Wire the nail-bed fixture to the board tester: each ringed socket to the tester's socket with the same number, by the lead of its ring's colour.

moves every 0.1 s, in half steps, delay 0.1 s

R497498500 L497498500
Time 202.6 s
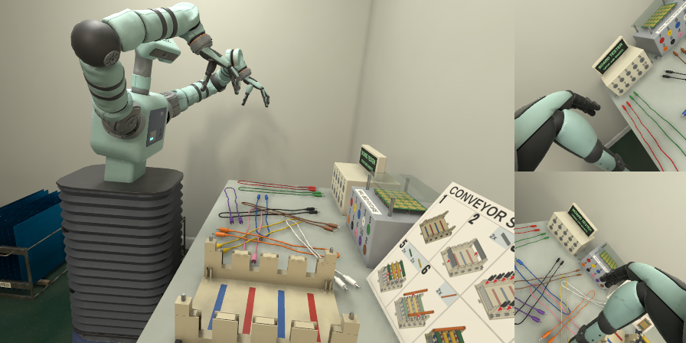C516 R470511480500600501600500497081t513490603i518589604m503590605e412491419 L497526579500600500400500502081t513510603i518411604m503410605e448506646

Lm500501500
Li498500500m500516499
Li496500500m500537488
Li496500500m501547468
Li497500500m502536463
Lm501516473
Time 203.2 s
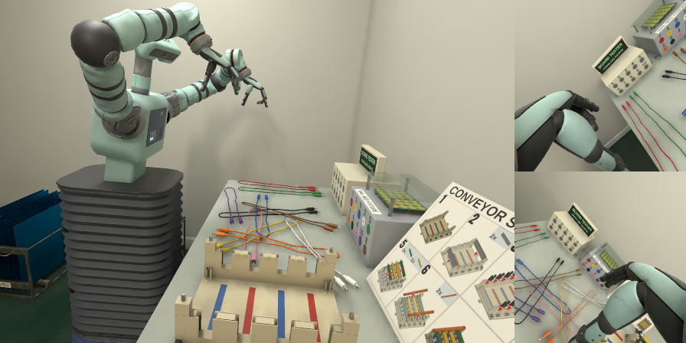C516 R470511480500600501600500497081t513490603i518589604m503590605e412492419 L497526579500600500400500502062t513510603i514411604m504459578e448506646

L498496501
Lm500501494
Lm500500496
Rm500499500
Ri498500500m500484499
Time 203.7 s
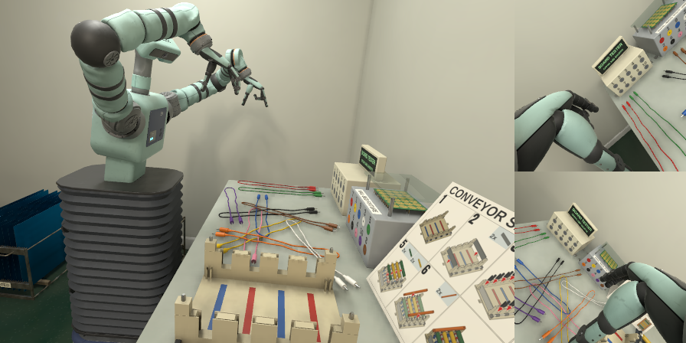C516 R470511480500600501600500497081t513490603i518589604m503589605e412492419 L497526579500600500400500503061t513511603i513411604m505463563e448506646

Ri496500500m500463488
Ri496500500m501453468
Ri497500500m502464463
Rm501484473
Rm501496488
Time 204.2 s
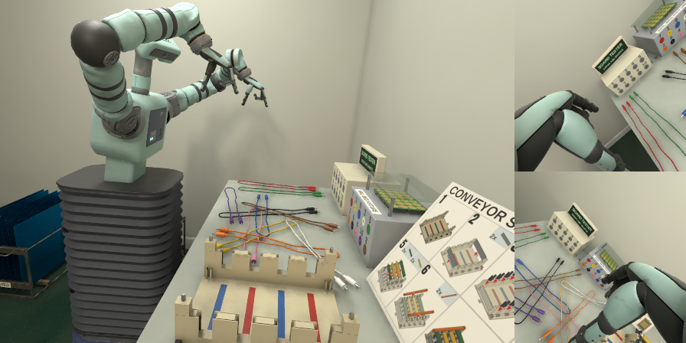C516 R470511480500600501600500497061t513490603i513589604m505537569e412492419 L497526579500600500400500503061t513511603i513411604m505463563e448506646

Rm500499494
Rm500500496
R497496502m500500497
R496498508504500502500
R495504516511500504500
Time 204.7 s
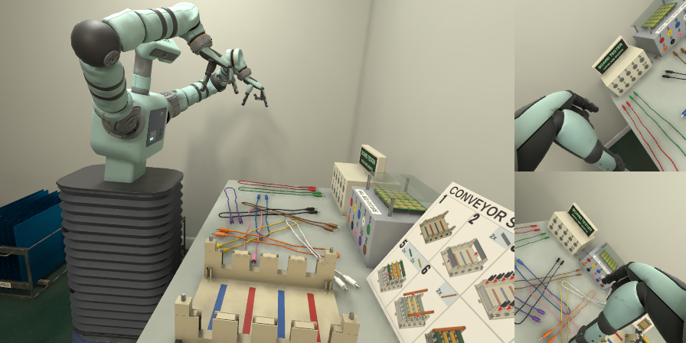C516 R469511481499600502600501497061t513489603i513589604m505537563e412491419 L497526579500600500400500502061t513511603i513411604m505463563e448506646

R491508525519500505500
R489508534527500509500
R486508544537500515500e502504499
R480506556546502520500e500504497
R476502564552506525500e502508496
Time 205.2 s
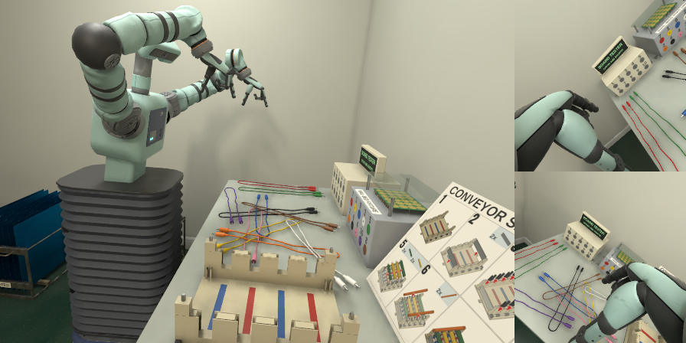C516 R466514492487594531599514498061t513489603i513589604m505537562e412493418 L497526579500600500400500502061t513511603i513411604m505463563e448506646

R472494572560512532500e505510496
R470482576569516540500e504510495
R472466575578520548500
R476448570584526559500
R485434559588532571500
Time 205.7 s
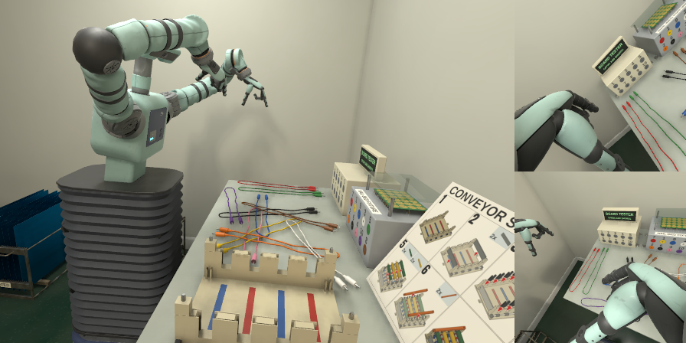C516 R458506514467544584584554505061t513489603i513589604m505537562e413496416 L497526579500600500400500502061t513511603i513411604m505463563e448506646

R503422546592538583500
R524414527594542592500
R546416504594546602500
R567428481594548612500
R585446459595548616500
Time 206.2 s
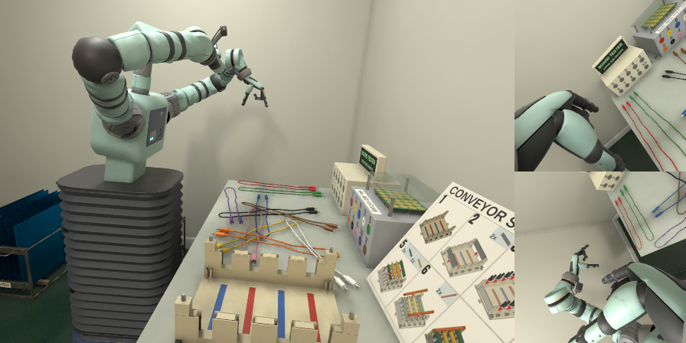C516 R469482519515448584522585548061t513489603i513589604m505537562e413500414 L497526579500600500400500503061t513511603i513411604m505463563e448506646

R596472441595548619500
R595500426596550620500
R583526421595552619500
R564550420592552616500e499508496
R544570426587552609500
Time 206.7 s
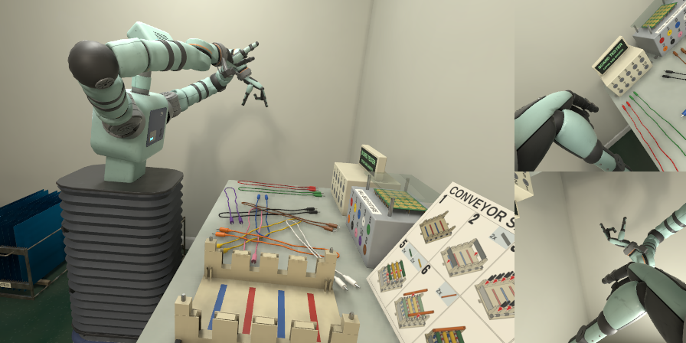C516 R496485497596475509494514599061t513489603i513589604m505537562e412503413 L497526579500600500400500502061t513511603i513411604m505463563e448506646

R521584433582552603500
R497590441576554595500
R478590452566554588500e502504499
R462584461557554580500e504506499
R453578468545552571500e504504499
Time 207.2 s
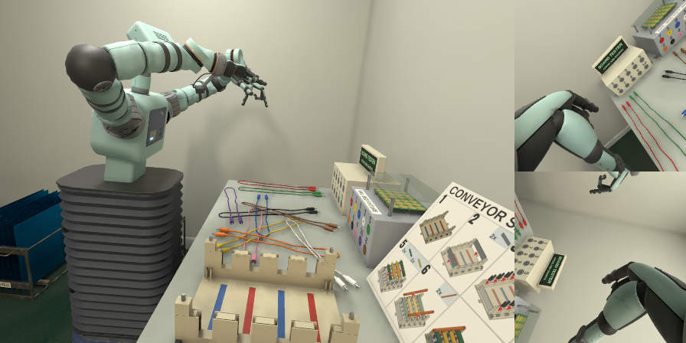C516 R495513481572565477554468578061t513489603i513589604m505537562e411504412 L497526579500600500400500503061t513511603i513411604m505463563e448506646

R446566473536548563500e503500500
R444556477529544556500e503500500
R445544482521540547500e503500500 L496498501
R449534486515534539500e504502499
R457524490510526533500
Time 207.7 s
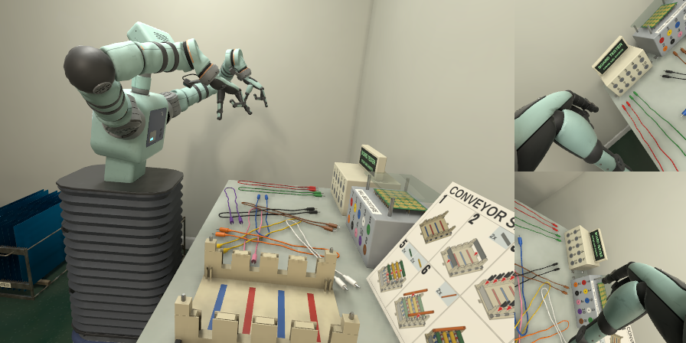C516 R479530475523595479590488543061t513489603i513589604m505537562e411505412 L497526579500600500400500502061t513511603i513411604m505463563e448506646

R465518491507520525500
R475510494502514516500
R485504497502508509500
R494500499501504504500
hold
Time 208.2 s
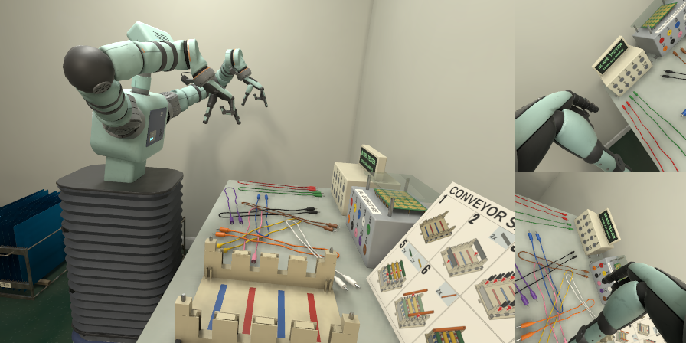C516 R473533473506598481595500532061t513489603i513589604m505537562e411504412 L497526579500600500400500502061t513511603i513411604m505463563e448506646

hold
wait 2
R496496501
R494494502
hold
hold
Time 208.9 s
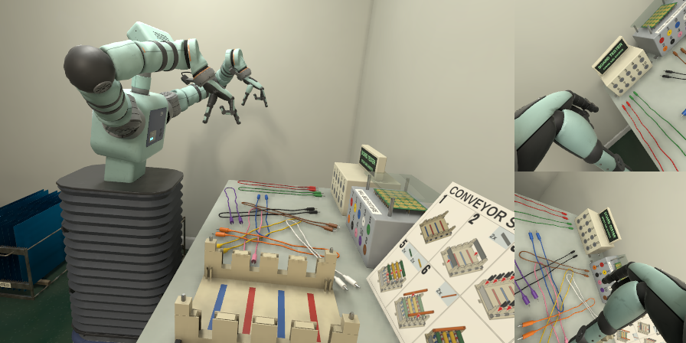C516 R473533473506598480595500532061t513489603i513589604m505537562e411504412 L497526579500600500400500503061t513511603i513411604m505463563e448506646

hold
Lt500495501i500504501
Lt500490501i500510501
Lt500488501i500512501
Lt500487500i500513500
Lt500488500i500513500
Lt500488500i500513500
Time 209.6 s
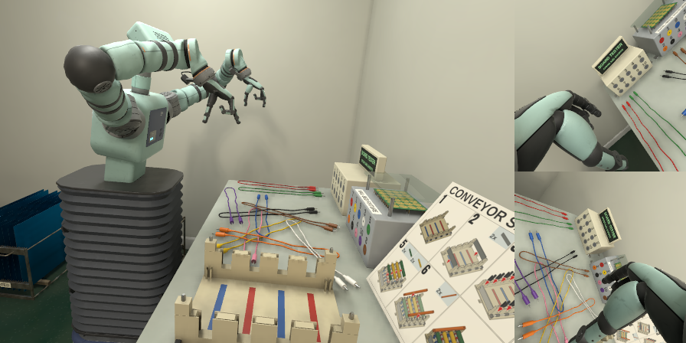C516 R473533473506598480595500532061t513489603i513589604m505537562e411504412 L497526579500600500400500502039t513496605i513426605m505463563e448506646

Lt500487500i500512500
Lt500489500i500511500
Lt500491500i500505500
Lt500498500i500504500
Lt500497500
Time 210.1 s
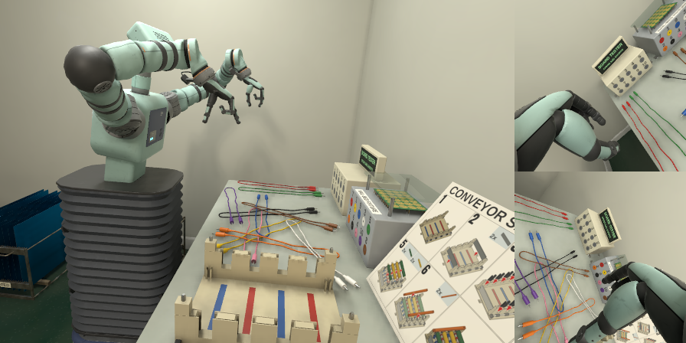C516 R473533473506598480595500532061t513489603i513589604m505537562e411504412 L497526579500600500400500502015t513480605i513442605m505463563e448506646

Lt500494498i500508498m500500499
Lt500499500i500501500m501500500
Lt500495499i500505499
Lt501488497i502511497m500500498
Lt500501500i500498500m499500500
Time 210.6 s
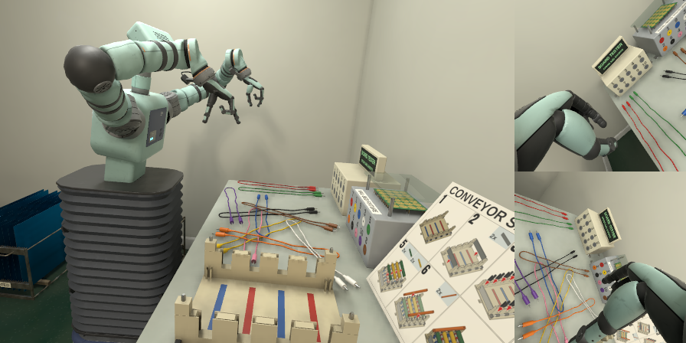C516 R473533473506598480595500532061t513489603i513589604m505537562e411504412 L497526579500600500400500502008t513476604i513447605m506463562e448506646

Li499494501
Lm500500501
hold
hold
hold
L496494501
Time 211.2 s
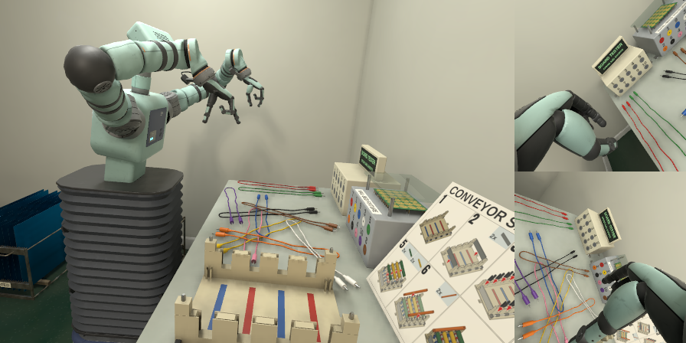C516 R473533473506598480595500532061t513489603i513589604m505537562e411504412 L497526579500600500400500503011t513478604i513444605m505463562e448506646

hold
hold
hold
B501498503
B503492512
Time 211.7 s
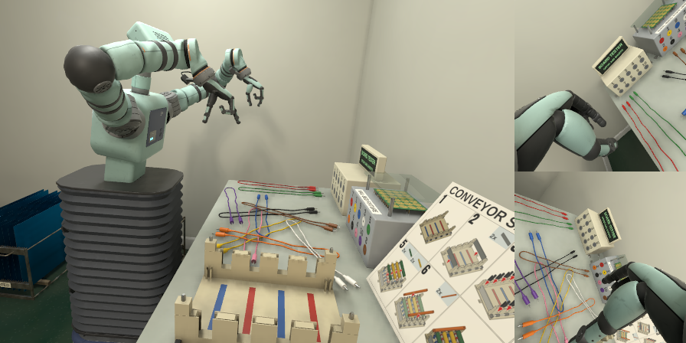C516 R473533474506598480595500532061t513489603i513589604m505537562e411504412 L496526580500600500400500502011t513478604i513444605m505463562e448506646

B506483526
B509473541
B512465553
L500496490 B515460561
B517456567
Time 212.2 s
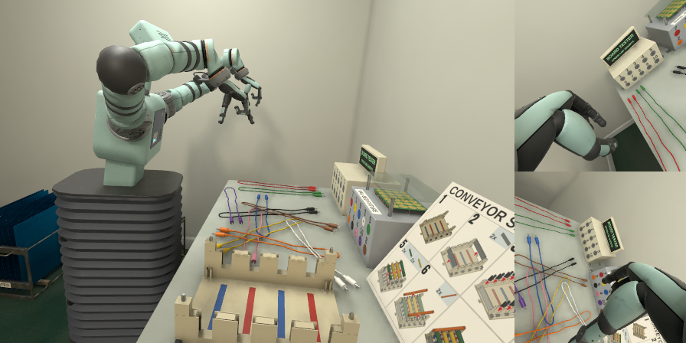C516 R488533475510598482588500547061t513489603i513589604m505537562e438504403 L493525583500600500401500485011t513478604i513444605m505463562e435506641

B517455570
B517455570
B516458566
B514462558
B512468548
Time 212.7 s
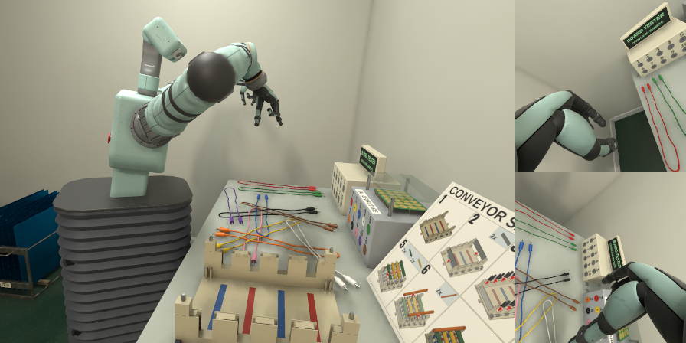C516 R512533481514598485573500568061t513489603i513589604m505537562e480504400 L489526587500600500408500461011t513478604i513444605m505463562e416506628

B509476537
B505486523
hold
hold
hold
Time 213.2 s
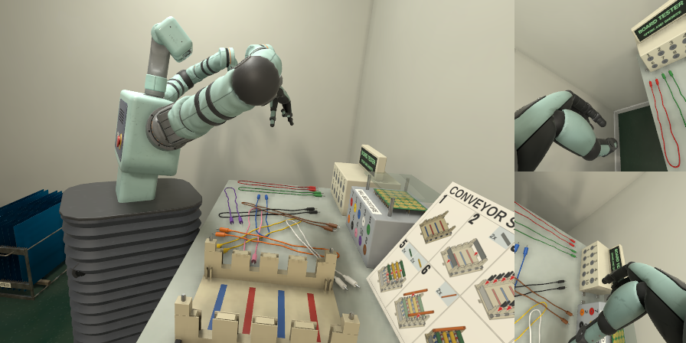C516 R517533485515598486568500574061t513489603i513589604m505537562e493504401 L487526589500600500411500454011t513478604i513444605m505463562e411506624

hold
hold
hold
hold
hold
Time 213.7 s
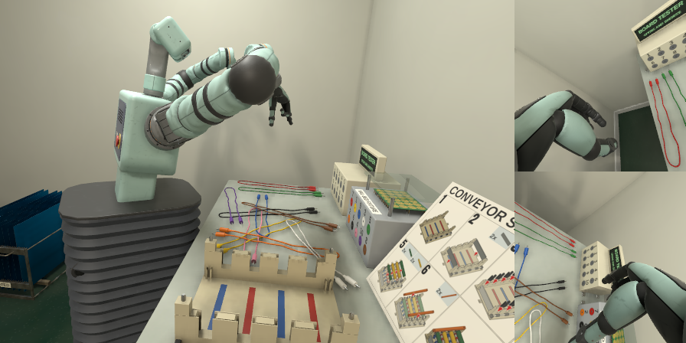C516 R518533485515598486568500574061t513489603i513589604m505537562e493504401 L487526589500600500411500454011t513478604i513444605m505463562e412506624

hold
hold
hold
R500500500e501494502 L500500500e501500502
Re499484498 Le498494501
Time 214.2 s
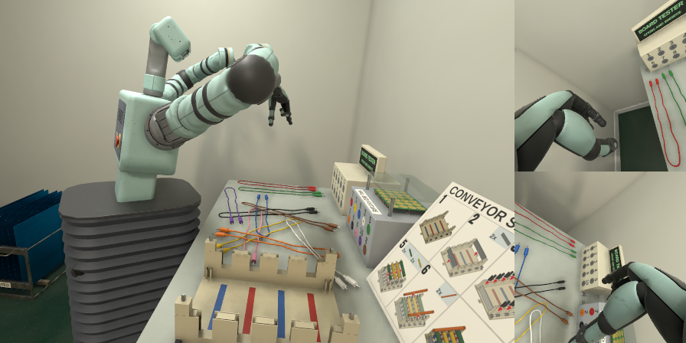C516 R518533485515598486568500574061t513489603i513589604m505537562e493504401 L487526589500600500411500454011t513478604i513444605m505463562e412506624

Re496476498 Le496488501
Re496474498 Le496486501
R494498499e498478497 L496498498e497488500
R497496500e499482498 L497496500e498490501
hold
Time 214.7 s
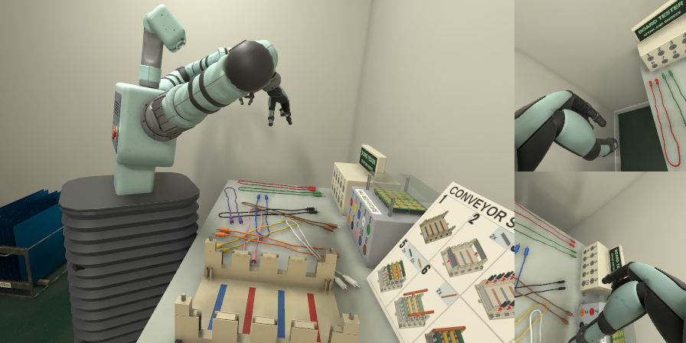C516 R517533485515598486568500574061t513489603i513589604m505537562e492498400 L486525589500600500411500454011t513478604i513444605m505463562e410502624

hold
hold
L497496500
R496496498
Rt500502500i500499500
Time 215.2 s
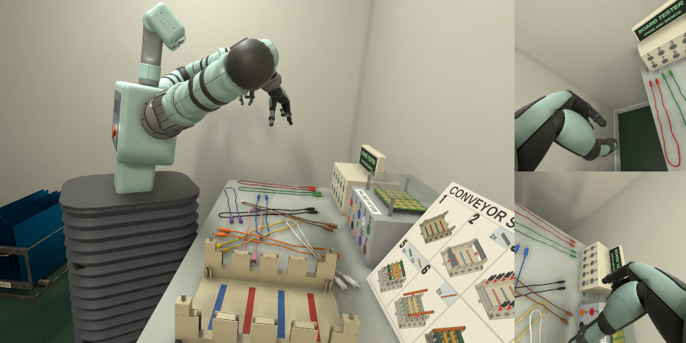C516 R517533485515598486568500574061t513489603i513589604m505537562e492497400 L487526589500600500411500454011t513478604i513444605m505463562e410502624

R505508496t500507501i500493501
R516522495t500512501i500488501
R528540491499498498500t500515501i500485501
R537556486496496495500t500513500i500486500
R545564483495496491500t500512500i500487500
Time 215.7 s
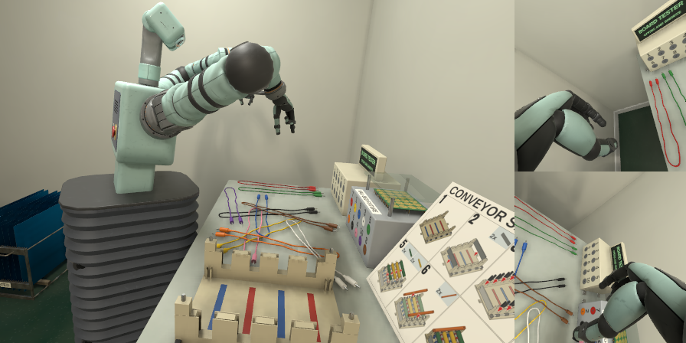C516 R524542483517597485567500575037t513505605i513572605m505537562e492500398 L487526589500600500411500454011t513478604i513444605m505463562e410502624

R551570484495494491500t500513500i500488500
R551574484494494489500t500512500i500488500
R551576484495494486500t500509500i500495500
R551576484495494486500t500502500i500496500
R551574484496492488500t500503500
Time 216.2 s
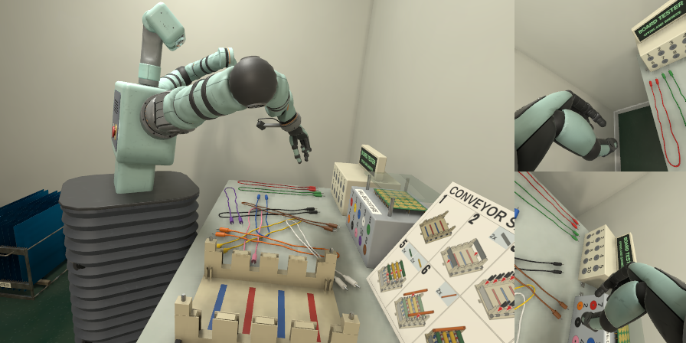C516 R539564478527594481562498578016t513519605i513559605m505537562e494507398 L487526589500600500411500454011t513478604i513444605m505463562e410502624

R551574484496492488500t500505499i500493499
R551574484495494486500t500501500i500499500
R551576484495494486500t500505499i500495499
R547576486496494488500t499500500i500502500e526534518
R537572489495496491500e526532520
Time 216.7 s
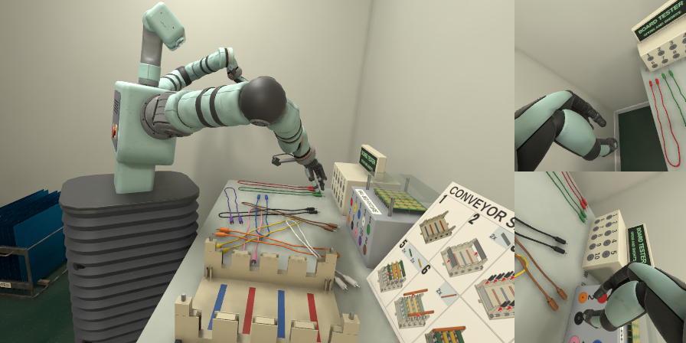C516 R554586474538590478557496582009t513523604i513554605m505537562e500516401 L487526589500600500411500454011t513478604i513444605m505463562e410502624

R525566493497498492500
R515558496499498496500t500499500
R508546497i499500500
R502532499
R497520500
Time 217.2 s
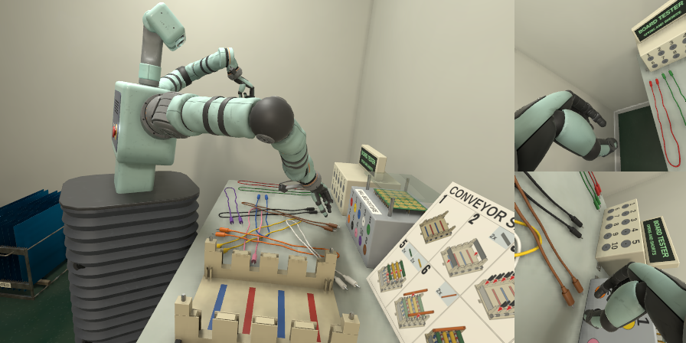C516 R559601472541588478556495583012t512522604i513556605m505537562e504524405 L487526589500600500411500454011t513478604i513444605m505463562e410502624

R497510500
hold
R498496501
hold
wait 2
R506510508499502498500
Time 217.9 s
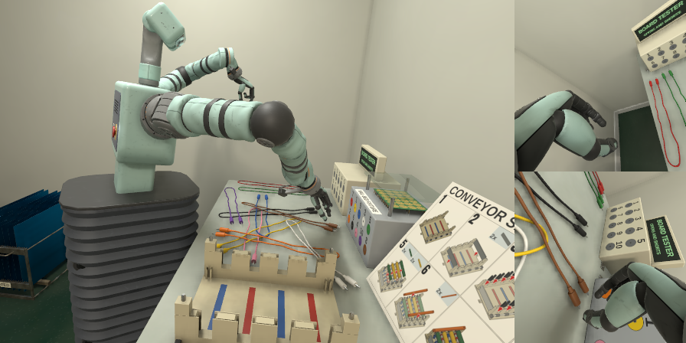C516 R559603473541588478556495583012t512522604i513556605m505537562e504525405 L487526589500600500411500454011t513478604i513444605m505463562e410502624

R515526516499504498500
R514532515500504500500
R506530508
R501528502
R497524500
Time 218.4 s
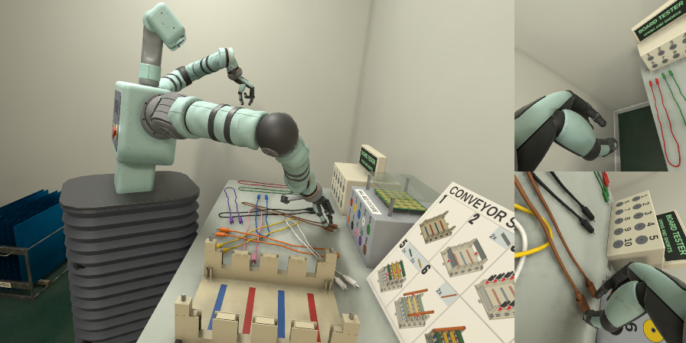C516 R562612475541588476558495582012t512522604i513556605m505537562e508532409 L487526589500600500411500454011t513478604i513444605m505463562e410502624

R496516501
R497510500
hold
hold
R502502499t502499501
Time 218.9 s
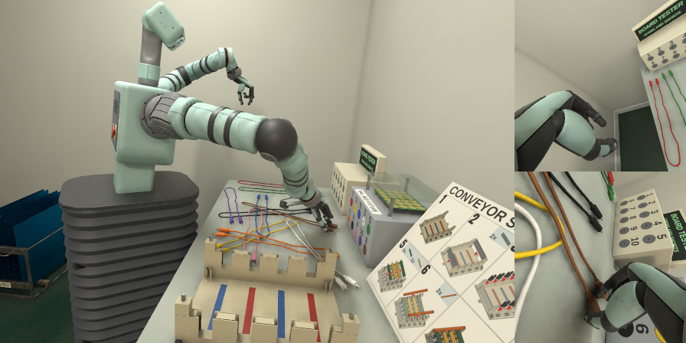C516 R562614475541588476557495582011t511522604i513556605m505537562e508534410 L486526589500600500411500454011t513478604i513444605m505463562e410502624

Rt502503501i500496501
Ri500496500
Rt502505500i500495500
Rt503506500i501494500
Rt503506500
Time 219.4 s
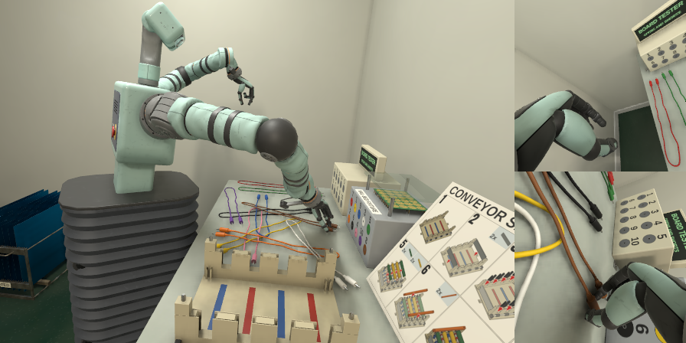C516 R562614475541588476558495582007t510525605i513552606m505537562e508534410 L486526589500600500411500454011t513478604i513444605m505463562e410502624

Rt503506500i501494500
Rt502502500i501494500
Rt502506498i501493497
Rt503511496i502489495m500500497
Rt504515494i503485493
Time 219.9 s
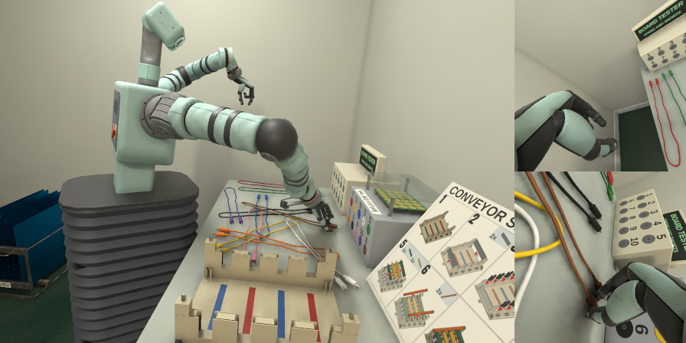C516 R562614476542588476557495582002t511528604i513549606m505537562e508534410 L486526589500600500411500454011t513478604i513444605m505463562e410502624

R498496497t503514495
R496482498m500500497
R496462498t502513496e500474500
R499446498t501509498i501489497m500500497e498464497
R497446500t501505499i500493498m500500497e496468495
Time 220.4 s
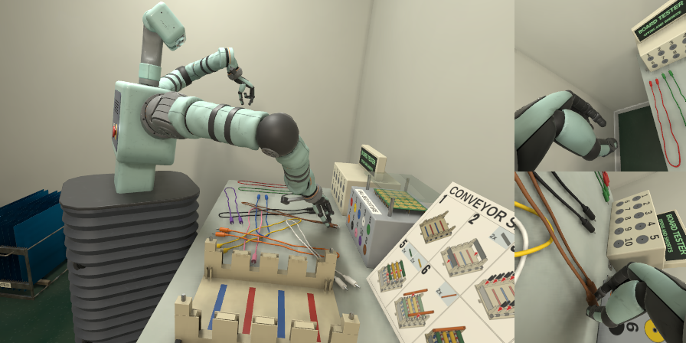C516 R562607475541588477557495582002t511528604i514548606m505537557e507529409 L487525589500600500411500454011t513478604i513444605m505463562e410501624

R497458500
R498472501t502507498
hold
hold
hold
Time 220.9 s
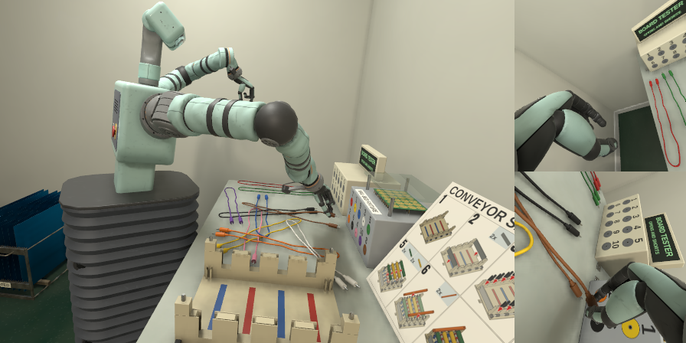C516 R562601475541588476557495582003t512528605i513548606m505537555e507525408 L487526589500600500411500454011t513478604i513444605m505463562e410501624

hold
hold
R495480491
R492462483500498500500
R488442474496494501500
R485426464492488503500
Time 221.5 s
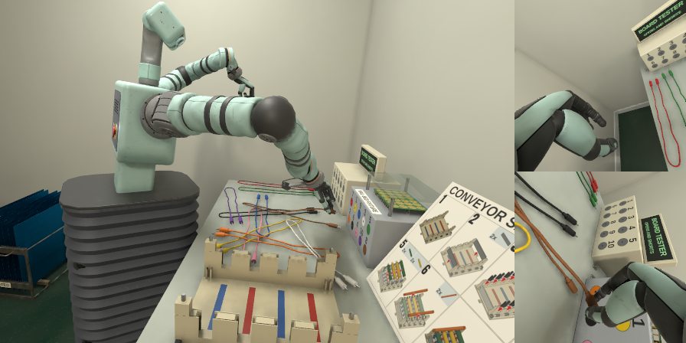C516 R561594472541588476556496583003t512528605i513548606m505537555e503520404 L487526589500600500411500454011t513478604i513444605m505463562e410501624

R482430451491482505500t500509497i501492497
R481442436486478505500t500510497i502490496m500501499
R484466421484478505500t500511497i502489496m500501498
R486488410485476504500t501512496i502488495
R489502405485476504500t501514496i502487495
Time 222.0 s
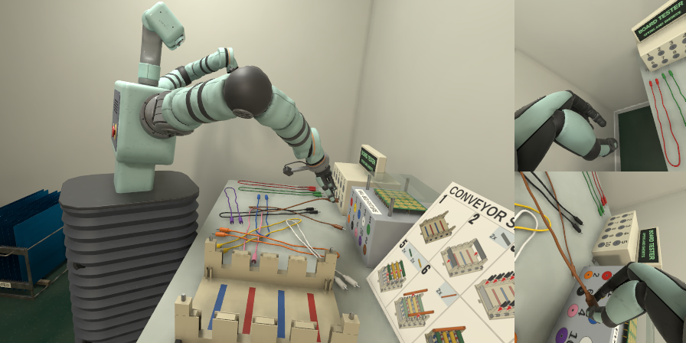C516 R557582453543586474538509592003t511528604i513548605m505538554e488509392 L487526589500600500411500454011t513478604i513444605m505463562e410502624

R492512408485476504500t502514495i503486494m500500499
R494538426484476502500t501512496i502488496
R498566446484478502500t501508498i501492498
R513572465488482501500t501506498i500494498
R526566478492486499500i501492497m500500501
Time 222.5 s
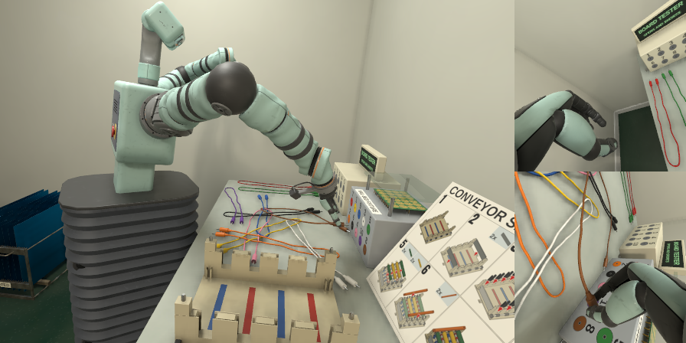C516 R558596434547584473518521596003t511528604i514549606m505538553e486510390 L487525589500600500411500454011t513478604i513444605m505463562e410502624

R529552488494492499500t501508498i501490497
R526538495t501510497i501489496
R520524497t501511497i502488496
R512512499t501510497i502489496m500500499
R504504499t500506499i501493498
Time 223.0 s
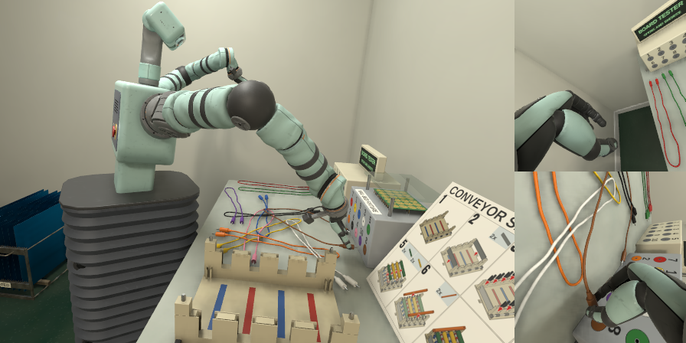C516 R564606432548583472515524596002t512528604i514549606m505538554e494516395 L487526589500600500411500454011t513478604i513444605m505463562e410502624

Rm500499500
hold
Rm500500501
hold
hold
R503496500498496494500
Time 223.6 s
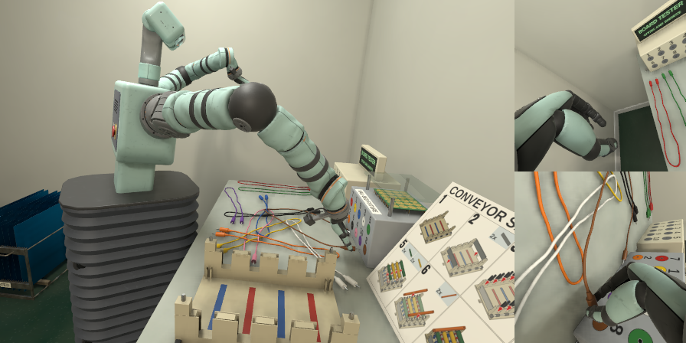C516 R565607432548583472515524596003t511528605i514549606m505537554e494516395 L487526589500600500411500454011t513478604i513444605m505463562e410502624

R510496500497492490500
R510498500497494492500
R507498499
R504496499
R503496500
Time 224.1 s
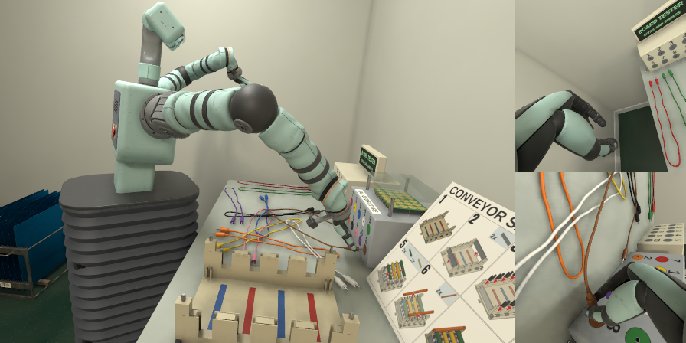C516 R568607432553580472512525596003t511528605i514549606m505538554e495517395 L487526589500600500411500454011t513478604i513444605m505463562e410502624

R503496500
R503496500
R503496500t499508498i501491497
Rt499509497i502489496
Rt499510496i502488495m500500499
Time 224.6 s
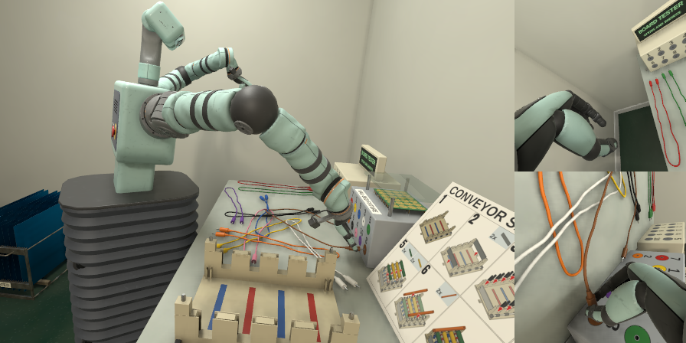C516 R568607432553580472512525596002t512528605i514549606m505538554e495518396 L486525589500600500411500454011t513478604i513444605m505463562e410502624

Rt499512496i502487495
Rt499513496i501486495
R500496500t499514495
Ri502486494
R499496498
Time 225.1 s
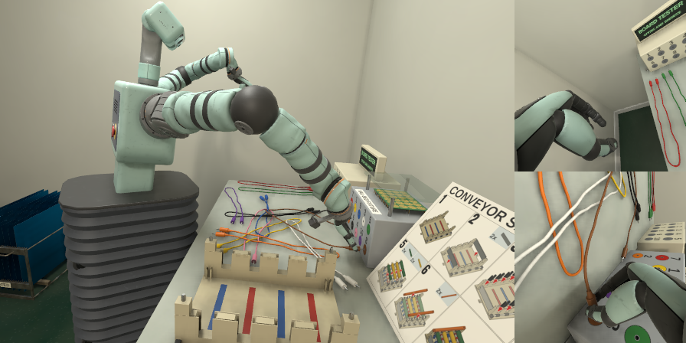C516 R568607432553580472512525596002t512529604i513548606m505538553e495518396 L486526589500600500411500454011t513478604i513444605m505463562e410502624

R500498500i503485494
hold
R503498500
R503496500
R502492499
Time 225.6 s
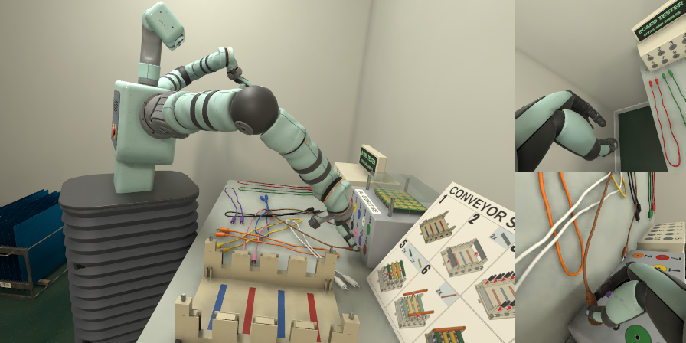C516 R569607432553580472512525596002t512529604i515548606m505538553e495518396 L486525589500600500411500454011t513478604i513444605m505463562e410502624

R502490496
hold
hold
R503498500
R503500500
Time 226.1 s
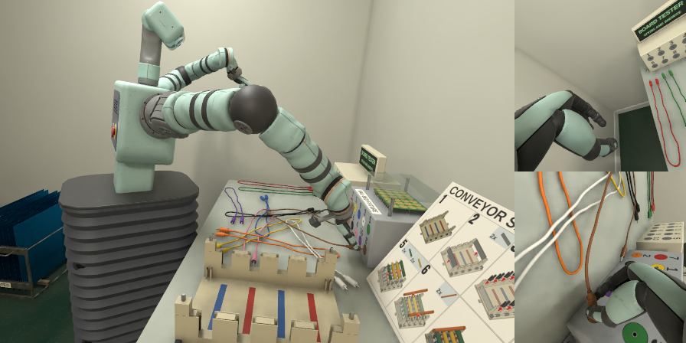C516 R569606432553580472512525596002t512529604i515548606m505538553e495518395 L486526589500600500411500454011t513478604i513444605m505463562e410502624

hold
hold
hold
hold
R497498502
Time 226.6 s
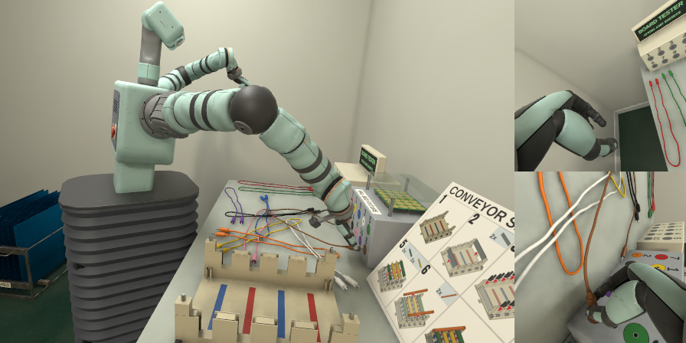C516 R569606432553580472512525596002t512529604i515548606m505538553e495518395 L486526589500600500411500454011t513478604i513444605m505463562e410502624

R492500503e505494506
R490500503
R487496503t502509497i500490496
Rt502505499i499493498
R493494501t503505499i500493498m500500501
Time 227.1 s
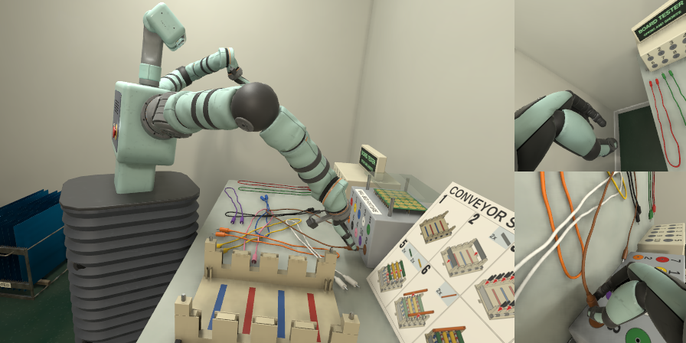C516 R567607432553580472512525596002t510528604i514549606m505538553e495516396 L487526589500600500411500454011t513478604i513444605m505463562e410502624

Rt502506499
hold
hold
hold
R498498501500504497500
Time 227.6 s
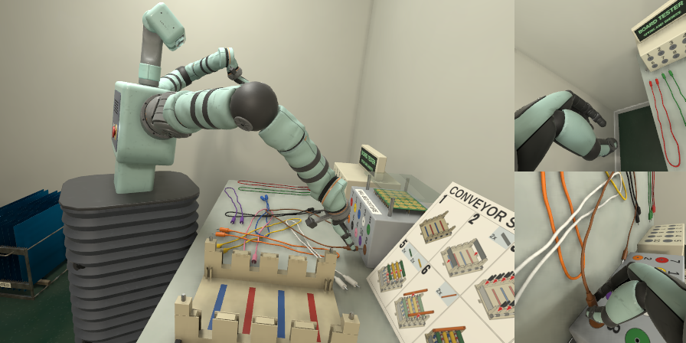C516 R567607432553580472512525596003t511528605i514549606m505538554e495516396 L487526589500600500411500454011t513478604i513444605m505463562e410502624

R500500503501506494500
R501500504
R502498503
R503496500
R504496499
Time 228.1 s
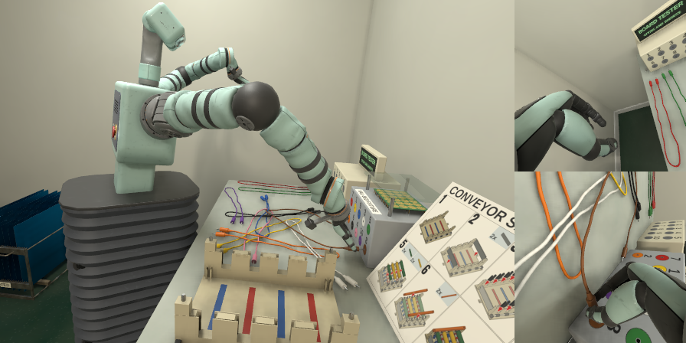C516 R568607433554579471515524596003t511528605i514549606m505538554e496516396 L487526589500600500411500454011t513478604i513444605m505463562e410502624

R504496499
R503496500
hold
hold
R499496496499496506500t501509498i501491497m500500501e504498505
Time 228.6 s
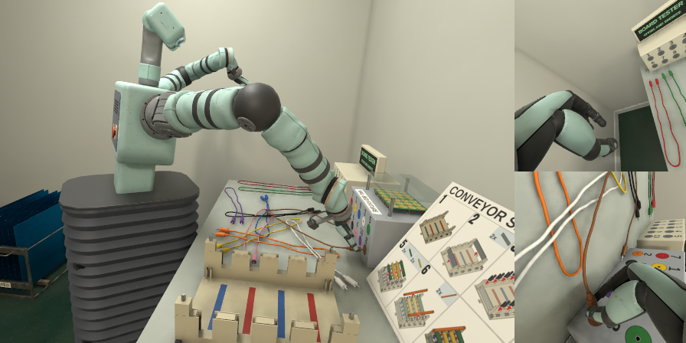C516 R569607432554579471515524596003t511528605i514549606m505538554e496517397 L487526589500600500411500454011t513478604i513444605m505463562e410502624

R499494496500492510500t501512496i502488495
R501494502502494506500t502515495i503485494m500500499
R504496502t502517494i503483493
R507496499t501512496i501488495
R507496499t500513496i499487495
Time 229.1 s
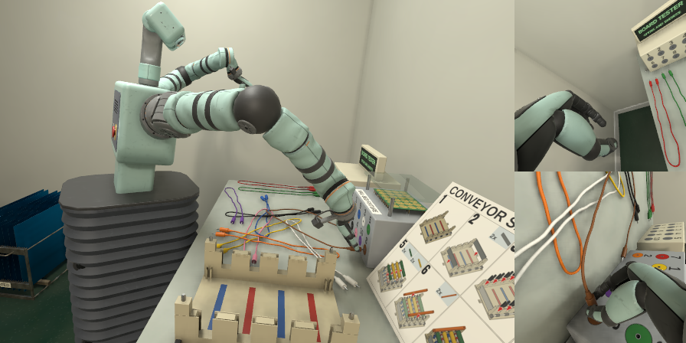C516 R570607432551582474511524596002t512529604i516548606m505538553e496518397 L487525589500600500411500454011t513478604i513444605m505463562e410502624

R506498501t501515494i500484493
R507498499t502518493i502481492
R509496498t502520492i503479490
R510498500t502522491i502477489
R510498500500500500500t502524490i502475487
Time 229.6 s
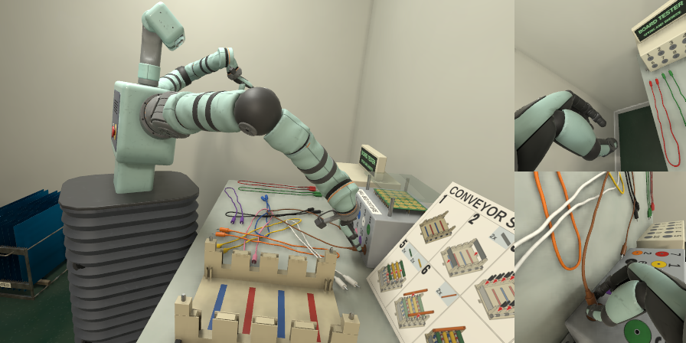C516 R572607432551582474510524596001t513529604i515548606m505537553e497519397 L486525589500600500411500454011t513478604i513444605m505463562e410502624

R512498499t502524489
hold
hold
R502498499500500500500t501518493i503481492
R498498501t500506498i501493498
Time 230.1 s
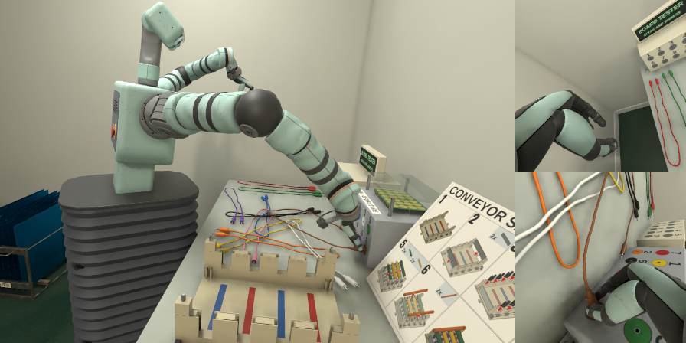C516 R572607432551582474510524596001t513529604i514548605m505537553e498520398 L486525589500600500411500454011t513478604i513444605m505463562e410502624

Rt500499500i500501500
R498494501t501499500
R490480503t500499500i500502500e500484503
R480464510500502500500t500499500i500502500
R470448523502508499500t500495500i500506500m500500501
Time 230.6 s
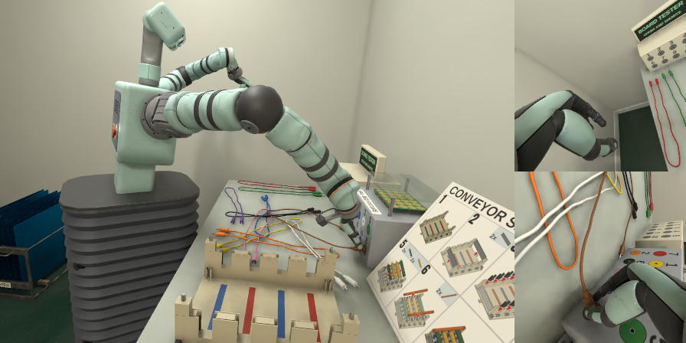C516 R571604433551582474511524596005t513527604i514551606m505537553e496515397 L487526589500600500411500454011t513478604i513444605m505463562e410502624

R466438534505516496500m500499504
R476452544508524494500i499504500
R489472551509530493500m500499506
R501486557509532493500m500500505
R510492558508534491500
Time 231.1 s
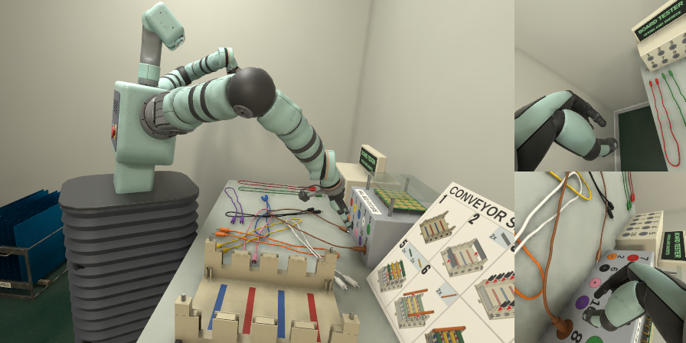C516 R566594445548582468534517593011t513522604i513556606m505536559e495511397 L486525589500600500411500454011t513478604i513444605m505463562e410502624

R511494560509534488500
R509494561510534487500m500500502
R508494559509534488500
R508494559506534488500
R508496559506534488500
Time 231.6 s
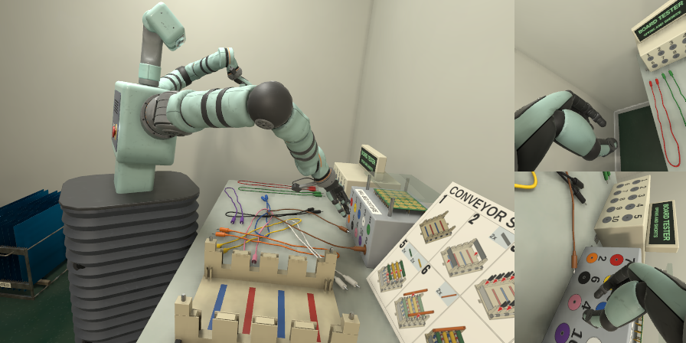C516 R569593462545579458563505578012t513522604i513556606m505536562e505517407 L487525589500600500411500454011t513478604i513444605m505463562e410502624

R507496558506534488500e545520564
R509506554503530488500
R507518548501526489500
R501534534501518492500
R500540520502510496500
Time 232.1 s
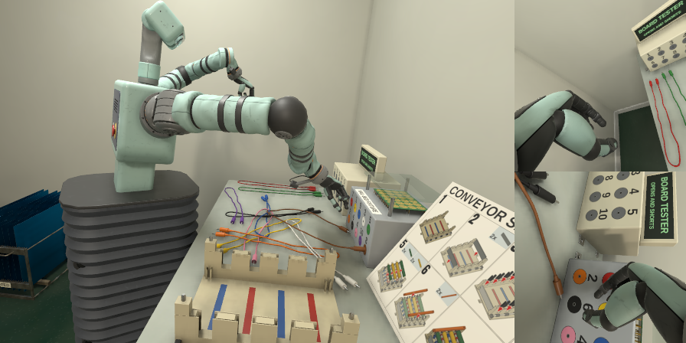C516 R571598475540577450581496558012t513522604i513556606m505536562e515525423 L487526589500600500411500454011t513478604i513444605m505463562e410501624

R499534508
R497524500
R499510498499500498500
R497502500
R497498500
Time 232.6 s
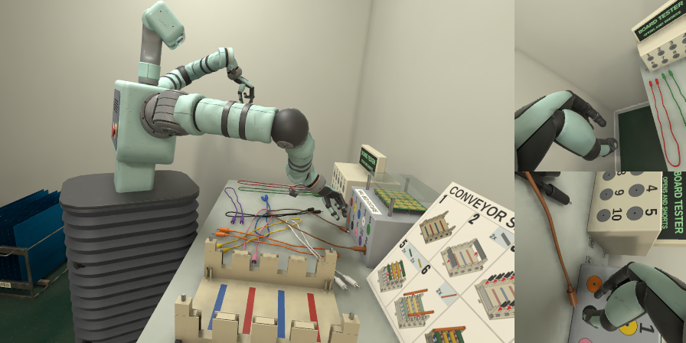C516 R571604476540576449582495557012t513522604i513556606m505536562e516529426 L487525589500600500411500454011t513478604i513444605m505463562e410501624

hold
hold
hold
R507510499500506500500
R517524502502512499500
R516528501502510499500
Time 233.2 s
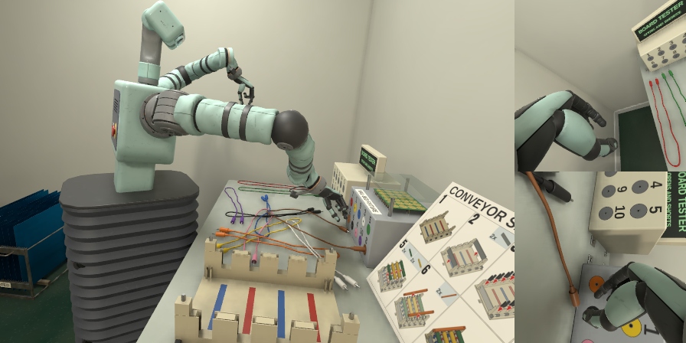C516 R573607476538576448585495553012t513522604i513556606m505536562e516532429 L486526589500600500411500454011t513478604i513444605m505463562e410501624

R508528501500506500500
R503526500e505516516
R502524499e505512516
R503518498m499502501
R502508496
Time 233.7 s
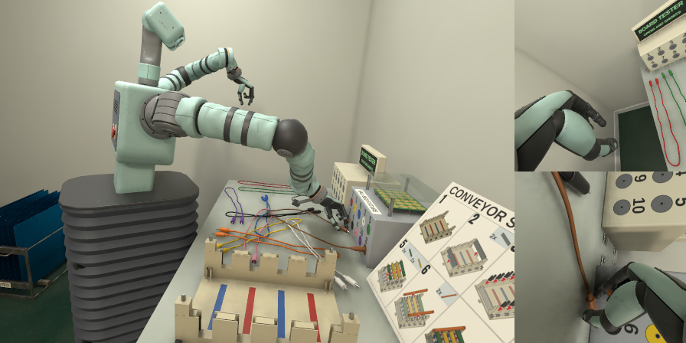C516 R574614477537576447586494551011t513522604i513556606m505535561e517536432 L486525589500600500411500454011t513478604i513444605m505463562e410502624

R500506497t500503500i500496500m500502502
Rt501504500i500494500m500501501
Ri501494500
Rt502505500i501493499
R502502496i501492499
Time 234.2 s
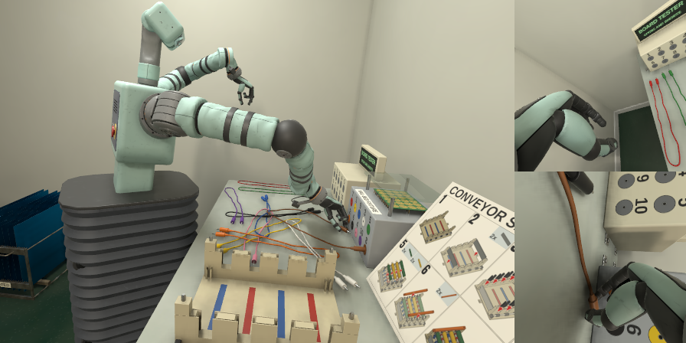C516 R574614477537576447586494551006t511526604i513552606m505536561e517537433 L486526589500600500411500454011t513478604i513444605m505463562e410502624

Rt502504500i501492499
Ri501495499
Rt502505499i501493498
Rt502510497i502488495m500501499
Rt503514495i503485493m500500497
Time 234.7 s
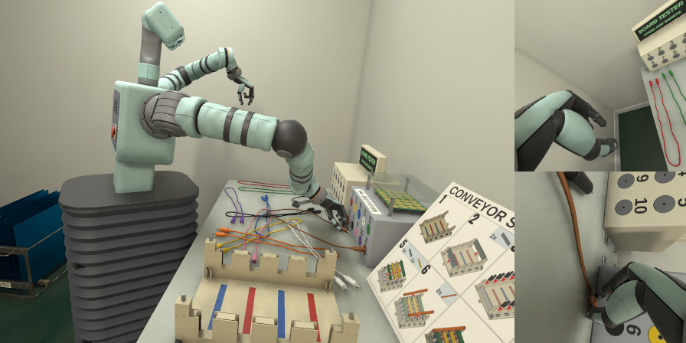C516 R574614477537576447586494551002t511528604i513549606m505536560e517537432 L486526589500600500411500454011t513478604i513444605m505463562e410502624

Ri503485494
R499488496m500500497
R499474496m500500497
R499454498t502513496
R497442500t501509498i500489497m500500497
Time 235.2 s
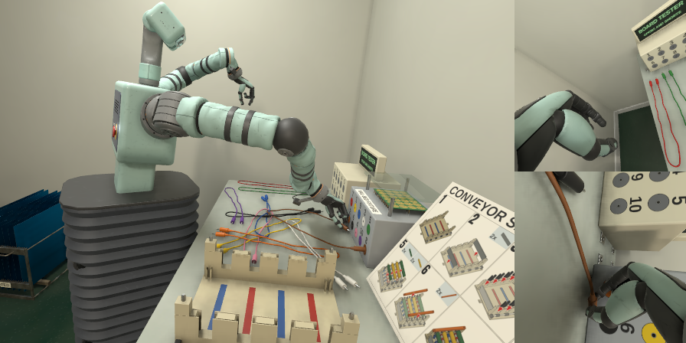C516 R575609476536576447586495551001t512528604i515548606m505536556e517533430 L487526589500600500411500454011t513478604i513444605m505463562e410502624

R497448500t501511497i500488496
R497464500t501510497i501490496m500501498
R499480498t501507498i501493497
Rm500501500
Ri501493498
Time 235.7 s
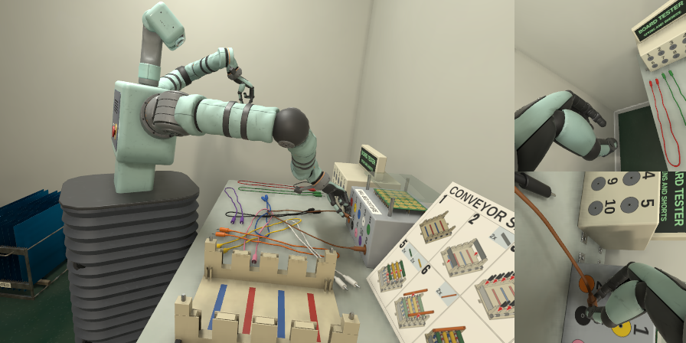C516 R575602476536577447586495551003t512527604i513548606m505537553e517529428 L487526589500600500411500454011t513478604i513444605m505463562e410502624

Rm500500501
R495496504
R487498515
R473498531500496500500
R461498551500488500500e508500527
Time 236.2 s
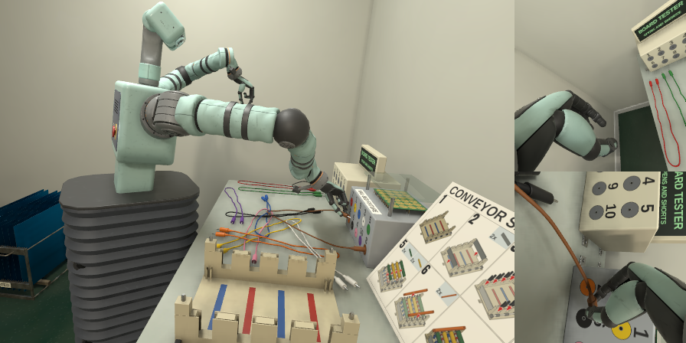C516 R572602480537576447585495552003t512527604i513548606m505537554e517530430 L487526589500600500411500454011t513478604i513444605m505463562e410501624

R455498566500480500500
R459496575498472501500
R470496576498468501500
R483498576498466501500
R493498579498464501500e507500542
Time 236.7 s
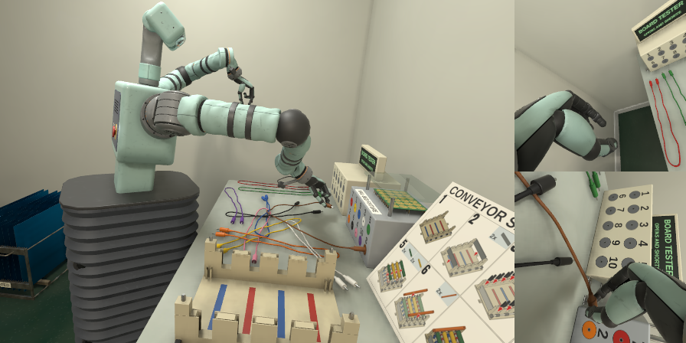C516 R564602501549576457569496572003t512527604i513548606m505537554e519531438 L487526589500600500411500454011t513478604i513444605m505463562e410502624

R498498580498464501500t501508498i502491497
R503496579498466501500t501510497i502490496
R504496580498466501500t501511497i502488496m500501499
R504496580500464500500t501513496i501488495
R503494579500464500500t502514496i502486495
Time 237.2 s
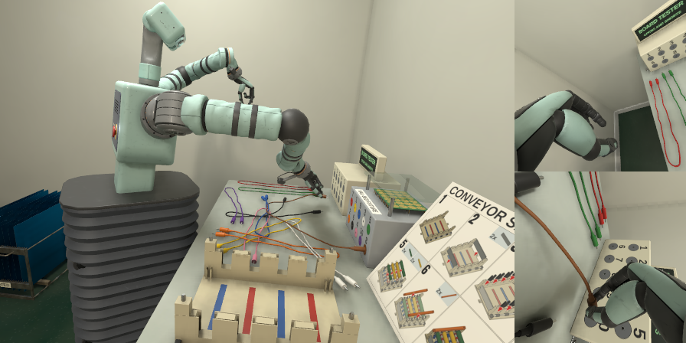C516 R565602524560576474541499591003t511528604i514548606m505538554e520531450 L487526589500600500411500454011t513478604i513444605m505463562e410502624

R505492575500466500500t502514495e499494551
R511492567499472498500m500500499
R520494558499478498500
R527512532500486500500i501485494
R532526508
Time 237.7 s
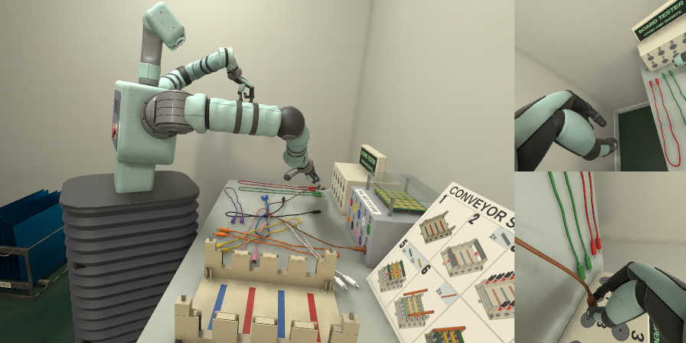C516 R569603542565575488518500598002t511528604i515548606m505538553e519531463 L486526589500600500411500454011t513478604i513444605m505463562e410501624

R526524498
R516516495
R505506496t503509497i502490496
Rt502506499i501493498
Rm500500501
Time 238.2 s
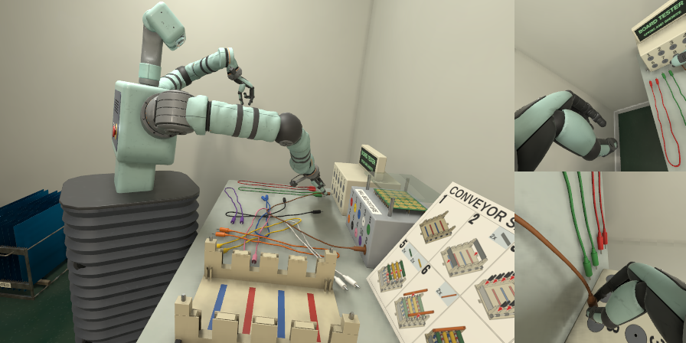C516 R574607542565575488518500598003t511527604i514548606m505538552e518535465 L487526589500600500411500454011t513478604i513444605m505463562e410501624

R499498498m500500502
Rt502507498
hold
R500496497
R506496495500506500500
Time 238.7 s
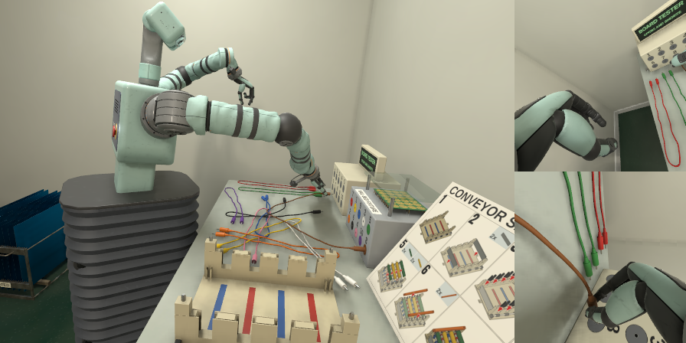C516 R574607542565575488518500598003t512527604i513548606m505538554e518535465 L487526589500600500411500454011t513478604i513444605m505463562e410501624

R511496494502510499500
R510496497500508497500
R509496498
R504496499
R503496498
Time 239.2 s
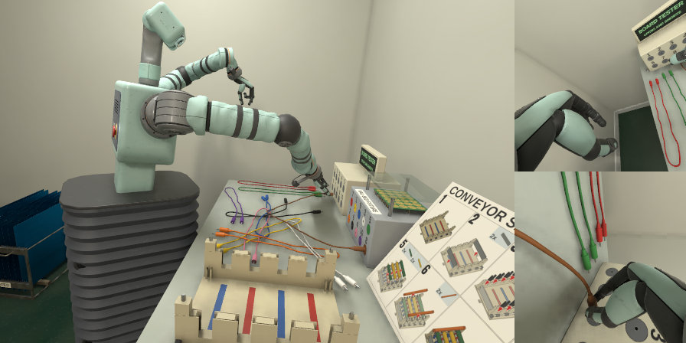C516 R577607541565575485523500597003t512527604i513548606m505538554e518536467 L487526589500600500411500454011t513478604i513444605m505463562e410501624

R505496496
R505498496500500500500t500508498i501492497
R505498496t500509498i502491497
Rt499511497i502490496m500500499
Rt499512496i502489496
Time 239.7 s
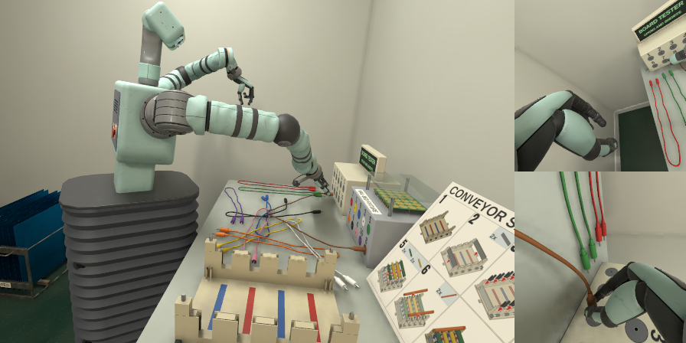C516 R577607541565575485523500597003t513527605i514548606m505538554e518536467 L486526589500600500411500454011t513478604i513444605m505463562e410501624

Rt499514495i502487495
Rt499515495i502486495m500500499
R501496494t499514495
R499496493
R502498496
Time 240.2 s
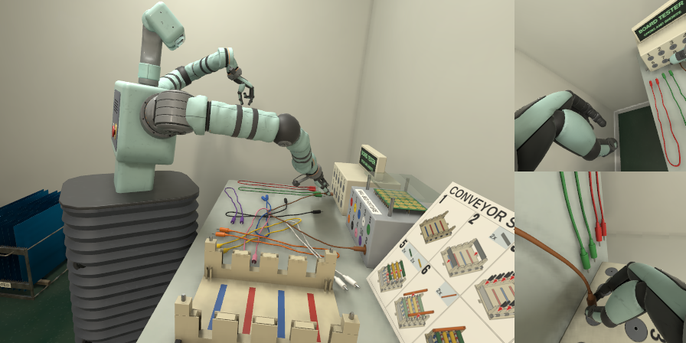C516 R577607541565575485523500597002t512528604i514548606m505538553e518536467 L486526589500600500411500454011t513478604i513444605m505463562e410501624

R503500498
R505498496
hold
R505496491
R506494488
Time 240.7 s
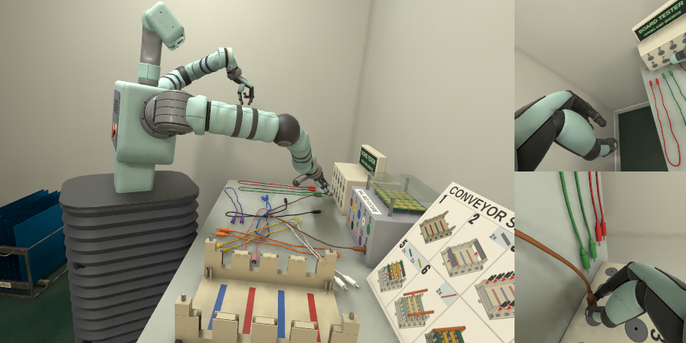C516 R577607541565575485523500597002t513528604i515548606m505538553e518536467 L486526589500600500411500454011t513478604i513444605m505463562e410501624

R504494489500500500500
hold
R506500495
hold
R506500495
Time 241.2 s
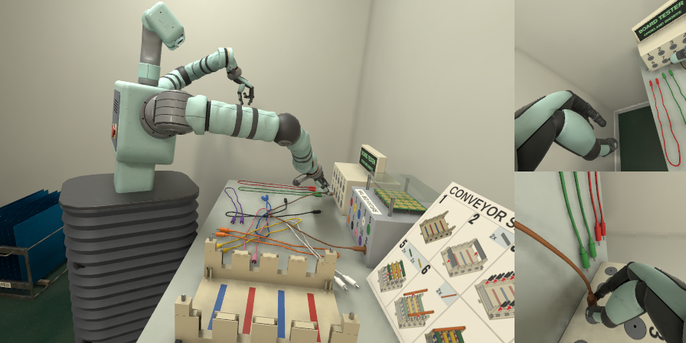C516 R577607541564575485523500597002t512528604i515548606m505538553e518536467 L486526589500600500411500454011t513478604i513444605m505463562e410501624

hold
hold
hold
R500500497
R494500499
R492500499
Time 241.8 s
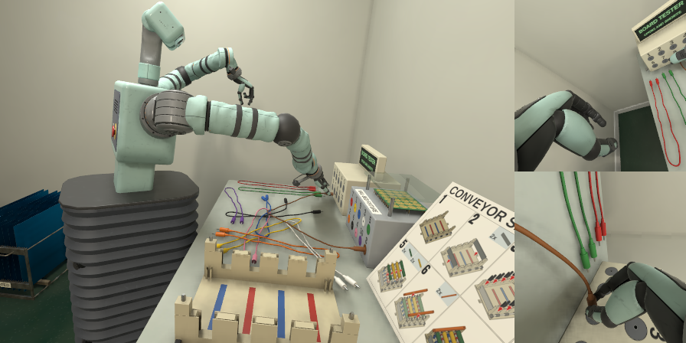C516 R577607541564575485523500597002t512528604i515548606m505538553e518536467 L486526589500600500411500454011t513478604i513444605m505463562e410501624

R489498499t501511497i501487495
Rt502507499i500491497
Rt503505499i500493497
R496496498t503506498m500500501
hold
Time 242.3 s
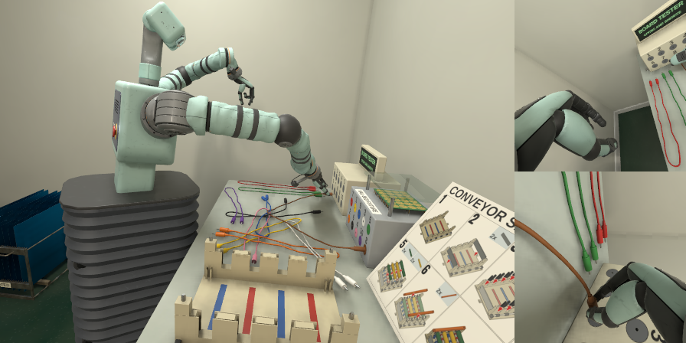C516 R576607541565575485523500597003t511527605i513548606m505538553e518536466 L486526589500600500411500454011t513478604i513444605m505463562e410501624

Rt502508498
hold
R497496500501500502500
R497496502502500506500
R498496501
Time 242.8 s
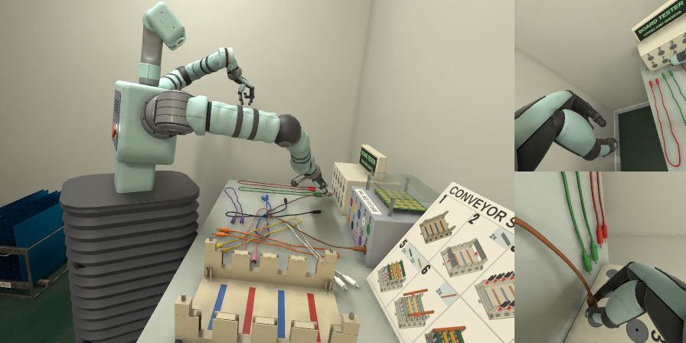C516 R576607541564576485523500597003t511527604i513548605m505538554e518536467 L487526589500600500411500454011t513478604i513444605m505463562e410501624

R503496498
R505498496
R505498496
R505498496
R503496498
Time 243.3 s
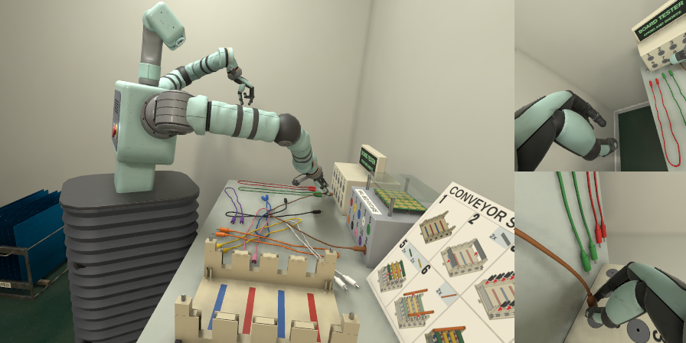C516 R577607541562577486523500597003t511527604i513548605m505538554e518536467 L487526589500600500411500454011t513478604i513444605m505463562e410501624

hold
hold
hold
hold
hold
R499498496
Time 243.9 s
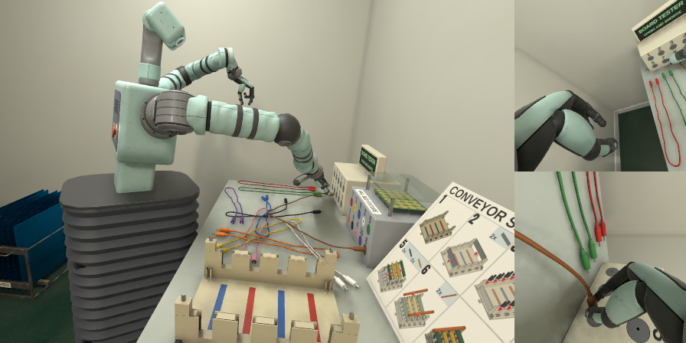C516 R578607541562577486523500597003t511527604i513548605m505538554e518536467 L486526589500600500411500454011t513478604i513444605m505463562e410501624

hold
hold
hold
R499496496501494504500
R499494493501492507500
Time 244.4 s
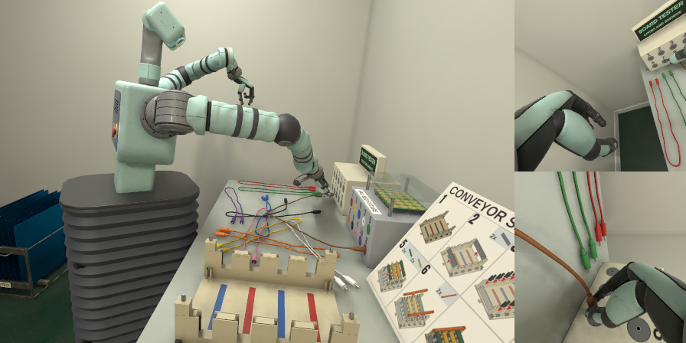C516 R577607541562577486522500598003t511527604i513548605m505538554e518535467 L486526589500600500411500454011t513478604i513444605m505463562e410501624

R501494494501494504500t501508498m500499501
R505496496t501510497i501491497
R508496497t501511497m500500499
R508498497t501513496i502489496
R508498494t501514496i502488496
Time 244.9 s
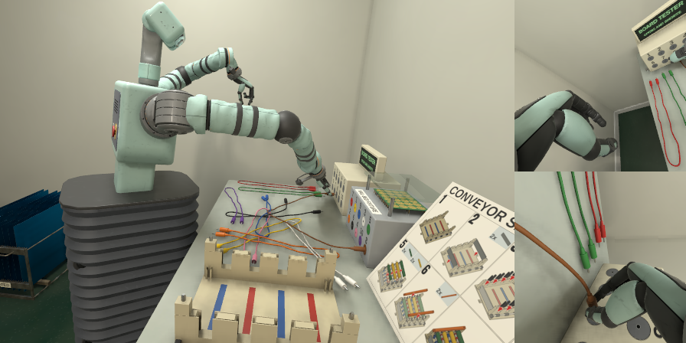C516 R578607541560579489518500598003t512527604i513548605m505537554e518534468 L486526589500600500411500454011t513478604i513444605m505463562e410501624

R509498493t501515495i502487495
hold
hold
hold
R505498494t501516494i502485494
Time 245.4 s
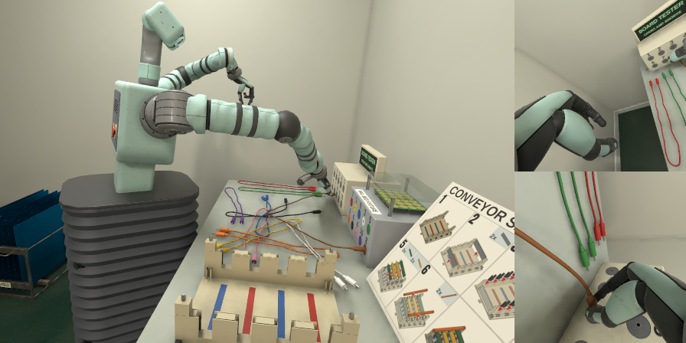C516 R579607541560579489518500598002t512528604i513547605m505538553e518534468 L486526589500600500411500454011t513478604i513444605m505463562e410501624

R508498494500500497500t501517494i503484494
R509498493
R511500491
hold
hold
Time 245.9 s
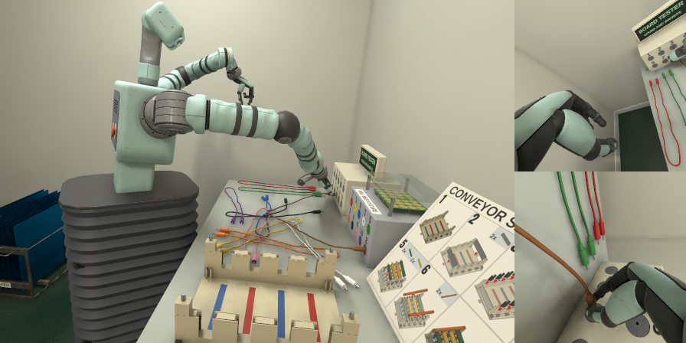C516 R580607541561579489518499598002t513528604i516547606m505538553e518534468 L486525589500600500411500454011t513478604i513444605m505463562e410502624

R504498495t500513496i500488495
R499498496t500504499i500496499
R499498496t500499500i500501500
Rt500499500i500501500
Rt500498500i500501500
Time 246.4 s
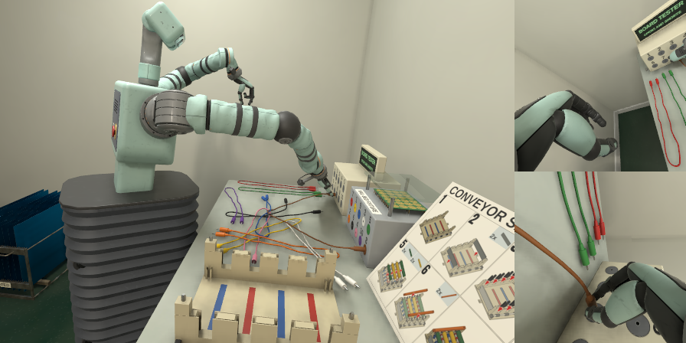C516 R580607540561578489518500598004t512526604i516549606m505538553e518534467 L487526589500600500411500454011t513478604i513444605m505463562e410501624

R496498495500498500500t500498500i500502500
R486498495499494498500t500494500i500507499m500500501
R478500497499490496500t500495500i499509499m500499505
R474502500500488497500t500498500i497507499m500500505
R477500500500490497500i497503500m500500505
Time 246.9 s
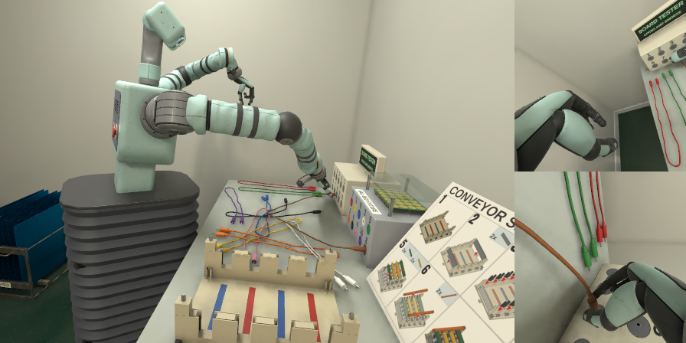C516 R577607540563577492513500599013t512521605i515556605m505537556e519535464 L487526589500600500411500454011t513478604i513444605m505463562e410501624

R484498499500494497500i498500500m500500505
Rm500500502
Ri500499500m500500502
Rt500503500i500497500m500500502
Rt500505500i500495500
Ri500495500
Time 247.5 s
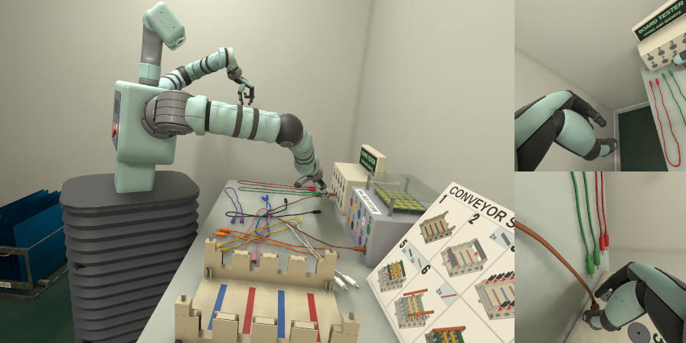C516 R575608540564576494509500600011t512523605i513557605m505537562e519535462 L487526589500600500411500454011t513478604i513444605m505463562e410501624

Rt500505500i500495500
Rt500504500i500495500
Rt500504500i500495500
Rt500505500i501494500
Rt500505500i501494500
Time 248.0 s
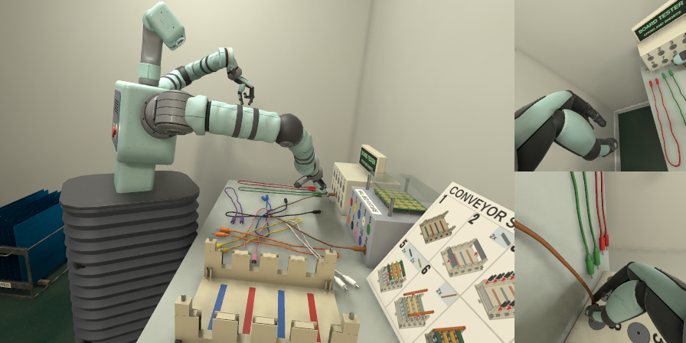C516 R575608540564576495509500600001t513529605i513549606m505537562e519535462 L487526589500600500411500454011t513478604i513444605m505463562e410501624

Rt500500499i501494500
Rt500504498i500495498
Rt501508497i501492496m500500498
Rt502514496i502491496m500500497
Rt501515496i502488495
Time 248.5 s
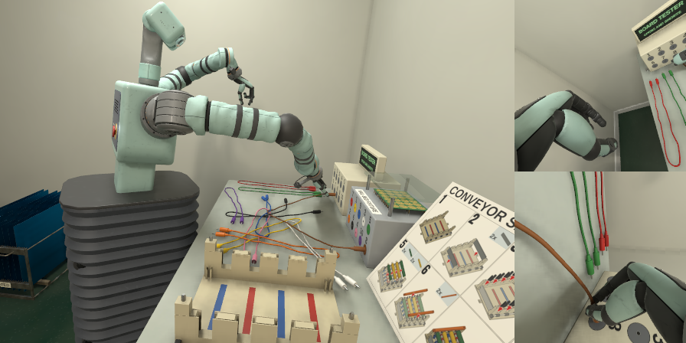C516 R575608540564576495509500600000t513530604i514545606m505537561e519535462 L487526589500600500411500454011t513478604i513444605m505463562e410501624

Rm500500497
R499494498t501512496
R502494499m500500497
R505494496
R506496495
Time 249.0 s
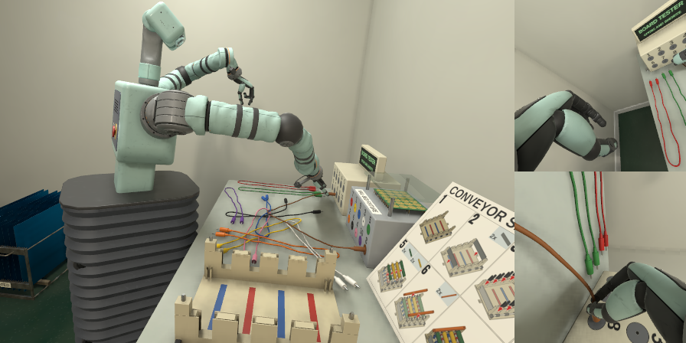C516 R575607541564577495509500600000t513532605i514546606m505537557e519535463 L486526589500600500411500454011t513478604i513444605m505463562e410501624

R509498495m500500498
R511498494
R512498493
R515500493m500500498
R517500492
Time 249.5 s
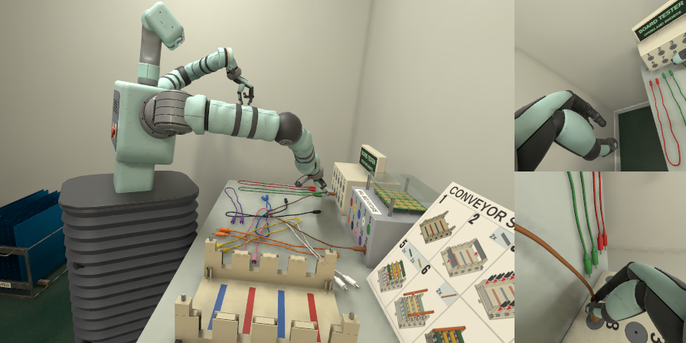C516 R576607541564577495508499600000t514531605i514545606m505537555e519535464 L486525589500600500411500454011t513478604i513444605m505463562e410502624

R515500491
hold
hold
R517500489
R520500490
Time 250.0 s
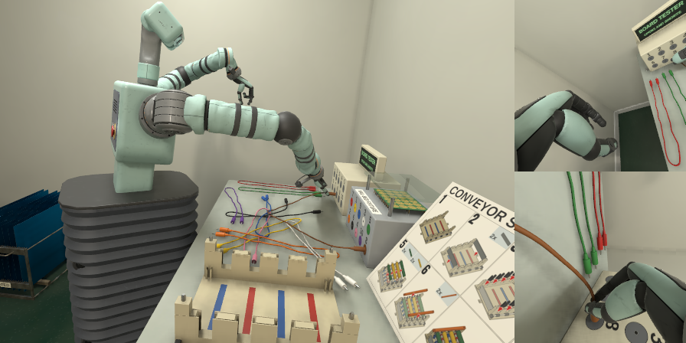C516 R576607541564577495508499600000t515531605i514545606m505537554e519535464 L486526589500600500411500454011t513478604i513444605m505463562e410502624

hold
hold
hold
R520500487
R521500488
R521500488
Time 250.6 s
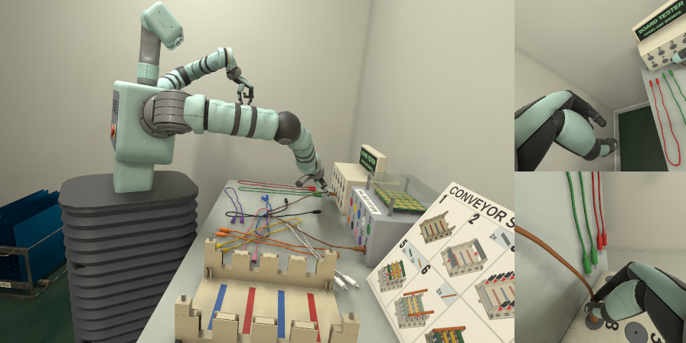C516 R576607541563577495508499600000t516531605i514545606m505537554e519534464 L486525589500600500411500454011t513478604i513444605m505463562e410502624

hold
hold
R511498491499500498500t498511496i502491496m500501500e501494504
R501496494500500500500t497503498i500499498m500500503e501494502
R499498496t497494500i499509500m500499504e500498500
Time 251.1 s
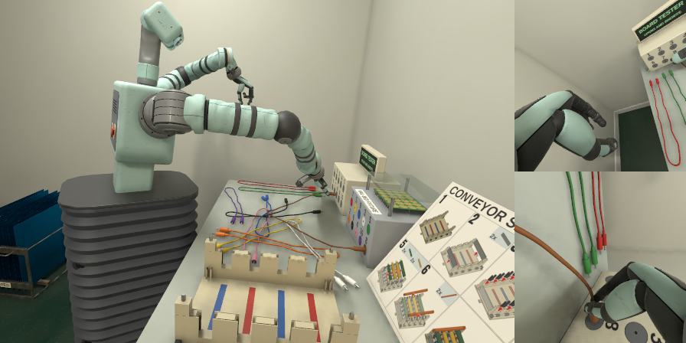C516 R576607541563577496508500600000t516531605i514545605m505537554e519534464 L486526589500600500411500454011t513478604i513444605m505463562e410502624

Rt497491500i498511500m500499507
R498496494t497490500i499512500
Rt498493500i499508500m500500504
R500496497t500497500i500503500
R508496497t500499500i500499500
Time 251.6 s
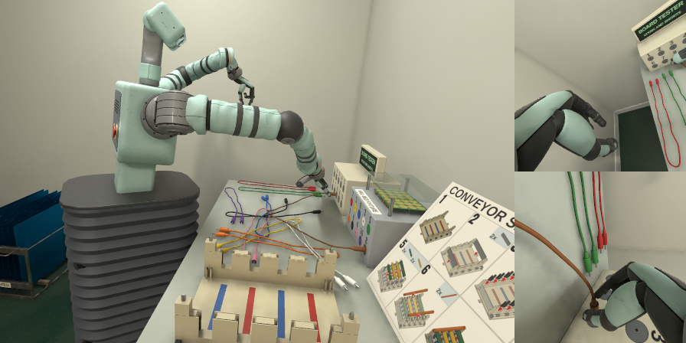C516 R576607540563577495508499600014t512521604i513558605m505536561e519533464 L487526589500600500411500454011t513478604i513444605m505463562e410502624

R509498498499502498500t500501500i500499500m500500501
R508498497i500499500
hold
hold
hold
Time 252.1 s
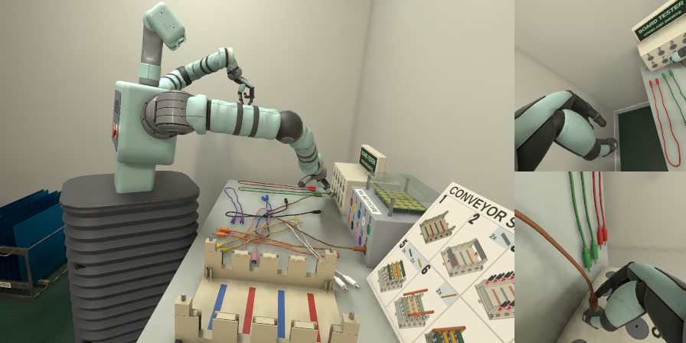C516 R578607540564577494509500600013t513522605i513557605m506536562e519533465 L487526589500600500411500454011t513478604i513444605m505463562e410502624

R490498500
R483498501
R482498499
R483496501
R490496500500498497500
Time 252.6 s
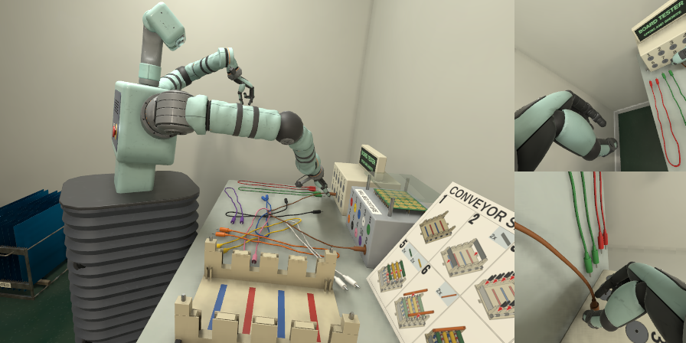C516 R575607541564577494509500600013t513522605i513557605m506536562e519534463 L487526589500600500411500454011t513478604i513444605m505463562e410502624

R496496498
R496496498500500500500
Rt500503500i500498500
Rt500505500i500496500
Ri500496500
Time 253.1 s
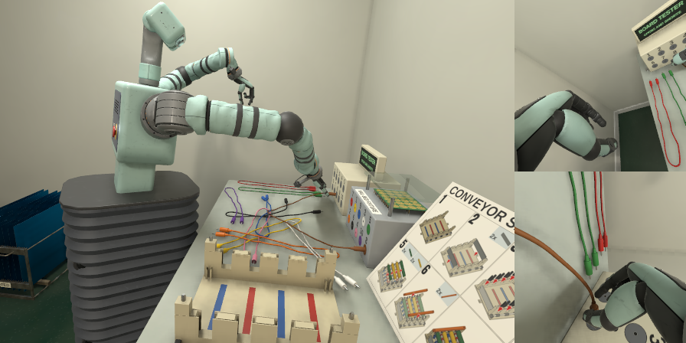C516 R575607541565576495508500600010t513524605i513556605m506536562e519534463 L487526589500600500411500454011t513478604i513444605m505463562e410502624

Rt500505500i500496500
Rt500504500i500496500
Rt500504500i500496500
Rt500505500i501495500
Rt500505500i501495500
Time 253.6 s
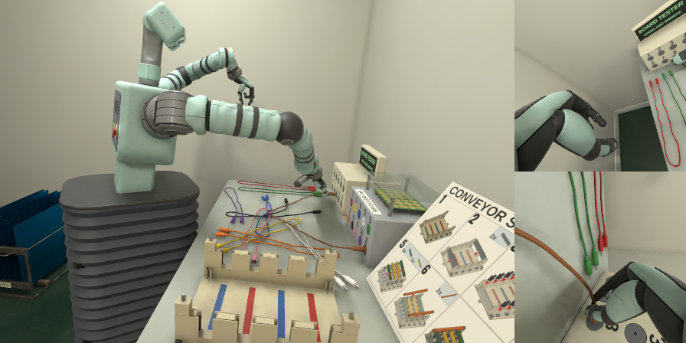C516 R575607541565576495508500600000t513530605i513550605m506536562e519534463 L487526589500600500411500454011t513478604i513444605m505463562e410502624

Rt500505500i501495500
Rt500502499i500499499
Rt500505498i500495498m500500499
Rt501512496i502489496m500500497
R499498498t501513496i502487496
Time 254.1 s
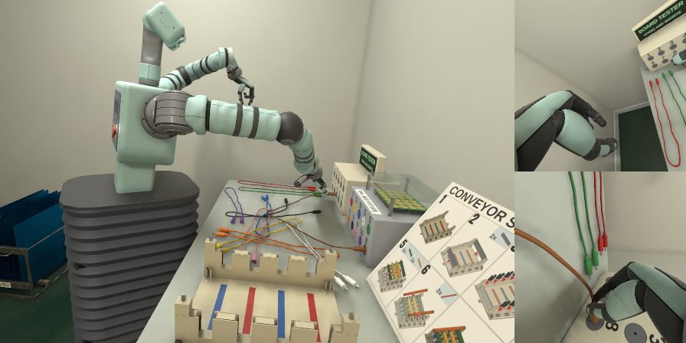C516 R575607541565576495508500600000t513532605i514547605m506536561e519534463 L487526589500600500411500454011t513478604i513444605m505463562e410502624

Rm500500497
R500498497m500500497
R503500498
R505498496m500500497
R508498494
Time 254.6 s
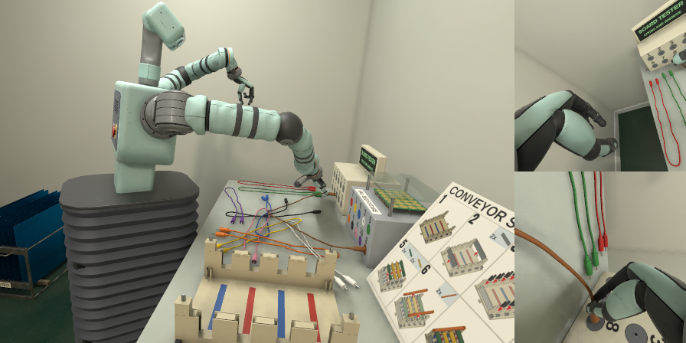C516 R575607541564576495508500600000t513533605i513547606m506537557e519534463 L486526589500600500411500454011t513478604i513444605m505463562e410502624

R511498494
R511498494m500500498
R512500493
R515500493
R517500492m500501498
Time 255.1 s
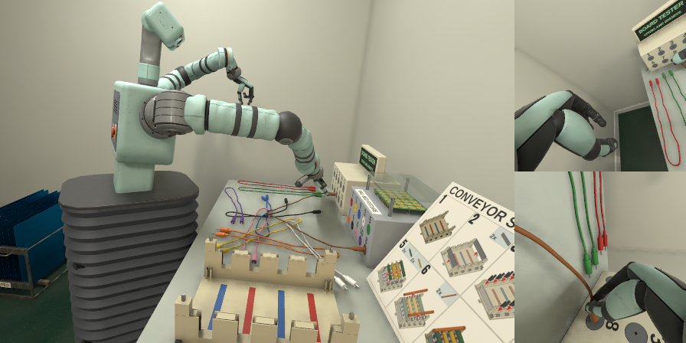C516 R576607541564577495508500600000t516532605i513547606m506537554e519534464 L486525589500600500411500454011t513478604i513444605m505463562e410502624

hold
hold
R516498488
R517498487
hold
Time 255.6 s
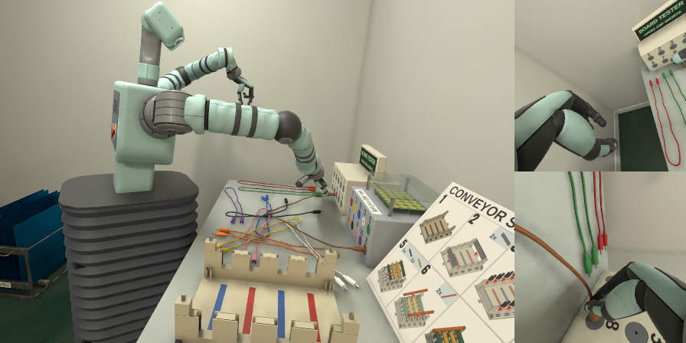C516 R576607541564577495508500600000t517532605i514547606m506538553e519534464 L486526589500600500411500454011t513478604i513444605m505463562e410502624

hold
hold
hold
R504498495
R500498497500500500500t497507497i501493497m500500502
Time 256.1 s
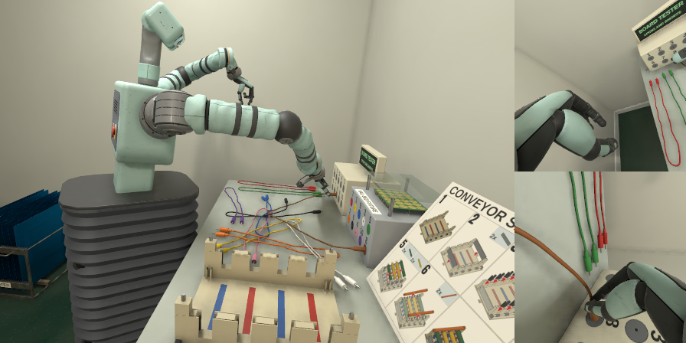C516 R577607540564576495508500600000t516533605i513547606m506538553e519534464 L486526589500600500411500454011t513478604i513444605m505463562e410502624

R500498497t497497499i500503499m500500504
R499496498t497491500i499509500m500498507
R493486498t497490500i499510500m500499507
R482476499t498491500i499509500
R472464499502498499500t500496500i500503500
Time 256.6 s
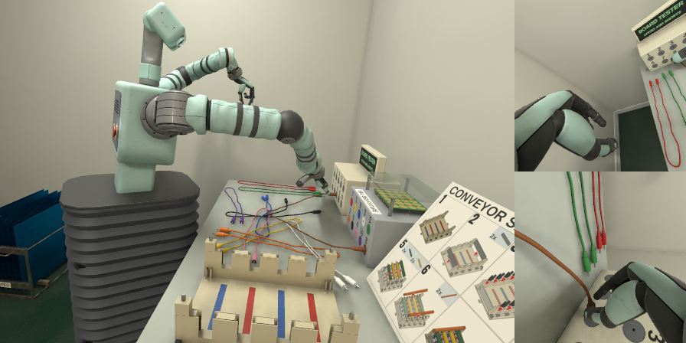C516 R575605540564577495508500600011t513523605i513556605m506536561e519532462 L487526589500600500411500454011t513478604i513444605m505463562e410502624

R464458500500494500500t500499500m499500501
R464460500500490500500
R469470499500488500500m500500501
R480492500500490500500
R492510499500494500500
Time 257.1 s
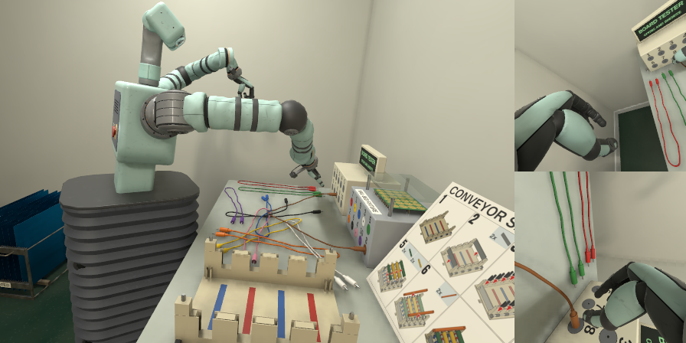C516 R567597541565576501499499600012t513522605i513557605m505536562e520526457 L486526589500600500411500454011t513478604i513444605m505463562e410502624

R497510500500496500500
R499502498
hold
hold
hold
Re500516497
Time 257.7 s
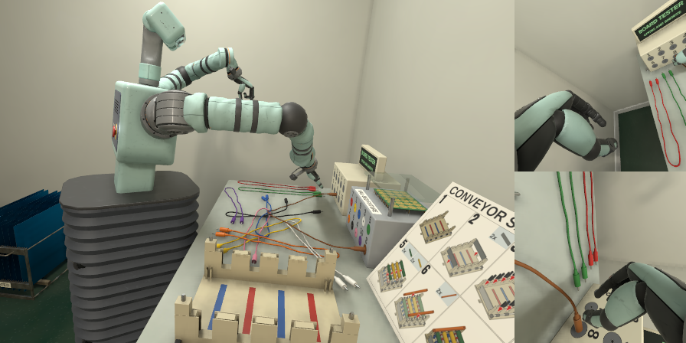C516 R567599541565576502498500600012t513522605i513557605m506536562e520527457 L486526589500600500411500454011t513478604i513444605m505463562e410502624

Re500532487
Re498544481
Re497550482
R497496500e493554485
R497498500e493546491
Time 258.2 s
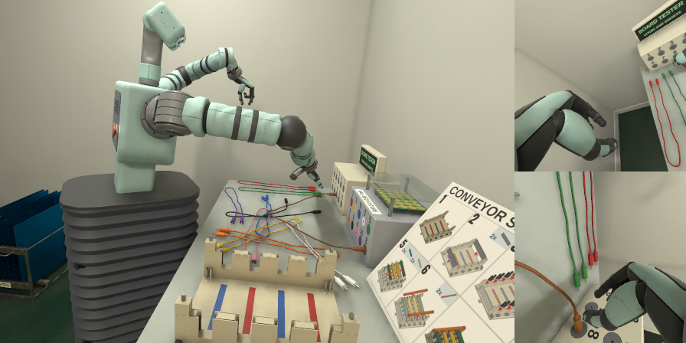C516 R567599541565576502498500600012t513522605i513557605m506536562e519539452 L487526589500600500411500454011t513478604i513444605m505463562e410501624

R499498498e496524498
hold
hold
R496480498500498500500
R495460496501492502500
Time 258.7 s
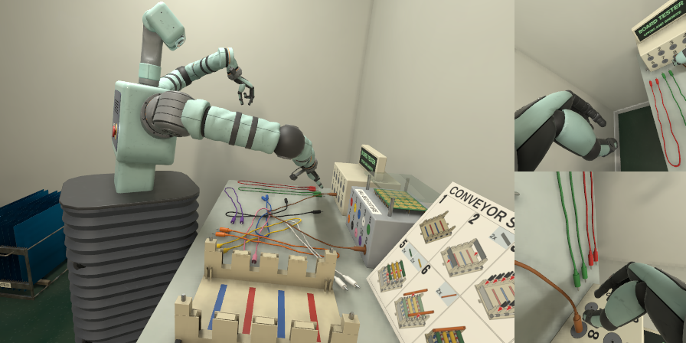C516 R567597541565576502497500600012t513522605i513557605m506536562e519541450 L487526589500600500411500454011t513478604i513444605m505463562e410501624

R494450495500482503500
R492448493500474503500
R487454493499470506500
R481462489501468507500
R476472486501466507500
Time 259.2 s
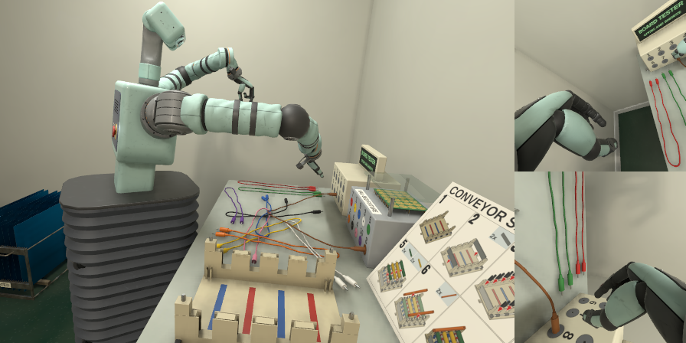C516 R565586540559579517473499596012t513522605i513557605m506536562e520525447 L486526589500600500411500454011t513478604i513444605m505463562e410501624

R469484486499464506500
R465492487499464506500
R463496485499464506500
R463496485499464506500
R463498485499464506500
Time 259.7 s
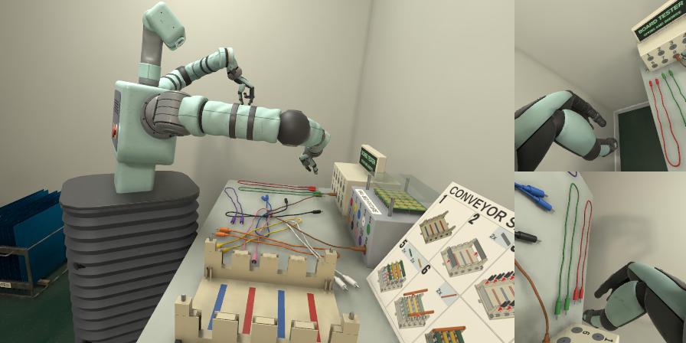C516 R555584537546582535442498582012t513522605i513557605m506536562e519533439 L487526589500600500411500454011t513478604i513444605m505463562e410501624

R465498487498464504500
R465496487498466504500
R465496487496466505500e499508506
R466496486496464505500e501504512
R466498486496464505500
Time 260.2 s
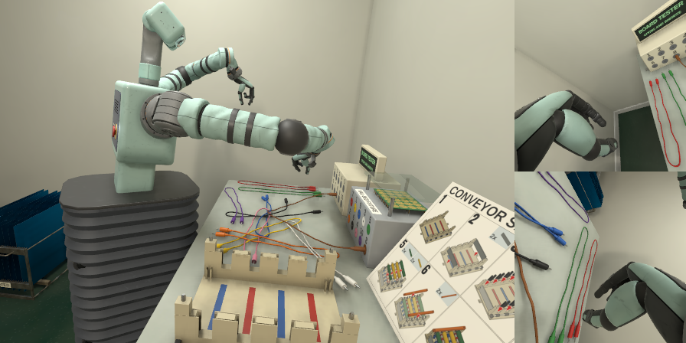C516 R545583533529584546418496558012t513522605i513557605m506536562e519536439 L487526589500600500411500454011t513478604i513444605m505463562e410501624

R466500489495466504500
R469506489495466504500e500526520
R473514491497466502500e500536526
R481524492497466502500e498536537
R485532494495466504500e497536545
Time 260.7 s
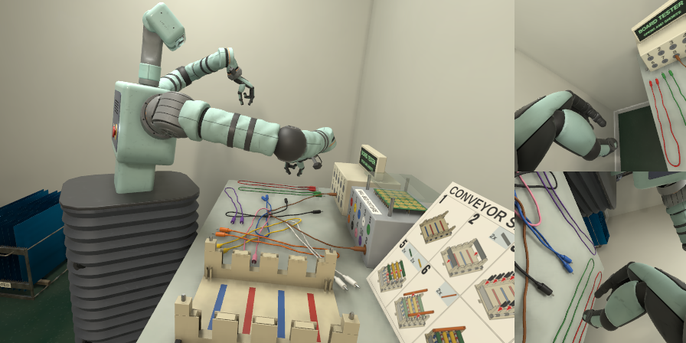C516 R538587530510586550404495528012t513522605i513557605m506536562e518543444 L487526589500600500411500454011t513478604i513444605m505463562e410501624

R489540496494470502500e495536549
R493544498496474501500e492536549
R494544499497482500500e491536540
R495546496497490500500
R498534497
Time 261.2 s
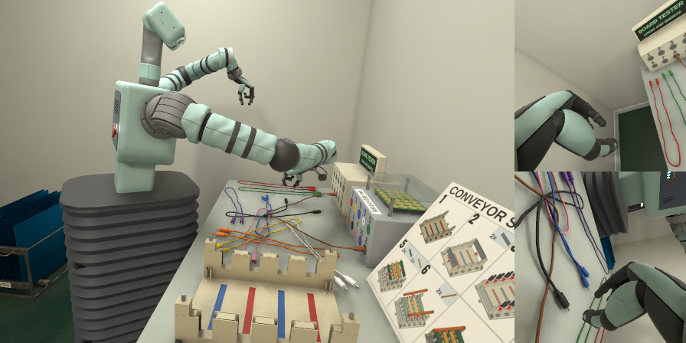C516 R536600530498588548400494507012t513522605i513557605m506536562e516553454 L487526589500600500411500454011t513478604i513444605m505463562e410502624

R499520498
R497508500
R496500498
hold
hold
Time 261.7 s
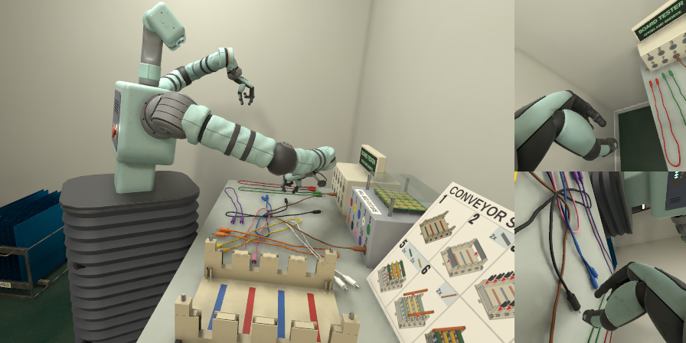C516 R536604530498588547400494507012t513522605i513557605m506536562e515554454 L487526589500600500411500454011t513478604i513444605m505463562e410502624

hold
hold
R498496501
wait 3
R492510503
R487524510
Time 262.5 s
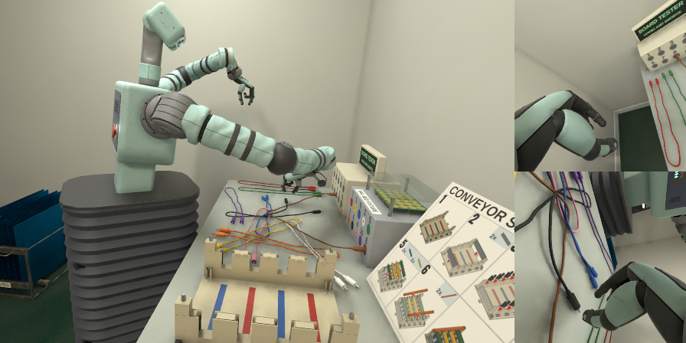C516 R535604530498588547400494507012t513522605i513557605m506536562e515555455 L487526589500600500411500454011t513478604i513444605m505463562e410502624

R489530509
R491530505499498498500
R494526499
R496522498
R499516498
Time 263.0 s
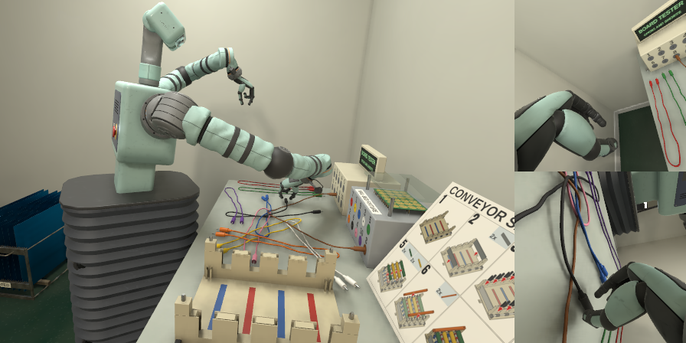C516 R534613532498588547400495506012t513522605i513557605m506536562e513559458 L487526589500600500411500454011t513478604i513444605m505463562e410502624

R499510498
hold
Rt502502500i500498500
Rt502505500i500495500
hold
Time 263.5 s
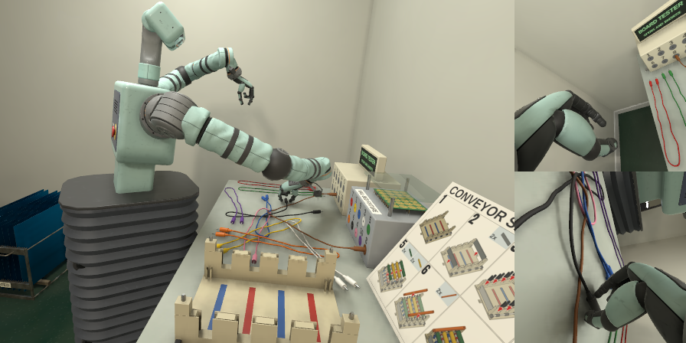C516 R534614532499588547400495506011t510523604i513556605m506536562e513560459 L486525589500600500411500454011t513478604i513444605m505463562e410502624

Ri500495500
Rt503505500i501494500
Rt503505500i501494500
Rt503505500i501493500
Rt502500500i501495499
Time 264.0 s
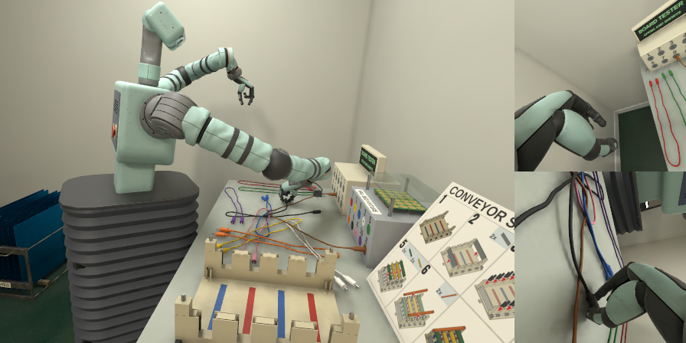C516 R533614532498588547400495506004t511528605i513551606m506536562e513560459 L486526589500600500411500454011t513478604i513444605m505463562e410502624

Rt502505498i501493497m500500499
Rt503511496i502488495m500500497
R500502500t503515495i503485494
R499490498t503514496m500500497
R499474498t503513496m500500497
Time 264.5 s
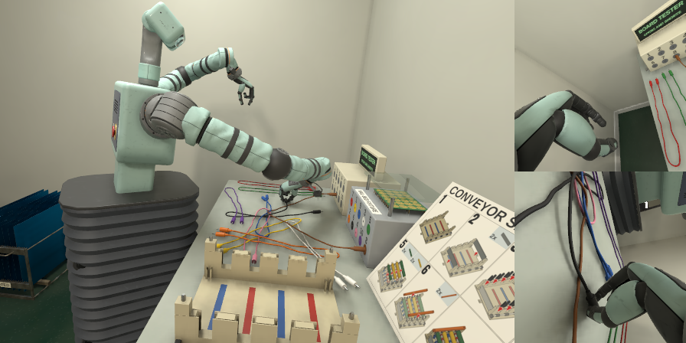C516 R533614532498588547400495506001t511529604i514549605m506537560e513559459 L486526589500600500411500454011t513478604i513444605m505463562e410502624

R499454498t502511497i501488496
R498444497t502506498i500492497m500500497
R496450498t501505499i500494498
R497464500m500500498
R499480498m500501498
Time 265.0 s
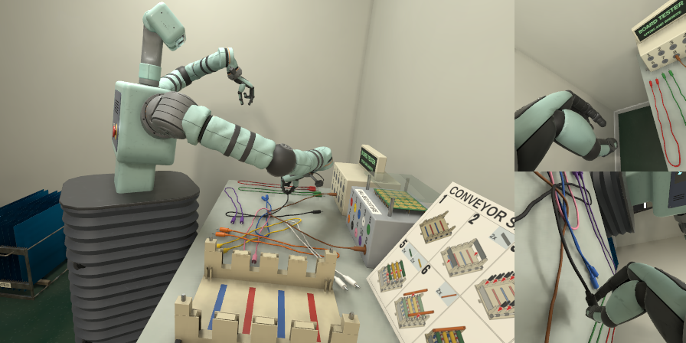C516 R533603532498588547400495506002t512528604i513549605m506537556e515555455 L486525589500600500411500454011t513478604i513444605m505463562e410502624

R499492498t501507498
hold
hold
R500480490502502499500
R504462482502506499500
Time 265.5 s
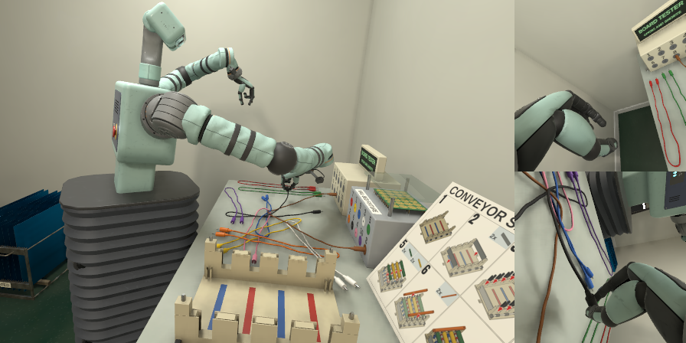C516 R534601532498588547400495506003t512528604i513549605m506538554e516554454 L487526589500600500411500454011t513478604i513444605m505463562e410502624

R506444472500512497500e510468457
R509432465499520493500
R507436464500528490500t501507498i501493498
R509448465500532490500t501509497i502492497
R511466461498534491500t500507498i501493498m500500499
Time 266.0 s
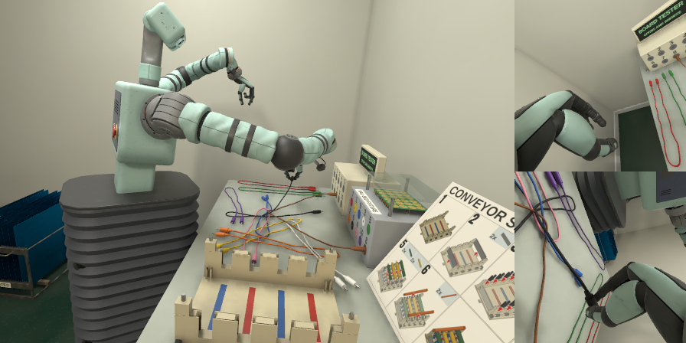C516 R537586524513588546403502525003t512528604i513549606m506538554e517545437 L487526589500600500411500454011t513478604i513444605m505463562e410502624

R513480457498534491500i501494498
R513490455497534490500t501506498
R514496453497534490500i501493498m500500501
R514498453495534491500t501507498
R514498453495534491500t501506498
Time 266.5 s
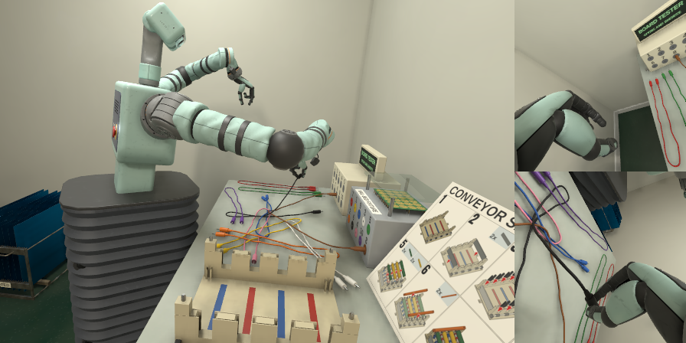C516 R542582511536587535417512555003t512528604i513549606m506538554e512540420 L487526589500600500411500454011t513478604i513444605m505463562e410502624

R514498453495532491500t501507498i501492497
R514498453493534491500t501509498i501491497m500500499
R516498455491534492500t501510497i502490496
R516496455491534492500t501512496i502489496
R516498455491534492500t501513496i502487496m500500499
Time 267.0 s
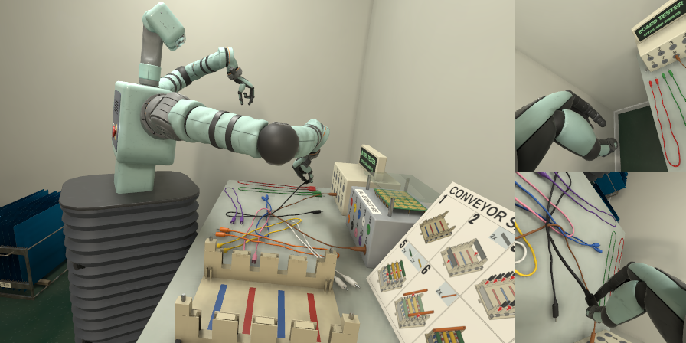C516 R547582498552584515441522578002t511528604i514549605m506538554e507534409 L487526589500600500411500454011t513478604i513444605m505463562e410502624

R516498455492534493500i502487495
R517496457491534495500t502513496
R517498457489534493500
R520500457488534494500
R519502460489532496500t501509497i501491497
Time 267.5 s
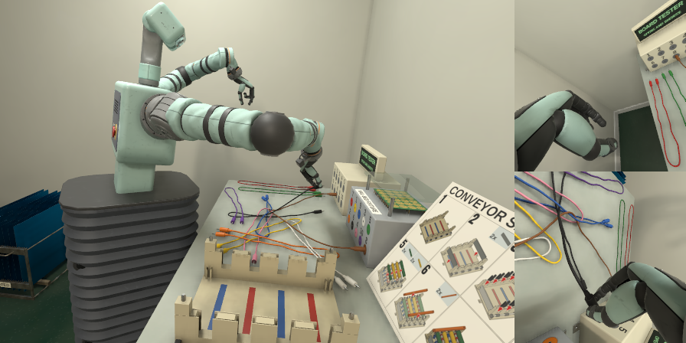C516 R553583484558581489471532590002t511529604i514548605m506538553e504529404 L487526589500600500411500454011t513478604i513444605m505463562e410502624

R519514462489534496500t501506498i500495498
R517528467488534497500m500500501
R516538472489532499500t501507498i501493498
R516548475489532499500t500508498i501491498
R522556480490528497500t501509498i502490497e516526523
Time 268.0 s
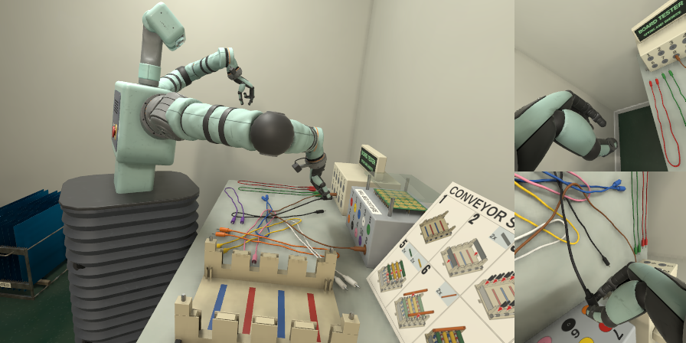C516 R559591474552577463501542591003t512529604i514550606m506538554e506532407 L487526589500600500411500454011t513478604i513444605m505463562e410502624

R532558485493522498500t501511497i502488496m500500499e518532529
R533550490494514499500t501512496i502487495
R528542494t501513495i501486494
R522528496
R513516497t502514495
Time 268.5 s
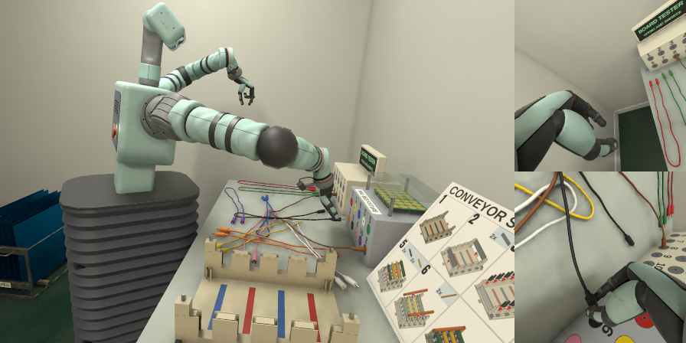C516 R567605470546574452515547587002t511529604i513548605m506538553e509540412 L487526589500600500411500454011t513478604i513444605m505463562e410502624

R504506499t501510497i501491497
Rt501506498i501495498
Rm500500501
Ri501494498
hold
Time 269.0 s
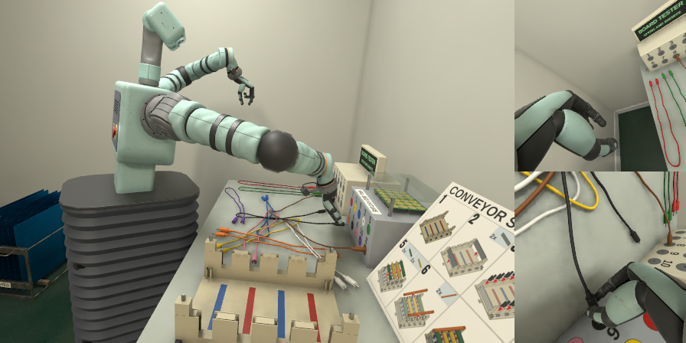C516 R569607470546574452515547587003t511528604i513549605m506538553e509541413 L487526589500600500411500454011t513478604i513444605m505463562e410502624

R500496500
R506496501502502499500
R510496500
R509496498
R507496499
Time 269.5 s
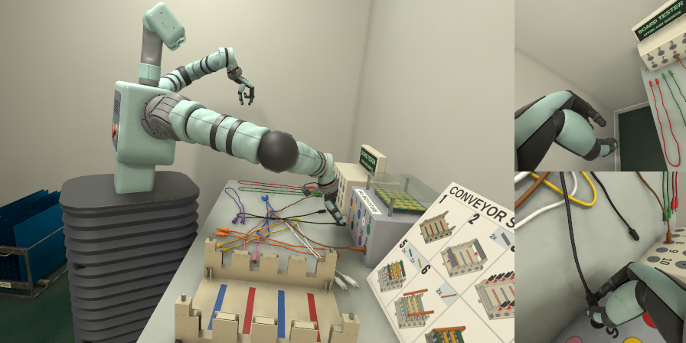C516 R571607470546575452516546587003t511528604i513550605m506538554e509541414 L487526589500600500411500454011t513478604i513444605m505463562e410502624

R506496501
R504496499
R503496498
R504496499i501493498m500500501
Rt499508498i501491497
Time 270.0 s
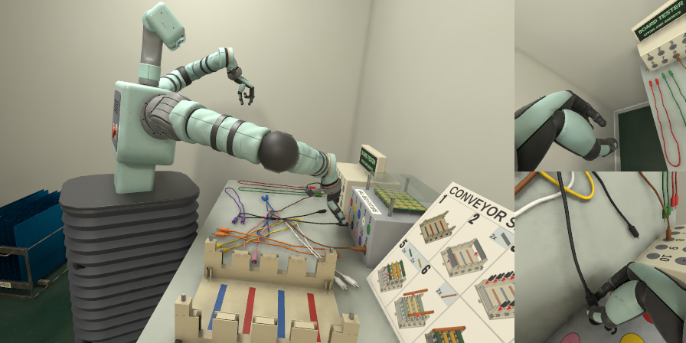C516 R572607470546575452516546587003t512529604i513550605m506538554e510541414 L486526589500600500411500454011t513478604i513444605m505463562e410502624

Rt499509498i502490497m500500499
Rt499511497i502489496
Rt499512496i502488496
Rt499514495i502487495
R500496497
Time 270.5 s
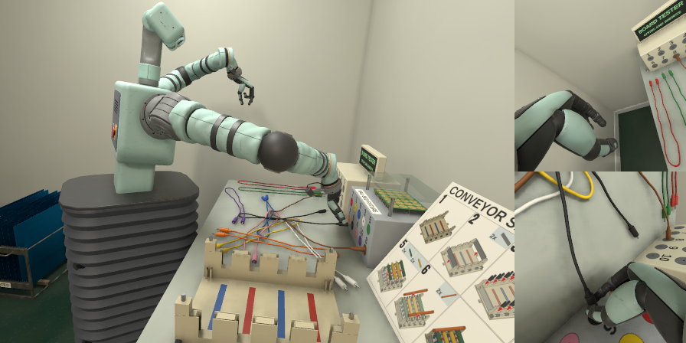C516 R572607470546575452516546587002t513529604i514549605m506538553e510541414 L486526589500600500411500454011t513478604i513444605m505463562e410502624

R500496497500502500500
R500498497
R503500498
hold
R504496499
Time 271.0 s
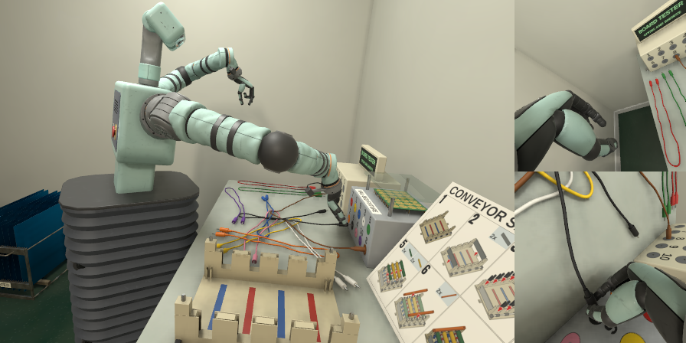C516 R573607470546575452516546587002t511529604i515549605m506538553e510541415 L486526589500600500411500454011t513478604i513444605m505463562e410502624

R502492499t500509497i500491497
R499488496t501510497i501489496
Rt501511496i501488495
Rt502513496i502486495
R502498499i501487495
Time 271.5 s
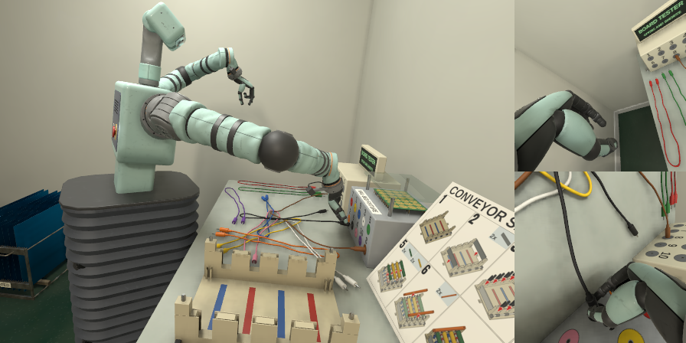C516 R573606470546575452516546587002t510529604i514549605m506538553e510541414 L487526589500600500411500454011t513478604i513444605m505463562e410502624

hold
R500498500
hold
hold
hold
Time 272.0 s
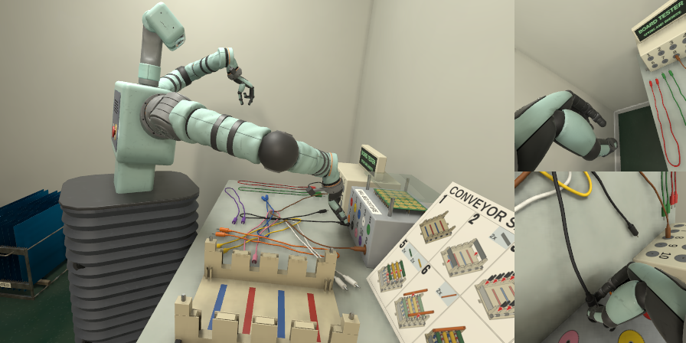C516 R573606470546575452516546587002t510529604i513548605m506538553e510541415 L487526589500600500411500454011t513478604i513444605m505463562e410502624

R498498501500504490500t504520492i503482492
R498500501499506483500t505525489i505478489
R501500502499504488500t504522491i502480491
R504500499t505523490i502478490
R508498497t505525489i503477489
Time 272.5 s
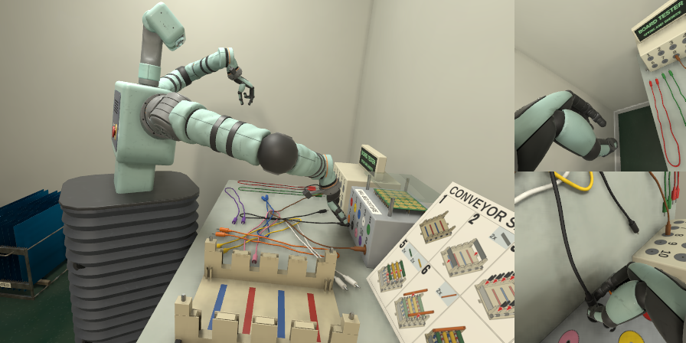C516 R573607470550571450522545586001t510529604i515548605m506538553e509542414 L486526589500600500411500454011t513478604i513444605m505463562e410502624

R509498498
R510496497
R511496494
R511498494
R512500493
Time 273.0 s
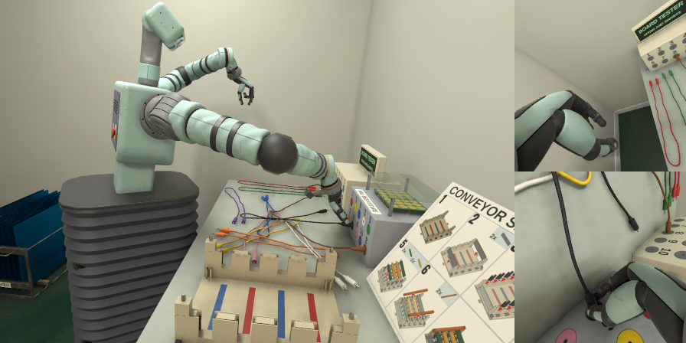C516 R575607470550571450522545586001t512529604i515548605m506538553e510543415 L486525589500600500411500454011t513478604i513444605m505463562e410502624

R512500493
hold
hold
hold
R503496498t503519492i502482492
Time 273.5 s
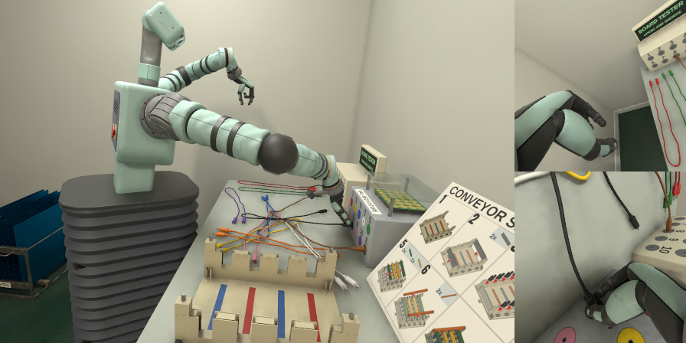C516 R576607470550571450522545586001t512529604i515548605m506538553e510543415 L486526589500600500411500454011t513478604i513444605m505463562e410502624

R500496500500502500500t501507498i500494498
Rt500499500i500501500
R500494500t500499500
R491482507t500499500i500502500
R480468520t500498500i500502500
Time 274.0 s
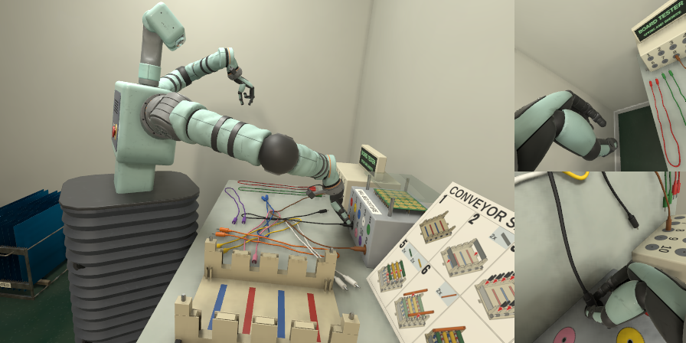C516 R576606470549571450523545586004t512527604i514550606m506538553e510542415 L487526589500600500411500454011t513478604i513444605m505463562e410502624

R471456540503500500500t500495500i500506500m500500501
R467448559507498499500i499506500m500499505
R473454576511498501500m500500505
R483468589516498501500t501498500i499502500m499500505
R492482597518496501500i499501500m499500505
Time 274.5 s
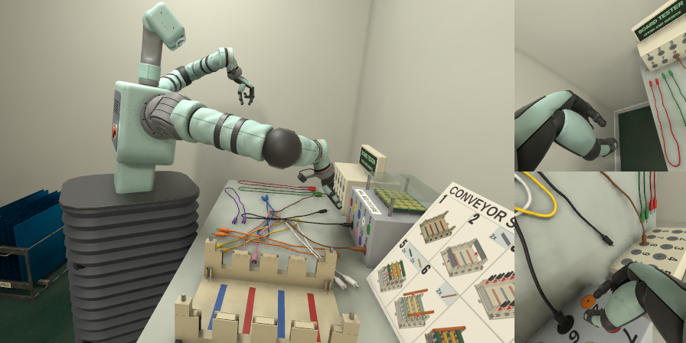C516 R569595486550574455522539589011t512523604i514556606m506537557e513540422 L486525589500600500411500454011t513478604i513444605m505463562e410502624

R497490601521496501500m500499503
R499492600521496501500m500500503
R498492598521494501500
R499492597523494500500m500500501
R500492598524494502500
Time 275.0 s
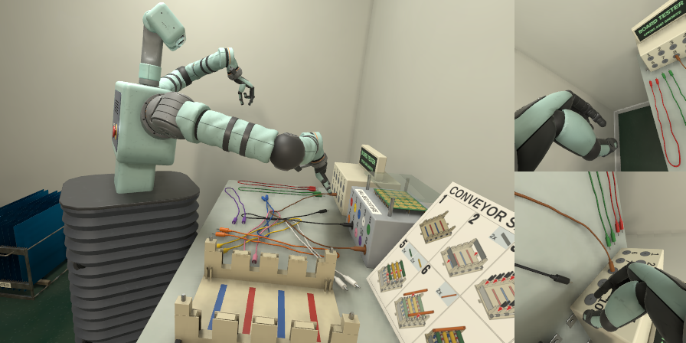C516 R568594514550582472517522596012t513522604i513557606m505537562e517546439 L487526589500600500411500454011t513478604i513444605m505463562e410502624

R499492600522494503500
R500494598521494501500
R500492598521494501500
R499496597521494501500
R499506587517494502500
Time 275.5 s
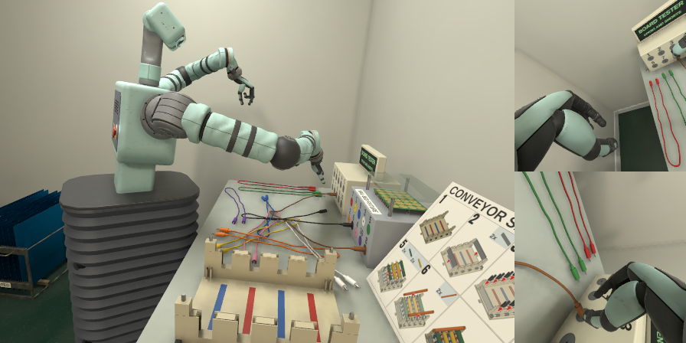C516 R569593543548588492512502599012t513522604i513557606m505537562e516551459 L487526589500600500411500454011t513478604i513444605m505463562e410502624

R498520572511496501500
R498532550507498499500
R500538526
R500534510
R498522501502500499500
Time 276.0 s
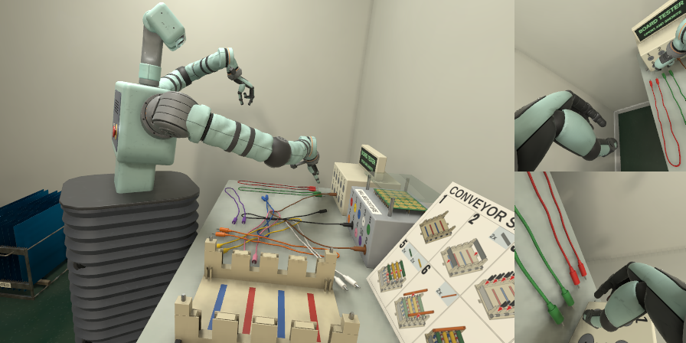C516 R568601559546589500510495599012t513522604i513557606m505537562e512554472 L486526589500600500411500454011t513478604i513444605m505463562e410502624

R498510497
hold
hold
hold
R502510506
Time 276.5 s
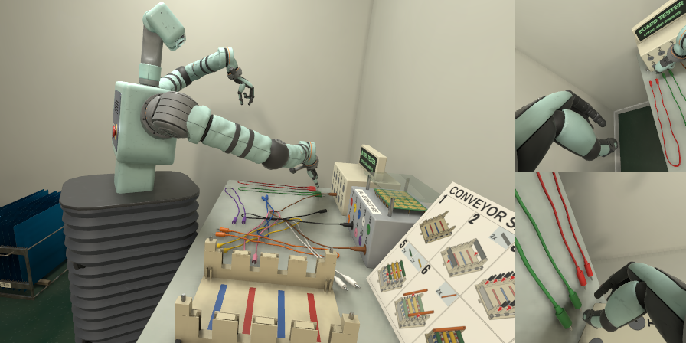C516 R569604559547588500509495599012t513522604i513557606m505537562e512555472 L486526589500600500411500454011t513478604i513444605m505463562e410502624

R507524512502502499500
R506528511
R502528506
R498524501
R499520498
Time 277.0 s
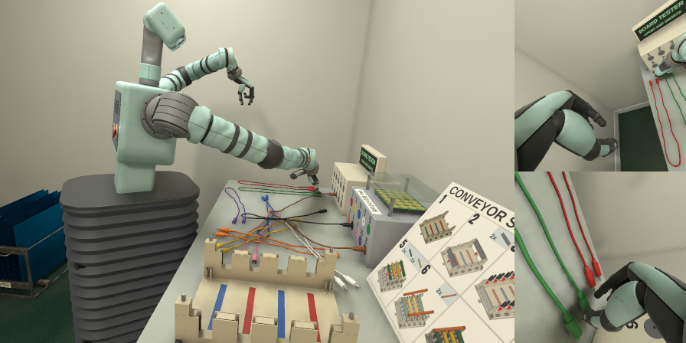C516 R570612562547588500510494599012t513522604i513557606m505537562e508558480 L487526589500600500411500454011t513478604i513444605m505463562e410502624

R498516497500502500500
R496508495
R496504495
hold
hold
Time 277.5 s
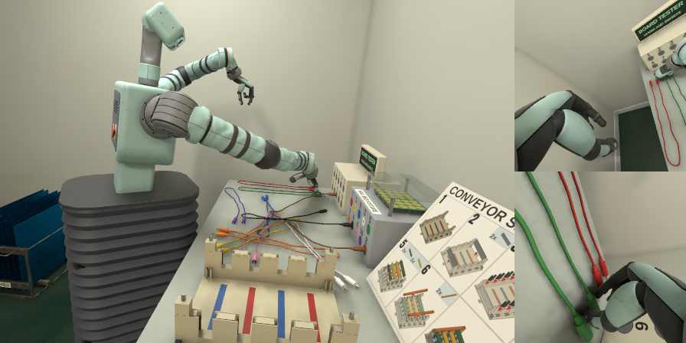C516 R570614562547588499511495599011t511523604i513557606m505537562e507558482 L486526589500600500411500454011t513478604i513444605m505463562e410502624

Rt502501501i500496500
Rt502504501i500494500
Ri500494500
Rt502505500i500494500
Rt503506500i501494500
Rt503506500i501493500
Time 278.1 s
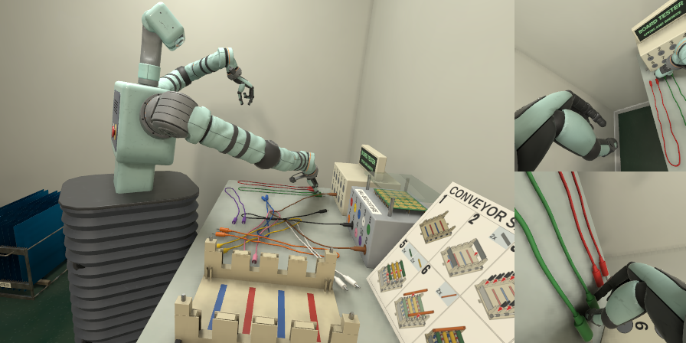C516 R570614562547588499511495599005t510526605i513550606m505537562e507558482 L486526589500600500411500454011t513478604i513444605m505463562e410502624

Rt503502499
Rt503507498i502492497
Rt503512496i502488495m500500497
Rt503515495i503484493
R496500495
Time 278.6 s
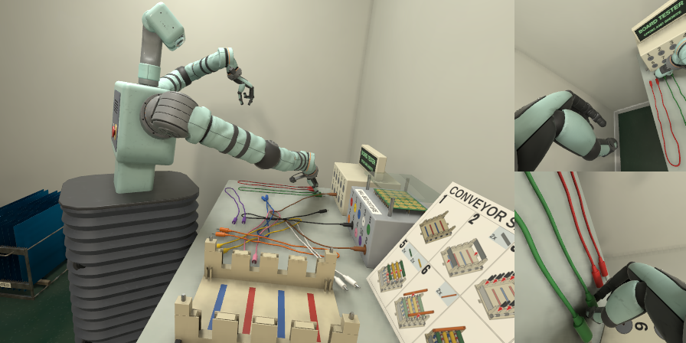C516 R570614562547588500511494599002t511528604i513548606m505537561e507558482 L486526589500600500411500454011t513478604i513444605m505463562e410502624

R496488495m500500497
R496474495
R498454497t503512497i502486495m500500497
R498442497t502508498i501490497m500500497e516474485
R496450495t502507498i500492497e514476489
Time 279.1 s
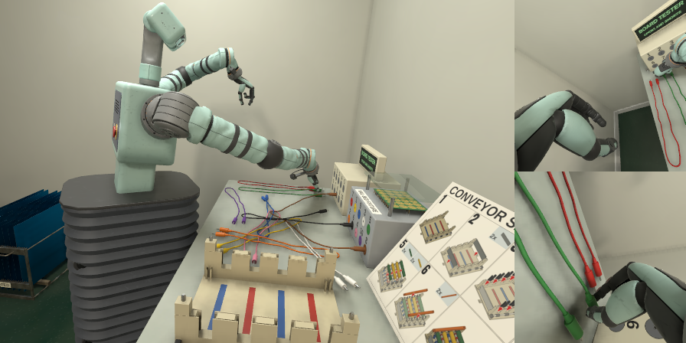C516 R570608562547588500511494599002t511528604i515548606m505537557e510555478 L487526589500600500411500454011t513478604i513444605m505463562e410502624

R496466495m500501498
R498480497
hold
hold
hold
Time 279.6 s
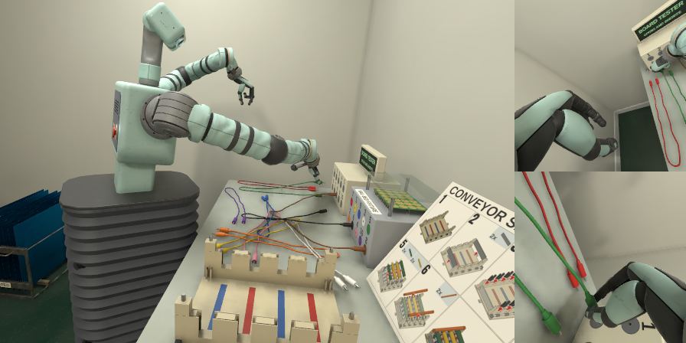C516 R570602562547588500511494599003t511527605i513548606m505538554e511553477 L487526589500600500411500454011t513478604i513444605m505463562e410502624

R496496498
R496492495
R497480490
R497464480
R495440468
R496422455
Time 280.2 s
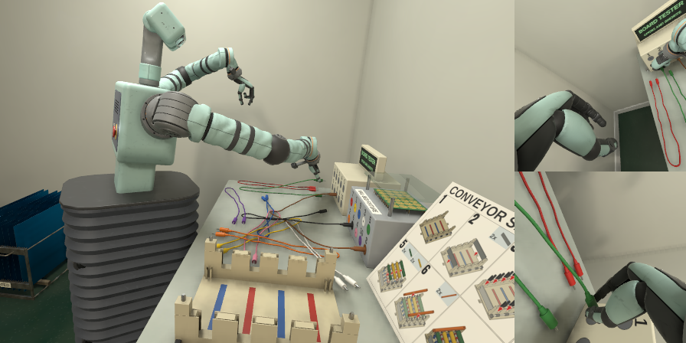C516 R570596559547588500511494599003t512527605i513548606m505538554e514551470 L487526589500600500411500454011t513478604i513444605m505463562e410502624

R495414448t501510497i502491497
R494410444t501511497i502490497
R496410440t501512497i502488496m500500499
R495414435t502513496i502487495
R494418431t502515495i502485494
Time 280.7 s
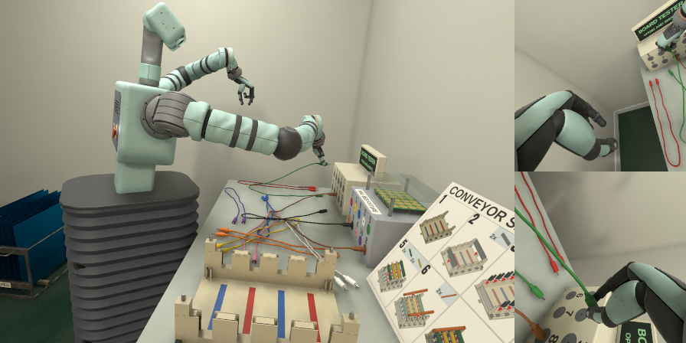C516 R569573544548588500511494599003t511528605i514548606m505538554e519541452 L487526589500600500411500454011t513478604i513444605m505463562e410502624

R494422426m500500499
R493432416
R493446409
R492462402e482470415
R492476395
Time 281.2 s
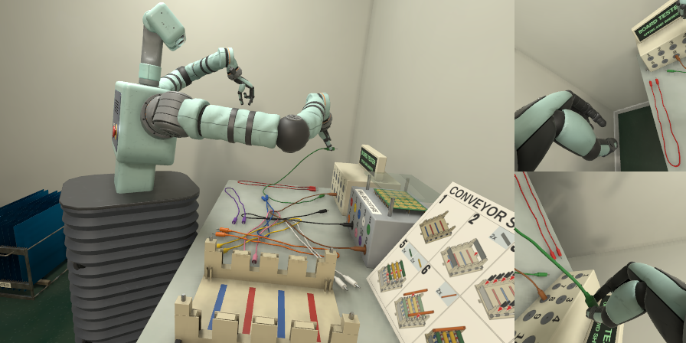C516 R568555522548588500511494599002t511528604i513547606m505538553e517532430 L487526589500600500411500454011t513478604i513444605m505463562e410502624

R492484395
R490492396
R492494395497500502500
R492496395
R489498395
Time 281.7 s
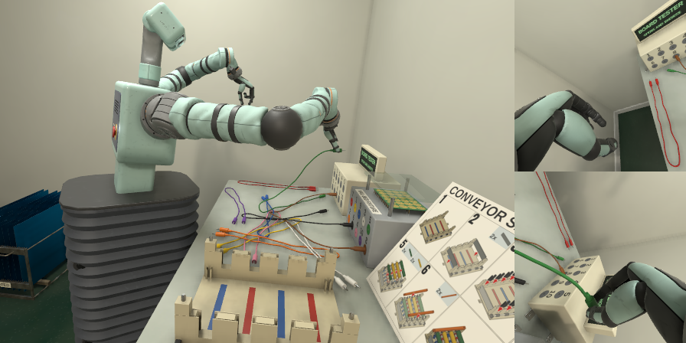C516 R566553493547588499511495599002t510528604i513547606m505538553e506525407 L487526589500600500411500454011t513478604i513444605m505463562e410502624

R490502396498500501500
R490510396497500502500
R490522399
R487540409498500501500
R485556418497500502500t503511497i502489496
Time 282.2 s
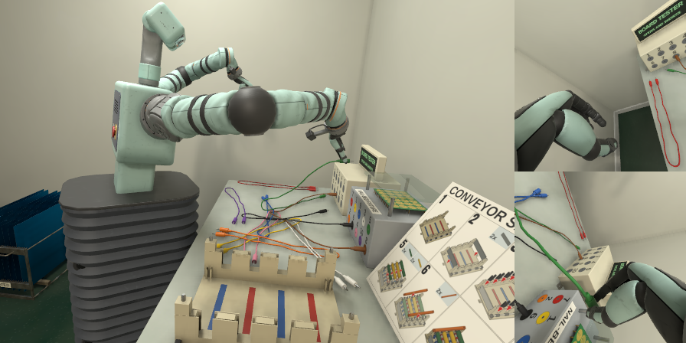C516 R564557464547588498511497599002t510528604i513547606m505538553e489515391 L487525589500600500411500454011t513478604i513444605m505463562e410502624

R482566428t502507498i501493498
R479572433497500500500t502508498m500500501
R476570430497500500500
R478562426i502491497
R489554430497498500500i501491497m500500501
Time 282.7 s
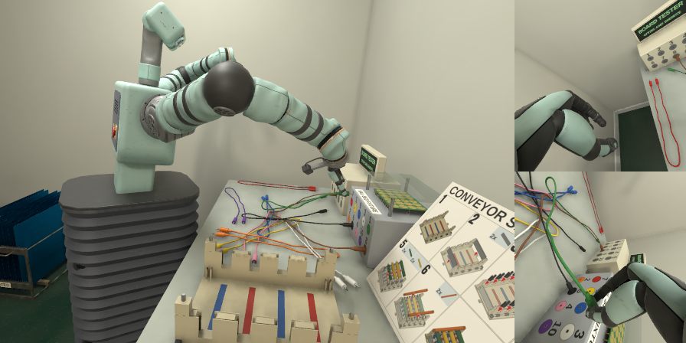C516 R560577444546589496511499599003t511528605i513548606m505538553e482507389 L487526589500600500411500454011t513478604i513444605m505463562e410502624

R502546440
R515542461498500501500i501492497
R522538480
R519526492t502509498i502491497
R514514499t501508498i501492498
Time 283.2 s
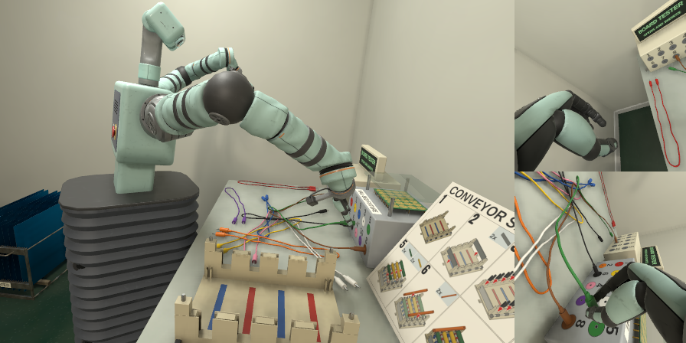C516 R564590432545589496510500599003t511527605i514548606m505538554e484516388 L487526589500600500411500454011t513478604i513444605m505463562e410502624

R506504501
hold
hold
R497496500
hold
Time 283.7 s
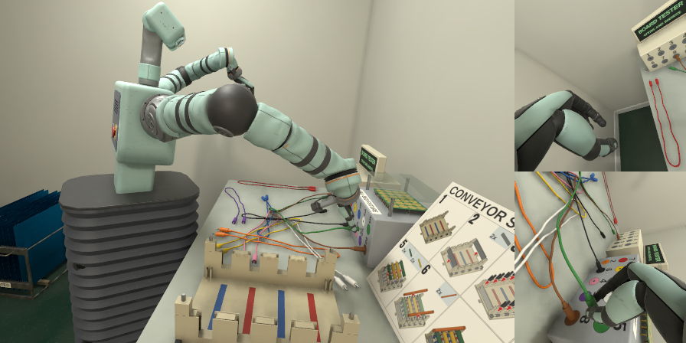C516 R565592432545589495510500599003t511527605i513548606m505538554e485518388 L487526589500600500411500454011t513478604i513444605m505463562e410502624

hold
R503494500499506496500
R510492500497510492500
R508492501498506494500
R506496501
R504498499
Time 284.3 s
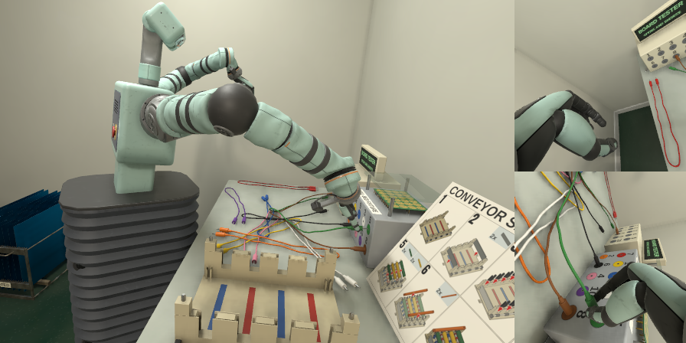C516 R568591432548587492515501599003t511527605i513548606m505538554e485518388 L487526589500600500411500454011t513478604i513444605m505463562e410502624

R504496499
R504496499
R504496499t500509497i502490496
Rt499511497i502489496
Rt499512496i502488495m500500499
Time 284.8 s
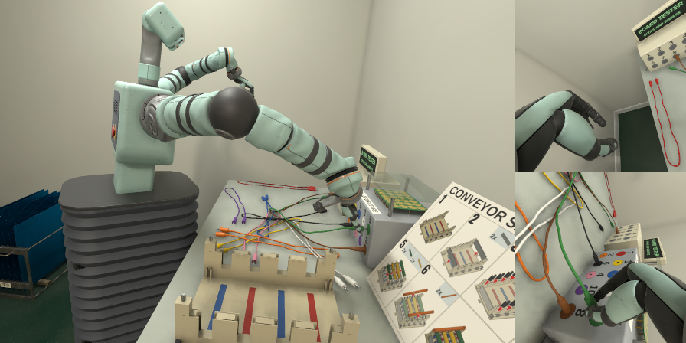C516 R569591432548587492515501599003t513527605i514548606m505538554e486519388 L486525589500600500411500454011t513478604i513444605m505463562e410502624

Rt499514496i502487495
Rt499515495i502486494
Rt499516495i502485494m500500499
R500494497t499515495
R499494498
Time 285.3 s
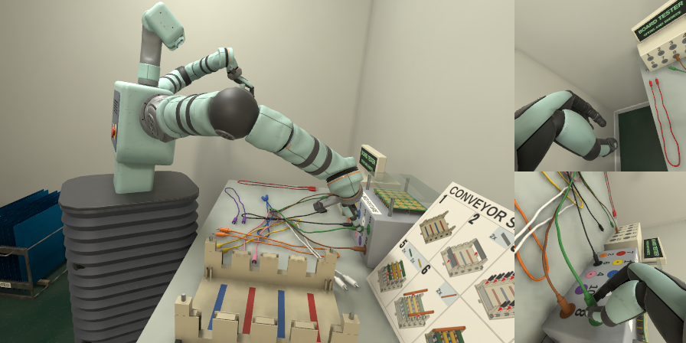C516 R569591432548587492515501599003t512527605i513547606m506538553e486519388 L486525589500600500411500454011t513478604i513444605m505463562e410502624

hold
R503498500
hold
R504496499
R504494495
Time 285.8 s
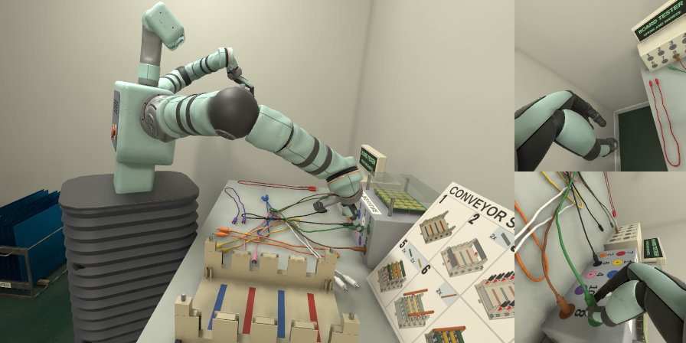C516 R569591432548587492515501599003t512527605i513547606m506538553e486519388 L486525589500600500411500454011t513478604i513444605m505463562e410502624

R504492492
hold
hold
Rt498515495
R504498499
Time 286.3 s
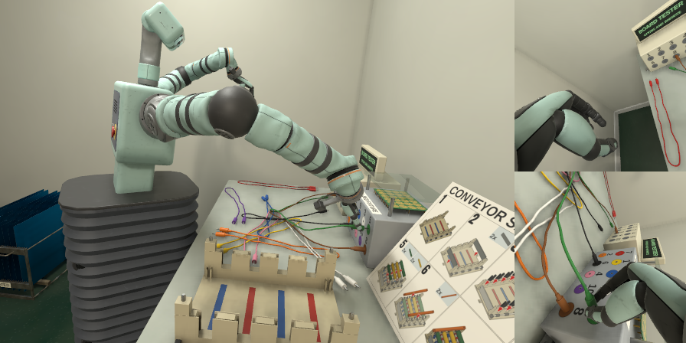C516 R569590432548587492515501599003t512527605i513547606m506538553e486519388 L486526589500600500411500454011t513478604i513444605m505463562e410502624

hold
hold
R505498496
hold
R502500499
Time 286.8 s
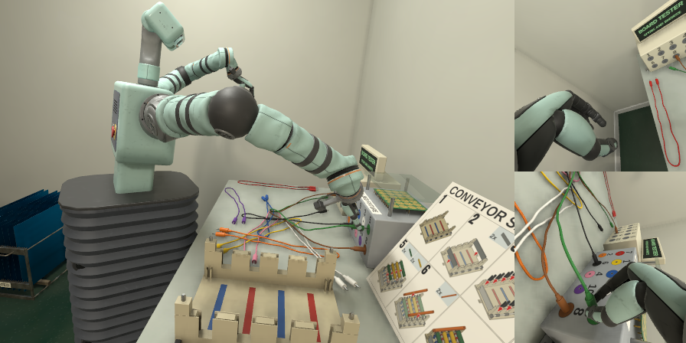C516 R569591432548587492515501599003t512527605i514547606m506538553e486519388 L486525589500600500411500454011t513478604i513444605m505463562e410502624

R496502501
R491502502
R488498501
R488496501t500513496i502487495
Rt503508498i502491497
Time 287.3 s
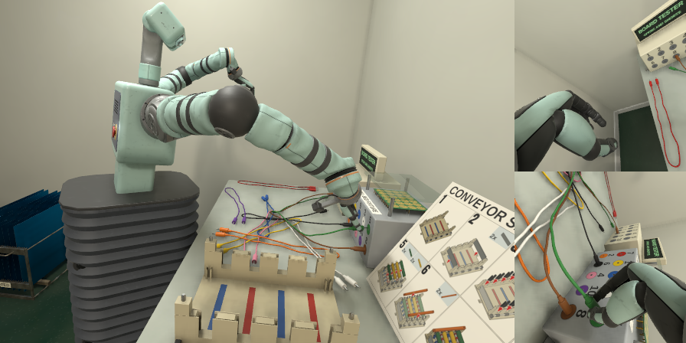C516 R568591432548587492515501599002t508528604i513547606m506538553e485518388 L487526589500600500411500454011t513478604i513444605m505463562e410502624

Ri501493498m500500501
hold
Rt504508498
hold
hold
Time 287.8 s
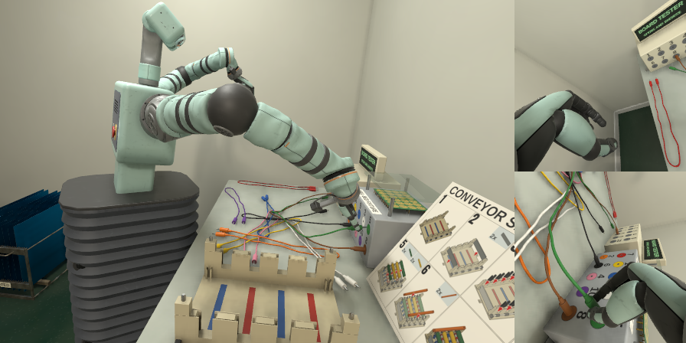C516 R567591432548587492515501599003t510528604i513548606m506538554e485518388 L487526589500600500411500454011t513478604i513444605m505463562e410502624

Rt501507498m500499501
hold
Ri501493498m500499502
Rt501506499
hold
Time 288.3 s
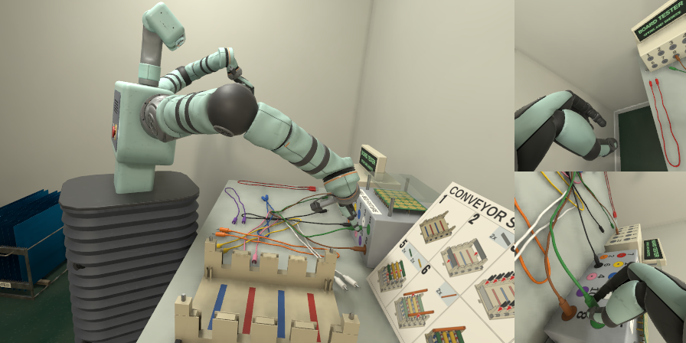C516 R567591432548587492515501599002t510527604i513548606m506537555e485518388 L487526589500600500411500454011t513478604i513444605m505463562e410502624

Rm500500501
Ri501494498
hold
Rt502506498m500500501
hold
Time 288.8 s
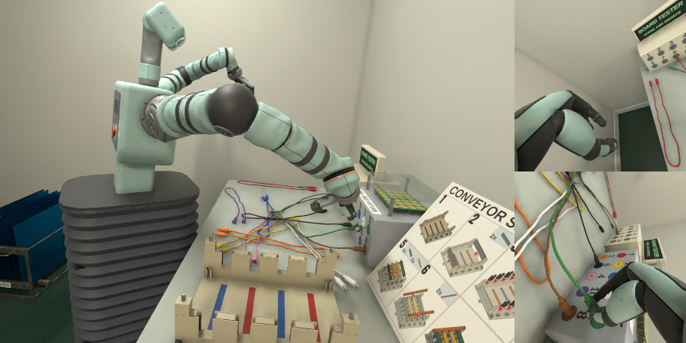C516 R567591432548587492515501599003t510527605i513548606m506537556e485518388 L487526589500600500411500454011t513478604i513444605m505463562e410502624

hold
R496496501
hold
hold
hold
R497496500502500509500
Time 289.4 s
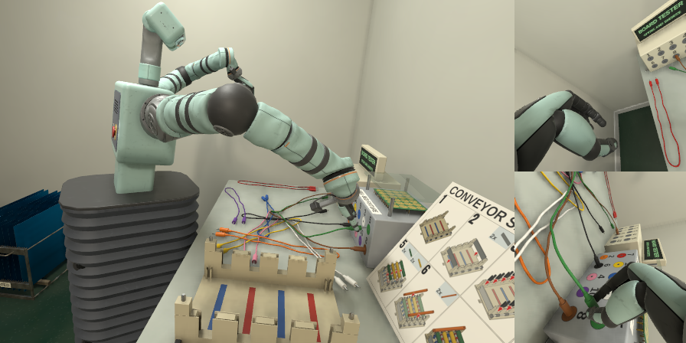C516 R567591432548587492515501599003t511527604i513548606m506537557e485518388 L487526589500600500411500454011t513478604i513444605m505463562e410502624

R498496501504500515500
R498496501503500518500
R500496500502500516500
R503496500502500509500
R504496502
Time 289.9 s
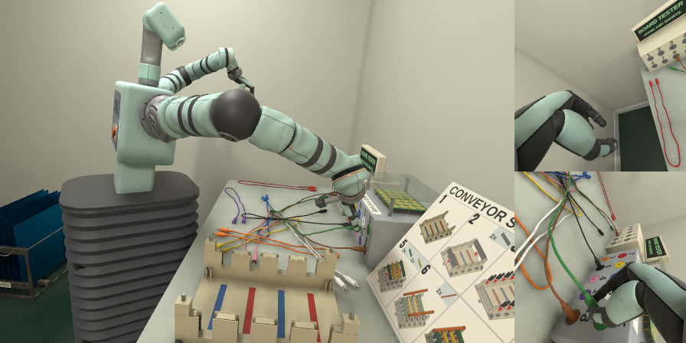C516 R567592432536593494515500599003t511527604i513548606m506537557e488521389 L487526589500600500411500454011t513478604i513444605m505463562e410502624

R503496500
R504496499
R503494500500500500500
R501496502
R500496500
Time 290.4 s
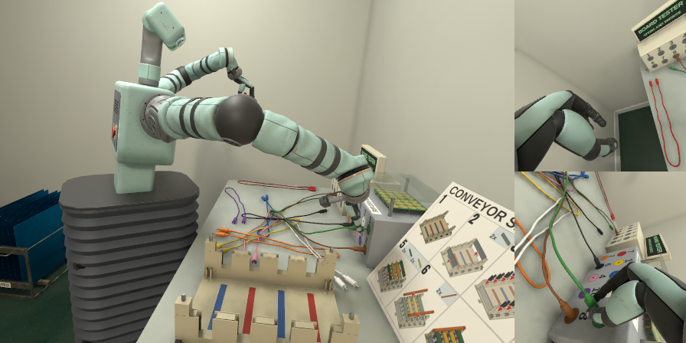C516 R569592432536593495515500599003t511527604i513548606m506537557e488523389 L487526589500600500411500454011t513478604i513444605m505463562e410502624

hold
hold
hold
hold
R502496499500498500500t501510498i502490497
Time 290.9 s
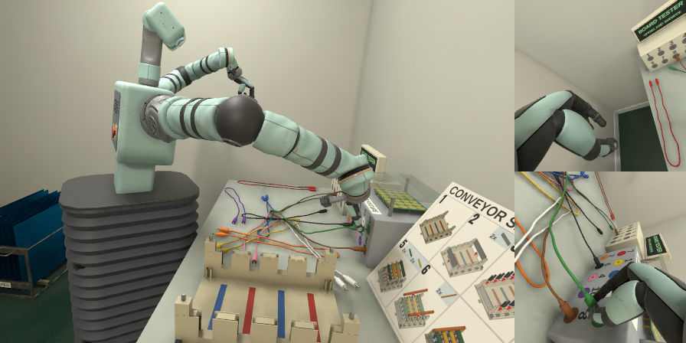C516 R569592432536593495515500599003t511527605i513548606m506537557e489523389 L487526589500600500411500454011t513478604i513444605m505463562e410502624

R506494498501498502500t501514496i502487495m500501498
R506494498m500500498e511502507
R507496499t501516495i503484494m500500498
R509498498t501519493i503482492m500500498
R509500498t501521492i502480491
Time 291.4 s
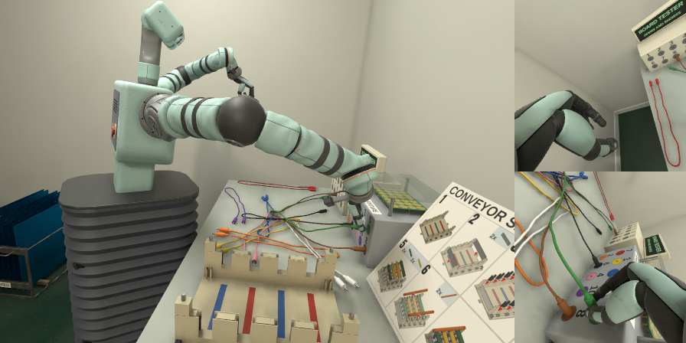C516 R571591432535594495514500599002t513527605i518547606m506537555e490523390 L486525589500600500411500454011t513478604i513444605m505463562e410501624

R512500499t501524490i500479489m500501498
R510498500t502526489i501476488
R512496499t502527488i503475487
R513498497
R513500497
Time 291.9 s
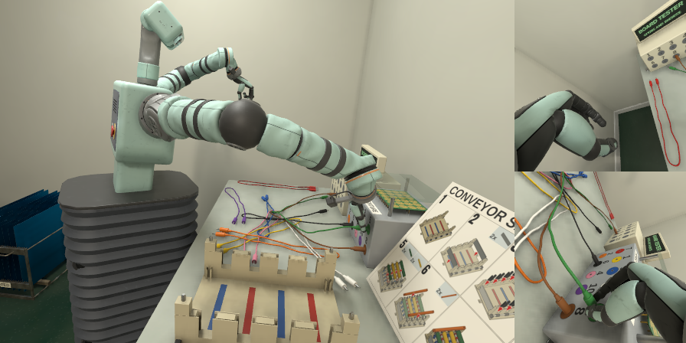C516 R572591432535594496514500599002t513528605i514547606m506538553e491525391 L486525589500600500411500454011t513478604i513444605m505463562e410502624

hold
Rt502526488i505474486
hold
hold
hold
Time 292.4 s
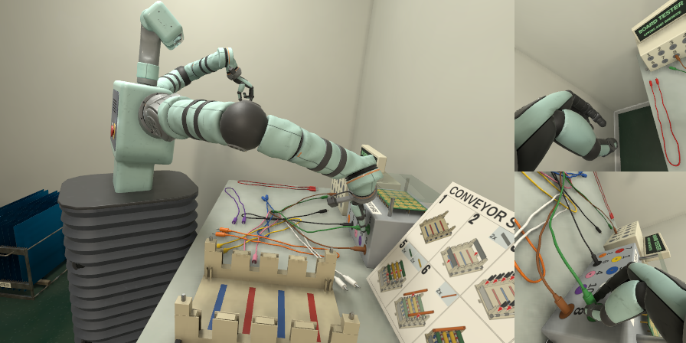C516 R572591432535594496514499599002t515528604i514547606m506538553e491525392 L486526589500600500411500454011t513478604i513444605m505463562e410502624

R502496496t500521492i504479490
R495496496t500508498i501492497
Rt500499500i501500500
R498496497t501499500i500501500
R498494497t501498500i500501500
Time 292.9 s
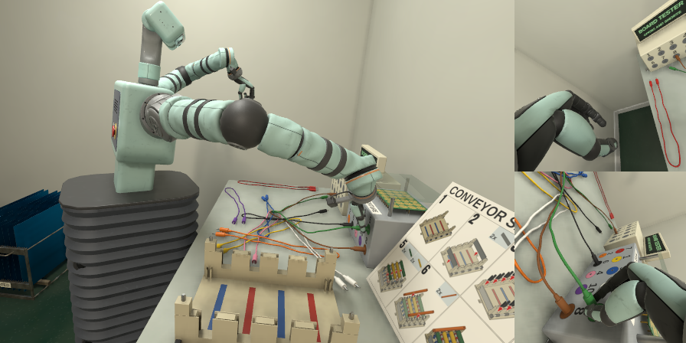C516 R572591432535594496514499599005t515527605i514550606m506538553e491524391 L487526589500600500411500454011t513478604i513444605m505463562e410501624

Rt500498500i499501500
R492496499499498493500t500495500i500504499m500500501
R486498501496496485500t499494500i500508499m500498503
R483498501497494482500t498497500i499508498m500499503
R484498499498492484500i499505500m500499506
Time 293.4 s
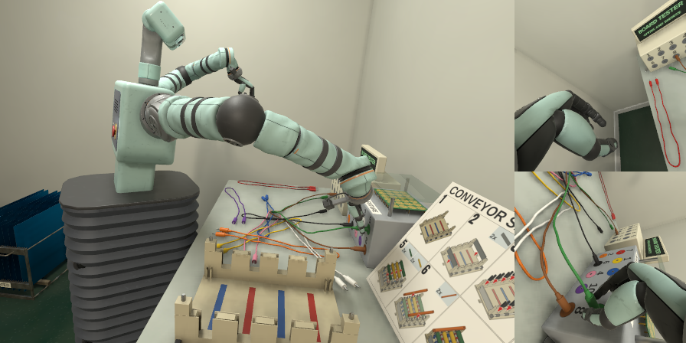C516 R570591431543590495511500599013t514521605i513557605m506537555e488521389 L487526589500600500411500454011t513478604i513444605m505463562e410501624

R490498500i499500500
Rm500500505
R498496501i500498500
hold
R496496501m500500501
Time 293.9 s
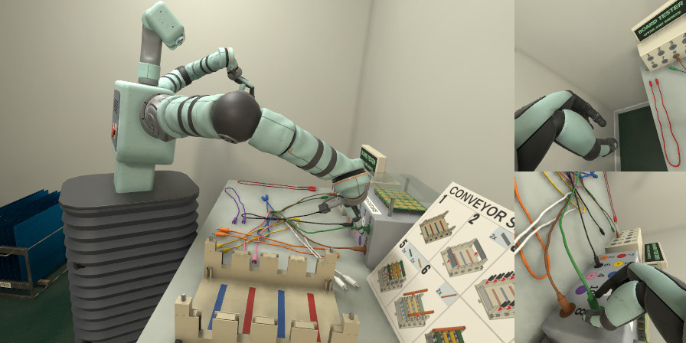C516 R570591432547588496509500600013t513522605i512557605m506536561e487521388 L487526589500600500411500454011t513478604i513444605m505463562e410501624

R490496503500500497500
R482496503
R481498505e491500495
R482498503500498500500
R488498501
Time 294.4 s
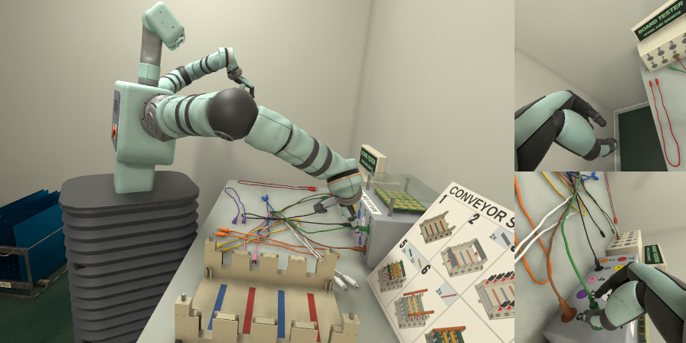C516 R566592432548588496508500600013t513522605i512557605m506536562e485520387 L487526589500600500411500454011t513478604i513444605m505463562e410502624

hold
hold
Rt499503500i500497500
Rt499506500i500495500
Ri501495500
Rt500506500i500495500
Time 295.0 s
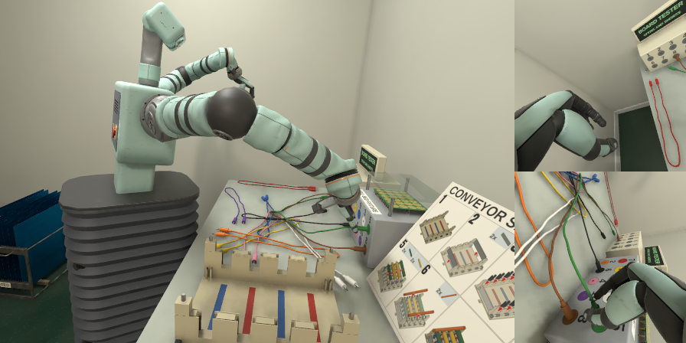C516 R566592432548588496508500600006t512526605i513553605m506536562e485519387 L487526589500600500411500454011t513478604i513444605m505463562e410502624

Rt501506500i501495500
Rt500505500i500495500
Rt500506500i501494500
Rt500503500i501494500
Rt500504499i500496499
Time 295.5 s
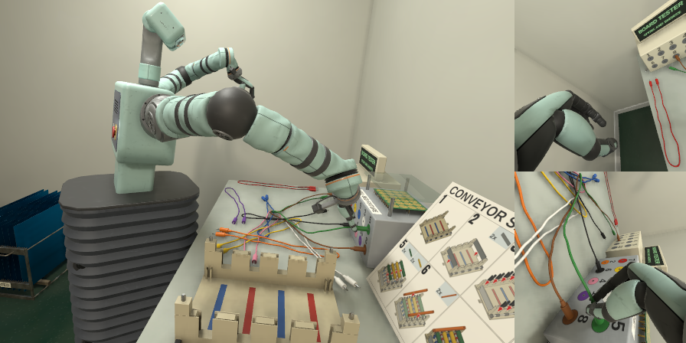C516 R566592432548588496508500600000t513531605i513548606m506536562e485519387 L487526589500600500411500454011t513478604i513444605m505463562e410502624

Rt501508497i501493497m500500499
Rt501513495i502488495m500500497
Rt501517495i502486495
Rm500500497
R499494498i502488495m500500497
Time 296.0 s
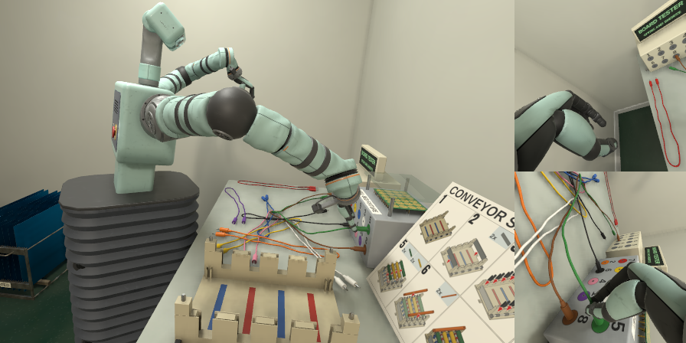C516 R566592433548588496508500600000t513530606i514544606m506536559e485519387 L487526589500600500411500454011t513478604i513444605m505463562e410502624

Rt501518494
R502496499
R506496498i502487495m500500497e500518497
R507496499
R509498498
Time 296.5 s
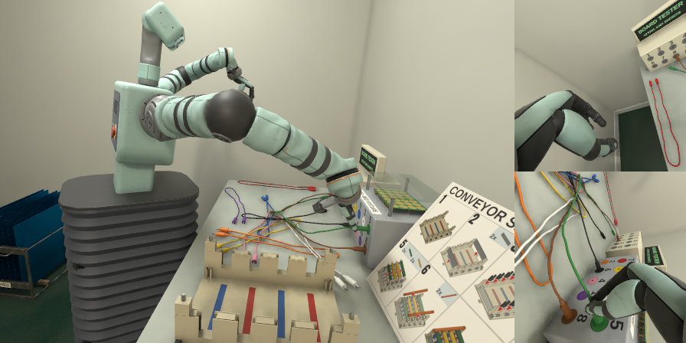C516 R566591432547588496508500600000t514532606i513546606m506536555e485521387 L486525589500600500411500454011t513478604i513444605m505463562e410502624

R512498499
R513498497m500501499
R515498496
R518498497
hold
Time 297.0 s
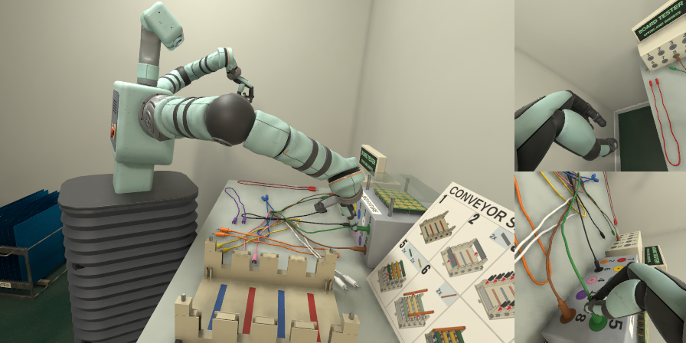C516 R568591432547588496508500600000t516532606i513546606m506537553e486523387 L486526589500600500411500454011t513478604i513444605m505463562e410502624

hold
hold
hold
R504498499
R498496501t498511496i502492497m500500501
R498496501502500499500t497499498i500503499m500500505
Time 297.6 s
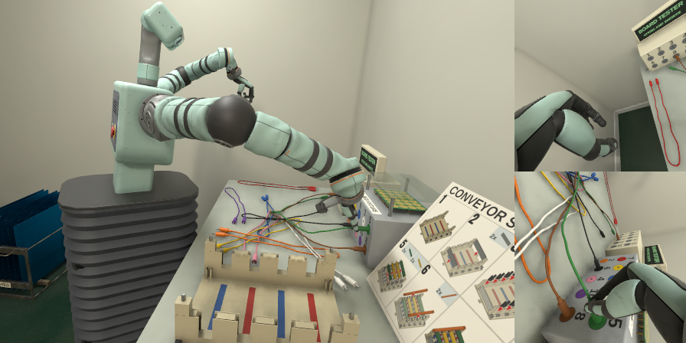C516 R568591432547588496508500600000t516531606i514546606m506537553e485522387 L486526589500600500411500454011t513478604i513444605m505463562e410502624

R498492501t497492499i499510500m499501506
R490476503t497491499i499511499m500500505e492490496
R479460509t497491499i499510499m500500503e486474495
R468446525500496500500t499496500i500504500m500500502e490454503
R466442547500492500500e493452508
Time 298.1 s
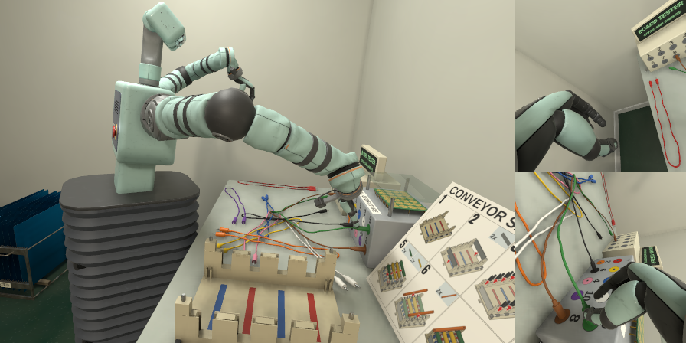C516 R565586434548588497507500600012t513522604i513557605m506537560e483515387 L487525589500600500411500454011t513478604i513444605m505463562e410502624

R476466574502486499500m500500501
R492494595503480500500
R504510600503476500500
R508516602503474500500m500499501
R507518604503476500500
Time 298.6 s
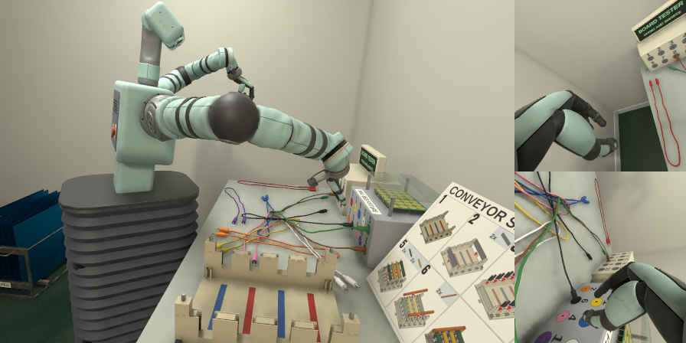C516 R562582457547588506490498600013t513521605i513557606m505537561e491529391 L487526589500600500411500454011t513478604i513444605m505463562e410502624

R504516603503476500500
R503514602503476500500
R503516602502476499500
R504516600502476499500
R508518598503476500500
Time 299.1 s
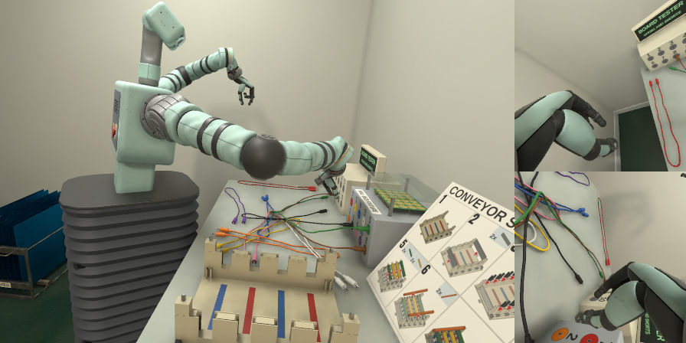C516 R564588487544588518467496594013t513521605i513557606m505537562e505546408 L487526589500600500411500454011t513478604i513444605m505463562e410502624

R505528588503480500500e536536576
R504538573502486499500
R501542547502492499500
R497542525
R497534510
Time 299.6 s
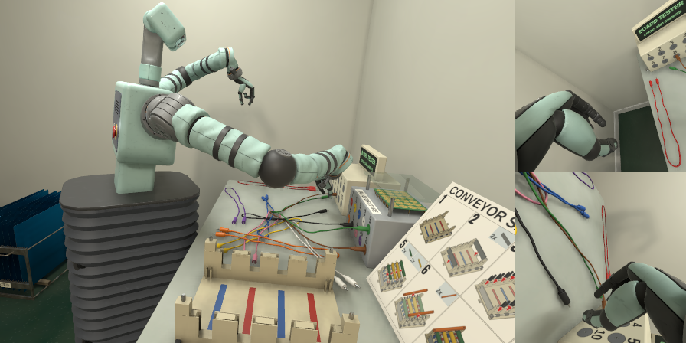C516 R565598507540588526454495589013t513521605i513557606m505537562e510555424 L487526589500600500411500454011t513478604i513444605m505463562e410502624

R498524501
R497510500
hold
hold
R499510508500498500500
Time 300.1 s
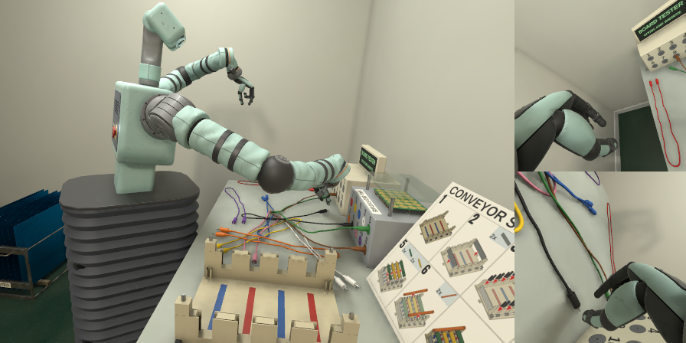C516 R565603507540588526454495589013t513521605i513557606m505537562e510557425 L487526589500600500411500454011t513478604i513444605m505463562e410502624

R498526517498496501500
R498530517498496501500
R497528510
R497526502
R497524500
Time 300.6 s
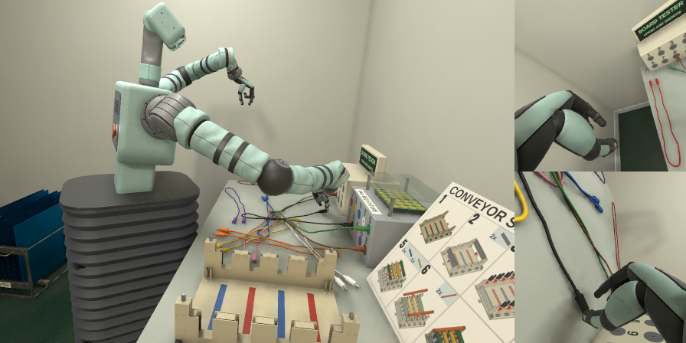C516 R565611511539588526452495588013t513521605i513557606m505537562e510562430 L487526589500600500411500454011t513478604i513444605m505463562e410502624

R497516500
R497510500
hold
R500506500500498500500t502504500i500496500
Rt503506500i500494500
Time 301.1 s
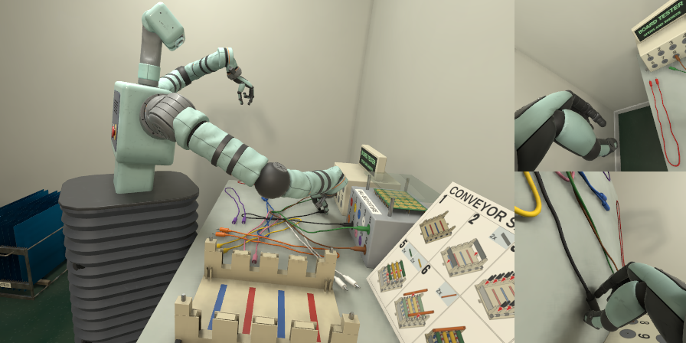C516 R565614510539588526452495588012t510522604i513557606m505537562e509563431 L486525589500600500411500454011t513478604i513444605m505463562e410502624

Ri500494500
Rt502506500i500493500
Rt503506500i501493500
Rt503506500i501492500
Ri501491499
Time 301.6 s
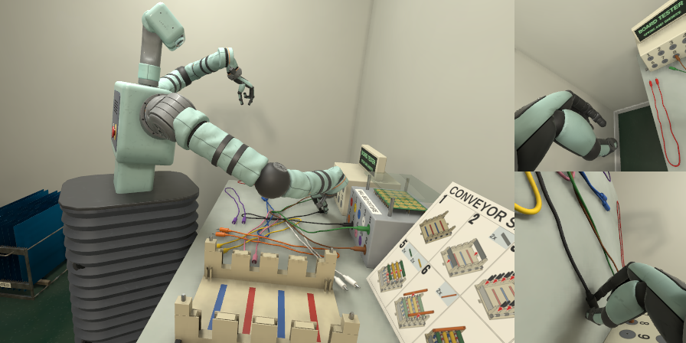C516 R565614511539588527451495587004t511527605i513551607m505536562e509564432 L486526589500600500411500454011t513478604i513444605m505463562e410502624

Rt503506498i502491497
Rt503511496i502487495m500500498
Rt504515494i503484493m500500497
R499502498t504515495i502486494
R500490497m500500497
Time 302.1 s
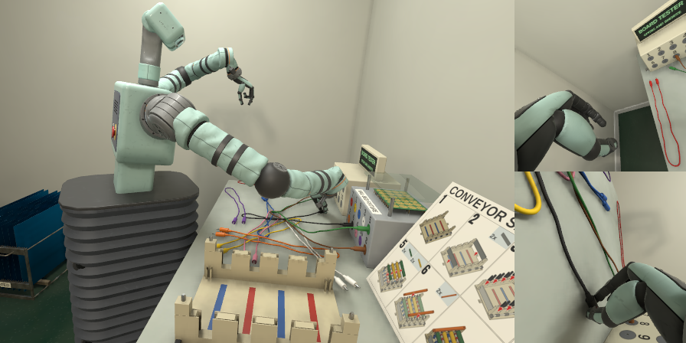C516 R565614511539588527451495587002t511528604i513547606m505537560e509564432 L486526589500600500411500454011t513478604i513444605m505463562e410502624

R500476497
R499454498t503513496i502488495m500500497
R496444498t502508498i501492497
R494450499t502507498i501493497m500500497
R497464500t502508498i501493498
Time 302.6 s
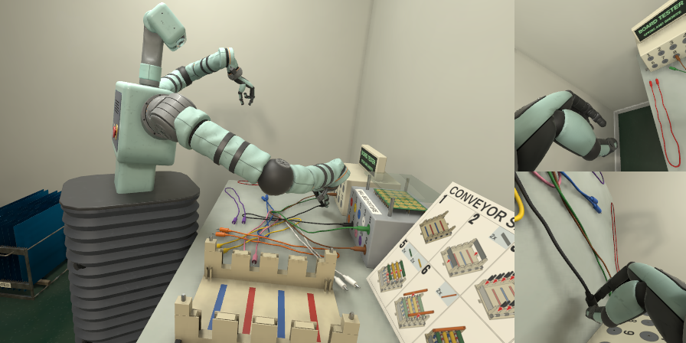C516 R565605511539588527452495587002t511528604i513548606m506537556e511558429 L487525589500600500411500454011t513478604i513444605m505463562e410502624

R500480500m500501499
hold
hold
hold
R496496498
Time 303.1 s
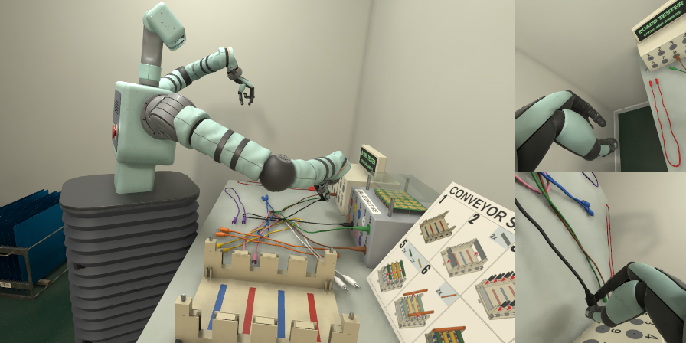C516 R566602511539588527452495587003t512528604i513549606m506538555e511557428 L487526589500600500411500454011t513478604i513444605m505463562e410502624

R495496494 B500500501
R497498487500502500500e499492493 B501501504
R500498480500504500500 B501502507
R500496474500504500500 B501503509
R499496466500504500500 B502503512
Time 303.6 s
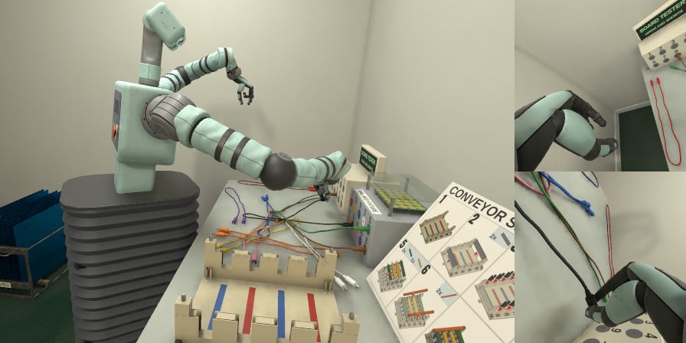C516 R566602510539588527452495587003t512528604i513549606m506538555e511556428 L485526591500600500412500453011t513478604i513444605m505463562e407502625

R498496458500506500500 B502504514
R500498454500508500500 B502505516
R499496450500508500500t500507498 B502505518
R500496444500508500500 B503505520
R499498440500508500500 B503505521
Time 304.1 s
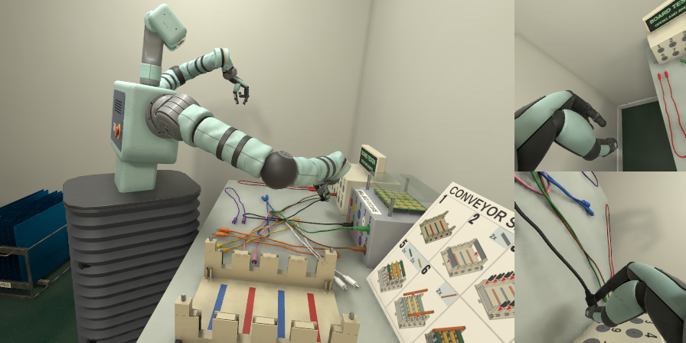C516 R565602510539588526452495588003t511528604i513549606m506538555e512554427 L479526598500600500415500447011t513478604i513444605m505463562e399502628

R501498439500508500500 B503506522
R501498436500508500500 B503506522
R499498437498508501500 B503506522
R499496437500508500500 B503506522
R499496437500508500500 B503506522
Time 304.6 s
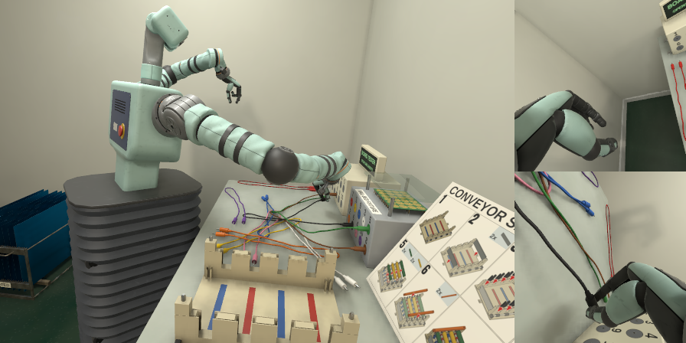C516 R566602510539588527452495587003t511528604i513549606m506538555e512551427 L470526608500600500420500440011t513478604i513444605m505463562e387502631

R501498439500508500500 B503506521
R500498444500508500500e485478468 B503506520
R499496450500508500500e484480469 B503505518
R499496453500508500500e485486474 B502504516
R500498457500506500500 B502504515
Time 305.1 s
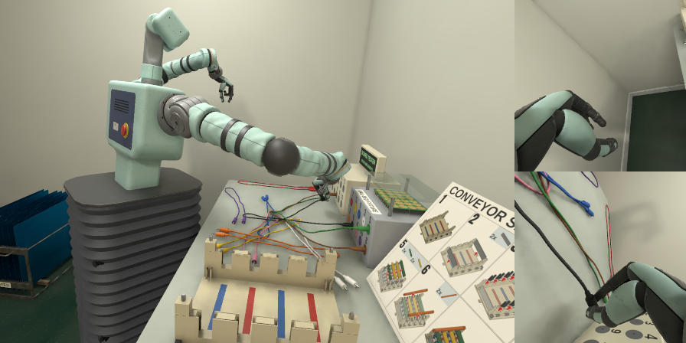C516 R565602511539588527452495587003t511528604i513549606m506538555e513546429 L461526617500600500425500434011t513478604i513444605m505463562e377502633

R500496464499504498500 B502504513
R499496473497504500500 B501503510
R498496481 B501502507
R497498487500502500500 B501501504
R499498493
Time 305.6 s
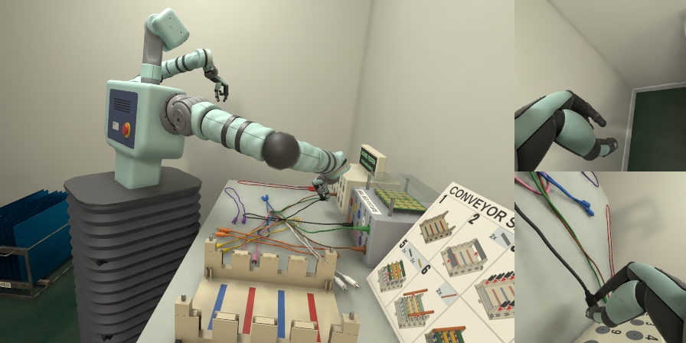C516 R565602511539588526451496587003t511528604i513549606m506538555e513544430 L456526621500600500428500431011t513478604i513444605m505463562e372502633

hold
hold
hold
hold
R495496519
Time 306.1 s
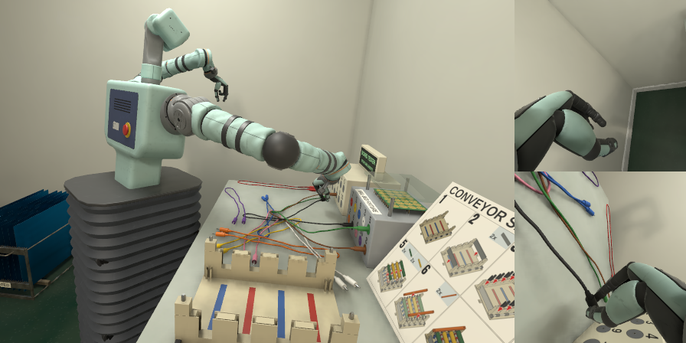C516 R566602511539588526452495587003t511528604i513549606m506538555e513544430 L456525621500600500428500431011t513478604i513444605m505463562e372501633

R496496541499504498500
R496496564495512496500
R496494579494520495500
R497488584491526495500t501509498i502490497
R499482584488528494500t501510497i502489496m500500499
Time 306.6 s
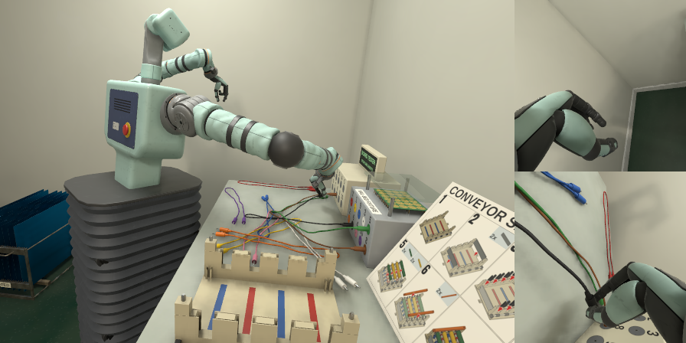C516 R565602526544588518462500592003t511528604i513549606m506538555e519543441 L456526621500600500428500431011t513478604i513444605m505463562e372501633

R502482584487530493500t502512497i502488496
R504484583487532493500t503514496i502487495m500500498
R505494585488532494500t503515495i502487495
R505504585488532494500i502486494
R504506583486532495500t503515495
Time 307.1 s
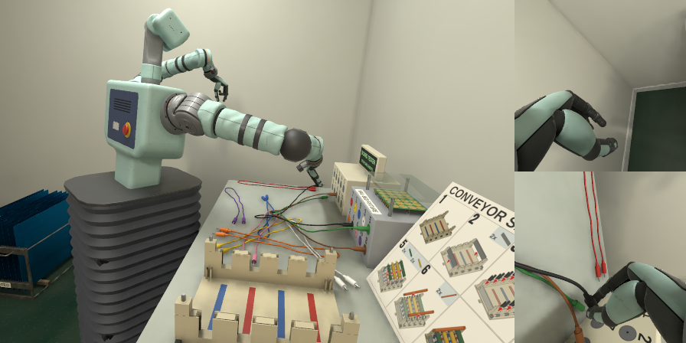C516 R567600549550586493490514599002t510528605i514548606m506538553e526547464 L456526621500600500428500431011t513478604i513444605m505463562e372501633

R507502581488530497500
R514498567489526499500
R522500551492520499500
R529514528494512499500
R531528507
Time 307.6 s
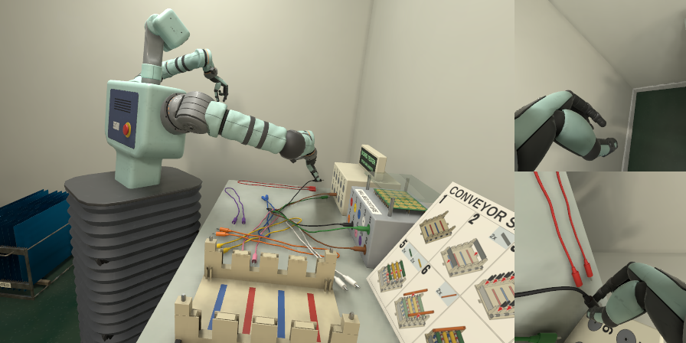C516 R571601567547584473514524596002t509528604i513547606m506538553e525550489 L456526621500600500428500431011t513478604i513444605m505463562e372501633

R523528497
R516518495
R506508495t505515495i502487495
R500500497t505511497i501491497
Rt505507498i501495498
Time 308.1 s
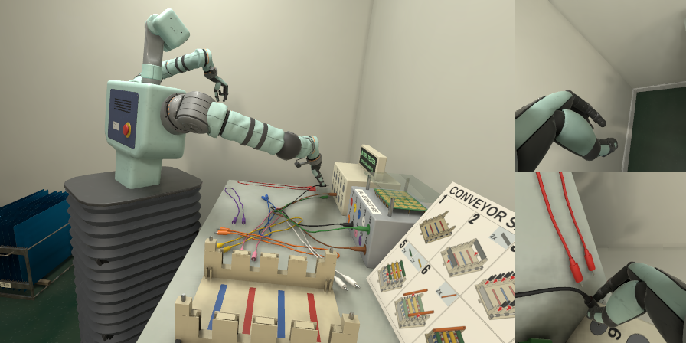C516 R576607567547583472514524596002t510528604i513547606m506538553e524552492 L456526621500600500428500431011t513478604i513444605m505463562e372501633

Rt504508498m500500501
Ri501494498
Rm500500502
hold
Rt503508498i501494499
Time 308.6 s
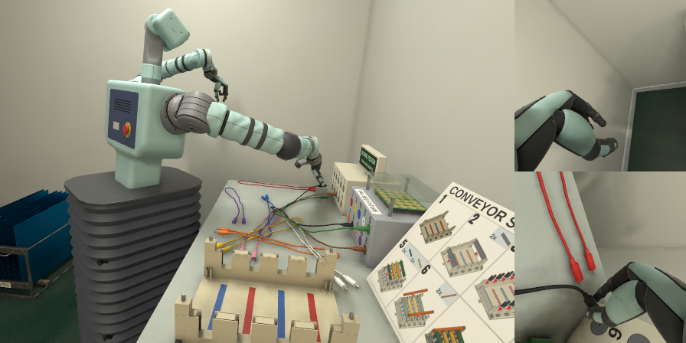C516 R577607567547583472514524596003t511527605i514548606m506538554e524552492 L456526621500600500428500431011t513478604i513444605m505463562e372501633

Ri501495499
Rt503507498m500499501
Ri500495498
Rm500500501
Rm500500501
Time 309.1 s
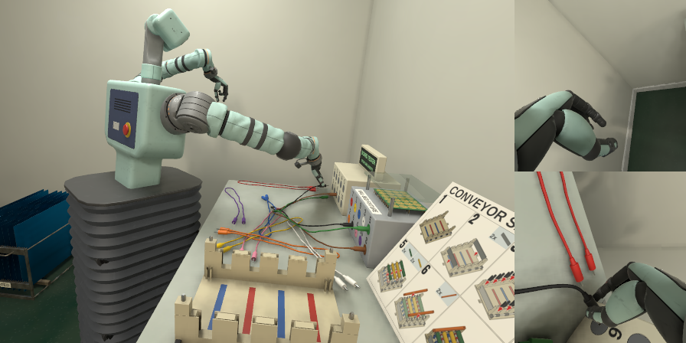C516 R576607567547583472514524596003t511527605i514548606m506537555e524552492 L456526621500600500428500431011t513478604i513444605m505463562e372501633

hold
Rm500500501
R499496498500502500500
R503494498501506504500
R506494495502510509500
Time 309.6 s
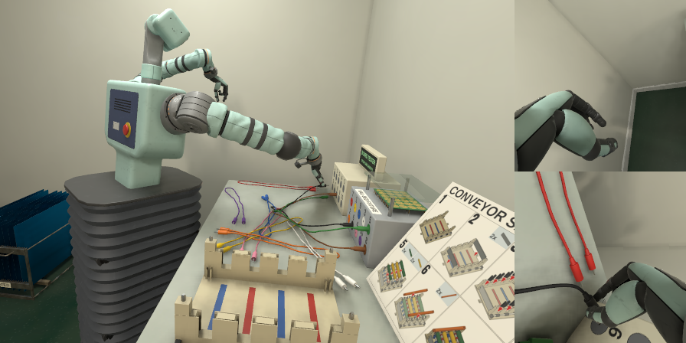C516 R577607567545584471516524596003t511527605i513548606m506537557e524552492 L456526621500600500428500431011t513478604i513444605m505463562e372501633

R506494495504512512500
R509494495504512512500
R508494497502508506500
R506496498t502507498
R506496498
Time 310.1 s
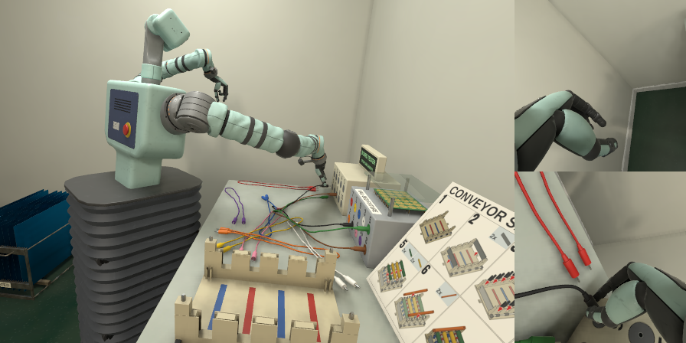C516 R579607566537588469522524595003t511527605i513548606m506537557e523551495 L456526621500600500428500431011t513478604i513444605m505463562e372501633

R505496496500500500500
R503496498
R502496499
R502496499
Rt501508498i501494499
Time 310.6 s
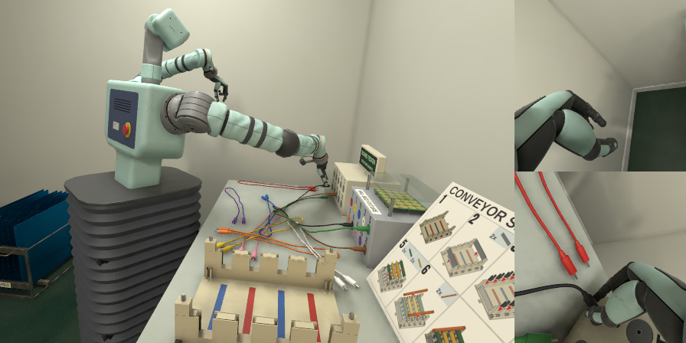C516 R581606566536588469522524595003t512527605i513548606m506537557e523551496 L456526621500600500428500431011t513478604i513444605m505463562e372501633

Rt501509497i501493498m500500499
Rt500510497
Rt501512496i502490496m500500498
R503496498501498502500t502520493i503483493
R506494495500496503500t503527488i505476488
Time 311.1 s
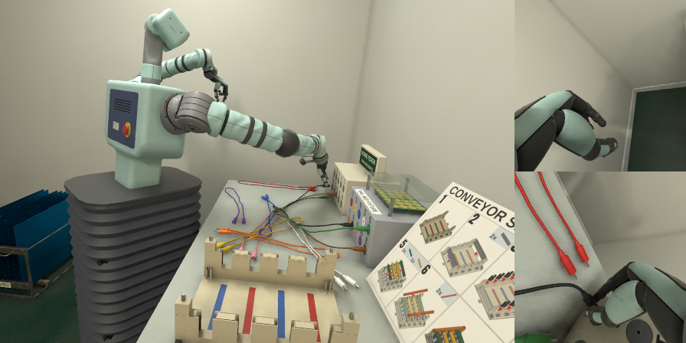C516 R581606566536588470521524595002t513528604i514547606m506537555e523551496 L456526621500600500428500431011t513478604i513444605m505463562e372501633

R509494495500496503500i504476488m500500498
R511496494t502527488
R512498493t501526488
R514500492m500501499
R518500491
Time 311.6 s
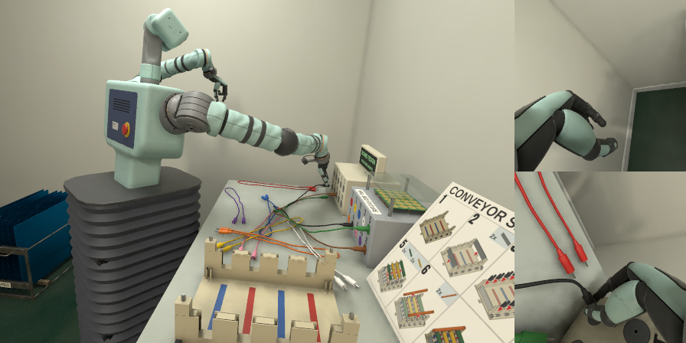C516 R582606567535589470519524595001t515529604i514547606m506537553e522550498 L455526621500600500428500431011t513478604i513444605m505463562e372501633

R519500488
R520500487t499525489i504474486
R521502484
R518502484
Rt493521490
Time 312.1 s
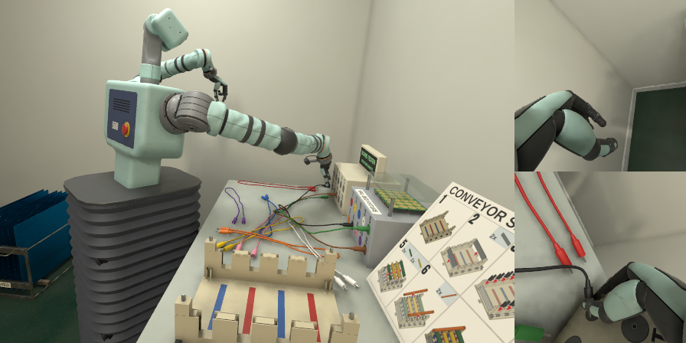C516 R585606565535589470519524595000t524533603i514547606m506538553e522550499 L456526621500600500428500431011t513478604i513444605m505463562e373501633

Rt490519492i505474486
hold
hold
Rt487518492
hold
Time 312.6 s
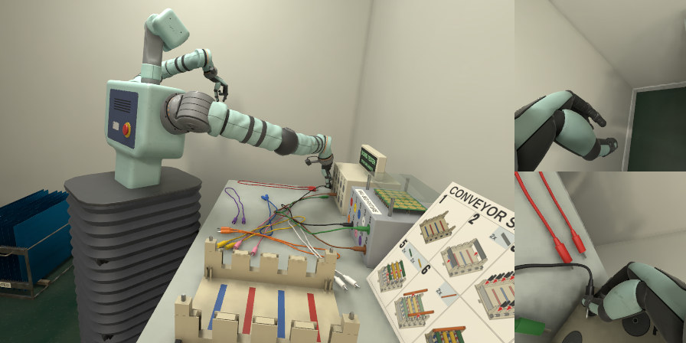C516 R585606565535589470519524595000t526533603i514546605m506538553e522550499 L456526621500600500428500431011t513478604i513444605m505463562e372501633

hold
R489496496t486519491i505475486
R474494495503498498500
R465494494506490498500t486518492i504476487
R461494489504484499500t489520491i505476487
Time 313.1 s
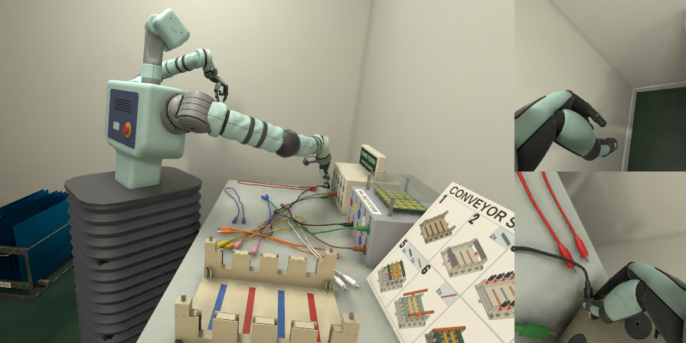C516 R581606565537589473516522596000t520531604i514545605m506538553e524551492 L456526621500600500428500431011t513478604i513444605m505463562e372501633

R463494491504478499500t497523489i505476487
R468494492506472498500t502520490i504481489
R473496491506468501500t499497502i499505502m500499504
R475498491506466501500t497500502i500501502m499498510
R479496493504464499500t497501502i500500501
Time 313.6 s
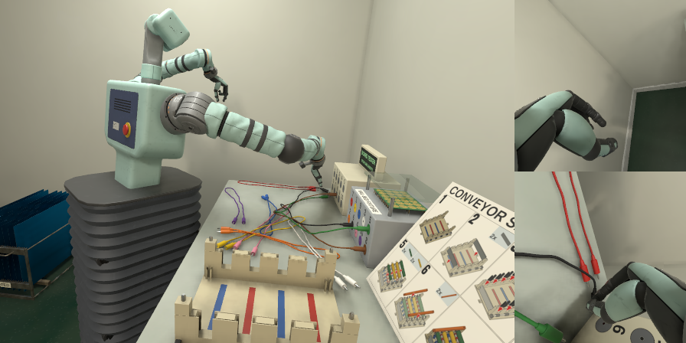C516 R573606563544589489490517598000t515533604i514544605m506537557e525553481 L456526621500600500428500431011t513478604i513444605m505463562e372501633

R481496492504464499500t498504500
R478498492506466501500t500511496i502489496m500501500
R479496493506472501500t502521491i504479490m501500497
R489498496503486500500t501512495i502487495
Rt500503499i500496499m500500497
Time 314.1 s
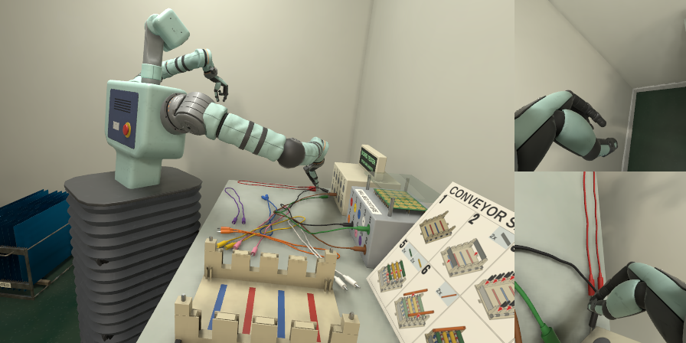C516 R569606562545589504464514592000t513536604i514543605m506536560e525555476 L456526621500600500428500431011t513478604i513444605m505463562e372501633

Rm500500497
R497492500t500502499i500497499
R499476498t500498499i500501500m500500501
R499458498502504499500t500491500i499510501m500500504
R497442500504514499500t500487499i498517501m500500505
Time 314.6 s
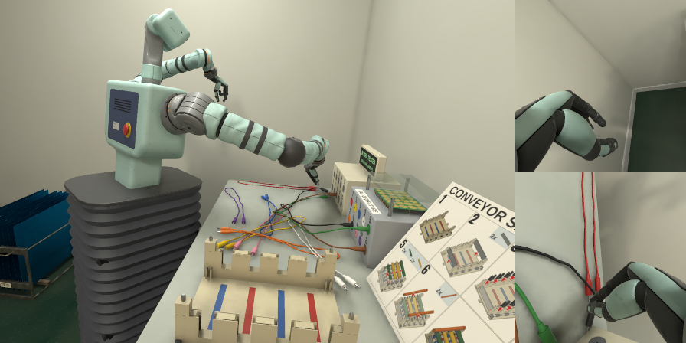C516 R569601562545589504465513593000t513531604i514543606m505536559e525553475 L456526621500600500428500431011t513478604i513444605m505463562e372501633

R500434500506524501500t500489500
R501436502506530501500t500494500i500508499
R502440503508532501500i500503499
R509452508510534500500
R518466514509534498500
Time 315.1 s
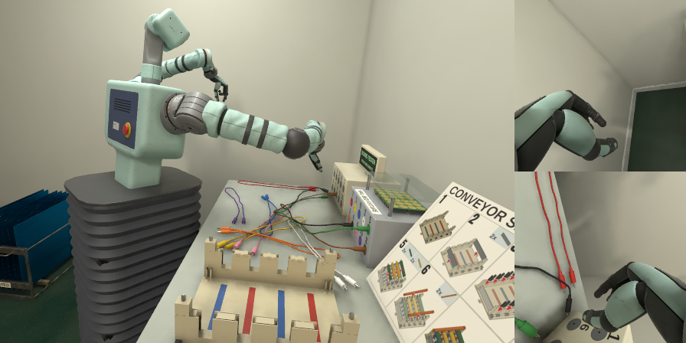C516 R570586563545589498493506600013t513521604i513558606m505536562e527545473 L456526621500600500428500431011t513478604i513444605m505463562e372501633

R528482519508534497500
R530498522508534497500
R519522515509534495500t500501500
R509542508509532495500
R502550503506528495500
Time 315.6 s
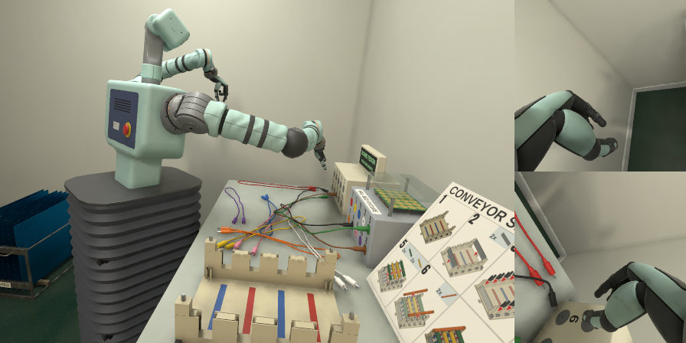C516 R577589567545589490525498597013t513522604i513558606m505536562e526549480 L456526621500600500428500431011t513478604i513444605m505463562e372501633

R500550500505524496500
R499548498505518496500
R497546500503510498500
R497534500
R499520498
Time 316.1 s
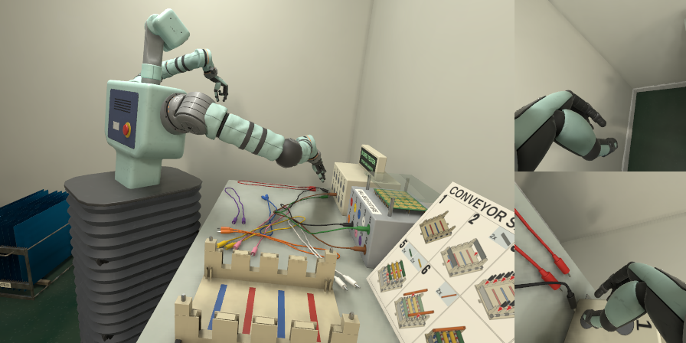C516 R577602568545588486538495592013t513522604i513558606m505536562e523557483 L456526621500600500428500431011t513478604i513444605m505463562e372501633

R497506500
hold
hold
R500500500500502500500
R513510507500514500500
R527522515498526501500
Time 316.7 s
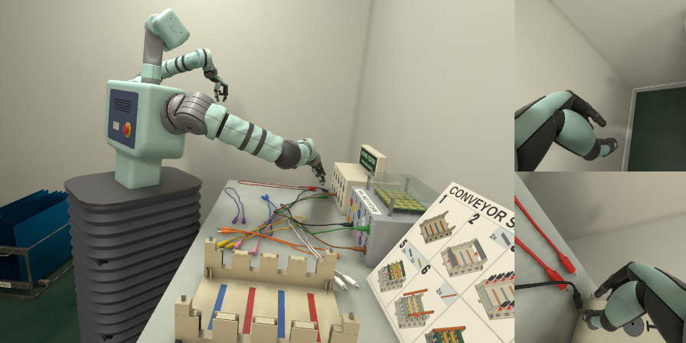C516 R578604568545588485540495591013t513522604i513558606m505536562e522558486 L456526621500600500428500431011t513478604i513444605m505463562e372501633

R523528513497522500500
R513528507499514498500
R504526502
R499522498502502499500
R498516497
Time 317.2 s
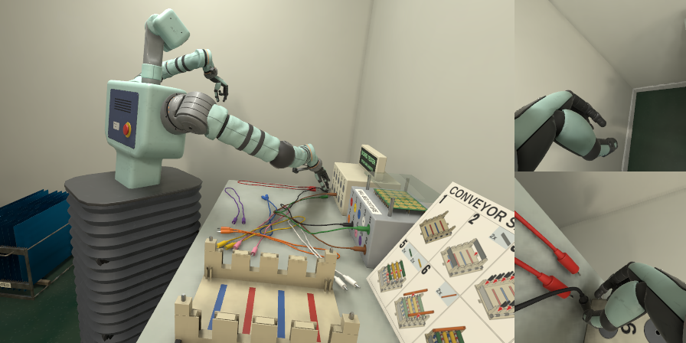C516 R582613571542588478553495585013t513522604i513558606m505536562e519561495 L456526621500600500428500431011t513478604i513444605m505463562e372501633

R499510498
hold
hold
hold
R502504496t503502501i500496500
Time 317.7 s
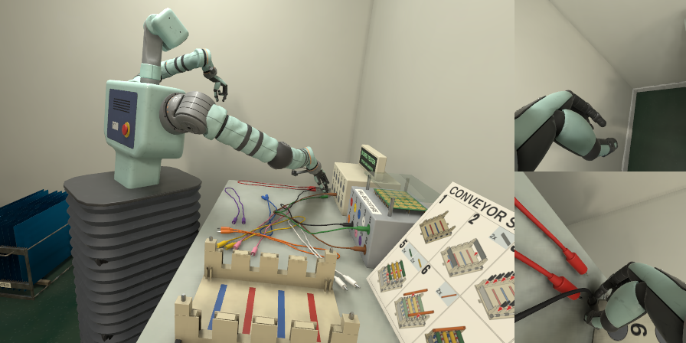C516 R582614571542588479553495585013t511522604i513558606m505536562e519561496 L455526621500600500428500431011t513478604i513444605m505463562e372501633

R502504496500500500500t502504501i500494500
Ri500493499
Rt502506500i500493500
Rt503507500i501493500
Rt503507500i501494500
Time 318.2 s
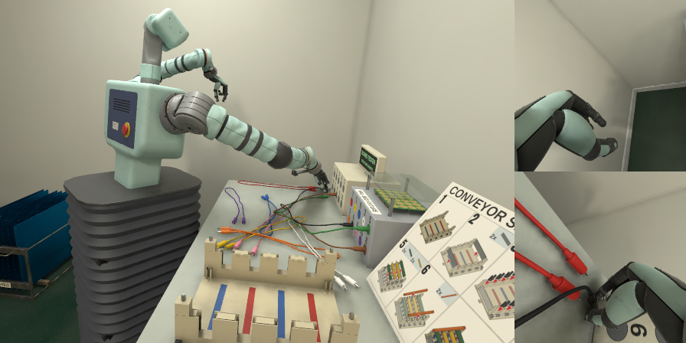C516 R582614571542588478553495584006t510525605i513551606m505536562e519561496 L455526621500600500428500431011t513478604i513444605m505463562e372502633

Rt502502499i501493499
Rt503507498i502492497
Rt503512496i502487495m500500498
Rt503516495i503484493m500500497
R498502494
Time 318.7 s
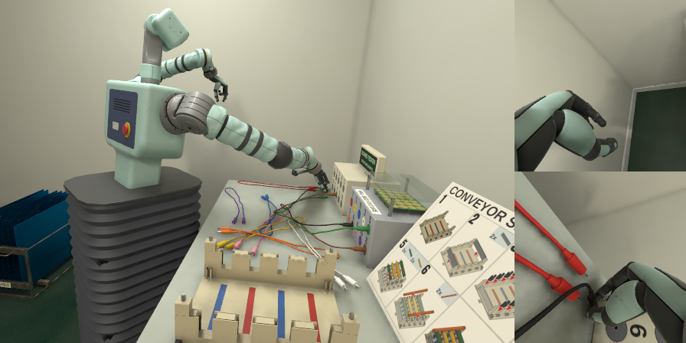C516 R582614571542588479553495585002t511528605i513548606m505536561e519561496 L456526621500600500428500431011t513478604i513444605m505463562e372501633

R498490494m500500497
R499474496m500500497
R500454497t503513496i502487495
R498444497t502509497i501492497m500500497
R498450497t501510497i501490497
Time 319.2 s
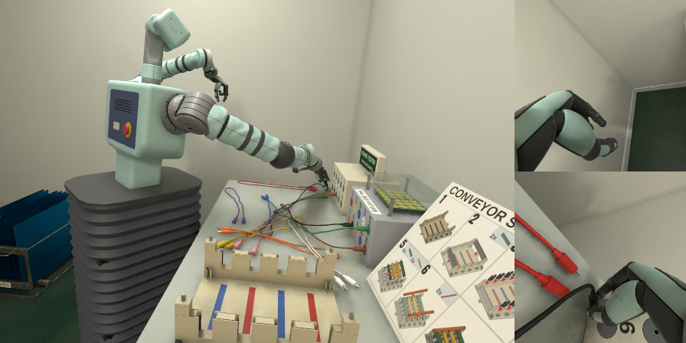C516 R582608571542588479553495585002t512528605i514547606m506536557e521559493 L456526621500600500428500431011t513478604i513444605m505463562e372501633

R499464498t501508498i500493498m500500497e508480501
R497480500i501493498m500501498
Rm500501499
hold
Rm500500501
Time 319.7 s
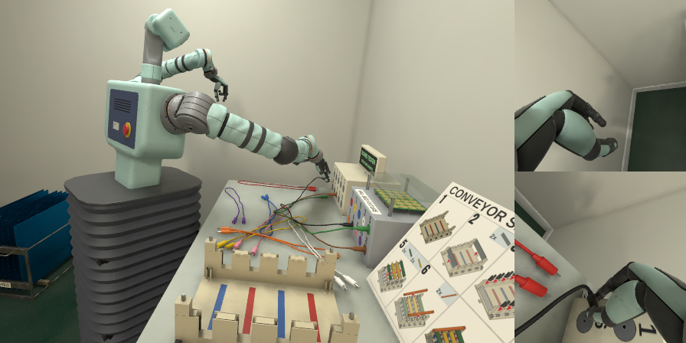C516 R582602570542588479553495585003t511527605i514548606m506537554e522556493 L456526621500600500428500431011t513478604i513444605m505463562e372501633

hold
hold
R499498498
hold
hold
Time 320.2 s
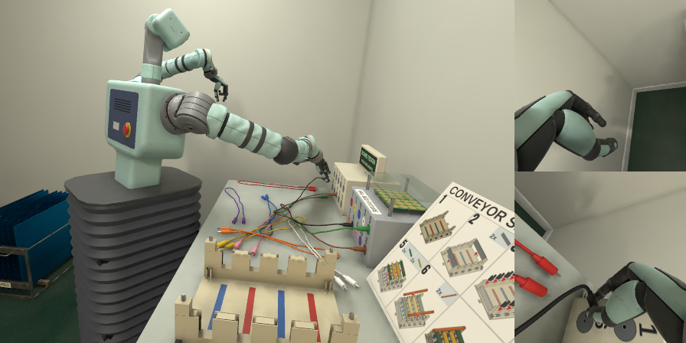C516 R582602570542588479553495585003t511527605i514548606m506537555e522556493 L456526621500600500428500431011t513478604i513444605m505463562e372501633

hold
hold
R486496495497496500500
R474496492493492501500
R468498492488486501500
R468496492486480501500
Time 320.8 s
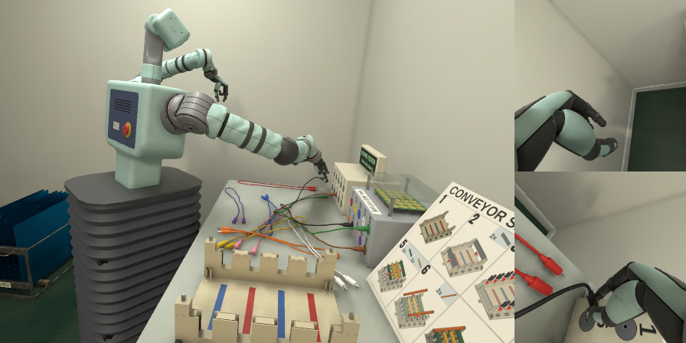C516 R578602570543587477549499587003t511527605i514548606m506537555e522556490 L456526621500600500428500431011t513478604i513444605m505463562e372501633

R468490492483474501500
R468486492480472500500
R473484491480472500500t501510497i501491497
R480488490482472499500t501508498i501492498m500500499
R498504491483474498500
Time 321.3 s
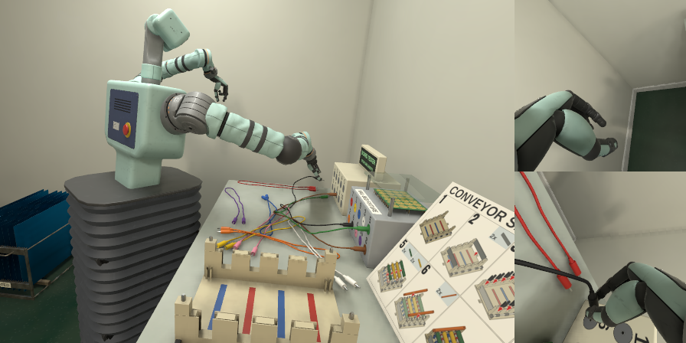C516 R571599567550583474526515595003t511527605i514548606m506537555e524553486 L456526621500600500428500431011t513478604i513444605m505463562e372501633

R514520495485478497500i501492497
R523528497490486497500
R526528495494492499500m500500501
R521522494t501509498i502491497
R512514496t500508498i501492498
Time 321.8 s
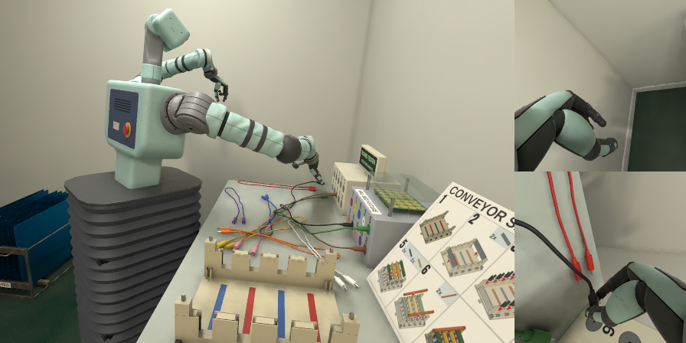C516 R576606566555579473512524596003t512527605i513548606m506537554e523554489 L456526621500600500428500431011t513478604i513444605m505463562e372501633

R505504496
hold
Ri502491497
hold
hold
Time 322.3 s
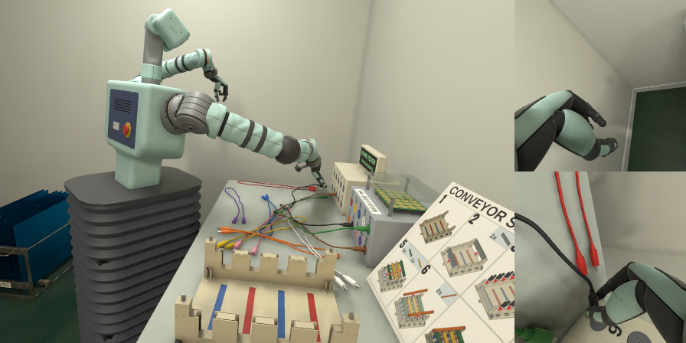C516 R578608566555579473512524596002t511528605i514548606m506537555e523555489 L456526621500600500428500431011t513478604i513444605m505463562e372501633

hold
R502498499498500491500
R504498499498500484500
R504498499498502484500
R503498498498502484500
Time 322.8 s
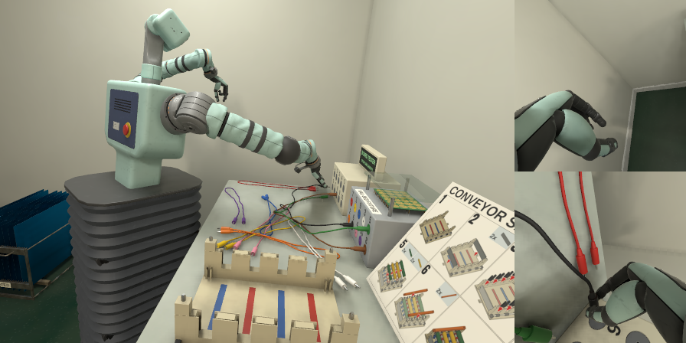C516 R579608566561574472514524596002t511528605i514548606m506537555e523556489 L456526621500600500428500431011t513478604i513444605m505463562e372501633

R504496499
R504496499
R506496498
hold
R503496498
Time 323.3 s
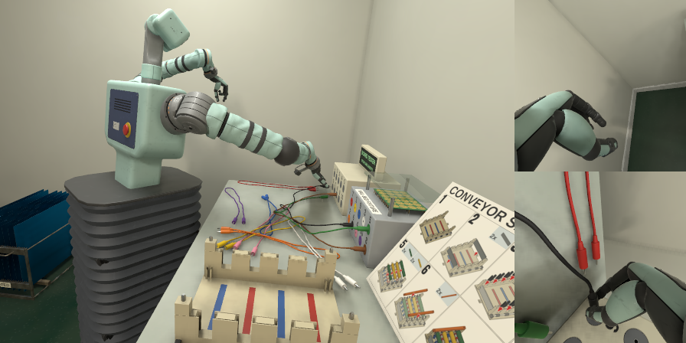C516 R581608566565571471516524596002t511528605i514548606m506537555e523556490 L456526621500600500428500431011t513478604i513444605m505463562e372501633

R503496498
R502496499
hold
hold
R503496498500498500500t501509497i501490496
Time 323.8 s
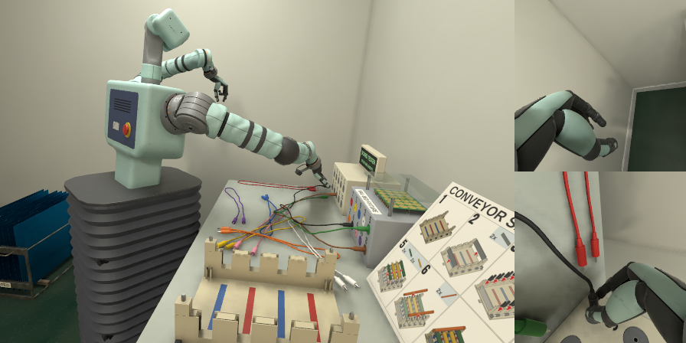C516 R582608566565571471516524596002t511528605i514548606m506537555e523556490 L456526621500600500428500431011t513478604i513444605m505463562e372501633

R506496498501496502500t501511497i501489496m500500499
R508496497501496502500t501514496i502487495
R509498495t500516494i502485494m500500498
R508498494t500518493i502483492
R506498495t501520492i503481491
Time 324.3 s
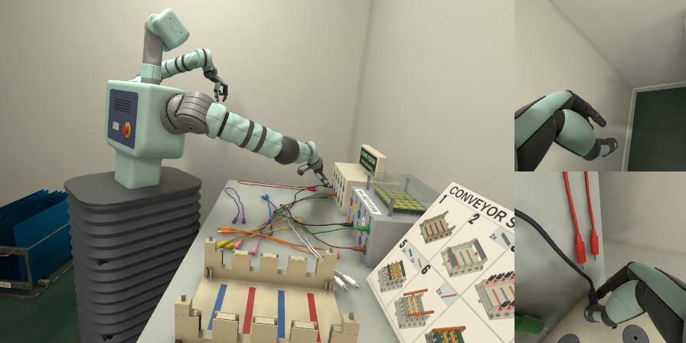C516 R583608566565571473513524596002t513528605i514547606m506537553e523555490 L456526621500600500428500431011t513478604i513444605m505463562e372501633

R509498495t501522492i502479490
R509500495t501523491
R511500494i502479490
R514498492
hold
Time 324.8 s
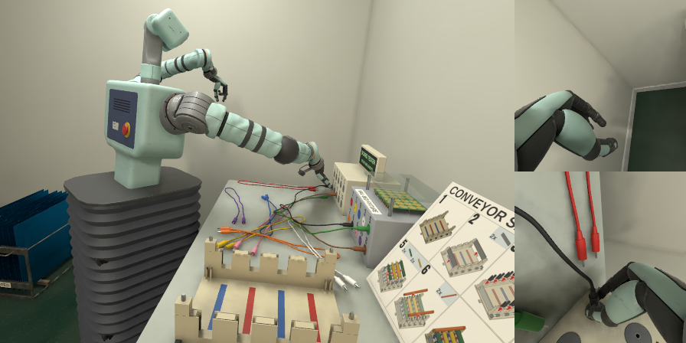C516 R585608565565571473513524596001t512528604i514547605m506537553e523555491 L455526621500600500428500431011t513478604i513444605m505463562e372501633

hold
hold
hold
R503498498t500511497i501488496
R499498498t500500499i500499500
R499496498t500499500i500501500
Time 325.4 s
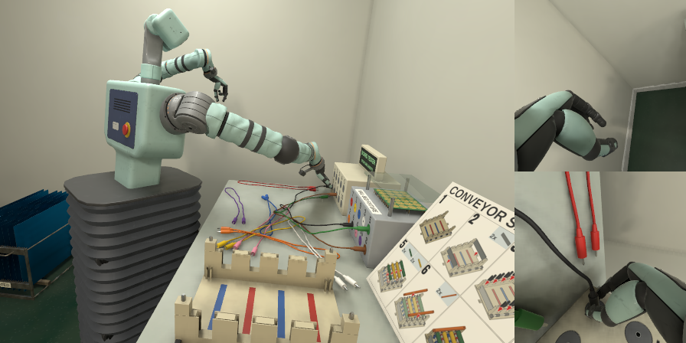C516 R585608565565571473513524596003t512527605i514548606m506537553e523555491 L456526621500600500428500431011t513478604i513444605m505463562e372501633

Rt500499500i500501500
Rt500499500i500502499
R496496498501500502500t500498500i500503500
R486496498503500513500t500493499i499510499m500500503
R473494501502502526500t500494500m500500505
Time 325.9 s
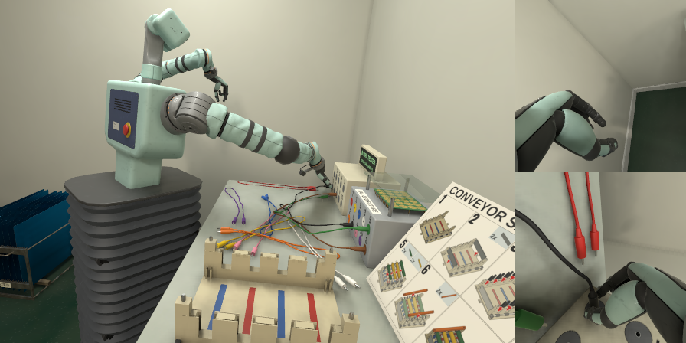C516 R584608565562574474512524596008t513524604i514552606m506537553e523555490 L456526621500600500428500431011t513478604i513444605m505463562e372501633

R468492502503502530500t500497500i499505500m500500505
R468492502503500530500i499501500m500500505
R480492500502500519500t500501500m500500504
Rm500499503
Rm500500502
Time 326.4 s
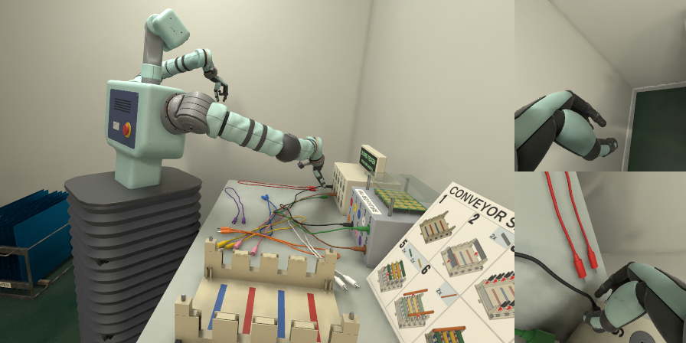C516 R577607566545586475508524597014t513521604i513557605m506537561e523553491 L456526621500600500428500431011t513478604i513444605m505463562e372501633

Rt500503500i500497500
Rt500505500i500495500
hold
Rt500504500i500495500
Rt500504500i501495500
Rt500504500i501495500
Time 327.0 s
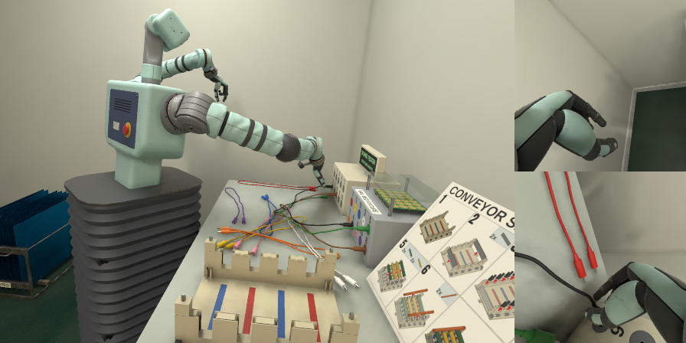C516 R577607566545586475508524597005t513526604i513552605m506537562e523553491 L456526621500600500428500431011t513478604i513444605m505463562e372501633

Rt500504500i501495500
Rt500504500i500495500
Rt500504500i500495500
Rt500501500
Rt500507498i501493498
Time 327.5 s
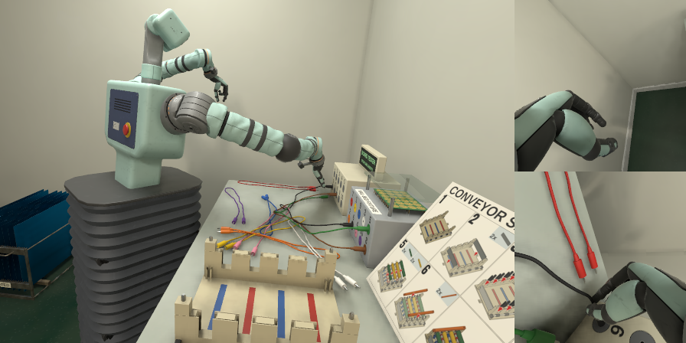C516 R577607566545585475508524597000t513530605i513546606m506537562e523553491 L456526621500600500428500431011t513478604i513444605m505463562e372501633

Rt501512496i502488495m500500497
Ri502488495
Rt501512496
R499492498m500500497
R503492498
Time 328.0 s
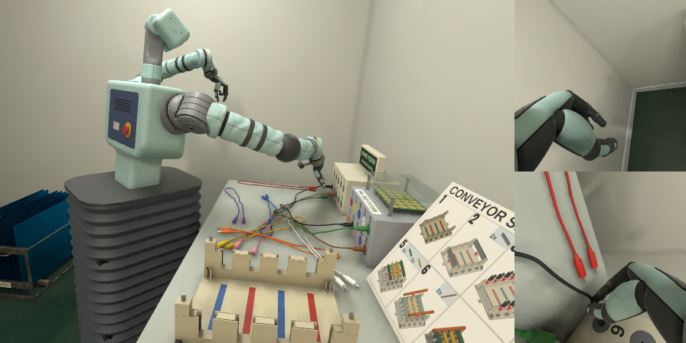C516 R577607566545586475508524597000t513532604i514545606m506537559e523553491 L456526621500600500428500431011t513478604i513444605m505463562e372501633

R505494496m500500497
R506496495t500513496i502487495
R509496495m500500498
R511496494m500500498
R514496495m500500498
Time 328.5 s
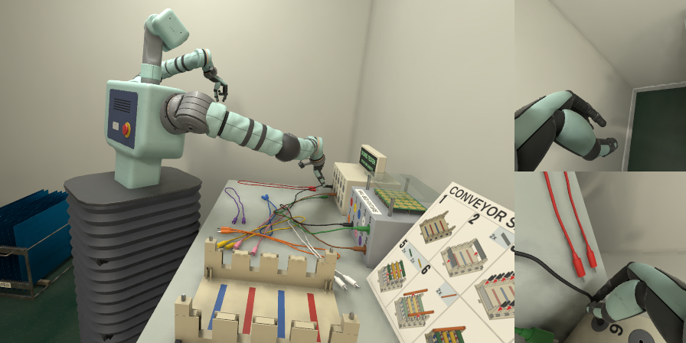C516 R578607566545586475508524597000t515532605i514545606m506537555e523553491 L455525621500600500428500431011t513478604i513444605m505463562e372501633

R515498493
R515498493
R514498492
hold
hold
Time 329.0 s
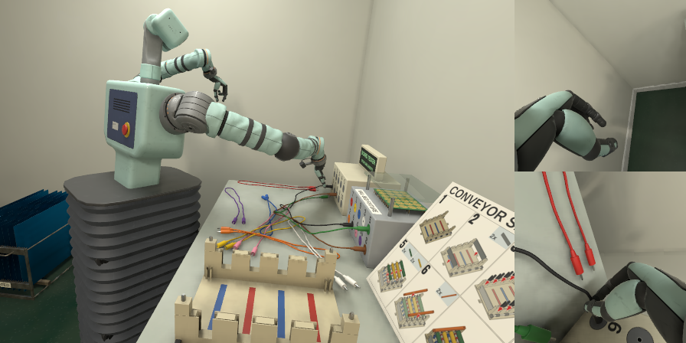C516 R579607566545586475508524597000t518532605i514545606m506537554e523553492 L455526621500600500428500431011t513478604i513444605m505463562e372502633

R513498490
R515496491
hold
hold
R515496491
R518494491
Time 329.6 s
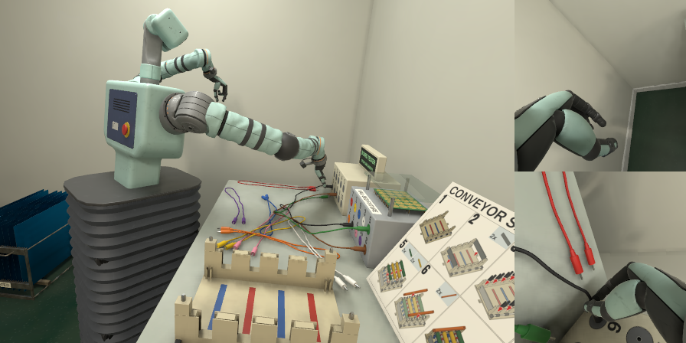C516 R579607566545586475508524597000t518531605i514545606m506537554e523553492 L455526621500600500428500431011t513478604i513444605m505463562e372501633

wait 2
R517496489
hold
Rt496513495m500501499
R508496494t495508497i501493497m500500501
R500496497t495498499i500504500m500500505
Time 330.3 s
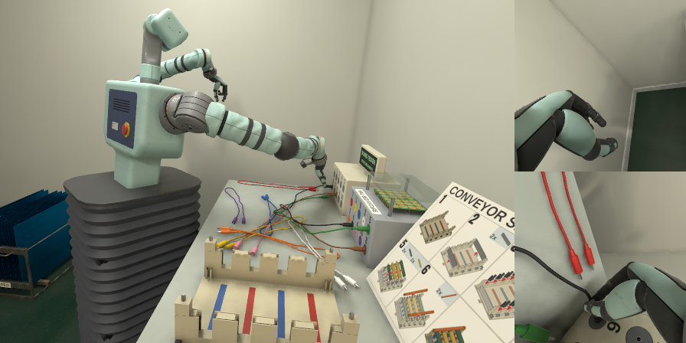C516 R579607566545586475508524597000t518531605i514545606m506538553e523553493 L455526621500600500428500431011t513478604i513444605m505463562e373501633

R500496497500500500500t495491500i499511500m499499509
R500496497t495491500i499512500
R498496497t497491499i499511499
Rt499496500i500505500
R500496497t500499500i500501500
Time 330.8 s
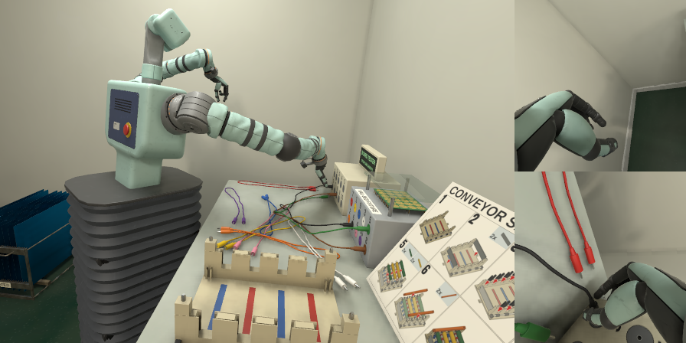C516 R580607566545586475508524597013t513521604i513557605m505537562e523553492 L456526621500600500428500431011t513478604i513444605m505463562e372501633

R503496498
R504496499t500501500
R506496498
R503496498500502497500
hold
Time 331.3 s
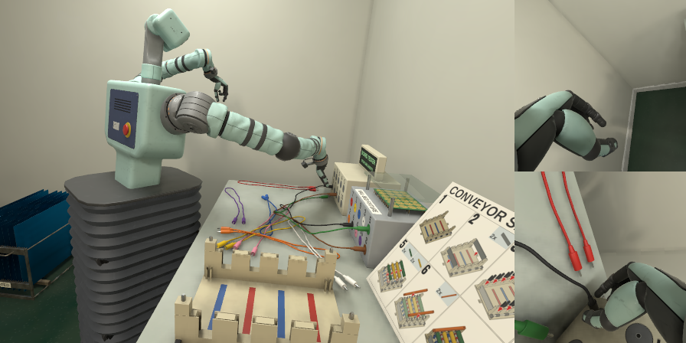C516 R581607566545586475508524597013t513521605i513558605m505537562e523553493 L456526621500600500428500431011t513478604i513444605m505463562e372501633

R496496498500500500500
R496496498
hold
hold
R492496499
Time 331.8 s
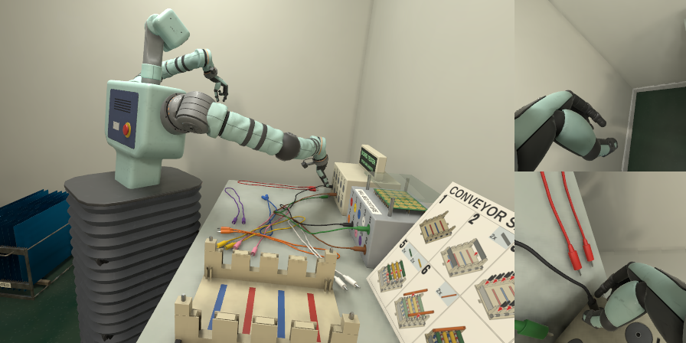C516 R581607566545586475509524597013t513521605i513558605m505537562e523553493 L456526621500600500428500431011t513478604i513444605m505463562e372501633

R484496499
R482498499
R482498499
R488498497
hold
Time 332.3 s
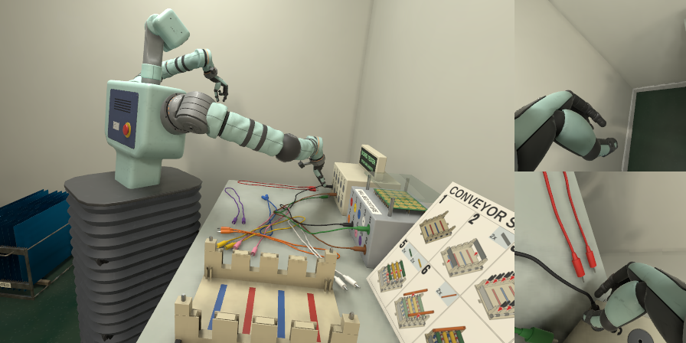C516 R577607566545586475509524597013t513521605i513558605m505537562e523553491 L456526621500600500428500431011t513478604i513444605m505463562e372501633

R497496500
Rt500503500i500497500
Rt500505500i500495500
Rt500505500
Rt500505500i500495500
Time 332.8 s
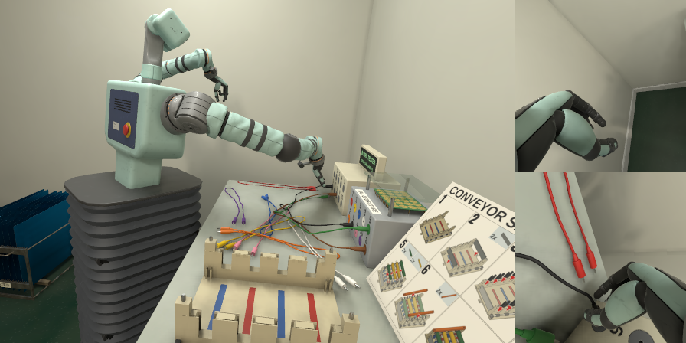C516 R577607566545586475509524597007t513525605i513554605m505537562e523553491 L456526621500600500428500431011t513478604i513444605m505463562e372501633

Rt500505500i500495500
Rt500505500i500495500
Rt500505500i501494500
Rt500505500i501494500
Rt500505500i501494500
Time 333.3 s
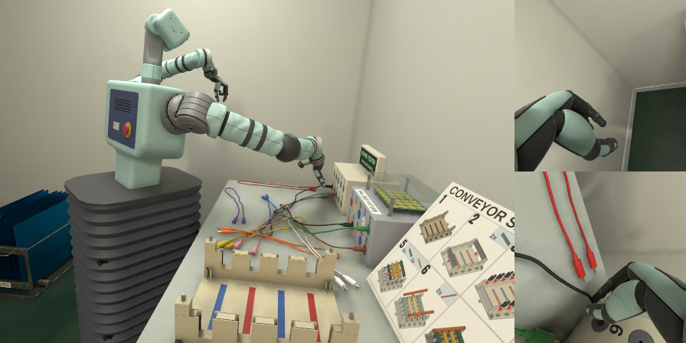C516 R577607566545586475509524597000t513531605i514547606m505537562e523553491 L456526621500600500428500431011t513478604i513444605m505463562e372501633

Rt500505498i500495498
Rt500511496i501489496m500500498
Rt501516495i502485495m501500497
hold
R500496497t501515496i502489496m500500497
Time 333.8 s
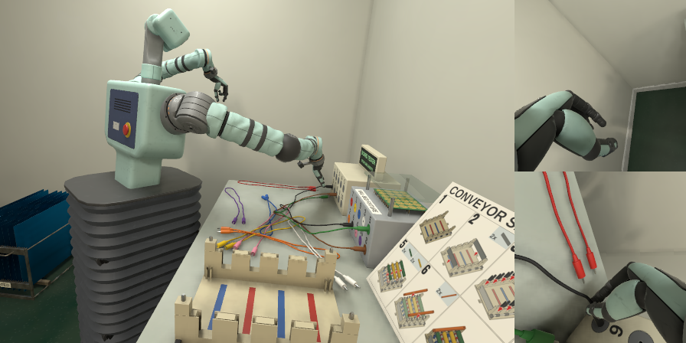C516 R577607566545586475509524597000t513531605i514544606m505537560e523553491 L456526621500600500428500431011t513478604i513444605m505463562e372501633

R502496496t501515495i502487495
R505496496t501516495m500500497
R506496495
R509498495m500500497
R511500494500500500500
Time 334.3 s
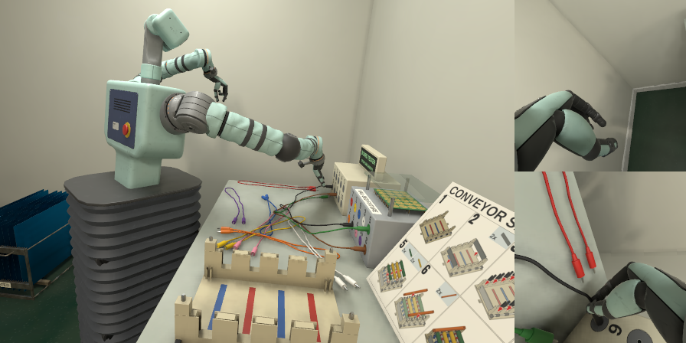C516 R578607566545586475508524597000t514532606i513546606m505537556e523553491 L455526621500600500428500431011t513478604i513444605m505463562e372501633

R512500493
R515500493i503485494m500501498
R517500492
R518502491
hold
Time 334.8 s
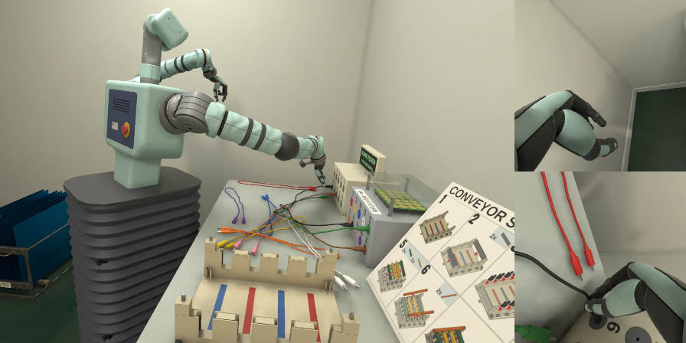C516 R579606566545586475508524597000t518532606i518546607m505538553e523553492 L455526621500600500428500431011t513478604i513444605m505463562e372502633

hold
hold
R514502492
R517502492
hold
R515502491
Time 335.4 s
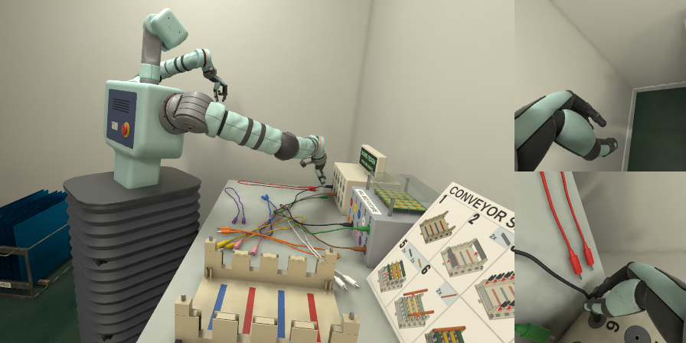C516 R579606566545586475508524597000t519533606i519546607m505538553e523553493 L455525621500600500428500431011t513478604i513444605m505463562e373502633

hold
hold
R518502491
hold
R518502491
hold
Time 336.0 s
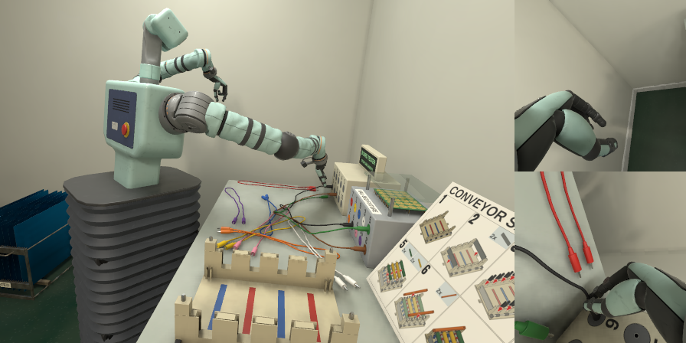C516 R580606566545586475508524597000t519532606i519546607m505538553e523553493 L455526621500600500428500431011t513478604i513444605m505463562e373502633

R511500491
hold
Rt495515494i497484494
R506498495t495509496i497489496m500500502
R500496497t494498498i497500498m500499506
Rt495491499i498510500m500500507
R502492496t496491499i498514500m500500505
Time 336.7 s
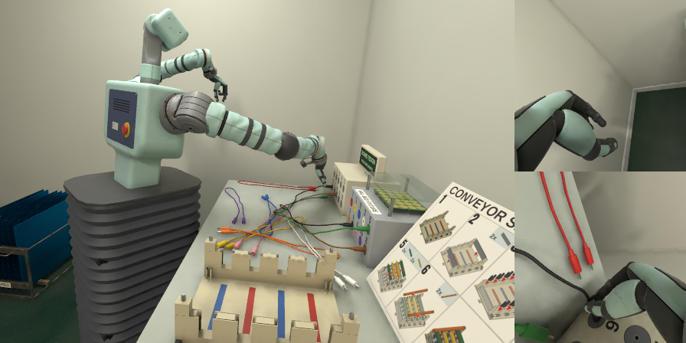C516 R580606566545586475508524597000t516530605i515546606m505537557e523553492 L456526621500600500428500431011t513478604i513444605m505463562e373502633

R493478498t496491499i498512498m500500504
R477462503500498500500t498496500i499505499m500500502e508482491
R460448503503488500500t500499500i500500499e512478476
R449444499503478500500m500500501
R450454491504472502500i500498500
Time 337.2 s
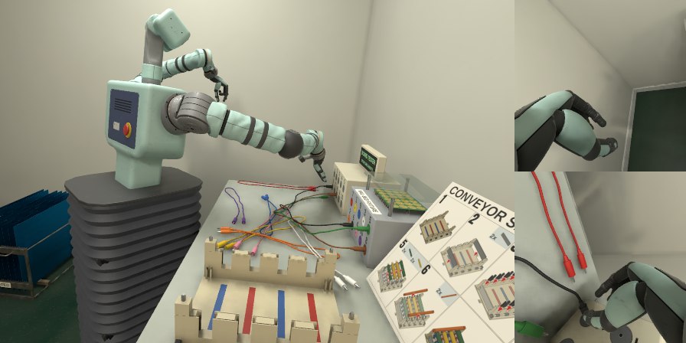C516 R574598567547586479502523597014t512521604i513558605m505537562e526548486 L456525621500600500428500431011t513478604i513444605m505463562e372501633

R453470486506466501500
R458484482506462501500
R463490478505462504500
R464496477505464504500
R464498477505464504500
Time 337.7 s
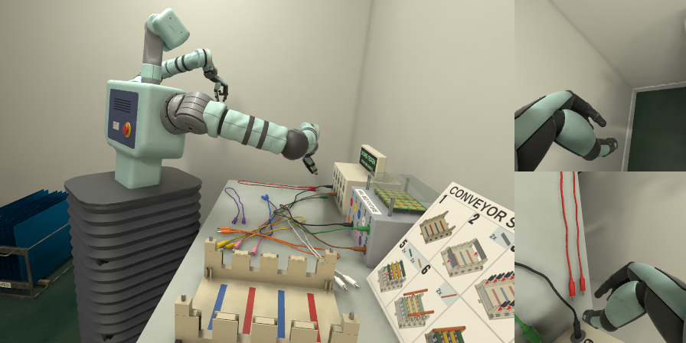C516 R563592563550587499470519594013t513522604i513557605m505537562e527548472 L456526621500600500428500431011t513478604i513444605m505463562e372501633

R464498477505462504500
R466496479505462504500
R466498479505464504500
R467498477505464504500
R467498477504464505500
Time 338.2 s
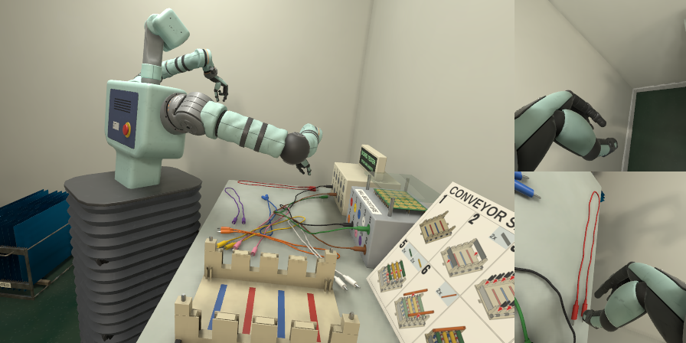C516 R553592557544587520439513578013t513522604i513557605m505537562e525549463 L456526621500600500428500431011t513478604i513444605m505463562e372501633

R467498477502464503500
R467496480502462503500
R467496480502464506500
R468498479502464506500
R468498479504464505500
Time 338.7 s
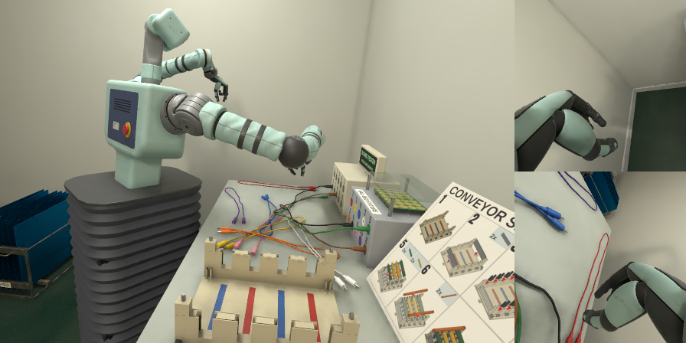C516 R544592552531588536415509552013t513522604i513557605m505537562e524551459 L456526621500600500428500431011t513478604i513444605m505463562e372501633

R467496480504464505500
R467498480501464504500
R467498480499464506500
R467498480499464506500
R467498480499464506500
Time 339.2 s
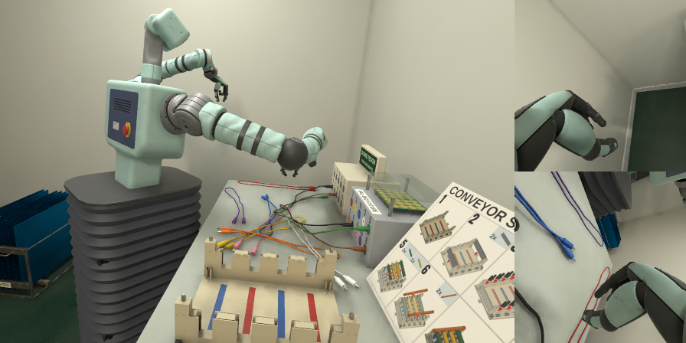C516 R535592547512588546402504520013t513522604i513557605m505537562e524551459 L456526621500600500428500431011t513478604i513444605m505463562e372501633

R467496480501462507500
R468496482499462506500
R468498482499464506500
R467500480499464506500
R464500480499464506500
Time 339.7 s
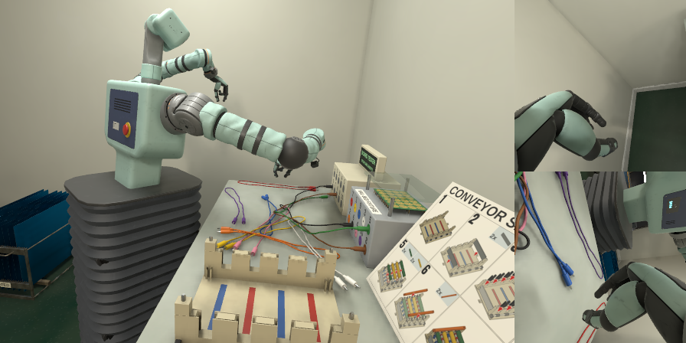C516 R526592541491588546401498484013t513522604i513557605m505537562e524551462 L456526621500600500428500431011t513478604i513444605m505463562e372501633

R461508479498468504500
R461520479498472504500
R468532482500480503500
R477540487498488501500
R487534493
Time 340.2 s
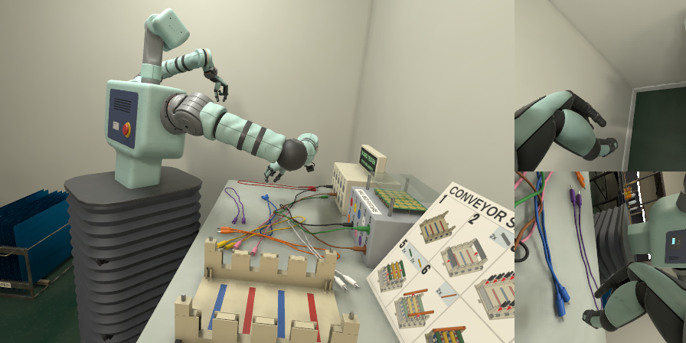C516 R516599536476588541409495459013t513522604i513557605m505537562e523555462 L456526621500600500428500431011t513478604i513444605m505463562e372501633

R495522496500498500500
R498512497
hold
hold
hold
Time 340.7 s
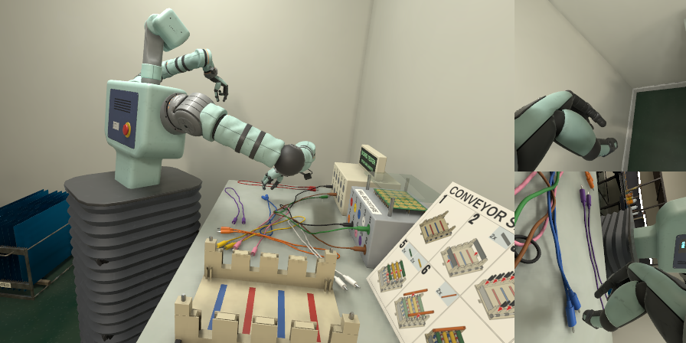C516 R515603535476588541410494458013t513522604i513557605m505537562e522557462 L456526621500600500428500431011t513478604i513444605m505463562e372501633

hold
R498496501
hold
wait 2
R481510515500506500500
R464522528500510500500
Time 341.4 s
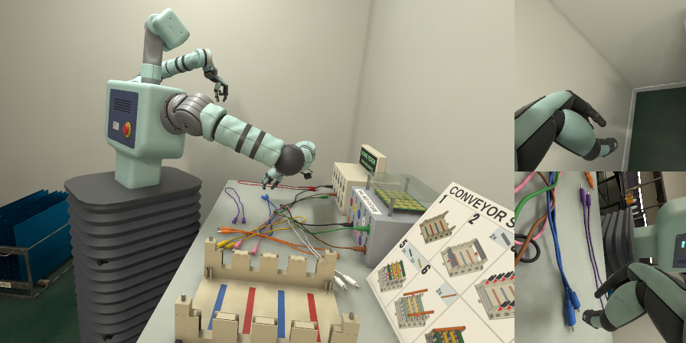C516 R514605537476588541409494459013t513522604i513557605m505537562e522558463 L456526621500600500428500431011t513478604i513444605m505463562e372501633

R467526526502508499500
R479526516502504499500
R489524506
R496522501
R499516498
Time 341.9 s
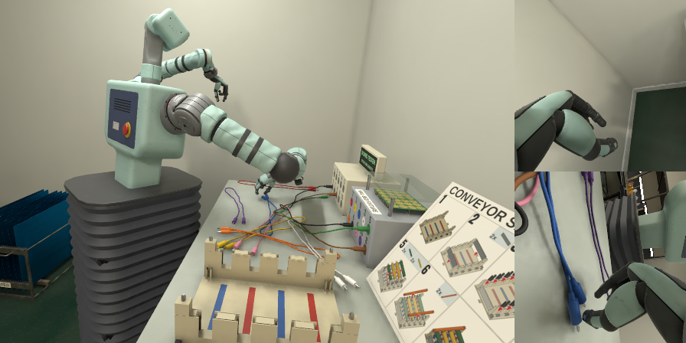C516 R509612541478588542407495463012t513522604i513557605m505537562e520564465 L456526621500600500428500431011t513478604i513444605m505463562e372501633

R500508497
R499502493
R501498489
R503498485
R505498484
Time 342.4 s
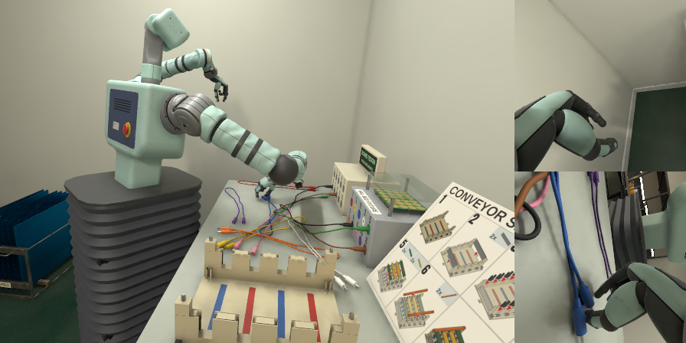C516 R510614539478588542407495463012t512522604i513557605m505537562e519565464 L456526621500600500428500431011t513478604i513444605m505463562e372501633

R505498484
R503500485
R503502488
R503504490
hold
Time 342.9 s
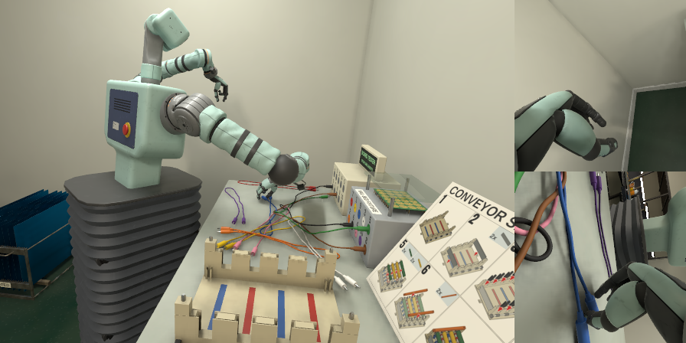C516 R511614536478588543407495463012t509522604i513557605m505537562e519564461 L456526621500600500428500431011t513478604i513444605m505463562e372501633

Rt505500501
Rt504503500i500498500
Rt504508498i501492498m500500498
Rt505514497i502487497m500500497
Rt504513497
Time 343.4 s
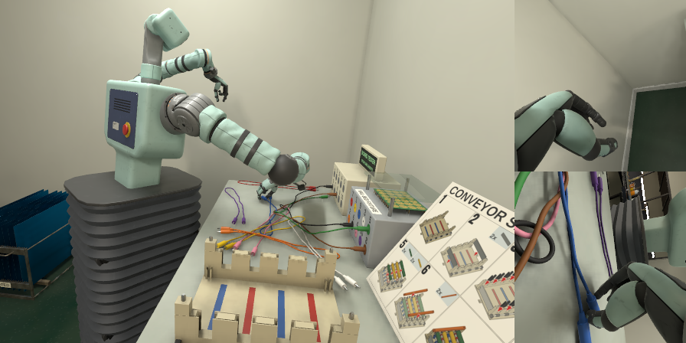C516 R511614535478588543407495463003t510528603i514551604m505537560e519564461 L456526621500600500428500431011t513478604i513444605m505463562e372501633

R499498498i501492498m500500497
R499486498t503508497i501491497
R497472500t502509497m500500497
R497454500t501505499i500495499
R499446498t501502500i500498500m500500497
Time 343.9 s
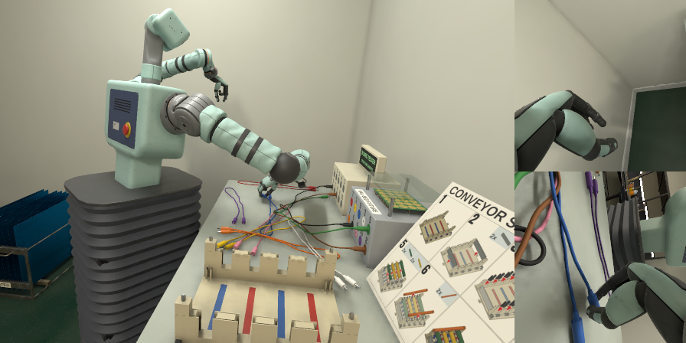C516 R511609535478588542407495463002t512529603i513550604m505537557e520561460 L456526621500600500428500431011t513478604i513444605m505463562e372501633

R499452498
R497464500t501504499i501496499
R497482500t500504499
hold
hold
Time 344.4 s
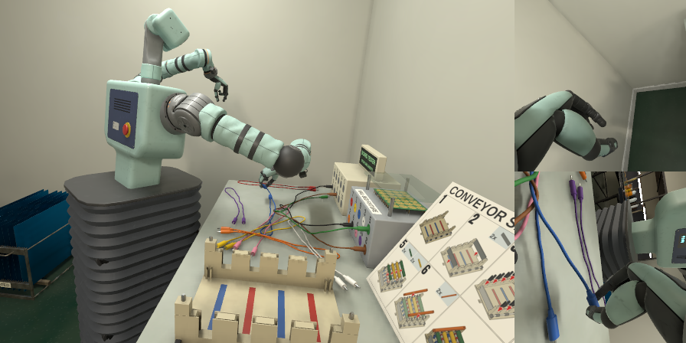C516 R511602535478588542407495463003t512528604i514550605m505537555e522557459 L456526621500600500428500431011t513478604i513444605m505463562e372501633

hold
R506478498500502500500
R516460495500508500500
R522448493500518500500
R524444492500526500500
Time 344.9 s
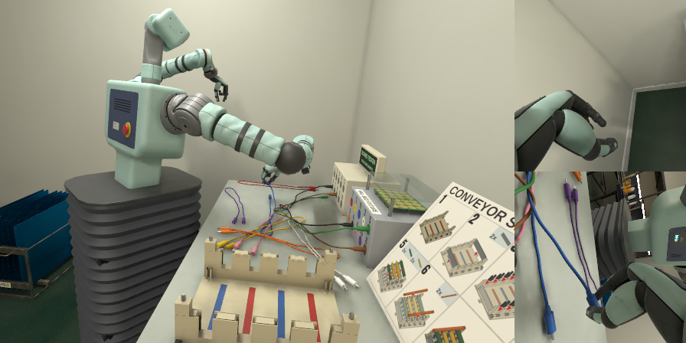C516 R515595535481588544405495470003t511528604i514550605m505537555e523553457 L456526621500600500428500431011t513478604i513444605m505463562e372501633

R522448493502532499500
R521456494502536499500
R521464494503536500500e494472466
R524470494503536500500
R529480495502536499500
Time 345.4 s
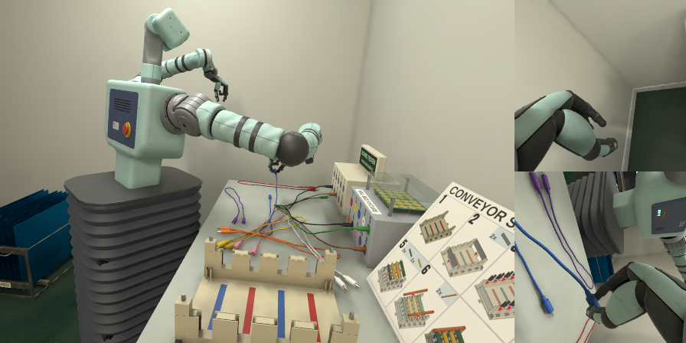C516 R522583533498587549400496503003t511528604i514550605m505537555e521544447 L456525621500600500428500431011t513478604i513444605m505463562e372501633

R532490495502536499500
R532494495502536499500
R532496495502536499500
R532498495502536499500
R533496497500536497500
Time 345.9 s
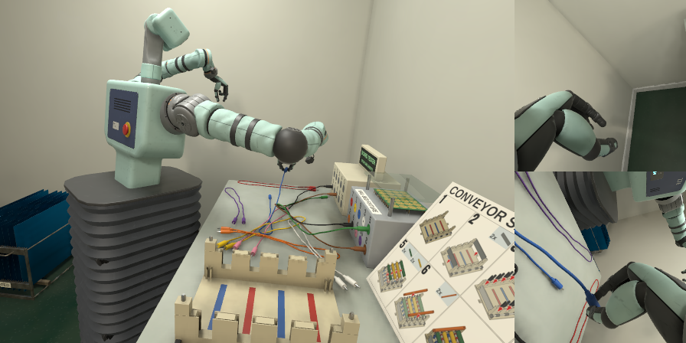C516 R533583532515587547407496537003t511528604i514550605m505537555e519542440 L456526621500600500428500431011t513478604i513444605m505463562e372501633

R533496497500536497500
R533498497500538497500
R533498497500538497500
R533496497500536497500t499504500
R533496497500536497500
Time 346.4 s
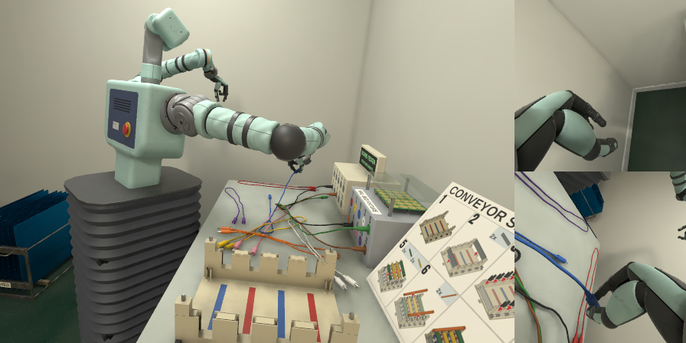C516 R543582531532586539426498567003t511528604i514550605m505537555e517538436 L456526621500600500428500431011t513478604i513444605m505463562e372501633

R533496497502536499500
R533496497500536497500t500505499i500495499
R533498497500536497500
R532498498500536497500t501505498
R532500498500536497500t501506498i501494498
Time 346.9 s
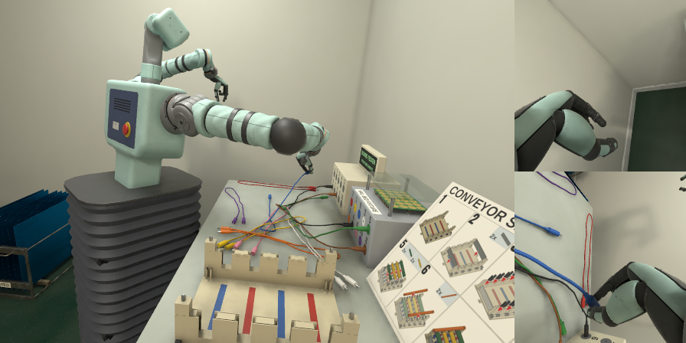C516 R554583531545586525454498589002t510529604i513550605m505537554e517534435 L456526621500600500428500431011t513478604i513444605m505463562e372501633

R529510498500536497500
R524520499499538498500t502507498i501493498
R522526498499538498500t502509498i501492498
R520530500500536497500t502510497i501491497m500501499
R517534499499536496500t502511497i501490497
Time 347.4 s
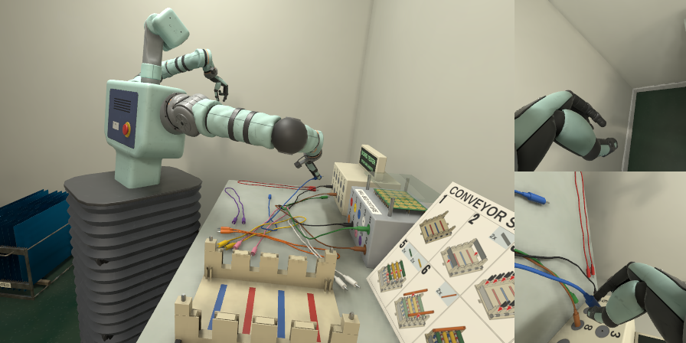C516 R562589530552585508487499599002t510529604i513549605m505537554e518537437 L456526621500600500428500431011t513478604i513444605m505463562e372501633

R520538500498536497500t503513496i502489496
R527542499499534498500t503514495i502488495m500500499
R533546497499528498500
R532544495499518498500
R529538495499510498500
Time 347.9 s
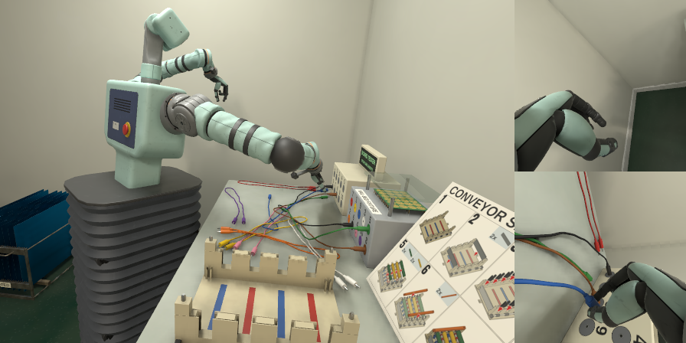C516 R570602529553584492514500599001t509529604i513549605m506538553e518550443 L456526621500600500428500431011t513478604i513444605m505463562e372501633

R523528497
R516516498t503509497i501492497
R506506498t503506499i501496499
Rm500500501
hold
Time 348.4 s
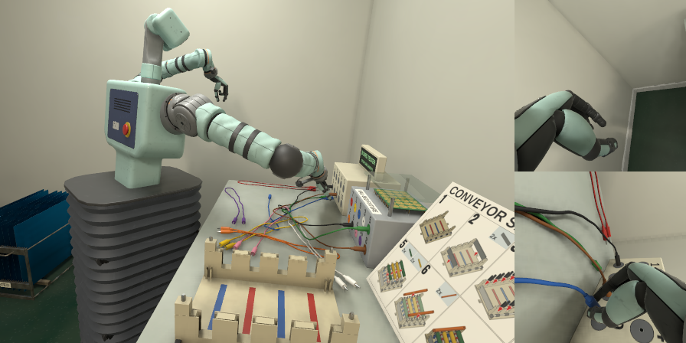C516 R574607529553584491516500599003t510528604i514549605m506538553e518554445 L456526621500600500428500431011t513478604i513444605m505463562e372501633

hold
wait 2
Rm500500501
Rt502505499i500496499m500499502
hold
hold
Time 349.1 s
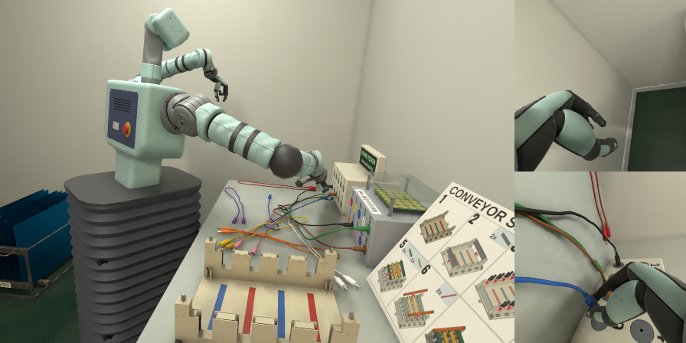C516 R574607529553584491516500599002t510528605i514550605m506537555e518554445 L456526621500600500428500431011t513478604i513444605m505463562e372501633

R500496500502504506500m500500501
R502494499504508512500i500497499m500500501
R502492499504510515500
R502492499504510515500m500500501
R503494498503510513500
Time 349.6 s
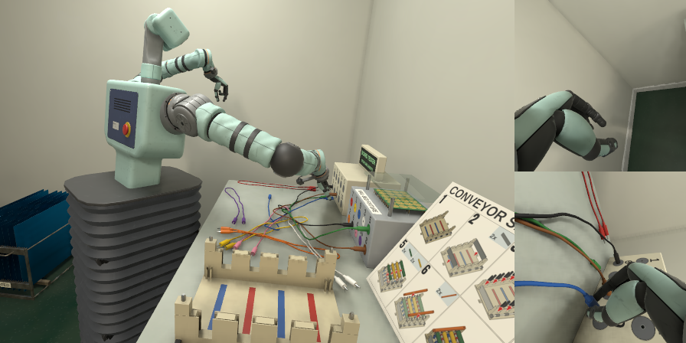C516 R575607529545589490522500598002t510528605i513550605m506537556e519552446 L456526621500600500428500431011t513478604i513444605m505463562e372501633

R504494499503508513500
R504494499502506509500
R504496499
R504496499
R504496499
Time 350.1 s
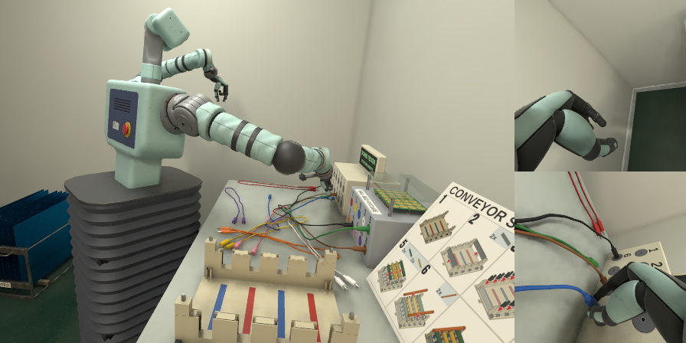C516 R576607528537592489527500596002t510528605i513550605m506537557e520552447 L456526621500600500428500431011t513478604i513444605m505463562e372501633

R504496499
hold
R500496500
hold
hold
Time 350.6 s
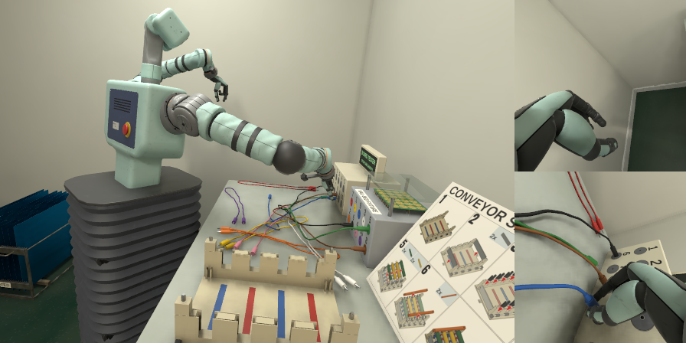C516 R577606528537592489527500596002t510528605i513550605m506537557e520552448 L456526621500600500428500431011t513478604i513444605m505463562e372501633

hold
hold
R502498499
R504496499500498500500t501506498i501495499
R506496498t501507498m500500499
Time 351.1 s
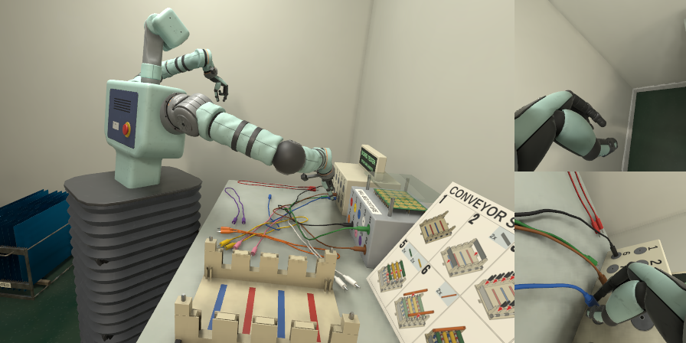C516 R578607528537592490527500596002t511528605i513550605m506537557e520551448 L456526621500600500428500431011t513478604i513444605m505463562e372501633

R506498498t501508497i501493498
R506498498t501510497i501492497m500500498
R508498497t500511497i501491497m500500498
Rt500513496i501490496
Rt501514495i502490496m500501498
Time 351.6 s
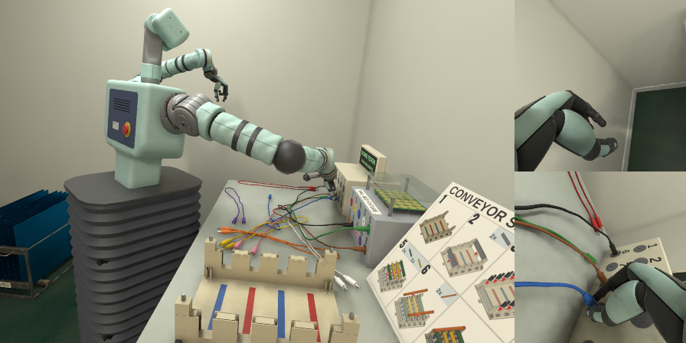C516 R579607528537592490526500596002t511528605i514548605m506537555e520551449 L456526621500600500428500431011t513478604i513444605m505463562e372501633

Rt501515495i502489496
hold
Rt501511496i501492497
R500496500t500504499i500497499
R497496500t500499500i500501500
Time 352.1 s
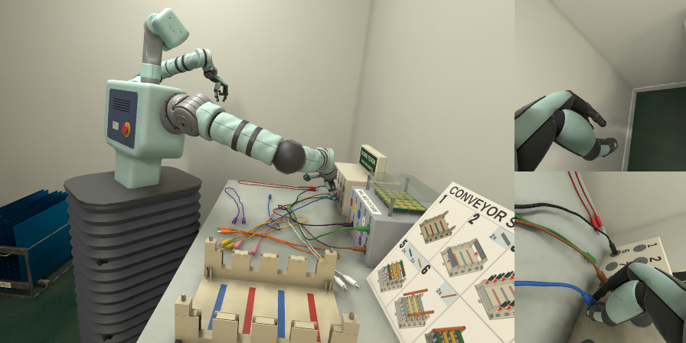C516 R579606528537592490527500596002t511528604i514549605m506538553e520551449 L456526621500600500428500431011t513478604i513444605m505463562e372501633

Rt500499500
Rt500498500i500502500
Rt500498500i500502500
Rt500494500i499506500m500499502
R487498500499490496500t501495500m500499505
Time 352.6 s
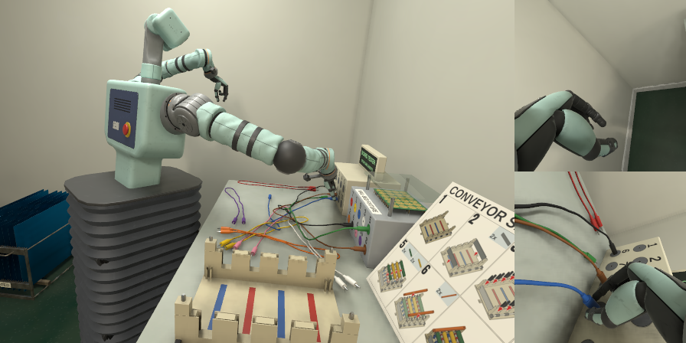C516 R579606528537592490527500596008t511524605i514552605m506537553e520551449 L456526621500600500428500431011t513478604i513444605m505463562e372501633

R477500500497480490500t501497500
R474502500497478487500m500500505
R474500500499478488500t501500500i499501501m500500505
R484498499501486494500i499501500
hold
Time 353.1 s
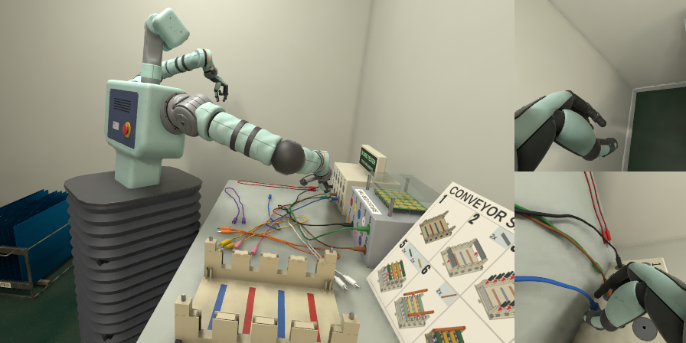C516 R574607528547588496509500600013t512521605i513557606m506536561e519551445 L456525621500600500428500431011t513478604i513444605m505463562e372501633

R497498500
Rt500504500i500497500
Rt500506500i500496500
Rt500506500i500496500
Rt500505500i500495500
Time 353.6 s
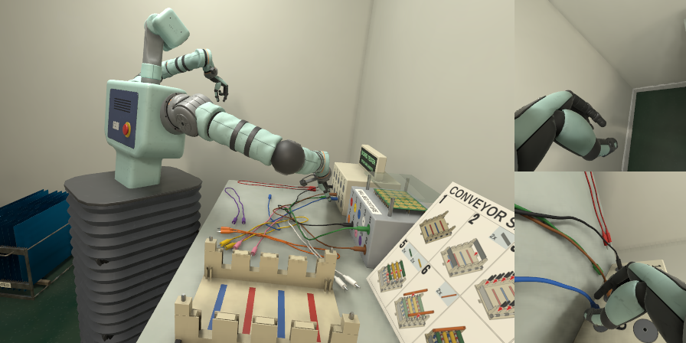C516 R574607528546588496509500600007t512526605i513554605m506537562e519551445 L456526621500600500428500431011t513478604i513444605m505463562e372501633

Rt500505500
Rt500505500i500495500
Rt500500499i501495500
Ri501495500
Rt500499500i501495500
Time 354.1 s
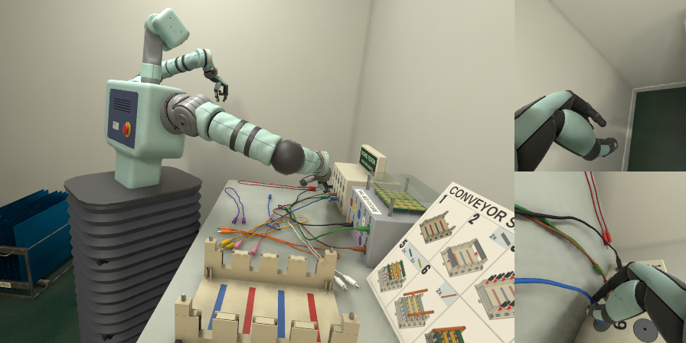C516 R574607528546588496509500600001t513529604i514547606m506537562e519551444 L456526621500600500428500431011t513478604i513444605m505463562e372501633

Ri501495499
Rt500505499
Rt501509497i501494497m500500498
Rm500500497
R499494498t501510497i501493497
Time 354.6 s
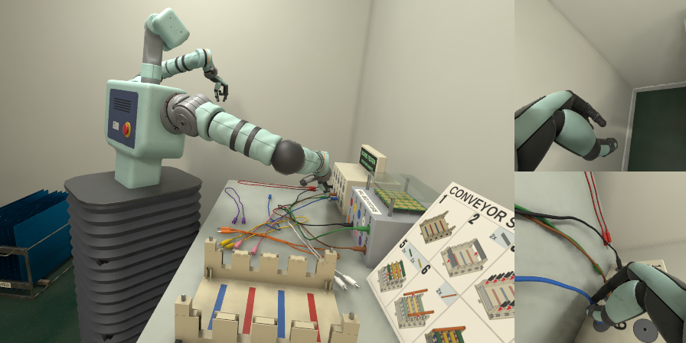C516 R574607528546588496509500600000t513530604i514545605m506537560e519551445 L456526621500600500428500431011t513478604i513444605m505463562e372501633

R500492500m500500497
R502492499i501492498
R504496499i501492497m500500497
R506496498t500510497i501490496
R509496498t500511497i501489496m500500497
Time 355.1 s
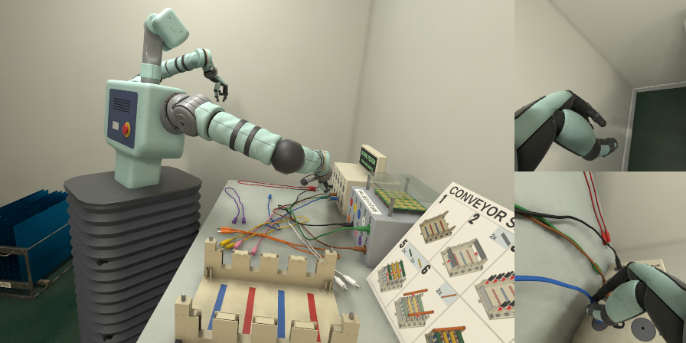C516 R575607528546589496509500600000t514530604i514544605m506537556e519550445 L456525621500600500428500431011t513478604i513444605m505463562e372501633

R510498497
R512498496i502490496m500500498
R514498495m500501498
R516500495
R518500494
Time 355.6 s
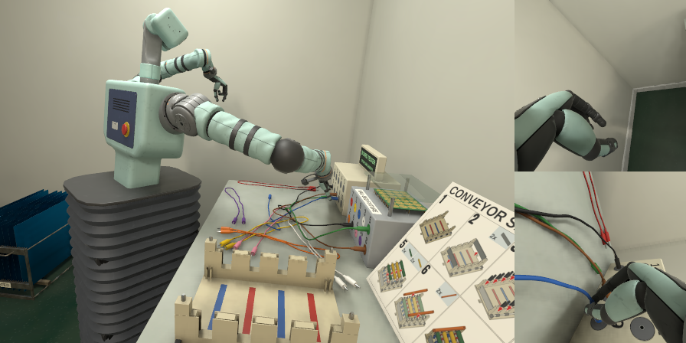C516 R575607528546589496509500600000t515529605i515543605m506538553e519550446 L455526621500600500428500431011t513478604i513444605m505463562e372501633

R518500494
R515498493
hold
hold
hold
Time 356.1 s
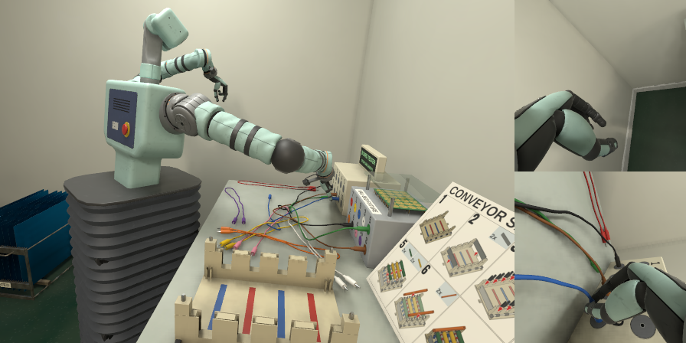C516 R576607528546589496509500600000t516530605i515545605m506538553e520550446 L455526621500600500428500431011t513478604i513444605m505463562e372501633

hold
hold
hold
hold
hold
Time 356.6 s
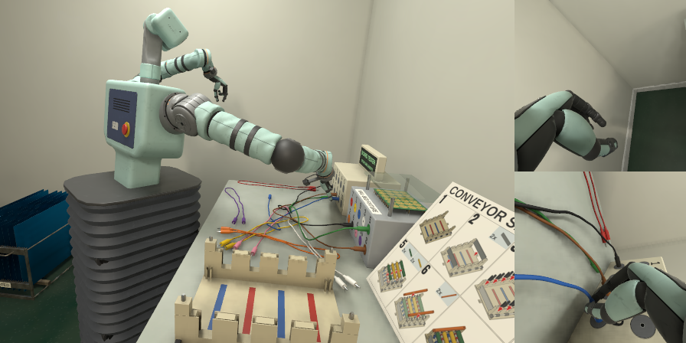C516 R576607528546589496509500600000t516530605i515545605m506538553e520550446 L455526621500600500428500431011t513478604i513444605m505463562e372501633

hold
R505498496t498508497i500491497
R499496498t499503499i500497499
R499496498t500499500i501500500
R500494497t501499500i501501500
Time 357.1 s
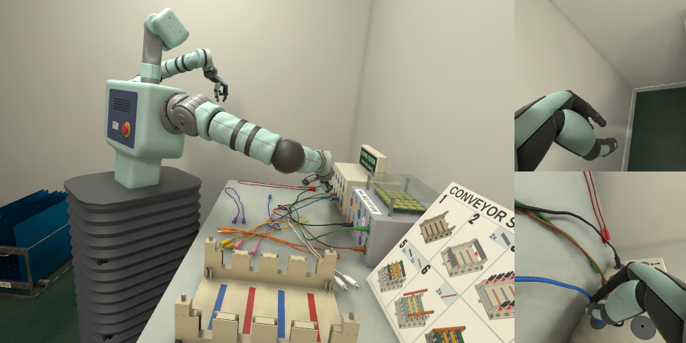C516 R576607528546589496509500600000t515529605i515546606m506538553e519550445 L456526621500600500428500431011t513478604i513444605m505463562e372501633

R496480498t501498500i500502500
R493460501t500498500i499502500
R487436500501502502500t499495500i499506500m500500501
R483418501t498493500i499509500m500499505
R481406502501506504500t498495500i499508500m500500505
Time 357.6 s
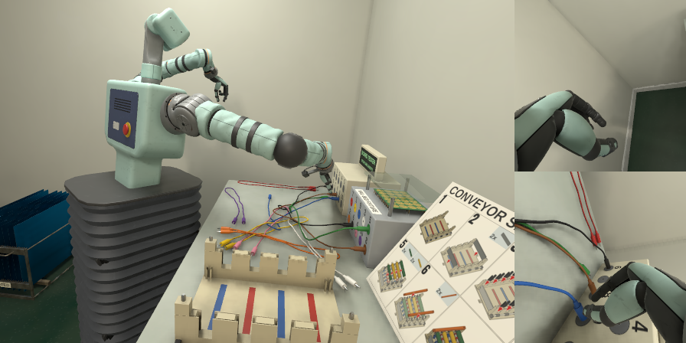C516 R574594528546589496510499600008t515524605i514552606m506537554e520543443 L456526621500600500428500431011t513478604i513444605m505463562e372501633

R477402503501510507500m500500505
R474400502500510510500t499499500i499502500m499500505
R471400502500512510500t499500500
R463404501502514509500
R453410501502514509500m500500501
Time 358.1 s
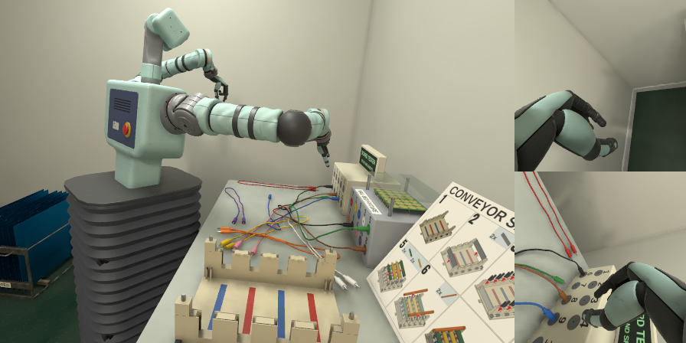C516 R566568529538592492521500598012t513522605i513557606m505537561e520528441 L456526621500600500428500431011t513478604i513444605m505463562e372501633

R438422502503512510500m500500501
R423436502503512510500
R417446501503514510500
R413448502503514510500
R410448501503512510500
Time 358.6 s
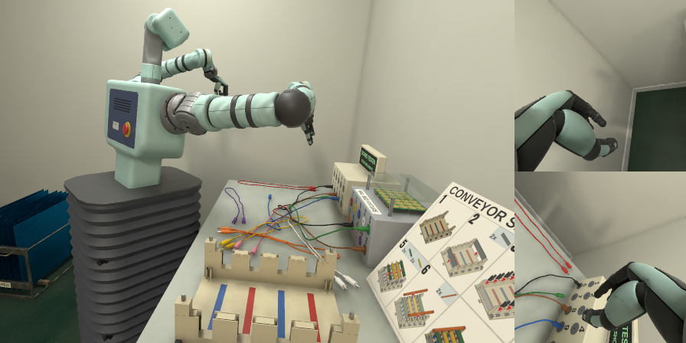C516 R545551529529595490534499594012t513522605i513557606m505537562e518517438 L456526621500600500428500431011t513478604i513444605m505463562e372501633

R413450502503512510500
R411452503503512510500
R413452502503512510500
R420454501503510508500
R428460502
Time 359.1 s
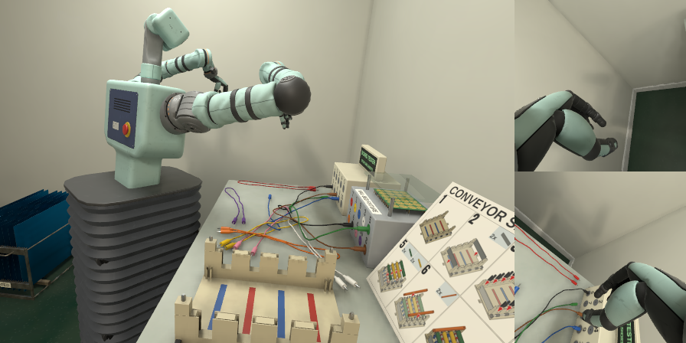C516 R522538529520598491544500590012t513522605i513557606m505537562e518510441 L456526621500600500428500431011t513478604i513444605m505463562e372501633

R446470502500502503500
R466480501
R483490501
hold
hold
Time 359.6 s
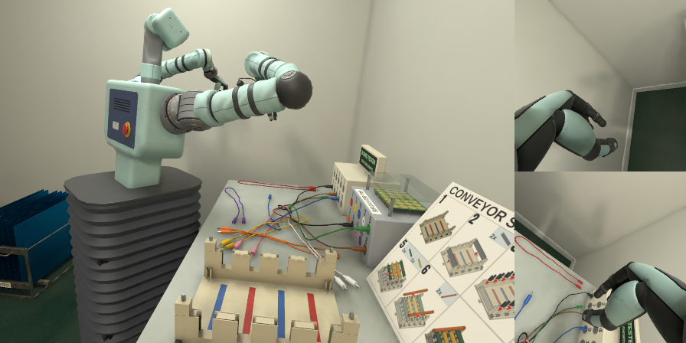C516 R514534529519598490545500589012t513522605i513557606m505537562e519508445 L456526621500600500428500431011t513478604i513444605m505463562e372501633

R499496498
B500499495
B500498487
B500497479
B500495471
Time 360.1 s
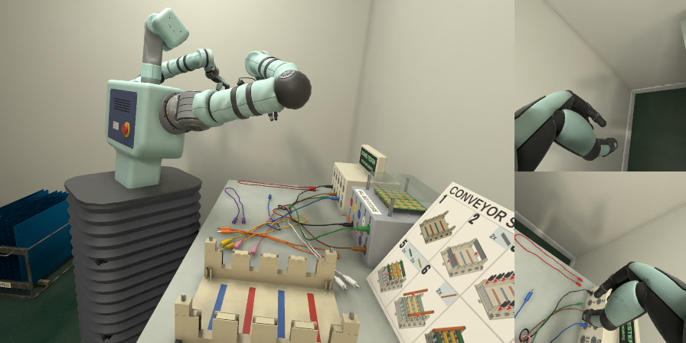C516 R515533525518598489548500588012t513522605i513557606m505537562e517508440 L460526618500600500425500434011t513478604i513444605m505463562e378501634

B499493462
B499492454
B499491447
B499490441
B499490435
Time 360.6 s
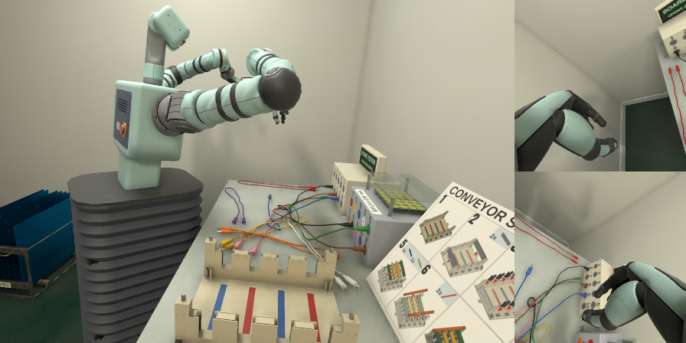C516 R519533499516598486564500577012t513522605i513557606m505537562e505508415 L483526601500600500414500449011t513478604i513444605m505463562e404501632

B499489430
B498488426
B498487424
B498487422
B499487420
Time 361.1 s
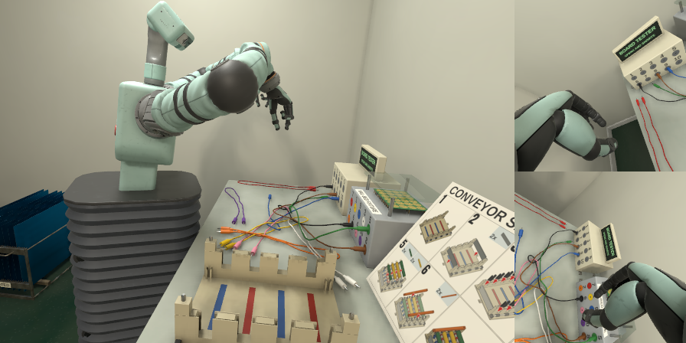C516 R515534460511598482583500556012t513522605i513557606m505537562e478508384 L510526568500600500403500476011t513478604i513444605m505463562e443501620

B499487420
B498487422
B498487424
B499488427
B499489431
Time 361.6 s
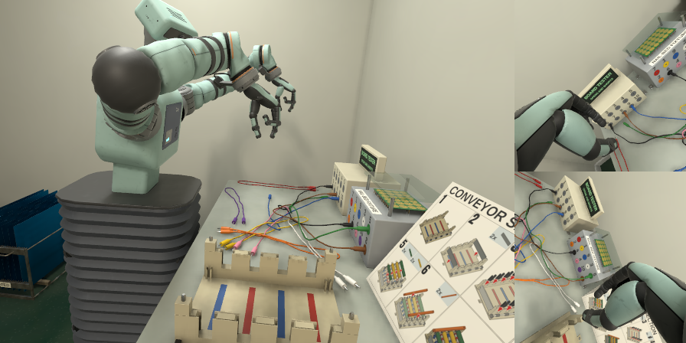C516 R499534422506598480596500528012t513522605i513557606m505537562e441508360 L526525527500600500400500506011t513478604i513444605m505463562e478501597

B499489436
B499490441
B499491447
B499492455
B499494463
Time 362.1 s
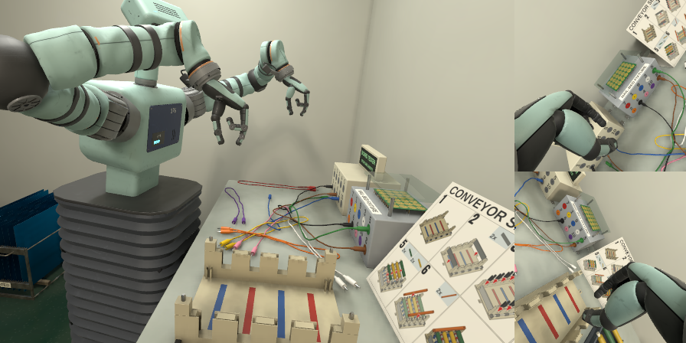C516 R481534398501598479600500507012t513522605i513557606m505537562e411508351 L530526494500600500404500527011t513478604i513444605m505463562e499501573

B499496470
B500497479
B500498488
hold
hold
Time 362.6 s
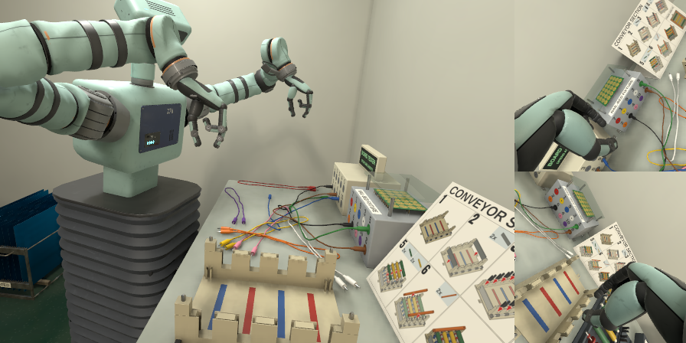C516 R474534392500598479600500500012t513522605i513557606m505537562e401508349 L530526484500600500406500534011t513478604i513444605m505463562e504501565

hold
hold
hold
hold
L486510501500504500500
L473526501502508499500
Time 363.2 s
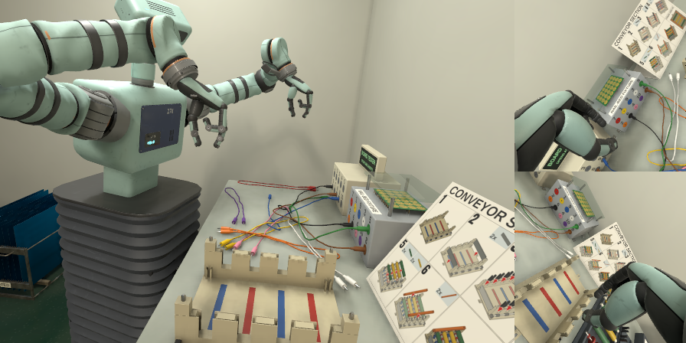C516 R474534392500598479600500500012t513522605i513557606m505537562e401508349 L530526485500600500406500534011t513478604i513444605m505463562e504502565

L464532500503518498500
L463534498503528498500
L466532499503532498500
L470528500505534496500
L476522501505536496500
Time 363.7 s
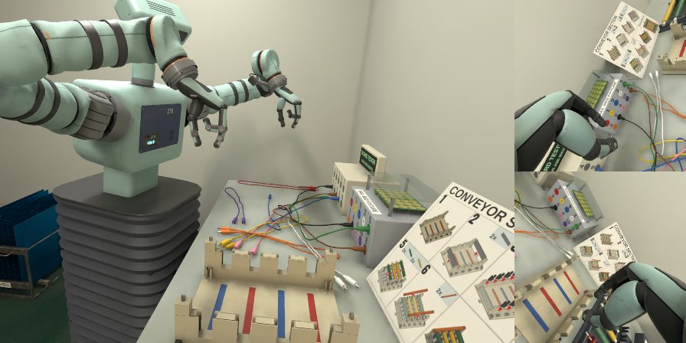C516 R474533392500598479600500500012t513522605i513557606m505537562e401508349 L521535484503600503416501555011t513478604i513444605m505463562e504508569

L477520500505536496500
L477520500505536496500
L477520500502534496500
L476520501502534496500
L476520501504536495500
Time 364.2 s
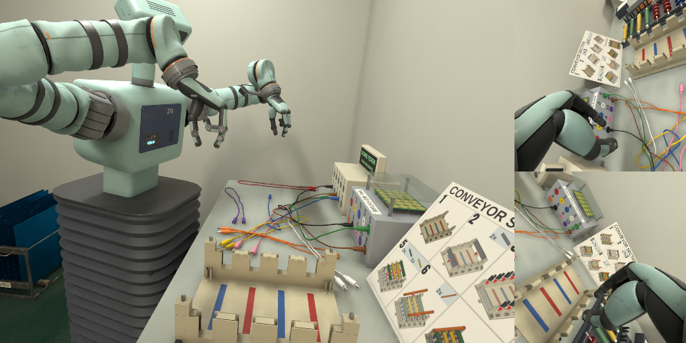C516 R474534392500598479600500500012t513522605i513557606m505537562e401508349 L515542484509599505440502580011t513478604i513444605m505463562e503514573

L477520500504536495500
L477520500501534494500
L477520500501534494500
L478520502501534494500e498534507
L477520503501536494500
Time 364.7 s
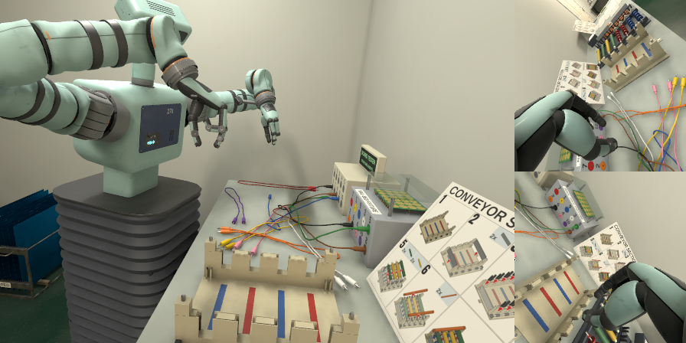C516 R474533392500598479600500500012t513522605i513557606m505537562e401508349 L510548483516599503470502595011t513478604i513444605m505463562e502522577

L476520501501536494500
L477520500501534494500
L478522502501534494500
L478520502498536494500
L476520501498536494500
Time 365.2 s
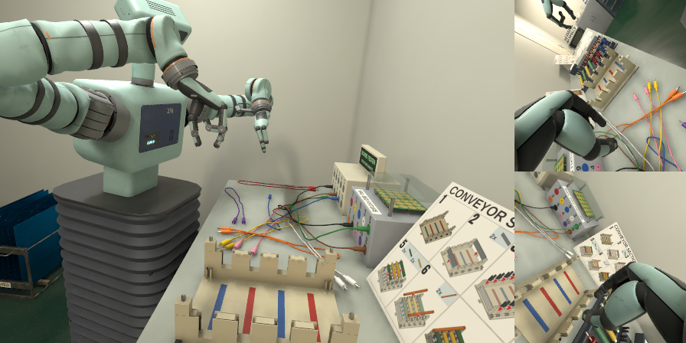C516 R474534392500598479600500500012t513522605i513557606m505537562e401508349 L504555483522597497504502600011t513478604i513444605m505463562e500529579

L478522502498534494500
L481522502498534494500
L484524502498536494500
L487526503498536494500
L488528501496534495500
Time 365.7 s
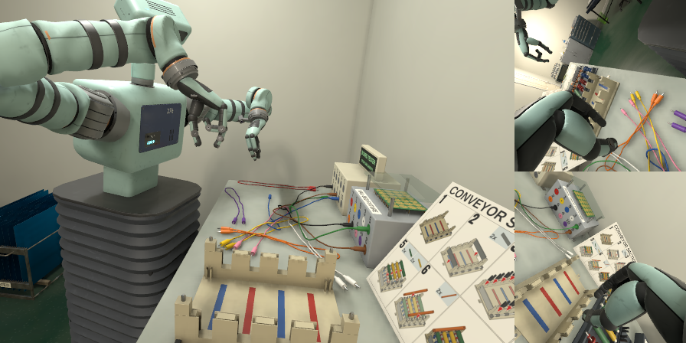C516 R474533392500598479600500500012t513522605i513557606m505537562e401508349 L499562483525596486538503592011t513478604i513444605m505463562e499537580

L491528502496534495500
L494528502496536495500
L494528502496536495500
L494528502496534495500
L494528502496534495500
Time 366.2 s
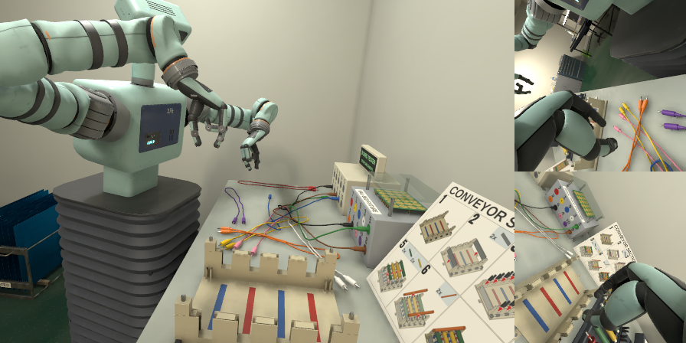C516 R474533392500598479600500500012t513522605i513557606m505537562e401508349 L497571483522594474567504574011t513478604i513444605m505463562e497547579

L495530504495536496500
L497530502495534496500
L497528502495534496500
L497528502495536496500
L497530502493534498500
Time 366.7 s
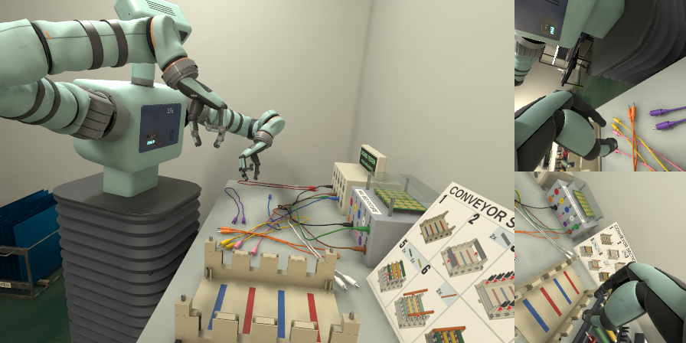C516 R474533392500598479600500500012t513522605i513557606m505537562e401508349 L496579483515592463588505547011t513478604i513444605m505463562e497555576

L497532502494534499500e500532480
L498534501496536498500
L498538501493534498500
L498544501494530499500
L497550502497526500500
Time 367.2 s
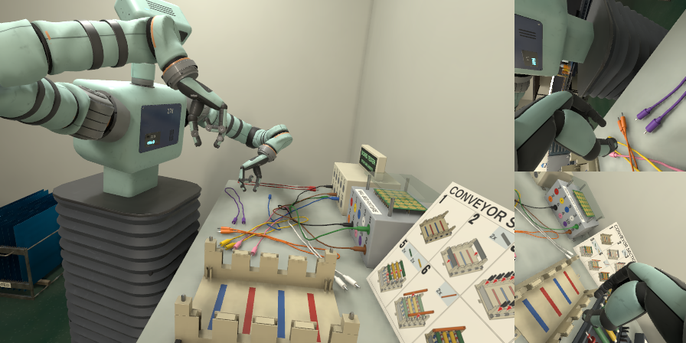C516 R474534392500598479600500500012t513522605i513557606m505537562e401508349 L496590483502589454599506515011t513478604i513444605m505463562e497563571

L497550502497518500500
L498546501499510498500
L498536501
L498524501
L498510501
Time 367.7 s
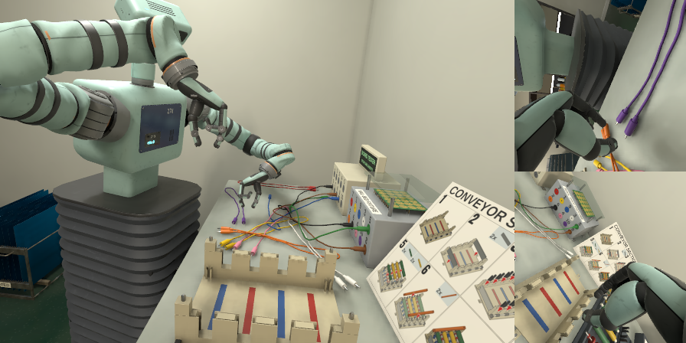C516 R474533392500598479600500500012t513522605i513557606m505537562e401508349 L496603483496588453600506502011t513478604i513444605m505463562e494569568

L498500501
hold
hold
L492510499499498498500
L483524498499496498500
L483530498
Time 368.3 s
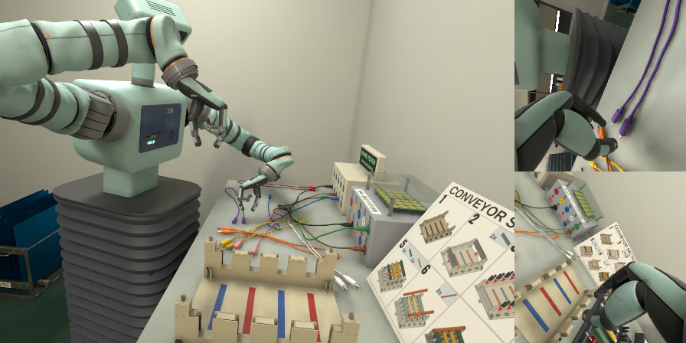C516 R474534392500598479600500500012t513522605i513557606m505537562e401508349 L495606483497588453600505504011t513478604i513444605m505463562e493571568

L490530497500498500500
L496528501
L497522502
L498516501
L498510501
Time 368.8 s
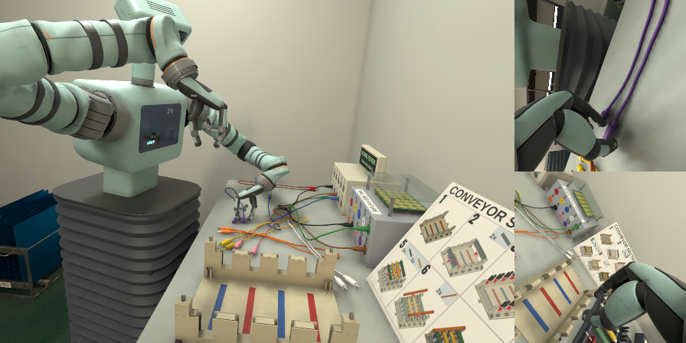C516 R474534392500598479600500500012t513522605i513557606m505537562e401508349 L493614482498588453600505505011t513478604i513444605m505463562e490575568

Lt501501501
Lt502499501i500501500
Lt503497501i500503501
Lt503496500
L499504498t503496500i500505500
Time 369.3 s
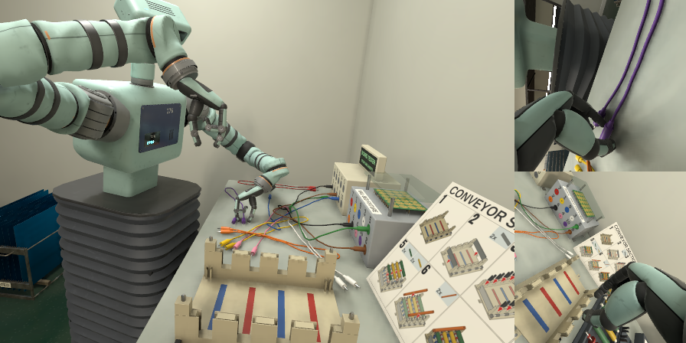C516 R474534392500598479600500500012t513522605i513557606m505537562e401508349 L493614482498588453600505505009t510476604i513445606m505463562e490575568

Lt503495500i501507499
Li501507499
Lt503495500i501507500
Lt503495500
Lt503498500
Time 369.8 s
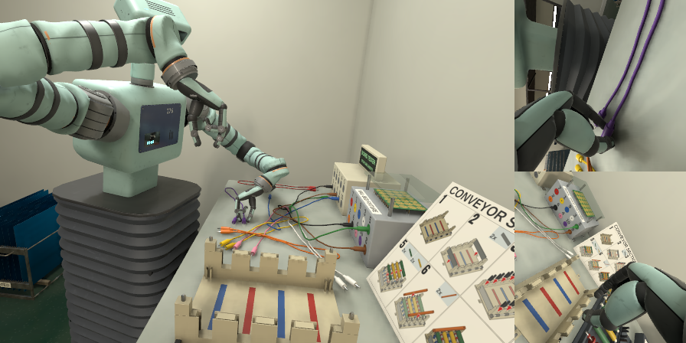C516 R474533392500598479600500500012t513522605i513557606m505537562e401508349 L493614482498588453600505505004t510473605i513450606m505463562e490575568

Lt502494498i501507497
Lt503489496i502512495m500500497
Lt503486495i503515493
L501502502i503515494
L501490502i503516494m500500497
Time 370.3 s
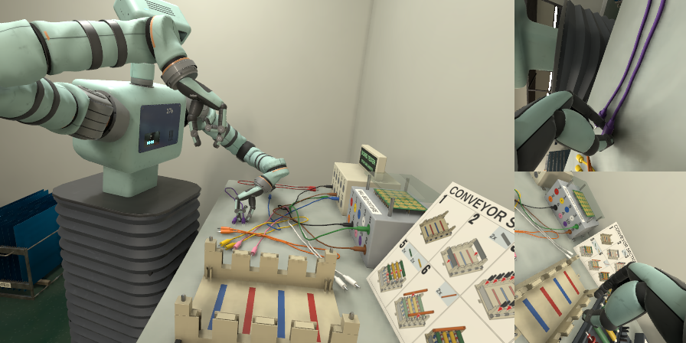C516 R474534392500598479600500500012t513522605i513557606m505537562e401508349 L493614482497588453600506505001t511471604i513450606m505463560e490575567

L501474502
L500456500t502490497i501513495m500500497
L498446501t502493498i501508497m500500497
L497452502t502494499i501507498
L497466500
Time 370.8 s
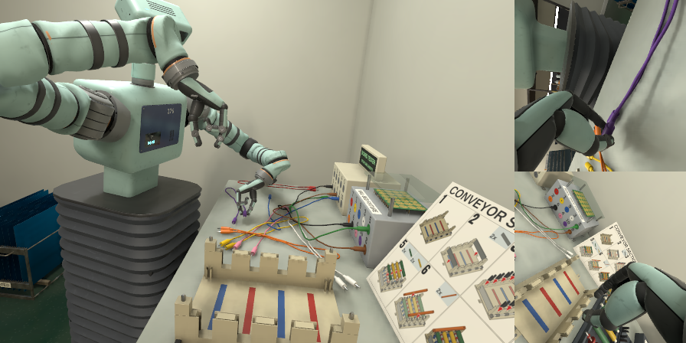C516 R474533392500598479600500500012t513522605i513557606m505537562e401508349 L493605482498588453600505505002t511472604i514451605m505463556e493570569

L500480500
Lt501493498
L498498501
hold
L498498504
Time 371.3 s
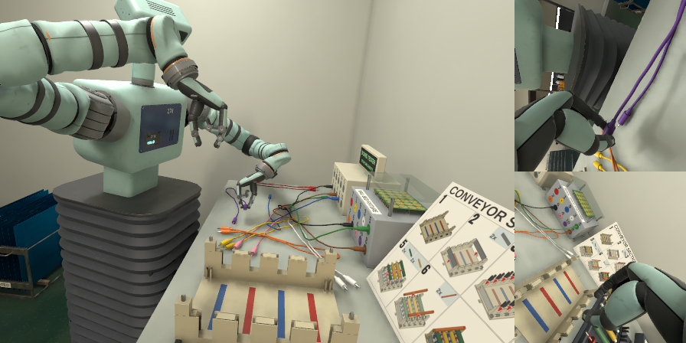C516 R474534392500598479600500500012t513522605i513557606m505537562e401508349 L493602482498588453600505505002t512472604i514451606m505463555e494568569

L502498519
L508496537500498500500
L515494562500494500500
L518488579499490498500e466474564
L521474585499484498500e460462572
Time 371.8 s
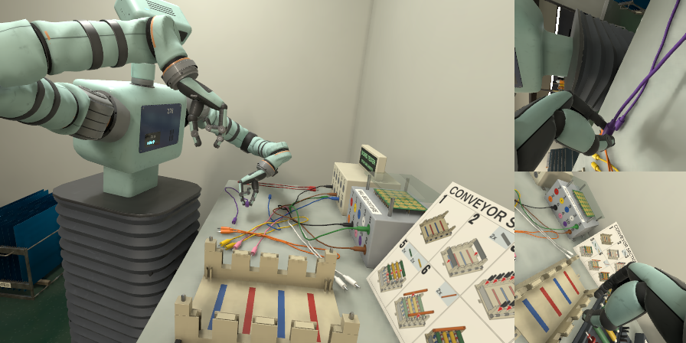C516 R474534392500598479600500500012t513522605i513557606m505537562e401508349 L496601492500588453600505508002t511472604i514451606m505463555e489564580

L521462585500478500500t501491498i501509497m500499499e458448573
L520452578500474500500t501490497i501510496
L521448570502470499500t501488497i501512496m500499498
L523450566502468499500t502487496i502513495
L526452566500468500500t503486495i503514495
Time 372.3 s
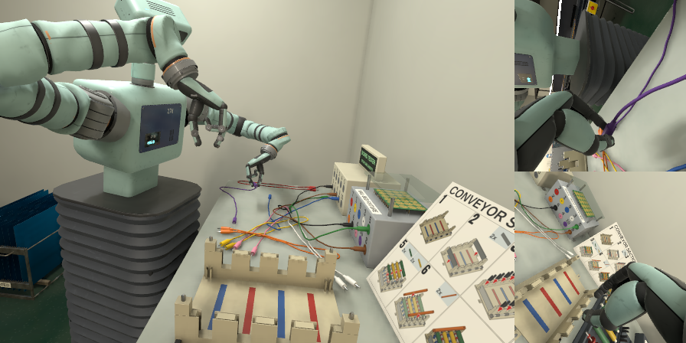C516 R474533392500598479600500500012t513522605i513557606m505537562e401508349 L502590514512588454595504532002t511472605i513452606m505462553e475546599

L530456568500468500500
L534462567502468499500
L543470565502466499500i500514494
L551478562500466500500
L555486558500468497500
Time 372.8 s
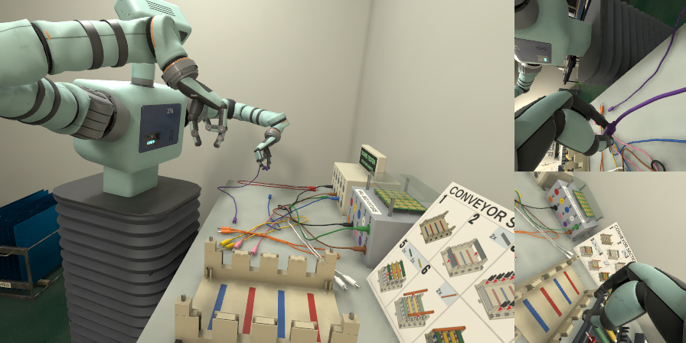C516 R474533392500598479600500500012t513522605i513557606m505537562e401508349 L513580533526588461580503560002t510471604i515452606m505462553e464533606

L562494553500468497500
L570500547502466499500
L573504539502466499500e512528493
L576508527502466499500e523538487
L580512512502466499500e537524482
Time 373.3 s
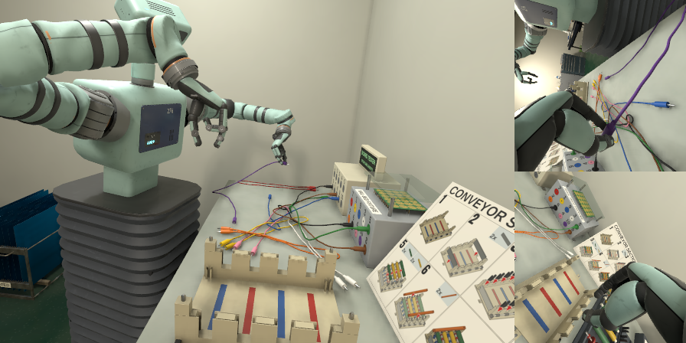C516 R474533392500598479600500500012t513522605i513557606m505537562e401508349 L532579547538588471557502582002t511472604i513452605m505462553e466538605

L579516494502468499500e541524478
L576522477503468498500
L561534458503466498500
L546544444500466497500
L532552437500468497500
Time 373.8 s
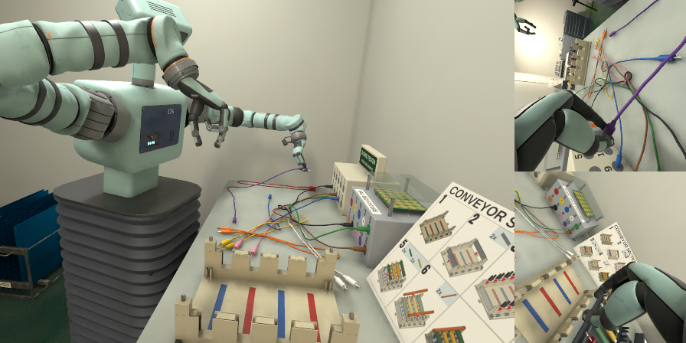C516 R475533392500598479600500500012t513522605i513557606m505537562e401508349 L553587543545588486529501596002t511472604i513452605m505462553e476546599

L524554433500468497500
L523546422502472499500
L527534414502476499500
L536522419500482497500
L541518433500490497500
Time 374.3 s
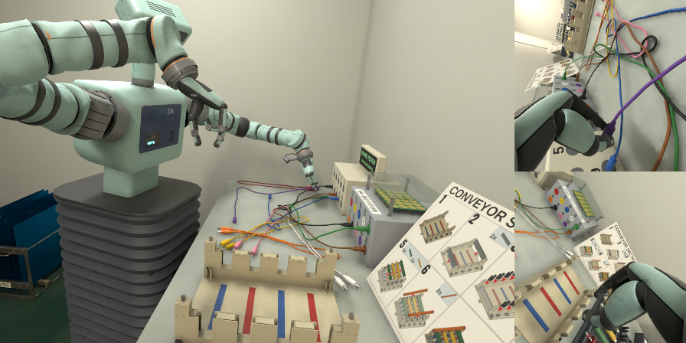C516 R474533392500598479600500500012t513522605i513557606m505537562e401508349 L562600524548588499502500600002t511472604i513452605m505462553e486555588

L540522457
L533526477500498500500
L523522487
L514514492
L506506495t503490497i501509497
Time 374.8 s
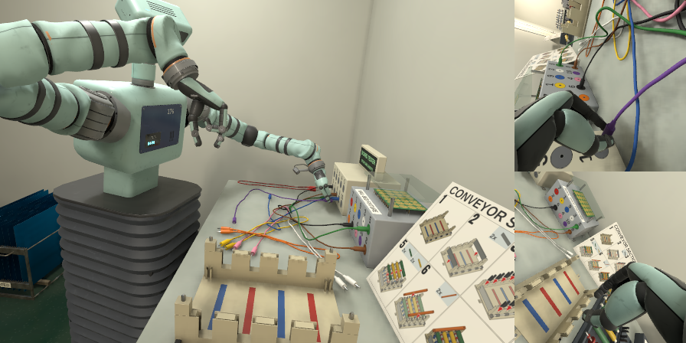C516 R474533392500598479600500500012t513522605i513557606m505537562e401508349 L571607517548588501498500600002t511472604i513452605m505462553e492561579

L500500497t503494498i501505498
Lt503493498m500500501
Li501506498m500501501
Lt501493498
hold
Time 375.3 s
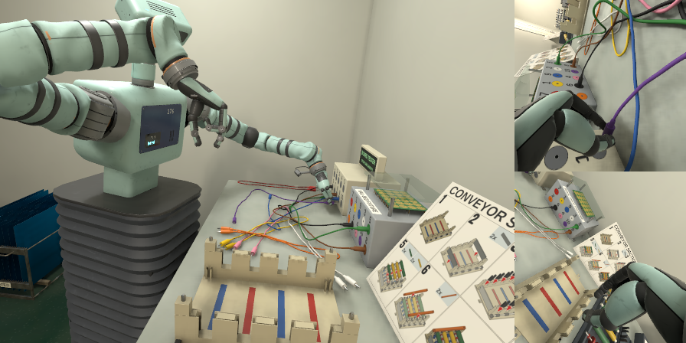C516 R474533392500598479600500500012t513522605i513557606m505537562e401508349 L572607516548588501498500600003t512472604i513451605m505462554e492561578

hold
L499494498
hold
L498496501
hold
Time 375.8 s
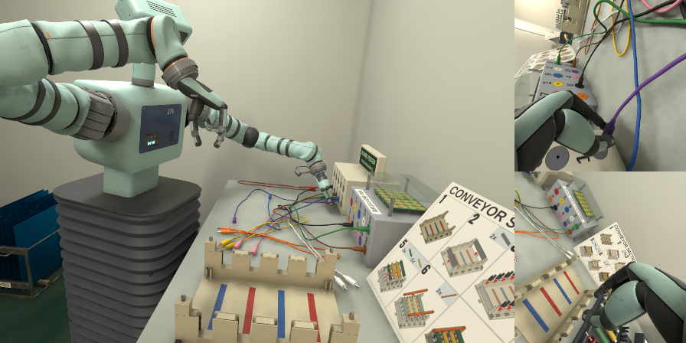C516 R474533392500598479600500500012t513522605i513557606m505537562e401508349 L572607516548588501498500600003t512472604i513451606m505463554e492561578

hold
L506498501499502498500
L513498500499506498500
L512498499
L508498497
L504496499
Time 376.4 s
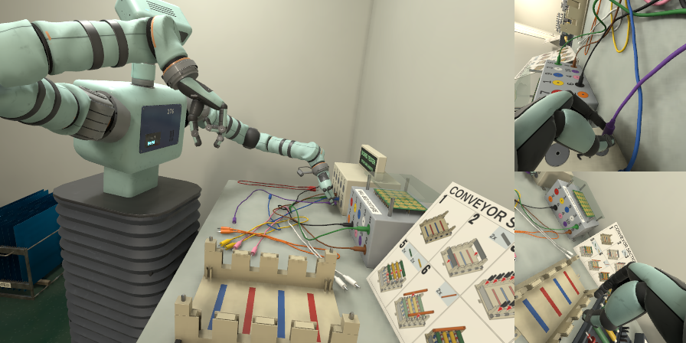C516 R474533392500598479600500500012t513522605i513557606m505537562e401508349 L575608516549587499501500600003t512472604i513451606m505463554e494562576

L503496500
L504496499
L504496499
hold
Lt500493498i501508497m500500501
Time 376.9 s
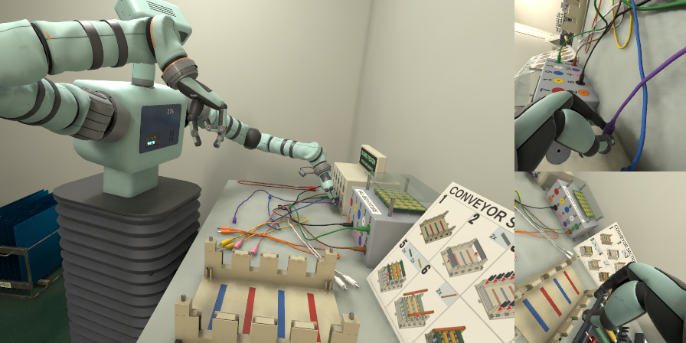C516 R474533392500598479600500500012t513522605i513557606m505537562e401508349 L576607516549587499501500600002t512472604i513451606m505463554e495562575

Lt500491498i501509497
Lt500490497i501510496m500499500
Lt501486496i502513496
L503498500t502480493i504519492m500500499
L507498499t503478491i504521490m500500499
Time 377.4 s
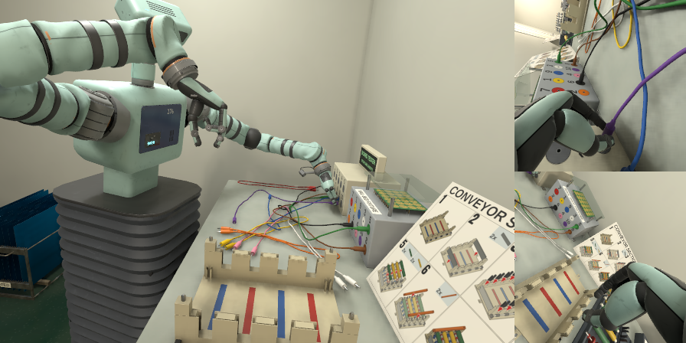C516 R474533392500598479600500500012t513522605i513557606m505537562e401508349 L576607516549587499501500600002t511472604i513452605m505462554e495562574

L507496499
L510496500
L510498500
L508496501
L511498501
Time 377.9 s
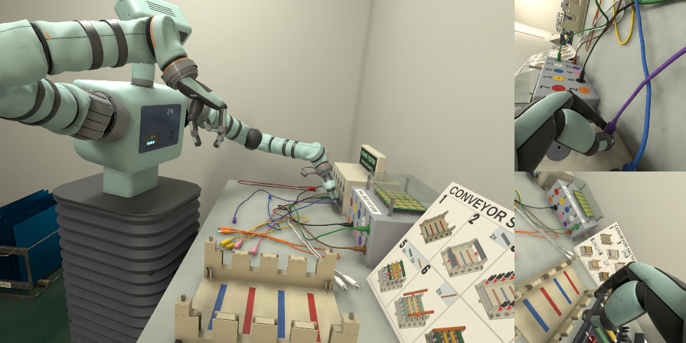C516 R474533392500598479600500500012t513522605i513557606m505537562e401508349 L578607515548587499501500600002t512472604i514453605m505462553e496562573

L513498500
L514498502
L516500501
Lt500479491
hold
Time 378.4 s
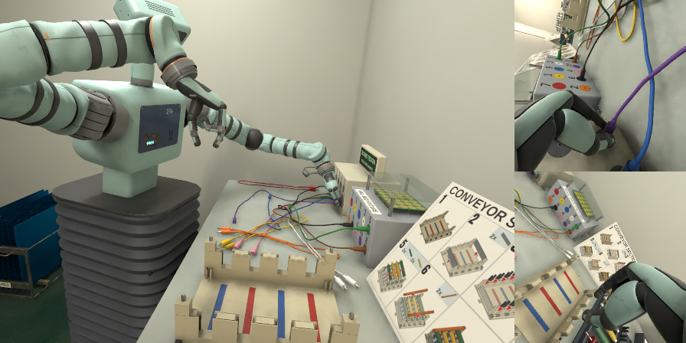C516 R474533392500598479600500500012t513522605i513557606m505537562e401508349 L580607515548588499501500600002t513472604i514453605m505462553e497562571

hold
hold
L504498502t499489497i501510496
L498498501t500499500i500500501
Lt500501500i500499500
L498494501t500501500i500499500
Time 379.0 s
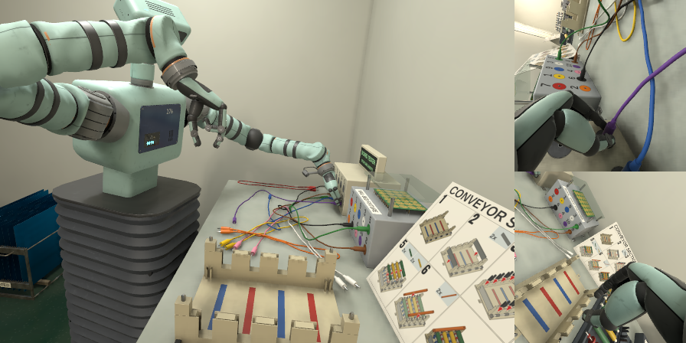C516 R474534392500598479600500500012t513522605i513557606m505537562e401508349 L579607515549587499501500600004t513473604i514451606m505462553e497562572

L490480500t500502500i500499499
L478460502t500502499i500498499
L468436502500498500500t500505500i499493500m500501503
L462416499500492503500t500503500m500502504
L459406499499484506500m500501506
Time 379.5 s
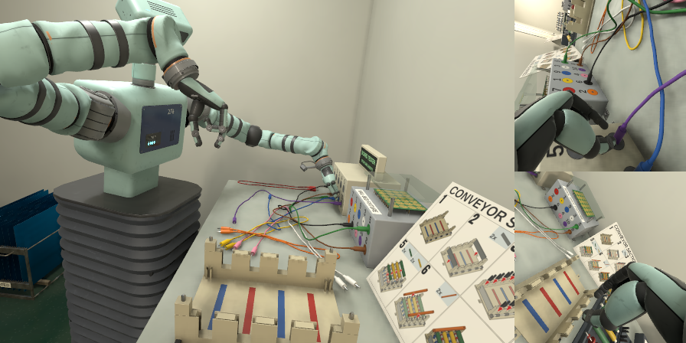C516 R474533392500598479600500500012t513522605i513557606m505537562e401508349 L575597515549587500499500600009t513477604i514446605m505463555e495555579

L460402498499478508500m500500506
L464402495499474511500
L465402494499472511500m500500502
L466402496497470510500i499500500m500500502
L466402496496470511500
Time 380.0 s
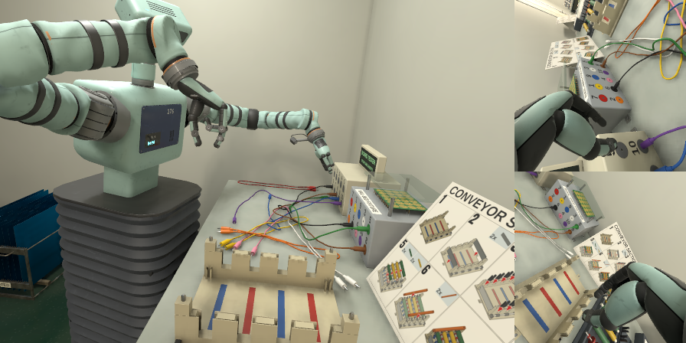C516 R474534392500598479600500500012t513522605i513557606m505537562e401508349 L564571514540591510476500597011t512478604i513443606m505464561e494537586

L464404495496470511500
L461408495497470510500
L455410494495470509500
L447418493495470509500
L431440493495470509500
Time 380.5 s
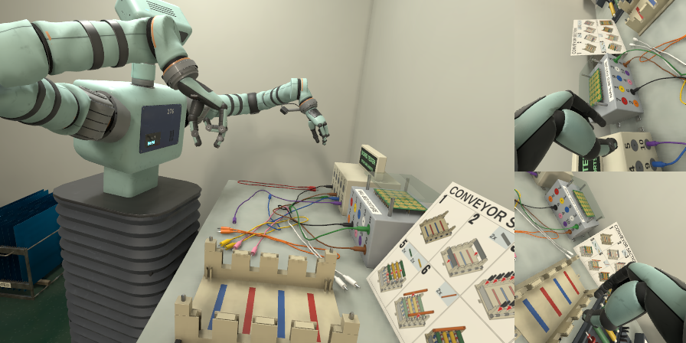C516 R474534392500598479600500500012t513522605i513557606m505537562e401508349 L553546513528595516449500586012t512478604i512443606m505464562e493521587

L415460492493470511500
L406474490493470511500
L403482489493472508500
L409482490495478506500
L417480491496486505500
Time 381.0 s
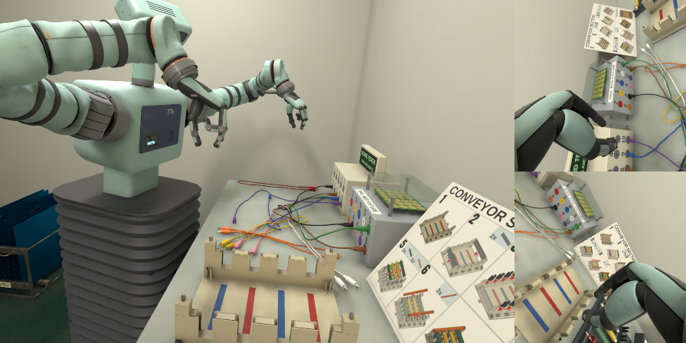C516 R474533392500598479600500500012t513522605i513557606m505537562e401508349 L529537510517597517427501568012t512478604i512443606m505464562e488510589

L437482493498492504500
L458488495
L478492497
hold
L498498501498500501500
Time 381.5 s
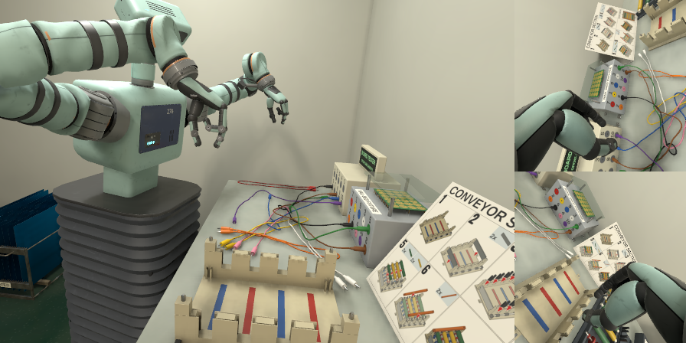C516 R474534392500598479600500500012t513522605i513557606m505537562e401508349 L516534508514598517423500564012t512478604i512443606m505464562e487507589

hold
hold
hold
B499501504
B498501512
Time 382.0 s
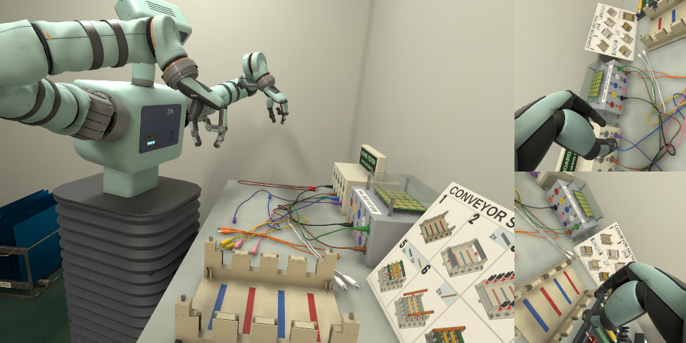C516 R475534392500598479600500500012t513522605i513557606m505537562e402508349 L516534509513598516423500564012t512478604i512443606m505464562e486507590

B497502522
B496504531
B495505538
B494505546
B493506553
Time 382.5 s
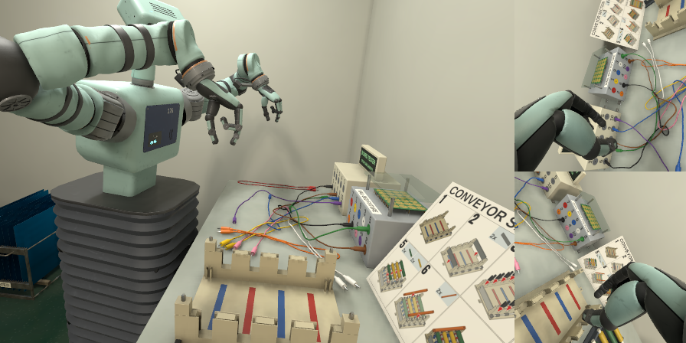C516 R484534405502598479599500513012t513522605i513557606m505537562e417508353 L511534526511598518416500554012t512478604i512443606m505464562e470507602

B492507559
B492507565
B491507570
B490508574
B489509576
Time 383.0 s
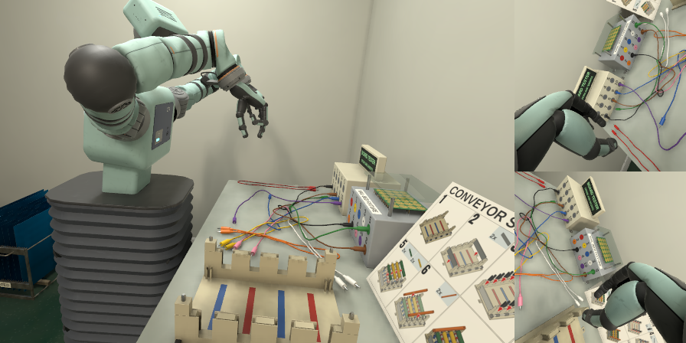C516 R498534433508598480593500538012t513522605i513557606m505537562e447508366 L493534557506598520405500530012t512478604i512443606m505464562e434507620

B489509578
B489508579
B489508580
B490508578
B490508576
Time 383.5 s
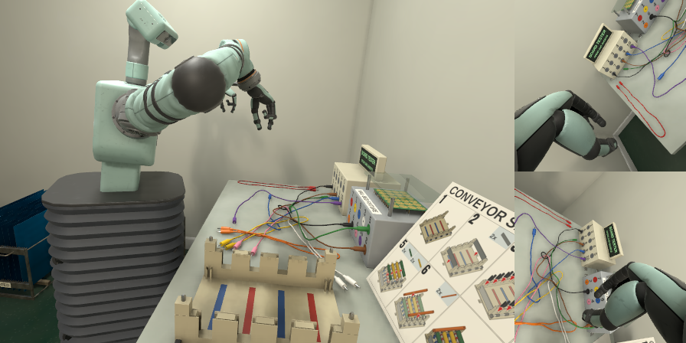C516 R504533470513598484577500564012t513522605i513557606m505537562e476508390 L461534586500598521400500500012t512478604i512443606m505464562e387507629

B490508573
B491508568
B492507563
B492507558
B493506552
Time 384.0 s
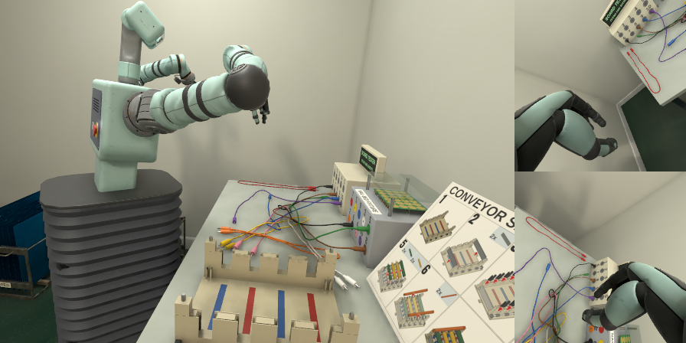C516 R500533502517598487557500582012t513522605i513557606m505537562e494508417 L429534603495598520403500474012t512478604i512443606m505464562e346507624

B494505544
B495504536
B496503528
B498502519
B499501510
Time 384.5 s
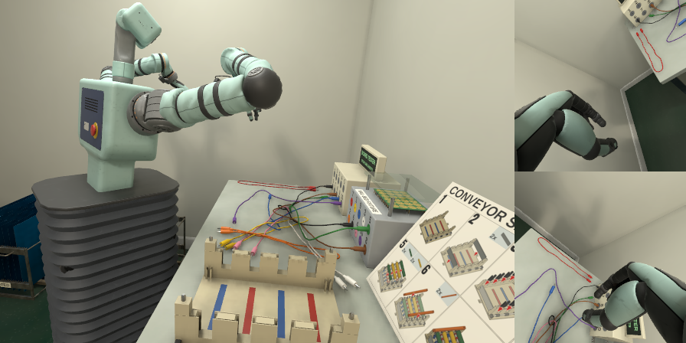C516 R495533516519598490546500589012t513522605i513557606m505537562e500508432 L412534608492598519408500462012t512478604i512443606m505464562e327507618

hold
hold
hold
hold
hold
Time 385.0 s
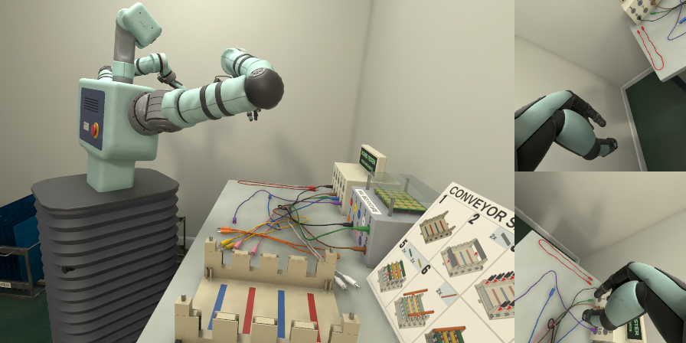C516 R496534517519598490546500589012t513522605i513557606m505537562e500508432 L411534608492598519408500461012t512478604i512443606m505464562e326507618

hold
hold
R512508503
R530522510499498498500
R551536516499494496500
R564546521499488493500
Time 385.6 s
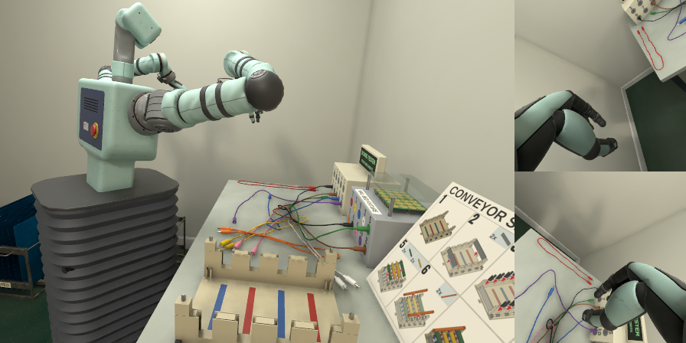C516 R500537519519598490545501589012t513522605i513557606m505537562e501512433 L411534608492598519408500461012t512478604i512443606m505464562e326507618

R570554524497482490500
R572556525497478487500
R572556525498476484500
R572556525498474481500
R572554525498474481500
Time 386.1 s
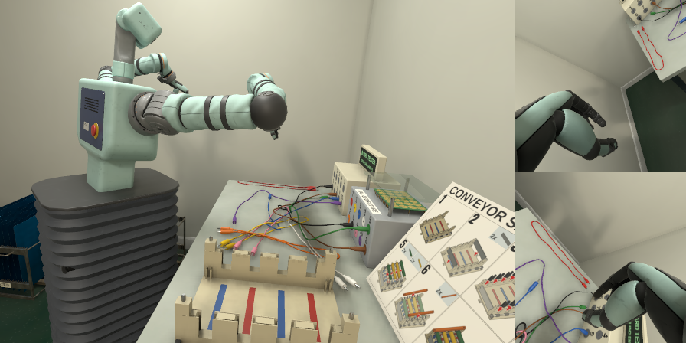C516 R521553526532595492527499596012t513522605i513557606m505537562e504525435 L411534608492598519408500461012t512478604i512443606m505464562e326507618

R572556525499474483500
R572556525502474483500
R572556525501474482500
R574556524501474482500
R574556524504474482500
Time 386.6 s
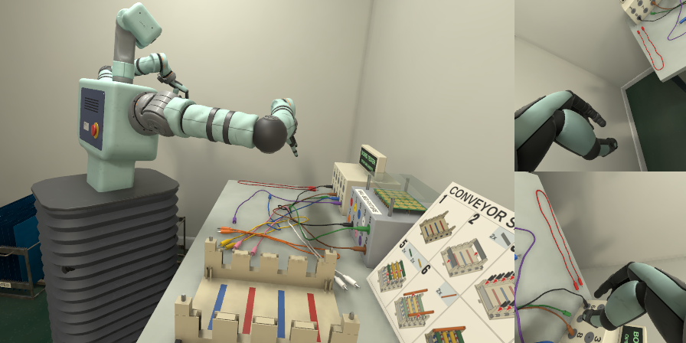C516 R542569534547588501502498600012t513522605i513557606m505537562e506540441 L411534608492598519408500461012t512478604i512443606m505464562e326507618

R572554525504476482500
R572556525504476482500
R572556525505476484500
R571558523506476485500
R560562519506482488500
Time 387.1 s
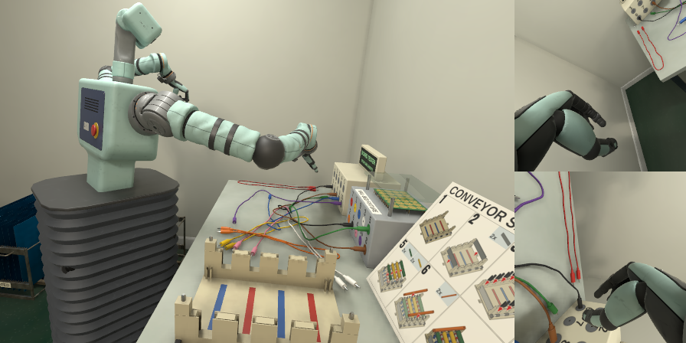C516 R564585542557580517478496597012t513522605i513557606m505537562e506553453 L411534608492598519408500461012t512478604i512443606m505464562e326507618

R548562516504488489500
R533556513
R516548508500498497500
R505534504
R500522500
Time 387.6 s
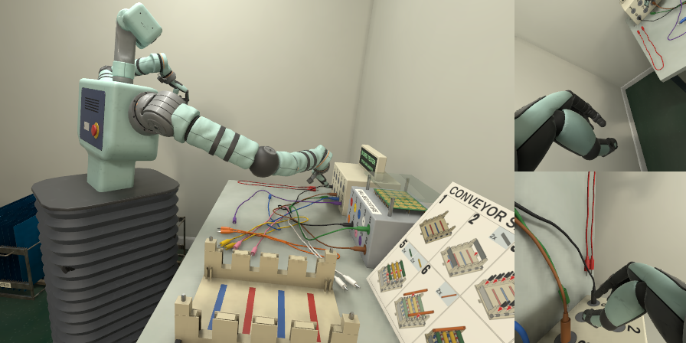C516 R574602545559577523469495595012t513522605i513557606m505537562e503561465 L411534608492598519408500461012t512478604i512443606m505464562e326507618

R499508498
R499500498
hold
hold
R498506514500516500500t500499500i500501500
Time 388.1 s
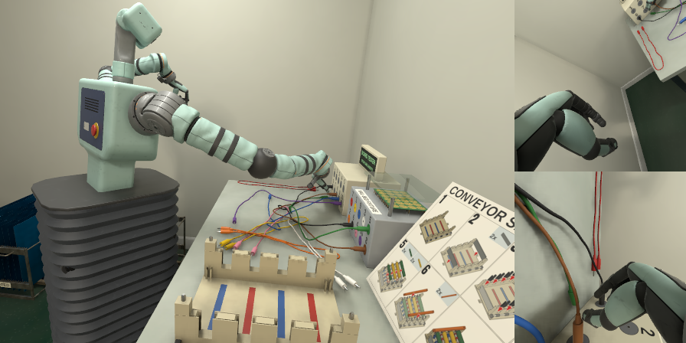C516 R574604545560577523469495595012t513522605i513557606m505537562e503562466 L411534608492598519408500461012t512478604i512443606m505464562e326507618

R498518527502530499500
R498526520502524499500
R498530507502514499500
R499528498500508500500
R501524494
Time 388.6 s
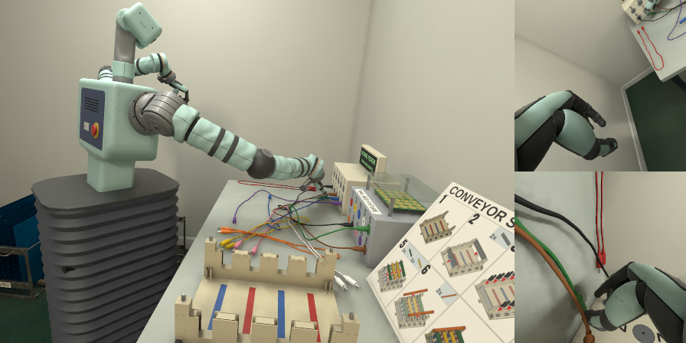C516 R575611549563576513487494599013t512521605i513558606m505537562e502564470 L411534608492598519408500461012t512478604i512443606m505464562e326507618

R499518496
R500510497
R500504497t501499500
Rt502499500
Rt503498500
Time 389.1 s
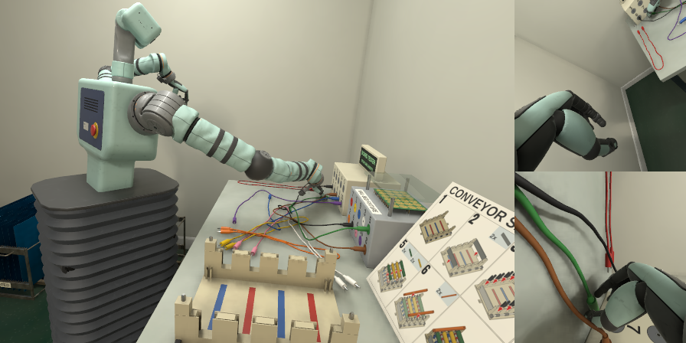C516 R575614549563576512488495599013t511522604i513558606m505537562e501565472 L411534608492598519408500461012t512478604i512443606m505464562e326507618

Rt503502500i500496499
Rt502504500i500494499
Ri500494500
Rt502504500
Rt502504500i500496500
Rt502504500i501494500
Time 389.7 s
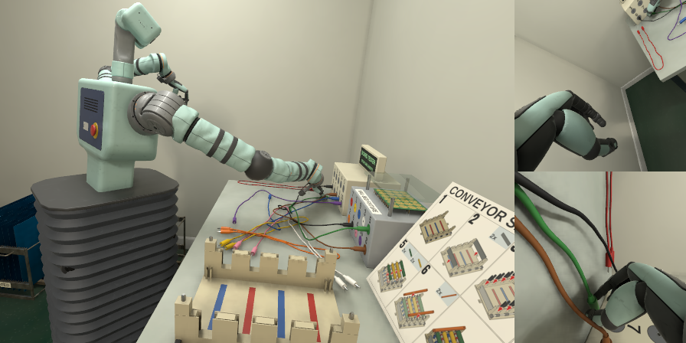C516 R575614549563576512488495599007t511525604i513552606m505537562e501565472 L411534608492598519408500461012t512478604i512443606m505464562e326507618

Rt502504500i501494500
Rt502504500i501493499
Rt502504499
Rt502509497i502488496m500500498
Rt503514496i503483494m500500497
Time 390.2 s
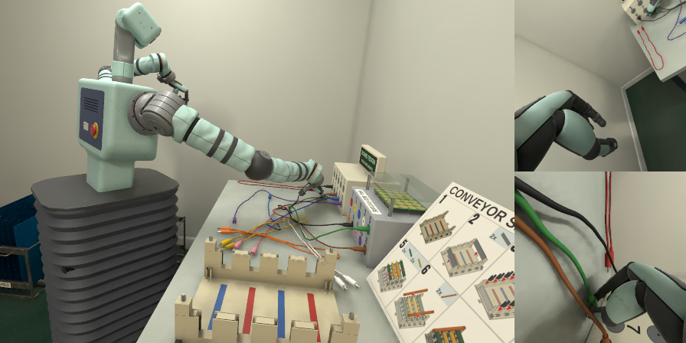C516 R575614549563576512487494599003t511528604i513550606m505537562e501565471 L411534608492598519408500461012t512478604i512443606m505464562e326507618

Rt503514495i503482493
R499500496m500500497
R499488496
R499472496m500500497
R498452497t502512497i503486495
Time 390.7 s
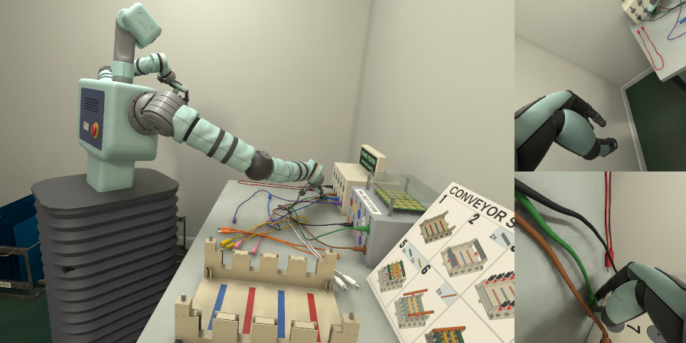C516 R575613549563577512487495599002t512529604i513548606m505537558e502564470 L411534608492598519408500461012t512478604i512443606m505464562e326507618

R496442498t502508498i502490497m500500497
R497450500t501507498i501492497
R497464500t501507498
R499480498
hold
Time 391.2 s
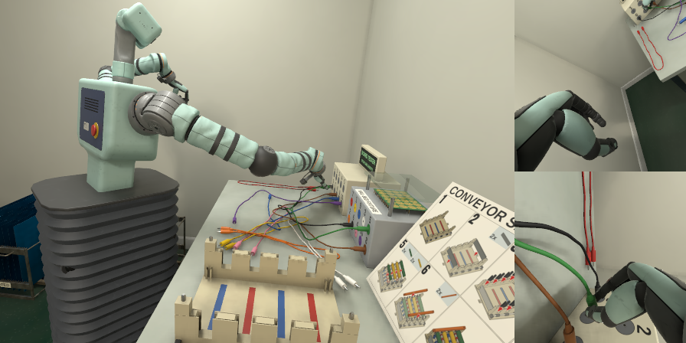C516 R575602549563576512487495599003t512527605i513548606m505537555e504560467 L411534608492598519408500461012t512478604i512443606m505464562e326507618

hold
hold
hold
hold
R491480492499504498500
R486462485493506498500
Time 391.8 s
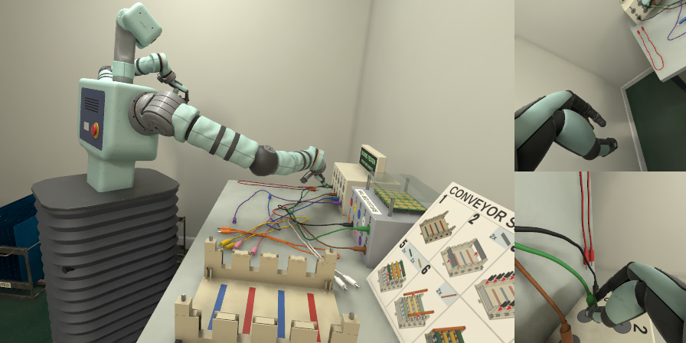C516 R574600548564576511489495599003t512527605i513548606m505537555e504559465 L411534608492598519408500461012t512478604i512443606m505464562e326507618

R484450482488512497500t501509498i502491498
R482442481483522498500
R482438476480526498500t501510497i502489496
R482440473478528497500t501511497i502488496m500501499
R477456464476528498500t501512496i502487495
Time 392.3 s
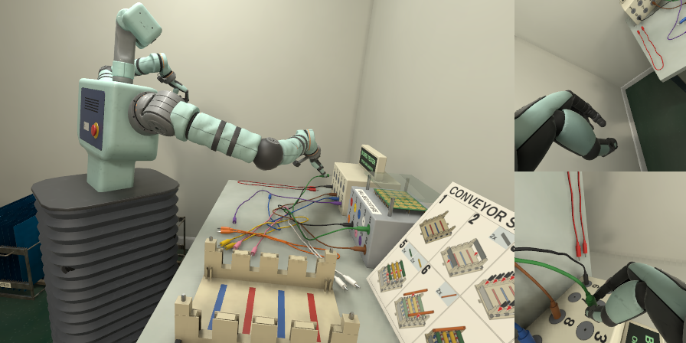C516 R570585542566574486508512599002t512528605i514548606m505537554e507551460 L411534608492598519408500461012t512478604i512443606m505464562e326507618

R474476450477528500500t501514495i501486494m500500498
R474488427484520502500t501515495i501484494
R477498409491510502500t502515495
R494510414
R511522433497502502500
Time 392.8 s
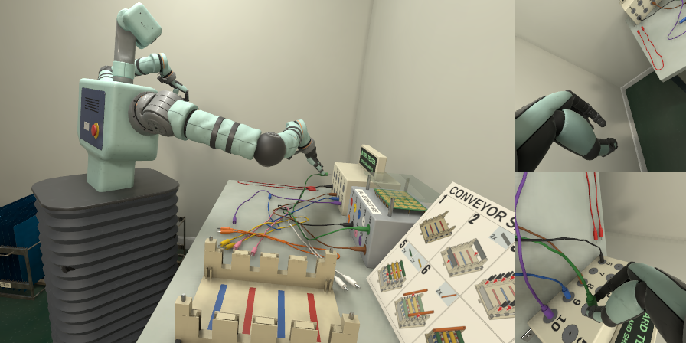C516 R565583521563571467523523595002t512528604i513548606m505537553e506547446 L411534608492598519408500461012t512478604i512443606m505464562e326507618

R523532462t501513496i502486495
R530536487t501508498i502490497
R525530496t501507498i502492497m500500501
R514516499t501509497i502490496
R504506499t501508498i501492497
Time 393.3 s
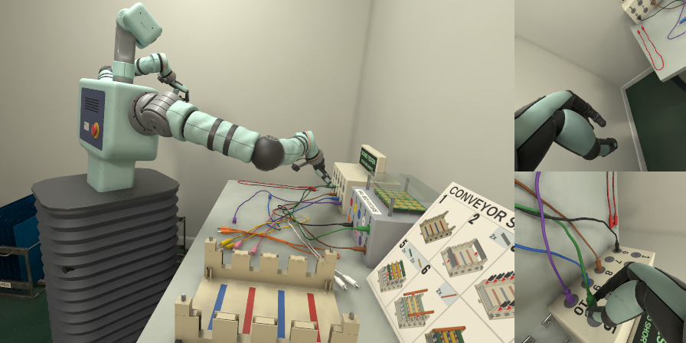C516 R572592516561571466523525594003t512528605i514548606m505537553e505550446 L411534608492598519408500461012t512478604i512443606m505464562e326507618

hold
Rm500500501
hold
R500496500
R506496498503500500500
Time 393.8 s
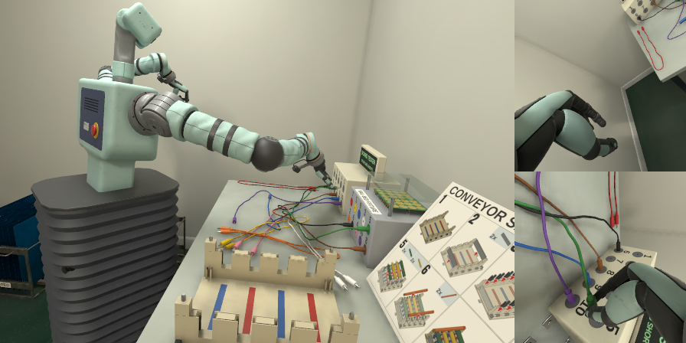C516 R572592516562571466523525594003t512528605i513548606m505537554e505550446 L411534608492598519408500461012t512478604i512443606m505464562e326507618

R512496499504500502500
R512496499
R508496497
R505496496
R504496499
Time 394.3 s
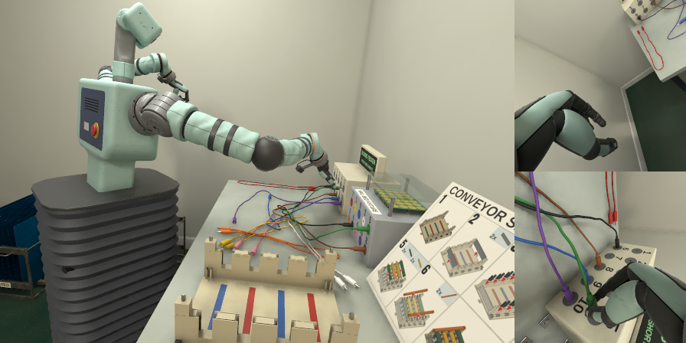C516 R575592516561572467523523594003t512528605i513548606m505537554e505550447 L411534608492598519408500461012t512478604i512443606m505464562e326507618

R504496499
R506496498t499509497i501490497
Rt499511497i502489496m500500499
Rt498512496i502488495
Rt498513496i502486495
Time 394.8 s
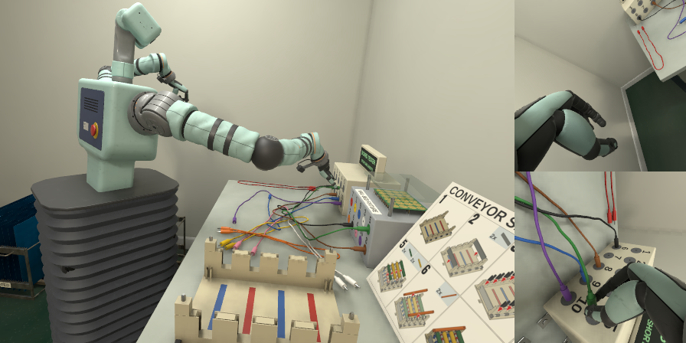C516 R576592516561572467523523595002t514528605i514548606m505537554e506550448 L411534608492598519408500461012t512478604i512443606m505464562e326507618

Rt498514495i502485494
Rt498515495
R501498494502500499500
hold
R502498496m500501499
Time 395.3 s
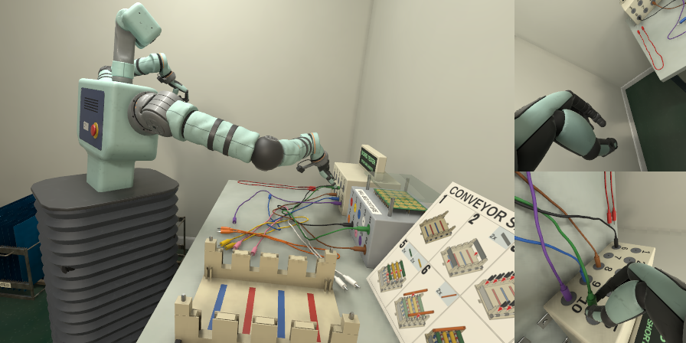C516 R576592516561572468523523595002t513528605i513548606m505537553e505550447 L411534608492598519408500461012t512478604i512443606m505464562e326507618

R503498498
hold
R505498496
R505496494
R505492491
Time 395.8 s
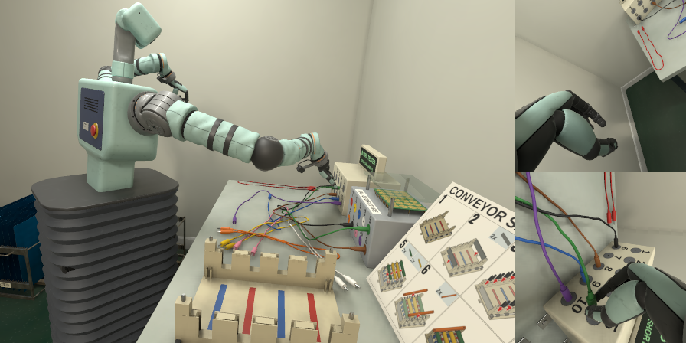C516 R576592516561573468523522595003t513528605i513548606m505538553e505550447 L411534608492598519408500461012t512478604i512443606m505464562e326507618

hold
hold
hold
R506500495
hold
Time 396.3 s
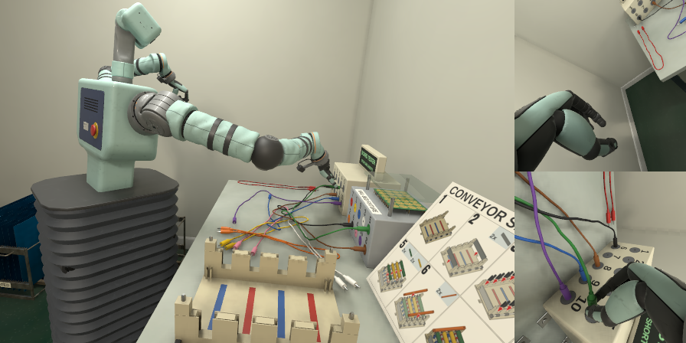C516 R576591516561573468523522595003t513528605i513548606m505538553e506550447 L411534608492598519408500461012t512478604i512443606m505464562e326507618

hold
R500500497
R496502498
R492502499
R490498500
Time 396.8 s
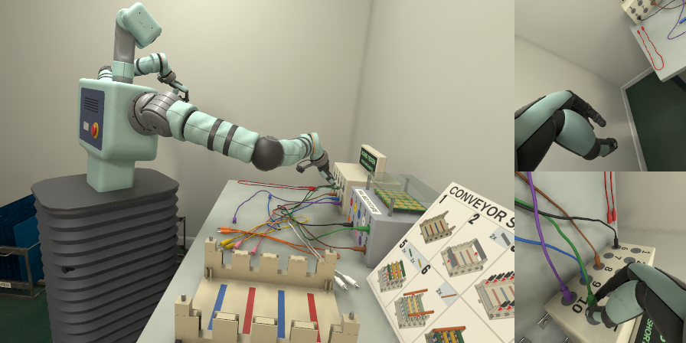C516 R575592516561572468523523595002t511528604i513548606m505538553e505550447 L411534608492598519408500461012t512478604i512443606m505464562e326507618

R492496499t499511497i502489496
Rt501507498i502492497
Rm500499501
R497496500498500501500i501492498
Rt502508498m500499502
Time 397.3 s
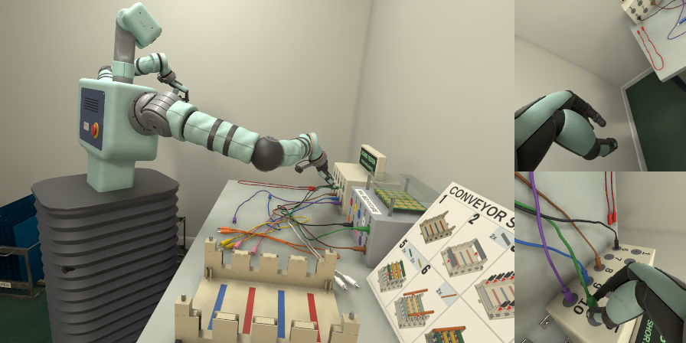C516 R574592516561572468523523595003t510528604i514548606m505538553e505550447 L411534608492598519408500461012t512478604i512443606m505464562e326507618

hold
hold
hold
hold
Rt502507498i501493497m500500501
hold
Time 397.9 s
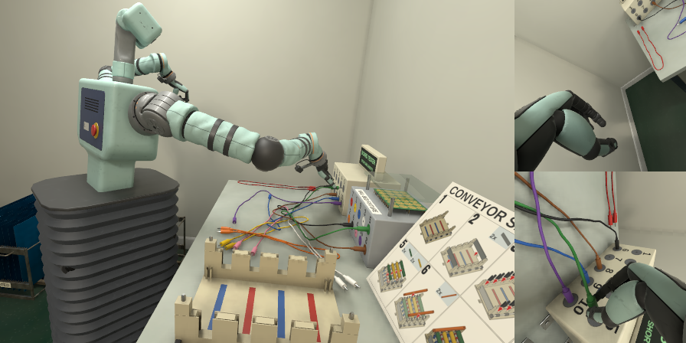C516 R574592516561572467523523595003t510528604i513548606m505537555e505550447 L411534608492598519408500461012t512478604i512443606m505464562e326507618

Rt502506499i501493498m500500501
Rm500500501
Ri501493498
Rt500506498
Ri501494498m500500501
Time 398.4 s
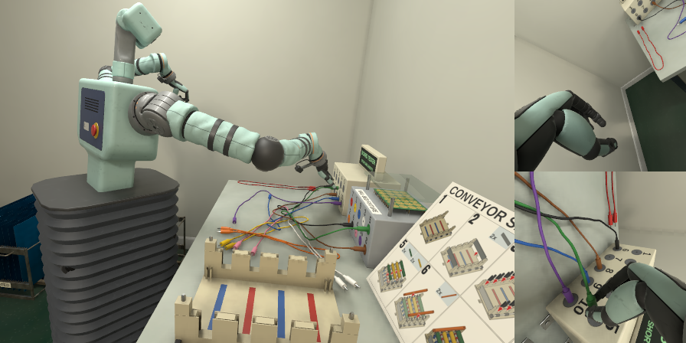C516 R574592516561572467523523594003t512527605i513548606m505537556e505550447 L411534608492598519408500461012t512478604i512443606m505464562e326507618

R498498501501498502500
R500498500501496504500
R503498500
R504496499
R504496499
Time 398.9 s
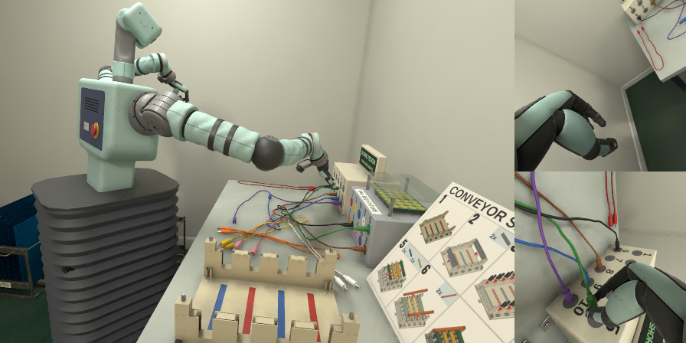C516 R575592517560574469521524595003t511528604i513549606m505537557e506550448 L411534608492598519408500461012t512478604i512443606m505464562e326507618

R504496499
R503496498
R503496498
hold
hold
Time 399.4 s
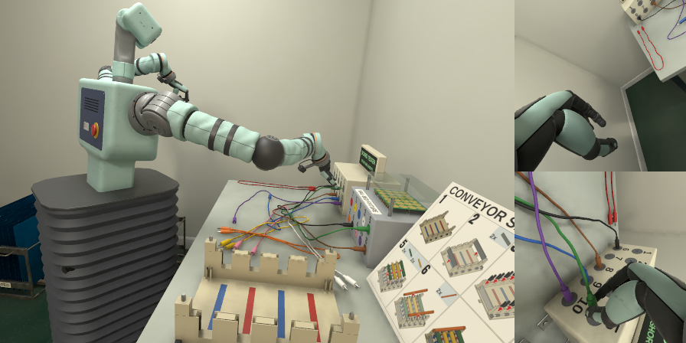C516 R576592516560574469521524595003t512528604i513549606m505537557e506550448 L411534608492598519408500461012t512478604i512443606m505464562e326507618

Rt500507498i501492497
Rt500508498m500500499
R499498498500498500500t500511497i502489496
R498496497500494503500t501518494i503482493
R499494496501490504500t503526488i505474487m500500498
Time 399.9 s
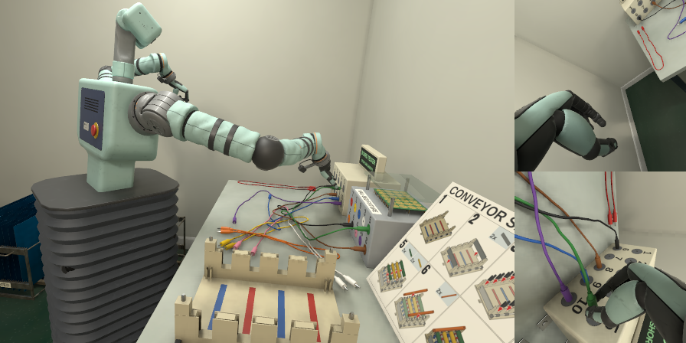C516 R576592516560574469519524595002t512528604i514548606m505537556e506549448 L411534608492598519408500461012t512478604i512443606m505464562e326507618

R502494496502492503500t502520493i502480492m500500498
R506496498t501516494i500484493m500500498
R509496498t501518493i502481491m500501498
R510498497t502521492i504478490
R511500494t502524490i504477489
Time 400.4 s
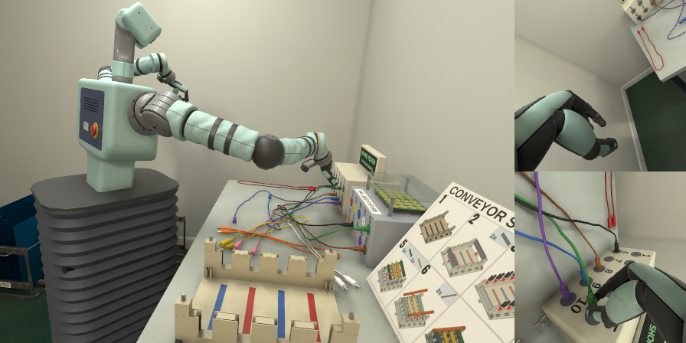C516 R577592516560575473515523596002t513528604i515547606m505538553e506549448 L411534608492598519408500461012t512478604i512443606m505464562e326507618

R511500494t502526488i504475487
R512498493
R514498492
R515500491t501525489i505474487
R517500489
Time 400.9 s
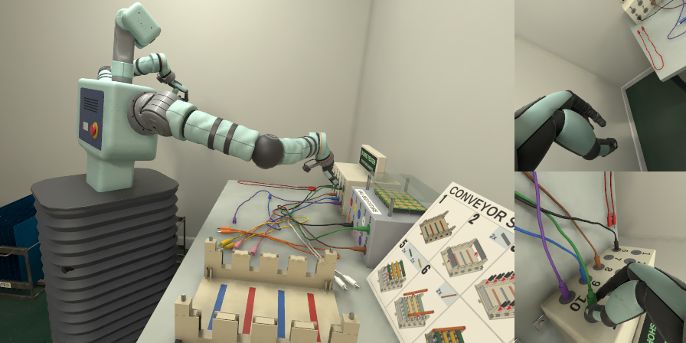C516 R578592516560576473514523596001t514529604i514548606m505538553e506549449 L410534608492598519408500461012t512478604i512443606m505464562e326507618

hold
R515502491t501525489
hold
hold
R505498494t500519493i503480491
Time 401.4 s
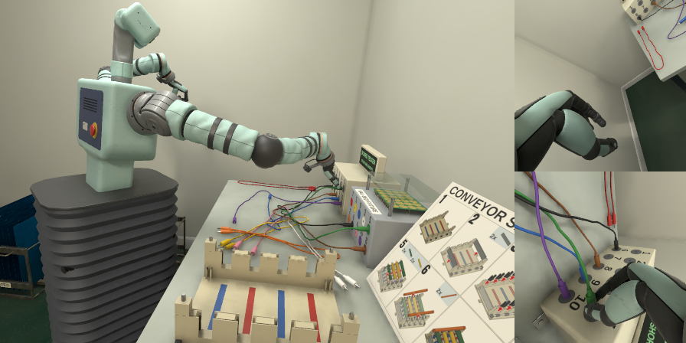C516 R579592516560576473514523596002t516529604i514548606m505538553e506549449 L410534608492598519408500461012t512478604i512443606m505464562e326507618

R499498496500500500500t500507498i501493498
R499498496t500499500i500501500
Rt500499500i500501500
R501496494t500498500i500501500
R496496495500500497500t500498500i500501500
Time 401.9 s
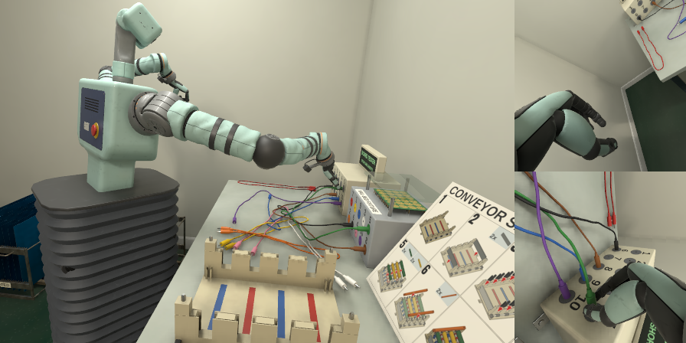C516 R579592516559576473514523596005t516527604i514550606m505538553e506549448 L411534608492598519408500461012t512478604i512443606m505464562e326507618

R488498497500496497500t499495500i499506499m500500501
R476500498499492498500t499494500i499508498m500501503
R470500500499492498500t498496500m500499504
R471500502499494498500i499503500m500498507
R483498501499496498500t498500500i499500501
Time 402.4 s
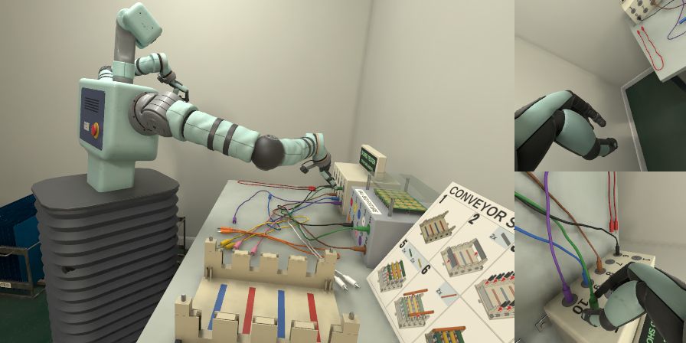C516 R574592516562574476510524597014t514521604i513558605m505538556e505549444 L411534608492598519408500461012t512478604i512443606m505464562e326507618

Rm500500502
Rm500500502
Rt499503500i500496500m500500502
Rt500505500i501493500
Rt500505500i501493500
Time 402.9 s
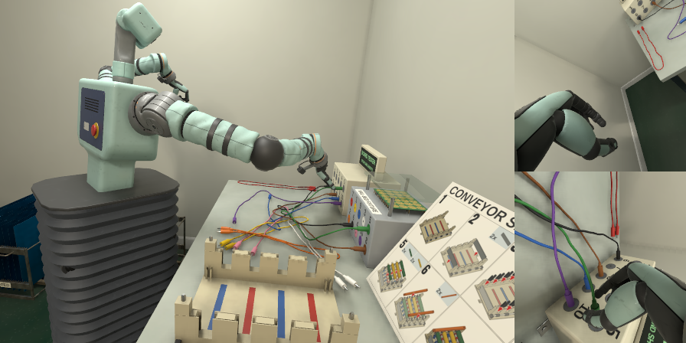C516 R573593516563574476508524597010t513524605i513555606m505536562e505549444 L411534608492598519408500461012t512478604i512443606m505464562e326507618

Rt500505500i501493500
Rt500504500i501493500
Rt500504500i501493500
Rt500505500i500498499
Rt500505500
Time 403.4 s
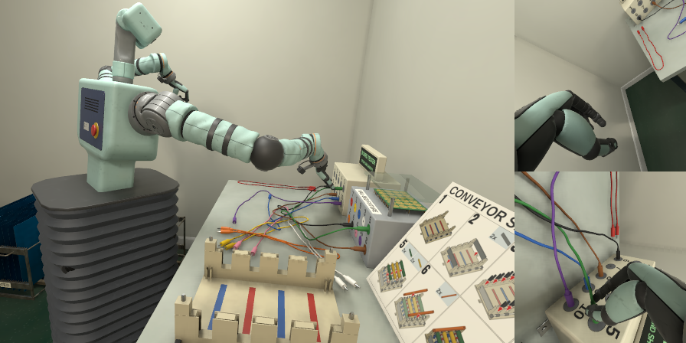C516 R573593516563574476508524597000t513530605i514547606m505536562e505549444 L411534608492598519408500461012t512478604i512443606m505464562e326507618

Rt500502499i500494498
Rt500505498i501489497m500500499
Rt501508496i503485495m500500497
Rt501511496i502486495
Rm500500497
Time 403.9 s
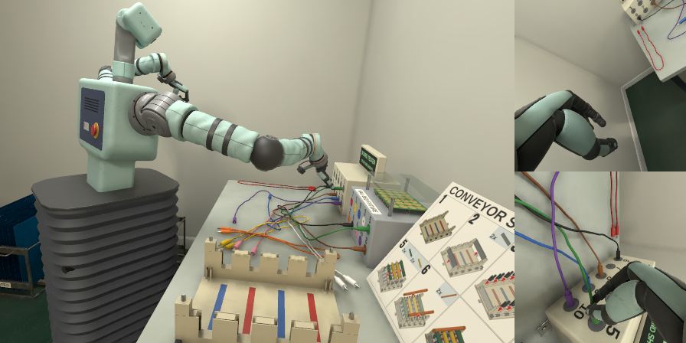C516 R573593516563574476508524597000t513530604i514545606m505536560e505549444 L411534608492598519408500461012t512478604i512443606m505464562e326507618

R499494498m500500497
R499492498
R502492499m500500497
R505496496
R508498497
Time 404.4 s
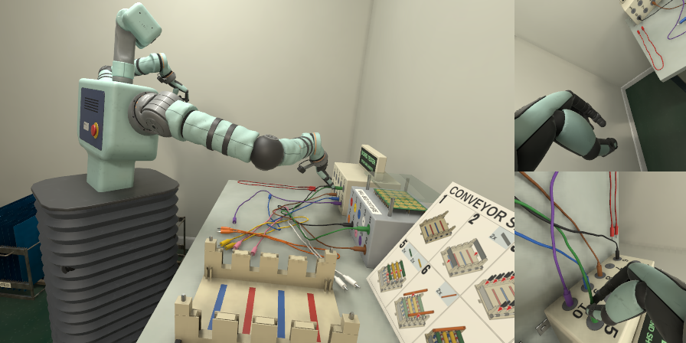C516 R573592516563574476508524597000t513530604i514544606m505537556e505548444 L411534608492598519408500461012t512478604i512443606m505464562e326507618

R509498495m500500498
R511498494
R514500495
R515500493m500501499
R517500492
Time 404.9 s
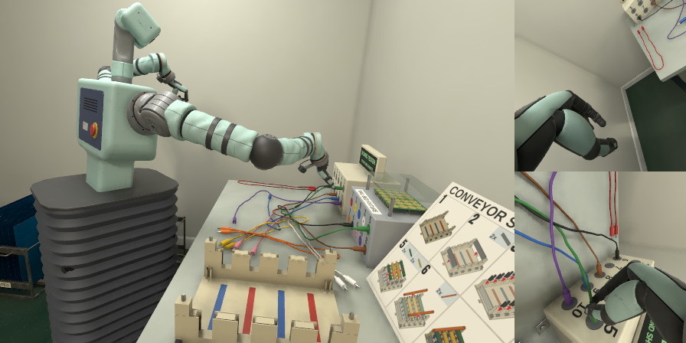C516 R574592516563574476508524597000t514529605i514544605m505537554e505549445 L410534608492598519408500461012t512478604i512443606m505464562e326507618

R518500491
R518502491
R518502491
hold
hold
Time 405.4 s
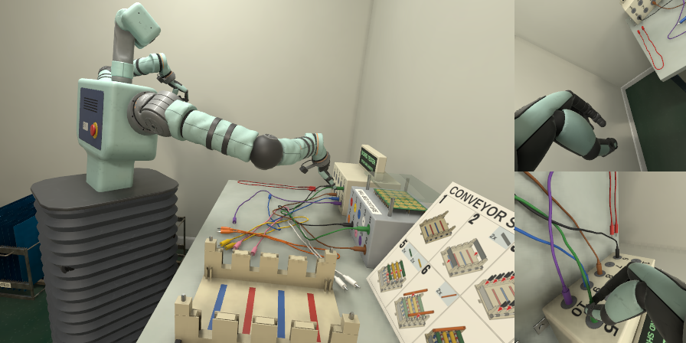C516 R575592516563574476508524597000t515529605i514544605m505538553e505549445 L411534608492598519408500461012t512478604i512443606m505464562e326507618

hold
R506498495t499511496
R499498498t499507498i501494498m500500502
R499498498502500499500t499499499i500505499m500499506
R499494498t499494500i499512500m500499507
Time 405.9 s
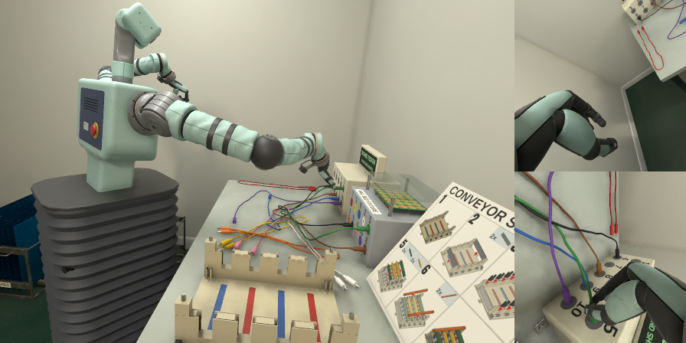C516 R575592516563574477508524597000t514529604i514545606m505537555e505549445 L411534608492598519408500461012t512478604i512443606m505464562e326507618

R491482502t499493500i499513500m500499504
R479470509t499493500i499511500m500500502
R463456521t499497500i499504500m500500502
R457450536504500499500
R467468559510502500500i500499500m500500502
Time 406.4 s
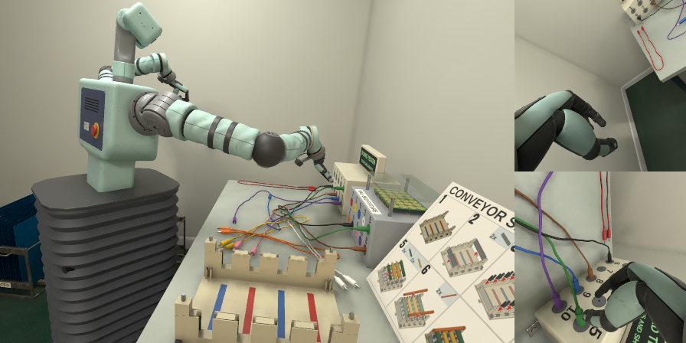C516 R568584521563574478508522597013t513522604i512558605m505536561e506546444 L411534608492598519408500461012t512478604i512443606m505464562e326507618

R478490580513502500500
R489508590514502499500
R496516589516502498500
R497520591518502497500
R497520591518504497500
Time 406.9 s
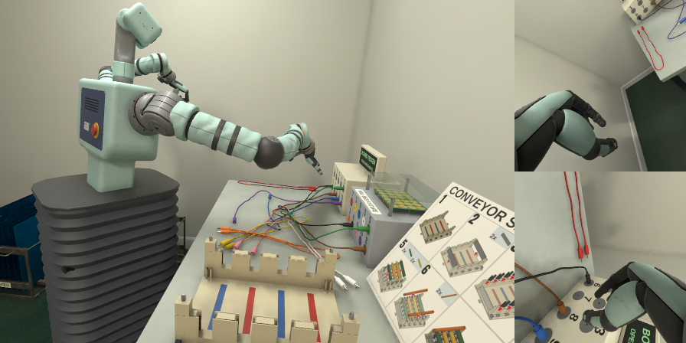C516 R565586546563576487511508599012t513522604i513557605m506536562e506553462 L411534608492598519408500461012t512478604i512443606m505464562e326507618

R496520589516504498500
R497522584515502496500
R497534568512500496500
R498544550510500497500
R499544528
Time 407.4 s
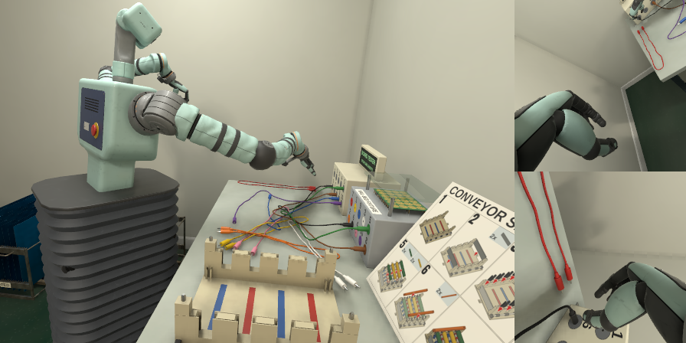C516 R565595567564576494513496599012t513522604i513557605m506536562e502559481 L411534608492598519408500461012t512478604i512443606m505464562e326507618

R499542511
R498532501502500499500
R499520498
R499508498
hold
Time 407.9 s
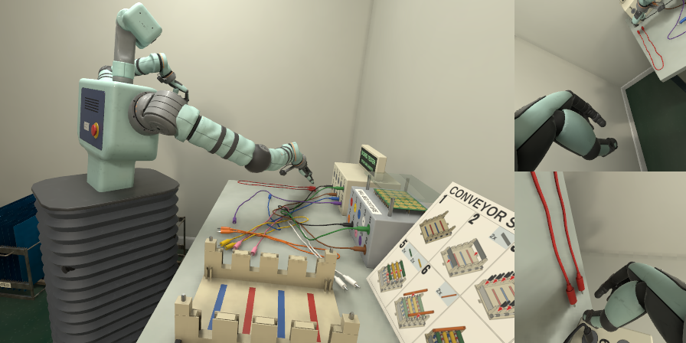C516 R565604569565576495513495599012t513522604i513557605m506536562e500562484 L411534608492598519408500461012t512478604i512443606m505464562e326507618

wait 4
R499496496
hold
hold
hold
R502510506501506502500
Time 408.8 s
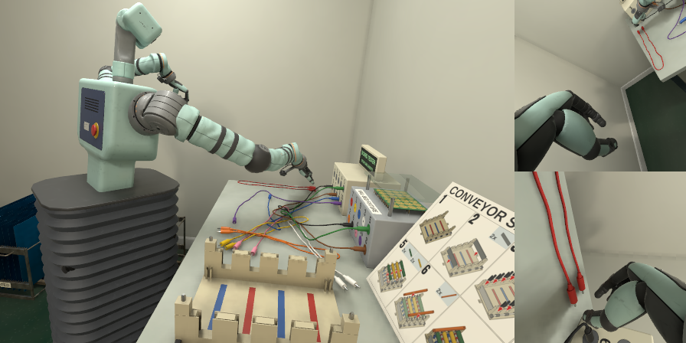C516 R565604569565576495513495599012t513522604i513557605m506536562e500562484 L411534608492598519408500461012t512478604i512443606m505464562e326507618

R508524514501510502500
R507530512500508500500
R502530506500504500500
R498526501500502500500
R499522498
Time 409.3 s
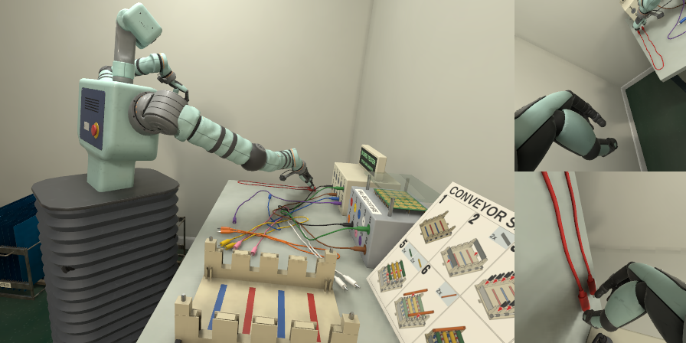C516 R567612571564577492519495598012t513522604i513557605m506536562e496563492 L411534608492598519408500461012t512478604i512443606m505464562e326507618

R498516497
R498508497
R498504497
hold
R500502497t503500501
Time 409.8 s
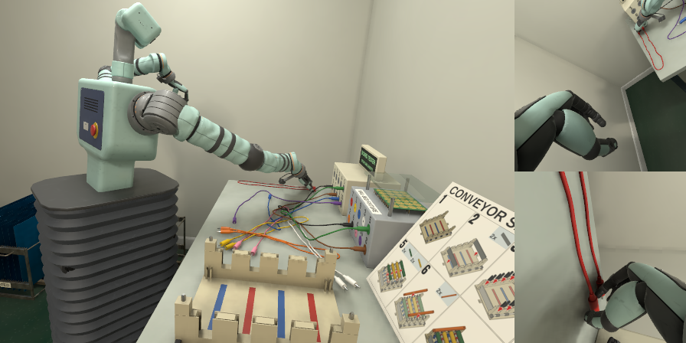C516 R566615572564576491519495598012t510522604i513557605m506536562e495564494 L411534608492598519408500461012t512478604i512443606m505464562e326507618

Rt503502500i500498500
Rt503504500i500495500
Rt503505500
Ri500495500
Rt503505500i501494500
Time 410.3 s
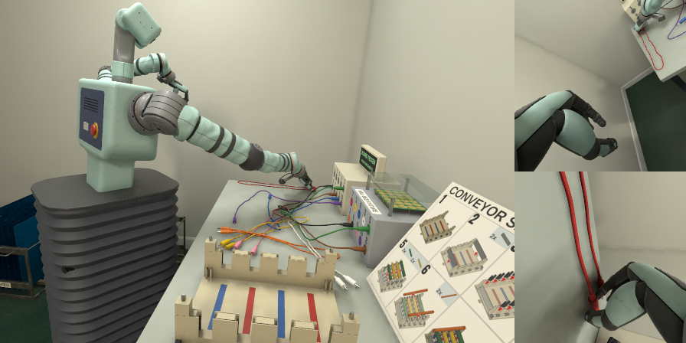C516 R566614572564576491519495598008t510525604i513553606m506536562e495564494 L411534608492598519408500461012t512478604i512443606m505464562e326507618

Rt503505500i501494500
Rt502505500i501493500
Rt502505500i501492499
Rt502501500i501494499
Rt502506498i502490497m500500499
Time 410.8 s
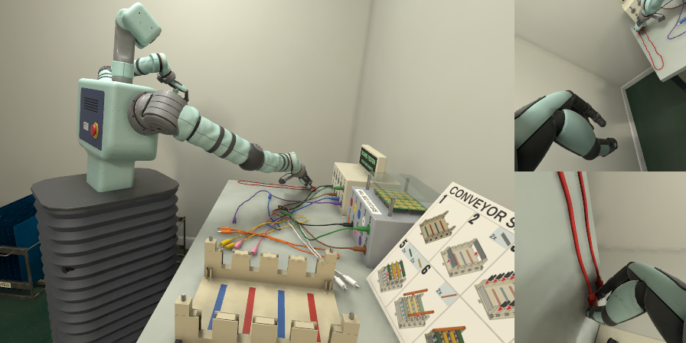C516 R566614572564576492519494598003t511528605i513551607m506536562e495564494 L411534608492598519408500461012t512478604i512443606m505464562e326507618

Rt503511496i503485494m500500497
Rt503514495i503483493
R498502494m500500497
R489494496t502514496i503483494m500500497
R482480499
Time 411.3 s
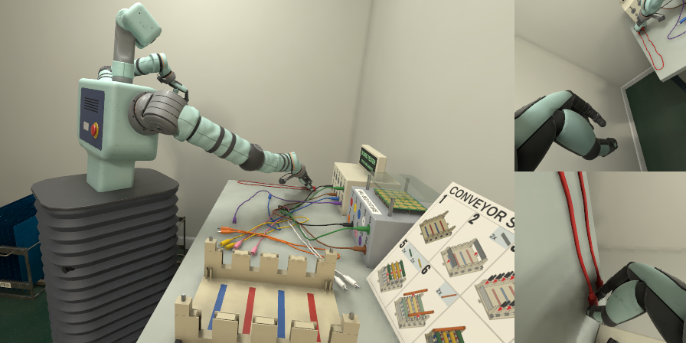C516 R566614572564576492519494598001t511529604i513549606m506537558e495564493 L411534608492598519408500461012t512478604i512443606m505464562e326507618

R484456499t502512496i502486495m500500497
R490440497t502508498i501490497
R496446498t502507498i501492497m500500497
R497462500t502508498m500501498
R499480498
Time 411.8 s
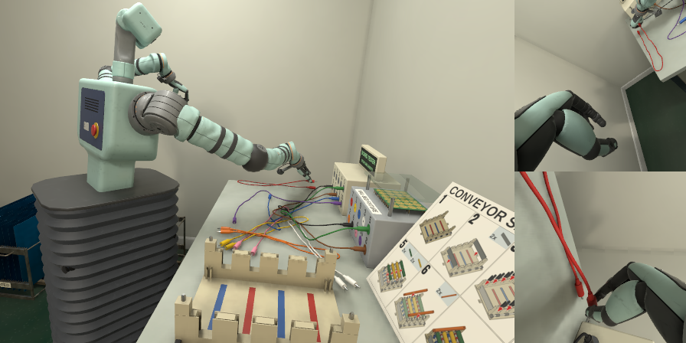C516 R563602572564576492519495598002t512528605i513548606m506537554e498563488 L411534608492598519408500461012t512478604i512443606m505464562e326507618

hold
hold
R498496497
hold
R499496493
R504496479499502498500e507494487
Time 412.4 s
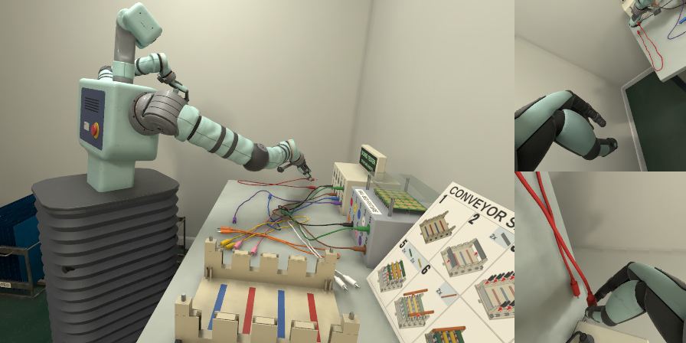C516 R564602572564577492519495598003t512528605i513548606m506538554e498562488 L411534608492598519408500461012t512478604i512443606m505464562e326507618

R509496463496502498500
R510492441492504496500
R513490429491506495500t500509497i501492498m500500501
R521492436495504496500t500510497
R529498452t500509498
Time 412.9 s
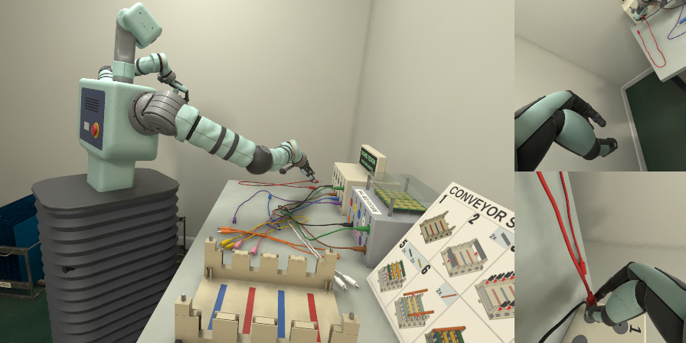C516 R567600558566574485523499597003t512528605i513549606m506538554e502562475 L411534608492598519408500461012t512478604i512443606m505464562e326507618

R532514473t500508498
R531528488
R523526497
R514516499t501509497i502490497
R505506496t501508497i502491497m500500499
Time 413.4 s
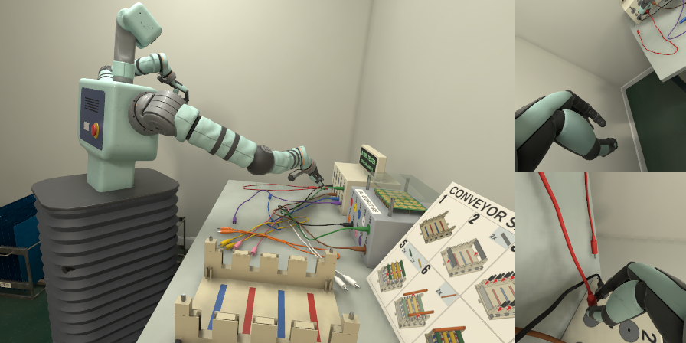C516 R575606553566573485523500597002t511528605i513549606m506538555e502562478 L411534608492598519408500461012t512478604i512443606m505464562e326507618

R499498496
Rt501508498
hold
hold
hold
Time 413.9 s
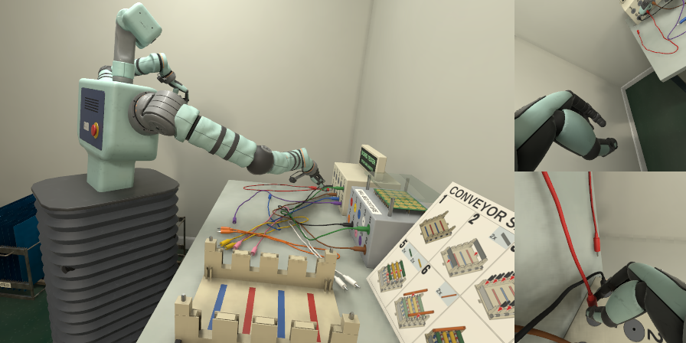C516 R576607553566573485523500597003t511528605i514548606m506538554e501562478 L411534608492598519408500461012t512478604i512443606m505464562e326507618

R498498501
hold
hold
hold
R503496498499500498500
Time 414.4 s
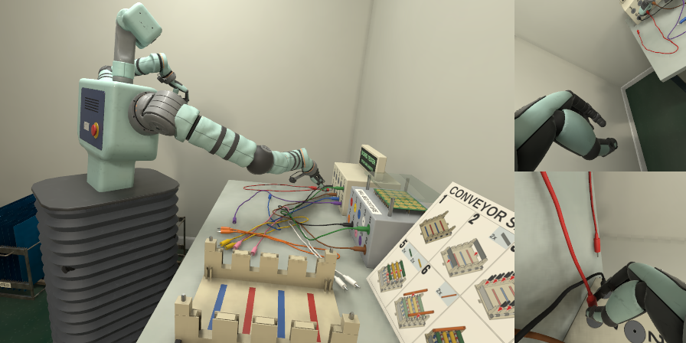C516 R576607553566573485523500597003t511528605i514548606m506538554e501562478 L411534608492598519408500461012t512478604i512443606m505464562e326507618

R509498498
R510498500
R506496498
R505496496
R505496496t502509498i500493498m500500501
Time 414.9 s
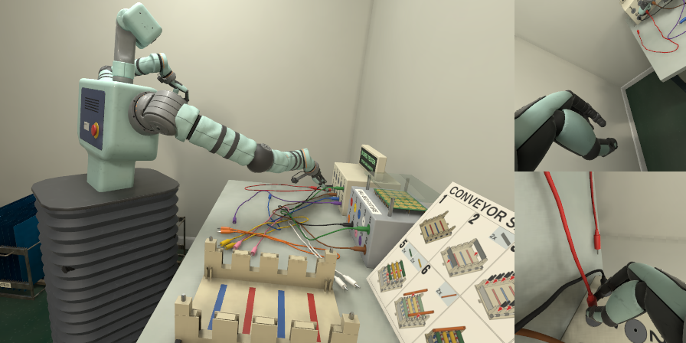C516 R579607553567573484523500597003t511528605i514548606m506538554e501561480 L411534608492598519408500461012t512478604i512443606m505464562e326507618

R503496498
R503496498
hold
hold
R499496496500494503500t501511496i502488496
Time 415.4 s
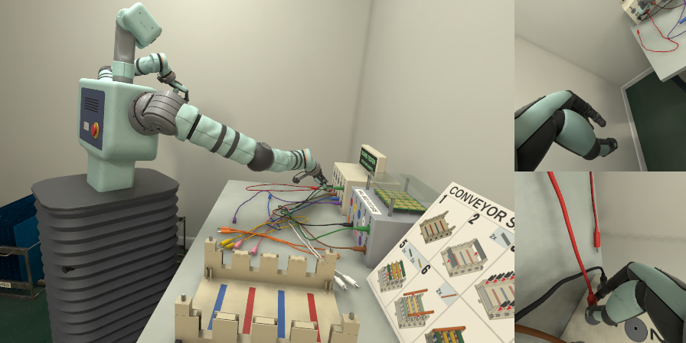C516 R579607553567573484523500597002t512529605i513549606m506538555e501560481 L411534608492598519408500461012t512478604i512443606m505464562e326507618

R498496494500488503500t502513495i503486495m500500499
R502496493t502514495i503484494
R506496495500496500500t502513496i502486495m500500498
R508496497t501514495i501485494
R508498494t502517494i502482493
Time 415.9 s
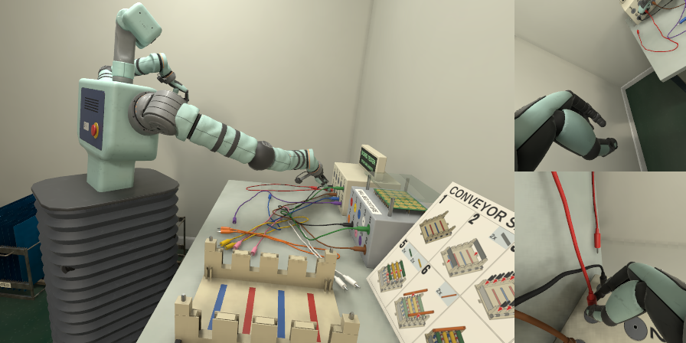C516 R580607553566574488516501599002t512529604i513549606m506538553e502559481 L411534608492598519408500461012t512478604i512443606m505464562e326507618

R509500493t502519492i503480491
R511500491t502522491i504478490
R511498491t502524489i504476488
R513500490t503526488i503474487
Rt503526488
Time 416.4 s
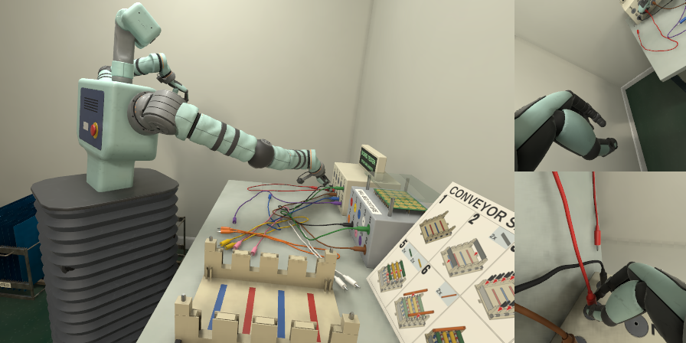C516 R582607553566574489516501599001t512530604i514548606m506538553e502558482 L411534608492598519408500461012t512478604i512443606m505464562e326507618

hold
hold
hold
R502498496t501513496i502486495
R498496497t500499500i500499500
R498496497i500501500
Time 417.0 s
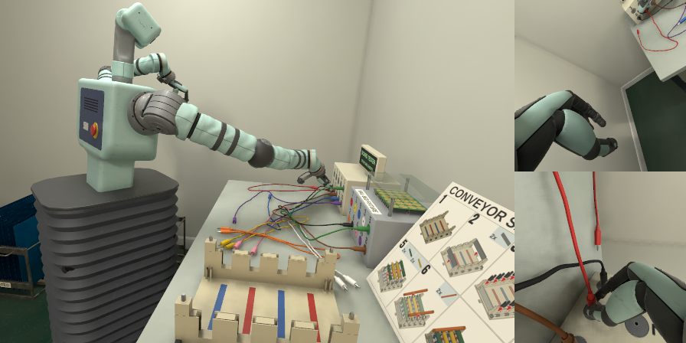C516 R582607553567574488516501599002t512529605i513549606m506538553e502558482 L411534608492598519408500461012t512478604i512443606m505464562e326507618

R498494497t500499500i500501500
R488482497t500499500i500502500
R475464494t500498500i500502500
R462444481500502500500t500493500i499507499m500499503
R457430465500504500500t500495500
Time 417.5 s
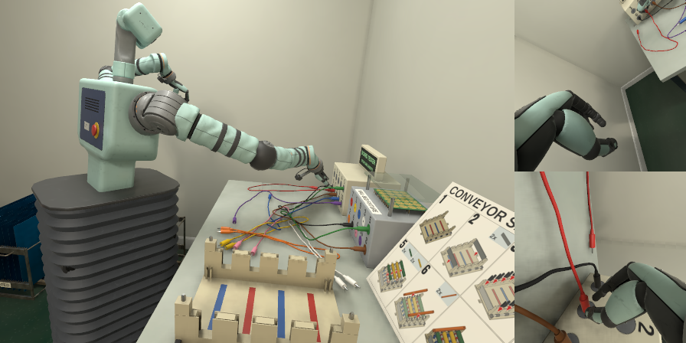C516 R578600551567574488517501599007t512525605i513553606m506537553e504558474 L411534608492598519408500461012t512478604i512443606m505464562e326507618

R463426445500506503500t501497500i500504499m500498504
R470428432501512504500i500501500m500500505
R477432424501516504500
R482436418501520504500m500500503
R487442414504524505500
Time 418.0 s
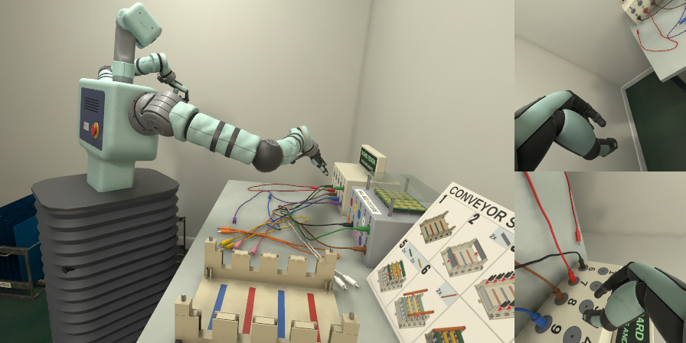C516 R570581532563575481529500596012t513522605i513557606m506536560e506552452 L411534608492598519408500461012t512478604i512443606m505464562e326507618

R489444410504526505500m499500502e496458432
R489448407502526506500
R489454407502526506500
R489460405504526505500m500501501
R490466402504526505500
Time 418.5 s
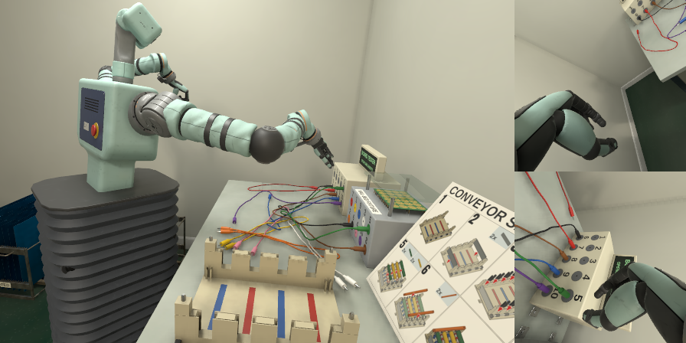C516 R567568507554578469551499586012t513522605i513557606m505536562e503539433 L411534608492598519408500461012t512478604i512443606m505464562e326507618

R487472399504526505500
R489478397504528505500
R488484396504528505500
R488490396504526505500
R488498396504526505500
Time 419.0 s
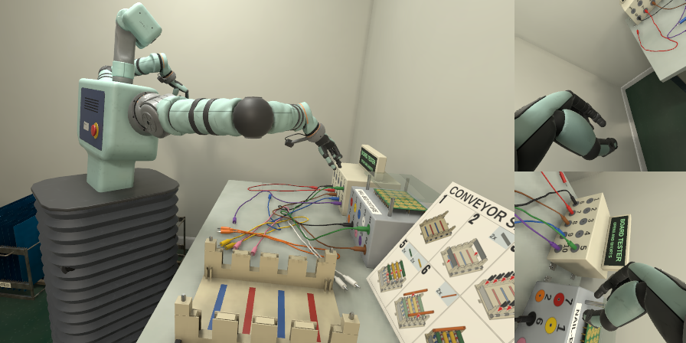C516 R564564478542582461570498571012t513522605i513557606m505537562e492517416 L411534608492598519408500461012t512478604i512443606m505464562e326507618

R487504399505526504500
R487510401504526502500e457384523
R485514403504526502500e466428519
R486520400505526504500
R488528400504526502500
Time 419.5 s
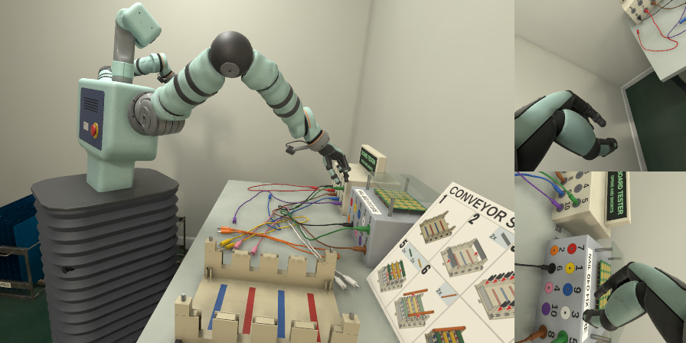C516 R561569451530585456586497552012t513522605i513557606m505537562e480490419 L411534608492598519408500461012t512478604i512443606m505464562e326507618

R489534405504526502500
R488538406504526502500
R487544409503524500500
R487548411503524500500
R487552414503520500500
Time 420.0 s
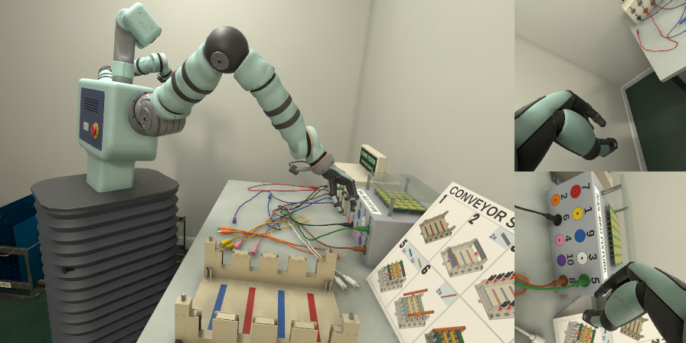C516 R558581424518587454595496530012t513522605i513557606m505537562e479491417 L411534608492598519408500461012t512478604i512443606m505464562e326507618

R487556419503516500500t500499500i500501500
R489558430503512500500
R490558442502508499500
R493552458
R495544474
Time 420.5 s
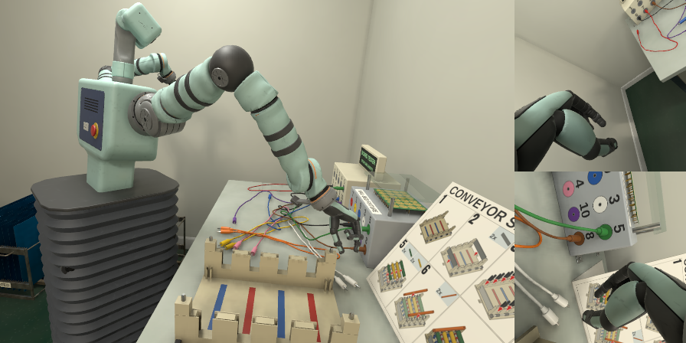C516 R556598406514588455598495520014t513521605i513558606m505537562e483501413 L411534607492598519408500461012t512478604i512443606m505464562e326507618

R495534486
R495522494
R497508500
hold
R497496500
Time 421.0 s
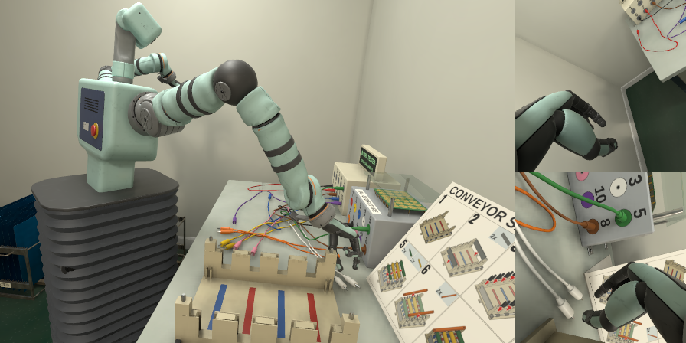C516 R556604404514588455598495520014t513521605i513558606m505537562e484506412 L411534608492598519408500461012t512478604i512443606m505464562e326507618

R497496500
R500498500t500501500i500499500
R511510504500498500500
R522522508500496500500
R519528508500496500500
R512528506
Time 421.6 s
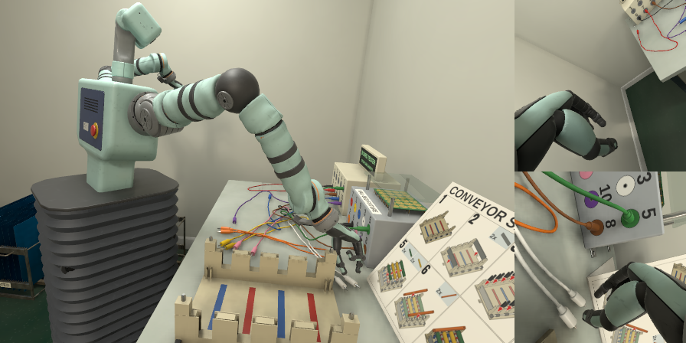C516 R559609406514588455597496522012t513522605i513557606m505537562e487512412 L411534608492598519408500461012t512478604i512443606m505464562e326507618

R505524504500498497500
R498520501
R496514501
R496508501
R497506500
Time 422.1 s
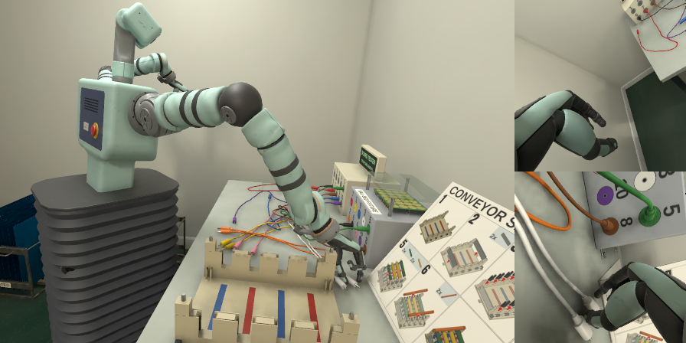C516 R560614406516588455597494523012t511523604i513557606m505537562e488517411 L411534608492598519408500461012t512478604i512443606m505464562e326507618

Rt502499500
hold
Rt503501501i500496500
Rt503504501i500494500
Ri500493500
Rt503506500i501493500
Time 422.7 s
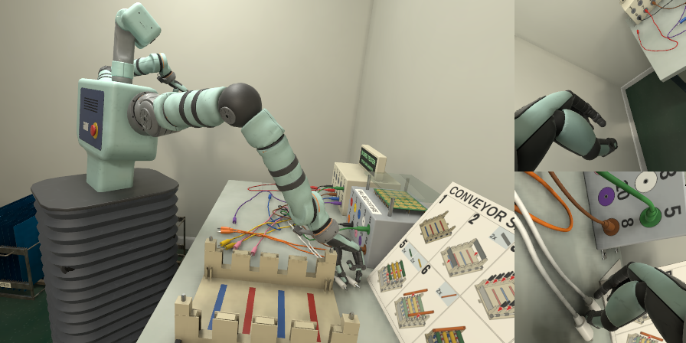C516 R560614407516588455597495523009t510524605i513553606m505537562e488517411 L411534608492598519408500461012t512478604i512443606m505464562e326507618

Rt503507500i501493500
Ri501492499
Rt503504499i501495498
Rt503509497i502490496m500500499
Rt503514495i502486494m500500497
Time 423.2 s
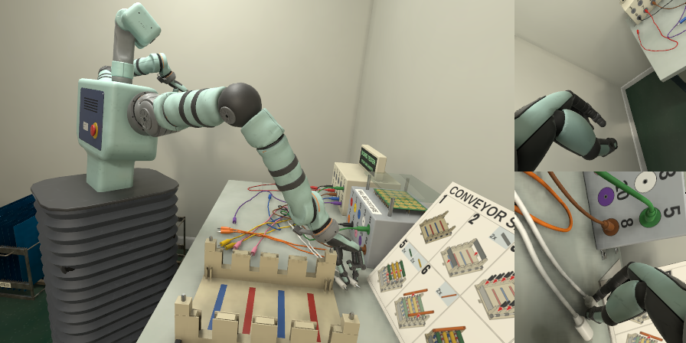C516 R560614407516588455597494523004t510526605i513549606m505537562e488517411 L411534608492598519408500461012t512478604i512443606m505464562e326507618

Rt504516495i503484494
R498502497m500500497
R498490497m500500497
R497476500t502514495
R497456500t502512496i500487495m500500497
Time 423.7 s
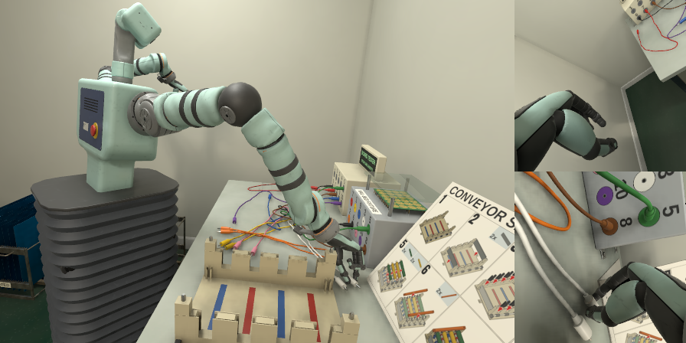C516 R560613406516588455597494523002t511528605i516548606m505537558e487515412 L411534608492598519408500461012t512478604i512443606m505464562e326507618

R497442500t502508498i499491497
R496450501t502507498i499492497m500500498
R497464500m500500498
R499480498m500500499
R499492498
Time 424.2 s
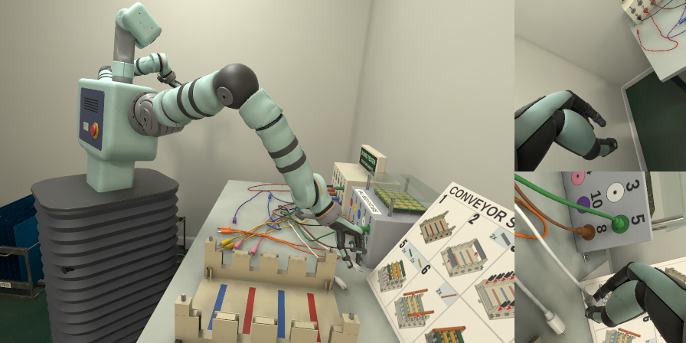C516 R560601406516588455597494523003t512527605i513548606m505537554e485507412 L411534608492598519408500461012t512478604i512443606m505464562e326507618

hold
hold
R491488517
R484474535
R482458552500496500500
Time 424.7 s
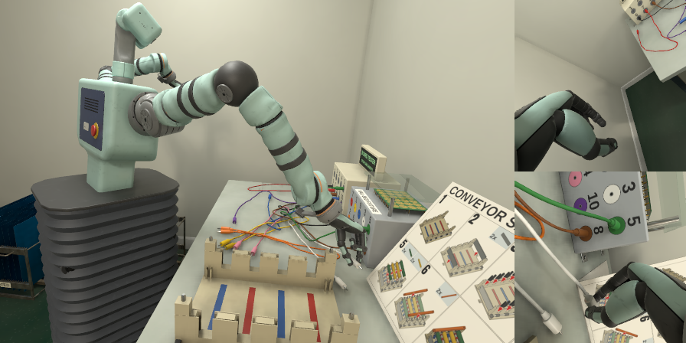C516 R560600409516588455597494523003t512527605i513548606m505537554e484504413 L411534607492598520408500461012t512478604i512443606m505464562e326507618

R481446568501492502500
R483438576501488502500
R490440581500484500500t501510497i502490497
R499464590500480500500t501511497i502489496m500500499
R507496594500476503500t501513496i502487495
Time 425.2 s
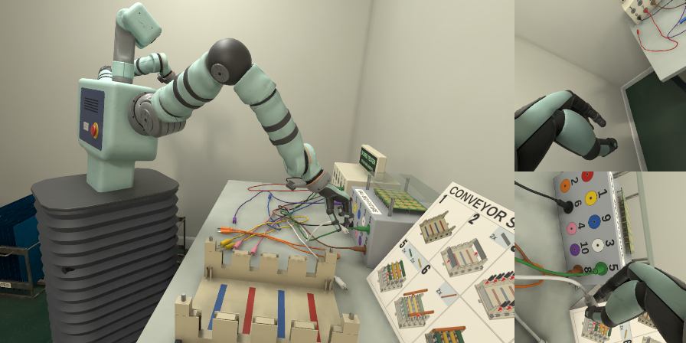C516 R556586429520588457594495534003t512527605i514548606m505537554e481496415 L411534608492598519408500461012t512478604i512443606m505464562e326507618

R510530588500474503500t501511497i501489496m500501499
R511552580501472502500t502513496i502488495
R510556578503472500500t502514496i503487495
R507548584501474502500t502515495i503485494
R505522592500474500500
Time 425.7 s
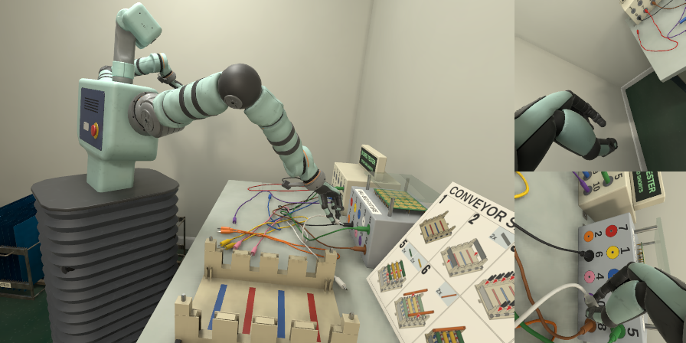C516 R559597454528589463583497556003t511528604i515547606m505538553e489514414 L411534608492598519408500461012t512478604i512443606m505464562e326507618

R506500599500472500500m500500499
R506500602501472502500t503510497i499489496
R504506600501474502500t504506499i499493498
R506504599500474500500t504507498i499492497m500499501e532550541
R508496598500474500500
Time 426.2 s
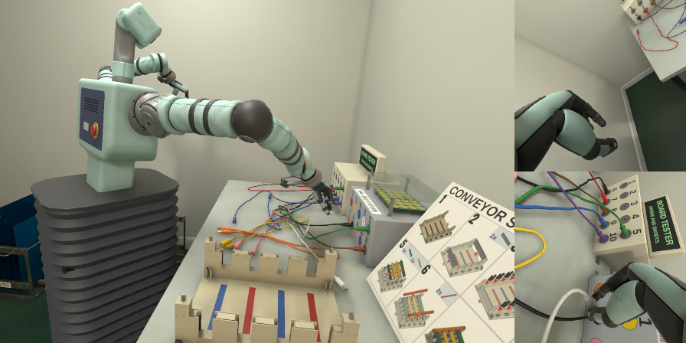C516 R561600482535589471566499575003t511527604i514548606m505538552e497530421 L411534608492598519408500461012t512478604i512443606m505464562e326507618

R505472592500474500500t503509498i501491497
R504448583500472500500t502508498i501493498
R503434579501474502500
R503436579501474502500i501492497m500500501
R505454585500474500500
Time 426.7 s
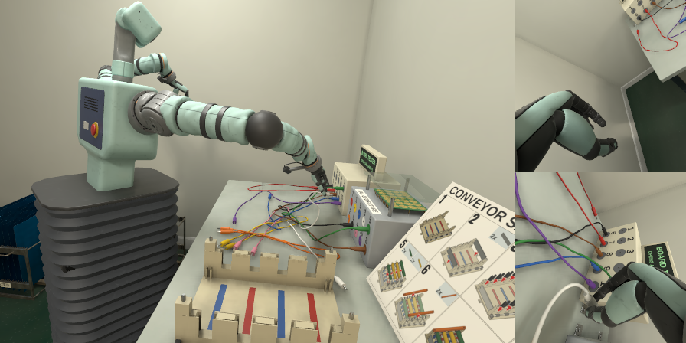C516 R563590507541589480545499589003t512527605i513548606m505537553e503532432 L411534608492598519408500461012t512478604i512443606m505464562e326507618

R507476594500474500500i501491497
R509496599500478500500t501510497i501490497
R509508597500482500500t502511497i502489496m500501499
R515502587502488499500t501512496i502487495
R524494570500492497500t502514496i503486495
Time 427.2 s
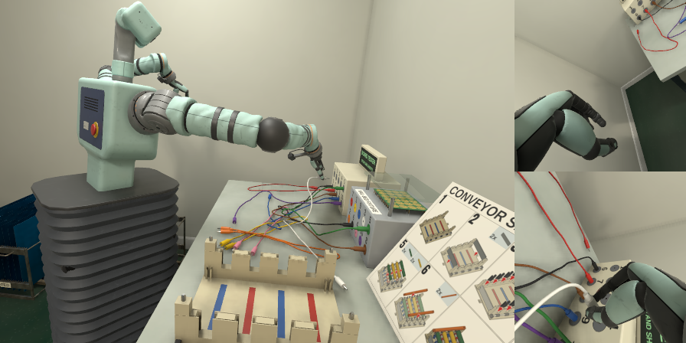C516 R566587533543589488525500597003t511527605i513548606m505538554e509539454 L411534608492598519408500461012t512478604i512443606m505464562e326507618

R532506541t502515495i502485494m500500499
R535522516
R528524504502500499500t503515495
R519516498
R508508497
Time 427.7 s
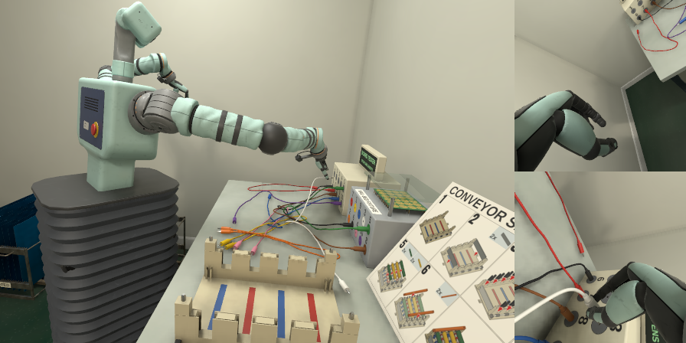C516 R574591542544589490522500598003t510528604i513547606m505538553e509543465 L411534608492598519408500461012t512478604i512443606m505464562e326507618

Rt503513496i502488495
Rt503509498i502492497
Rt502507498i501493498m500500501
Ri501493498
Rt502507498i501493498m500499502
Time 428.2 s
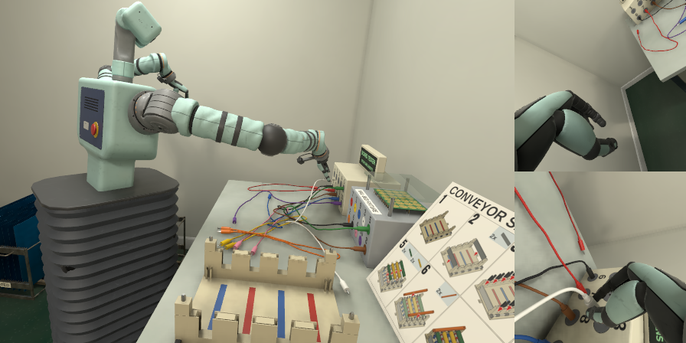C516 R575592542544589490522500597003t511527605i513548606m505538553e509543465 L411534608492598519408500461012t512478604i512443606m505464562e326507618

Ri501494498
Rm500499502
Rt502506498
hold
R499496498t502506499m500500501
hold
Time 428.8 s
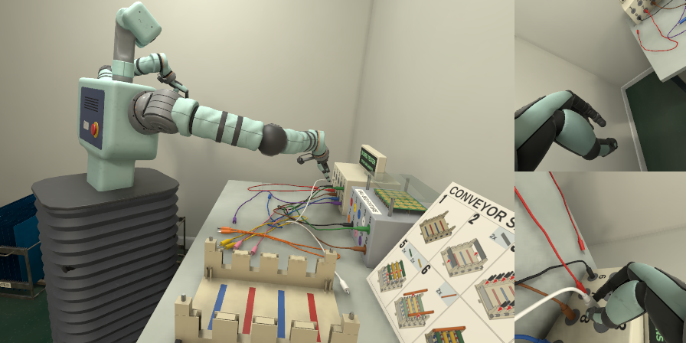C516 R575592542544589490522500597003t511527604i514548606m505537556e509543465 L411534608492598519408500461012t512478604i512443606m505464562e326507618

Ri501495499m500500501
hold
R500494497501504504500
R505494496502510506500
R508494497502510506500
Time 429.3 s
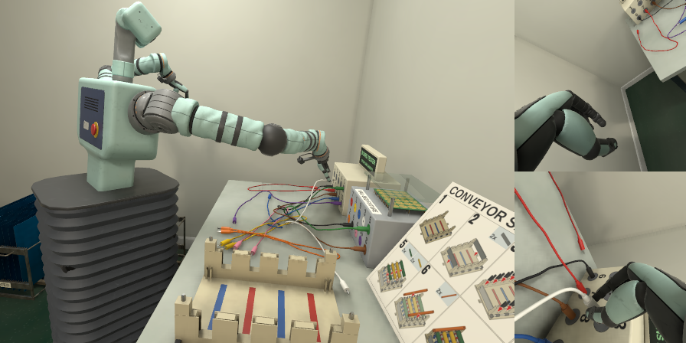C516 R576592541542590489525500597003t511527605i514548606m505537557e509543466 L411534608492598519408500461012t512478604i512443606m505464562e326507618

R508494497502510506500
R506496498
R506496498
R506496498
R503496498
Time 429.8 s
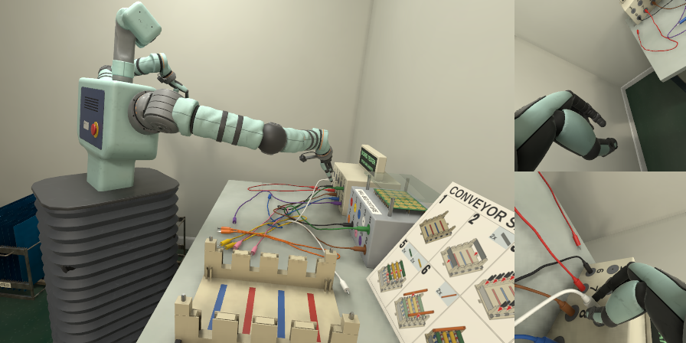C516 R578592541538592488530500595003t511527605i514548606m505537557e509543469 L411534608492598519408500461012t512478604i512443606m505464562e326507618

R503496498
hold
R502496499
hold
hold
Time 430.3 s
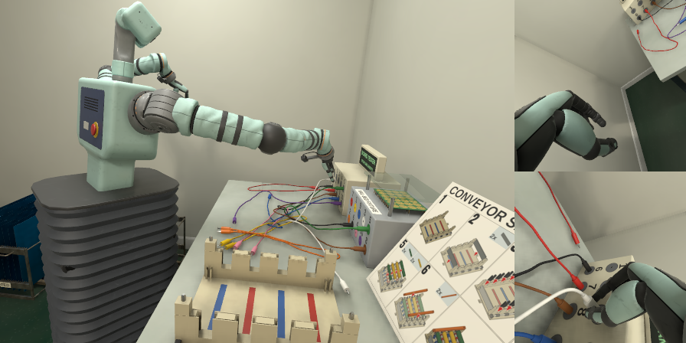C516 R579591541538592488530500595003t512527605i514548606m505537557e509543469 L411534608492598519408500461012t512478604i512443606m505464562e326507618

Rt501508498i500494498
Rt501511497i501491497
R502496499t502517494i502484493m500500499
R506496498501500502500t503525490i504477489m500501498
R508496497t504528488i505475487
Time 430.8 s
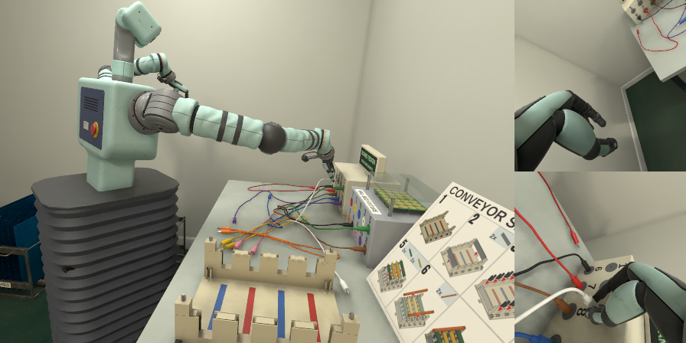C516 R580591541538592488530500595002t512527605i513546606m505537556e509543470 L411534608492598519408500461012t512478604i512443606m505464562e326507618

R508496494500500500500m500500498
R506498495m500500498
R508498494t504527488
R509498493
R512500493
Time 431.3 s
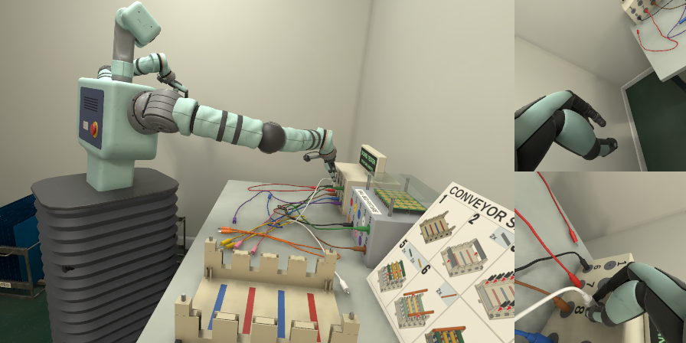C516 R581591541538592489530500595002t512527605i514546606m505537553e508543472 L411534608492598519408500461012t512478604i512443606m505464562e326507618

R514502492
R513502490
hold
hold
R507500492
hold
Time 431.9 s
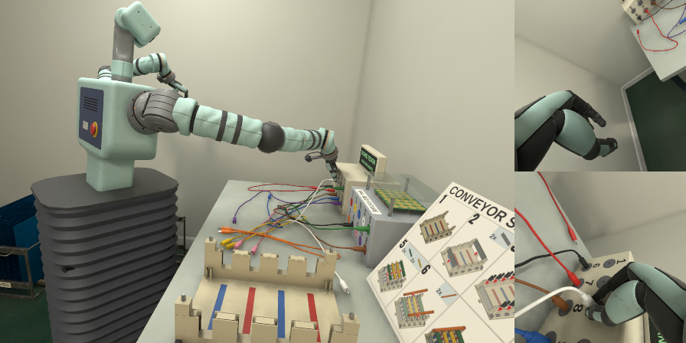C516 R582591541538592489530500596002t512528605i514546606m505537553e508543473 L411534608492598519408500461012t512478604i512443606m505464562e326507618

Rt501520492i503481491
R502498496500500500500t500507498i501493498
R499496498t500499500i500501500
R499496498t500499500
R498494497t500499500i499502500
R490480497t500499500i500502500
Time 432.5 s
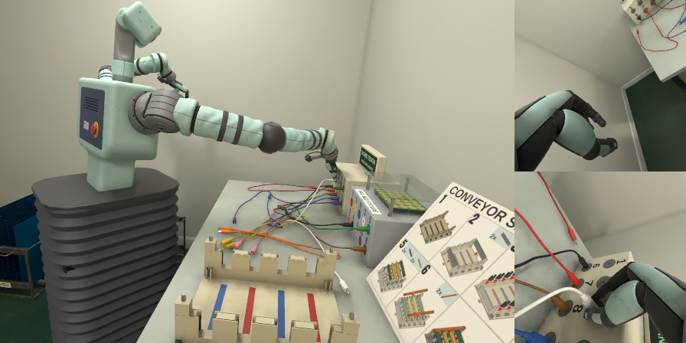C516 R582591541538592489530500596006t512525605i514548606m505537553e508543472 L412534608492598519408500461012t512478604i512443606m505464562e326507618

R479462499t500496499i499507499m500500501
R462442499i499508499m500499504
R449428496501500502500t500498500i499507500m500499503
R434426490501502504500m500499506
R425430485502504506500
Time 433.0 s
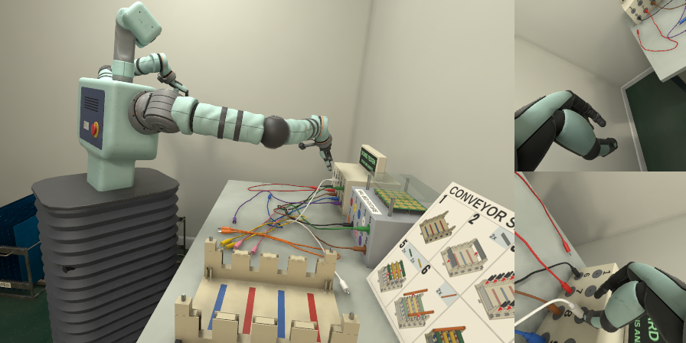C516 R571576540537592489530500595012t512521605i513557605m505536557e510535461 L411534608492598519408500461012t512478604i512443606m505464562e326507618

R417438478503506508500m500500504e500456447
R412446475502506509500
R410448471502506509500m500500502
R410448471502506509500
R410450471502506509500m500501501
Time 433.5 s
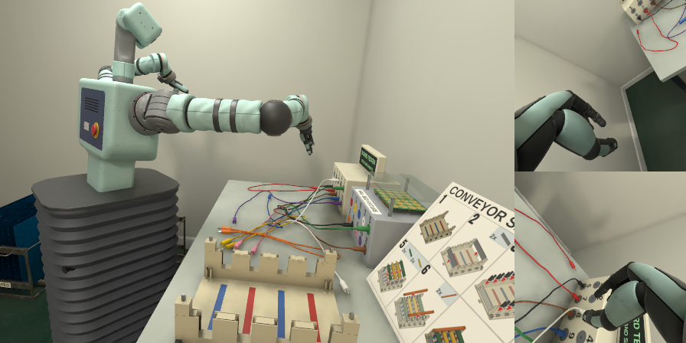C516 R547561533531594489536499593012t512522605i513557606m505536562e508524445 L411534608492598519408500461012t512478604i512443606m505464562e326507618

R411448473502506509500
R411448473502506509500
R412448472502506509500
R410450471502506509500
R410450471502506509500
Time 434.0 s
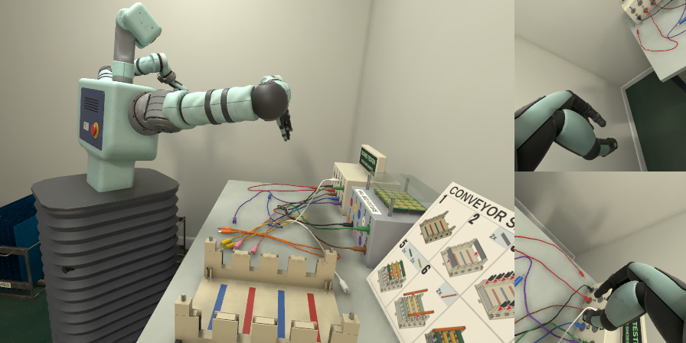C516 R523548525524596490541499591013t512522605i513557606m505537562e503513435 L411534608492598519408500461012t512478604i512443606m505464562e326507618

R410448471503506508500
R411448473503506508500
R418452475
R427458478499502506500
R447470483
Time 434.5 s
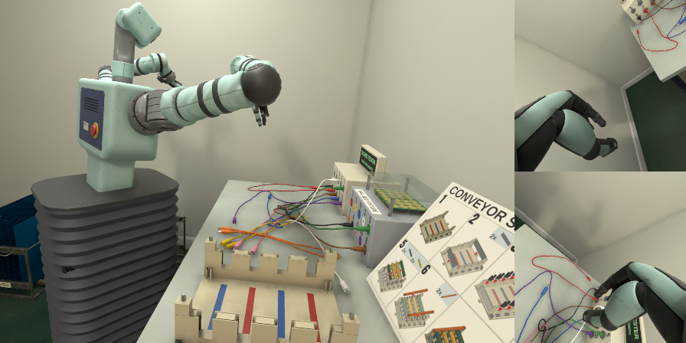C516 R500536518519598491545499589013t512522605i513557606m505537562e498505430 L411534608492598519408500461012t512478604i512443606m505464562e326507618

R466478489
R482488493
R493494498
hold
hold
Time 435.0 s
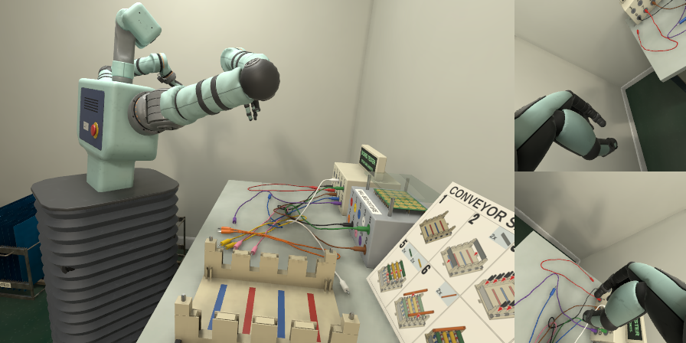C516 R495533517518598490545500589013t512522605i513557606m505537562e498503430 L411534608492598519408500461012t512478604i512443606m505464562e326507618

hold
B496496495
B490489487
B483482478
B476475469
B469468462
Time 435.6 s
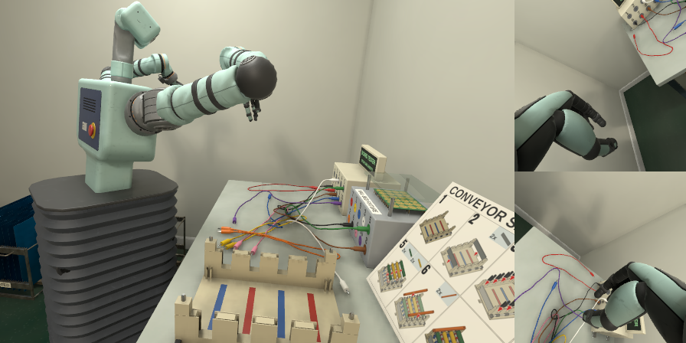C516 R496533504518598489550501587013t512522605i513557606m505537562e492503411 L416535600493598519406500466012t512478604i512443606m505464562e334507611

B463463455
B459459450
B457457446
B455455443
B453454442
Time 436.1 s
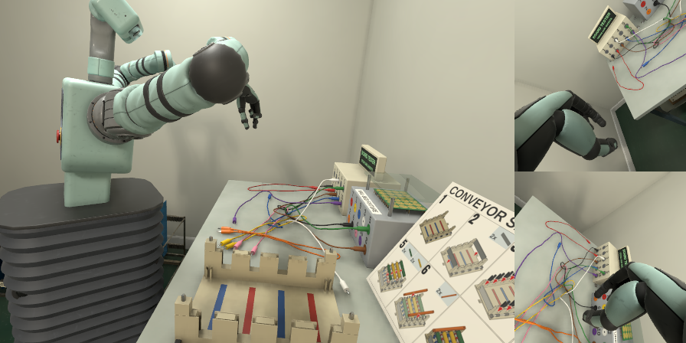C516 R492533451515598486565500576013t512522605i513557606m505537562e471503360 L433534559497598521401500484012t512478604i512443606m505464562e354507586

B453454443
B455456445
B459459449
B463463454
B468468460
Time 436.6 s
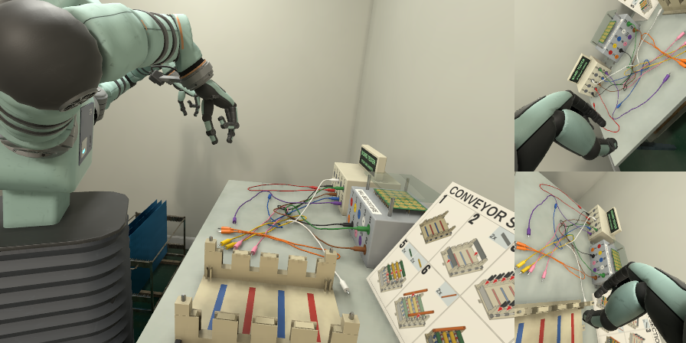C516 R476533393512598484580500560013t512522605i513557606m505537562e438503311 L441534511501598522400500505012t512478604i512443606m505464562e370507557

B474473467
B481480476
B488487485
B495495493
hold
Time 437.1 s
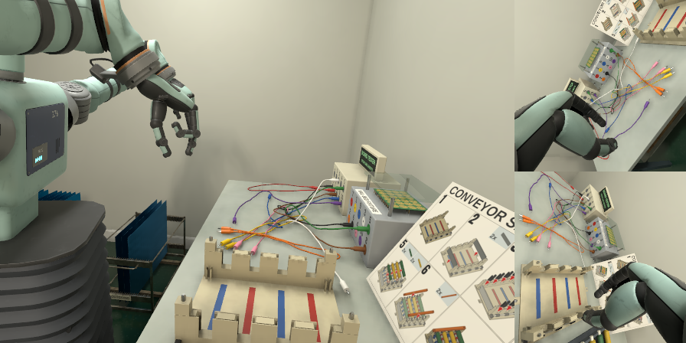C516 R465533368511598483585500552013t512522605i513557606m505537562e422503294 L441534489503598521401500515012t512478604i512443606m505464562e374507544

hold
hold
hold
hold
L509506485502498499500
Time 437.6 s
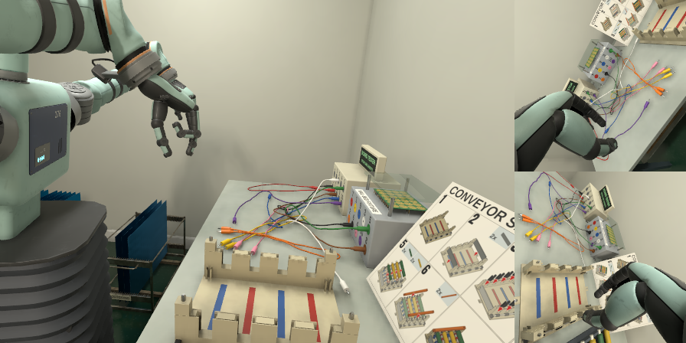C516 R466533370510598482585501552013t512522605i513557606m505537562e422503294 L442534491503598521401500515012t512478604i512443606m505464562e375507544

L526518478502496499500
L544530468503488500500
L554538458504478499500
L551538455506470498500
L545534457508466497500
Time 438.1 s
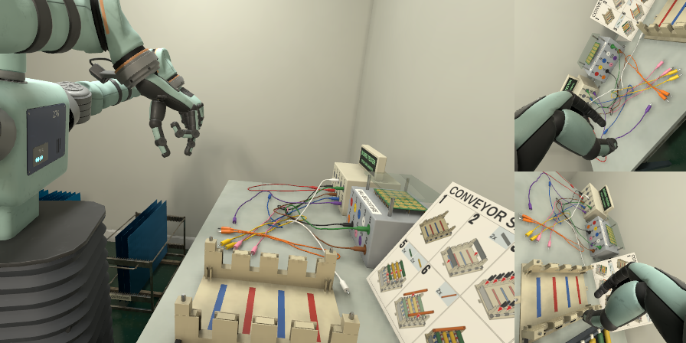C516 R466533370510598482585501552013t512522605i513557606m505537562e422503294 L452542483500597524400499503012t512478604i512443606m505464562e398511538

L543530457508464497500
L542530460509464498500
L545532463509466498500
L545534463509466498500
L545534463507464499500
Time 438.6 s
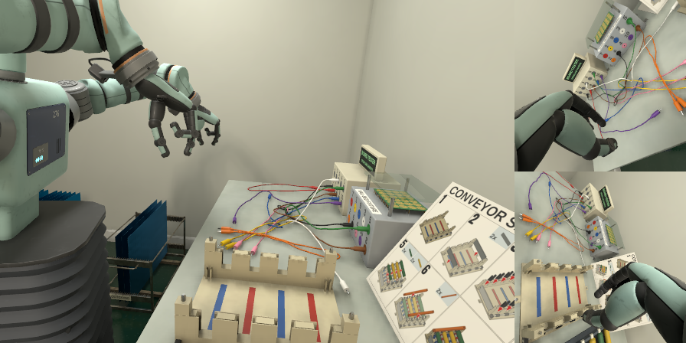C516 R465533369510598482585500552013t512522605i513557606m505537562e422503294 L465552472492595530405501469012t512478604i512443606m505464562e420507519

L545532463507464499500
L541536465507464499500
L537542469506464501500e545514417
L528550478505464504500e536520426
L519560485505464504500e528512428
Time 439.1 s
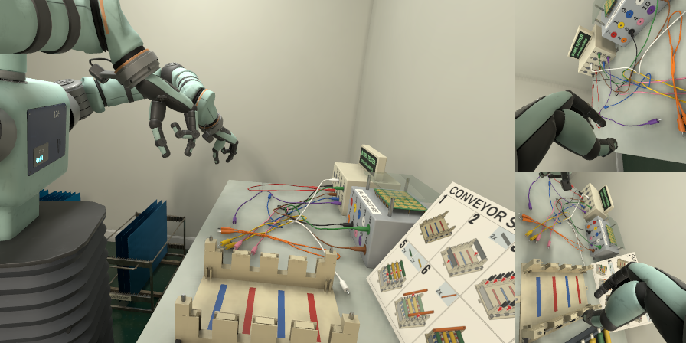C516 R466533369510598482585500552013t512522605i513557606m505537562e422503294 L477563462479592532421503439012t512478604i512443606m505464562e433507496

L515566491506466501500
L511564494506466501500
L505570496505466504500
L503572498504466505500
L503574498502472503500
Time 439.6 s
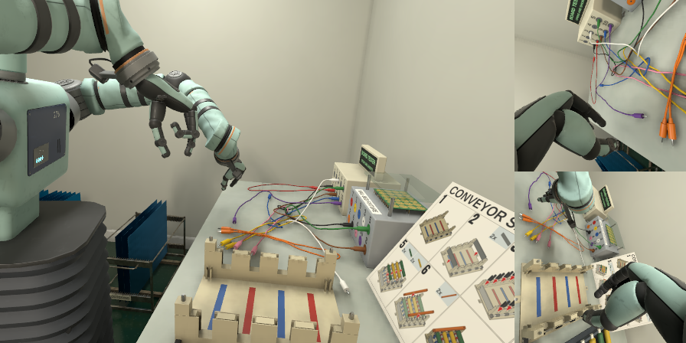C516 R466533369510598482585500552013t512522605i513557606m505537562e422503294 L480583460464589528446505416012t512478604i512443606m505464562e439516479

L502574499502480503500e506572465
L498566501501488502500e503568478
L497554502500494500500
L497538502
L498522501
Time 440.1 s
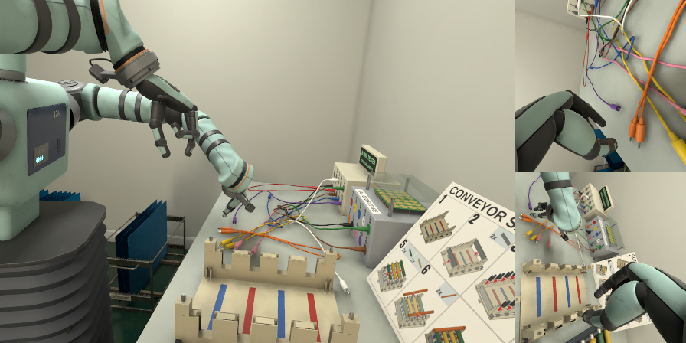C516 R466533369510598482585500552013t512522605i513557606m505537562e422503294 L481601459458588524459505409012t512478604i512443606m505464562e440531473

L498510501
hold
hold
hold
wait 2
L495496504
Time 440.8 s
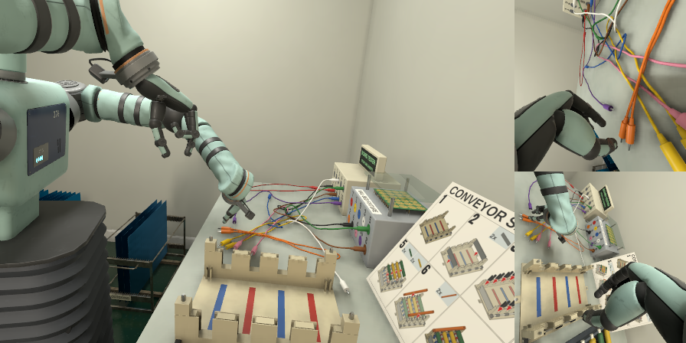C516 R466533369510598482585500552013t512522605i513557606m505537562e422503294 L481604459458588524459505409012t512478604i512443606m505464562e440532473

hold
hold
hold
L485506517499480498500
L473514531500462497500
L472516532502464499500
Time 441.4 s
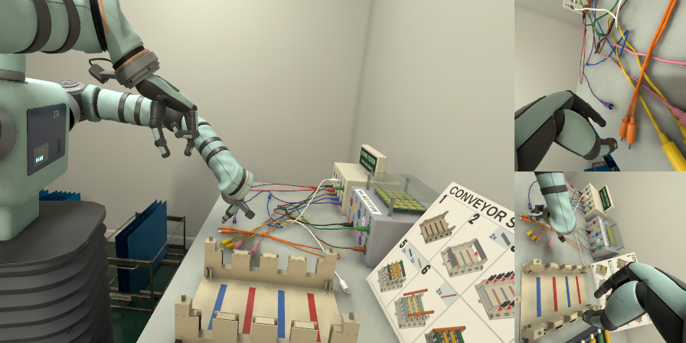C516 R466533369510598482585500552013t512522605i513557606m505537562e422503294 L479605462457588519469505405012t512478604i512443606m505464562e439532474

L477518526500470500500
L483518518500480500500
L490516510500488500500
L494516505
L497514502
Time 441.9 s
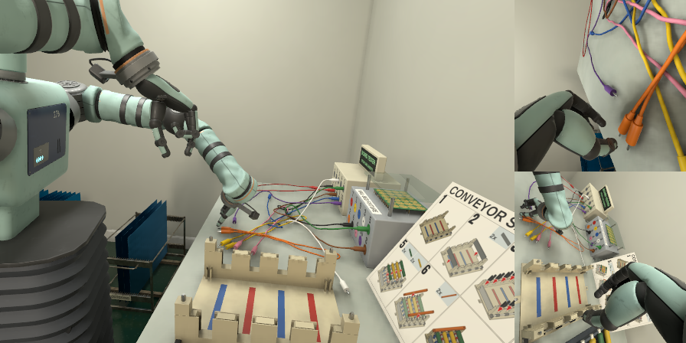C516 R466533369510598482585500552013t512522605i513557606m505537562e422503294 L475611466454588510489506401012t512478604i512443606m505464562e439536476

L497512502
L496510501
L498506501
L500502503
L503500500
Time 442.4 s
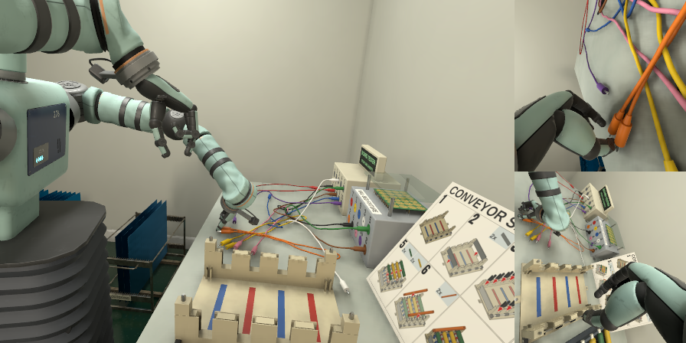C516 R466533369510598482585500552013t512522605i513557606m505537562e422503294 L475614466454588510489506401012t512478604i512443606m505464562e439538475

L507498499
L512498499
L514498499t502501501
L513500500
L513500500
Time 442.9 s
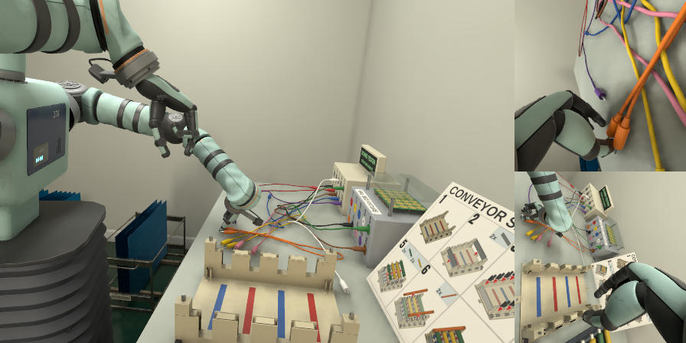C516 R466533369510598482585500552013t512522605i513557606m505537562e422503294 L478614466454588510489506401012t511478604i512443606m505464562e438541471

L510502500t504500500
L506504501t503496500i500504500
L501504502t504494500i501506500
Li501507500
Lt504494500i501508499
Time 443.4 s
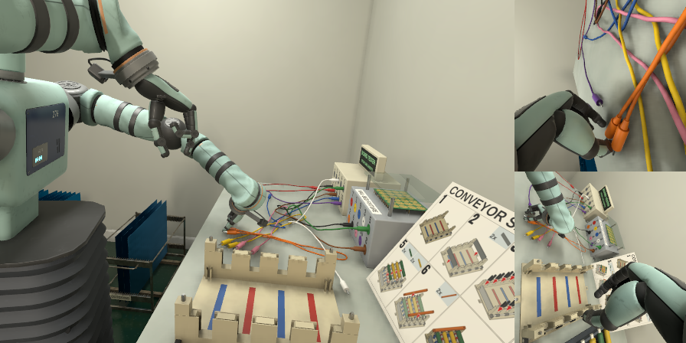C516 R465533369510598482585500552013t512522605i513557606m505537562e422503294 L481614466454588510489506401009t509476605i512445606m506464562e438544467

Lt503494500i501509499
Lt503494500i501510499
Lt503494500
Lt503494500i502510499
Lt502494500
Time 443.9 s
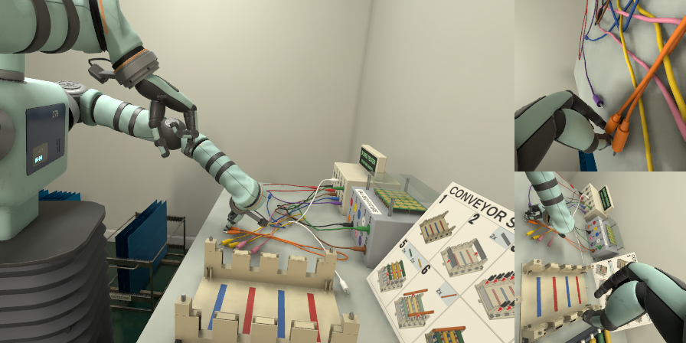C516 R465533369510598482585500552013t512522605i513557606m505537562e422503294 L481614466454588511489506401000t510469605i513449607m505464563e438544467

Lt503496499i502510498
Lt503491497i502515496m500500498
Lt503486495i503520493m500500497
L494502499t503486495i503519493
L496492498t503487495i503518493m500500497
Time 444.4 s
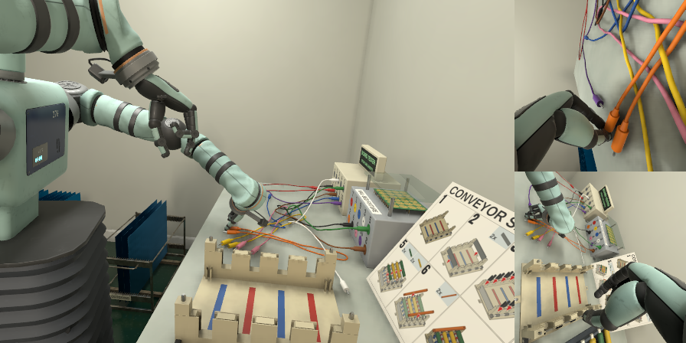C516 R465533369510598482585500552013t512522605i513557606m505537562e422503294 L481614466454588511489507401000t511461603i516458605m506464560e438544467

L497478500t502502501i498500500m500500497
L498454501t504503502i498496501m500500498
L496444501m500500501
L494452502m500500503
L494464502m500500504
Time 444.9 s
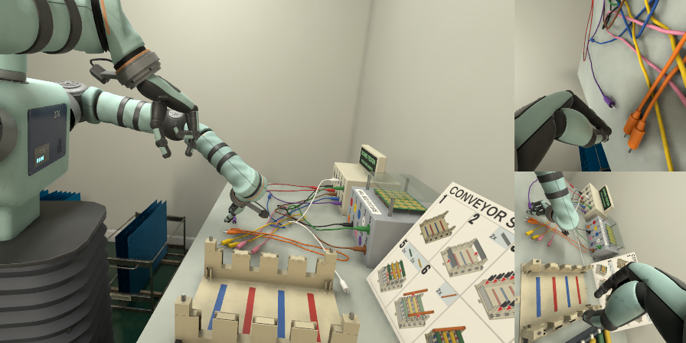C516 R466533369510598482585500552013t512522605i513557606m505537562e422503294 L481605466454588510489506401000t507463604i515461604m506464558e439534472

L497480502
hold
hold
Lt505501500i500497501m500500501
hold
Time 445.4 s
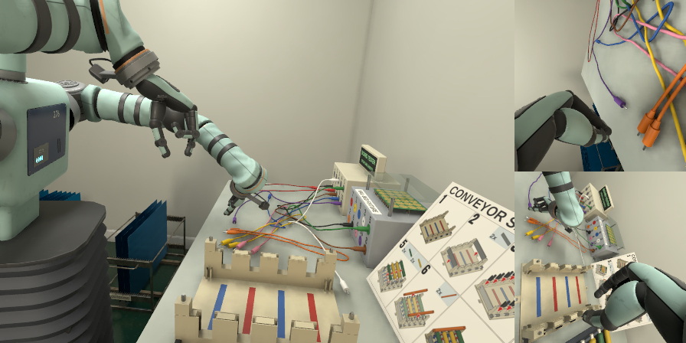C516 R466533369510598482585500552013t512522605i513557606m505537562e422503294 L481602466454588510489506401000t507463604i515461604m506464562e440532472

Li500497501
Li500497501
Lt504500500i500498500
Lt504499500i501500500m500500499
Lt504500500
Lt503501501i500497501
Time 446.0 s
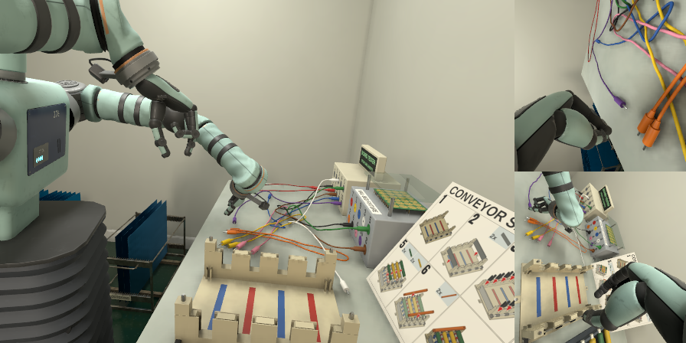C516 R466533369510598482585500552013t512522605i513557606m505537562e422503294 L481602466454588510489506401000t508463603i516460605m506464562e440532472

hold
Li500497501
Lt503501500
hold
Lt503500500i501500500
Lt503499500i501501500m500500499
Lm500500498
Lt503500500i500498500
Lt503500500i500499500
Lt503499500i500500499m500500499
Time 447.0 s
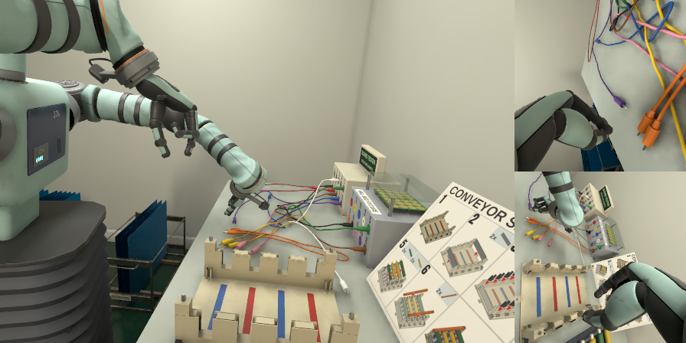C516 R466533369510598482585500552013t512522605i513557606m505537562e422503294 L481602466454588510489506401000t508462603i517460605m506464560e440532472

Lt502500500i501500500
Lt502506501i500495502m500500501
Lt502512501i499489502m500500503
Lt502513501i499487501
Li498491500
Lt501504501
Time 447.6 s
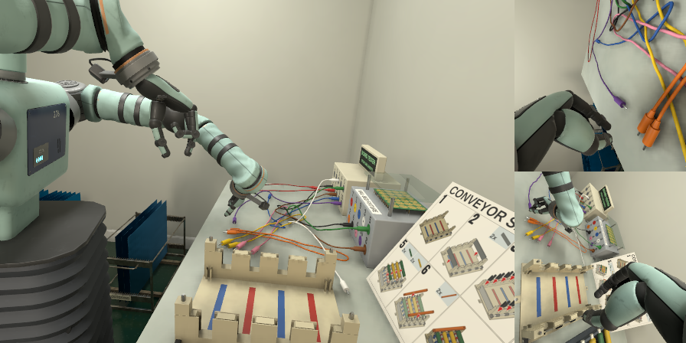C516 R466533369510598482585500552013t512522605i513557606m505537562e422503294 L481602466454588510489506401003t510473603i517449606m506464562e440532472

Li499499500
Li498500500
L494504489499498498500t501499500
L490518470499494498500i498501499
L489530466498492501500t502499500
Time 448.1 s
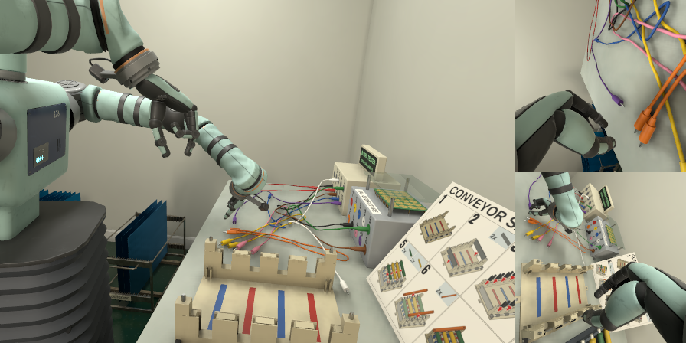C516 R466533369510598482585500552013t512522605i513557606m505537562e422503294 L480604463454588509491505401007t511475604i514447606m506464562e439534470

L490534475498494501500t501499500
L493532488
L494528499
L496522501
L496514501
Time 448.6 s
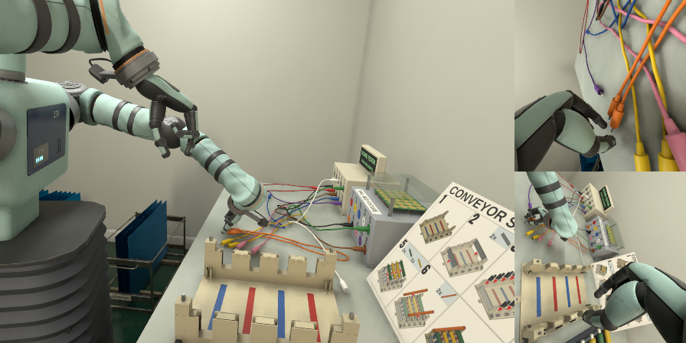C516 R466533369510598482585500552013t512522605i513557606m505537562e422503294 L479613459453588507494505400005t512474604i513448605m506464562e437543463

L498506501
L500500503
L498500501
Lt503500500
L497498502t503500500
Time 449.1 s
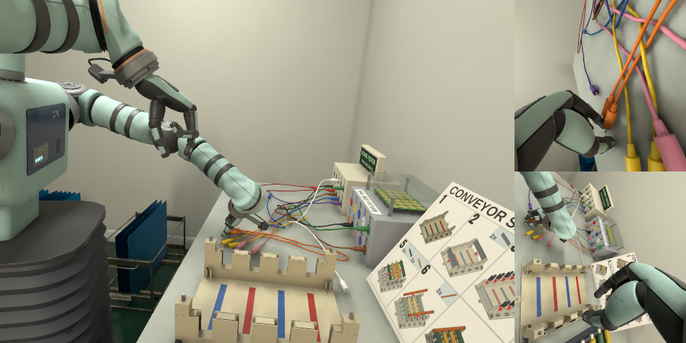C516 R465533369510598482585500552013t512522605i513557606m505537562e422503294 L480614459453588507494505400005t510473604i513447605m506464562e437545461

Lt503496499i501504499m500500499
Lt503494499i501506499m500500497
hold
Li500504499m500500497
Lt501497500i500503499m500500497
L491498502i500503499
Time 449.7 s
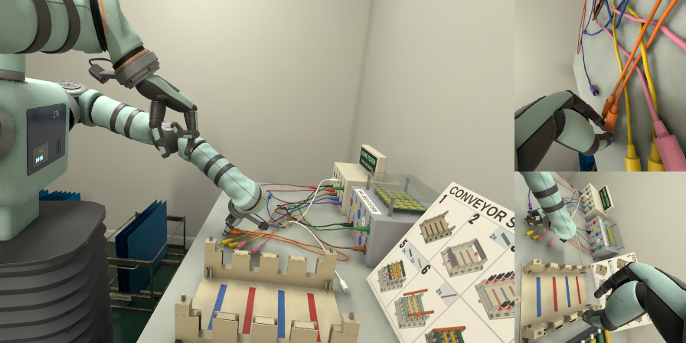C516 R466533369510598482585500552013t512522605i513557606m505537562e422503294 L480614459453588507494505400000t512468603i514453604m506463559e437545461

L481496505t501497499m500500497
L469494509
L463494511m500500498
L466494509i500502500m500499498
L474494505
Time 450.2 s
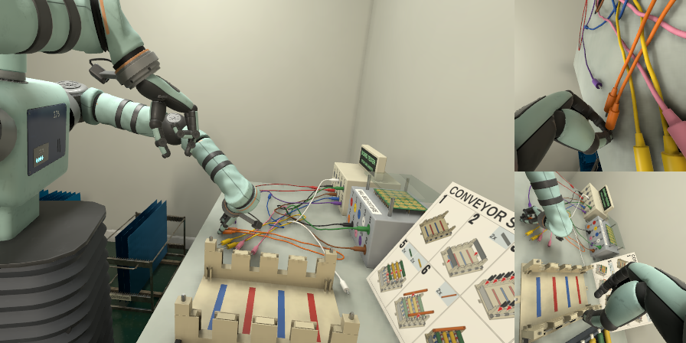C516 R466533369510598482585500552013t512522605i513557606m505537562e422503294 L474614460454588507494505400000t513466602i514455604m506463555e439538471

L482494503t500500501i500500501m500499500
Lt500505501i499495500m500500502
Lt500510502i499491501m500501506
Lt500511501i499490501m500501504
Lt500508501
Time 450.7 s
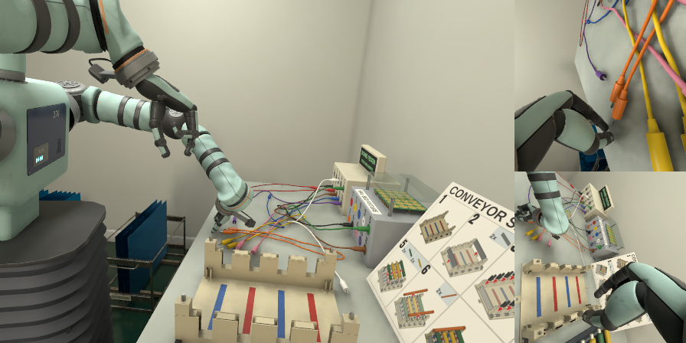C516 R466533369510598482585500552013t512522605i513557606m505537562e422503294 L471614460454588507494505400003t513472604i513449605m506463558e439537473

Lm499500502
hold
Li500499500
Lm500500502
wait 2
L506498501500498500500t500499500i500501500m500500501
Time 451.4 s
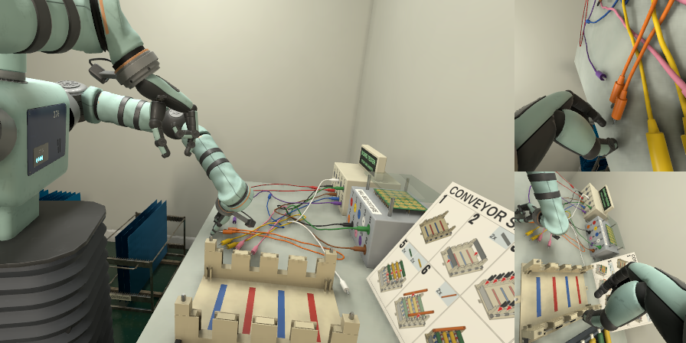C516 R466533369510598482585500552013t512522605i513557606m505537562e422503294 L471614460453588507494505400012t513478605i513443605m505464562e439537473

L513500500502496499500t500494499i500505499m500500499
L517500499502496499500t500497500i500502500m500500501
L517498499500494500500i500501500
L513498500t501495499i501504499m500500499
L507498499500498500500t501491498i501509498m500500497
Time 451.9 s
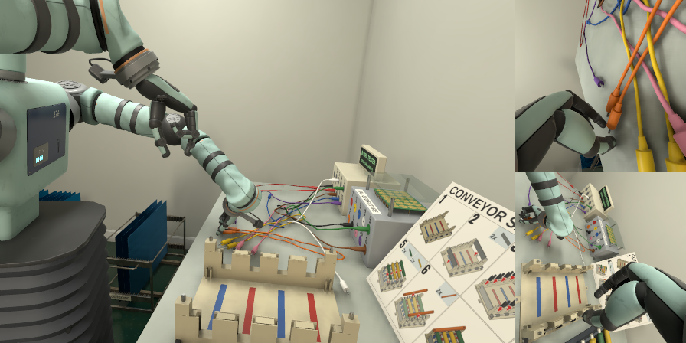C516 R466533369510598482585500552013t512522605i513557606m505537562e422503294 L476614460453588505498505400006t512474604i513446605m505464562e438542467

L501498502i501509498
Lt501494498m500500497
Lt500506502i499495502m500500502
L498496501t500505502i499495502m500500503
Lt500499500i500501500m500500502
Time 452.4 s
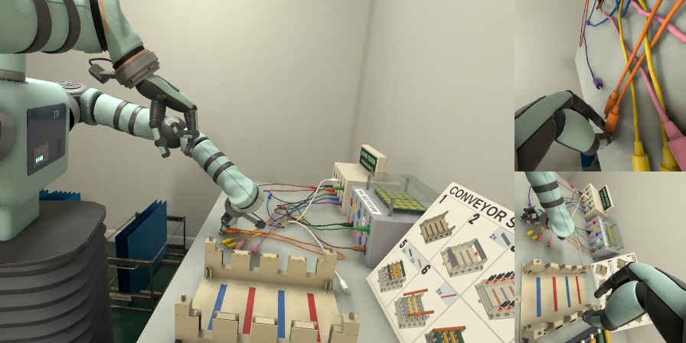C516 R466533369510598482585500552013t512522605i513557606m505537562e422503294 L477614460453588505499506400001t513470604i513450605m505464561e438542465

Lt501494498i501507498m500500498
Lt501493498i501508498
Lt500496499i500504499m500500497
Lt500498500i500501500m500500497
Li500502500
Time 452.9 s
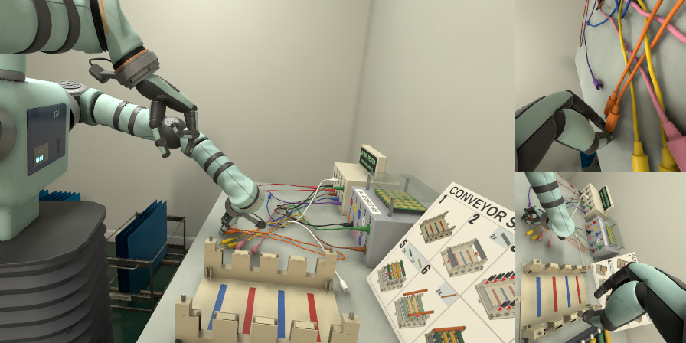C516 R466533369510598482585500552013t512522605i513557606m505537562e422503294 L477614460453588505499505400000t513467603i514454604m505464558e438543465

Lt500497499i500502499m500500497
Li501503499
Lt501496499i501504499
Lm500499499
Lm500499499
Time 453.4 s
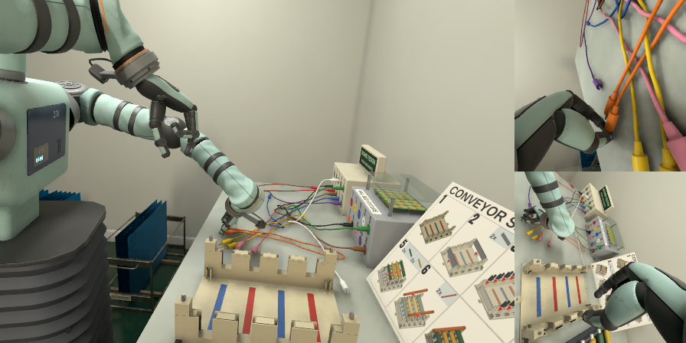C516 R466533369510598482585500552013t512522605i513557606m505537562e422503294 L477614460453588505499506400000t513466603i514455605m505463555e438543465

Lt501496499m500499499
L496498501t501495499i501505498
L492498496499498498500m500500499
L485496491499496498500
L480496488t501494498i501506498m500500499
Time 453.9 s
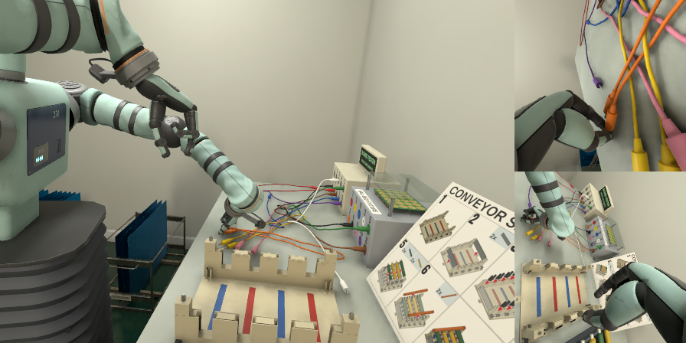C516 R466533369510598482585500552013t512522605i513557606m505537562e422503294 L475614458453588504500505400000t513464603i515456604m505463554e438541466

L477498487500498500500t501498499i500502499
L477498493500496500500t500498499e503484500
L478496497t500499500m500500501e503478498
L483496498t499500502i499500502m500501509e500482497
L486496498500498500500t500507501i499494501m500501506e500490497
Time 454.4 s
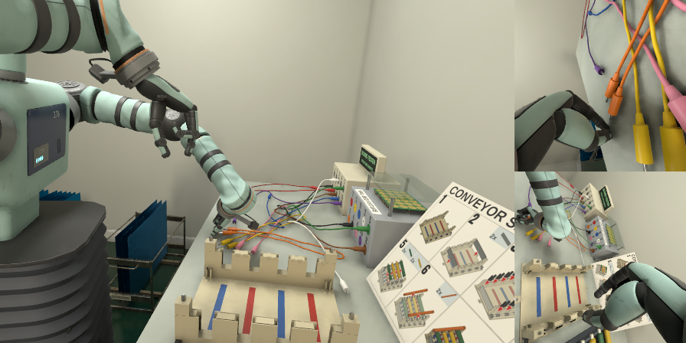C516 R466533369510598482585500552013t512522605i513557606m505537562e422503294 L470614456454588504502505400000t513465604i514455605m505463556e439536467

Lt500513500i499488500
Lt501514500m500500503
Lt500512500i499492500m500500502
Lt500508500m500500502
Lt501506500m500500501
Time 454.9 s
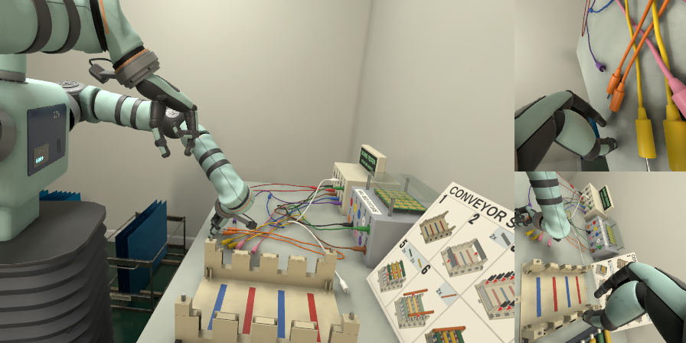C516 R466533369510598482585500552013t512522605i513557606m505537562e422503294 L470614456453588503503505400013t512480604i513444605m505464562e439536467

hold
Lt501502500
Lt501500500
hold
Lt501499500
L500498503t502498501
L509496508500494500500t502497501
L520496512498490501500t502497501
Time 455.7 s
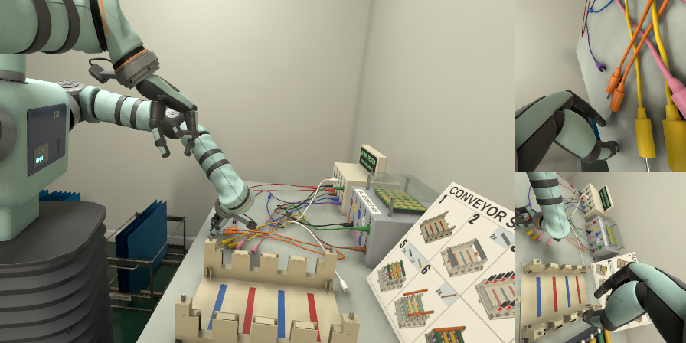C516 R465533369510598482585500552013t512522605i513557606m505537562e422503294 L470614456453588503504505400015t512481604i513443605m505464562e439536466

L525498509t501497500
L525500506500498500500
L521500504
L515498503t501499500
L512498503500500497500
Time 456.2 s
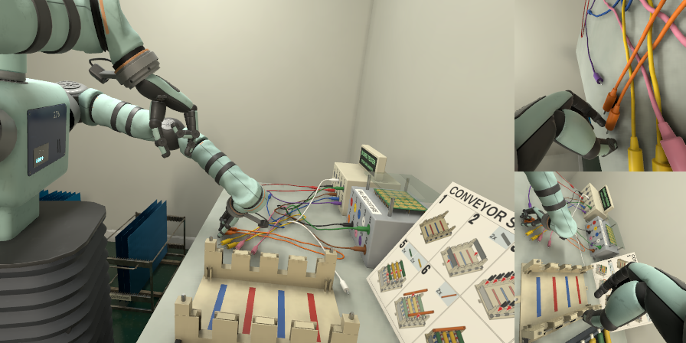C516 R466533369510598482585500552013t512522605i513557606m505537562e422503294 L477614458452588500508505400012t512478605i513443605m505464562e436546458

L505498504e473546452
Le480532468
hold
hold
hold
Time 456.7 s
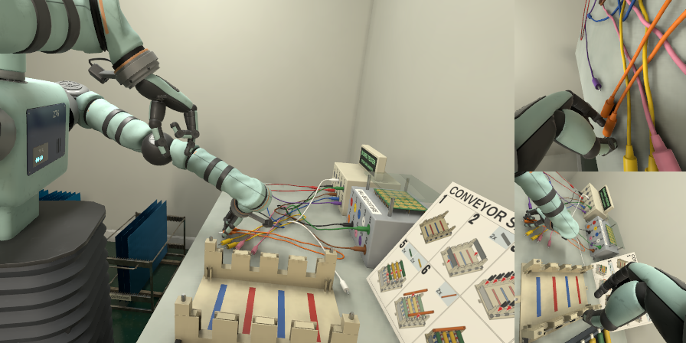C516 R465533369510598482585500552013t512522605i513557606m505537562e422503294 L479614458453588500508505400011t513477605i513443605m505464562e432552452

L500498503501500494500e516478528
L500498503501500489500t502501500e529454554
L498498504503500488500
L498498504501500489500
L500502503
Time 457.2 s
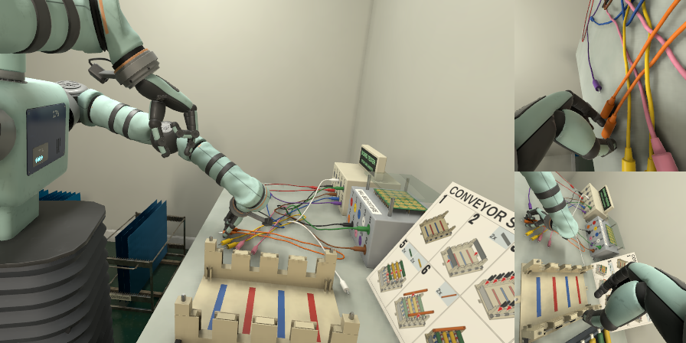C516 R465533369510598482585500552013t512522605i513557606m505537562e422503294 L480614458460591502508506401012t511478604i513443605m505464562e437543461

L500504503500500497500t505501500
L496504501500500497500
L495504504t504496500i500504500
Lt503497501
Li500505500
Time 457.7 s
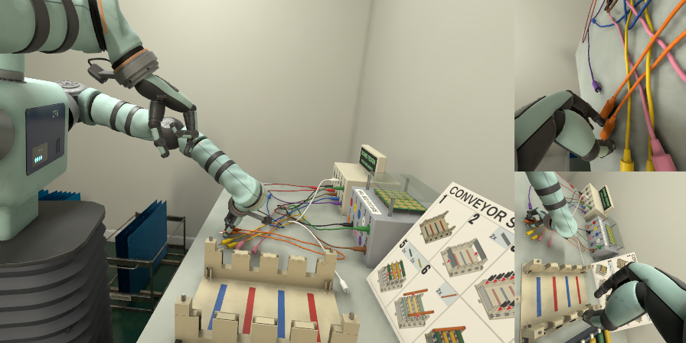C516 R465533369510598482585500552013t512522605i513557606m505537562e422503294 L481614458462593501508505400010t510477604i513445605m505464562e437543461

Lt503495500i500505500
Lt504494500i501505500
Li501506500
Lt504494500i501506500
Lt503494500i501507500
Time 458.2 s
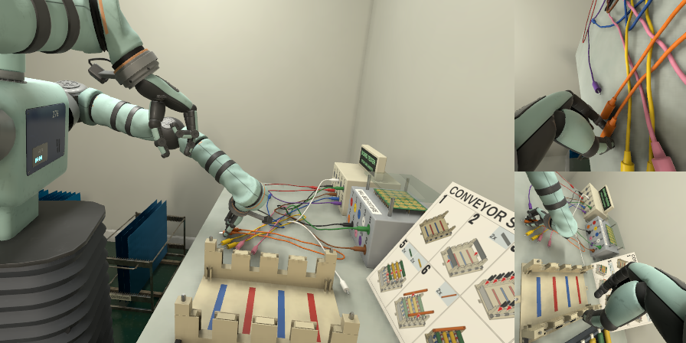C516 R465533369510598482585500552013t512522605i513557606m505537562e422503294 L481614458462593502508505400004t510473605i513450606m505464562e437543461

Lt503495499i501505498
Lt503490497i502510496m500500498
Lt504486495i503515493m500500497
hold
L494498499t503486496i503517494m500500497
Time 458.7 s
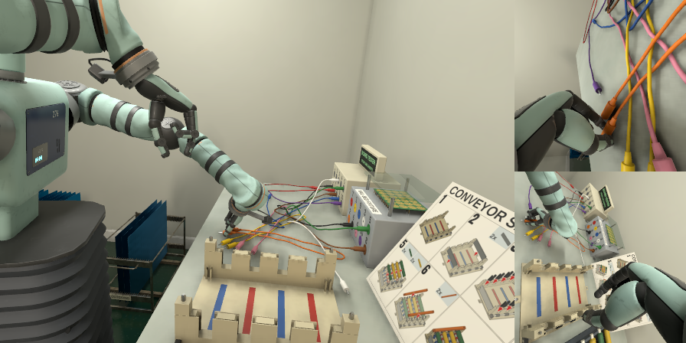C516 R465533369510598482585500552013t512522605i513557606m505537562e422503294 L481614458462593502508506401001t511471604i513451606m506464560e437543461

L494484499m500500497
L496466501
L497446502t502490497i501511496m500500497
L496446501t502493498i500507498
L496458501t502491497i500509497m500500498
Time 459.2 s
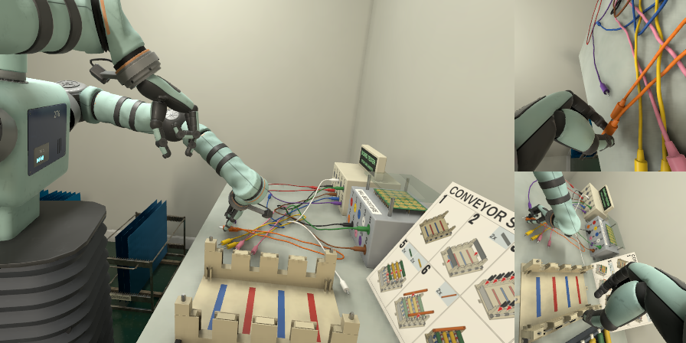C516 R466533369510598482585500552013t512522605i513557606m505537562e422503294 L481606458463593502508505400002t511472605i514452606m506463556e439533466

L497472502t502492498i500508498m500499498
Li501508497m500499499
hold
hold
hold
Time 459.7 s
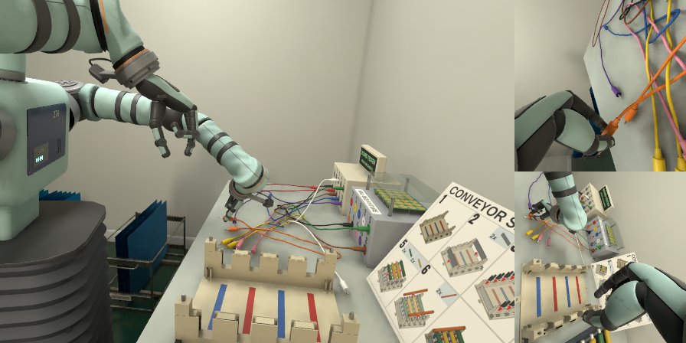C516 R466533369510598482585500552013t512522605i513557606m505537562e422503294 L481602458462593502508505400003t511473605i513452606m506462554e439531467

hold
hold
B502504496
B505512490
B508521484
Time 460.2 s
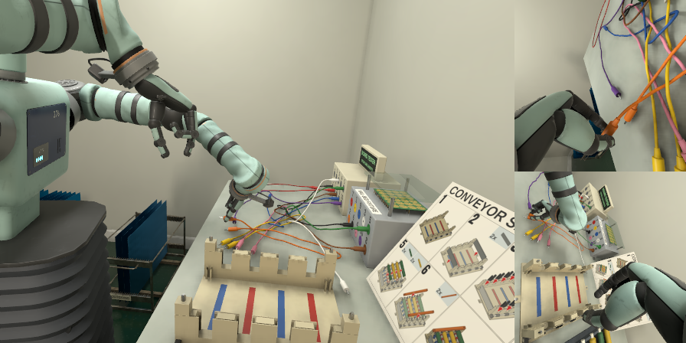C516 R465534369510598483586500551013t512522605i513557606m505537562e421503296 L482602458462593503507506400003t511473605i513452606m506462554e441531468

B512529478
B515536472
B518542466
B521548462
B523553458
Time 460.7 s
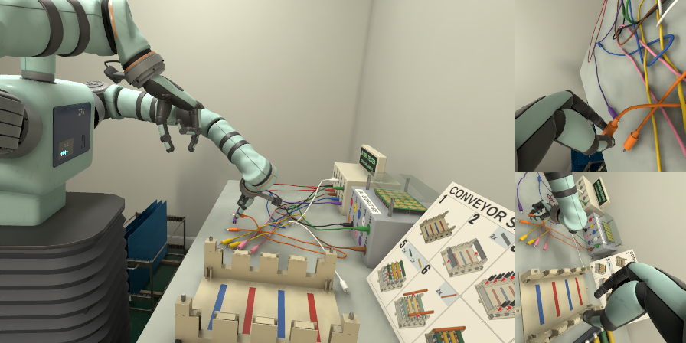C516 R465533380508598481591500541013t512522605i513557606m505537562e413503312 L492602467463593507495505400003t511473605i513452606m506462554e452531481

B525557455
B526560452
B527561451
B527561451
B527561452
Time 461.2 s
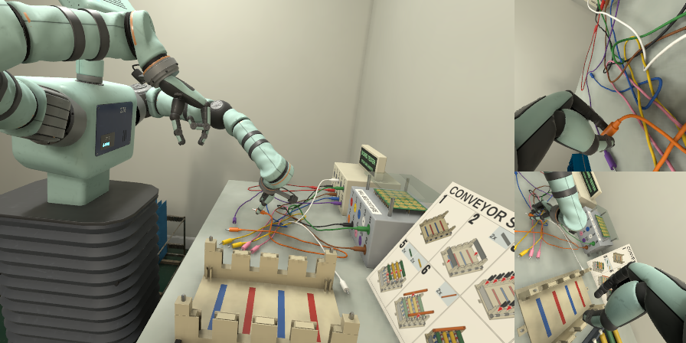C516 R467533397504598480597500523013t512522605i513557606m505537562e403503339 L509602477465593513477505403003t510473605i513452606m506462554e473531497

B526559453
B525556455
B523552458
B520547462
B517541467
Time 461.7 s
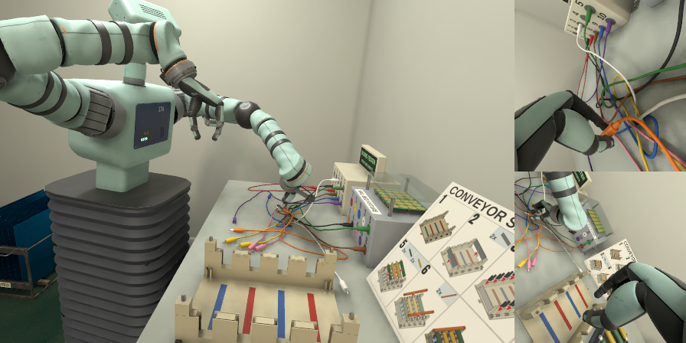C516 R472533411501598479600501506013t512522605i513557606m505537562e398503364 L527602482467593519461505408003t510473605i513452606m506462554e494531509

B515535473
B512527479
B508519485
B504511491
hold
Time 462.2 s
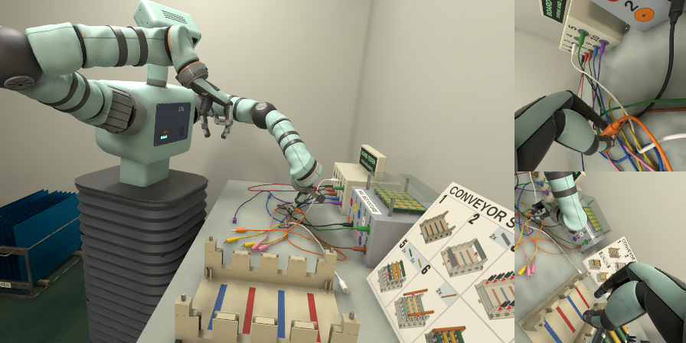C516 R475533417499598479600501499013t512522605i513557606m505537562e397503376 L535602484469593521454505411003t510473605i513452606m506462554e504531513

hold
hold
hold
hold
hold
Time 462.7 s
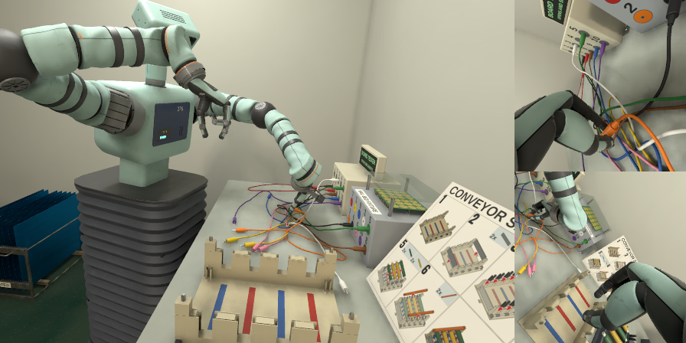C516 R474533416499598480600500499013t512522605i513557606m505537562e398503376 L534602483469593522454505411003t510473605i513452606m506462554e504531513

hold
hold
L504480502500504500500
L512466503498512501500
L515464503497522500500
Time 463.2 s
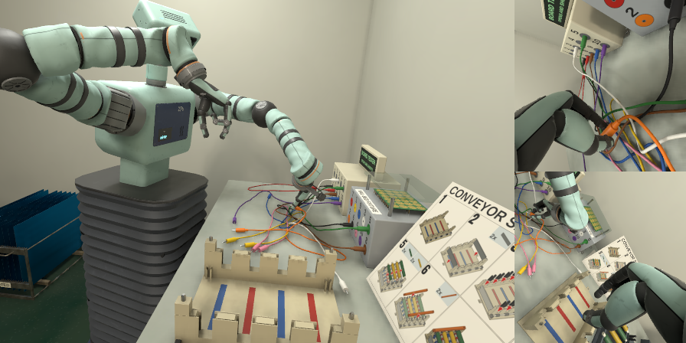C516 R474533416499598480600500499013t512522605i513557606m505537562e398503376 L536599484470593523450505413003t510473605i513452606m506462554e505528514

L514466505496528501500t503490497
L511468504497534502500t503489496i501508497
L510472503497536502500t503487496i501510497m500500499
L508474501496536501500t503486496i502512496
L508476501496536501500i502513495
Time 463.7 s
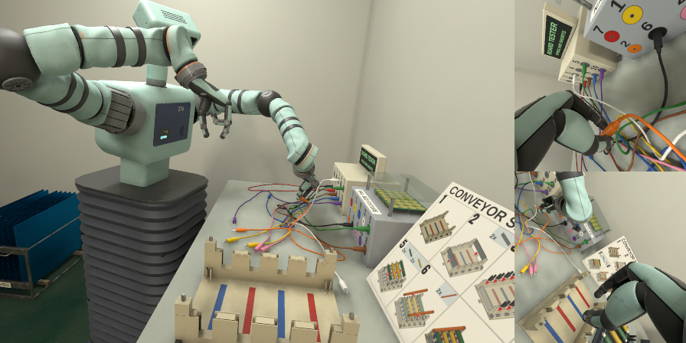C516 R475533416499598480600500499013t512522605i513557606m505537562e398503376 L540591484477593528425501434002t510472604i513452606m506462554e509520521

L507478502495536504500t504485495i503515494
L508478504496536505500
L508478504497536502500i502514495m500500499
L507478502497536502500
L508478501498536504500
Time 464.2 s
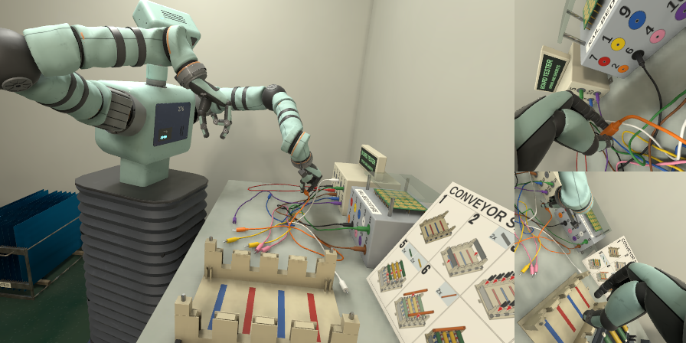C516 R475533416499598480600500499013t512522605i513557606m505537562e398503376 L543586484485593532407497464002t510471604i513452606m506462553e513516530

L510480503498536504500
L512486503498536504500t504487496i502513495
L514490502498536504500t504488497i502511496
L516494501498536504500t504492498i501507498
L518496501498536504500m500500501
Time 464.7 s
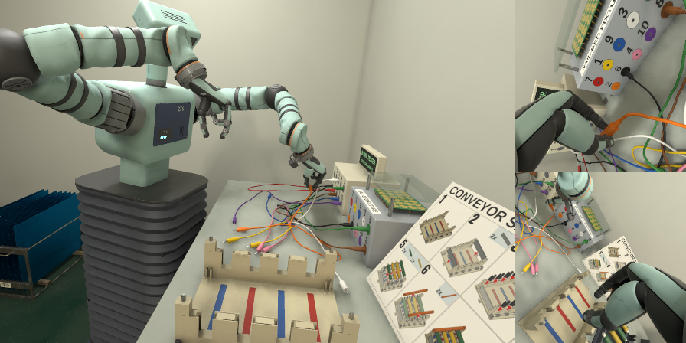C516 R475533416499598480600500499013t512522605i513557606m505537562e398503376 L547583484493593535400493499002t510472605i513452606m506462552e516517539

L518498501498536504500
L517498502498536504500t502492498m500500502
L517498502498536504500
L517498502498536504500
L514504502501536504500
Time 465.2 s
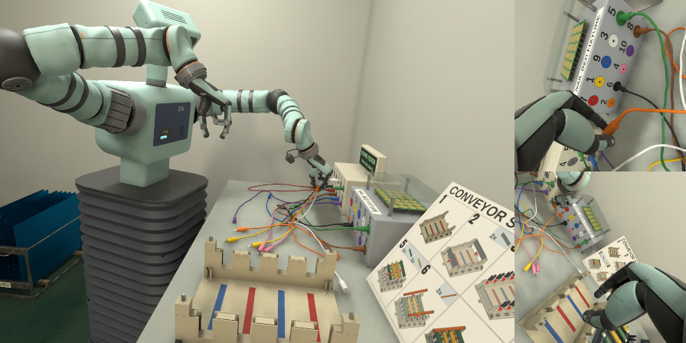C516 R475533416499598480600500499013t512522605i513557606m505537562e398503376 L553583483502594535406489534003t511472605i513451606m506462554e518521548

L514508502501536504500
L511512501501536504500
L510516503501536504500
L507516502501538504500
L507516502500538503500
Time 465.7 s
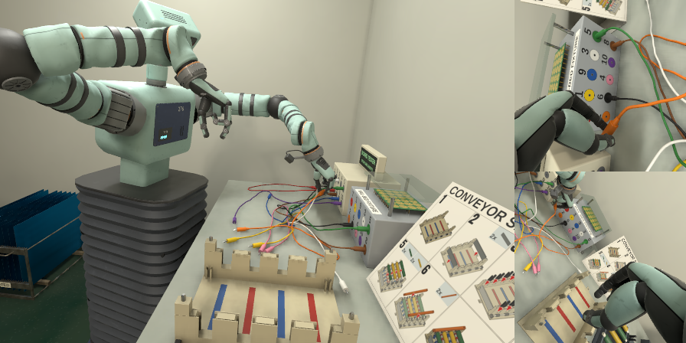C516 R475533416499598480600500499013t512522605i513557606m505537562e398503376 L556587483510593535425484564003t512472605i513451606m506462554e519526555

L507516502500536503500t500492497
L507516502502536503500
L507516502502536503500
L507516502502536503500
L507516502502536503500
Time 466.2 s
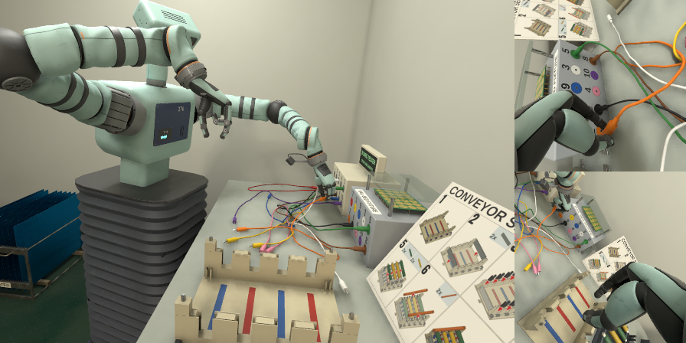C516 R475533416499598480600500499013t512522605i513557606m505537562e398503376 L559592483519593531452481586002t511472604i513451606m506462554e519532559

L510518503502536503500
L511518501504538502500
L511520501504536502500i502509497
L516522501503534500500t501491498i502511496
L518526501503530500500t501489497i502512495m500500499
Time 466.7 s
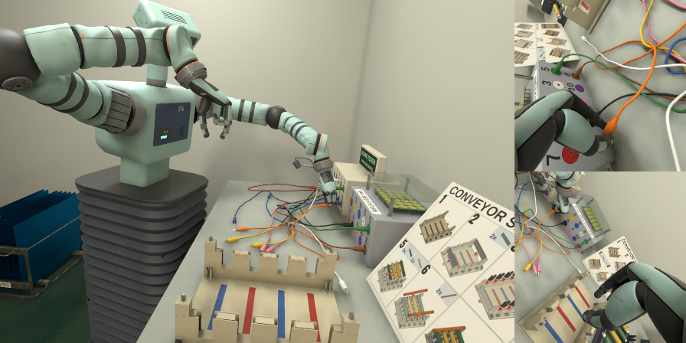C516 R475533416499598480600500499013t512522605i513557606m505537562e398503376 L563599483527593526484477596002t511472604i514452606m506462554e518537558

L524530502501522502500t501487496i502513495
L527532499500514500500t501486496i502513495
L523526500502508499500t501484495i502515495m500500499
L516516501
L507506502t501487496i502514495
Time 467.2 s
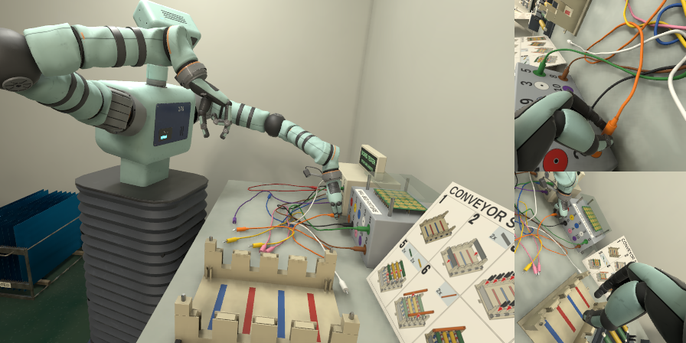C516 R475533416499598480600500499013t512522605i513557606m505537562e398503376 L570607482529593524496476597002t510471604i513451606m506462553e517544552

Lt501492498i502510497
Lt502493498i502509497
Lm500500501
Li501508497
L498498501499500498500t501492498
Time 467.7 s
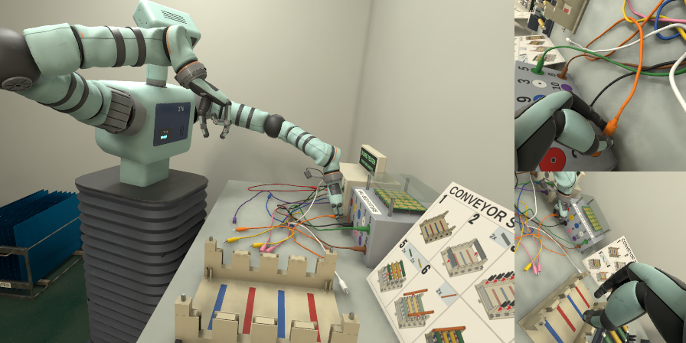C516 R475533416499598480600500499013t512522605i513557606m505537562e398503376 L570607482529592524496476597002t511472605i514452606m506462554e517544552

L501498502499500493500
L503498500500502487500
L504496499500504487500
L504496499500502487500
L503498500499502486500
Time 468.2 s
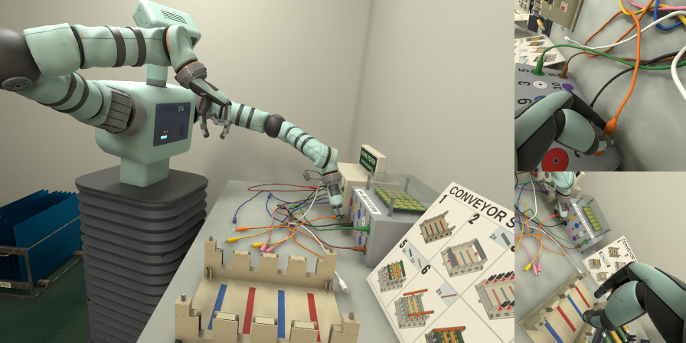C516 R475533416499598480600500499013t512522605i513557606m505537562e398503376 L572607482539589524495476597003t511472605i513451606m506462554e517544553

L503498500500502487500
L504498499499502493500
L506496501
L507496502
L504496502
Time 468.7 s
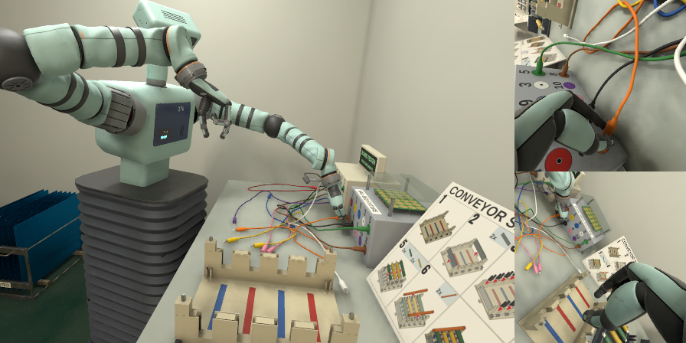C516 R475533416499598480600500499013t512522605i513557606m505537562e398503376 L574607481544587523495476597003t511472605i513451606m506462554e517544553

L504496502
L504496502t499491497i501510497
L504498502t499489496i502511496
Lt498488496i502512496m500500499
Lt498487496i502514495
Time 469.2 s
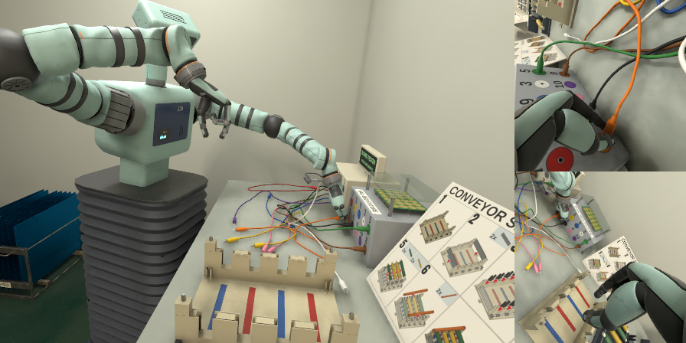C516 R474533416499598480600500499013t512522605i513557606m505537562e398503376 L574607481544587523495476597002t512472604i514452606m506462554e517545552

Lt498486495i502515494
Lt501485495i503516494
Li503515494
hold
L495496504
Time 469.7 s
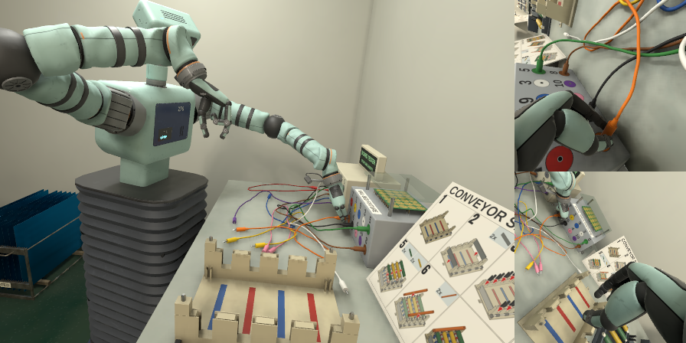C516 R474533416499598480600500499013t512522605i513557606m505537562e398503376 L575607481544587523495476597002t510472604i515452606m506462553e517545552

L492496503
L490498503t502489497i500511496
L487498503t502493499i499507498
L490496503i500507498
Lt503492498m500500501
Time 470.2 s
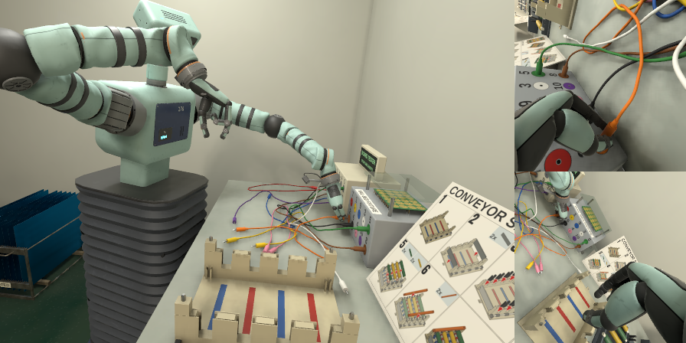C516 R475533416499598480600500499013t512522605i513557606m505537562e398503376 L572607481544587523495476597002t509472605i513452606m506462553e517544554

hold
hold
hold
L497496502502498493500
L497494502502498486500
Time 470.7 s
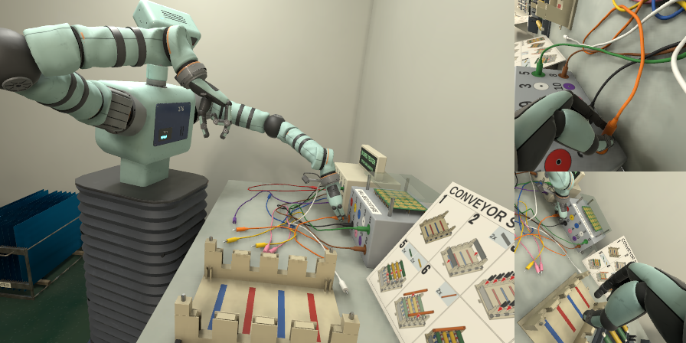C516 R475533416499598480600500499013t512522605i513557606m505537562e398503376 L572607482546586524494476597002t510472605i513451606m506462554e517544554

L498492501500498490500
L503496500
L506498501
L506498501
L504496502
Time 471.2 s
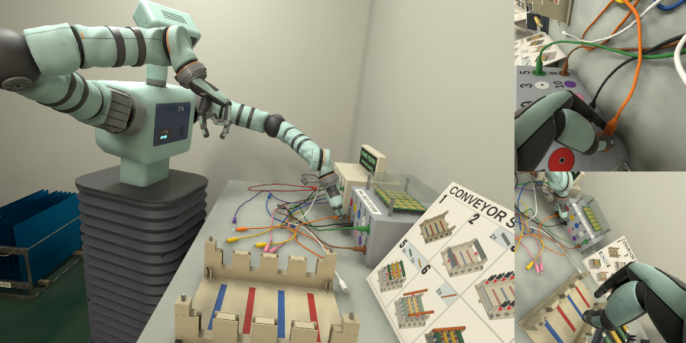C516 R475533416499598480600500499013t512522605i513557606m505537562e398503376 L574607481549584525492476597002t511472605i514451606m506462554e517544554

L504496502
Lt500491497i501510496
Lt500490497i502511496
Lt500488496i502512495m500500499
Lt500486495i502513495
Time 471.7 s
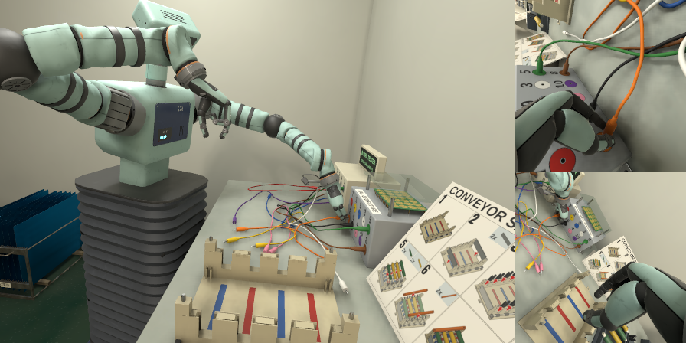C516 R474533416499598480600500499013t512522605i513557606m505537562e398503376 L574607481549584525492476597002t512472605i514452606m506462554e517544553

L501496504t500484494i502515494
L496496505t500485495
L494496505
L491498505t501487496i502513495e501494502
L488498504t501492498i501509497
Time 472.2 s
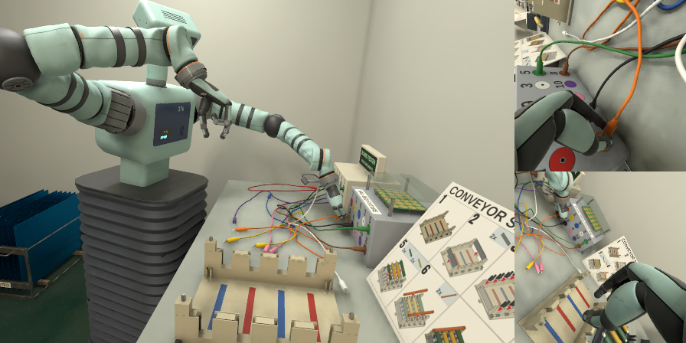C516 R475533416499598480600500499013t512522605i513557606m505537562e398503376 L573607481549583525492476597002t509472604i514452606m506462553e517543554

Li501508498
Lt502492498m500500501
L497496502
hold
L498498501
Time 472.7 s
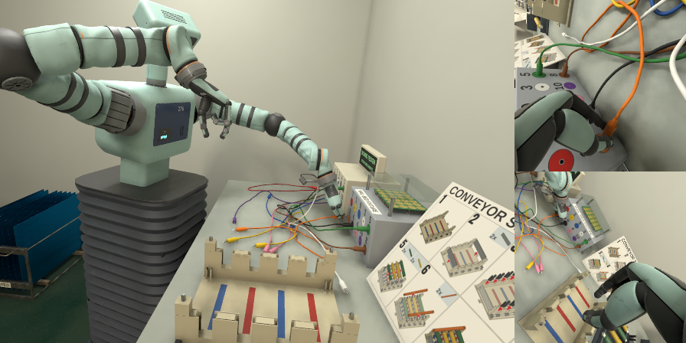C516 R475533416499598480600500499013t512522605i513557606m505537562e398503376 L572607482549583525492476597002t510472604i513452606m506462554e517543555

L500500500500502500500
L499502498
L502502499
L504500499
L506496501
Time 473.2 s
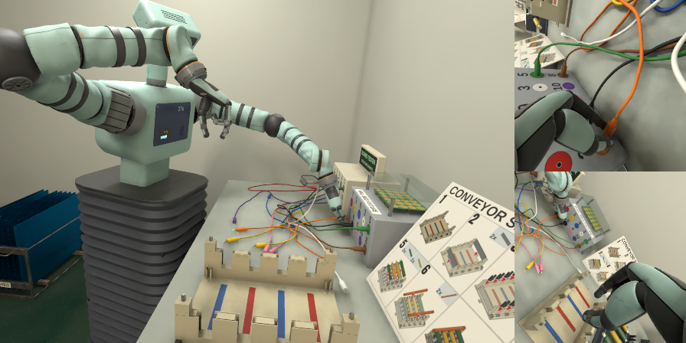C516 R475533416499598480600500499013t512522605i513557606m505537562e398503376 L573608481549583524493476597002t510472604i513452606m506462554e517544554

L505496504
L504496502
L503496500
L501496502
hold
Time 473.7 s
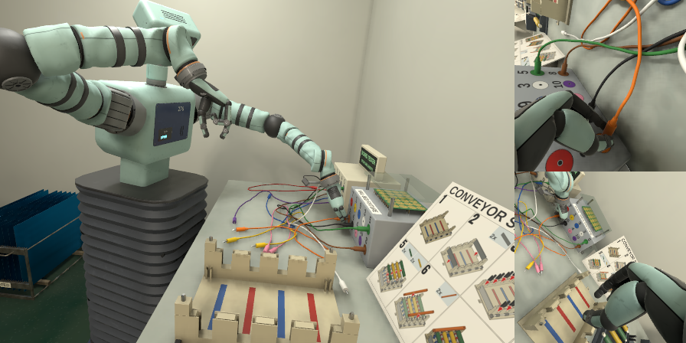C516 R474533416499598480600500499013t512522605i513557606m505537562e398503376 L574608481549583524493476597002t510472604i514452606m506462554e517544553

Li501509497m500500501
Lt502490497i502510496m499500500
Lt502488496i502512495m500500499
L495498504t502487496i502513495
L490498503t501491498i501509497
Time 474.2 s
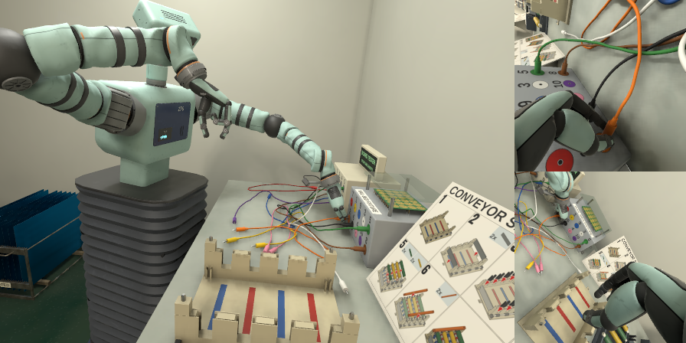C516 R475533416499598480600500499013t512522605i513557606m505537562e398503376 L574608481549583524493476597002t510472604i514452606m506462554e517544553

L487496503t502492498i501507498
L488496504m500500501
L492496503i501508497
Lt501492498
hold
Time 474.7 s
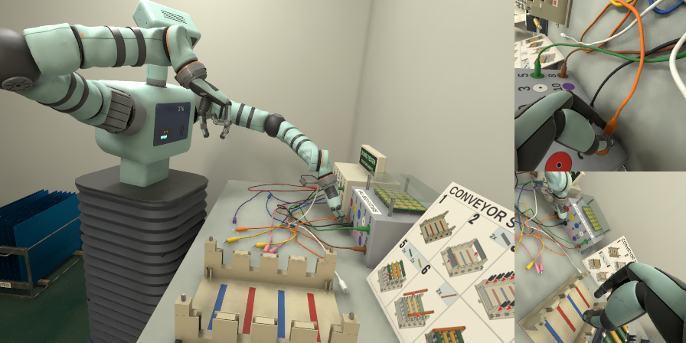C516 R475533416499598480600500499013t512522605i513557606m505537562e398503376 L572608481549583524493476597002t511472605i514451606m506462554e517544554

hold
L499496506499506496500
L501494507499510493500
L502494506499508496500
L505496504
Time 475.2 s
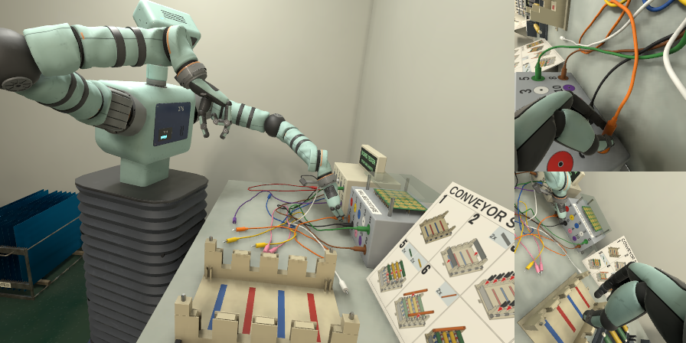C516 R475533416499598480600500499013t512522605i513557606m505537562e398503376 L573607482553582522497476597003t511472605i514452606m506462554e517544556

L506498501500500500500
L506496501
L506496501
L504496502
Lt501490497i501510497
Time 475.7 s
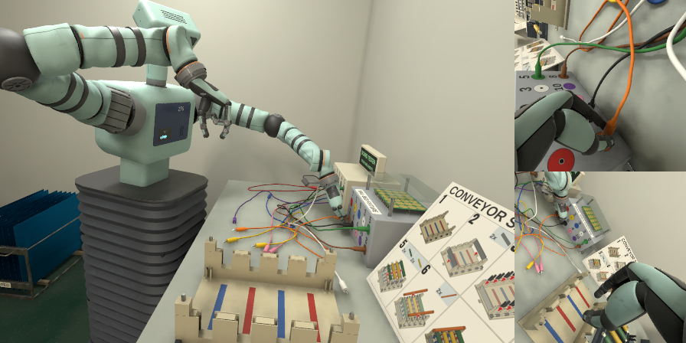C516 R474533416499598480600500499013t512522605i513557606m505537562e398503376 L574607481553582522497476597002t511472605i514452606m506462554e517544555

Lt501489496i501511496m500500499
Lt502487496i502513496
Lt502487496i502514495
Lt503483494i503518493
L504498502t503479492i503522490
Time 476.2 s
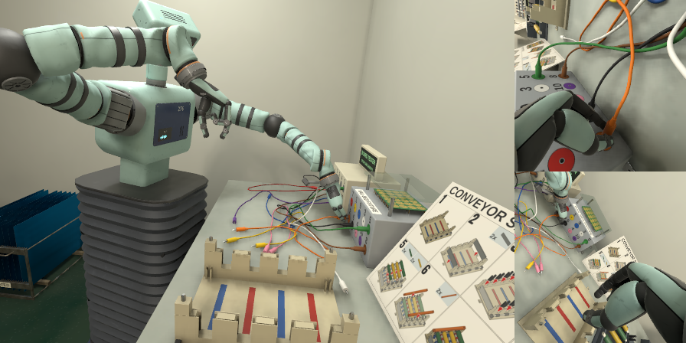C516 R475533416499598480600500499013t512522605i513557606m505537562e398503376 L574607481553582522497476597002t510471604i513452606m506462553e517544555

L507498499500498497500t503478491i504523489
L508498501m500500499
L510498503
L511498504i503521490
L511498504
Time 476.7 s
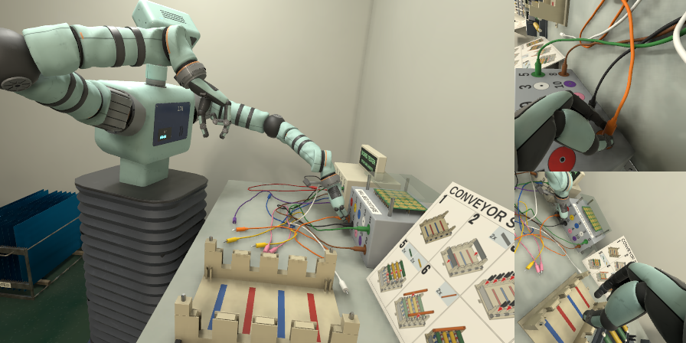C516 R474533416499598480600500499013t512522605i513557606m505537562e398503376 L576607481554582522496476597001t511472604i514453606m506462553e517544553

L512498506499500498500
L513498507
L516500508
L519500508
Lt502477491
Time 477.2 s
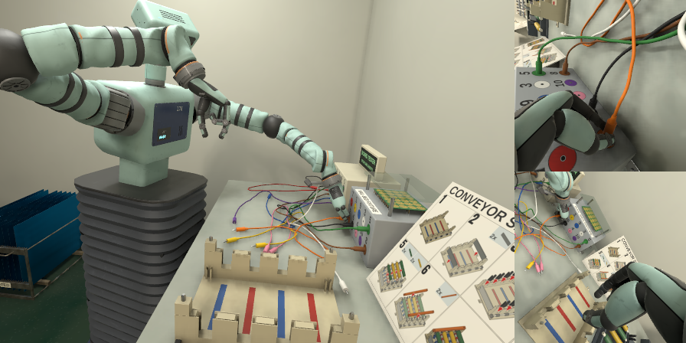C516 R474533416500598480600500499013t512522605i513557606m505537562e398503376 L577607481554582521497477597002t514472605i514453606m506462552e517545552

hold
hold
hold
L505498506t501488497i502512496
L500498503500500500500t500499500i500501500
L500498503t500501500i500499500
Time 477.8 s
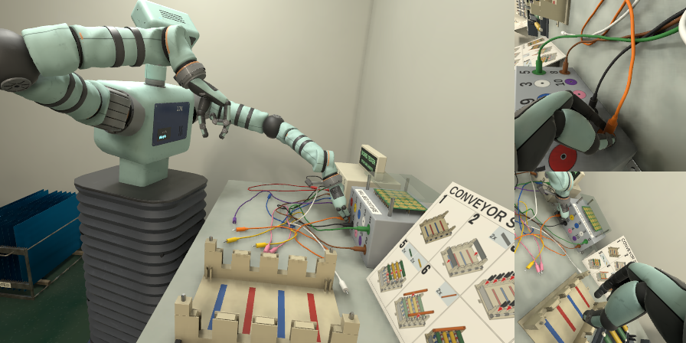C516 R474533416499598480600500499013t512522605i513557606m505537562e398503376 L577607481554582521497477597002t513472605i514452606m506462552e517545553

Lt500501500i500499500
Lt500502499i500498499
L498498504500500500500t500502499i499497499
L494496505502504509500t500507499i499491499m500501504
L486494505502508519500t500505500i499490500
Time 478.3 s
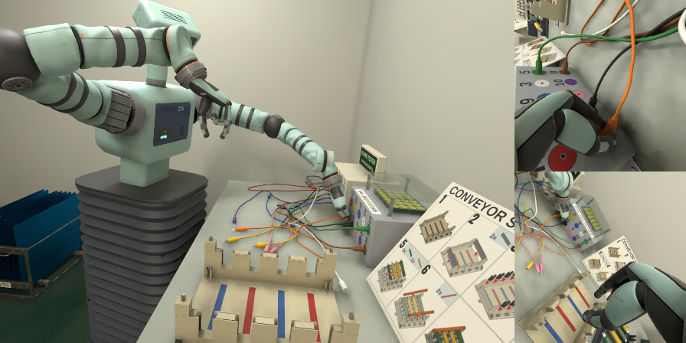C516 R475533416499598480600500499013t512522605i513557606m505537562e398503376 L577607481553582521498476597007t513475604i513449605m506462553e517544553

L482494503500510523500t500502500i500494500m500501507
L485494504502510522500i500499500
L490494503503506513500m499500505
L494496502
hold
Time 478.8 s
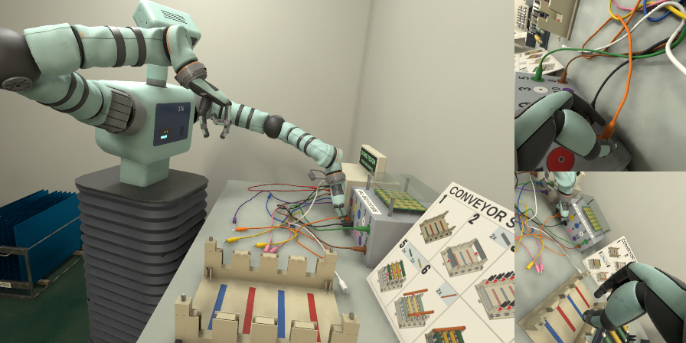C516 R475533416499598480600500499013t512522605i513557606m505537562e397503376 L574607481540590519509476597013t513479604i513442605m505464561e517545551

hold
L490496503498498501500
L482496503
L481498505
L482498503501500502500
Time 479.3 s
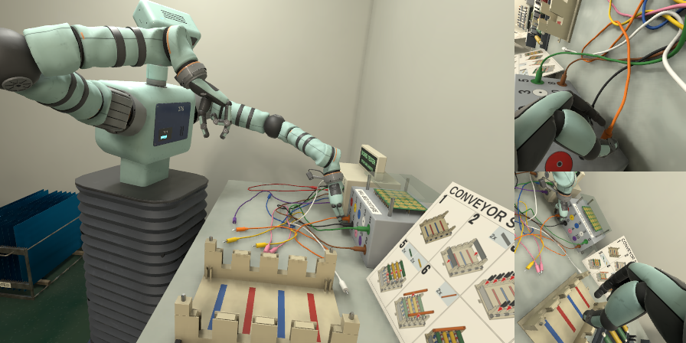C516 R475533416499598480600500499013t512522605i513557606m505537562e397503376 L571607481539590519508476597013t513479604i513442605m505464562e517544553

L490496503
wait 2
Lt500498500i500502500
Lt500496500i500504500
hold
Lt500496500i500504500
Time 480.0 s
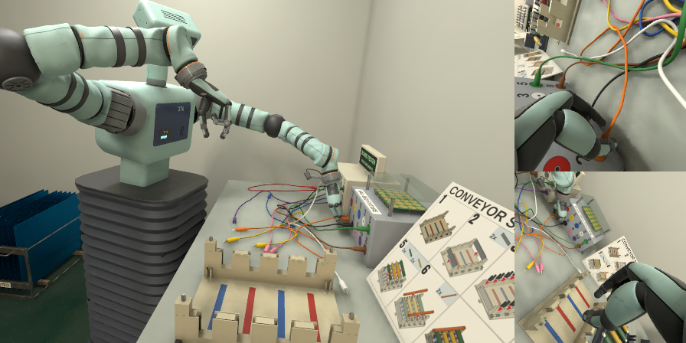C516 R475533416499598480600500499013t512522605i513557606m505537562e398503376 L570607481539590519508476597009t513476604i513444605m505464562e517544554

Lt499497500i500504500m500500501
Lt499497500i500504500
Lt499497500i500504500
Lt500496500i500504500
Lt500496500i500504500
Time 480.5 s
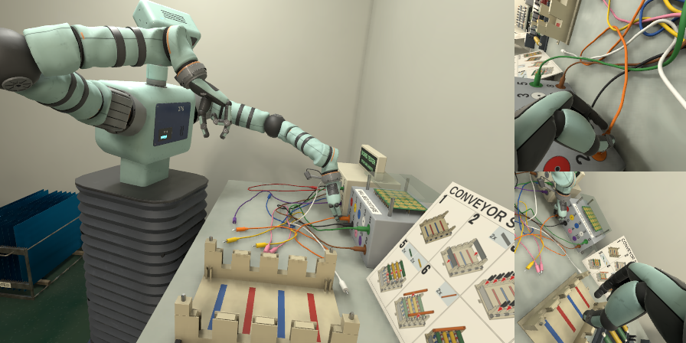C516 R475533416499598480600500499013t512522605i513557606m505537562e398503376 L570607481539590519508476597002t512472604i513450605m505464563e517544554

Lt500496500i500505500
Lt500496500i501505500
Lt500499500i500502500
Lt500494498i501507498m500500499
Lt501489497i502511496m500500497
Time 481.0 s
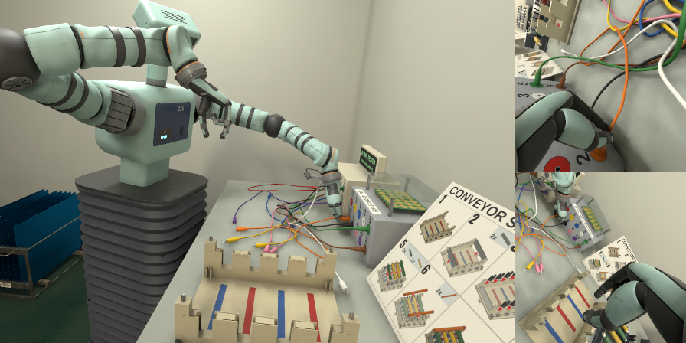C516 R475533416499598480600500499013t512522605i513557606m505537562e398503376 L570607481539590519508476597000t513468605i514454606m505464562e517544554

Lt501487496i502513495
L500498503m500500497
Lm500500497
L502500503
L505500504m500500497
L507498502
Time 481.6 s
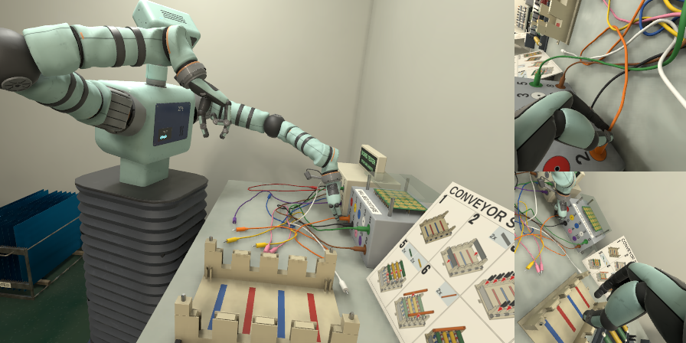C516 R474533416499598480600500499013t512522605i513557606m505537562e398503376 L570607481539590519508476597000t513468605i514454606m505464557e517544553

L510498503
L511500504m500500498
L512500503
L514500505t498492497i501508497m500499498
L514502505
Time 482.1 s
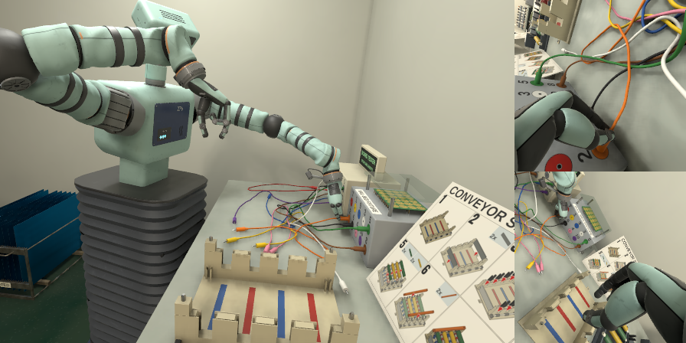C516 R474533416499598480600500499013t512522605i513557606m505537562e398503376 L571607481538590519509476597000t516468605i514456605m505463554e517545552

L515502506m500500501
L515502506
hold
hold
L511504507
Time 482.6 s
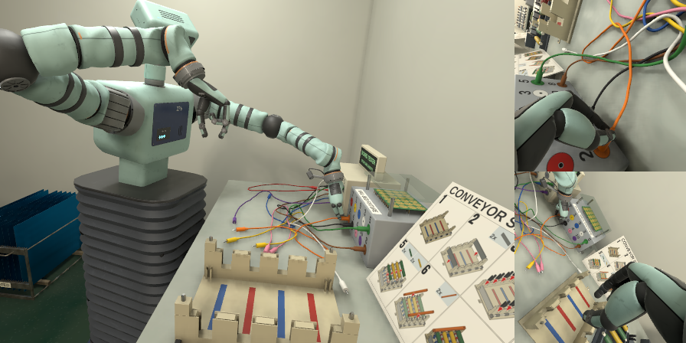C516 R474533416500598480600500499013t512522605i513557606m505537562e398503376 L572607481538590519509476597000t517468605i514456605m505463555e517545551

L508506507
L509506505
L514506505
L515504506
L518504507
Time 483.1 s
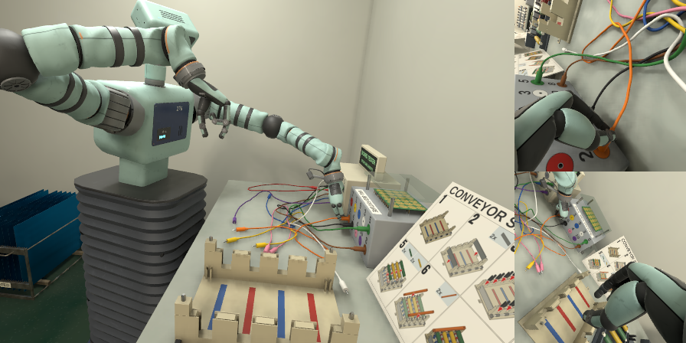C516 R474533416500598480600500499013t512522605i513557606m505537562e398503376 L572607481538590519509476597000t517469605i514457605m505463555e517545550

L518506507
hold
hold
L508502507t497493498i501504499m500500502
L501498504500500500500t496499499i500497500m500501503
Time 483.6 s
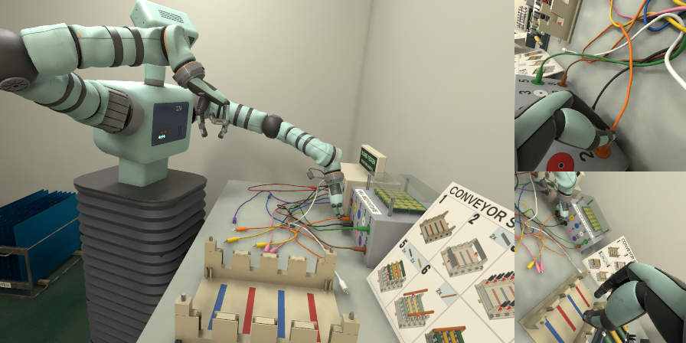C516 R474533416500598480600500499013t512522605i513557606m505537562e398503376 L572606481539590519509476597000t517468605i514456605m505463556e517545551

L500498503t496507500i499490501m500502504
L501498504t496510500i498487500m500500505
L499496506t496510500i498486500m500500502
Lt498507500m500500502
L500496503t500502500i500497500m500499502
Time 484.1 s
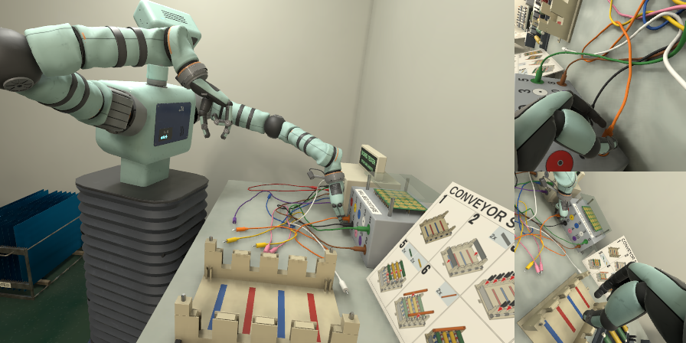C516 R475533416499598480600500499013t512522605i513557606m505537562e398503376 L572607481538590519509476597013t512479605i513442605m505464561e517544552

L504498502i500501501
L506498501m500499501
L506498501499498498500
hold
hold
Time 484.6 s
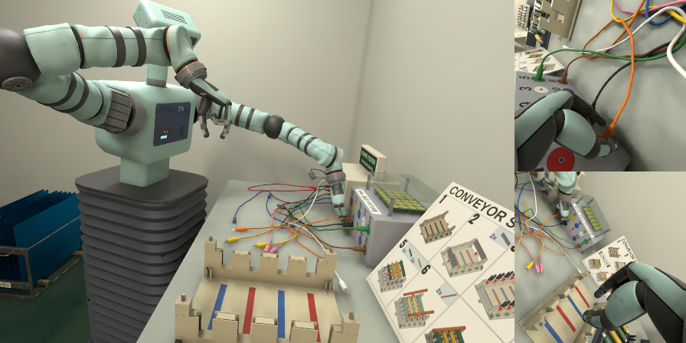C516 R475533416499598480600500499013t512522605i513557606m505537562e398503376 L574607481539590519508476597013t513479605i513443606m505463562e517545551

hold
L491498505
L484498505e503492508
L484496505502500499500
L484496505
L488498504
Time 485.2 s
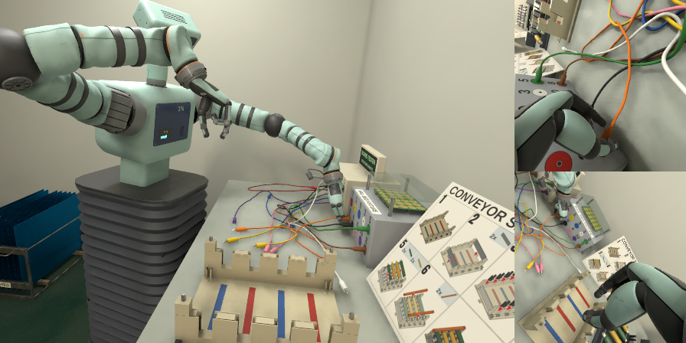C516 R475533416499598480600500499013t512522605i513557606m505537562e397503376 L571607482539590520508475597013t513479605i513443606m505463562e517543554

hold
hold
Lt500497500i500505500
Lt500494500i500508500
Li501508500
Lt500495500i501508500
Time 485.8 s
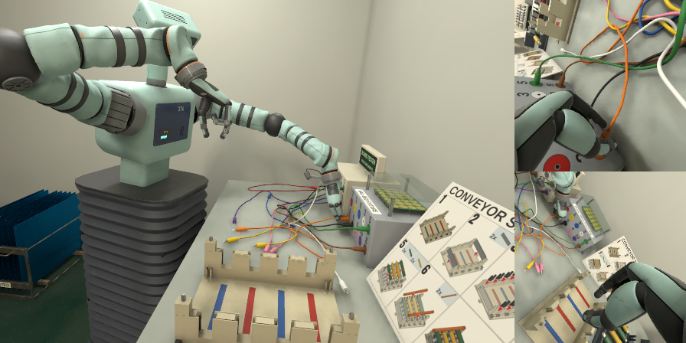C516 R475533416499598480600500499013t512522605i513557606m505537562e398503376 L570607482539590520508475597007t513475605i513448606m505463562e517543554

Lt500495500i501508499
Lt500495500i501505499
Lt500495500i500502499
L500498503t500494499
L501498502t500496498i501507498
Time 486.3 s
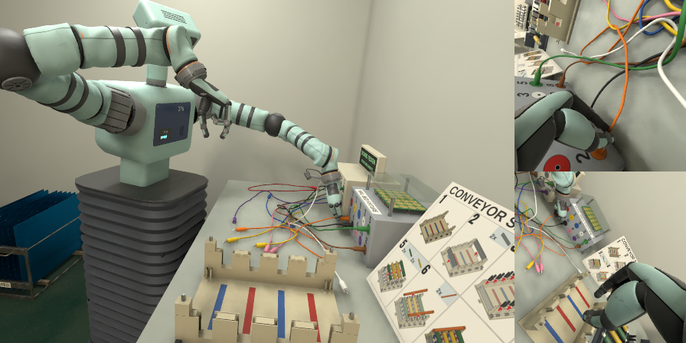C516 R475533416499598480600500499013t512522605i513557606m505537562e398503376 L570607482539590520508475597000t513469605i513453606m505463563e517543554

L503498500t500492497i502512497m500500498
L506498501t501489496i503515495m500500497
L508498504
L509498505i502514495m500500497
L511500504
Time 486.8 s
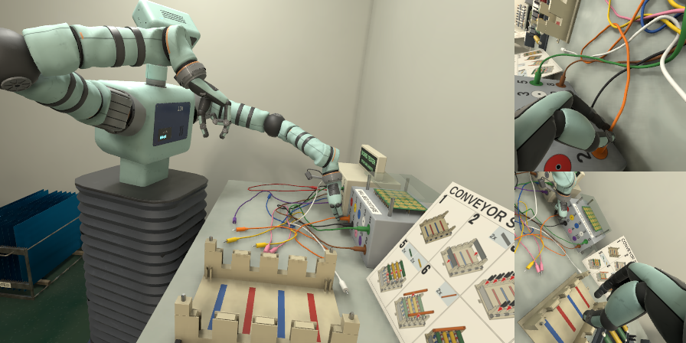C516 R474533416499598480600500499013t512522605i513557606m505537562e398503376 L571607481539590520508475597000t515469605i516455606m505463560e517543552

L514500505m500500497
L515502506
L515502506
Lt496488496m500500498
hold
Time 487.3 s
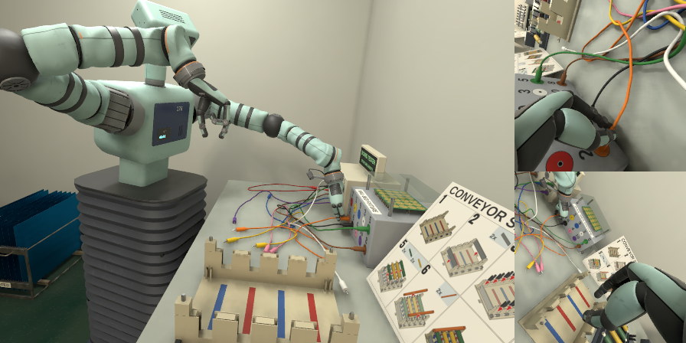C516 R474533416500598480600500499013t512522605i513557606m505537562e398503376 L572607481539590520508475597000t518469605i520455606m505463556e517544551

hold
Lm500500498
hold
L506502505
L502502503m500499499
L505500504
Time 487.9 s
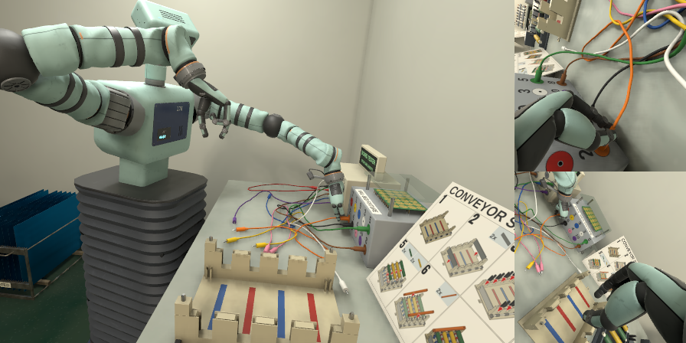C516 R474533416499598480600500499013t512522605i513557606m505537562e398503376 L572607481539590520508475597000t518470605i519456606m505463553e517544551

L511500504
hold
L514502505
L514502505
hold
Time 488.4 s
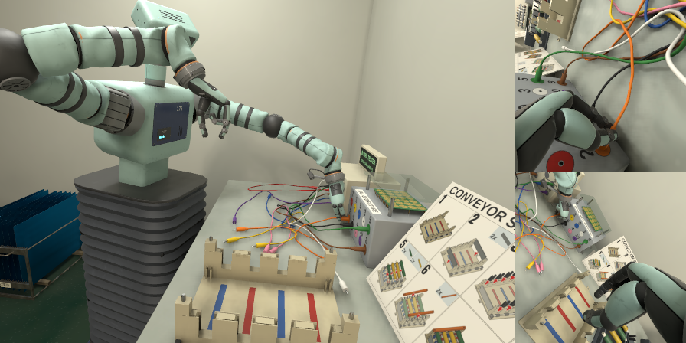C516 R474533416500598480600500499013t512522605i513557606m505537562e398503376 L573607481539590520508475597000t519470605i520456606m505462553e517544550

hold
L514502505
L514502502
hold
L514502505
hold
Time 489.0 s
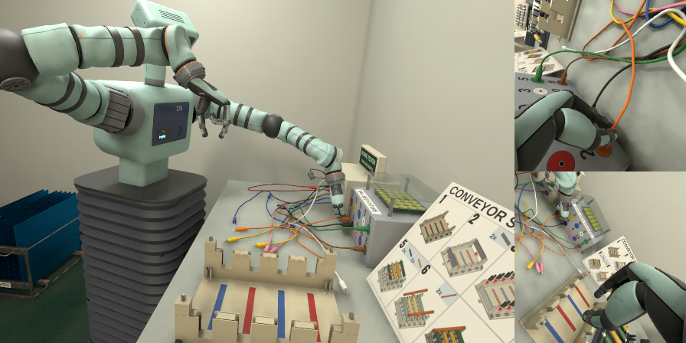C516 R474533416500598480600500499013t512522605i513557606m505537562e398503376 L573607481539590520508475597000t520470605i520456606m505462553e517544549

hold
L506500505t494489496i496512495
L499498506500500500500t494496498i496504498m500501504
L499498506t494505499i496493499m500502507
Lt496508500i498484501m500500506
L504496505t496509500i498486499m500500505
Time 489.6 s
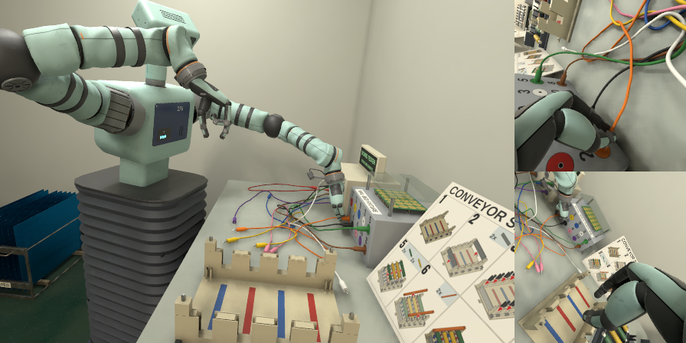C516 R475533416499598480600500499013t512522605i513557606m505537562e398503376 L572607481538590520508475597001t516472604i515453605m505464558e517544551

L501496504t497507500i498489499m500500504
Lt499502500i499498499m500500502
L498496501m500500501
L501498502t500499500i500502500
L501498502499502498500
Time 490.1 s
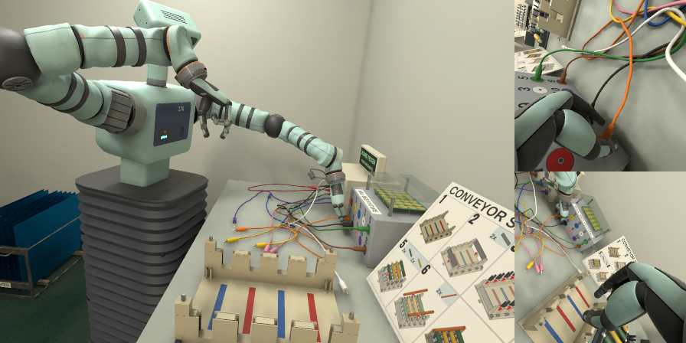C516 R475533416499598480600500499013t512522605i513557606m505537562e397503376 L573607481539590520508475597014t513479605i513441605m505464562e517544550

hold
hold
hold
L491496505
L484496505
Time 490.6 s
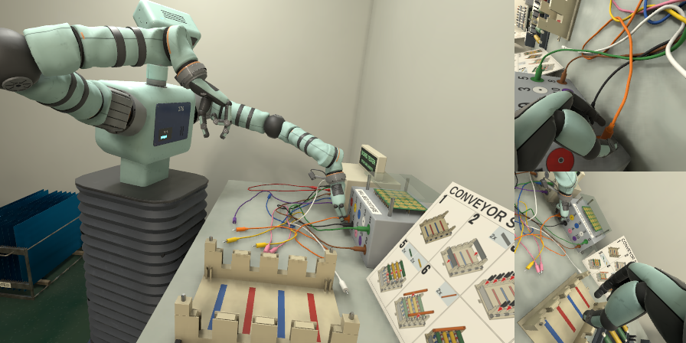C516 R475533416499598480600500499013t512522605i513557606m505537562e397503376 L573607481539590519509476597013t513479604i513442605m505464562e517544551

L481496505500498500500
L482496503
L488496504
L495496504
hold
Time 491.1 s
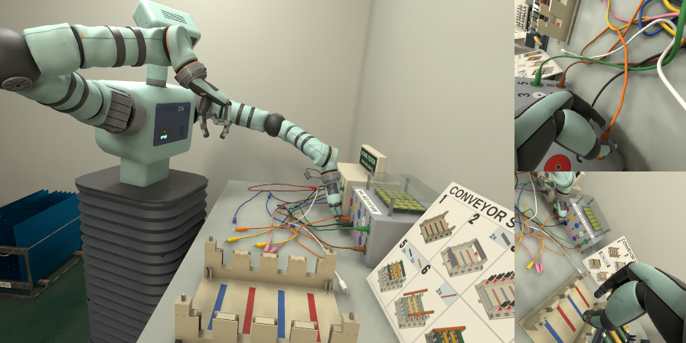C516 R475533416499598480600500499013t512522605i513557606m505537562e397503376 L570607482539590520508476597013t513479604i513442605m505464562e517543554

Lt500497500i500502500
Lt500495500i500504500
hold
Lt500496500i500504500
Lt500496500i500504500
Lt500496500i500504500
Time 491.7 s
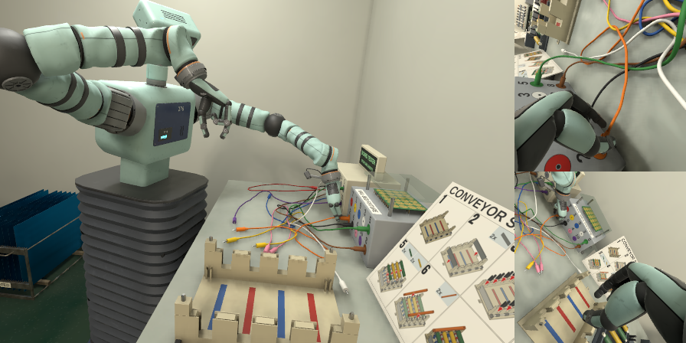C516 R475533416499598480600500499013t512522605i513557606m505537562e398503376 L570607482539590520508476597006t513474604i513446605m505464562e517543554

Lt500496500i500504500
Lt500496500i501504500
Lt500496500i501504500
Lt500495500i501504500
Lt500495500i499500500
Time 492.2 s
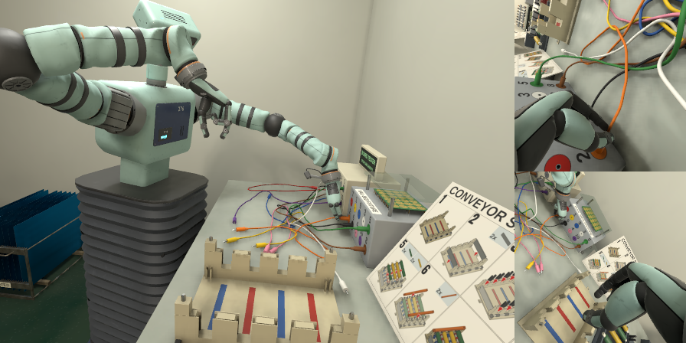C516 R475533416499598480600500499013t512522605i513557606m505537562e398503376 L570607482539590520508476597000t513468605i514452606m505464562e517543554

Lt500498499i500503499
Lt500493498i501508498m500500499
Lt501492497i502509497m500500497
hold
L498500501m500500497
L501502502m500500497
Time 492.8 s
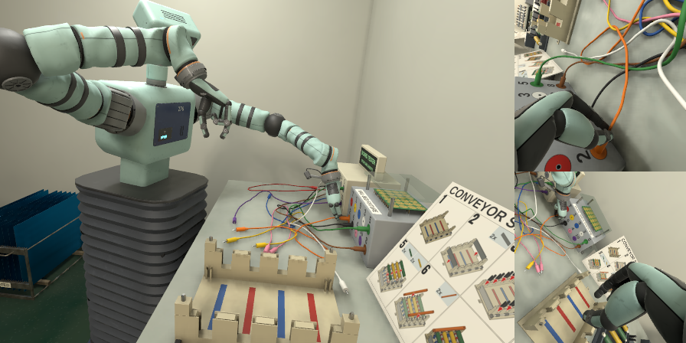C516 R475533416499598480600500499013t512522605i513557606m505537562e398503376 L570607482539590520508475597000t513466605i514453605m505463559e517543554

L504500502
L507500502
L510500503
L510500503
L512502503
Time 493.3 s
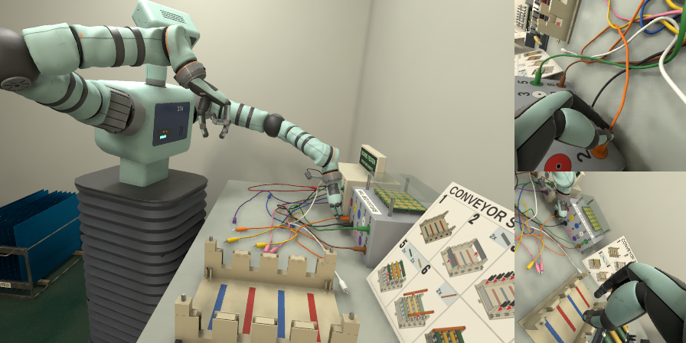C516 R474533416499598480600500499013t512522605i513557606m505537562e398503376 L571607482539590520508475597000t515467605i515454605m505463557e517544552

L514502505
L514502505
L516504505
hold
hold
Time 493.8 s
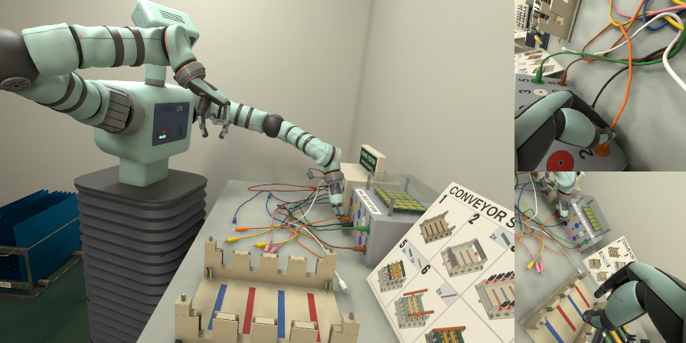C516 R474533416500598480600500499013t512522605i513557606m505537562e398503376 L572606481539590519508476597000t518467605i515454605m505463557e517544551

hold
L514506505
L515506503
hold
hold
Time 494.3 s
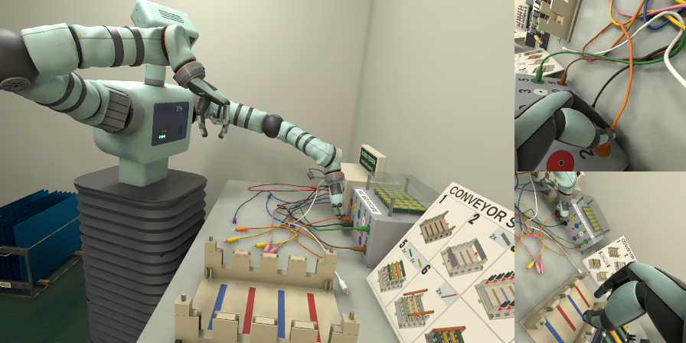C516 R474533416500598480600500499013t512522605i513557606m505537562e398503376 L572607481539590519508476597000t518468605i515455605m505463557e517545550

hold
L506502505t496493498i500504499
L498498504500500500500t495499499i499498500m500500502
L500498503t495507500i498492501m500500505
L500496503t496510499i498490500m500500505
L491480502t496510499i498489500
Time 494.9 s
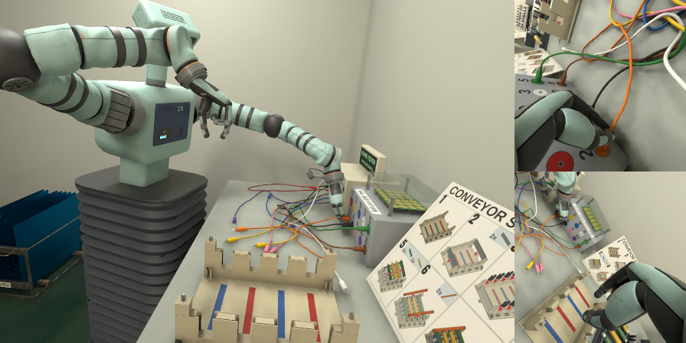C516 R475534416499598480600501499013t512522605i513557606m505537562e398503376 L572607481538590520508476597001t515471605i514450605m505464560e517544552

L481462502t498507499
L470444503500498500500t499503500i499498500
L461428508498492501500t500500501e509450531
L456422522497486502500
R499498506 L455424533494480505500i500501500
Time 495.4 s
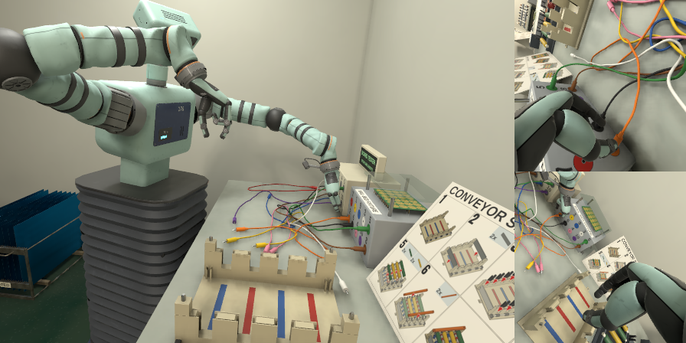C516 R475533416499598480600500499013t512522605i513557606m505537562e397503376 L565593482538590521504476597013t512479605i512443605m505463562e519533561

R506500521 L453430541492474506500
R512500539499504498500 L454436548492470506500
R521502562497510500500 L455440553492468506500
R526506579496516501500 L456442554492470506500
R529506584494524499500 L457442556492470506500
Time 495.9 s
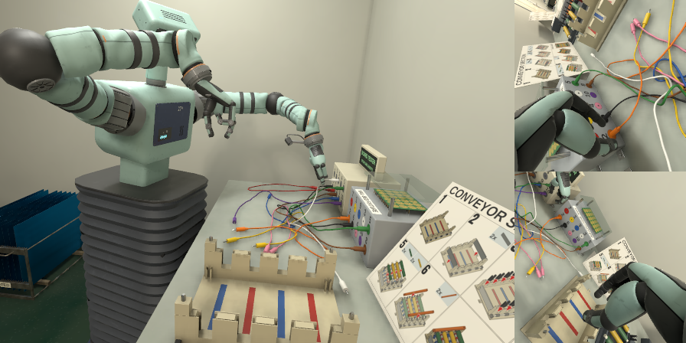C516 R478535426498598479600501493013t512522605i513557606m505537562e417501378 L552575494529593522479483596012t512478605i512443605m505464562e516520579

R529504584493530498500 L454440556491468505500
R527504580493532501500 L453440554492470503500
R524504577493534501500 L453440554492470503500
R522504574493534501500 L452440552491470502500
R524506573494534499500 L452440552491470502500
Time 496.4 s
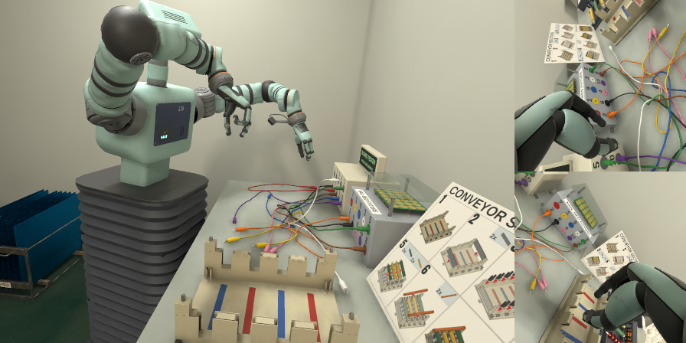C516 R486537449490596473593500464013t512522605i513557606m505537562e445484402 L540560509520596521453491588012t512478605i512443605m505464562e507508594

R523514568494534499500e559464606 L454440551491470502500
R519526561493532501500 L454440551491470502500
R514548545494532502500e542486597 L454440551491470502500
R509566528494532502500e533492588 L451438551493474501500
R505574516494532502500e529502584 L454440548496480501500
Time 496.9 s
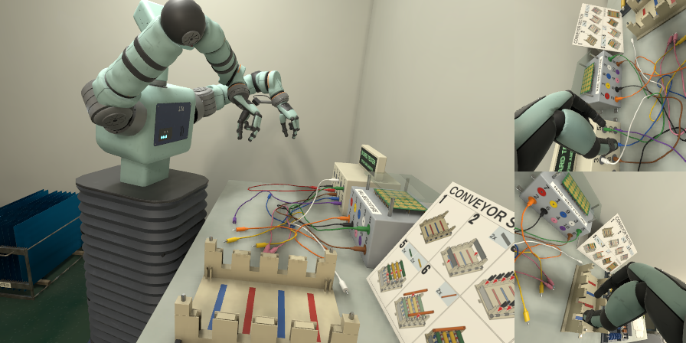C516 R491546465479593471577498436013t512522605i513557606m505537562e458476431 L527544523515597517430498572012t512478605i512443605m505464562e493500608

R503576510497532502500e526510579 L457448543497486502500
R502576506497534502500e526518579 L468460530498494501500
R502576503495534504500e530532568 L479472519500498500500
R502576503495532504500e535550549 L490486510
R501580502496532505500
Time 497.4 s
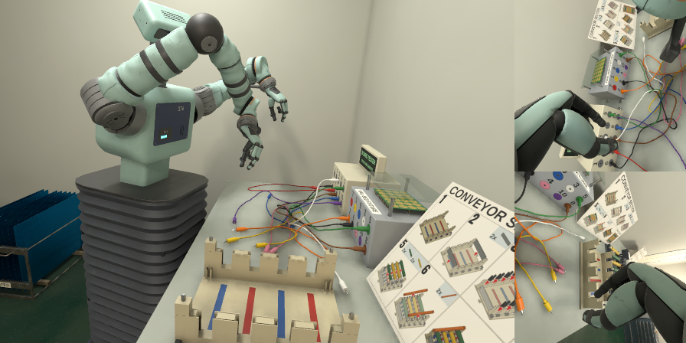C516 R493568468466591475552496415013t512522605i513557606m505537562e465484451 L518534533514598515424500566012t512478605i512443605m505464562e484498614

R500582500498532504500e538574523 L498496497
R500584500498528504500e537582515
R497582500498522504500e529578515
R496576501498516501500e523576507
R498564501e517564499
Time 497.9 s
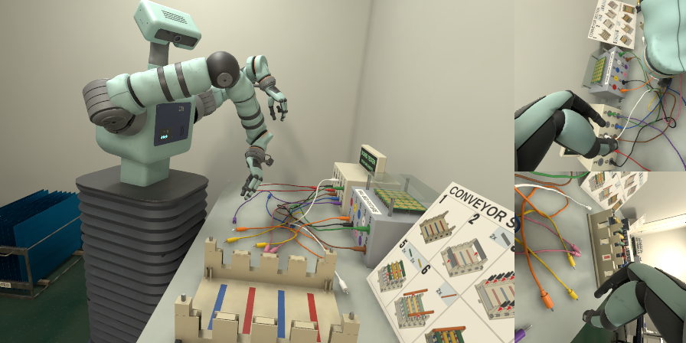C516 R493592468456588482528495404013t512522605i513557606m505537562e474505456 L518534532513598516425500566012t512478605i512443605m505464562e484498614

R497550500502502499500e512550499
R496536498
R499522498
R497510500
hold
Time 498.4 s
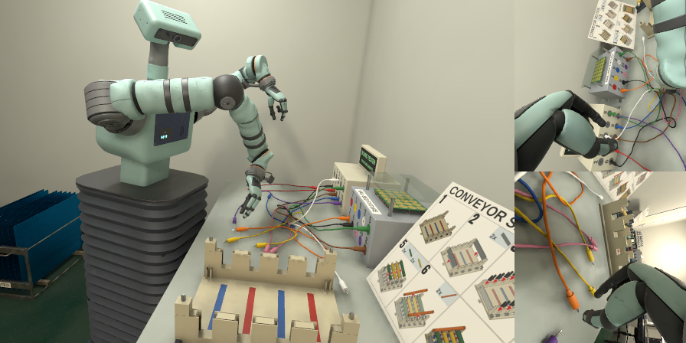C516 R493604469455588484526495403013t512522605i513557606m505537562e476513456 L518534533513598516425500566012t512478605i512443605m505464562e484498614

hold
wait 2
R498498497 L495496496
L496496495
R498496497 L496496495
hold
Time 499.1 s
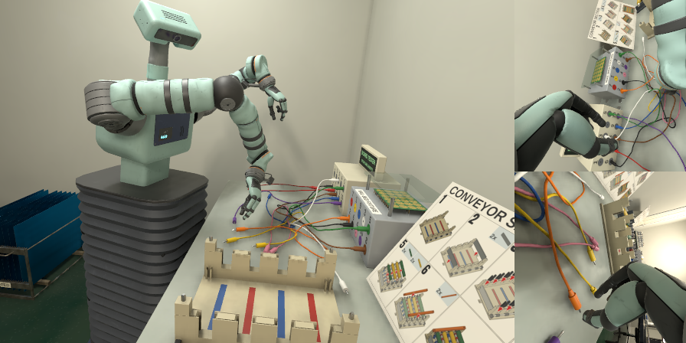C516 R493604468456588484526495403013t512522605i513557606m505537562e476513456 L518534532513598516425500566012t512478605i512443605m505464562e485498614

hold
R494512492500506500500
R491526485499510498500
R492530486499510498500
R494528492500506500500
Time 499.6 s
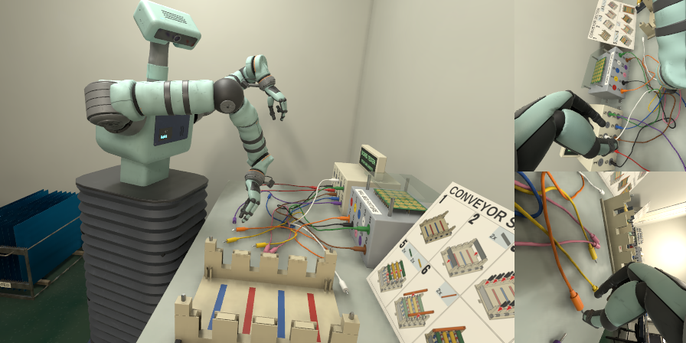C516 R492608466455588485521494402013t512522605i513557606m505537562e477517455 L518534532513598516425500566012t512478605i512443605m505464562e485498614

R495526496
R496524498
R497516500
R499508498
R498506497
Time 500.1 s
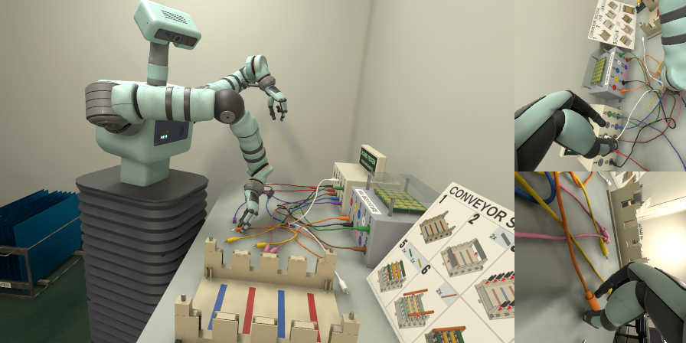C516 R492614466455588486519495402012t511522605i513557606m505537562e477521455 L518534532513598516425500566012t512478605i512443605m505464562e485498614

R496504498t503500500
Rt503505500i500494500
hold
Ri500493499
Rt503506500i501492499
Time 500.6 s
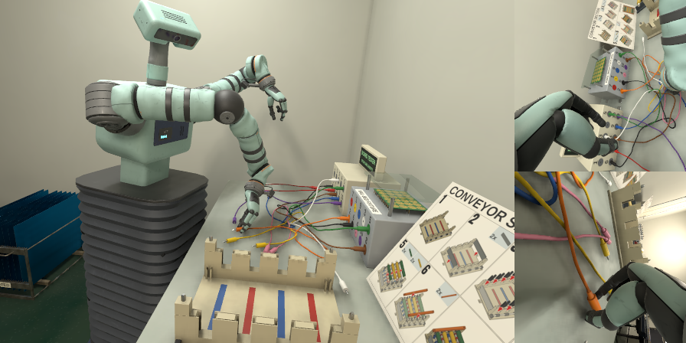C516 R492614466455588486519495402009t509524605i513553606m505537562e477522455 L518534532513598516425500566012t512478605i512443605m505464562e485498614

Rt503506500
Ri501494500
Rt503506500i501494500
Rt503504499i501495499
Rt504509497i502491496m500500498
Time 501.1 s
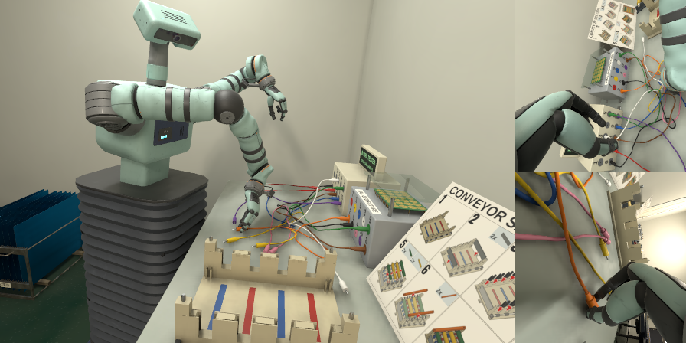C516 R492614466455588486519494402003t510528605i513549607m505537562e477522455 L518534532513598516425500566012t512478605i512443605m505464562e485498614

Rt504514495i503486494m500500497
R494496499
R496482501t503513496i503484494m500500497
R497464500t502513496
R497448500t501509497i500489496m500500497
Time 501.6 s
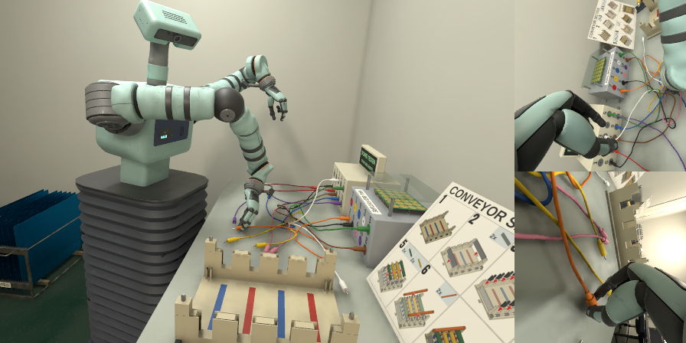C516 R492611466455588486519495402001t511529604i515549606m505537558e477518455 L518534532513598516425500566012t512478605i512443605m505464562e485498614

R497446500t502508498i500491497
R498458497t502510497i500489496m500500497
R498474497t503512497i502488496
R499488498t502508498i501492497m500500498
Rt502507498i501493498
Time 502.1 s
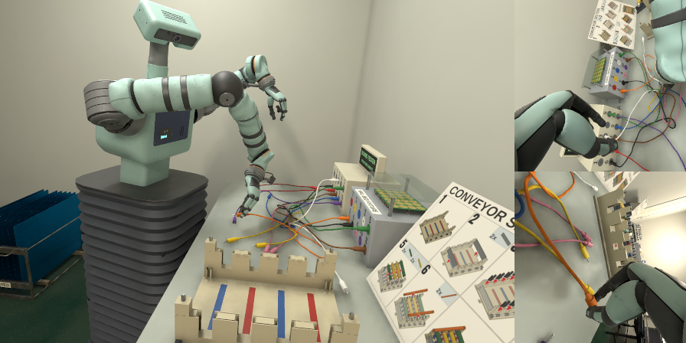C516 R492602466455588486519495402002t511528605i514548606m506537555e476510454 L518534532513598516425500566012t512478605i512443605m505464562e485498614

L497498500
hold
R500490503
R503476508500498500500
R507464512500490500500e496484505
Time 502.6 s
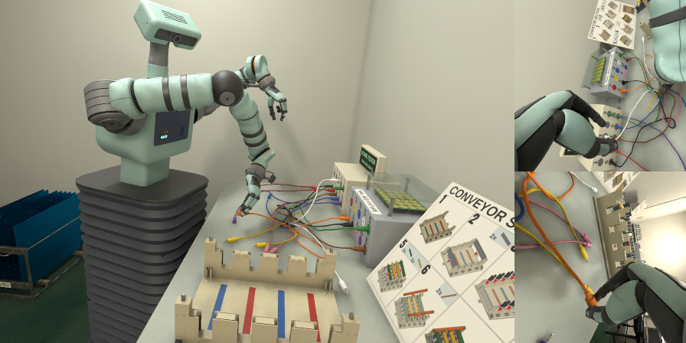C516 R492599467455588486520495402002t511528605i513549606m506537554e475509455 L518534532513598516425500566012t512478605i512443605m505464562e485498614

R509458515500482500500e495480504
R509456518501474502500
R509458518501468502500
R509462515502464499500
R508468514502464499500t500507498m500500501
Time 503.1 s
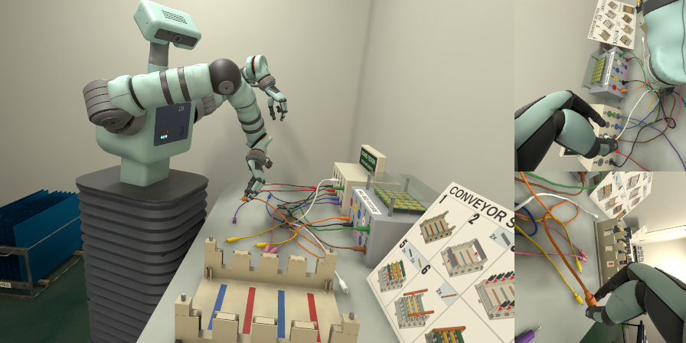C516 R496589471460588475545495411002t511528605i513549606m506537554e473501456 L518534532513598516425500566012t512478605i512443605m505464562e485498614

R507472515500464500500
R508476517500464500500
R511480517502462499500e500498487
R512484519503462500500e502502486
R513490520501464502500e504510489
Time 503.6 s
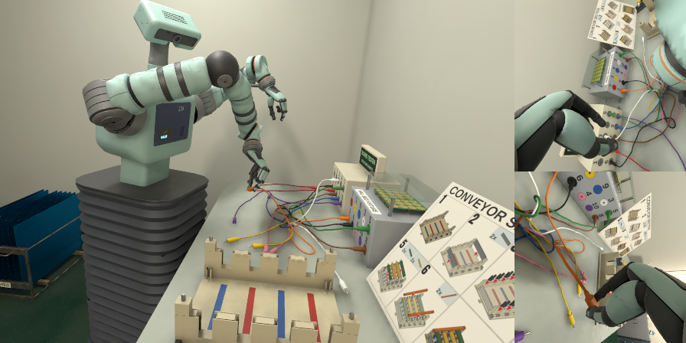C516 R500583476471588463574496433002t511528605i513549606m506537555e472498454 L518534532513598516425500566012t512478605i512443605m505464562e485498614

R513494520500464500500
R512496521502464499500
R513498523502464499500
R514498522500462500500
R515498519501462502500
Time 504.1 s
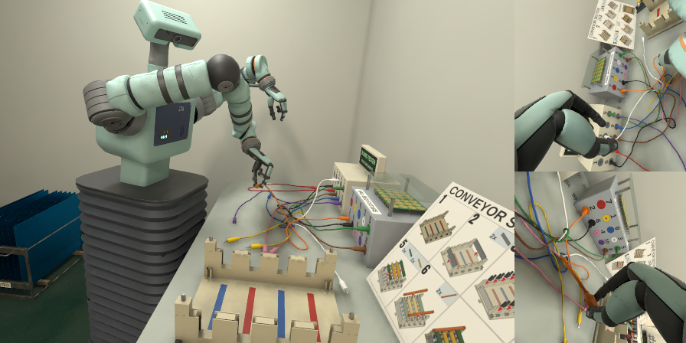C516 R504582482485588455593497463002t511528605i513549606m506537555e474501451 L518534532513598516425500566012t512478605i512443605m505464562e485498614

R515498519503464500500
R515498519502464499500e508530474
R515498519500462500500t500507498e506528472
R515498519501462502500t500508498i502490497m500500499e505526474
R516496521503462500500t500507498i502492497e504526472
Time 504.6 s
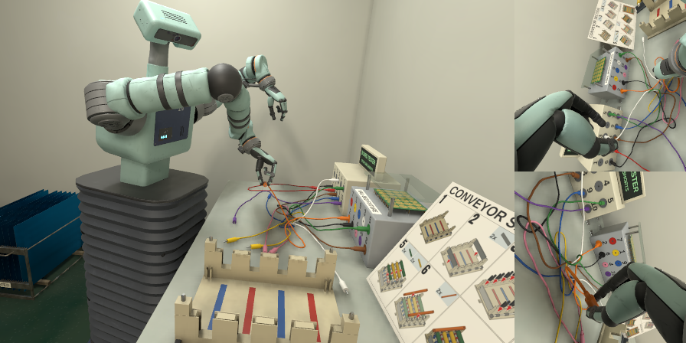C516 R510583488501589454600498498002t510528604i513549606m506537555e475508444 L518534532513598516425500566012t512478605i512443605m505464562e485498614

R515496519502464499500i501491497e504530472
R513498520500464500500t501509497i501491496e502526473
R515498519501462502500t501508498i501492497
R515498519503462500500
R513498520502464499500t502510497i502491497
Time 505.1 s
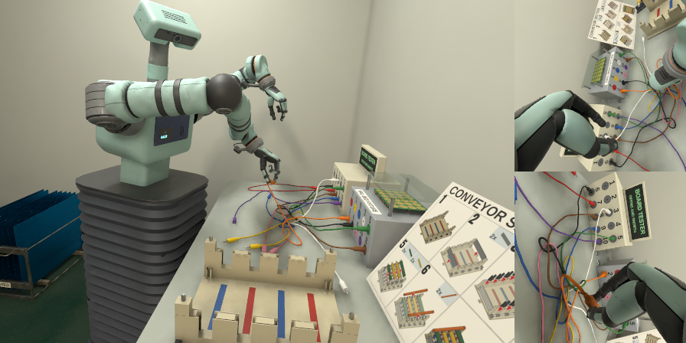C516 R515582494517589458594498534002t509528604i514548605m506537554e476514436 L518534532513598516425500566012t512478605i512443605m505464562e485498614

R513498520500464500500t502511497i501490497m500501499
R513498520500462500500t502508498i501493498
R513496520501462502500
R512496519501462502500t502509498i501491497m500500501
R512498519500462500500t502507498i501493497
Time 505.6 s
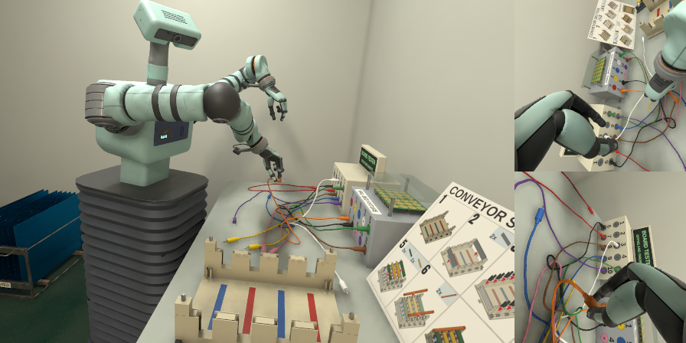C516 R520583500530589466576499565003t509528604i514548606m506538553e475519431 L518534532513598516425500566012t512478605i512443605m505464562e485498614

R513496520500464500500m500499501
R512496521501464502500
R512498521503462500500i501493498e499500496
R512498521502462499500e499502496
R513496520500464500500t503509498i501492498e500502500
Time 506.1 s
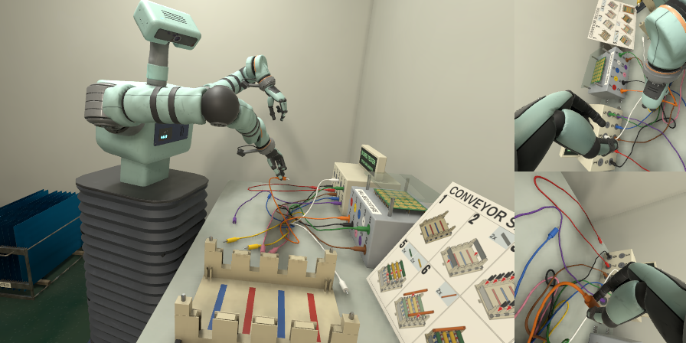C516 R525583507540589479548499587002t510528604i514548605m506537554e475520429 L518534532513598516425500566012t512478605i512443605m505464562e485498614

R514498522498462501500t503510498i501490497m500500499
R514498525498462501500t503509498i501491497
R519496531500464500500t502510497i501490496
R524496537500468500500t503512497i502489496m500501499
R522496538500476500500t503513496i502488496
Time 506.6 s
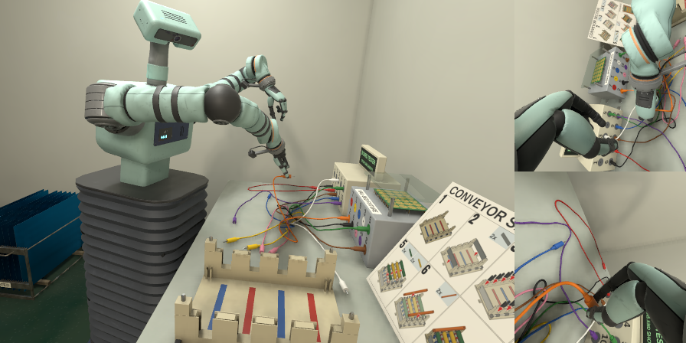C516 R531583516544590492516501599002t510528605i513548605m506537553e476519436 L518534532513598516424500566012t512478605i512443605m505464562e485498614

R519496534502484499500t503515495i502487495
R512498521502492499500i502486494
R503496508
R497496500t503512496i502488495
Rt503508498i501492498
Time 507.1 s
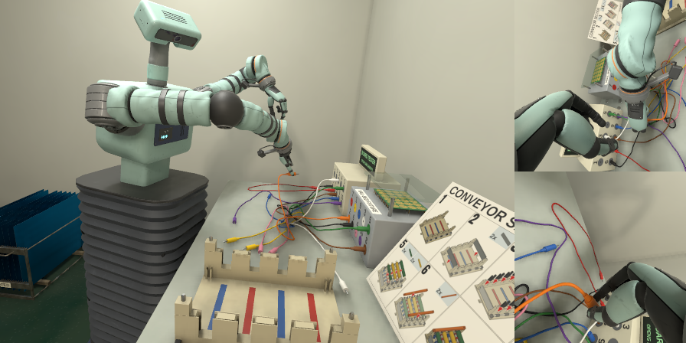C516 R534582521544590496509500600002t509528604i513548605m506538553e477522441 L518534532513598516425500566012t512478605i512443605m505464562e485498614

Rt503507498i501494498
Rm500499501
hold
R498496497m500499502 B500500501
R498496494 B500500502
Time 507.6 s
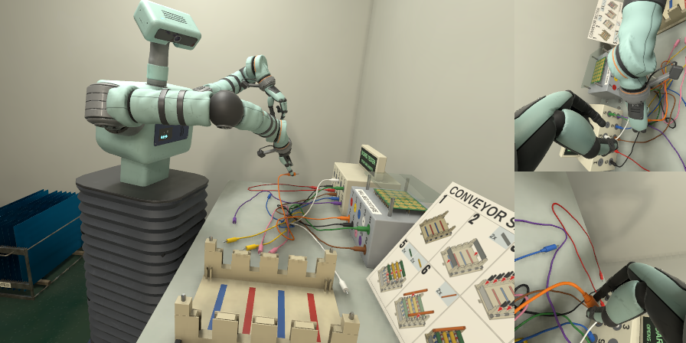C516 R534582521544590496509500600002t510528605i513548605m506537554e477522440 L518534532513598516424500566012t512478605i512443605m505464562e485498614

R497498492500502500500 B500500503
R498498491 B500500504
R499496488500502500500 B500500506
R497496487 B500500507
R499496486499504498500 B500500507
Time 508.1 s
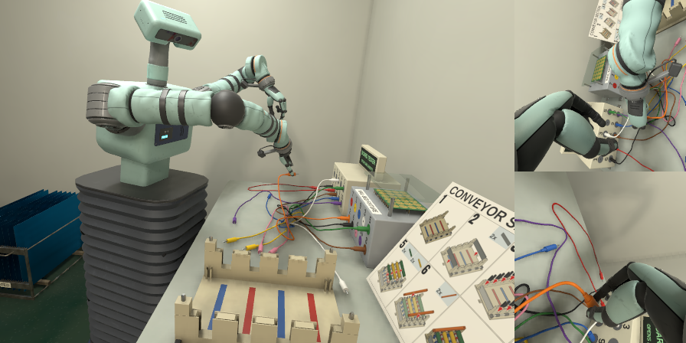C516 R534583521544590496509500600002t510528604i513548605m506537555e478522440 L518534534513598516423500564012t512478605i512443605m505464562e483498615

R498496484 B499500508
R499496483500504500500e498492491 B499500510
R498496481500504500500 B500500511
R498496478500504500500 B500500511
R500498477500506500500 B500499512
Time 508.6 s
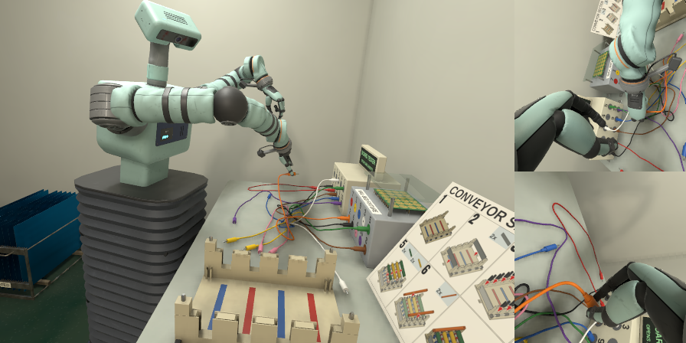C516 R534582521545589496509501600002t510528604i513548605m506537555e480520440 L516534539512598516421500561012t512478605i512443605m505464562e478498618

R500498474500506500500 B500499514
R499496473500506500500 B499500515
R499496473500506500500 B499500515
R499496473500506500500 B500500516
R498498468500508500500 B500500517
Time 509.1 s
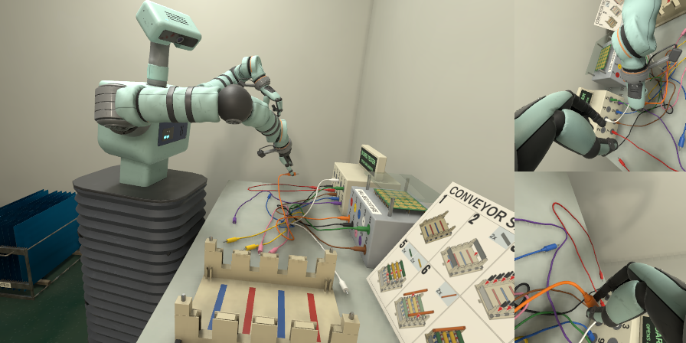C516 R534582521544589496509500600002t510528604i513548605m506537555e483518438 L514534545511598517417500556012t512478605i512443605m505464562e471498622

R501498466500508500500 B499500517
R501498466500508500500 B499500518
R500496464500508500500 B499500519
R500496464500508500500 B500499520
R500496464500508500500e494492476 B500499521
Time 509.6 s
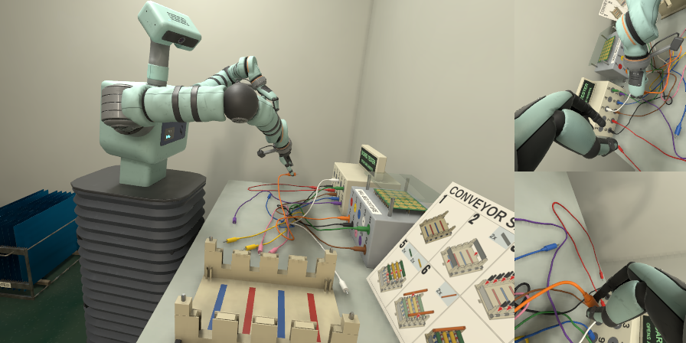C516 R534582521544589495510500600002t510528604i513548605m506537555e487517437 L511534553510598518414500550012t512478605i512443605m505464562e463498627

R502498460500508500500e494492476 B499500521
R502498460500508500500 B499500521
R501496462500508500500 B499500522
R499496460500510500500 B499500523
R500498457500510500500 B500500523
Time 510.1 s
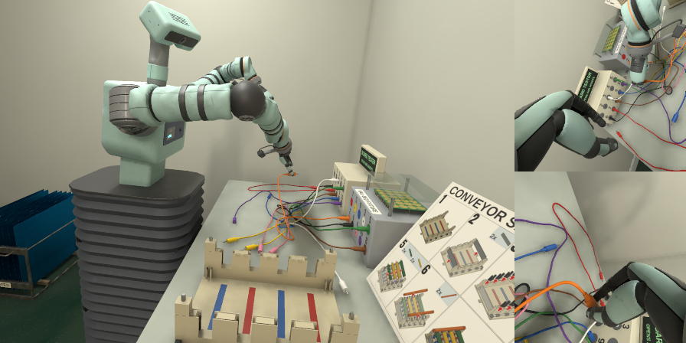C516 R534582521544589496509500600002t510528604i513548605m506537555e491516436 L506534561509598519410500543012t512478605i512443605m505464562e452498631

R503498458500510500500 B500499523
R504498456500510500500 B499499523
R501496456500510500500 B499500524
R500496457500510500500 B499500524
R503498458500510500500 B499500524
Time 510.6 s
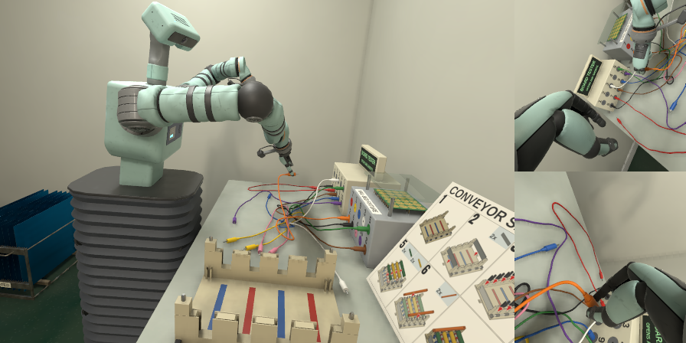C516 R534582521545589496510500600002t510528604i513548605m506537555e495516434 L501534570507598519406500534012t512478605i512443605m505464562e440498635

R501498456500510500500 B499500524
R501496456500508500500 B500499525
R503496455498510501500 B500499525
R504498454498510501500 B499500524
R501498456500510500500 B499500524
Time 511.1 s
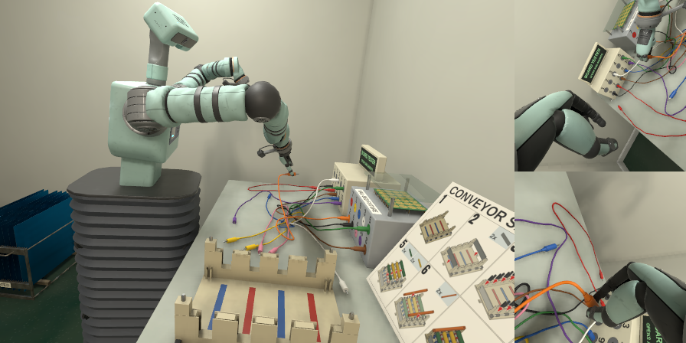C516 R534583521544590496509500600002t510528604i513548605m506537555e500516433 L494534578505598520403500525012t512478605i512443605m505464562e427498637

R501496459500510500500 B499500524
R503496458500510500500e491496472 B499500524
R503498458500510500500e490492470 B499499524
R503498458500510500500 B500499523
R501498456500508500500 B500500523
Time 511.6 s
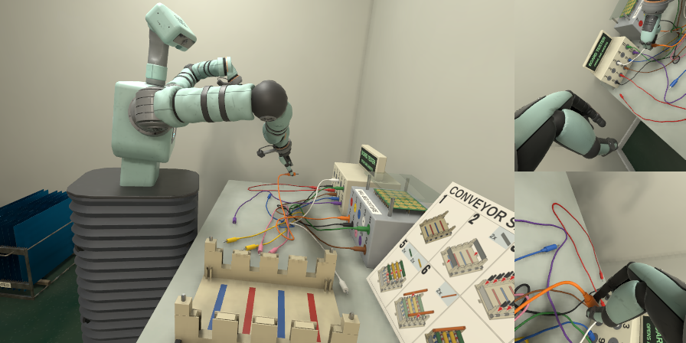C516 R534582521544590496510500600002t510528604i513548605m506537555e504515432 L486534586503598520401500516012t512478605i512443605m505464562e415498638

R503498458500508500500 B499500523
R503496462500510500500 B499500522
R501496462500510500500 B500500521
R501498462500508500500 B500499521
R503498462500508500500 B499499521
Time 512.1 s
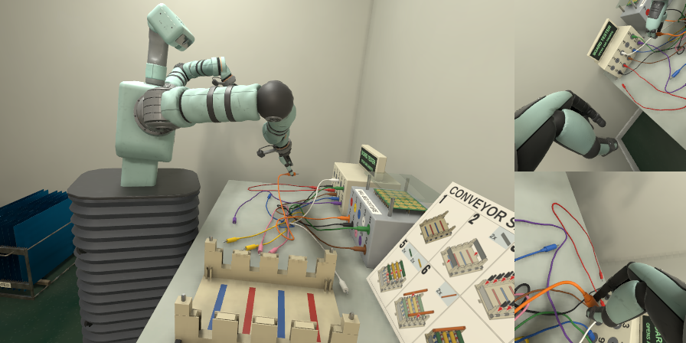C516 R534583521544590496509500600002t510528605i513548605m506537555e507515432 L479534593501598520400500507012t512478605i512443605m505464562e403498638

R502496463500508500500 B499500520
R501496466500508500500 B499500519
R501498469499508498500 B499500519
R501498469499508498500 B500500518
R501496469500506500500 B500500517
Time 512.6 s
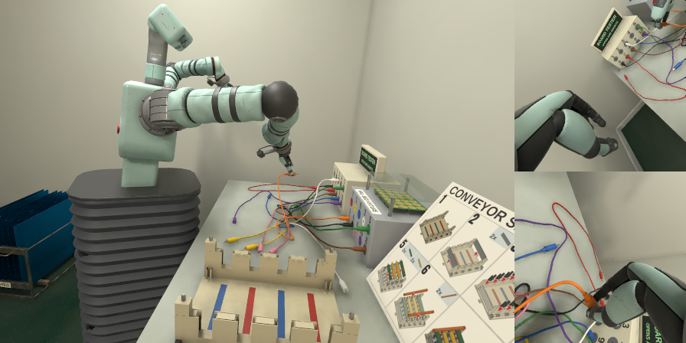C516 R534582521545589496509500600002t510528604i513548605m506537555e510515432 L472534598500598521400500500012t512478605i512443605m505464562e393498638

R504498469498506501500 B499500516
R501498472498506501500 B499499515
R499496473500506500500 B500499515
R502496473500506500500 B500500514
R503498478500506500500 B500500513
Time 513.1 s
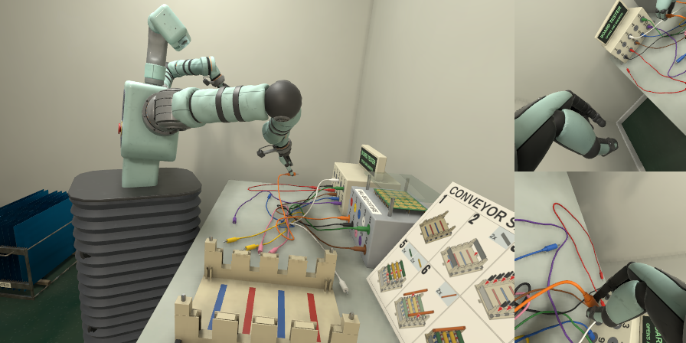C516 R534582521544589496509500600002t510528605i513548606m506537555e512514432 L467534601499598521400500494012t512478605i512443605m505464562e385498637

R500498480500506500500 B500500512
R500498480500504500500 B499500511
R499496483500504500500 B499500510
R499496483 B500500509
R501496484500502500500 B500500507
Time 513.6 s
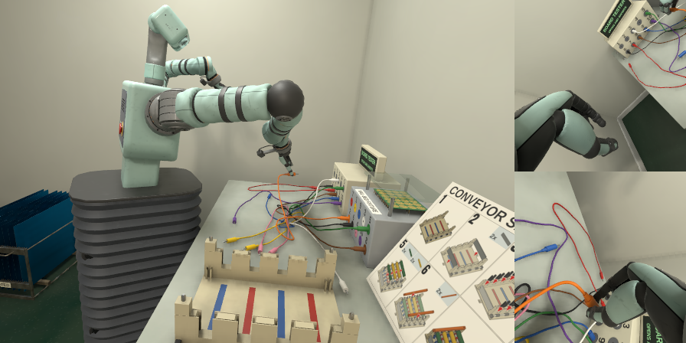C516 R534582521544589496509500600002t510528605i513548606m506537555e513514432 L462534604498598520401500490012t512478605i512443605m505464562e380498636

R501498489500504500500 B500500506
R500498490 B500500506
R498498491 B500500505
R498496494 B500500504
R498496494500502500500
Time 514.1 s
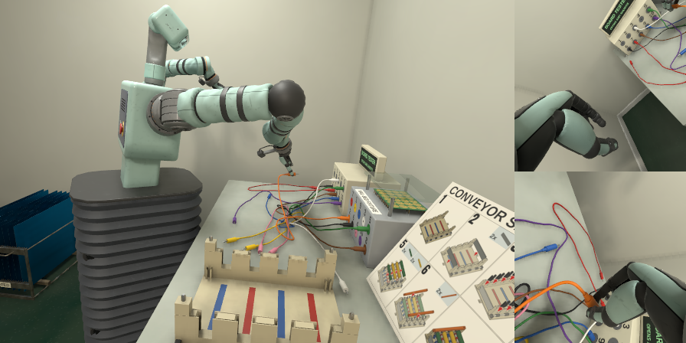C516 R534582521544589496509500600002t510528605i513548605m506537555e513514432 L460534605497598520401500488012t512478605i512443605m505464562e377498635

hold
hold
hold
R509496511
R521496527
R533496543501502502500
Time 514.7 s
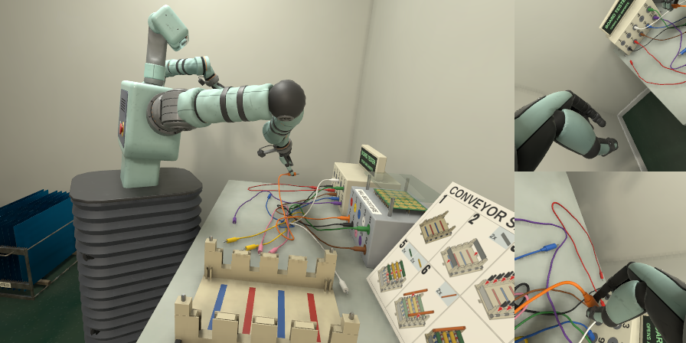C516 R535582523544590495510501600002t510528605i513548605m506537555e515514435 L460534605497598520401500488012t512478605i512443605m505464562e377498635

R546496556501504504500
R556498563501506504500t501509497i501492497
R563496565502506506500t501510497i502490497m500501499
R567496564502506506500t502512496i502489496
R568496561504508505500t503513496i502488495m500501498
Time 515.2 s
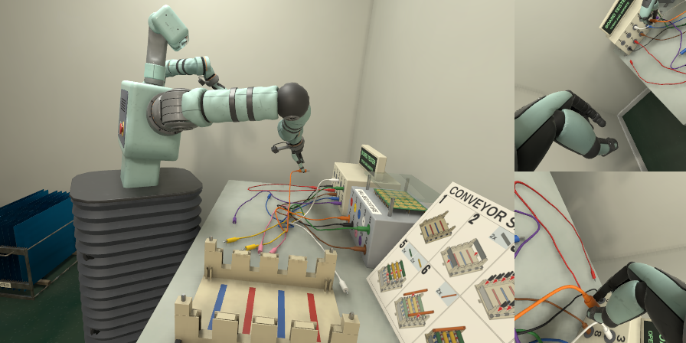C516 R550583539539592494514501599002t509528604i514548605m506537554e520516454 L460534605497598520401500488012t512478605i512443605m505464562e377498635

R568494559504508505500t504514496i502487495
R567496554501506504500t505515495i502487495
R562512538502504503500
R555528518503504500500
R544532501
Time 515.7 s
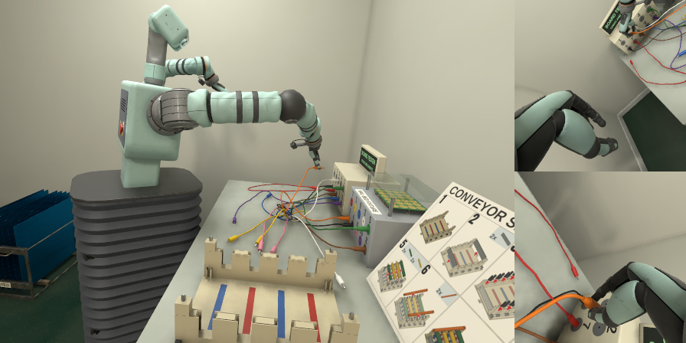C516 R568585554534594493519500598001t508529604i515547605m506538553e520523471 L460534606497598520401500488012t512478605i512443605m505464562e377498635

R532528495
R521522494
R512514496t506514496
R506504498
Rt507512497i501489496
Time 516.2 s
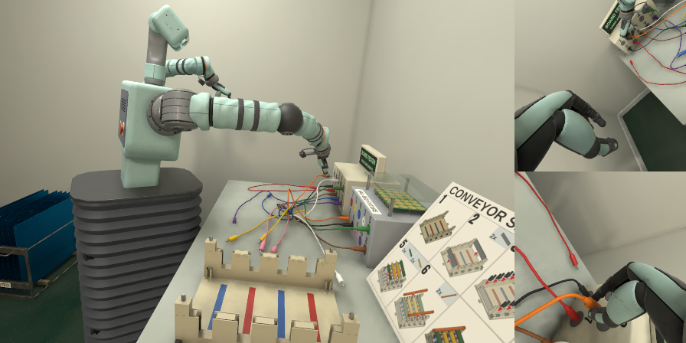C516 R576592553534594493520500598002t508529604i515547605m506538553e520529474 L460534605497598520401500488012t512478605i512443605m505464562e377498635

Rt506509498i500494498
Rt506508498i500495498m500500501
Rm500499501
hold
Rm500499501
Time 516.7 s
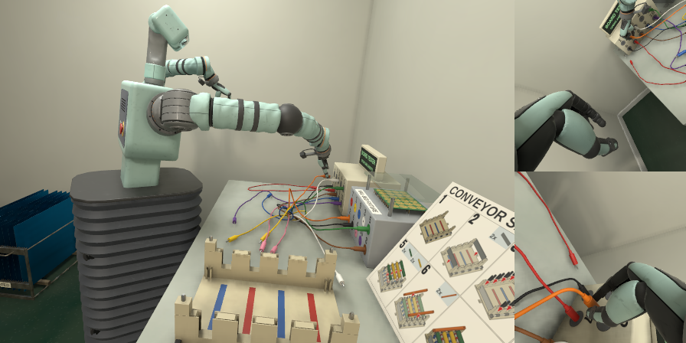C516 R576592553534594493520500598003t511528605i514548605m506538554e520529474 L460534605497598520401500488012t512478605i512443605m505464562e377498635

R497496500
hold
hold
R496498498
hold
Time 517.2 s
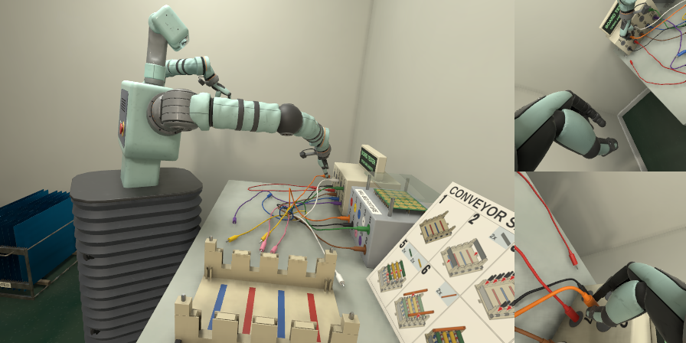C516 R576592554534594493520500598002t511528605i514548605m506537554e520529474 L460534605497598520401500488012t512478605i512443605m505464562e377498635

R503496498500504500500e499496511
R510494497499512498500
R510494497500512497500
R508496497
R508496497
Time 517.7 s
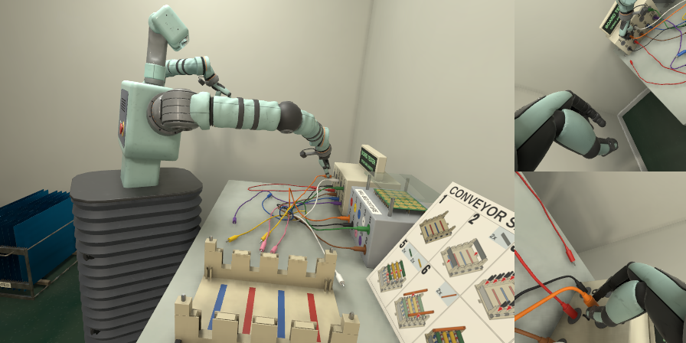C516 R578592553535593491526500596002t511528605i514548605m506537554e520528476 L460534605497598520401500488012t512478605i512443605m505464562e377498635

R506496498
R503498498t502509498i500493498
R503498498t502508498i500494498
hold
hold
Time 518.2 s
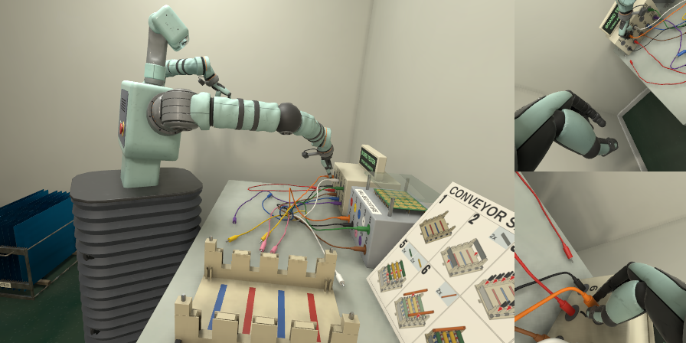C516 R580592553535593491526500596002t511528605i513548605m506537554e519529477 L460534605497598520401500488012t512478605i512443605m505464562e377498635

R503496498500502500500t503510497i501492498
R506498498501504502500t503513496i502489496
R508498497t503514496m500501499
R508498494t502516494i502486494
R508498494500500500500t503519493i503484494
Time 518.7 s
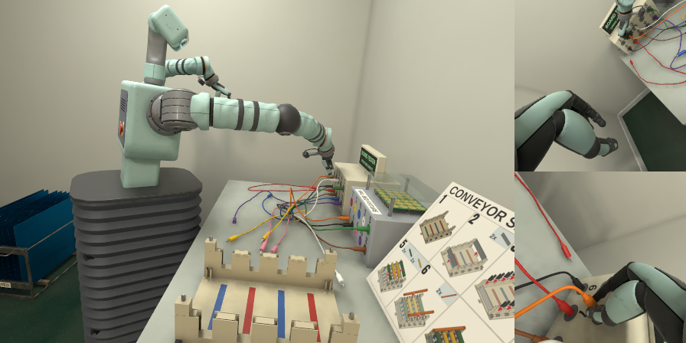C516 R581592553534594491528500596002t511528605i514548605m506537554e519530478 L460534605497598520401500488012t512478605i512443605m505464562e377498635

R508498494t503521491i503482492
R509498493t504523490i503480490m500500499
R509498495t503526489i500478489
R509500495t503526488i501477488
R512500493
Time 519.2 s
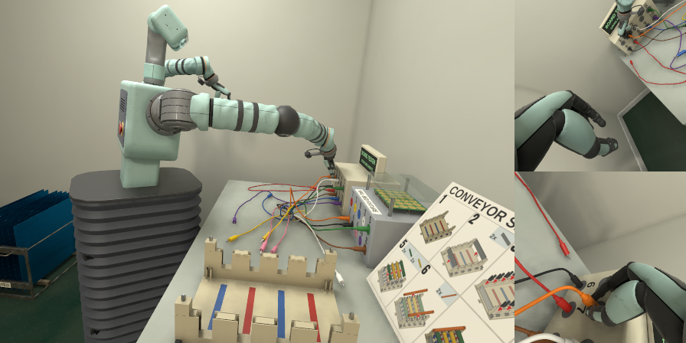C516 R582591553533594491528500596002t512528604i514547605m506538553e519532480 L460534605497598520401500488012t512478605i512443605m505464562e377498635

R511500491t504527488
hold
hold
hold
R501498494500500500500t503520492i503482492
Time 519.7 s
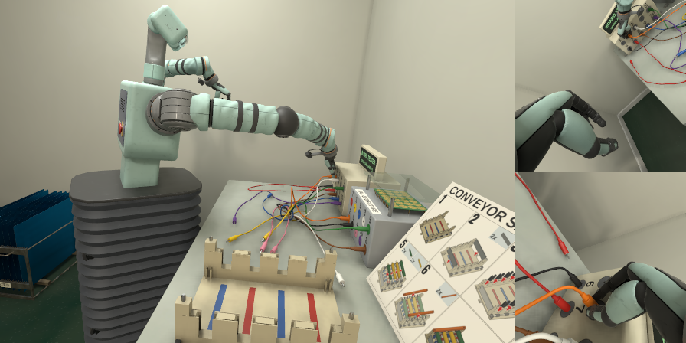C516 R583592553533594491528500596001t511528604i514547605m506538553e519532480 L460534606497598520401500488012t512478605i512443605m505464562e377498635

R498498497t501507498i501494498
R499498498t500499500i500501500
R498494497t501499500
R493484498500500500500t501499500i500502500
R486470498t501498500i500502500
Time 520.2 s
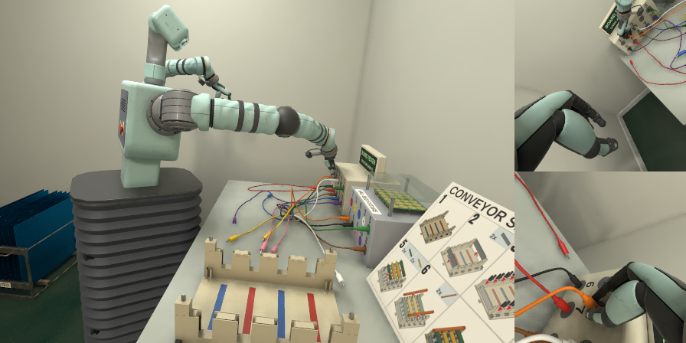C516 R583591553533594491528500596005t511526605i514549606m506538553e519531479 L460534605497598520401500488012t512478605i512443605m505464562e377498635

R477454500500502500500t501495500i500506500m500500501
R468444497500506500500i499507500m500500502
R450446488500514500500m500498506e502434473
R434458477500520500500m499499507e497424467
R421478467501524502500t501500500m499499506e495440461
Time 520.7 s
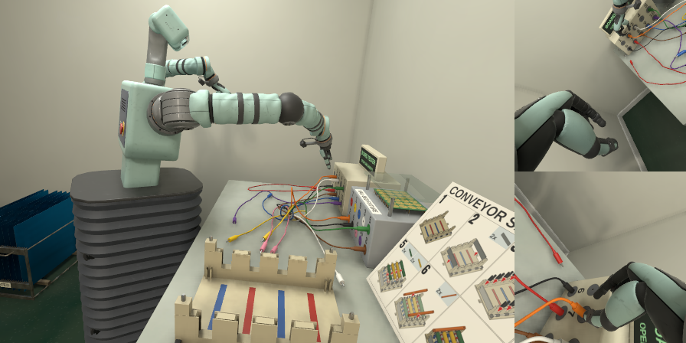C516 R574579552533594488535499594012t512522605i513556605m506536557e519515471 L460534605497598520401500488012t512478605i512443605m505464562e377498635

R415496459500524503500m500500504
R423502459498522501500m500500502
R432502464498518501500m500501502
R449502474500512503500
R467500483
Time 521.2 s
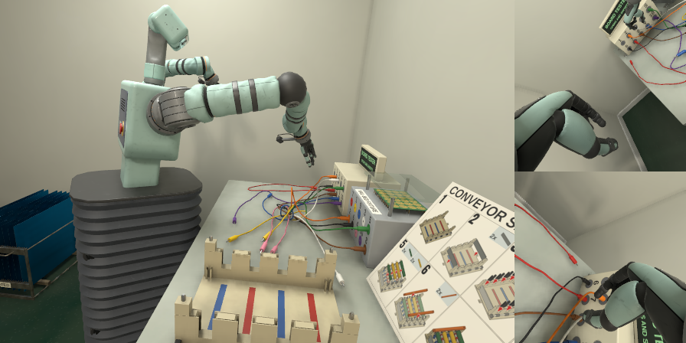C516 R553578542530594483552499585012t513522605i513556605m505537562e518507462 L460534605497598520401500488012t512478605i512443605m505464562e377497635

R483500491
hold
hold
hold
B499500497
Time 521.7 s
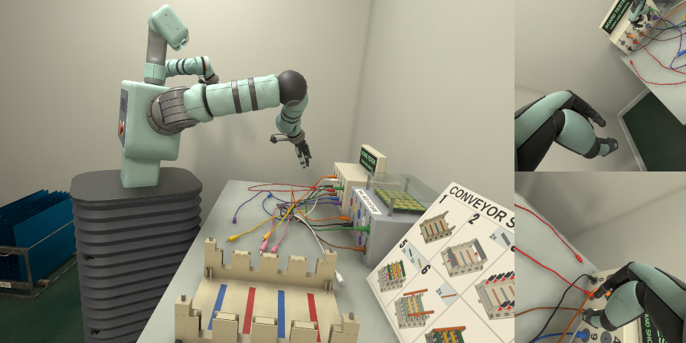C516 R550579541529594482553500585012t513522605i513556605m505537562e518507461 L460534605497598520401500488012t512478605i512443605m505464562e377497635

B495502487
R498496497 B489504473
B483506460
B479507449
B475509440
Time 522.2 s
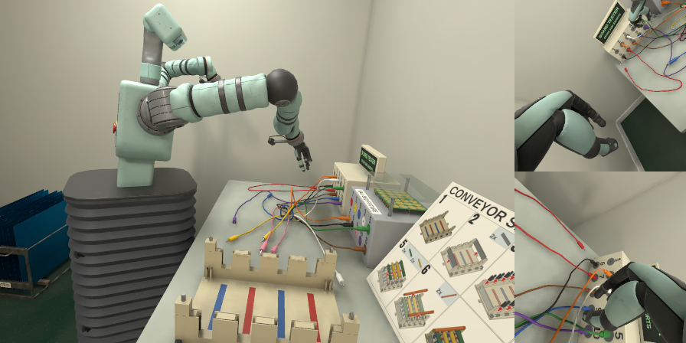C516 R546579522526594479563500578012t513522605i513556605m505537563e505507446 L464534597500598521400500500012t512478605i512443605m505464562e385497636

B472511433
B471511429
B471511428
B472511431
B474510435
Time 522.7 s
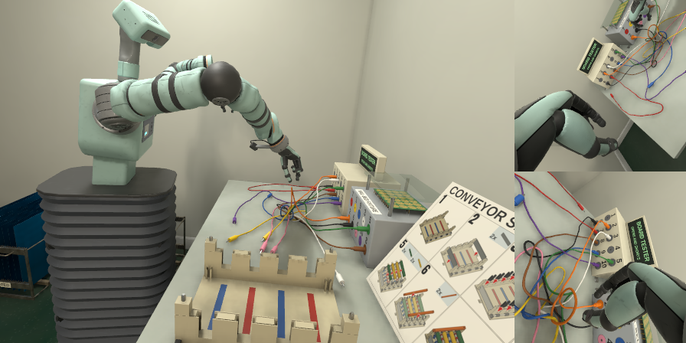C516 R528579482520594473582500558012t513522605i513556605m505537563e468507421 L469534577505598520404500526012t512478605i512443605m505464562e403497636

B477508443
B481507454
B486505465
B492503479
B497501492
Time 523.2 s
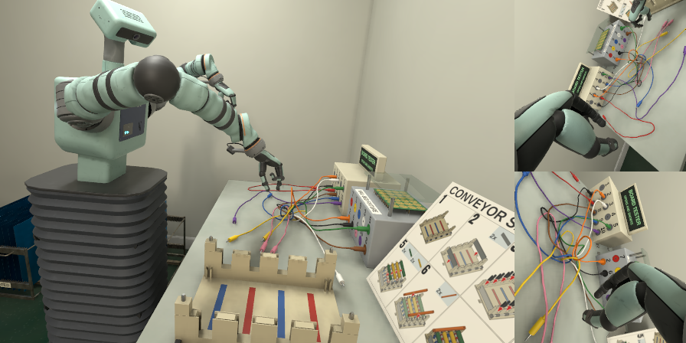C516 R512578462515594470590500544012t513522605i513556605m505537563e443507411 L469534564508598519409500541012t512478605i512443605m505464562e415497633

hold
hold
hold
hold
R479498496499506498500
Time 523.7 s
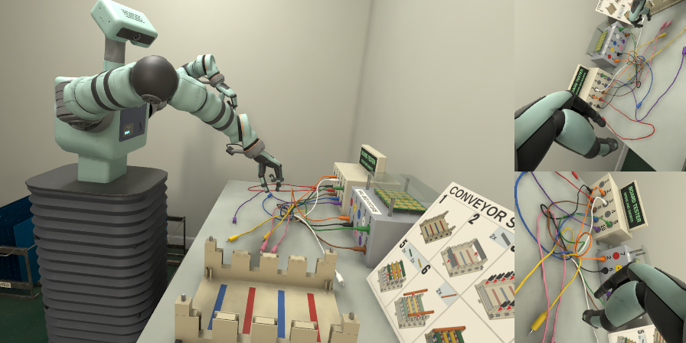C516 R512579462515594470590500544012t513522605i513556605m505537563e443507411 L470534564508598519409500542012t512478605i512443605m505464562e414497634

R465502491499512498500
R460504488499520498500
R462504487496528498500
R463504488496534498500
R463504488496536498500
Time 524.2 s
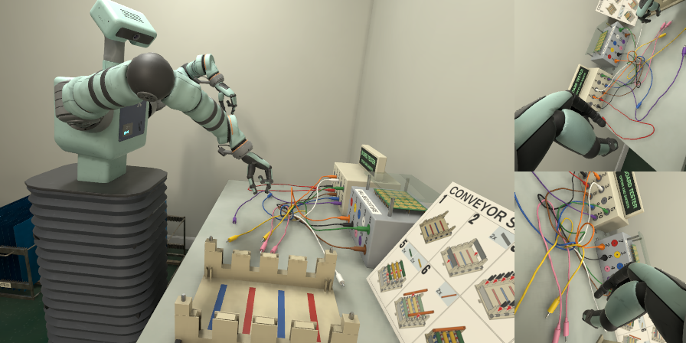C516 R502580458510593465597499523012t513522605i513556605m505537563e442506410 L470534564508598519409500542012t512478605i512443605m505464562e414497633

R464502490496538498500
R464502490496538498500
R464504490494536499500
R464502490494536499500
R464502490494538499500e514482537
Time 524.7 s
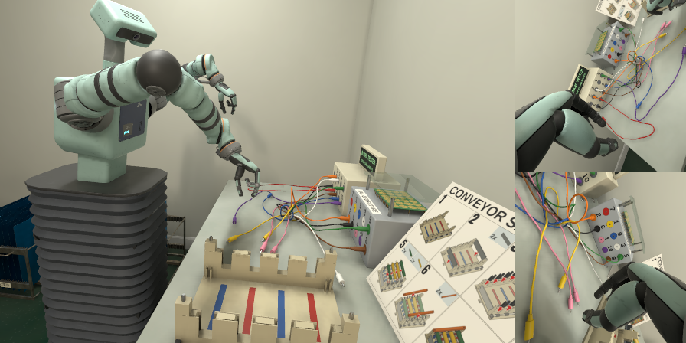C516 R493582455498592460599497488012t513522605i513556605m505537563e445503416 L470534564508598519409500542012t512478605i512443605m505464562e414497633

R464506490494538499500e514482537
R470514490494538499500e517494542
R477522493496536501500
R484530495496536501500
R489534496496536501500
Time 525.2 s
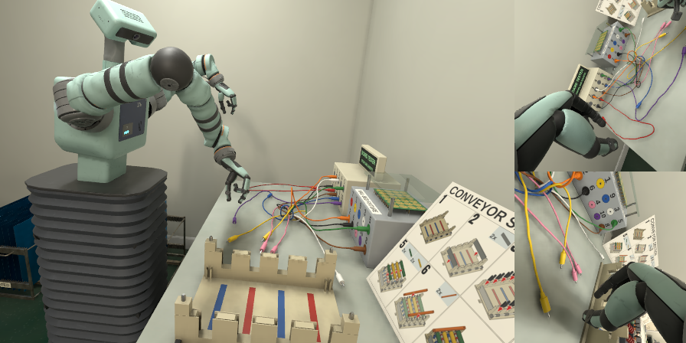C516 R485587453483590459589495454012t513522605i513556605m505537563e450502428 L470534564508598519409500542012t512478605i512443605m505464562e414497633

R492538496496534501500
R495540496496530501500
R495542496497522502500
R496544498498512501500
R496536498500506500500
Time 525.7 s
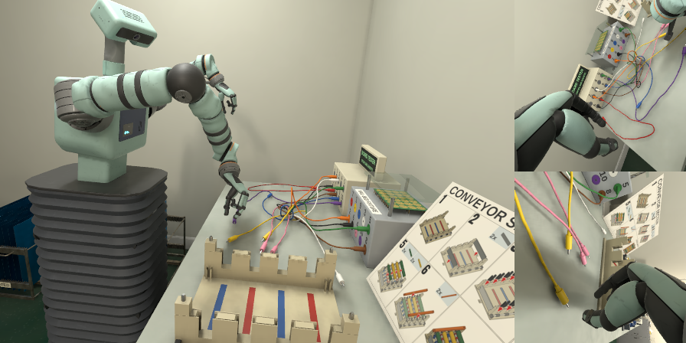C516 R484600453472588461575495434012t513522605i513556605m505537563e454510437 L470534564508598519409500542012t512478605i512443605m505464562e414497633

R496524498
R499510498
hold
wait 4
R498498497
hold
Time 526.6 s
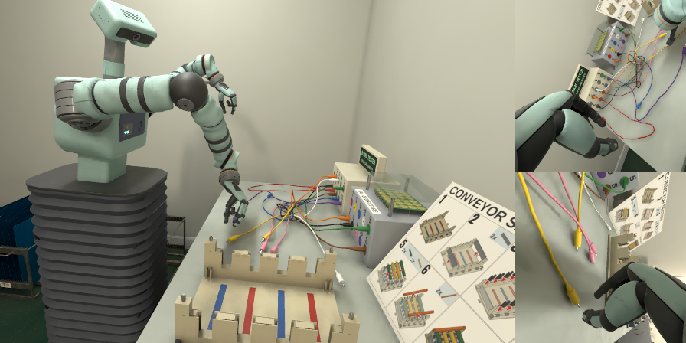C516 R484603453472588462574495433012t513522605i513556605m505537563e455513437 L470534564508598519409500542012t512478605i512443605m505464562e414497634

hold
hold
R505512494500498500500
R510526490502496499500
R508530491502496499500
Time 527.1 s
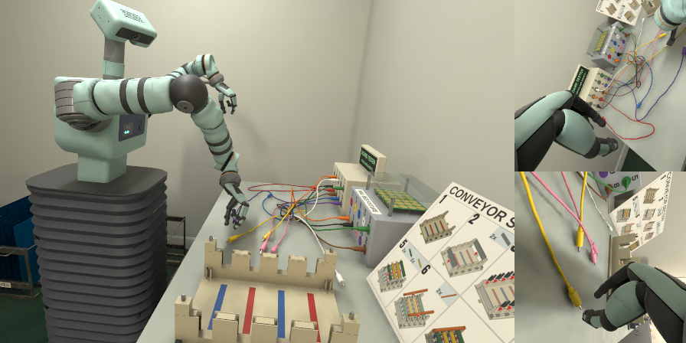C516 R485606452473588462575495434012t513522605i513556605m505537563e455516437 L470534564508598519409500542012t512478605i512443605m505464562e414497633

R505530494
R502528496
R499524498499498498500
R497516500
R497510500
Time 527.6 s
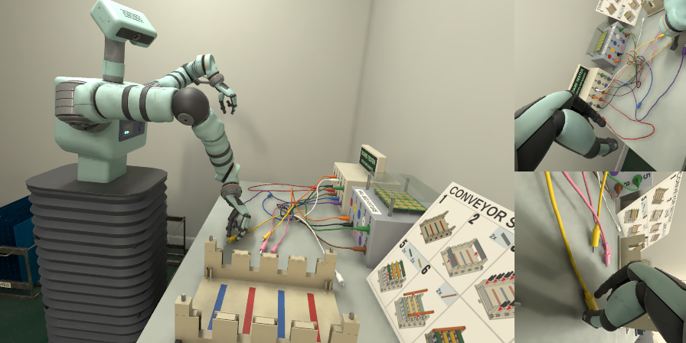C516 R486614451473588461576494436012t512522604i513556605m505537563e456522438 L470534564508598519409500542012t512478605i512443605m505464562e414497634

hold
Rt502502500i500497500
Rt502504500i500495500
Ri500495500
Ri500495500
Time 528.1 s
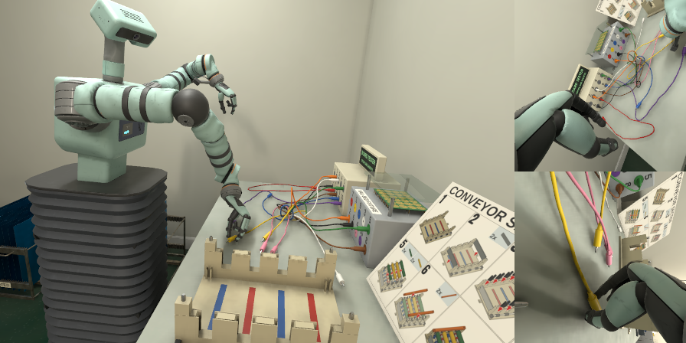C516 R486614451473588461576495436009t510524604i513553606m505537563e456522438 L470534564508598519409500542012t512478605i512443605m505464562e415497633

Rt503504500i501494500
Ri501494500
Rt502504500i501493499
Rt502504500i501491499
Rt502501500i501493499
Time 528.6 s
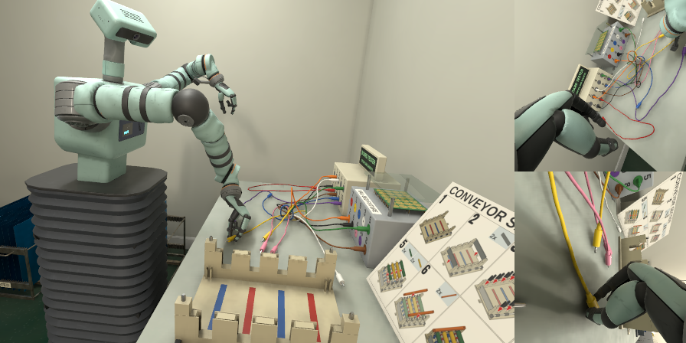C516 R486614451474588461576494436004t511527604i513550607m505537563e456522438 L470534564508598519409500542012t512478605i512443605m505464562e415497633

Rt503507498i502489496m500500499
Rt503511496i503485494m500500497
Rt504513496i503486494
R495500496i502487494m500500497
R496490498m500500497
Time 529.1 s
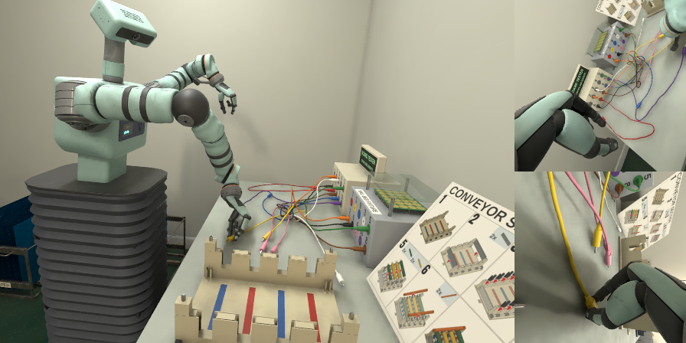C516 R486614451474588461576494436003t511526604i515546606m505537560e456522438 L470534564508598519409500542012t512478605i512443605m505464562e415497633

R496474498t503515495i501488494
R498454497t503513496i502490496m500500497
R496446498t502509498i501494498
R497452500t502508498i501494498m500500498
R497464500t501509497i501492497m500500498
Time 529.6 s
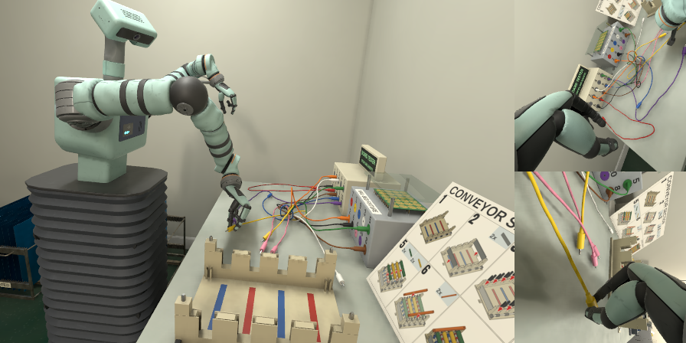C516 R486604451474588461576494436003t512527604i513547606m505537556e455513436 L470534564508598519409500542012t512478605i512443605m505464562e414497634

R499480498t501507498i501494498
hold
hold
hold
hold
B503499507
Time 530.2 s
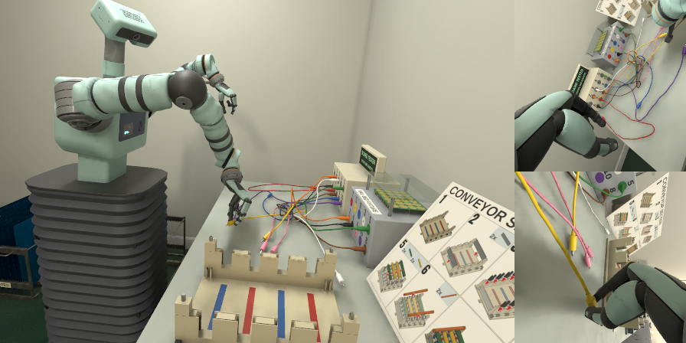C516 R486602451474588461576494436003t512527604i514548606m505537554e455512436 L470534564508598519409500542012t512478605i512443605m505464562e414497634

B508498520
B514496534
B519495545
B523494555
B526494564
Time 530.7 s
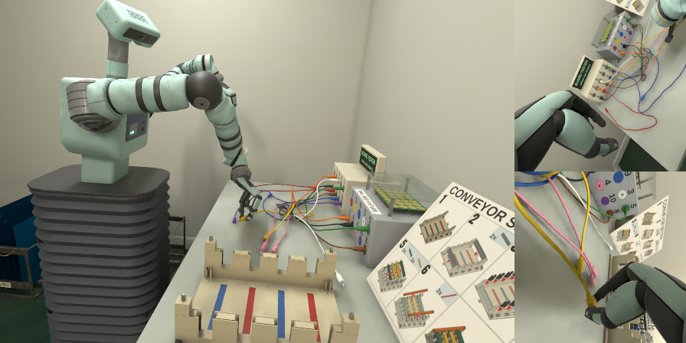C516 R499602463478588458583494445003t512527604i514548606m505537554e473512446 L470534573506598520405500531012t512478605i512443605m505464562e405497636

B529493569
B530493572
B529493571
B528494568
Rt501506499i501492498 B526494562
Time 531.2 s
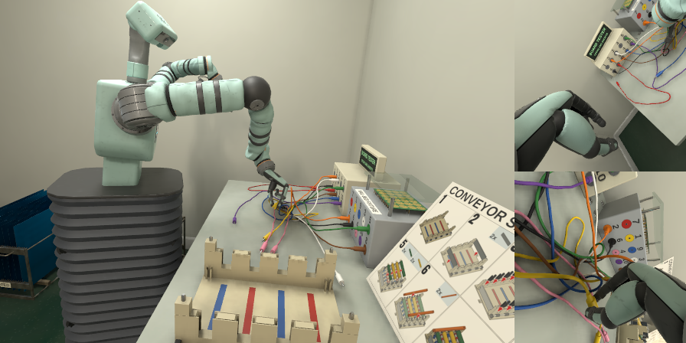C516 R523602495490588454595494469003t512527604i514548606m505537554e502512472 L465534594500598521400500504012t512478605i512443605m505464562e386497637

B522494553
B517495543
B512497531
B507499517
hold
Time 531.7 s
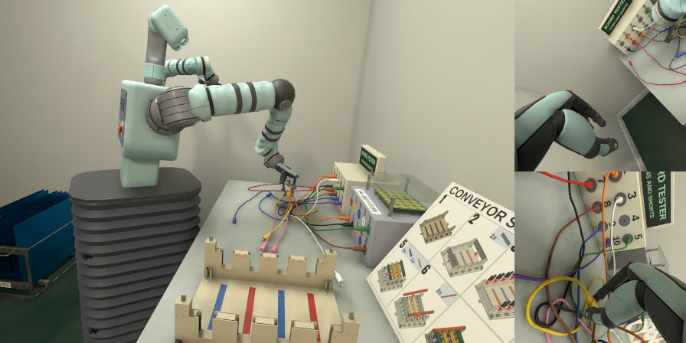C516 R534602519498588453599494486004t512526605i513547606m505537554e515511490 L460534606497598520401500487012t512478605i512443605m505464562e375497635

hold
hold
hold
hold
hold
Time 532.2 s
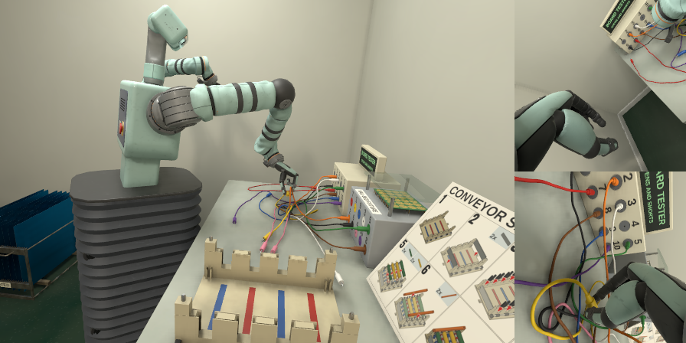C516 R533602519499588453599494486004t512526605i513547606m505537554e515512490 L459534606497598520401500487012t512478605i512443605m505464562e375497635

hold
hold
R505480504500498500500
R513460510500494500500
R519442515500486500500
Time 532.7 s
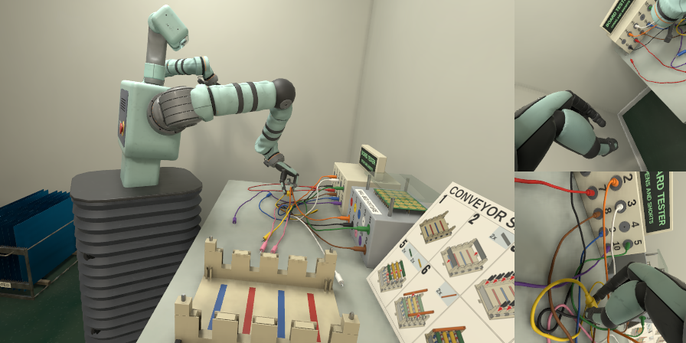C516 R535599520499588453599494487004t512526605i513547606m505537554e515509489 L459534606497598520401500487012t512478605i512443605m505464562e375497635

R523432520498476501500
R522432521498468501500
R521440517500466500500t502509498i502492497
R521446517500464500500t502510497i502490496
R522452521498462501500t502512497i502489496m500500499
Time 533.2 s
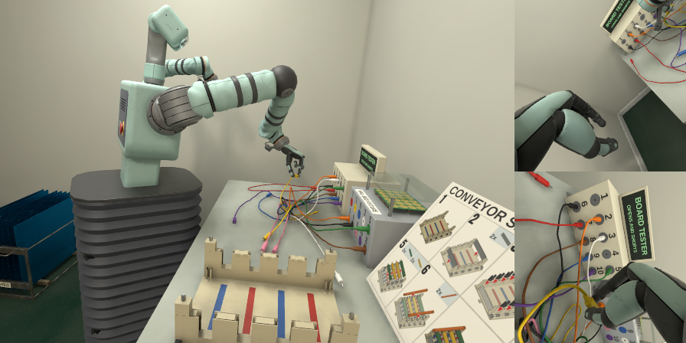C516 R541582526511588453599495514003t512526605i514546606m505537554e515501480 L459534606497598520401500487012t512478605i512443605m505464562e375497635

R524458524498464501500t502513496i501488495
R528466526498464501500t502511497i501490496m500501499
R530484532498464501500t502507498i501493497
R529502538500462500500t502508498
R527516538500462500500t502509497i501491497
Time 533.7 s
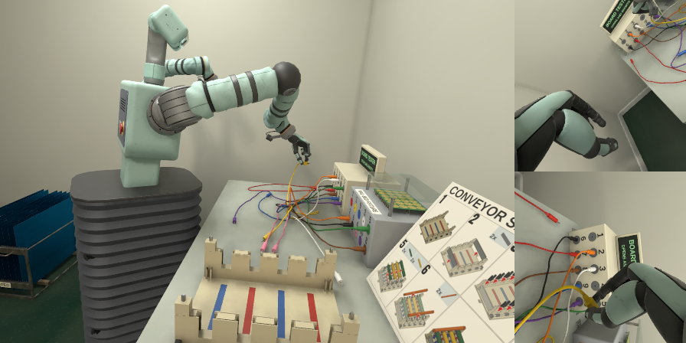C516 R549574535526587458588497548004t511526605i514546606m505538553e517503475 L459534606497598520401500487012t512478605i512443605m505464562e375497635

R524524537500464500500t503511497i502490497
R521530537500462500500t503512497i502489496
R518530537498462501500t503513496i502487495
R519520538498462501500t503515495i502486494
R522510544500462500500
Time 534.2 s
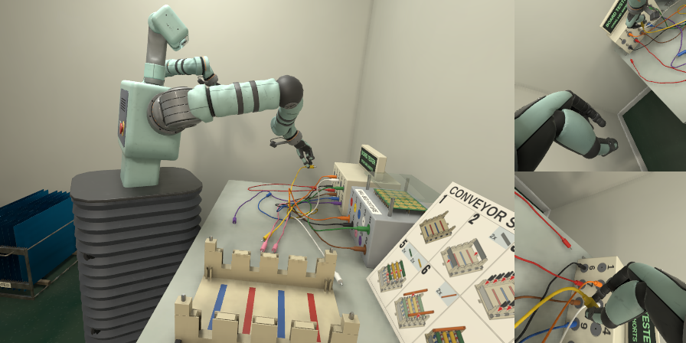C516 R556581546539586468565499576003t511526604i514546606m505538553e519512475 L459534606497598520401500487012t512478605i512443605m505464562e375497635

R523504546500462500500
R523500546500464500500
R523498546500464500500
R526498546500464500500
R535508541500468500500
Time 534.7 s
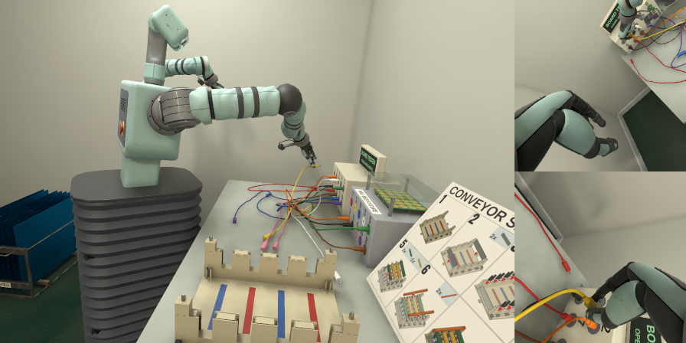C516 R564583560548586482535500594003t511527604i515546606m505538553e518517480 L459534606497598520401500487012t512478605i512443605m505464562e375497635

R543520535502472499500e493534541
R542530521502482499500
R536534505500492497500t505514496
R526528495
R516518495
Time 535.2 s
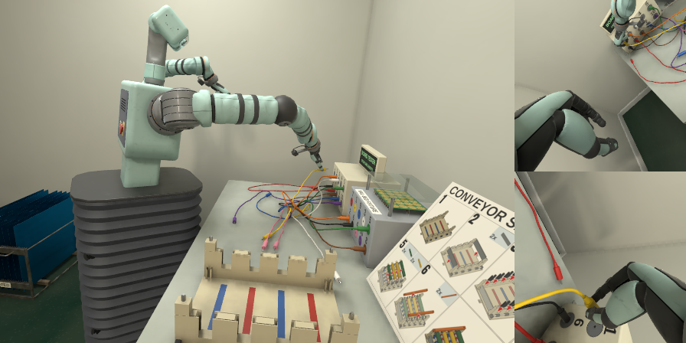C516 R575590567550586491517501598003t511526604i515546606m505538553e517527488 L459534606497598520401500487012t512478605i512443605m505464562e375497635

Rt504513496i501489496m500500499
R498500497t504514495i501488495
Rt504510497i500492497
Rt503507498i500494498m500500501
Ri501495498m500499501
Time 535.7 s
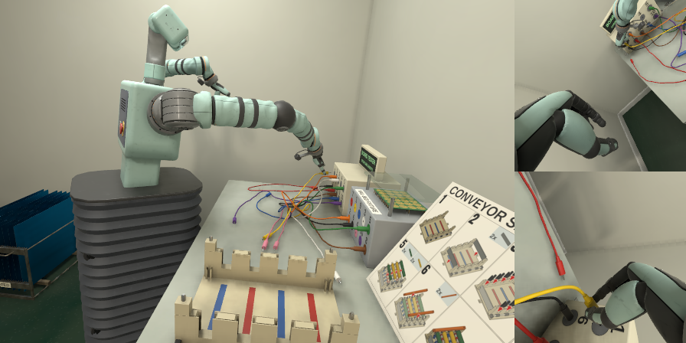C516 R576592567551586491517500598004t512526604i514546606m505538552e516528489 L459534606497598520401500487012t512478605i512443605m505464562e375497635

Rm500499502
Ri501494498
hold
hold
R502494496502500509500
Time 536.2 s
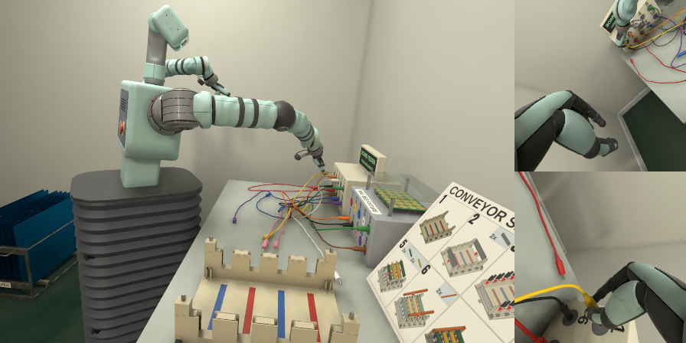C516 R576592567551586491517500598004t513526604i514547606m505537554e516528489 L459534606497598520401500487012t512478605i512443605m505464562e375497635

R505494496504498515500
R506494495502496516500t502508498i501493498
R506494495503496518500t502509498i501491497
R505492496503498518500t502511497i501490496m500500499
R505494494504498515500t503512497i502489496
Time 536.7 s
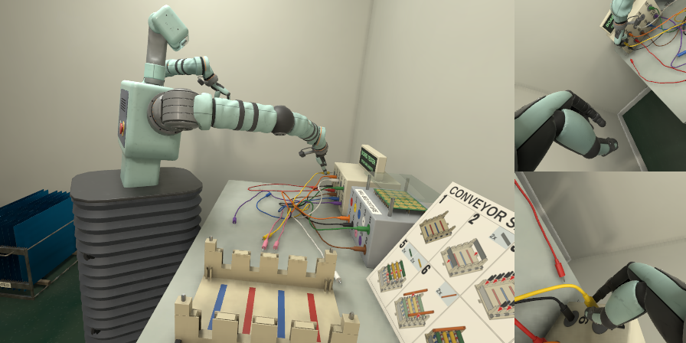C516 R578592567538592494515500599004t513526604i513546606m505537554e515534491 L459534606497598520401500487012t512478605i512443605m505464562e375497635

R504496495502498509500t503514496i502488496
R504498495t503515495i502487495
R502498496m500501499
R503496498502500499500t502513496i502489495
R505496496t502508498i501493498
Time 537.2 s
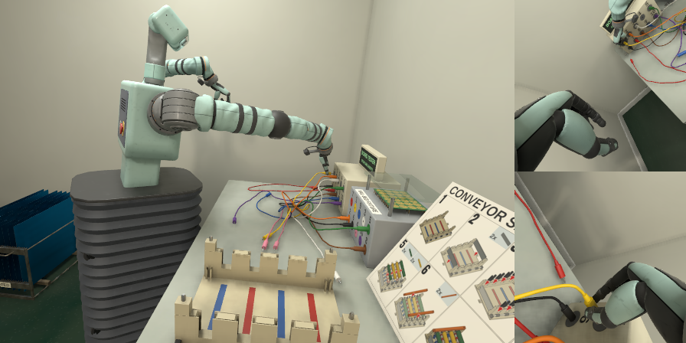C516 R580592566533594495514500599003t513526604i514546606m505538553e513536495 L459534606497598520401500487012t512478605i512443605m505464562e375497635

R502496496t502507498i501495498
Rt501507498m500499501
Ri501494498
Rt500508498m500499502
Ri501493498m500500501
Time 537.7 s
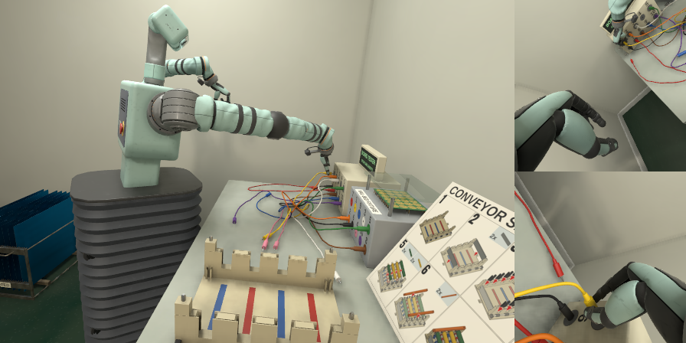C516 R580592566533594495514500599004t514526604i514547606m505537554e513537496 L459534606497598520401500487012t512478605i512443605m505464562e375497635

Rt500510497i501491497
Rt500512497i502490496m500500499
R498496497t500513496i502489495e493516511
Rt500515495i502488495e490524510
Ri502488495m500501499e493522508
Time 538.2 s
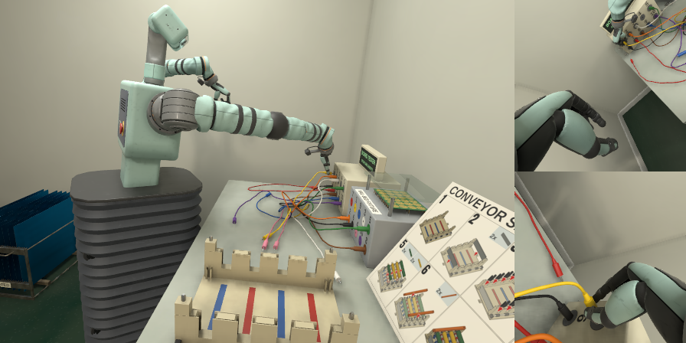C516 R581591567533594495514500599003t513526604i514546605m505537554e512539496 L459534606497598520401500487012t512478605i512443605m505464562e375497635

Re493520508
R498496497e493518511
Re491514512
Re490514513
hold
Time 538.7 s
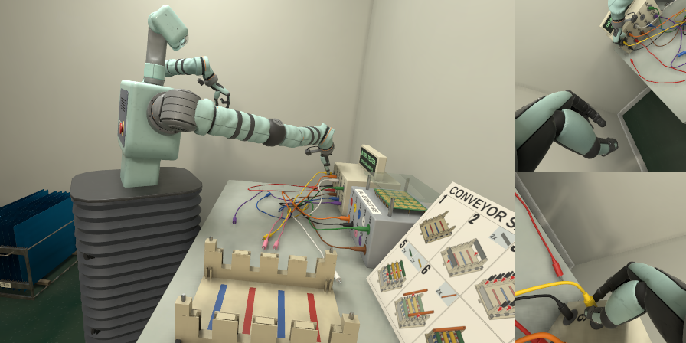C516 R581592566533594495514500599003t513526604i515546605m505538553e510544498 L459534606497598520401500487012t512478605i512443605m505464562e375497635

Re491510515
Re488512517
Re488506517
R499496498500498500500
R500496497500494497500
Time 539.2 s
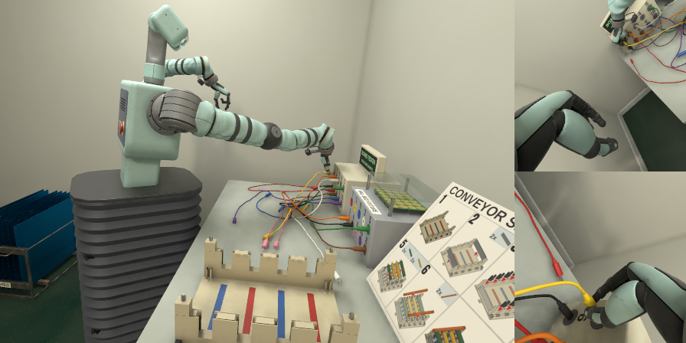C516 R581592566532594495514500599003t513526604i515546605m505538553e508545501 L459534606497598520401500487012t512478605i512443605m505464562e375497635

R505494496
R506496495e501442527
R502496493500500500500
R501494492e503496500
Re504510495
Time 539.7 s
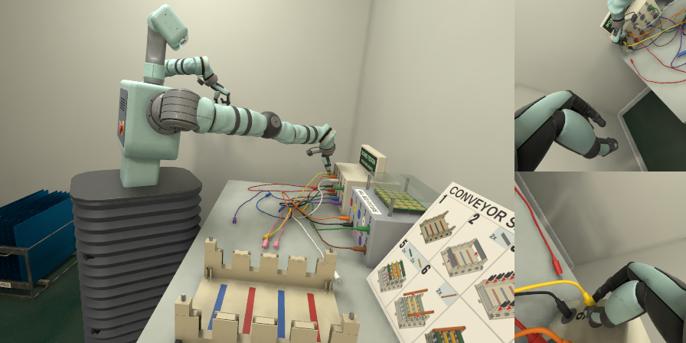C516 R582592566533594496511500599003t514526604i515546605m505538553e508538504 L459534606497598520401500487012t512478605i512443605m505464562e375497635

hold
hold
hold
R498496494500500500500t499509497i501492497e500506497
R496496495t500501500i500499500e501514494
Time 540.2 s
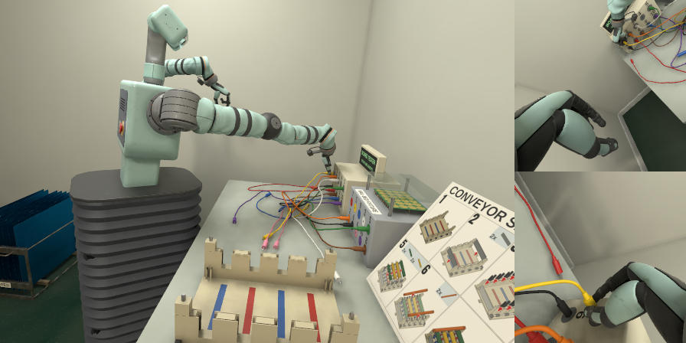C516 R582592566533594496511500599003t514526604i515546605m505538553e508539504 L459534606497598520401500487012t512478605i512443605m505464562e376497635

Rt500499500i500501500e503522490
R497494492t501499500i500501500
R495494491t500498500i500502500
Rt500498500i500502500
R494496495499498493500t499495500i499509499m500499503
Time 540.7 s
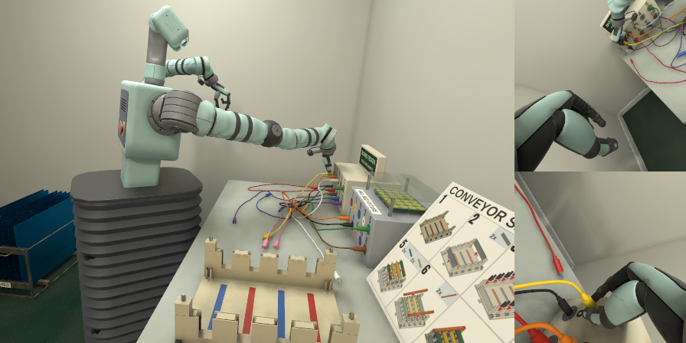C516 R582592565533594496512500599007t514524605i515549606m505538553e508545500 L459534606497598520401500487012t512478605i512443605m505464562e375498635

R489496496498498484500t499497500i499509499m500499506
R489498496498498481500t499499500i499506500m500498506
R492498496499496483500i499502500m500499506
R493498498501496489500t499501500
Ri499500500
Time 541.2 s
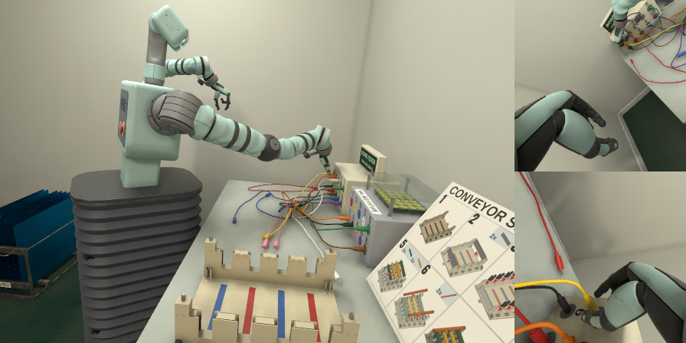C516 R581592565546589495509500600013t513521605i513557605m505536560e507558494 L459534606497598520401500487012t512478605i512443605m505464562e375498635

R498496497500500500500
hold
Rm500500501
R490498497
R485500497
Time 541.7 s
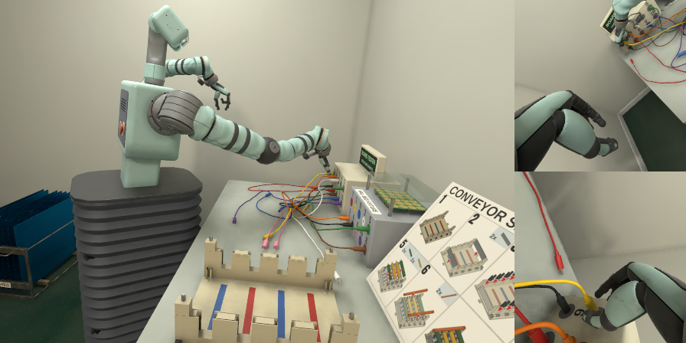C516 R581592565546588496509500600013t513522605i513558605m505536562e507558494 L459534606497598520401500487012t512478605i512443605m505464562e375498635

R482502496
R483500498
R490500497
R496498498
Rt500503500i500497500
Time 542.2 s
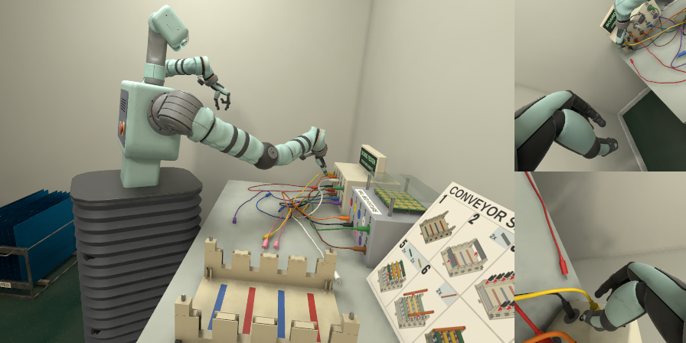C516 R577592565546588496509500600013t513522605i513558605m505536562e506562493 L459534606497598520401500487012t512478605i512443605m505464562e375498635

R498496497t500505500i500495500
Rt500505500i500495500
Rt500505500i501495500
Rt500504500i501495500
Rt500504500i501495500
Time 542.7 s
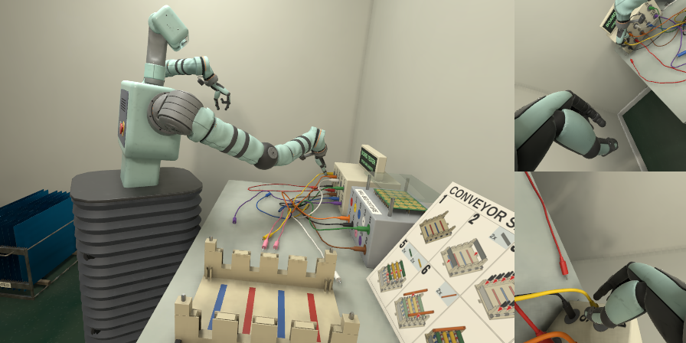C516 R577593565546588496509500600004t513527605i513552605m505536562e506562493 L459534606497598520401500487012t512478605i512443605m505464562e375498635

Rt500505500i500495500
Rt500505500i500495500
Rt499500500i500495500
Rt500504498i501496498
Rt500508497i501492497m500500498
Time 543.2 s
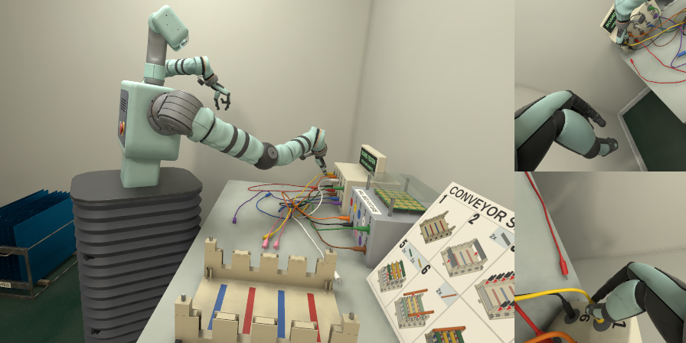C516 R577592565546588496509500600000t513530605i513547606m505536562e506562493 L459534606497598520401500487012t512478605i512443605m505464562e375498635

Rt501513495i502490495m500500497
Rt501512496
R499494498i502490496m500500497
R500492497m500500497
R503492498
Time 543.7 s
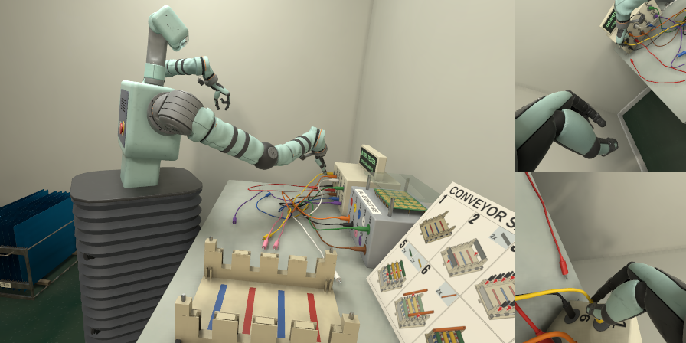C516 R577592565546589496509500600000t513531604i514546605m505536559e506561493 L459534606497598520401500487012t512478605i512443605m505464562e375498635

R505496496m500500497
R506498495499500498500
R508498494
R511498494m500500498
R512498493
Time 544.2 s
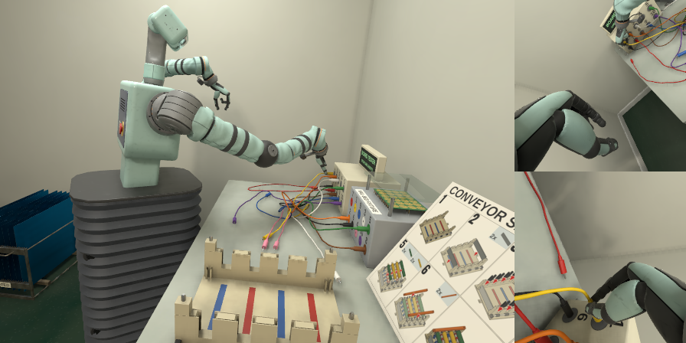C516 R578592565547588495509501600000t515531604i514546605m506536555e506560494 L459534606497598520401500487012t512478605i512443605m505464562e376498635

R512500493
R514500492m500501499
R515500491
R515500491
hold
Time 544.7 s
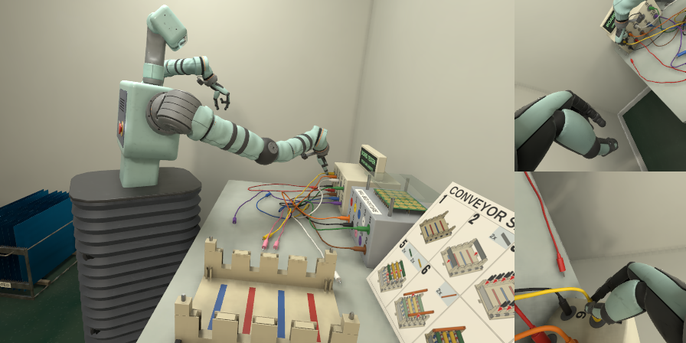C516 R580592565547588496509501600000t516531604i515545605m506537553e507558494 L459534607497598520401500487012t512478605i512443605m505464562e376498635

R510500490
hold
hold
R504498495t498508497i500492497
R499496496t499503499i500497499
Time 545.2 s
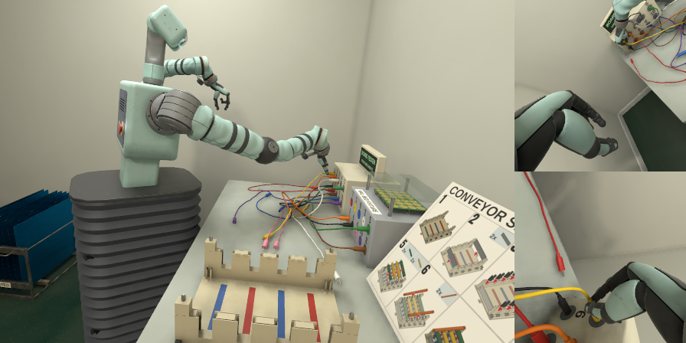C516 R579591565547588495509501600000t516531604i514546605m506537553e507558494 L459534607497598520401500487012t512478605i512443605m505464562e376498635

R499496496t500499500i500501500
R499494496i501501500
R495484496t500498500i500502500
R485470497t500498500i500502500
R473456498500502500500t499494500i499506500m500500501
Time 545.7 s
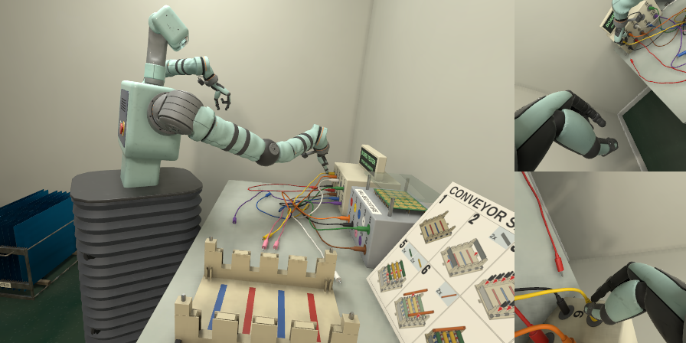C516 R578588565547588495509501600001t516529604i515548605m506537553e507560493 L459534606497598520401500487012t512478605i512443605m505464562e376498635

R465444497500506500500t499493500i499508500m500499505
R455436492500514500500t498495500m500500505e488516501
R446430486501522502500t498497500i499504500m500500505
R438436475500526500500m500500505e492520493
R431442467498526501500i499501500m500500502e495520486
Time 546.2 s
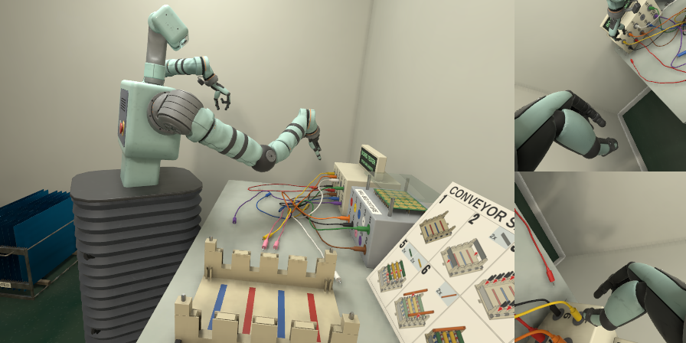C516 R565572562546588489524500597011t514523604i513556605m506537560e504565491 L459534606497598520401500487012t512478605i512443605m505464562e375497635

R429446464498528501500m500500502e492518496
R431448463498528501500e494508499
R436450466500524503500m500500502e498502501
R444456470501518502500e501496502
R457468477498512501500e501496504
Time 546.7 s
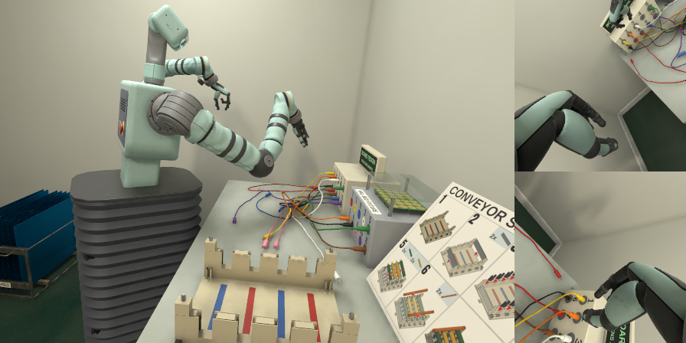C516 R547559553542588479545500589012t513522605i513557605m506537562e503568490 L459534606497598520401500487012t512478605i512443605m505464562e375497635

R472478484e497498510
R485488491
hold
hold
hold
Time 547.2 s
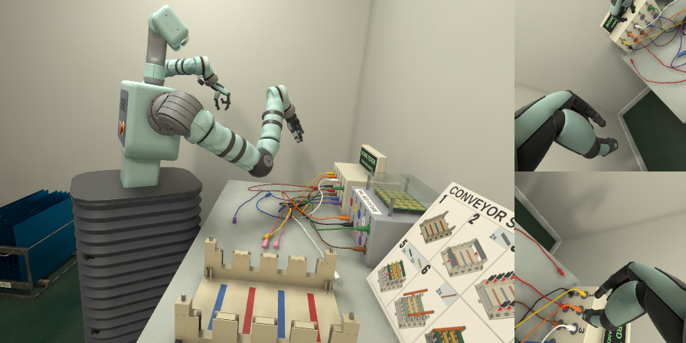C516 R544556551541588477547501588012t513522605i513557605m506537563e502568491 L459534606497598520401500487012t512478605i512443605m505464562e376498635

B499502496
B497508483
B494515465
B492521451
B490525442
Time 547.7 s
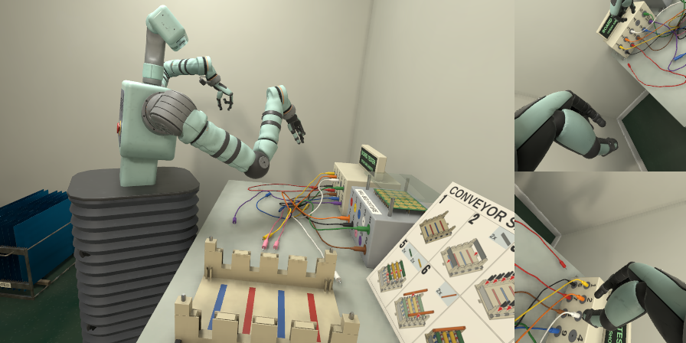C516 R543556541538589473555501583012t513522605i513557605m506537563e495568486 L464534604499598521400500496012t512478605i512443605m505464562e383498642

B490527440
B491525445
B492519456
B495512471
hold
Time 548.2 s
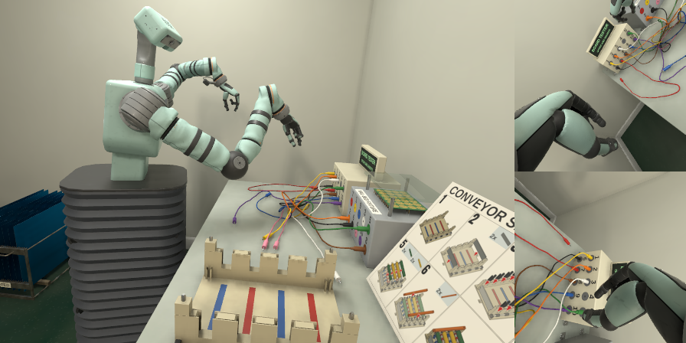C516 R537556524533588466570501572012t513522605i513557605m506537563e481568478 L471534601503598520401500515012t512478605i512443605m505464562e400497652

hold
hold
hold
hold
hold
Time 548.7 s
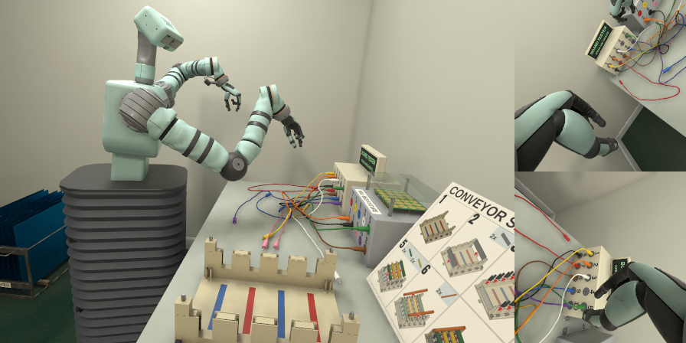C516 R537556523533588467570501572012t513522605i513557605m506537563e481568478 L472534600503598520401500515012t512478605i512443605m505464562e399498652

hold
hold
hold
hold
R491504482
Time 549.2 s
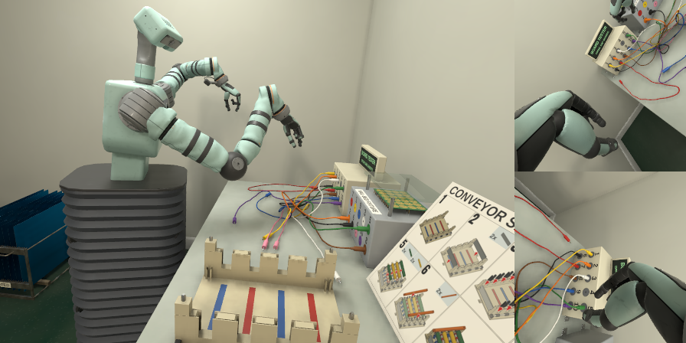C516 R537556524533588467570501572012t513522605i513557605m506537563e481568478 L472534601503598520401500515012t512478605i512443605m505464562e399498652

R482512463500504500500
R476522443500510500500
R472530428502518499500
R470532422502526499500
R470532422500532500500
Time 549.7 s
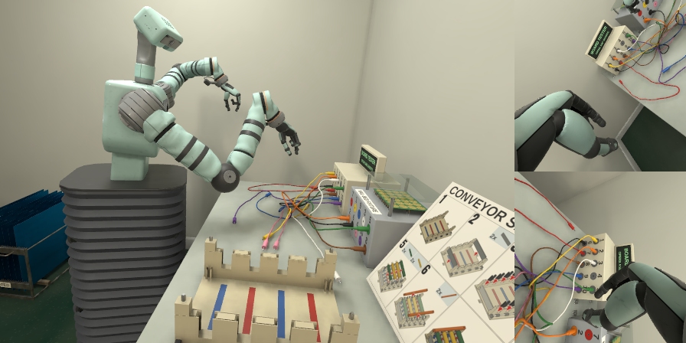C516 R531563508529588464578500562012t513522605i513557605m506537563e474579471 L472534601503598520401500515012t512478605i512443605m505464562e399498652

R470532425500534500500
R471532426499534498500
R471532426499536498500
R471532424500536500500
R471532424500536500500e461528469
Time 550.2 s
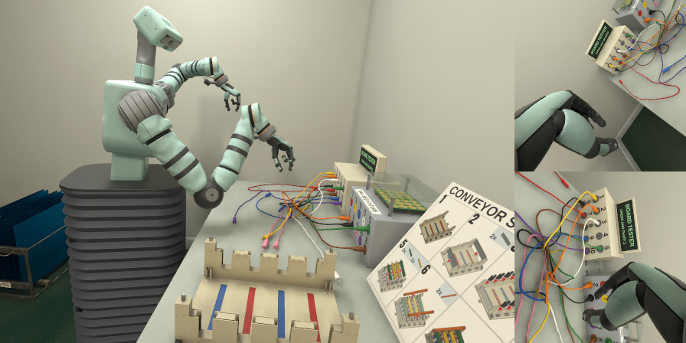C516 R523573487517589457594498534012t513522605i513557605m506537563e462590465 L472534601503598520401500515012t512478605i512443605m505464562e399498652

R472532425499536498500e462524464
R471532426499534498500e460524468
R471532426499534498500e460522468
R472532425499536498500e459520466
R471532426499534498500e459516466
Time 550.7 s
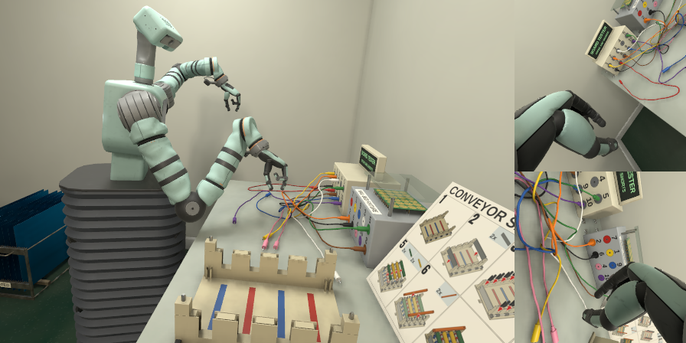C516 R515583466503588453600497501012t513522605i513557605m506537563e451597455 L472534601503598520401500515012t512478605i512443605m505464562e399498652

R470532425499534498500e458514462
R471536426499532498500
R474544434499526498500
R477552444500520500500
R485550461500512500500
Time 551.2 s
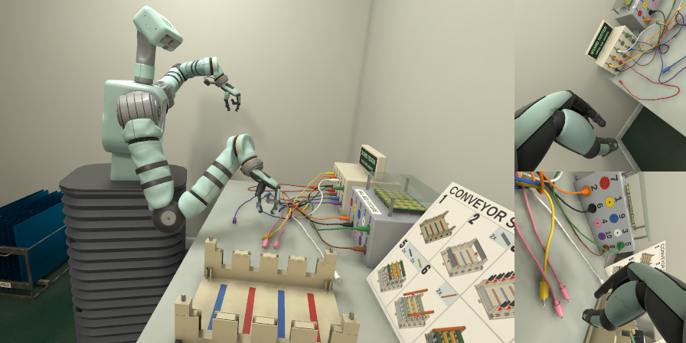C516 R508595448492588453596495474012t513522605i513557605m506537563e438599443 L472534600503598520401500515012t512478605i512443605m505464562e399498652

R490546477
R494534489
R496522495e490492477
R497510500
hold
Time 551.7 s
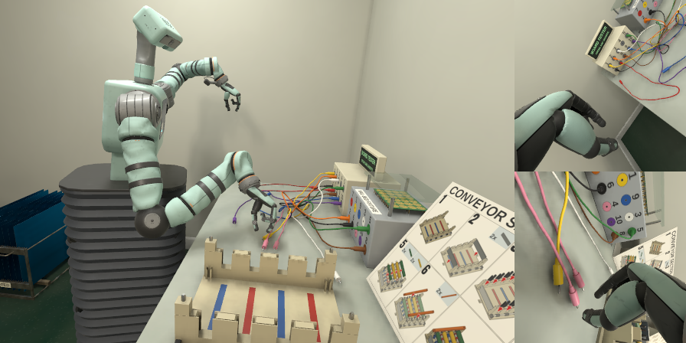C516 R507604444491588453596495472012t513522605i513557605m506537563e432598435 L472534600503598520401500515012t512478605i512443605m505464562e400497652

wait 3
R500498500
hold
R500498500
hold
hold
R508510494500510500500
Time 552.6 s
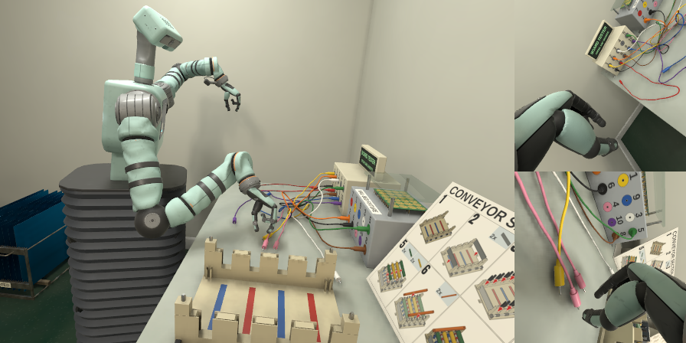C516 R507604445491588453596495472012t513522605i513557605m506537563e432598435 L472534600503598520401500515012t512478605i512443605m505464562e400497652

R516524488502520499500
R513528487502516499500
R507530492500510500500
R502528496
R499522498
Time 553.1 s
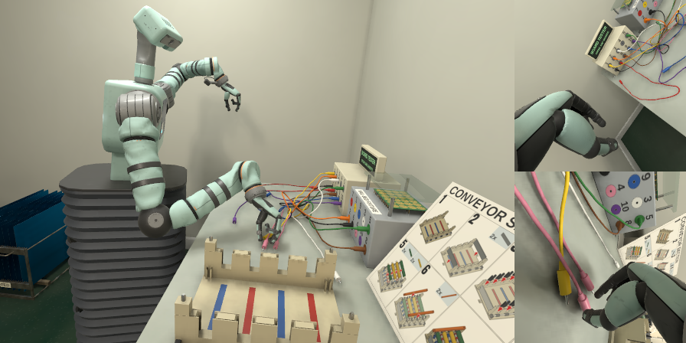C516 R510612442485588455592495461012t513522605i513557605m506537563e434598437 L472534600503598520401500515012t512478605i512443605m505464562e400497652

R497516500
R497510500
R499506498
Rt501504500i500495500
hold
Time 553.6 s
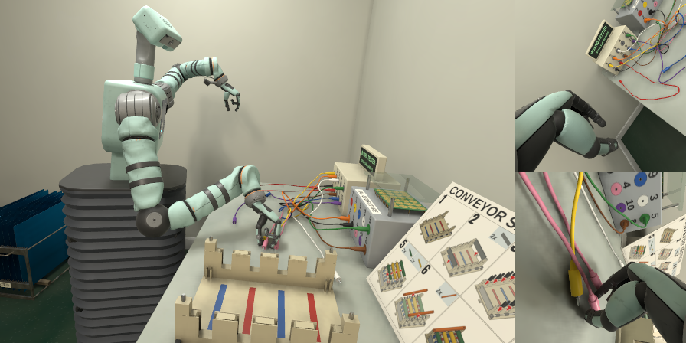C516 R510614443486588455592495461010t511523604i513556605m506537563e433598436 L471534601503598520401500515012t512478605i512443605m505464562e400497652

Ri500495500
Rt503504500i501494500
Rt503504500i501494500
Rt502504500i501493499
Rt502504500i501492499
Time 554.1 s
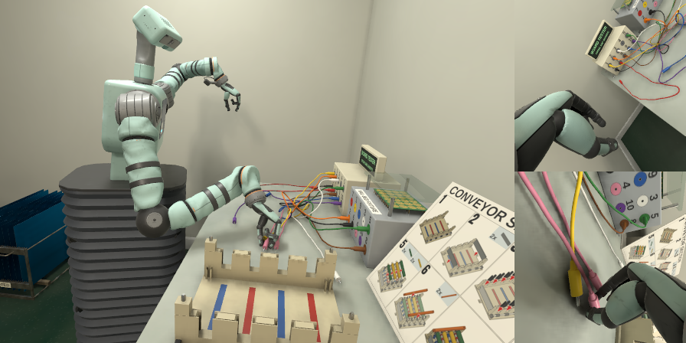C516 R510614443486588455592495461004t511527604i513551606m506537563e433598436 L472534601503598520401500515012t512478605i512443605m505464562e400497652

Rt502500500i501493499
Rt502505498i501491497m500500499
Rt502510497i502487495m500500497
Rt503514495i503484493
Rm500500497
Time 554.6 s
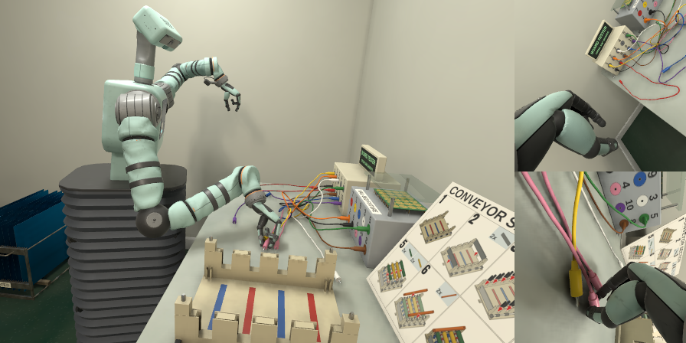C516 R510614442486588455592494461002t511529604i513549606m506537560e433598436 L472534601503598520401500515012t512478605i512443605m505464562e400497652

R496496498t502513496m500500497e502498493
R496482498
R499464498t501510497i502487495m500500497
R498448501t501507498i501492497
R497448500t501506498i501493498m500500497
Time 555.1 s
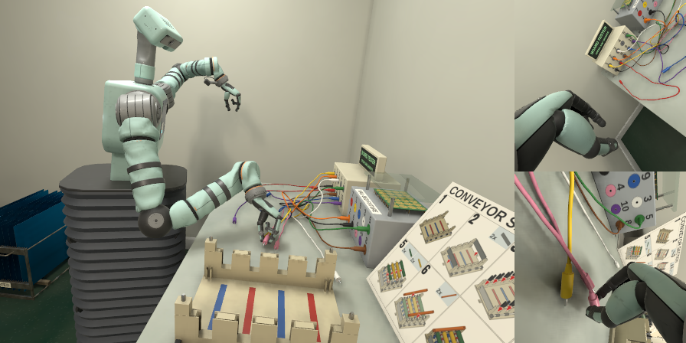C516 R510608442486588455592495461002t512528604i513548605m506537556e435598438 L472534600503598520401500515012t512478605i512443605m505464562e400498652

R499458498t501507498i501492498
R499472498t501509497i501490497m500500498
Rt501506499i501493498m500501499
hold
hold
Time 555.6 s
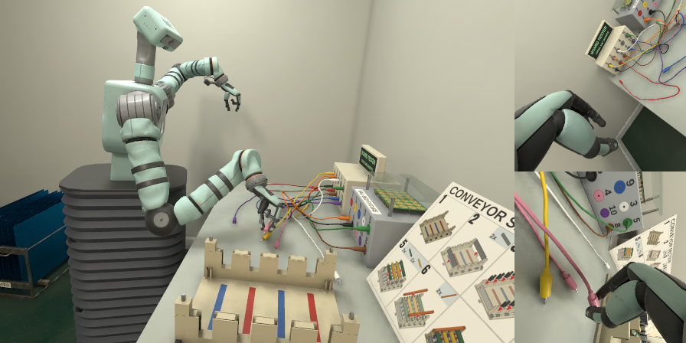C516 R510602442486588455592495461003t512527604i513548606m506538554e437599441 L472534600503598520401500515012t512478605i512443605m505464562e400498652

Rt501507498m500500501
R498498501
R495498514499498498500
R495496526499494498500
R494496535500488500500e500500503
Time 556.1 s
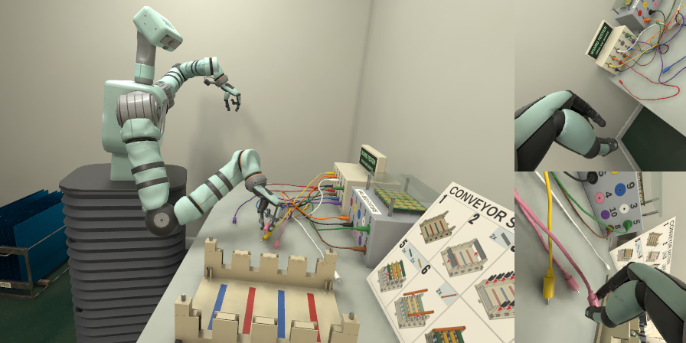C516 R510602445487588454593494463003t512528604i513548606m506538555e437599443 L472534600503598520401500515012t512478605i512443605m505464562e400498652

R492498539501480502500e498498494
R491498537501474502500e495496484
R493498536501470502500
R493498536503468500500
R491498535503466500500t500508498i501492498
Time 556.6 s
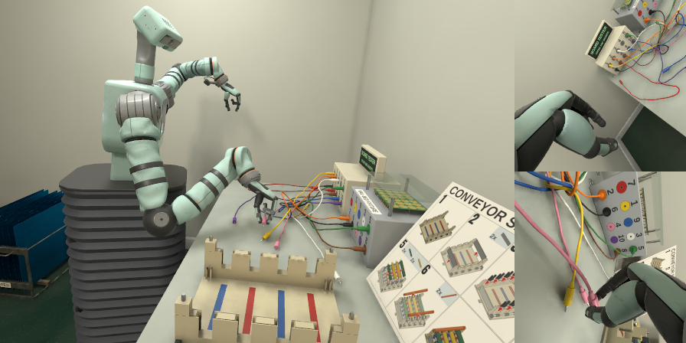C516 R508602456498588453599495488003t512528604i513548606m506538555e436598438 L472534600503598520401500515012t512478605i512443605m505464562e400498652

R493498533501466502500t501509497i502491497m500500499
R493498533501466502500t501510497i502489496
R491498535501466502500t501512496i502488495e506480462
R491498535501466502500t501513496i502488495m500500499
R493496533501466502500t501514495i502487495
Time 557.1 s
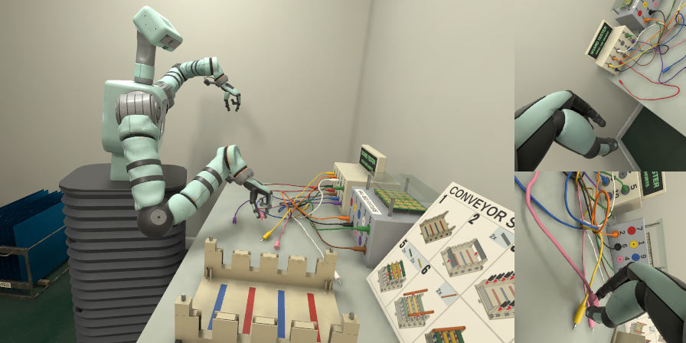C516 R507602466512588455598497521002t511528604i514548606m506538554e436593429 L472534600503598520401500515012t512478605i512443605m505464562e400498652

R493496533501466502500t502514495
R494498535501466502500
R494498535503466500500i502486495
R493494533503466500500
R493492533501464502500
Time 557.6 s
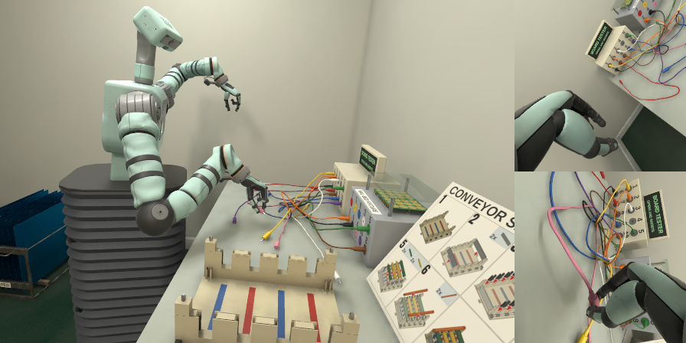C516 R506601476526589462586498551002t511529604i513548606m506538553e439588422 L472534600503598520401500515012t512478605i512443605m505464562e400498652

R496490534501466502500
R500488533501466502500
R507486535500470500500t502511497i502488496
R513486536500474500500t502512496i502486495
R513488533501482502500t502508498i502490497m500500499
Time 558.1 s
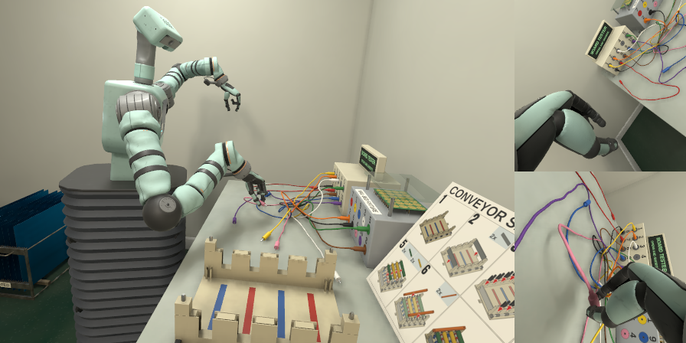C516 R507599487535589471566499575002t511528604i513548606m506538553e445583420 L472534600503598520401500515012t512478605i512443605m505464562e400498652

R510490525501492502500t501506499i501493498
R504492515m500500501
Rt501507498
hold
hold
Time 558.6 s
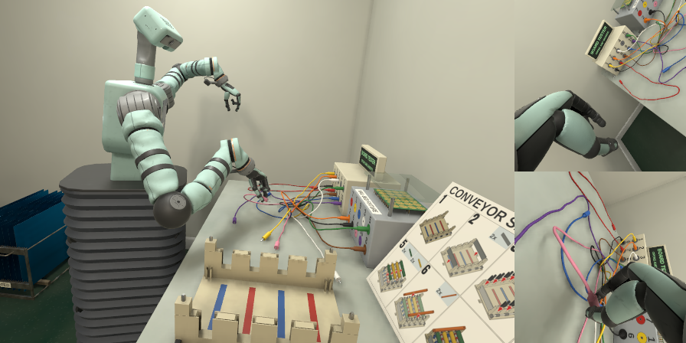C516 R509598490535589472564499577003t511528604i513548606m506538554e449583423 L472534600503598520401500515012t512478605i512443605m505464562e400498652

R499498498
hold
B499499505
B497495518
B494490534
B491487549
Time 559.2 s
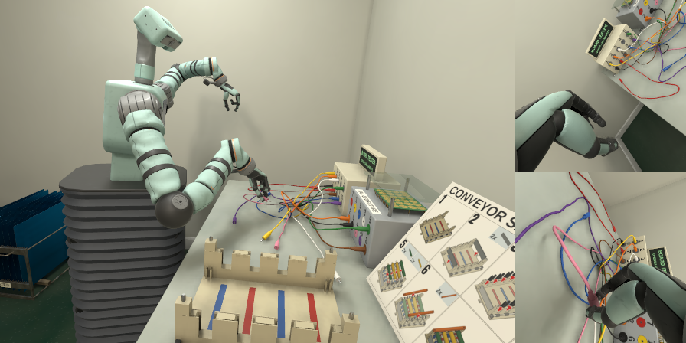C516 R509598494536589473561499579003t511528604i513548606m506538554e453583423 L468534603502598520401500511012t512478605i512443605m505464562e391498650

B490485557
B489484559
B490485554
B492488543
B496492527
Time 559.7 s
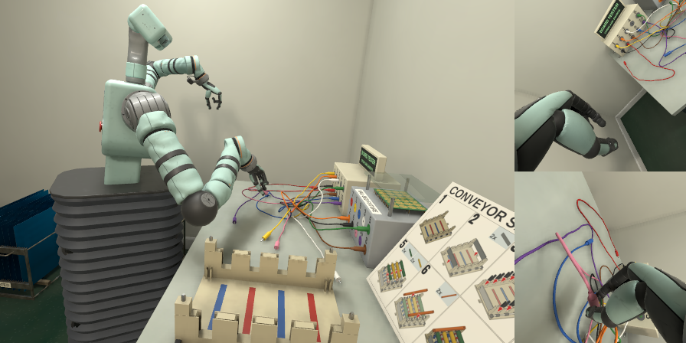C516 R509598509541589482543499590003t511528604i513548606m506538554e469583429 L446534607498598521400500490012t512478605i512443605m505464562e362498638

hold
hold
hold
hold
hold
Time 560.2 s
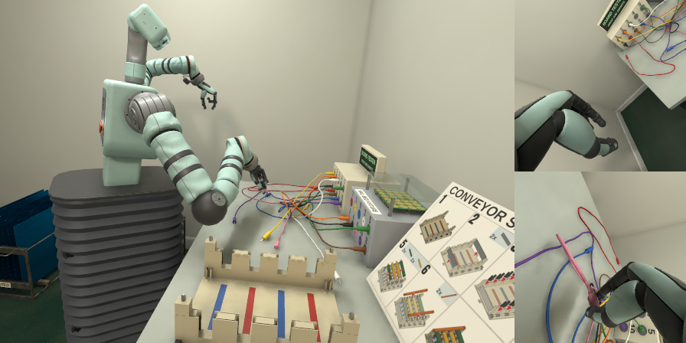C516 R510598512542589483540499592003t511528604i513548606m506538554e470583430 L444534608497598520401500487012t512478605i512443605m505464562e360498637

hold
hold
hold
hold
hold
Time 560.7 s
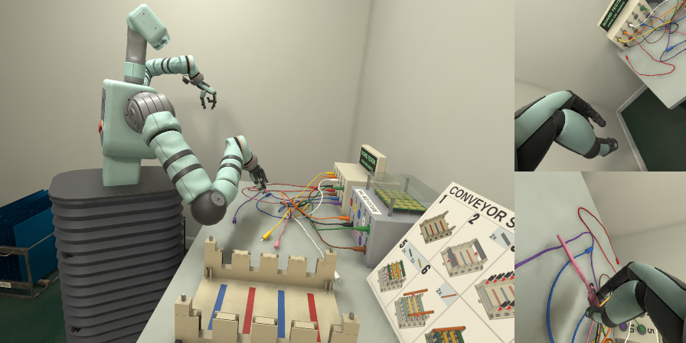C516 R509598511542589483540499592003t511528604i513548606m506538554e470583430 L443534607497598520401500487012t512478605i512443605m505464562e360498637

R515496503
R536494507499496498500
R553476512498490497500
R565462518498482494500
R576484522498478494500t501508498m500500501
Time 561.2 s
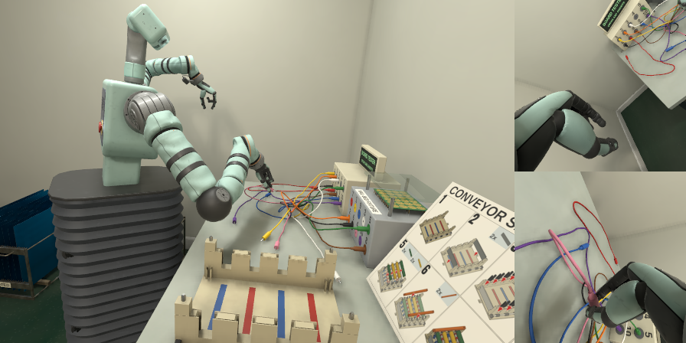C516 R519595514544588484535499594003t511528604i513548606m506538554e477578432 L443534607497598520401500487012t512478605i512443605m505464562e360498637

R585512525498476494500t501509498i501491497
R588526525498474491500t502510497i502490496m500500499
R586524527498476491500t502512496i502488495
R585496528499484493500t502513495i502488495
R584466526501490494500t502514495i502487495
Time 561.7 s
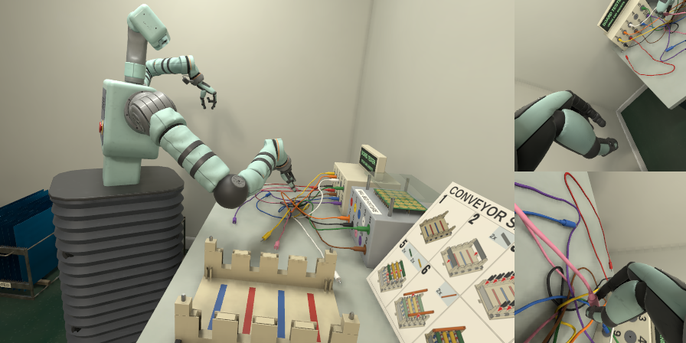C516 R543598522552585492514500599002t511528604i513548606m506538553e486572441 L443534607497598520401500487012t512478605i512443605m505464562e360498637

R581446526
R575440525
R570458519
R565484513
R554510504
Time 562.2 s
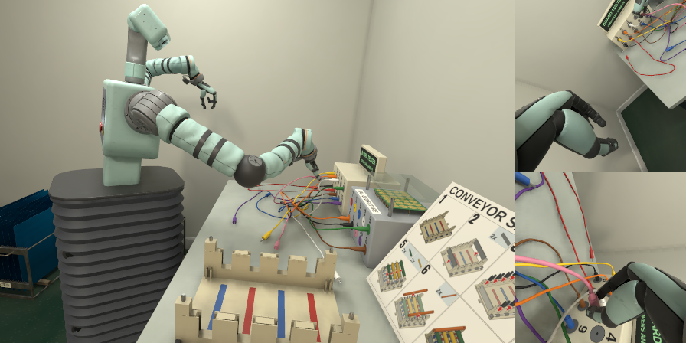C516 R565587529553585495511500599002t511528604i513548606m506538553e496561454 L443534607497598520401500487012t512478605i512443605m505464562e360498637

R539526498
R525526496
R514518499
R506508498t502512496i502488496
Rt501508498i501493498
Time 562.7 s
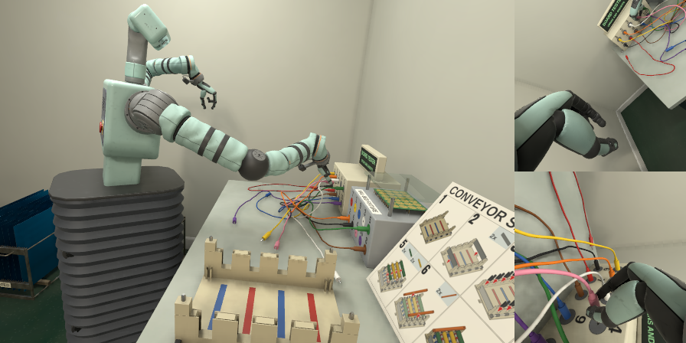C516 R574592529553584495511500599002t511528604i513548606m506538553e496561460 L443534607497598520401500487012t512478605i512443605m505464562e360498637

Rt501506498i501494498
Rm500500501
hold
hold
R502498496498504497500
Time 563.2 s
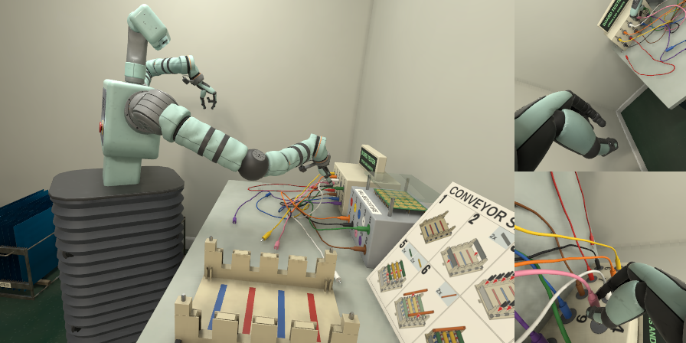C516 R574593529554584494511500599003t511528604i513548606m506538554e496561460 L443534607497598520401500487012t512478605i512443605m505464562e360498637

R508498494498506494500
R508498497499504496500
R506498498
R506496498
R506496498
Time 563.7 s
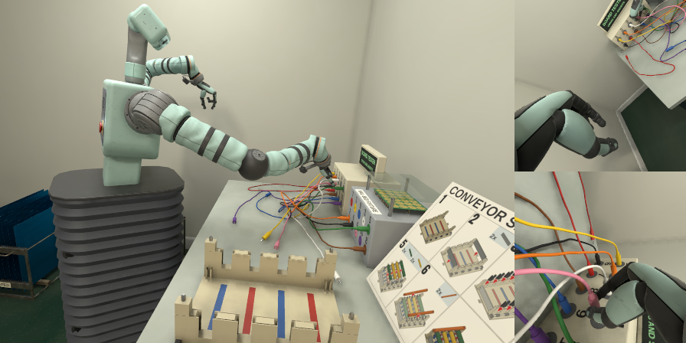C516 R577593528556583492514501599003t511528604i513548606m506538554e497561461 L443534607497598520401500487012t512478605i512443605m505464562e360498637

R503496498
R503496498
Rt501508498i501492498
Rt501507498i501494498
hold
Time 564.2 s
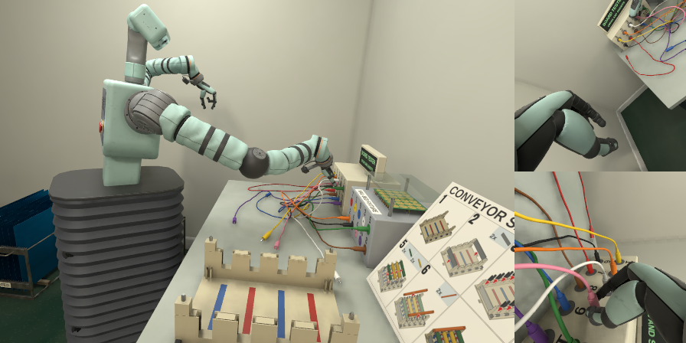C516 R578593528556583492514501599003t512528604i513548606m506538554e497560461 L443534607497598520401500487012t512478605i512443605m505464562e360498637

hold
R503496498500498503500t501510497i502491497
R506496498501496507500i502490497m500500499
R508496497t500512496i501489496
R508496497t500514495i501487495
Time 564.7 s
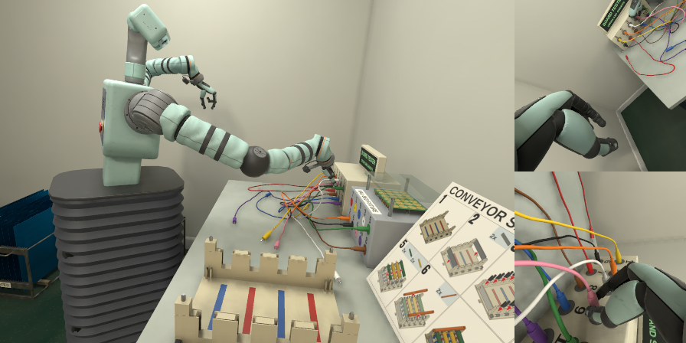C516 R579593528553584493512501599002t513528604i514548606m506538554e498559463 L443534607497598520401500487012t512478605i512443605m505464562e360498637

R509498495t500516494i502485494
R509500495t501518494i503483493
R508500494t501519493i504481492
R509500493t501521492i504479491
R512498493
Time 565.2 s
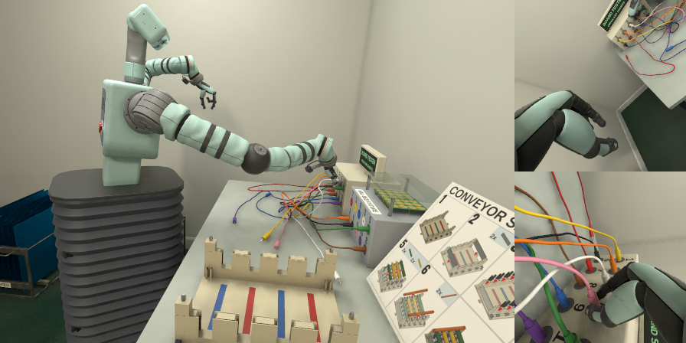C516 R580593528553585493512501599001t513529604i513548606m506538553e498558465 L443534607497598520401500487012t512478605i512443605m505464562e360498637

R514498492i504479490
Rt500520492
hold
hold
R502498496t499511496i501489496
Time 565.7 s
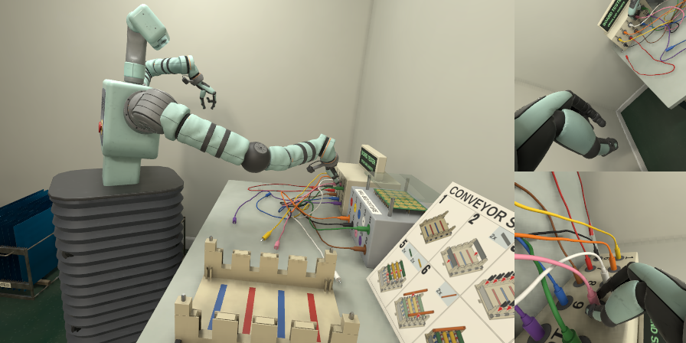C516 R581593527553585493512501599001t514529604i514547606m506538553e498557466 L443534608497598520401500487012t512478605i512443605m505464562e360498637

R499498498t501500500i499500500
R499498498t500499500i500501500
R498496497t500499500i500501500
R489482499t500498500i501502500
R476464498t500497500i500502500
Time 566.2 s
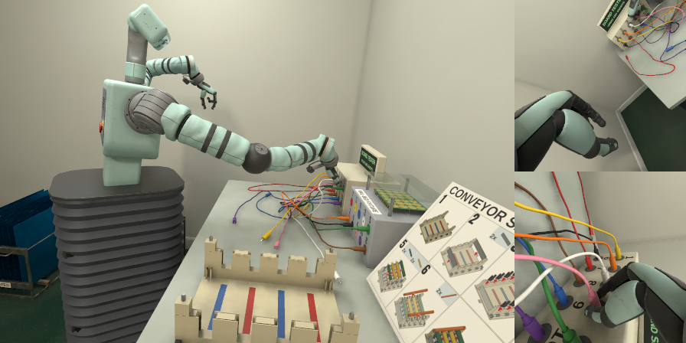C516 R581592527553584493512501599005t514527604i514551606m506538553e498558464 L444534607497598520401500487012t512478605i512443605m505464562e360498637

R460444491500506500500t500494500i500507499m500500502
R450432481501512502500t499496500i499506499m500499506
R445434472501520502500m499498506e494500454
R447444465501530502500m499499506
R455454464501534502500m500500502
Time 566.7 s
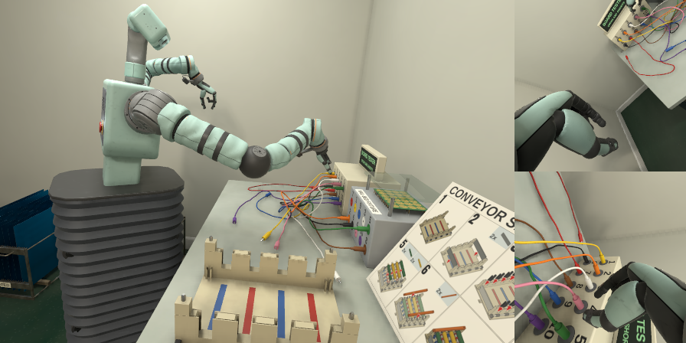C516 R568576522551585485527500596012t513522604i513557605m505536560e497558451 L443534607497598520401500487012t512478605i512443605m505464562e360498637

R462464464501536502500m500500502
R463470463501536502500m500500502
R465472464501536502500
R465474461501538502500m500501501
R465478461501538502500
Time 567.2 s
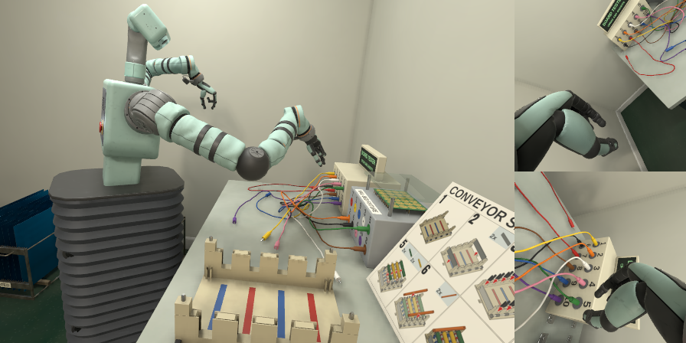C516 R558568511543585470558499581012t513522604i513557605m505536562e496557444 L443534607497598520401500487012t512478605i512443605m505464562e360498637

R467480460501536502500
R465482461501536502500
R464484460501538502500
R464488457500538500500
R464490457500536500500
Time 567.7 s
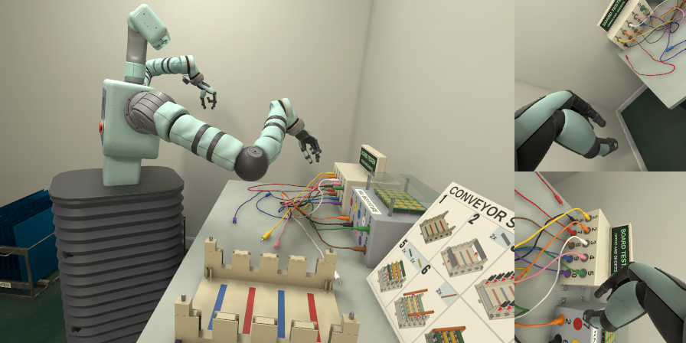C516 R548564500530586459582498557012t513522604i513557605m505537562e495556440 L443534607497598520401500487012t512478605i512443605m505464562e360498637

R464492460501536502500
R464494460501538502500
R465498459500536500500e502474480
R464502457500536500500e505440464
R464506457500538500500e507416459
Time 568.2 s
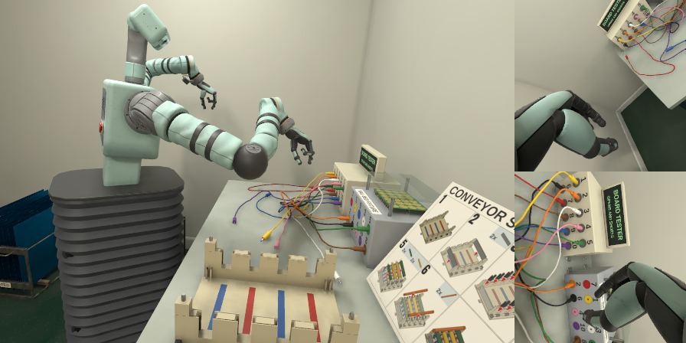C516 R538564488515587452597497526012t513522604i513557605m505537562e495549434 L443534607497598520401500487012t512478605i512443605m505464562e360498637

R465510459501538502500e504408466
R464514460501536502500e500414474
R465516461503536500500e498424484
R468520462503536500500e497434492
R469524463503536500500e496444495
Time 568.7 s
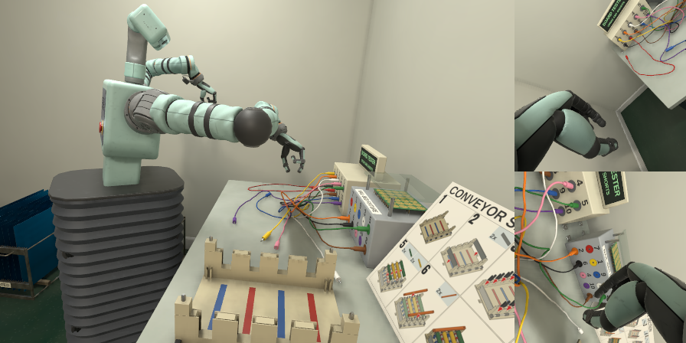C516 R528569477499587451600496491012t513522604i513557605m505537562e494527427 L443534607497598520401500487012t512478605i512443605m505464562e360498637

R469528463502538499500e498452501
R470530465500538500500e502466509
R471530466500536500500e502472509
R471532466502536499500e501474507
R473536468502534499500e503478510
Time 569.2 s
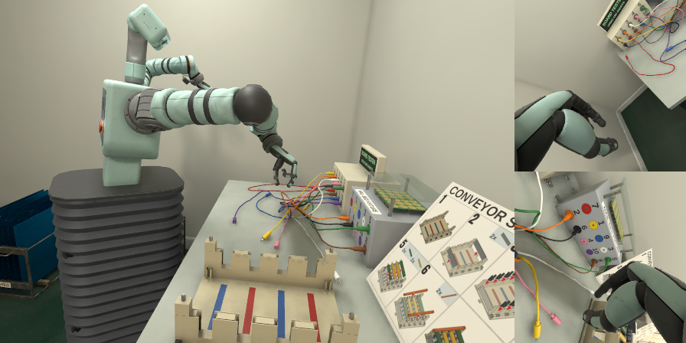C516 R520579467483588456590495456012t513522604i513557605m505537562e494516427 L444534607497598520401500487012t512478605i512443605m505464562e360498637

R470542465500534500500e503486508
R469550463500534500500e505498509
R470556465502528499500e502512503
R473560468500522500500
R477556477500514500500
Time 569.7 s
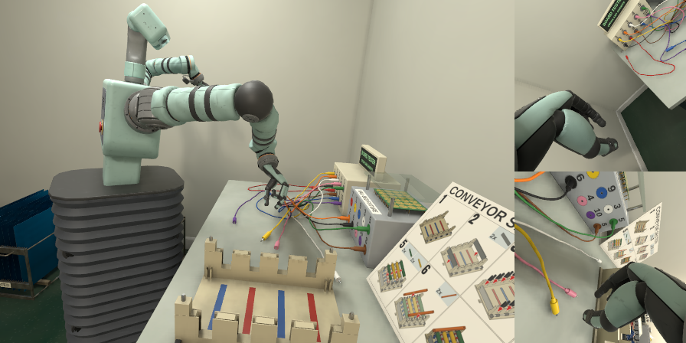C516 R512594458471588462574495433012t513522604i513557605m505537562e495517428 L443534607497598520401500487012t512478605i512443605m505464562e360497637

R486548485
R492534493
R496522498
R496510498
hold
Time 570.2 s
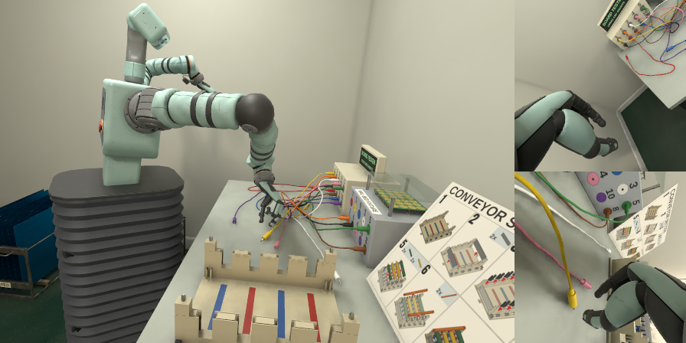C516 R510604456471588463572495431012t513522604i513557605m505537562e495522429 L443534607497598520401500487012t512478605i512443605m505464562e360497637

hold
hold
R500504497513500487500
R502512493526498475500e478496462
R499514493524496479500e484486477
R499516498517496487500e481520469
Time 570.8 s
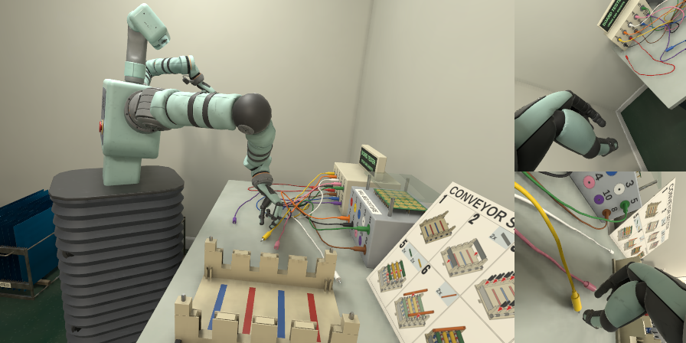C516 R511606455481595474573495431012t513522604i513557605m505537562e492521424 L443534607497598520401500487012t512478605i512443605m505464562e360498637

R501516502513498490500e469568453
R499516498507498492500e460592448
R498514494502500496500e458596459
R498514494e464584473
R498510497500502497500e473560485
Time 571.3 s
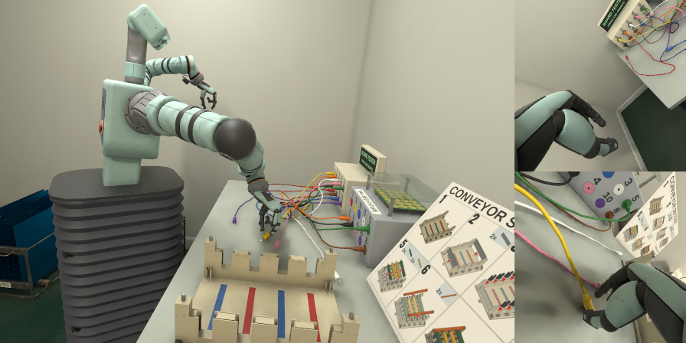C516 R511611455488597481573496432012t513522604i513557605m505537562e483542412 L443534607497598520401500487012t512478605i512443605m505464562e360498637

R498506497e486532495
R497502500t500504500i500496500
hold
Rt500504500i500496500
Rt500503500i500496500
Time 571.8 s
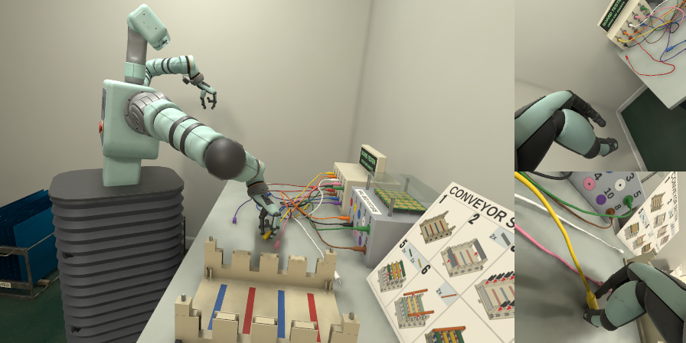C516 R511612455489597481573495432008t513525604i513554605m505537562e481546412 L443534607497598520401500487012t512478605i512443605m505464562e360498637

Rt500503500i500496500
Rt500503500i500496500
Rt500503500i500496500
Rt500501500i500498500
Rt500506498i501493498m500500499
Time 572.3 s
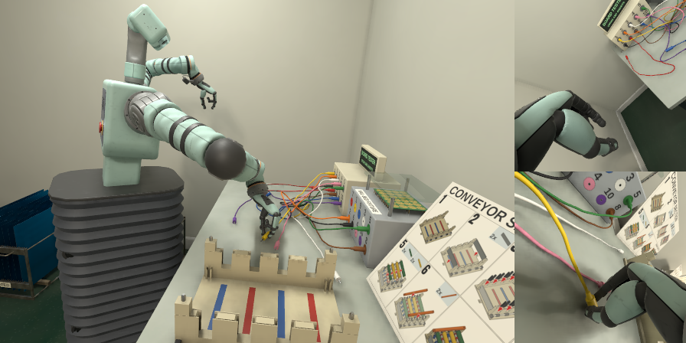C516 R511612455489597481573495432003t513528605i513550606m505537562e481546412 L443534607497598520401500487012t512478605i512443605m505464562e360498637

R499498498t501511496i502489495m500500497
R500494503t501512496i502488495e511484507
R500482503500498500500t501513495i502487495m500500497e528442516
R498470501t501513496i502488496m500500497e539406528
R499464498e539386538
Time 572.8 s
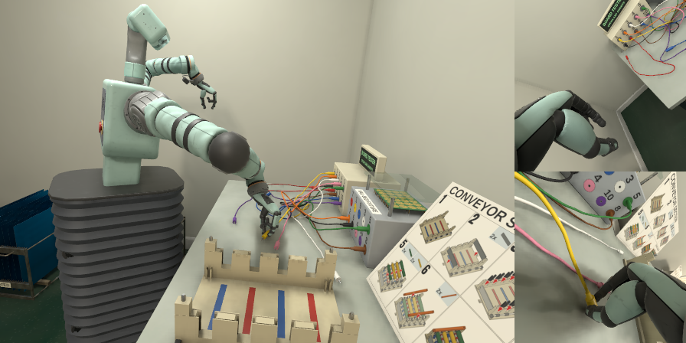C516 R511610456489597481574495432001t513529604i513549605m505537559e486535415 L443534607497598521401500487012t512478605i512443605m505464562e360498637

R499460498500502503500m500500497e534386547
R499462496e517416532
R496468495500502500500e503460508
R498480497i502487495m500500498e497488502
R499492498e500498500
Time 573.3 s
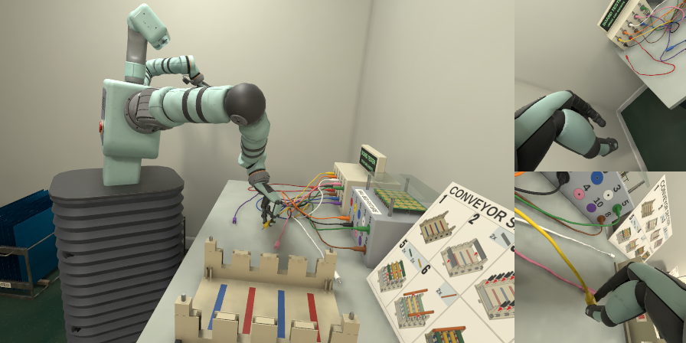C516 R511602455489597481573495431001t513529604i513549605m506537556e489516420 L443534607497598520401500487012t512478605i512443605m505464562e360498637

Re501502502
Rm500501498
hold
hold
R513496507500496500500
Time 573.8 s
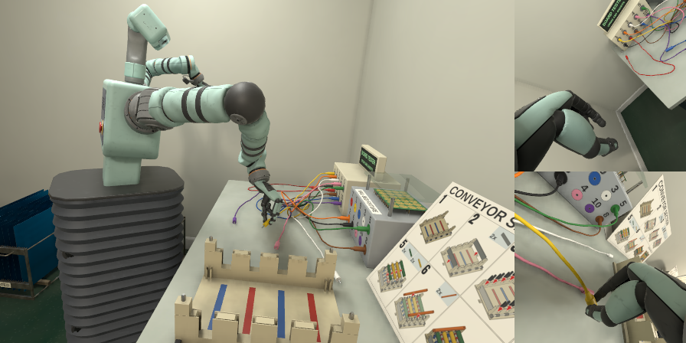C516 R511602455488597481573495431002t513529604i513549605m506538553e489516420 L444534607497598520401500487012t512478605i512443605m505464562e360498637

R531496514498492501500
R539498518500482503500
R540498519501472504500
R535498516499468506500
R527496512498466507500
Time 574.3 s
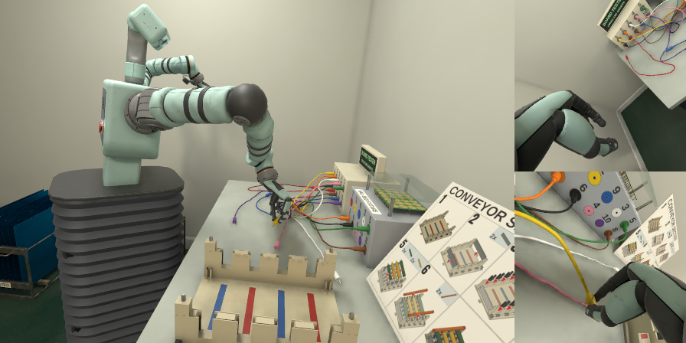C516 R520602460488597478583497445002t513529604i513549605m506538553e491518422 L444534607497598520401500487012t512478605i512443605m505464562e360498637

R524496512498464507500
R524496512498464504500
R523498510498464504500
R523498510496464505500
R524496512496466505500
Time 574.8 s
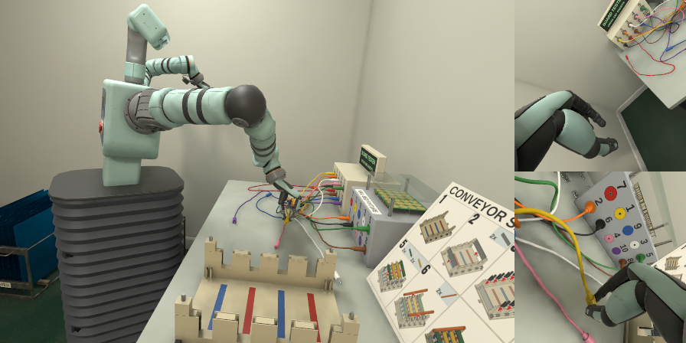C516 R528602463491595472597502476002t513529604i513549605m506538553e490518421 L443534607497598520401500487012t512478605i512443605m505464562e360498637

R524496512496466505500
R523496510496464505500e500494500
R523494510496464505500
R522490508495466504500
R520486510495464504500
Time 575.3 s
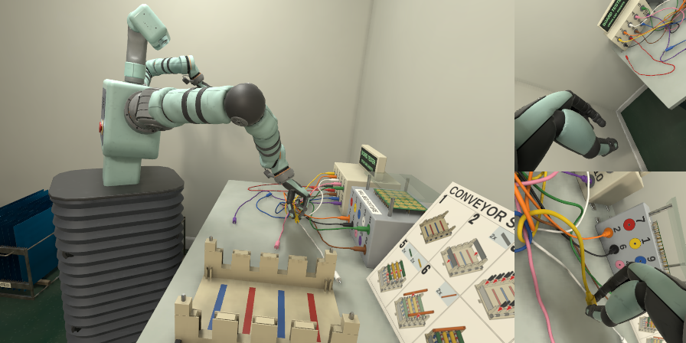C516 R535601466497594465599507510002t513529604i513549605m506538553e489517420 L443534607497598520401500487012t512478605i512443605m505464562e360498637

R519482508494464502500
R518480507494464502500
R518480507494464502500
R519480508496464501500
R518478507496466501500
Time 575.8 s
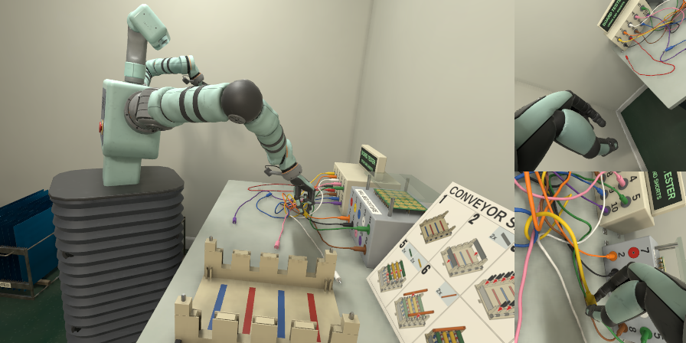C516 R541597468508592461590511543002t513529604i513549605m506538553e487515418 L443534607497598520401500487012t512478605i512443605m505464562e360498637

R516478505494466502500
R519480505493464501500
R519480505493464501500
R518480504493464501500
R517478502494464499500
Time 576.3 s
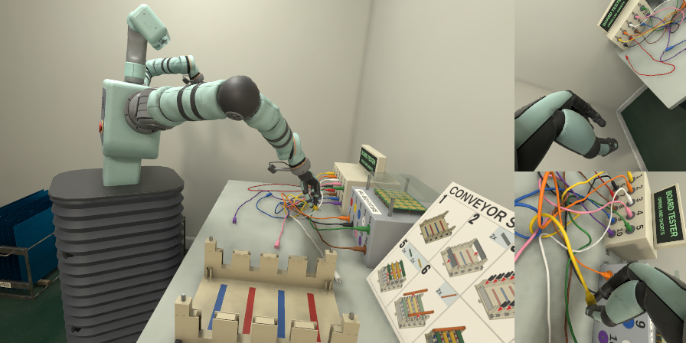C516 R548592470520589460570515569002t513529604i513549605m506538553e486513417 L443534607497598520401500487012t512478605i512443605m505464562e360498637

R517478502493464498500
R518480504493464498500
R518480501493464498500
R518480501493462498500e502490506
R520478502495462496500
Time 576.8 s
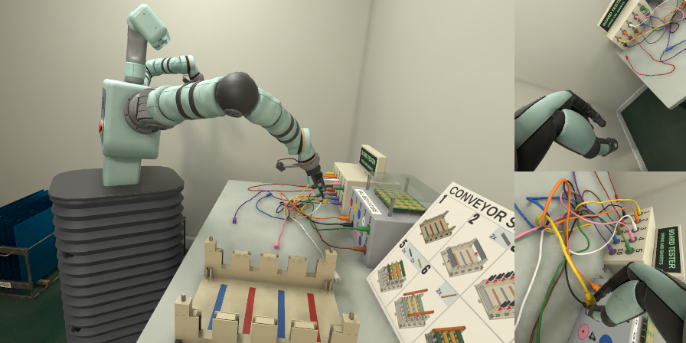C516 R554587470535586464543520588002t513529604i513549605m506538553e485511417 L443534607497598520401500487012t512478605i512443605m505464562e360498637

R524480502495464496500
R529496498493468498500
R536512497495472496500
R538524496498480497500
R533528497498488497500
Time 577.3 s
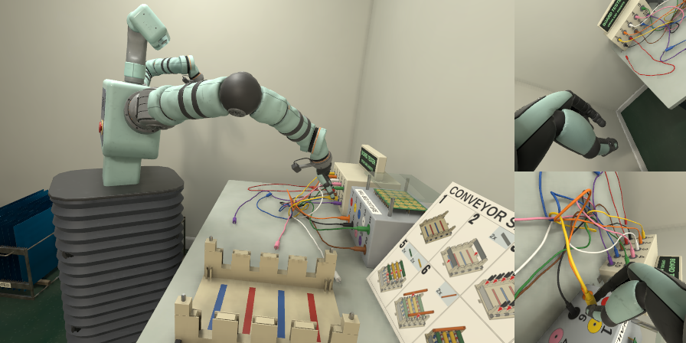C516 R563586471547584473515523596002t513529604i513549605m506538553e489514420 L443534607497598520401500487012t512478605i512443605m505464562e360498637

R523524497
R513516497
R506506498
R500498500
hold
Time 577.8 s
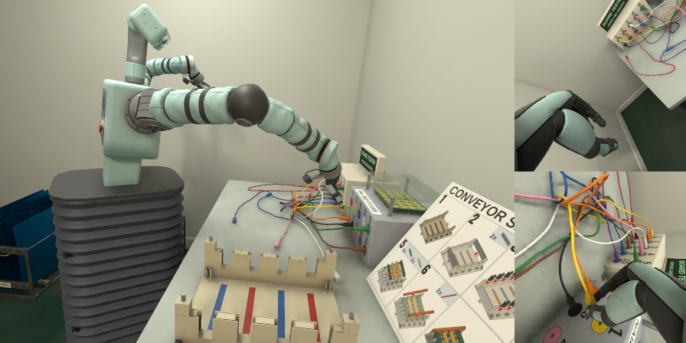C516 R568592470549583473512524596002t513529604i513549605m506538553e491517423 L443534607497598520401500487012t512478605i512443605m505464562e360498637

hold
R506494498502496509500
R515492496502494516500
R513496497
R508496501500500503500
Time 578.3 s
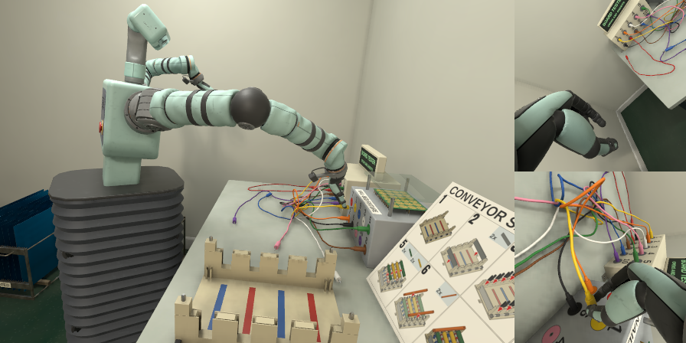C516 R571592470543587475508524597002t513529604i513549605m506538553e493520425 L444534607497598520401500487012t512478605i512443605m505464562e360498637

R504496499
R502496499
R503496500
R504496499
hold
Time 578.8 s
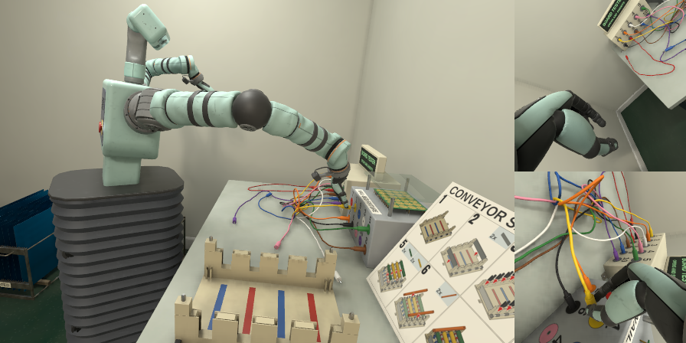C516 R572591470543587475508524597002t514529604i513549605m506538553e494521426 L443534607497598520401500487012t512478605i512443605m505464562e360498637

R503498498
hold
hold
R500498497500500500500
R499498498
R502500499
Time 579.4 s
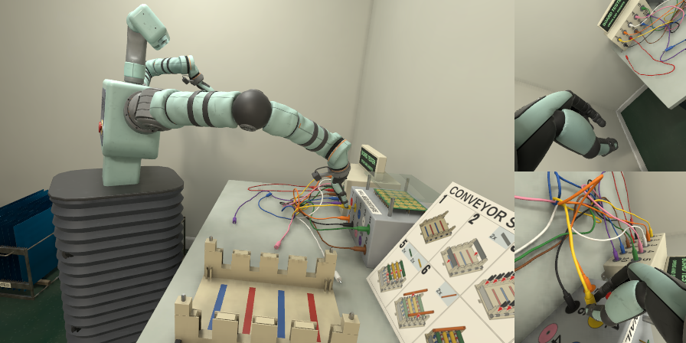C516 R572591470543587475507524597002t514529604i513549605m506538553e494521426 L443534607497598520401500487012t512478605i512443605m505464562e360498637

R500500500
R500498500
hold
R500494497
R501490494500498500500
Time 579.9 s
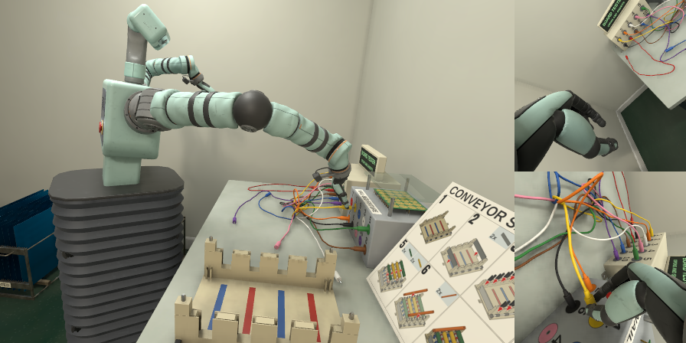C516 R572592470543587475508524597002t514529604i513549605m506538553e494521427 L443534607497598520401500487012t512478605i512443605m505464562e360498637

hold
hold
hold
R500500500
hold
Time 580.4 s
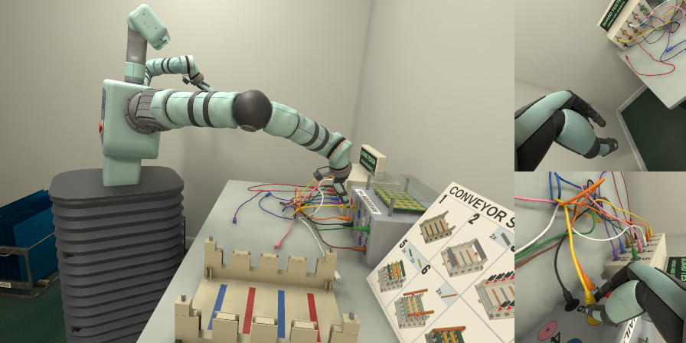C516 R572591470543587475507524597002t514529604i513549605m506538553e494521427 L443534607497598520401500487012t512478605i512443605m505464562e360498637

hold
hold
R502498499500500497500
R506498498501498494500
R509498498499498496500
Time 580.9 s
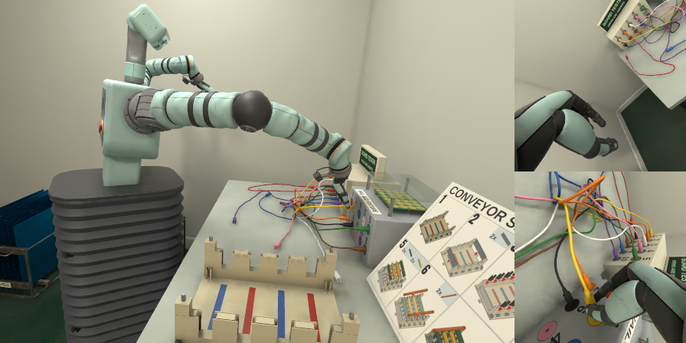C516 R573591470545586476507524597001t515529604i513549605m506538553e494521426 L443534607497598520401500487012t512478605i512443605m505464562e360498637

R510498497
hold
Rt497512496
hold
hold
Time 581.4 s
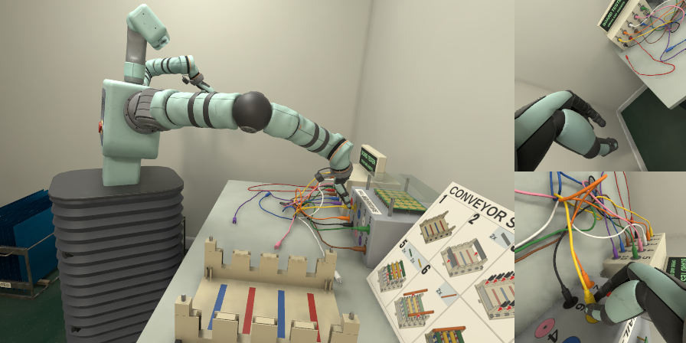C516 R574591470545586475506524597001t515530604i513549605m506538553e494522427 L443534607497598520401500487012t512478605i512443605m505464562e360498637

R502496499t499506498i501493498
R499496498500500500500t501500500i500499500
Rt500499500i500501500
Rt500498500i500501500
R498496497t500498500i500502500
Rt500497500i500503500
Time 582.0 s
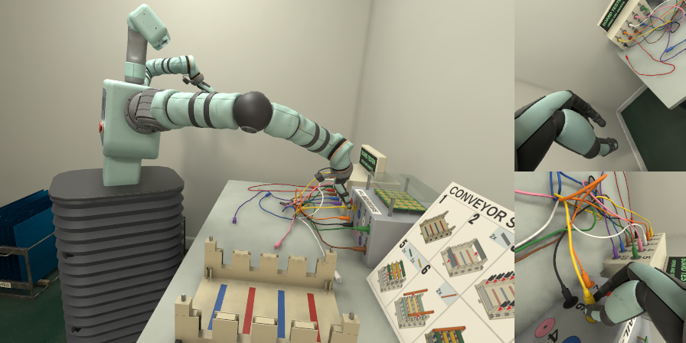C516 R574591469545586475506524597004t515528604i513551606m506538553e494521427 L444534607497598520401500487012t512478605i512443605m505464562e360498637

R494496499499498496500t499495500i500506499m500498503
R493498501500498490500t498495500i499506499m500499503
R490500500500500490500i499504500m500499506
R490500500500500490500m500500505
Rm500500503
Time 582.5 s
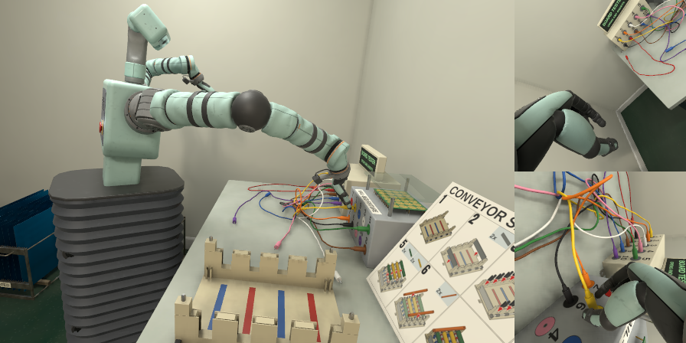C516 R573591469551583476507524597013t514522604i512558605m506537557e493520424 L443534607497598520401500487012t512478605i512443605m505464562e360498637

Rm500500502
Rt499500500m500500502
hold
Rm500500502
hold
R496496501
hold
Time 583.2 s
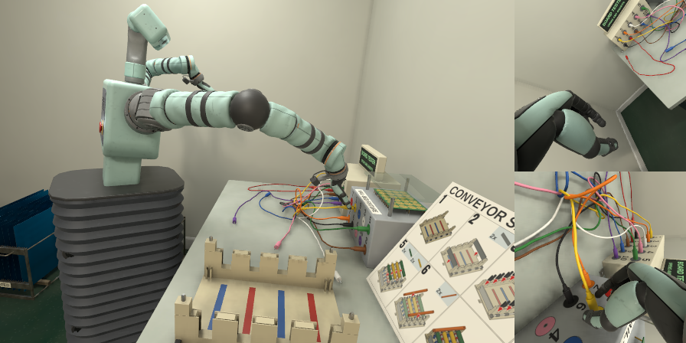C516 R573591469552582476508524597013t513522604i512558605m506536562e492520424 L443534607497598520401500487012t512478605i512443605m505464562e360498637

hold
hold
R491498502
R482500503500500497500e499490498
R481500502
R483498501
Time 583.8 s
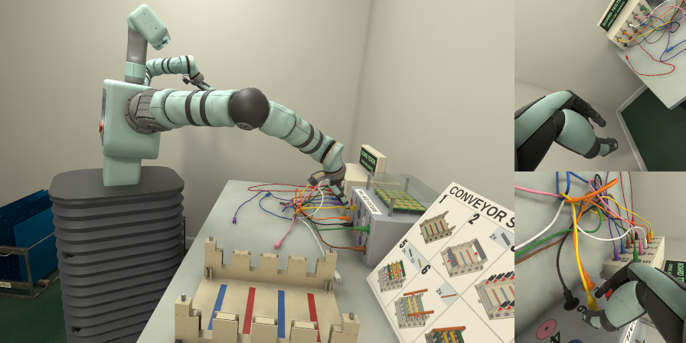C516 R570592470553581476508524597013t513522604i512558605m506536562e492518423 L444534607497598520401500487012t512478605i512443605m505464562e360498637

R488498501
hold
hold
Rt500502500i500497500
Rt500505500i500495500
Ri501495500
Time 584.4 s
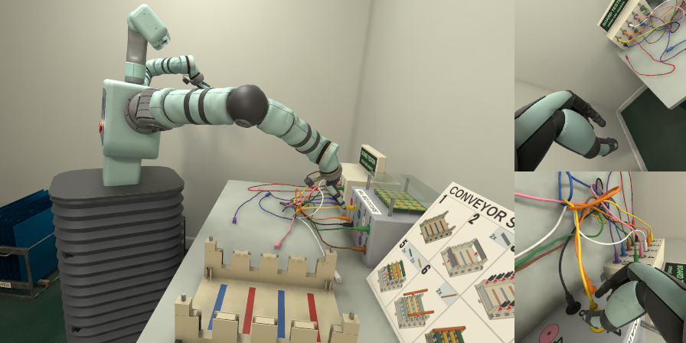C516 R569592470553581476508524597011t513523604i512557605m506536562e491518422 L444534607497598520401500487012t512478605i512443605m505464562e360498637

Rt500504500i501495500
Rt500504500i501495500
Rt500504500i500495500
Rt500504500i500495500
Rt500504500i501495500
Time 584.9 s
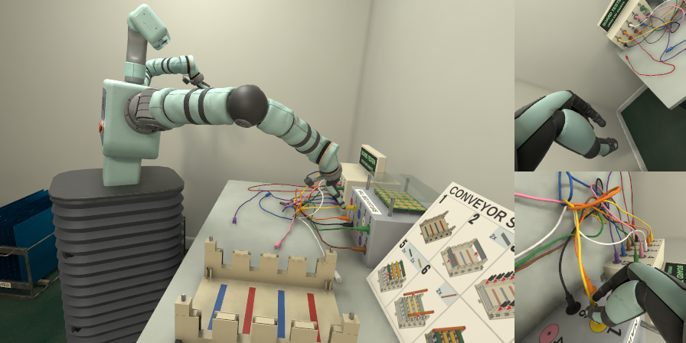C516 R569592470553581476508524597001t513529604i513549606m506536562e491518422 L443534607497598520401500487012t512478605i512443605m505464562e360498637

Rt500504500i501494500
Rt500502499i501496499
Rt500506498i501493497m500500499
Rt501510496i502490495m500500497
Rt501511496
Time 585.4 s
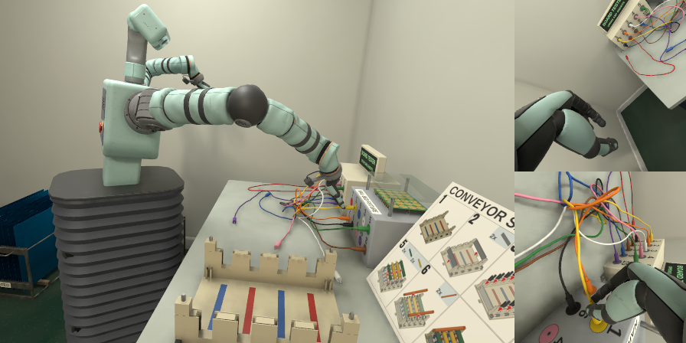C516 R569592470553581476508524597000t513530604i514546606m506536561e491518422 L443534607497598520401500487012t512478605i512443605m505464562e360498637

R497494500t501511496i502489496m500500497
R499492498i501489496m500500497
R502494499
R503496498m500500497
R506496498
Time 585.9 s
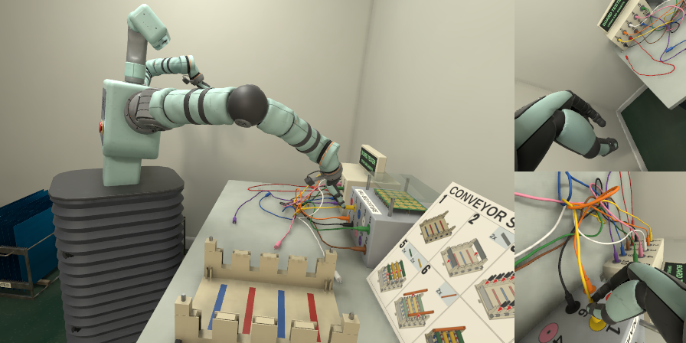C516 R569592470553581476508524597000t514532604i514546605m506537557e491518422 L443534607497598520401500487012t512478605i512443605m505464562e360498637

R509498498t500509497i501490496m500500498
R509498498t499506499i501493498m500501499
R510498497
R515498496
R515498496t498507498m500500501
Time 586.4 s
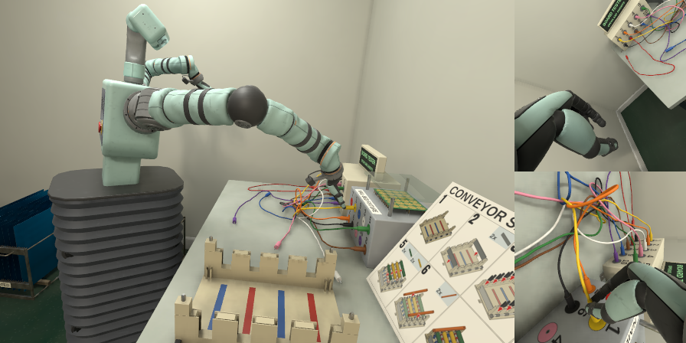C516 R570592470552582476507524597000t515531605i514545605m506537554e492519423 L443534607497598520401500487012t512478605i512443605m505464562e360498637

R515498493
R517498492
R514502495
hold
hold
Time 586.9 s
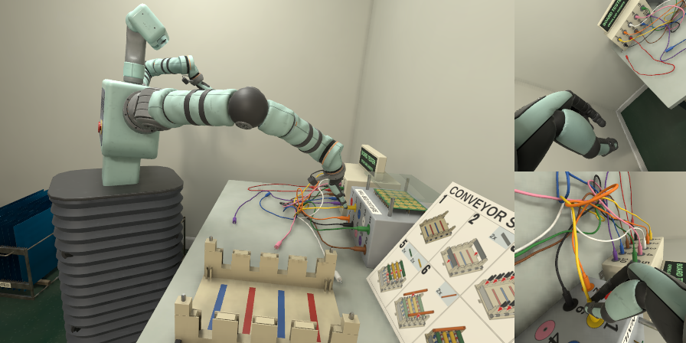C516 R571591470553582476508524597000t516530605i514545605m506537555e492520424 L443534607497598520401500487012t512478605i512443605m505464562e360498637

R503498498t499504499i500497499
R498496501t500499500i500499500
Ri500501500
R499496498t500499500i500502500
R493486501t500499500i500503500
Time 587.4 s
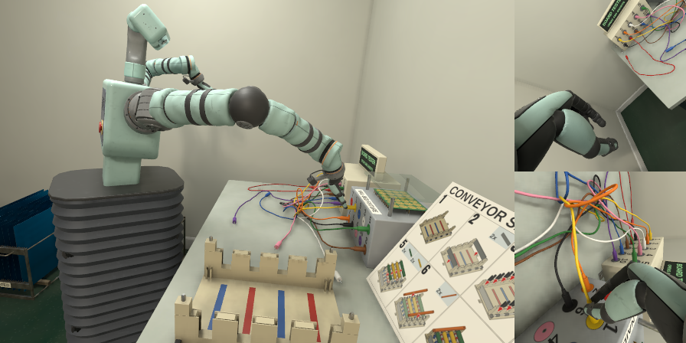C516 R571591470553582476508524597000t516529605i514545605m506537555e492519423 L444534607497598520401500487012t512478605i512443605m505464562e360498637

R487476503t500497500i500504500
R478464507500502500500t499492500i499509500m500499503
R473456511500506500500t498494499i499509500m500499504
R470452510500512500500t498496499m500500505
R473454511500514500500t498499499i499503500m499500504
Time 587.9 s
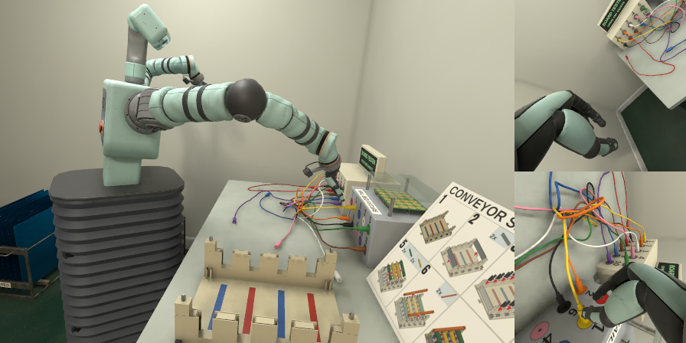C516 R566583472552581474511524597010t515522605i514555605m506536558e489512420 L444534607497598520401500487012t512478605i512443605m505464562e360498637

R482470509500512500500m499500502
R491488505500508500500t499500500m500500502
R496496501500504500500m500500501
hold
hold
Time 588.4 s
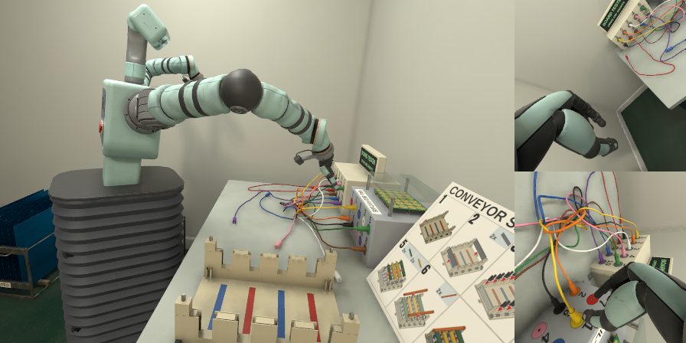C516 R563579473550581470519524595012t513522604i513556605m505536562e487510419 L444534607497598520401500487012t512478605i512443605m505464562e360498637

hold
B498497500
B494490500
B487480500
B480469500
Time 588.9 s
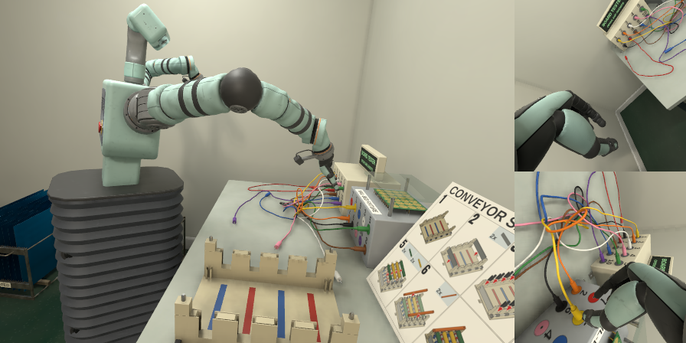C516 R563578470550581469519524595012t513522604i513556605m505536562e487510414 L443535604497598520401500487012t512478605i512443605m505464562e359498631

B475460500
B471454500
B468451500
B467449500
B468450500
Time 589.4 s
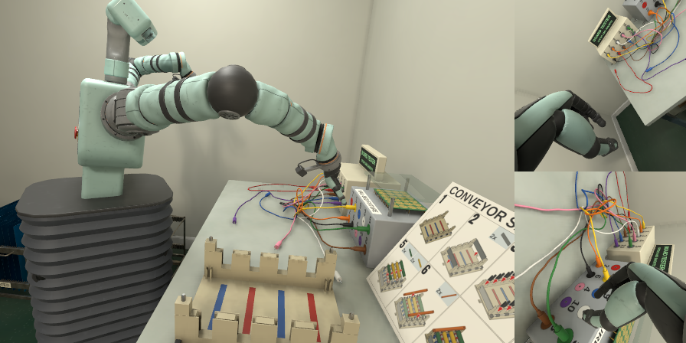C516 R560578437550581470519523595012t513522604i513556605m505536562e484510384 L440534571497598521401500487012t512478605i512443605m505464562e356498601

B470453500
B474459500
B478466500
B484475500
B491486500
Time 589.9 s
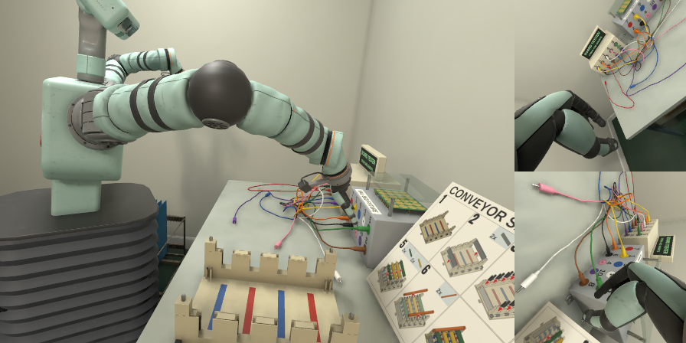C516 R558579412550581470519523595012t513522604i513556605m505536562e482510359 L438534545497598521401500487012t512478605i512443605m505464562e354498576

hold
hold
hold
hold
hold
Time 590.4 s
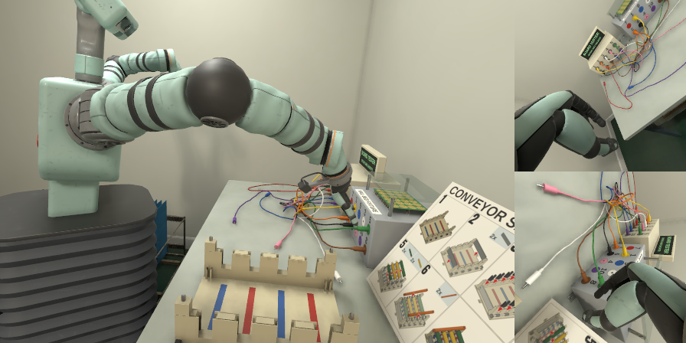C516 R558578413550581470519524595012t513522604i513556605m505536562e482510358 L438534546497598520401500487012t512478605i512443605m505464562e354498575

hold
hold
hold
hold
hold
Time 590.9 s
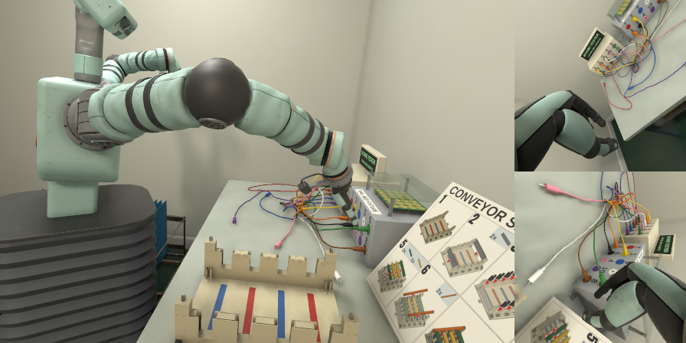C516 R557579412550581470519524595012t513522604i513556605m505536562e482510358 L438534545497598520401500487012t512478605i512443605m505464562e354498575

R486484508500502500500
R473470518502506499500
R465458530503516500500
R460454536504526499500
R461458535504532499500
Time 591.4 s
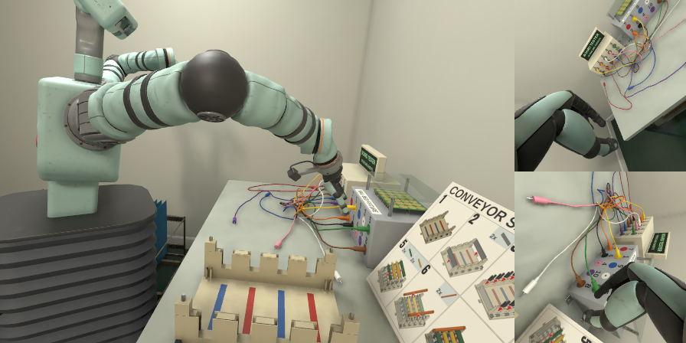C516 R551571417546582466530522593012t513522604i513556605m505536562e480507357 L438534545497598520401500487012t512478605i512443605m505464562e354498575

R465464533506536501500
R466472531507538499500
R466478531506536498500
R465482533506536498500
R463488531506538498500
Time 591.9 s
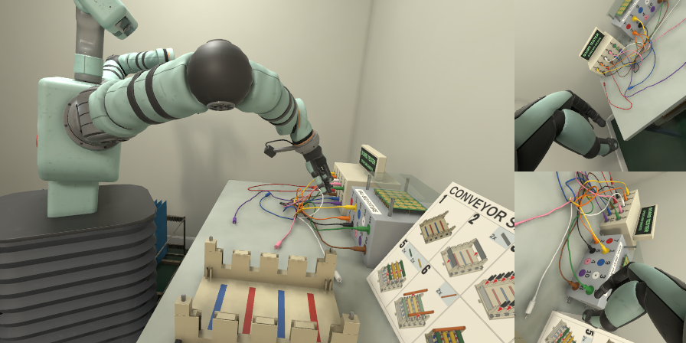C516 R541564426534584457561516578012t513522604i513556605m505536562e483504362 L438534545497598520401500487012t512478605i512443605m505464562e354498575

R463492531506536498500
R463496534506536498500
R463496534505538496500e522482551
R463498531505538496500
R462496532505536496500
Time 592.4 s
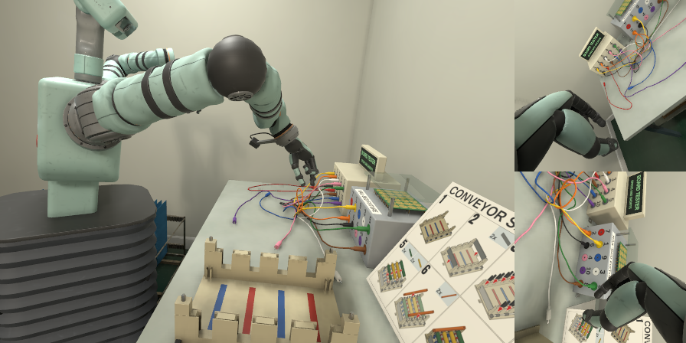C516 R530564435520585451584511553012t513522604i513556605m505536562e488500374 L438534545497598520401500487012t512478605i512443605m505464562e354498575

R463498531505536496500
R465500530504536495500
R466506529504536495500
R471520525504536495500
R478534517504538495500
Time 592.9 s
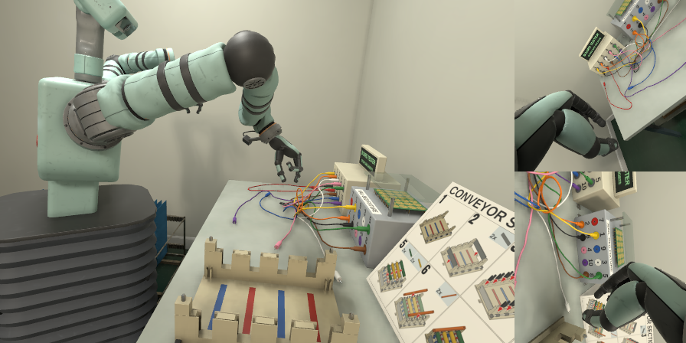C516 R521566443506586450598505521012t513522604i513556605m505536562e492496392 L438534546497598520401500487012t512478605i512443605m505464562e354498575

R484542512504538495500
R489544509504536495500
R492546506502534493500
R494546502502536493500
R494550502502536493500
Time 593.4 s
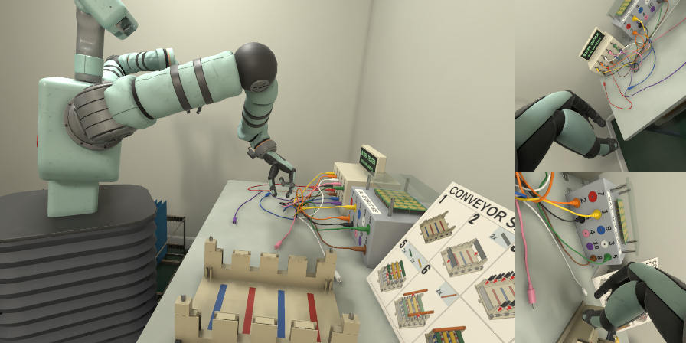C516 R518580446493587452599499485012t513522604i513556605m505536562e494499408 L438534546497598520401500487012t512478605i512443605m505464562e354498575

R496554501501534494500
R497560500501530494500
R497564500501524494500
R497560500500516497500
R497552500502508499500
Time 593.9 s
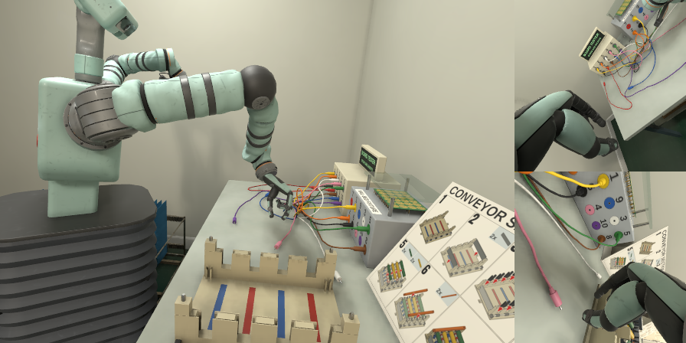C516 R517597447485588455592495460012t513522604i513556605m505536562e495510420 L438534546497598520401500487012t512478605i512443605m505464562e354498575

R498538497
R498524497
R498510497
R499500498
hold
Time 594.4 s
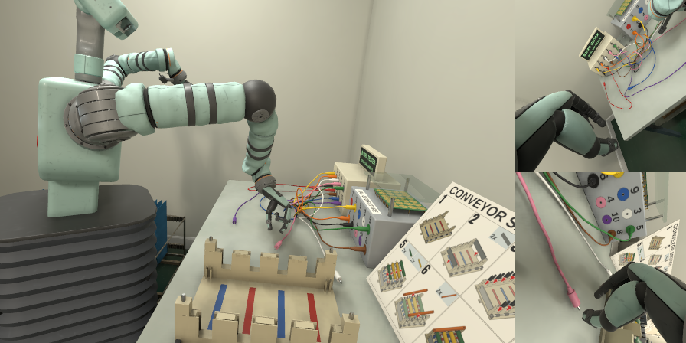C516 R517604447485588455591495459012t513522604i513556605m505536562e495515421 L438534546497598520401500487012t512478605i512443605m505464562e354498575

hold
hold
hold
R500496497
R502498496
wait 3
R504510492500506500500
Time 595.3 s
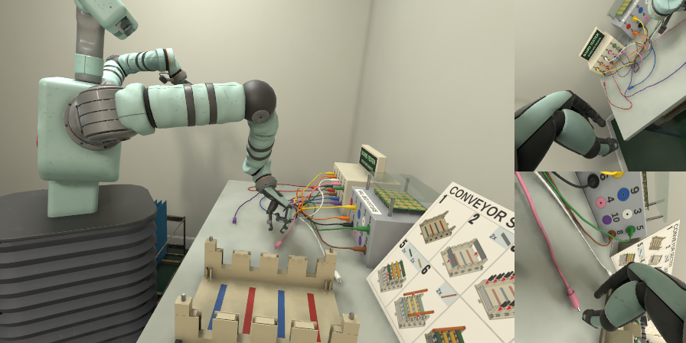C516 R517604447485588455591495459012t513522604i513556605m505536562e496515421 L438534546497598520401500487012t512478605i512443605m505464562e354498575

R509524485500510500500
R507530487500508500500
R505530491
R502528496
R499524498
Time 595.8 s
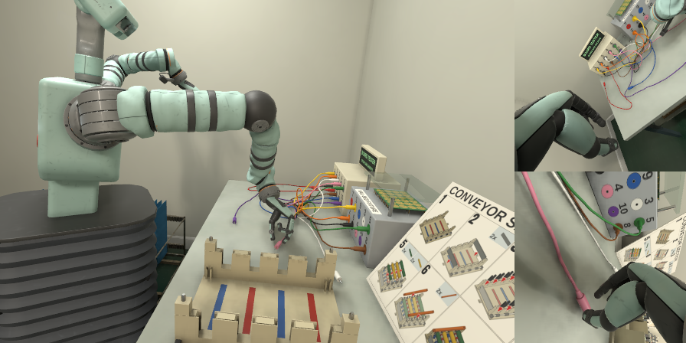C516 R519612444482588456589495454012t513522604i513556605m505536562e496522422 L438534546497598520401500487012t512478605i512443605m505464562e354498575

R499516498
R499510498
hold
Rt502502500i500497500
R498504494t502504501i500495500
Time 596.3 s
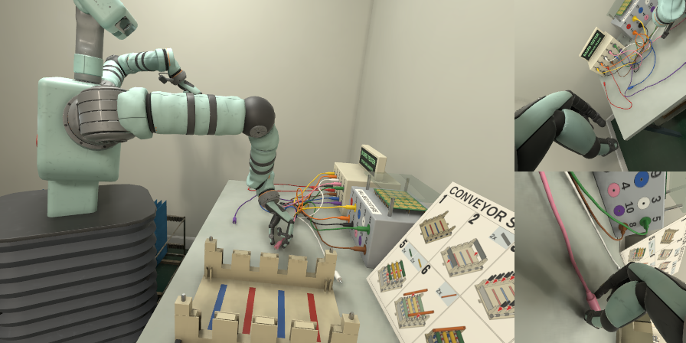C516 R519614445482588456589495454011t511523604i513556605m505536562e496524423 L437534546497598520401500487012t512478605i512443605m505464562e354498575

Ri500495500
Ri500495500
Rt503505500i501494500
Rt503506500i501494500
Rt503506500i501493500
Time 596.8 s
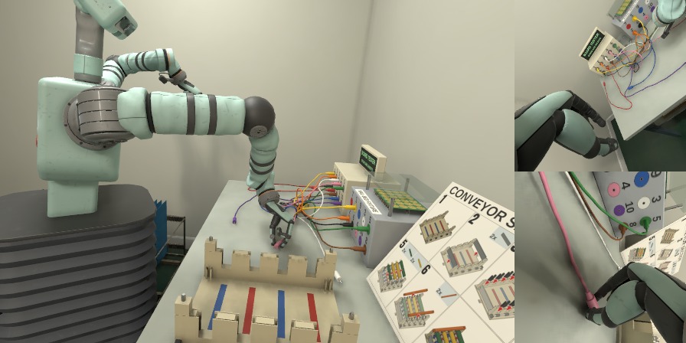C516 R519614445483588456589495454004t510527605i513550606m505536562e496524422 L437534546497598520401500487012t512478605i512443605m505464562e354498575

Rt503504499i501495498
Rt503509497i502490496m500500499
Rt504514495i503486494m500500497
R498502497t504515495i503485494
R498490497i502484494m500500497
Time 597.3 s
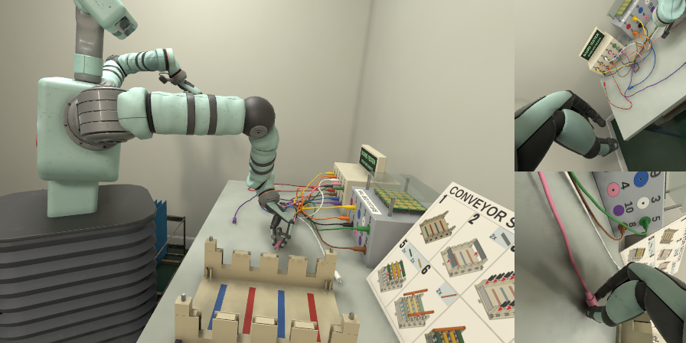C516 R519614444483588456589494454001t511529604i514549606m505536560e496524423 L438534546497598520401500487012t512478605i512443605m505464562e354498575

R498476497t502514495i502484494m500500497
R499456498t502512496i502487495
R499444498t502508498i502491497m500500497
R496450498500502500500t502508498
R498464497t502509498i502490497m500500498
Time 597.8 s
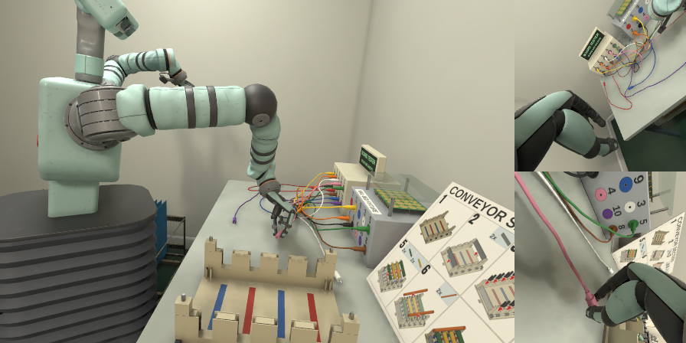C516 R519604445483588456589495454002t511528605i514548606m505537556e496515420 L438534546497598520401500487012t512478605i512443605m505464562e354498575

R499482498i501492497m500500498
Rt501508498m500501499
hold
hold
Re504514492
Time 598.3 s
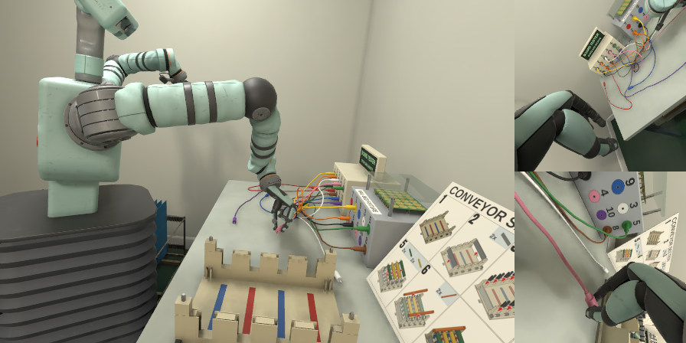C516 R519602445482588456588495454003t511528605i514548606m505538554e496514420 L438534546497598520401500487012t512478605i512443605m505464562e354498575

Re509528475
Re511542466
Re510550464
Re507552464
Rt502509497i501491497e504550469
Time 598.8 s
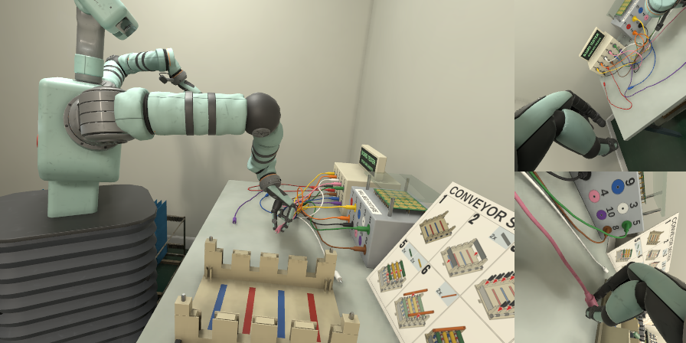C516 R519602445482588456588495454003t511528605i514548606m505538554e498524412 L438534546497598520401500487012t512478605i512443605m505464562e354498575

Rt502511497i501489497
Rt502509498i501492498m500500499
Rt502508498
Rm500500501
Rm500500501
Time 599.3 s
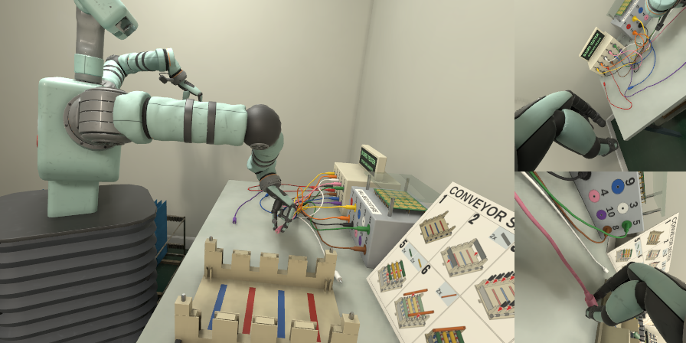C516 R519602444482588456588495454003t511528605i514548606m505538554e498528410 L438534546497598520401500487012t512478605i512443605m505464562e354498575

Re499514493
Re499534483
Re498546481
R499498498t501508498e497550480
Re495550484
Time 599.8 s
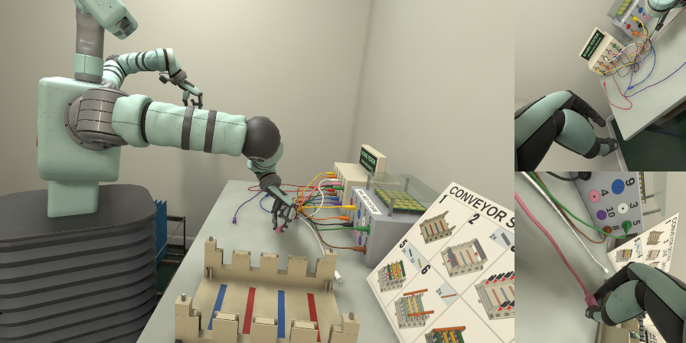C516 R519602445482588456588495454003t511528605i514548606m505538555e498536406 L438534546497598520401500487012t512478605i512443605m505464562e354498575

Rt502510497i501490496
Rt502509497i501491497m500500499
Rt502508497i501493497
hold
Rt501508498m500500501
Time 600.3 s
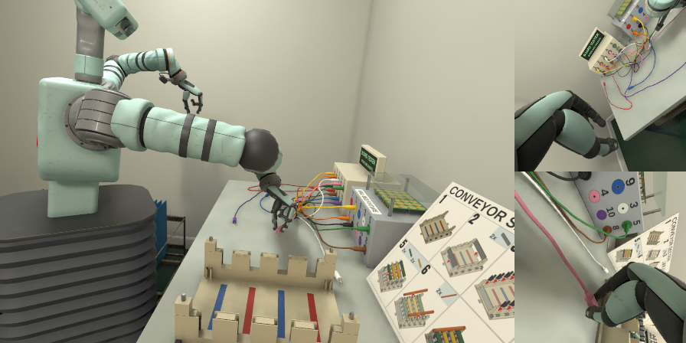C516 R519602445482588456588495454003t511528604i514548606m505538554e498539405 L438534546497598520401500487012t512478605i512443605m505464562e354498575

R499496498500498500500
R504484499500494500500
R510472503502490499500
R511466504500480497500e502480493
R511466504499470498500e503476488
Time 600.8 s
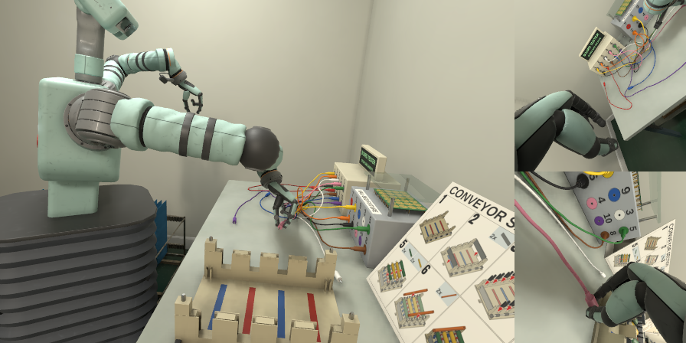C516 R521597445487588455592494462003t511528605i514549606m505538555e498536403 L438534546497598520401500487012t512478605i512443605m505464562e354498575

R510470503499466498500e501486482
R507474502500464497500
R506476501500464497500
R506478501500464497500
R506478501500464497500
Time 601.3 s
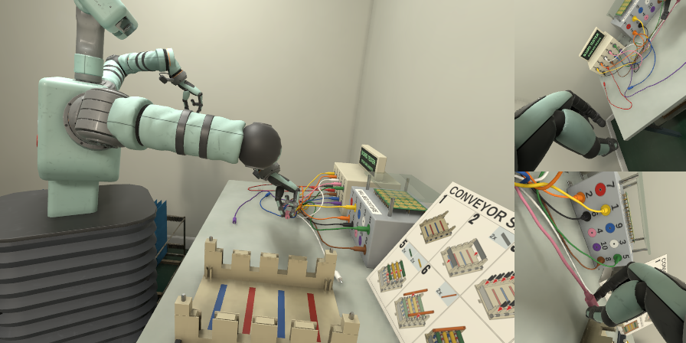C516 R524590446505588453600492496003t511528605i514549606m505538555e498536395 L438534546497598520401500487012t512478605i512443605m505464562e354498575

R506476501500462497500
R507476502500462497500
R507478502500464497500
R507480502500464497500
R508482501500462497500
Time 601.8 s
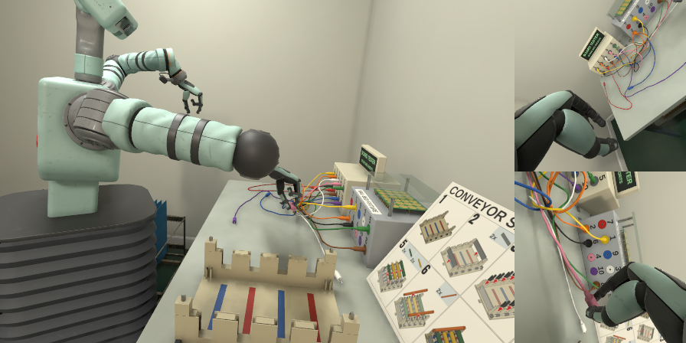C516 R527585448524588458594489531003t511528605i514549606m505538555e496537384 L438534546497598520401500487012t512478605i512443605m505464562e354498575

R512484503502462499500
R515488503503464498500t502509497i501491497
R517492502503464498500t502510497i501489497m500500499
R517496502502462499500t502512496i501488496
R515498503502462499500t502513496i502486495m500500498
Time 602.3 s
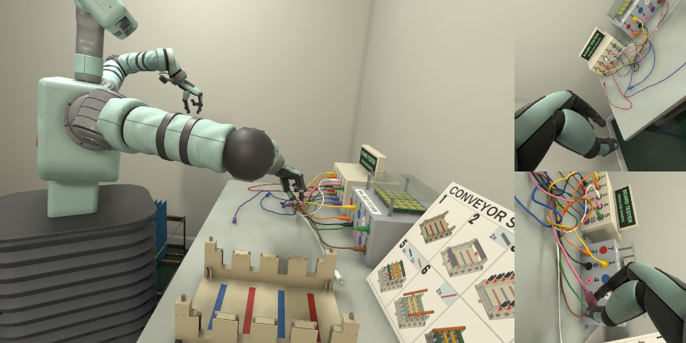C516 R532583449538588471577487562002t512528604i513549606m505538554e493534374 L438534545497598520401500487012t512478605i512443605m505464562e354498575

R516496505503462498500t502514495i503485494
R518496504503464498500i503484494
R518498504503464498500
R518498504504462499500
R518498504503462500500
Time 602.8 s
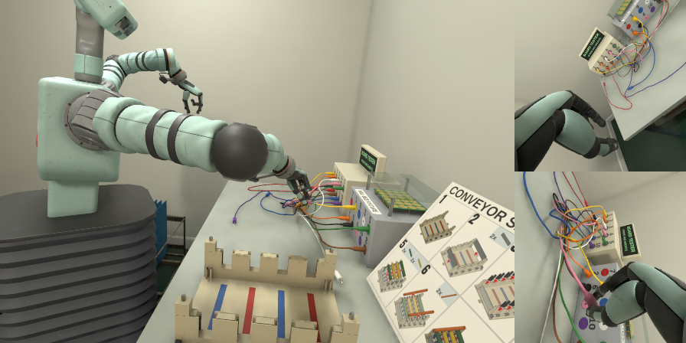C516 R538582451548587488550484585002t511529604i516548606m505538553e489532366 L438534545497598520401500487012t512478605i512443605m505464562e354498575

R520500502503462500500
R522498506503462500500
R536498510503466500500e508476514
R552502518504472499500e519474534
R559528520503482498500e525500549
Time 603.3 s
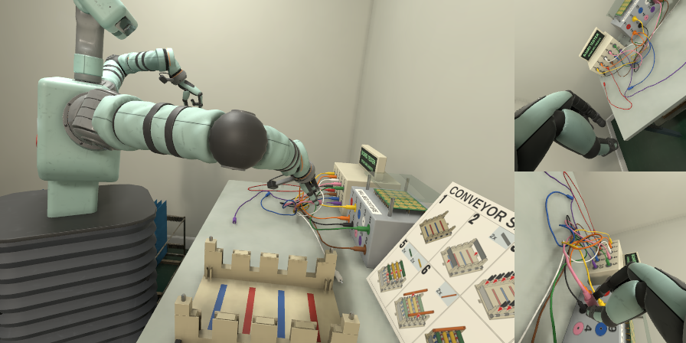C516 R548584455549587506520482596002t511529604i516548606m505538553e491526368 L438534545497598520401500487012t512478605i512443605m505464562e354498575

R560558519e526528556
R555572513
R546570504500500500500e519536557
R538558501t504514496e509548544
R532546498
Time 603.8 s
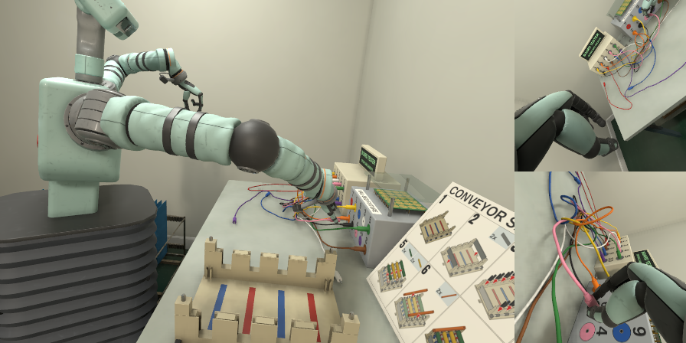C516 R563601458549587508517481597001t510529604i516548606m505538553e496535382 L438534546497598520401500487012t512478605i512443605m505464562e354497575

R523534497
R514524499
R504512499t505515495
R499502498t505513496i500487495
Rt505509498i499491497
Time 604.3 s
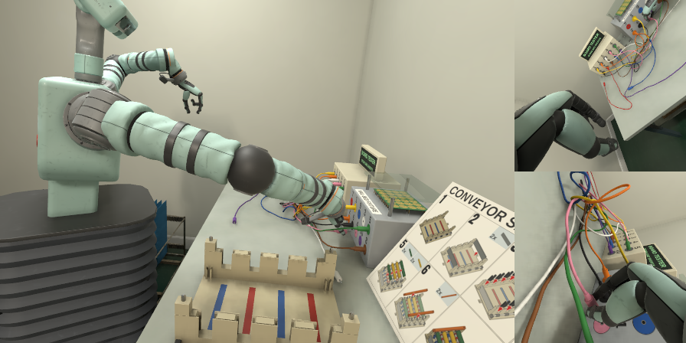C516 R568607458549587508517481597002t511528604i515548606m505538553e495545385 L438534545497598520401500487012t512478605i512443605m505464562e354497575

Rt504507498i499493497
Rm500500501
hold
R496496501t500508498i501493498m500500502
hold
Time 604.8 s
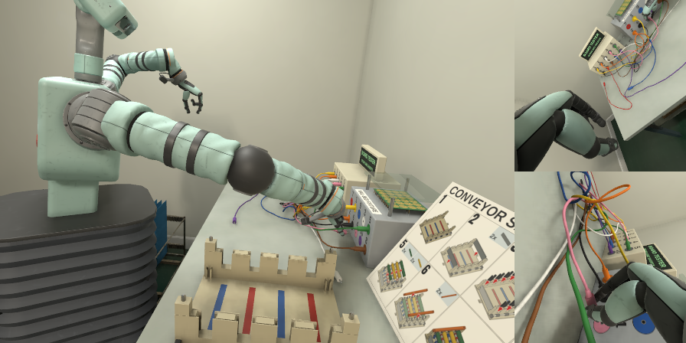C516 R567607458549587508517481597003t514527605i513548606m505538554e495544385 L438534545497598520401500487012t512478605i512443605m505464562e354497575

hold
R496496501
hold
hold
hold
Rt500507498
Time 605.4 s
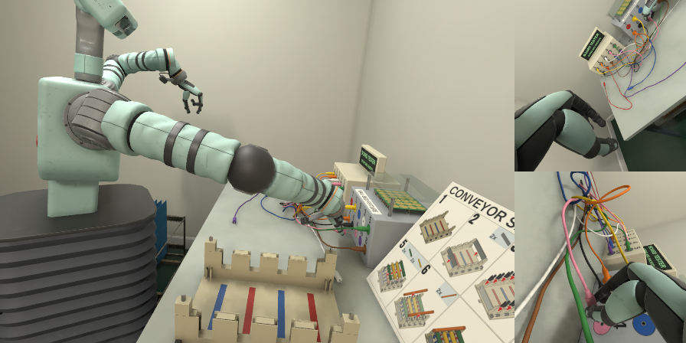C516 R567607458549587508517481597003t513528605i513549606m505538555e495544385 L438534545497598520401500487012t512478605i512443605m505464562e354497575

Ri501493498
Rt499507498m500499501
Rt500506498i501494498
Rm500500501
Rm500500501
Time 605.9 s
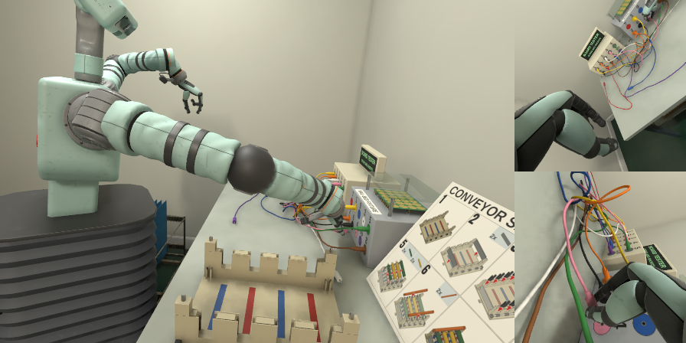C516 R567607458549587508517481597003t512527605i513548606m505537556e495544385 L438534545497598520401500487012t512478605i512443605m505464562e354497575

hold
R499496498t500506499m500500501
R506494495501500494500
R514492492500502490500
R514492495
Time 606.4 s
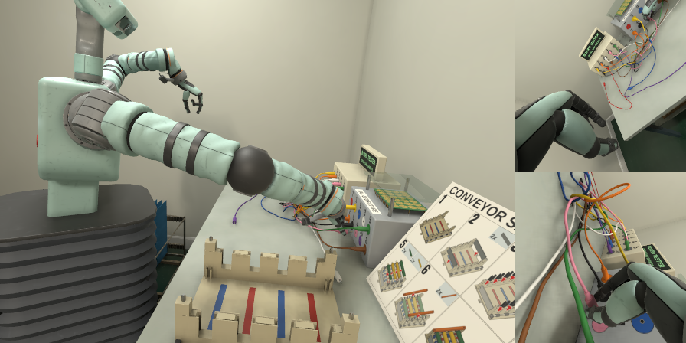C516 R569607457552585508517481597003t511527605i513548606m505537557e495545385 L438534545497598520401500487012t512478605i512443605m505464562e354497575

R509494498500500497500
R504498499
R503498498
R503496498t500507498i501494498
R506496498t499508497i501493498
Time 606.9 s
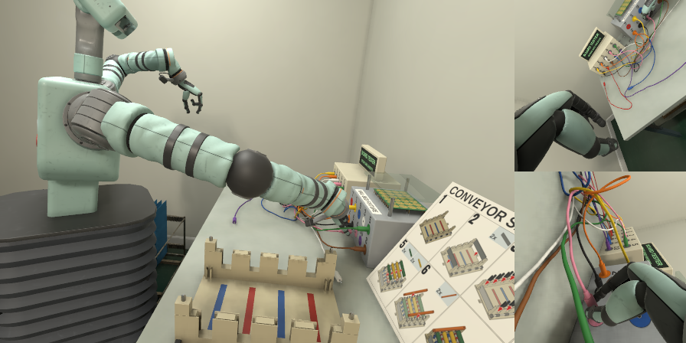C516 R571606457553585508516481597003t512527605i514548606m505537557e494547386 L437534546497598520401500487012t512478605i512443605m505464562e354497575

Rt499509497i501492498m500500499
Rt498510497i501491497m500500498
Rt498510497i502490496
Ri502489496m500500498
Ri502490497m500500498
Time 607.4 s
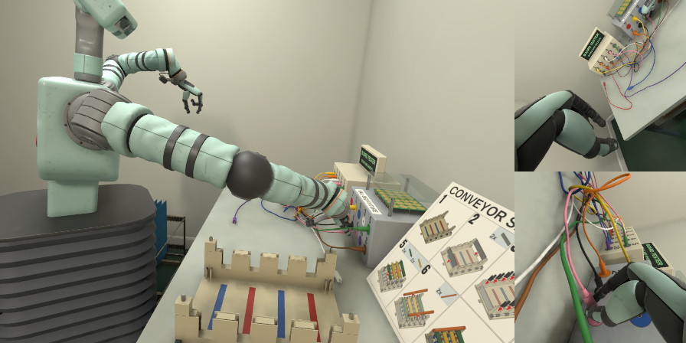C516 R572607457553585508516481597002t513528605i514548605m505537555e494547387 L438534546497598520401500487012t512478605i512443605m505464562e354497575

R496496498m500501498
R493496498
R490496500
R487496500t499508498i500493497
R490496500t501505499i500495498m500499501
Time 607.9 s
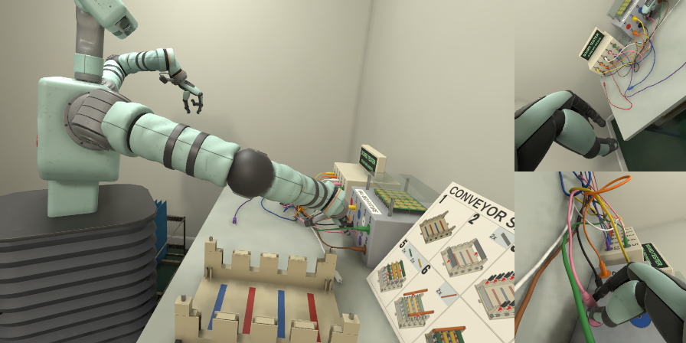C516 R570607457553584508517481597003t510528604i514548606m505538553e495545385 L438534545497598520401500487012t512478605i512443605m505464562e354497575

Rm500499503
hold
hold
hold
R496496501501504507500
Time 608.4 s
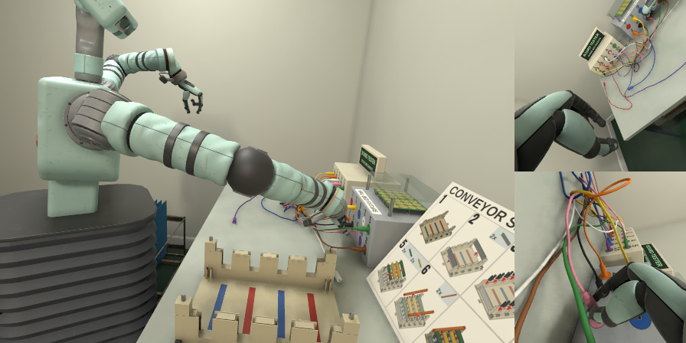C516 R570607457553584508517481597003t511527605i514548606m505537556e495545385 L438534545497598520401500487012t512478605i512443605m505464562e354497575

R496496501501508514500
R498496501500506510500
R502496499
R503496498
R504496499
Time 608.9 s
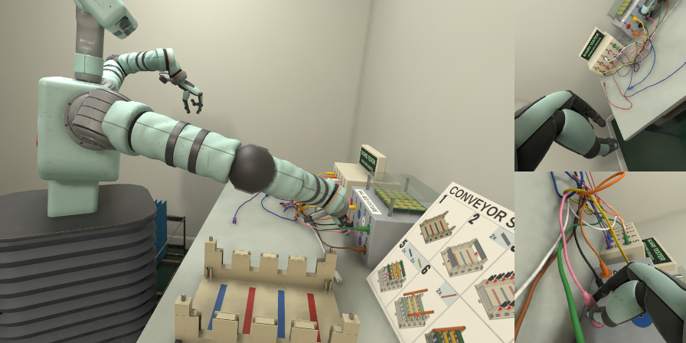C516 R570607457547588506522482596003t511527605i514548606m505537556e495545387 L438534545497598520401500487012t512478605i512443605m505464562e354497575

R504496499
R502496499
hold
R499496498
hold
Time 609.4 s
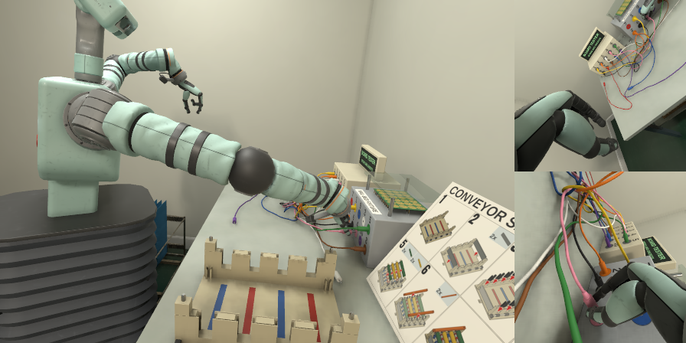C516 R571607457547588506522482596003t511527605i514548606m505537556e495546388 L438534545497598520401500487012t512478605i512443605m505464562e354497575

hold
R497496500
Rt501508498i501493498m500500501
R499494498499498506500t501512496i501489496
R499492496500494510500t502514496i502487496m500500499
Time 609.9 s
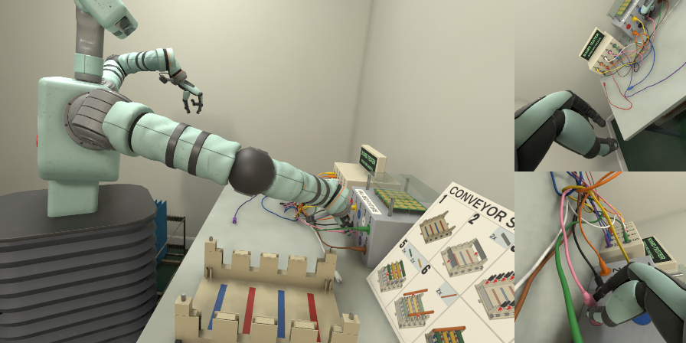C516 R572607457546589506521482596002t511528605i514548606m505537557e495546388 L438534545497598520401500487012t512478605i512443605m505464562e354497575

R500494497501494507500i502487495m500500498
R504496499
R506496498m500500498
R508498497t501515495i502486495
R509498495t501517494i503484494m500501498
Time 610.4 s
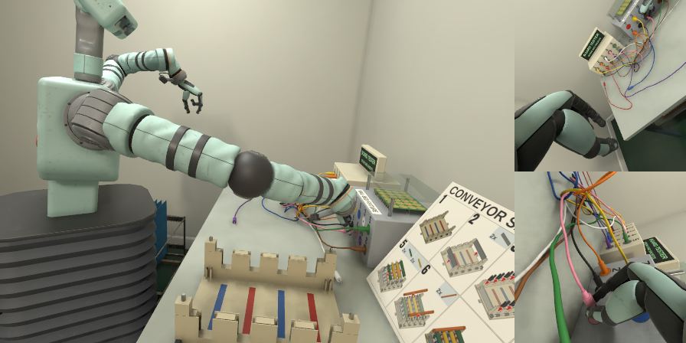C516 R573606457542590508519483597002t512528605i514547606m505537554e495549391 L437534546497598520401500487012t512478605i512443605m505464562e354497575

R509498495t501520492i503482492
R511498494t500522491i500480490
R512498496t500524489i499478488
R514498495t502526489i504475487
R512500493
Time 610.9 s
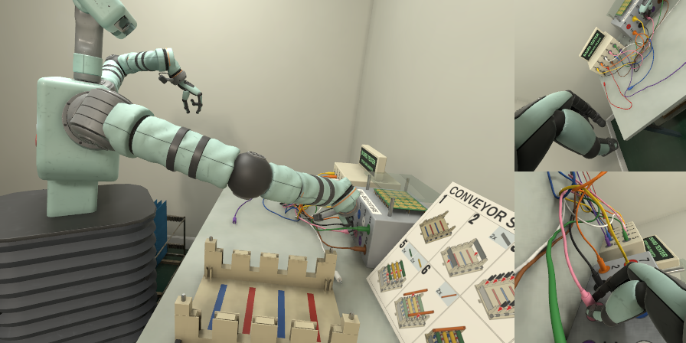C516 R574606456542590508519483597001t513529604i515547606m505538553e495550393 L437534546497598520401500487012t512478605i512443605m505464562e354497575

R511500491t501525489
hold
hold
hold
R504498495t499520492i503481491
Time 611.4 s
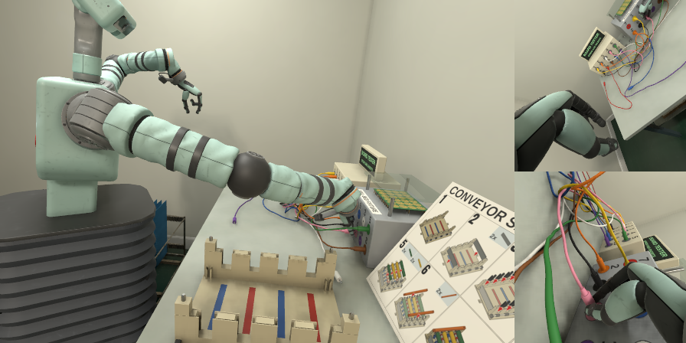C516 R575606456542590508519483597001t514529604i514547605m505538553e495550394 L437534546497598520401500487012t512478605i512443605m505464562e354497575

R498496497500500500500t499507498i501493498
R498498497t500499500i499500500
R498498494t500499500i499501500
Rt500498500i499501500
Rt500498500i500501499
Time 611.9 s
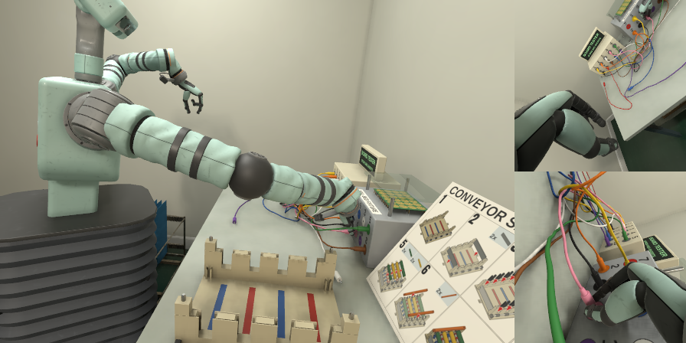C516 R574606456542590508519483597004t514527605i513550606m505538553e495549392 L438534545497598520401500487012t512478605i512443605m505464562e354497575

R490498497499496496500t500495500i500505499m500500501
R486498498501490492500t500494500i500508499m500500502
R484498499501488489500t499496500i499508499m500499506
R486500498501488489500i499504500m500499507
R489498499i499500500m500499506
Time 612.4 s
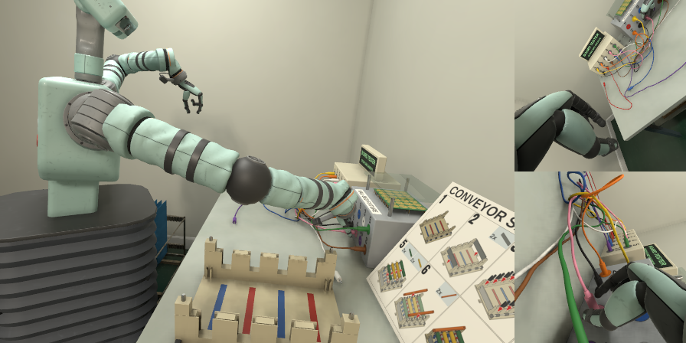C516 R572606456548587512509481598013t513522605i513559605m506537558e493551388 L438534545497598520401500487012t512478605i512443605m505464562e354497575

Rm500500502
Ri500499500m500500502
hold
hold
R491498502i500499500m500500501
R484498502
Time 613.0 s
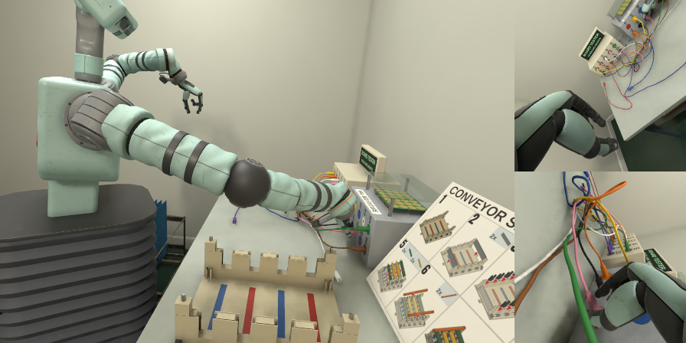C516 R571607456548587513509481598013t513521605i512558605m506536562e493552387 L438534545497598520401500487012t512478605i512443605m505464562e354497575

R481500502
R484500502e502494493
R488498501e503494498
Re501500502
hold
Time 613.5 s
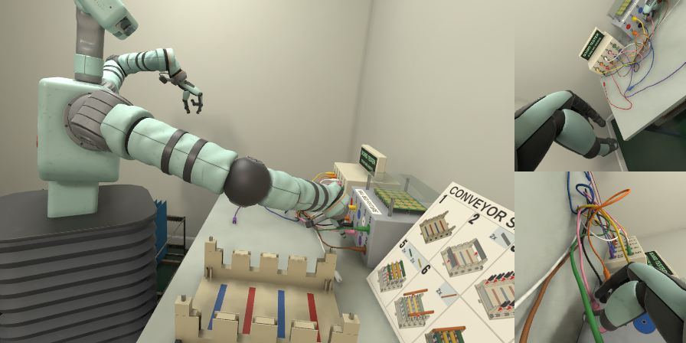C516 R568607457548587512509481598013t513521605i512557605m506536562e493550384 L438534545497598520401500487012t512478605i512443605m505464562e354498575

Rt499503500i500498500
Rt499506500i500496500
Rt500505500i500496500
Rt500506500i500495500
Rt500505500i500495500
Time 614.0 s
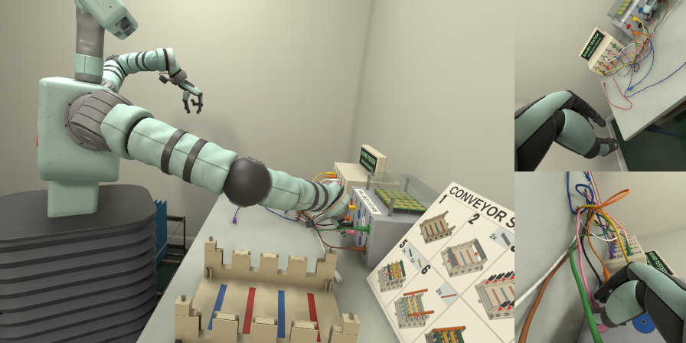C516 R568607457548587513509481598005t513527605i513553605m506536562e493550385 L438534545497598520401500487012t512478605i512443605m505464562e354498575

Rt500505500i500495500
Rt500505500i500495500
Rt500505500i501495500
Ri500499500
Rt501505498i501495498
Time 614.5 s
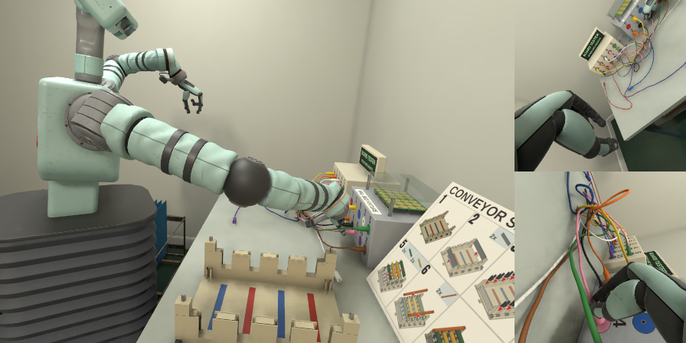C516 R568607457548587513509481598000t513532605i513549606m506537562e493550385 L438534545497598520401500487012t512478605i512443605m505464562e354498575

Rt501509496i502491496m500500498
Rt501511495i502488495m500500497
Rt501512496i502487496
Rm500500497
R499494496i502488496
R502494496m500500497
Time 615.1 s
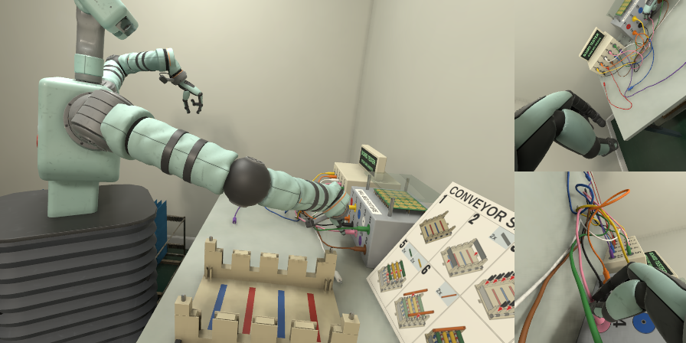C516 R568607457548587513509481598000t513533605i514547606m506537558e493550384 L438534545497598520401500487012t512478605i512443605m505464562e354498575

R505496496
R508496497
R508498497m500500498
R509498495
R511498494
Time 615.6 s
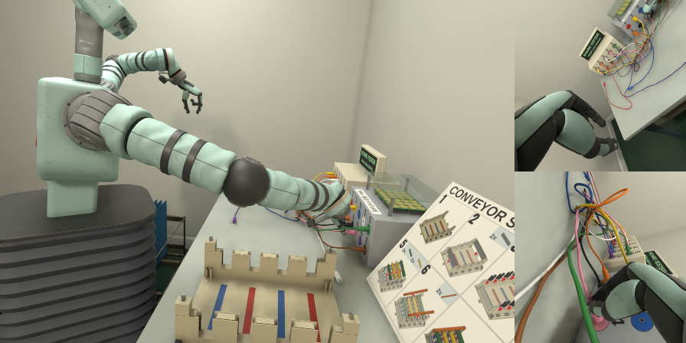C516 R569607457548587513508481598000t515533605i514547606m506537555e493551386 L437534546497598520401500487012t512478605i512443605m505464562e354498575

R514498495m500501498
R515500493
R517500492
R518500491t497508497i500493497
Rm500500502
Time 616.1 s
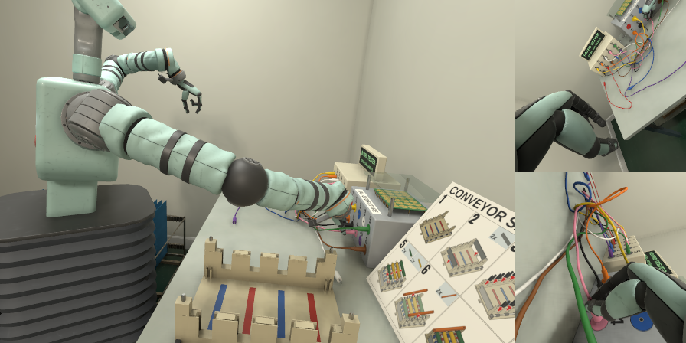C516 R570607457548587513508481598000t517533605i514547605m506538553e493552387 L437534546497598520401500487012t512478605i512443605m505464562e354498575

hold
hold
hold
R511500489m500499501
R509500488
R511502489
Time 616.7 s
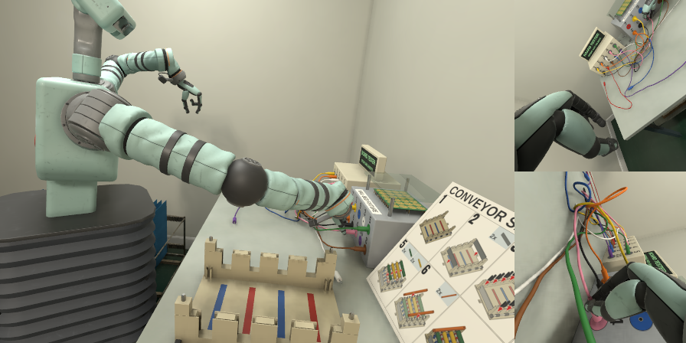C516 R569606457548587513508481598000t517533605i514547605m506537555e493552387 L437534546497598520401500487012t512478605i512443605m505464562e355498575

R514500489
R515500491
R514500492
hold
hold
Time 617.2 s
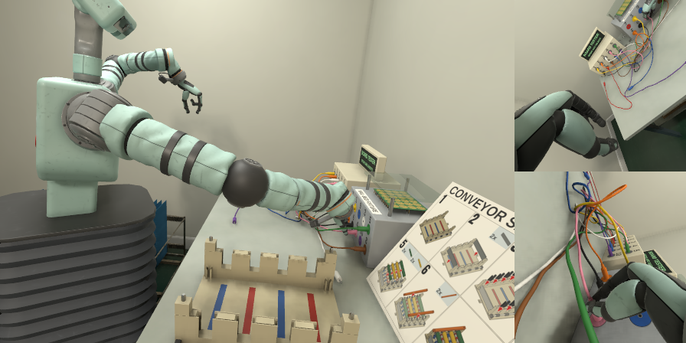C516 R570606456548587513508481598000t516533605i514547605m506537556e493552387 L437534546497598520401500487012t512478605i512443605m505464562e354498575

hold
R506500495t499504499i501496499
R499498498500500500500t500501500i500500501
R499498498t500499500i500501500
R499494498t500499500i500502500
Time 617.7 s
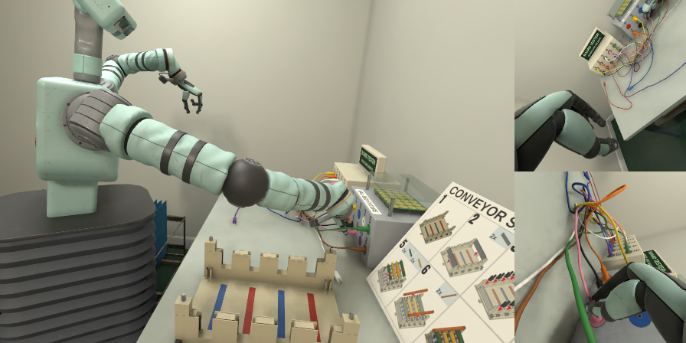C516 R570606456547587513508481598000t516531605i514548606m506537556e493551386 L438534546497598520401500487012t512478605i512443605m505464562e354498575

R490480497t500498499i500503499
R481462495t500497500i499503500
R464442493500502500500t499491500i499508500m500500502e503436458
R449428489498504501500t498492500i499506500m500501503
R438422485496510505500t497495500m500501503
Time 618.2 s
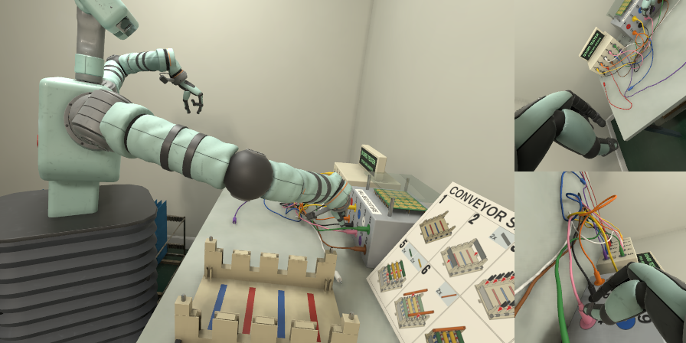C516 R565597455548587512509481598007t516526605i513554605m506537557e494537377 L438534545497598520401500487012t512478605i512443605m505464562e354497575

R429424484496516511500m499501503
R425428482497518512500i500501500
R424430483496520511500
R424432483494522512500m500500501
R424432480495524514500
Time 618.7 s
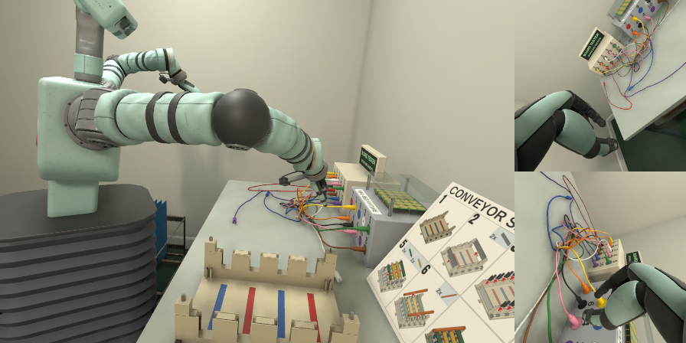C516 R546577450542591502526486596012t513522605i513557605m505538560e488516365 L438534545497598520401500487012t512478605i512443605m505464562e354497575

R424430480497522512500m500500501
R425430482497522512500
R425430482497522512500
R424432480497522512500m500499501
R424432480498524514500
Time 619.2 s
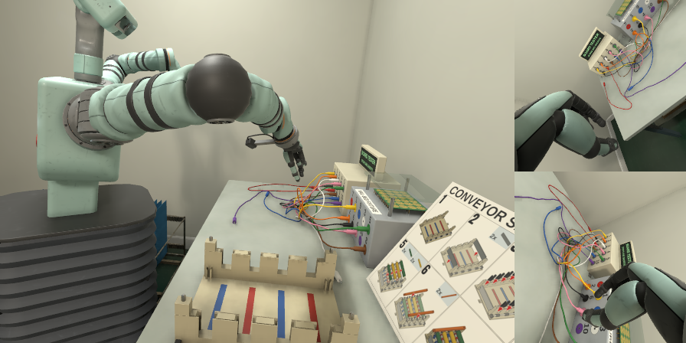C516 R525559444531595492547492588012t513522605i513557605m505538561e480506357 L438534545497598520401500487012t512478605i512443605m505464562e354497575

R424430480500524513500
R424430480500522513500m500500501
R424432480499520511500
R430438481499516508500
R438444485499510506500
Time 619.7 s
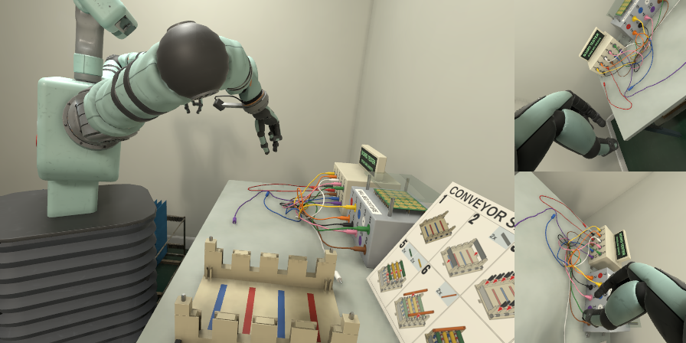C516 R504541438519597487565498576012t513522605i513557605m505537562e472499352 L438534545497598520401500487012t512478605i512443605m505464562e354497575

R453456488499504506500
R470470490
R484484495
hold
hold
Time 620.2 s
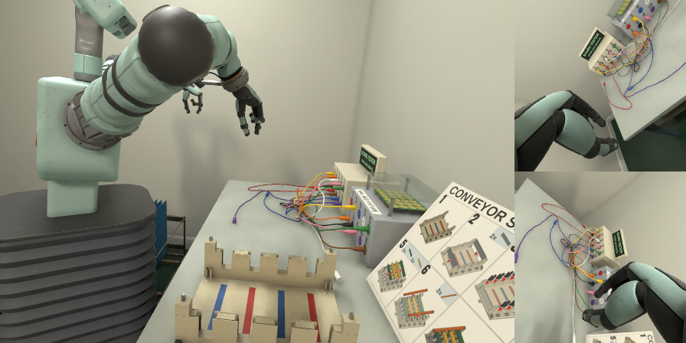C516 R495533436516598486567500574012t513522605i513557605m505537562e470497351 L438534545497598520401500487012t512478605i512443605m505464562e354497575

hold
hold
B500501495
B500503487
B500505479
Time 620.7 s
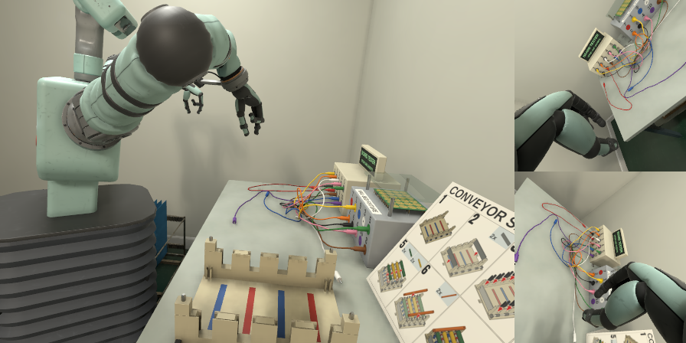C516 R495534434515598486569500573012t513522605i513557605m505537562e468497350 L439534545497598521401500489012t512478605i512443605m505464562e356497576

B500508471
B501510462
B501511454
B501513447
B501515441
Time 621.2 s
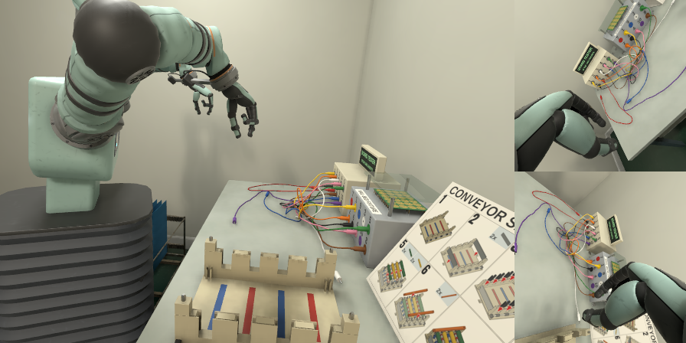C516 R489534422513598484579500561012t513522605i513557605m505537562e450497343 L452534540501598521400500505012t512478605i512443605m505464562e375497584

B501516436
B501517431
B501518427
B502519424
B502520422
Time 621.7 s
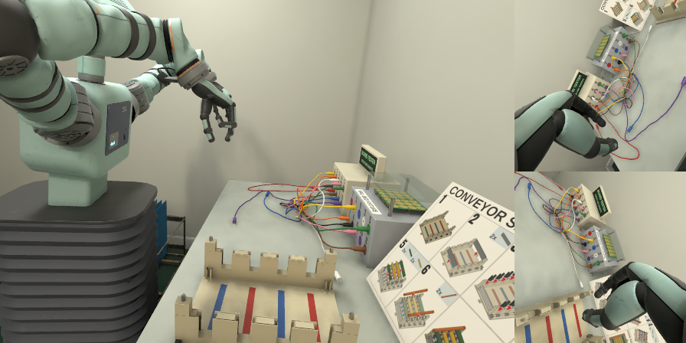C516 R475533403508598481593500537012t513522605i513557605m505537562e416497337 L471534526506598520405500532012t512478605i512443605m505464562e409497590

B502520421
B502520421
B501519421
B501519424
B502518427
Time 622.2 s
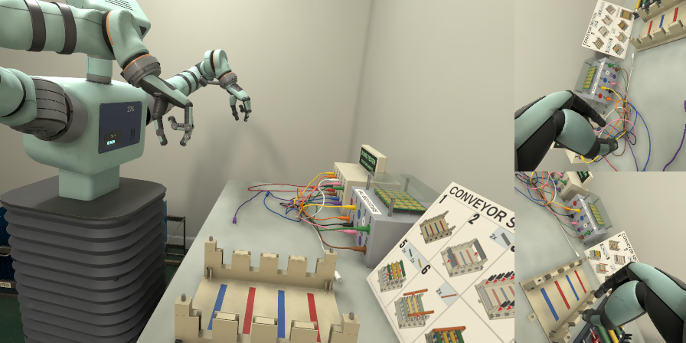C516 R454533388502598480600500508012t513522605i513557605m505537562e377497343 L488534506512598517419500559012t512478605i512443605m505464562e447497585

B502517430
B501516435
B501515441
B501513448
B501511454
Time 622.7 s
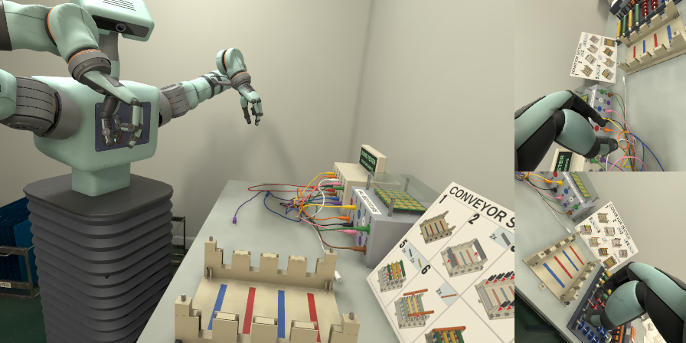C516 R435533380497598480599500483012t513522605i513557605m505537562e349497355 L496534487515598513436500577012t512478605i512443605m505464562e476497573

B500510461
B500508470
B500505479
B500503487
hold
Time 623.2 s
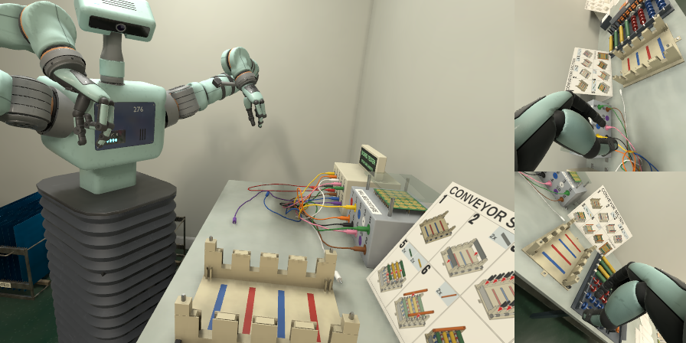C516 R426533378494598480596500473012t513522605i513557605m505537562e338497362 L498534478517598512444500583012t512478605i512443605m505464562e487497566

hold
L497500500 B500500500
L494514502500504500500
L491530505500508500500
L492532506500514497500
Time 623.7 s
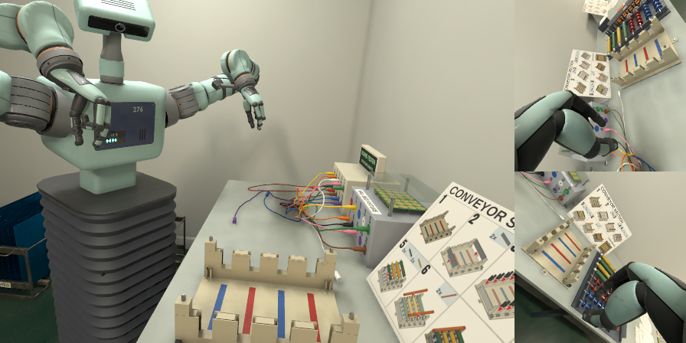C516 R426534378494598480596500473012t513522605i513557605m505537562e338497362 L497538478517598511447500585012t512478605i512443605m505464562e487498567

L494528505500518497500e497516512
L492526503500520497500e506534511
L492526503500522497500e510548510
L494528505500526497500e507552512
L494528505500530497500e501546514
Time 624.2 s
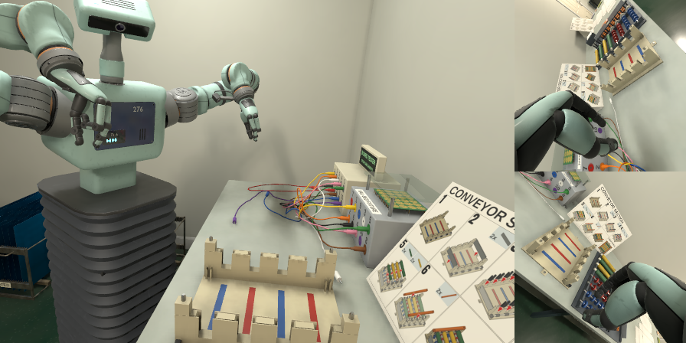C516 R426533378494598480596500473012t513522605i513557605m505537562e338497362 L496546478522597508466500594012t512478605i512443605m505464562e488508570

L492526506499532496500e493536521
L489526506499534496500e488522520
L489528506501534494500
L491530505499534496500
L489528506499536496500
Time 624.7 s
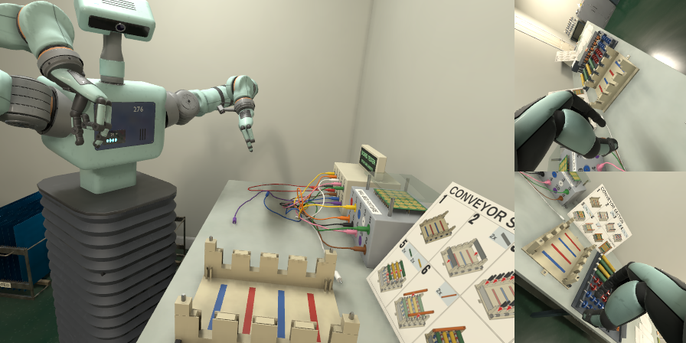C516 R426533378494598480596500473012t513522605i513557605m505537562e338497362 L494555479528596499498501600012t512478605i512443605m505464562e484512576

L491528507499536496500e483490513
L491528507498536494500e493520513
L491526507496536495500e501550512
L491528507498536497500e506562511
L492530506498534497500
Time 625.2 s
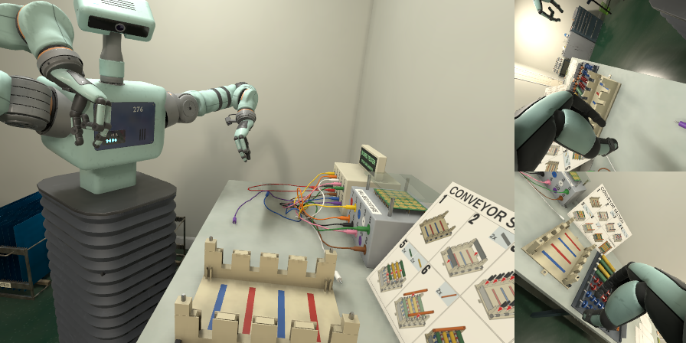C516 R426533378494598480596500473012t513522605i513557605m505537562e338497362 L492563480530595487533503594012t512478605i512443605m505464562e482519579

L492530506498536497500
L492528506498536494500
L494528505498534494500
L494530505498536497500
L494530505498536497500
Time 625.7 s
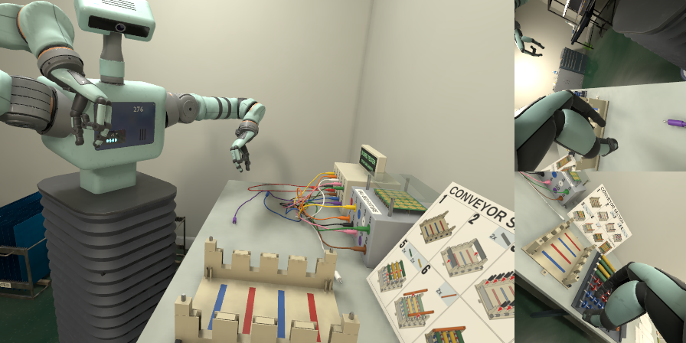C516 R426533378494598480596500473012t513522605i513557605m505537562e338497362 L490572481527593474563503578012t512478605i512443605m505464562e483534580

L495528504498534497500
L495528504496534498500
L495530504495536496500
L495530504495536496500
L495530504496534498500
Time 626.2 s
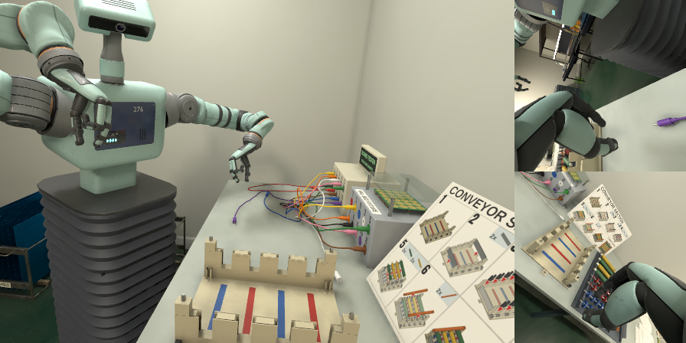C516 R426533378494598480596500473012t513522605i513557605m505537562e338497362 L489581481518591462585504552012t512478605i512443605m505464562e484546577

L496528505496534498500
L498530504496536498500
L497532502497536500500
L497534502497534500500
L497538502496530498500
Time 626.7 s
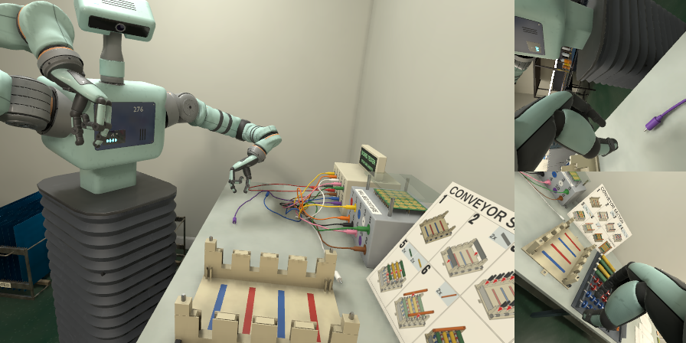C516 R426533378494598480596500473012t513522605i513557605m505537562e338497362 L488591482504589455598505520012t512478605i512443605m505464562e486555571

L497542502497524500500
L497546502497516500500
L497542502499508498500
L497532502
L498518501
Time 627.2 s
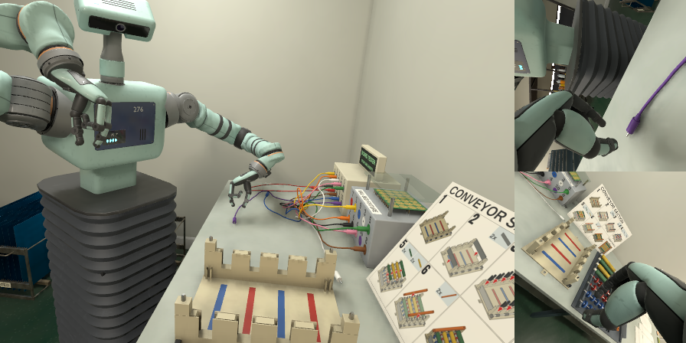C516 R426533378494598480596500473012t513522605i513557605m505537562e338497362 L488603482498588452600505506012t512478605i512443605m505464562e484562568

L498506501500500500500
hold
hold
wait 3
L501498502
hold
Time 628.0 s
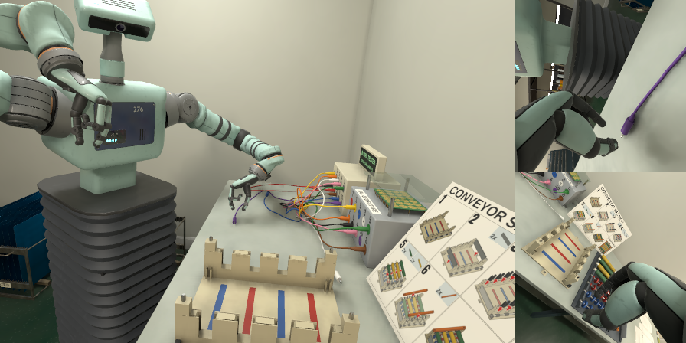C516 R426533378494598480596500473012t513522605i513557605m505537562e338497362 L488604482498588453600505506012t512478605i512443605m505464562e484563568

L498496501
hold
hold
L487512500
L479526499
L483530501
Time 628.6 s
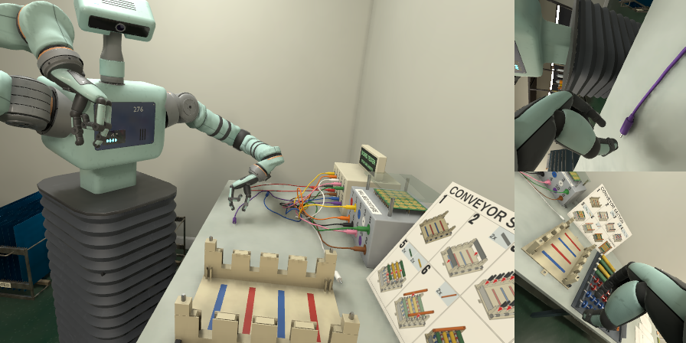C516 R426533378494598480596500473012t513522605i513557605m505537562e338497362 L486606482498588452600505506012t512478605i512443605m505464562e483565568

L490528500502498499500
L494526499
L497524502500500500500
L498518501
L498510501
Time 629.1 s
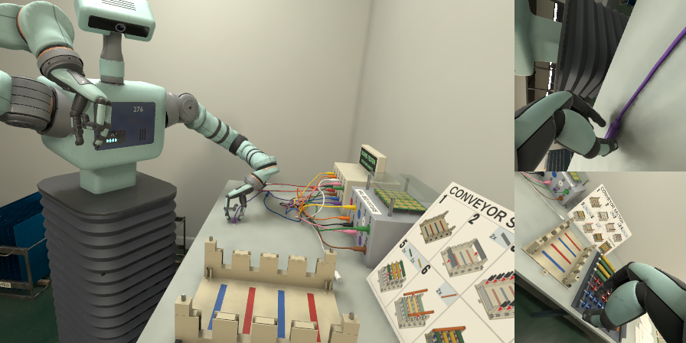C516 R426533378494598480596500473012t513522605i513557605m505537562e338497362 L485614482498588453600505506012t512478605i512443605m505464562e481569567

hold
Lt503494500i501504500
hold
L499504498i500504500
Lt503493500i500504500
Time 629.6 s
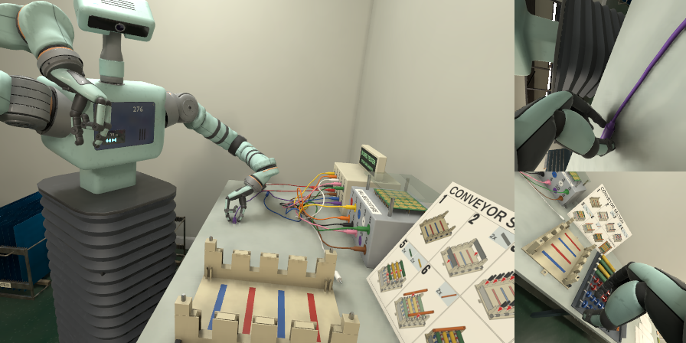C516 R426534378494598480596500473012t513522605i513557605m505537562e338497362 L485614482499588453600505507008t509475605i513446605m505464562e480569567

Li500505500
Lt504493500i501505500
Lt504493500i501506500
Lt504495499i501504499
Lt504490497i502508497m500500499
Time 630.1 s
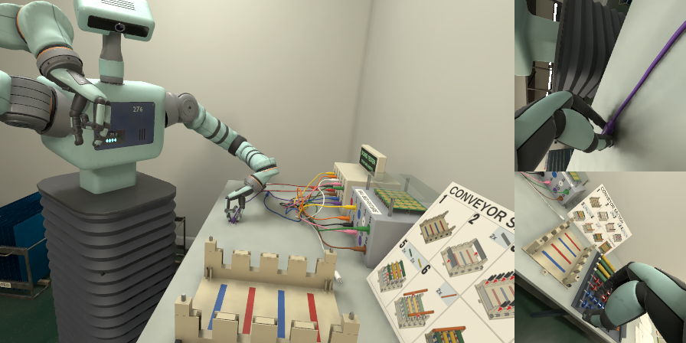C516 R425533378494598480596500473012t513522605i513557605m505537562e338497362 L484614482498588453600505506002t509471606i513449606m505463562e480569567

Lt504485494i502513494m500500497
L500498500i502515494
L500484500t504486495m500500497
L498464501t503488496i502513496m500500497
L498448504t502492498i501509498
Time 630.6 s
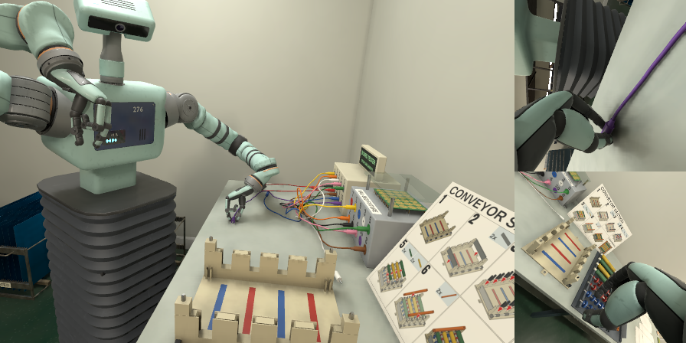C516 R426534378494598480596500473012t513522605i513557605m505537562e338497362 L485612481498588453600505506000t511469604i513449605m505463559e482567567

L498446501t502493498i501507498m500500497
L497458500t502492498i501508498
L498474501t502492498i501507498m500500498
L500488500
Lt501492498
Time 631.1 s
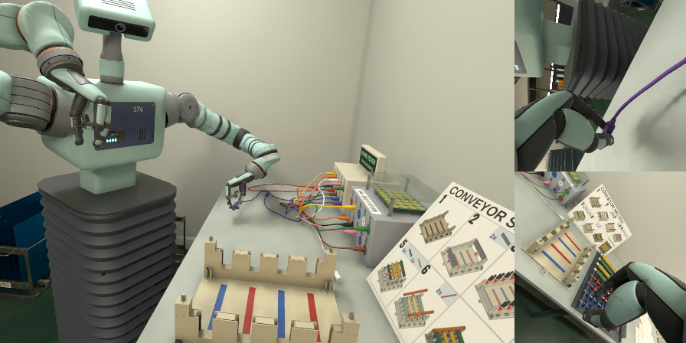C516 R426533378494598480596500473012t513522605i513557605m505537562e338497362 L485602482499588453600505506001t511470605i513449606m506463555e484562569

L498498501
hold
hold
Le498510497
Le485534491
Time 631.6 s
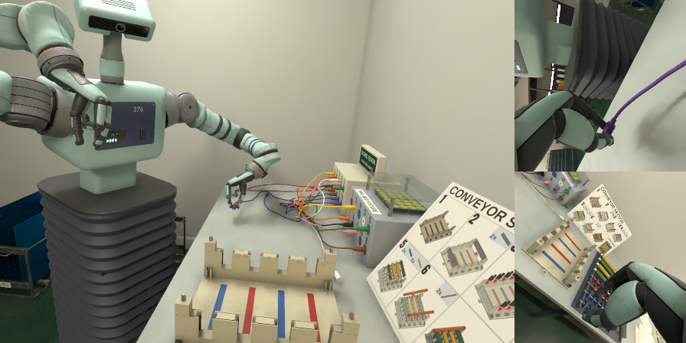C516 R426533378494598480596500473012t513522605i513557605m505537562e338497362 L485602482498588453600505506001t510470605i513449606m506463555e484563568

Le473556485
Le468562479
Le469560473
Le478542479
hold
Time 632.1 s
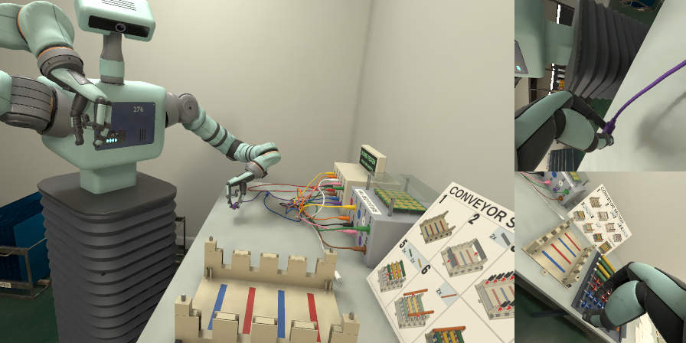C516 R426533378494598480596500473012t513522605i513557605m505537562e338497362 L485602482498588453600505506001t510470605i513449606m506463555e476577564

hold
hold
L504486515
L509472531500496500500
L514458547501490502500
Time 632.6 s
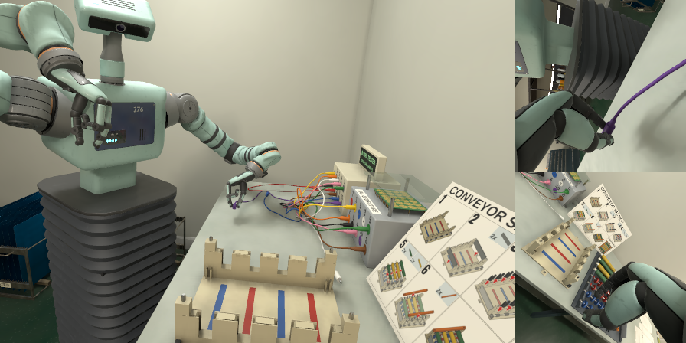C516 R426534378494598480596500473012t513522605i513557605m505537562e338497362 L485600484499588453600505507001t510470605i513449606m506463555e476575566

L517448558501482502500e485462552
L516444556500474503500t501491497i502509497
L514442550500468503500t501490496i502511496m500499499
L513444543501466504500t501488496i502512496m500499498
L512446539501466504500t501487496i502512496
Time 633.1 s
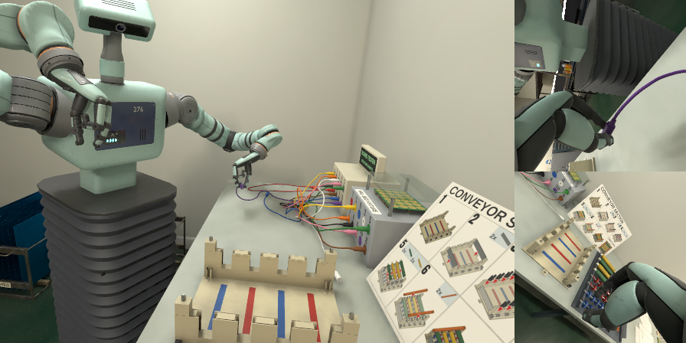C516 R426533378494598480596500473012t513522605i513557605m505537562e338497362 L490586498508588454595507530001t510470605i514450605m506463554e470564581

L515444536500466503500t502485495i502513495
L519444531500464503500i502514495
L524444524498464504500
L531446517498466504500
L535446509498466504500e504484505
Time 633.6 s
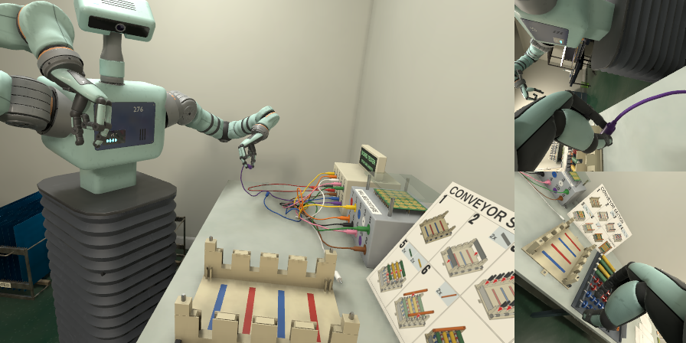C516 R426533378494598480596500473012t513522605i513557605m505537562e338497362 L496571507520589458580510560001t509469604i514450605m506462553e464556588

L536446505500466503500t504487496i501512496e508484501
L538446501500464503500t504486495i501513495
L539448498497464502500t504487496i501512496
L541450494497466502500t504486495i502514495
L543452487498466501500t504485495
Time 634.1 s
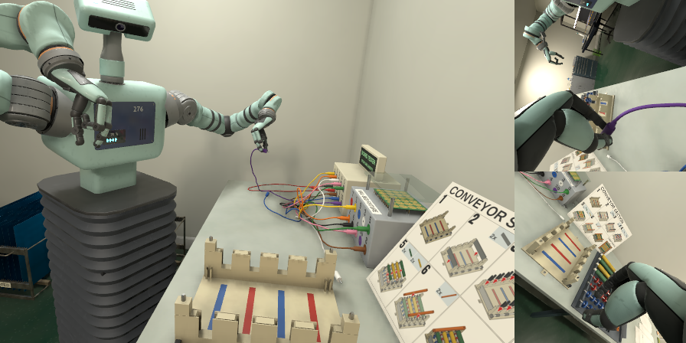C516 R426534378494598480596500473012t513522605i513557605m505537562e338497362 L508557507530589466555514582001t509469604i513450606m506462553e468550589

L543462477498464501500
L544472468496464501500
L544482458496466501500
L540492451497466500500
L538500445497466500500
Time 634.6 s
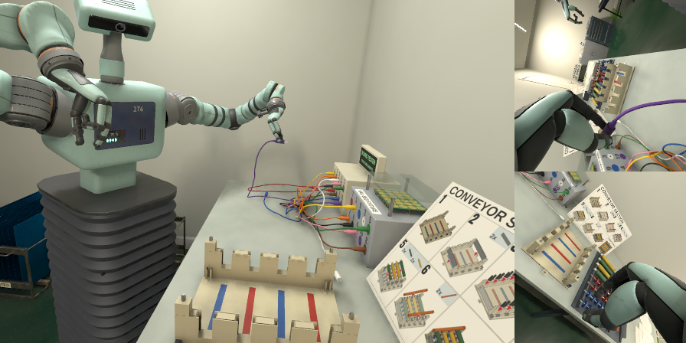C516 R426533378494598480596500473012t513522605i513557605m505537562e338497362 L521549499538589475524516596001t509469604i513450606m506462553e476541585

L538508435496466501500
L541518425497472500500
L543526421497480500500e555484447
L544534420
L543542418499498498500
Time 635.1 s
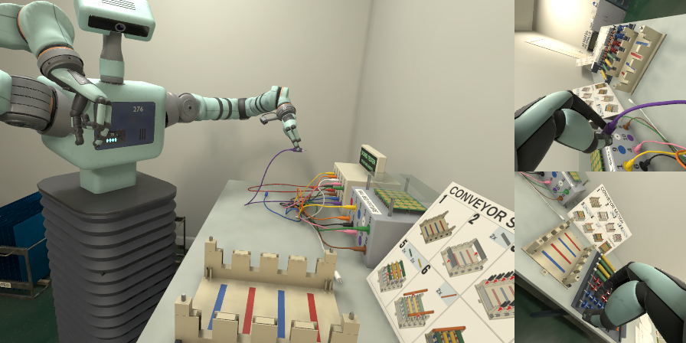C516 R425534378494598480596500473012t513522605i513557605m505537562e338497362 L534554480542589484499518598001t509469604i513450606m506462553e489535573

L540552424
L537562431
L535570437
L531574443
L531578445
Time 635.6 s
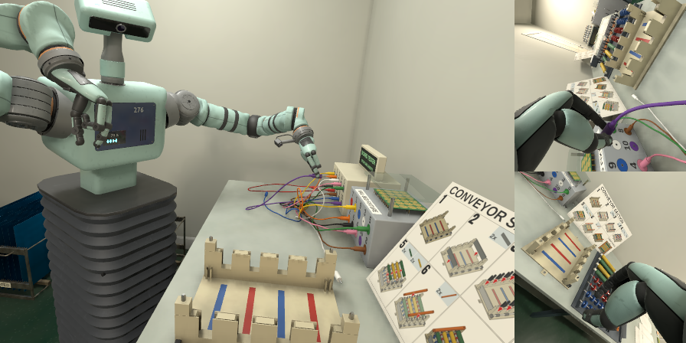C516 R426533378494598480596500473012t513522605i513557605m505537562e338497362 L547571461542589484498519598001t509469604i513450606m506462553e498551553

L532580447
L532582450
L533582454
L534576466
L534568476
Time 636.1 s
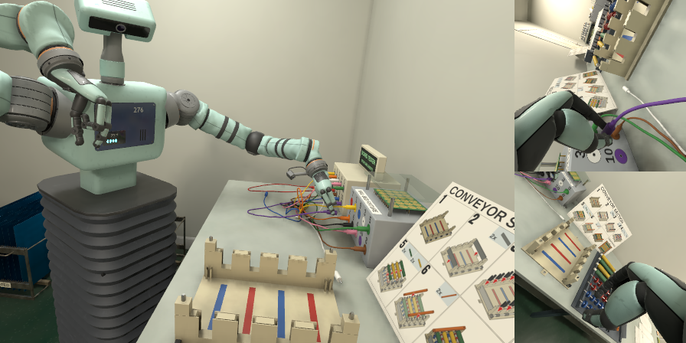C516 R426534378494598480596500473012t513522605i513557605m505537562e338497362 L557594448542589484498519598001t509469604i513450606m506462553e499563536

L531556484
L527544489
L521530494t505485495
L513518497
L504508499t505487496i502512495
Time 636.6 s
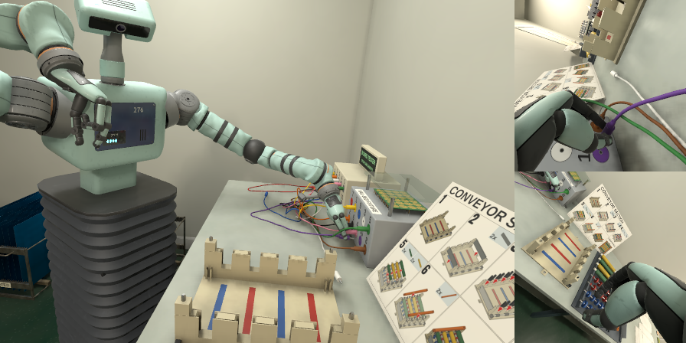C516 R426533378494598480596500473012t513522605i513557605m505537562e338497362 L566606445542589484499519598001t509469605i513450606m506462553e498566526

Lt504492498i502508497
Lt503493498i501507498
Lm500500501
L500496503
L507496502499496493500
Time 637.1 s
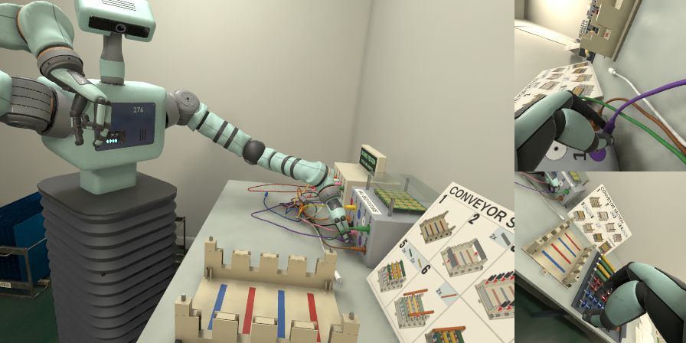C516 R426533378494598480596500473012t513522605i513557605m505537562e338497362 L566607444542589484499519598002t511470605i513450606m506462553e498566526

L512496503499494488500
L511498501
L508498501
L506496501
L506496501
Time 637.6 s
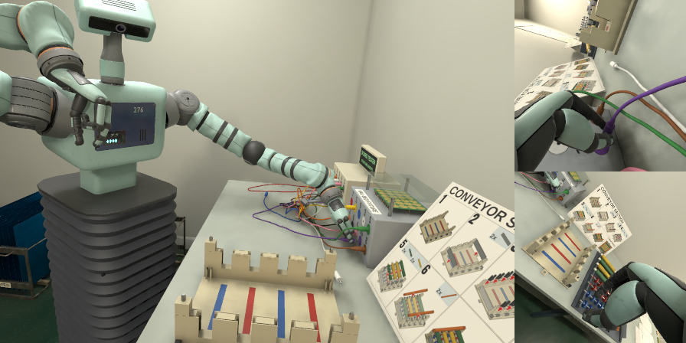C516 R426533378494598480596500473012t513522605i513557605m505537562e338497362 L569607445547587484497519598002t511470605i513450606m506462554e498567525

hold
L503498500
Lt500492498m500500501
hold
Lt500490497i502509497
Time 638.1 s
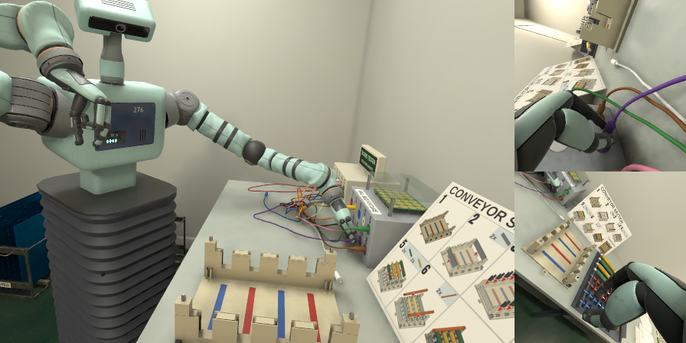C516 R425533378494598480596500473012t513522605i513557605m505537562e338497362 L570607444547587484497519598002t511471605i513450606m506462554e498566524

Lt501489497i502510497m500500499
L500496503t501486495i502513495
L500496503501504504500t502480492i503518492
L501494504501508507500t502477490i503521490
L504494502t502480492i501518492m500500499
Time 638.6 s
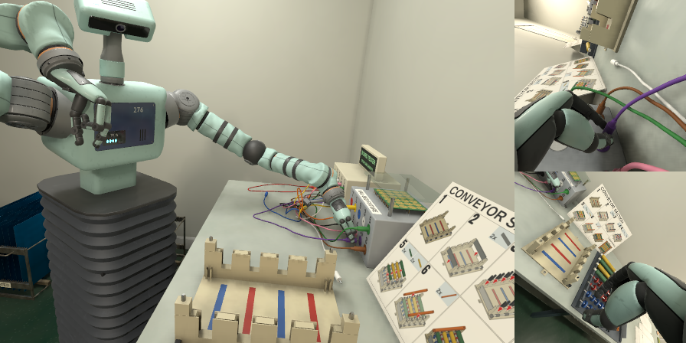C516 R426533378494598480596500473012t513522605i513557605m505537562e338497362 L571607445545588484499519598000t511470605i518451605m506462554e499565523

L503496498498504501500t502478491i498519491
L506496498t503477491i500520491
L509498498
L510498497
L510498500
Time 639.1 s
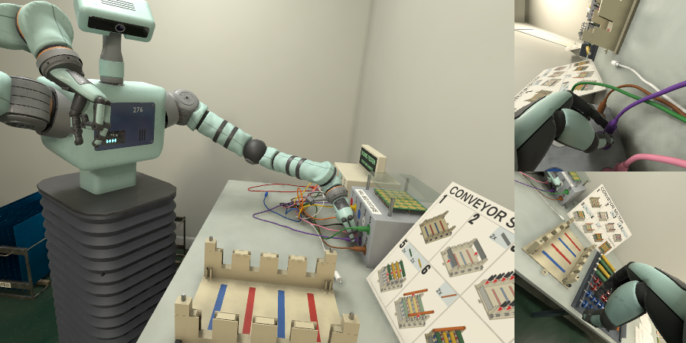C516 R425533378495598480596500473012t513522605i513557605m505537562e338497362 L572607445543588482501519598000t511470605i515451605m506462553e499564520

L511498501
L512498503
L514498502
L517500502
Lt502477490
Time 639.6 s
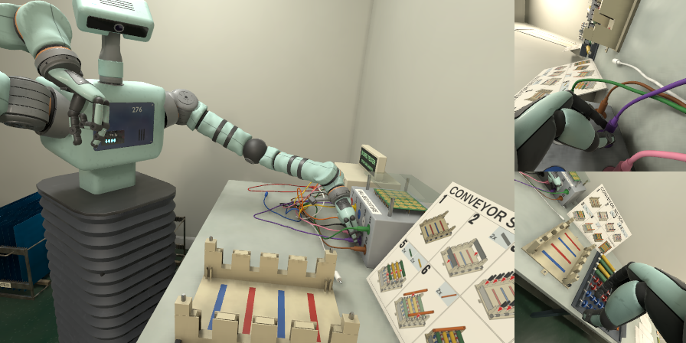C516 R425533378495598480596500473012t513522605i513557605m505537562e338497362 L573607445543588482501519598001t514470605i515451605m506462553e499563517

hold
hold
hold
L502498503t500482493i501516493
L498496501t500494498i500506498
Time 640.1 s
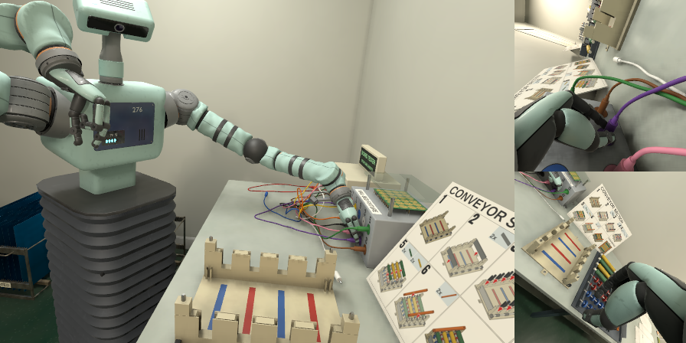C516 R425533378495598480596500473012t513522605i513557605m505537562e338497362 L574607445543588482501519598001t514470605i515451605m506462553e499563518

Lt500501500i500499500
L500494503t501501500
L494478505t500501500i500498500
L489466506t500502500i500498500
L489474506t500506500i500495500m500501502
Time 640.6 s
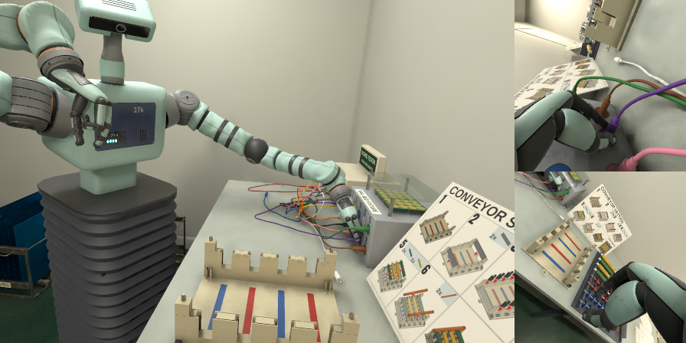C516 R426534378494598480596500473012t513522605i513557605m505537562e338497362 L573604445543588482501519598004t515472605i515449606m506462553e500563521

Lt499506500i499495500m500500505
Li498497500m500500505
L498496501i498498500m500500505
L498494501t499501499m500500505
L491482507m500501503
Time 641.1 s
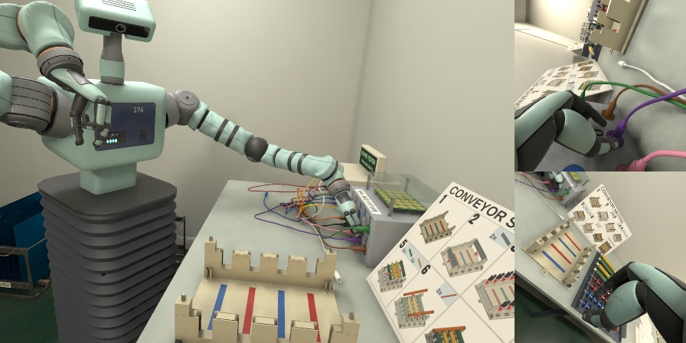C516 R426534378494598480596500473012t513522605i513557605m505537562e338497362 L573602445543588482501519598012t514478605i513444606m506463559e500563522

L479466516m499500503
L467456533500496500500t499500500
L457452549500492500500m500500501
L452456562500484500500
L450464572503476500500
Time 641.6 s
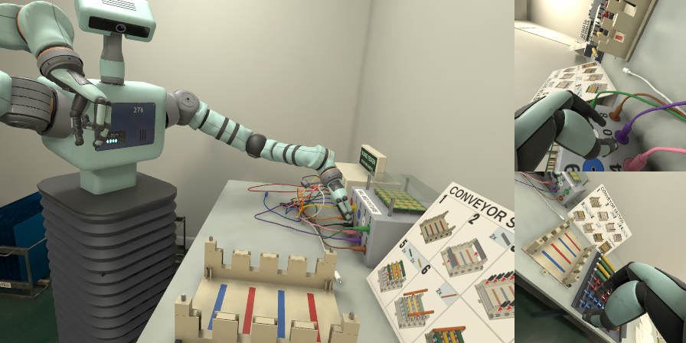C516 R426533378494598480596500473012t513522605i513557605m505537562e338497362 L565592454545588485496519598012t513478604i513443606m505463562e499560542

L454472571504472502500
L459476567503468500500
L460480566503466500500
L459482567503466500500e472496552
L460486569503466500500
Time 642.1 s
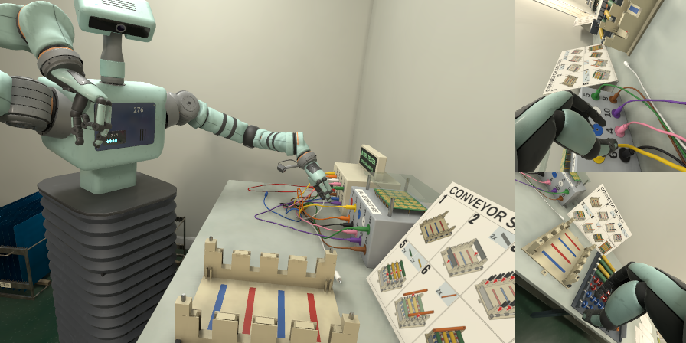C516 R426533378494598480596500473012t513522605i513557605m505537562e338497362 L553586473547588501468516593012t513478604i513443606m506463562e492557561

L463488569504466502500
L461490568504466502500
L461492568504466502500
L463494569504466502500
L461496571504464502500
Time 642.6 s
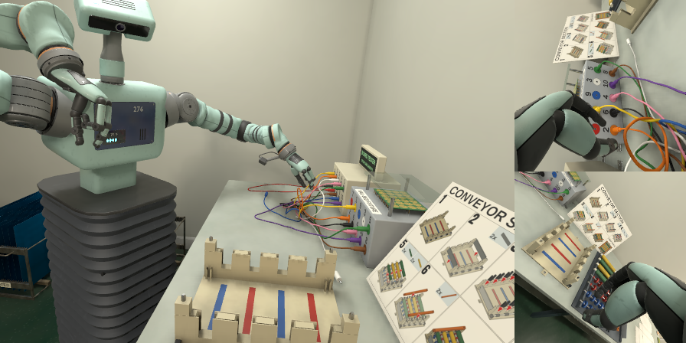C516 R426533378494598480596500473012t513522605i513557605m505537562e338497362 L542584492543589518440514579012t513478605i513443606m506463562e484552574

L460500569504464502500
L461502571504466502500
L461502571504466502500
L463504569505464504500
L464508571504464505500
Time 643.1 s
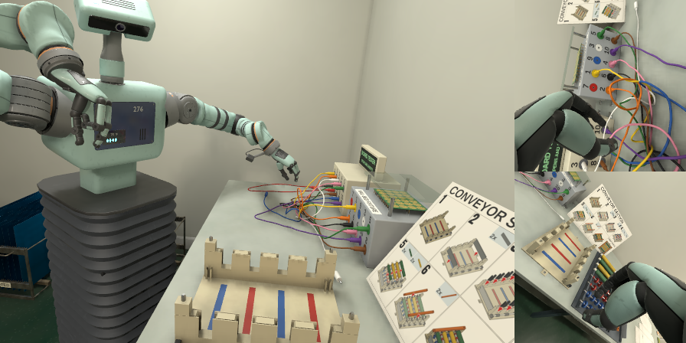C516 R426533378494598480596500473012t513522605i513557605m505537562e338497362 L530585511533589532418511556012t513478605i513443606m506463562e476548583

L463510569502466503500
L461510571504466502500
L462514572504464502500
L461520573502466503500
L460526576502470503500
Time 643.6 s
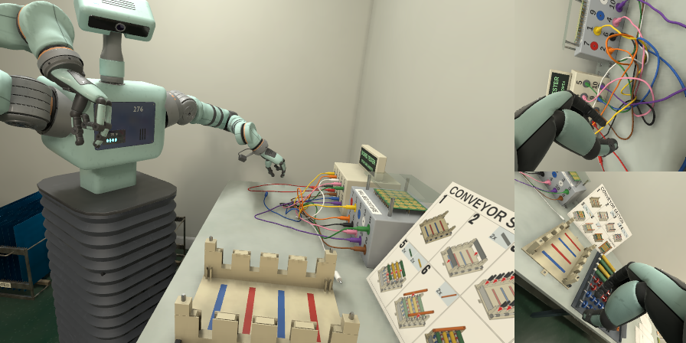C516 R426533378494598480596500473012t513522605i513557605m505537562e338497362 L519588530519589542404508527012t513478604i513443606m506463562e465547591

L463534569502476503500
L467540559502484503500
L477542543
L485542527503496500500
L493532513
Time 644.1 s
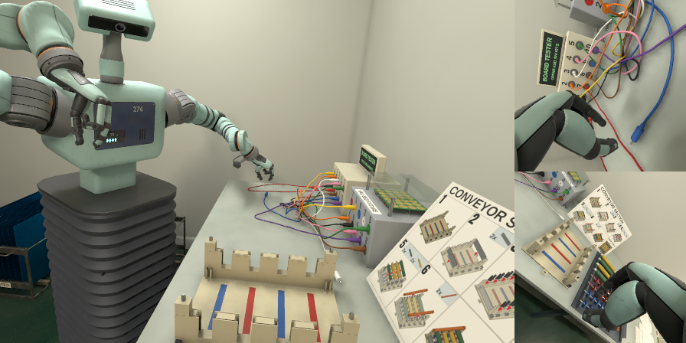C516 R426533378494598480596500473012t513522605i513557605m505537562e338497362 L511599546510588546401505512012t513478604i513443606m506463562e452550596

L496520505
L498510501
hold
hold
hold
L509510505498498501500
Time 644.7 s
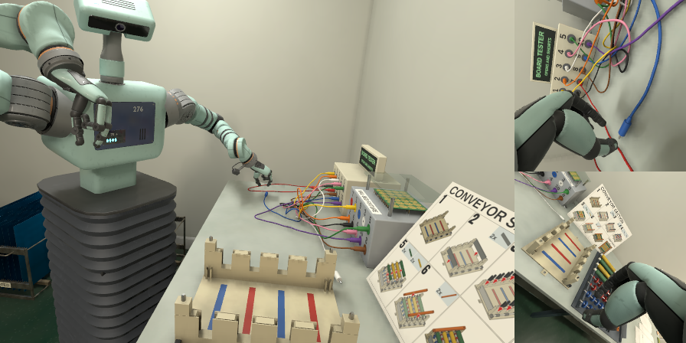C516 R426534378494598480596500473012t513522605i513557605m505537562e338497362 L510604547510588546401505511012t513478604i513443606m506463562e452551596

L519524508498496501500
L518530507
L511528504499498498500
L502526503
L498522501
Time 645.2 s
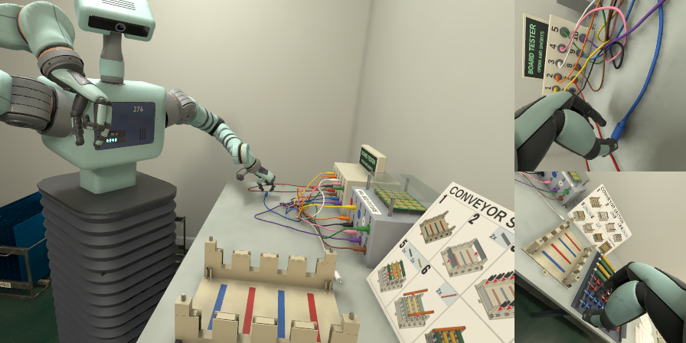C516 R426534378494598480596500473012t513522605i513557605m505537562e338497362 L514611548509588546401505509012t513478604i513443606m506463562e453555594

L497516500e505504496
L498508501
L498506501
Lt502498500i500504500
Lt503496501i500506500
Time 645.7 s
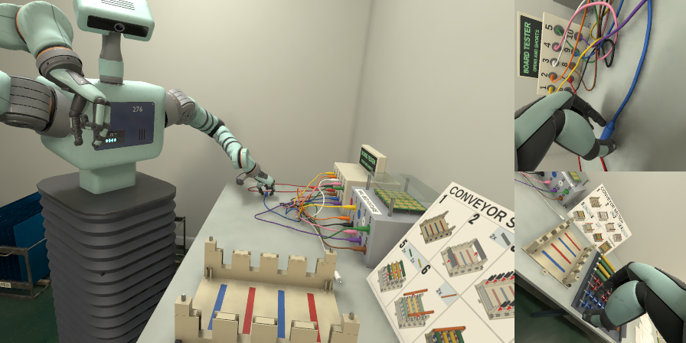C516 R425534378495598480596500473012t513522605i513557605m505537562e338497362 L514614548509588546401505509012t510478604i513443606m506463562e453556594

Li500507500
Lt503495500i501507499
Lt503493500i501507500
Lt503493500i501507500
Lt503493500i501507500
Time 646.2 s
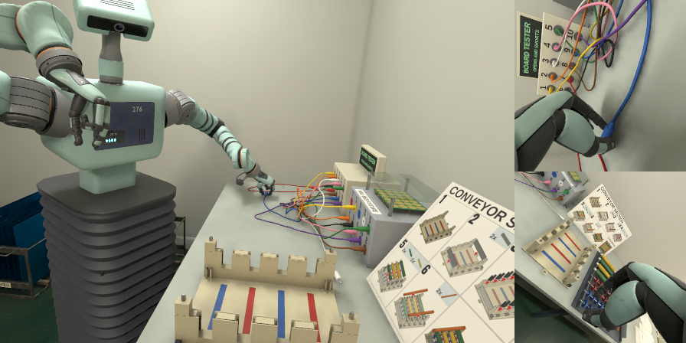C516 R425534378494598480596500473012t513522605i513557605m505537562e338497362 L514614548509588546401505509004t510473605i513450606m506463562e453556594

Lt503495498i501506497
Lt503490496i502511495m500500498
Lt504485494i503516493m500500497
L498502504
L496490505m500500497
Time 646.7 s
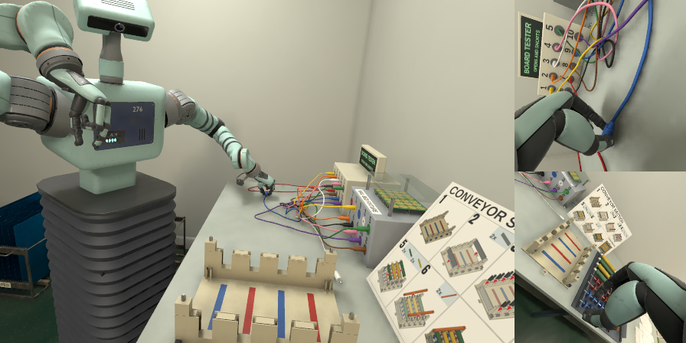C516 R425534378494598480596500473012t513522605i513557605m505537562e338497362 L514614548509588546401506509001t511471604i513452606m506463560e453556594

L498474504t503487496
L498456501t502488496i502513495m500500497
L497444500t502492498i501509497
L498452501t502494499i501508498m500500497
L498466501t502493498
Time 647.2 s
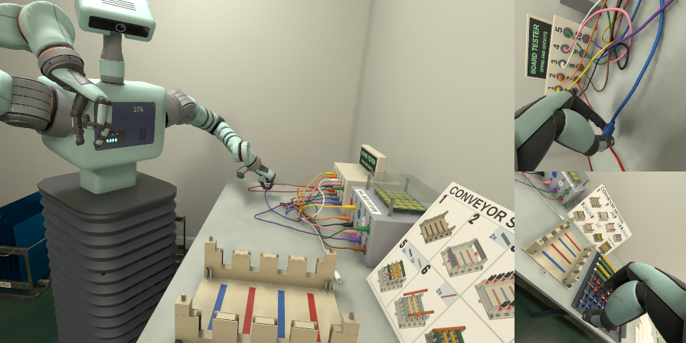C516 R426533378494598480596500473012t513522605i513557605m505537562e338497362 L514605548509589545401505509002t511472604i513452606m506463556e453551596

L498480501m500499498
Lt501492498i501507497
hold
hold
L497498482500502500500
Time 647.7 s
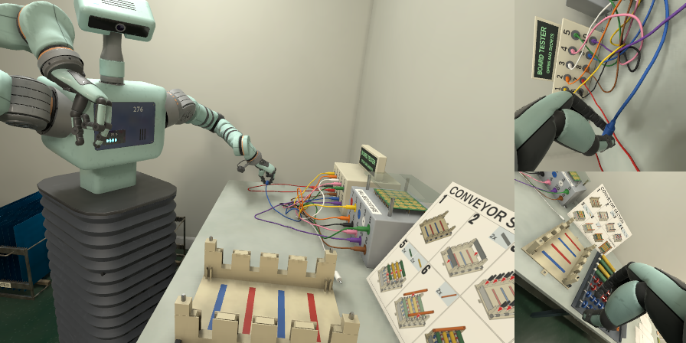C516 R426534378494598480596500473012t513522605i513557605m505537562e338497362 L514602548509589546401505509003t511473605i513452606m506462554e453550596

L495498461500506500500e528514484
L496494445500516500500
L493492439501526502500
L494488444501532502500i502508498
L494480454498534501500t501490497i502510497
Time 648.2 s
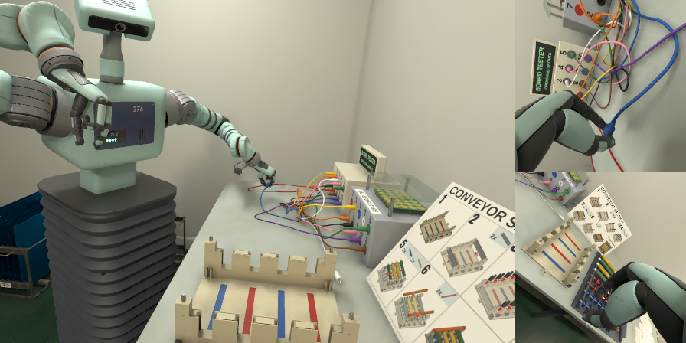C516 R426534378494598480596500473012t513522605i513557605m505537562e338497362 L514601536515588545403504524003t511473605i513452606m506462554e461552592

L494474459498536501500t501489497i502511496m500500499
L496472462500536500500t501488496i501512495
L499472463500536500500t502486496i501513495e518452504
L502472463500536503500t503487496i502511496e517456499
L503474462500536503500t503489497i502510497m500500499e513464500
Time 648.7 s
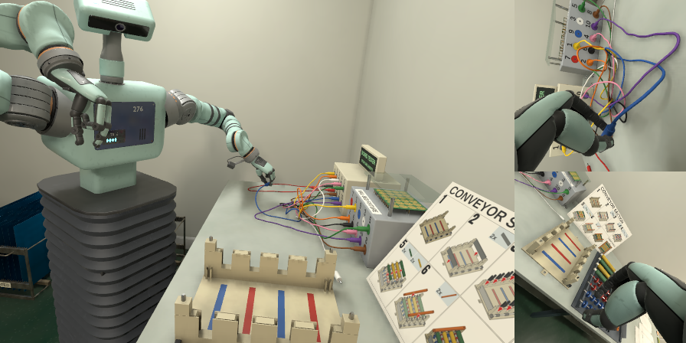C516 R426533378494598480596500473012t513522605i513557605m505537562e338497362 L514595524529588538417503555002t510472604i513453605m506462553e466542592

L508476461500536500500t503491497i502509497e516466495
L511480461500536500500t503489497i501511496
L511484461500536500500t502493498i500507497
L512486460500536500500t503491498i501508497m500500501
L514488459500536500500t502493498i501507498
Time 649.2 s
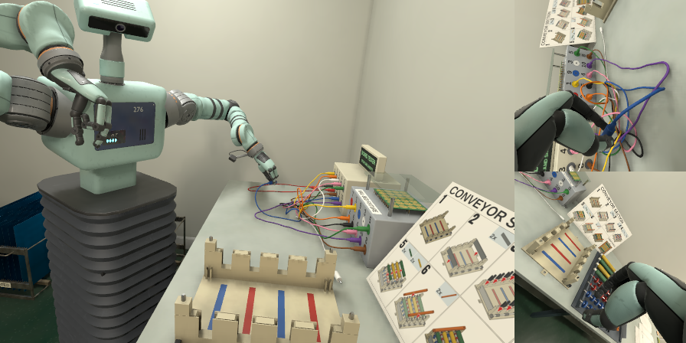C516 R426533378494598480596500473012t513522605i513557605m505537562e338497362 L517590512539588527441502581003t510473604i513452606m506462553e471533589

L514488459501536502500t502491498i501509497
L512486460500536503500t502490497i501510496
L513486462498536501500t503488497i502512496
L515486461500536500500t503487496i502512495m500500499
L517486459500536500500t503485495i502514495
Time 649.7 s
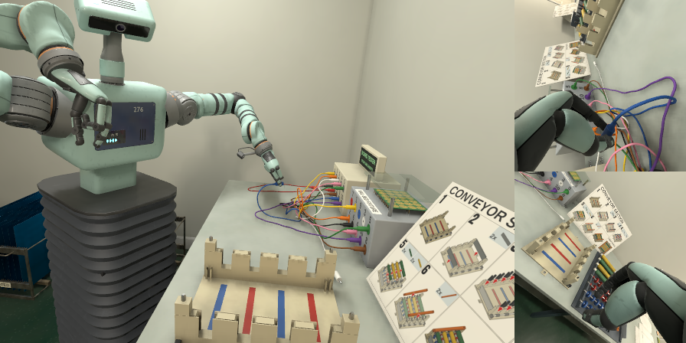C516 R426533378494598480596500473012t513522605i513557605m505537562e338497362 L522587500545588512472501596002t510472604i513452606m506462553e478524584

L518486458500534500500
L528488445500532500500
L539490432502528499500i503515494
L548492422500516500500
L556496419499506498500
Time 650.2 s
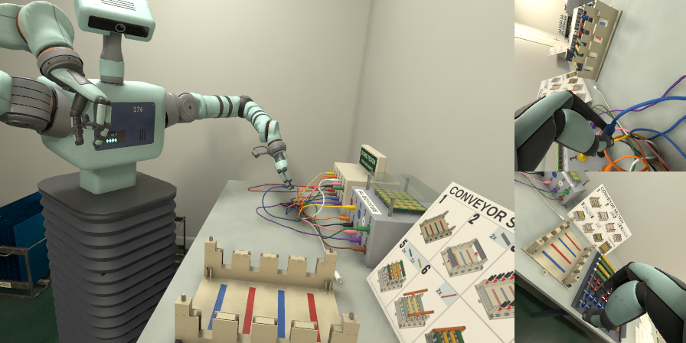C516 R426533378494598480596500473012t513522605i513557605m505537562e338497362 L531585485547588500501500600002t510472604i514452606m506462552e489536573

L561508422
L563518428
L567508436
L571494442
L570490453
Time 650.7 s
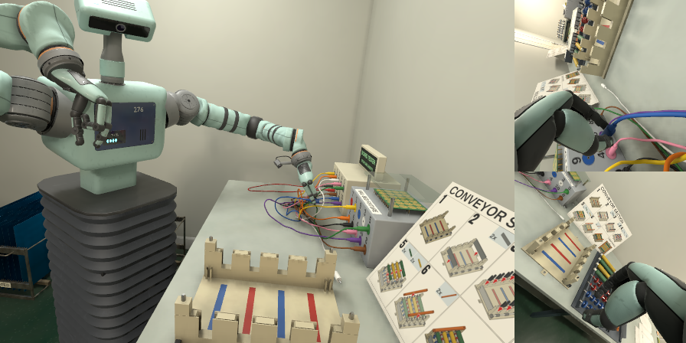C516 R426533378494598480596500473012t513522605i513557605m505537562e338497362 L550588464546589499503500600002t509472604i515453606m506462552e500549550

L565494467t506486495
L555510480
L542522493
L530522500
L520514502
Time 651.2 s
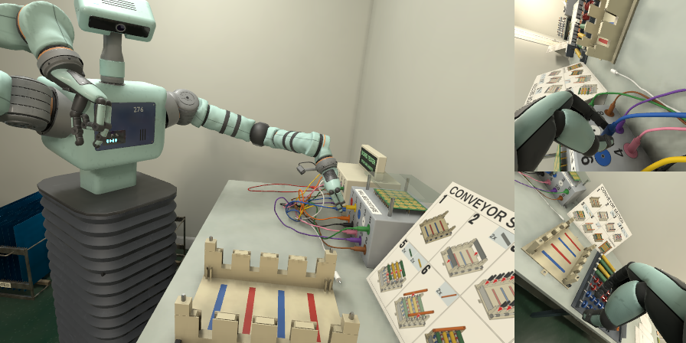C516 R426534378494598480596500473012t513522605i513557605m505537562e338497362 L565591457547588499503500600002t510472604i515453606m506462552e503552537

L507506502
L500500503t505490497i500510496
Lt504493499i499507498
Lm500500501
Li500507498m500500502
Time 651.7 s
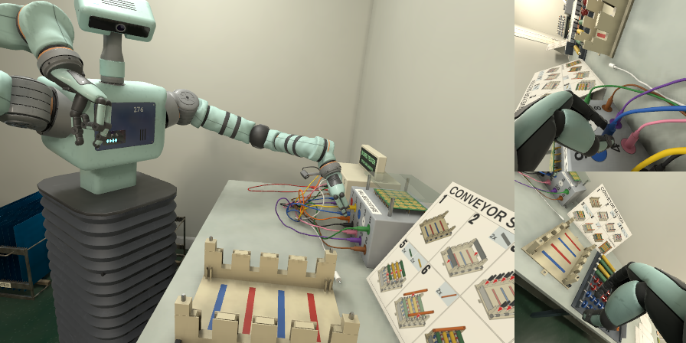C516 R426533378494598480596500473012t513522605i513557605m505537562e338497362 L567592457547588499502500600003t512473605i514452606m506462552e503553537

hold
hold
L504496499501496507500
L512494499501492514500
L512494499501494512500t501491497
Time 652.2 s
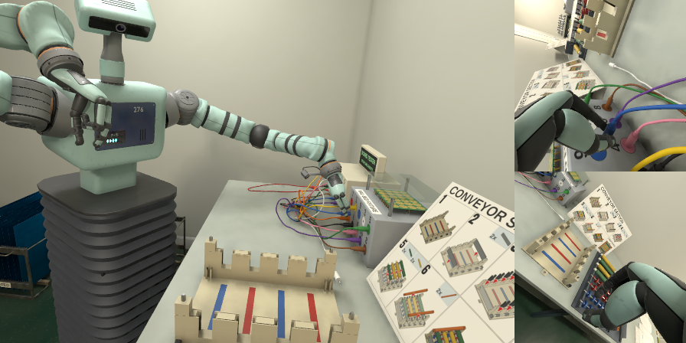C516 R426533378494598480596500473012t513522605i513557605m505537562e338497362 L568592457544590500500500600003t512473605i513452606m506462554e503552534

L509496498t501492498
L507496499
L504496502
L504496502
L503496500
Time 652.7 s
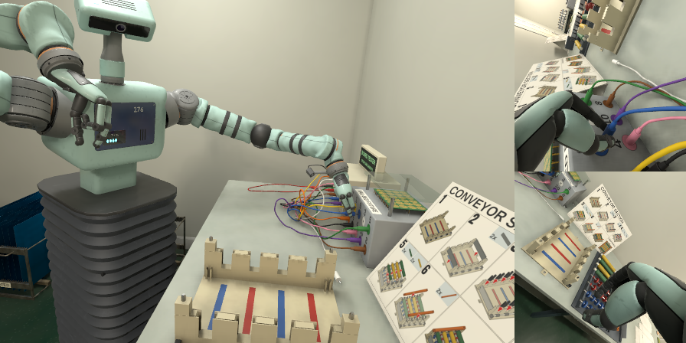C516 R426533378494598480596500473012t513522605i513557605m505537562e338497362 L571592457540591501498499600003t511473605i513452606m506462554e504552531

hold
L501498502
Lt502490497i502509497
Lt502489496i502510496m500500499
Lt501487496i502512495
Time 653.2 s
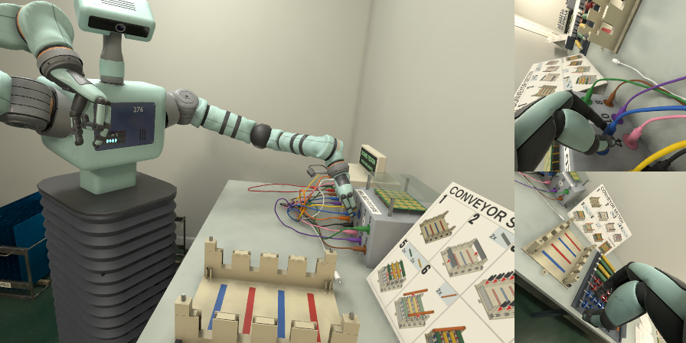C516 R425533378494598480596500473012t513522605i513557605m505537562e338497362 L571592456540591501498499600003t512473605i514452606m506462554e504552531

L501496502t502481493i503518492
L506496501501500502500t503477491i504521490
L508496501501502502500i504521490
L510496500m500500499
L511498501t502477491
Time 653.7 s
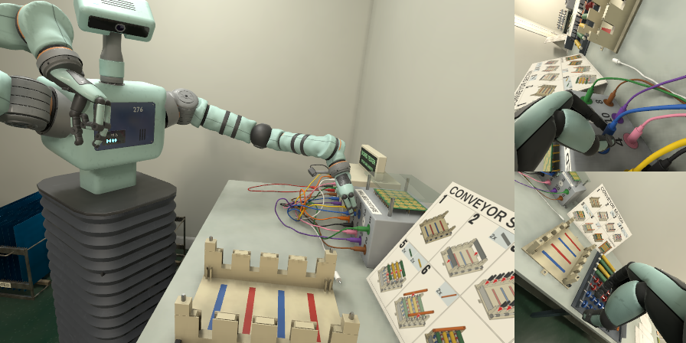C516 R425533378495598480596500473012t513522605i513557605m505537562e338497362 L572592456540592501499499600002t512472604i514453605m506462553e504551529

L511500504
L511498504
L512500503
L515500503
L518500504
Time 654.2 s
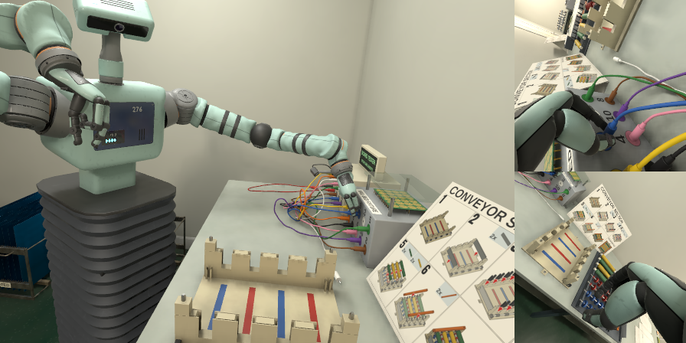C516 R425533378495598480596500473012t513522605i513557605m505537562e338497362 L573592456539592501500499600002t513473605i514453605m506462553e505551527

L516502505
hold
Lt501477491
L508500507
Lt501479492i503519491
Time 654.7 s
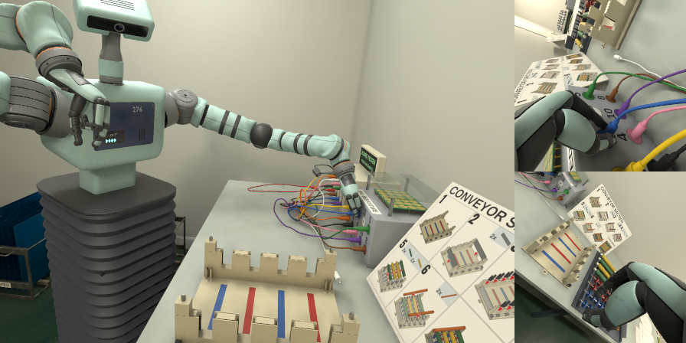C516 R425534378495598480596500473012t513522605i513557605m505537562e338497362 L575592456539592501500499600002t515473605i514453605m506462553e505551526

L505500504t500491497i501509497
L501498502t500501500i501500500
L500498503t500501500i501499500
L500498503t500501500i500498500
L495488504t499502500i499498500
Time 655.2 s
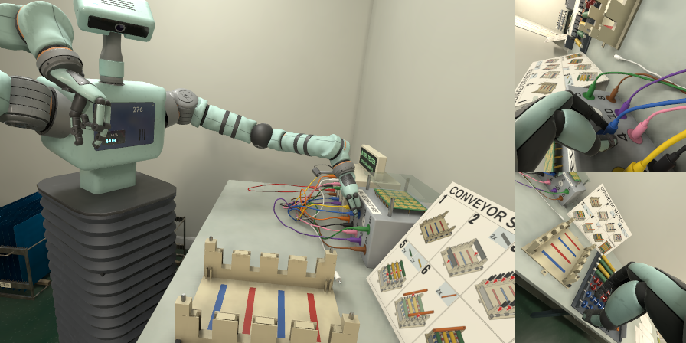C516 R426534378494598480596500473012t513522605i513557605m505537562e338497362 L575592456540592501499499600005t515475605i515451606m506462553e505551526

L487472503t499504500i499497500
L477458503500502500500t499505500i499492499m500501504
L469446506500504500500t499502500i499494500m500500505
L457446516500510500500i499496500m500500505
L442454530500518503500t499499500m499500505
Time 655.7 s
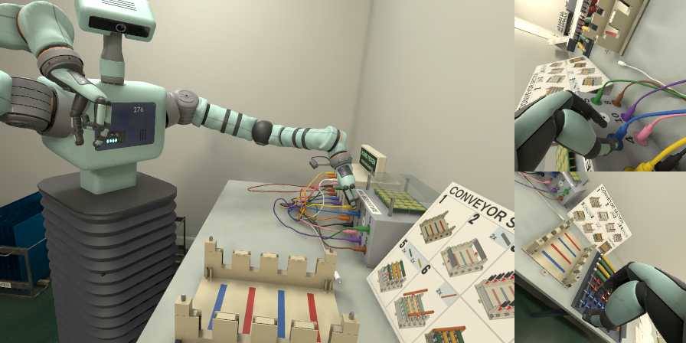C516 R426533378494598480596500473012t513522605i513557605m505537562e338497362 L570582457540592501502499600013t514479605i513444606m506463556e505547535

L432472546500524503500
L424490556500526500500m500501503
L427500556500524500500m500500502
L435502550500520503500
L448502538500514503500m500500501
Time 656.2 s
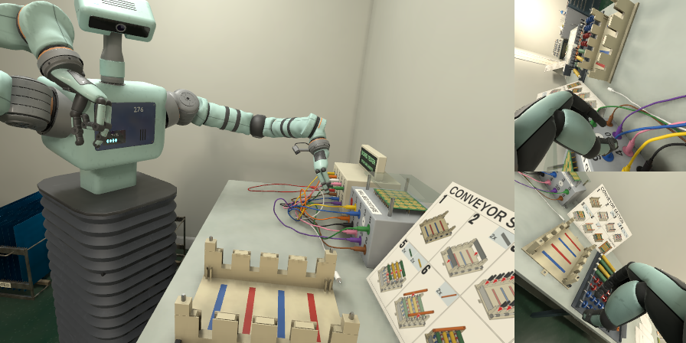C516 R426533378494598480596500473012t513522605i513557605m505537562e338497362 L551578470540592492523498597012t513478605i513444606m505463561e499544556

L464500525500508503500
L481498515
hold
L498498501
hold
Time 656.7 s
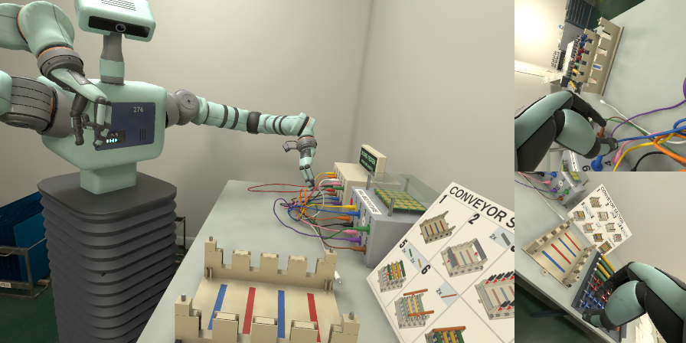C516 R426533378494598480596500473012t513522605i513557605m505537562e338497362 L544579474538592490527499596012t513478605i513444606m505464562e497543560

hold
B501505507
B504517521
B508530538
B510540552
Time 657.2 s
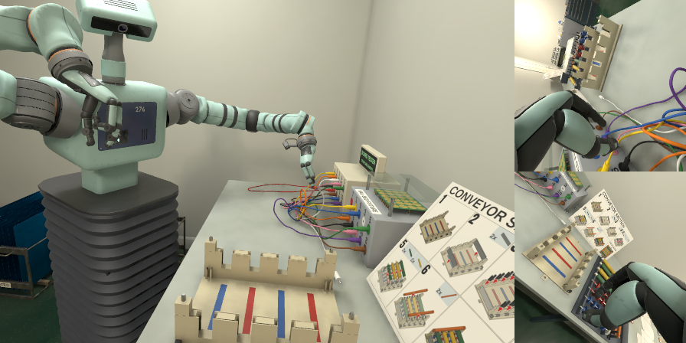C516 R436534384496598481598499479012t513522605i513557605m505537562e352497364 L549578487539592493521498598012t513478605i513444606m505464562e497543572

B511546559
B511546558
B510540551
B507529537
B503515520
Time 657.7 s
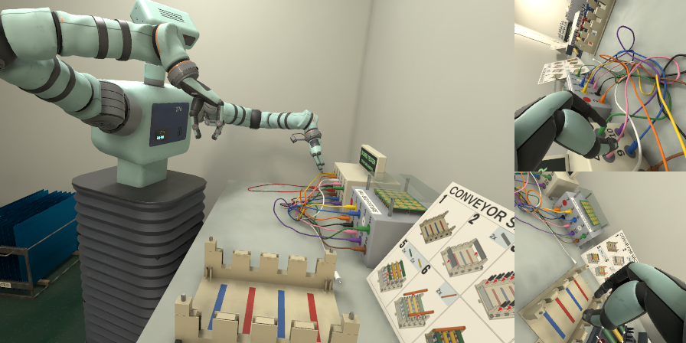C516 R474533416499598479600500499012t513522605i513557605m505537562e392497376 L564580539539592500502500600012t513478605i513444606m505464562e494543609

hold
hold
hold
hold
hold
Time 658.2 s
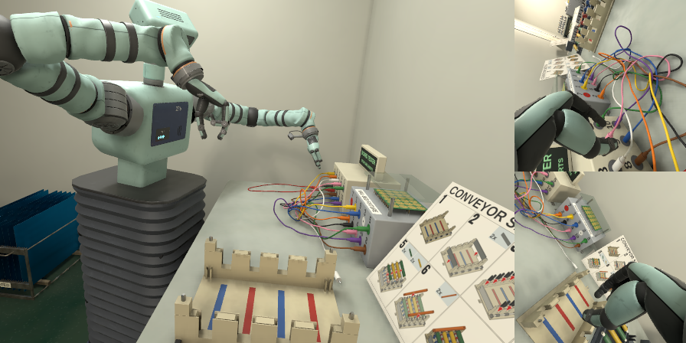C516 R474534414500598480600500500012t513522605i513557605m505537562e394497376 L563579539539592501501499600012t513478605i513444606m505464562e494543610

hold
hold
hold
hold
L498498501
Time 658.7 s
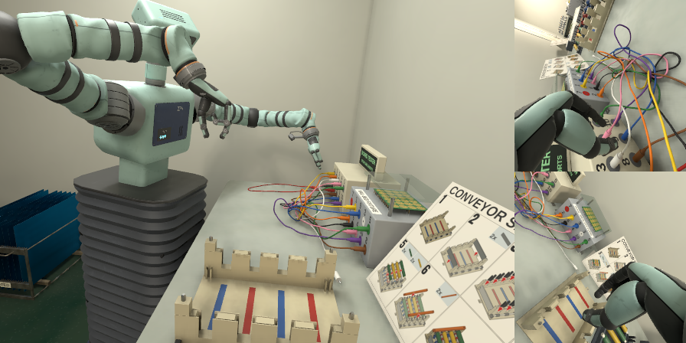C516 R474533415500598479600500500012t513522605i513557605m505537562e394497377 L563579540539592501501499600012t513478605i513444606m505464562e494543610

L502504519
L504508538499504498500
L507516561498510497500
L509522577498514497500
L510526588496518495500
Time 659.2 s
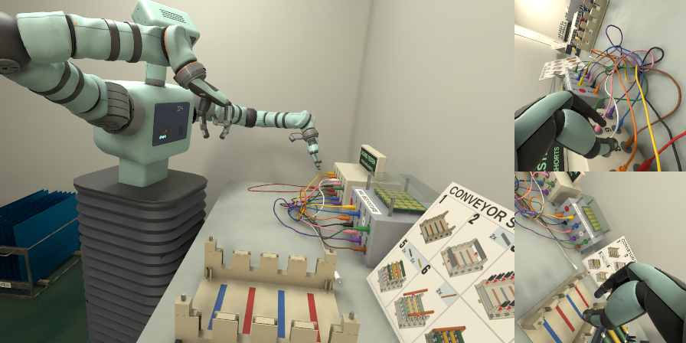C516 R474533415500598479600500500012t513522605i513557605m505537562e394497377 L565583552540591497507500600012t513478605i513444606m505464562e489545614

L512526594495520494500
L514528596495522494500
L511530593496522495500
L509538577496518495500
L508546559498514497500
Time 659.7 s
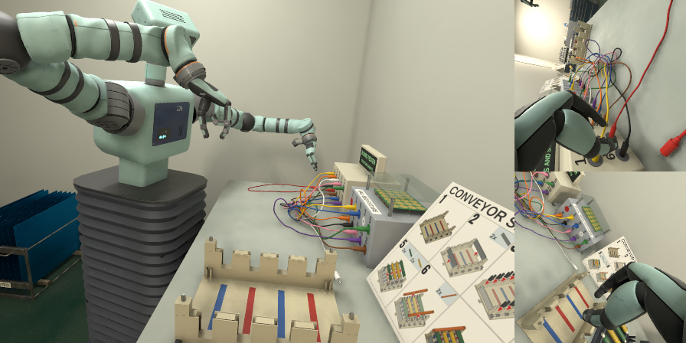C516 R475533415500598479600500500012t513522605i513557605m505537562e394497377 L568592577543589483527505596012t513478605i513444606m505464562e486551614

L504546535499508498500
L501544514
L499534506
L498520501
L497508500
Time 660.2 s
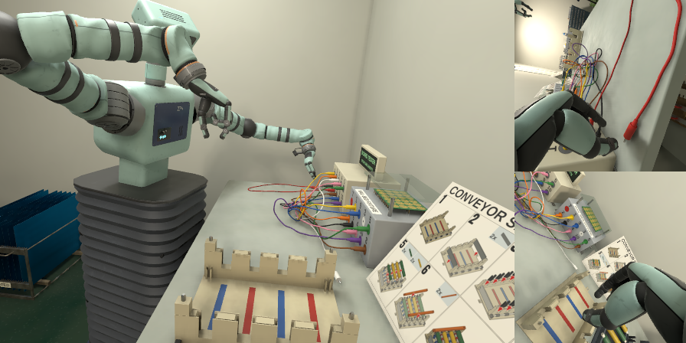C516 R475533415500598479600500500012t513522605i513557605m505537562e394497377 L569603582543588481531506595012t513478605i513444606m505464562e488557610

L497500500
hold
hold
L499510493
L503522488502498499500
L504528489
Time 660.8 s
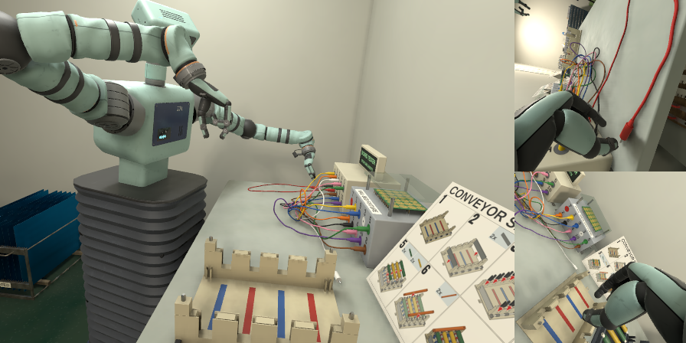C516 R474533415500598479600500500012t513522605i513557605m505537562e394497377 L569606581543588481530505595012t513478605i513444606m505464562e489558609

L499528493500498500500
L498526497
L497522500
L497514500
L499508498
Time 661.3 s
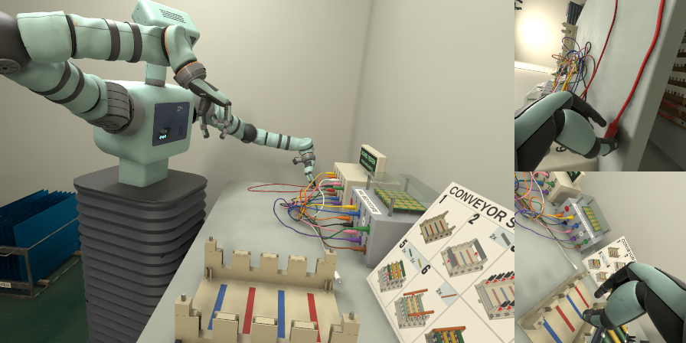C516 R475533415500598479600500500012t513522605i513557605m505537562e394497377 L570614580544588482529505596012t513478605i513444606m505464562e489562606

L499506498
hold
hold
Lt502494500i500506500
hold
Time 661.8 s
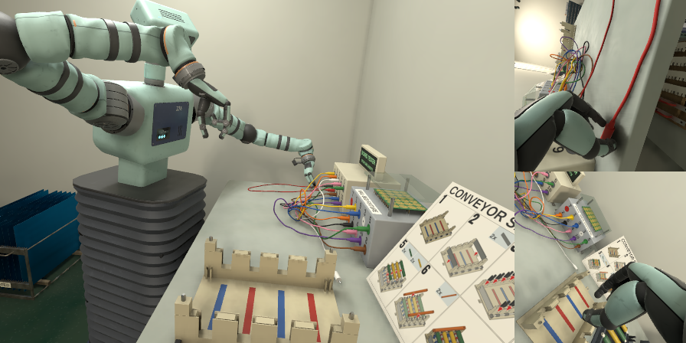C516 R474533415500598479600500500012t513522605i513557605m505537562e394497377 L570614580544588482529505596011t510477605i513444606m505464562e490562606

Lt502494500i500506500
Lt503493500i501507500
Li501507500
Lt502497500i501508499
Lt502494498i501508497
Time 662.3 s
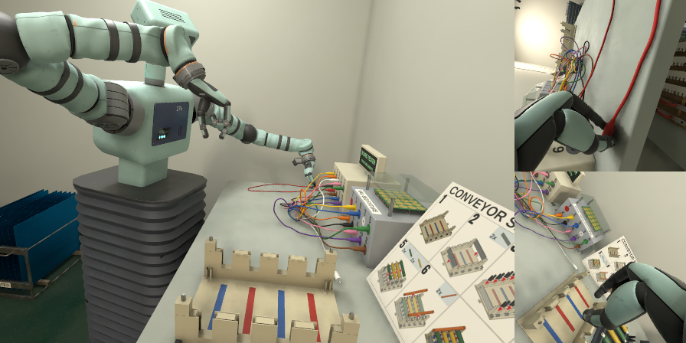C516 R474533415500598479600500500012t513522605i513557605m505537562e394497377 L570614580544588482529505596003t510472605i513450607m505464562e490562606

Lt503489496i502512495m500500498
Lt504484494i503516493m500500497
Lt503485495
L497496502m500500497
L497482502
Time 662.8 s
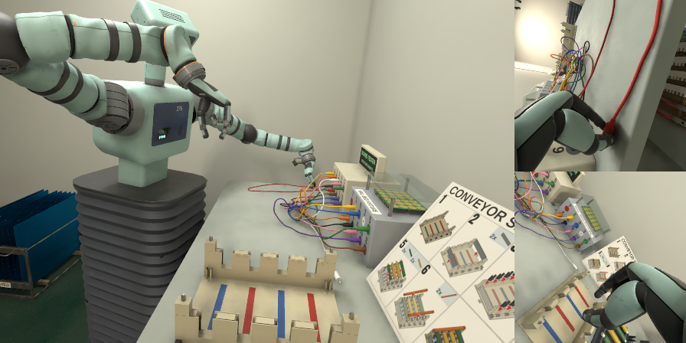C516 R474534415500598480600500500012t513522605i513557605m505537562e394497377 L570614580544588482529505595001t511471604i513451606m505463559e490562606

L498462501t502488496i502514495m500500497
L497446500t502492498i501510497
L497446500t502493498i501508497m500500497
L497458500
L497472500m500499498
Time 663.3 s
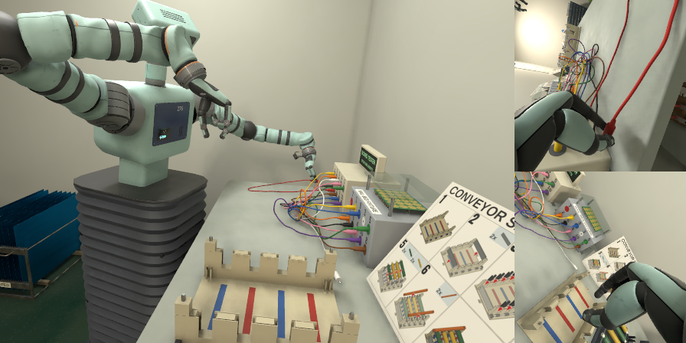C516 R474533415500598479600500500012t513522605i513557605m505537562e394497377 L570604580544588482529505596002t511472605i513452606m505463555e488557610

Li501508498
hold
hold
L497496500
L490490497e496490508
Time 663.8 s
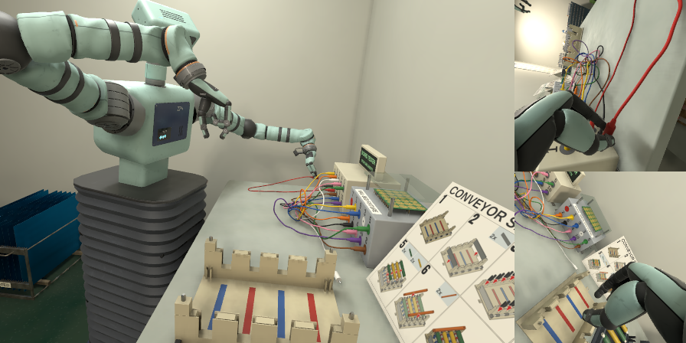C516 R475533415500598479600500500012t513522605i513557605m505537562e394497377 L570602580544588482529505596003t511472605i513451606m505462554e488557610

L478478494
L463464485
L449452476
L441444463t501490497i502510496
L440442448t501489497i502511496
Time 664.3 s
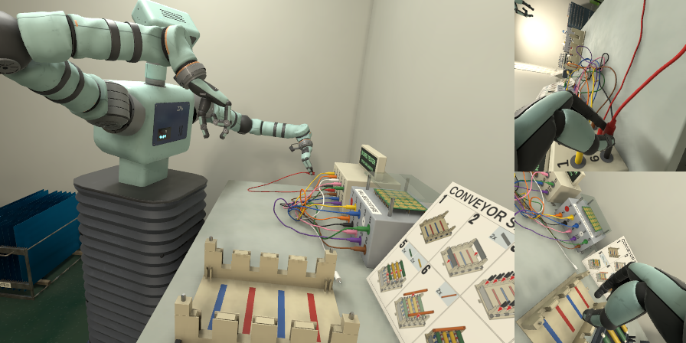C516 R475533415500598479600500500012t513522605i513557605m505537562e394497377 L561594576544588483529504596003t511472605i513452606m505462554e479550620

L444446434t501487496i502512495m500500499
L450452425t502486495i502513495
L457460415t502485495i502514495
L465470409t503484495
L472478405i503515494e531490484
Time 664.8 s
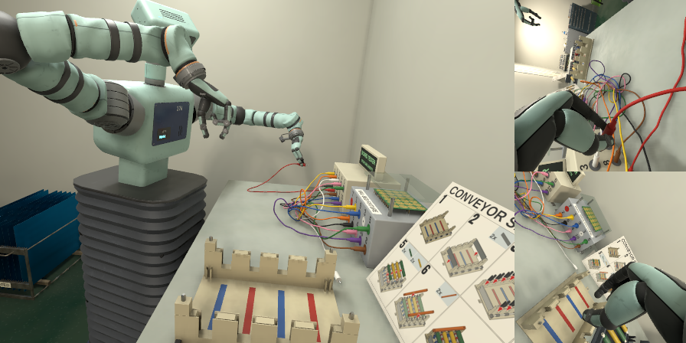C516 R474533415500598479600500500012t513522605i513557605m505537562e394497377 L548581556544588483529504596002t510472604i513452606m505462553e477542623

L477482402500500500500e540498474
L483486399503496498500t503485495
L489490397506492498500
L495494395510490497500
L500496396512488496500
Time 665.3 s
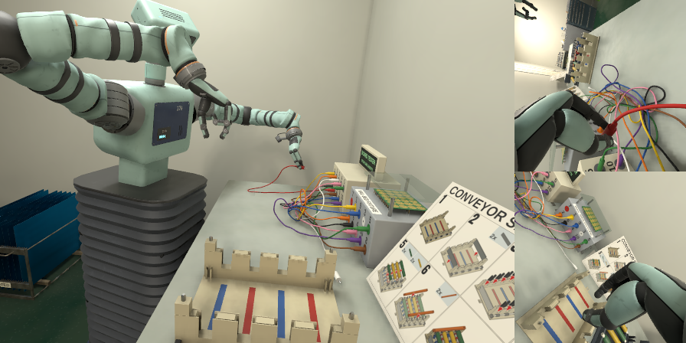C516 R474533415500598479600500500012t513522605i513557605m505537562e394497377 L544579528545589489525500597001t510471604i515453606m505462553e492544612

L506500397512488496500
L513506396512488496500
L521518403512486496500t505485495
L527536411512486496500
L535532417515488496500
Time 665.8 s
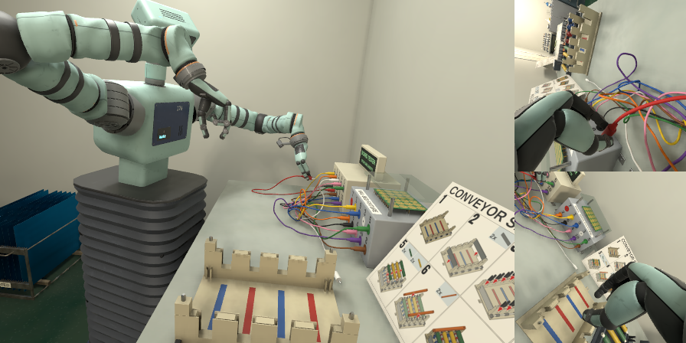C516 R475534415500598479600500500012t513522605i513557605m505537562e394497377 L548583502547588505513487598001t510471604i515453606m505462553e508550586

L544510420515488496500
L552498427510488497500
L556498441508492497500
L551504461505496496500t506485495
L542516480
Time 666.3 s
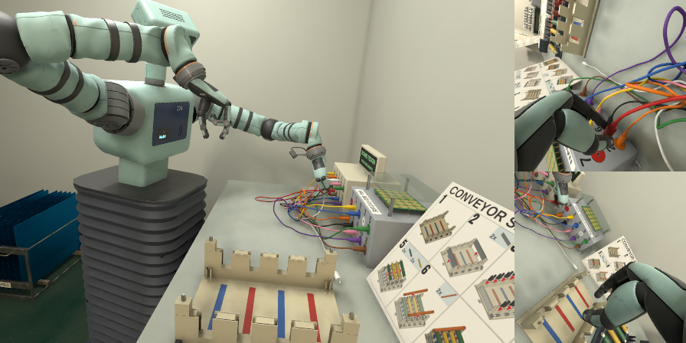C516 R474534415500598479600500500012t513522605i513557605m505537562e394497377 L562587483547586519503476597001t510472604i515453606m505462553e514550562

L532522493
L522518498
L510510500
L503502500t504488497i500510497
Lt503492498i499507498
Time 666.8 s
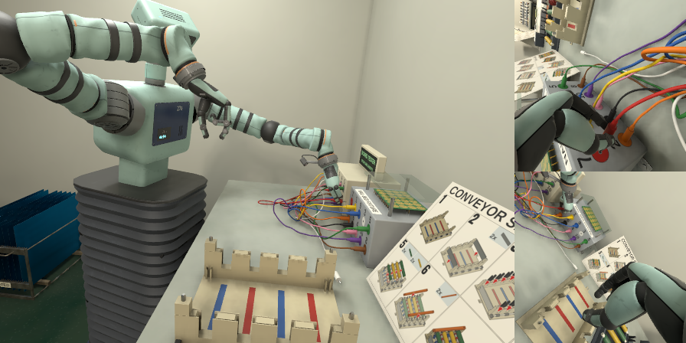C516 R474534415500598479600500500012t513522605i513557605m505537562e394497377 L569592481548586520503476597002t512472605i515452606m505462553e514551557

Lm500500501
hold
hold
hold
L498496504
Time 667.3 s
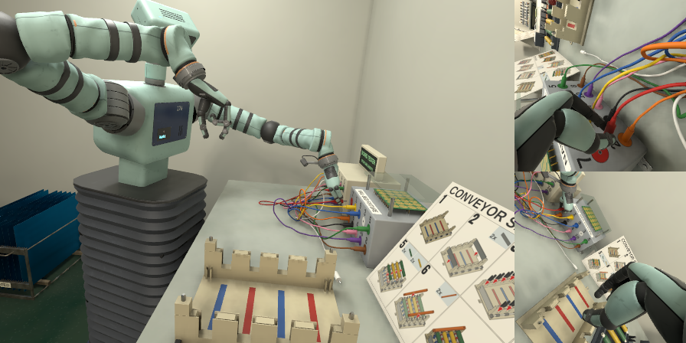C516 R474534415500598480600500500012t513522605i513557605m505537562e394497377 L569592481548585520503476597002t514472605i513451606m505462554e514551557

hold
L500496503t500492497m500500501
hold
hold
L504498502501506502500
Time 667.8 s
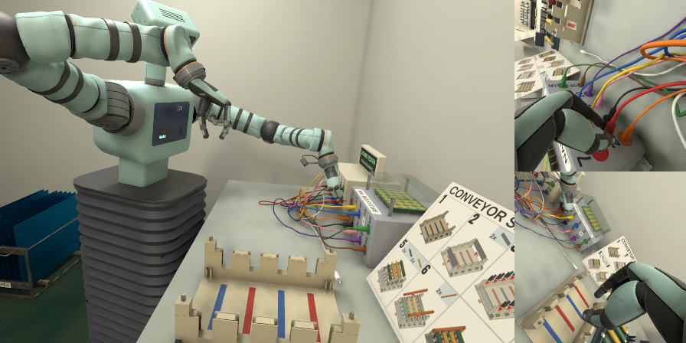C516 R474534415500598480600500500012t513522605i513557605m505537562e394497377 L569592481548585520503476597002t513472604i513451606m506462555e514551558

L510498503501512502500
L511496504500512503500
L510496503500512503500
L508496501501508502500t500492498
L506496501
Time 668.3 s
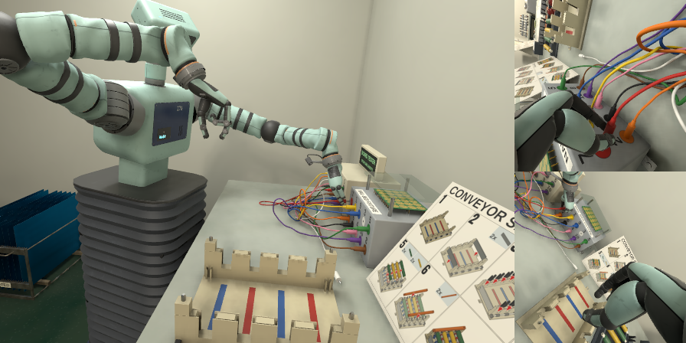C516 R474534415500598479600500500012t513522605i513557605m505537562e394497377 L572592481548586515513476596002t513472604i513451606m506462555e514550555

L506496501
L504496502
L504498502
L504498502
hold
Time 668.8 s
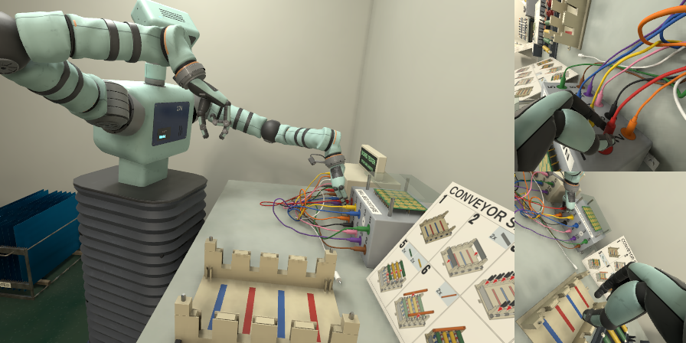C516 R474533415500598479600500500012t513522605i513557605m505537562e394497377 L574592481548587516513475596002t513472605i513451606m506462555e514550554

Lt499491497i502510496
Lt499489497i502511496m500500499
Lt499488496i502512495
L501498502t499484495i502515494
L504498502t501478491i504521490m500500499
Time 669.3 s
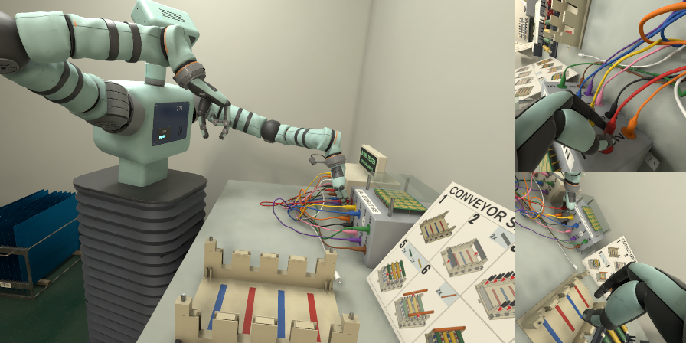C516 R474534415500598480600500500012t513522605i513557605m505537562e394497377 L574592481548586516513475596002t512472605i513452606m506462554e514550554

L507498502500502497500t501477491i504522490
L508498501m500500499
L510498503
L510500503
L511502504
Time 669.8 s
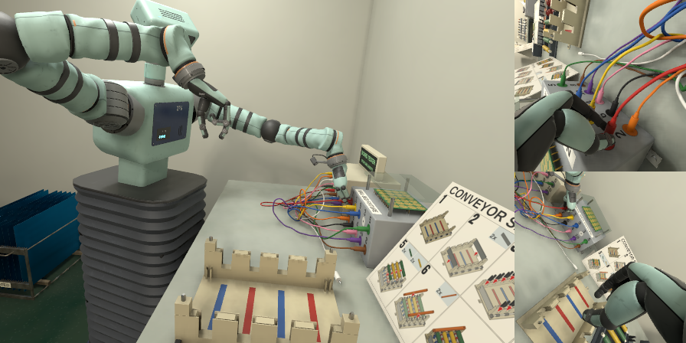C516 R474533415500598479600500500012t513522605i513557605m505537562e394497377 L576592481549586515514475596001t513471605i514452606m506462553e515550552

L514500505
L514500505
hold
L509502505
hold
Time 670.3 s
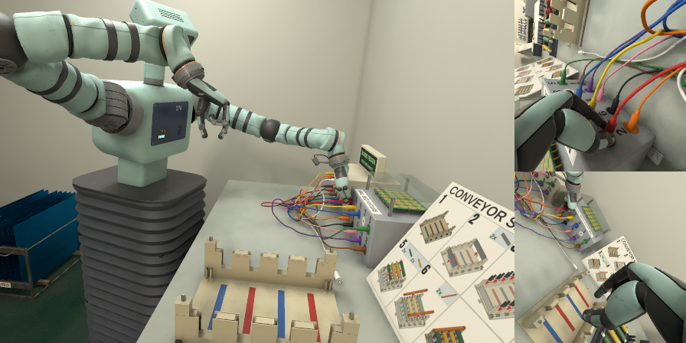C516 R474533415500598480600500500012t513522605i513557605m505537562e394497377 L577592481549586515514475596001t514471605i514452606m506462553e515549551

Lt498478491i503523489
Lt498483494i502518493
L504500505t499494498i500506498
L500498503t500501500i499500500
L498498501t500502500i499499500
L497496502t500502500i500499500
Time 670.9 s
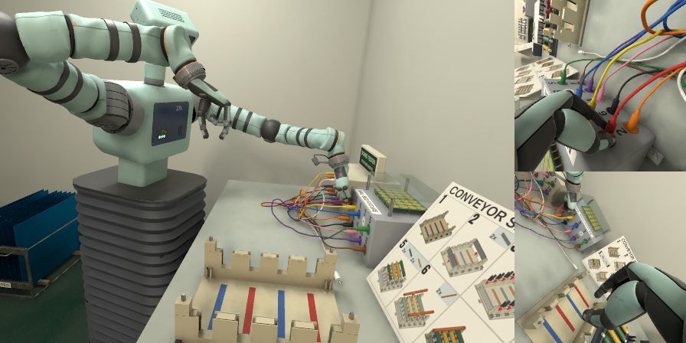C516 R475534415500598480600500500012t513522605i513557605m505537562e394497377 L577592481549586515514475596004t514473605i514450606m506462553e515549552

L488482501t500502500i500498500
L478462502500498500500t499505500i499494499m500500501
L468440505498496501500i499493499m500501505
L462424509500492503500t499503500i499495499m500500505
L460416513496484505500m500500505
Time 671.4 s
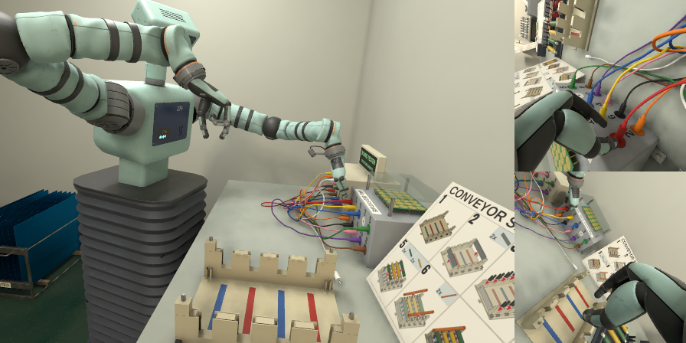C516 R474533415500598480600500500012t513522605i513557605m505537562e394497377 L571580482548586517510475596012t513478605i514444605m506463557e516545557

L459414519495476506500m500500505
L464416525493472508500i499500500m500500502
L466420529492470509500m500500502
L466420531492468509500
L465420537492466509500
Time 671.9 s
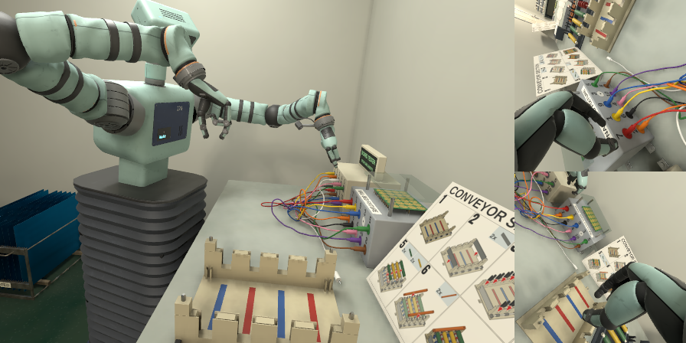C516 R474534415500598480600500500012t513522605i513557605m505537562e394497377 L560558488537590522486482597013t513478605i513443605m506463561e517533566

L463426541492466509500m500500501
L460432543491468507500
L454438548489468506500
L450448554489468506500
L445466560491468507500
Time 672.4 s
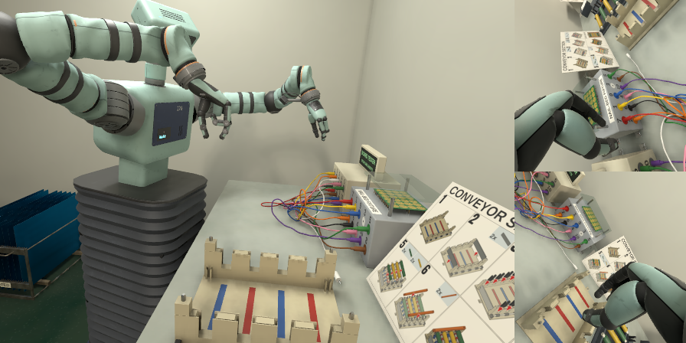C516 R474534415500598480600500500012t513522605i513557605m505537562e394497377 L548541500525594523457490590013t513478605i513443605m506463562e514520580

L442480563489468506500
L441488564491468505500
L439490565491468505500
L437486566490468503500
L436484567490472503500
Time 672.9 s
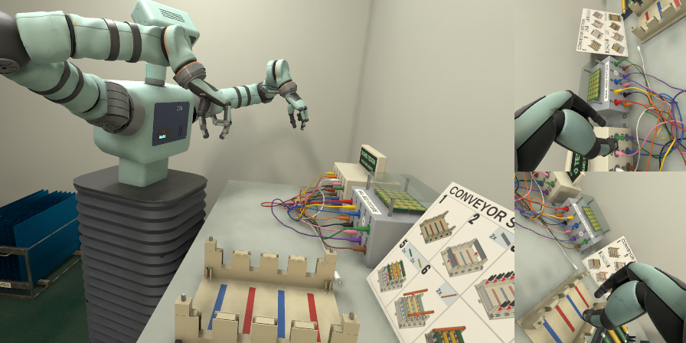C516 R474534415500598480600500500012t513522605i513557605m505537562e394497377 L532538517516597519432497574013t513478605i513443605m506463562e503511599

L438482563492478503500
L444482559494484502500
L457484543
L474488528
L487494513501498502500
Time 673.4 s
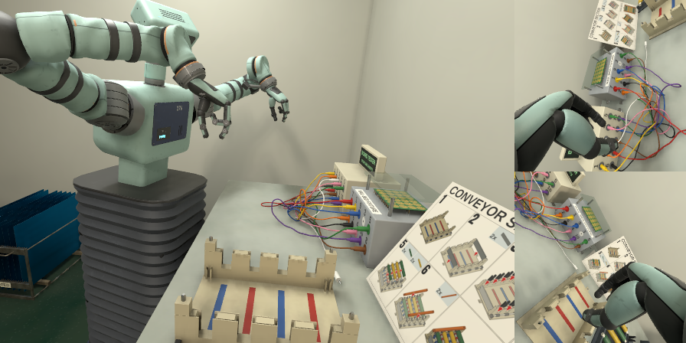C516 R474533415500598479600500500012t513522605i513557605m505537562e394497377 L518534531514598516424500565013t513478605i513443605m506463562e489505612

hold
hold
L498496501
L497496502 B500500501
B501497510
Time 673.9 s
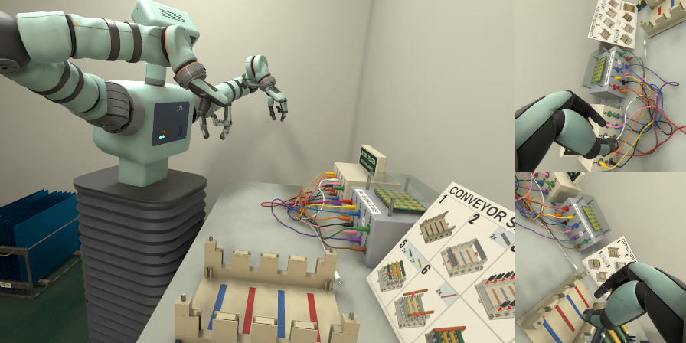C516 R475534415500598479600500500012t513522605i513557605m505537562e394497377 L518534531513598516424499565013t513478605i513443605m506463562e488504612

B503492526
B506488543
B508484554
B508482559
B508483558
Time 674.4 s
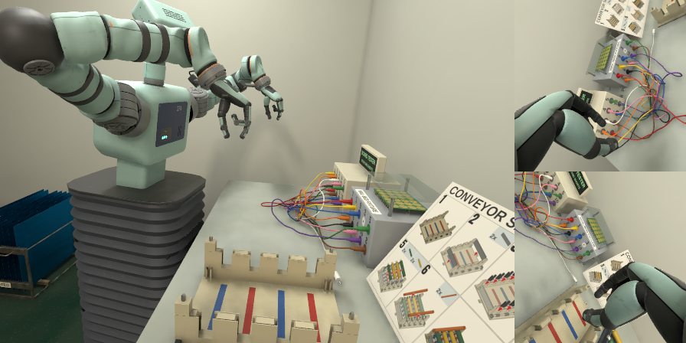C516 R490534420503598480599500516012t513522605i513557605m505537562e417497369 L514534542510598518414499551013t513478605i513443605m506463562e471504616

B507486550
B504490535
B502495517
hold
hold
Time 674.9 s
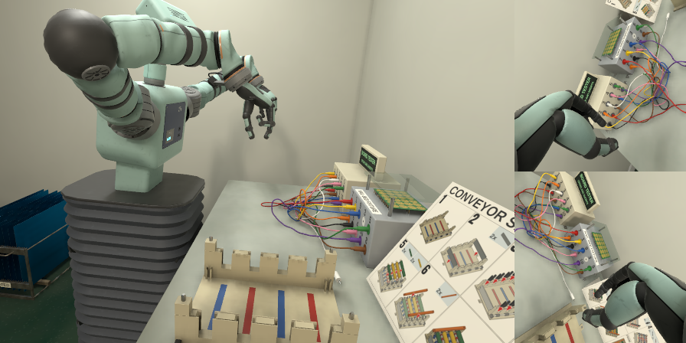C516 R499533425506598480596500527012t513522605i513557605m505537562e433497366 L509534548508598519409499541013t513478605i513443605m506463562e458504618

hold
hold
hold
R509512495
R522528493
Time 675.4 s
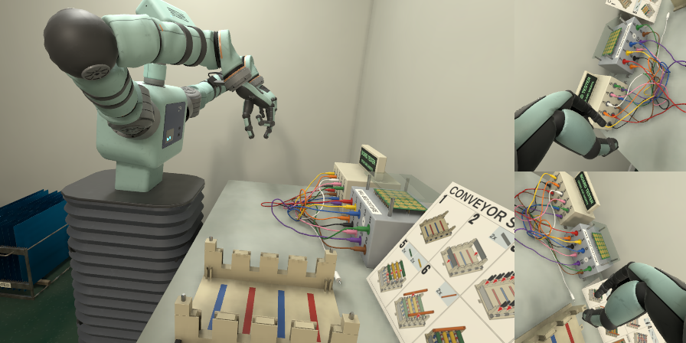C516 R500535424505598480596500527012t513522605i513557605m505537562e433497366 L509534548508598519409499541013t513478605i513443605m506463562e458504618

R537544489496502498500
R547558486495504496500
R556568484492506496500
R561572483489508493500
R562572482489508493500
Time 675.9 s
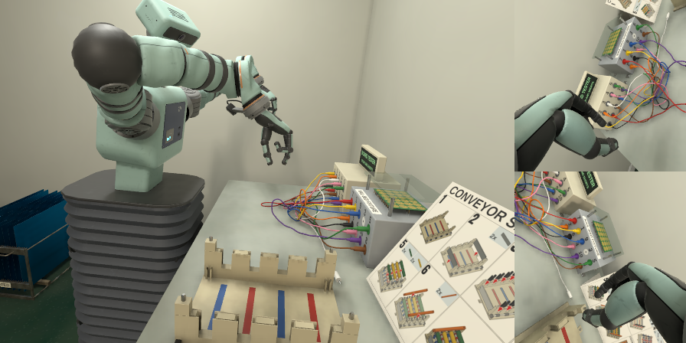C516 R515552420507596474597499523012t513522605i513557605m505537562e444503367 L509534548508598519409499541013t513478605i513443605m506463562e458504618

R562574482488508494500
R562574482488510494500
R562574482488510494500
R562576482488508494500e556538523
R562574482488508494500
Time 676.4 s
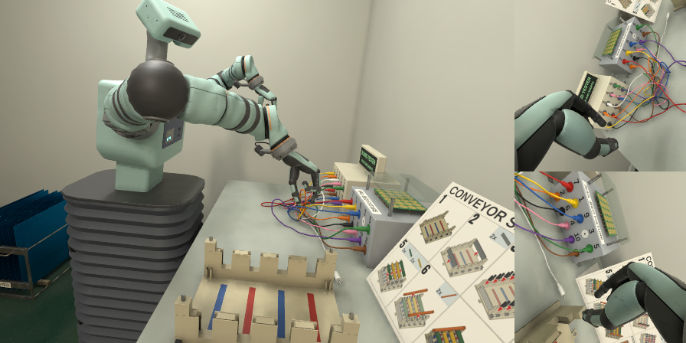C516 R533573415507593463599498514012t513522605i513557605m505537562e461513372 L509534548508598519409499541013t513478605i513443605m506463562e458504618

R561574483488508494500
R556576484488508494500
R547574486491506495500
R533568490494504495500
R519558495
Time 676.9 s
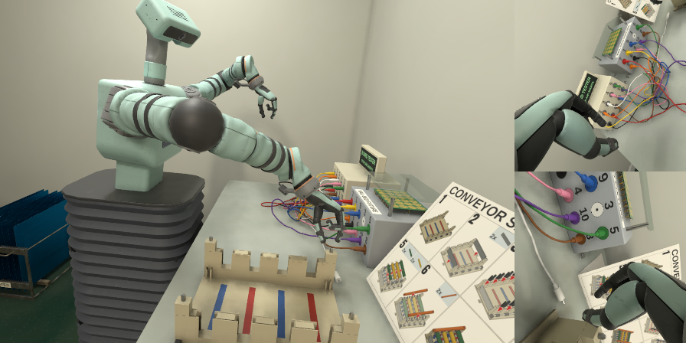C516 R547594411507589454600496508012t513522605i513557605m505537562e472527379 L510534548508598519409499541013t513478605i513443605m506463562e458504618

R510548497
R503534498
R500522500
R498510501
hold
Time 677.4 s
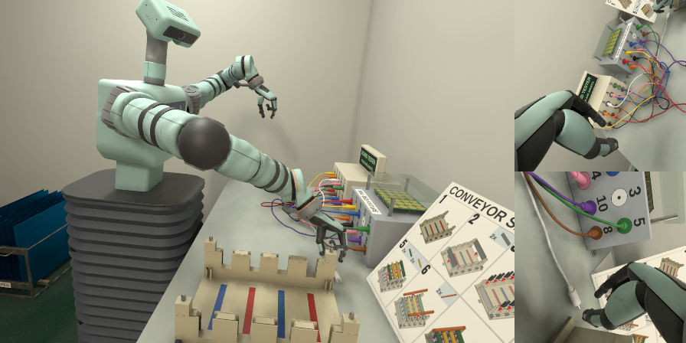C516 R549604410508588454600495508012t513522605i513557605m505537562e474533381 L509534548508598519409499541013t513478605i513443605m506463562e458504618

hold
R508510497500504500500
R516524495500506500500e516514518
R515528496e518516519
R509528498499502498500
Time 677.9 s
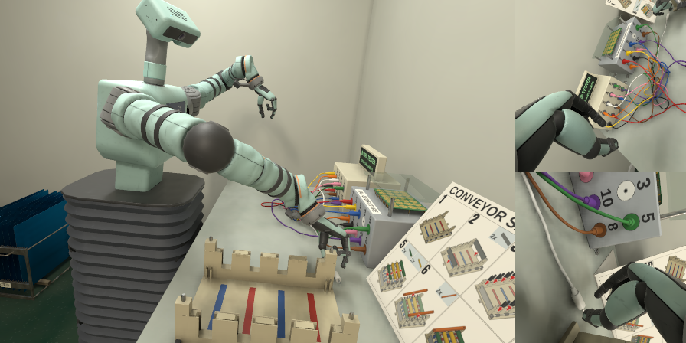C516 R552609410507588454600495505012t513522605i513557605m505537562e476535384 L509534548508598519409499541013t513478605i513443605m506463562e458504618

R503526500
R497522500
R496514501
R497508500500500500500
R499506498
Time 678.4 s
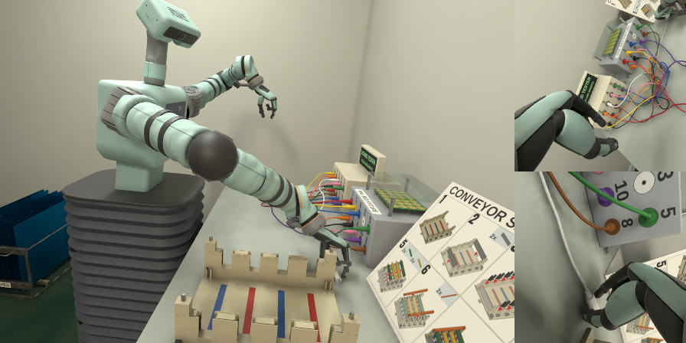C516 R552614410507588453600495504012t511523605i513557605m505537562e477539386 L509534548508598519409500541013t513478605i513443605m506463562e458504618

Rt501499500
Rt502499500
Rt502506500i500496500
Rt502505500
Rt502505500i500496500
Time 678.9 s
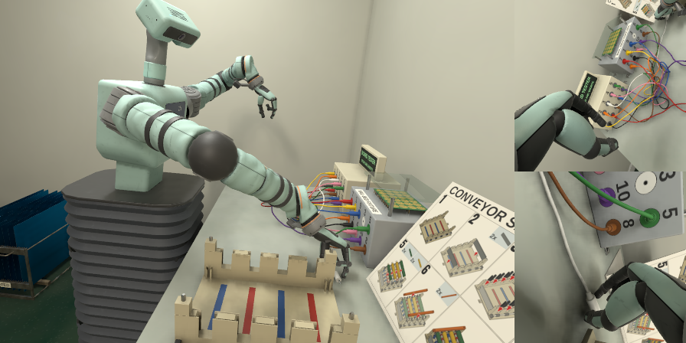C516 R552614410507588453600495504009t510524605i513554605m505537562e477539386 L509534548508598519409499541013t513478605i513443605m506463562e458504618

Rt503506500i500496500
Rt503506500i500496500
Rt503506500i500496500
Rt503507500i500495500
Rt503505499i500497499
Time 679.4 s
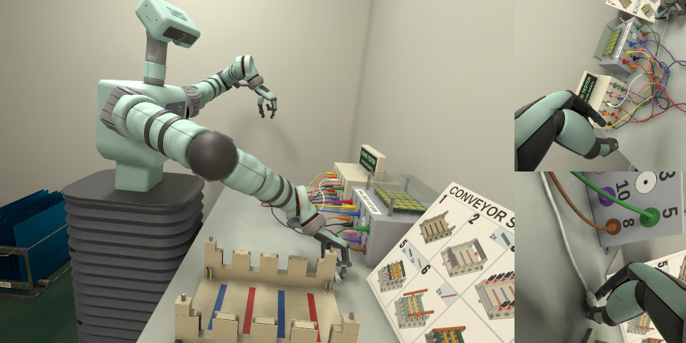C516 R552614410507588453600495504003t510528605i513551606m505537563e477539386 L509534548508598519409499541013t513478605i513443605m506463562e458504618

Rt503509497i501493497m500500498
Rt504514495i502488495m500500497
R498496497t504515495i502487495
R496482498m500500497
R497462500t503512496i502489496
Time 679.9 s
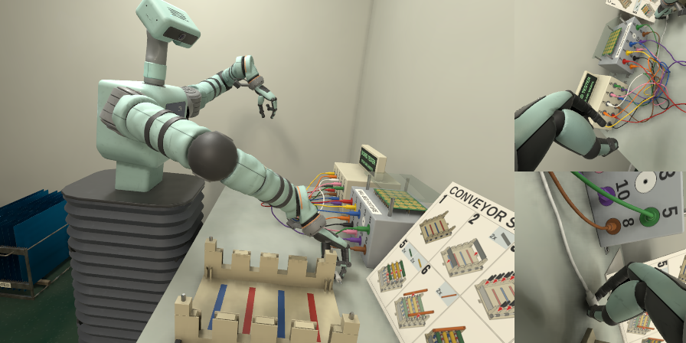C516 R552613410507588453600495505001t511530605i513550605m505537560e477539386 L510534548508598519409499541013t513478605i513443605m506463562e458504618

R497446500t502508498i501493498m500500497
R497446500t502506498i501494498
R497458500m500500497
R500472500
Rm500500498
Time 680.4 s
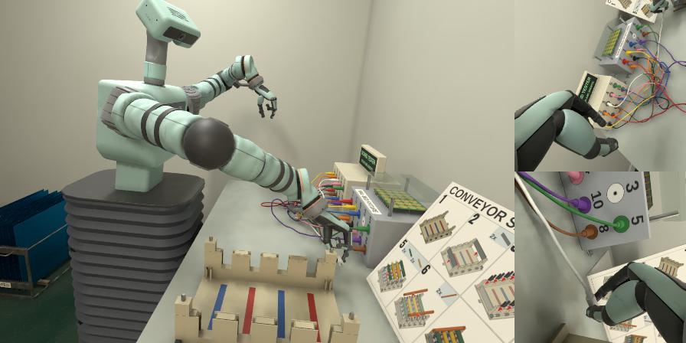C516 R552602410507588453600495505002t511529605i513550605m505537556e476533383 L509534548508598519409499541013t513478605i513443605m506463562e458504618

hold
hold
hold
R493480508500498500500e503486500
R489464516500494500500e500476497
R486454521498484501500e493472491
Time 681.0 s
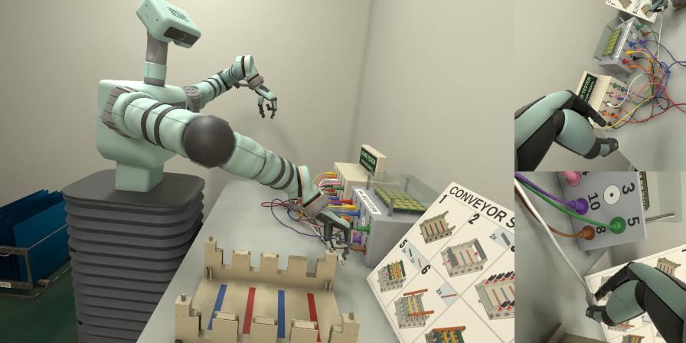C516 R552599411507588453600495506002t511529605i513550605m505537555e475530383 L509534548508598519409499541013t513478605i513443605m506463562e458504618

R486446521498476501500e486468485
R486448521498470501500t501508498
R485454519498466501500t500510497i501492498
R487460523498466501500t501511497i502491497m500500499
R490466526498466501500t501512496i502489496
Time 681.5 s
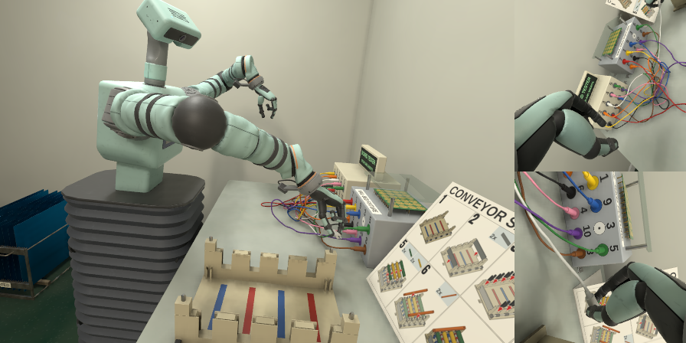C516 R548586417519587455595496532002t510529604i513550605m505537555e470521378 L509534548508598519409499541013t513478605i513443605m506463562e458504618

R490476530497466500500t501507498i501493498m500501499
R494488538497464500500i500494498
R495494539498464501500
R493496541500466500500m500499501
R498498540500466500500
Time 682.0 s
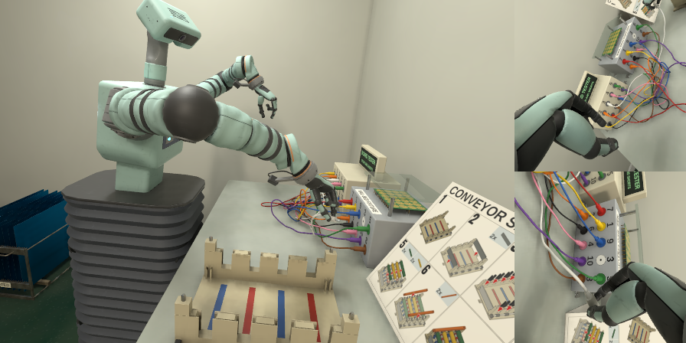C516 R547582427533586462579497562002t510529604i513550605m505538553e469520377 L509534548508598519409499541013t513478605i513443605m506463562e458504618

R505498539497466500500e511490511
R508498539497466500500
R509498538500464500500
R514500535500464500500
R520498532497466500500
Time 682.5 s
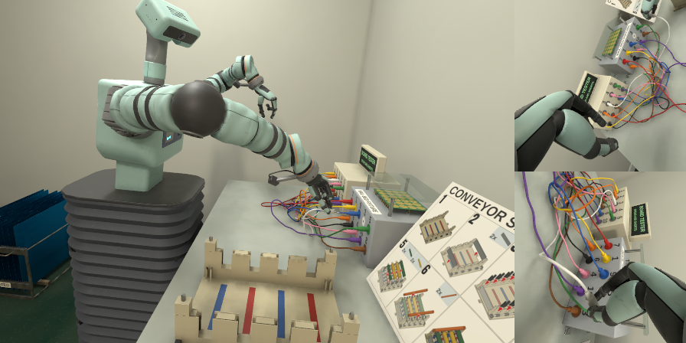C516 R550583438544586474553498585002t510529604i513550605m505537554e473517381 L509534548508598519409499541013t513478605i513443605m506463562e458504618

R525498526497466500500
R530498522499466498500
R537510515498470497500t502508498i502492498
R542524508498474497500t502509497i502491497m500501499
R537530502500482497500t502511497i502489497
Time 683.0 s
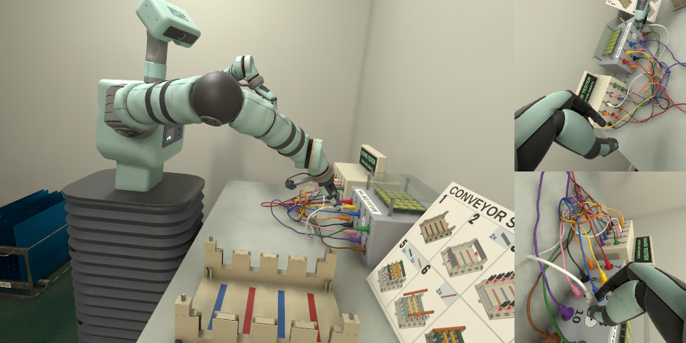C516 R560585445552585486526500597002t510529604i514550605m505537554e480518389 L509534548508598519409499541013t513478605i513443605m506463562e458504618

R529532498502492499500t502512496i501489496
R520524497t502513496i501487495m500500499
R512516499t503514496
R503506500t504512496i502489496
Rt503508498i501494498
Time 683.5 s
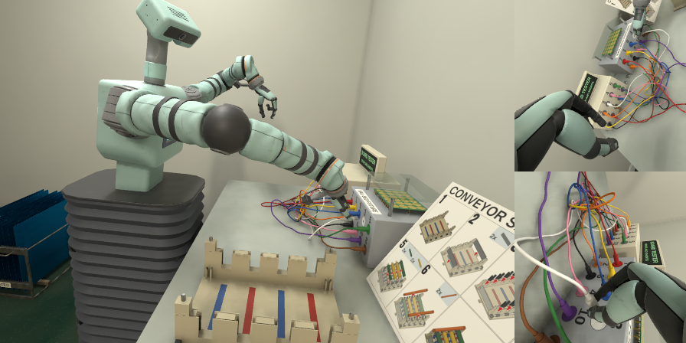C516 R567592445552585490520500598001t509529604i513549605m505538553e482528391 L509534548508598519409499541013t513478605i513443605m506463562e458504618

Rt503507498i501495498
R497498500m500500501
hold
hold
hold
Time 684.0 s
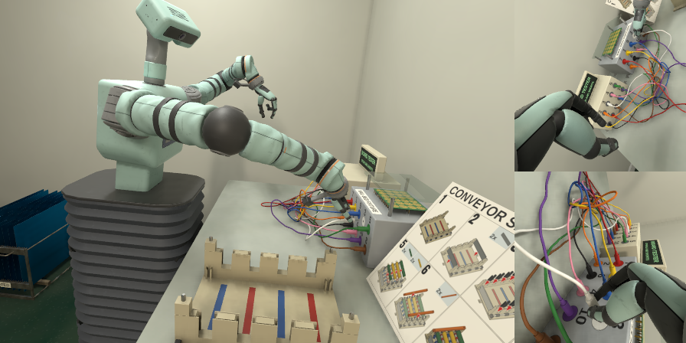C516 R567592445553584489520500598002t510529604i514550605m505538554e482528391 L509534548508598519409499541013t513478605i513443605m506463562e458504618

R503494498501504504500
R509492495502506509500
R509494498502504506500
R506496498
R504496499
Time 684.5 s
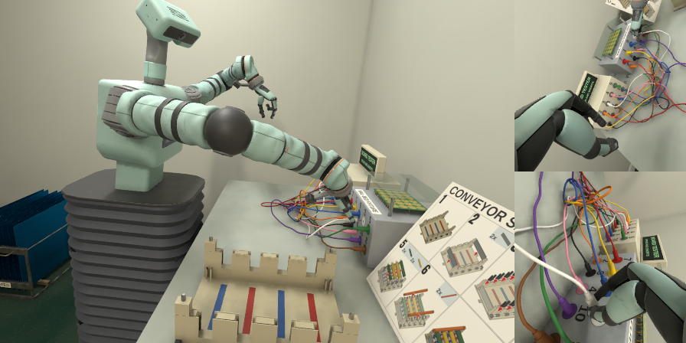C516 R569592444549587489523499597002t510529604i514550605m505538554e484529393 L509534548508598519409499541013t513478605i513443605m506463562e458504618

R504496499
R502496499
R502496499i501493498m500500501
R503498500t502509498i501492498
Rt502510497i501491497m500500499
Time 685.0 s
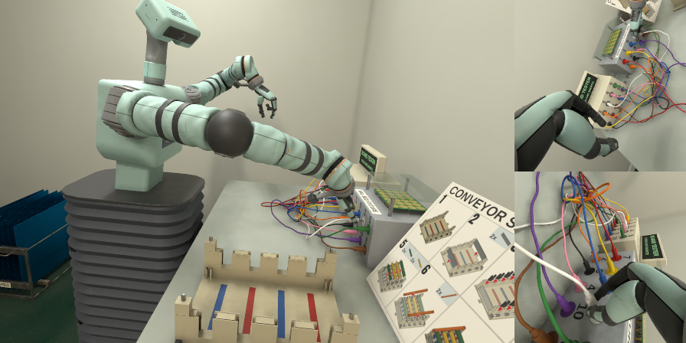C516 R570591444549587489523500597002t511529605i514550605m505538554e484530394 L509534548508598519409499541013t513478605i513443605m506463562e458504618

Rt501512496i501490496
R500496497t501513496i501488496
Rt502515495i502488496
R496496498t501515495
R493496498
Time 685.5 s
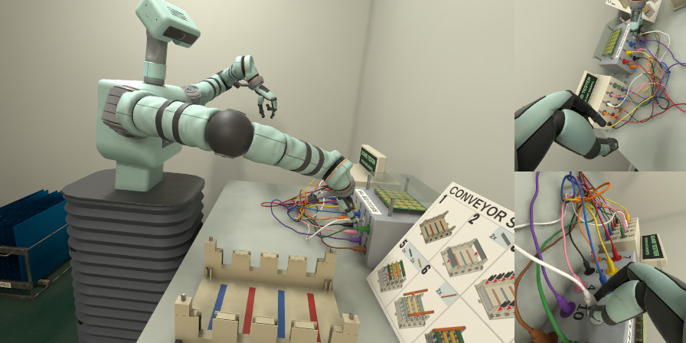C516 R570592444549587489523500597001t511529605i514549605m505538553e484530394 L509534548508598519409499541013t513478605i513443605m506463562e458504618

R490498500t502512496i501489496
R487498503t503507498i500493498
R490496500t503506498i500494498
Rm500500501
hold
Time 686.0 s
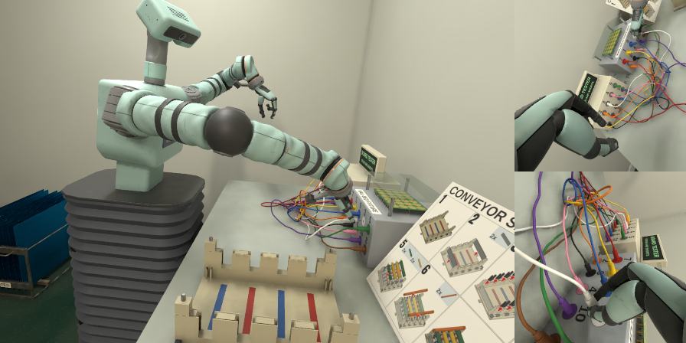C516 R568592444549587489523499597002t510529604i513550605m505538553e483528393 L509534548508598519409499541013t513478605i513443605m506463562e458504618

hold
R501498502500502503500
R504498502499502506500
R504498502
R504498502
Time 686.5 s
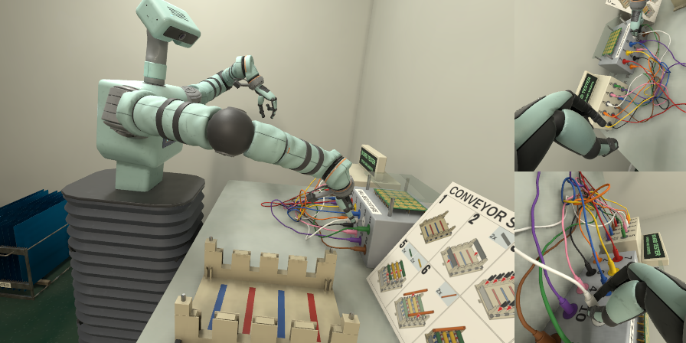C516 R569592445546588488524500597002t510529604i513549605m505538554e484529394 L509534548508598519409499541013t513478605i513443605m506463562e458504618

R504496499
R503496498
R504498499
hold
R502496499
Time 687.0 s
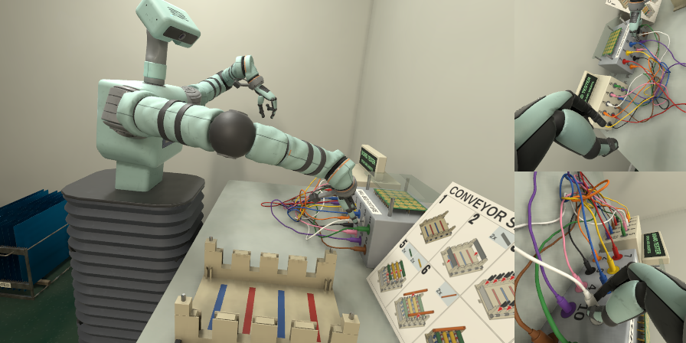C516 R571592445546588488524500597002t511529604i513549605m505538554e485530396 L509534548508598519409499541013t513478605i513443605m506463562e458504618

Rt501509498i501493498
Rt501510497i501492497
Rt501511497i501490497m500500499
Rt501515495i502487495
R499496498500496503500t503522491i504480491
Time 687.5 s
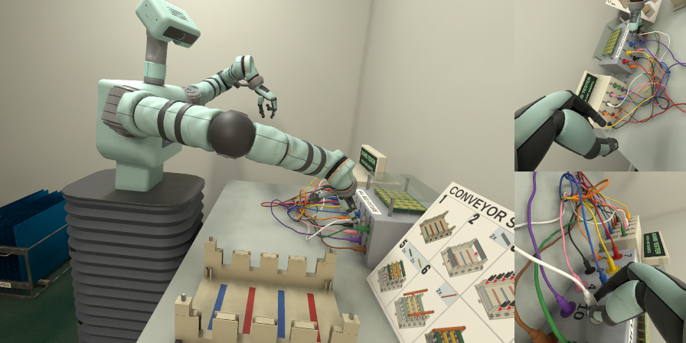C516 R571592445546588488524500597002t511529605i513549605m505538553e485530396 L509534548508598519409499541013t513478605i513443605m506463562e458504618

R499494496501490507500t503525489i505477488
R503494498t503526488
R506496498t503525489
R509496498500500500500
R510498497
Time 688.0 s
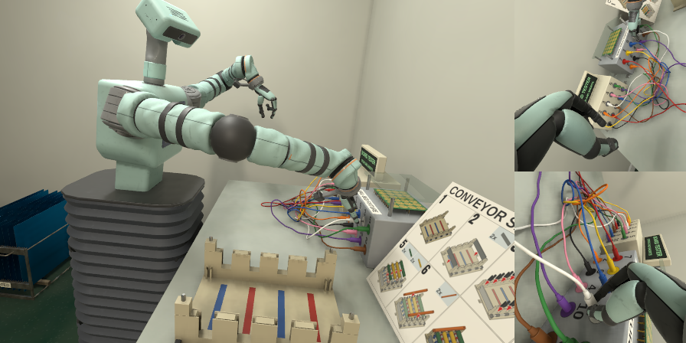C516 R572591444544589490519501598001t511529604i513548605m505538553e486532397 L509534548508598519409499541013t513478605i513443605m506463562e458504618

R509500498
R510498497
R512498496
R512498496
R514498495
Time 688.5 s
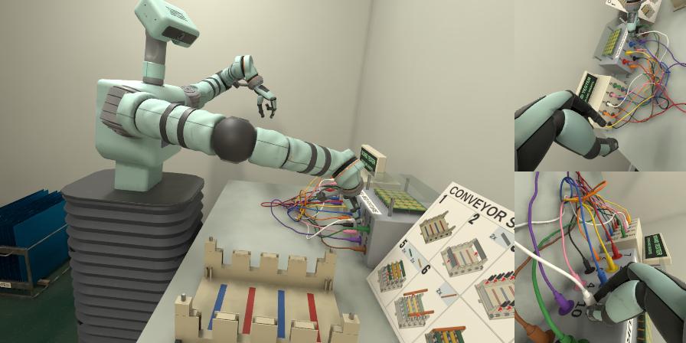C516 R573591444543590491519501598001t513529605i514547604m505538553e487534399 L509534548508598519409500541013t513478605i513443605m506463562e458504618

R515500493
R515500493t502527488i504479490
R512500493
hold
hold
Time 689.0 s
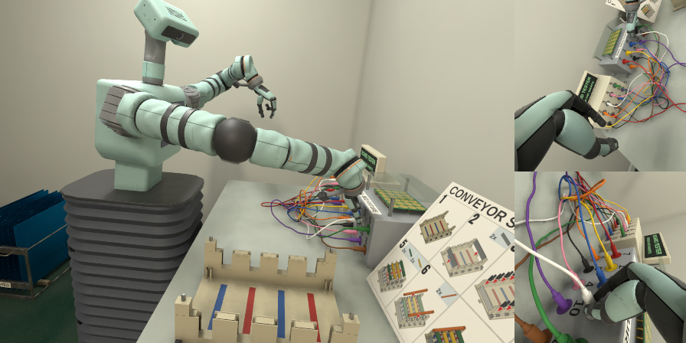C516 R574591444543590491519501598001t516529605i514547604m505538553e487534400 L509534548508598519409500541013t513478605i513443605m506463562e458504618

R504498495t500514495i502489495
R499496498t499500500i500499500
R499498498500502500500t500499500i500501500
R498498497t500499500i499501500
R496496495500500500500t500499500i500502500
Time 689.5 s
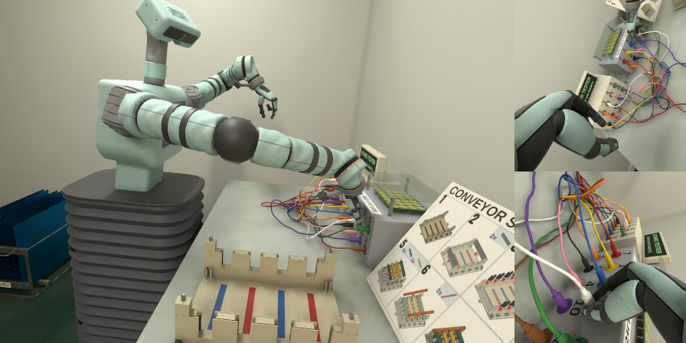C516 R574592444543590490520501598004t516527605i514550605m505538553e487533399 L510534548508598519409499541013t513478605i513443605m506463562e458504618

R493496498500498500500t500498500i500502500
R484498499500494497500t498494499i499507500m500499503e499496493
R473500501500490497500i499508500m500499506e490496480
R467500500500486497500t498497499i499505500m500499507
R470500500502486496500t498499500i499501500m500500505
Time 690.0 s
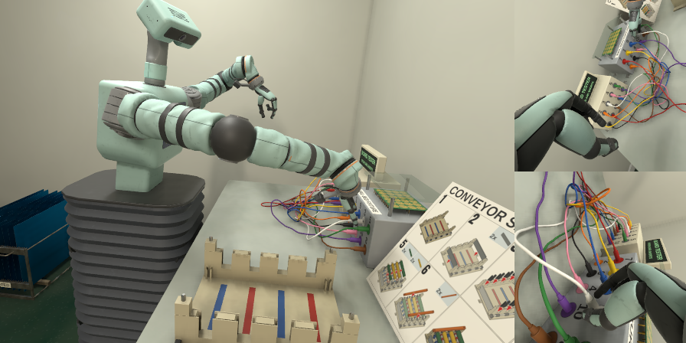C516 R569592444545589494513501599013t514521604i513558605m505536558e485533395 L509534548508598519409499541013t513478605i513443605m506463562e458504618

R480500500500492497500m500500504
Rm500500502
Rm500500502
Rt500503500
Rt500505500i500497501
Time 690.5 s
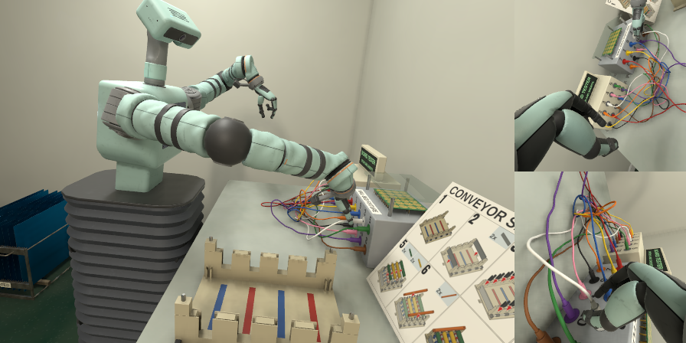C516 R567592444547588495509501600012t513522605i513557605m506536562e483533393 L509534548508598519409499541013t513478605i513443605m506463562e458504618

R497496500t500505500
Rt500505500i500496500
Rt499504500i500493500
Rt500504500
Rt500505500i501494500
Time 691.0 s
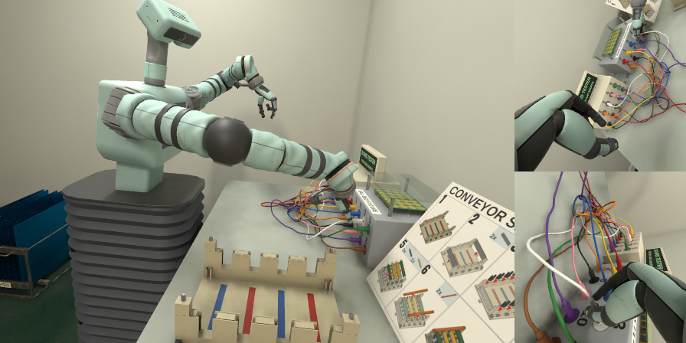C516 R567592444547588495509500600002t513529605i513550606m506536562e483533393 L509534548508598519409499541013t513478605i513443605m506463562e458504618

Rt500505500i501493500
Rt500505500i501493499
Rt500502499i501496499
Rt500507497i501493497m500500498
Rt501511495i502489495m500500497
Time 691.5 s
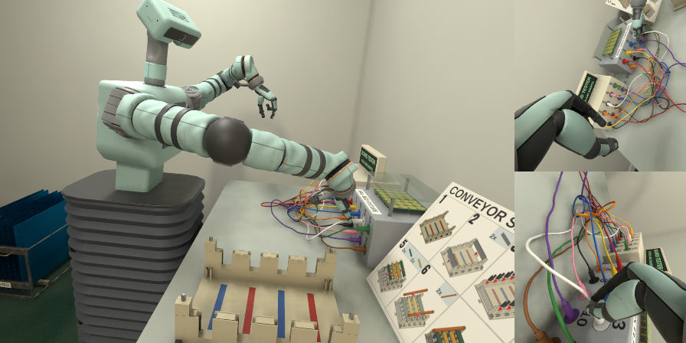C516 R567592444547588495509500600000t513531605i514547606m506536562e483533393 L509534548508598519409499541013t513478605i513443605m506463562e458504618

Rt501513496i502487495
R497494500t501512496m500500497
Rm500500497
R502494499
R504496499m500500497
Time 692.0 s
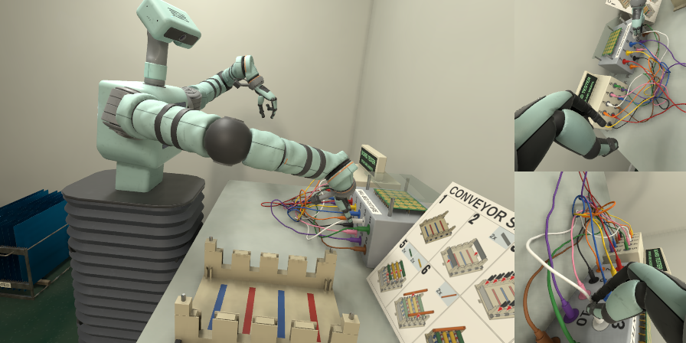C516 R567592444546588495509500600000t513532605i514546606m506536557e483533393 L509534548508598519409499541013t513478605i513443605m506463562e458504618

R506496498
R506496498
R509498498m500500498
R510498497
R512498496
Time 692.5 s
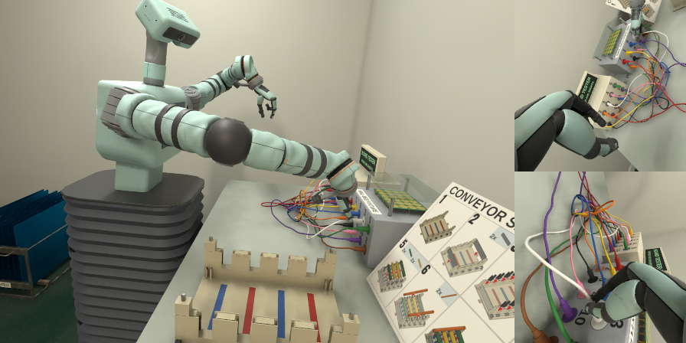C516 R568591444546589495509501600000t515531605i514546606m506537554e484534394 L509534548508598519409500541013t513478605i513443605m506463562e458504618

R515500496m500501499
R516500495
R518500494
hold
hold
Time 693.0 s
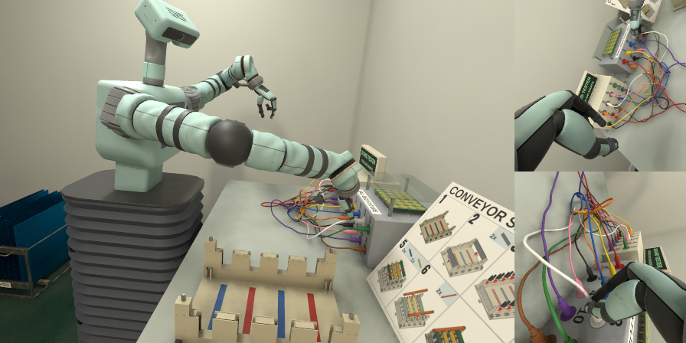C516 R569591444546589496509500600000t516531605i514545606m506537553e485535396 L509534548508598519409500541013t513478605i513443605m506463562e459504618

hold
hold
R503498498m500500499
R497498500500502500500t498507497i501494497m500500501
R497498500t497498499i499504499m500500505
R497494500500500500500t498492500i499510500m500499509
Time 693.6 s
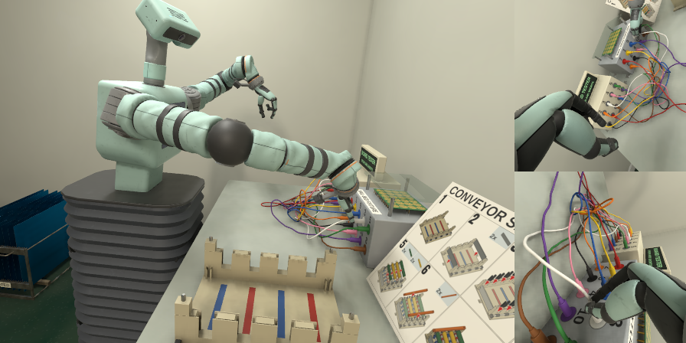C516 R569592444546589495509500600000t515530604i514546605m506537555e485534395 L510534548508598519409499541013t513478605i513443605m506463562e459504618

R490480500t497491500i498511500
R477462500t498491500i499510500
R460440498498506501500t499496500i499504500e484444472
R449428496500512503500t500499500i500501500e474424467
R444430493502522506500t500501500
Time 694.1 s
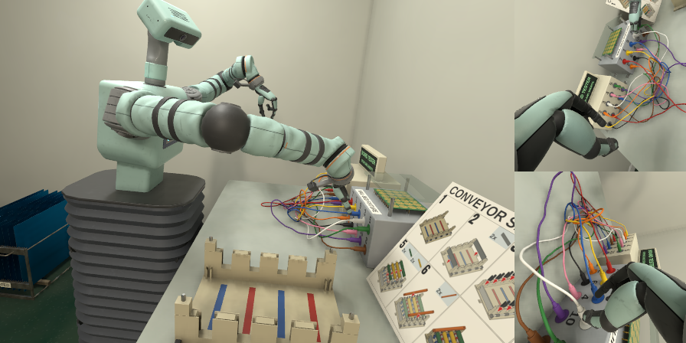C516 R562580444545589493514501599013t513521604i513557605m506536562e480522388 L509534548508598519409499541013t513478605i513443605m506463562e458504618

R441438490502530509500
R442446487502534509500
R442452484503536508500t500496500i500503500
R442456481503536508500t500491500i500509500
R442458481503534508500t500487500i500513500
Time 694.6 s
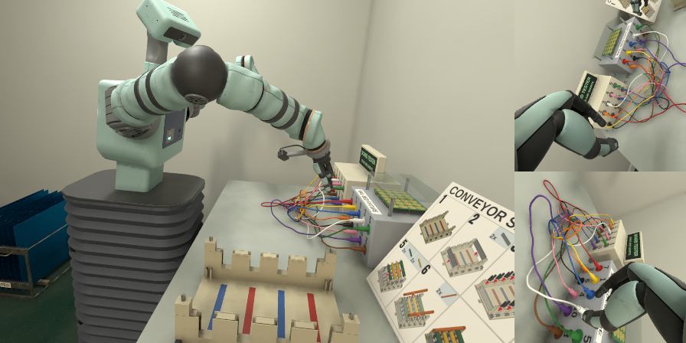C516 R546566440535592482544500590017t513518604i513560605m506536562e469501382 L509534548508598519409499541013t513478605i513443605m506463562e458504618

R441456483505534509500
R442456481505536509500
R442458481503536508500t500497500
R442458481505534506500
R442456481505536506500
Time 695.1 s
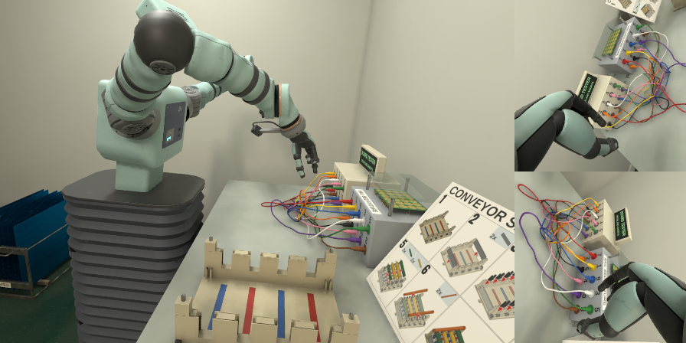C516 R530555434522595478571500570033t513508604i513570605m506536562e455492376 L509534548508598519409499541013t513478605i513443605m506463562e458504618

R442456481505536506500e454476490
R442458481506534505500e454480490
R442458481506536505500
R441456480506536505500
R438454479505534504500
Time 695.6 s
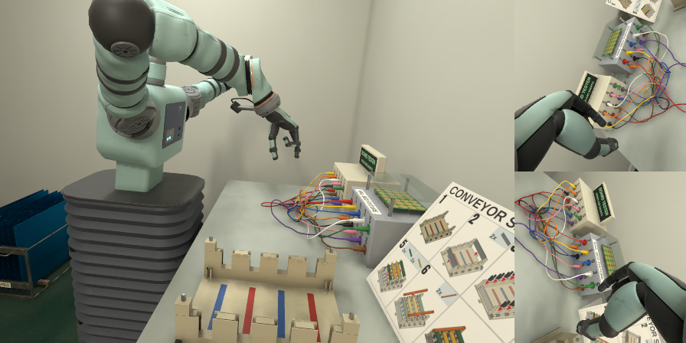C516 R514544429511597479591499542033t513508604i513570605m506536562e441488372 L509534548508598519409499541013t513478605i513443605m506463562e458504618

R436454479504528505500
R438454479504520505500
R451462482502512503500
R466476489
R484486495498502501500
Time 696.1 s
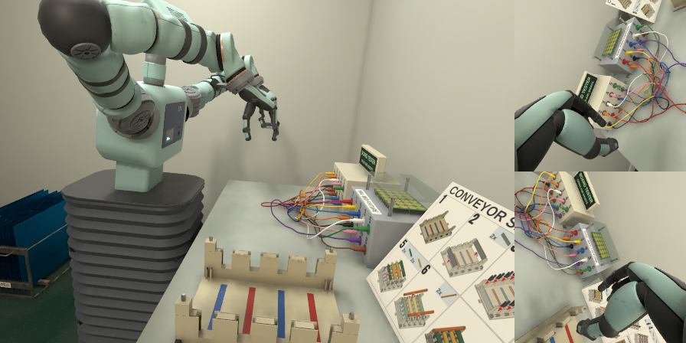C516 R499534424506598481596500527033t513508604i513570605m506536562e429491368 L509534548508598519409499541013t513478605i513443605m506463562e458504618

R494494499
hold
hold
hold
hold
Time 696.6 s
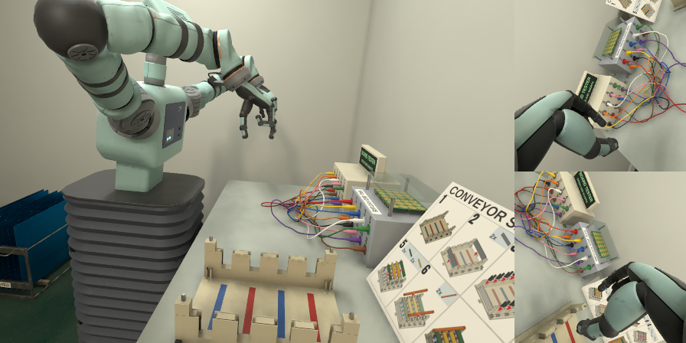C516 R499534424505598480597500526033t513508604i513570605m506536562e429490368 L509534548508598519409499541013t513478605i513443605m506463562e458504618

hold
hold
hold
hold
hold
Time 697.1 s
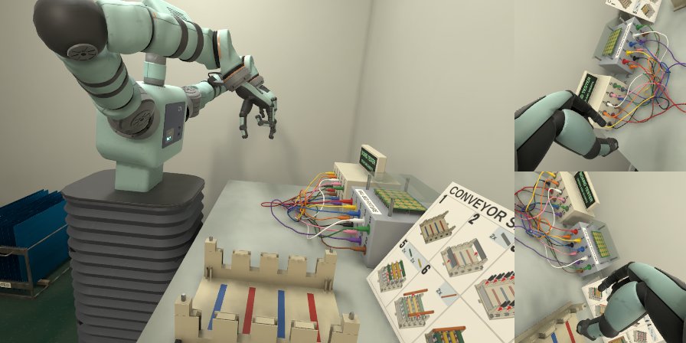C516 R499534424505598480597500526033t513508604i513570605m506536562e429490368 L509534548508598519409499541013t513478605i513443605m506463562e458504618

done
